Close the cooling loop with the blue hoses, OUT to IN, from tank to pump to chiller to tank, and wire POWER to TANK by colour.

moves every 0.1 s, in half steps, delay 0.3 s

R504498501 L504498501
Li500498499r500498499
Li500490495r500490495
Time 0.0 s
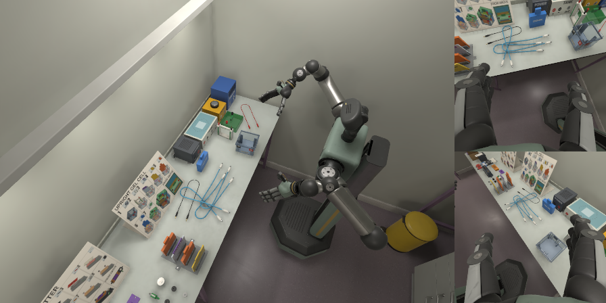C554 R568755519434560455445503584126t500425645i523574647m500574647r477574647e658755594 L559783401447574542565504576126t500576645i523426647m500426647r477426647e655763331

Li500486493r500486493
Li500480489r500480489
Li500485491r500485491
Li500487491r500487491
Li500491493r500491493
hold
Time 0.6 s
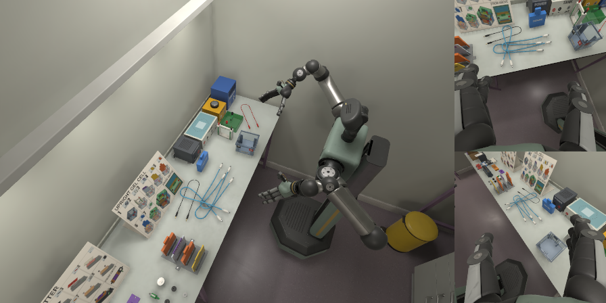C554 R568755519434560455445503584126t500425645i523574647m500574647r477574647e658755594 L559783401447574542565504576126t500576645i523409638m500426647r477409638e655763331

hold
Ri500503499r500503499
Ri500511495r500511495
Ri500517491r500517491
Ri500521487r500521487
Ri500517489r500517489
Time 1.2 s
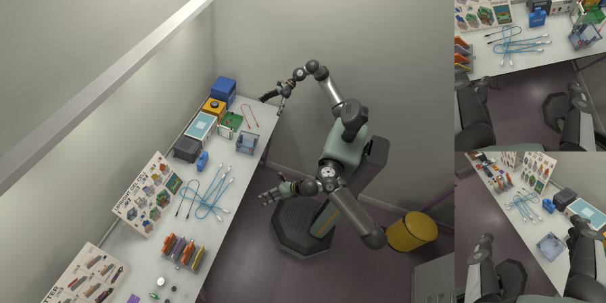C554 R568755519434560455445503584126t500425645i523574647m500574647r477574647e658755594 L559783401447574542565504576126t500576645i523398630m500426647r477398630e655763331

Ri500511492r500511492
Ri500507494r500507494
hold
hold
Rt500504500m500496500 Lt500496500m500504500
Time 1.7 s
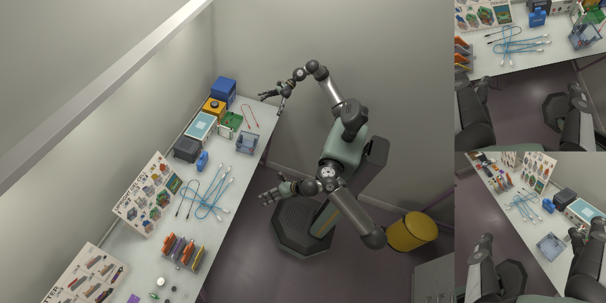C554 R568755519434560455445503584126t500424645i523598633m500574647r477598633e658755594 L559783401447574542565504576126t500576645i523398630m500426647r477398630e655763331

R502496498t500507500m500493500e506492499 L502496498t500493500m500508500e487506495
Rt500510500m500490500e508490500 Lt500490500m500510500e483508494
Rt500511500m500490500 L502496500t500489500m500510500
R504498501t500509500m500490500 Lt500491500m500510500
Rt500508499m500490499 Lt500492500m500511500
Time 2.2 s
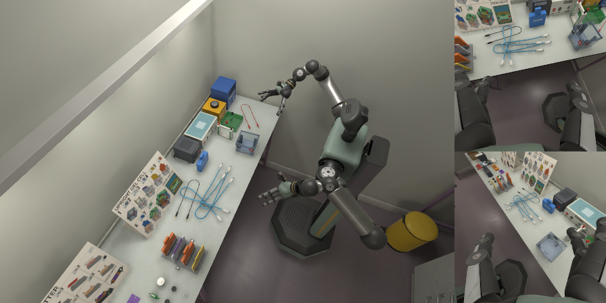C554 R568755519434560455445503584124t500428645i523602629m500570647r477602629e659754593 L559783401447574542565504576124t500572645i523398630m500430647r477398630e654763330

Rt500506499m500489499 Lt500494500m500511500
Rt500506500m500489500 Lt500494499m500511500
Rt500507500m500489499 Lt500494499m500511497
R506496499t500508500m500489494 L506498499t500493499m500511493
Rt500509500m500489489 Lt500492500m500511489
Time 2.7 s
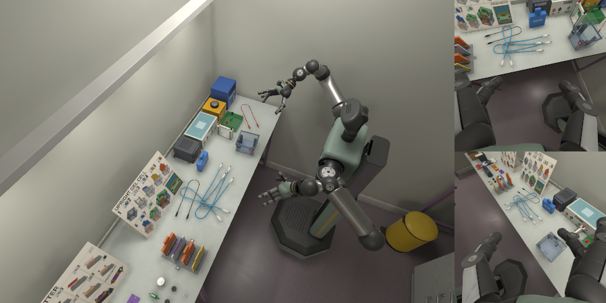C554 R568755519434560455445503584094t500441645i523602629m500553646r477602629e660753594 L559783401447574542565504576095t500559646i523398630m500447647r477398630e653764330

Rt500509499m500489486 Lt500491499m500505493
Rt500509496m500490490 Lt500491496m500504493
Rt500509493m500490495 Lt500490493m500502496
Rt500509490m500490498 Lt500491490m500502497
R502496500t500509487m500494499 L504494501t500495493
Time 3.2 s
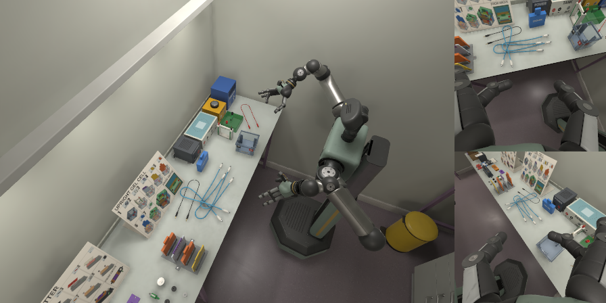C554 R569754519434560455445503584066t500451645i523602629m500535636r477602629e660753594 L560782400447574542565504576069t500550645i523398630m500464637r477398630e653764330

R504488501t500509489m500494499e500492500 L504488501t500497494e498490500
R504476501t500509494m500496500e500480500 L502476500t500498496e498478500
R504466499t500507498e500468500 L502466500t500496500m500507498e498466500
R504456499t500506500m500498500e498460500 L504456501t500502503m500499500e498458500
R504446501t500506501e498452498 L504446501t500500499m500499500e498452502
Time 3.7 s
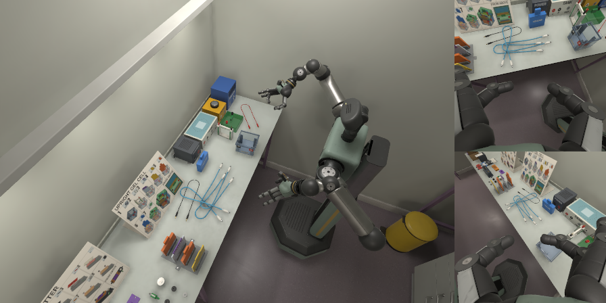C554 R568753519434560455445503584039t500466631i523602629m500523631r477602629e660752593 L560781401447574542565504576054t500537635i523398630m500466633r477398630e653763330

R502452500t500502500e498456498 L504450499e498456502
R502462500t500505498i500499502m500492496r500499502e500462500 L502460498e500462500
R502464500t500511495i500497503m500482491r500497503e500464502 L502462500e500462500
R504458501t500501501i500501500m500501501r500501500e500462500 L502458500e498460500
R504458501t500499501i500501499m500505503r500501499e500462500 L504458501e498462500
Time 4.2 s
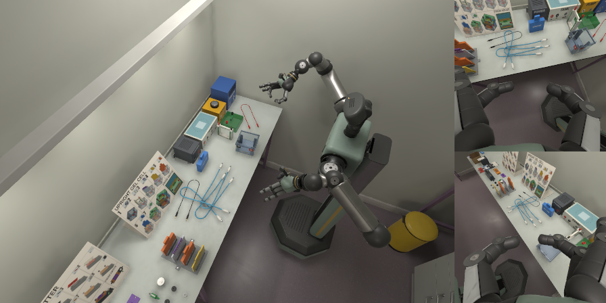C554 R569742519434560455445503584027t500475629i523602629m500520631r477602629e659741593 L560770401447574542565504576051t500536633i523398630m500467633r477398630e653752330

R504462501t500498502m500510505e500464500 L504464501e498464500
R504464499e500464502 L504464501e500464500
R504462499e500462500 L502460500e500462500
R504464501e500466502 L502464498e500464500
R504460501m500501500e500464502 L504462499e498462500
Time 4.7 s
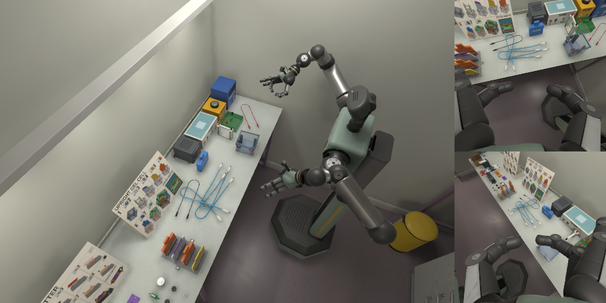C554 R569731519434560455445503584021t500478629i523602629m500517630r477602629e659731593 L560759401447574542565504576051t500535632i523398630m500467633r477398630e653742330

R502458500e500460500 L504458501e498460500
R502462500e500462500 L504460501e498460500
R504462501e500464500 L504460501e500462500
R504460501e500464500 L502460500e500462500
R504466499e500466502 L502466500e498466500
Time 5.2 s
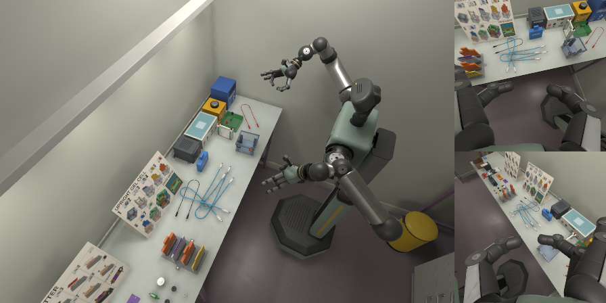C554 R569721519434560455445503584023t500478629i523602629m500519631r477602629e660721593 L560749401447574542565504576051t500535632i523398630m500467633r477398630e653731330

R504468499e500466502 L504468501e498466498
R504476501e501472504 L504476499e500472498
R504486501 L504486499e502484498
L504496501
hold
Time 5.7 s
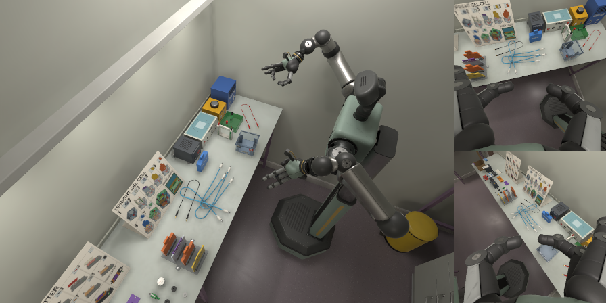C554 R569712519434560455445503584023t500478629i523602629m500519631r477602629e660711593 L560740401447574542565504576051t500535632i523398630m500467633r477398630e653722330

hold
hold
hold
hold
L502498502502498500500
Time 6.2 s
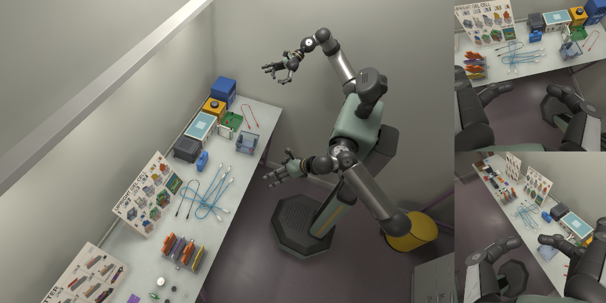C554 R569710519434560455445503584023t500478629i523602629m500519631r477602629e660709594 L560738401447574542565504576051t500535632i523398630m500467633r477398630e653720330

L497498505504498499500
L494498509507496497500
L489496514507494497500
L486496517509492496500
L483496521513492495500
L480498524516490493500e472496496
L477498530518488492500e468492497
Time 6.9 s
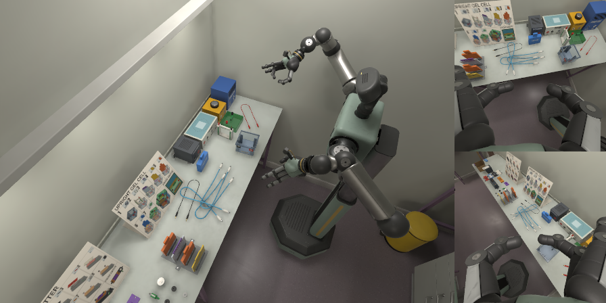C554 R569710519434560455445503584023t500478629i523602629m500519631r477602629e660709594 L558738403446573543563500578051t500535632i523398630m500467633r477398630e650720330

L476498534523486491500e466498496
L473496539525484489500e458500495
L470496542527484488500e451500497
L469498546530482486500e451500499
L470500551533482483500e447502500
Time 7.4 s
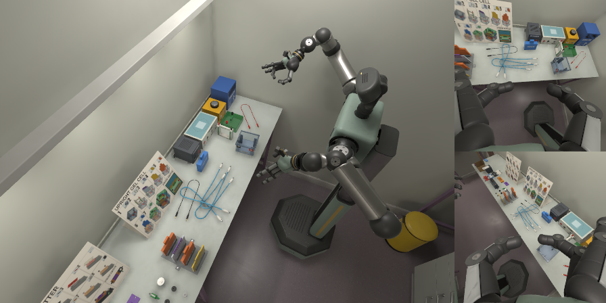C554 R569710519434560455445503584023t500478629i523602629m500519631r477602629e660709594 L551738410447569549554483583051t500535632i523398630m500467633r477398630e642718328

L469500556535480479500e440504501
L470498561538480478500e438506504
L469500563541478472500e435508506
L471502565544478469500e435512508
L472504569545476465500e432512509
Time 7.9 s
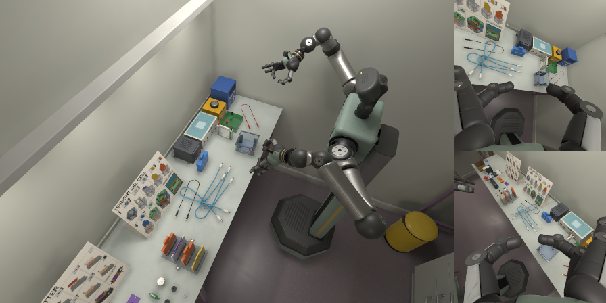C554 R569710519434560455445503584023t500478629i523602629m500519631r477602629e660709594 L542738423448562559534452581051t500535632i523398630m500467633r477398630e628719328

L473506572548476462500
L475506574551476458500
L476506577551474454500
L477508575552474450500
L477508575556474445500
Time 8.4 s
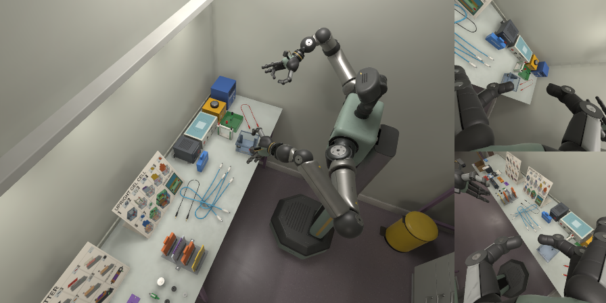C554 R569710519434560455445503584023t500478629i523602629m500519631r477602629e660709594 L533739442451550571499418557051t500535632i523398630m500467633r477398630e610722330

L478508571556474443500
L476508568559474440500
L475508566560474436500
L472510561560474434500
L471514557561472432500
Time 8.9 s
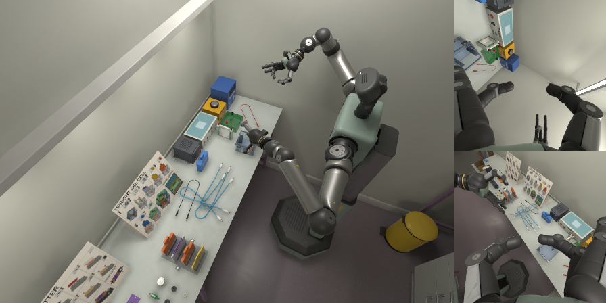C554 R568710519434560455445503584023t500478629i523602629m500519631r477602629e660709594 L525741462453535581448415506052t500535632i523398630m500466633r477398630e591731337

L470516553561472430500
L470522549563474428500
L473528547564474426500
L474534541562474426500
L477540538562474426500
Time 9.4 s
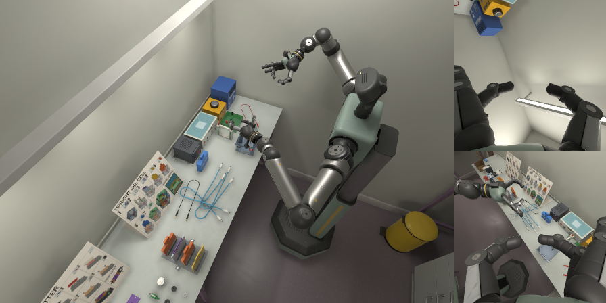C554 R568710519434560455445503584023t500478629i523602629m500519631r477602629e660709594 L516745478447518583416474452052t500535632i523398630m500466633r477398630e576743346

L478546534562474426500
L480550532562474426500
L481554529562472428500
L484558523561470430500e490562551
L487562520558470433500e493556548
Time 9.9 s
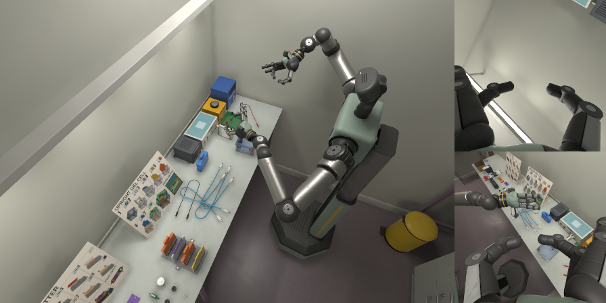C554 R569710519434560455445503584023t500478629i523602629m500519631r477602629e660709594 L509754488437511577438553442052t500535632i523398630m500466633r477398630e568759358

L492566519556470435500e497556549
L496568516553468438500e502556548
L501570513553466440500e505554548
L508572512550468444500e508550545
L510570510547468447500e511546543
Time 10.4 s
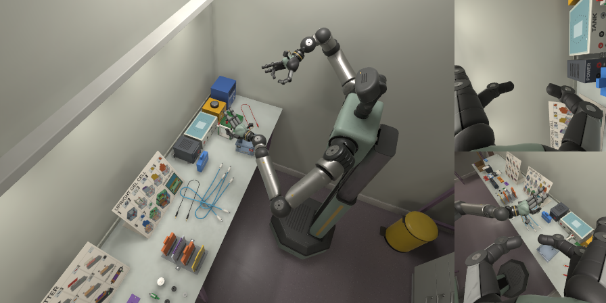C554 R569710520434560455445503584023t500478629i523602629m500519631r477602629e660709594 L503772495425516564509598485052t500535632i523398630m500466633r477398630e566775371

L514568509544468451500e513544542
L519566508539468454500e513540540
L521562507536468457500e514536538
L523558507534470460500e515534534
L523554505530472466500e514530530
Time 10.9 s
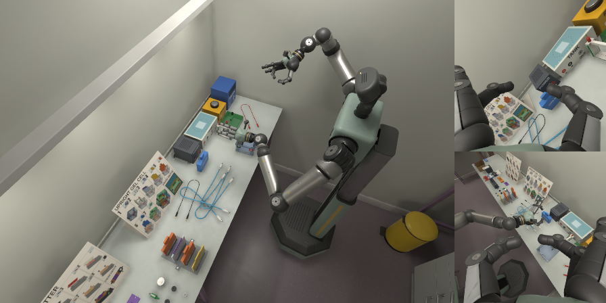C554 R569710520434560455445503584023t500478629i523602629m500519631r477602629e660709594 L504792498419531550553576538052t500535632i523398630m500466633r477398630e568788382

L526548504526474469500e514528528
L526544504523476472500e515524526
L522538503520478476500e513522523
L522534503517482479500e514520522
L520526504514484483500e512516519
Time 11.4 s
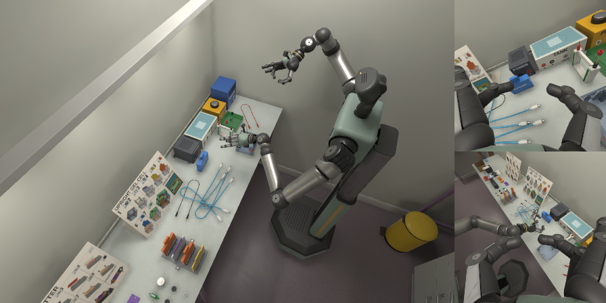C554 R569710520434560455445503584023t500478629i523602629m500519631r477602629e660709594 L510808500421547539558538572052t500535632i523398630m500466633r477398630e572797390

L516520502511488486500e509512516
L512514501509490490500
L508510500
L506504499500498498500
hold
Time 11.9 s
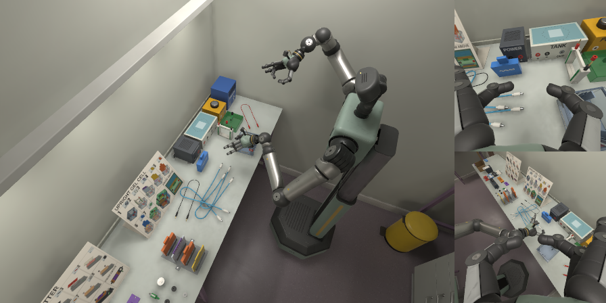C554 R569710520434560455445503584023t500478629i523602629m500519631r477602629e660709594 L515817501424555534550515585052t500535632i523398630m500466633r477398630e575801395

hold
hold
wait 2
B505502501
B515507504
B526512507
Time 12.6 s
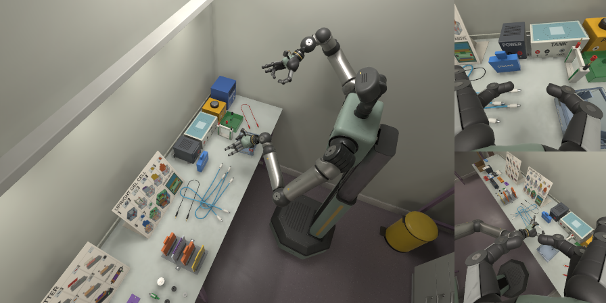C554 R569710520434560455445503584023t500478629i523602629m500519631r477602629e660709594 L516819501425557533548513587052t500535632i523398630m500466633r477398630e575801395

L490506498500500498500 B535517509
B542520510
B547522512
B548523513
B546522512
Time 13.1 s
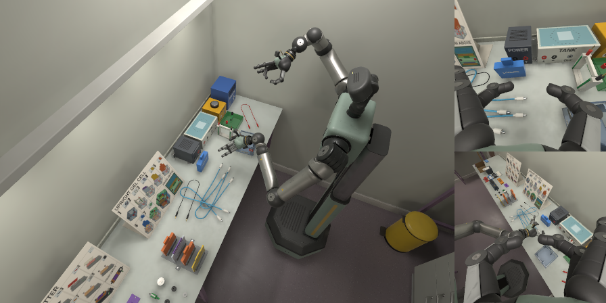C554 R555710518435560453443503582023t500478629i523602629m500519631r477602629e646709594 L502819498424557531546513588052t500535632i523398630m500466633r477398630e566802395

B542520510
B534516509
B524512507
B514507504
hold
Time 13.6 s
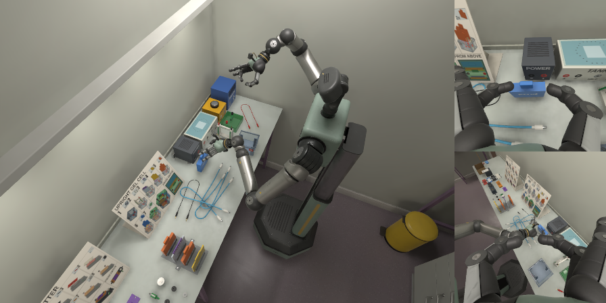C554 R523710514437560450440503580023t500478629i523602629m500519631r477602629e613709594 L472819492423557528542512590052t500535632i523398630m500466633r477398630e541802391

hold
hold
hold
hold
hold
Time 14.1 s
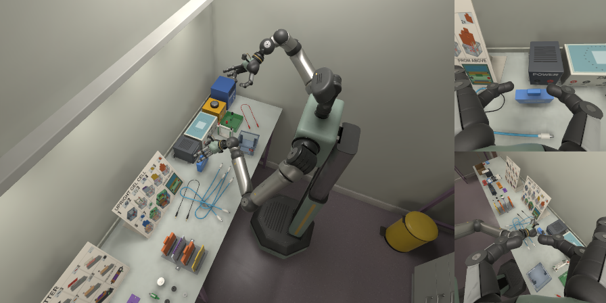C554 R519710512437560450439503579023t500478629i523602629m500519631r477602629e604709593 L468818490423557527541512590052t500535632i523398630m500466633r477398630e534801389

hold
hold
hold
hold
L500508502498498498500
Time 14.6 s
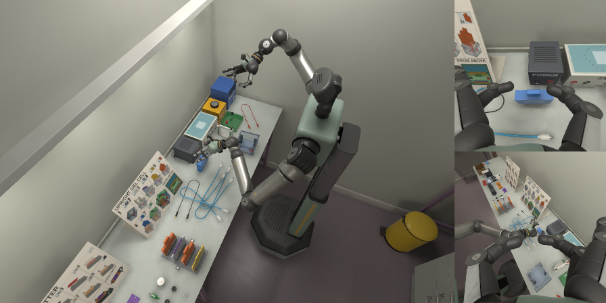C554 R517710513438560450439503579023t500478629i523602629m500519631r477602629e603709593 L467819490423557527541512590052t500535632i523398630m500466633r477398630e535802389

L493522505497496495500
L488536506496496491500
L486546507494494488500
L486550509494492488500
L486544509494492488500
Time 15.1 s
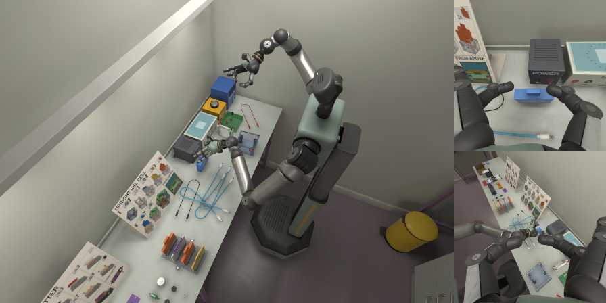C554 R518710513438560450439503579023t500478629i523602629m500519631r477602629e603709593 L466822491424559525540513591052t500535632i523398630m500466633r477398630e535803391

L490534506494494490500
L495524503497498493500
L498510502499500496500
hold
hold
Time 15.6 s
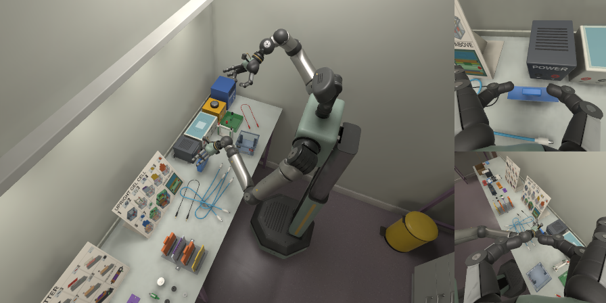C554 R518710513438560450439503579023t500478629i523602629m500519631r477602629e603709593 L462833493429568518536514592052t500535632i523398630m500466633r477398630e538807401

hold
L502498498
hold
L501498496
hold
L501498496
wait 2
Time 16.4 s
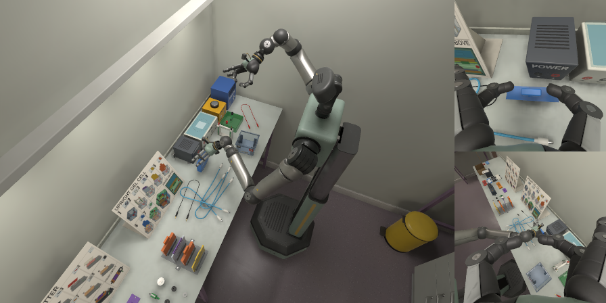C554 R518710513438560450439503579023t500478629i523602629m500519631r477602629e603709593 L462835493430569517536513592052t500535632i523398630m500466633r477398630e539808402

L502504498
L504510499
L505518497
L505524497
L505526497
L505524497500502502500
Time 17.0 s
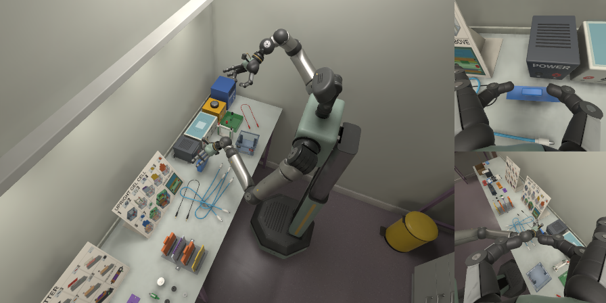C554 R518710513438560450439503579023t500478629i523602629m500519631r477602629e603709593 L462836493430569517536513592052t500535632i523398630m500466633r477398630e540809402

L504520499e499500496
L502518498
L500512498
L502508498
hold
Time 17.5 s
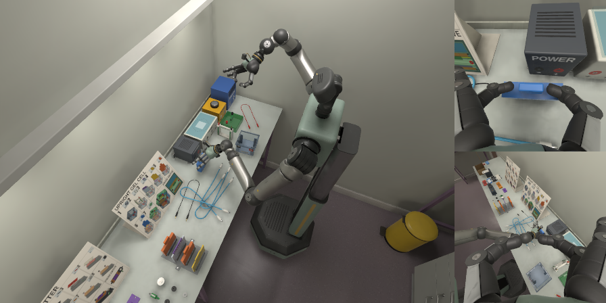C554 R518710513438560450439503579023t500478629i523602629m500519631r477602629e603709593 L463843493429569518537514592052t500535632i523398630m500466633r477398630e540809401

L502500498
hold
hold
Lt500497497m500503498
Lt500495497m500505498
hold
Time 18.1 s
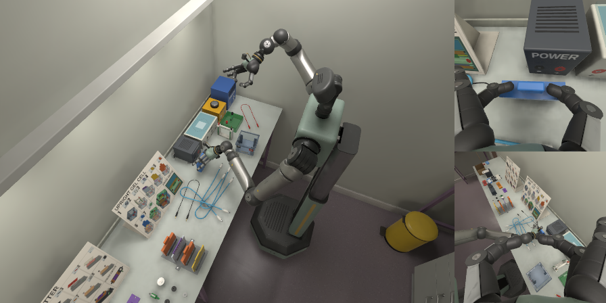C554 R518710513438560450439503579023t500478629i523602629m500519631r477602629e603709593 L462845492429569518537514592051t500535632i523398630m500467633r477398630e540809400

Lm500504499
Lm500505500
Lt500498500m500505499
Lt500494501m500505500
Lm500501500
Lt500494498i500501501m500509496r500501501
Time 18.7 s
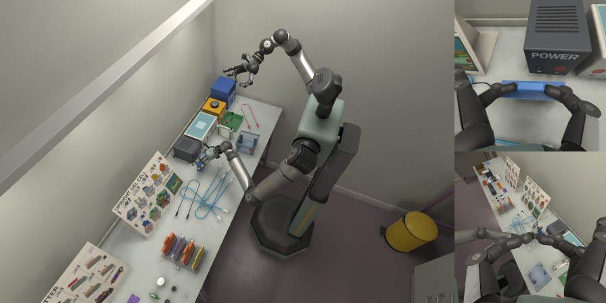C554 R518710513438560450439503579023t500478629i523602629m500519631r477602629e603709593 L462845492429569518537514592040t500531629i523398630m500473631r477398630e541809400

Lt500489495i500504503m500519490r500504503
Lt500485492i500507506m500527485r500507506
Li500506505m500526486r500506505
Lt500484492i500506505m500526486r500506505
L502498498500500500500i500507505r500506505
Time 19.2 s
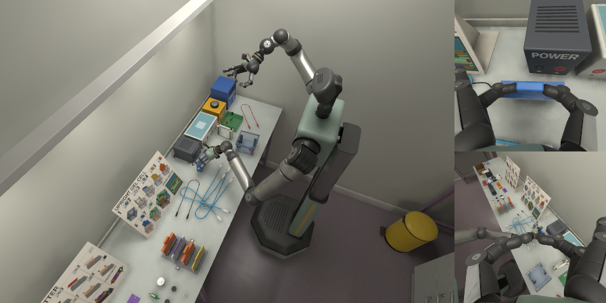C554 R518710513438560450439503579023t500478629i523602629m500519631r477602629e603709593 L462845492430569518537514592036t500528629i523400632m500475630r477400632e541809400

Li500506504r500506504
hold
Li500504503m500525487r500504502
Li500505503r500505503
L502496500i500504502r500506503
L502490500i500501500r500506503
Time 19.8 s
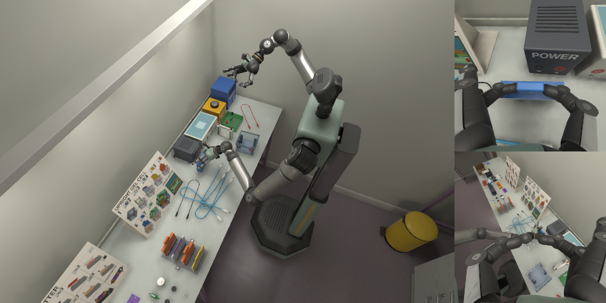C554 R518710513438560450439503579023t500478629i523602629m500519631r477602629e603709593 L463845492430569518537513592035t500528629i523410639m500475630r477410639e541810400

L502484498i500502501
L500480498i500504502r500504502
L500484498r500504502
L502490498
Li500503501r500503501
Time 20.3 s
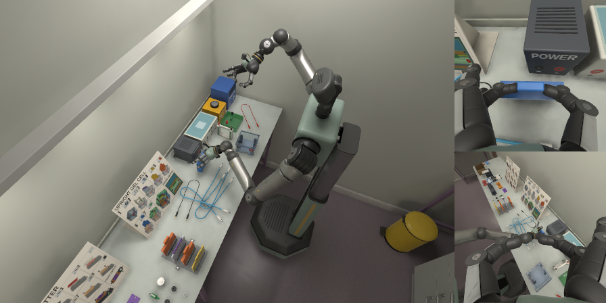C554 R518710513438560450439503579023t500478629i523602629m500519631r477602629e603709593 L463844493430569518537513592035t500528630i523415642m500476630r477418643e541809400

hold
L502496498
L502490498i500502501
L502478498502500498500
L503460497504500499500
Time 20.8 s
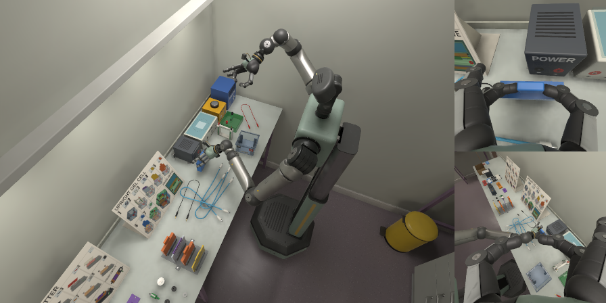C554 R518710513438560450439503579023t500478629i523602629m500519631r477602629e603709593 L462842492430569518537514592035t500528630i523421644m500476630r477423645e541809400

L505442497507500497500
L504426499509500496500
L502420498509498496500
L502422500507500497500
L501424504507500497500
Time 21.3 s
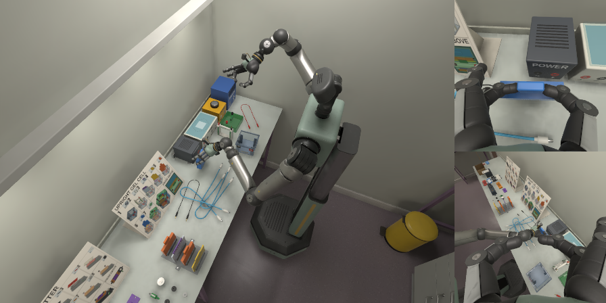C554 R518710513438560450439503579023t500478629i523602629m500519631r477602629e603709593 L462833492431569521537509592034t500528630i523422645m500476630r477423645e542810401

L500438516507502497500
L496456536504504499500
L493476556502506498500
L493490568502508498500
L491496574502508500500t500483490m500524488
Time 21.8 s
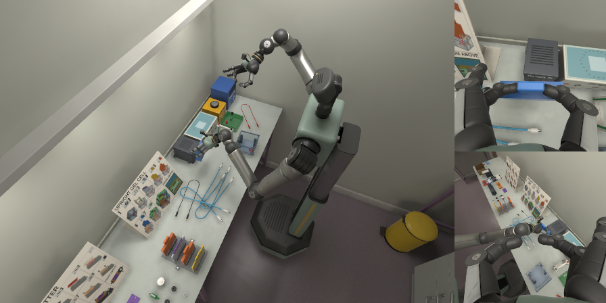C554 R518710513438560450439503579023t500478629i523602629m500519631r477602629e603709593 L462814496433569526538502592034t500528630i523422645m500476630r477423645e545813411

L491496576500508502500e476474550
L491494574500508500500e480472553
L491496574502510500500e485474558
L491496574502510500500
L491496574500510500500
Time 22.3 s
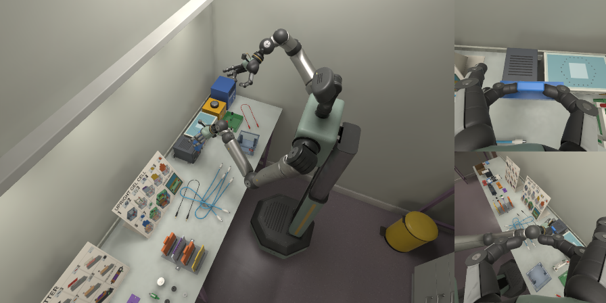C554 R518710513438560450439503579023t500478629i523602629m500519631r477602629e603709593 L459813515435570531544502590034t500528629i523422645m500476630r477423645e540808425

L493494574500510500500
L493496574502510500500
L493498568502508500500
L492500562500508500500
L495502548500506500500
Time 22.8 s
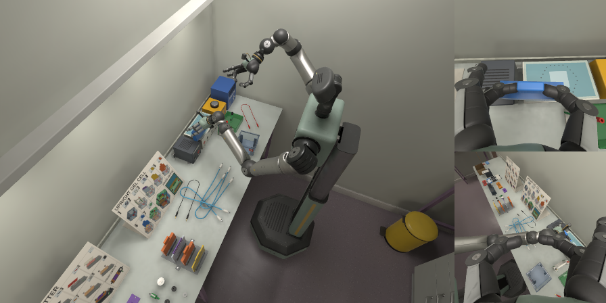C554 R518710513438560450439503579023t500478629i523602629m500519631r477602629e604709593 L455813536438570537552501585034t500527629i523422645m500476630r477423645e537801440

L498508526
L500510508
L502506498
L503504495
hold
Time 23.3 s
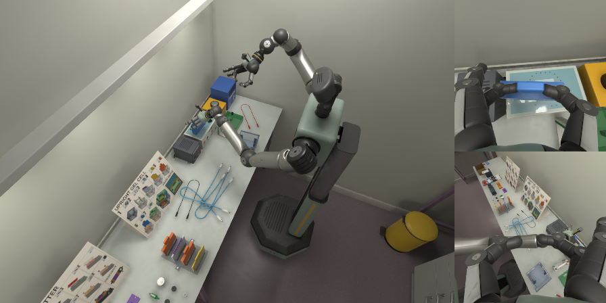C554 R518710513438560450439503579023t500478629i523602629m500519631r477602629e604709593 L453815550440570539556502583034t500527629i523422645m500476630r477423645e536793452

hold
hold
Lm500524489
L499502496t500491496m500513496
Lt500499500m500501500
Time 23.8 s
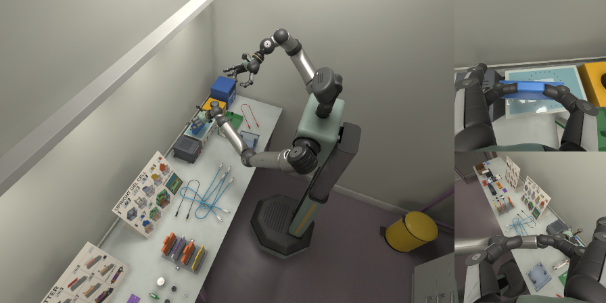C554 R518710513438560450439503579023t500478629i523602629m500519631r477602629e604709593 L453816550440569539556502583034t500527629i523422645m500476630r477423645e536793452

Lt500501500m500500501
Lm500499500
Lt500500499
Lt500501499m500499499
Lt500505499i500498499m500495499r500498499
Lt500508503i500487493m500490503r500488494
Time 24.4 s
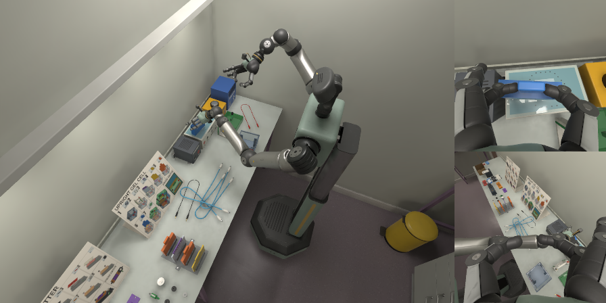C554 R518710513438560450439503579023t500478629i523602629m500519631r477602629e603709593 L453816550440570539556502583038t500530630i523422645m500475631r477423645e536793452

Li500482489m500492503r500486492
Lt500503502i500482488m500496503r500486492
Li500487491r500487491
Lt500499500i500492494r500490493
Li500495496r500492493
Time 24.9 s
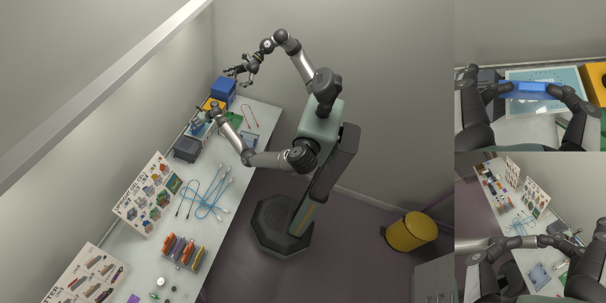C554 R518710513438560450439503579023t500478629i523602629m500519631r477602629e604709593 L453816550440569540556501583053t500536632i523409638m500466633r477412640e536793452

Lr500495496
Li500497497
hold
L501496496
L501490496
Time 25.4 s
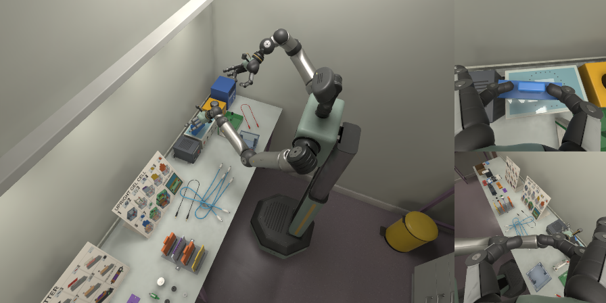C554 R518710513438560450439503579023t500478629i523602629m500519631r477602629e604709593 L453816550440570540556501583052t500536632i523400631m500466633r477398630e536793452

L501482494502502500500
L505476489
L507474477501502504500
L511474461503504507500e498522463
L515480442506504510500
L521490425508506512500
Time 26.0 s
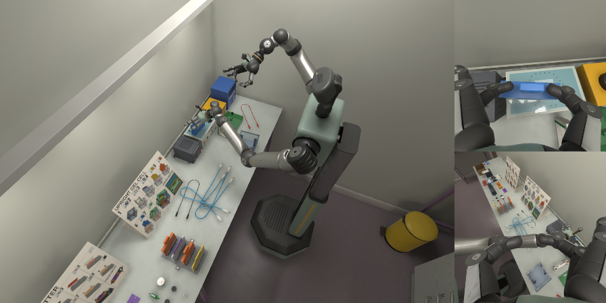C554 R518710513438560450439503579023t500478629i523602629m500519631r477602629e604709593 L453813549440569541557501582052t500536632i523400631m500466633r477398630e536794451

L527498410509510514500
L529506398509510516500
L533512393509510516500e551558395
L533512391509510514500e558550396
L533512393509512514500e565540404
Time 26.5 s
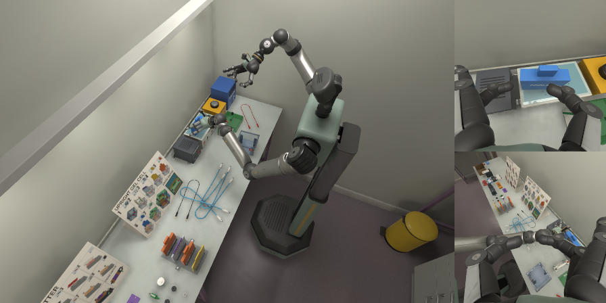C554 R518710513438560450439503579023t500478629i523602629m500519631r477602629e603709593 L458810533437561548561502579052t500536632i523400631m500466633r477398630e540806434

L533514393508512512500e568530409
L534514395506510510500e563520414
L534514395505510507500e555508412
L534514395501512504500
L535512393501512504500
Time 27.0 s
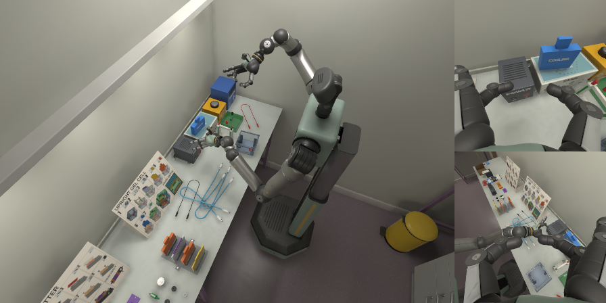C554 R518710513438560450439503579023t500478629i523602629m500519631r477602629e604709593 L466812508435549558568505573052t500536632i523400631m500466633r477398630e557819406

L532512395500510502500
L532514395496510501500
L534514395494510499500
L534512397494510499500
L534510397492510498500
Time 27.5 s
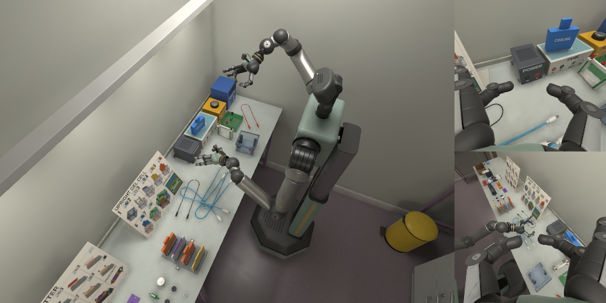C554 R518710513438560450439503579023t500478629i523602629m500519631r477602629e603709593 L477816477439544566575508565052t500536632i523400631m500466633r477398630e572817381

L534512397491510496500
L533512401491510496500
L531510411491508496500
L526508424491506496500
L522506437490506498500
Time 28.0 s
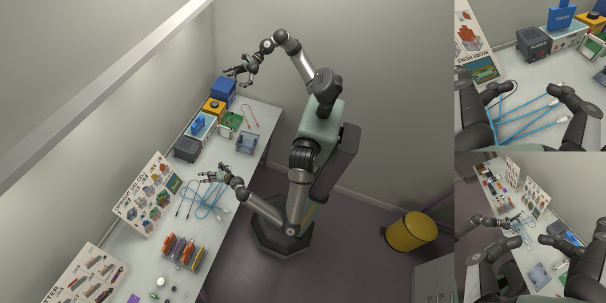C554 R518710512438560450439503579023t500478629i523602629m500519631r477602629e603709593 L485820452445548568581510558052t500536632i523400631m500466633r477398630e583805356

L516504455494504499500e514472474
L511502472496502499500
L505500485
hold
hold
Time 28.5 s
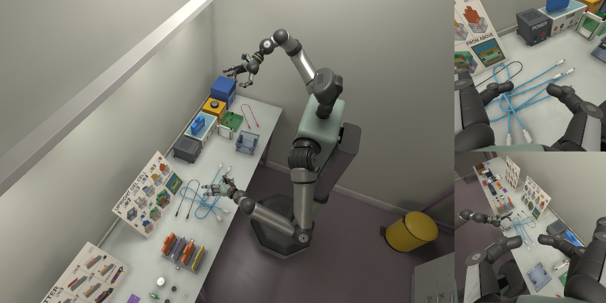C554 R518710512438560450439503579023t500478629i523602629m500519631r477602629e603709593 L492823430452556567585512551052t500536632i523400631m500466633r477398630e591795345

hold
hold
hold
L504498501
hold
L504500501
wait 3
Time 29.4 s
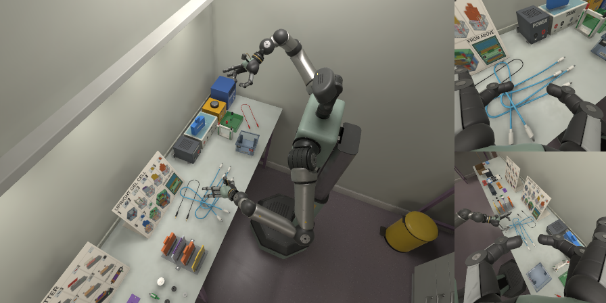C554 R518710512438560450439503579023t500478629i523602629m500519631r477602629e603709593 L493823428452557567585512551052t500536632i523400631m500466633r477398630e592794344

R502500500
R500500500496502499500
R498500498494504499500
R497502497491506496500
R493504496487510495500
R490504498485512495500
R489506495481514492500
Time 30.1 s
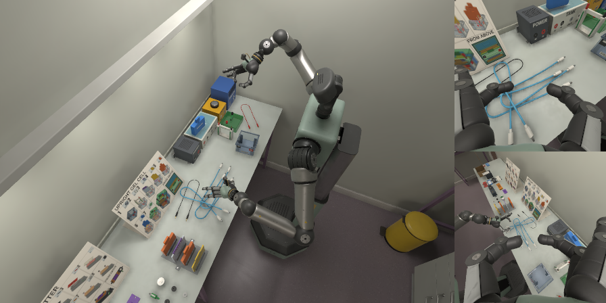C554 R517710512437559449440505580023t500478629i523602629m500519631r477602629e603710593 L493823428452557567585512551052t500536632i523400631m500466633r477398630e592794345

R487506495477516491500
R483506494474518490500
R481508494472518489500
R479508493468520489500
R479510493464524486500
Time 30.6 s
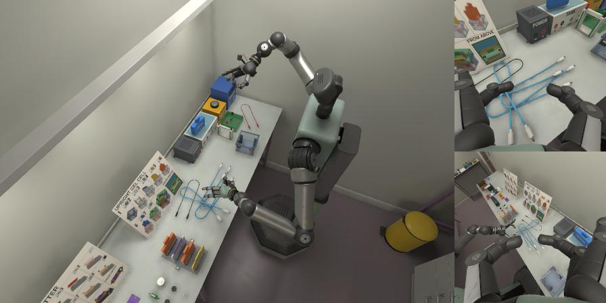C554 R513712511435556448451522584023t500478629i523602629m500519631r477602629e601713593 L493823428452557567585512551052t500536632i523400631m500466633r477398630e592794345

R477510493461524483500
R477512493457526482500
R475512494453528481500
R474512496449528480500
R474512498446528477500
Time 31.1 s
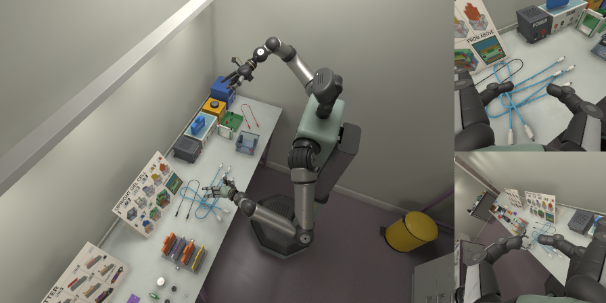C554 R507715509431548445473553580023t500478629i523602629m500519631r477602629e598720594 L493823428452557567585512551052t500536632i523400631m500466633r477398630e592794345

R474514498442528477500
R474514498438530476500
R473516500434530473500
R472518504432530472500
R473518508429532471500
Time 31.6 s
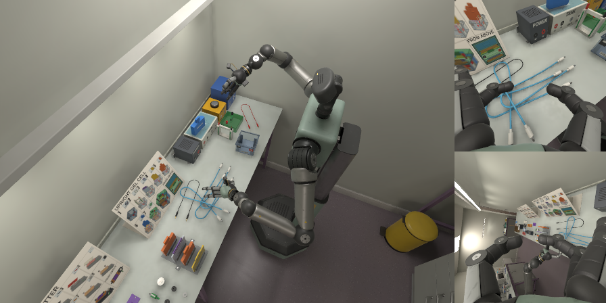C554 R498718507425536444506588548023t500478629i523602629m500519631r477602629e594732594 L493823428452557567585512551052t500536632i523400631m500466633r477398630e592794345

R475520511425532469500
R476522515423530470500e501552494
R478524517421530470500
R479528522417530469500
R480530524414530470500e507562489
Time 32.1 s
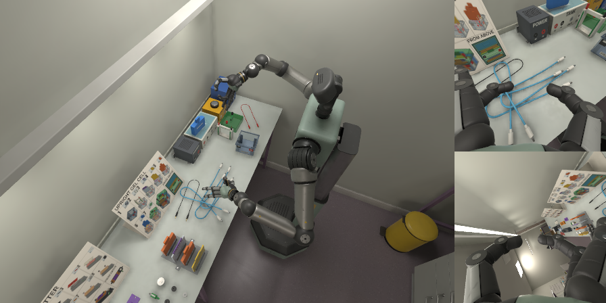C554 R490723509418523448537591481023t500478629i523602629m500519631r477602629e592746592 L493823428452557567585512551052t500536632i523400631m500466633r477398630e592794345

R483534529414532470500e507556487
R487538532413532470500e511558488
R488540534410530473500e514558485
R490544537409530475500e518558486
R493548539409532475500e516558483
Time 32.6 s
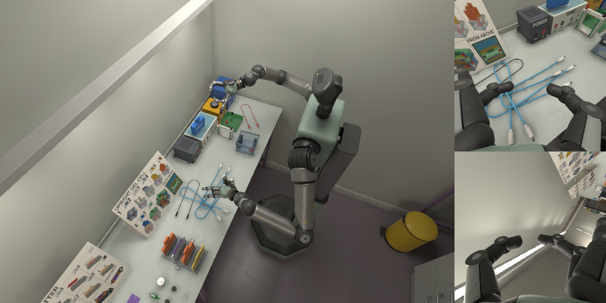C554 R483731515409512460542536417023t500478629i523602629m500519631r477602629e594761590 L493823428452557567585512551052t500536632i523400631m500466633r477398630e592794345

R497552540409532477500e517556479
R501556541410532480500e521554480
R504558544412534480500e523550481
R508562545412534482500e523548479
R513564544413536484500e525548479
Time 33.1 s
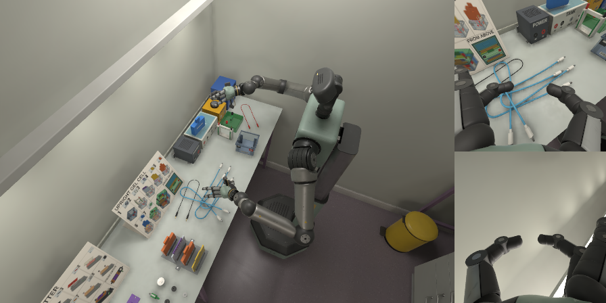C554 R479743525403510478514450414023t500478629i523602629m500519631r477602629e598777586 L493823428452557567585512551052t500536632i523400631m500466633r477398630e592794345

R515566542417536487500e525546479
R520566539421536488500e525542479
R524568538422538491500e527538480
R525566536428538492500e527536480
R527568535430538492500e528534478
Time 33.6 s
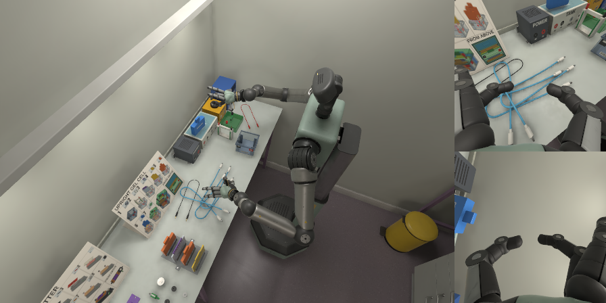C554 R480759536401517497485406471023t500478629i523602629m500519631r477602629e605790580 L493823428452557567585512551052t500536632i523400631m500466633r477398630e592794345

R532564532433540495500e527530480
R535564528437540496500e527528481
R533562526444538495500e525526481
R534560524448536496500e525522481
R536556523451536497500e524520485
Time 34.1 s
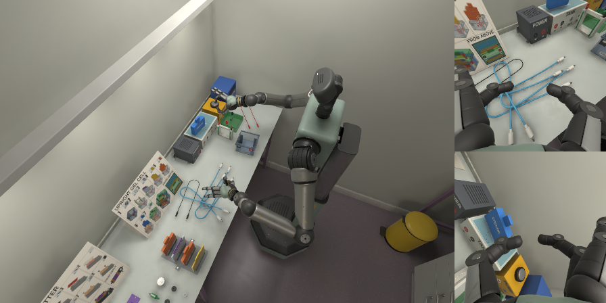C554 R486780547407532516481417552023t500478629i523602629m500519631r477602629e614799575 L493823428452557567585512551052t500536632i523400631m500466633r477398630e592794345

R535550518455534498500e522518486
R533548516459532499500e520516486
R532542513465530500500e519514488
R530538511469528499500e517512488
R529534509474524498500e515510489
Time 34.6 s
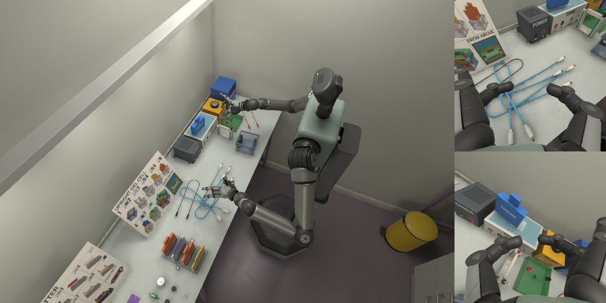C554 R495796554415546527503453588023t500478629i523602629m500519631r477602629e621806570 L493823428452557567585512551052t500536632i523400631m500466633r477398630e592794345

R524530510478522499500e512508492
R521524509482518500500e510508492
R519518506484514498500e508506494
R516514504488510499500e505502495
R510508502494508501500e503502497
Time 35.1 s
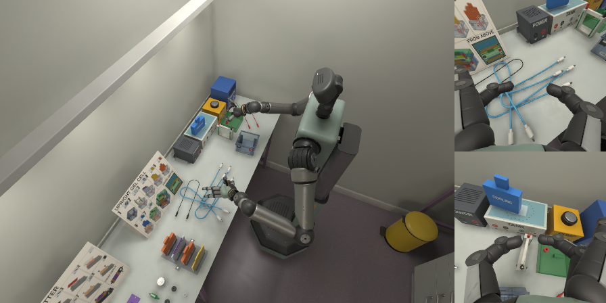C554 R502806557422554532523477595023t500478629i523602629m500519631r477602629e626809567 L493823428452557567585512551052t500536632i523400631m500466633r477398630e592794345

R506504501e501502496
Re498502500
R504498501500500500500e498500502
Re498500500
hold
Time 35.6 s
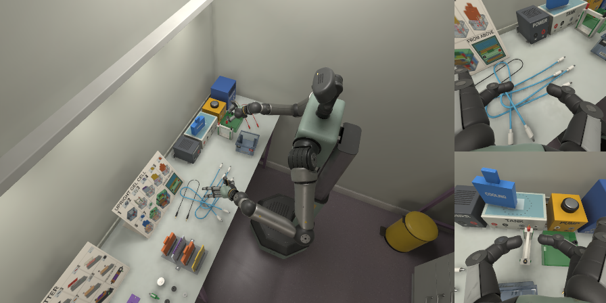C554 R505811558426558534533488594023t500478629i523602629m500519631r477602629e628810566 L493823428452557567585512551052t500536632i523400631m500466633r477398630e592794345

R502504500498500498500t500497500m500503500
R498514502495502495500t500496500m500504500
R493530503492508492500
R487550503487512487500
R484564509483514484500
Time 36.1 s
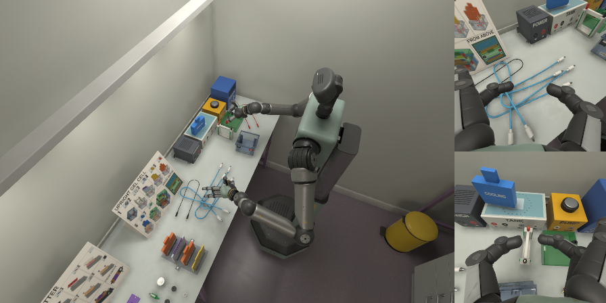C554 R505811558426559534533488594024t500478629i523602629m500520631r477602629e627811565 L493823428452557567585512551052t500536632i523400631m500466633r477398630e592794345

R484572507481514483500
R487560505483512486500
R491542504488508489500
R497522503493506494500
R502508502
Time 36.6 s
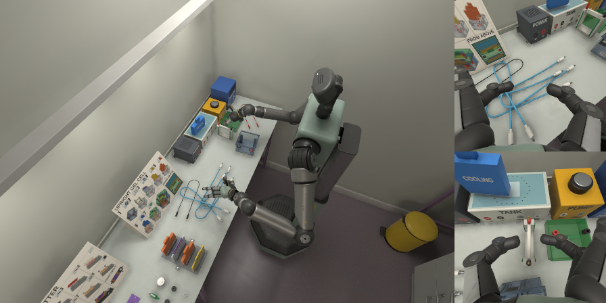C554 R501825560438571532542495591031t500475628i523602629m500523631r477602629e621816552 L493823428452557567585512551052t500536632i523400631m500466633r477398630e592794345

hold
hold
hold
hold
R504504501e500496508
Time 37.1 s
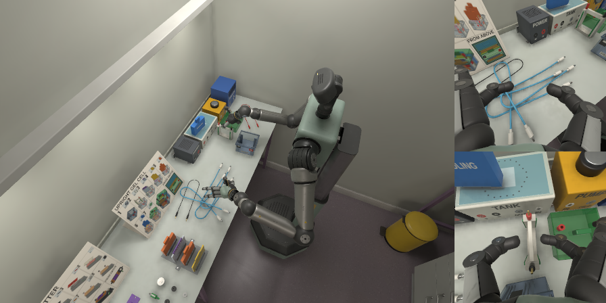C554 R499832560443577530546499589031t500475629i523602629m500523631r477602629e618818547 L493823428452557567585512551052t500536632i523400631m500466633r477398630e592794345

R503514503
R503526503
R506536501
R506536501
R504534501
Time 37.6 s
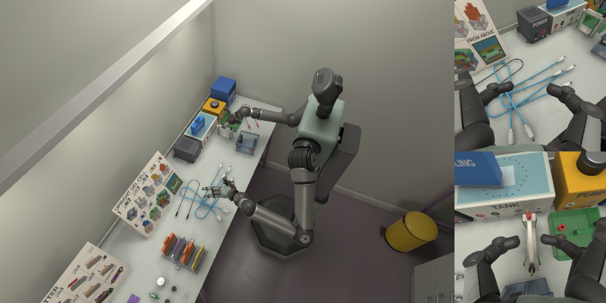C554 R499834560443577530546499589031t500475629i523602629m500523631r477602629e618817549 L493823428452557567585512551052t500536632i523400631m500466633r477398630e592794345

R504528501
R502524500
R502518500
R502510500
R504504501
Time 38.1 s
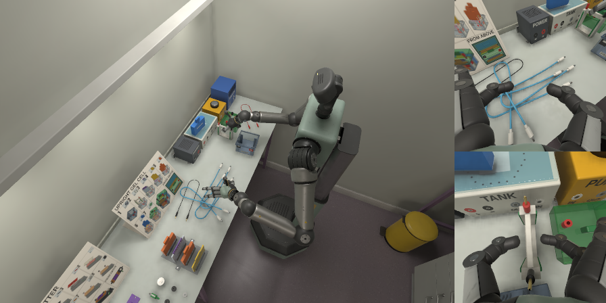C554 R500843560443577530546499589031t500475629i523602629m500523631r477602629e621817551 L493823428452557567585512551052t500536632i523400631m500466633r477398630e592794345

hold
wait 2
Rt500505501m500496500
Rt500506501m500495500
Rt500506500m500495500
Rm500495500
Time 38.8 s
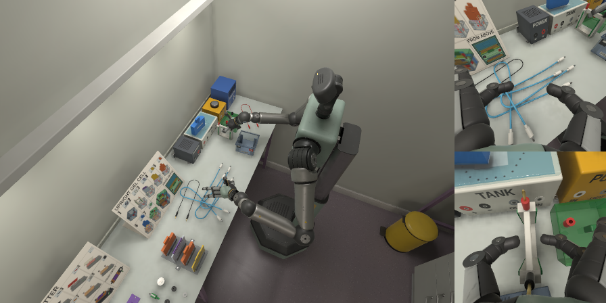C554 R500846560443577530546499589031t500475629i523602629m500523631r477602629e622817551 L493823428452557567585512551052t500536632i523400631m500466633r477398630e592794345

Rm500495500
Rt500502500m500495500
Rt500503500m500495500
Rt500504500m500495500
Rt500504500m500495500
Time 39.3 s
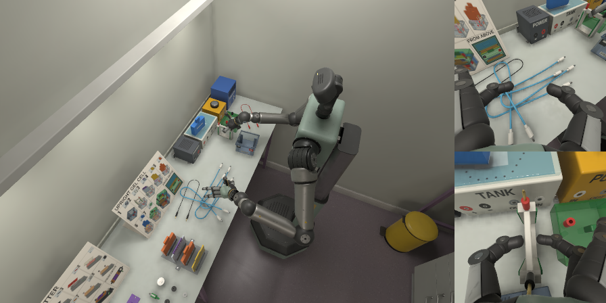C554 R500846560443577530546499589018t500481629i523602629m500517631r477602629e622817551 L493823428452557567585512551052t500536632i523400631m500466633r477398630e592794345

Rt500504500m500495500
Rt500504500m500495500
Rt500502498m500495497
Rt500508494i500495504m500487491r500495504
Rt500513490i500494505m500479483r500494505
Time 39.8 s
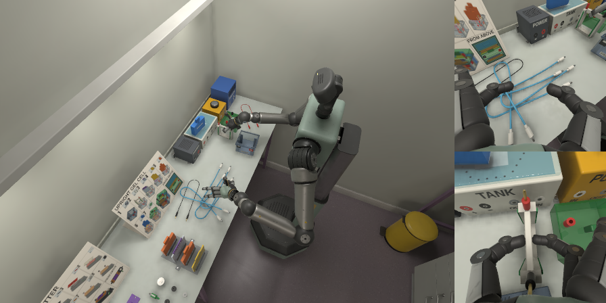C554 R500846560443577530546499589008t500484630i523602629m500510631r477602629e622817551 L493823428452557567585512551052t500536632i523400631m500466633r477398630e592794345

Rt500514490i500494505m500478483r500494505
Rt500515491i500494505m500477484r500494505
Ri500494505r500494505
Ri500493505m500477483r500493505
Ri500493504r500493504
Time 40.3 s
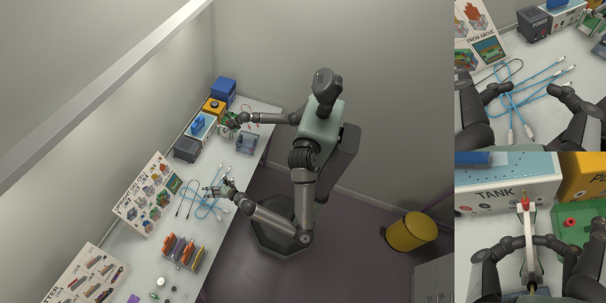C554 R500846560443577530546499589004t500486628i523597634m500508630r477597634e622817551 L493823428452557567585512551052t500536632i523400631m500466633r477398630e592794345

Ri500493504r500493504
R502494500i500493504r500493504
R502490500i500493504r500493504
R502484500
R504482501i500495502r500495502
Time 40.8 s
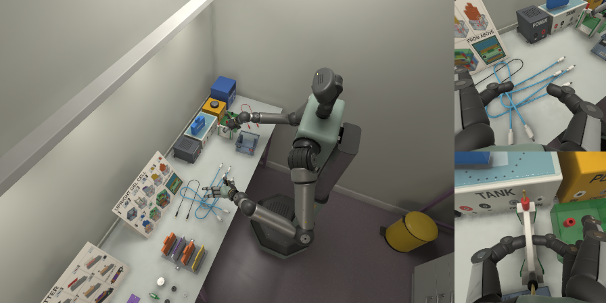C554 R500846560443577530546499589004t500486629i523587641m500508631r477587641e622817551 L493823428452557567585512551052t500536632i523400631m500466633r477398630e592794345

R504486501
R504492501i500497501r500497501
hold
hold
R502498500
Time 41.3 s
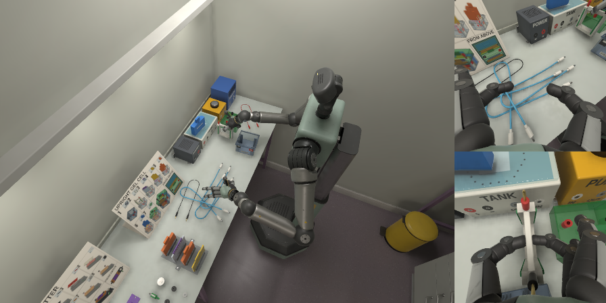C554 R500843560443577530546499589004t500486629i523579645m500508631r477579645e621817551 L493823428452557567585512551052t500536632i523400631m500466633r477398630e592794345

hold
hold
R502498500
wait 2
R502486500
R502472500
R502450500
R502430500
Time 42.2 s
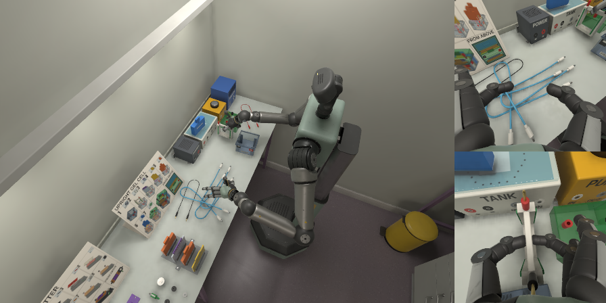C554 R499843560443577530546499589004t500486629i523578645m500508631r477578645e621817551 L493823428452557567585512551052t500536632i523400631m500466633r477398630e592794345

R502416500
R502412500
R497416503
R488422509500498500500
R473444520500494500500
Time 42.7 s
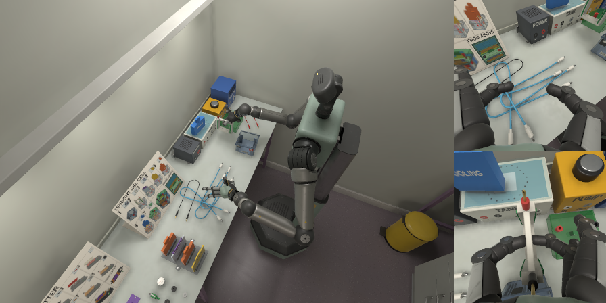C554 R499826560443576530546499589004t500486629i523578645m500508631r477578645e617817547 L493823428452557567585512551052t500536632i523400631m500466633r477398630e592794345

R456466529500490500500
R440482540500488500500
R432492546500488500500
R427498549500488500500
R427500549500486500500e438456511
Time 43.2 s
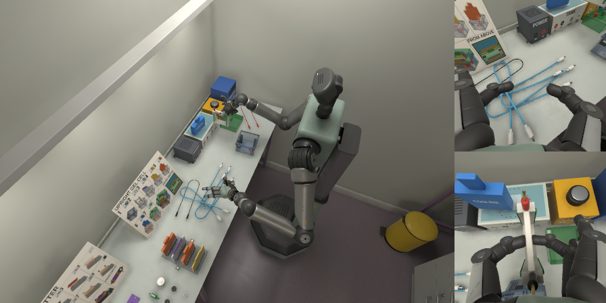C554 R491811565442577527541498591004t500486629i523578645m500508631r477578645e604815540 L493823428452557567585512551052t500536632i523400631m500466633r477398630e592794345

R432498548500486502500e442452520
R436500545500488502500e448452523
R448508537502490502500
R463514528502492502500
R481518518
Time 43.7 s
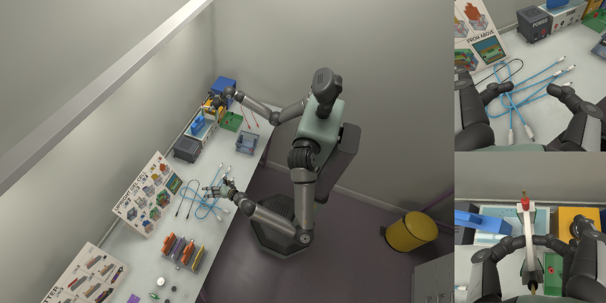C554 R471811577439577519529499596004t500486629i523578645m500508631r477578645e586804540 L493823428452557567585512551052t500536632i523400631m500466633r477398630e592794345

R496516509
R503512503500500500500t500514491m500476481
R504506501
hold
hold
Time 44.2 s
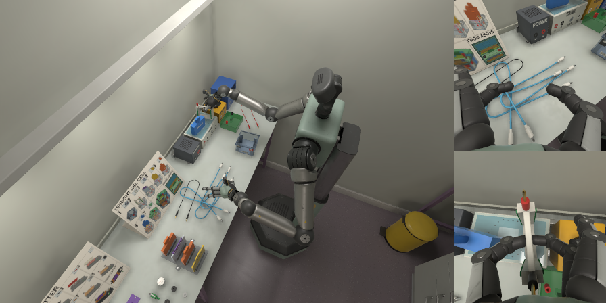C554 R463816582438577517525498597004t500486629i523578645m500508631r477578645e581798544 L493823428452557567585512551052t500536632i523400631m500466633r477398630e592794345

hold
hold
hold
R506496501
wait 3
R502500502
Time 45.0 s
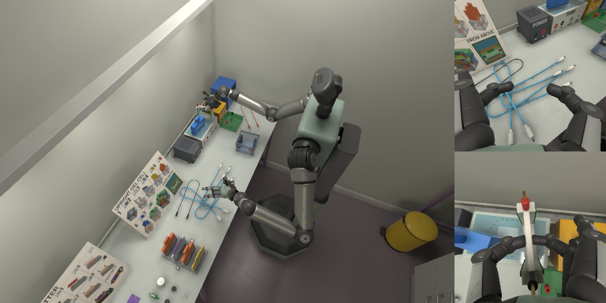C554 R463816582438577517525498597004t500486629i523578645m500508631r477578645e581798544 L493823428452557567585512551052t500536632i523400631m500466633r477398630e592794345

R499502504
hold
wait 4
R502500500
hold
hold
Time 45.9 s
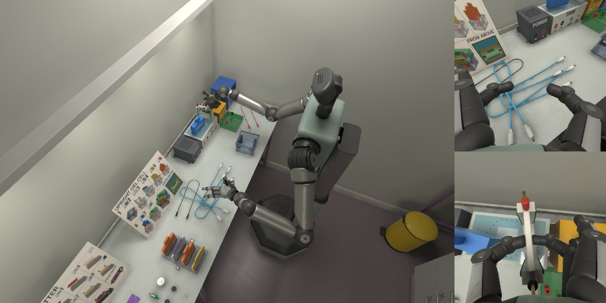C554 R463817583438577517525498597004t500486629i523578645m500508631r477578645e581798544 L493823428452557567585512551052t500536632i523400631m500466633r477398630e592794345

hold
Rt500507496m500487491
Rt500500501m500499500
Rt500499500m500500501
Rm500501500
Rt500499499
Rt500499499m500501499
Rt500495499i500502499m500505499r500502499
Rt500491500i500512494m500511499r500512494
Ri500514492r500514492
R504498501t500496500i500514492m500506500r500514492
Rt500500501i500513491r500513491
Rt500502501i500510492m500500501r500510492
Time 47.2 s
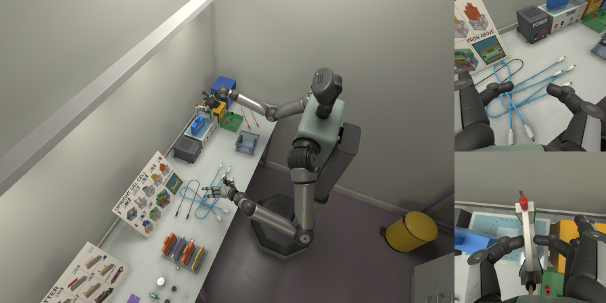C554 R463817583438577517525498597015t500481628i523581643m500514630r477581643e580798544 L493823428452557567585512551052t500536632i523400631m500466633r477398630e592794345

Ri500507494r500507494
Ri500505496r500505496
hold
hold
R504494501
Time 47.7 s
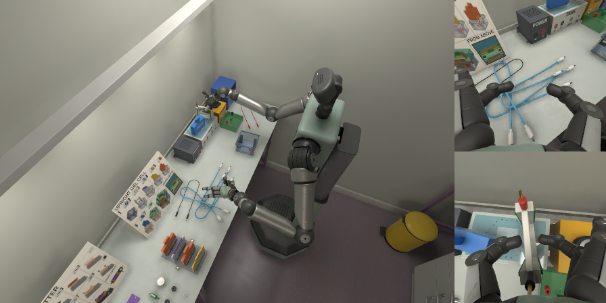C554 R463817583438577517525498597024t500478629i523600631m500520631r477600631e581798544 L493823428452557567585512551052t500536632i523400631m500466633r477398630e592794345

R504486501
R504474501
R504460499
R509448498
R513438499502500502500
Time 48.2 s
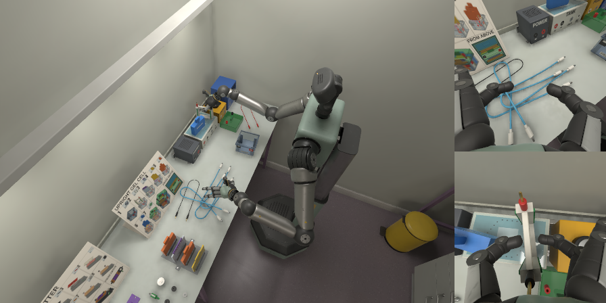C554 R463816583438577517525498597023t500479629i523603629m500520631r477603629e580798544 L493823428452557567585512551052t500536632i523400631m500466633r477398630e592794345

R524438501505498507500
R540450503510496510500
R561468504512492517500
R581484504517490524500
R596500503520488529500e587574458
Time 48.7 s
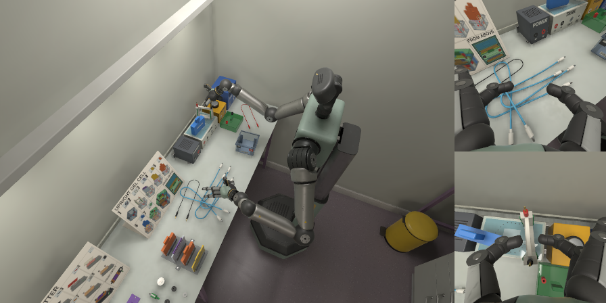C554 R466801582435574518524497597023t500479629i523603629m500520631r477603629e579797543 L493823428452557567585512551052t500536632i523400631m500466633r477398630e592794345

R603510507522484532500e589566444
R602518511519478527500e557544429
R589524514514476520500e518518447
R578528516507472514500e521510509
R576536519503464507500e551506594
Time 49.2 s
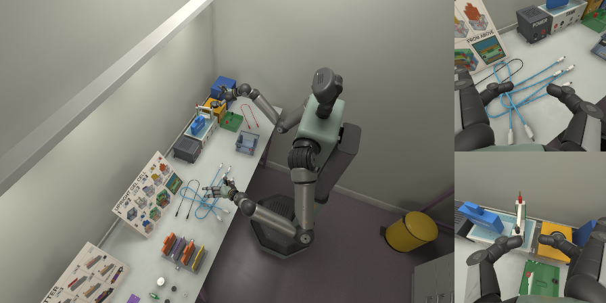C554 R489799584418553521514484598023t500479629i523603629m500520631r477603629e597813532 L493823428452557567585512551052t500536632i523400631m500466633r477398630e592794345

R580544526498456498500e589500649
R576546527495454493500e612482667
R564542525494456488500e608462656
R561542522495456487500e595442643
R565548523497450485500e584418636
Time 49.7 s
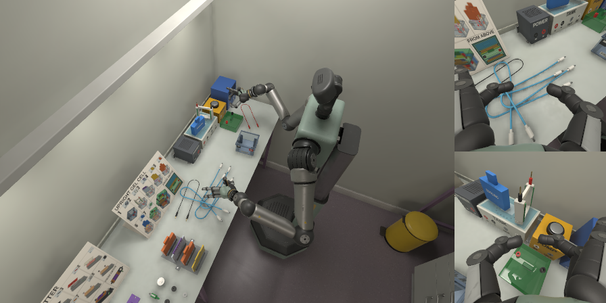C554 R510808587412547496484479596023t500479629i523603629m500520631r477603629e611817542 L493823428452557567585512551052t500536632i523400631m500466633r477398630e592794345

R570552524500446484500e567398630
R570550524502448484500e542388614
R567548521504450484500e516388594
R558540517505456487500e494398572
R549534511506460491500e478414552
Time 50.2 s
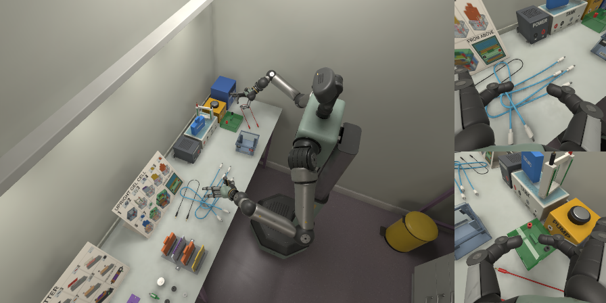C554 R528822592429557458441486580023t500479629i523603629m500520631r477603629e635800579 L493823428452557567585512551052t500536632i523400631m500466633r477398630e592794345

R542530503508462492500e466424540
R539530499508462492500e456432529
R538530494510460494500e452438522
R539530492510460494500e449444515
R541534491510458494500e441450507
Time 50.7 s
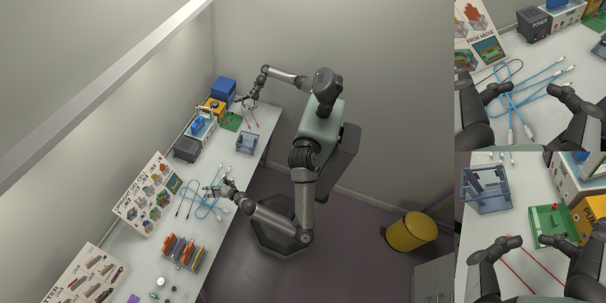C554 R542832595456566439414489550023t500479629i523603629m500520631r477603629e634775597 L493823428452557567585512551052t500536632i523400631m500466633r477398630e592794345

R543536491512456494500e438458502 L502498498
R543538489513454495500e439468496
R545542490513452497500e443476491
R543546491513456499500e453484491
R539550492513462499500e465488490
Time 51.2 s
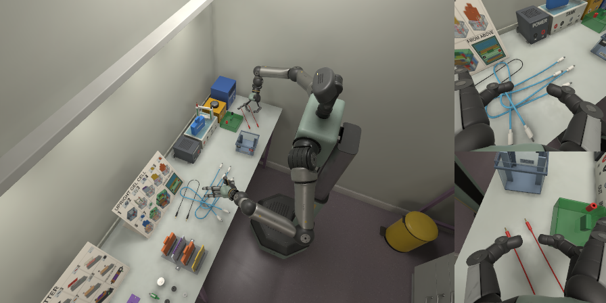C554 R552841593483573434402489513023t500479629i523603629m500520631r477603629e621761601 L493823428452557567585512551052t500536632i523400631m500466633r477398630e592794345

R530550493513472499500e477496493
R522544495510480500500e485500495
R515534495506488501500e491502496
R509522496504494501500
R504512499
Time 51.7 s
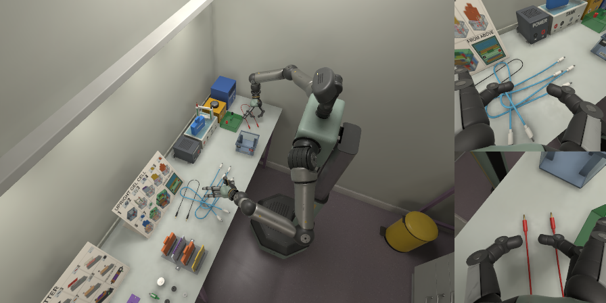C554 R562854592505580440403490479023t500479629i523603629m500520631r477603629e611757599 L493823428452557567585512551052t500536632i523400631m500466633r477398630e592794345

R502504498
hold
hold
hold
hold
hold
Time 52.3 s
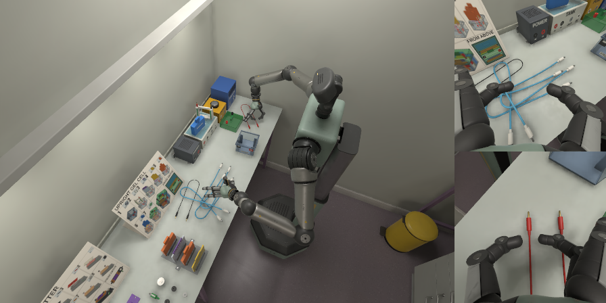C554 R563859592507581442404490475023t500479629i523603629m500520631r477603629e610757599 L493823428452557567585512551052t500536632i523400631m500466633r477398630e592794345

R501498496
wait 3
R503502497
R501510494
R502520492498502500500
R500526490
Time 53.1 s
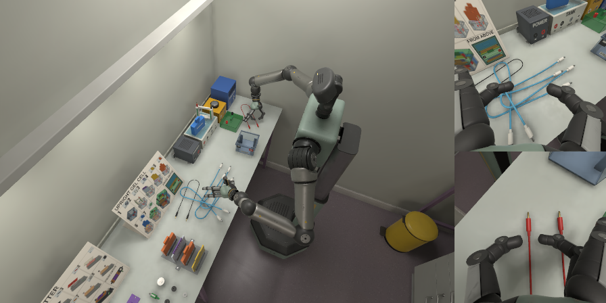C554 R563859591507581442404490475023t500479629i523603629m500520631r477603629e610757599 L493823428452557567585512551052t500536632i523400631m500466633r477398630e592794345

R502526490498502502500
R502524490
R503520497
R502516498
R502512498
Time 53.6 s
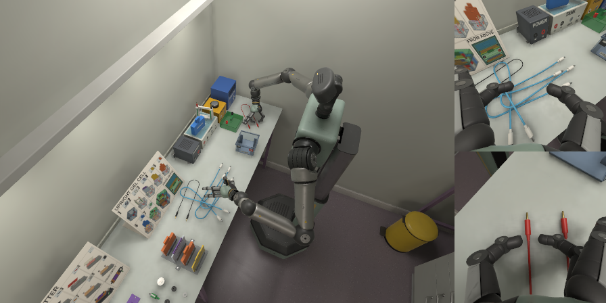C554 R563865589506580441403490476023t500479629i523603629m500520631r477603629e608761597 L493823428452557567585512551052t500536632i523400631m500466633r477398630e592794345

R500508498
hold
hold
hold
R500502500t500502501m500496500
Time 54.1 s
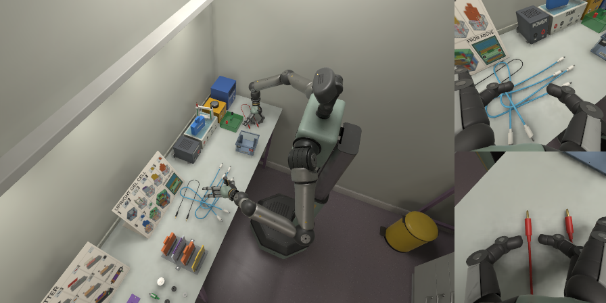C554 R563868589506581441403490476023t500479628i523603629m500520631r477603629e607764596 L493823428452557567585512551052t500536632i523400631m500466633r477398630e592794345

R500500500t500503501m500495500
Rt500504501m500494500
Rm500494500
Rt500503501m500494500
Rt500503500m500494499
Rt500503500m500494499
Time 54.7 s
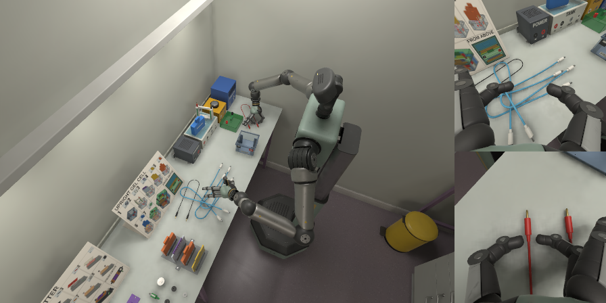C554 R563868589506581441403490476016t500481628i523603629m500516631r477603629e607764596 L493823428452557567585512551052t500536632i523400631m500466633r477398630e592794345

Rt500504500m500495500
Rt500504500m500495500
Rt500504500
Rt500503499m500494497r500499501
Rt500503498i500498502m500494496r500498502
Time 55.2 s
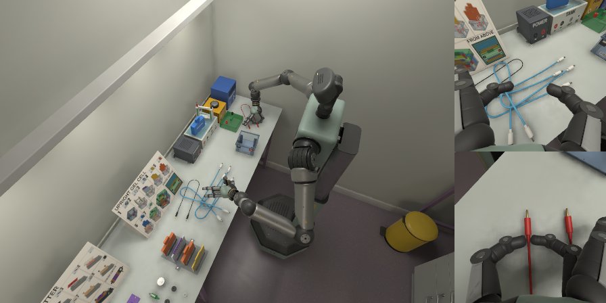C554 R563868589506581441403490476004t500485629i523603629m500507630r477603629e607764596 L493823428452557567585512551052t500536632i523400631m500466633r477398630e592794345

R503494497t500504498i500497502m500493496r500497502
R503488497i500497503m500492495r500497503
R502476498t500505497i500498502m500491495
R502464500t500506497i500495504m500490494r500495504
R502462500i500496503m500490494r500496503
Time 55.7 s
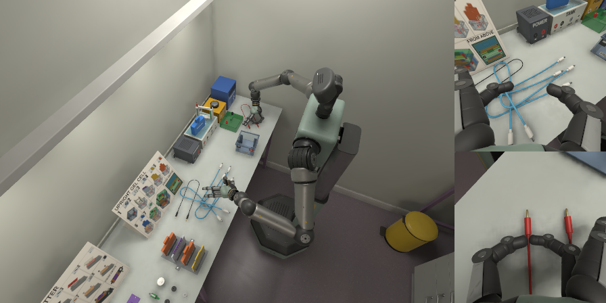C554 R563868589506580441403490476000t500487629i523601631m500505631r477601630e607763596 L493823428452557567585512551052t500536632i523400631m500466633r477398630e592794345

R500470498t500507496m500489493r500496503
R502482498t500508496i500496503m500488493r500496503
R502494498t500508495i500495504m500487492r500495504
hold
Rt500510494m500486490r500497502
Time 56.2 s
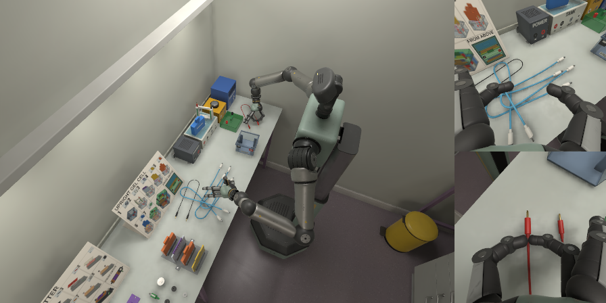C554 R563861589506581441403489476000t500487629i523596635m500505631r477596635e611759599 L493823428452557567585512551052t500536632i523400631m500466633r477398630e592794345

Ri500507494m500485490r500507494
Ri500512490r500512490
hold
hold
hold
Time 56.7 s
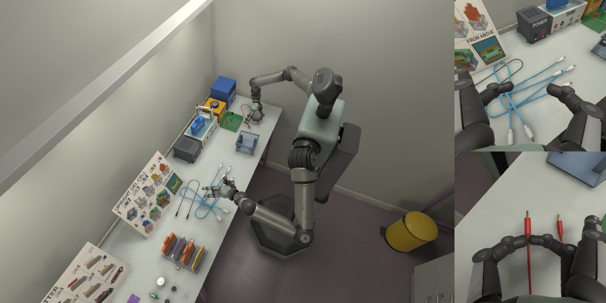C554 R563860589506580441403490476000t500487630i523592638m500504631r477592638e611759599 L493823428452557567585512551052t500536632i523400631m500466633r477398630e592794345

hold
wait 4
R501488496498500500500
R497476495e495482503
R494458492496500499500e495470505
R492440488492502498500e496460507
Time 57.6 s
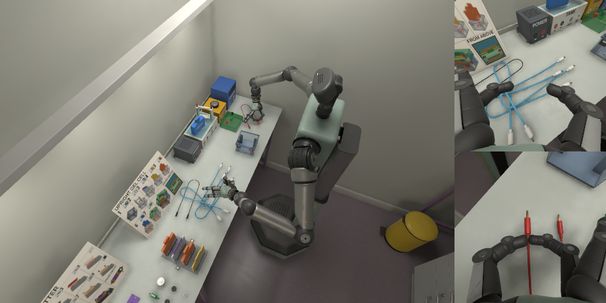C554 R563860589506580441403490476000t500487630i523603629m500504631r477603629e611759599 L493823428452557567585512551052t500536632i523400631m500466633r477398630e592794345

R489422485490502498500e496446507
R486408482490500498500e495438505
R483400478488500497500e491440502
R481400475486502497500e490446500
R474406470484502496500e480450498
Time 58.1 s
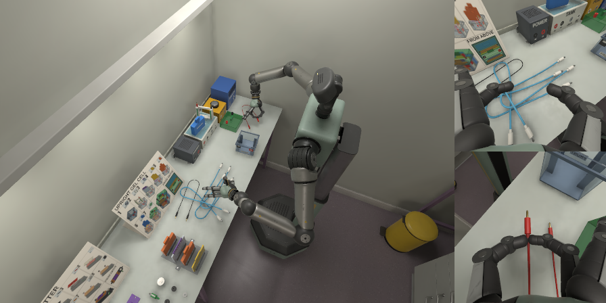C554 R561850587507578437403490477000t500487630i523603629m500504631r477603629e611749601 L493823428452557567585512551052t500536632i523400631m500466633r477398630e592794345

R468410462484502496500e476452490
R461414454484504496500e479456493
R458416449484504496500
R457422445482504496500e477474491
R453420444482506498500e483478492
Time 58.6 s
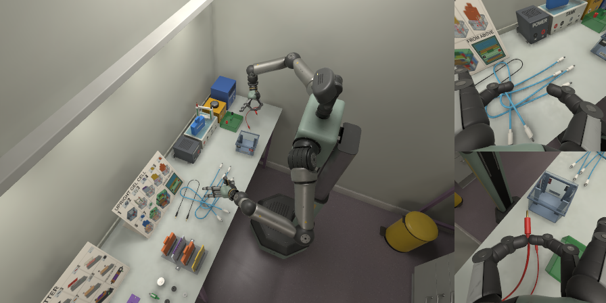C554 R554821579508569428403490480000t500487630i523603629m500504631r477603629e609734601 L493823428452557567585512551052t500536632i523400631m500466633r477398630e592794344

R453422444482506498500
R453422444484506498500
R453424444484506498500e489490493
R453422446482506500500e489492493
R453420444482506500500
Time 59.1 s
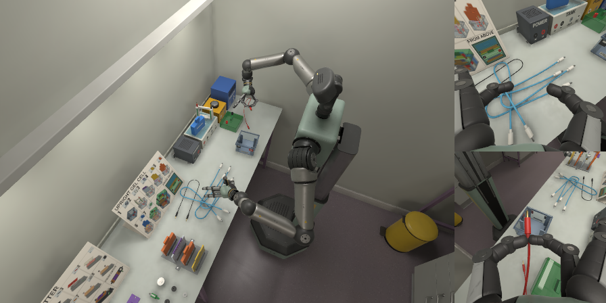C554 R542799565506557418401490486000t500487630i523603629m500504631r477603629e605727599 L493823428452557567585512551052t500536632i523400631m500466633r477398630e592794345

R453420444482506500500
R453422446484506500500
R453420446484506500500
R453422446482506500500
R453422444482506500500
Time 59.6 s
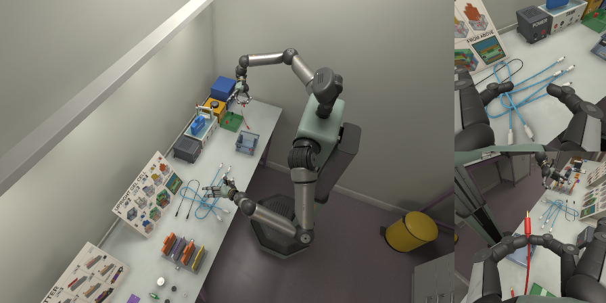C554 R529778550503543410401490492000t500487630i523603629m500504631r477603629e602727597 L493823428452557567585512551052t500536632i523400631m500466633r477398630e592794345

R453422444482506500500
R453422444484508500500
R451424444484512500500
R449426443483516502500
R446432441483524502500
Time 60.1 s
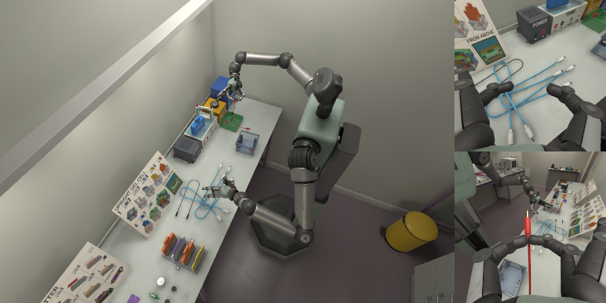C554 R517759536499530405401490497000t500487630i523603629m500504631r477603629e596732595 L493823428452557567585512551052t500536632i523400631m500466633r477398630e592794345

R444436440483530502500
R442442440483536504500
R438444437484540507500
R439444435484544507500
R439444435486544507500
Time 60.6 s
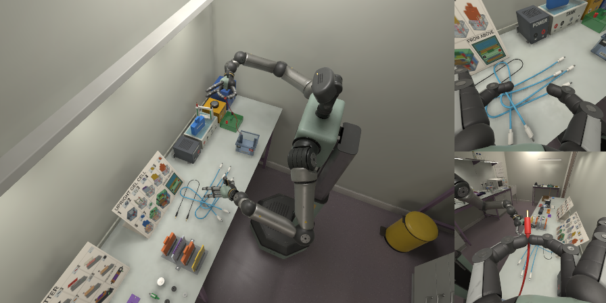C554 R500738519483515403402490516000t500487630i523603629m500504631r477603629e590746591 L493823428452557567585512551052t500536632i523400631m500466633r477398630e592794345

R439446435486544507500
R439446435488542509500e462522461
R441450435488542509500e457514455
R445452436490540510500
R455460447494534509500
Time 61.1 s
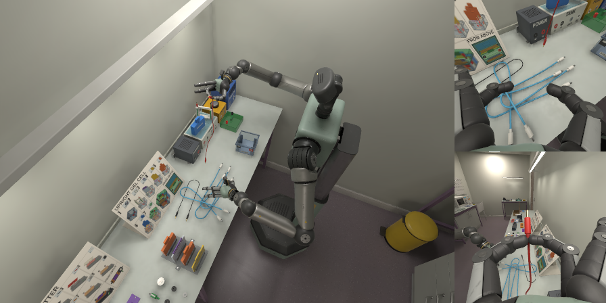C554 R482723502447501415416490553000t500487630i523603629m500504631r477603629e583760583 L493823428452557567585512551052t500536632i523400631m500466633r477398630e592794345

R465468457496528507500
R478478470497520505500
R488484481497514503500
hold
R502496498
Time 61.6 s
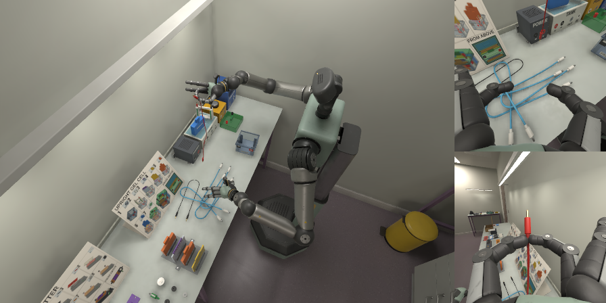C554 R466711487423490437438490578000t500487630i523603629m500504631r477603629e572762570 L493823428452557567585512551052t500536632i523400631m500466633r477398630e592794345

R504500501502500502500
hold
hold
hold
hold
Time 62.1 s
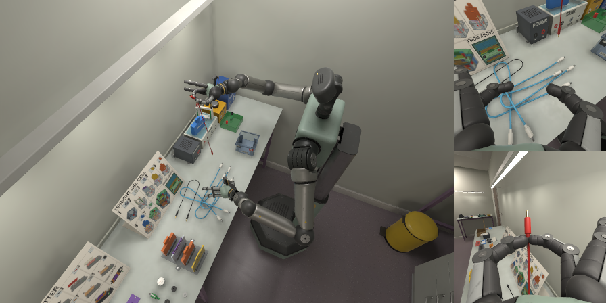C554 R464709485419487442443490581000t500487630i523603629m500504631r477603629e570762567 L493823428452557567585512551052t500536632i523400631m500466633r477398630e592794345

R506496501
R505496503
hold
hold
hold
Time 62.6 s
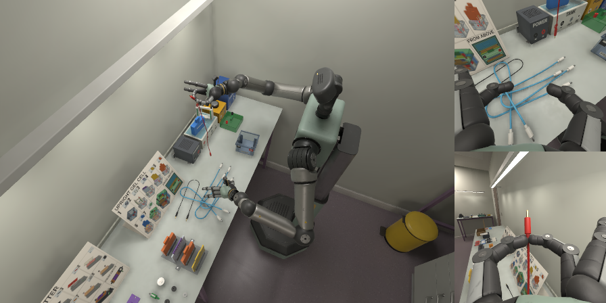C554 R464709484420487442443489581000t500487630i523603629m500504631r477603629e570762567 L493823428452557567585512551052t500536632i523400631m500466633r477398630e592794345

hold
hold
hold
hold
hold
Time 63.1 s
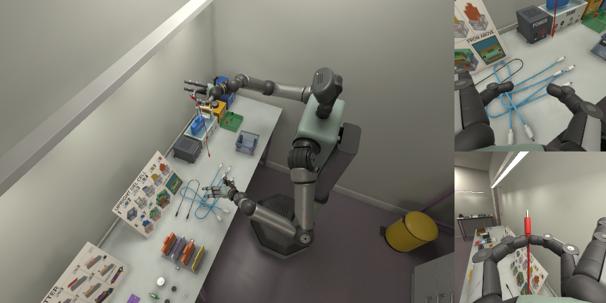C554 R464709485420487442443489581000t500487630i523603629m500504631r477603629e570762567 L493823428452557567585512551052t500536632i523400631m500466633r477398630e592794345

hold
hold
hold
hold
hold
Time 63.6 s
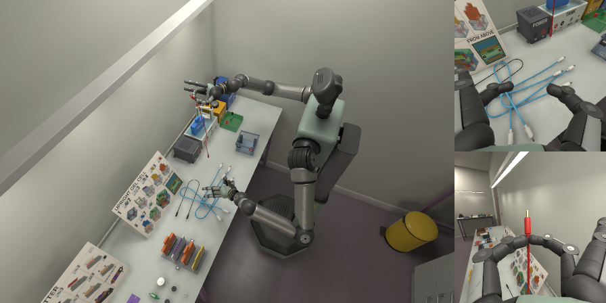C554 R464709485420487442443489581000t500487630i523603629m500504631r477603629e570762567 L493823428452557567585512551052t500536632i523400631m500466633r477398630e592794345

hold
hold
hold
hold
hold
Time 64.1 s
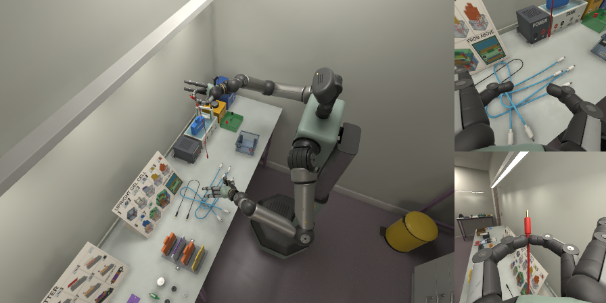C554 R464709485420487442443489581000t500487630i523603629m500504631r477603629e570762567 L493823428452557567585512551052t500536632i523400631m500466633r477398630e592794345

hold
hold
hold
hold
hold
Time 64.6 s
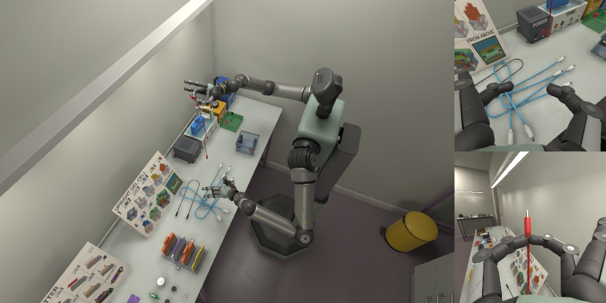C554 R464709485420487442443489581000t500487630i523603629m500504631r477603629e570762567 L493823428452557567585512551052t500536632i523400631m500466633r477398630e592794345

hold
hold
hold
hold
hold
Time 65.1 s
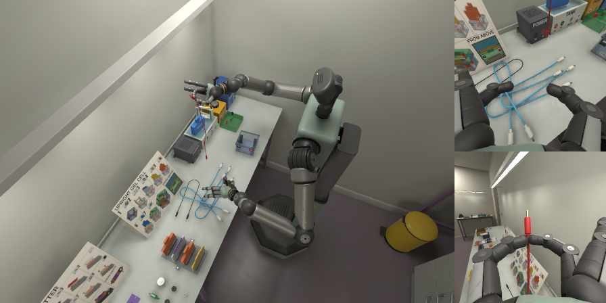C554 R464709485420487442443489581000t500487630i523603629m500504631r477603629e570762567 L493823428452557567585512551052t500536632i523400631m500466633r477398630e592794345

hold
hold
hold
hold
hold
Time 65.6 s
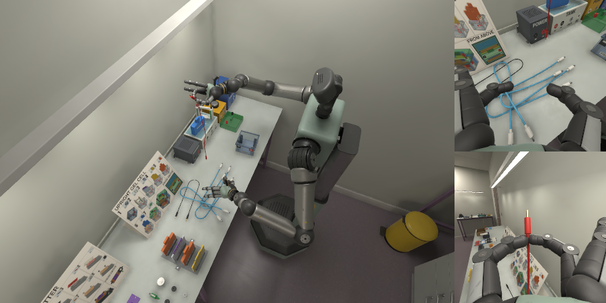C554 R464709485420487442443489581000t500487630i523603629m500504631r477603629e570762567 L493823428452557567585512551052t500536632i523400631m500466633r477398630e592794345

hold
hold
hold
R506508499500502498500
R509520498501502496500
R513538495503502495500e507508506
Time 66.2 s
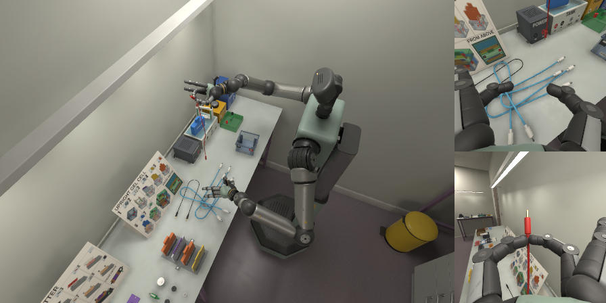C554 R464709485420487442443489581000t500487630i523603629m500504631r477603629e570762567 L493823428452557567585512551052t500536632i523400631m500466633r477398630e592794345

R516554491506504491500
R524570485509508488500
R532584475512510482500
R540588468513512480500
R545590463513512478500e502542474
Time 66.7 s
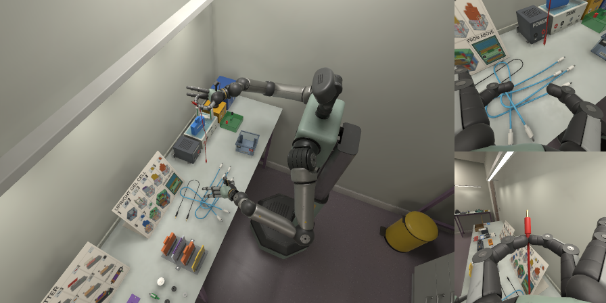C554 R466720483417494444445490583000t500487630i523603629m500504631r477603629e572764568 L493823428452557567585512551052t500536632i523400631m500466633r477398630e592794345

R547586464511512478500e498564446
R546588467512514476500e499578430
R543588481514512476500e507578426
R540586497514508476500e516576428
R538588515512504476500e526576432
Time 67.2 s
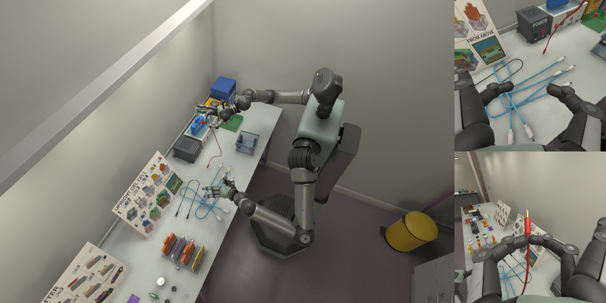C554 R476745474413517454453490587000t500487630i523603629m500504631r477603629e573776563 L493823428452557567585512551052t500536632i523400631m500466633r477398630e592794345

R536588531511502478500e533570436
R533590542511500478500e533554456
R530590548511498478500
R528590549511498478500
R525590551511500478500
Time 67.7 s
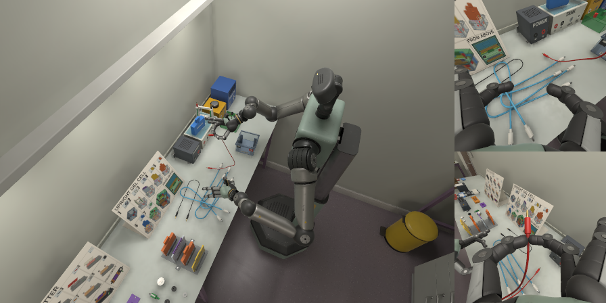C554 R486770477416539462455489589000t500487630i523603629m500504631r477603629e580797544 L493823428452557567585512551052t500536632i523400631m500466633r477398630e592794345

R519588553511508480500
R512584556508516481500
R501584558508526483500e536526496
R492582562507536485500e544540471
R484580562505544487500e546536478
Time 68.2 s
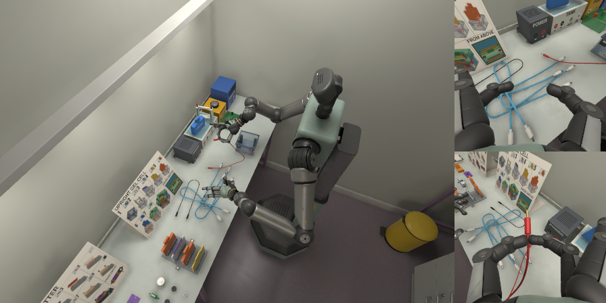C554 R492795491425558470456490589000t500487630i523603629m500504631r477603629e588803547 L493823428452557567585512551052t500536632i523400631m500466633r477398630e592794345

R480578563503550488500e535514516
R477578566503554488500e511486552
R476578570502554490500e490472555
R477578566502550490500e479472538
R481576557502542492500e476478517
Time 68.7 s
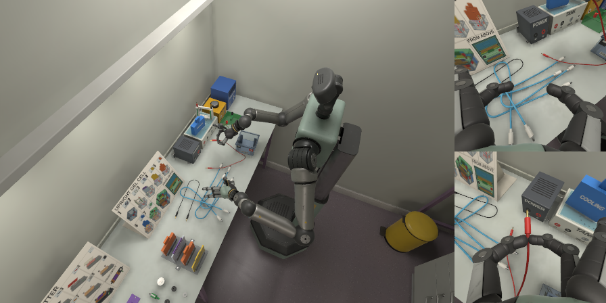C554 R487818508427569500490489599000t500487630i523603629m500504631r477603629e599811545 L493823428452557567585512551052t500536632i523400631m500466633r477398630e592794345

R484572545499534494500
R488570536499528494500
R492566525499518496500
R496564518498512498500
R499554514498508498500
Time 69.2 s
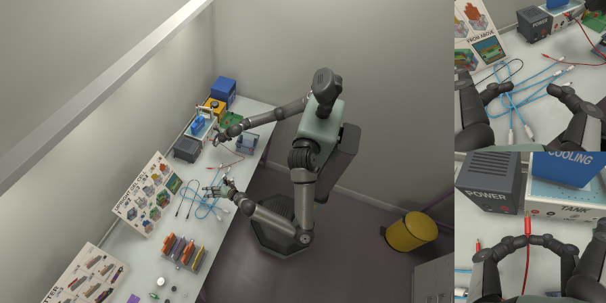C554 R480839524439575528529488595000t500487630i523603629m500504631r477603629e594805553 L493823428452557567585512551052t500536632i523400631m500466633r477398630e592794345

R498542510498504498500
R501528506500502498500
R501516504500502498500
R502506502
hold
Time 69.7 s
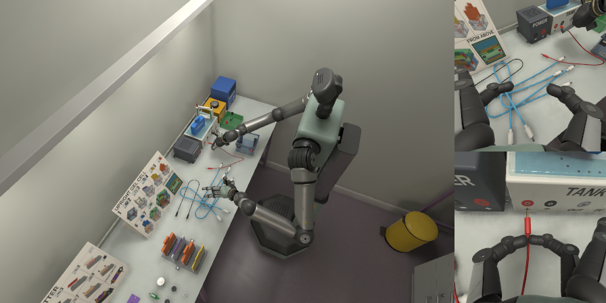C554 R479854528445577532537488592000t500487630i523603629m500504631r477603629e592804550 L493823428452557567585512551052t500536632i523400631m500466633r477398630e592794345

hold
hold
hold
hold
R500498502
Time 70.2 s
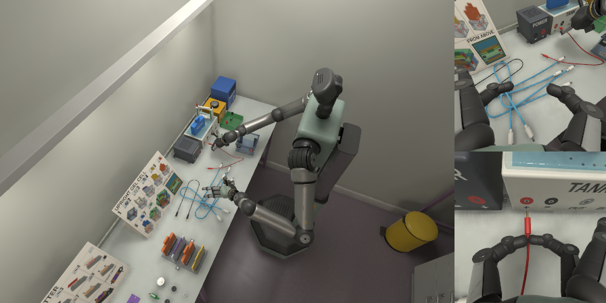C554 R478856529445577533537488592000t500487630i523603629m500504631r477603629e591804550 L493823428452557567585512551052t500536632i523400631m500466633r477398630e592794345

hold
hold
hold
R500500502500500502500
R497502503
R493504505502502502500
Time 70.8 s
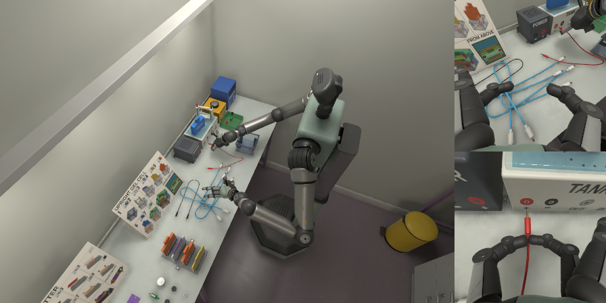C554 R478856529445577533537488592000t500488630i523603629m500504631r477603629e591804550 L493823428452557567585512551052t500536632i523400631m500466633r477398630e592794345

R488504506502502502500
R491504504
R495502503500500502500e498504489
hold
hold
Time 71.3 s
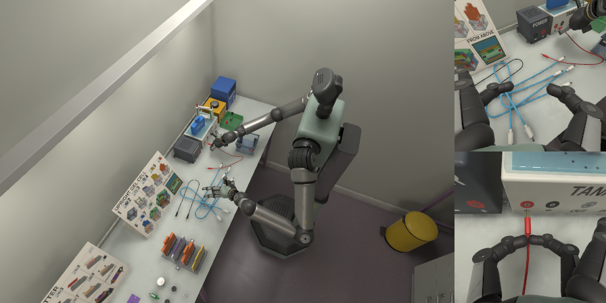C554 R476857530445576533538488592000t500488630i523603629m500504631r477603629e589803549 L493823428452557567585512551052t500536632i523400631m500466633r477398630e592794345

R502498500
hold
hold
R504498501
hold
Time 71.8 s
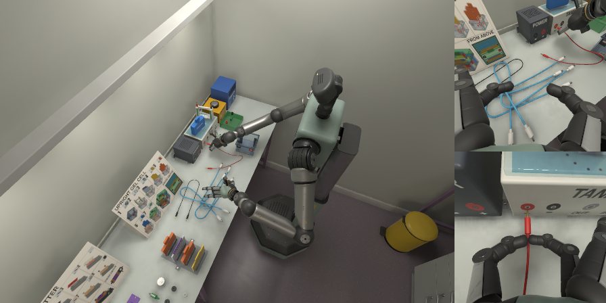C554 R475858530444576533539488591000t500488630i523603629m500504631r477603629e590804548 L493823428452557567585512551052t500536632i523400631m500466633r477398630e592794345

hold
R499498504
R495500505
R493498505
R493498505
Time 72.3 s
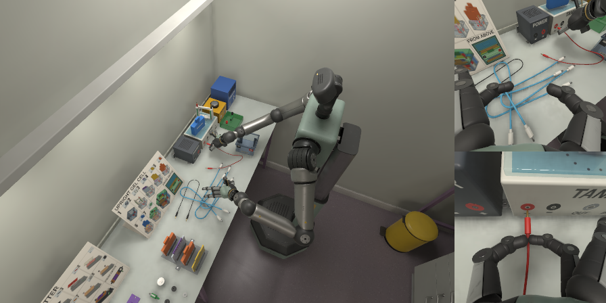C554 R475858530444576533538488592000t500488630i523603629m500504631r477603629e590804548 L493823428452557567585512551052t500536632i523400631m500466633r477398630e592794345

hold
R497496505502502502500
hold
R497498505
hold
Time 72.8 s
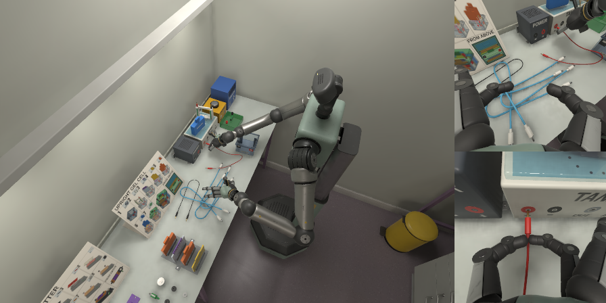C554 R473858530444576533538488592000t500488630i523603629m500504631r477603629e588803547 L493823428452557567585512551052t500536632i523400631m500466633r477398630e592794345

R501498504
R505498503
R508498500
R513496497
hold
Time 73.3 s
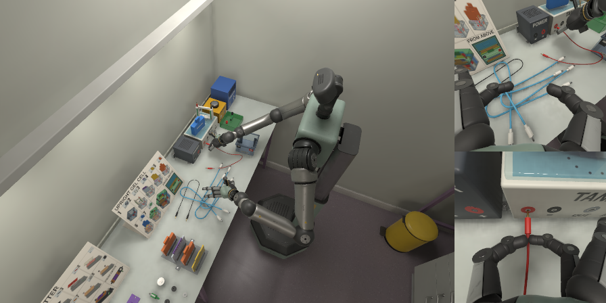C554 R473858530444575534539487591000t500488630i523603629m500504631r477603629e588803547 L493823428452557567585512551052t500536632i523400631m500466633r477398630e592794345

R506498499
hold
hold
R498498502
R495498505
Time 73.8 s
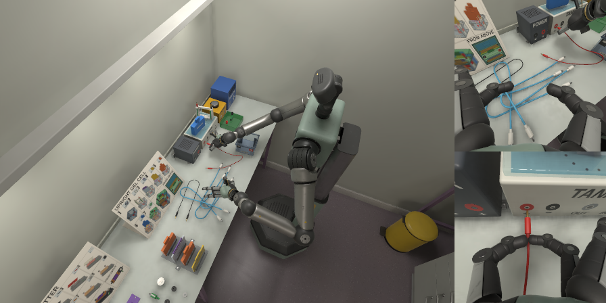C554 R475858530444575534539488591000t500488630i523603629m500504631r477603629e589804548 L493823428452557567585512551052t500536632i523400631m500466633r477398630e592794345

R492496506500498500500
R492498506
hold
hold
hold
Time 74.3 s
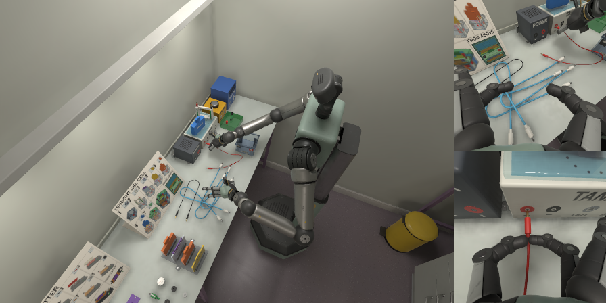C554 R473858531444575534539487591000t500488630i523603629m500504631r477603629e589803547 L493823428452557567585512551052t500536632i523400631m500466633r477398630e592794345

hold
hold
R497498503
R493498505
R490498506
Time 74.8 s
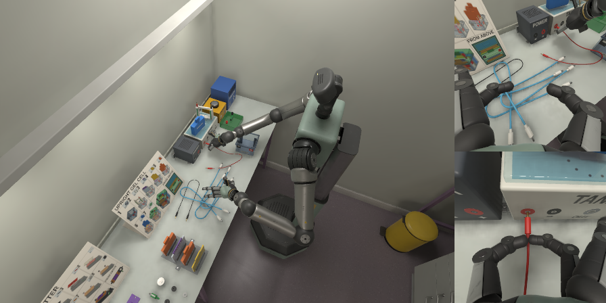C554 R473858531444575534538487591000t500488630i523603629m500504631r477603629e588803547 L493823428452557567585512551052t500536632i523400631m500466633r477398630e592794345

R490498508
hold
hold
hold
hold
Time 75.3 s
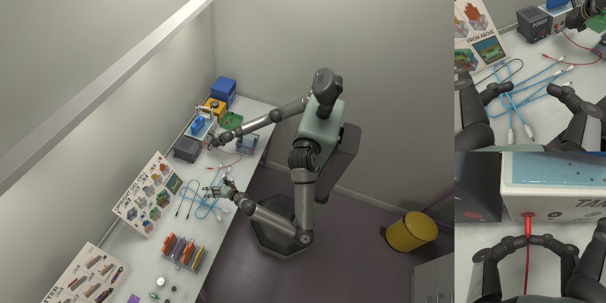C554 R471858532444575534538487591000t500487630i523603629m500504631r477603629e587803546 L493823428452557567585512551052t500536632i523400631m500466633r477398630e592794345

hold
R500498502t500502499i500499501m500505499
R502498500t500499499m500510499
R502502500t500494499m500515498
R502504500m500511500
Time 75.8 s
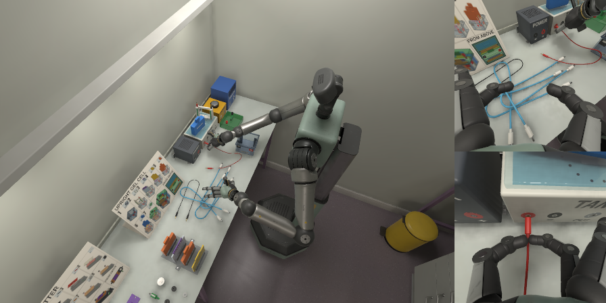C554 R471858532444575534538487592000t500487630i523603629m500504631r477603629e587803546 L493823428452557567585512551052t500536632i523400631m500466633r477398630e592794345

R502506498t500495500m500504501
R502504498
R502502500
Rm500499500
hold
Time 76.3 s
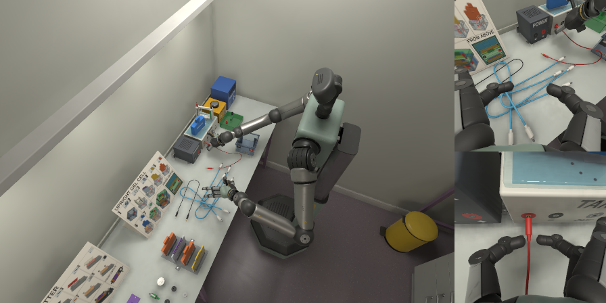C554 R471859532444575534538487591017t500483629i523602629m500517630r477603629e587803546 L493823428452557567585512551052t500536632i523400631m500466633r477398630e592794345

hold
Rt500504501m500496500
Rt500505500m500495500
Rm500495500
Rt500504500m500495500
R502498500t500503500m500495500
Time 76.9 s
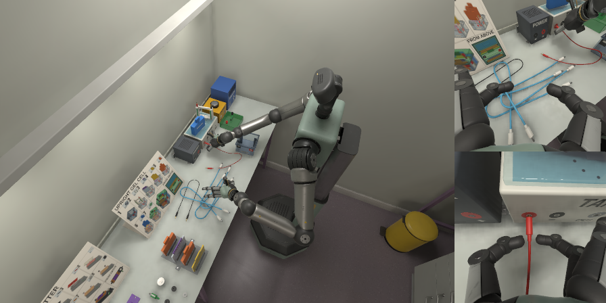C554 R471859531444575534538488591015t500482629i523602629m500516631r477603629e587803546 L493823428452557567585512551052t500536632i523400631m500466633r477398630e592794345

Rt500503500m500495500
Rt500504500m500495500
Rt500504497m500492495r500499501
Rt500515489i500496503m500476481r500495504
Rt500523480i500494505m500466465r500494505
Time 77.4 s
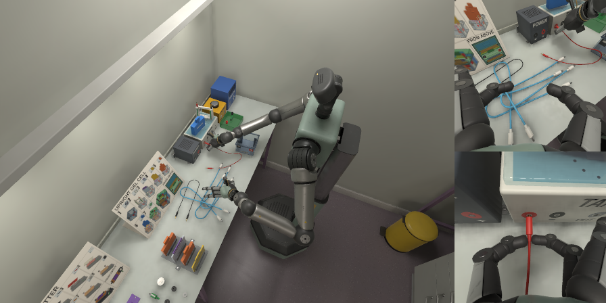C554 R471859531444575534538487591004t500488629i523602629m500509631r477603629e587803546 L493823428452557567585512551052t500536632i523400631m500466633r477398630e592794345

Rt500525478i500494505m500465461r500494505
Rt500522483i500494505m500468469r500494505
Rt500519487i500494505m500471476r500494505
Rt500516490i500493505m500474481r500493505
Rt500514491i500494504m500476483r500493504
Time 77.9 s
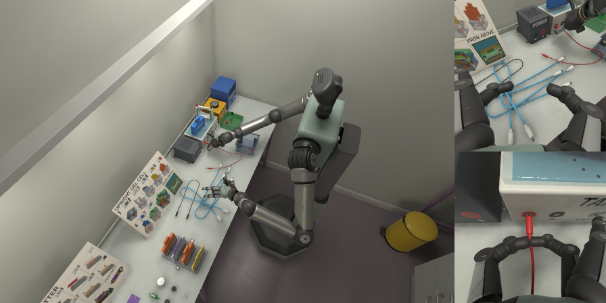C554 R471860532444575534539487591000t500492626i523597633m500504627r477598633e587803546 L493823428452557567585512551052t500536632i523400631m500466633r477398630e592794345

Rt500512493i500498501m500479486r500495503
Rt500511494i500499500m500481488r500496502
Rt500509495m500485491r500499501
Rt500507496m500487493r500501499
Rt500507496i500512491r500512491
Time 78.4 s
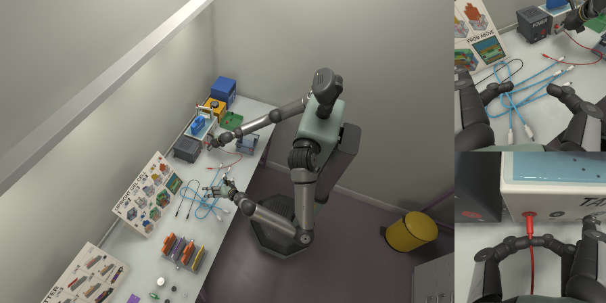C554 R471859531444575534538487591000t500491627i523589640m500504628r477588640e587803545 L493823428452557567585512551052t500536632i523400631m500466633r477398630e592794345

Ri500515489r500516488
hold
hold
hold
hold
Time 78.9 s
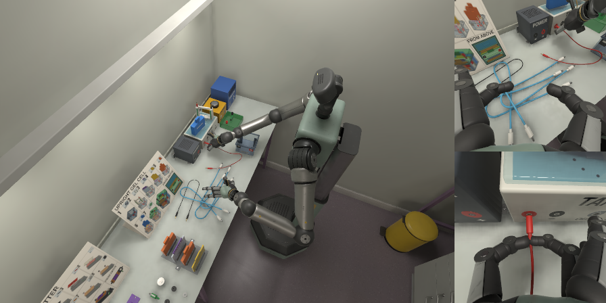C554 R471859531444575534539487591000t500491627i523598633m500505629r477596634e587803546 L493823428452557567585512551052t500536632i523400631m500466633r477398630e592794345

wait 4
R495498505
R488498508
R479496510
R475496513
R477492511
R479492512
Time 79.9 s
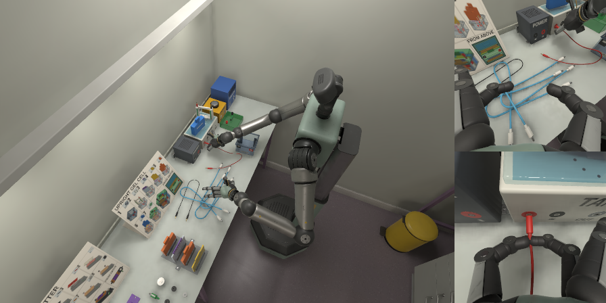C554 R470860532444575534538487591000t500491627i523604628m500505629r477603629e586803545 L493823428452557567585512551052t500536632i523400631m500466633r477398630e592794345

R488494506
R498494502
R500496502
R500496502498500500500
hold
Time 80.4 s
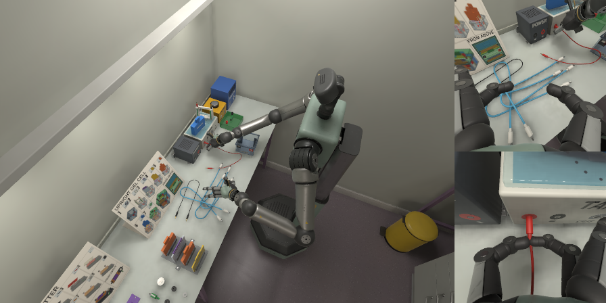C554 R470860532444575534538487591000t500491626i523604628m500505628r477603629e585802544 L493823428452557567585512551052t500536632i523400631m500466633r477398630e592794345

hold
hold
hold
R502498500
R506498499
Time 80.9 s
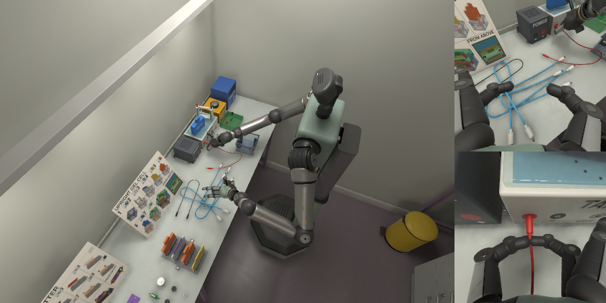C554 R470860532444575534539488591000t500491627i523604628m500505629r477603629e586803545 L493823428452557567585512551052t500536632i523400631m500466633r477398630e592794345

R506498499
hold
hold
Rt500498501i500499501m500504501
Rt500494501m500509501
Rt500490501m500515501
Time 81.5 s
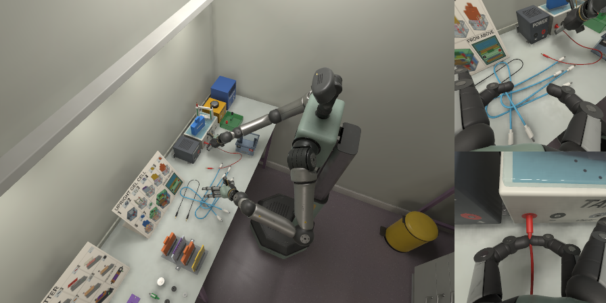C554 R470860532444576534539488591000t500491628i523604628m500505629r477603629e587803545 L493823428452557567585512551052t500536632i523400631m500466633r477398630e592794345

Rt500487500m500517499
Rt500492500m500509500
Rt500496500m500502500
hold
hold
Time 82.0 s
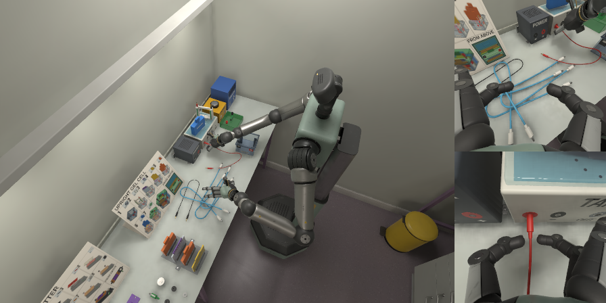C554 R470860531444576534538488592022t500481629i523603629m500520630r477603629e587803545 L493823428452557567585512551052t500536632i523400631m500466633r477398630e592794345

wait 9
R504494499
R507488497
R509486490500498500500
R509484477500496500500e498498502
R513486460498492500500e498500498
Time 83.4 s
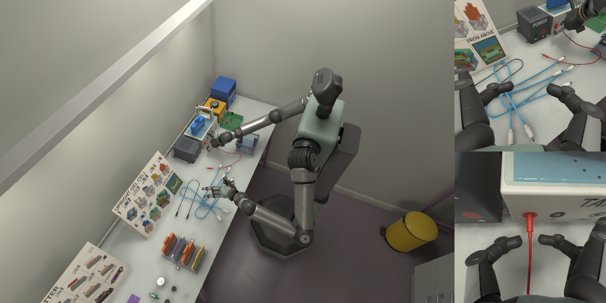C554 R471859531444576534538488591024t500478629i523603629m500520630r477603629e587803545 L493823428452557567585512551052t500536632i523400631m500466633r477398630e592794345

R514488446498490498500
R517496426498486498500
R518500412498484498500
R517506406497482497500
R517508407497482497500
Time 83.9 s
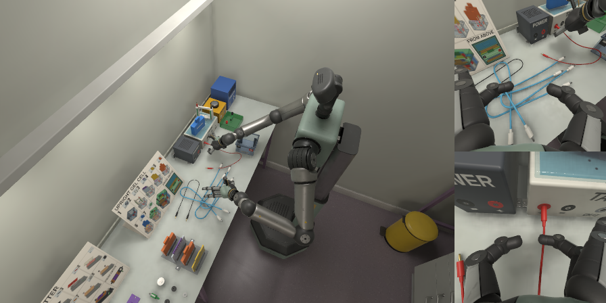C554 R473856521443576530532488594024t500478629i523603629m500520630r477603629e587804545 L493823428452557567585512551052t500536632i523400631m500466633r477398630e592794345

R516508413499484496500
R514508421499486496500e489500469
R512506437498488498500e491498477
R510504455498490500500
R507500469498494500500
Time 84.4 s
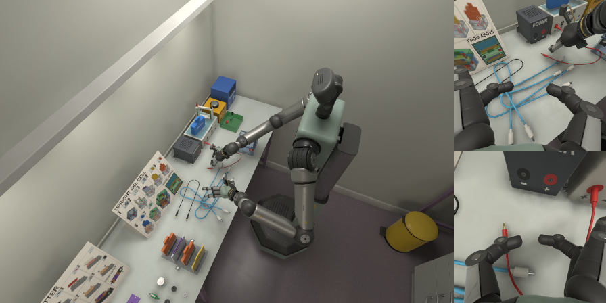C554 R477858496441579519517489598024t500478629i523603629m500520630r477603629e587806536 L493823428452557567585512551052t500536632i523400631m500466633r477398630e592794345

R506500481498496500500
hold
hold
R502498500
hold
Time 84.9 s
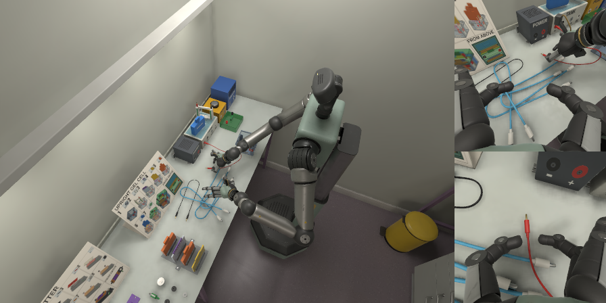C554 R479860486441579514510490599024t500478629i523603629m500520630r477603629e585806532 L493823428452557567585512551052t500536632i523400631m500466633r477398630e592794345

hold
R502504502
R500510502500498498500
R498516502
R496522501500498498500
R495524503
R498522502498498500500
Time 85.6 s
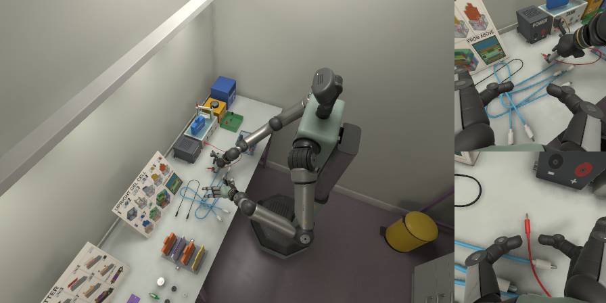C554 R478861486442580514509489599024t500478629i523603629m500520630r477603629e585806531 L493823428452557567585512551052t500536632i523400631m500466633r477398630e592794345

R502518500
R504514501500500500500
R502510500
R502506500
hold
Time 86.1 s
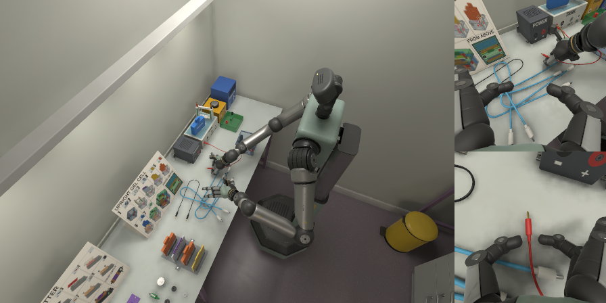C554 R477868486442581513508490599024t500478629i523603629m500520630r477603629e585806529 L493823428452557567585512551052t500536632i523400631m500466633r477398630e592794345

hold
Rt500505500m500497500
Rt500506500m500495500
hold
Rt500503501m500495500
Rt500502501m500495500
Rt500502501m500495500
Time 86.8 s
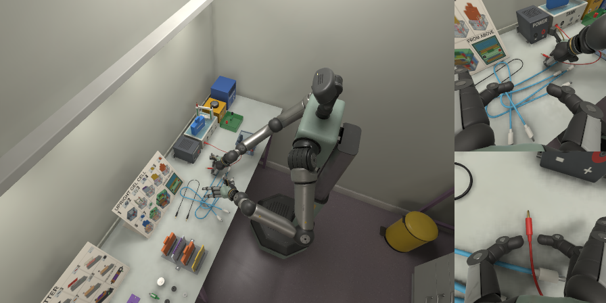C554 R477869486442581513508490599018t500482628i523603629m500518630r477603629e585806528 L493823428452557567585512551052t500536632i523400631m500466633r477398630e592794345

Rt500503500m500495500
Rt500504500m500495500
Rt500504500m500495500
Rt500504500m500495500
Rt500504497m500492495r500498501
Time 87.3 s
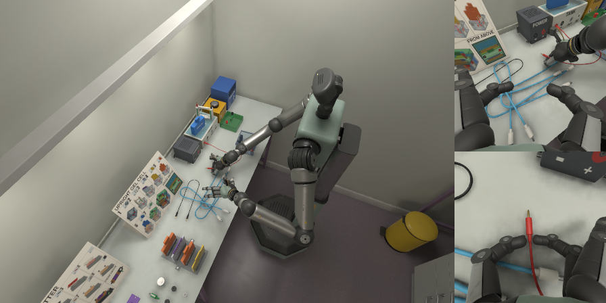C554 R477869486442581513508490599007t500486629i523603629m500511630r477603629e585806528 L493823428452557567585512551052t500536632i523400631m500466633r477398630e592794345

Rt500503498i500498501m500494496r500496503
R502496502i500498502m500494496r500496504
R502490502t500504498i500498502m500493496r500498502
R502480500i500496503m500492496r500496503
R502468500t500505497i500497502m500492495r500498502
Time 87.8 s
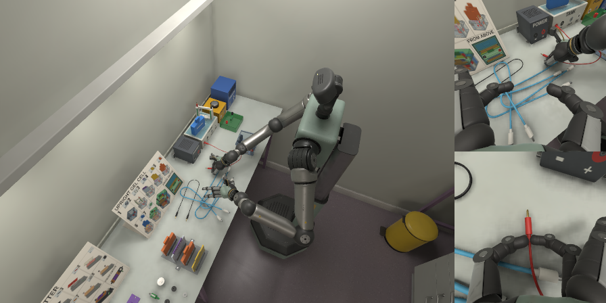C554 R477869486442581513508490599001t500488629i523602630m500507631r477601630e585806528 L493823428452557567585512551052t500536632i523400631m500466633r477398630e592794345

R504464501i500497502m500491495r500500499
R502462500t500506497i500495504m500490494r500502499e496494507
R502472500t500507496i500494504m500489493
R502486502i500494505r500500499
Ri500495503m500488492r500499500
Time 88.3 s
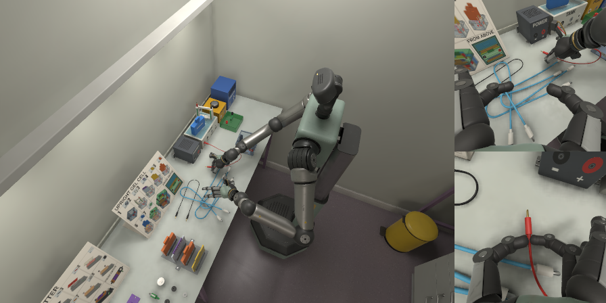C554 R477864486442581513508490599001t500488629i523597633m500507631r477595636e585806529 L493823428452557567585512551052t500536632i523400631m500466633r477398630e592794345

Rt500508495m500487491r500496503
Rt500509495i500499500m500486491r500493504
Ri500514489r500509492
hold
hold
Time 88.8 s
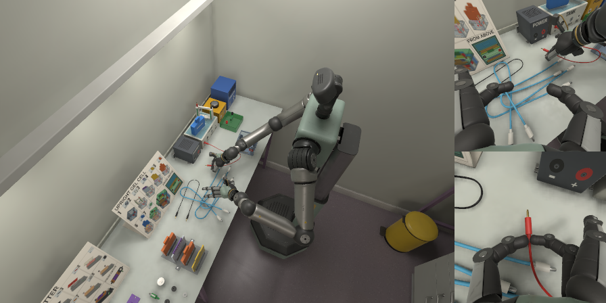C554 R477860486442581513508489599001t500489629i523589639m500507631r477594636e584805530 L493823428452557567585512551052t500536632i523400631m500466633r477398630e592794345

hold
hold
hold
hold
hold
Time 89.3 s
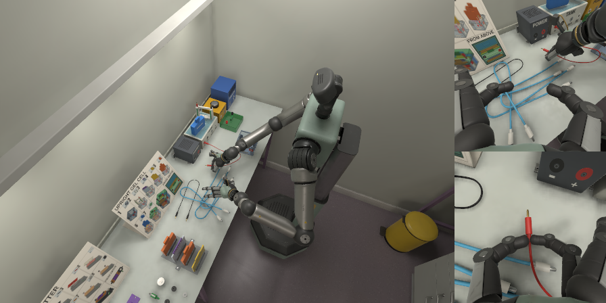C554 R477860486442581513508489599000t500489629i523603628m500507631r477603628e584805530 L493823428452557567585512551052t500536632i523400631m500466633r477398630e592794345

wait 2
R500496508502504500500
R496496518502508500500
R491494531506512501500
R486494544508518502500
R479492555512524503500
R478492563514528501500
R479492557512526501500
R485492550510522500500
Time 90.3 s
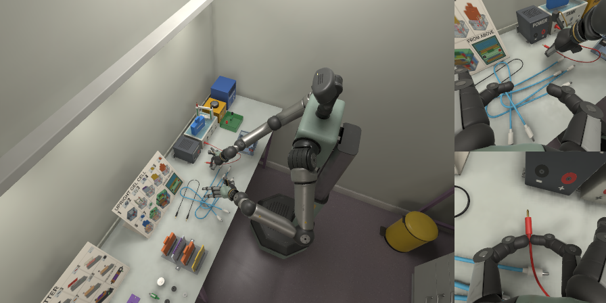C554 R475859492443580522517486597000t500489629i523603628m500507631r477603628e582803530 L493823428452557567585512551052t500536632i523400631m500466633r477398630e592794345

R490494535506514499500
R495494521504510501500
R499498512
hold
hold
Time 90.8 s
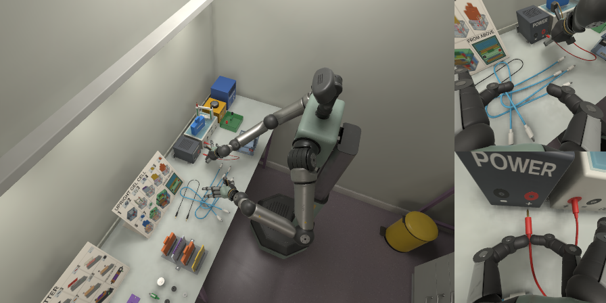C554 R469858506450576540537477590000t500489629i523603628m500507631r477603628e576798528 L493823428452557567585512551052t500536632i523400631m500466633r477398630e592794345

hold
R500498502
R497498503
R493500505
R488500506502500502500
R490500506
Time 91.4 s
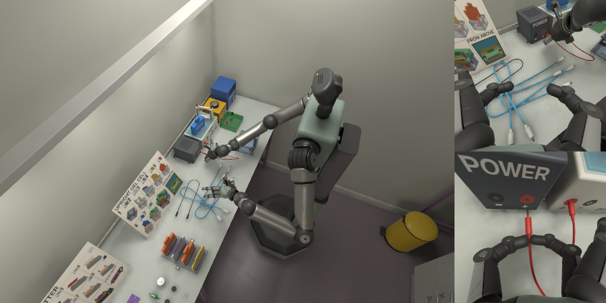C554 R468858508451576542539476589000t500489629i523603628m500507631r477603628e575797527 L493823428452557567585512551052t500536632i523400631m500466633r477398630e592794345

R494500507
hold
hold
hold
hold
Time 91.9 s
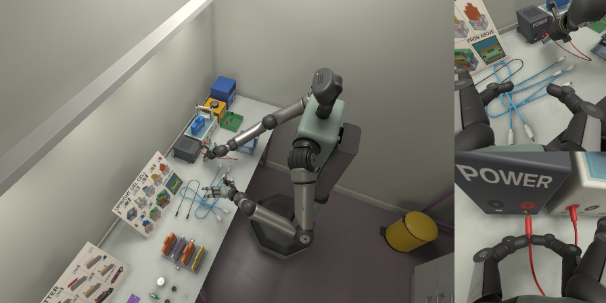C554 R465859509450575543540476589000t500489629i523603628m500507631r477603628e573795525 L493823428452557567585512551052t500536632i523400631m500466633r477398630e592794345

R499498504
R495500505502502502500
R493498505
R493498505
hold
hold
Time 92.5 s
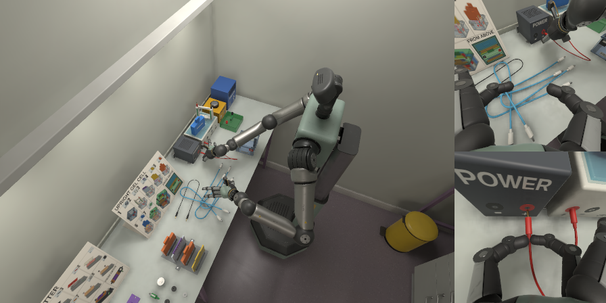C554 R464859510450575543540476588000t500489629i523603628m500507631r477603628e573795524 L493823428452557567585512551052t500536632i523400631m500466633r477398630e592794345

hold
R497496503
R492496506
R490496506
R492498506
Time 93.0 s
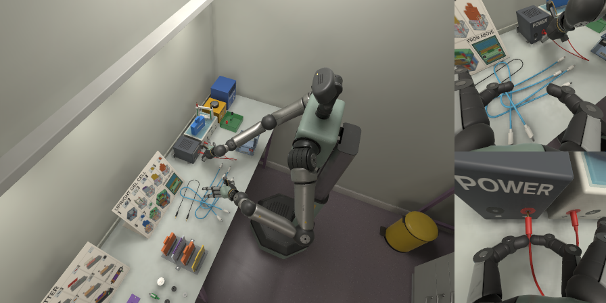C554 R463859510450574544540476588000t500489629i523603628m500507631r477603628e572794523 L493823428452557567585512551052t500536632i523400631m500466633r477398630e592794345

R495498505
hold
R499498506
hold
Rt500500501i500500501m500503500r500499502
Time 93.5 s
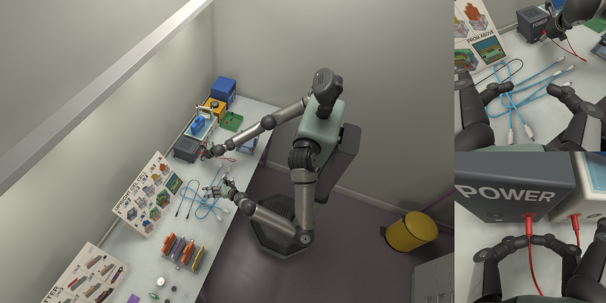C554 R461859511450574544540475588000t500489629i523603628m500507631r477603628e570793522 L493823428452557567585512551052t500536632i523400631m500466633r477398630e592794345

R502498502t500496500m500507499
R504498501t500492500m500511499r500499501
Rt500491500m500510500
R504500501t500492500i500501499m500504500
Rt500498500r500504496
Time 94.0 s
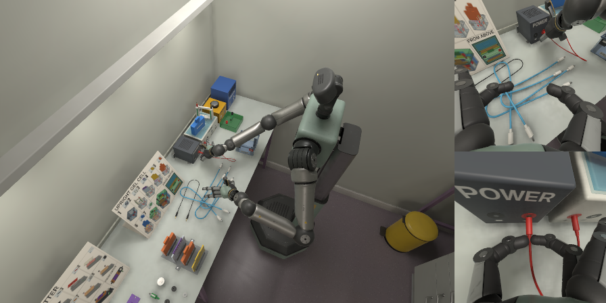C554 R461859511449574544540476588002t500489629i523604628m500509631r477603629e570793522 L493823428452557567585512551052t500536632i523400631m500466633r477398630e592794345

Rt500501500m500499500r500504496
Rr500504496
Rr500504496
Rt500502500m500499500r500504497
Rt500504500m500496500
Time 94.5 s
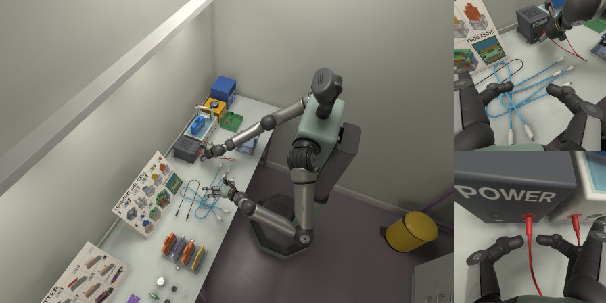C554 R461859511450574544540476588018t500481628i523601630m500517630r477599632e570793522 L493823428452557567585512551052t500536632i523400631m500466633r477398630e592794345

Rt500504500m500496500
Rt500504500m500495500
Rt500503500m500495500
Rt500503500m500495500
Rt500503500m500495500
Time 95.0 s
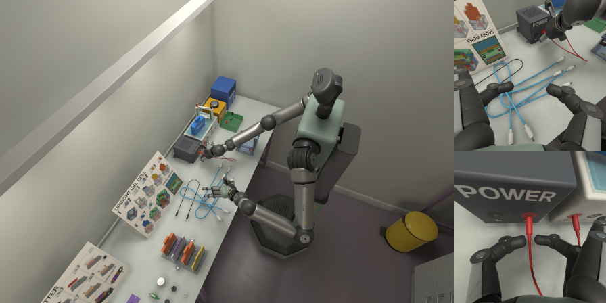C554 R461859511450574544540476588010t500485629i523601630m500513630r477602630e570793522 L493823428452557567585512551052t500536632i523400631m500466633r477398630e592794345

Rt500504500m500495500
Rt500504500m500495500
Rt500500499m500499500
Rt500503497i500500499m500494496r500498501
Rt500504497i500499500m500493496r500498502
Rr500497503
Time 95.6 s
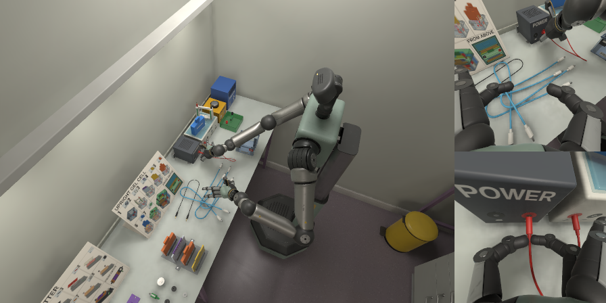C554 R461859511450574544540476588001t500489630i523601630m500508631r477602629e571793522 L493823428452557567585512551052t500536632i523400631m500466633r477398630e592794345

Ri500501499r500497503
Rt500505498m500493496r500498502
Rt500505497i500502498m500492495
Rt500506497m500491495
Rm500490495
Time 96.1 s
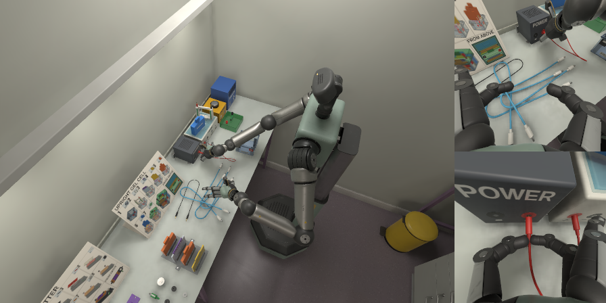C554 R461859511450574544541476588001t500489629i523597634m500507631r477600632e571793522 L493823428452557567585512551052t500536632i523400631m500466633r477398630e592794345

Rm500489494r500499500
Rt500507496i500508493r500505496
Ri500509492
hold
hold
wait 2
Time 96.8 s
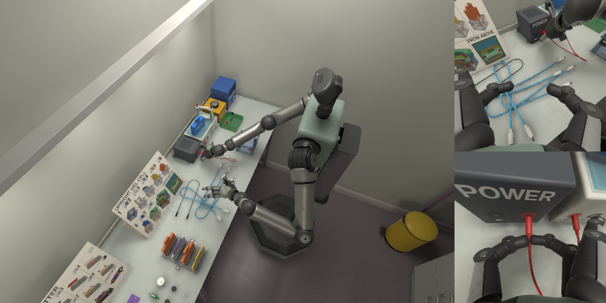C554 R461859511450574544541476588000t500489629i523597634m500507631r477602630e571793522 L493823428452557567585512551052t500536632i523400631m500466633r477398630e592794345

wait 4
R501496504
R501494506
R493494511
R487496513
R480494514
R478494514
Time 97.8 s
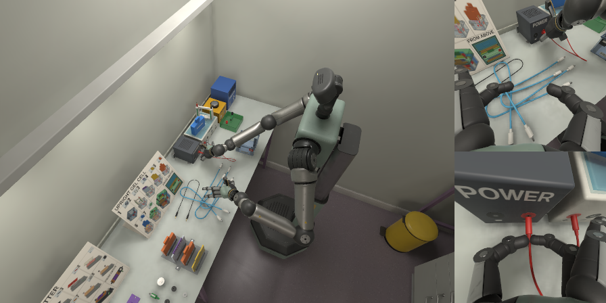C554 R461859511450574544540476588000t500489629i523599632m500507631r477603628e571793522 L493823428452557567585512551052t500536632i523400631m500466633r477398630e592794345

hold
R485492511
R494492509
R501494504
R503494505e498498510
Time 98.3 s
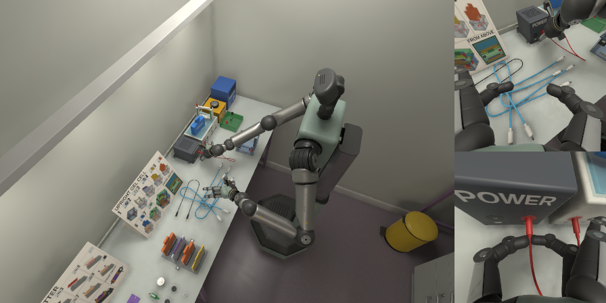C554 R460859512450575544540475588000t500490628i523599632m500508631r477603628e569791519 L494823427452557567585512551052t500536632i523400631m500466633r477398630e592794345

hold
R501494504
hold
hold
R503496503
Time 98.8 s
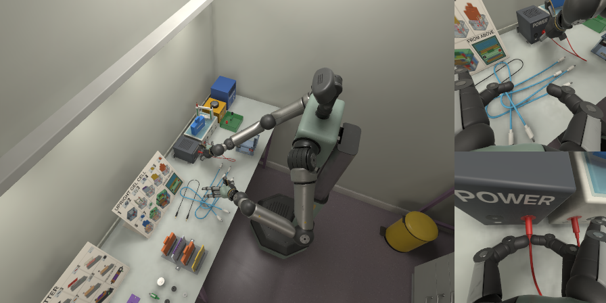C554 R460859512450574544540476588000t500489628i523599632m500507631r477603628e570792522 L493823428452557567585512551052t500536632i523400631m500466633r477398630e592794345

R506496499
hold
hold
hold
hold
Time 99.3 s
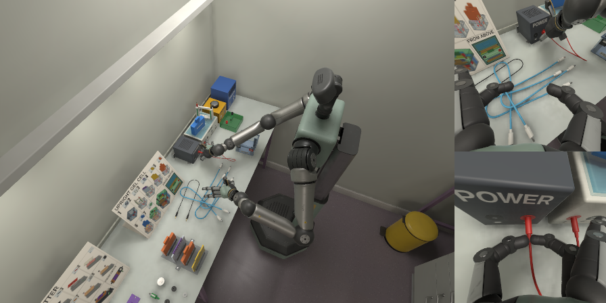C554 R460859512450574544540476588000t500489629i523599632m500507631r477603628e570792522 L493823428452557567585512551052t500536632i523400631m500466633r477398630e592794345

Rt500501500m500502499r500499501
Rt500496500m500507499
Rt500492500m500511499
Rt500487499m500514498
Rt500488500m500512500
Rt500488501m500510500
Rt500489501m500510501
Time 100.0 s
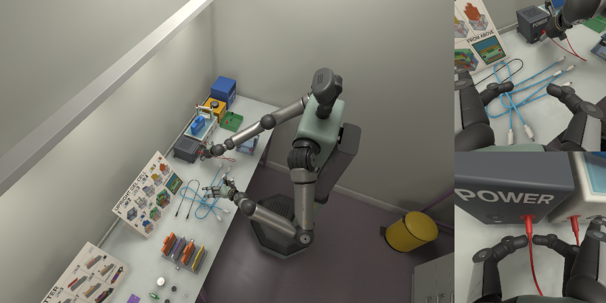C554 R461859511450574544540476588008t500487629i523599632m500512630r477603629e570792522 L493823428452557567585512551052t500536632i523400631m500466633r477398630e592794345

Rt500489502m500510503
Rt500491502m500508503
Rt500494502
hold
hold
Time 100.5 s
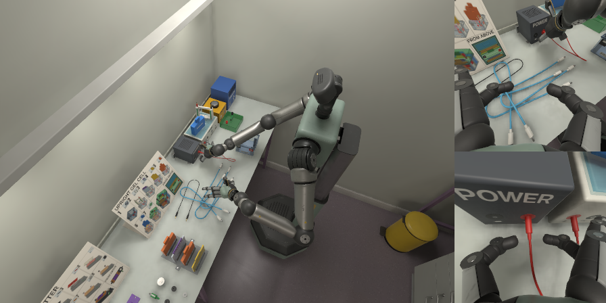C554 R461859511450574544540476588041t500470630i523599632m500529631r477602629e570792522 L493823428452557567585512551052t500536632i523400631m500466633r477398630e592794345

hold
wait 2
R506492501
R508484502
R513474505498500500500
R522464511
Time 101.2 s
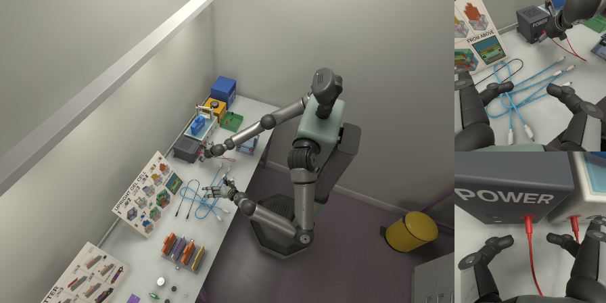C554 R461859511450574544540476588051t500464631i523599632m500533633r477602629e570792522 L493823428452557567585512551052t500536632i523400631m500466633r477398630e592794345

R535456526498500502500
R544452541495500503500
R554456561493500503500
R561464575493500503500
R561474584493500503500
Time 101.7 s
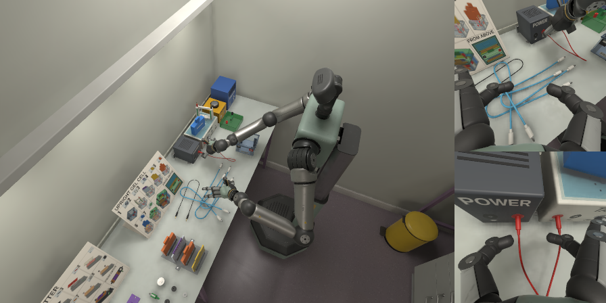C554 R466850515449575542540477589051t500464631i523599632m500533633r477602629e574796532 L493823428452557567585512551052t500536632i523400631m500466633r477398630e592794345

R560480587493500503500
R561488594493500503500e580526555
R560492596493500505500
R558494597493500505500
R558496595493500503500
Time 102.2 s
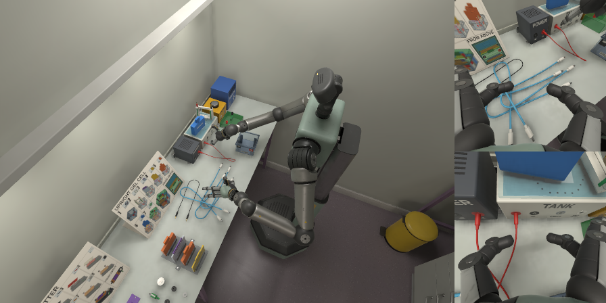C554 R482842536447576537541484590051t500464631i523599632m500533633r477602629e592804551 L493823428452557567585512551052t500536632i523400631m500466633r477398630e592794345

R557496593493500503500
R555500591495502503500e565524492
R553504590495502503500e555518492
R549508589495500503500e544516485
R544512586495500503500e534514485
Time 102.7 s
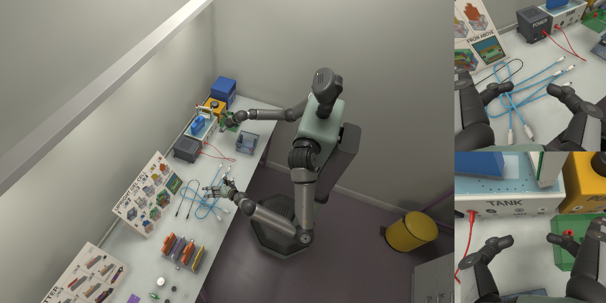C554 R497841562444577532541492591051t500464631i523599632m500533633r477602629e615813557 L493823428452557567585512551052t500536632i523400631m500466633r477398630e592794345

R540516579495502503500e525508489
R535516570496502501500e517504496
R530512556e512500501
R522508540498500502500e507500504
R513504523
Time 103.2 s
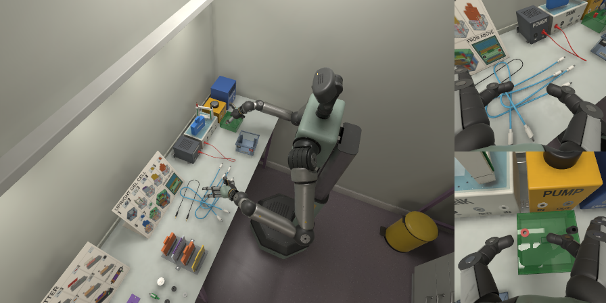C554 R507844583443577529541496591051t500464631i523599632m500533633r477602629e627817553 L493823428452557567585512551052t500536632i523400631m500466633r477398630e592794345

R508502512
hold
hold
hold
R502504500
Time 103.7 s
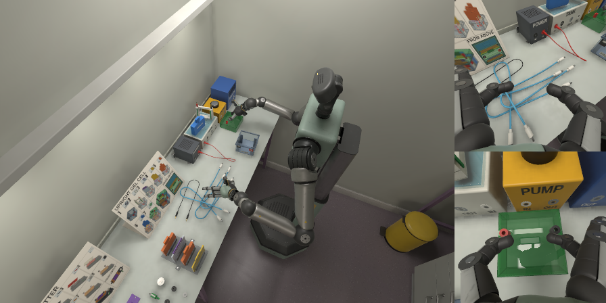C554 R512846592442577527541499591051t500464631i523599632m500533633r477602629e629817553 L493823428452557567585512551052t500536632i523400631m500466633r477398630e592794345

R504512501
R504520499
R504526499
R504528499
R504524499
R504516499
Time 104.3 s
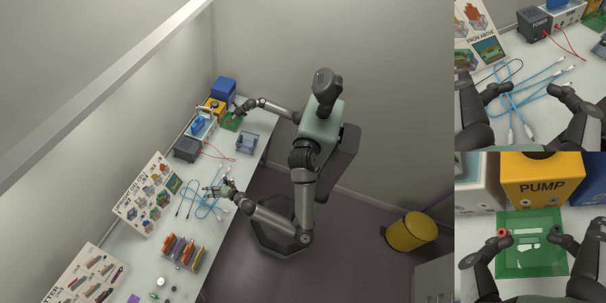C554 R512849592442577528541498591051t500464631i523599632m500533633r477602629e631817554 L493823428452557567585512551052t500536632i523400631m500466633r477398630e592794345

R502510500
R502504500
hold
hold
hold
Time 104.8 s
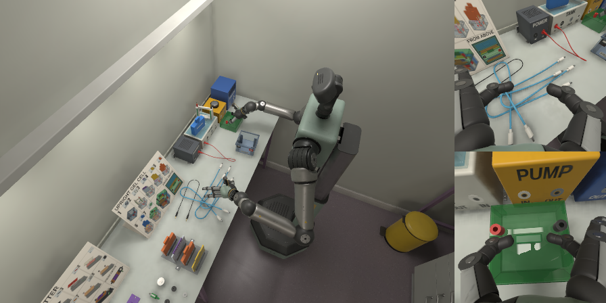C554 R513854592442577527541498591051t500464631i523599632m500533633r477602629e632817555 L493823428452557567585512551052t500536632i523400631m500466633r477398630e592794345

hold
R502500498
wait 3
Rt500504498i500503497m500497498
Rt500506498m500495498
R502500500t500505498m500496498
Rm500497499
Rm500496499
R502498500t500503500m500495500
Rt500504499m500498499
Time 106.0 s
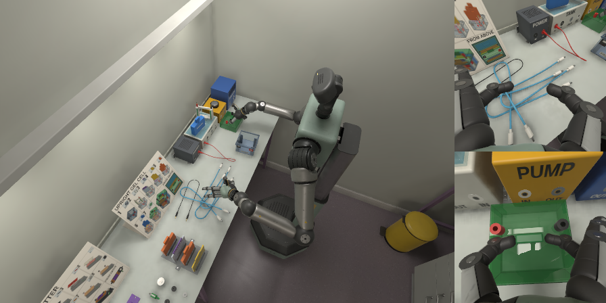C554 R513855592442577527541498591043t500469630i523599633m500530631r477602629e633817555 L493823428452557567585512551052t500536632i523400631m500466633r477398630e592794345

Rt500509497i500502498m500491496r500497503
Rt500514495i500499501m500482491r500494505
Rt500516493i500496503m500476487r500494505
Ri500495504r500494505
Rt500515493i500495504m500477488r500494505
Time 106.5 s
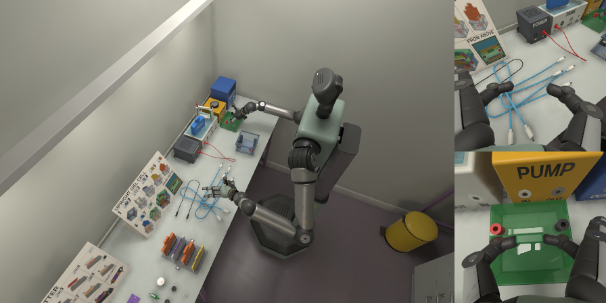C554 R512855592442577527541498591036t500472629i523598633m500526630r477602630e633817555 L493823428452557567585512551052t500536632i523400631m500466633r477398630e592794345

Rt500514494i500494504m500479490r500494505
Rt500512495i500496503m500481492r500494504
R504498499t500511496m500483493
R509498498t500510496i500497502m500485494
R515498495t500509496i500499501m500487494
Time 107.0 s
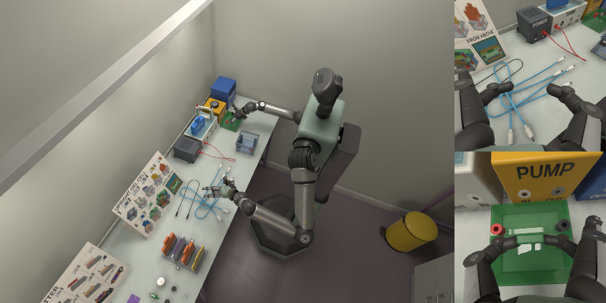C554 R512855592442577527541499591034t500474629i523592638m500525630r477593637e633817555 L493823428452557567585512551052t500536632i523400631m500466633r477398630e592794345

R524498493t500508497m500488496
R531498491t500507497m500490496r500499501
R537498490
R540498488t500506497m500491496e536502494
R540498487e536500496
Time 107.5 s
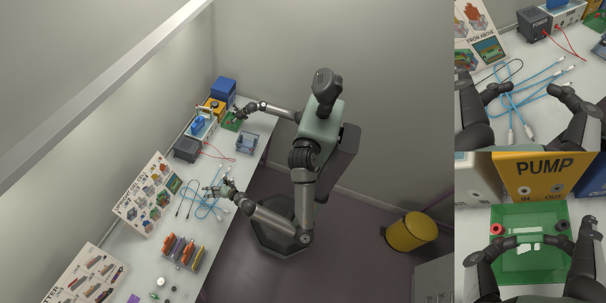C554 R515855591442577528541498591034t500473629i523589640m500525630r477590639e635817554 L493823428452557567585512551052t500536632i523400631m500466633r477398630e592794345

R540496488e534500493
R540496488
R538498488t500508497m500489496
R531498489m500488495
R525496491
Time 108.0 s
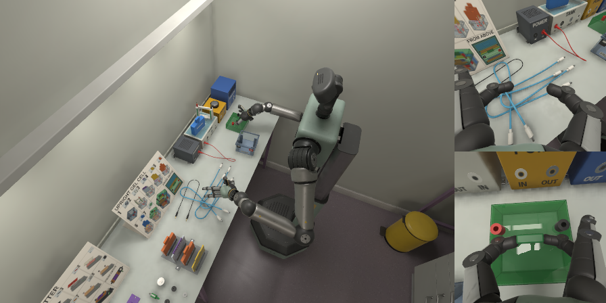C554 R525855588442577528541498591035t500473629i523588641m500526630r477589640e645818552 L493823428452557567585512551052t500536632i523400631m500466633r477398630e592794345

R518498494
R511498496
hold
hold
hold
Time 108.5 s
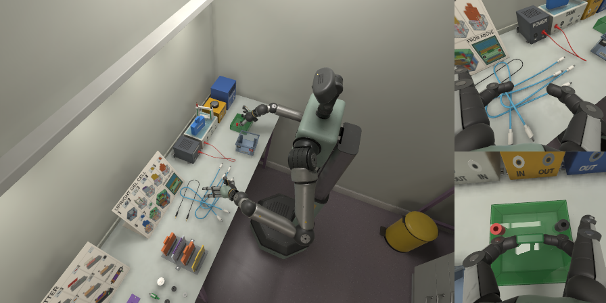C554 R532855585442577527541498591034t500473629i523588641m500526630r477589640e652818550 L493823428452557567585512551052t500536632i523400631m500466633r477398630e592794345

Rt500504499i500501500m500494498r500501500 L503502507498504500500t500497497i500498498m500503497
Rt500500499m500499500 L502508519498510500500t500493497m500507497
Rt500499500m500501500 L500516535497518497500t500490498m500510498
Rr500501500 L499522549495524497500t500490499m500511499
R502492500t500499500i500499501m500501500 L499530567493534496500m500505500
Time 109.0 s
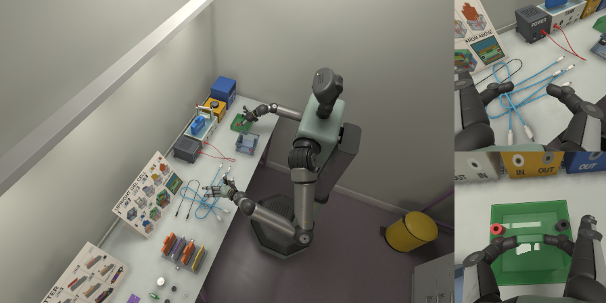C554 R533855585442577527541498591035t500473629i523587641m500526631r477589640e653818549 L493824429453557567586513549049t500534631i523400632m500468632r477398630e591794344

R504486501t500499500i500498502 L498536580490540498500t500494500m500505500
R507478497t500494500i500501500m500504499 L499538586488542497500t500494497i500498498m500509495r500502501
R512470492500496500500t500493500i500508494m500504500r500506496e499502496 L500540588488544497500t500502500i500497497m500501500r500500499
R526464483500490500500t500495500i500508495r500505496e506502491 L501542586488544499500t500500501m500500501r500499499e399518575
R541458474502486500500t500498500i500511491r500510492e514504483 L503542585489540502500t500497499i500497497m500507498r500499500
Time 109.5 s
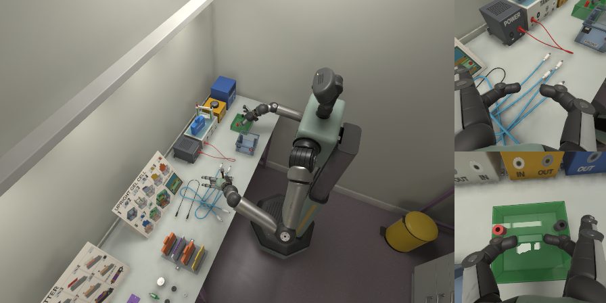C554 R533853585442577527541498591039t500471629i523587641m500528631r477589640e652818549 L492832446476563574597512521027t500523629i523400632m500479631r477398630e571793346

R558462460502480498500m500501500r500508494e527500481 L505540577489534502500t500486493i500500499m500522487r500502502
R571466448504476499500i500508493e543492489 L505542567491530502500t500498499i500496497m500501500r500500501
R583472441504472499500i500505496 L505542559494524501500t500502502m500491505r500499499
R588480436502468498500r500504496 L506544553494518501500i500493494m500486507
R589490434502466498500i500502499r500504496 L505544548493516503500i500496496
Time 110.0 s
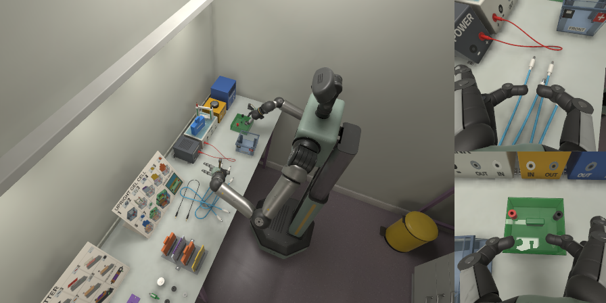C554 R543843577439577521529496596048t500466629i523598633m500532631r477595636e656819546 L492845467503571570598512484005t500516626i523403634m500494623r477399631e545797365

R589502434502466498500 L506542545495514503500
R589516434504468501500 L506534536496510501500
R587526434504468501500r500504497 L504528528496508501500t500501500
R584532437504470499500 L504520519498506502500
R579536440504472501500i500502498 L501512513500504502500
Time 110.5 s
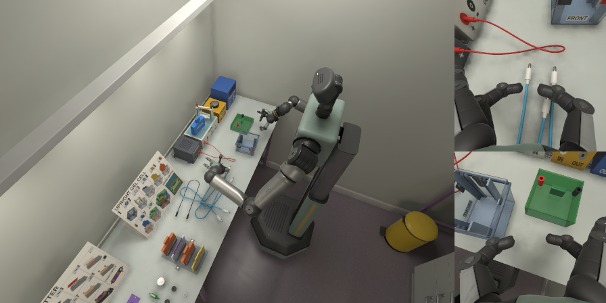C554 R564840562436577508503493600048t500466629i523602629m500532631r477597634e679812540 L494856480513574566594512468022t500520629i523398630m500481630r477398629e536800382

R569532450502476500500r500504496e547460427 L501504506
R556526459502480500500e532466448
R539518472502486500500r500504497
R524512483500492500500r500503498
R512506491500496500500r500504497
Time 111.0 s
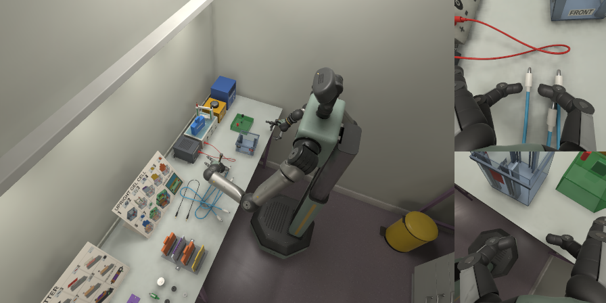C554 R587849545436576493475489596048t500466629i523601631m500532631r477600632e699800518 L494861485516576563592512463023t500521629i523397629m500480630r477397629e534800388

Rr500501499
L502498498
hold
hold
R502498500
hold
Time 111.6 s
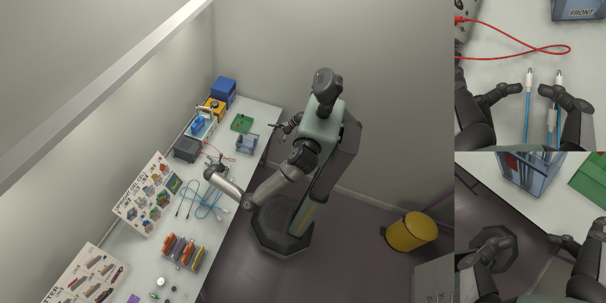C554 R591852541436576489470488595048t500466629i523601631m500532631r477602629e703796512 L494861485516576563592512463023t500521629i523397629m500480630r477397629e534801388

L500500498
hold
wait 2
L500502500
L498508500
L496518499498502500500
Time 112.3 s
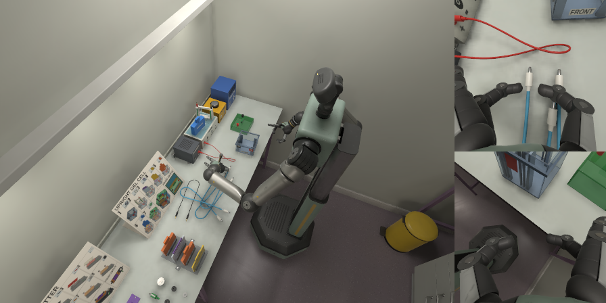C554 R591852541436576489470488595048t500466629i523601631m500532631r477602629e703796513 L494861485516576563592512463023t500521629i523397629m500480630r477397629e534800388

L494524499
L494524499
L498522498
L500518498
L502516498
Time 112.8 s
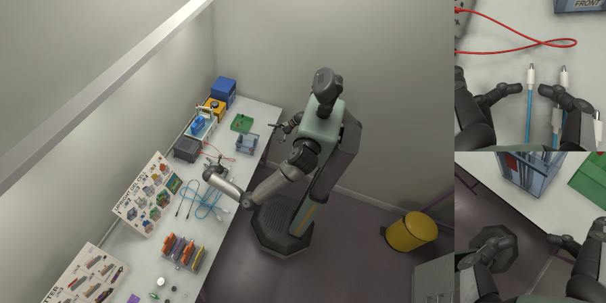C554 R591852541436576489470488595048t500466629i523601631m500532631r477602629e703796513 L492866484517576562592511462023t500521629i523397629m500480630r477397629e533800390

L502512500
L502506500
hold
L500500498
hold
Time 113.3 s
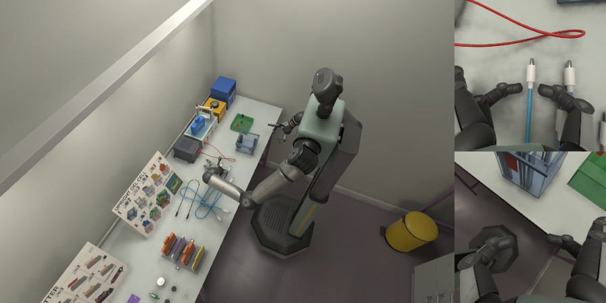C554 R591852541436576489470488595048t500466629i523601631m500532631r477602629e703796513 L492870484516576562592511462023t500521629i523397629m500480630r477397629e533801392

hold
hold
Lt500497500m500502500
Lt500495500m500505500
hold
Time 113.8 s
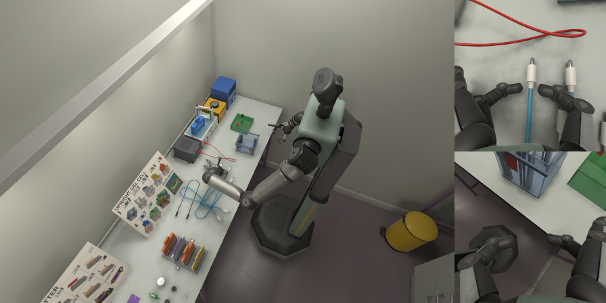C554 R591852541436576489470488595048t500466629i523601631m500532631r477602629e703796513 L492870484516576562592511462023t500521629i523397629m500480630r477397629e533801392

Lt500496500m500505500
Lt500497500m500505500
Lt500497500m500505500
Lt500497500m500505500
Lt500496500m500505500
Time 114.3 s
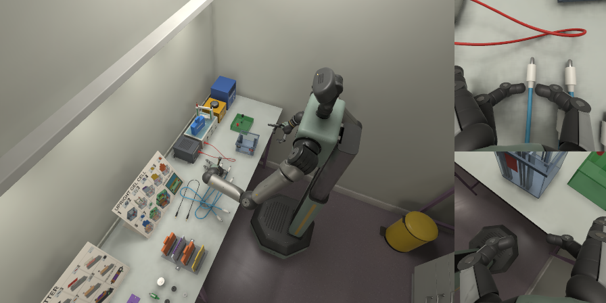C554 R591852541436576489470488595048t500466629i523601631m500532631r477602629e703796513 L492871484516576562592511462013t500516629i523397629m500486630r477397629e533801392

Lt500496500m500505500
Lt500496500m500505500
Lt500495500m500505500
Lt500498498m500505497
Lt500487491i500503503m500520485r500504503
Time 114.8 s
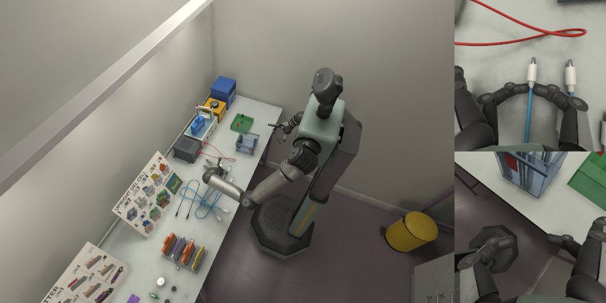C554 R591852541436576489470488595048t500466629i523601631m500532631r477602629e703796513 L492871484516576562592511462004t500513629i523397629m500491631r477397629e533801392

Lt500478482i500505505m500532470r500506505
L502496500i500506505r500506505
L502492500t500482486i500506505m500528477r500506505
L502484498i500506505r500506505
L502472498t500481485i500507505m500529475r500507505
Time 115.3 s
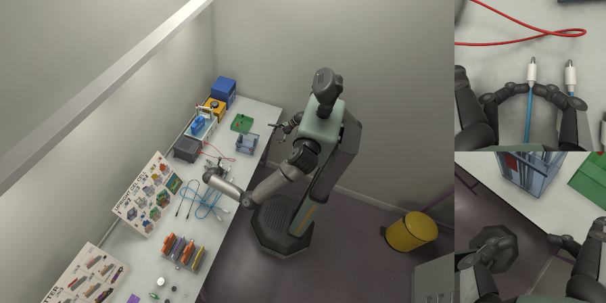C554 R591852541436576489470488595048t500466629i523601631m500532631r477602629e703796513 L492871484516576562592511462003t500512630i523400631m500492632r477401632e533801392

L502464498t500484489m500525481r500507504
L502462500t500486490i500507504m500523483r500507504
L502468500i500507504r500507504
L502482500i500507504r500507504
Li500507504r500507504
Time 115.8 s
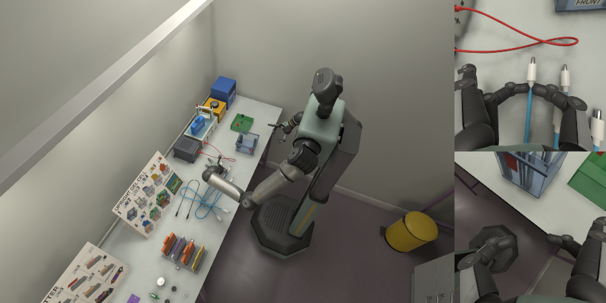C554 R591852541436576489470488595048t500466629i523601631m500532631r477602629e703796513 L492864484516576562592512462003t500512630i523410639m500492632r477411639e533800390

Lr500507503
hold
Li500489493r500488493
Li500477484r500477485
Lr500478486
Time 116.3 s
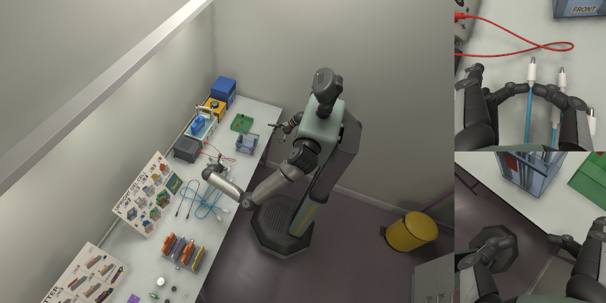C554 R591852541436576489470488595048t500466629i523601631m500532631r477602629e703796513 L492862484516576562592511462003t500512630i523419644m500492632r477421644e532800389

Lr500486489
Lr500494495
hold
hold
hold
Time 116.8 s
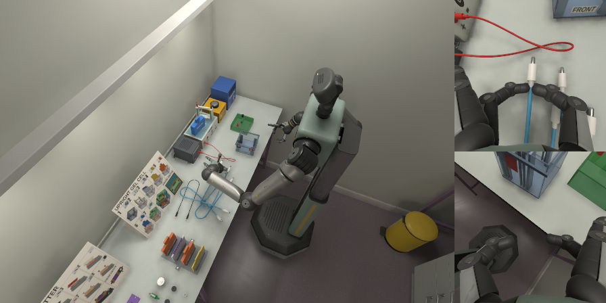C554 R591852541436576489470488595048t500466629i523601631m500532631r477602629e703796513 L492862484516576562592511462003t500512630i523397629m500492632r477398630e532800389

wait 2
L502488498
L502476498
L503460497500500502500e488482483
L503446497e484472472
L503426495502498502500e480462463
L508412492506498501500e490472465
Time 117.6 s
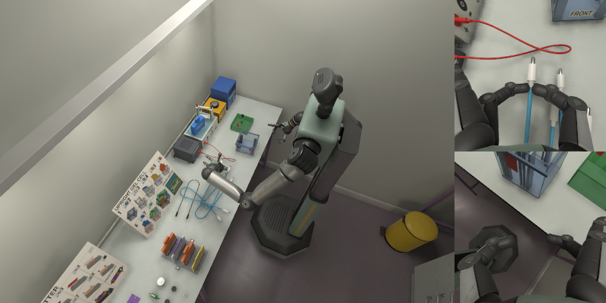C554 R591852541436576489470488595048t500466629i523601631m500532631r477602629e703796513 L492858484516576562592511462003t500512630i523397628m500492632r477396628e532799389

L507402485508496502500e499482467
L506400483510492500500
L501396478517490498500
L498398475521488497500
L495400470526486496500
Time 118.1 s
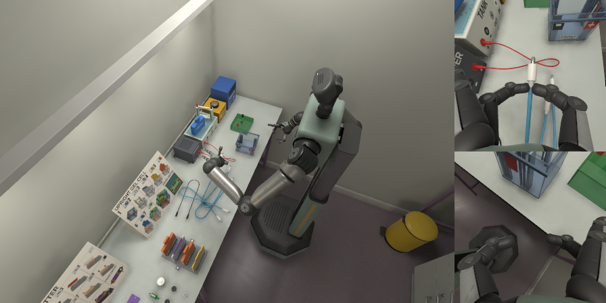C554 R591852541436576489470488595048t500466629i523601631m500532631r477602629e703796513 L493836482512574566593515466003t500512630i523396628m500492632r477396628e529792380

L493400470528484496500
L493400468530484496500
L493400468530484496500
L493400468531482499500
L494402472529484500500
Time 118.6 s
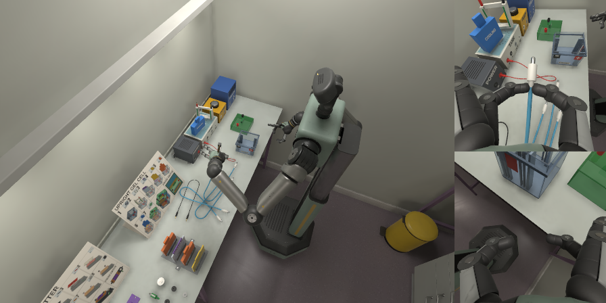C554 R591852541436576489470488595048t500466629i523601631m500532631r477602629e703796513 L491809475504558582597518482003t500512630i523396628m500492632r477396628e534788366

L495400476526486504500
L496400483525488506500
L496398489523490505500
L497398493521492507500
L498396500519494508500
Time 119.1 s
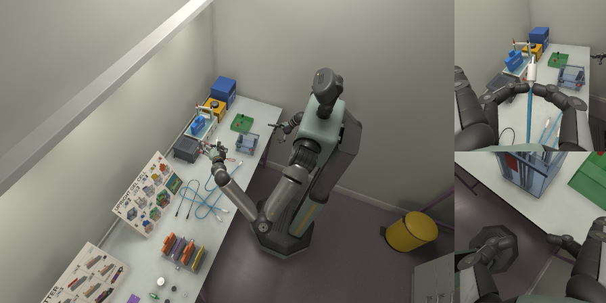C554 R591852541436576489470488595048t500466629i523601631m500532631r477602629e703796513 L489781468491534594598521502002t500512630i523396628m500492632r477396628e544787356

L501396506517496508500
L500394508514498509500
L500394508514498509500
L500396508514498509500
L502394509514498511500
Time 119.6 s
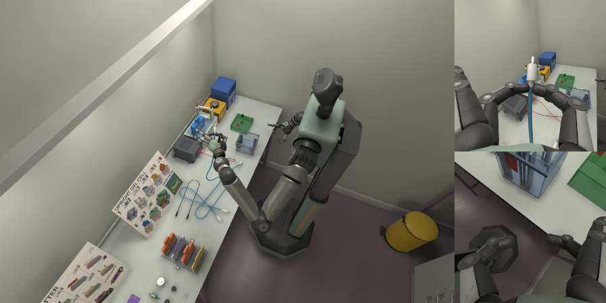C554 R591852541436576489470488595048t500466629i523601631m500532631r477602629e703796513 L487756467484518597596526511002t500512630i523396628m500492632r477396628e543787357

L503392507514498511500
L503396507514498509500
L502394509514498511500
L502392509514498511500
L500392508512498511500
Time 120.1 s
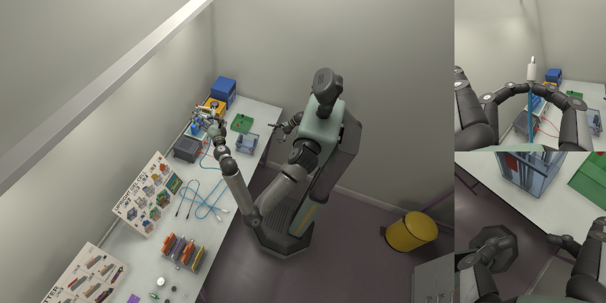C554 R591852541436576490470488595048t500466629i523601631m500532631r477602629e703796513 L486724470481502598593533518002t500512630i523396628m500492632r477396628e532780361

L503394507512500511500
L503394507512500511500
L502396509512500511500
L502400509512500511500
L503408507512500511500
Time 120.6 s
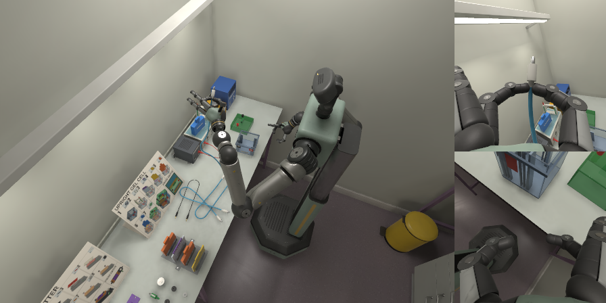C554 R591852541436576490470488595048t500466629i523601631m500532631r477602629e703796513 L486696472480489597589540523002t500512630i523396628m500492632r477396628e520768368

L503422505510498509500
L503438505506498508500
L503456503505500505500
L504472501
L504486501
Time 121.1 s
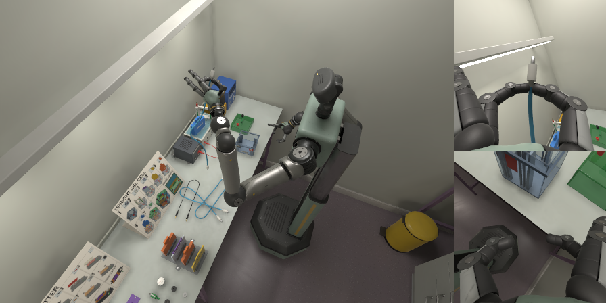C554 R591852541436576490470488595048t500466629i523601631m500532631r477602629e703796513 L485671474481478596585546527002t500512630i523396628m500492632r477396628e512755376

L504494499
hold
hold
hold
hold
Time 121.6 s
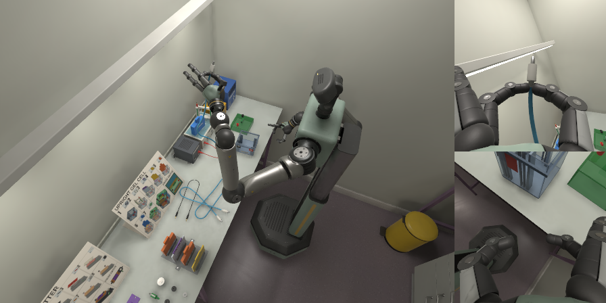C554 R591852541436576489470488595048t500466629i523601631m500532631r477602629e703796513 L485666474482476595584547528002t500512630i523396628m500492632r477396628e510751378

L504498501
L506498501
hold
hold
hold
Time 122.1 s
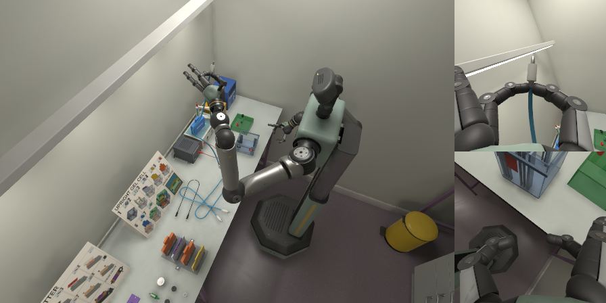C554 R591852541436576489470488595048t500466629i523601631m500532631r477602629e703796513 L485666474482476595584547528002t500512630i523396628m500492632r477396628e510751378

hold
hold
hold
hold
hold
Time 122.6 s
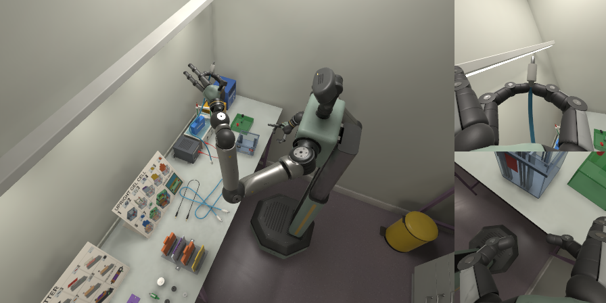C554 R591852541436576489470488595048t500466629i523601631m500532631r477602629e703796513 L485666474482476595584547528002t500512630i523396628m500492632r477396628e510751378

hold
hold
hold
hold
hold
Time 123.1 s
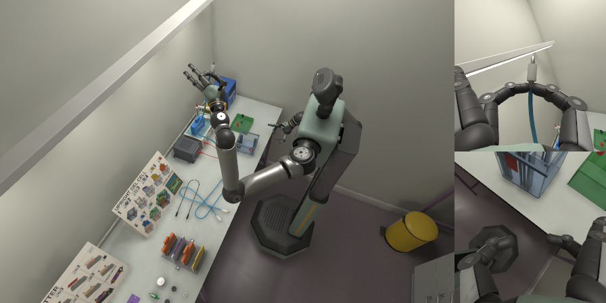C554 R591852541436576489470488595048t500466629i523601631m500532631r477602629e703796513 L485666474482476595584547528002t500512630i523396628m500492632r477396628e510751378

hold
hold
hold
hold
hold
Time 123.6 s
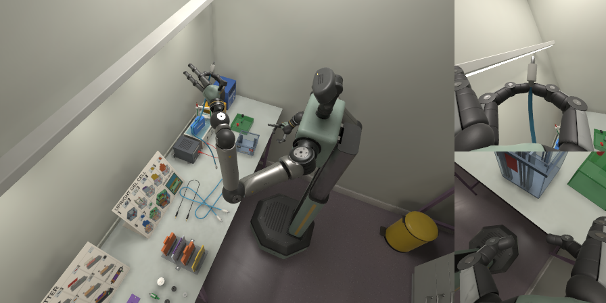C554 R591852541436576489470488595048t500466629i523601631m500532631r477602629e703796513 L485666474482476595584547528002t500512630i523396628m500492632r477396628e510751378

hold
hold
hold
hold
hold
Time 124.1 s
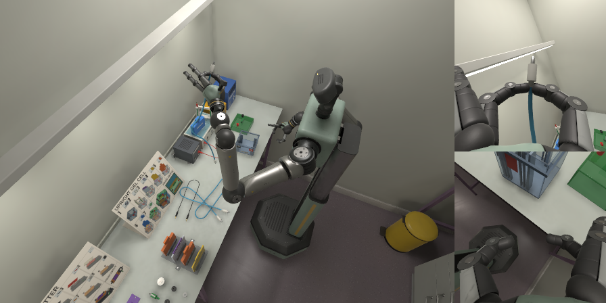C554 R591852541436576489470488595048t500466629i523601631m500532631r477602629e703796513 L485666474482476595584547528002t500512630i523396628m500492632r477396628e510751378

hold
hold
hold
hold
hold
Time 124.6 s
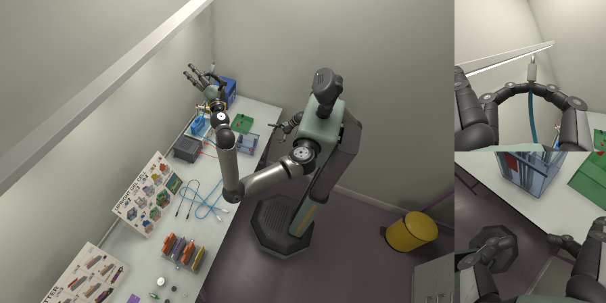C554 R591852541436576489470488595048t500466629i523601631m500532631r477602629e703796513 L485666474482476595584547528002t500512630i523396628m500492632r477396628e510751378

hold
hold
hold
hold
hold
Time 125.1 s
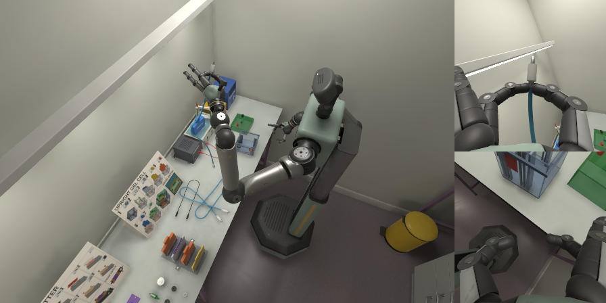C554 R591852541436576489470488595048t500466629i523601631m500532631r477602629e703796513 L485666474482476595584547528002t500512630i523396628m500492632r477396628e510751378

hold
hold
hold
hold
hold
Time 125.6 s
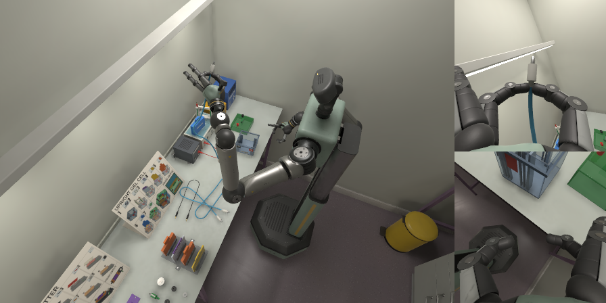C554 R591852541436576489470488595048t500466629i523601631m500532631r477602629e703796513 L485666474482476595584547528002t500512630i523396628m500492632r477396628e510751378

hold
hold
hold
hold
hold
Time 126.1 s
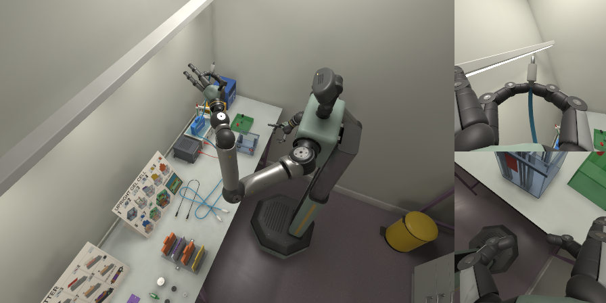C554 R591852541436576489470488595048t500466629i523601631m500532631r477602629e703796513 L485666474482476595584547528002t500512630i523396628m500492632r477396628e510751378

hold
hold
hold
B501497495
B504491482
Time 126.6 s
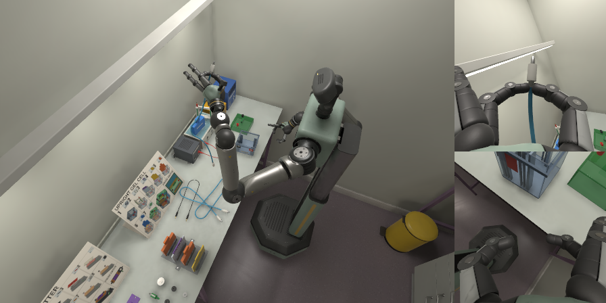C554 R591852541436576489470488595048t500466629i523601631m500532631r477602629e703796513 L485666474482476595584547528002t500512630i523396628m500492632r477396628e510751378

B507484466
L505498515500500502500 B510476451
B512470441
B513466433
B513466432
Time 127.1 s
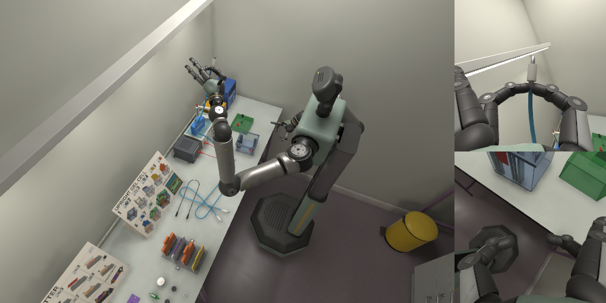C554 R597851548435576494477487596048t500466629i523601631m500532631r477602629e706796513 L487666488488475596586547522002t500512630i523396628m500492632r477396628e506751389

B513467432
B511471439
B509476449
B507482462
B505489477
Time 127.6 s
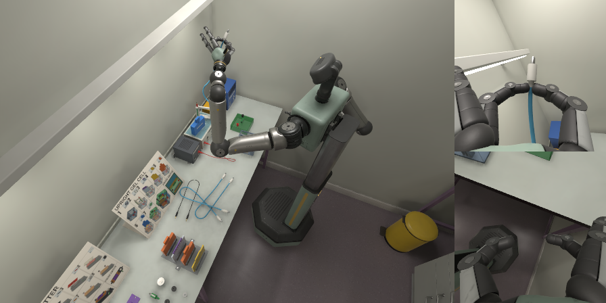C554 R620852572436576508499488599048t500466629i523601631m500532631r477602629e719796511 L500666539510476596588547502002t500512630i523396628m500492632r477396628e495751439

hold
hold
hold
hold
hold
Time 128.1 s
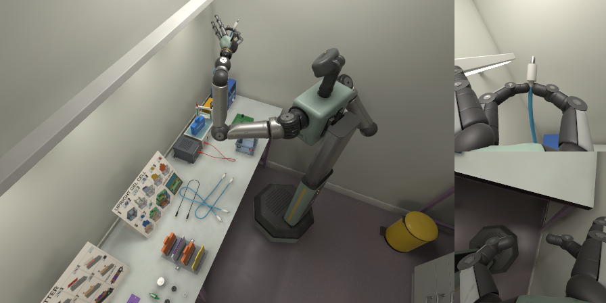C554 R635852581437576516511488599048t500466629i523601631m500532631r477602629e725796509 L512666564522476594588547492002t500512630i523396628m500492632r477396628e494751465

hold
hold
hold
hold
hold
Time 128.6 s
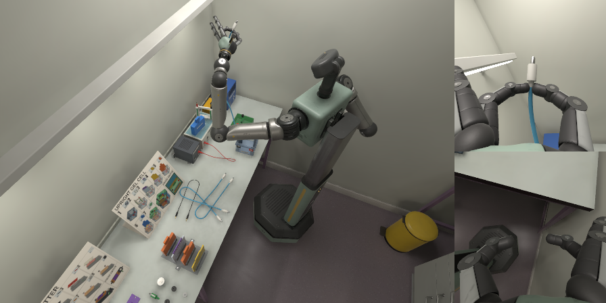C554 R634852581437576516511488599048t500466629i523601631m500532631r477602629e725796509 L511666562522476594588547492002t500512630i523396628m500492632r477396628e494751464

hold
hold
hold
hold
hold
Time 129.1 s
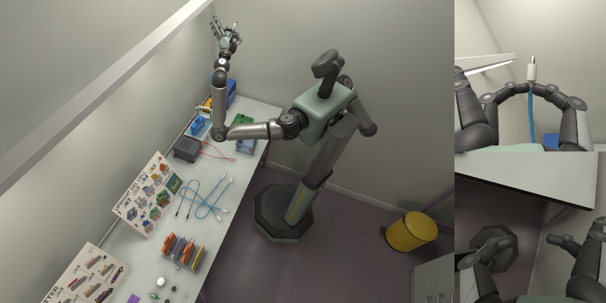C554 R634852580437576516511488599048t500466629i523601631m500532631r477602629e725796509 L511666562522475594588547492002t500512630i523396628m500492632r477396628e494751464

hold
hold
hold
hold
hold
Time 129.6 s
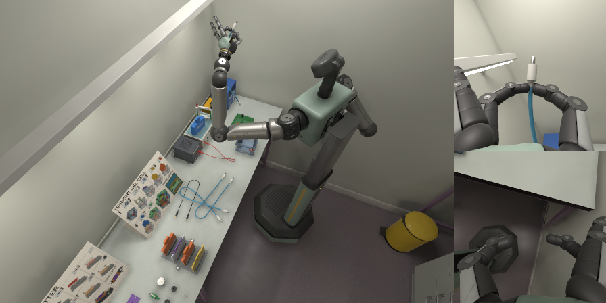C554 R634852581437576516511488599048t500466629i523601631m500532631r477602629e725796509 L511666562522475594588547492002t500512630i523396628m500492632r477396628e494751464

hold
hold
hold
hold
hold
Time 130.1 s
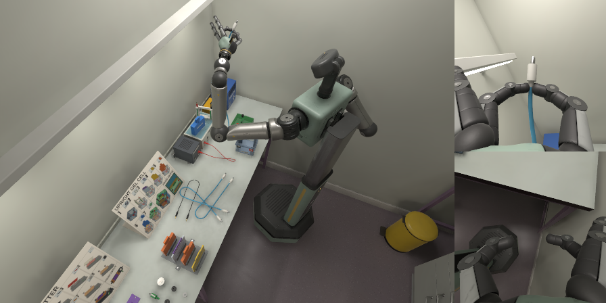C554 R634852581437576516511488599048t500466629i523601631m500532631r477602629e725796509 L511666562522475594588547492002t500512630i523396628m500492632r477396628e494751464

hold
hold
hold
hold
hold
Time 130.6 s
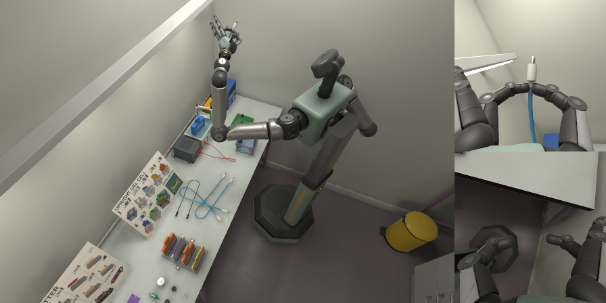C554 R634852581437576516511488599048t500466629i523601631m500532631r477602629e725796509 L511666562522476594588547492002t500512630i523396628m500492632r477396628e494751464

hold
hold
hold
hold
hold
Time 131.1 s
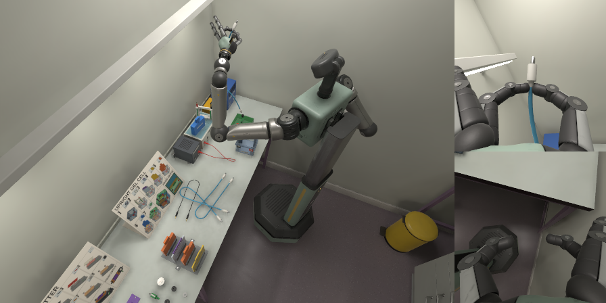C554 R634852581437576516511488599048t500466629i523601631m500532631r477602629e725796509 L511666562522475594588547492002t500512630i523396628m500492632r477396628e494751464

hold
hold
hold
hold
hold
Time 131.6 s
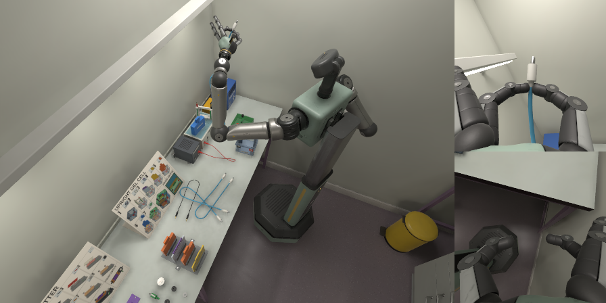C554 R634852581437576516511488599048t500466629i523601631m500532631r477602629e725796509 L511666562522475594588547492002t500512630i523396628m500492632r477396628e494751464

hold
hold
hold
hold
hold
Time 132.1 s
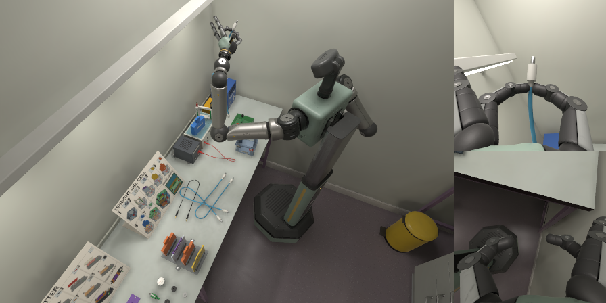C554 R634852581437576516511488599048t500466629i523601631m500532631r477602629e725796509 L511666562522475594588547492002t500512630i523396628m500492632r477396628e494751464

hold
hold
hold
hold
hold
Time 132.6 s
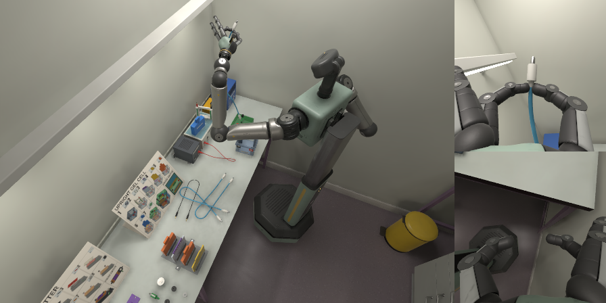C554 R634852581437576516511488599048t500466629i523601631m500532631r477602629e725796509 L511666562522475594588547492002t500512630i523396628m500492632r477396628e494751464

hold
hold
hold
hold
hold
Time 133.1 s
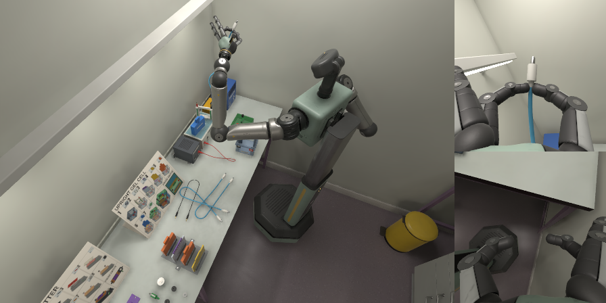C554 R634852581437576516511488599048t500466629i523601631m500532631r477602629e725796509 L511666562522475594588547492002t500512630i523396628m500492632r477396628e494751464

hold
hold
hold
hold
hold
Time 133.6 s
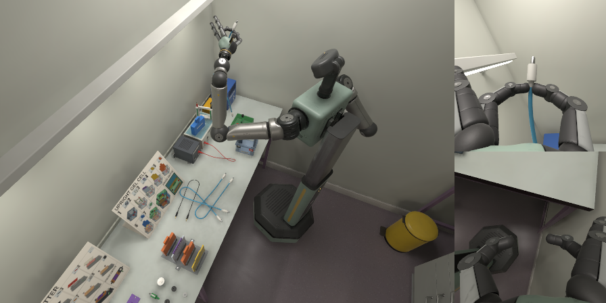C554 R634852581437576516511488599048t500466629i523601631m500532631r477602629e725796509 L511666562522475594588547492002t500512630i523396628m500492632r477396628e494751464

hold
hold
hold
hold
hold
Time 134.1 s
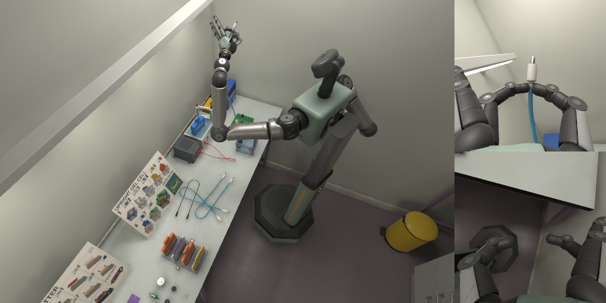C554 R634852581437576516511488599048t500466629i523601631m500532631r477602629e725796509 L511666562522475594588547492002t500512630i523396628m500492632r477396628e494751464

hold
hold
hold
hold
hold
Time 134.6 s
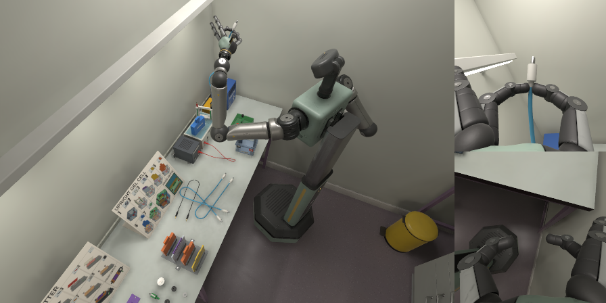C554 R634852581437576516511488599048t500466629i523601631m500532631r477602629e725796509 L511666562522475594588547492002t500512630i523396628m500492632r477396628e494751464

hold
hold
hold
hold
hold
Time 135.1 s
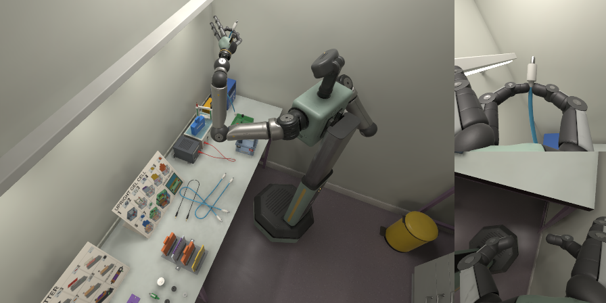C554 R634852581437576516511488599048t500466629i523601631m500532631r477602629e725796509 L511666562522475594588547492002t500512630i523396628m500492632r477396628e494751464

hold
hold
hold
hold
hold
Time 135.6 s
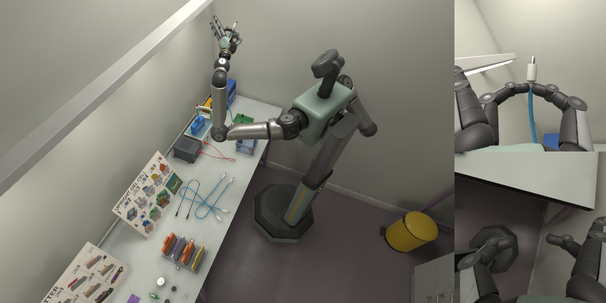C554 R634852581437576516511488599048t500466629i523601631m500532631r477602629e725796509 L511666562522475594588547492002t500512630i523396628m500492632r477396628e494751464

hold
hold
hold
hold
hold
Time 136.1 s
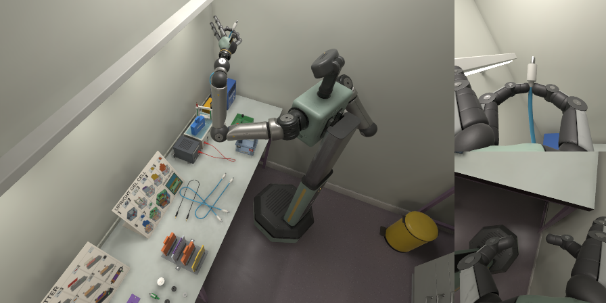C554 R634852581437576516511488599048t500466629i523601631m500532631r477602629e725796509 L511666562522475594588547492002t500512630i523396628m500492632r477396628e494751464

hold
hold
hold
hold
hold
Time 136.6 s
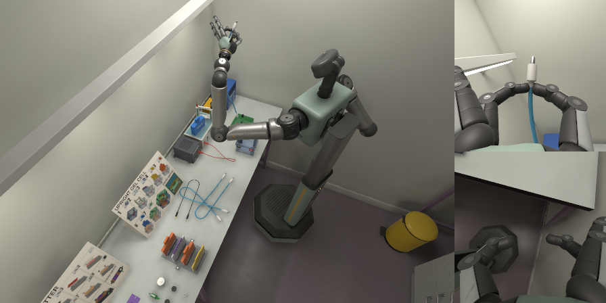C554 R634852581437576516511488599048t500466629i523601631m500532631r477602629e725796509 L511666562522475594588547492002t500512630i523396628m500492632r477396628e494751464

hold
hold
hold
hold
hold
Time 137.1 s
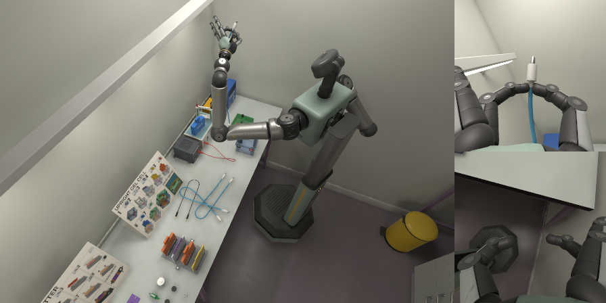C554 R634852581437576516511488599048t500466629i523601631m500532631r477602629e725796509 L511666562522475594588547492002t500512630i523396628m500492632r477396628e494751464

hold
hold
hold
hold
hold
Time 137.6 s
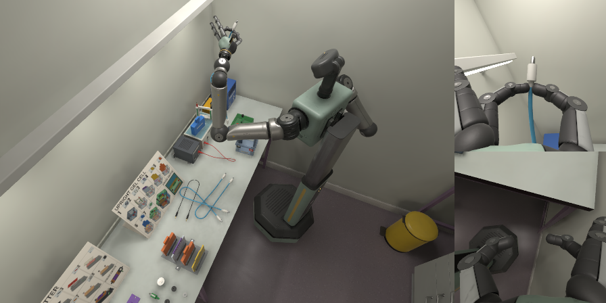C554 R634852581437576516511488599048t500466629i523601631m500532631r477602629e725796509 L511666562522475594588547492002t500512630i523396628m500492632r477396628e494751464

hold
hold
hold
hold
hold
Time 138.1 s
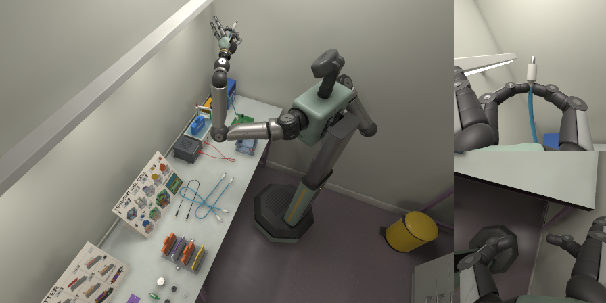C554 R634852581437576516511488599048t500466629i523601631m500532631r477602629e725796509 L511666562522475594588547492002t500512630i523396628m500492632r477396628e494751464

hold
hold
hold
hold
hold
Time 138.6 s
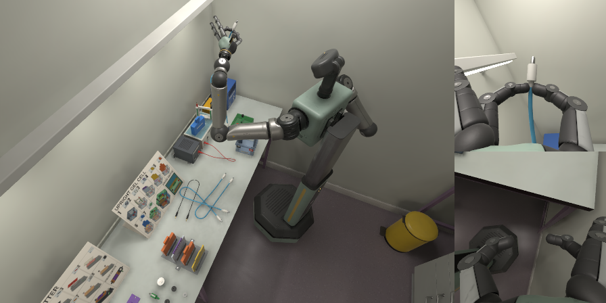C554 R634852581437576516511488599048t500466629i523601631m500532631r477602629e725796509 L511666562522475594588547492002t500512630i523396628m500492632r477396628e494751464

hold
hold
hold
hold
hold
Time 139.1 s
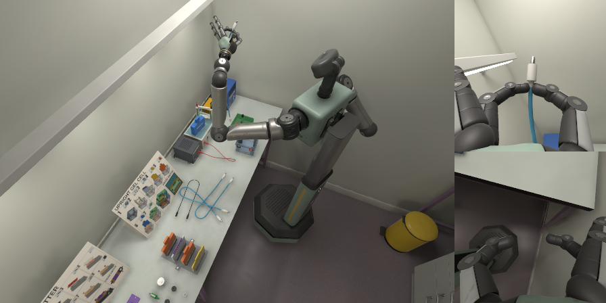C554 R634852581437576516511488599048t500466629i523601631m500532631r477602629e725796509 L511666562522475594588547492002t500512630i523396628m500492632r477396628e494751464

hold
hold
hold
hold
hold
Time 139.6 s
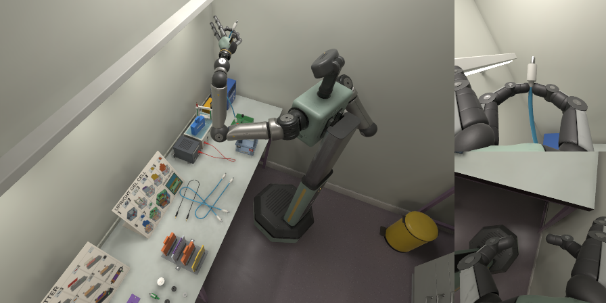C554 R634852581437576516511488599048t500466629i523601631m500532631r477602629e725796509 L511666562522475594588547492002t500512630i523396628m500492632r477396628e494751464

hold
hold
hold
hold
hold
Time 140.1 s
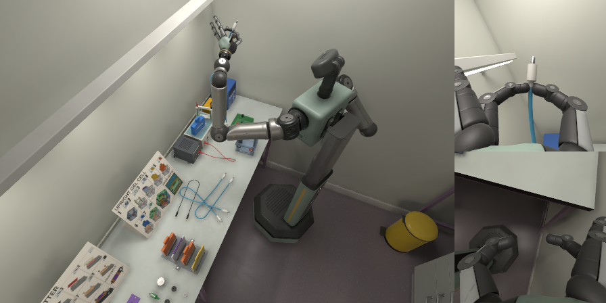C554 R634852581437576516511488599048t500466629i523601631m500532631r477602629e725796509 L511666562522475594588547492002t500512630i523396628m500492632r477396628e494751464

hold
hold
hold
hold
hold
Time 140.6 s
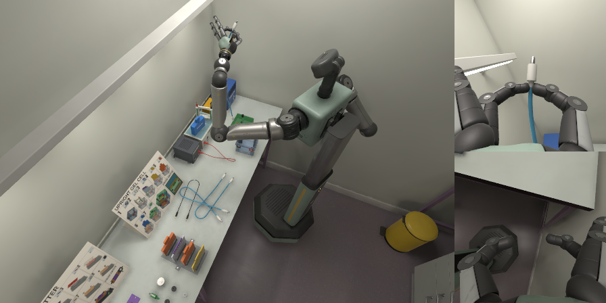C554 R634852581437576516511488599048t500466629i523601631m500532631r477602629e725796509 L511666562522475594588547492002t500512630i523396628m500492632r477396628e494751464

hold
hold
hold
hold
hold
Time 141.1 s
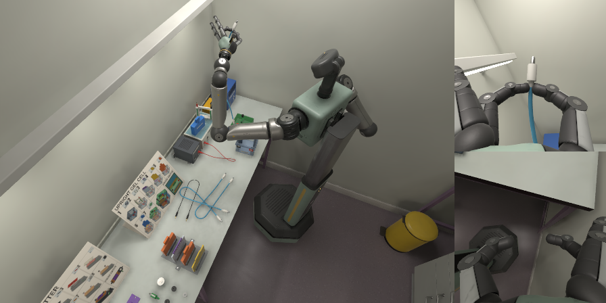C554 R634852581437576516511488599048t500466629i523601631m500532631r477602629e725796509 L511666562522475594588547492002t500512630i523396628m500492632r477396628e494751464

hold
hold
hold
hold
hold
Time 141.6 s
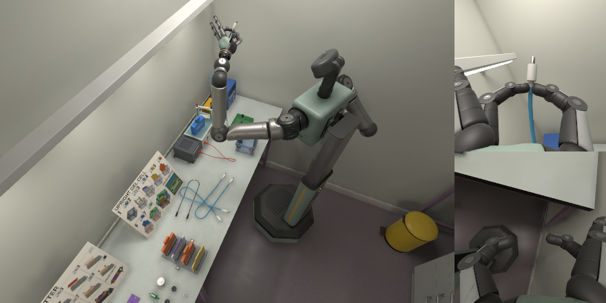C554 R634852581437576516511488599048t500466629i523601631m500532631r477602629e725796509 L511666562522475594588547492002t500512630i523396628m500492632r477396628e494751464

hold
hold
hold
L505502507500498500500
L508508518500496502500
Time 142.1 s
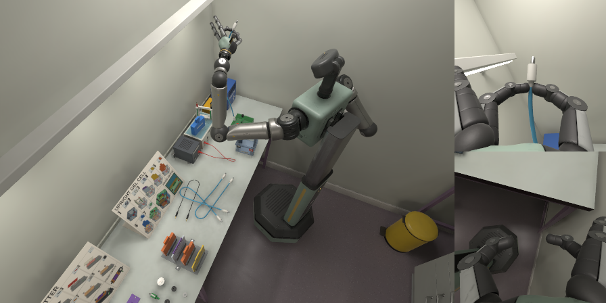C554 R634852581437576516511488599048t500466629i523601631m500532631r477602629e725796509 L511666562522475594588547492002t500512630i523396628m500492632r477396628e494751464

L510516535499494504500
L513524550499490504500
L516532567497488503500
L519538580497486505500
L523544589496482507500
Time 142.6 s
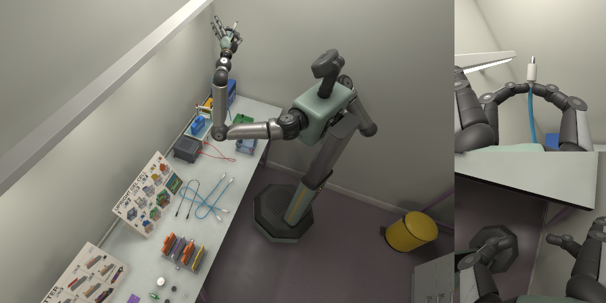C554 R634852580437576516511488599048t500466629i523601631m500532631r477602629e725796509 L511668566520476595587548494002t500512630i523396628m500492632r477396628e495752466

L523546596498480508500
L523546596498480508500
L521548595496482507500
L521548595496482507500
L521548595497480505500
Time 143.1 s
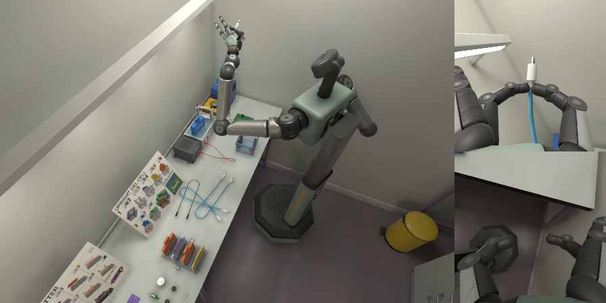C554 R635852581437576516511488599048t500466629i523601631m500532631r477602629e725796509 L516681591506479598584553507002t500512630i523396628m500492632r477396628e497756479

L521546595497480505500e529512562
L521546595496480507500
L522546591496480507500
L522548591495482505500
L522548583495482503500e535496555
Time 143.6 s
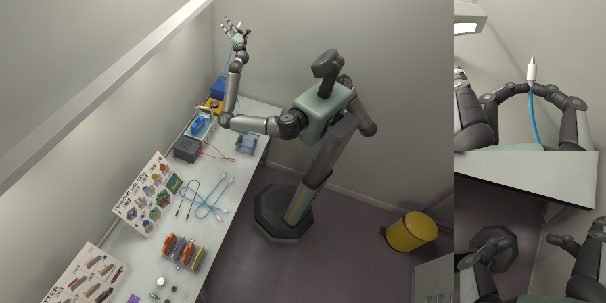C554 R635852581437576516511488599048t500466629i523601631m500532631r477602629e725796509 L520694618489483598579559519002t500512630i523396628m500492632r477396628e504761497

L523550571496482501500
L526556547495484497500
L530562523496486491500
L532568495495488485500e517526508
L535570471495492478500e510532494
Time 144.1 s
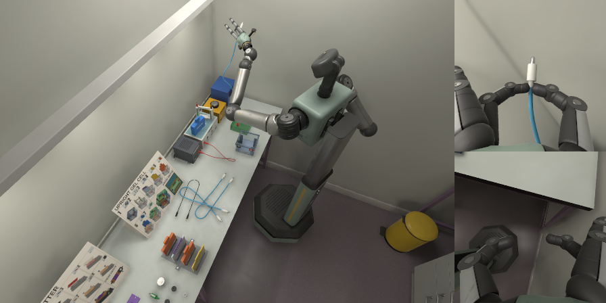C554 R635852581437576516511488599048t500466629i523601631m500532631r477602629e725796509 L525707639475487596573563527002t500512630i523396628m500492632r477396628e513762512

L537574453494494474500e508542483
L540578443492494473500e505546477
L540580439492496473500e506548475
L540580439490496471500e506546473
L540580441490496471500
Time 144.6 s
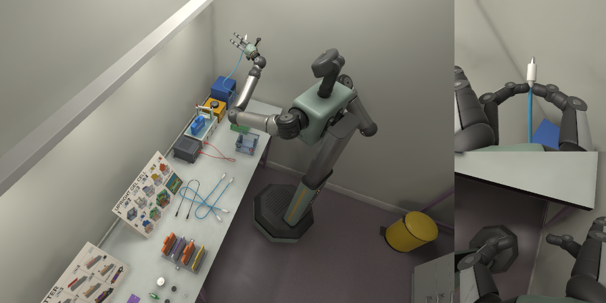C554 R635852581437576516511488599048t500466629i523601631m500532631r477602629e725795509 L535729636465499593581550531002t500512630i523396628m500492632r477396628e517770513

L540582443490498471500
L535584446488498473500
L528582451487498475500
L519588461485496474500
L509594469483494476500
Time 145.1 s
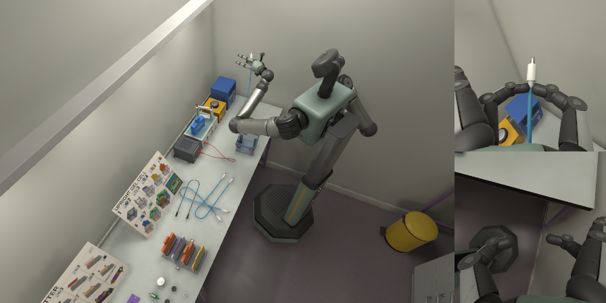C554 R635852581437576516511488599048t500466629i523601631m500532631r477602629e725796509 L546752621464517592591529530002t500512630i523396628m500492632r477396628e519782505

L496596481482492480500
L488602489480490481500
L481602494480488481500
L476604497480488481500
L474604498480490479500e566554480
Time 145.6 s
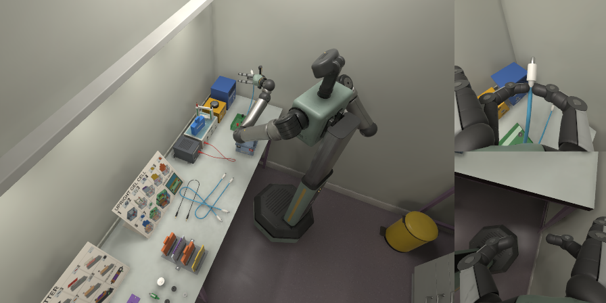C554 R635852581437576516511488599048t500466629i523601631m500532631r477602629e725796509 L549778612465538586594514532002t500512630i523396628m500492632r477396628e525796497

L476606497480490479500e570550483
L476604497480490481500
L476604497480490481500
L472598496481486483500
L470592495483482486500
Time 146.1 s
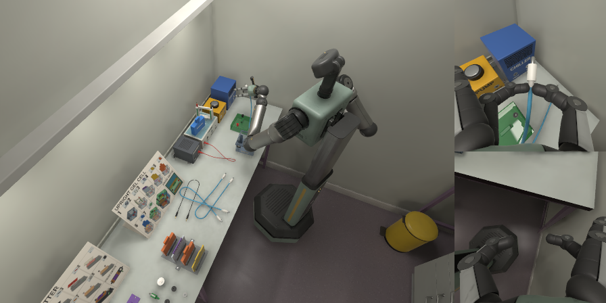C554 R635852581437576516511488599048t500466629i523601631m500532631r477602629e725796509 L543807612467560573592503540002t500512630i523396628m500492632r477396628e541810492

L464580494485474493500
L463572492486468499500
L455562490485460505500
L453556489484454509500
L452550487483452511500
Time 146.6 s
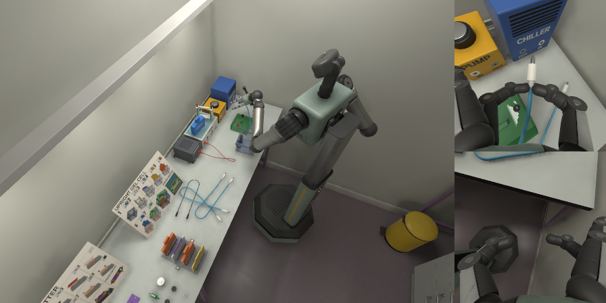C554 R635852581437576516511488599048t500466629i523601631m500532631r477602629e725796509 L535833611463574556583500555002t500512630i523396628m500492632r477396628e551814492

L454550487484454509500
L462548487486462507500
L470548489488468506500
L477544491491476504500
L483536492493486503500e521490523
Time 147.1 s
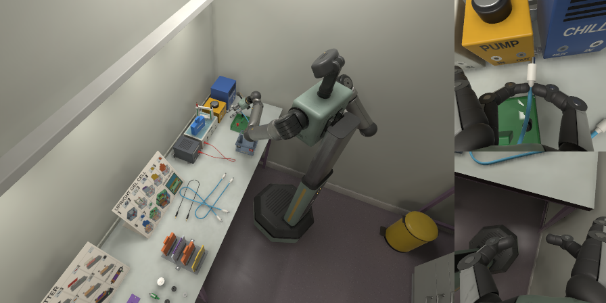C554 R635852581437576516511488599048t500466629i523601631m500532631r477602629e725796509 L521848608440577524553515583002t500512630i523396628m500492632r477396628e543803506

L489526493496492501500e512496511
L495516495498496500500
L498506498
hold
L500500498
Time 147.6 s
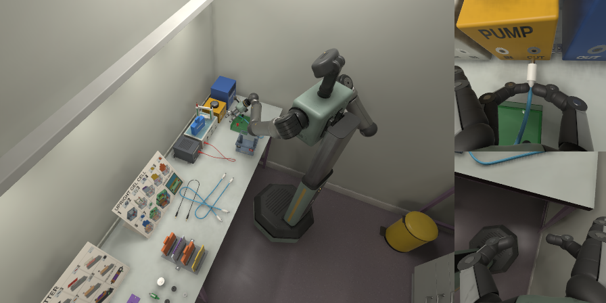C554 R635852581437576516511488599048t500466629i523601631m500532631r477602629e725796509 L516858606435576508538523590002t500512630i523396628m500492632r477396628e548800514

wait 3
L497500495
hold
hold
L498498498
hold
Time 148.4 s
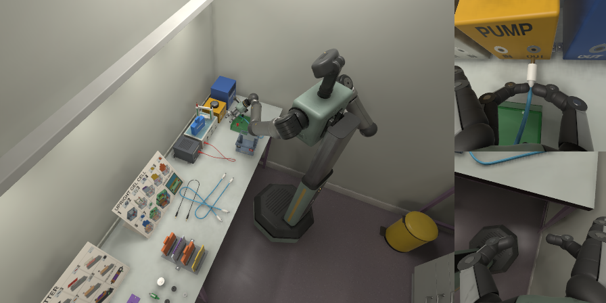C554 R635852581437576516511488599048t500466629i523601631m500532631r477602629e725796509 L516859606435576508538523590002t500512630i523396628m500492632r477396628e549800515

hold
L494502501501500504500
L489504504505500507500
L485502503
L485500505502500502500
L485500505
L487500503
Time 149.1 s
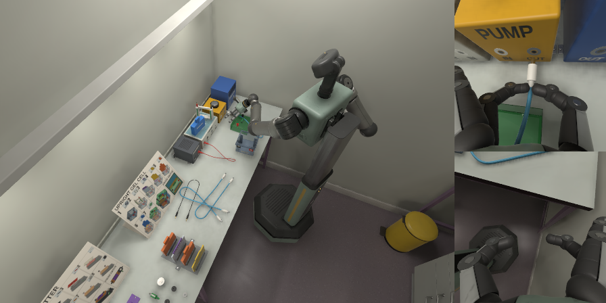C554 R635852581437576516511488599048t500466629i523601631m500532631r477602629e725796509 L514860607433574509538523590002t500512630i523396628m500492632r477396628e549800515

L487498503
L483498502
L483500502
hold
hold
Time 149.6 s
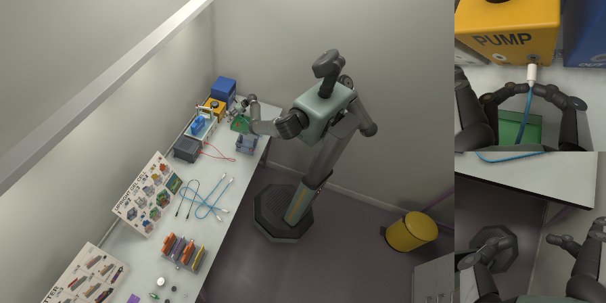C554 R635852581437576516511488599048t500466629i523601631m500532631r477602629e725796509 L512860608433573509537523590003t500512630i523396628m500492632r477396628e550799517

L488500499
L492500498
L501500494
L508500492
L512500491
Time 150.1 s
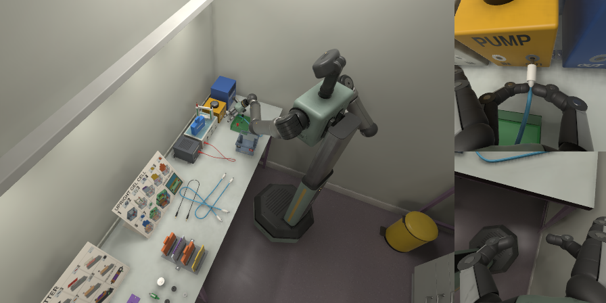C554 R635852581437576516511488599048t500466629i523601631m500532631r477602629e725796509 L512859608433573510538523590003t500512630i523396628m500492632r477396628e550799517

L514496493
hold
hold
hold
hold
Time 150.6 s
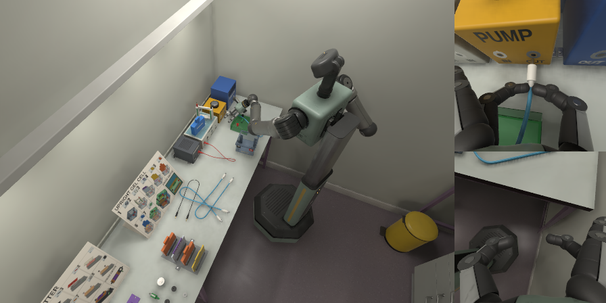C554 R634852581437576516511488599048t500466629i523601631m500532631r477602629e725796509 L514860607433573509537523590002t500512630i523396628m500492632r477396628e549799516

L499500496503502505500
L499500496504504509500
L497500497506506512500
L497498497506506512500
hold
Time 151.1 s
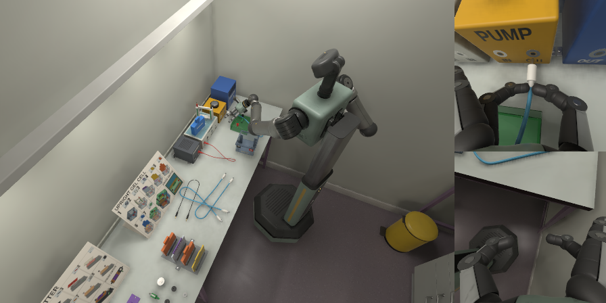C554 R635852581437576516511488599048t500466629i523601631m500532631r477602629e725796509 L514860607432573510537523590002t500512630i523396628m500492632r477396628e549800515

L498500498
hold
hold
L496500499502500502500
L492500500
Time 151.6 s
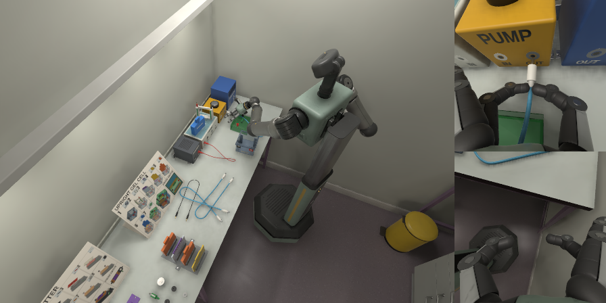C554 R635852581437576516511488599048t500466629i523601631m500532631r477602629e725796509 L514860607427567515539523589002t500512630i523396628m500492632r477396628e548800514

L487500503502498502500
L487500503
L487500503
L489500502
hold
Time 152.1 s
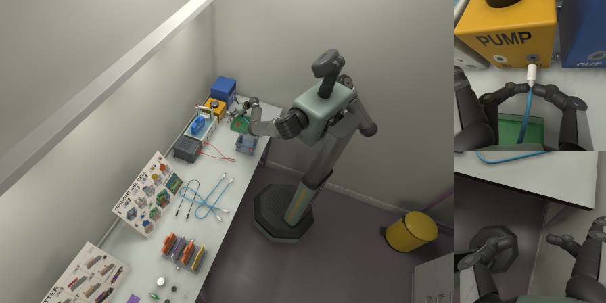C554 R635852581437576516511488599048t500466629i523601631m500532631r477602629e725796509 L512860607427566515539523589002t500512630i523396628m500492632r477396628e548799515

hold
hold
L490498500
L487498501
L481498502
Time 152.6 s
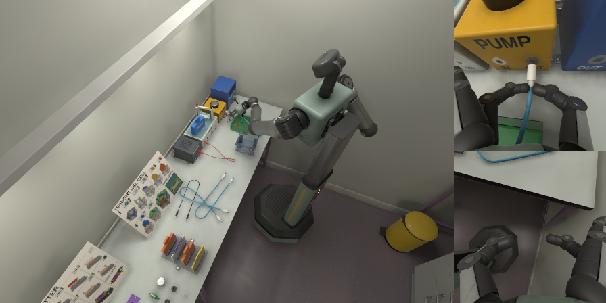C554 R635852581437576516511488599048t500466629i523601631m500532631r477602629e725796509 L511860608426566515538523590002t500512630i523396628m500492632r477396628e549799516

L476498505
L472498506
L468498507
L461500510
L461500510
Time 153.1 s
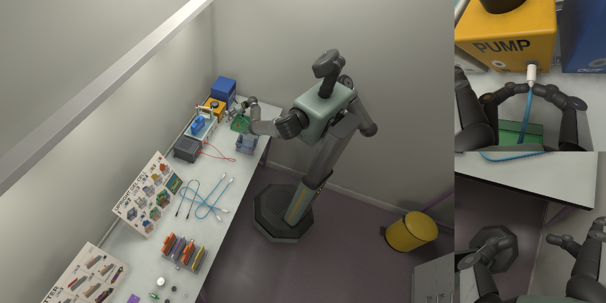C554 R635852581437576516511488599048t500466629i523601631m500532631r477602629e725796509 L509860609426566515538523589003t500512630i523396628m500491632r477396628e549799516

L472498506
L479500503
L487500501
L495500497
L497500497
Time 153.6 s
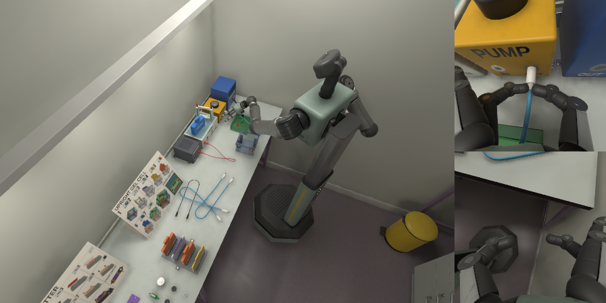C554 R636852580437576516511488599048t500466629i523601631m500532631r477602629e725796509 L508860610426566515539523589003t500511629i523396628m500491631r477396628e550798517

hold
hold
L497500497
L499502496
L501502494
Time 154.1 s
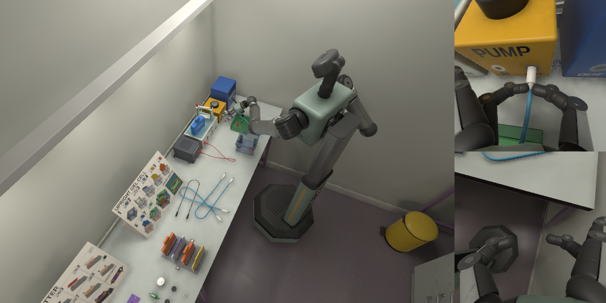C554 R635852581437576516511488599048t500466629i523601631m500532631r477602629e725796509 L508860610426566515538523590003t500511629i523396628m500491631r477396628e549798517

L503502495
hold
L505502495
hold
hold
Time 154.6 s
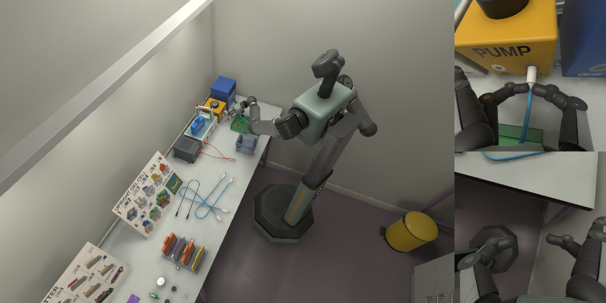C554 R635852581437576516511488599048t500466629i523601631m500532631r477602629e725796509 L508860609426566515538523590003t500512629i523396628m500491632r477396628e549799517

hold
Re506496508
Re524484520
Re540474532
Re545470537
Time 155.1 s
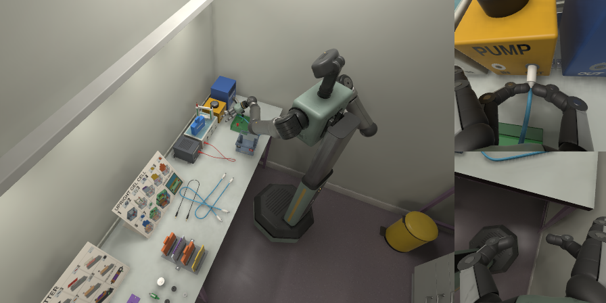C554 R635852581437576516511488599048t500466629i523601631m500532631r477602629e725796509 L508860609426566515538523590002t500512630i523396628m500492632r477396628e549799516

R500498498e542468540
R498498500t500502500i500502498m500498500e534472539 Lt500499499i500501501m500503497r500501501
R491498502500502500500t500505500m500495500e515492526 Lt500503499m500494498
R482498508502504500500t500509500m500491500e495514515 Lt500508499m500489498
R465496519503508503500t500510500i500502498m500489500e478534514 Lt500512499m500485499
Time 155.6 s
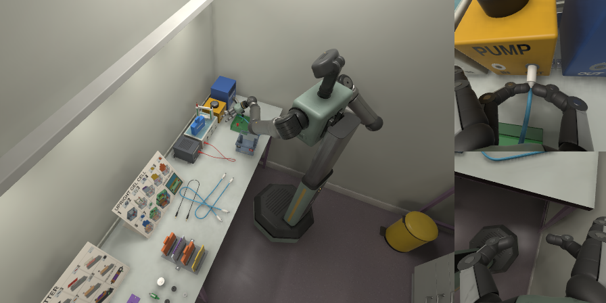C554 R635852581437576516511488599048t500466629i523601631m500532631r477602629e735789517 L508860609426566515538523590002t500512630i523396628m500492632r477396628e549799516

R451496528503512503500t500506500m500495500e465548517 Lt500509500m500490500
R434496536503514505500t500504500m500495500e450562523 Lt500504500m500497501
R422494544503516505500e435570524 L498496498
R415494548503518503500t500502500 L500494498
R413494550505518503500t500503500 L501486496502502500500
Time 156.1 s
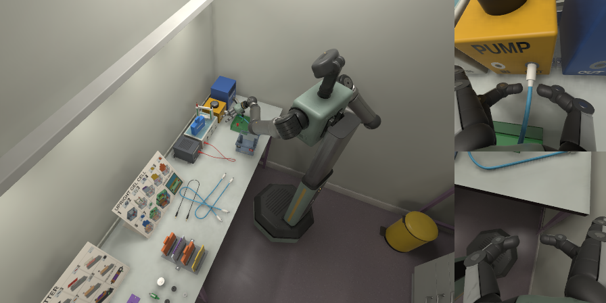C554 R628851585437575521517487598029t500475629i523600631m500522631r477602629e733794522 L509860609426566515538523590024t500521629i523397629m500479630r477397629e549799516

R413494550505518505500t500501498i500502498m500496498 L503476488502506500500m500501500
R415494548505518505500t500506496i500499500m500488494r500496503 L504464480504510499500e451506462
R413494548505520503500t500500499i500503497m500499500r500500499 L504452472507520497500
R413494548505520503500t500500501i500503498m500504502r500501499 L503444462509528498500
R418494547505520503500i500505495 L500442445511536498500
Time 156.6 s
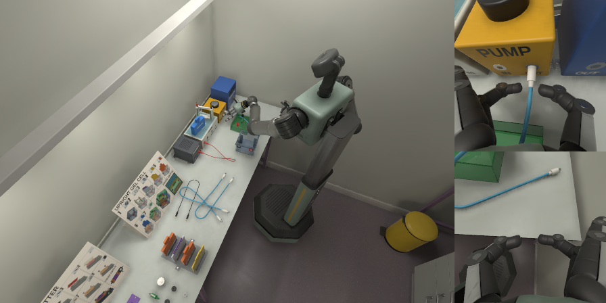C554 R605850600438571533533485593024t500478629i523600632m500519631r477602629e711812527 L509857609427566517540522589024t500522629i523397629m500480631r477397629e546799514

R421496548506522501500t500500501 L499440434511542498500
R430500546504528501500 L495446423511542498500
R440506546500534500500 L490452416509542498500
R451510544498542500500 L486460407508540502500e531540335
R457514544498548500500e390500553 L482466399507540504500e544528344
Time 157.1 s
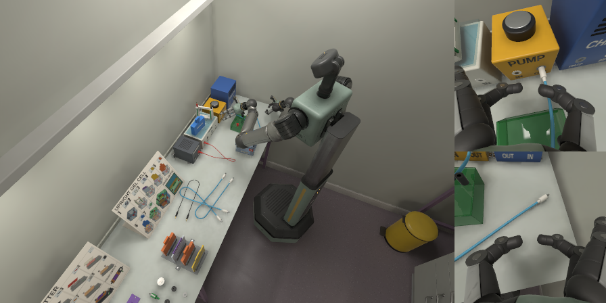C554 R581849614444568548550482584022t500479629i523601630m500519631r477603629e686823533 L510844597437566541564514575024t500522629i523397629m500481630r477397629e528803488

R464516541496552499500 L480470397505538503500e544512360
R466518540494554499500 L481472393503538503500e522488376
R470520540494552501500 L482472398503536503500e489456385
R474524535496546501500e398468532 L484470406503534503500
R479522528496536499500e425470540 L488466417504530501500
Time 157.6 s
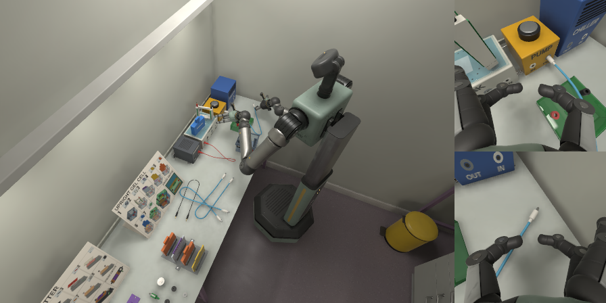C554 R568852627466569564579484559023t500479629i523602629m500519631r477603629e660824546 L507833573457562566587511547024t500522629i523397629m500481630r477397629e535811446

R486518524496528499500e444474539 L491462430504526501500
R496514518498518502500e467482527 L495464450502518500500
R500508510498510502500e484488517 L498468465502512500500
R501504504e491494510 L499476479502508500500
L501484488
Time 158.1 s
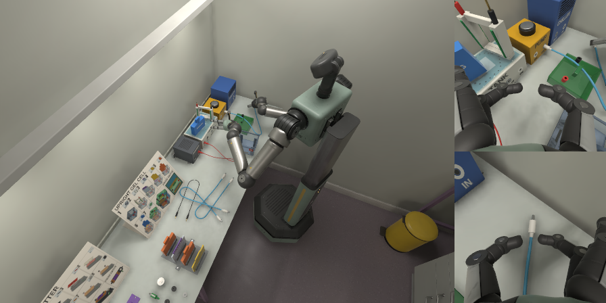C554 R561858636492572569596487526023t500479629i523602629m500519631r477603629e635817555 L503824549477558578597512520024t500522629i523397629m500481630r477397629e530794418

R502500498
hold
hold
hold
hold
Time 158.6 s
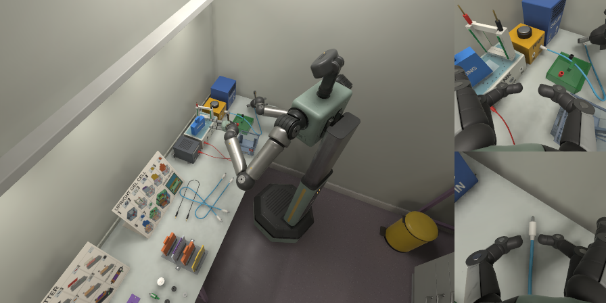C554 R561859637494573569597487522023t500479629i523602629m500519631r477603629e633816558 L503819544482557580598512513024t500522629i523397629m500481630r477397629e528786412

L504498501
R506498501 L506496501
hold
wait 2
R506506501502500500500
R509512504502498500500
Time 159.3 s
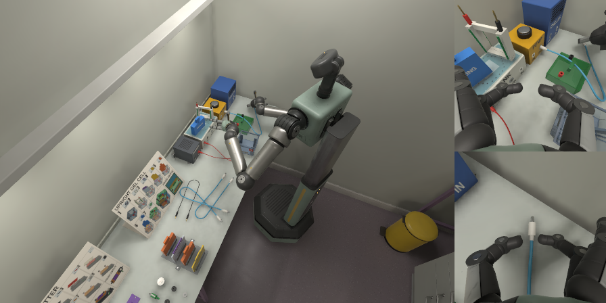C554 R561859638494573568597487522023t500479629i523602629m500519631r477603629e634816558 L503819544482557580598512514024t500522629i523397629m500481630r477397629e528786412

R511520505502498500500
R511524507502498500500
R509526504502498500500
R504522501
R502516498
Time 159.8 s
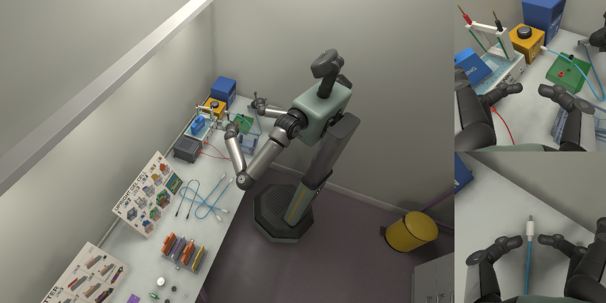C554 R562863638493572569597487523023t500479629i523602629m500519631r477603629e636817557 L503819544482557580598512514024t500522629i523397629m500481630r477397629e528786412

R502508498
hold
hold
R504502501t500503500m500498500
Rt500506500m500495500
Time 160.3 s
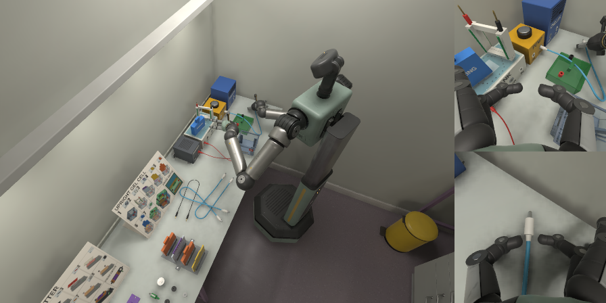C554 R563868639493571570596487523023t500479629i523602629m500519631r477603629e637818556 L503819544482557580598512514024t500522629i523397629m500481630r477397629e528786412

Rm500495500
Rm500495500
Rt500503500m500495500
R502500500m500495500
Rt500503500m500495500
Rt500503500m500495500
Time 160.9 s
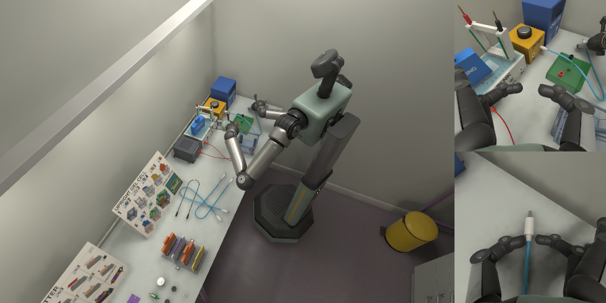C554 R563868639493571570596487523013t500484629i523602629m500515631r477603629e637818556 L503819544482557580598512514024t500522629i523397629m500481630r477397629e528786412

Rt500504500m500500499
Rt500499500m500498499
Rt500509494i500499501m500482488r500497503
Rt500518486i500497503m500469474r500494505
R504496499t500522483i500495504m500467468r500494505
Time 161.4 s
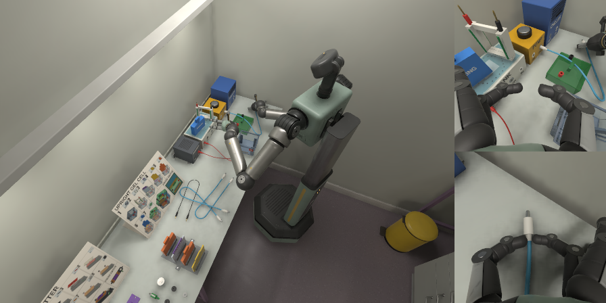C554 R562868639493571570596487523006t500487629i523602629m500511632r477603629e637818556 L503819544482557580598512514024t500522629i523397629m500481630r477397629e528786412

R504490499t500519486i500494505m500469473r500494505
R502484500t500521483i500494505m500467469r500494505
R500478500t500522483i500494505r500494505
R502472500t500519486i500493505m500470474r500493505
R502466500t500517489i500493504m500473479r500493505
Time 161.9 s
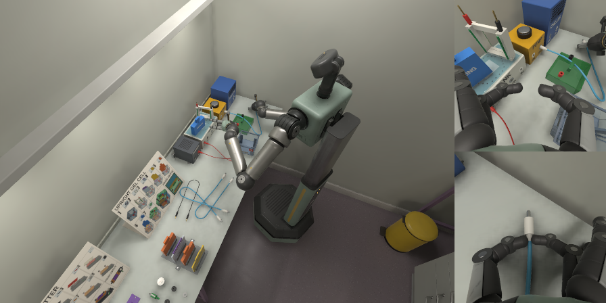C554 R563867639493571570596487523003t500488629i523598632m500509631r477598633e637818556 L503819544482557580598512514024t500522629i523397629m500481630r477397629e528786412

R502466500t500514491i500493504m500477483e497496514
R502474498i500493504r500497502
R502486498i500493504m500476482r500499500
Ri500493504
Ri500493503
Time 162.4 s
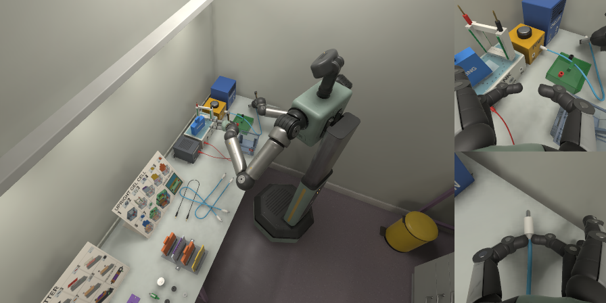C554 R563860639493571570596487523003t500488629i523588639m500509632r477589640e637817557 L503819544482557580598512514024t500522629i523397629m500481630r477397629e528786412

Rr500496502
Ri500507496r500506495
Ri500520488r500517487
Ri500522486
Ri500517488
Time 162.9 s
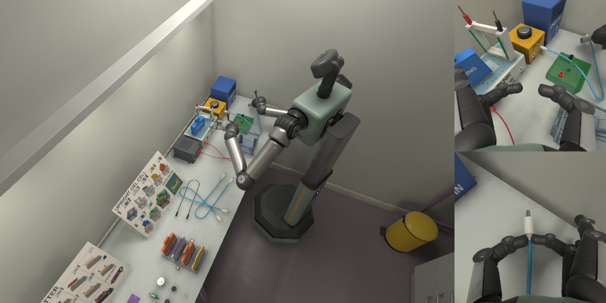C554 R563859639493571570596487523003t500488630i523578644m500508632r477587641e636817558 L503819544482557580598512514024t500522629i523397629m500481630r477397629e528786412

hold
hold
hold
Ri500501499
hold
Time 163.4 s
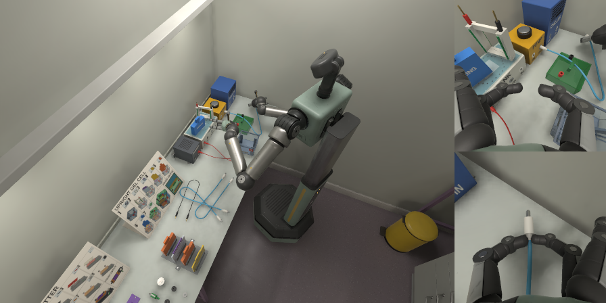C554 R563859639493571570596487523003t500488630i523602630m500508632r477603629e636817558 L503819544482557580598512514024t500522629i523397629m500481630r477397629e528786412

hold
R500496502500496498500
R493494503501490494500
R485492505503484488500
R476492507504478484500
R467490509504470480500
R461488510507464477500
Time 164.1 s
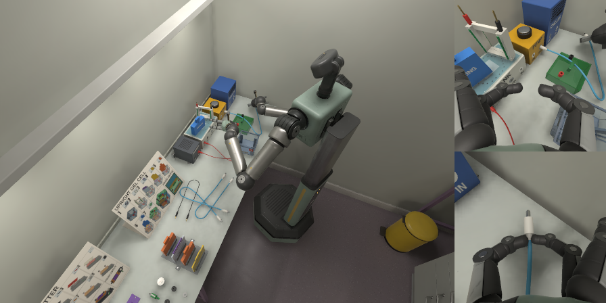C554 R561858639492571570595484528003t500488630i523604628m500508632r477603628e636817559 L503818544482557580598512514024t500522629i523397629m500481630r477397629e528786412

R459486511512460476500
R460488515513458478500
R459494519513456480500e510496527
R460498522515456481500e514496528
R463502527516456485500e517498524
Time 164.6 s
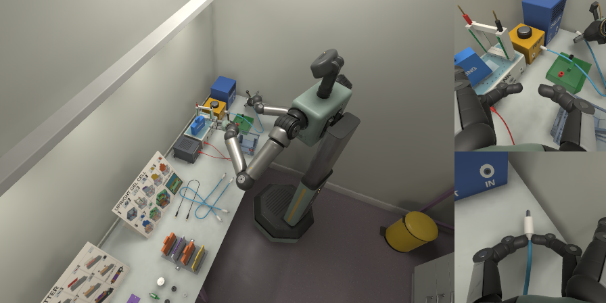C554 R550855642485568572577462552003t500488630i523604628m500508632r477603628e634815564 L503819544482557580598512514024t500522629i523397629m500481630r477397629e528786412

R465504529517458489500e519500523
R471506526514464493500
R479504522512470494500
R486502515507478497500
R493500511504486499500
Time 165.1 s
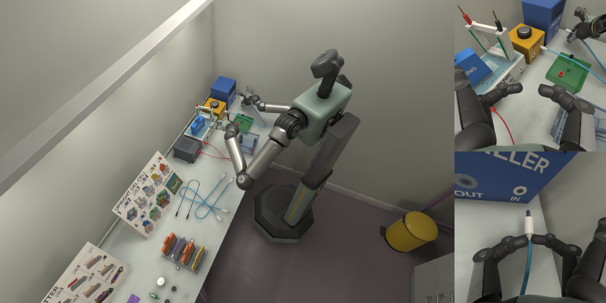C554 R538856648467561572544443569003t500488630i523604628m500508632r477603628e637814570 L503819544482557580598512514024t500522629i523397629m500481630r477397629e528786412

R499500504
R500498500502498502500
hold
hold
R496498501498500498500
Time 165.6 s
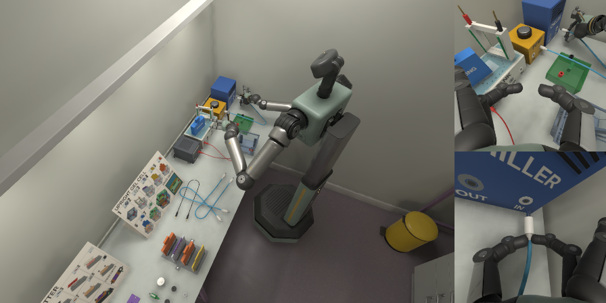C554 R535857651458558570533438572003t500488630i523604628m500508632r477603628e640813573 L503818544482557580598512514024t500522629i523397629m500481630r477397629e528786412

R489498502
R485496505
R484498507500498498500
R486498507
R488498506
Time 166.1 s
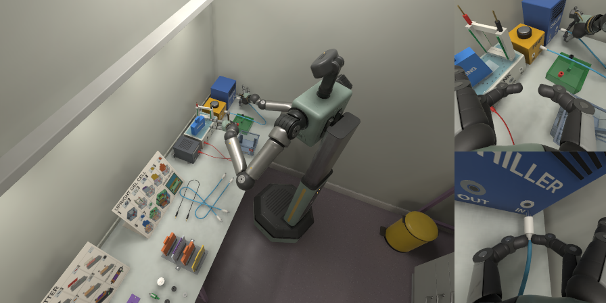C554 R533857652458559569532438572003t500488630i523604628m500508632r477603628e638813573 L503819544482557580598512514024t500522629i523397629m500481630r477397629e528786412

R491498504
R493496505
hold
R495496503500500502500
hold
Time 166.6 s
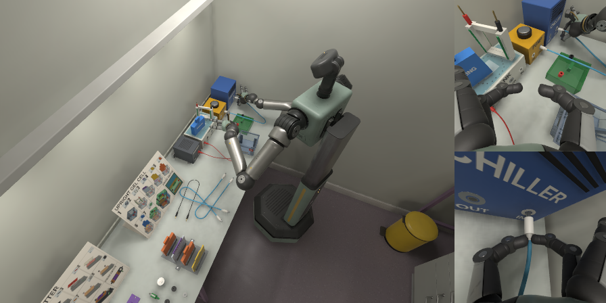C554 R529857653459559569531438572003t500488630i523604628m500508632r477603628e633810574 L503818544482557580598512514024t500522629i523397629m500481630r477397629e528786412

hold
hold
R495496503
R495498505
R488496508
R479494510
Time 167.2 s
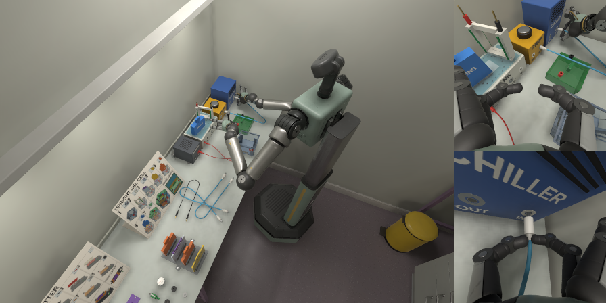C554 R529857653458560569532439572003t500488630i523604628m500509632r477603628e633810574 L503818544482557580598512514024t500522629i523397629m500481630r477397629e528786412

R475496509
R471494512
R464492514
R466494513
R473492510 L497502503
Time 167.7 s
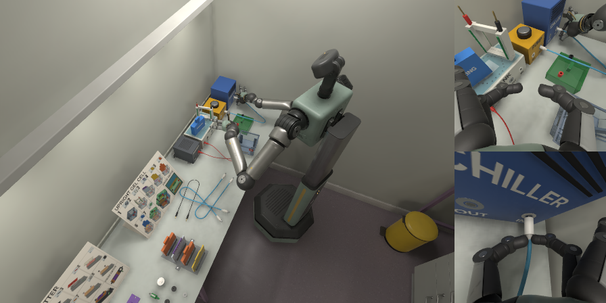C554 R528857654459560569532439572003t500488629i523604628m500509632r477603628e630808575 L503818544482557580598512514024t500522629i523397629m500481630r477397629e528786412

R482492508
R490494506
R500494502
R500494502
hold
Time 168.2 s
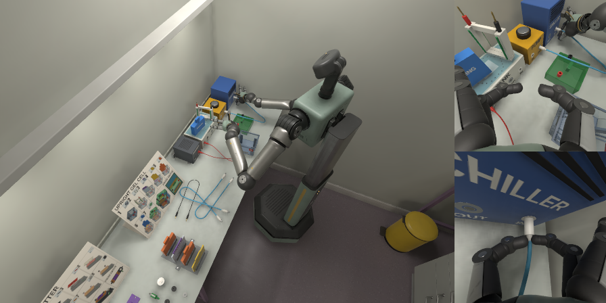C554 R526857655459560569532439572003t500488628i523604628m500509631r477603628e628807575 L504818544482557580598512514024t500522629i523397629m500481630r477397629e528786412

hold
hold
R500496502
R504496501
R508498500
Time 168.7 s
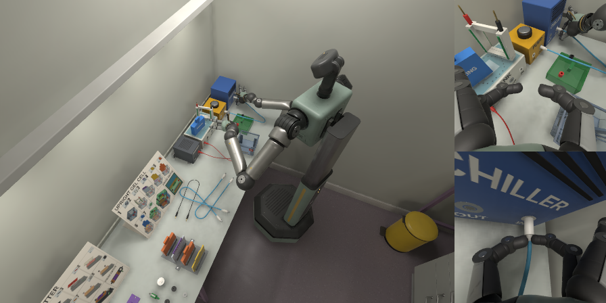C554 R527857655458560569532439572003t500488629i523604628m500509632r477603628e629808575 L503819544482557580598512514024t500522629i523397629m500481630r477397629e528786412

R511498498
hold
hold
Rt500502499i500499501m500493494r500499501
Rt500499499m500505498
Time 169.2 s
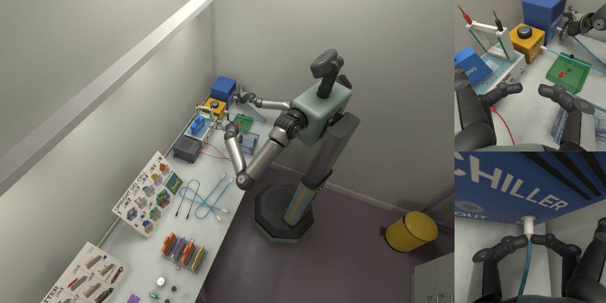C554 R527857655458559569532439572002t500488630i523604628m500508632r477603628e631809574 L503819544482557580598512514024t500522629i523397629m500481630r477397629e528786412

Rt500495498m500510497
R508500500t500490498m500516498
Rt500490498m500511500
Rt500494500m500504501
Rt500498500
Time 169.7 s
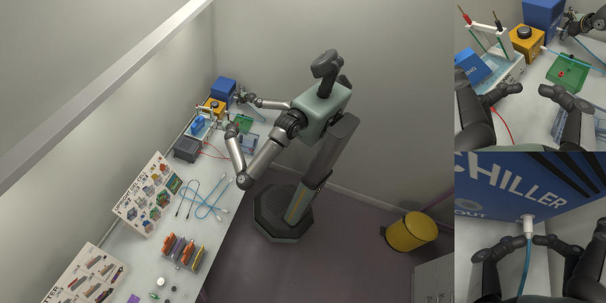C554 R527857655458559569532439572007t500486630i523603629m500511630r477603629e631809574 L503819544482557580598512514024t500522629i523397629m500481630r477397629e528786412

Rt500501501
hold
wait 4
R503494497
R502488492
R505482485500498500500
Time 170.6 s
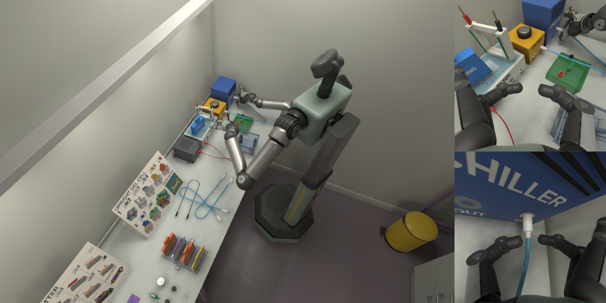C554 R528857655458559569532438572023t500479629i523603629m500520630r477602629e631809574 L503819544482557580598512514024t500522629i523397629m500481630r477397629e528786412

R510476474498496502500e523510499
R518470459495492505500e542520495
R527466447492488508500
R536464432490482510500
R545462420487478513500
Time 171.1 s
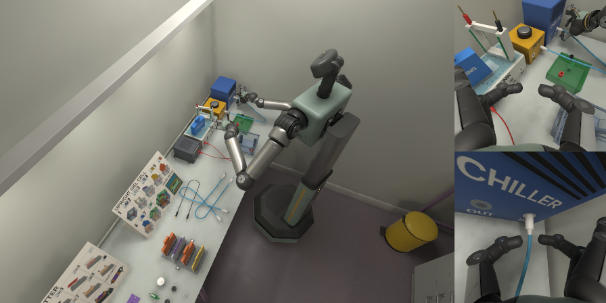C554 R529853650456560567531440574023t500479629i523603629m500520630r477602629e634811574 L503819544482557580598512514024t500522629i523397629m500481630r477397629e528786412

R551464413484474515500e584536445
R553464412484474515500e576530437
R552464413484474515500e558524425
R551464411482474514500e542518415
R551464411480474514500e523512417
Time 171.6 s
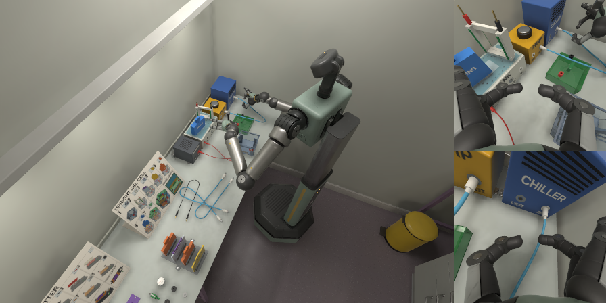C554 R539844629438561550521451585023t500479629i523603629m500520630r477602629e655821564 L503819544482557580598512514024t500522629i523397629m500481630r477397629e528786412

R553464412481474512500e511506427
R553466412481474512500e503502449
R551466411479474512500e509500477
R551468413479476512500e518500500
R550470417479476510500e543500528
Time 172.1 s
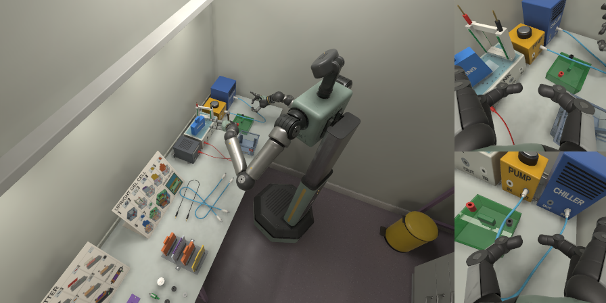C554 R553834604422558524504467594023t500479629i523603629m500520630r477602629e666825544 L503819544482557580598512514024t500522629i523397629m500481630r477397629e528786412

R541474427480480506500e564496553
R534478440485484505500e570490561
R522486458488488506500e553488545
R514492473491490504500e532492530
R507494487e512494517
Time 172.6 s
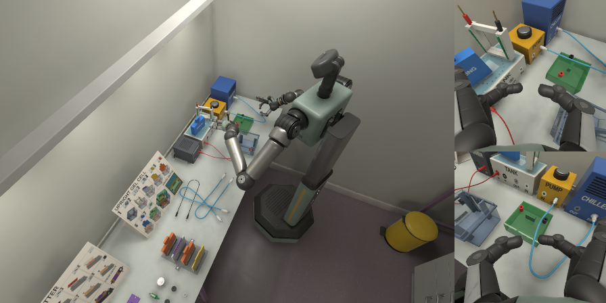C554 R565826582416554498487483598023t500479629i523603629m500520630r477602629e676825544 L503818544482557580598512514024t500522629i523397629m500481630r477397629e528786412

hold
hold
hold
hold
B500504502
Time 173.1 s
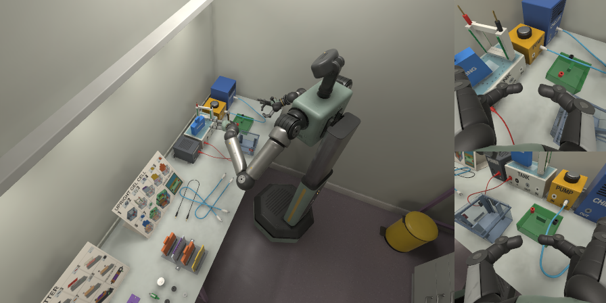C554 R568825576415553491481488598023t500479629i523603629m500520630r477602629e685823551 L503819544482557580598512514024t500522629i523397629m500481630r477397629e528786412

B499510504
B499517507
B498524511
R497498493 B497532514
B496538516
B496543519
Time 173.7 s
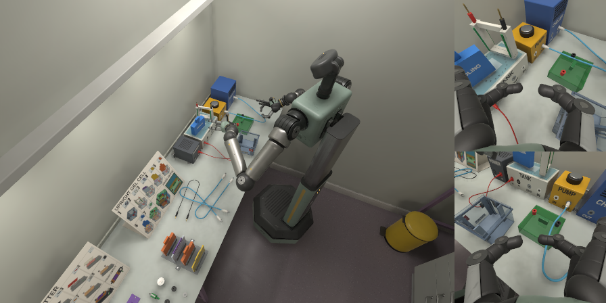C554 R565825574415552489480488597023t500479629i523603629m500520630r477602629e681823549 L500818541481557580598513515024t500522629i523397629m500481630r477397629e526786408

B496548522
B495553524
B495558525
B494561527
B494564528
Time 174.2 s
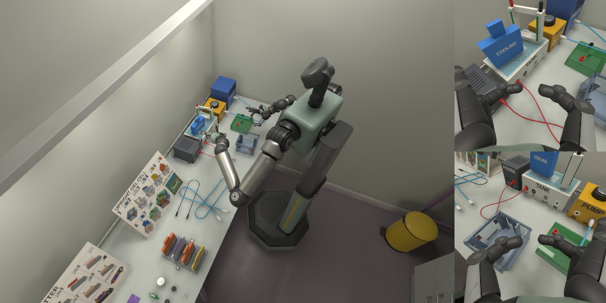C554 R545825552416552484474488596023t500479629i523603629m500520630r477602629e663823536 L483818515476557578597512521024t500522629i523397629m500481630r477397629e517786385

B493565529
B493567530
B493567530
B494566529
B494566529
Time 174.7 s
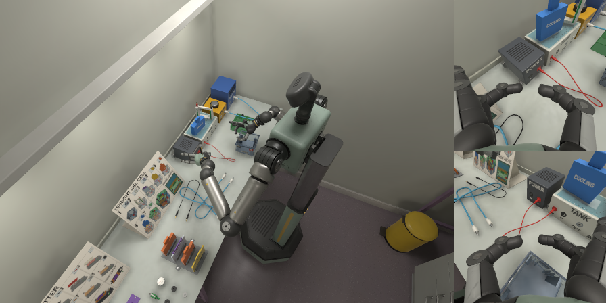C554 R519825521418552476465488593023t500479629i523603629m500520630r477602629e636823513 L460819479469557576595512530024t500522629i523397629m500481630r477397629e506786348

B494564528
B494562528
B494558526
B495553524
B495549522
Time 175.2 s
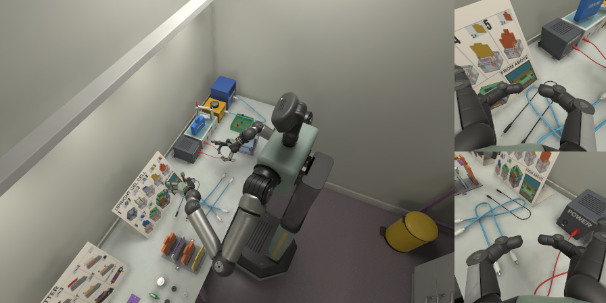C554 R492825480421553467455488589023t500479629i523603629m500520630r477602629e609823485 L439819432460557572591512540024t500522629i523397629m500481630r477397629e499786307

B496544519
B497538517
B497533515
B498526512
B498519508
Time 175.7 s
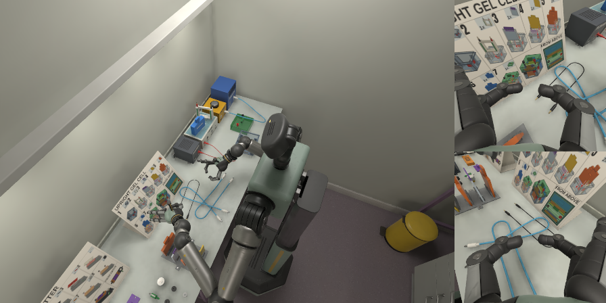C554 R474825445425553460447488584023t500479629i523603629m500520630r477602629e591823462 L425819391454557568587512548024t500522629i523397629m500481630r477397629e496786275

B499511505
hold
hold
hold
hold
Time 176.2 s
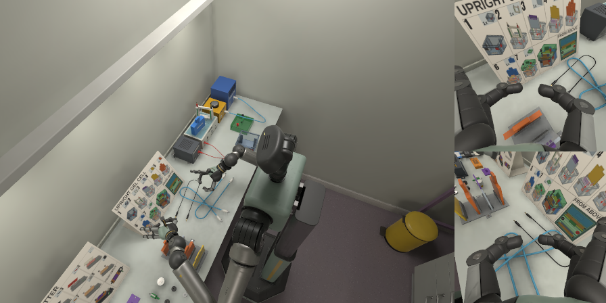C554 R466825426427553457443488581023t500479629i523603629m500520630r477602629e583823451 L420819370451557566584512552024t500522629i523397629m500481630r477397629e496786260

hold
hold
hold
hold
hold
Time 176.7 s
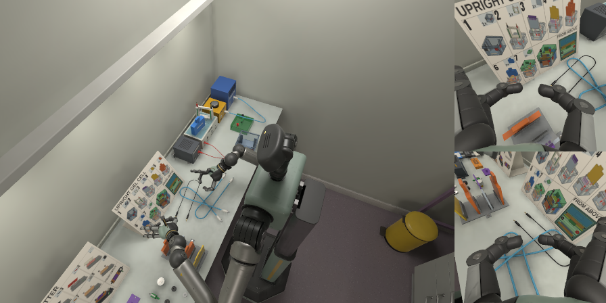C554 R466825427427552457443488581023t500479629i523603629m500520630r477602629e583823451 L420819371451557566584512552024t500522629i523397629m500481630r477397629e496786260

R504502501500494500500e498496520
R507504497500486500500e495492542
R510508494502476498500e489484567
R514514491502466498500e480476588
R519518490502456498500e471462610
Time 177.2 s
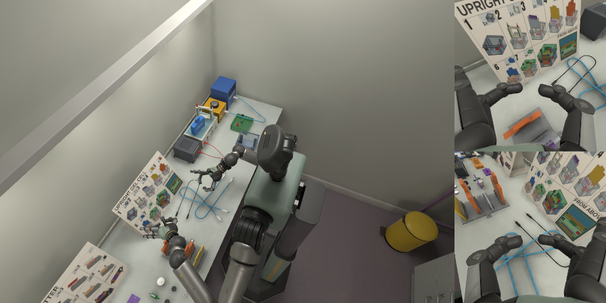C554 R466825426427552456443488581023t500479629i523603629m500520630r477602629e583822452 L420819371451557566584512552024t500522629i523397629m500481630r477397629e496786260

R521522488502448498500e458448620
R522524486505444497500e445438615
R524524485504442499500e433434598
R524524485506442499500e423436577
R524524485506442499500e413438560
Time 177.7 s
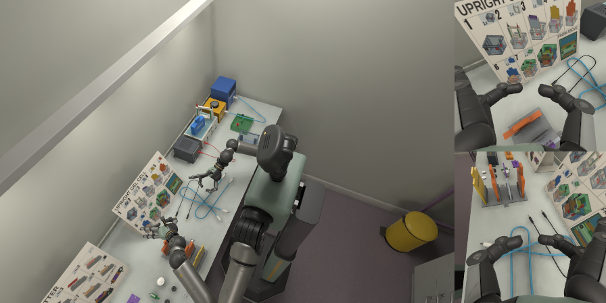C554 R470829423447555435418487556023t500479629i523603629m500520630r477602629e577814477 L420819371451557566584512553024t500522629i523397629m500481630r477397629e496786260

R524524483506442499500e406438544
R522524483506442501500e401438531
R524524485506442501500e396438517
R526526483506442501500e394438505
R529526482508442502500e391436492
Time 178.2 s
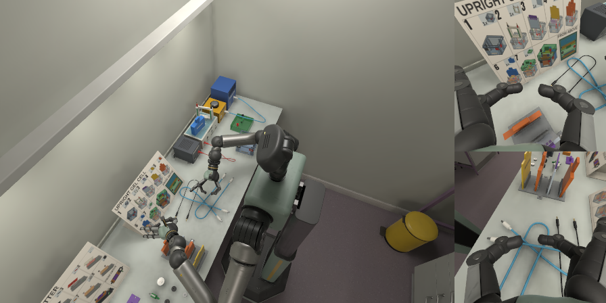C554 R477836419488560421401487505023t500479629i523603629m500520630r477602629e556797496 L420819371451557566584512553024t500522629i523397629m500481630r477397629e497786260

R531526482510442502500e394436480
R533524483509442504500e396436468
R533526483509442504500e399434457
R533526483511444507500e403434447
R533528483511444507500e410434436
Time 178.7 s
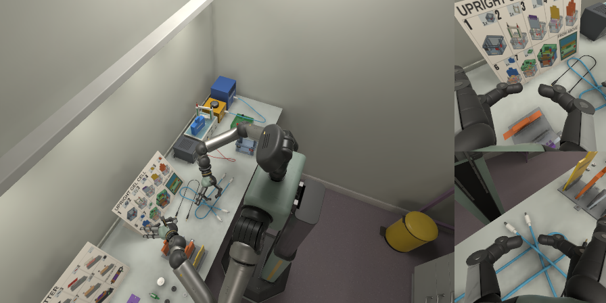C554 R483843415524564427410486458023t500479629i523603629m500520630r477602629e528780497 L420819371451557566584512553024t500522629i523397629m500481630r477397629e497786260

R532530485508448508500e421444433
R530534486506454508500e437458432
R527534490506462508500e453480438
R520530492505472507500
R513524495503482507500
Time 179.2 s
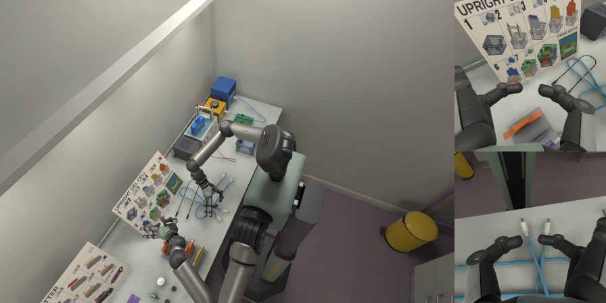C554 R492851410555571456448487415023t500479629i523603629m500520630r477602629e504764482 L420819371451557566584512553024t500522629i523397629m500481630r477397629e497786260

R509518498501490504500
R506508499
hold
hold
hold
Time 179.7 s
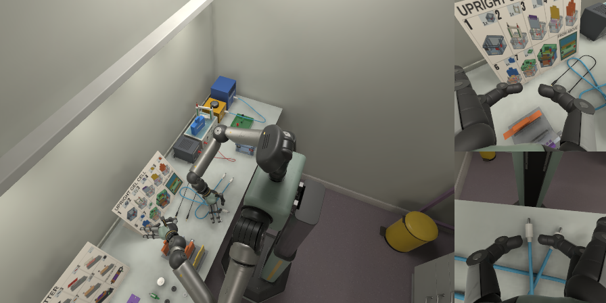C554 R496859409559576472471488405023t500479629i523603629m500520630r477602629e497762472 L420819371451557566584512552024t500522629i523397629m500481630r477397629e497786260

hold
R502506500
R500514500502502502500
R500522498502504502500
R500528500502504502500
R502526500
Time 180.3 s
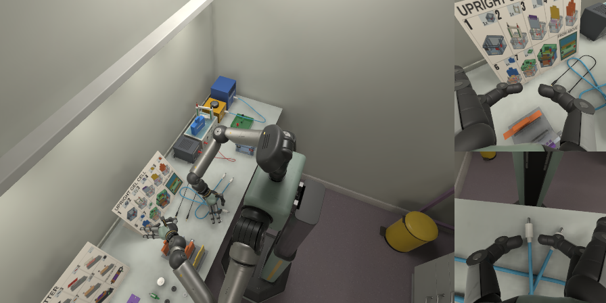C554 R496860409559576473471488405023t500479629i523603629m500520630r477602629e497762471 L420819371451557566584512552024t500522629i523397629m500481630r477397629e497786260

R502520500
R502516500
R504510501
hold
hold
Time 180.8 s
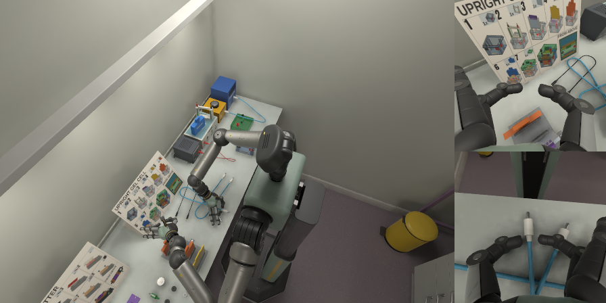C554 R496867408557577472469489406023t500479629i523603629m500520630r477602629e498766470 L420819371451557566584512552024t500522629i523397629m500481630r477397629e497786260

hold
R502502500t500503500m500497500
Rt500504500m500495500
Rt500504500
R502500500t500504500m500495500
Rt500503500m500495500
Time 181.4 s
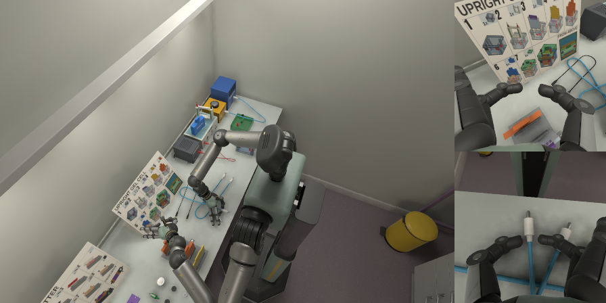C554 R496868408557577472469489406022t500479629i523603629m500519630r477602629e498767469 L420819371451557566584512552024t500522629i523397629m500481630r477397629e497786260

R504500501t500503500m500495500
Rt500503500m500495500
Rt500504500m500495500
Rt500499500m500495500
Rt500504497i500499501m500492495r500499501
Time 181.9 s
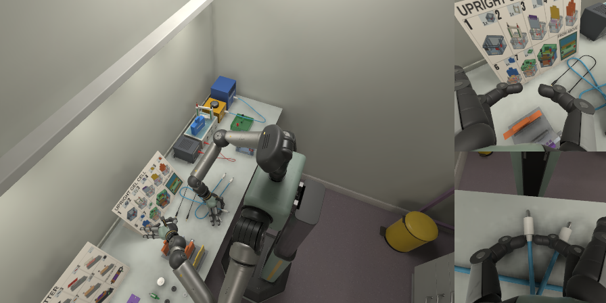C554 R496868408557577472469489406010t500484629i523603629m500512630r477602629e498767469 L420819371451557566584512552024t500522629i523397629m500481630r477397629e497786260

Rt500515490i500495504m500477482r500495504
Rt500524482i500494505m500468468r500494505
R502494500t500521486i500494505m500471474r500494505
R503490503t500519487i500494505m500472477r500494505
R503486503t500521484i500494505m500469472r500494505
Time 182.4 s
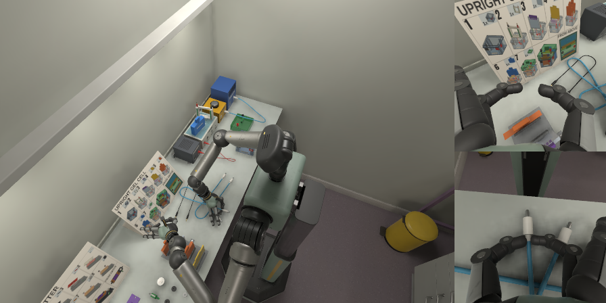C554 R496869408557577472469489406004t500486628i523601630m500508630r477601630e498767469 L420819371451557566584512552024t500522629i523397629m500481630r477397629e497786260

R502480500t500519486i500493505m500471475r500493505
R502470500t500516489i500493504m500475481r500493504
R502464500t500514491i500495504m500477484r500493504
R502468500i500494503r500493504
R504474501i500494503r500493504
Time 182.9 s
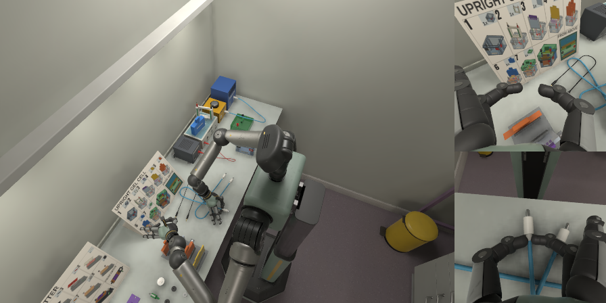C554 R496866408557577472469489406003t500488629i523592638m500508631r477593637e498766470 L420819371451557566584512552024t500522629i523397629m500481630r477397629e497786260

Ri500496502r500493504
R502494500t500515490i500496502r500494503
Ri500496502r500495502
hold
hold
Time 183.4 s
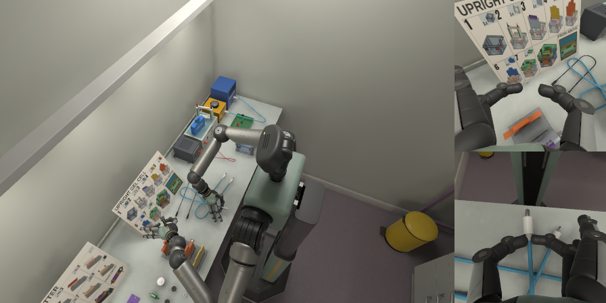C554 R496859408557577472469489406003t500487630i523583643m500508632r477583642e498762473 L420819371451557566584512552024t500522629i523397629m500481630r477397629e497786260

Ri500498501m500477483
Ri500513492r500513493
Ri500524483r500523485
Rr500523485
Rr500516489
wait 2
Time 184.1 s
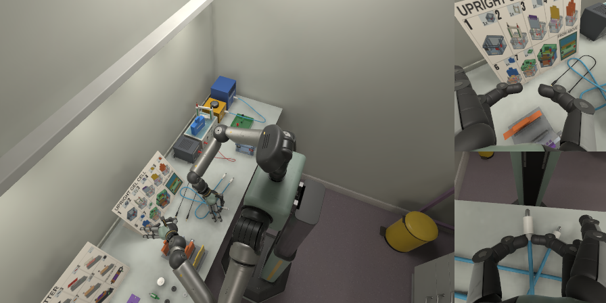C554 R496859408557577472469489406003t500488630i523590639m500508632r477588640e498762473 L420819371451557566584512552024t500522629i523397629m500481630r477397629e497786260

hold
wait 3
R502490500
R500476500500502502500
R496458499502504502500e501472515
R492442500503508503500e493450515
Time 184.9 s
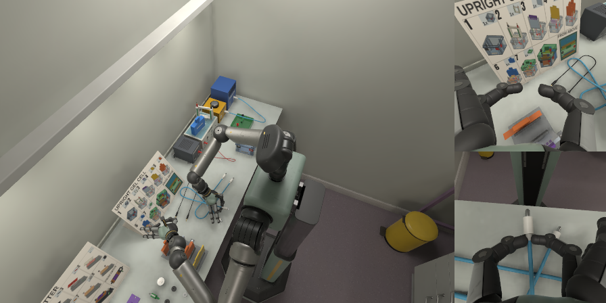C554 R496859408557577472469489406003t500488630i523602628m500508632r477602630e498762473 L420819371451557566584512552024t500522629i523397629m500481630r477397629e497786260

R484424496506510501500e490434510
R479410493508514502500e497438514
R473400494510516502500e498428510
R468396497510520500500e499420506
R465396500504522499500e505430513
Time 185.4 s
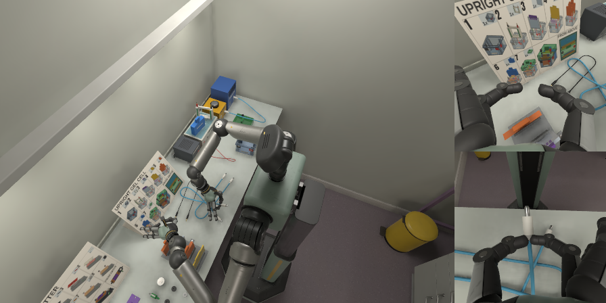C554 R493846408555579471464491407000t500488629i523602628m500507631r477602630e497752476 L420819371451557566584512552024t500522629i523397629m500481630r477397629e497786260

R465398509501522496500e510434519
R465402521495524495500e521438525
R463404527489526493500e528452531
R463406535483526494500e536466541
R462406539479526493500
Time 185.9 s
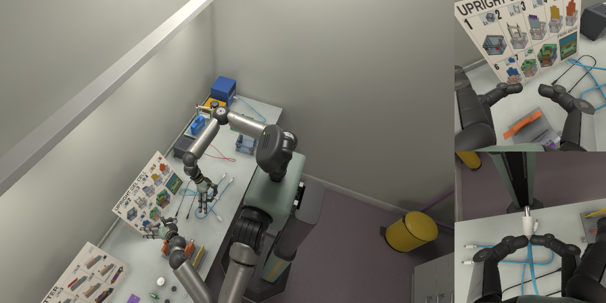C554 R484819407549581467448497415000t500489629i523602628m500506631r477602630e499733481 L420819371451557566584512552024t500522629i523397629m500481630r477397629e497786260

R462408541479526495500
R461406538478524497500
R462406539478524497500
R462406539478524497500
R462408541478524499500
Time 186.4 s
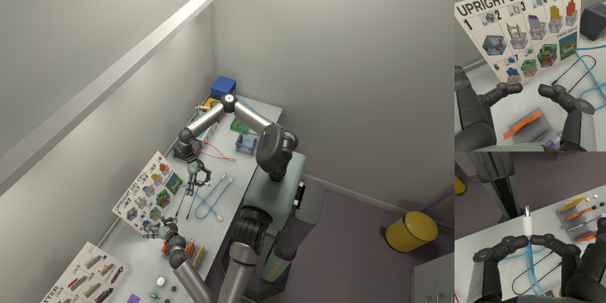C554 R473793415542571444428488431000t500489629i523602628m500506631r477602630e508724492 L420819371451557566584512552024t500522629i523397629m500481630r477397629e497786260

R462406541477524501500
R464406539477524501500
R467406538477524503500
R471404537476524505500
R480404534476524505500e537514529
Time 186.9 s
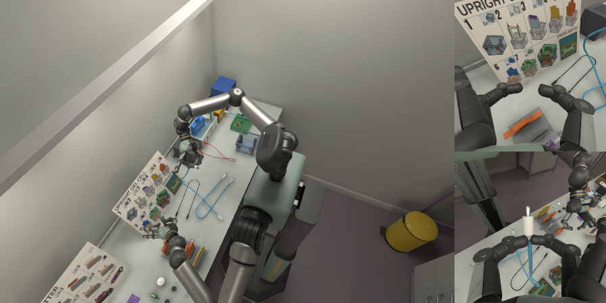C554 R461767425527557422415477453000t500489629i523602628m500506631r477602630e518722501 L420819371451557566584512552024t500522629i523397629m500481630r477397629e497786260

R491402529476526507500e547530535
R502398525473528508500e549556536
R515396524473528510500
R523394524473528512500
R528392521472528516500
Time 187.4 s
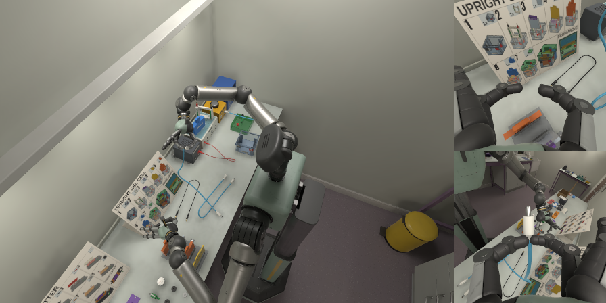C554 R454741434506539408408466479000t500489629i523602628m500506631r477602630e528725509 L420819371451557566584512552024t500522629i523397629m500481630r477397629e497786260

R529392519472528516500
R529390519473526519500
R529392519477524519500
R529392519479524522500e533520508
R529392519481524522500
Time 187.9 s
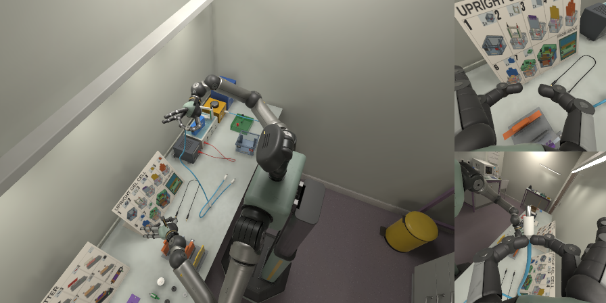C554 R458716440481518403411455509000t500489629i523602628m500506631r477602630e543743516 L420819371451557566584512552024t500522629i523397629m500481630r477397629e497786260

R527398516484522523500
R527404516487520522500
R522420513490518518500
R518436510492514517500
R515454507495508511500
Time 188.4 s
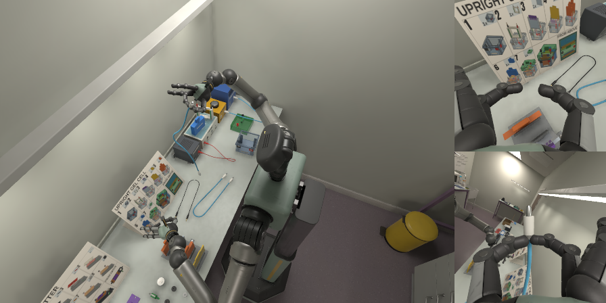C554 R465684445457492410428443540000t500489629i523602628m500506631r477602630e551747519 L420818371451557566584512552024t500522629i523397629m500481630r477397629e497786260

R509470504498506508500
R506484501
hold
hold
hold
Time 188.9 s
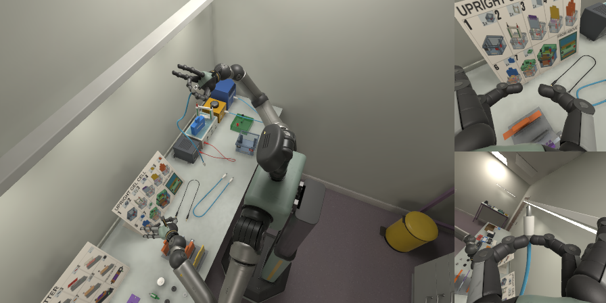C554 R468669448449481416440438551000t500489629i523602628m500506631r477602630e551745519 L420819371451557566584512552024t500522629i523397629m500481630r477397629e497786260

hold
hold
R503500495
hold
hold
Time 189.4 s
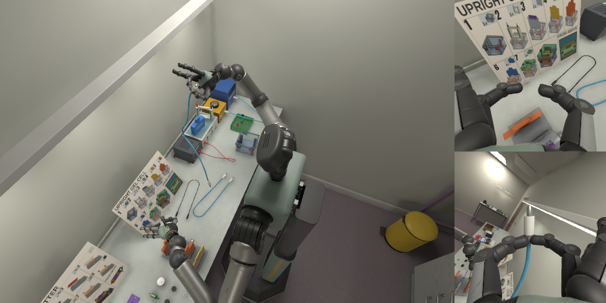C554 R468668448448480417442437552000t500489629i523602628m500506631r477602630e551745519 L420819371451557566584512552024t500522629i523397629m500481630r477397629e497786260

hold
hold
hold
hold
hold
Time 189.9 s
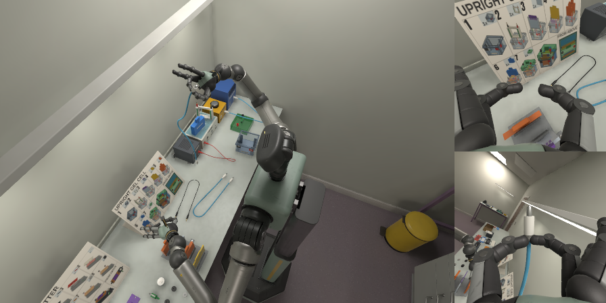C554 R468668448448480417441437551000t500489629i523602628m500506631r477602630e551745519 L420819371451557566584512552024t500522629i523397629m500481630r477397629e497786260

hold
B500496500
B499488500
B498478500
B497469501
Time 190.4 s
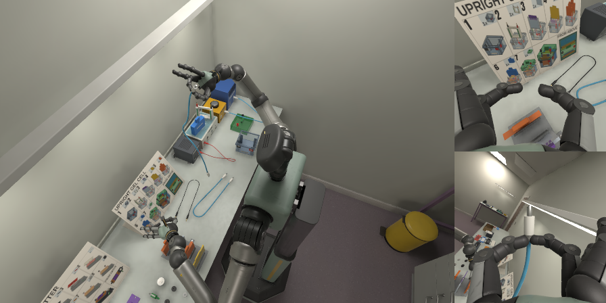C554 R468668448448480417441437551000t500489629i523602628m500506631r477602630e551745519 L420819371451557566584512552024t500522629i523397629m500481630r477397629e497786260

B497460501
B496453500
B496447500
B496442501
B495437501
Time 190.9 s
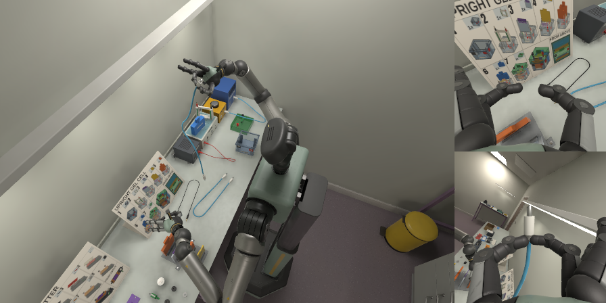C554 R474668459448480417441437551000t500489629i523602628m500506631r477602630e558746530 L426819382451557566584512553024t500522629i523397629m500481630r477397629e503786271

B494434501
B495432500
B495432500
B495433501
B495435501
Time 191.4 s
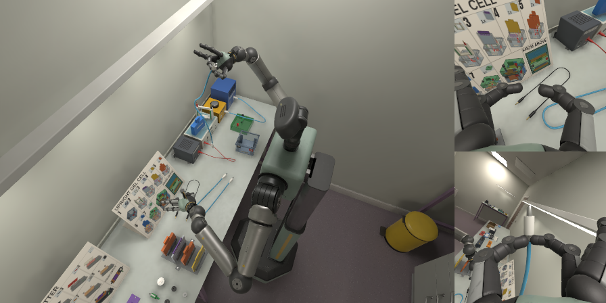C554 R489668487448481417441437551000t500489629i523602628m500506631r477602630e572745559 L441819410451557566584512553024t500522629i523397629m500481630r477397629e519786300

B495439501
B495445500
B496451500
R500498492500500500500 B497458500
B497465501
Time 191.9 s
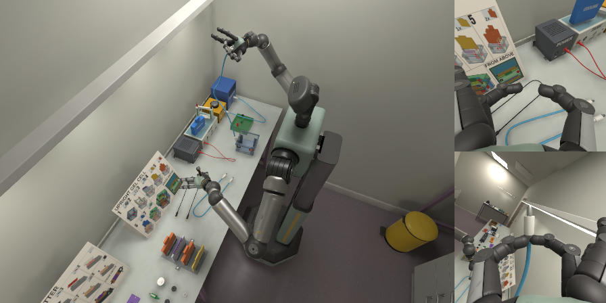C554 R507668520449480417441437551000t500489629i523602628m500506631r477602630e589745590 L459818442450557565584512553024t500522629i523397629m500481630r477397629e536786331

B498474501
B499483500
B499492500
hold
hold
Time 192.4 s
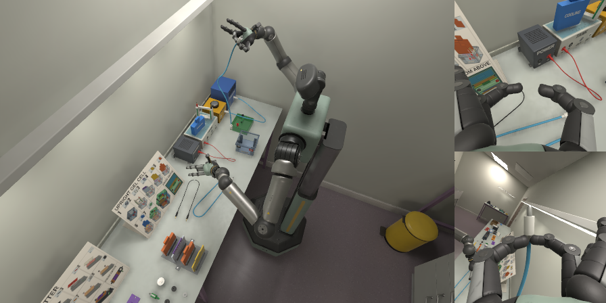C554 R517668539449480417441438551000t500489629i523602628m500506631r477602630e599746609 L469818461450557565584513553024t500522629i523397629m500481630r477397629e547786350

hold
hold
hold
hold
hold
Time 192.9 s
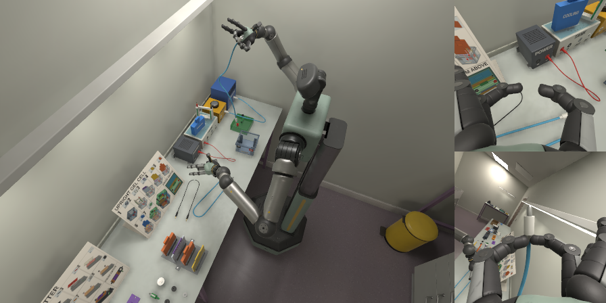C554 R517668539449480416441437551000t500489629i523602628m500506631r477602630e600746611 L470819461450557565584512553024t500522629i523397629m500481630r477397629e548786352

hold
R503498495
R503498497
hold
hold
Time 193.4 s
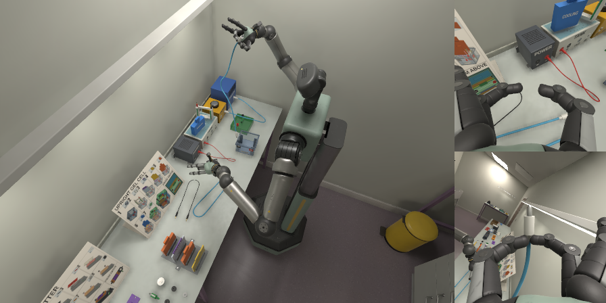C554 R518668540449480417441438551000t500489629i523602628m500506631r477602630e600746611 L470818462450557565584512553024t500522629i523397629m500481630r477397629e548786352

hold
hold
hold
hold
hold
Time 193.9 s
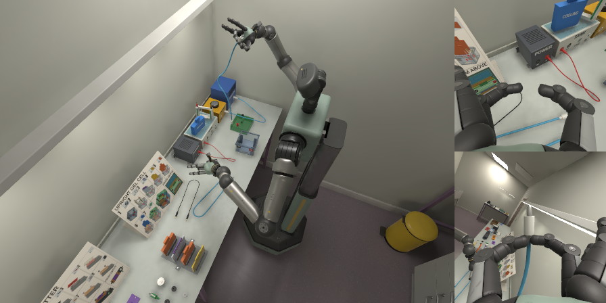C554 R518668540449480416441438551000t500489629i523602628m500506631r477602630e600746611 L470819462450557565584512553024t500522629i523397629m500481630r477397629e548786352

hold
hold
hold
hold
hold
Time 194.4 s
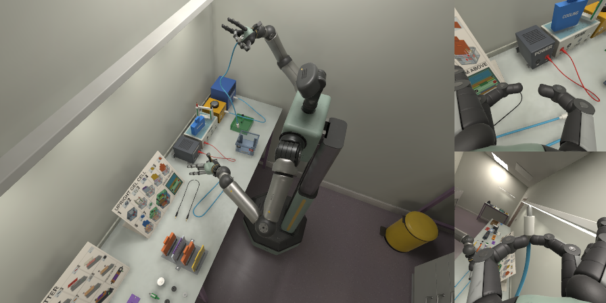C554 R518668539449480416441438551000t500489629i523602628m500506631r477602630e600746611 L470819462450557565584512553024t500522629i523397629m500481630r477397629e548786352

hold
hold
hold
hold
hold
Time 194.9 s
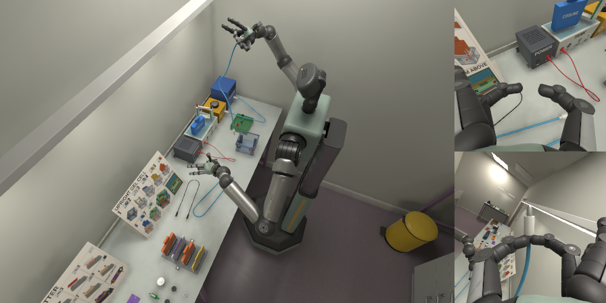C554 R518668539449480416441438551000t500489629i523602628m500506631r477602630e600746611 L470819462450557565584512553024t500522629i523397629m500481630r477397629e548786352

hold
hold
hold
hold
hold
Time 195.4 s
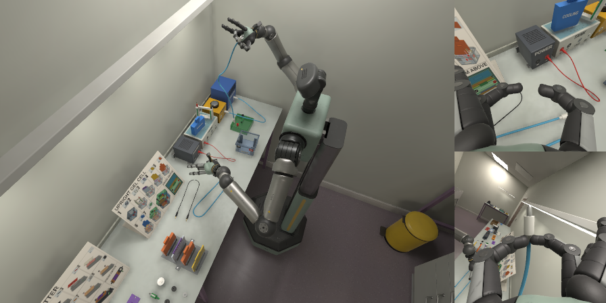C554 R518668539449480416441438551000t500489629i523602628m500506631r477602630e600746611 L470819462450557565584512553024t500522629i523397629m500481630r477397629e548786352

hold
hold
hold
hold
hold
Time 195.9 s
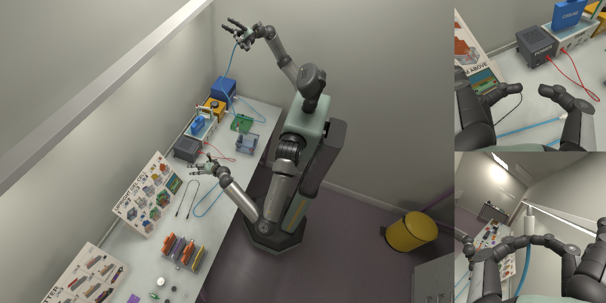C554 R518668539449480416441438551000t500489629i523602628m500506631r477602630e600746611 L470819462450557565584512553024t500522629i523397629m500481630r477397629e548786352

hold
hold
hold
hold
hold
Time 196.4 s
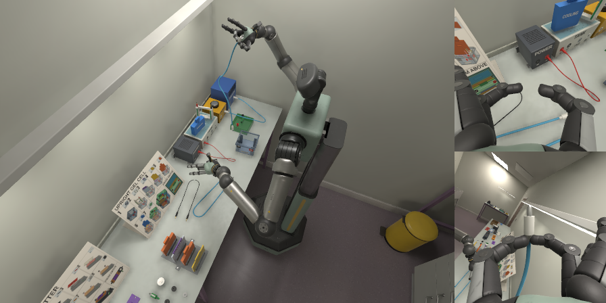C554 R518668539449480416441438551000t500489629i523602628m500506631r477602630e600746611 L470819462450557565584512553024t500522629i523397629m500481630r477397629e548786352

hold
hold
hold
hold
hold
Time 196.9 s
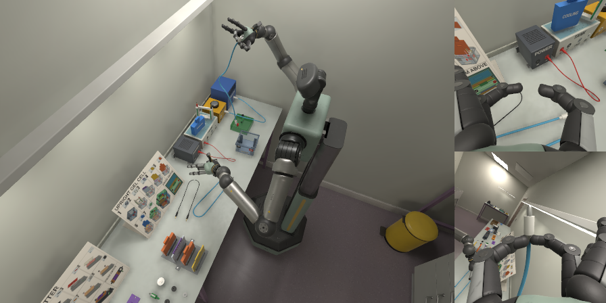C554 R518668539449480416441438551000t500489629i523602628m500506631r477602630e600746611 L470819462450557565584512553024t500522629i523397629m500481630r477397629e548786352

hold
hold
hold
hold
hold
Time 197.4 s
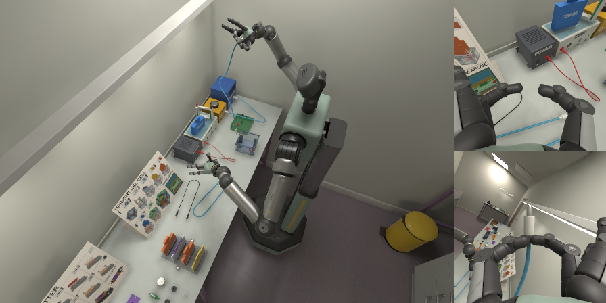C554 R518668539449480416441438551000t500489629i523602628m500506631r477602630e600746611 L470819462450557565584512553024t500522629i523397629m500481630r477397629e548786352

hold
hold
hold
hold
hold
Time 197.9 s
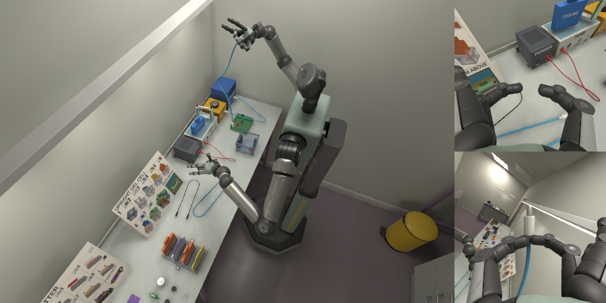C554 R518668539449480416441438551000t500489629i523602628m500506631r477602630e600746611 L470819462450557565584512553024t500522629i523397629m500481630r477397629e548786352

hold
hold
hold
hold
hold
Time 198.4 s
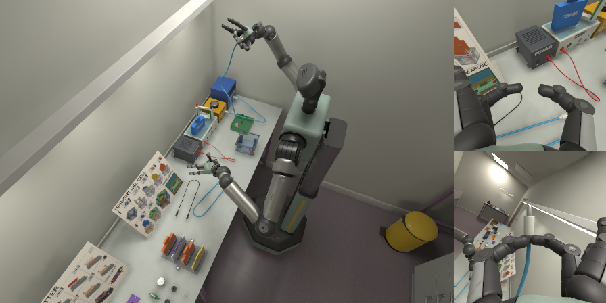C554 R518668539449480416441438551000t500489629i523602628m500506631r477602630e600746611 L470819462450557565584512553024t500522629i523397629m500481630r477397629e548786352

hold
hold
hold
hold
hold
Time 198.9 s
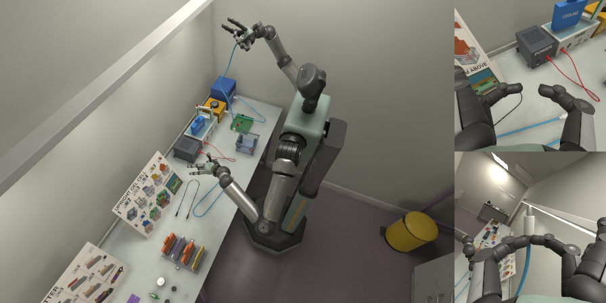C554 R518668539449480416441438551000t500489629i523602628m500506631r477602630e600746611 L470819462450557565584512553024t500522629i523397629m500481630r477397629e548786352

hold
hold
hold
hold
hold
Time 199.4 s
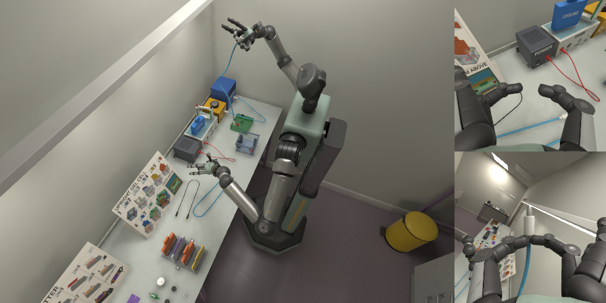C554 R518668539449480416441438551000t500489629i523602628m500506631r477602630e600746611 L470819462450557565584512553024t500522629i523397629m500481630r477397629e548786352

hold
hold
hold
hold
hold
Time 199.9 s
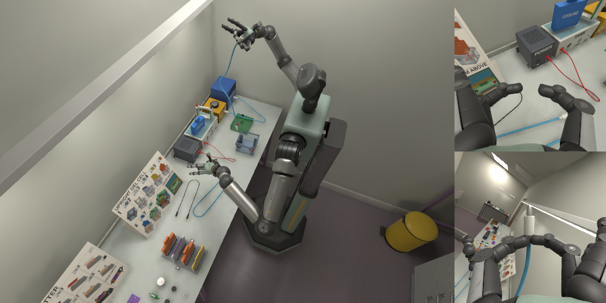C554 R518668539449480416441438551000t500489629i523602628m500506631r477602630e600746611 L470819462450557565584512553024t500522629i523397629m500481630r477397629e548786352

hold
hold
hold
hold
hold
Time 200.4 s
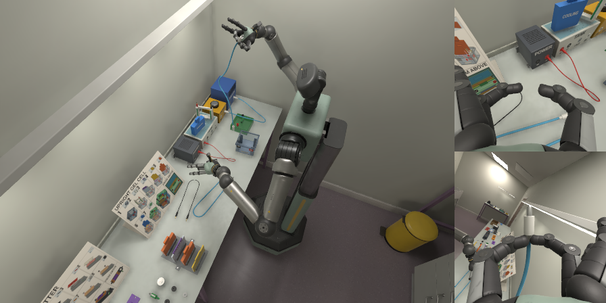C554 R518668539449480416441438551000t500489629i523602628m500506631r477602630e600746611 L470819462450557565584512553024t500522629i523397629m500481630r477397629e548786352

hold
hold
hold
hold
hold
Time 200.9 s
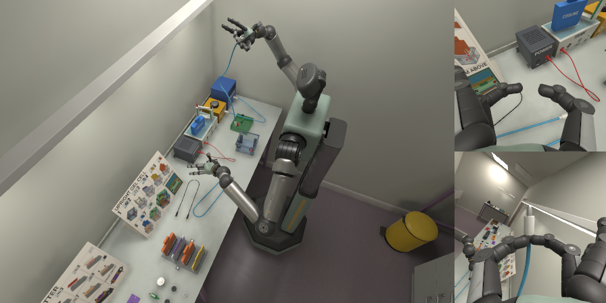C554 R518668539449480416441438551000t500489629i523602628m500506631r477602630e600746611 L470819462450557565584512553024t500522629i523397629m500481630r477397629e548786352

hold
hold
hold
hold
hold
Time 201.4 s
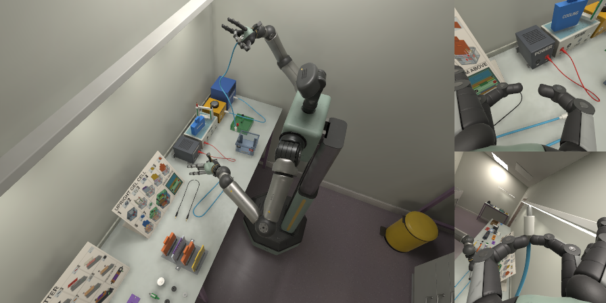C554 R518668539449480416441438551000t500489629i523602628m500506631r477602630e600746611 L470819462450557565584512553024t500522629i523397629m500481630r477397629e548786352

hold
hold
hold
hold
hold
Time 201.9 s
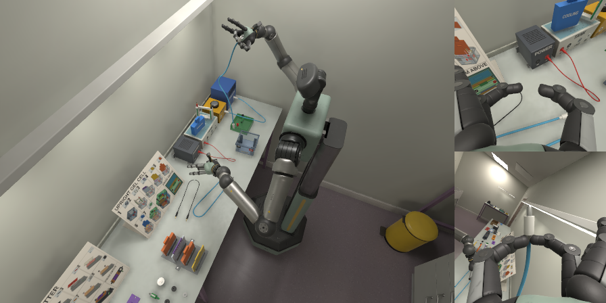C554 R518668539449480416441438551000t500489629i523602628m500506631r477602630e600746611 L470819462450557565584512553024t500522629i523397629m500481630r477397629e548786352

hold
hold
hold
hold
hold
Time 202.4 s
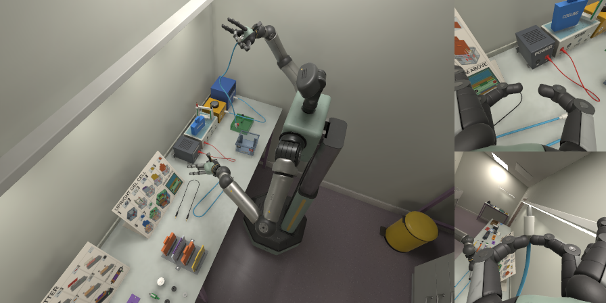C554 R518668539449480416441438551000t500489629i523602628m500506631r477602630e600746611 L470819462450557565584512553024t500522629i523397629m500481630r477397629e548786352

hold
hold
hold
hold
hold
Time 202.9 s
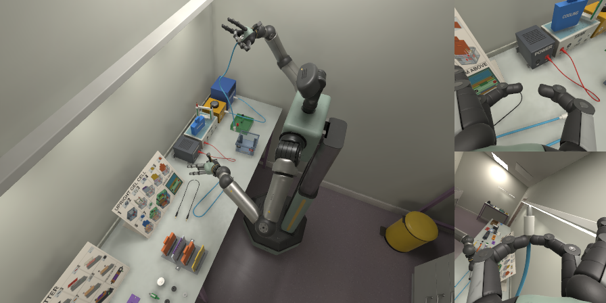C554 R518668539449480416441438551000t500489629i523602628m500506631r477602630e600746611 L470819462450557565584512553024t500522629i523397629m500481630r477397629e548786352

hold
hold
hold
hold
hold
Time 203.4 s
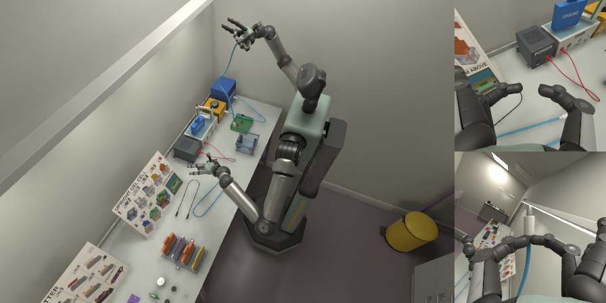C554 R518668539449480416441438551000t500489629i523602628m500506631r477602630e600746611 L470819462450557565584512553024t500522629i523397629m500481630r477397629e548786352

hold
hold
hold
hold
hold
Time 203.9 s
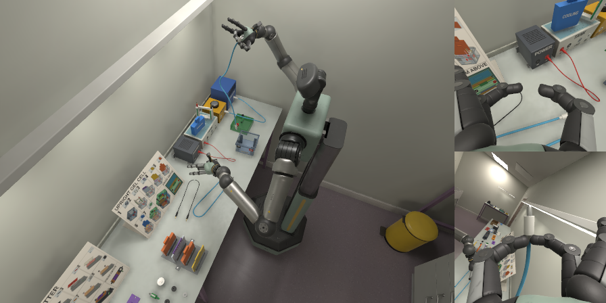C554 R518668539449480416441438551000t500489629i523602628m500506631r477602630e600746611 L470819462450557565584512553024t500522629i523397629m500481630r477397629e548786352

hold
hold
hold
hold
hold
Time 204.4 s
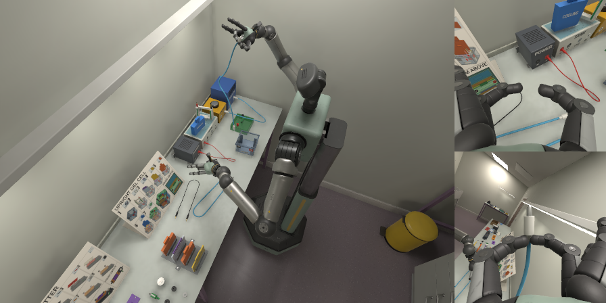C554 R518668539449480416441438551000t500489629i523602628m500506631r477602630e600746611 L470819462450557565584512553024t500522629i523397629m500481630r477397629e548786352

hold
hold
hold
hold
hold
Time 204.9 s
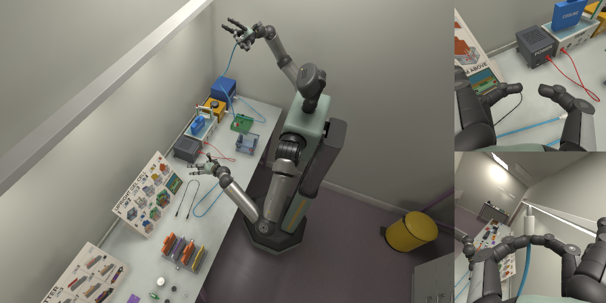C554 R518668539449480416441438551000t500489629i523602628m500506631r477602630e600746611 L470819462450557565584512553024t500522629i523397629m500481630r477397629e548786352

hold
hold
hold
hold
hold
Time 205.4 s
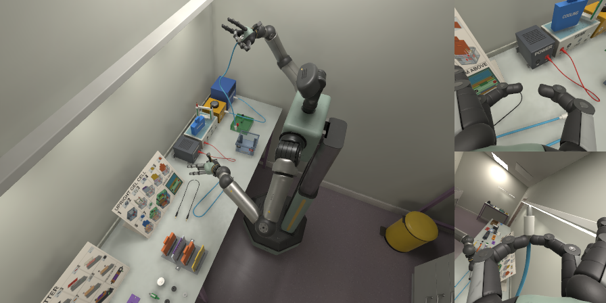C554 R518668539449480416441438551000t500489629i523602628m500506631r477602630e600746611 L470819462450557565584512553024t500522629i523397629m500481630r477397629e548786352

hold
hold
hold
hold
hold
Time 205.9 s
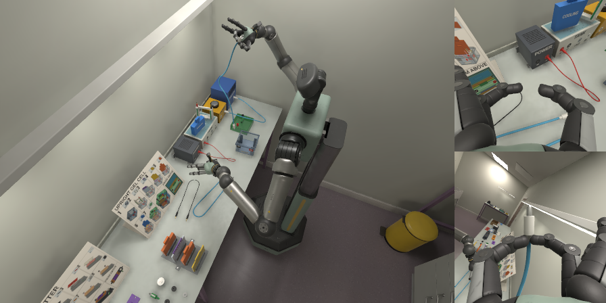C554 R518668539449480416441438551000t500489629i523602628m500506631r477602630e600746611 L470819462450557565584512553024t500522629i523397629m500481630r477397629e548786352

hold
hold
hold
hold
hold
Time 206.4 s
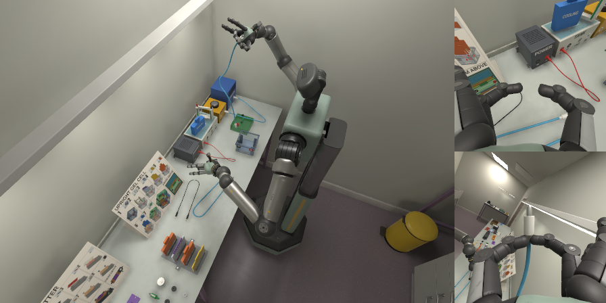C554 R518668539449480416441438551000t500489629i523602628m500506631r477602630e600746611 L470819462450557565584512553024t500522629i523397629m500481630r477397629e548786352

hold
hold
hold
hold
hold
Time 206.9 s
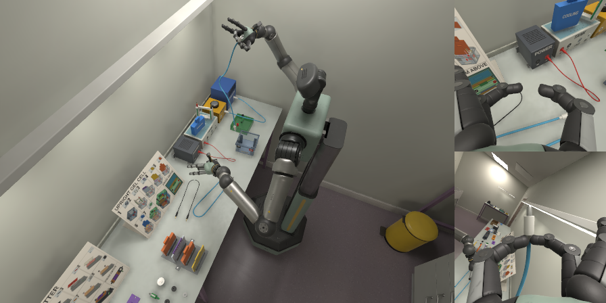C554 R518668539449480416441438551000t500489629i523602628m500506631r477602630e600746611 L470819462450557565584512553024t500522629i523397629m500481630r477397629e548786352

hold
hold
hold
hold
hold
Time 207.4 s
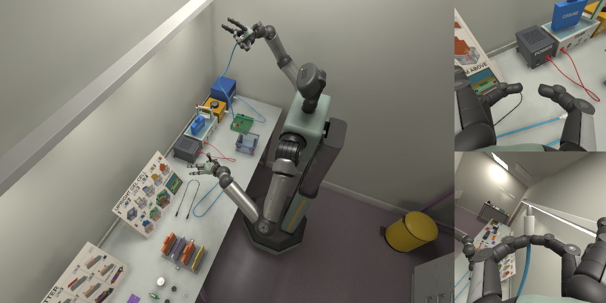C554 R518668539449480416441438551000t500489629i523602628m500506631r477602630e600746611 L470819462450557565584512553024t500522629i523397629m500481630r477397629e548786352

hold
hold
hold
hold
hold
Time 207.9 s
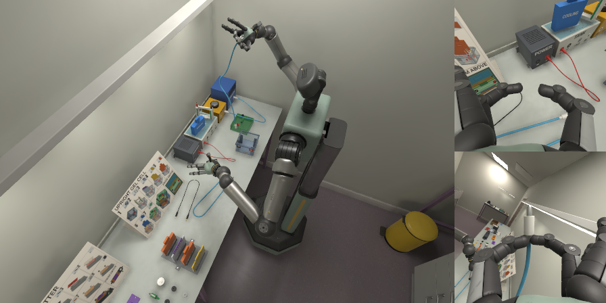C554 R518668539449480416441438551000t500489629i523602628m500506631r477602630e600746611 L470819462450557565584512553024t500522629i523397629m500481630r477397629e548786352

hold
hold
hold
hold
hold
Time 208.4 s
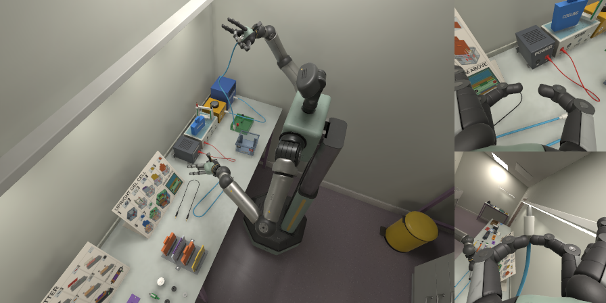C554 R518668539449480416441438551000t500489629i523602628m500506631r477602630e600746611 L470819462450557565584512553024t500522629i523397629m500481630r477397629e548786352

hold
hold
hold
hold
hold
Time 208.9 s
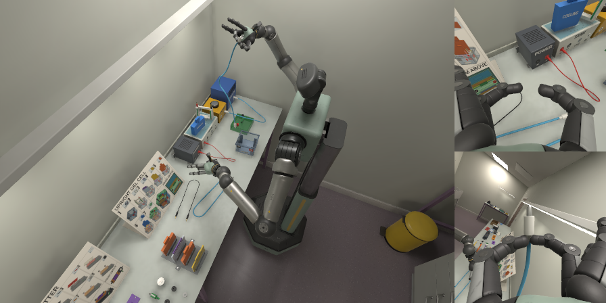C554 R518668539449480416441438551000t500489629i523602628m500506631r477602630e600746611 L470819462450557565584512553024t500522629i523397629m500481630r477397629e548786352

hold
hold
hold
hold
hold
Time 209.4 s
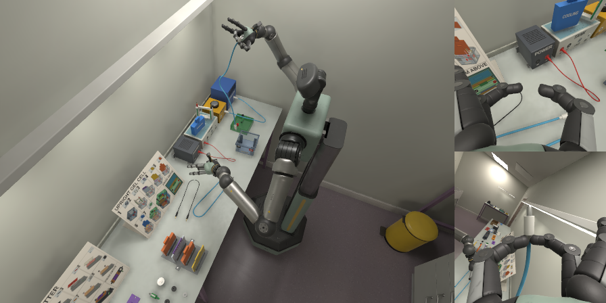C554 R518668539449480416441438551000t500489629i523602628m500506631r477602630e600746611 L470819462450557565584512553024t500522629i523397629m500481630r477397629e548786352

hold
hold
hold
hold
hold
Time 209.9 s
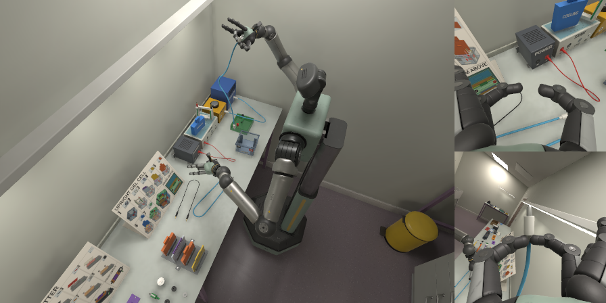C554 R518668539449480416441438551000t500489629i523602628m500506631r477602630e600746611 L470819462450557565584512553024t500522629i523397629m500481630r477397629e548786352

hold
hold
hold
hold
hold
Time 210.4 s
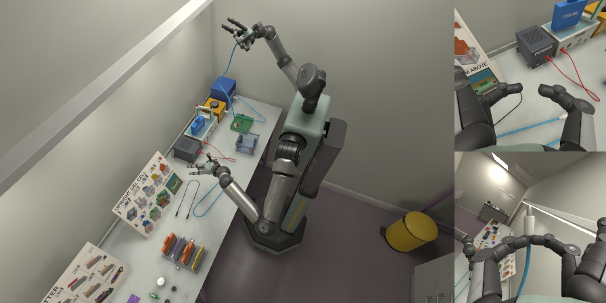C554 R518668539449480416441438551000t500489629i523602628m500506631r477602630e600746611 L470819462450557565584512553024t500522629i523397629m500481630r477397629e548786352

hold
hold
hold
hold
hold
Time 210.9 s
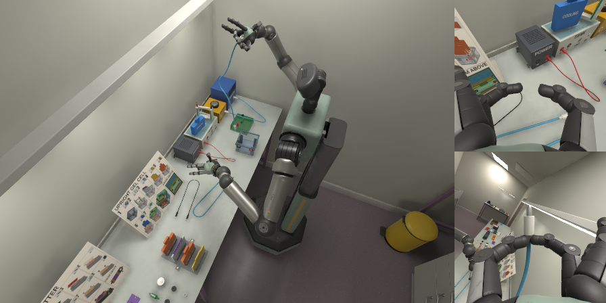C554 R518668539449480416441438551000t500489629i523602628m500506631r477602630e600746611 L470819462450557565584512553024t500522629i523397629m500481630r477397629e548786352

hold
hold
hold
hold
hold
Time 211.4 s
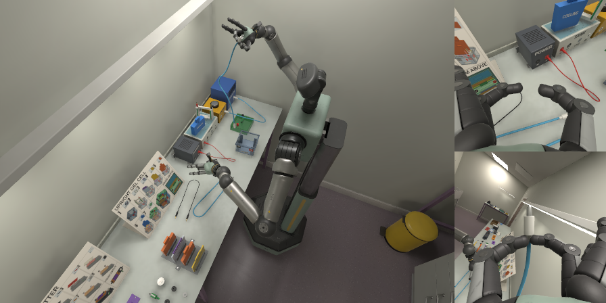C554 R518668539449480416441438551000t500489629i523602628m500506631r477602630e600746611 L470819462450557565584512553024t500522629i523397629m500481630r477397629e548786352

hold
hold
hold
hold
hold
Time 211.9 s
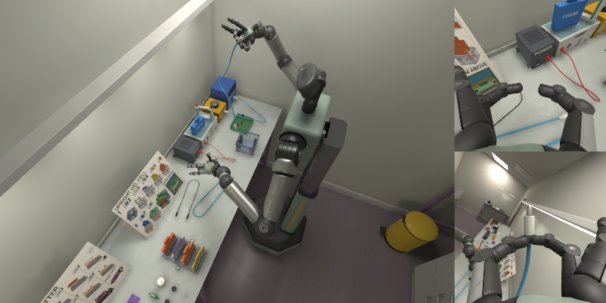C554 R518668539449480416441438551000t500489629i523602628m500506631r477602630e600746611 L470819462450557565584512553024t500522629i523397629m500481630r477397629e548786352

hold
hold
hold
hold
hold
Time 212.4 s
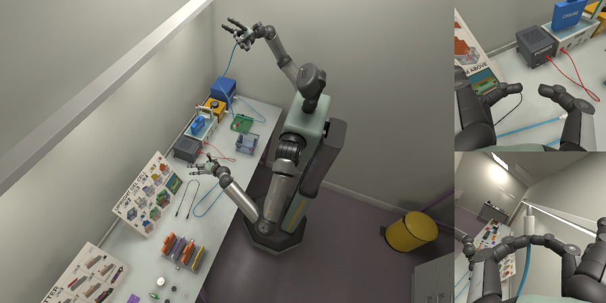C554 R518668539449480416441438551000t500489629i523602628m500506631r477602630e600746611 L470819462450557565584512553024t500522629i523397629m500481630r477397629e548786352

hold
hold
hold
hold
hold
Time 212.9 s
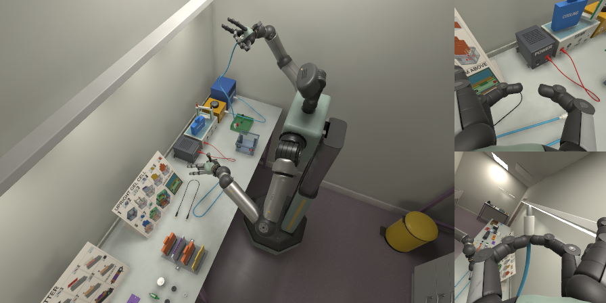C554 R518668539449480416441438551000t500489629i523602628m500506631r477602630e600746611 L470819462450557565584512553024t500522629i523397629m500481630r477397629e548786352

hold
hold
hold
hold
hold
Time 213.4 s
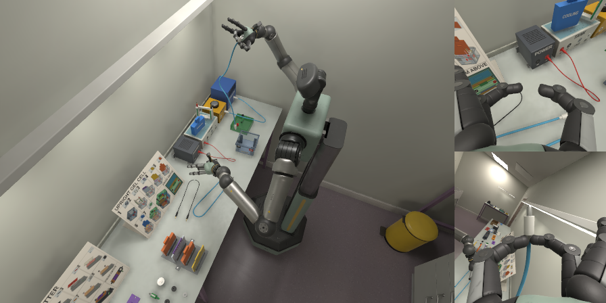C554 R518668539449480416441438551000t500489629i523602628m500506631r477602630e600746611 L470819462450557565584512553024t500522629i523397629m500481630r477397629e548786352

hold
hold
hold
hold
hold
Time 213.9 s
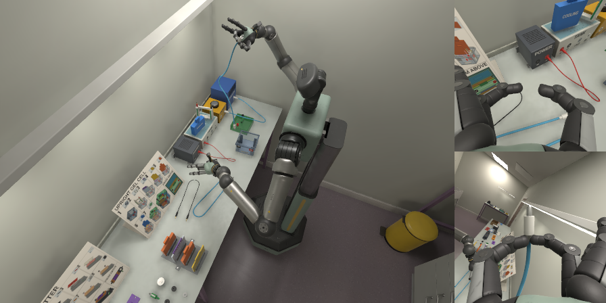C554 R518668539449480416441438551000t500489629i523602628m500506631r477602630e600746611 L470819462450557565584512553024t500522629i523397629m500481630r477397629e548786352

hold
hold
hold
hold
hold
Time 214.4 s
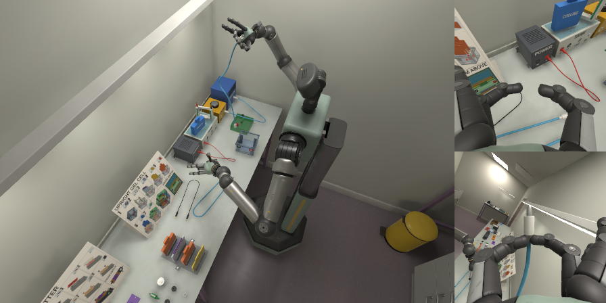C554 R518668539449480416441438551000t500489629i523602628m500506631r477602630e600746611 L470819462450557565584512553024t500522629i523397629m500481630r477397629e548786352

hold
hold
hold
hold
hold
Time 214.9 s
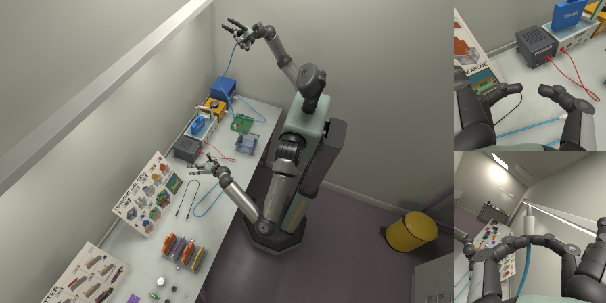C554 R518668539449480416441438551000t500489629i523602628m500506631r477602630e600746611 L470819462450557565584512553024t500522629i523397629m500481630r477397629e548786352

hold
hold
hold
hold
hold
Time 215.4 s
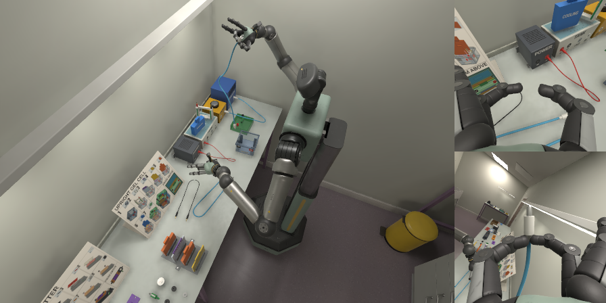C554 R518668539449480416441438551000t500489629i523602628m500506631r477602630e600746611 L470819462450557565584512553024t500522629i523397629m500481630r477397629e548786352

hold
hold
hold
hold
hold
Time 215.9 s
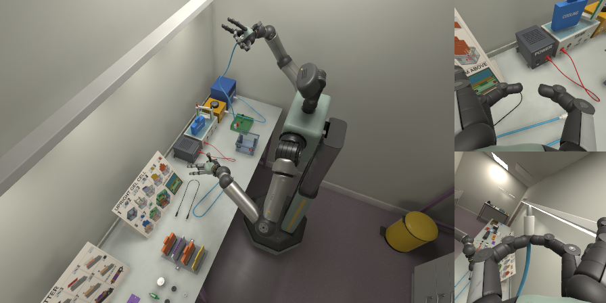C554 R518668539449480416441438551000t500489629i523602628m500506631r477602630e600746611 L470819462450557565584512553024t500522629i523397629m500481630r477397629e548786352

hold
hold
hold
hold
hold
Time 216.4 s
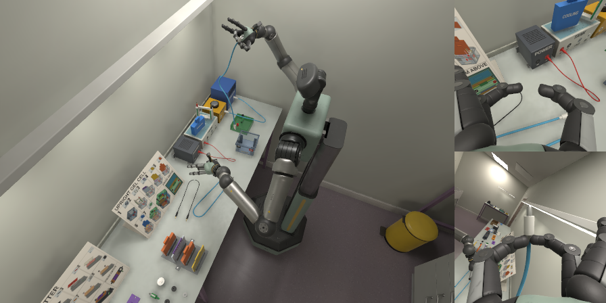C554 R518668539449480416441438551000t500489629i523602628m500506631r477602630e600746611 L470819462450557565584512553024t500522629i523397629m500481630r477397629e548786352

hold
hold
hold
hold
hold
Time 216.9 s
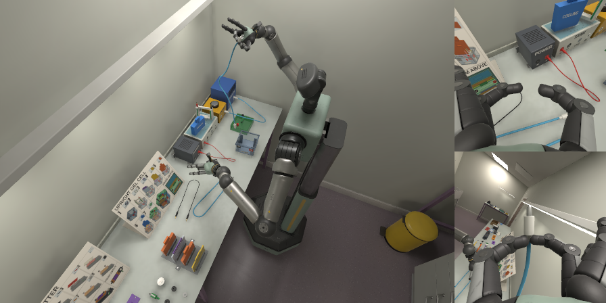C554 R518668539449480416441438551000t500489629i523602628m500506631r477602630e600746611 L470819462450557565584512553024t500522629i523397629m500481630r477397629e548786352

hold
hold
hold
hold
hold
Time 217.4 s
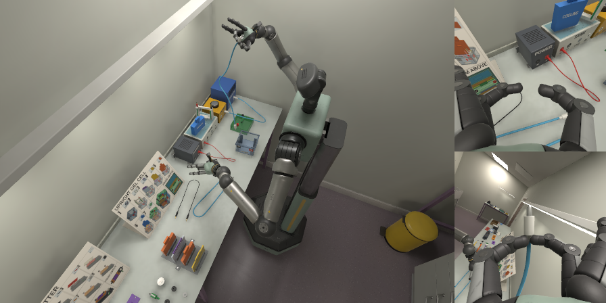C554 R518668539449480416441438551000t500489629i523602628m500506631r477602630e600746611 L470819462450557565584512553024t500522629i523397629m500481630r477397629e548786352

hold
hold
hold
hold
hold
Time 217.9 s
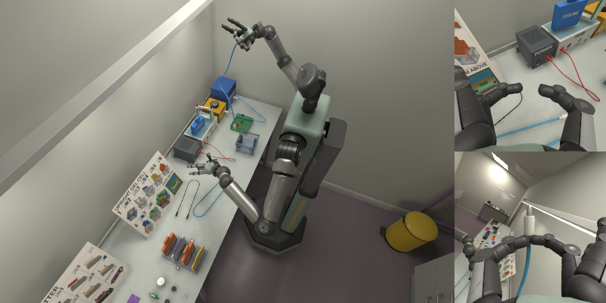C554 R518668539449480416441438551000t500489629i523602628m500506631r477602630e600746611 L470819462450557565584512553024t500522629i523397629m500481630r477397629e548786352

hold
hold
hold
hold
hold
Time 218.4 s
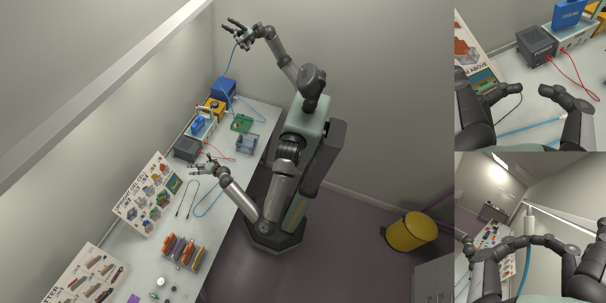C554 R518668539449480416441438551000t500489629i523602628m500506631r477602630e600746611 L470819462450557565584512553024t500522629i523397629m500481630r477397629e548786352

hold
hold
hold
hold
hold
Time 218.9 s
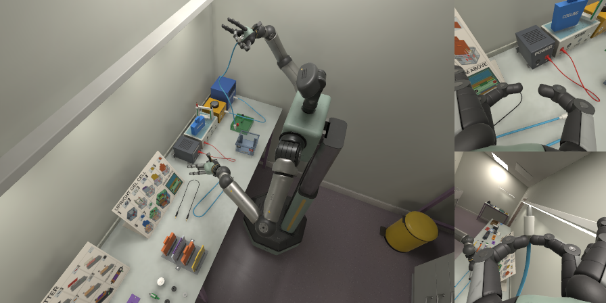C554 R518668539449480416441438551000t500489629i523602628m500506631r477602630e600746611 L470819462450557565584512553024t500522629i523397629m500481630r477397629e548786352

hold
hold
hold
hold
hold
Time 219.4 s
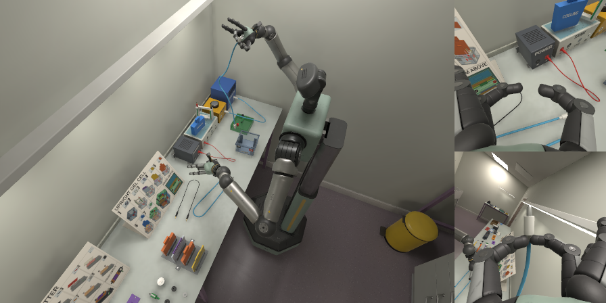C554 R518668539449480416441438551000t500489629i523602628m500506631r477602630e600746611 L470819462450557565584512553024t500522629i523397629m500481630r477397629e548786352

hold
hold
hold
hold
hold
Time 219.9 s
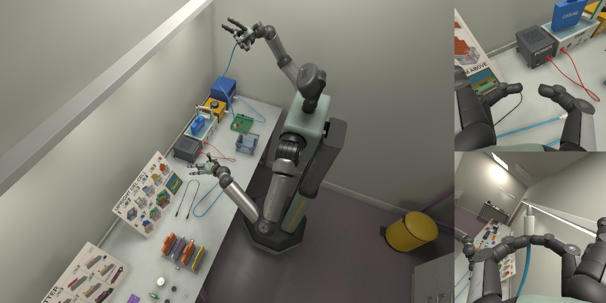C554 R518668539449480416441438551000t500489629i523602628m500506631r477602630e600746611 L470819462450557565584512553024t500522629i523397629m500481630r477397629e548786352

hold
R498498500500502502500
R490498500499506504500
R478498497498510508500
R468498497500516510500
R455496498499520514500
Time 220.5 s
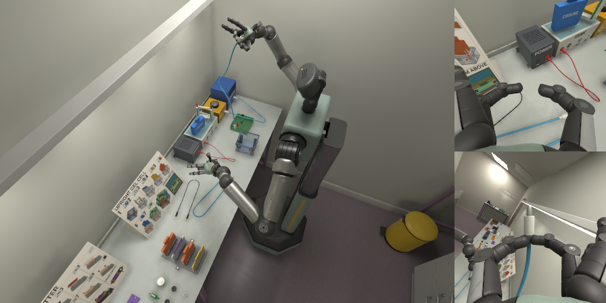C554 R517668540448480417442437552000t500489629i523602628m500506631r477602630e600746611 L470819462450557565584512553024t500522629i523397629m500481630r477397629e548786352

R448498496498524516500
R447508498499530512500
R450518503500534508500
R459530509499538504500
R468546513496540499500
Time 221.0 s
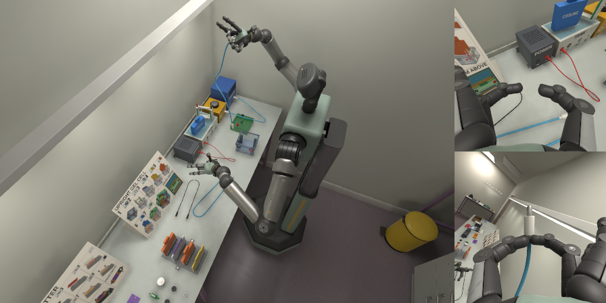C554 R506668539439472426457433560000t500489629i523602628m500506631r477602630e596748609 L470819462450557565584512553024t500522629i523397629m500481630r477397629e548786352

R481560518492544492500e524518503
R487574522489546485500e529516507
R491582523488548483500e518512502
R493582523485548484500e504516499
R492582525483546484500
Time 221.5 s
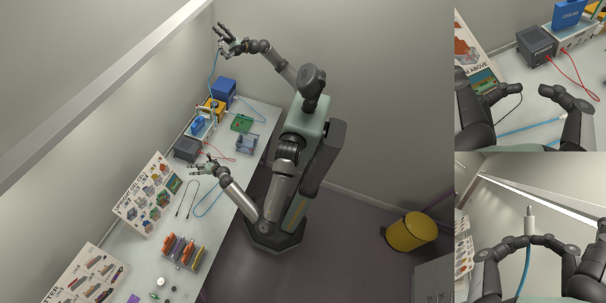C554 R494678543417470453482434573000t500489629i523603628m500506631r477602630e598752609 L470819462450557565584512553024t500522629i523397629m500481630r477397629e548786352

R492584525483546484500
R497586524485544484500
R501584521489538485500
R507564514492528488500
R508544510496518491500
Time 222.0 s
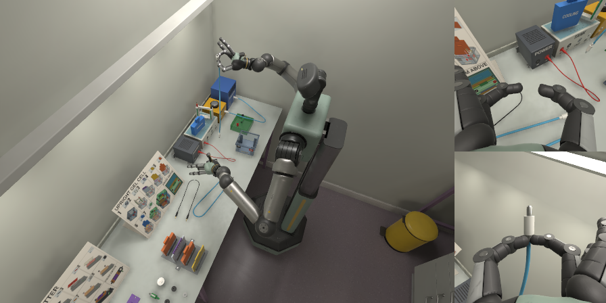C554 R491698549403479492505445583000t500489629i523603628m500506631r477602630e598756609 L470818462450557565584512553024t500522629i523397629m500481630r477397629e548786352

R508532508498514491500e454528475
R509532506498512491500e438548459
R505528503499512494500e422584427
R505528503499510494500e410624381
R507530506500510492500e417640344
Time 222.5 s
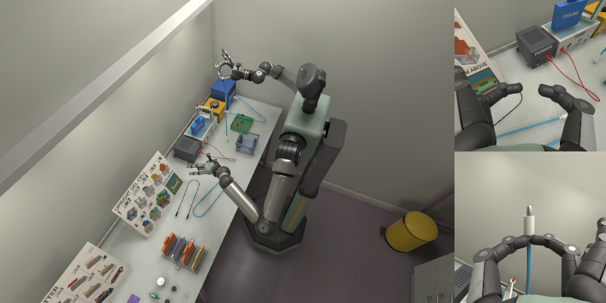C554 R491718555403491521522450584000t500489629i523603628m500506631r477602630e590762604 L470818462450557565584512553024t500522629i523397629m500481630r477397629e548786352

R510534510500510492500e452610358
R514534509498512491500e485574404
R516530510500510492500e505544450
R516530510500510492500e516528477
R514532509500510492500e520522494
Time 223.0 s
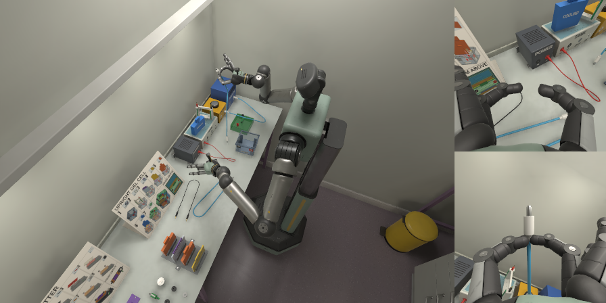C554 R492725556404497528526449582000t500489629i523603628m500506631r477602630e572791574 L470819462450557565584512553024t500522629i523397629m500481630r477397629e548786352

R520552511501514488500e537522510
R527578514502520482500e558520532
R534594520501524480500e567516540
R537596529499524479500e558518523
R534590539495522478500e551522503
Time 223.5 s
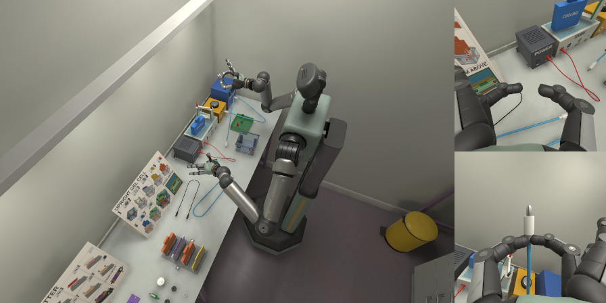C554 R496737559408505539530446579000t500489629i523603628m500506631r477602630e577801567 L470819462450557565584512553024t500522629i523397629m500481630r477397629e548786352

R531584546492520480500e550524497
R530578558489518483500
R529570570485514484500
R529564578481510485500
R530560585481508485500e554534463
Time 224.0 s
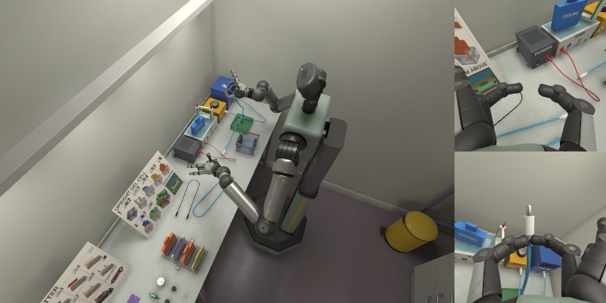C554 R504762568421523556535442573000t500489629i523603628m500506631r477602630e593806572 L470818462450557565584512553024t500522629i523397629m500481630r477397629e548786352

R530558587481508485500e534540440
R528558584481508485500e512540421
R529562578483508484500
R530566568488508483500
R530572556496506483500
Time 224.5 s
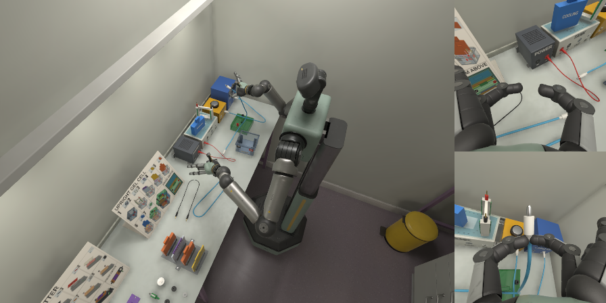C554 R510779587430541559535448578000t500489629i523603628m500506631r477602630e608815565 L470818462450557565584512553024t500522629i523397629m500481630r477397629e548786352

R533576544502506482500
R532570530506508483500
R527562514507506485500
R523562505509506486500
R521570505509506486500
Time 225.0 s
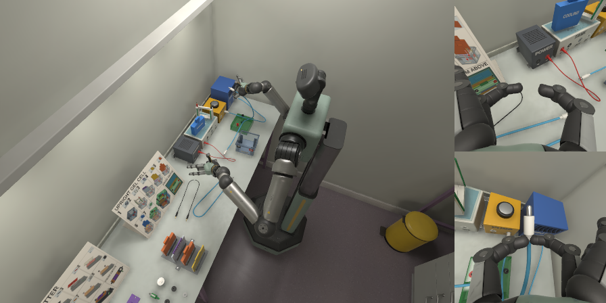C554 R518800607443558558532450581000t500489629i523603628m500506631r477602630e618817562 L470819462450557565584512553024t500522629i523397629m500481630r477397629e548786352

R523580507509506486500
R527588518503508488500
R524592530494508492500e511448533
R514588536480508498500e522504493
R508582547470506504500e524540465
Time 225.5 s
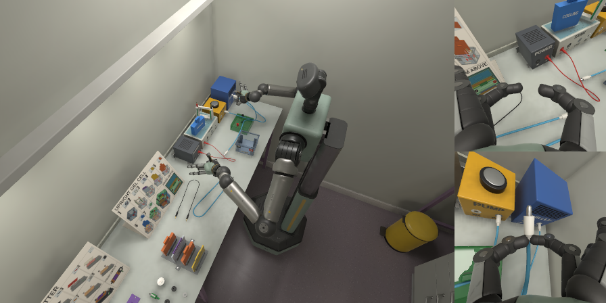C554 R524820610455560567530440574000t500489629i523603628m500506631r477602630e633791595 L470819462450557565584512553024t500522629i523397629m500481630r477397629e548786352

R502578554465506509500e517544463
R498574555464504512500e504534472
R495568548467504511500e495520485
R495562538471502510500
R498552528480502508500
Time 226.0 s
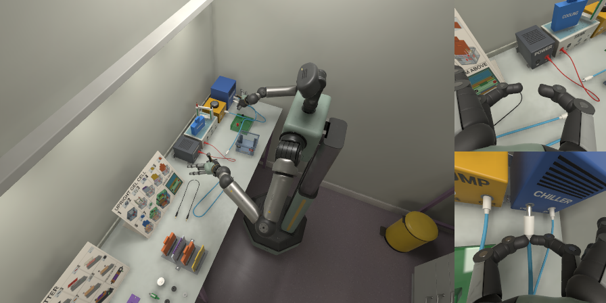C554 R527843622461572557535454582000t500489629i523603628m500506631r477602630e637791594 L470818462450557565584512553024t500522629i523397629m500481630r477397629e548786352

R500542516489502504500
R502530511493500503500
R501520504
R502510500
hold
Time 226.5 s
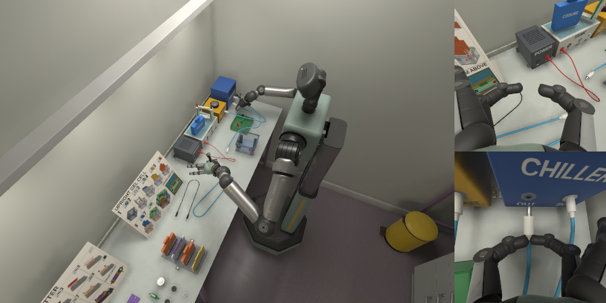C554 R526859631457581540540477589000t500489629i523603628m500506631r477602630e635795591 L470819462450557565584512553024t500522629i523397629m500481630r477397629e548786352

hold
hold
hold
hold
R500496500
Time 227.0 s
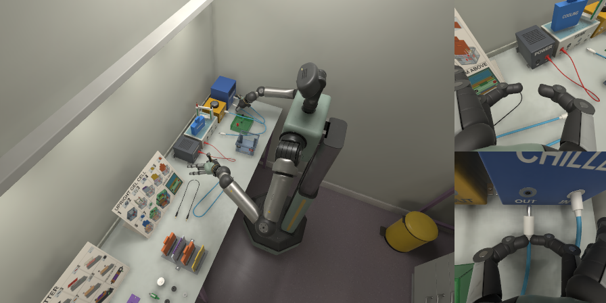C554 R525863632456581539540479589000t500489629i523603628m500506631r477602630e635796590 L470819462450557565584512553024t500522629i523397629m500481630r477397629e548786352

hold
hold
hold
R495498503
R488498506500498500500
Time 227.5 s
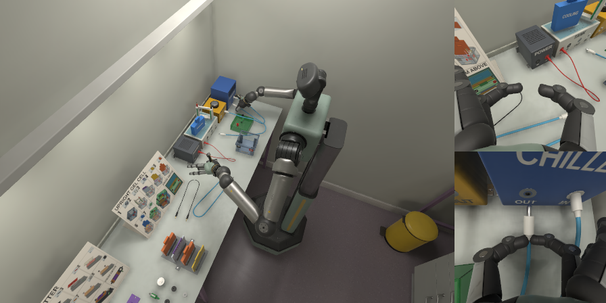C554 R525862632456581539540479589000t500489629i523603628m500506631r477602630e635796591 L470819462450557565584512553024t500522629i523397629m500481630r477397629e548786352

R484496507500496500500
R484496507
R487494505
R489492504
R493488505
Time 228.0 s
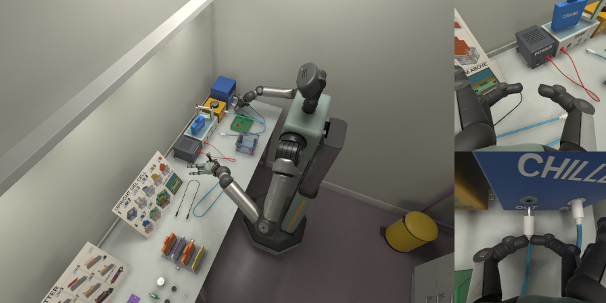C554 R522862633456581538538479590000t500489629i523603628m500506631r477602630e632796591 L470819462450557565584512553024t500522629i523397629m500481630r477397629e548786352

R493482505
R493480505
R491480504
hold
R488486506
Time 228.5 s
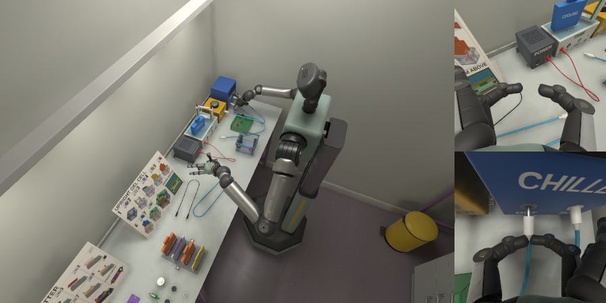C554 R521861634456582538538479590000t500489629i523603628m500507631r477602630e630796591 L470818462450557565584512553024t500522629i523397629m500481630r477397629e548786352

hold
hold
R493488503
R498490502e505494507
R504494499
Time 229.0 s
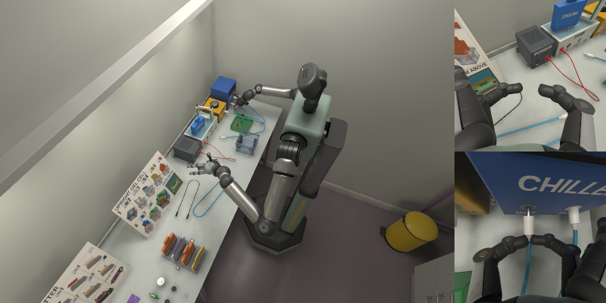C554 R521860634456582538538479590000t500489629i523603628m500507631r477602630e630796591 L470818462450557565584512553024t500522629i523397629m500481630r477397629e548786352

R512498494
R516498493500500502500
R518502494
R511500496
hold
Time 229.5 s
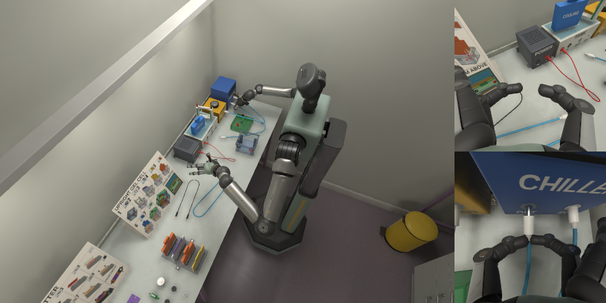C554 R522860633456581538538479590000t500489629i523603628m500506631r477602630e631795592 L470819462450557565584512553024t500522629i523397629m500481630r477397629e548786352

hold
hold
R500502498
R498504500
R496506499
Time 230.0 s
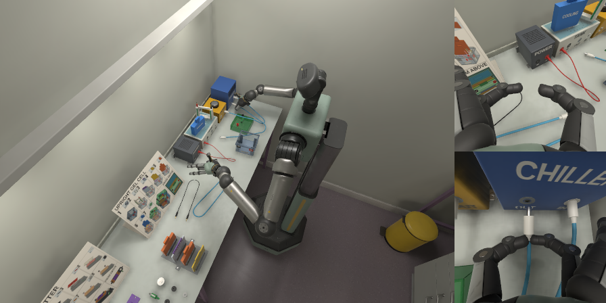C554 R524860633455581538538479590000t500489629i523603628m500506631r477602630e634795592 L470819462450557565584512553024t500522629i523397629m500481630r477397629e548786352

R496506499
R498504500
hold
hold
R502496500
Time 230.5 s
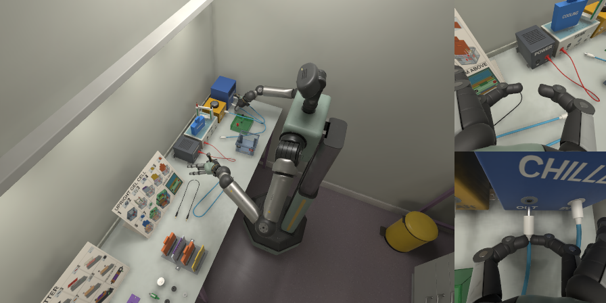C554 R523862633455581538538479590000t500489629i523603628m500506631r477602630e633796591 L470819462450557565584512553024t500522629i523397629m500481630r477397629e548786352

hold
R498496502
R495496505500498500500
R493494505
R491492504
R491490502
R493486503
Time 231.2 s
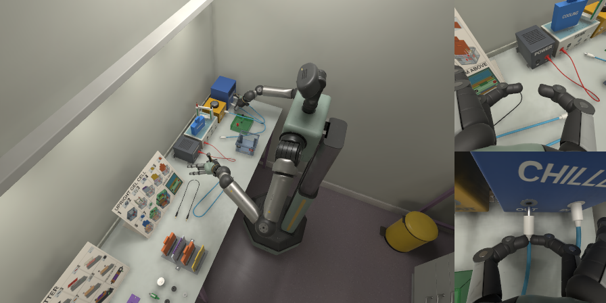C554 R522862634455581537538479590000t500489629i523603628m500506631r477602630e632796591 L470818462450557565584512553024t500522629i523397629m500481630r477397629e548786352

R493484503
R493484505
R491486504
hold
hold
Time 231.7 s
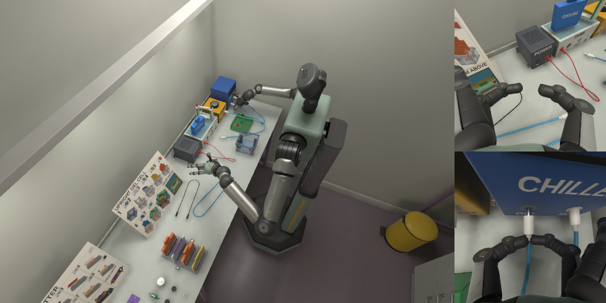C554 R521860634456582537537479590000t500489629i523603628m500507631r477602630e630796591 L470818462450557565584512553024t500522629i523397629m500481630r477397629e548786352

hold
hold
hold
R493490503
R491488504
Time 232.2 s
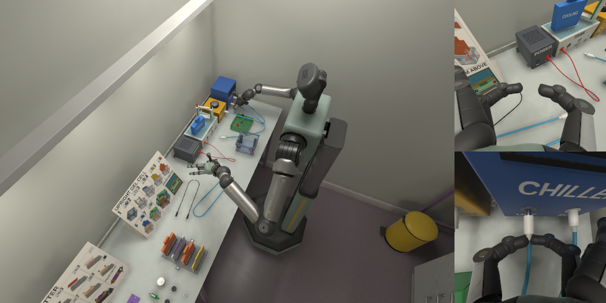C554 R521859634456582537537479590000t500489629i523603628m500507631r477602630e629796591 L470818462450557565584512553024t500522629i523397629m500481630r477397629e548786352

R484488507
R475486509
R473490510
R466488513
R462486516
R459484517
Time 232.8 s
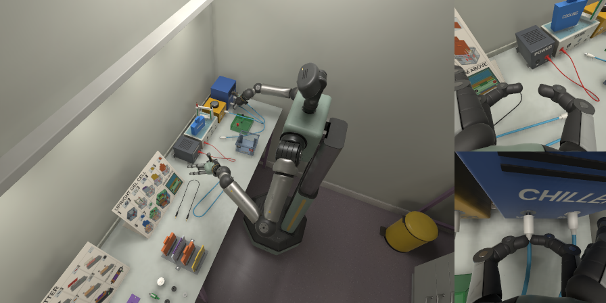C554 R519859635456582537537479591000t500489629i523603628m500507631r477602630e628796591 L470818462450557565584512553024t500522629i523397629m500481630r477397629e548786352

R471484510
R480486508e495494505
R490488506
R498488502
R498490502
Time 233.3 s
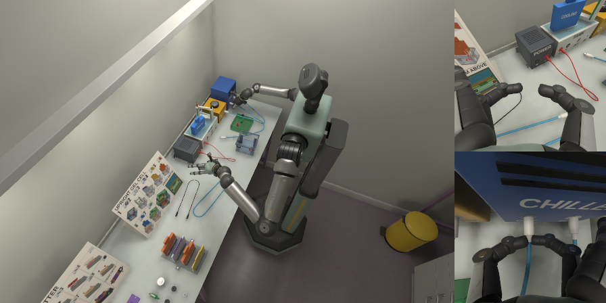C554 R518859636456582537537479591001t500489628i523603628m500507631r477602630e625797591 L471818462450557565584513553024t500522629i523397629m500481630r477397629e547786352

hold
hold
R498490500
R502492500
R504492499
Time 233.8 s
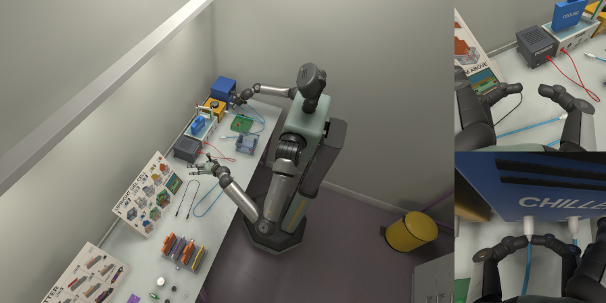C554 R518859635456582537537479591000t500489628i523603628m500507631r477602630e627796592 L470819462450557565584512553024t500522629i523397629m500481630r477397629e548786352

R507492497
hold
R507494497
hold
hold
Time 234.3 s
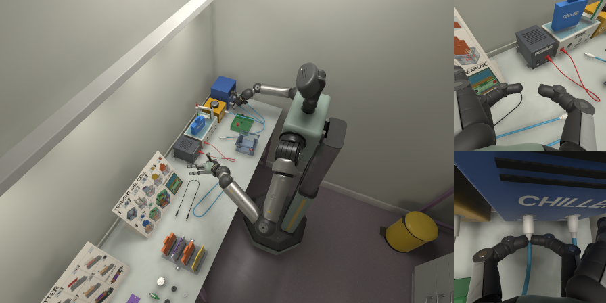C554 R518859635455581537537479590000t500489629i523603628m500506631r477602630e628796592 L470819462450557565584512553024t500522629i523397629m500481630r477397629e548786352

Rt500500499i500499502m500505499r500501499
Rt500496500m500509499
Rt500491500i500499501m500514498
Rt500488499m500515498
Rt500487499m500510500
Rt500494500i500504496m500504501
Rt500498500i500504496
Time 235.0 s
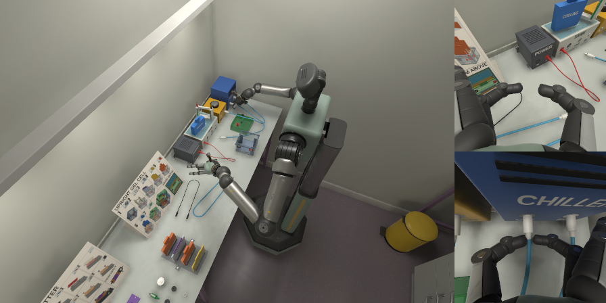C554 R519858635455581537538479590011t500485629i523603629m500514630r477601630e629796592 L470818462450557565584512553024t500522629i523397629m500481630r477397629e548786352

Ri500504496
Rt500501500i500504496
Ri500504496
Ri500504496
R502498500
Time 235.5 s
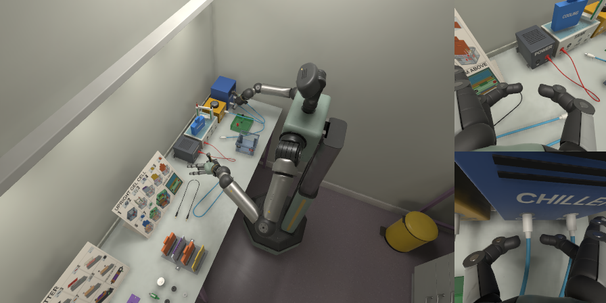C554 R519858635455581537538479590029t500475628i523599633m500522631r477601630e629796592 L470819462450557565584512553024t500522629i523397629m500481630r477397629e548786352

R502496500
R502490498
R506480493500498502500i500504496
R509472486497494503500
R512460474497488505500
R513452460494482507500e530480511
R511452443492478506500i500504496e530478513
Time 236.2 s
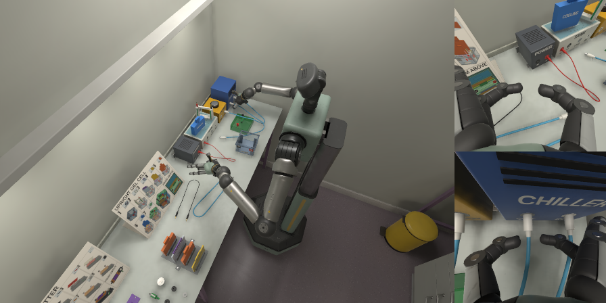C554 R520856634454581536537480591029t500476628i523598633m500522631r477601630e629795592 L470819462450557565584512553024t500522629i523397629m500481630r477397629e548786352

R505454425493472505500
R494466410495470503500
R483474402498470502500
R478484397500470498500i500504496
R474486396503472497500
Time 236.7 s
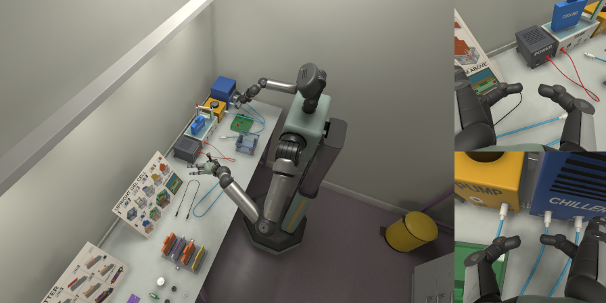C554 R522844619444580522518486597029t500476628i523598633m500522631r477601630e637791594 L470818462450557565584512553024t500522629i523397629m500481630r477397629e548786352

R474490396505472497500
R473490393505472497500e459516491
R472494397505472497500i500504496e453518489
R471502401503474497500e448522484
R470516407499476496500
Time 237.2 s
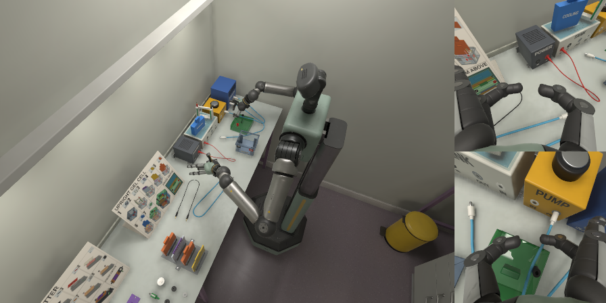C554 R516841591442581509492483598029t500476628i523597634m500522631r477601630e633794593 L470819462450557565584512553024t500522629i523397629m500481630r477397629e548786352

R467528412497476495500
R468542425495478493500
R471552438494482492500i500504497
R476554453495486493500
R483548467497490495500
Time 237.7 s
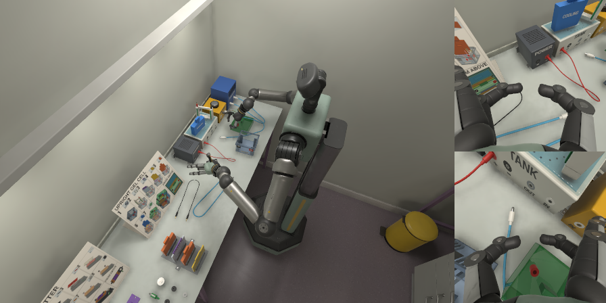C554 R508844567444583498470483594029t500476628i523597634m500522631r477601630e620800587 L470819462450557565584512553024t500522629i523397629m500481630r477397629e548786352

R490536479497494497500i500504496
R498522489498498498500
R501510496i500504497
R502504500500500500500i500503498
Ri500504497
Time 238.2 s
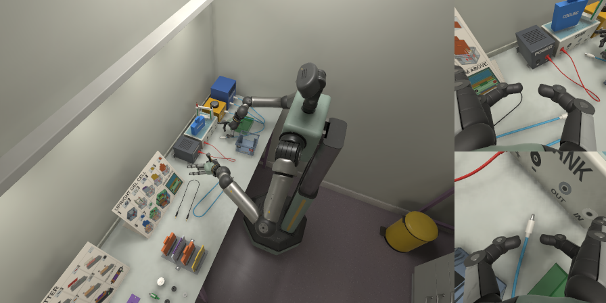C554 R501857555450586488458489590029t500476628i523600632m500522631r477601630e611805581 L470819462450557565584512553024t500522629i523397629m500481630r477397629e548786352

Ri500501499
hold
hold
R502504500500500502500
R502512498499498504500
R502520498499496506500
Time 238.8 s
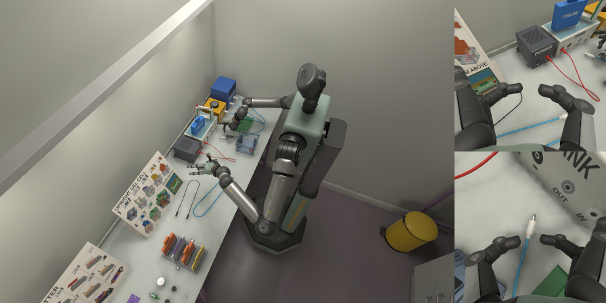C554 R501859555451586488458489590029t500476628i523602629m500522631r477601630e611806580 L470819462450557565584512553024t500522629i523397629m500481630r477397629e548786352

R502524498498496508500
R502526498499498506500
R502522498
R502518498500500502500
R502516498
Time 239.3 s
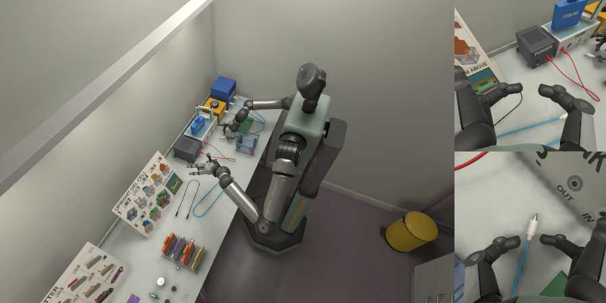C554 R501864554447584485456488589029t500476628i523602629m500522631r477601630e614806580 L470819462450557565584512553024t500522629i523397629m500481630r477397629e548786352

R502510500
R502506500
hold
hold
Rt500500501
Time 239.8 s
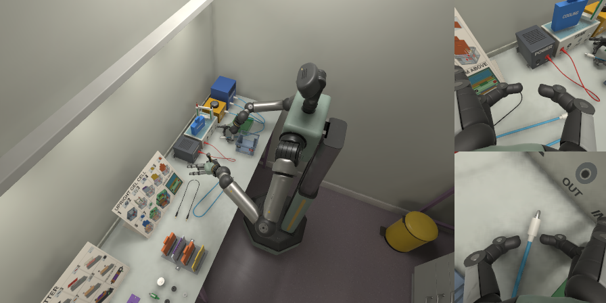C554 R501868554446583485456488589029t500476628i523602629m500522631r477601630e615808578 L470819462450557565584512553024t500522629i523397629m500481630r477397629e548786352

hold
Rt500501501m500498500
R502502500t500504501m500495500
Rm500495500
R502504500t500504500m500495500
Rt500503500m500495500
Rm500495500
Rt500502501m500495500
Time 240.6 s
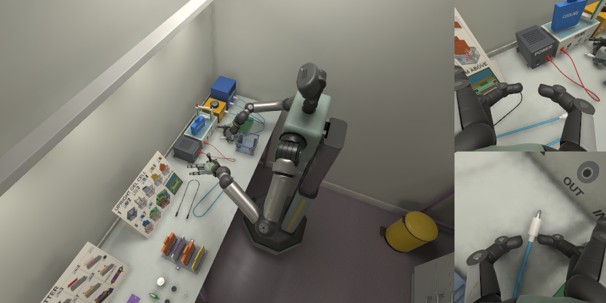C554 R501869554446583485456488589021t500480629i523602629m500518631r477601630e616808578 L470818462450557565584512553024t500522629i523397629m500481630r477397629e548786352

Rt500503501m500495500
Rt500503501m500495500
Rt500504501m500495500
Rt500504500m500499499
Rt500504500m500500499
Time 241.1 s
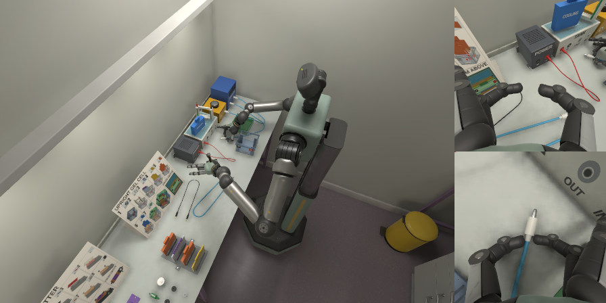C554 R501869554446583485456488589012t500483628i523602629m500512631r477601630e615808578 L470819462450557565584512553024t500522629i523397629m500481630r477397629e548786352

R502502502t500504500
R502498502t500504500
R502492502t500504501
R502486502t500504500
R502478500t500505500
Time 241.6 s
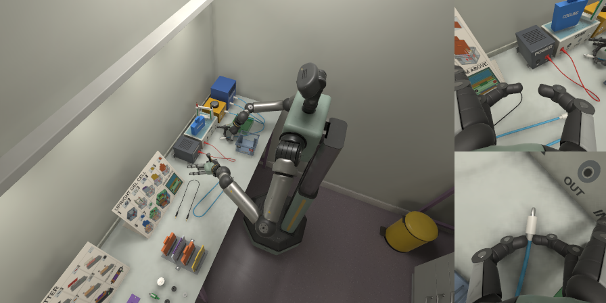C554 R501869554446583485456488589005t500487629i523602629m500511631r477601630e615808578 L470819462450557565584512553024t500522629i523397629m500481630r477397629e548786352

R502470498t500505499
R500464500t500505499m500499499
R500466500t500504497m500492496r500501499
R502476500t500510492i500496503m500481488r500498502
R502486500t500513489i500494505m500477484r500494505
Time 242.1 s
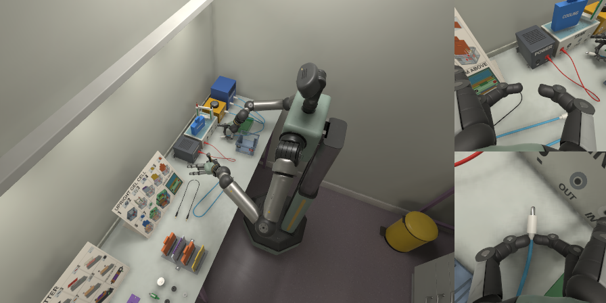C554 R501864554446583485456488589004t500491630i523602629m500512632r477601630e615807579 L470819462450557565584512553024t500522629i523397629m500481630r477397629e548786352

Rt500513490i500494505r500492506
Ri500494505m500478485r500492506
Ri500494505r500493505
Ri500507494r500507494
Ri500509492r500512490
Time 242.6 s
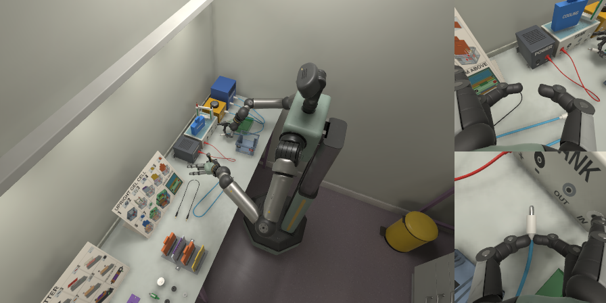C554 R501859554446583485457488589002t500492630i523597634m500512631r477595636e614806580 L470819462450557565584512553024t500522629i523397629m500481630r477397629e548786352

hold
hold
hold
hold
hold
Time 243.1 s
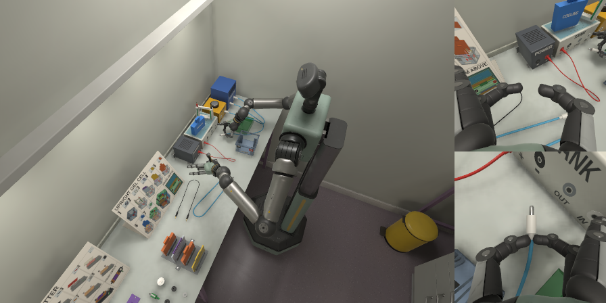C554 R501859554446583485456488589002t500492630i523599632m500512631r477601630e614806580 L470819462450557565584512553024t500522629i523397629m500481630r477397629e548786352

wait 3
R502496502502506502500
R500494508505514503500
R501492515512526503500
R500490518516538504500e509508490
R497490524516546504500
R498492528516552502500
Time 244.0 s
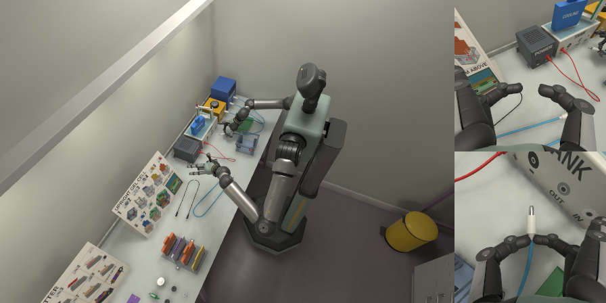C554 R501859555445583489461486591002t500492630i523599632m500512631r477604628e615807579 L470819462450557565584512553024t500522629i523397629m500481630r477397629e548786352

R498498528514554501500
R498502528510554500500
R498506528506552499500
R497508524504546499500
R498506518504534499500
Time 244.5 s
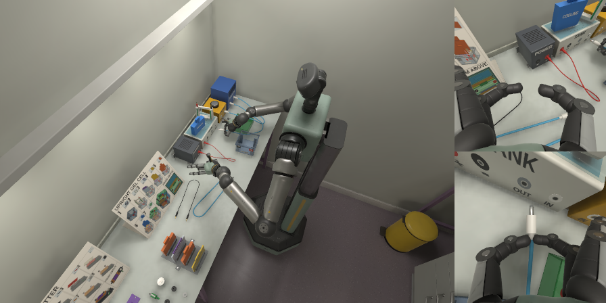C554 R499858564448580528507472596002t500492630i523599632m500512631r477604628e615809576 L470819462450557565584512553024t500522629i523397629m500481630r477397629e548786352

R500504510502520500500
R501500504500510500500
hold
R502498500
hold
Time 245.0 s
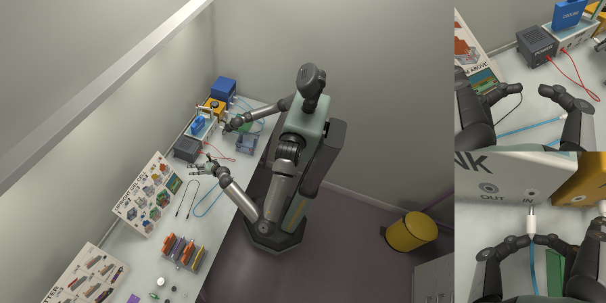C554 R498860569460580545537469588002t500492630i523599632m500512631r477604628e606807576 L470819462450557565584512553024t500522629i523397629m500481630r477397629e548786352

hold
hold
hold
R502500502
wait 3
R500500502
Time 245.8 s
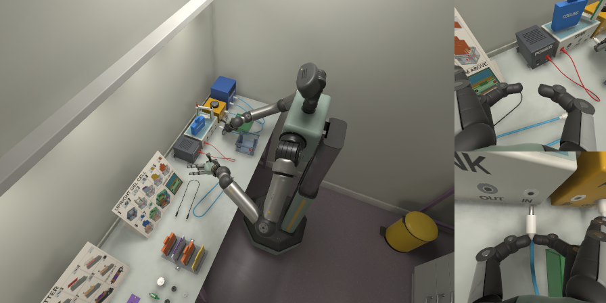C554 R498860569460580545537469587002t500492630i523599632m500512631r477604628e605807576 L470819462450557565584512553024t500522629i523397629m500481630r477397629e548786352

R495500505
R490502508
R486502509500502500500
R488502508
R493502505
hold
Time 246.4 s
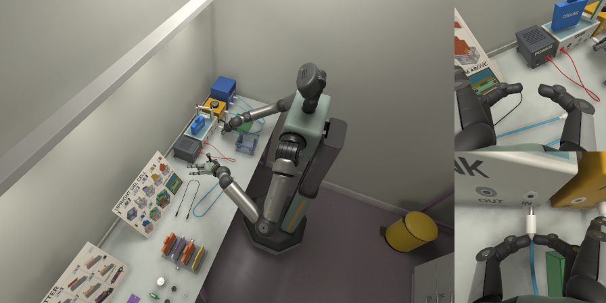C554 R496860570460580545537469587002t500492630i523599632m500512631r477604628e604808576 L470819462450557565584512553024t500522629i523397629m500481630r477397629e548786352

hold
hold
hold
R497496503
R492496506
R488494508
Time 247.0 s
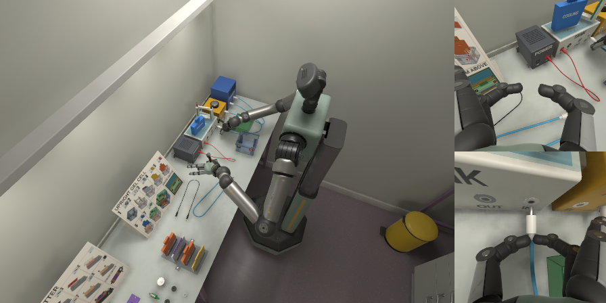C554 R494861571461580546538469587002t500492630i523599632m500512631r477604628e602808575 L470819462450557565584512553024t500522629i523397629m500481630r477397629e548786352

R490490506
R493488505
R493488505
R493492505
hold
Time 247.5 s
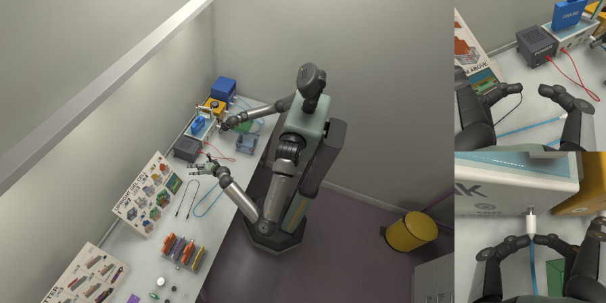C554 R492860572461580546538469587002t500492630i523599632m500512631r477604628e601808574 L470819462450557565584512553024t500522629i523397629m500481630r477397629e548786352

hold
hold
R498496502
R493494503
R487494505
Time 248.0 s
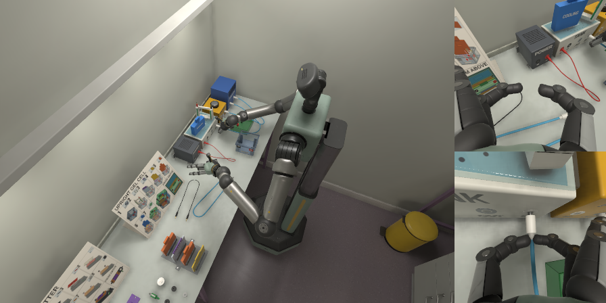C554 R491859573461580546538469587002t500492630i523599632m500512631r477604628e600808573 L470819462450557565584512553024t500522629i523397629m500481630r477397629e548786352

R479494510
R475496513
R472496514
R472496514
R468494515
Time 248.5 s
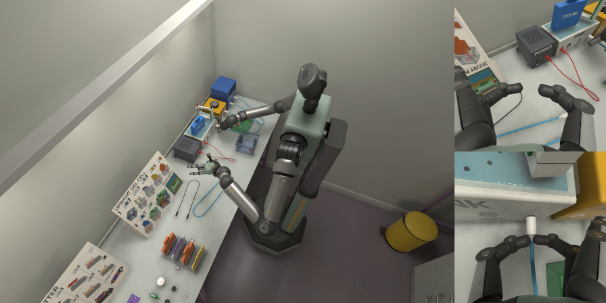C554 R489858573461580546538469587002t500492629i523600632m500512631r477604628e598808573 L471818462450557565584512553024t500522629i523397629m500481630r477397629e548786352

R472494514
R481496510
R490498508
R497498503
R497498503
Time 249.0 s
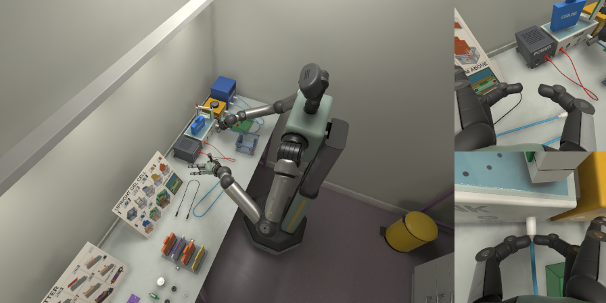C554 R489858573461580546538468587003t500492629i523600632m500512631r477604628e597808572 L471818461450557565584512553024t500522629i523397629m500481630r477397629e548786352

hold
hold
R498498502
R502498500
R506500499
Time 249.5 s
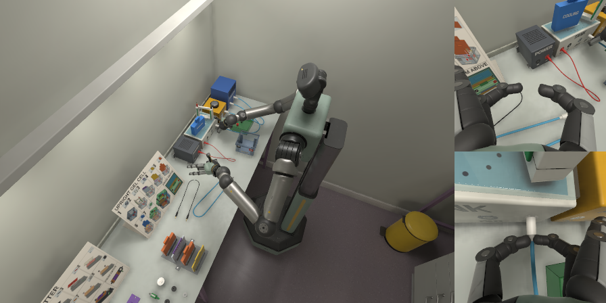C554 R489858573461580546538469587003t500492629i523600632m500512631r477604628e598808573 L470819462450557565584512553024t500522629i523397629m500481630r477397629e548786352

R509500498
hold
hold
Rt500498498m500496498r500499501 L513504499500504500500
Rt500492499m500503500 L521512497498510500500
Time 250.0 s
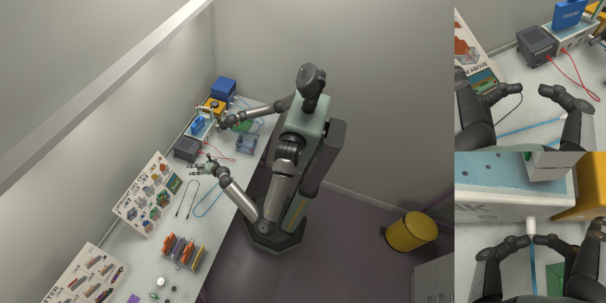C554 R489858573461580546538469587002t500491629i523600632m500511631r477604628e599808573 L470819462450557565584512553024t500522629i523397629m500481630r477397629e548786352

Rt500487500m500508500 L534526493495518497500
Rt500487500m500512500 L549538493493526496500
Rt500492500m500507500 L563552492493534496500
Rt500497500 L572562492491540496500
R504494501 L572562492489544495500
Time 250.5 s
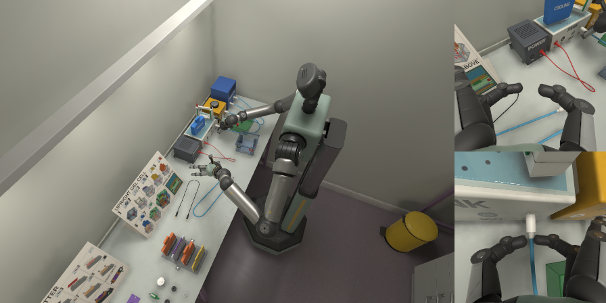C554 R490858573461580546538469587013t500484629i523600632m500515631r477603629e599808573 L475823461458560568589512544024t500522629i523397629m500481630r477397629e549784350

R506486501 L570558491488548497500
R513472507500498502500 L561554493490550500500
R520458513499496504500 L554550496490552500500
R530444523498492508500 L548546497489554502500
R538434531497486512500e562514500 L541542499491554502500
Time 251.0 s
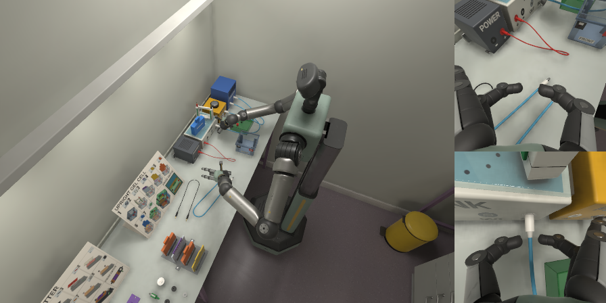C554 R490856573461580546538469587023t500479629i523600632m500520630r477603629e600808573 L494839459489567573599512505024t500522629i523397629m500481630r477397629e549779347

R549434546497482514500e580524483 L535542500491548502500
R557438558495480515500e584534456 L531542501491540504500
R569448567494480519500e581530449 L527540500493532505500
R579458575496480520500e576516464 L520538501495524503500
R584466581496478520500e573500488 L513530499496514501500
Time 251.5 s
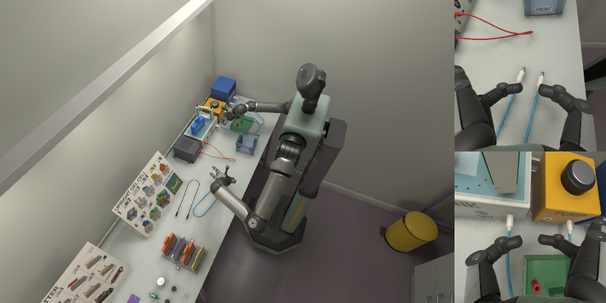C554 R498842580450577540531473591023t500479629i523600632m500520630r477603629e615812572 L505851458519572566592512461024t500522629i523397629m500481630r477397629e538783354

R583472578494478519500e573484511 L506518501498506502500
R577478569493482515500 L502508500
R563482555493484513500 L502502500
R544486539496488509500
R527490525497494505500
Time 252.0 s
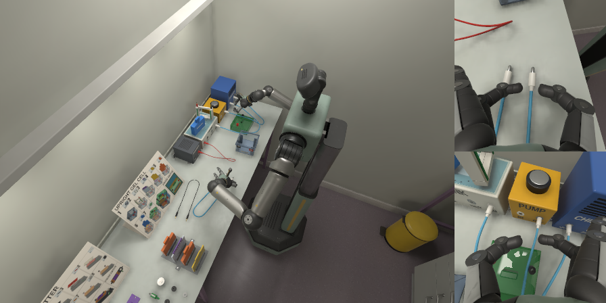C554 R520831600430568521514484598023t500479629i523600632m500520630r477603629e637814566 L509861457529576558582512444024t500522629i523397629m500481630r477397629e533788361

R512494511
R503496503500498502500
hold
hold
hold
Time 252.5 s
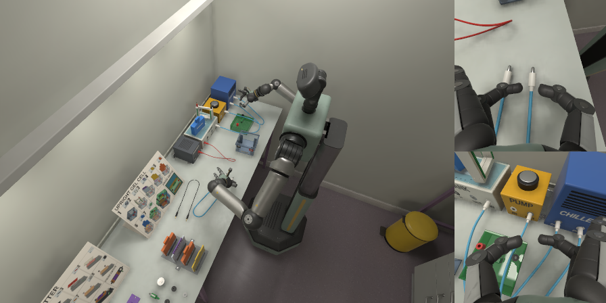C554 R528828608424564513508488599023t500479629i523600632m500520630r477603629e646810569 L509861457529576558582512444024t500522629i523397629m500481630r477397629e533788361

hold
hold
R503498497
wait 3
L501506496500502500500
L501516496
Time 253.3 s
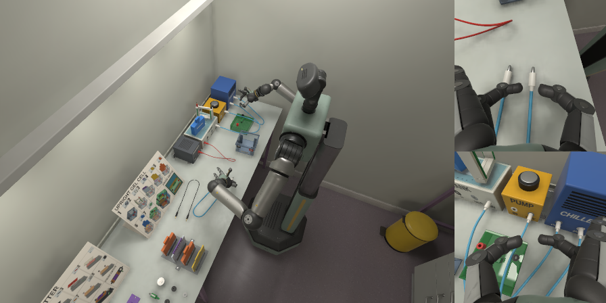C554 R529828608424564513507488599023t500479629i523600632m500520630r477603629e646810569 L509861457529576558582512444024t500522629i523397629m500481630r477397629e533788361

L500524498498502502500
L500530498498504502500
L502528498
L502524498
L502516498
L502510498
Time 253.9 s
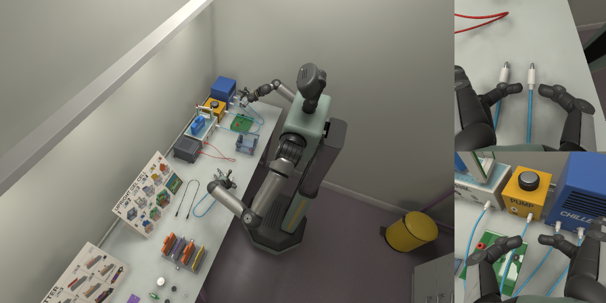C554 R529828608424564513507488599023t500479629i523600632m500520630r477603629e646810569 L509865457530576557581512442024t500522629i523397629m500481630r477397629e533790363

hold
hold
hold
L500502500t500497500m500503500
Lt500495500m500505500
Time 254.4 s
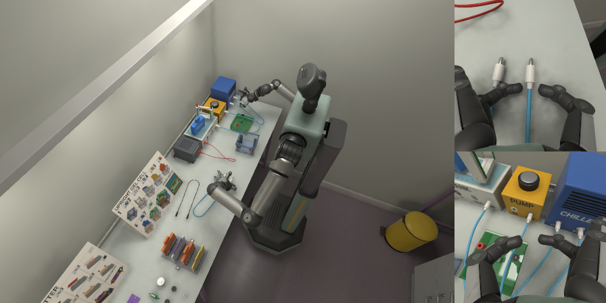C554 R529828608424564513507488599023t500479629i523600632m500520630r477603629e646810569 L509870457530577557580511442024t500522629i523397629m500481630r477397629e533791364

L502502500
L502502500m500505500
Lt500497501m500505500
Lm500505500
Lt500497501m500505500
Lt500497500m500505500
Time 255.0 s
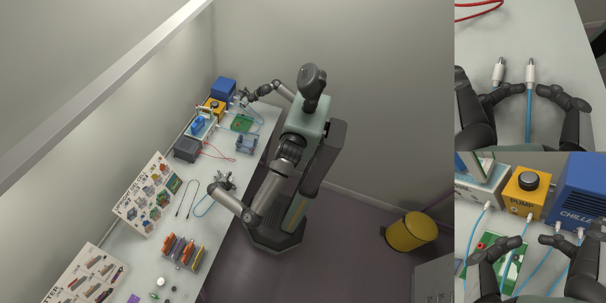C554 R529828608424564513507488599023t500479629i523600632m500520630r477603629e646810569 L509871457531577557580511442013t500517628i523397629m500486631r477397629e533791365

Lt500496500m500505500
Lt500496500m500505500
Lt500496500m500505500
Lt500495497m500509494r500501501
L502498500t500484489i500503503m500525480r500505505
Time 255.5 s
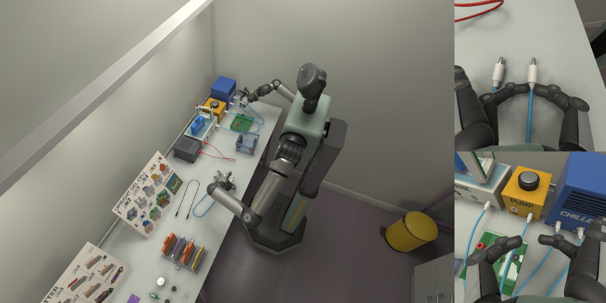C554 R529828608424564513507488599023t500479629i523600632m500520630r477603629e646810569 L509870457530577557580511442004t500514629i523397629m500492631r477397629e533792365

L502494500t500475480i500506505m500535464r500506505
L502486500t500474478i500508506m500536460r500506505
L502480498t500477481i500506505m500534466r500506505
L503472497t500479484i500506505m500532471r500506505
L502464498t500482487i500507505m500528477r500507505
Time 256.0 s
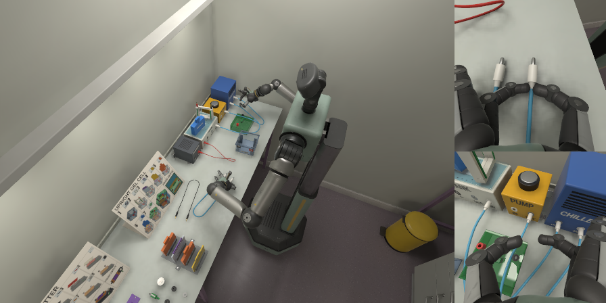C554 R528828608424564513507488599023t500479629i523600632m500520630r477603629e646810569 L509870457530577557580511442003t500513630i523401633m500492632r477402633e533791364

L502466500t500485490m500524482r500507505
L502474500i500505503
Li500505503r500503502
L500494498i500505503r500501500
hold
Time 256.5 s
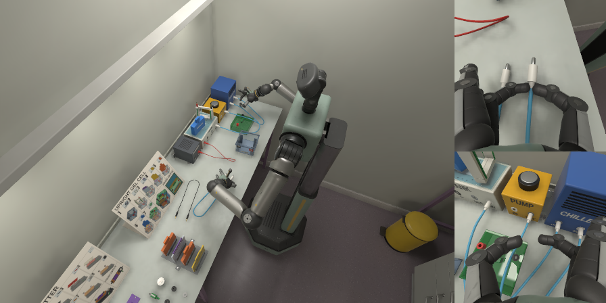C554 R529828608424564513507488599023t500479629i523600632m500520630r477603629e646810569 L509862457530577557580511442003t500513630i523411640m500493633r477411640e533788362

Lr500501500
Li500493495r500493495
Li500481486r500483487
Li500481486
hold
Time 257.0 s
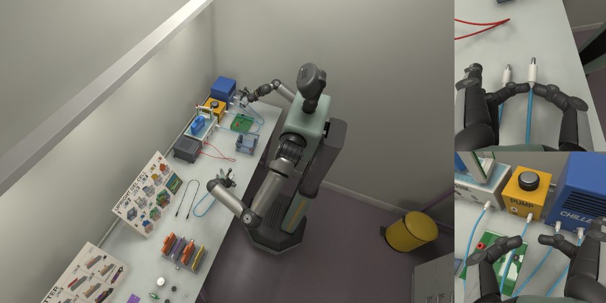C554 R529828608424564513507488599023t500479629i523600632m500520630r477603629e646810569 L509861457530577557580511442003t500513630i523416643m500493633r477413641e532788362

hold
hold
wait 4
L502494500500494500500
L502488500498488500500
L500482498498482500500
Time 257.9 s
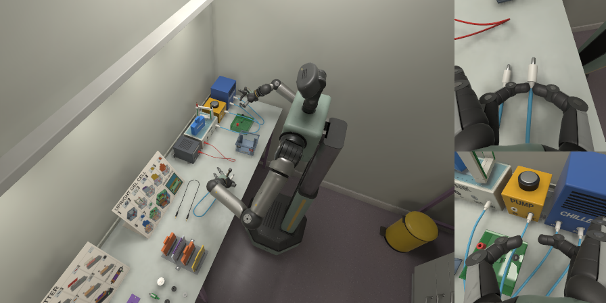C554 R529828608424564513507488599023t500479629i523600632m500520630r477603629e646810569 L509861457530577557580511442003t500513630i523397629m500493633r477396628e532788362

L500478498497474497500
L500474498495462497500
L498472500495454495500
L498474498497448493500
L498478498497446493500
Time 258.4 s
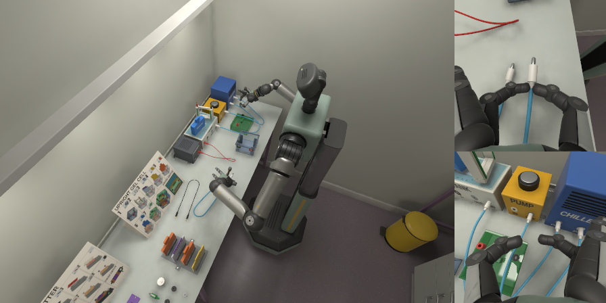C554 R529828608424564513507488599023t500479629i523600632m500520630r477603629e646810569 L508858457523577559588509453003t500513630i523397628m500493633r477396628e536785358

L498482500497444493500
L498484500497444493500
L500484500498444491500
L500484500500444492500
L498484500502444492500
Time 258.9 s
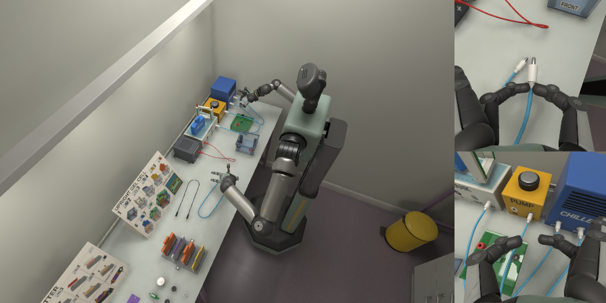C554 R529828608424564513507488599023t500479629i523600632m500520630r477603629e646810569 L507852457498579561600503499003t500513630i523397628m500493633r477396628e545780349

L498484500502444492500
L500484500502444492500
L500484500504444493500
L500484502504444493500
L500484502504446493500e536554531
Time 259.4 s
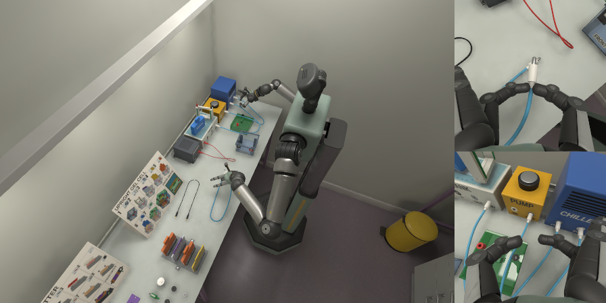C554 R529828608424564513507488599023t500479629i523600632m500520630r477603629e646810569 L506847457474580554586495550003t500513630i523397628m500493633r477396628e553782347

L500486502505450495500e572580553
L500488500505456497500e595590571
L499488504505460495500e586580575
L492486517509462496500e566556568
L485486529513468497500e533534546
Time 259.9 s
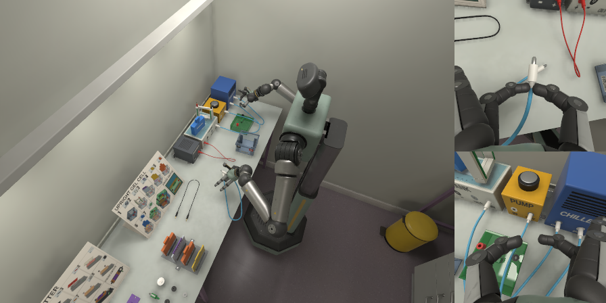C554 R528828608424564513507488599023t500479629i523600632m500520630r477603629e646810569 L504843457455580539551487585003t500513630i523397628m500493633r477396628e565796355

L478486542517478498500e505528540
L469484556520488501500e507540561
R500498498 L463484572522498501500e531556608
L463484582524506501500e548560650
L464486588527510500500e542548666
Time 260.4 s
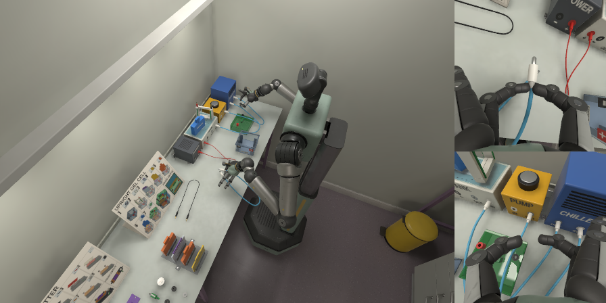C554 R529828608424564513507488599023t500479629i523600632m500520630r477603629e646810569 L501840463447579532521476595003t500513630i523397628m500493633r477396628e579810371

L469490593525510499500e511530634
L479492594516510500500
L489496592510510502500
L506500592501508504500e441504497
L520502591492508506500e413500476
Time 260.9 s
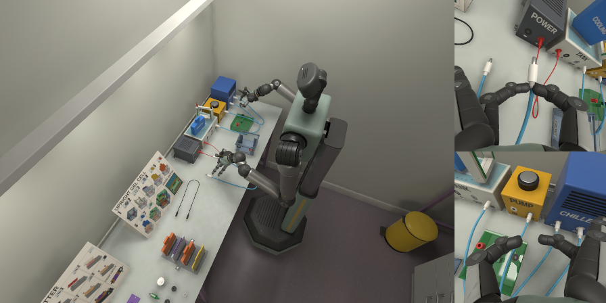C554 R529828608424564513507488599023t500479629i523600632m500520630r477603629e646810569 L491836487449570550525456586003t500513630i523397628m500493633r477396628e586823407

L533506588486506507500e383492475
L539510583484504507500e375486500
L544514584482504506500e369478534
L548516589480506508500
L538520587477504509500
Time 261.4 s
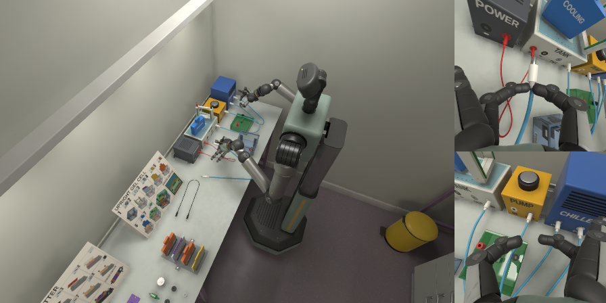C554 R529828608424564513507488599023t500479629i523600632m500520630r477603629e646810569 L493837512451569553533459585003t500513630i523397628m500493633r477396628e566824408

L524522585475504509500
L506526581475504509500
L491534578475502509500
L475540564476500507500
L468544552478498505500
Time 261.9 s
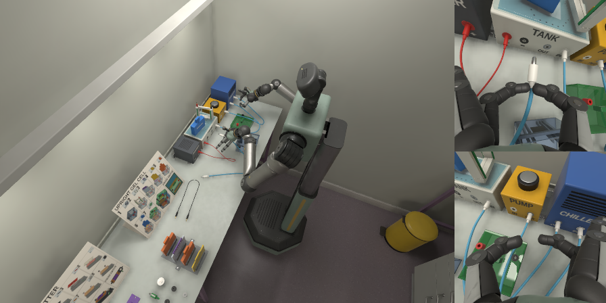C554 R528828608424564513507488599023t500479629i523600632m500520630r477603629e646810569 L502844535447575540539480590003t500512630i523397628m500493633r477396628e534814426

L469542538485498505500
L476536525489500504500
L484526515493500503500
L492516506
L498508500500500500500
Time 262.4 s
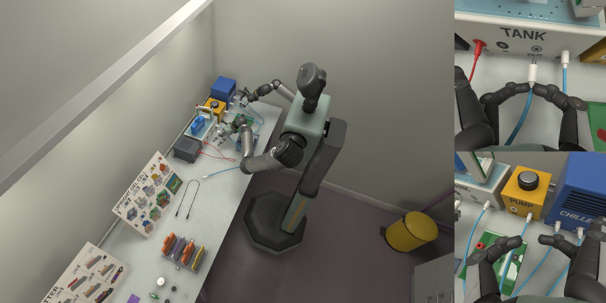C554 R529828608424564513507488599023t500479629i523600632m500520630r477603629e646810569 L495855552442578524539502592003t500512630i523397628m500492633r477396628e535809451

hold
L500498498
hold
hold
hold
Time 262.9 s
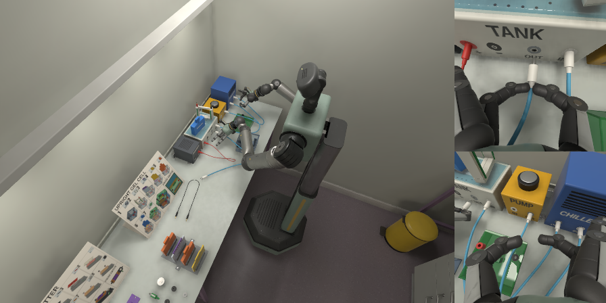C554 R529828608424564513507488599023t500479629i523600632m500520630r477603629e646810569 L492859554441578521540505592003t500512630i523397628m500492633r477396628e537808455

hold
L501498496
L499498496
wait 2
L498500500500496500500e496492509
L493502503500494500500
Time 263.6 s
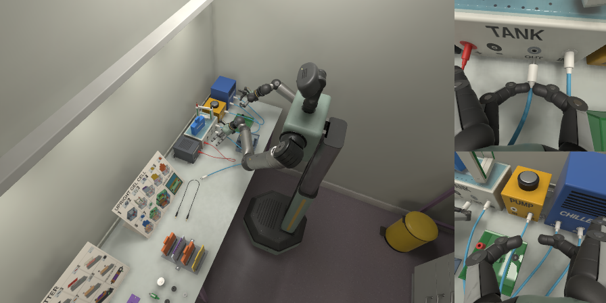C554 R529828608424564513507488599023t500479629i523600632m500520630r477603629e646810569 L492859554441578521540505592003t500512630i523397628m500492633r477396628e537808455

L488502506500494500500
L487500505
L485498505
L487498503
L491498502
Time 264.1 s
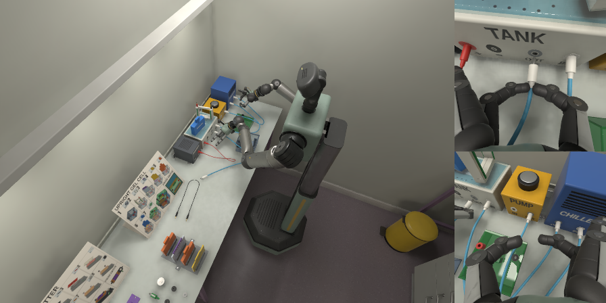C554 R529828608424564513507488599023t500479629i523600632m500520630r477603629e646810569 L490860555441578519536505593003t500512630i523397628m500492633r477396628e537806457

L492496500
L494496501
hold
hold
hold
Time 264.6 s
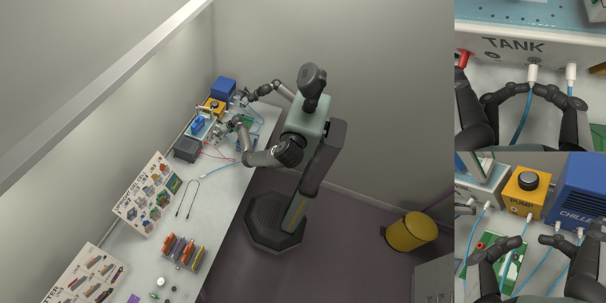C554 R529828608424564513507488599023t500479629i523600632m500520630r477603629e646810569 L487860556441578519536505593003t500512630i523397628m500492633r477396628e537805459

hold
L489498502
L483498502
L478498505
L474498506
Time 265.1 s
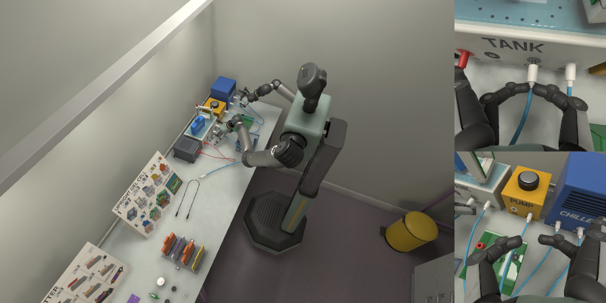C554 R529828608424564513507488599023t500479629i523600632m500520630r477603629e646810569 L487860556441578519536505593003t500512630i523397628m500492633r477396628e537805459

L469498509
L465498510
hold
L474496506
L485496501
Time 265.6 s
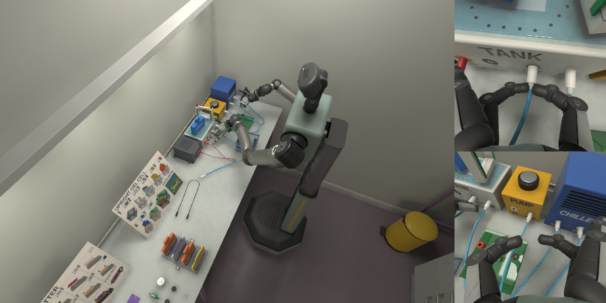C554 R529828608424564513507488599023t500479629i523600632m500520630r477603629e646810569 L484860558441579518536506593003t500512629i523397628m500491632r477396628e538804462

L495498497
L497498497
hold
hold
L497498497
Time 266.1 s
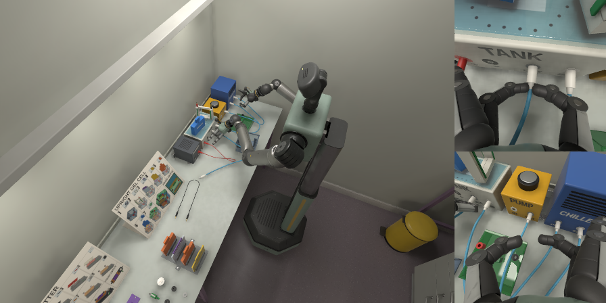C554 R529828608424564513507488599023t500479629i523600632m500520630r477603629e646810569 L484860558441578519536505593003t500512629i523397628m500491632r477396628e538804461

L499498496
L503498495
L506500493
hold
hold
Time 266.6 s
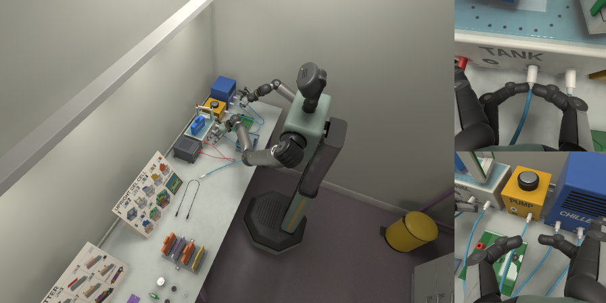C554 R529828608424564513507488599023t500479629i523600632m500520630r477603629e646810569 L484860558440578519536505593003t500512629i523397628m500492633r477396628e538805461

hold
hold
hold
Lt500499499i500501501m500498497r500501501
Lt500502499m500494496
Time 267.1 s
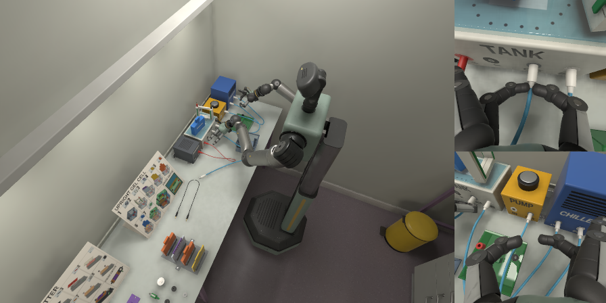C554 R529828608424564513507488599023t500479629i523600632m500520630r477603629e646810569 L485860557440578519536505593002t500512629i523397628m500492633r477396628e538805460

Lt500507500m500489496
Lt500511499m500486497
Lt500508500m500492500
Lm500497502
hold
Lm500501501
hold
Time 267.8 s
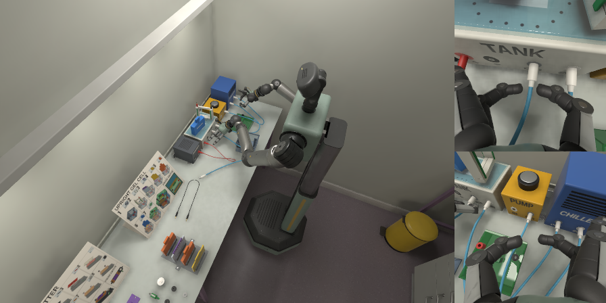C554 R529828608424564513507488599023t500479629i523600632m500520630r477603629e647810568 L485860557440578519536505593023t500520629i523397629m500480629r477397629e538805460

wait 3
L503496497
L503490497
R499498494 L504484493
R495498485 L505474485500502502500
R491496469500496500500 L508464473501506504500
R484496451500494498500 L514450458503510507500
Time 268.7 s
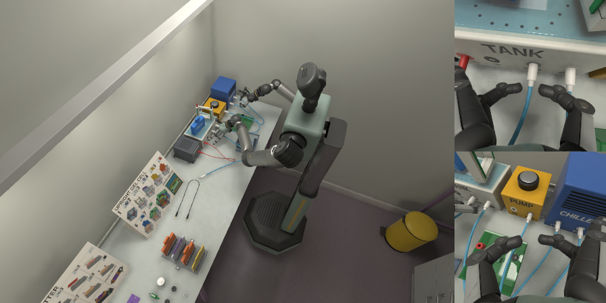C554 R529828608424564513507488599023t500479629i523600632m500520630r477603629e646810569 L485859557440578519536505593024t500522629i523397629m500480631r477397629e538805460

R478496434500492498500 L515444442502512509500
R469496413500488500500 L513440425502516511500e440498411
R465496402500486500500 L509442414504518511500
R462496397500484498500 L498450407504516511500
R463496393498484498500 L489460403504514511500
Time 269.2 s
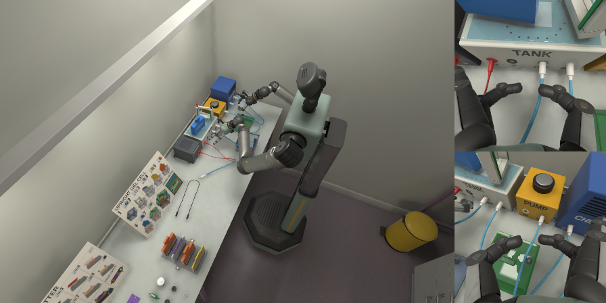C554 R524828596424564509502488599023t500479629i523600632m500520630r477603629e645812567 L489848547438575525543506590024t500522629i523398629m500480631r477397629e530807448

R463498393498484498500 L478468399502514509500
R462496395498484498500 L470476397503512507500
R463496393500484498500 L464482395503512507500e553522377
R463496391500484498500 L460484395503510507500e582528383
R463498393498484498500 L461486393503510507500e603530398
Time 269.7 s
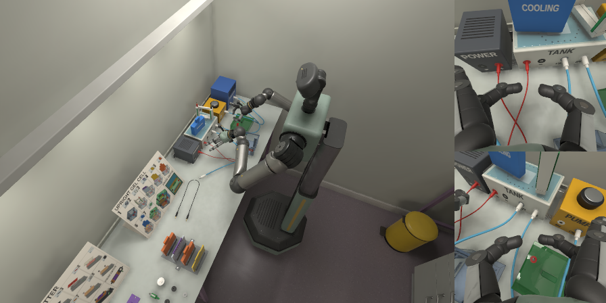C554 R514828568425566498487489599023t500479629i523600632m500520630r477603629e636816563 L486836522437568536556508583024t500522629i523398629m500480631r477397629e520805417

R460500397498484498500 L461486393505510507500e604522411
R458504396500486498500 L459484390505510507500e588506420
R458510398501488496500 L459486392503510507500e555484422
R458516398500488492500 L461486391503512507500e523460417
R455518400502488492500 L461484393503512505500e506444409
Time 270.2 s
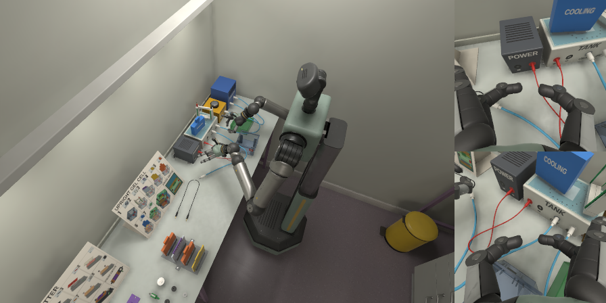C554 R503828539427567487473489596023t500479629i523600632m500520630r477603629e621820556 L476832494437563545563509577024t500522629i523398629m500480631r477397629e542812387

R453522401502490492500 L461484393503510505500e502430408
R452526403502492490500 L462482395503510505500
R454526405502492490500 L464480397505512505500
R454526405502490492500 L462480397505512507500
R453528407502490492500 L463480399505510507500
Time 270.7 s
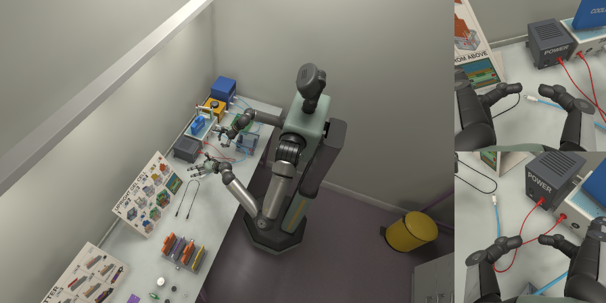C554 R490833511434573481463490592023t500479629i523600632m500520630r477603629e606821545 L465828465439558553570510570024t500522629i523398629m500480631r477397629e550800364

R454530412504490493500e428474484 L465480402505510505500
R454538416503490495500e429470488 L465482402503510505500
R455548426503492497500 L467484409503510505500
R460554440502492498500 L472486424503508505500
R467552454500492500500 L480488442503506505500
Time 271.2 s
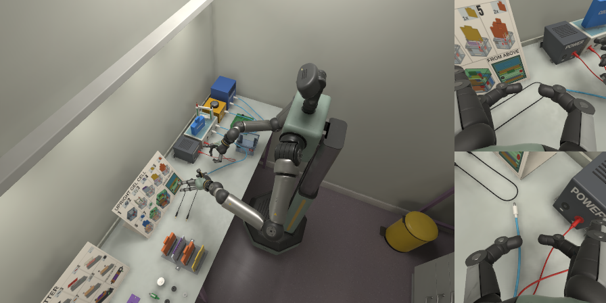C554 R477842486442579478454490588023t500479629i523600632m500520630r477603629e588817539 L455823438442553562577511563024t500522629i523398629m500480631r477397629e555781346

R478548470500494502500 L490490463e497486493
R488538483 L497492479502502502500
R495526493500498502500 L500494492
R498514498 L502498498500500500500
hold
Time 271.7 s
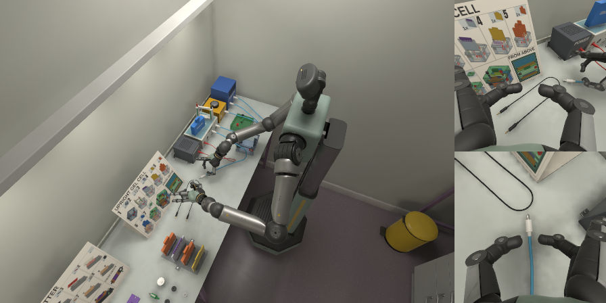C554 R467856472445580476448489585023t500479629i523600632m500520630r477603629e575810534 L448821421444550567580512558024t500522629i523398629m500480631r477397629e557775342

hold
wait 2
R503498503 L503496503
R505496503 L505498505
L505498505
R503498503
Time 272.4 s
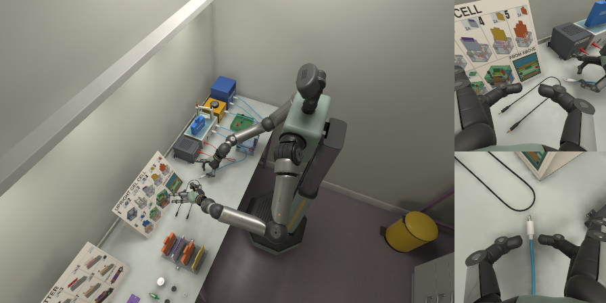C554 R466859471445580476448489585023t500479629i523600632m500520630r477603629e574810534 L448821420444549567581512558024t500522629i523398629m500480631r477397629e557774342

hold
hold
R500502500
R498508502500500502500
R498518502
R497526503500498502500
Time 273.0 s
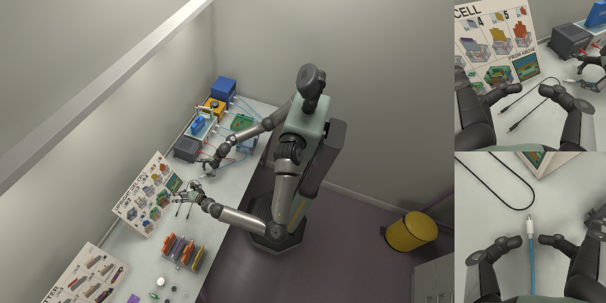C554 R467859472445580476448489585023t500479629i523600632m500520630r477603629e574810534 L448821421444549567581512558024t500522629i523398629m500480631r477397629e557775342

R498524502
R500522502
R502518500
R503514503
R504510501
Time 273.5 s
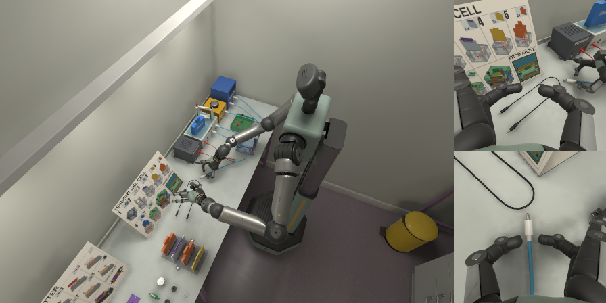C554 R465865472444579475447489584023t500479629i523600632m500520630r477603629e574810534 L448821421444549567581512558024t500522629i523398629m500480631r477397629e557775342

R504508501
hold
hold
R502500500t500503500i500503497m500498500
Rt500506500m500495500
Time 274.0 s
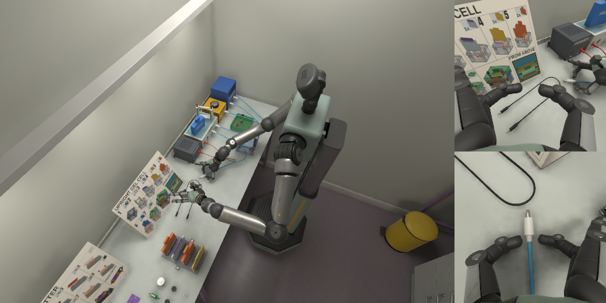C554 R465869472444579475447489584023t500479629i523600632m500520630r477603629e574810533 L448821421444549567581512558024t500522629i523398629m500480631r477397629e557775342

hold
R502500502m500495500
Rt500503500m500495500
Rm500495500
Rt500503500m500495500
Rt500499500m500499499
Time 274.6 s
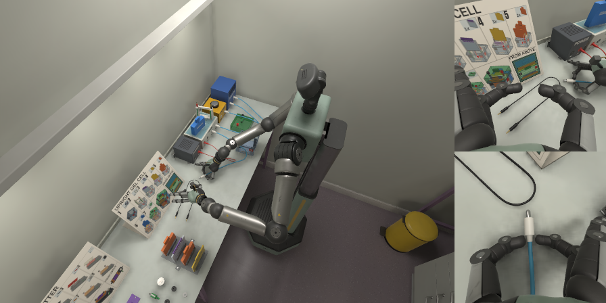C554 R465869472444579475447489584012t500484628i523599632m500514630r477603629e573810533 L448821421444549567581512558024t500522629i523398629m500480631r477397629e557775342

Rt500509494i500502498m500484489r500497503
Rt500518487i500499501m500471475r500494505
Rt500525480i500496503m500464463r500494505
Ri500494504r500494505
R504496501t500527478i500494505m500463463r500494505
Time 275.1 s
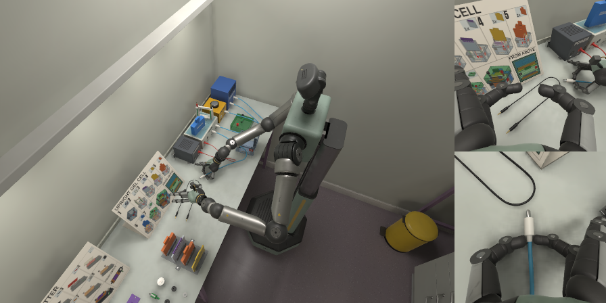C554 R465869472444579475447489584009t500485628i523599633m500512631r477602630e573810533 L448821421444549567581512558024t500522629i523398629m500480631r477397629e557775342

R504494499t500528476i500493504m500462463r500494505e495496505
R502488498t500529474i500493504r500494505
R502480500t500526478i500493504m500468471r500493505
R502470500t500524481i500493504m500471475r500494504
R504464501t500521484i500493504m500473480r500494504
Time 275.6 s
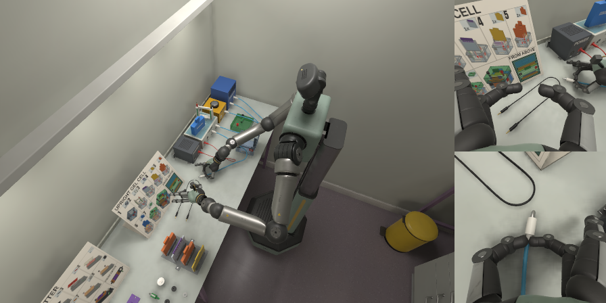C554 R465868472444579475447489584000t500488629i523590639m500505627r477595635e573810534 L448821421444549567581512558024t500522629i523398629m500480631r477397629e557775342

R504466501t500519486i500493504m500476483r500493504
R502474502t500516488i500493503m500480487
R502484500t500515490i500497501m500483490r500498501
Rt500513491i500500499m500486492r500499500
Rt500510493i500505497m500490495r500501499
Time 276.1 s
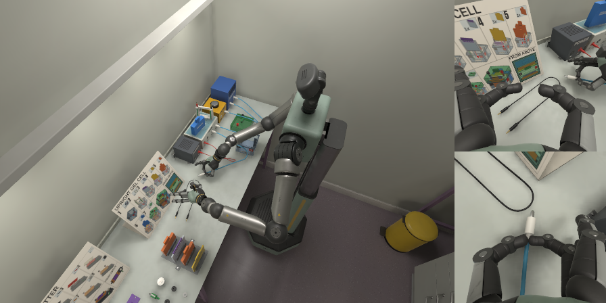C554 R465861472444579475447489584000t500488631i523580645m500505629r477585642e573810534 L448821421444549567581512558024t500522629i523398629m500480631r477397629e557775342

Rt500508495i500509496m500494497r500503498
Rt500507495i500511494m500495498r500506496
Ri500507496r500508495
Ri500515490r500517487
Ri500516488
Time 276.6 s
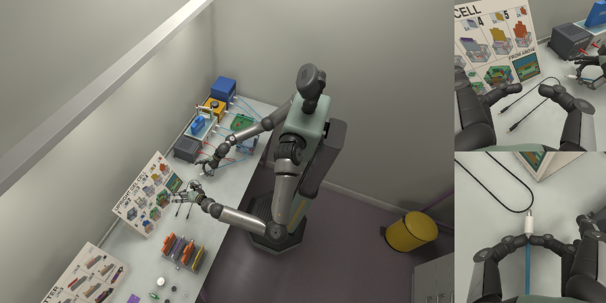C554 R465860472444579475447489584000t500487632i523581643m500505630r477584642e573810534 L448821421444549567581512558024t500522629i523398629m500480631r477397629e557775342

hold
hold
hold
hold
hold
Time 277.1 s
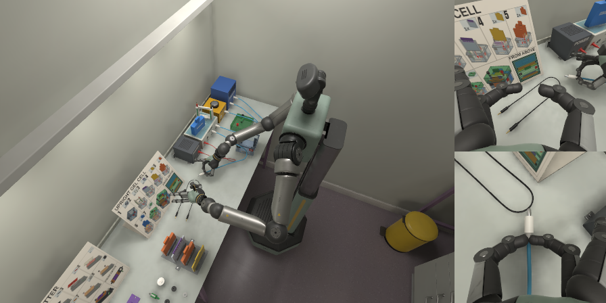C554 R465860472444579475447489584000t500488631i523602630m500505631r477602629e573810534 L448821421444549567581512558024t500522629i523398629m500480631r477397629e557775342

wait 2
R504488501497500503500
R504478501497498505500
R506462501496496509500
R508444502495496513500e511502525
R514428503491494521500
R518414504490490526500
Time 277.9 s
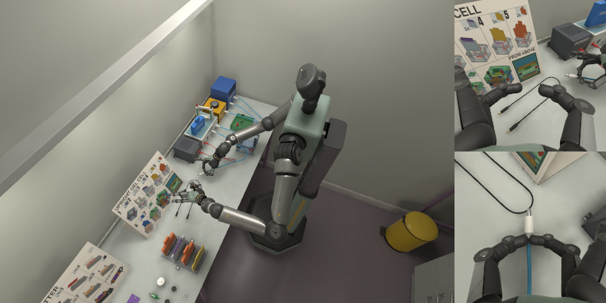C554 R465858472442578474447489584000t500488631i523603628m500505631r477603628e574810535 L448821421444549567581512558024t500522629i523398629m500480631r477397629e557775342

R521406505487488530500
R523402507487488532500e532506548
R525406518489492530500e534502551
R526412530489496528500e538502550
R527420545492502525500
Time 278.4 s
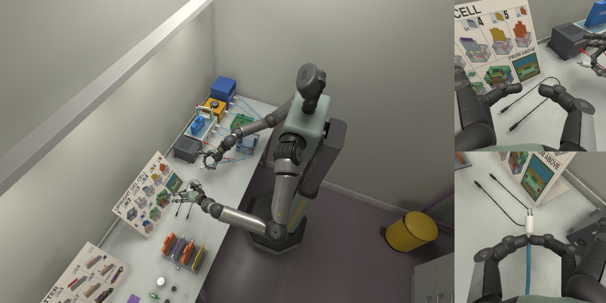C554 R469837472431562463443485581000t500488631i523603628m500505631r477603628e581813545 L448821421444549567581512558024t500522629i523398629m500480631r477397629e557775342

R526426559495508521500
R525434571498514516500
R525440581501518513500
R524442585502522511500e536494539
R523444587502522511500e534492539
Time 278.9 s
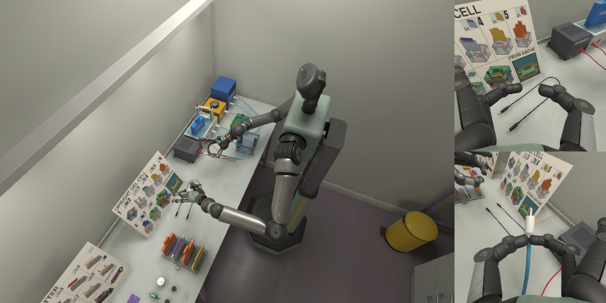C554 R475814481418540459447477582000t500488631i523603628m500505631r477603628e592813558 L448821421444549567581512558024t500522629i523398629m500480631r477397629e557774342

R523444587504522511500e531490536
R523444587504522509500e530490531
R523444587504524509500e528488529
R523444587504524509500e524488528
R523444587506522510500
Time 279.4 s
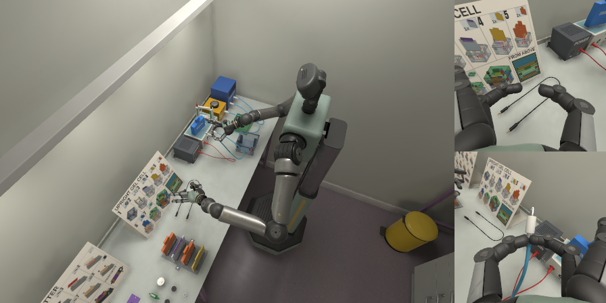C554 R480798505408532476466471589000t500489631i523603628m500505631r477603628e602812569 L448821421444549567581512558024t500522629i523398629m500480631r477397629e557775342

R523444589506522510500
R523444589506522508500
R525444588506522508500
R523442587506522508500e512480529
R523446587506522508500e509478531
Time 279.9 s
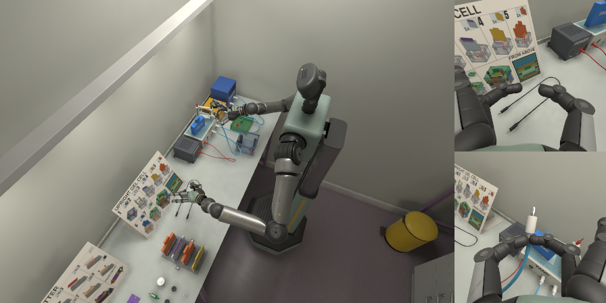C554 R486783529403524497488465593000t500489631i523603628m500505631r477603628e609808577 L448821421444549567581512558024t500522629i523398629m500480631r477397629e557774342

R524458583505522505500e511480525
R523474577502522502500
R523498571497522497500
R525522563493520494500
R524548555488520491500
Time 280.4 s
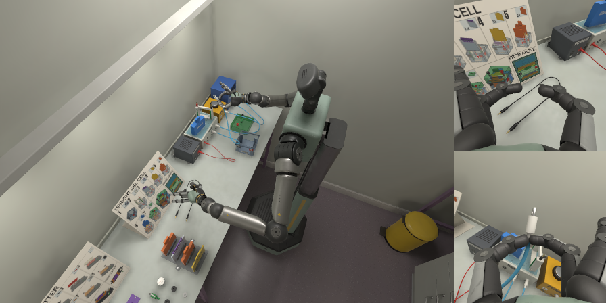C554 R491769552403517518509460591000t500489631i523603628m500505631r477603628e614803584 L448821421444549567581512558024t500522629i523398629m500480631r477397629e557775342

R524570548482520488500
R523586542478518487500e535510490
R524592540476518486500e542512485
R524594540476518486500e544520471
R524594538476516486500e541532454
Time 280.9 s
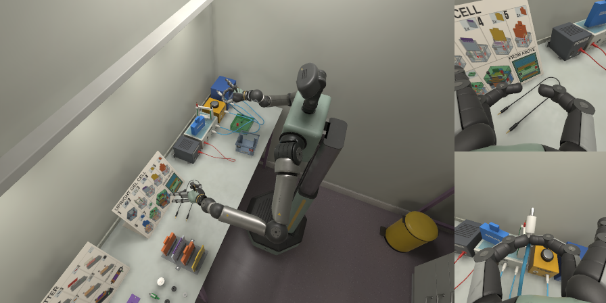C554 R497777569409526534524467591000t500489631i523603628m500505631r477603628e620803585 L448821421444549567581512558024t500522629i523398629m500480631r477397629e557774342

R525594536476514486500e536540441
R524594538474514486500e528542431
R522592538474514486500
R522594538476512486500e506536428
R521596534479508485500e495528439
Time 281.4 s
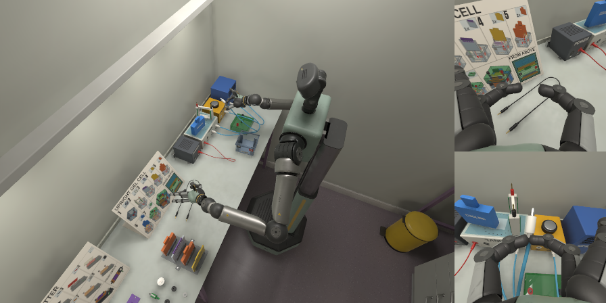C554 R502804579419545538535484592000t500489631i523603628m500505631r477603628e632810575 L448821421444549567581512558024t500522629i523398629m500480631r477397629e557775342

R518594531484506480500e484522455
R513590525489502475500e473514475
R508588520496498472500e468506495
R505580513500494471500e470498514
R502572509504492472500e472492524
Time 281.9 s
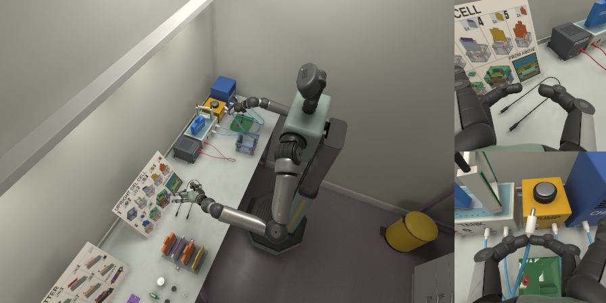C554 R508830589431564534542497591000t500489631i523603628m500505631r477603628e633818558 L448821421444549567581512558024t500522629i523398629m500480631r477397629e557774342

R501556506507494477500e476490525
R502546502506496483500e481492522
R502530500503498488500
R502518500
R502506500
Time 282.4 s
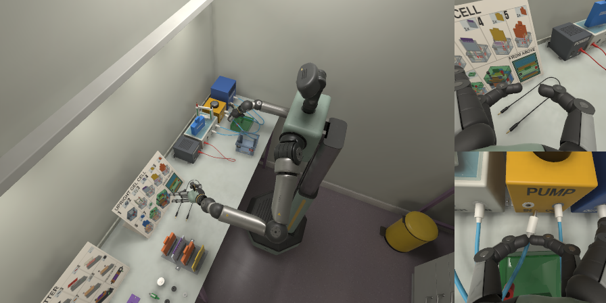C554 R508852592448579533536486592000t500489631i523603628m500505631r477603628e627818561 L448821421444549567581512558024t500522629i523398629m500480631r477397629e557774342

hold
hold
hold
R498500500502500502500
R494500499503498507500
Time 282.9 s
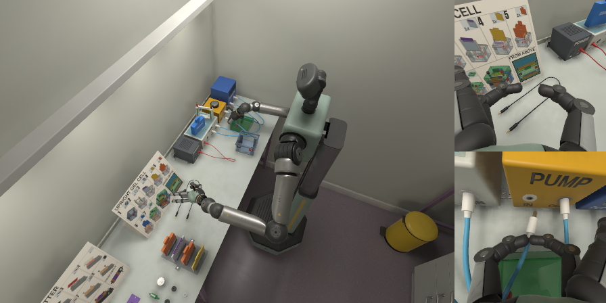C554 R508857592452581533535483592000t500489631i523603628m500505631r477603628e625817563 L448821421444549567581512558024t500522629i523398629m500480631r477397629e557775342

R488498499506496512500
R486498499507496514500
R488498499506496512500
R492498498504498509500
hold
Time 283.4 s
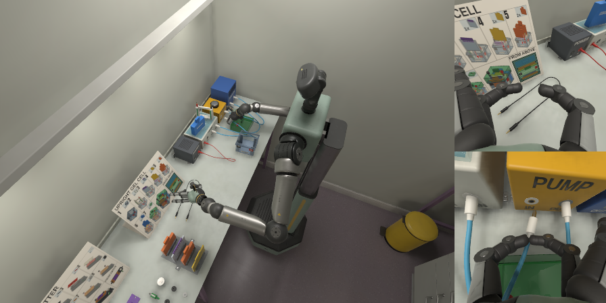C554 R506857592448578534534482592000t500489631i523603628m500505631r477603628e626815566 L448821421444549567581512558024t500522629i523398629m500480631r477397629e557775342

hold
hold
hold
hold
R502502500
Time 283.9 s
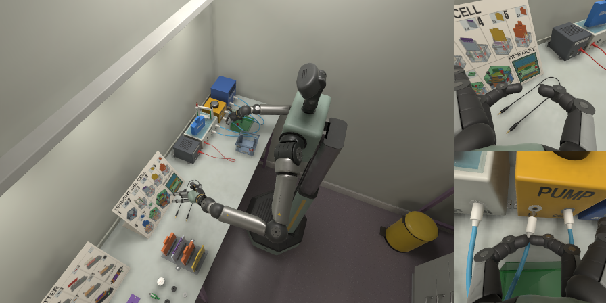C554 R504856592443574536534482592000t500489631i523603628m500505631r477603628e628813570 L448821421444549567581512558024t500522629i523398629m500480631r477397629e557775342

hold
hold
hold
R504496501
R504494501
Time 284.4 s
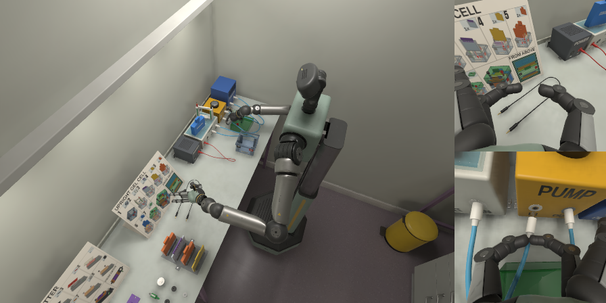C554 R504857592443574536534482592000t500489631i523603628m500505631r477603628e628813570 L448821421444549567581512558024t500522629i523398629m500480631r477397629e557775342

R503494503
R503494503
hold
R504498501
hold
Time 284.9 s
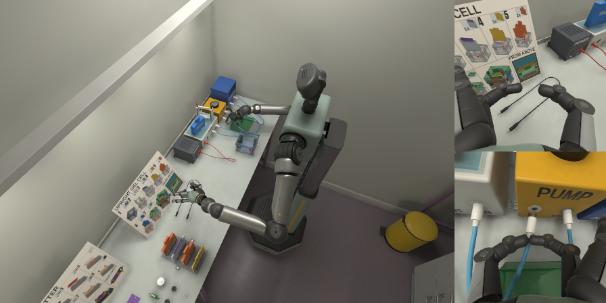C554 R504856592443574536534482592000t500489631i523603628m500505631r477603628e628813570 L448821421444549567581512558024t500522629i523398629m500480631r477397629e557775342

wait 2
R503500503
hold
R505500503
R504500501
hold
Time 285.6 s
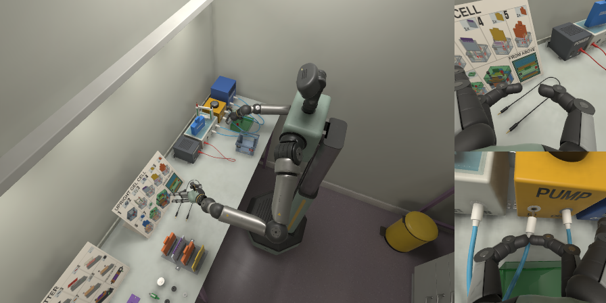C554 R504856592443574536534482592000t500489631i523603628m500505631r477603628e628813570 L448821421444549567581512558024t500522629i523398629m500480631r477397629e557775342

hold
hold
R497498503
R492498506
R490500508
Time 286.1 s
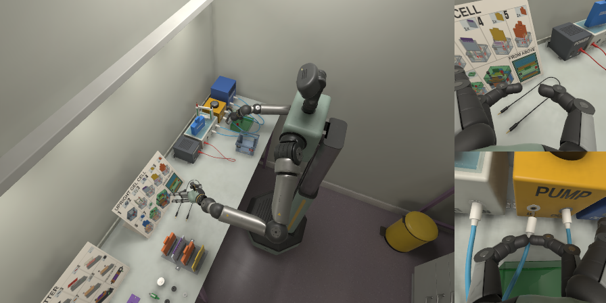C554 R504856592443574536534482592000t500489631i523603628m500505631r477603628e628813570 L448821421444549567581512558024t500522629i523398629m500480631r477397629e557775342

R491502512
R495502513
R499500514
hold
R496500509
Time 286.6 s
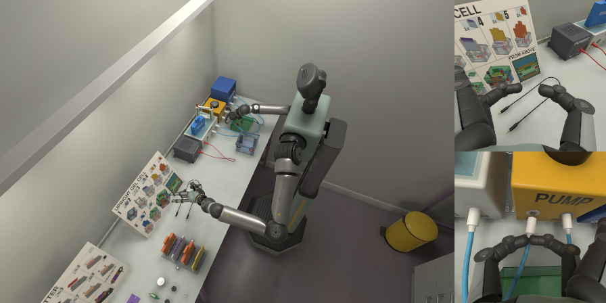C554 R502856594443574536534482592000t500489630i523603628m500505631r477603628e626814569 L448821421444549567581512558024t500522629i523398629m500480631r477397629e557775342

R496500507
hold
hold
R498498508
R498498510
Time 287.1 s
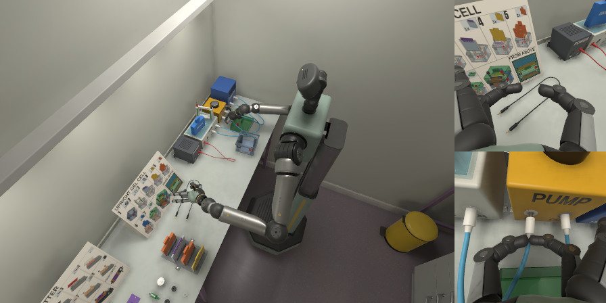C554 R502857595443574536534482592000t500489630i523603628m500505630r477603628e626814569 L448821421444549567581512558024t500522629i523398629m500480631r477397629e557775342

R491498512
R482496514e482496508
R476496517
R478500516
R478500514
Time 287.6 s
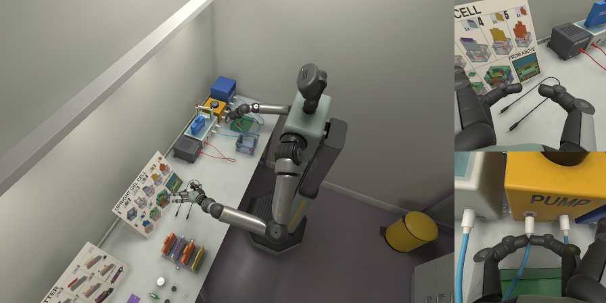C554 R501856596443574536534482592000t500489630i523603628m500505630r477603628e625814569 L448821421444549567581512558024t500522629i523398629m500480631r477397629e557775342

R483502512500500500500
R493502511i500498502
R502502509i500497504
R511504505i500495505
R520504501i500494506
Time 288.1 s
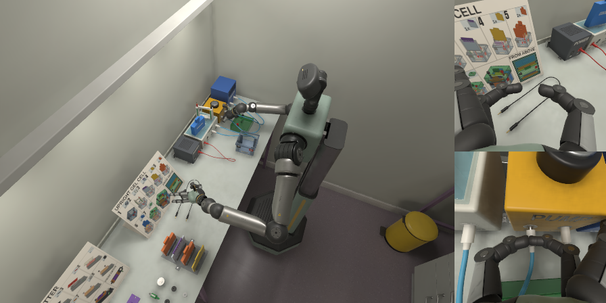C554 R496856597443573537536482592000t500490628i523605626m500504629r477603628e620813570 L448821420444549567581512558024t500522629i523398629m500480631r477397629e557775342

R518504500
Ri500497503
Ri500502498
Ri500504496
hold
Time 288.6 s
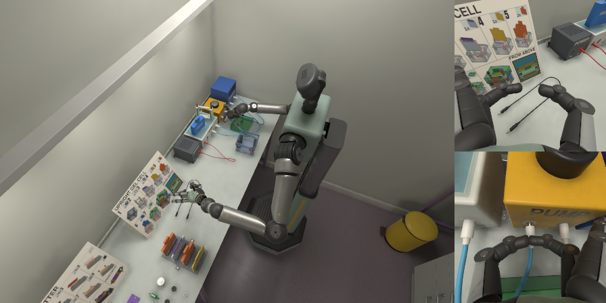C554 R498856597442573536535482592000t500490629i523600632m500504630r477603628e622813570 L448821421444549567581512558024t500522629i523398629m500480631r477397629e557775342

hold
R504502501
R500498500
R494496501
R488496506
R482498508i500506494
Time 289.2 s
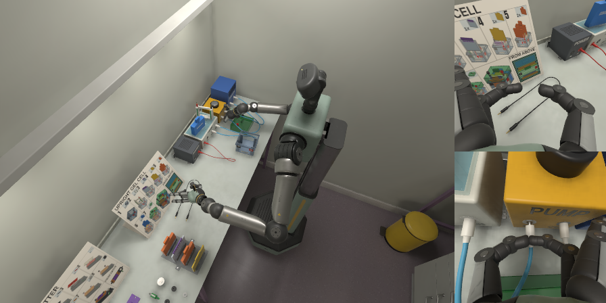C554 R499856597443574536534482592000t500490628i523600632m500504630r477603628e623814570 L448821421444549567581512558024t500522629i523398629m500480631r477397629e557775342

R479496510i500506494
R477494513
R478492516
R482492516
R484494517
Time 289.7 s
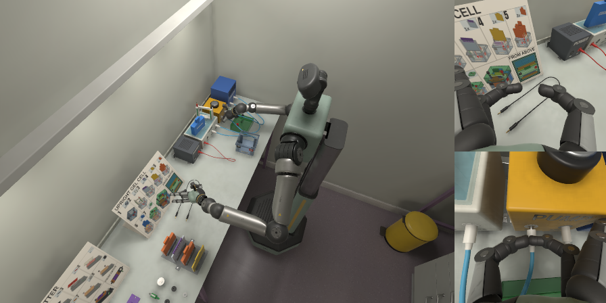C554 R496855597443574537537482591000t500491629i523603629m500504629r477603628e619814569 L449820421444549567581512558024t500522629i523398629m500480631r477397629e557775342

R484496517e488494508
R484496515
R485496513
hold
R485494513i500502498
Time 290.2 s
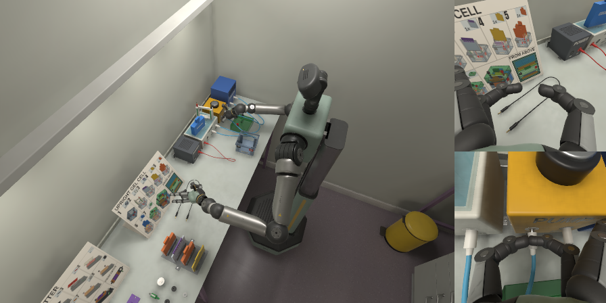C554 R495856597444573539540483590000t500491629i523604628m500504629r477603628e618813570 L449820420444549567581512558024t500522629i523398629m500480631r477397629e557774342

R482492514
R476492517
R471492520i500500499
R480492518
R490494516
R504496511i500502498
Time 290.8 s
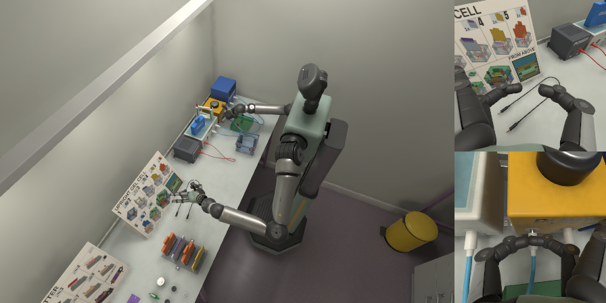C554 R495856597444573539540483590000t500491629i523606626m500504629r477603628e617813570 L449820421444549567581512558024t500522629i523398629m500480631r477397629e557774342

R513498507
R509498506i500503497
R503498505501488496500i500501498
R501498504
hold
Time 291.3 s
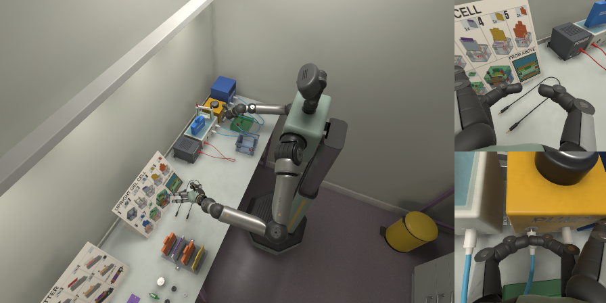C554 R496855597443573538539483591000t500491629i523605627m500504630r477603628e620813570 L448821421444549567581512558024t500522629i523398629m500480631r477397629e557774342

Ri500502498
R499498504t500498501i500497503m500505501r500500501
R502498502t500495501m500509501
R504496501t500491501i500497502m500511501
Rt500488500m500512500
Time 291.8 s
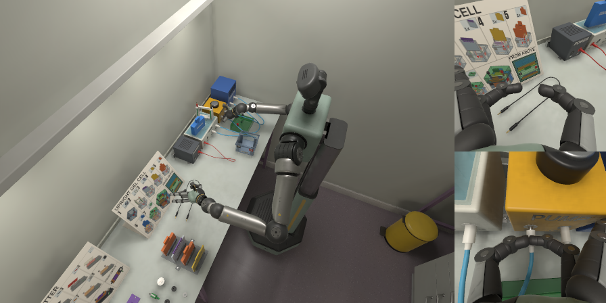C554 R497855597443573537536482592000t500491629i523604627m500504630r477603628e620813570 L448821421444549567581512558024t500522629i523398629m500480631r477397629e557774342

Rt500489500i500497502m500508500
Rt500494499i500496503m500504500
R502498500t500499500i500496503
R507500497498498498500i500496503
R513502495497500497500t500502500i500502497
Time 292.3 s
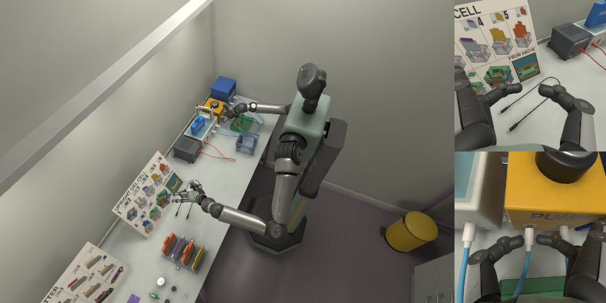C554 R497855597443573537535482592017t500482629i523602629m500516631r477603629e621814570 L448821421444549567581512558024t500522629i523398629m500480631r477397629e557774342

R520502494494502499500i500505495e510504494
R522504495494504499500t500501500
R515506497
R509512498i500505496
R504514501i500502498
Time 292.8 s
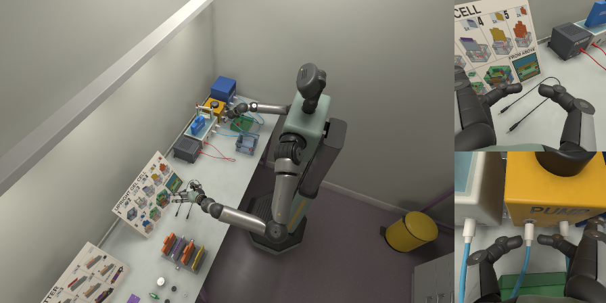C554 R500856596444575536536483592021t500479629i523597634m500518631r477603629e623814569 L448821421444549567581512558024t500522629i523398629m500480631r477397629e557775342

R502512502i500503498
R502504502i500504496
Ri500504496
Ri500502498
hold
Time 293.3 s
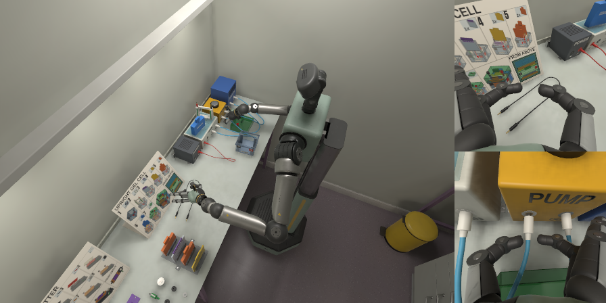C554 R501859596445576535537484592021t500480629i523599633m500518631r477603629e624814569 L448821421444549567581512558024t500522629i523398629m500480631r477397629e557775342

Rt500503500m500498500
Rt500504499i500499501m500494498r500499501
Rt500501500i500501500m500499500r500499500
Rt500502499i500500501m500496498
R502498500t500500501i500500499m500501501r500501499
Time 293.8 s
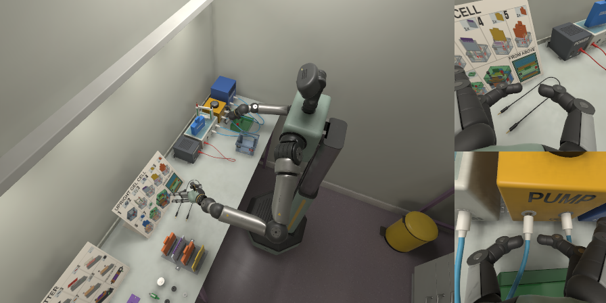C554 R501859596445575535537484592019t500481629i523602629m500518631r477603629e624814569 L448821421444549567581512558024t500522629i523398629m500480631r477397629e557775342

R500496500i500499500
R498494498i500501499
hold
hold
hold
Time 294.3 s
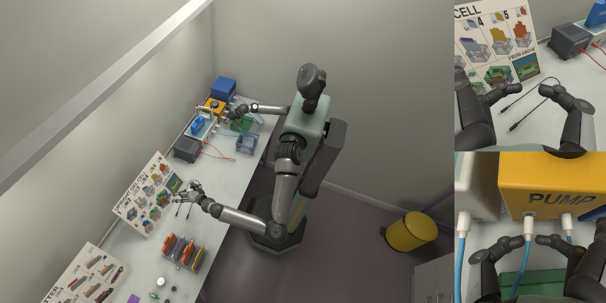C554 R501858596445575535537484592016t500482629i523602629m500515630r477603629e624814569 L448821421444549567581512558024t500522629i523398629m500480631r477397629e557775342

Rt500503500m500497500
R502498502t500506500m500495500
Rm500495500
Rt500505500m500495500
Rt500502498m500496498
Rt500512490i500496503m500479485r500496504
Rt500521482i500494505m500468470r500494505
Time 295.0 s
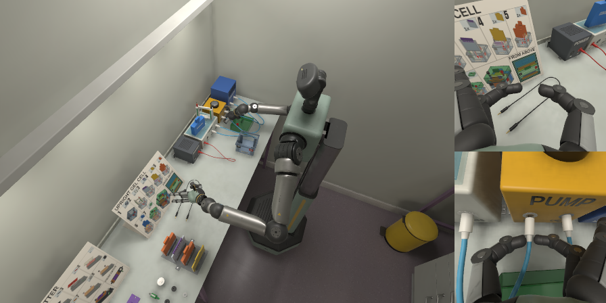C554 R501858596445575535537484592009t500485630i523603629m500512631r477603629e623814568 L448821421444549567581512558024t500522629i523398629m500480631r477397629e557775342

Rt500526477i500494505m500464462r500494505
Rt500527477i500494505m500462462r500494505
Rt500527476i500494505m500462461r500494505
Rt500528475i500493505r500494505
Ri500493504m500461460r500494504
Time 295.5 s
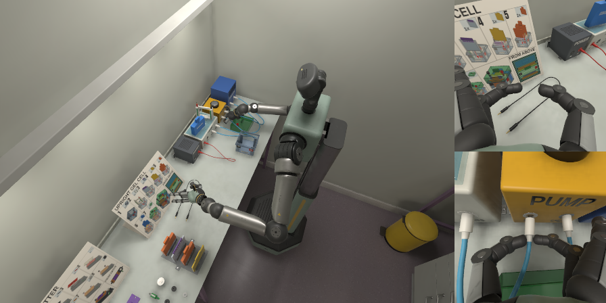C554 R501858596445575535537484592009t500486630i523597633m500512631r477597634e623814568 L448821421444549567581512558024t500522629i523398629m500480631r477397629e557775342

Rt500529474i500493504r500496503
Ri500493504r500497502
Ri500493504m500461459r500497502
Rt500530473i500493504r500499501
Ri500493503m500461458r500499501
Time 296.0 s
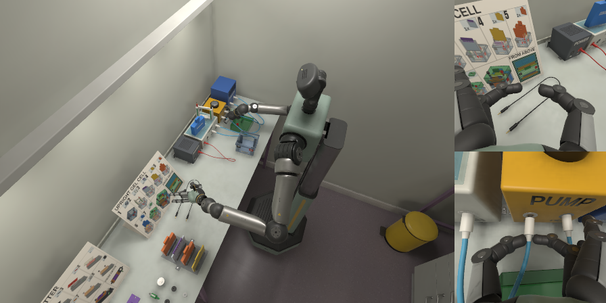C554 R501858596445575535537484592008t500486631i523587640m500511632r477590639e623814568 L448821421444549567581512558024t500522629i523398629m500480631r477397629e557775342

Ri500511493r500511491
Ri500523484r500513490
Ri500521486r500514489
Ri500513490
hold
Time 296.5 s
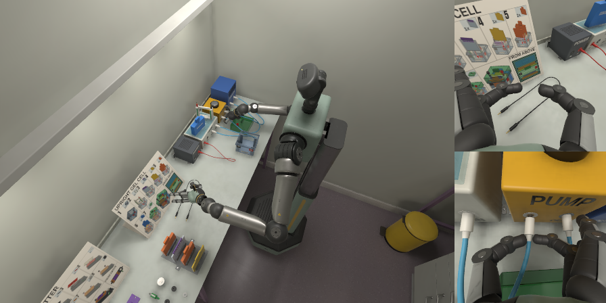C554 R501858595445575535537484592008t500486631i523585641m500512632r477592637e623814568 L448821421444549567581512558024t500522629i523398629m500480631r477397629e557775342

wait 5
R503500505
R501500506
R496500509
R487498511500502500500
R480498514
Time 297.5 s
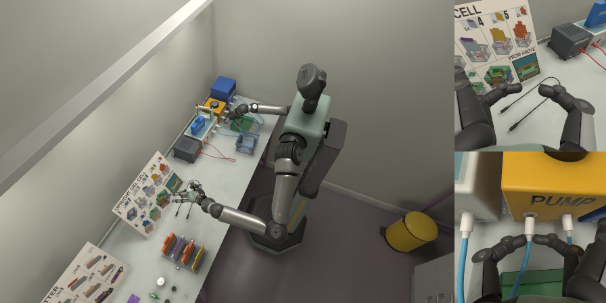C554 R501858596445575535537484592008t500486631i523603628m500511632r477602630e623814568 L448821421444549567581512558024t500522629i523398629m500480631r477397629e557775342

R474496517
R467496517
R467496519
R472496516
R486496509
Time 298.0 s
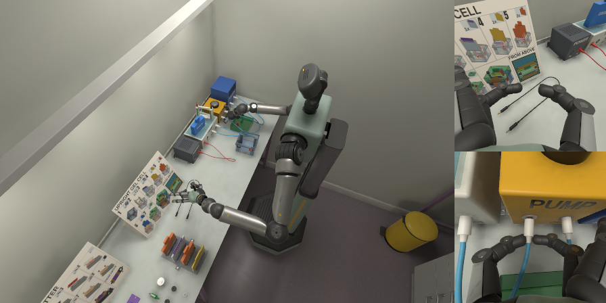C554 R500858596445576536537484591008t500485632i523603628m500511631r477602630e621814568 L449820421444549567581512558024t500522629i523398629m500480631r477397629e557774342

R494498507
R501498504
R502498502
hold
hold
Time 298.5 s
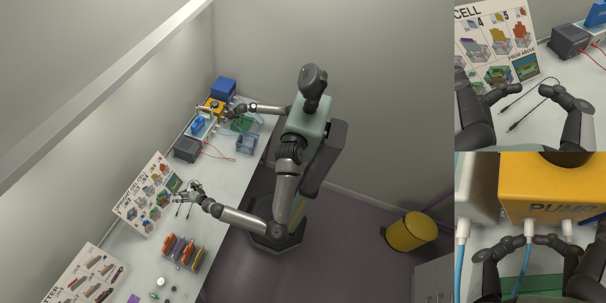C554 R499858597445576535537484592008t500486632i523603628m500511631r477602630e620815568 L448820421444549567581512558024t500522629i523398629m500480631r477397629e557774342

R502498500e497496505
R504500501
hold
hold
R506500501
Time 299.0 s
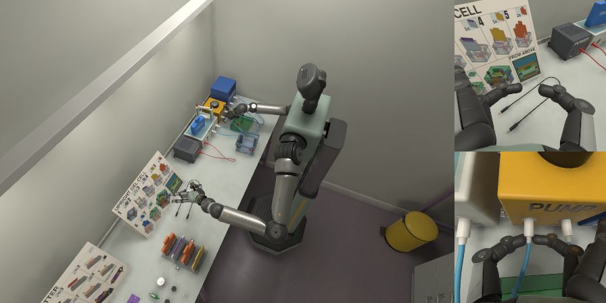C554 R499858597445575535537484592008t500486632i523603628m500511632r477602630e621814569 L448821421444549567581512558024t500522629i523398629m500480631r477397629e557774342

hold
Rt500519486i500500501m500470475r500501499
Rt500500496m500501498
Rt500496496m500507498
Rt500493496m500512498
Rt500493497
Rt500495499m500505501
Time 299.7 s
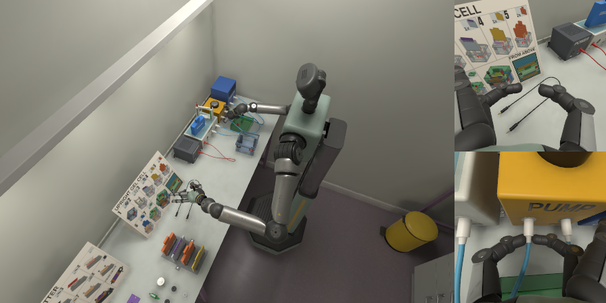C554 R499858597445575536537484591007t500485632i523604628m500510632r477602630e622814569 L448821421444549567581512558024t500522629i523398629m500480631r477397629e557774342

Rt500499501m500500501
hold
hold
hold
R502498500
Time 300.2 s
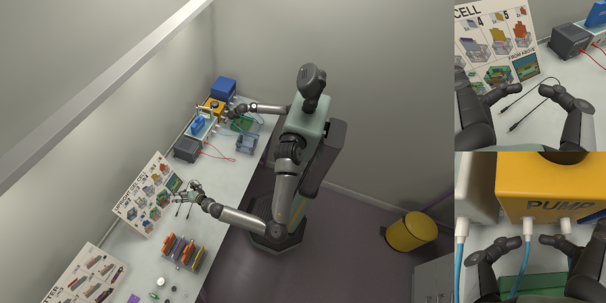C554 R500858597445576536538484591024t500478628i523603629m500520631r477602630e622814569 L448821421444549567581512558024t500522629i523398629m500480631r477397629e557774342

R504494501
R506488499
R511476498
R515466495
R527458490500502502500
R542454485
R558454480502502502500e549502491
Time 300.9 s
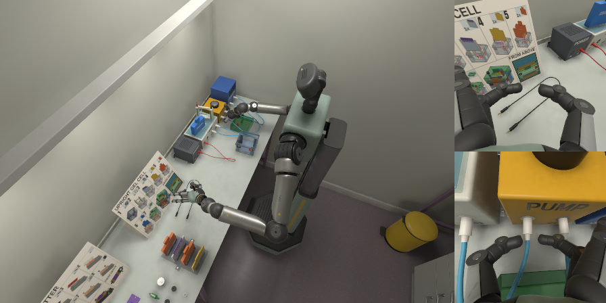C554 R500855597445576536537484591023t500479629i523603629m500520631r477602630e623814568 L448821421444549567581512558024t500522629i523398629m500480631r477397629e557774342

R573460476502502502500e565496492
R585472470502502502500
R591484467502502502500
R590492467500502502500
R585498470
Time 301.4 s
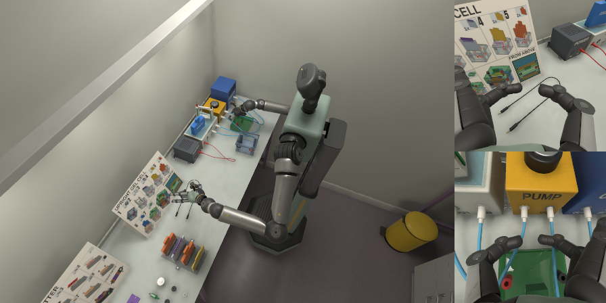C554 R513844592444574537539484591023t500479629i523603629m500520631r477602630e634815565 L448821421444549567581512558024t500522629i523398629m500480631r477397629e557774342

R571502475e573450529
R556504480e555450537
R538506488e535466524
R524504493e520480511
R513500497e509490504
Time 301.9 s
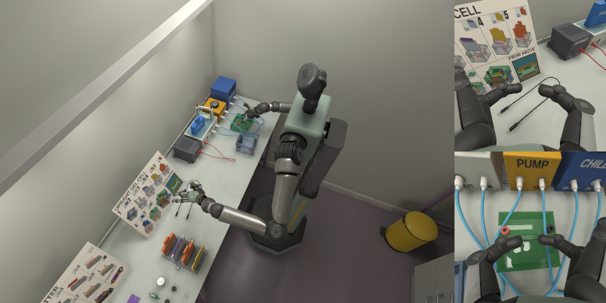C554 R535842583444574538540485590023t500479629i523603629m500520631r477602630e658806568 L448821421444549567581512558024t500522629i523398629m500480631r477397629e557774342

R506500499e502498500
hold
hold
R500508500t500502500m500498500r500501499
R498522502t500505500m500495500
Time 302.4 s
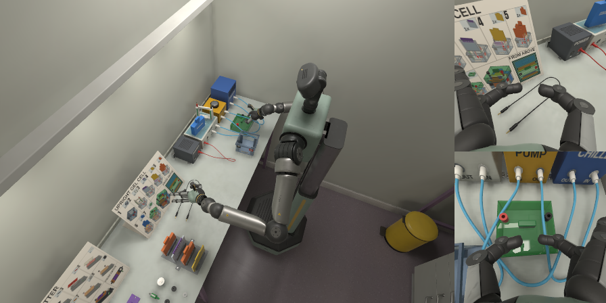C554 R541843581444574538540485590023t500479629i523603629m500520631r477602630e664800571 L448821421444549567581512558024t500522629i523398629m500480631r477397629e557774342

R496536501502500500500
R493542503t500507497i500498502m500490495r500500499
R488538508t500499500i500499500m500499500r500502498
R481526510t500499500m500498500r500502498
R479514510500500500500t500507496i500498502m500487494r500501499
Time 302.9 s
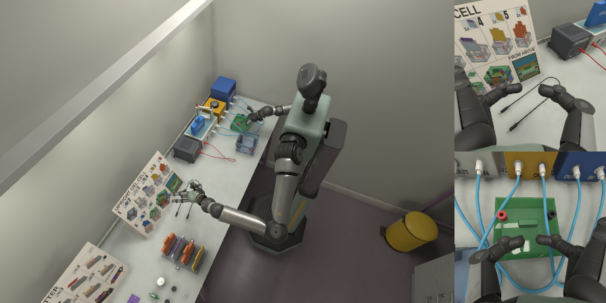C554 R540849582444573538540484590015t500483629i523603629m500515630r477601631e662800573 L448821421444549567581512558024t500522629i523398629m500480631r477397629e557774342

R479506512t500500501i500503498m500501501r500503497
R478502514t500500501i500503497m500504502r500504496
R478500514i500504497r500504496
R477498513t500497502r500503498
R476498515t500497502e475512501
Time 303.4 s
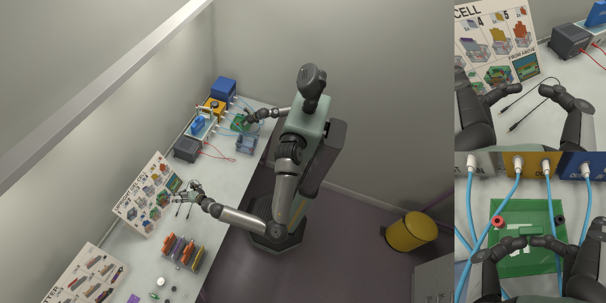C554 R534854584444573539540484590003t500487627i523600632m500508628r477599633e657804571 L448821421444549567581512558024t500522629i523398629m500480631r477397629e557774342

R476498515r500504496e475510501
R476498515t500497502e476510499
R481500512r500502498
R486498509t500497503
Rm500501501
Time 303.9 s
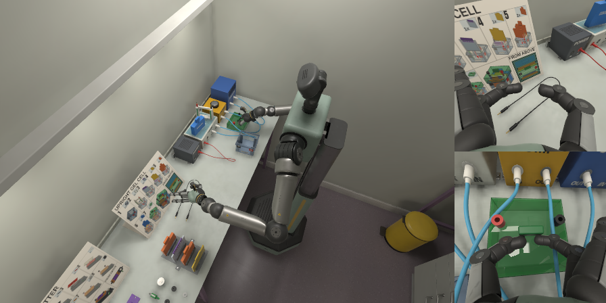C554 R528854588444573539540484590011t500485628i523602629m500514630r477601631e651807570 L448821421444549567581512558024t500522629i523398629m500480631r477397629e557775342

hold
R500498502
R502496500t500497503
R507490497m500501501
R511482496
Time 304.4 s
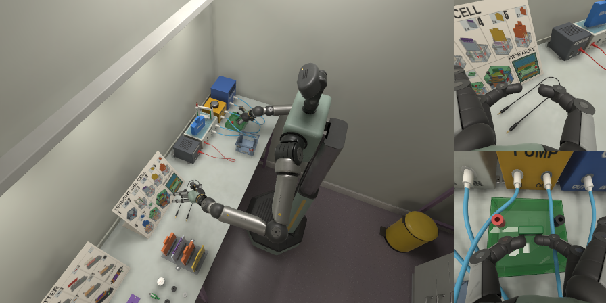C554 R526854589444573538540484590011t500485628i523603629m500514630r477603629e649809570 L448821421444549567581512558024t500522629i523398629m500480631r477397629e557774342

R514470491502500502500
R515456487501498504500t500500499m500500499
R512440484501496506500t500502498e518492500
R506430483502494509500
R502432484502492511500
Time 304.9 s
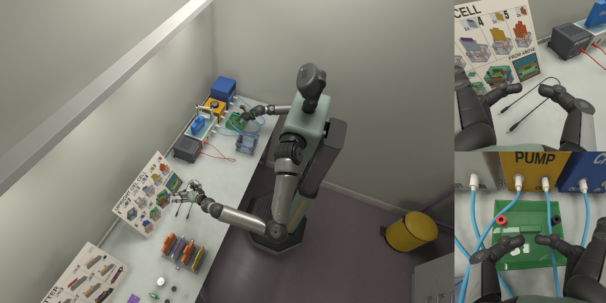C554 R528849587443572539540484590014t500482631i523603629m500514631r477603629e651808570 L448821421444549567581512558024t500522629i523398629m500480631r477397629e557774342

R498440483500490510500e505506485
R497454487501494506500e500506492
R499472494501496504500e497504495
R500486498
hold
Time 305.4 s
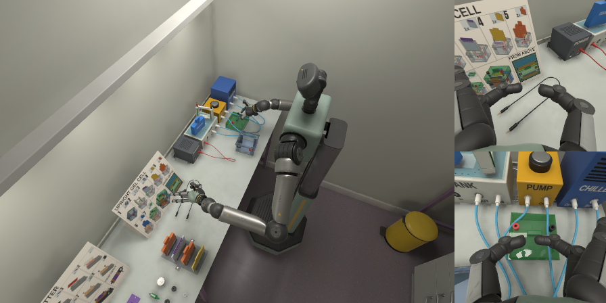C554 R528832582435567535535486593013t500484629i523603629m500514630r477603629e655807568 L448821421444549567581512558024t500522629i523398629m500480631r477397629e557774342

hold
hold
B500502500
B500509500
B501518501
B501528502
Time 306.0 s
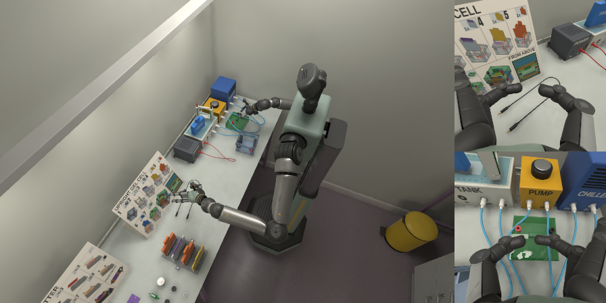C554 R528830582434566534534486593013t500484629i523603629m500514630r477603629e655808567 L448821421444549567581512558024t500522629i523398629m500480631r477397629e557774342

B501537503
B501545503
B501552503
B501557504
B502561504
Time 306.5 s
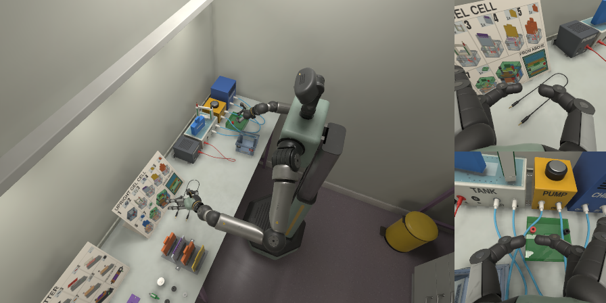C554 R523830572433566534534486593013t500484629i523603629m500514630r477603629e649808557 L444820411444550566580512558024t500522629i523398629m500480631r477397629e553774332

B502562504
B501563504
B501564505
B502561505
B502558504
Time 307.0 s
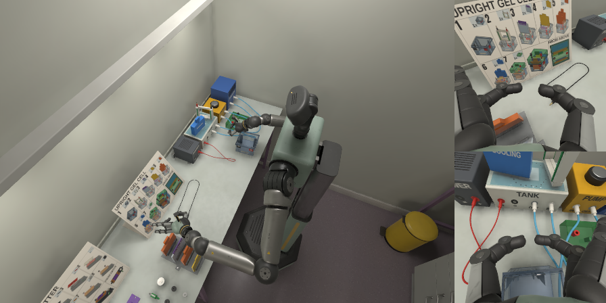C554 R506830538433566533532486594013t500484629i523603629m500514630r477603629e635808529 L430821376443549566579512560024t500522629i523398629m500480631r477397629e542774303

B501553503
B501547503
B501539503
B501531502
B500522502
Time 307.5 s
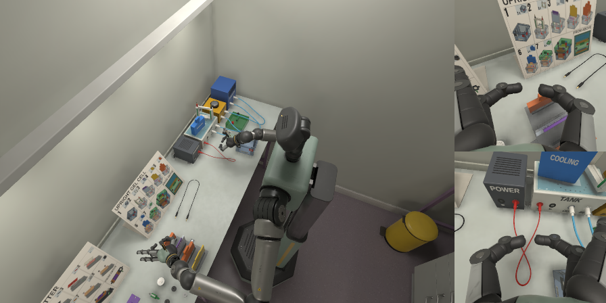C554 R492830507433566532531486594013t500484629i523603629m500514630r477603629e620808500 L418821344442549565578512561024t500522629i523398629m500480631r477397629e530774272

R505500505 B500513501
hold
hold
hold
hold
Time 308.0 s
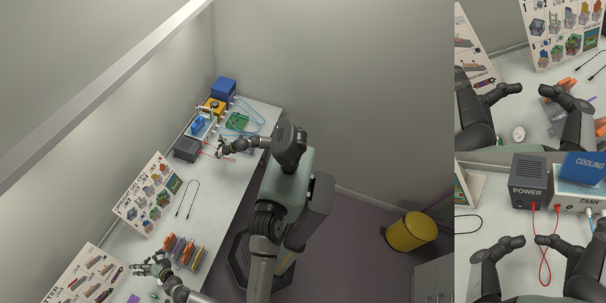C554 R486830495432566532530486594013t500484629i523603629m500514630r477603629e614808486 L413821331442549565578512561024t500522629i523398629m500480631r477397629e526774257

hold
R496500489500496500500t500499500m500502501
R492502480500490500500t500495500m500505501
R485506466498482498500m500505500
R476510452498474498500e469512501
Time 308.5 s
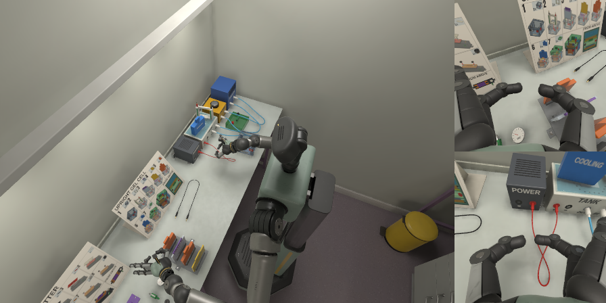C554 R486830495432566531530486594013t500484629i523603629m500514630r477603629e614808486 L413821332442549564578512561024t500522629i523398629m500480631r477397629e525774257

R466514433498464498500e459510509
R459516417498458498500e446512510
R455516408497454495500e434514510
R456518406499452496500e426510510
R454518405499450496500e419510506
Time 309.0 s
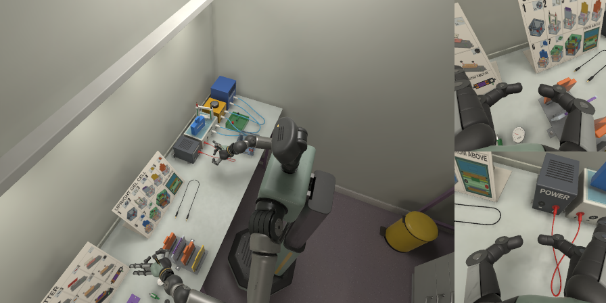C554 R479833481428568514506486599022t500479629i523603629m500519630r477603629e607810486 L413821331442549564578512561024t500522629i523398629m500480631r477397629e525774257

R456518406499450496500
R456518406499450494500
R456522404499450494500
R456522404501450496500
R457524402501450496500
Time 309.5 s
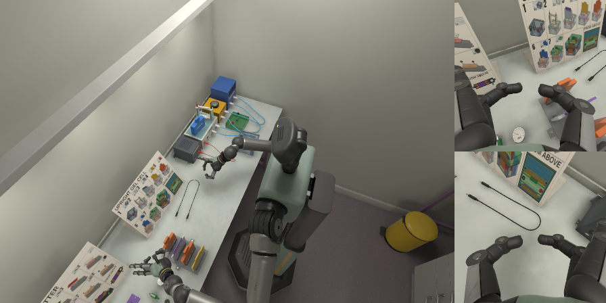C554 R468837457431571485466487593022t500479629i523603629m500519630r477603629e587813487 L413821331442549564578512561024t500522629i523398629m500480631r477397629e526774257

R459524402503450495500
R459524402503450495500
R460524405503452497500
R463526412503454497500
R467530421505458497500
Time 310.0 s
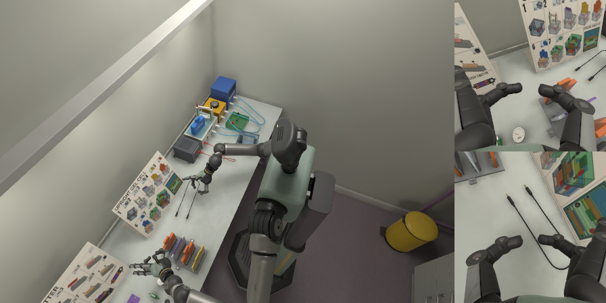C554 R455845427451575456424488564022t500479629i523603629m500519630r477603629e561813482 L413821331442549564578512561024t500522629i523398629m500480631r477397629e526774257

R471532430504466499500
R479530448504476499500
R488524464502482498500
R494518480502490498500
R498512489502496500500
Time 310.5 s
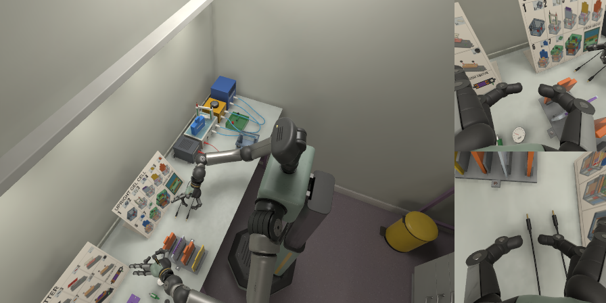C554 R446853406471578445406489533022t500479629i523603629m500519630r477603629e536807471 L413821331442549564578512561024t500522629i523398629m500480631r477397629e526774257

hold
R502500500
hold
hold
hold
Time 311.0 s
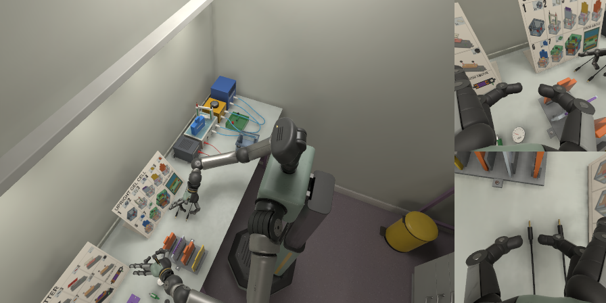C554 R444857400477579444404489524022t500479629i523603629m500519630r477603629e530804467 L413821331442549564578512561024t500522629i523398629m500480631r477397629e526774257

hold
hold
R503496503
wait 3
R502504502
R501512504498498500500
R501522506498496500500
R498528508500496502500
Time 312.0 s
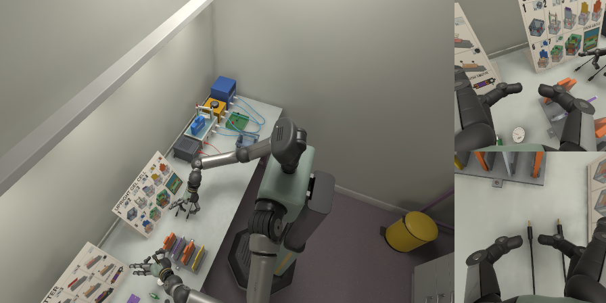C554 R444857401477579444404489525022t500479629i523603629m500519630r477603629e530804467 L413821331442549564578512561024t500522629i523398629m500480631r477397629e526774257

R498530508500498502500
R501528506
R502522502
R504518501
R504512501
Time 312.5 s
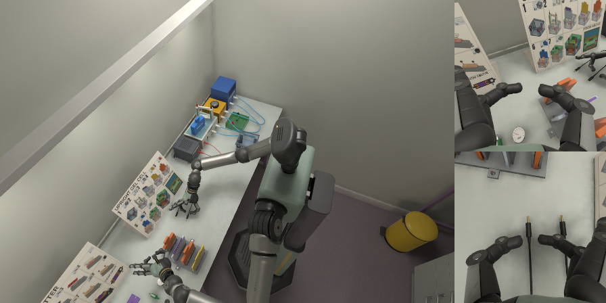C554 R443864402478579443403489522022t500479629i523603629m500519630r477603629e530804466 L413821331442549564578512561024t500522629i523398629m500480631r477397629e526774257

R504508501
hold
hold
R502500500t500502500m500499500
Rt500505500m500495500
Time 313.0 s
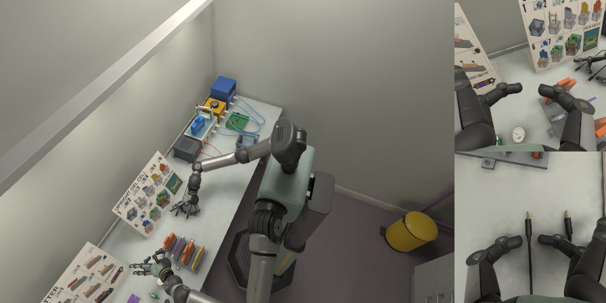C554 R443868402478579443403489522022t500479629i523603629m500519630r477603629e530804465 L413821331442549564578512561024t500522629i523398629m500480631r477397629e526774257

hold
Rm500495500
Rt500503500m500495500
Rm500495500
Rt500503500m500495500
Rt500503500m500495500
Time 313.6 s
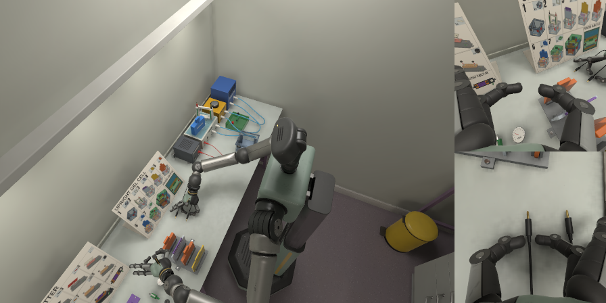C554 R443869402478579443403489522013t500484628i523603629m500514630r477603629e530804465 L413821331442549564578512561024t500522629i523398629m500480631r477397629e526774257

Rt500504500m500495500
Rt500504500m500495500
Rt500504498i500499501m500492495r500499501
Rt500514490i500494505m500477481r500495504
Rt500522481m500467465r500494505
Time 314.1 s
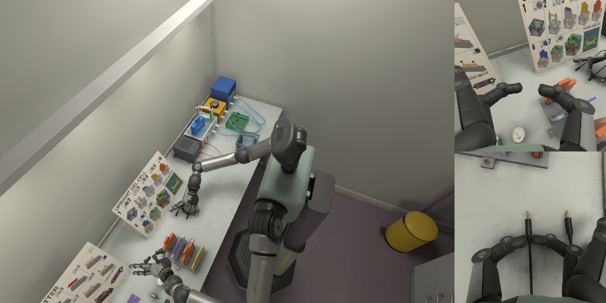C554 R443869402478579443403489522005t500487629i523603629m500509631r477603629e530804465 L413821331442549564578512561024t500522629i523398629m500480631r477397629e526774257

Rt500525478i500494505m500464460r500494505
Rt500526478i500494505m500463459r500494505
R504494501t500523481i500494505m500468468r500494505
R504486501498498500500t500523481i500493505r500494505
R502476500t500524480i500494504m500467466r500494505
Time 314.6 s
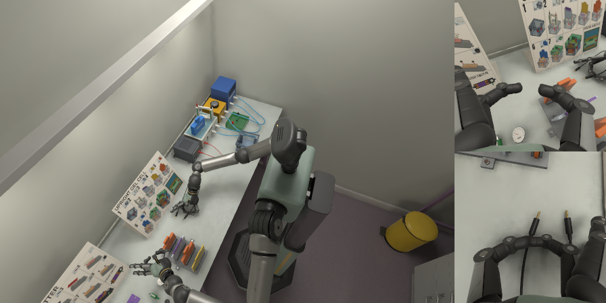C554 R443868402478579443403489522000t500491627i523597633m500502627r477599632e530804465 L413821331442549564578512561024t500522629i523398629m500480631r477397629e526774257

R502464500t500524480m500467467r500493505
R502460500t500522483i500494504m500470472r500493504
R502466502t500519486i500493504m500473477r500493504
R502478502t500516488i500493504m500476481r500493504
Rt500513491i500498501m500480486r500493504
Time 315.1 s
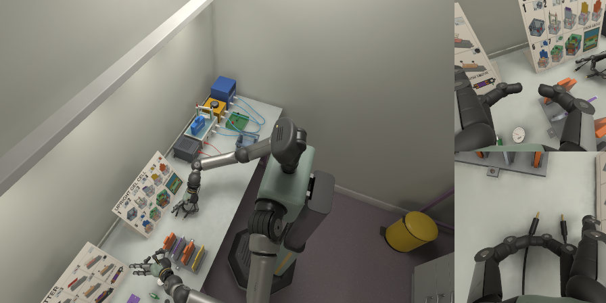C554 R443863402478578442403489522000t500491628i523588640m500503629r477590639e530803466 L413821331442549564578512561024t500522629i523398629m500480631r477397629e526774257

Ri500499500
Rt500514490r500497501
hold
Ri500511493r500511493
Ri500522484r500523484
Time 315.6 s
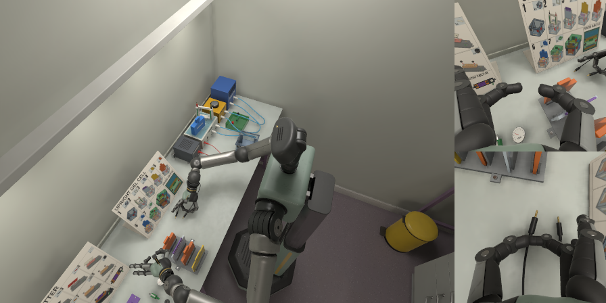C554 R443860402478578442403489522000t500491629i523582644m500503630r477581644e529803467 L413821331442549564578512561024t500522629i523398629m500480631r477397629e526774257

Rr500522485
hold
hold
hold
hold
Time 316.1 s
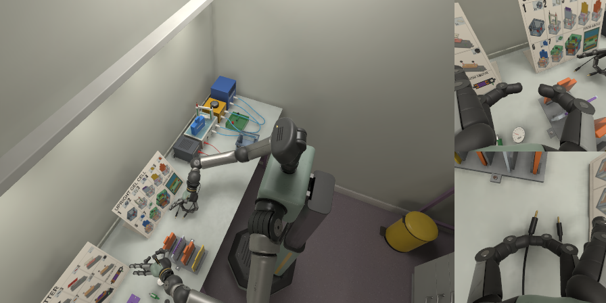C554 R443860402478578442403489522000t500491629i523600631m500503630r477601631e529803467 L413821331442549564578512561024t500522629i523398629m500480631r477397629e526774257

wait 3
R507490506500504500500
R514484509500508500500
R526478520500514502500
R538470529498520502500
R554464543496530499500
R565460550496536499500
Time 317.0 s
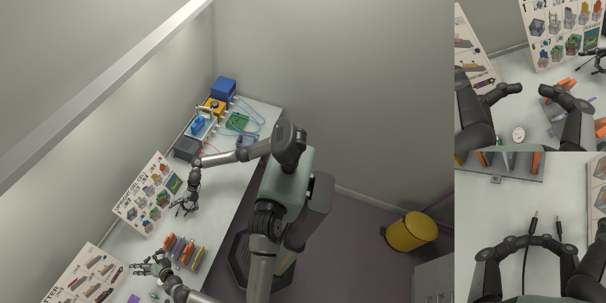C554 R444858403477579443404489524000t500491629i523603628m500503630r477604628e531804468 L413821331442549564578512561024t500522629i523398629m500480631r477397629e526774257

R573462558498542502500
R580464563498546502500
R583464566496548501500
R581466566496546501500
R583468568498544500500
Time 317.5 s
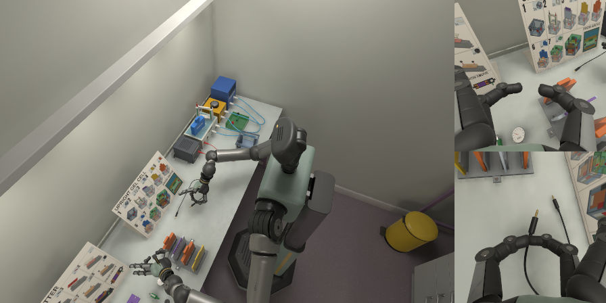C554 R458849415461577450415490551000t500491629i523603628m500503630r477604628e553813477 L413821331442549565578512561024t500522629i523398629m500480631r477397629e526774257

R578470571498540500500
R571472574498532500500
R570474580498528500500
R565478583500522500500
R562478586500518500500
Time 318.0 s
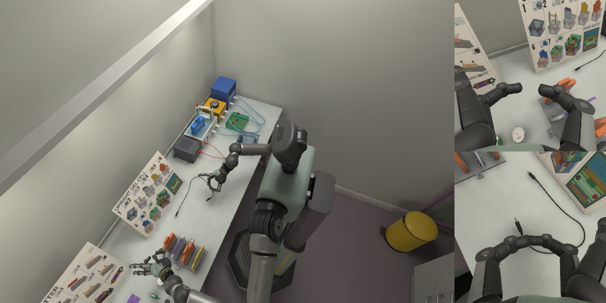C554 R479841434443576469443491582000t500492629i523603628m500503630r477604628e583815485 L413821331442549565578512561024t500522629i523398629m500480631r477397629e526774257

R562478590500514500500
R562480590498514500500
R562480590498514498500
R560478589500514498500
R560478587500512498500
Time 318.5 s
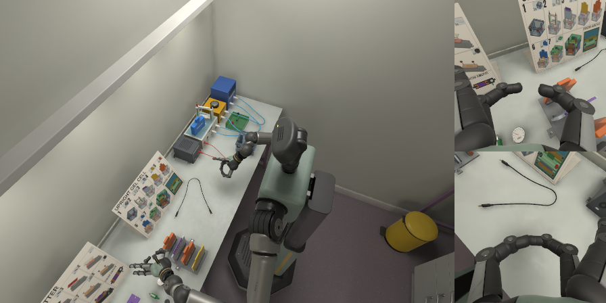C554 R497834457438576480461492592000t500492629i523603628m500503630r477604628e607802497 L413821331442549565578512561024t500522629i523398629m500480631r477397629e525774257

R562478590500514500500
R562478590500514500500e572470463
R562480590500514498500
R551482590500516498500
R539486591500516498500
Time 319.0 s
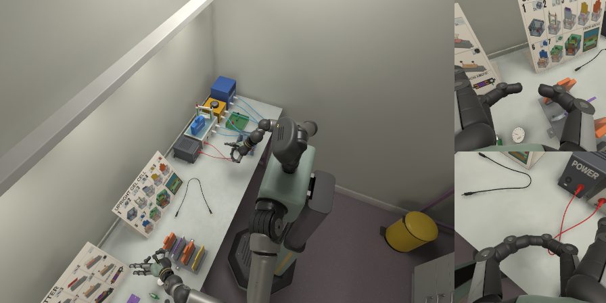C554 R512828481438577487472494596000t500492629i523603628m500503630r477604628e630784501 L413821332442549565578512561024t500522629i523398629m500480631r477397629e525774257

R522492591501518496500
R504498589501520494500
R482502588501522494500
R464508586501522494500
R451514587501524494500e446470568
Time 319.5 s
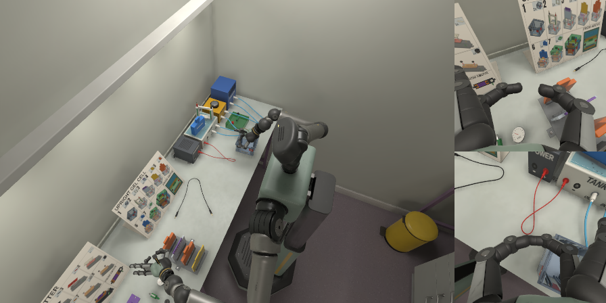C554 R524824505438578496486495599000t500492629i523603628m500503630r477604628e640780495 L413821331442549564578512561024t500522629i523398629m500480631r477397629e525774257

R444518584499524494500 L502498500
R438520572499524496500
R435524559501522496500
R435532541502520498500
R433540524502518502500e434520520
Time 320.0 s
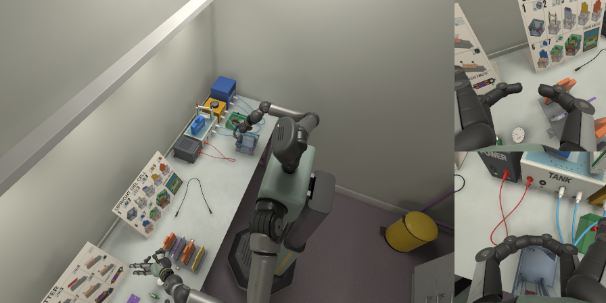C554 R515827527442581507505495600000t500492629i523603628m500503630r477604628e627774510 L413821332442549564578512561024t500522629i523398629m500480631r477397629e525774257

R432550503501514504500e437574488
R432556484503510505500e441594470
R440560476503506507500
R450558478501504506500
R465548482501504504500
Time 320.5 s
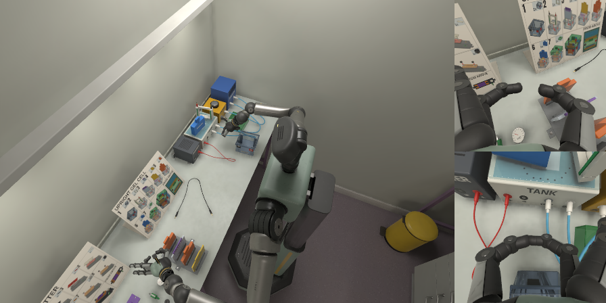C554 R495837540446582518525495597000t500492629i523603628m500503630r477604628e609776518 L413820332442549564578512561024t500522629i523398629m500480631r477397629e526774257

R476538486
R488526491502502502500
R495516497
hold
R502500500
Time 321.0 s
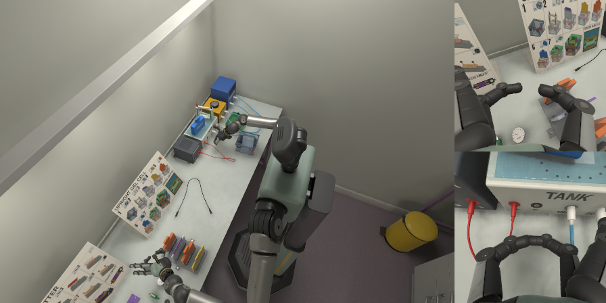C554 R482851536444580522529495595000t500492629i523603628m500503630r477604628e599791511 L413821332442549564578512561024t500522629i523398629m500480631r477397629e526774257

hold
hold
R502492498t500498500i500499501m500506501r500499501
R503484497t500493500m500511501
R504474493500496500500t500490500m500514501
R504468482500490500500t500488500m500514500
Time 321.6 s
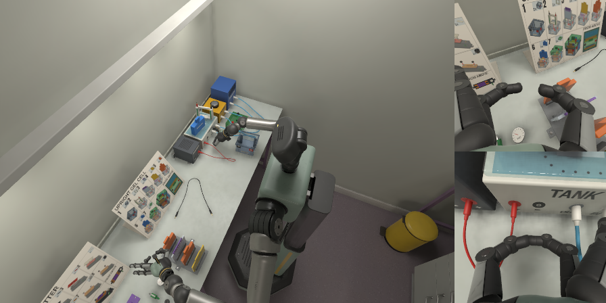C554 R481854535443579522530494595000t500492629i523603628m500503630r477604628e599793510 L413821332442549564578512561024t500522629i523398629m500480631r477397629e526774257

R500460465502482502500
R494458447502474502500m500505500e503482515
R490460428502464500500e496482516
R485466411502456500500t500499500e490490510
R484474398502448500500m500499500e482496506
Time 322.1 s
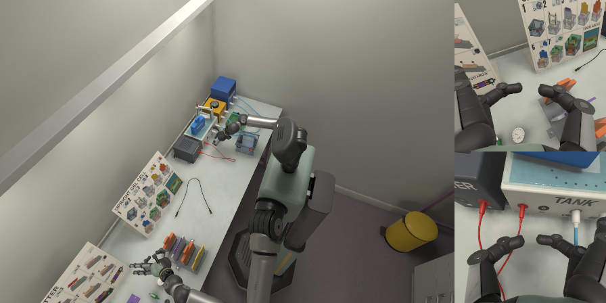C554 R481847531441579519523494597020t500480629i523602629m500519631r477603629e600790512 L413820332442549564578512561024t500522629i523398629m500480631r477397629e526774257

R485482394502444500500t500501500e474500504
R488490393502444500500
R491496393500444498500
R492500391501442496500
R491504393503442497500
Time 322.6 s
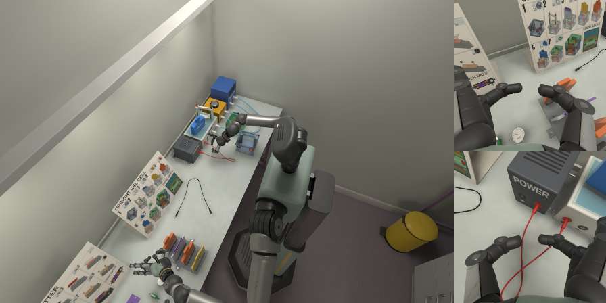C554 R477839506438578495481491598024t500478629i523602629m500520631r477603629e597788514 L413820332442549564578512561024t500522629i523398629m500480631r477397629e526774257

R493506394502444498500
R495506394502444498500
R496506392503444497500e420498498
R496506392502444498500e412478509
R495510396502444498500e409474504
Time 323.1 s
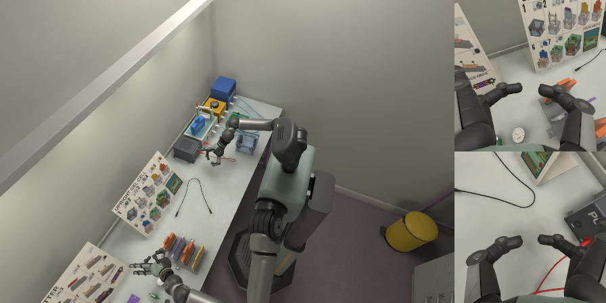C554 R475840477450580467434490574022t500479629i523602629m500519631r477603629e583792513 L413821332442549564578512561024t500522629i523398629m500480631r477397629e526774257

R498514399502444498500e406480491
R501518398500442500500e404484478
R501522398500444500500e402484470
R503524398498444500500e400482461
R503526404498446500500e402484451
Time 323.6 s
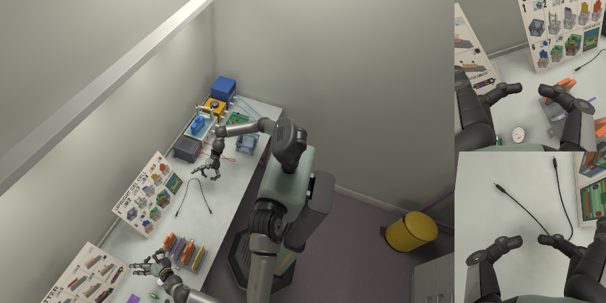C554 R474842450472582450407489536022t500479629i523602629m500519631r477603629e560788512 L413821332442549564578512561024t500522629i523398629m500480631r477397629e526774257

R503530413500452500500e409486442
R504532421500456500500e417482442
R504530437498466500500e431478452
R502526455498476500500e449480462
R504518474500486500500e469490473
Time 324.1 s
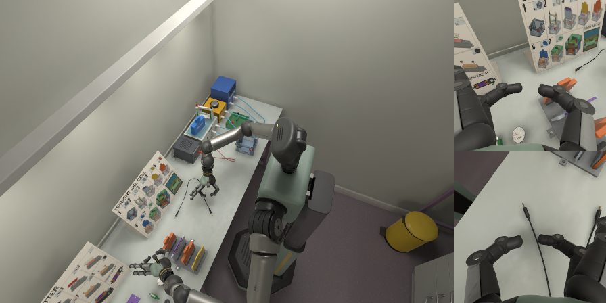C554 R475850421503582443402490481022t500479629i523602629m500519631r477603629e535784500 L413821331442549564578512561024t500522629i523398629m500480631r477397629e526774257

R503512488500494502500e485498484
Re494500490
hold
R502498500500500500500
hold
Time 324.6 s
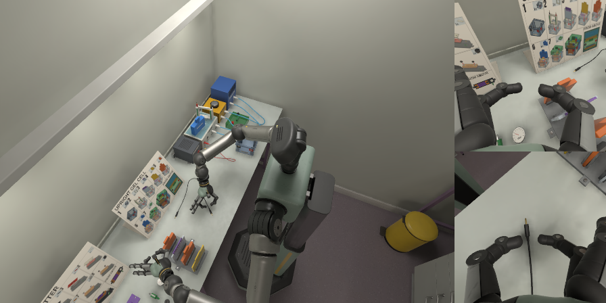C554 R475857410515581444408490461022t500479629i523602629m500519631r477603629e523781491 L413821331442549564578512561024t500522629i523398629m500480631r477397629e526774257

hold
R504504501
R503512503
R503524503498500500500
R503532503
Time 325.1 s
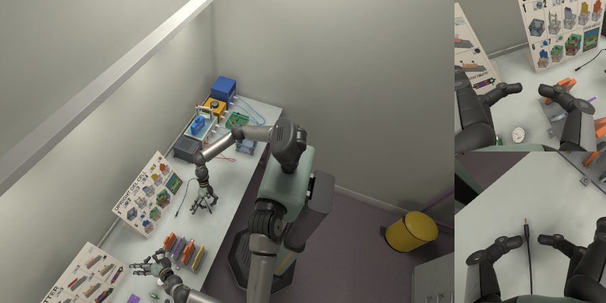C554 R475857409515581444408490461022t500479629i523602629m500519631r477603629e523781491 L413821331442549564578512561024t500522629i523398629m500480631r477397629e526774257

R503534503
R503530503
R502524502
R502518500
R504512501
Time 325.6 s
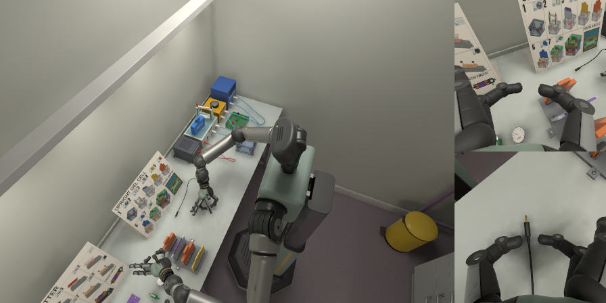C554 R475864410515581443408490461022t500479629i523602629m500519631r477603629e523783489 L413821331442549564578512561024t500522629i523398629m500480631r477397629e526774257

R504508501
hold
hold
Rt500499501
hold
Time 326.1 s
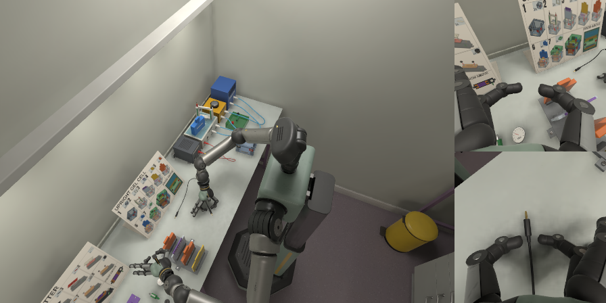C554 R475869410515581443408490461022t500479628i523602629m500519631r477603629e523785487 L413821331442549564578512561024t500522629i523398629m500480631r477397629e526774257

Rt500499502
R501502506
R500504508
R500504508
hold
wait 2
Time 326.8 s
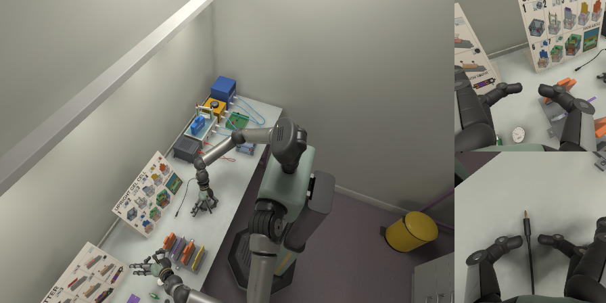C554 R475869410515581443408490461022t500479628i523602629m500519631r477603629e523785487 L413821331442549564578512561024t500522629i523398629m500480631r477397629e526774257

Rt500503501m500497500
R503504505t500504501m500495500
Rm500495500
Rt500503500m500495500
Rt500503500m500495500
Rm500495500
Rt500503501m500495500
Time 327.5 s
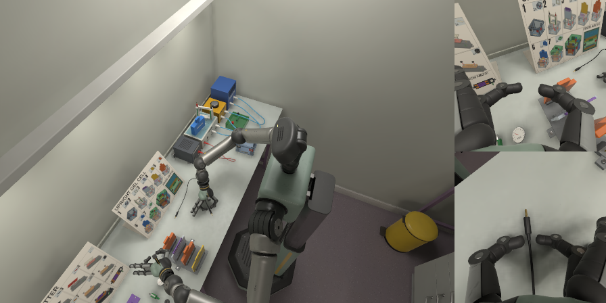C554 R475869411515581443408490461016t500482628i523602629m500516631r477603629e523785487 L413821331442549564578512561024t500522629i523398629m500480631r477397629e526774257

Rt500503501m500495500
Rt500503501m500495500
Rt500504501m500496500
Rm500497500
Rt500499500m500499499
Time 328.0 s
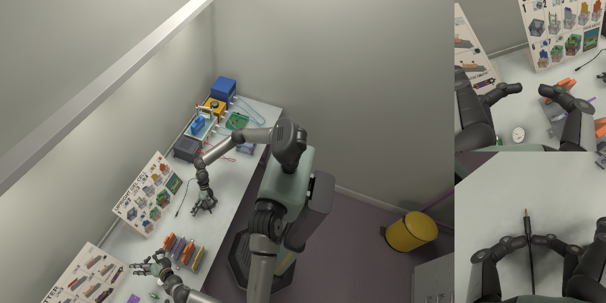C554 R475869411515581443408490461004t500486628i523602629m500508631r477603629e523785487 L413821331442549564578512561024t500522629i523398629m500480631r477397629e526774257

Rt500509494i500498502m500483488r500498501
Rt500519486i500496503m500470473r500496504
Rt500525479i500494505m500464459r500494505
R503502503498500500500i500494505r500494505
R504500501t500526478i500494505m500463458r500494505
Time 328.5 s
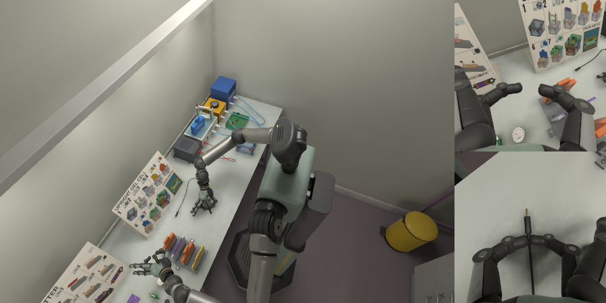C554 R475869411515581443408490461000t500488628i523602629m500506631r477602630e523785487 L413821331442549564578512561024t500522629i523398629m500480631r477397629e526774257

R504494501500500500500t500526477i500493505m500463457r500494505
R504484501i500493504m500462456r500494505
R503472503t500527476i500493504m500461455r500494505
R502464500t500526477i500493504m500462457r500493505
R502464500t500524480i500493504m500464462r500493505
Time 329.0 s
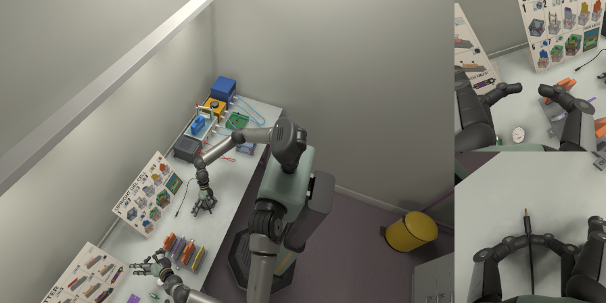C554 R475868411515580442408489461000t500489629i523593636m500506633r477598633e523785488 L413821331442549564578512561024t500522629i523398629m500480631r477397629e526774257

R502474500t500522483i500493504m500466468r500493505
R502486502t500519486i500493503m500470474r500494504
Rt500516489i500493503m500474479r500497502
Rt500516488i500494503r500501500
hold
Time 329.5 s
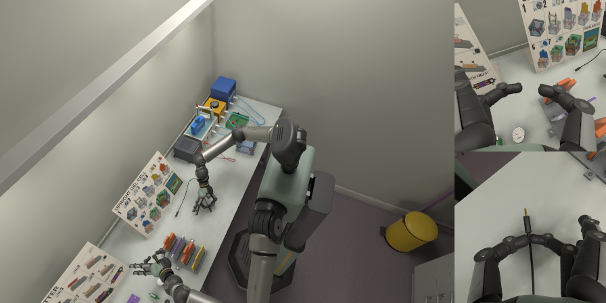C554 R475861411515581443408490461000t500490630i523583642m500506634r477588641e523782490 L413821331442549564578512561024t500522629i523398629m500480631r477397629e526774257

Ri500515493r500511492
Ri500525485r500512491
Ri500525483r500512491
Rr500511491
Rr500510491
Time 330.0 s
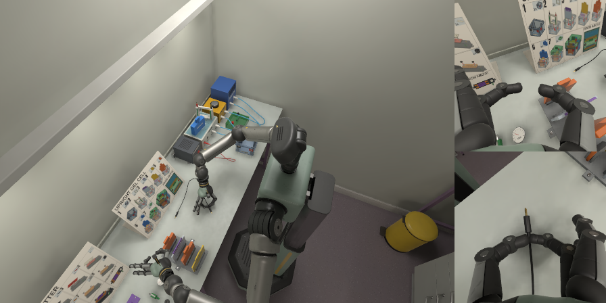C554 R475860411515580443408490461000t500490631i523579645m500506634r477587641e523782490 L413821331442549564578512561024t500522629i523398629m500480631r477397629e526774257

Rr500508493
hold
hold
hold
hold
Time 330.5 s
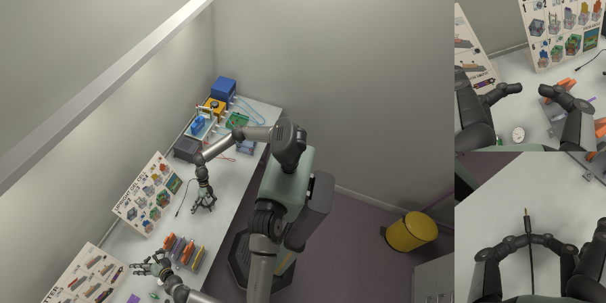C554 R475860411515580443408490461000t500490631i523603628m500506634r477599633e523782490 L413821331442549564578512561024t500522629i523398629m500480631r477397629e526774257

R503496503500506500500
R503492507500512500500
R503488513500520500500
R502484517500528500500
R503482521500538498500
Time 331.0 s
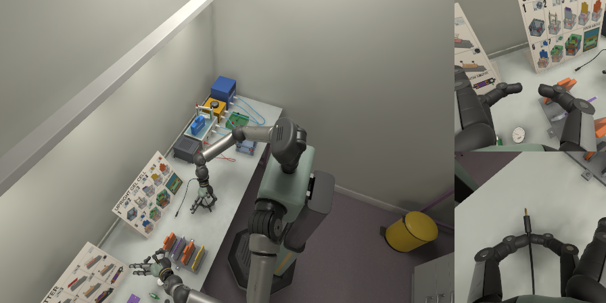C554 R475860411514580442407490464000t500490631i523604628m500506634r477601630e524782491 L413821331442549564578512561024t500522629i523398629m500480631r477397629e526774257

R502482525500546498500
R502484529500552498500
R501484531500556498500e561510538
R501486531500558498500e558508534
R501486531500558500500e557508527
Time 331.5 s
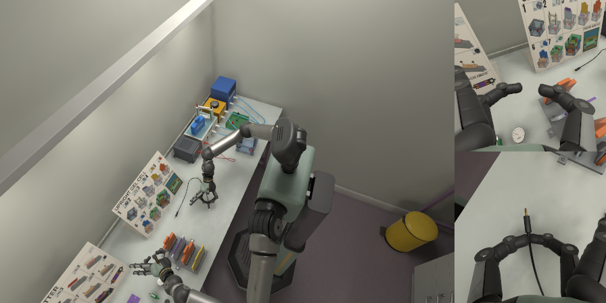C554 R474856416495581442400491496000t500490631i523604628m500506634r477602630e535785500 L413821331442549565578512561024t500522629i523398629m500480631r477397629e526774257

R503488531500556500500
R503488531498556498500
R503488531498556498500
R501488531500556498500
R502490529500556498500
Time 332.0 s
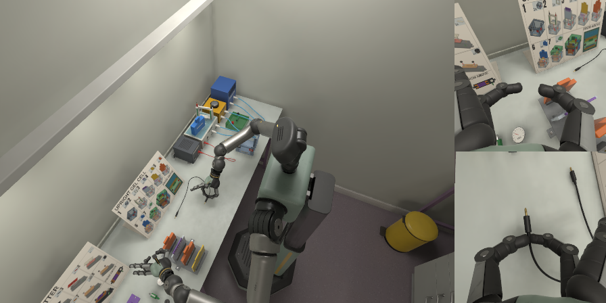C554 R473853425467582453412493548000t500490631i523604628m500506634r477602630e551788509 L413821331442549565578512561024t500522629i523398629m500480631r477397629e526774257

R502490529498556500500
R503488531498556500500
R505488532498554500500e527538473
R510484535498550500500e552574444
R521484544500544500500e573588424
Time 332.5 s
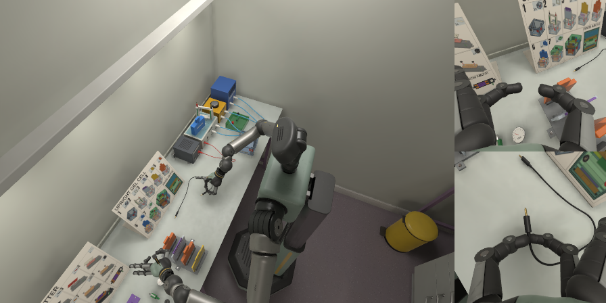C554 R473851434449582474449495586000t500490631i523604628m500506634r477602630e560791510 L413821331442549564578512561024t500522629i523398629m500480631r477397629e526774257

R532484557500538502500e582566437
R543482565502530502500e583538459
R551478573501520504500e590516475
R558476581501514504500e600506484
R565474584503512505500e606498483
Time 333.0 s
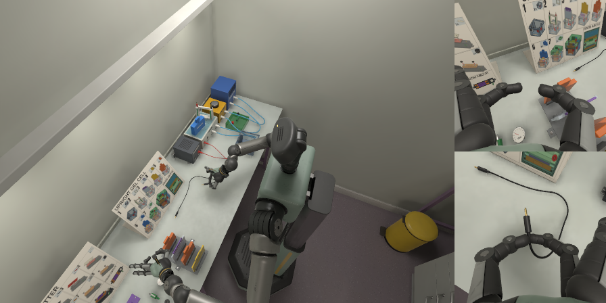C554 R477846446443582496488497599000t500490631i523604628m500506634r477602630e575807497 L413821331442549565578512561024t500522629i523398629m500480631r477397629e526775257

R568474587503512507500e608480494
R568474587503510507500e605456518
R567474585503510507500e600436529
R565474584503510507500e598426522
R565474584501510504500e594430509
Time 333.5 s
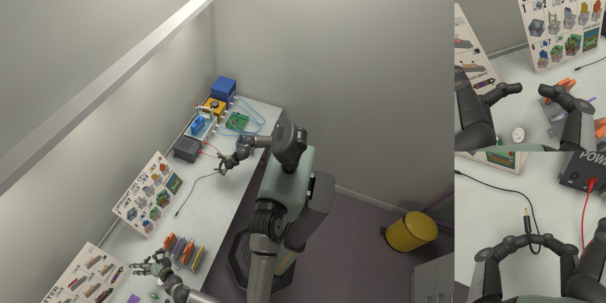C554 R493840468439579504501495600000t500490631i523604628m500506634r477602630e603807493 L413821331442549565578512561024t500522629i523398629m500480631r477397629e526774257

R564472586503508505500
R566474587503510507500
R559478585503510505500
R551480590503512505500
R534486594503512503500
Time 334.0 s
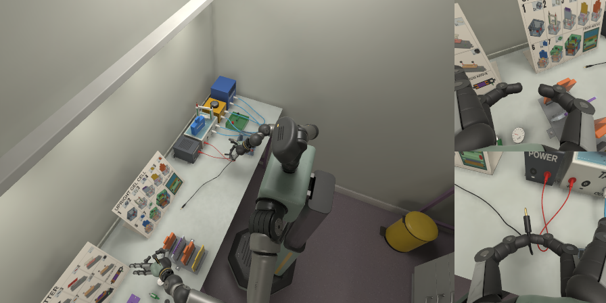C554 R510833491436576510509494599000t500490631i523604628m500506634r477602630e630788498 L413820332442549565578512561024t500522629i523398629m500480631r477397629e525774257

R519494595502512502500
R502502599500514500500
R488508600500516500500
R477512599500516500500e463494547
R470514594498516500500
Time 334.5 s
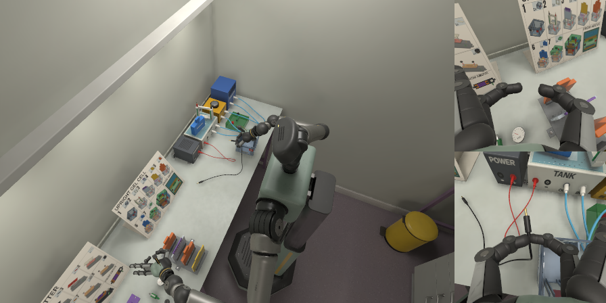C554 R519829516434573518520494598000t500490631i523604628m500506634r477602630e641781492 L413820331442549564578512561024t500522629i523398629m500480631r477397629e525774257

R463518580498516498500
R455524562499514496500
R446532537499514494500e429526531
R439538517497514493500e417562506
R432546493497512493500e406590479
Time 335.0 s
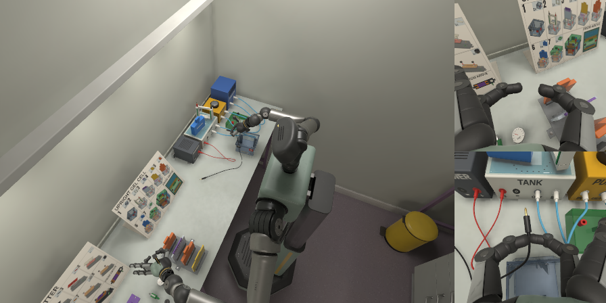C554 R510833541439575526533495594000t500490631i523604628m500506634r477602630e630780504 L413820332442549564578512561024t500522629i523398629m500480631r477397629e525774257

R427550477496512491500e396600460
R433550470496510491500e403590449
R443548471497506493500e419570449
R460544477497504493500e444542465
R474534486497504495500
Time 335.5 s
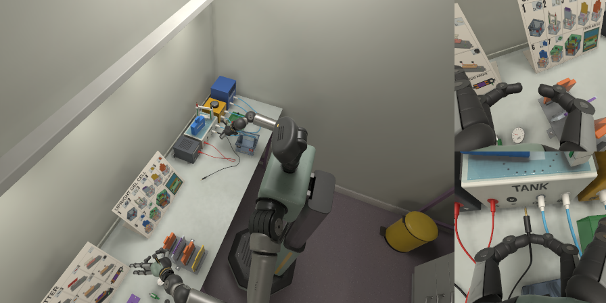C554 R492845542448580530544495590000t500490631i523604628m500506634r477602630e607797504 L413820332442549564578512561024t500522629i523398629m500480631r477397629e525774257

R487524493
R497516497500502500500
R500506500
hold
hold
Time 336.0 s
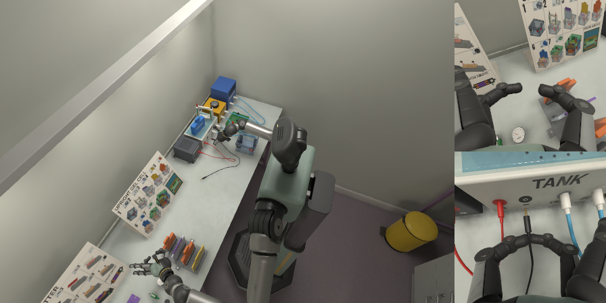C554 R483855538452583530547495588000t500490631i523604628m500506634r477602630e593807496 L413821332442549564578512561024t500522629i523398629m500480631r477397629e526774257

hold
R500500502
R497502503
R494504507
R490504508500502500500
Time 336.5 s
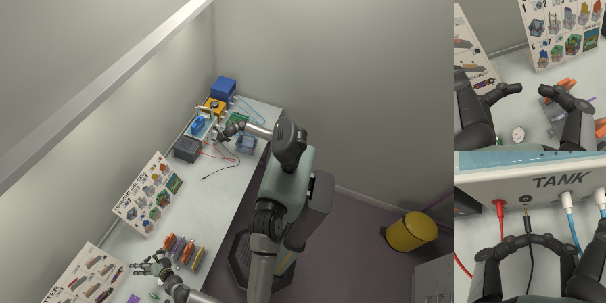C554 R483856538452582531547495588000t500490631i523604628m500506634r477602630e593807496 L413821332442549564578512561024t500522629i523398629m500480631r477397629e526774257

R490502506
R495502503
hold
R502498500500500500500
hold
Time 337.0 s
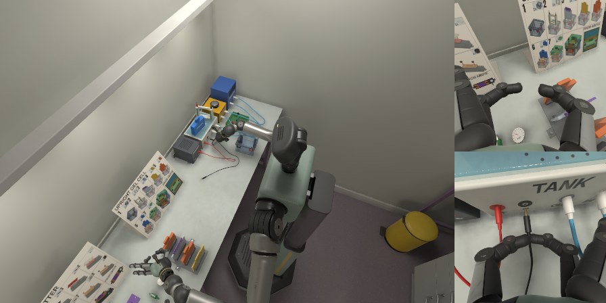C554 R481857540453583531548495588000t500490631i523604628m500506634r477602630e591807496 L413821332442549564578512561024t500522629i523398629m500480631r477397629e526774257

hold
R497498503
R494496507
R492496506
R493498505
hold
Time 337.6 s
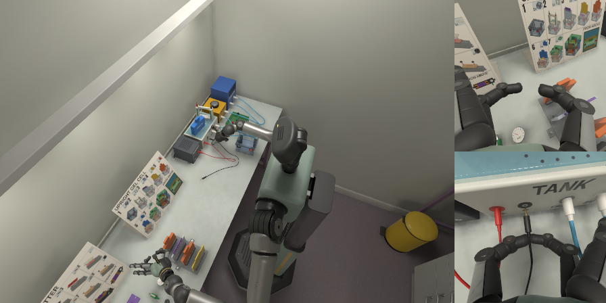C554 R480857540453583531548495588000t500490631i523604628m500506634r477602630e590807496 L413821332442549564578512561024t500522629i523398629m500480631r477397629e526774257

hold
hold
hold
R497498503
R491498504
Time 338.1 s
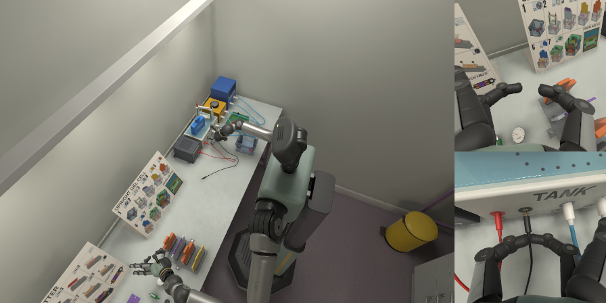C554 R478857541453583531548495588000t500490631i523604628m500506634r477602630e588807496 L413820332442549564578512561024t500522629i523398629m500480631r477397629e526774257

R488498506
R488498508
R493500505
hold
R493498503
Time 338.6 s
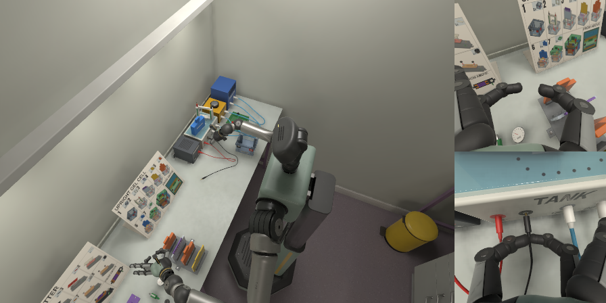C554 R477857542453583531548494588000t500490631i523604628m500506634r477602630e587807497 L413820332442549564578512561024t500522629i523398629m500480631r477397629e526774257

hold
R495498503t500504498i500499501m500489491
R500498502t500501498m500503495
R502498500t500497498m500508495
R502502502t500492498m500512495
R502504502m500510499
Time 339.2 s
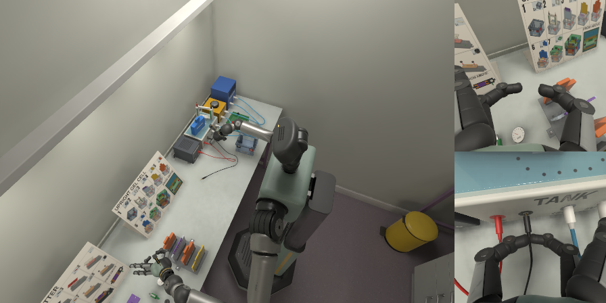C554 R477857542453583531548494588000t500489631i523604628m500506634r477602630e586807497 L413820332442549564578512561024t500522629i523398629m500480631r477397629e525774257

R502504502t500495500m500505501
R502504500m500500502
R500504500
Rm500499501
hold
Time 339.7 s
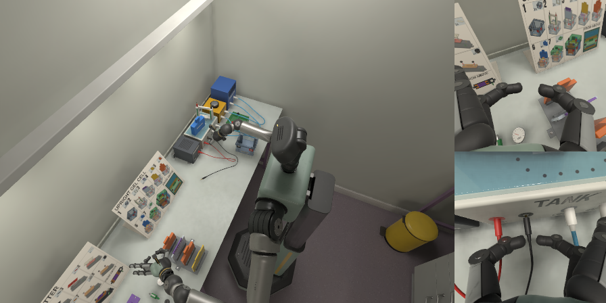C554 R476858542453583531548495588016t500483628i523603629m500517629r477602630e586807497 L413821332442549564578512561024t500522629i523398629m500480631r477397629e526774257

R502498500
Rt500502500m500498500r500501499
Rt500505500m500495500
Rm500495500
Rt500504500m500495500
Rt500503500m500495500
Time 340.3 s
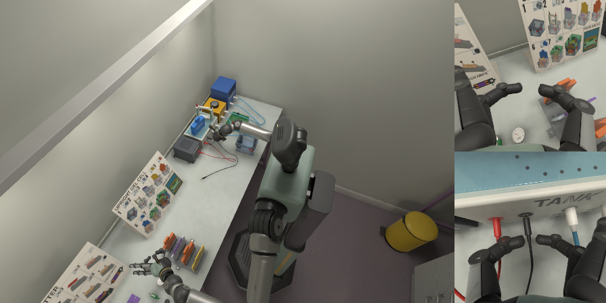C554 R476859542453583531548495588015t500483629i523603629m500516631r477602630e586807497 L413821332442549564578512561024t500522629i523398629m500480631r477397629e526774257

Rt500503500m500495500
Rt500501500m500495500
Rm500499499
Rt500511493i500497503m500483488r500499500
R502498500t500521484i500494505m500471473r500497502
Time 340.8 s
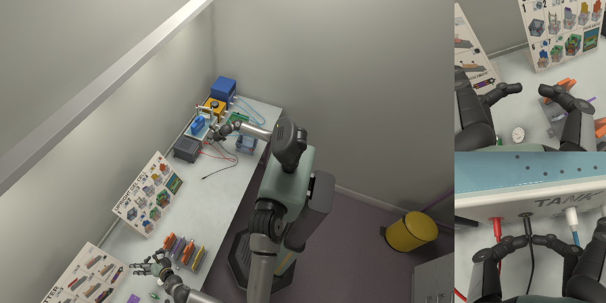C554 R476859542453583531548495588004t500487629i523603629m500509631r477601631e586807497 L413821332442549564578512561024t500522629i523398629m500480631r477397629e526774257

Rt500526477i500494505m500465462r500495504
Rt500525478i500494505m500468467r500494504
Rt500523481i500494505m500469470r500495503
Rt500521483i500494505m500470473
Rt500520484i500494504m500472475
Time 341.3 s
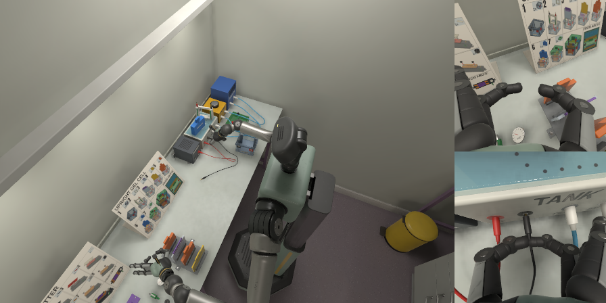C554 R477859542453583531548494588000t500491627i523598633m500503627r477596635e586807497 L413821332442549564578512561024t500522629i523398629m500480631r477397629e526774257

Rt500519486i500497502m500473478
Rt500517488m500476481r500502498
Rt500515490i500499500m500479485r500503498
Rt500513491i500500499m500481487r500504497
Rt500512492i500507494m500483489r500509493
Ri500515489r500511491
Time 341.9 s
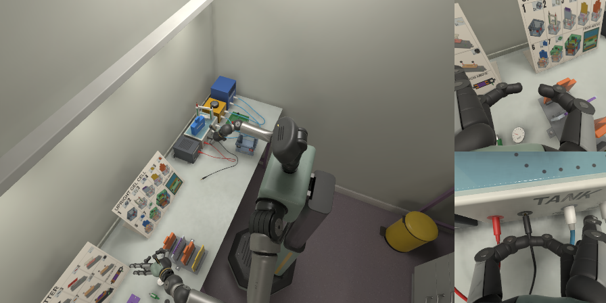C554 R477859542453583531548494587000t500491628i523590639m500503628r477589640e586807497 L413820332442549564578512561024t500522629i523398629m500480631r477397629e525774257

Rr500511491
Rr500509492
hold
Rr500503497
hold
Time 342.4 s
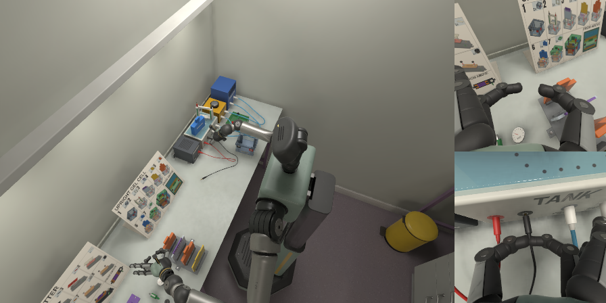C554 R477859542453583531548494588000t500491628i523601630m500503628r477598633e586807497 L413820332442549564578512561024t500522629i523398629m500480631r477397629e525774257

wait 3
R498500502
R496502499
R492502500
R485502503
R478500507
R473496510
R469496511
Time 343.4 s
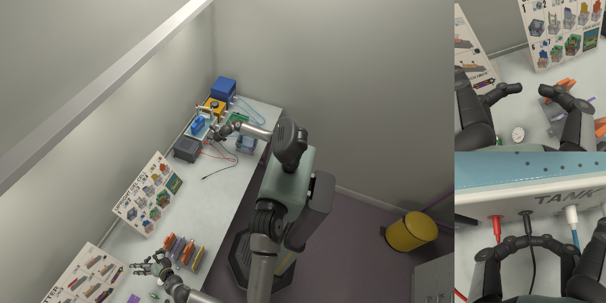C554 R477859542453583531548494587000t500491628i523603628m500503628r477601631e586807497 L414820332442549564578512561024t500522629i523398629m500480631r477397629e525774257

R469494511
R473494510
R482494508
R490496506e498496508
R495496503
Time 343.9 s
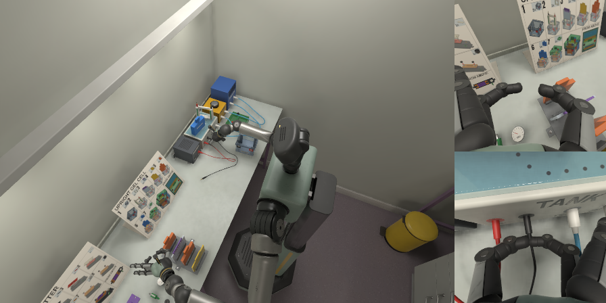C554 R475860542454583531548494587000t500491628i523603628m500503627r477601631e583807497 L414820331442549565578512561024t500522629i523398629m500480631r477397629e525774257

R496496501
hold
R493496503
hold
hold
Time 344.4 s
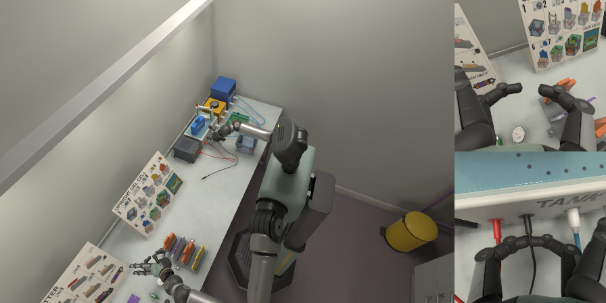C554 R475860542453583531548494587000t500491628i523603628m500503628r477601630e585807497 L413820331442549564578512561024t500522629i523398629m500480631r477397629e525774257

R498496502
R502498500
R506498499
R508498500
hold
hold
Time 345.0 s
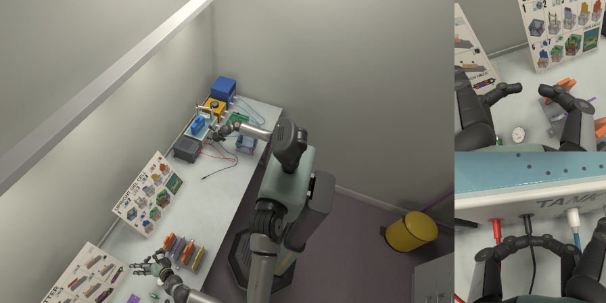C554 R475860542453582531548494588000t500491628i523603628m500503628r477601630e585807497 L413821332442549564578512561024t500522629i523398629m500480631r477397629e525774257

R507500497t500498500i500499501m500508502
Rt500493500m500513502
Rt500489500m500519502
Rt500486499m500518499
Rt500490500m500508500
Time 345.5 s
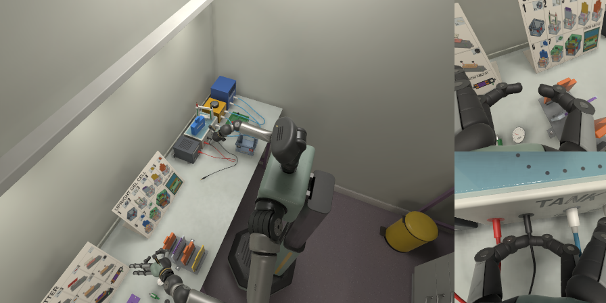C554 R475859542453582531548495588000t500490629i523603629m500506630r477601630e586807497 L413821331442549564578512561024t500522629i523398629m500480631r477397629e526775257

Rt500493500m500501500
Rt500495500m500497500
R500498498t500496501m500497500
hold
hold
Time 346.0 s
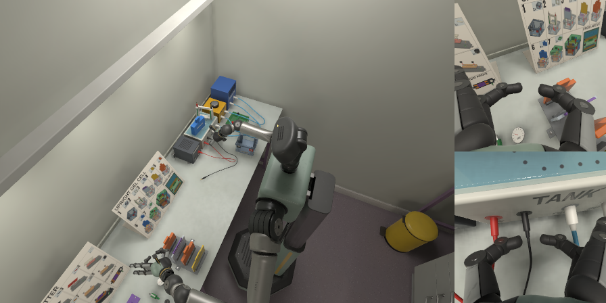C554 R477860543453583531548495587026t500478628i523603629m500522631r477601630e586807497 L413820332442549564578512561024t500522629i523398629m500480631r477397629e526775257

Rt500498502
hold
R501496496t500499502
R501490496
R504484491500498500500t500499501
R507474485502496500500
R516464475502490502500
R523454464503484503500t500501500e528494502
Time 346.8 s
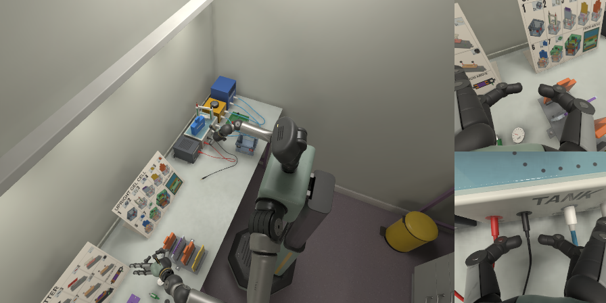C554 R477859542453583531548495588024t500478629i523603629m500520630r477601630e586807497 L413821332442549564578512561024t500522629i523398629m500480631r477397629e526774257

R522454448503476503500t500502499
R519460435503470503500
R513470423504466501500
R503482415502464498500
R493496406500462498500
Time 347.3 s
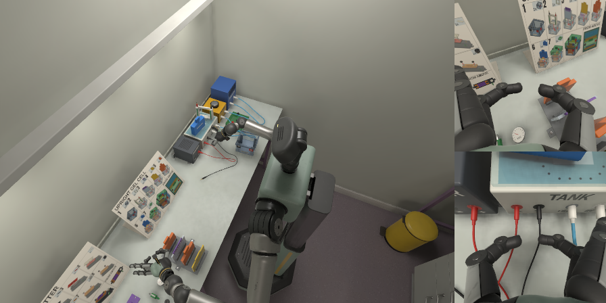C554 R481848532447581526534493594024t500478629i523603629m500520630r477601630e592807497 L413821331442549564578512561024t500522629i523398629m500480631r477397629e526774257

R485508404500462498500
R481514403500462498500e484504498
R479516403500460498500
R477518402500460498500
R477522404498460498500
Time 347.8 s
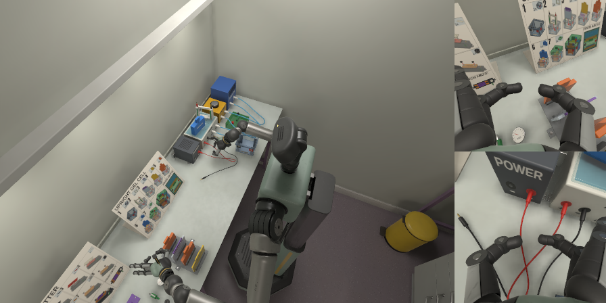C554 R480847507442581509501490599023t500479629i523603629m500520630r477601630e595807495 L413821332442549564578512561024t500522629i523398629m500480631r477397629e526774257

R476524408498458498500
R474526414498460500500
R477526429500466502500
R484524445500474502500
R490520463498482502500
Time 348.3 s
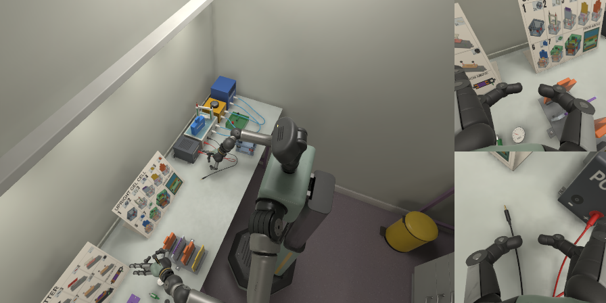C554 R473853480445582487463490592023t500479629i523602629m500520630r477601630e587810493 L413821331442549564578512561024t500522629i523398629m500480631r477397629e526774257

R495514478498488502500
R500508490
hold
R502500500
hold
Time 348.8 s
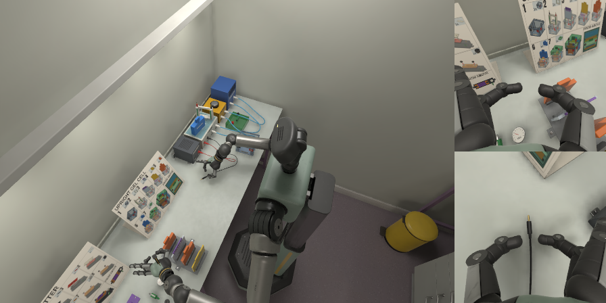C554 R469859469447582476447490584023t500479629i523602629m500520630r477601630e581812490 L413821331442549564578512561024t500522629i523398629m500480631r477397629e526774257

hold
R502504502
R501512504500498502500
R501520504
R501528504500498502500
R501528504
R501526504500500502500
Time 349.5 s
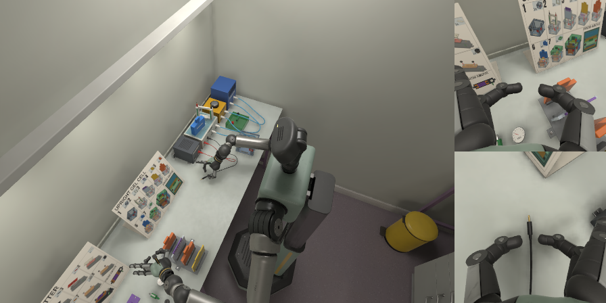C554 R469860469447581476446490584023t500479629i523602629m500520630r477601630e582812490 L413821331442549564578512561024t500522629i523398629m500480631r477397629e526774257

R502520502
R502516500
R504512501
R504508501
hold
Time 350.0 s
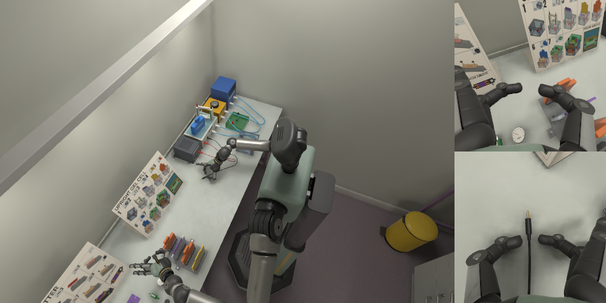C554 R468867470446580475446489583023t500479629i523602629m500520630r477601630e583813488 L413821331442549564578512561024t500522629i523398629m500480631r477397629e526774257

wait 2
Rt500502501m500497500r500501499
Rt500503501m500495500
Rm500495500
Rt500503501m500495500
R502504502t500503501m500495500
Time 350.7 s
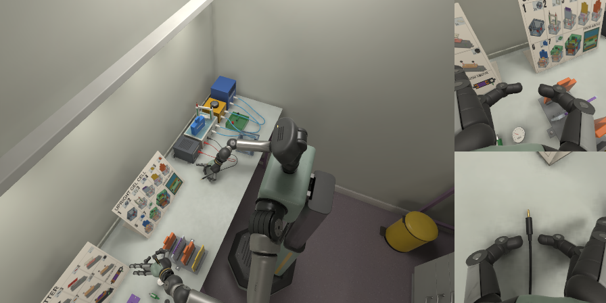C554 R468869469446580475446489583022t500479628i523602629m500519631r477602630e583813488 L413821331442549564578512561024t500522629i523398629m500480631r477397629e526774257

Rt500503501m500495500
Rt500503501m500495500
Rt500503501m500495500
Rt500504500m500495500
Rm500495500
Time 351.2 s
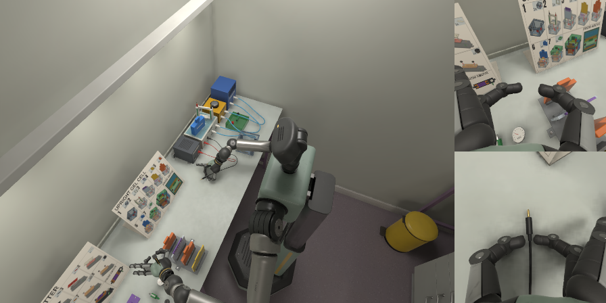C554 R468869469446580475446489583010t500484628i523602629m500512631r477601631e583814488 L413821331442549564578512561024t500522629i523398629m500480631r477397629e525774257

Rt500504500
Rt500504501m500495500
R503500503t500504498m500491495r500501499
R503496503t500515490i500497503m500475480r500498501
R502486500t500524480i500494505m500465462r500496504
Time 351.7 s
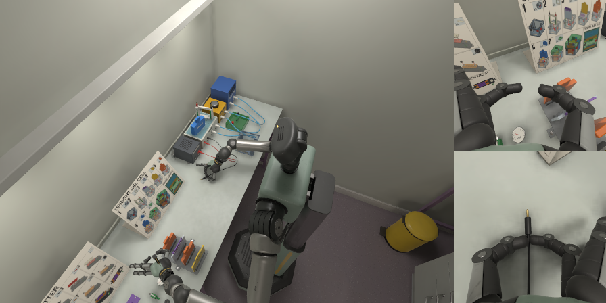C554 R468869469446580475446489583001t500488628i523602629m500506631r477601631e583814487 L413821331442549564578512561024t500522629i523398629m500480631r477397629e525774257

R502472500t500525478i500494505m500464459r500493506
R502464502t500523481i500494505m500466464r500492506
R502464500t500521484i500494505m500468470r500493505
R502472500t500518487i500494505m500471475r500493505
Rt500515490i500493505m500475481r500494504
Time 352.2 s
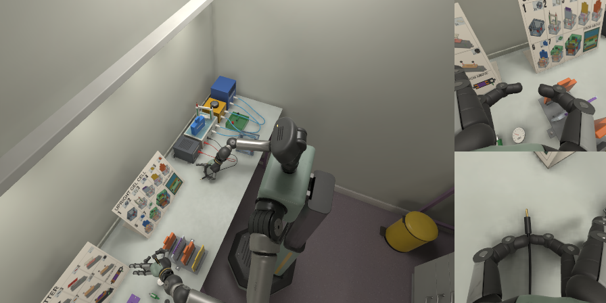C554 R468866469446580475446489583000t500489630i523598633m500506632r477596635e583813488 L413821332442549564578512561024t500522629i523398629m500480631r477397629e526774257

R502496502i500494504m500475480r500496502
Ri500497502r500499500
hold
Ri500511492r500514490
Ri500512491r500517487
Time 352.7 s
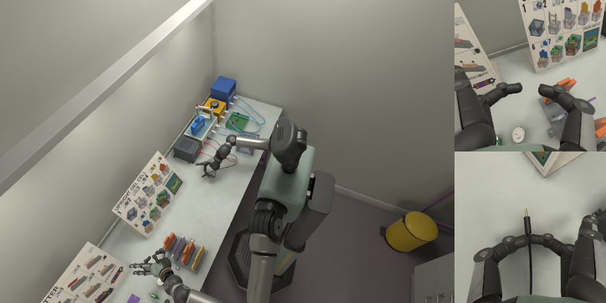C554 R468861470446581475446489583000t500489630i523588641m500506633r477586642e582812490 L413821331442549564578512561024t500522629i523398629m500480631r477397629e526774257

Ri500512491
Ri500511491
Ri500509492
hold
hold
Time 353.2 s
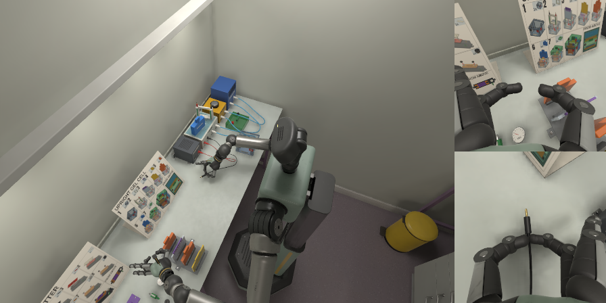C554 R468861470446580475446489583000t500489630i523594636m500506633r477600631e582812490 L413821331442549564578512561024t500522629i523398629m500480631r477397629e526774257

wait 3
R503496503500504502500
R503492505500512502500
R504486511502522500500
R503480515504532499500
R502478519504542499500
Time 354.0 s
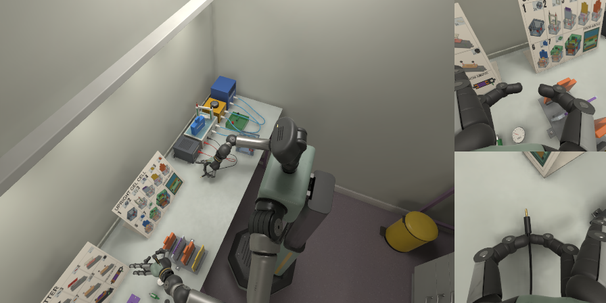C554 R468860470445580476447489584000t500489630i523600631m500506633r477603628e582812489 L413821331442549564578512561024t500522629i523398629m500480631r477397629e526774257

R501476525504548499500
R499480533504552499500
R497482538504552499500
R497490542502552498500
R495496548502552498500
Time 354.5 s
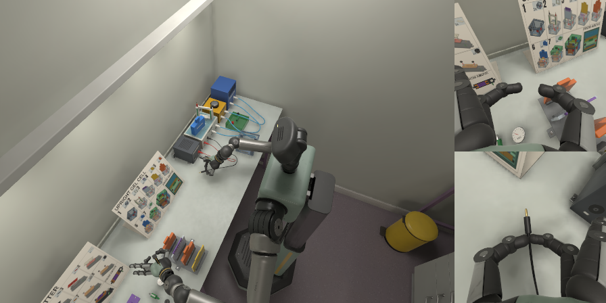C554 R468856475442581496476487596000t500489630i523600631m500506633r477603628e586815484 L413821331442549564578512561024t500522629i523398629m500480631r477397629e526774257

R493502550502550498500
R493506548502544498500
R493508539500536498500
R493508531500528498500
R494508519500518498500
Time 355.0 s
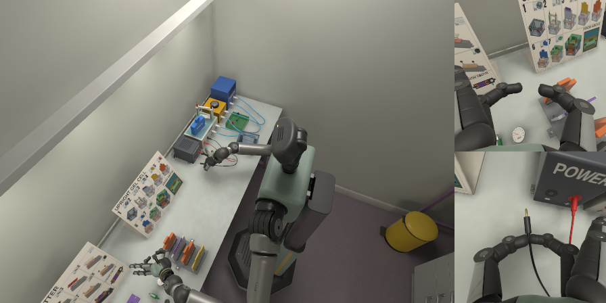C554 R466854487448582525523485596000t500489630i523600631m500506633r477603628e584816483 L413821331442549564578512561024t500522629i523398629m500480631r477397629e526774257

R497506512502510500500
R499502506
hold
hold
hold
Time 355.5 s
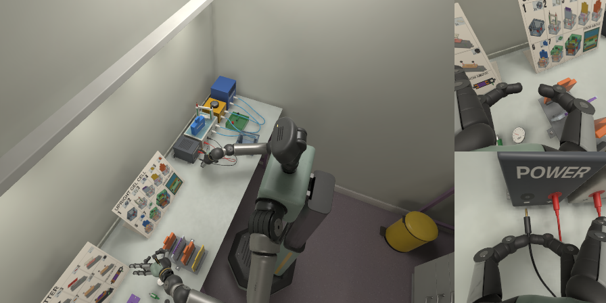C554 R463856494457582537544484588000t500489630i523600631m500506633r477603628e578814487 L413821331442549564578512561024t500522629i523398629m500480631r477397629e526774257

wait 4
R504500501
hold
hold
R502498500
R500498502
R497500503498500500500
R494502507
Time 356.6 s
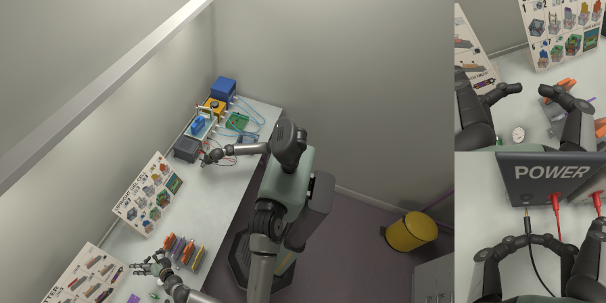C554 R463857495456582537545484588000t500489630i523600631m500506633r477603628e578813488 L413821331442549564578512561024t500522629i523398629m500480631r477397629e526774257

R491502510
R489500512
R492502508e487496505
R497502505
hold
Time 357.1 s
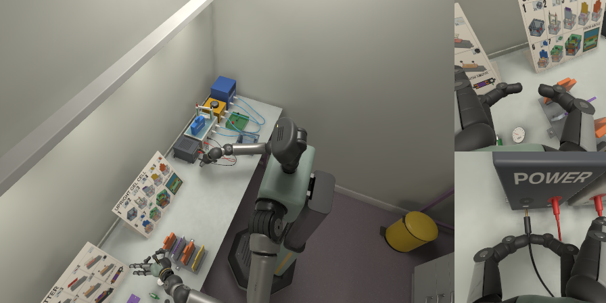C554 R461857496457582537545484588000t500489630i523600631m500506633r477603628e576814487 L413821331442549564578512561024t500522629i523398629m500480631r477397629e526774257

hold
L504498501
hold
R502498502
R497496505
R492496506
R492498506
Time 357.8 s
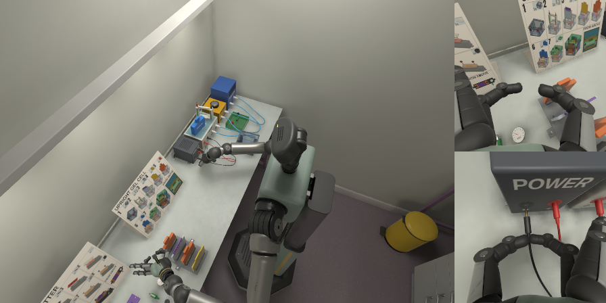C554 R460857497457582536545484588000t500489630i523600631m500506633r477603628e575813487 L413821331442549564578512561024t500522629i523398629m500480631r477397629e526774257

R495498505
hold
hold
hold
R497500503
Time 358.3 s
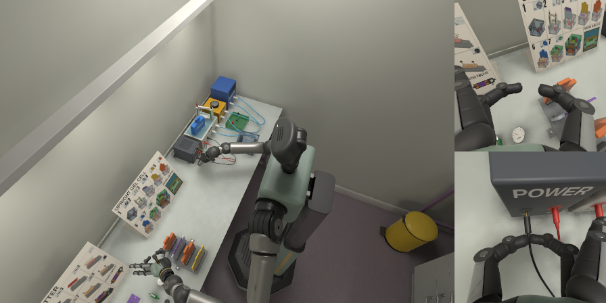C554 R458857498457582536545484588000t500489630i523600631m500506633r477603628e573813487 L413821331442549564578512561024t500522629i523398629m500480631r477397629e526774257

R493500505
R490498506
R490498508
R492498506
hold
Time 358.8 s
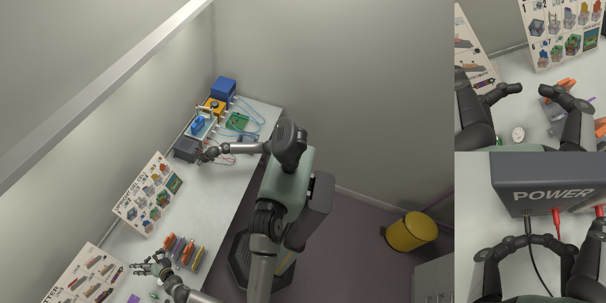C554 R457857498457582536545484588000t500489630i523601631m500506633r477603628e572813487 L413821331442549564578512561024t500522629i523398629m500480631r477397629e526774257

hold
hold
R500498502t500502499m500503497r500500501
R504498501t500498498m500507496
R504500501t500494498m500512495
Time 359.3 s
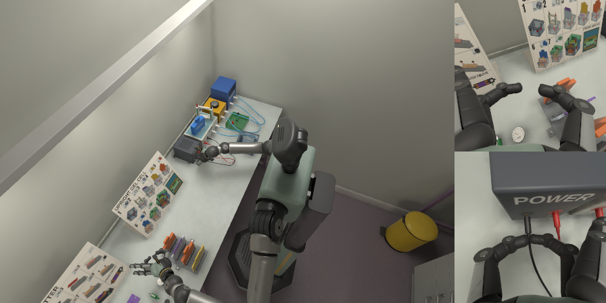C554 R456857499457583537544484588000t500489630i523601631m500506633r477603628e571813487 L413821331442549565578512561024t500522629i523398629m500480631r477397629e525774257

R503504503t500492499m500511498
R502504502t500494500m500506501r500501499
R502504502m500501502
hold
hold
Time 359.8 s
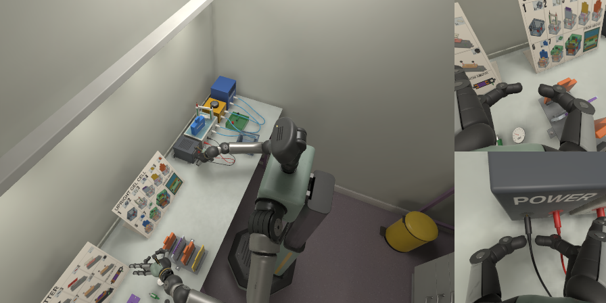C554 R456858499457582536545484588014t500484628i523601631m500516629r477601630e571813487 L413821331442549564578512561024t500522629i523398629m500480631r477397629e526774257

hold
Rt500504500i500502498m500497500
R502498500t500506500m500495500
Rm500495500
Rm500495500
Rt500503500m500495500
Rt500503500m500495500
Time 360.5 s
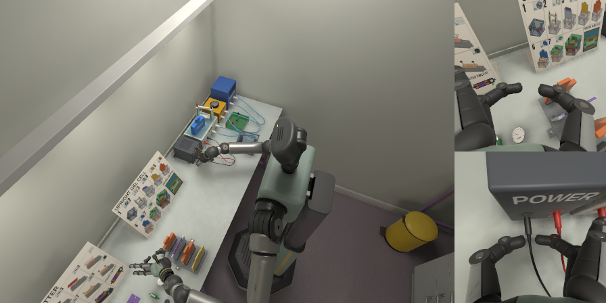C554 R456858499457582536545484588012t500485628i523600631m500514631r477601630e571813487 L413821331442549564578512561024t500522629i523398629m500480631r477397629e526774257

Rt500498500m500495500
Rt500505497i500502498m500491495r500501499
Rt500516489i500499500m500476481r500498501
Rt500525480i500496503m500467466r500495504
Rt500527477i500495504m500465461r500493505
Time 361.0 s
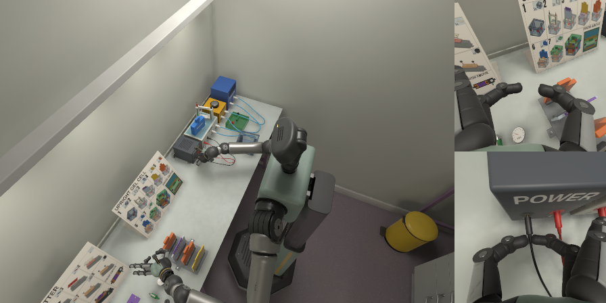C554 R456858499457582536545484588003t500488629i523600631m500509631r477601630e571813487 L413821331442549564578512561024t500522629i523398629m500480631r477397629e526774257

Rt500527476i500495503m500464460r500495504
R503500503500500500500t500528475i500497502r500497502
Ri500498501m500463459r500499501
R503498505t500528474r500499501
Rt500529473i500502499m500463459r500498501
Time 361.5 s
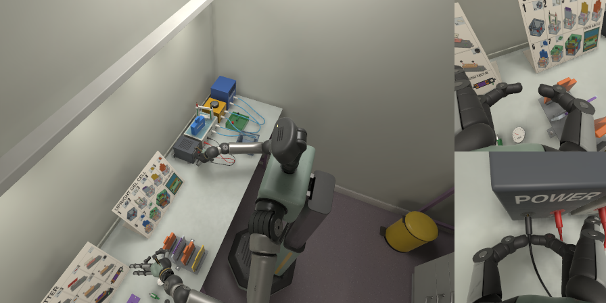C554 R456858499457582536544484588002t500488630i523592638m500507631r477591639e571813487 L413821331442549564578512561024t500522629i523398629m500480631r477397629e526774257

hold
hold
Rt500529472i500510492m500463458r500510492
Ri500512491r500511492
Ri500511491
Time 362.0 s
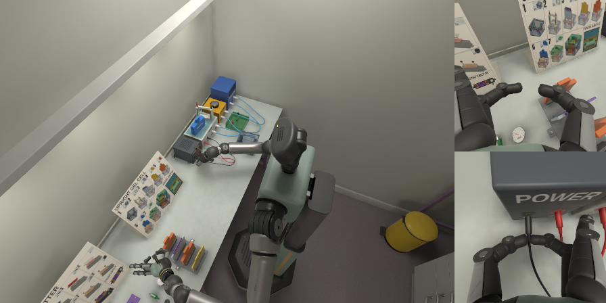C554 R456858499457583536544484589001t500488631i523587642m500507631r477586642e571813487 L413821331442549564578512561024t500522629i523398629m500480631r477397629e526774257

Ri500511491r500510492
Ri500508493r500510492
Rr500510492
Rr500510492
hold
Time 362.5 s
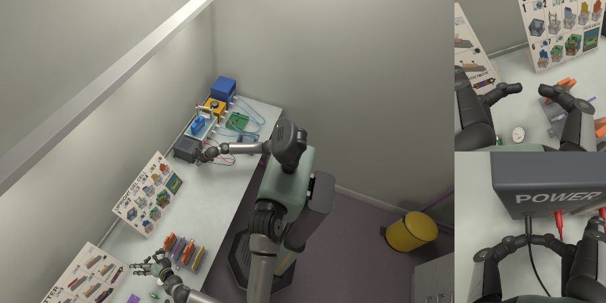C554 R456858499457583536544484589001t500488631i523597634m500507632r477591639e571813487 L413821331442549564578512561024t500522629i523398629m500480631r477397629e526774257

hold
R500498508
R500498510
R491496512
R482496514r500501499
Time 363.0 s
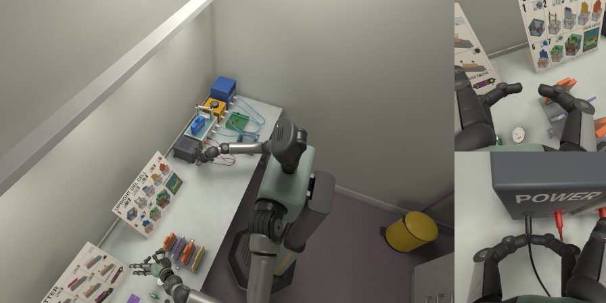C554 R456858499457583536544484589001t500488631i523603628m500507632r477602630e571813487 L413821331442549564578512561024t500522629i523398629m500480631r477397629e526774257

R477494519m500470464
R473494520
Rm500470464
R487498513
R509508504500502500500
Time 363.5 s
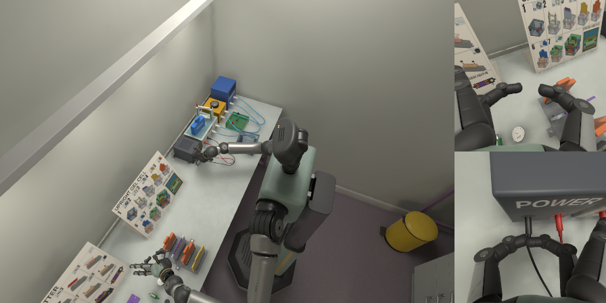C554 R455858499457583536543484589000t500489632i523604628m500500626r477603629e569813486 L414820331442549565578512561024t500522629i523398629m500480631r477397629e525774257

R518508502m500469463
R518508502
hold
hold
hold
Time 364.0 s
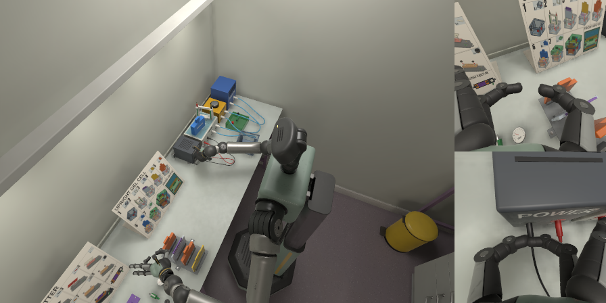C554 R453857500456582536544485588000t500490630i523604628m500501627r477602630e569813487 L413821331442549564578512561024t500522629i523398629m500480631r477397629e525774257

R507506506
R505506507
hold
hold
hold
R503500503t500500499i500499501m500492494r500501499
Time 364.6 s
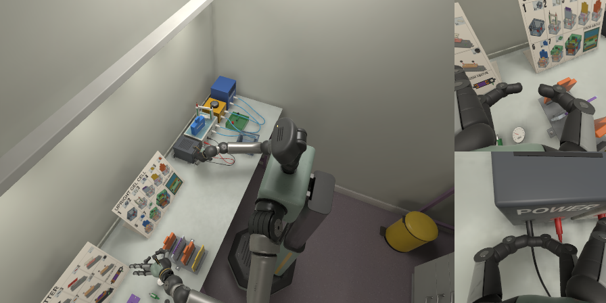C554 R454857500456582536544485588000t500490630i523604628m500501627r477602630e569813487 L413821331442549565578512561024t500522629i523398629m500480631r477397629e526774257

R502494498t500495499m500512503
Rt500492500m500516503
Rt500493499m500516504
R505500497503498505500t500495500
R508504500505498507500e514484530
R510510502t500500499m500501500e511486525
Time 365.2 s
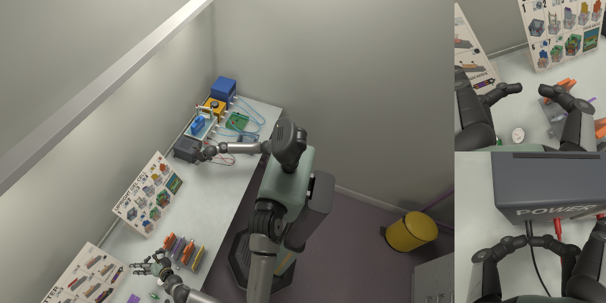C554 R454857500457582537544484588004t500486629i523603629m500508629r477602630e569813486 L413821332442549564578512561024t500522629i523398629m500480631r477397629e526775257

R507510504501500504500e506494512
R503506503500500502500e502498502
Rt500501500m500499500
hold
hold
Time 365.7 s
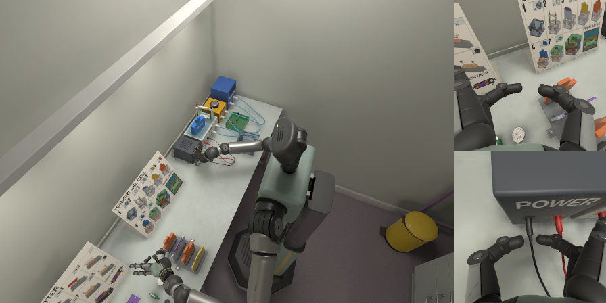C554 R454858500454580538544484588018t500481629i523603629m500517631r477602630e571811491 L413821331442549564578512561024t500522629i523398629m500480631r477397629e526774257

Rt500503500m500497500r500501499
Rt500504500m500495500
Rt500504500m500495500
Rt500504500m500495500
Rm500495500
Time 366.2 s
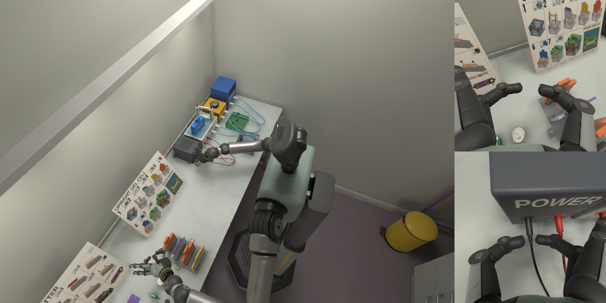C554 R455859500453580538544484588014t500483628i523603629m500515631r477601630e571810491 L413821331442549564578512561024t500522629i523398629m500480631r477397629e526774257

Rt500503500m500495500
Rt500504500m500500499
Rt500504498m500492495r500501499
Rt500514490i500497503m500476481r500499501
Rt500521482i500494505m500465466r500496503
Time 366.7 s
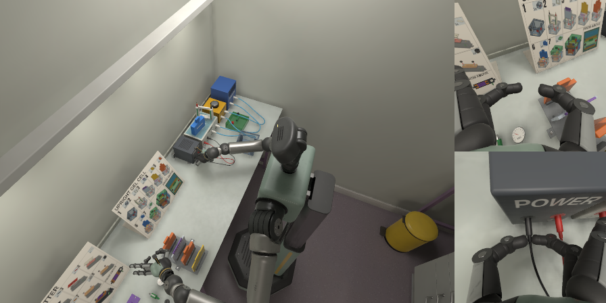C554 R455859500453580538544484588004t500487629i523603629m500509631r477601631e571810491 L413821331442549564578512561024t500522629i523398629m500480631r477397629e526774257

Rt500524478i500492506m500463460r500493505
Rt500525477i500494505m500462459r500493505
Ri500494505r500493505
Ri500493505r500493504
Ri500494504m500462458r500493504
Rr500493504
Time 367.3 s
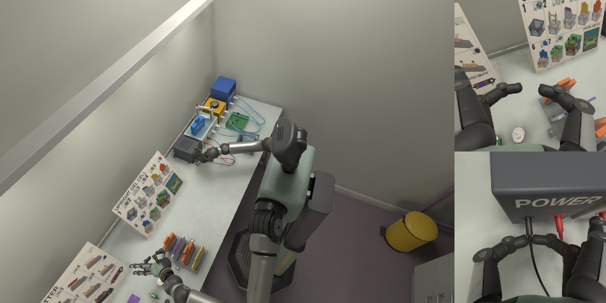C554 R455859500453580538544484588004t500488629i523595635m500510632r477594636e571810491 L413821331442549564578512561024t500522629i523398629m500480631r477397629e526774257

Rt500525476i500496502r500493504
Ri500496502r500493504
Ri500495503r500494503
Ri500514490r500514491
Ri500519486r500523484
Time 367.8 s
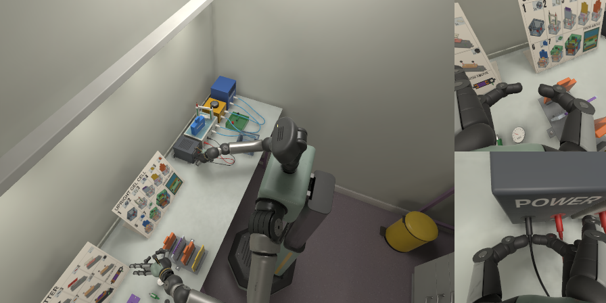C554 R455859500453580538544484588004t500488630i523588640m500510632r477584642e571810491 L413821331442549564578512561024t500522629i523398629m500480631r477397629e526774257

hold
Ri500508493
hold
hold
hold
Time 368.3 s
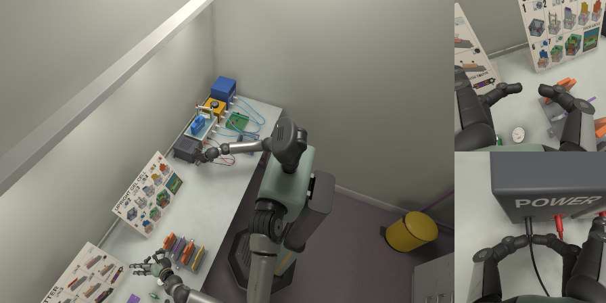C554 R455859500453580538544484588004t500488630i523601630m500510632r477599632e571810491 L413821331442549564578512561024t500522629i523398629m500480631r477397629e526774257

hold
hold
hold
R506500501
R508500500
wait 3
Rt500500499i500499501m500485489r500500501
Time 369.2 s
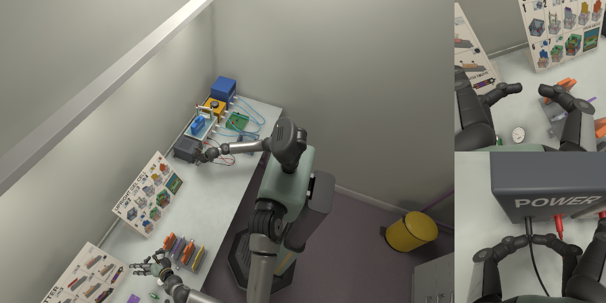C554 R455859500453580538544484588003t500488630i523604628m500510632r477603628e572810491 L413821331442549564578512561024t500522629i523398629m500480631r477397629e526774257

Rt500496499m500505498
Rt500492499m500510497
Rt500488499m500518499
Rt500488500m500514500
Rt500493500m500507501
hold
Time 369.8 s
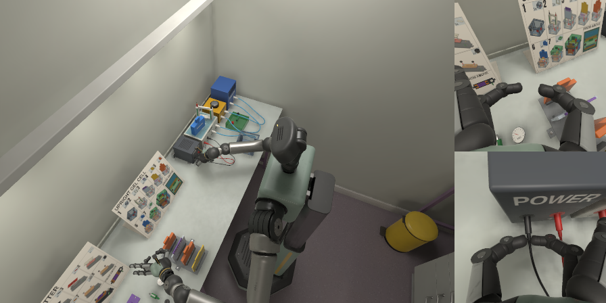C554 R455859500453580538544484588008t500485629i523603629m500511629r477603629e572811491 L413821332442549564578512561024t500522629i523398629m500480631r477397629e526774257

hold
hold
hold
hold
hold
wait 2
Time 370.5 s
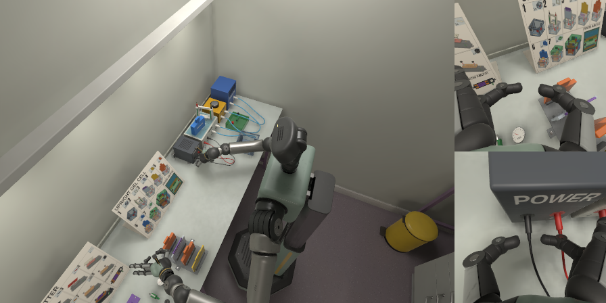C554 R455859499453580538544484588031t500475629i523603629m500524630r477603629e572810491 L413821331442549564578512561024t500522629i523398629m500480631r477397629e526774257

R504496501
R504492499
R510482502
R516472510502496502500
R526462520501492506500
R536452531500488510500
R548444544499484512500e562504496
R555438558501482515500e568500499
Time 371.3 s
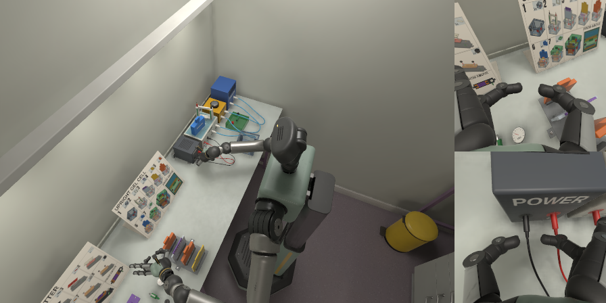C554 R457855500452579538543484589031t500475629i523603629m500524630r477603629e574811491 L413821331442549564578512561024t500522629i523398629m500480631r477397629e526774257

R556438568501482515500e561494504
R558440577499484514500e552486516
R553442582498488510500e536474531
R548444587496490507500e526466541
R544446588495494505500
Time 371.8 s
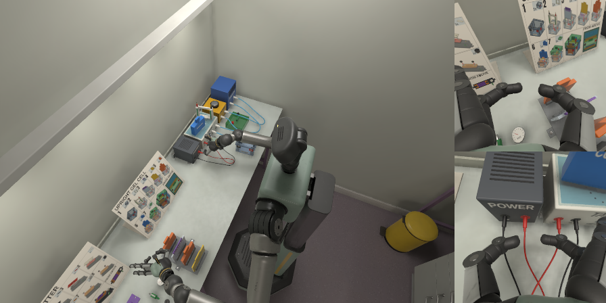C554 R469840512438573530531488594031t500475629i523603629m500524630r477603629e591811490 L413821331442549565578512561024t500522629i523398629m500480631r477397629e526774257

R545446592495496503500
R541444591496496501500
R535444590496496501500
R526442586
R516436584498498500500
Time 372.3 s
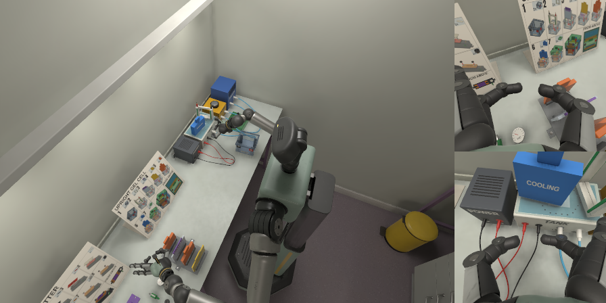C554 R482825535432570522524493597031t500475629i523603629m500524630r477603629e599802501 L413821332442549564578512561024t500522629i523398629m500480631r477397629e526774257

R502430580498498500500e477432558
R487426575496500499500e477410566
R476430570497500497500e463410561
R467438564499500496500
R453456555499500496500
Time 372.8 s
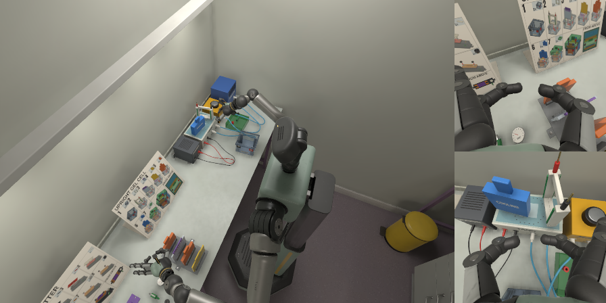C554 R487809558431570517521497598031t500475629i523603629m500524630r477603629e596788514 L413821332442549564578512561024t500522629i523398629m500480631r477397629e526774257

R440476546
R436496537501500496500
R437514527501500496500
R445524516500500498500
R459528509500500498500
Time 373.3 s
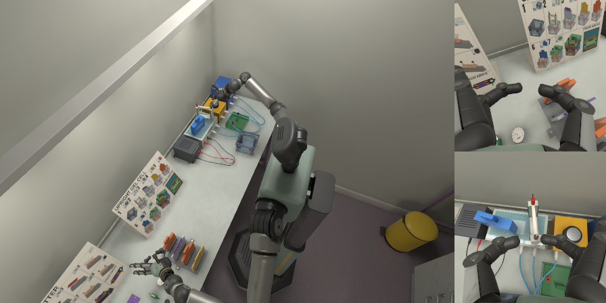C554 R476795575433573515521499598031t500475629i523603629m500524630r477603629e580770526 L413821332442549564578512561024t500522629i523398629m500480631r477397629e526774257

R474522506
R487516503
R496510499
hold
hold
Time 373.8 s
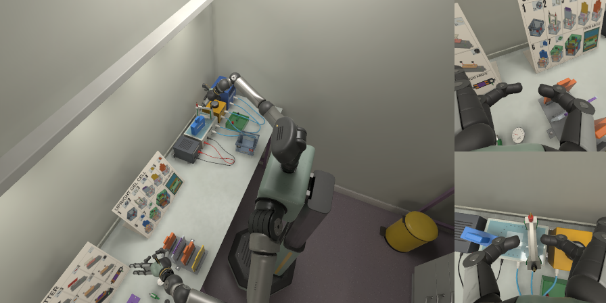C554 R462801580435574515520498598031t500475629i523603629m500524630r477603629e564767525 L413821332442549564578512561024t500522629i523398629m500480631r477397629e526775257

hold
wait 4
R504504499
R504514499
R506526499
R508534502
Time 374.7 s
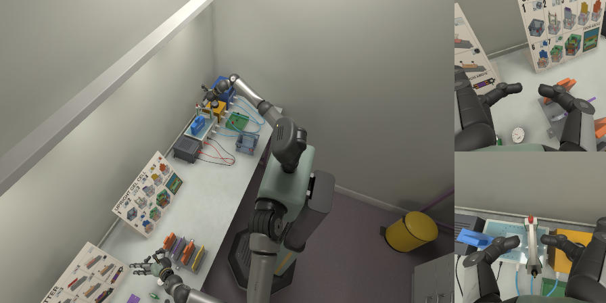C554 R461803580435574515521498598031t500475629i523603629m500524630r477603629e564768524 L413821332442549564578512561024t500522629i523398629m500480631r477397629e526775257

R508536502
R506534499
R506530499
R504526499
R502518498
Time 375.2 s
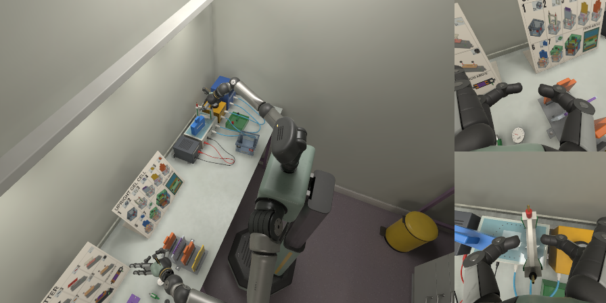C554 R462810581435574515521498598031t500475629i523603629m500524630r477603629e565771523 L413821332442549564578512561024t500522629i523398629m500480631r477397629e526775257

R503510497
R502504498
hold
hold
hold
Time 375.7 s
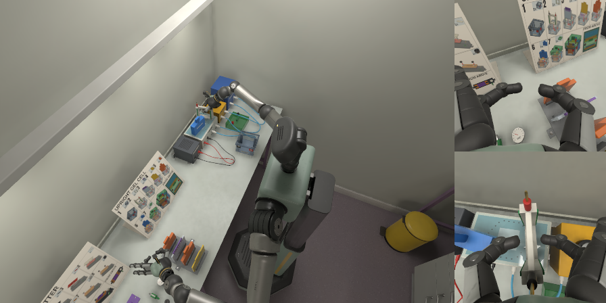C554 R463817581435574515521498598031t500475629i523603629m500524630r477603629e566774522 L413821332442549564578512561024t500522629i523398629m500480631r477397629e526774257

Rt500505500m500497501
Rt500507500m500496500
Rm500495500
Rm500495500
Rm500495500
Rt500502500m500495500
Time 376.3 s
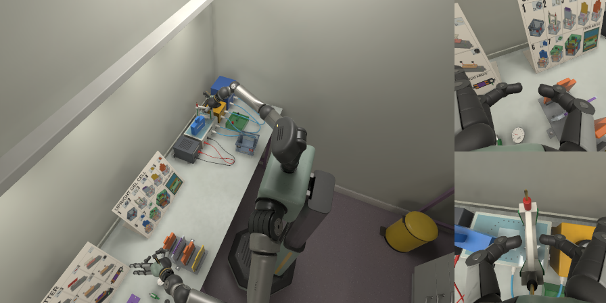C554 R463817581435574515521498598024t500479629i523603629m500521631r477603629e566774522 L413821332442549564578512561024t500522629i523398629m500480631r477397629e526775257

Rt500503500m500495500
Rt500503500m500495500
Rt500504500m500495500
Rt500504499m500495500
Rt500504499m500495500
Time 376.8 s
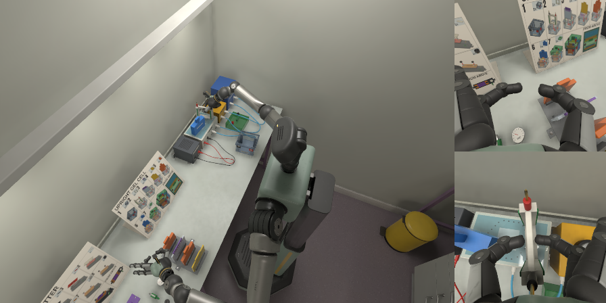C554 R463817581435574515521498598014t500483629i523603629m500514631r477603629e566774522 L413821332442549564578512561024t500522629i523398629m500480631r477397629e526775257

Rt500500499m500499500
Rt500505497i500497502m500491495r500497502
Rt500510493i500494505m500483488r500494505
Rt500514490i500494505m500478483r500494505
Ri500494505r500494505
Rt500515491i500494505m500478484r500494505
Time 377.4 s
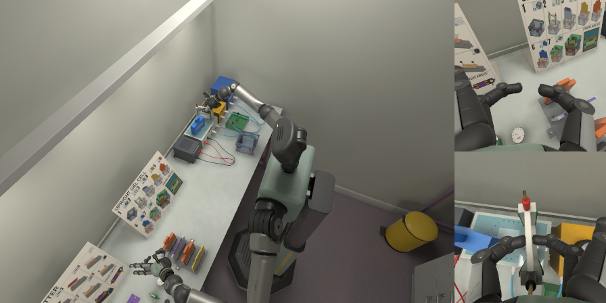C554 R463817581435574515521498598005t500486629i523601630m500509630r477601631e566774522 L413821332442549564578512561024t500522629i523398629m500480631r477397629e526775257

Ri500493505r500493505
R502496498i500493504r500493504
Ri500493504m500477483r500493504
Ri500493504r500493504
Ri500493504r500493504
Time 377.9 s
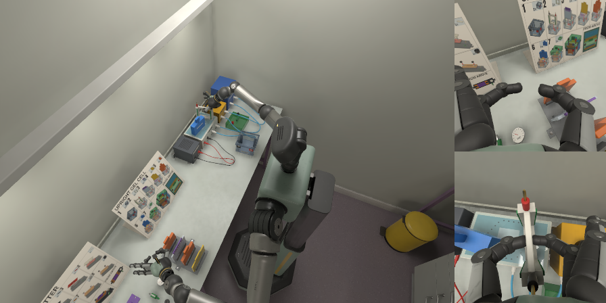C554 R463817581435574515521498598004t500487628i523592638m500509630r477592638e566774522 L413821332442549564578512561024t500522629i523398629m500480631r477397629e526774257

R502494498i500493504r500493504
R502488498
R502482498i500496502r500496502
R502482498
R503484497
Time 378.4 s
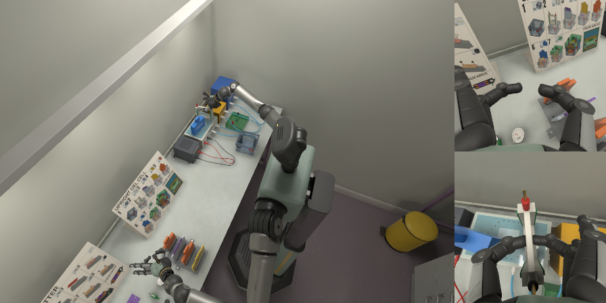C554 R463817581435574515521498598004t500487628i523581644m500509630r477581644e566774522 L413821332442549564578512561024t500522629i523398629m500480631r477397629e526775257

hold
R504496499
hold
hold
R507492495
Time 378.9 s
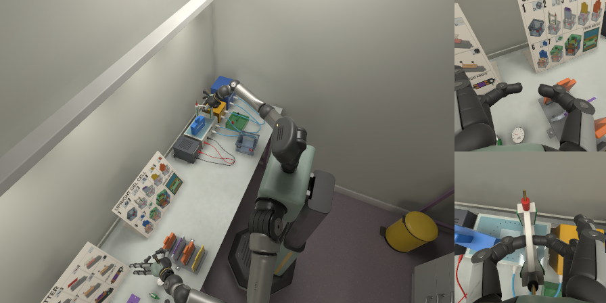C554 R463814581435574515521498598004t500487628i523579645m500509630r477579645e566773523 L413821332442549564578512561024t500522629i523398629m500480631r477397629e526775257

R514488493
R530484486500502500500
R544482477
R561486467500504500500
R572488461500506502500
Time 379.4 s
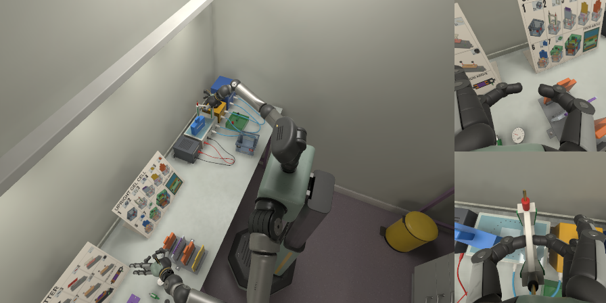C554 R464813580435574515521498598004t500487628i523579645m500509630r477579645e568773523 L413821332442549564578512561024t500522629i523398629m500480631r477397629e526775257

R579492459500506502500
R580496457500506500500
R577504458498506500500
R570512463498504500500
R556522472500504500500
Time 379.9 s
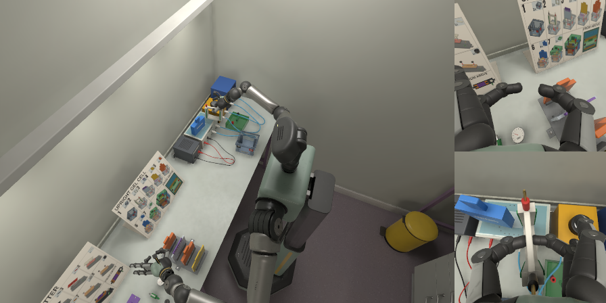C554 R482810571435574519526498597004t500487628i523579645m500509630r477579645e588777523 L414820332442549564578512561024t500522629i523398629m500480631r477397629e526775257

R542534479
R523542489
R509546496
R502548498
R500542500
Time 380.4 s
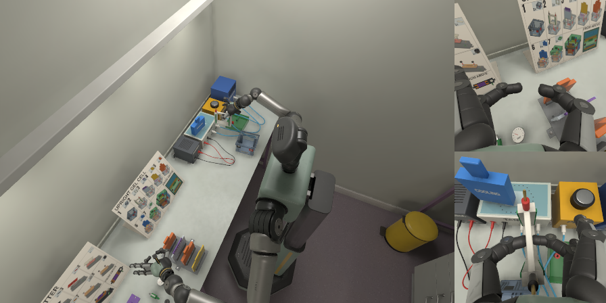C554 R497817563436574521529498596004t500487628i523579645m500509630r477579645e606782516 L413820332442549564578512561024t500522629i523398629m500480631r477397629e526774257

R500530500500502500500
R500518498
hold
hold
hold
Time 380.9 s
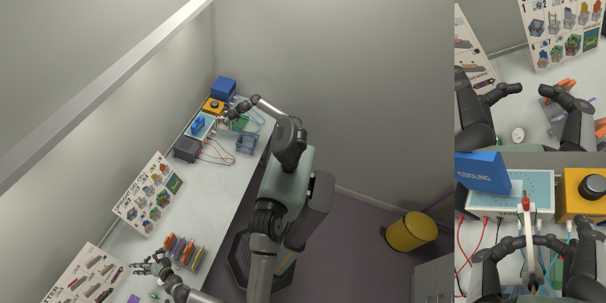C554 R497828563436574521530498595004t500487628i523579645m500509630r477579645e607787512 L413821332442549564578512561024t500522629i523398629m500480631r477397629e526774257

R498504500
R494512501502500498500
R491520502t500514492i500499500m500476482r500499500
R493528503502500498500
R498534500
R502536498e500510492
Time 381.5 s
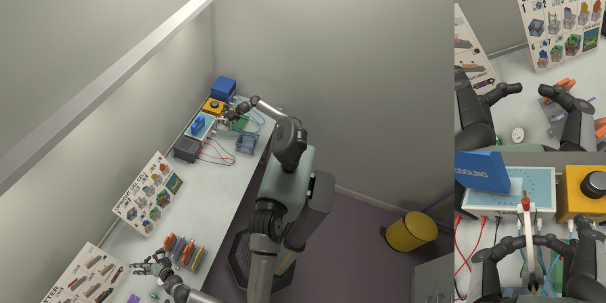C554 R496830563437574522530497595004t500487628i523579645m500509630r477579645e606788512 L413821332442549564578512561024t500522629i523398629m500480631r477397629e526774257

R502538498e500508492
R502536498
R503528497
R503522497
R502514498
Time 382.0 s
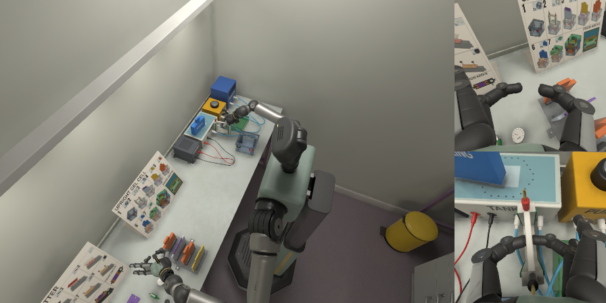C554 R495840564437574523530496595004t500487629i523577645m500509631r477577645e605791510 L413821332442549564578512561024t500522629i523398629m500480631r477397629e526774257

R502510498
hold
hold
hold
R502500500t500511494m500481486
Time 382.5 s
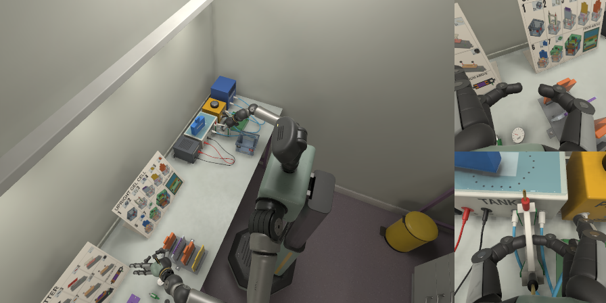C554 R494846564437574523530496595004t500487629i523577645m500509631r477577645e605793508 L413821332442549564578512561024t500522629i523398629m500480631r477397629e526774257

Rt500504498m500493496
Rt500499500m500499500
Rm500501500
Rt500499500
Rt500499500m500501500
Rt500497500m500503500
Rt500493500i500508496m500508500r500508496
Rt500488501i500514492m500511499r500516491
Rt500489500i500514492m500512500r500517490
Rt500489500i500513492m500511500r500516490
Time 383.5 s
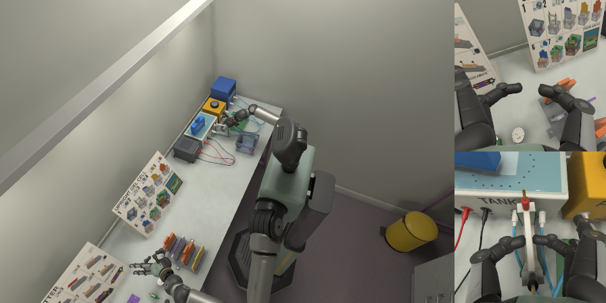C554 R495846564437574523530496595009t500484629i523577645m500511631r477577645e605793508 L413821332442549564578512561024t500522629i523398629m500480631r477397629e526774257

Rt500489501i500510493m500511500r500510492
Rt500490504i500509494m500510502r500507494
Rt500494503i500507495
Rt500497501m500504502r500503498
Ri500502498
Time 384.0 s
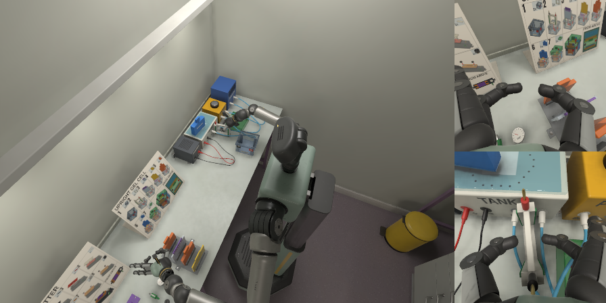C554 R495846564437574523530496595038t500470629i523595635m500527631r477598633e605793508 L413821332442549564578512561024t500522629i523398629m500480631r477397629e526774257

hold
Ri500502498
Ri500503497
hold
hold
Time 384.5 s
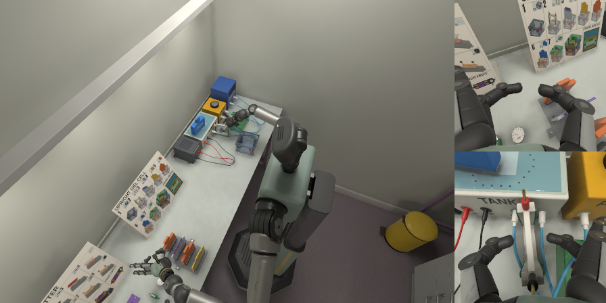C554 R494846564437574523530496595051t500464631i523601631m500533633r477603629e605793508 L413821332442549564578512561024t500522629i523398629m500480631r477397629e526774257

R502492498
R502484498
R502468500
R500452500
R498434500
R497422497500498502500
R487414493501498504500e495472523
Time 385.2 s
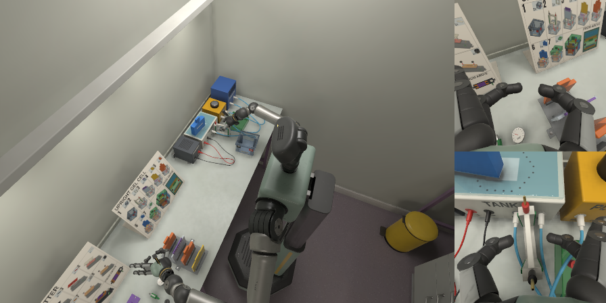C554 R495841564437574523530496595051t500464631i523600631m500533633r477602629e605792509 L413821332442549564578512561024t500522629i523398629m500480631r477397629e526774257

R476412486501498506500e488474524
R460414479500496508500
R447416472502496511500
R437424469502498511500
R429432468502500511500
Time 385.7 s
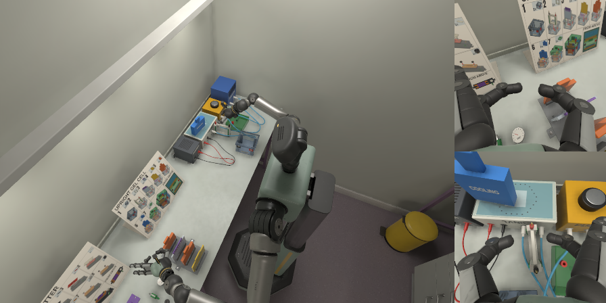C554 R491820562434572522529497596051t500464631i523600631m500533633r477602629e604786514 L413821332442549564578512561024t500522629i523398629m500480631r477397629e526774257

R423446470502508509500
R418462473500516508500
R415480479501522506500e400536479
R414494480502526502500e385556455
R428506484502524500500e401552449
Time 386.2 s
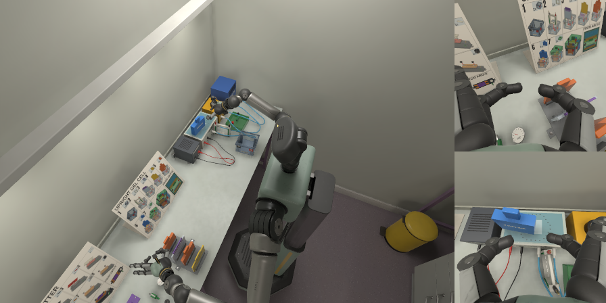C554 R472803554429566525532498595051t500464631i523600631m500533633r477602629e591784518 L413821332442549564578512561024t500522629i523398629m500480631r477397629e526774257

R445514488500522500500e432538456
R469516493500516500500e462526469
R488512497500510500500e484518480
R500508500e496510491
Re501504496
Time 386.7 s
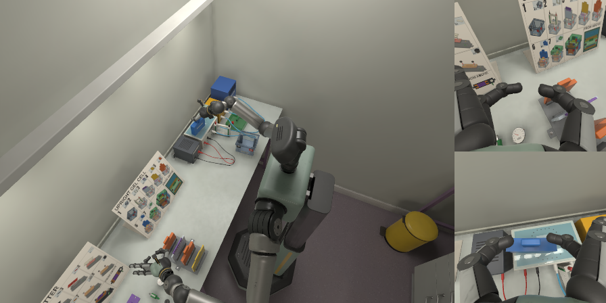C554 R452803550435565540551498586051t500464631i523600631m500533633r477602629e566794509 L413821332442549564578512561024t500522629i523398629m500480631r477397629e526774257

hold
hold
hold
hold
hold
R503496503
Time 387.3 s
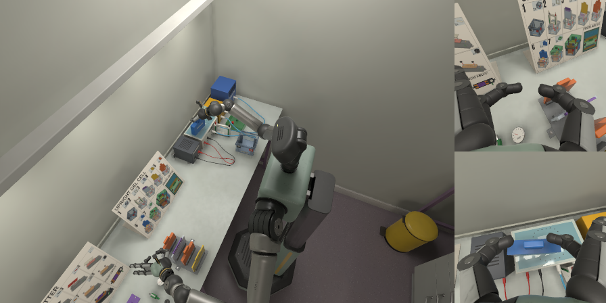C554 R451805550436565542553498585051t500464631i523600631m500533633r477602629e564797506 L413821332442549564578512561024t500522629i523398629m500480631r477397629e526774257

hold
R502498500
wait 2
R504504501
R506510501e504512491
R508518502e504520482
R508524502e507524479
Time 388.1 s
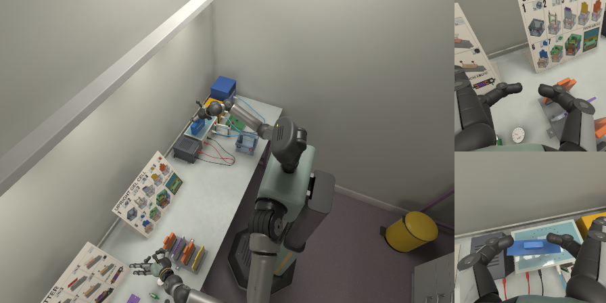C554 R450804550436565542553498585051t500464631i523600631m500533633r477602629e564797506 L413821332442549564578512561024t500522629i523398629m500480631r477397629e526774257

R508526502e508520481
R506524501e509514486
R504522501e510508494
R504520501
R504512501
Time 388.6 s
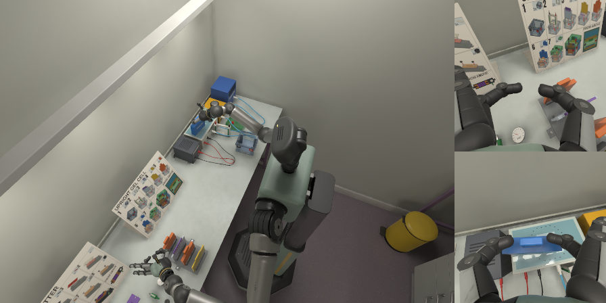C554 R452810551436565542553498585051t500464631i523600631m500533633r477602629e566801502 L413821332442549564578512561024t500522629i523398629m500480631r477397629e526774257

R502508500
hold
hold
hold
Rt500504498i500502498m500497498
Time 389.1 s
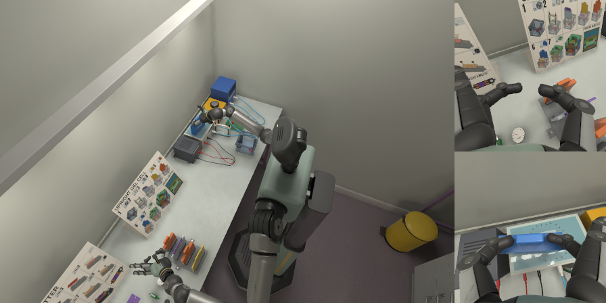C554 R452814551436564542553498585051t500464631i523600631m500533633r477602629e568803501 L413821332442549564578512561024t500522629i523398629m500480631r477397629e526774257

Rt500505498m500495498
Rm500496498
Rt500503499m500497499
Rm500496499
Rm500495500
Rt500505500m500495500
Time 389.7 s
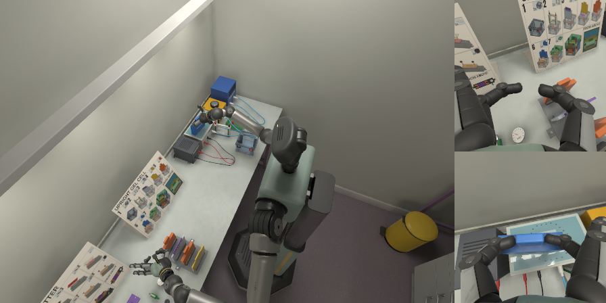C554 R452815551436564542553498585043t500468629i523600632m500530631r477602629e568803501 L413821332442549564578512561024t500522629i523398629m500480631r477397629e526774257

Rt500506500m500499500
Rm500501500
Rt500505498i500502498m500490496r500499501
Rt500509495i500499501m500479490r500496503
Rt500514493i500496504m500472485r500493506
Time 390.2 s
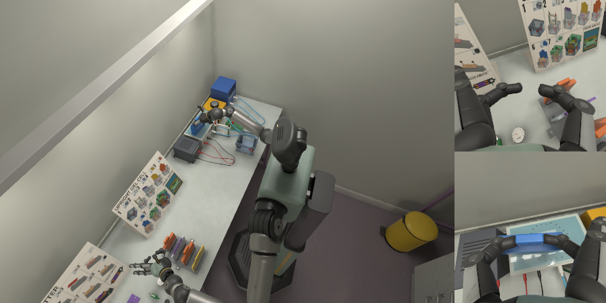C554 R452815551436564542553498585037t500472629i523600632m500527631r477602629e568803501 L413821332442549564578512561024t500522629i523398629m500480631r477397629e526774257

Ri500494505m500474486r500494505
Rt500515493i500493505r500494505
Ri500494504r500494505
Ri500495503r500494504
Ri500495503
Ri500494504r500496502
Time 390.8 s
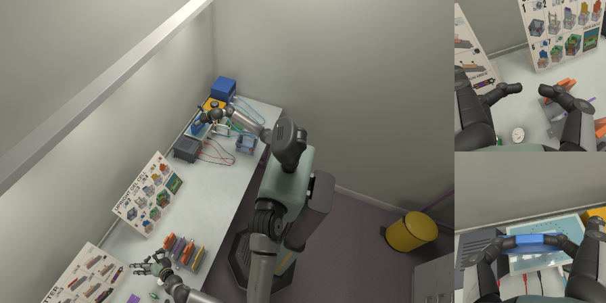C554 R452815551436564542553498584034t500473629i523594637m500524630r477596635e568803501 L413821332442549564578512561024t500522629i523398629m500480631r477397629e526774257

R504496499i500494504r500495503
R504490499i500496502r500494503
R502484500i500499500r500494503
R502476500
R502472498i500498501r500495502
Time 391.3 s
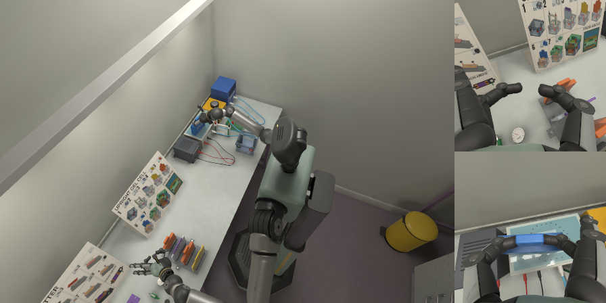C554 R452815551436564542553498585033t500473629i523585642m500524630r477588640e568803501 L413821332442549564578512561024t500522629i523398629m500480631r477397629e526774257

R504468499
R504472501
R502478500
R502488498
hold
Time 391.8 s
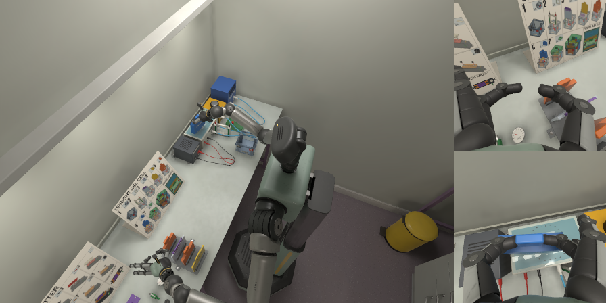C554 R452810551436564542553498585033t500473629i523582643m500524630r477580644e565802500 L413821332442549564578512561024t500522629i523398629m500480631r477397629e526774257

hold
R510496492500498500500
R522496483500496500500e504516482
R538496468500492500500e506530464
R553496457500488500500e513532462
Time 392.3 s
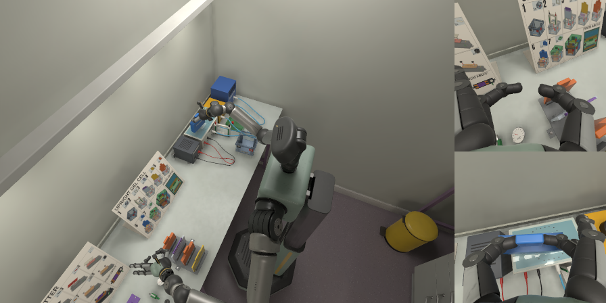C554 R452807551436564542553498585033t500473629i523581644m500524630r477579644e563802500 L413821332442549564578512561024t500522629i523398629m500480631r477397629e526774257

R565496447500484500500e522528468
R573498441500480500500e540522485
R566506435500482500500e563508502
R555512430498484500500e580498516
R534522422498484500500e566504501
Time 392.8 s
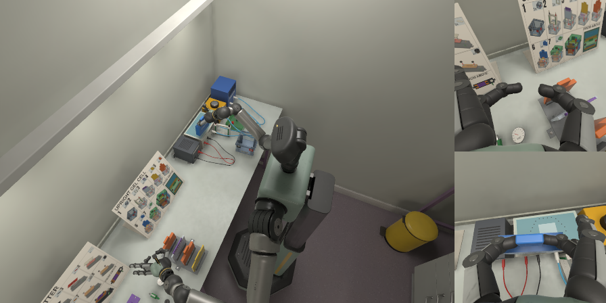C554 R462807542432564536546498589033t500473629i523581644m500524630r477579644e567809492 L413821332442549564578512561024t500522629i523398629m500480631r477397629e526774257

R515532417498488500500e539518474
R497538413498490500500e518532449
R487538413e504538429
R479532411e498534428
R477524411
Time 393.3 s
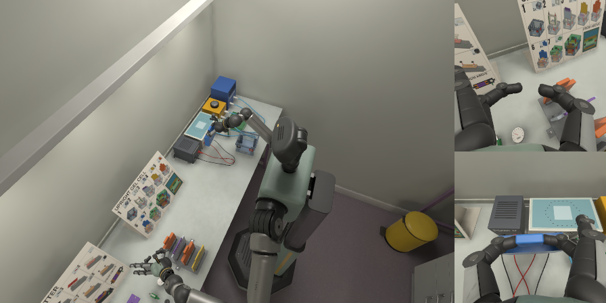C554 R474812522428564526532498595033t500473629i523581644m500524630r477579644e584812490 L414820332442549564578512561024t500522629i523398629m500480631r477397629e526774257

R472512414500502500500
R468506417500506500500
R465504418498506500500
R468506423498508500500
R472508434500508502500
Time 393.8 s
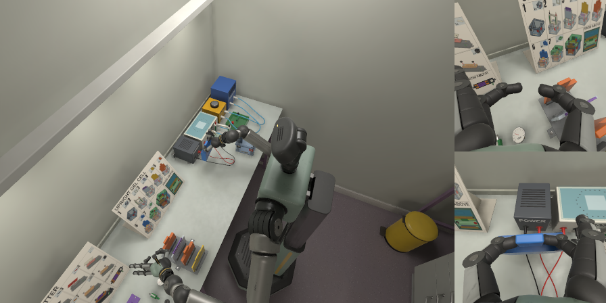C554 R467820498427564525531498595033t500473629i523581644m500524630r477579644e586820474 L413821331442549564578512561024t500522629i523398629m500480631r477397629e526774257

R479518446500510502500
R488526464500512502500
R495534478500512500500
R501540488498512500500e453460534
R504544493498514500500e457472519
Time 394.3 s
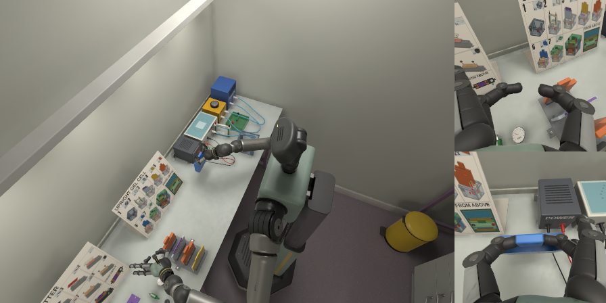C554 R458823479430564530538498592033t500473629i523581644m500524630r477579644e580807497 L413821332442549564578512561024t500522629i523398629m500480631r477397629e526774257

R506542499500514500500e459480509
R506538501500512500500t500515492i500499500m500475488r500499501
R507530506500510500500
R510522510500508500500
R513514515i500498501m500475487
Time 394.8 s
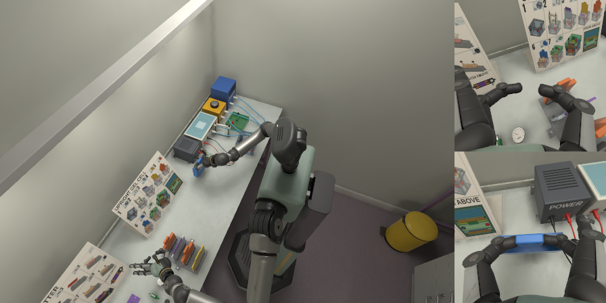C554 R457834477434564539550498587033t500473629i523581644m500524630r477579644e566794509 L413821331442549564578512561024t500522629i523398629m500480631r477397629e526774257

R512508517500502500500e518514494
R512504517
R511500513500502500500
R508498510
R505500507
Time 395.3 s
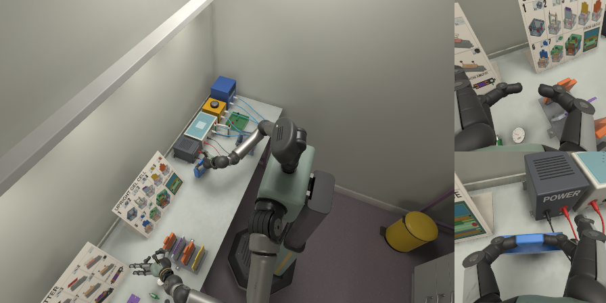C554 R459841480437564543555498583033t500473629i523579645m500524631r477578645e565793510 L413821332442549564578512561024t500522629i523398629m500480631r477397629e526774257

hold
hold
hold
R502496502
R501498504
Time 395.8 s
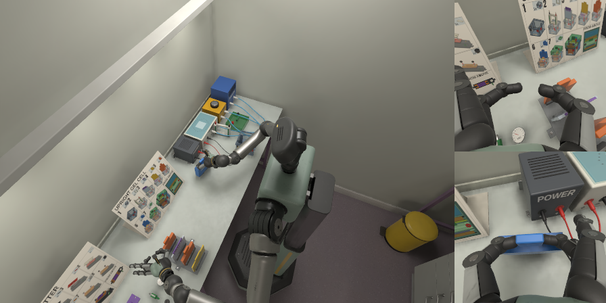C554 R460841483437564544556498583033t500473629i523578645m500524631r477578645e567794509 L413821331442549564578512561024t500522629i523398629m500480631r477397629e526775257

R499500506
R496500507
R499502504
R500502502
R502502500
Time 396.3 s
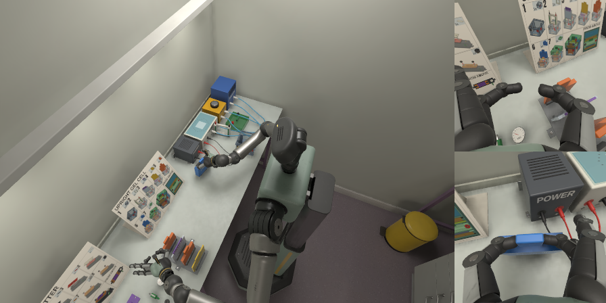C554 R459842484437564544556498583033t500473629i523578645m500524631r477578645e568795509 L413821331442549564578512561024t500522629i523398629m500480631r477397629e526775257

R504502501
hold
hold
hold
R502498498t500508496m500486495
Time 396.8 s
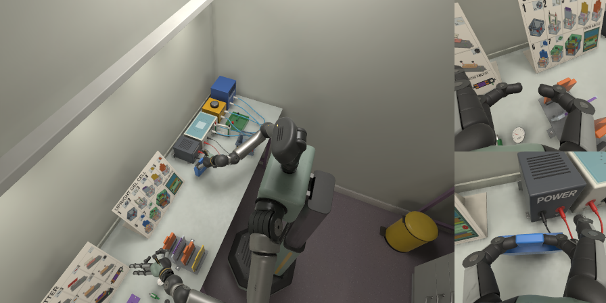C554 R459843484437564544556498583033t500473629i523578645m500524631r477578645e568796508 L413821331442549564578512561024t500522629i523398629m500480631r477397629e526775257

Rt500499500m500499500
Rm500500501
R504498501m500500499
Rt500500499m500500499
Rt500499499m500501499
Rt500495500i500502499m500505500r500502499
Rt500491504i500513493m500510502r500513493
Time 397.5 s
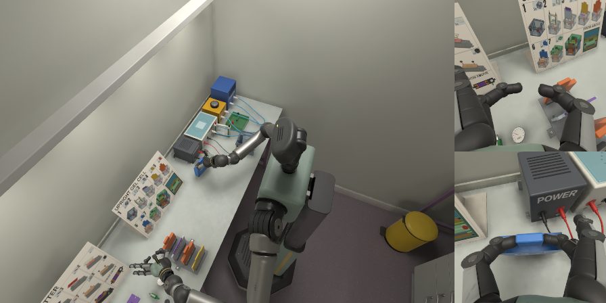C554 R459843484437564544556498583037t500471629i523578645m500526632r477578645e568796508 L413821331442549564578512561024t500522629i523398629m500480631r477397629e526775257

Rt500487509i500514492m500511507r500514492
Rt500489511i500514492m500510510r500514492
Rt500494508i500513491m500506508r500513491
Ri500510492r500510492
hold
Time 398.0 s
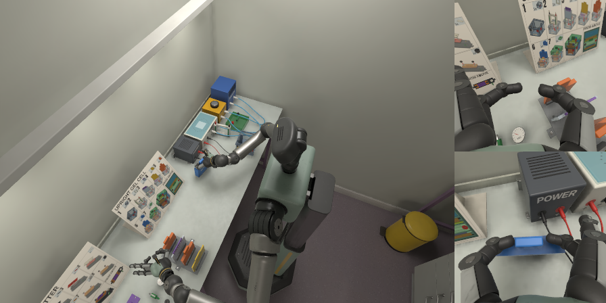C554 R459843484437564544556498583053t500463633i523587640m500535634r477587641e568796508 L413821331442549564578512561024t500522629i523398629m500480631r477397629e526775257

Rt500501500i500504496r500504496
Rr500503498
Ri500504496
Rr500504496
hold
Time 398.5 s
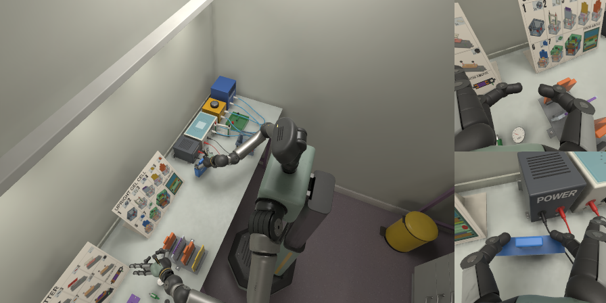C554 R459843484437564544556498583066t500457641i523598633m500541642r477598633e568796508 L413821331442549564578512561024t500522629i523398629m500480631r477397629e526775257

hold
Ri500506494
hold
hold
R502496500i500504496
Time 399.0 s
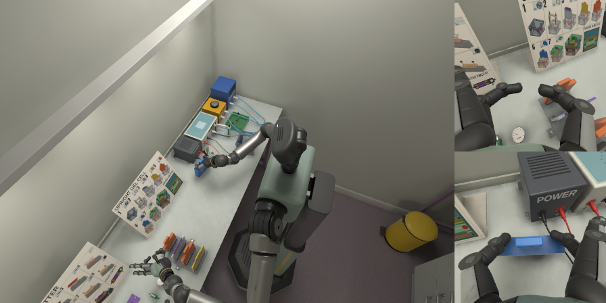C554 R459843484437564544556498583065t500458640i523599633m500541642r477602629e568796508 L413821331442549564578512561024t500522629i523398629m500480631r477397629e526775257

R502492500
R502488500
R504482501
R504472501
R506462501498500500500i500504496
R509454498496498499500
R515442495497496497500
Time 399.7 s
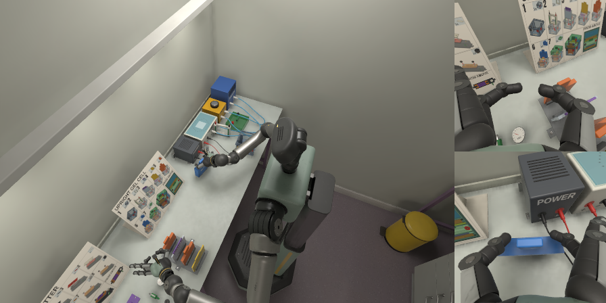C554 R459841484437564544556498583065t500458640i523598633m500541642r477602629e568796508 L413821331442549564578512561024t500522629i523398629m500480631r477397629e526775257

R520430494495494495500
R524420493493494494500i500504496
R528420494493494494500e520560422
R525426498495494495500e502548429
R520444501497496495500e492532447
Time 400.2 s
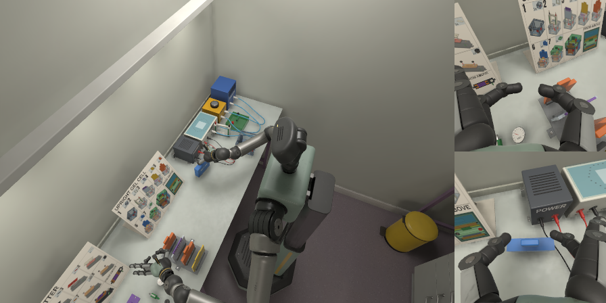C554 R461827483437567540553499585065t500458640i523598633m500541642r477602629e575802503 L413821331442549564578512561024t500522629i523398629m500480631r477397629e526775257

R514464501499498496500i500504496e486516470
R508478502498498498500e489506487
Ri500506494e495502497
hold
hold
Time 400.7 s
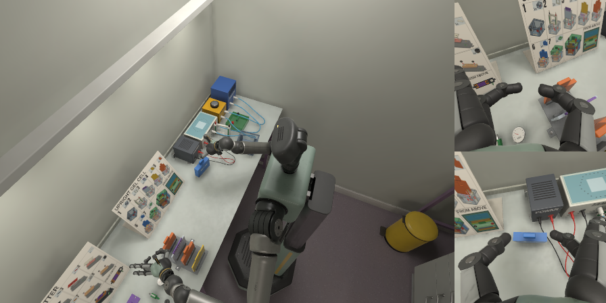C554 R467810482440572535549499587065t500458640i523598633m500541642r477602629e577814486 L413821331442549565578512561024t500522629i523398629m500480631r477397629e526774257

R504498501i500504496
hold
hold
hold
hold
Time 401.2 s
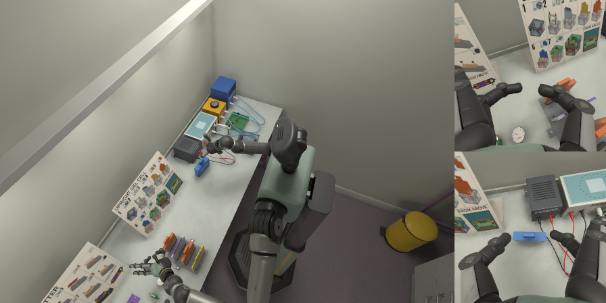C554 R467809482440572534549500587065t500458640i523599632m500541642r477602629e576814485 L413821331442549564578512561024t500522629i523398629m500480631r477397629e526774257

Ri500504496
hold
hold
hold
Ri500504496
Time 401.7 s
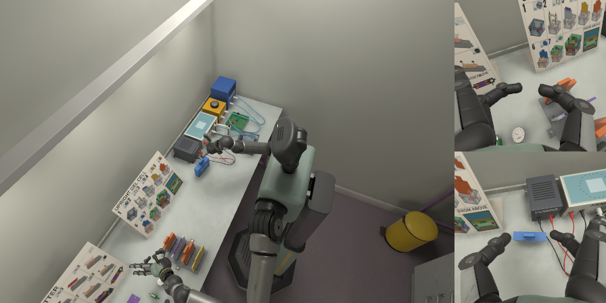C554 R467809482440572534549500587065t500458640i523598633m500541642r477602629e576814486 L413821331442549564578512561024t500522629i523398629m500480631r477397629e526774257

hold
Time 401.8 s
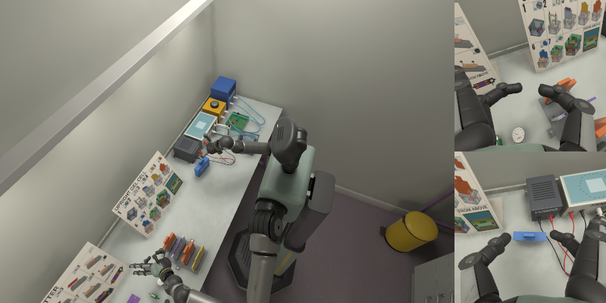C554 R467809482440572534549500587065t500458640i523598633m500541642r477602629e576814486 L413821331442549564578512561024t500522629i523398629m500480631r477397629e526774257

hold
hold
Ri500504496
hold
hold
hold
Ri500504496
hold
hold
hold
Ri500504496
hold
hold
hold
Ri500504497
hold
hold
Ri500504496
hold
Ri500504497
Ri500503498
Ri500504497
Ri500501499
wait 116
done
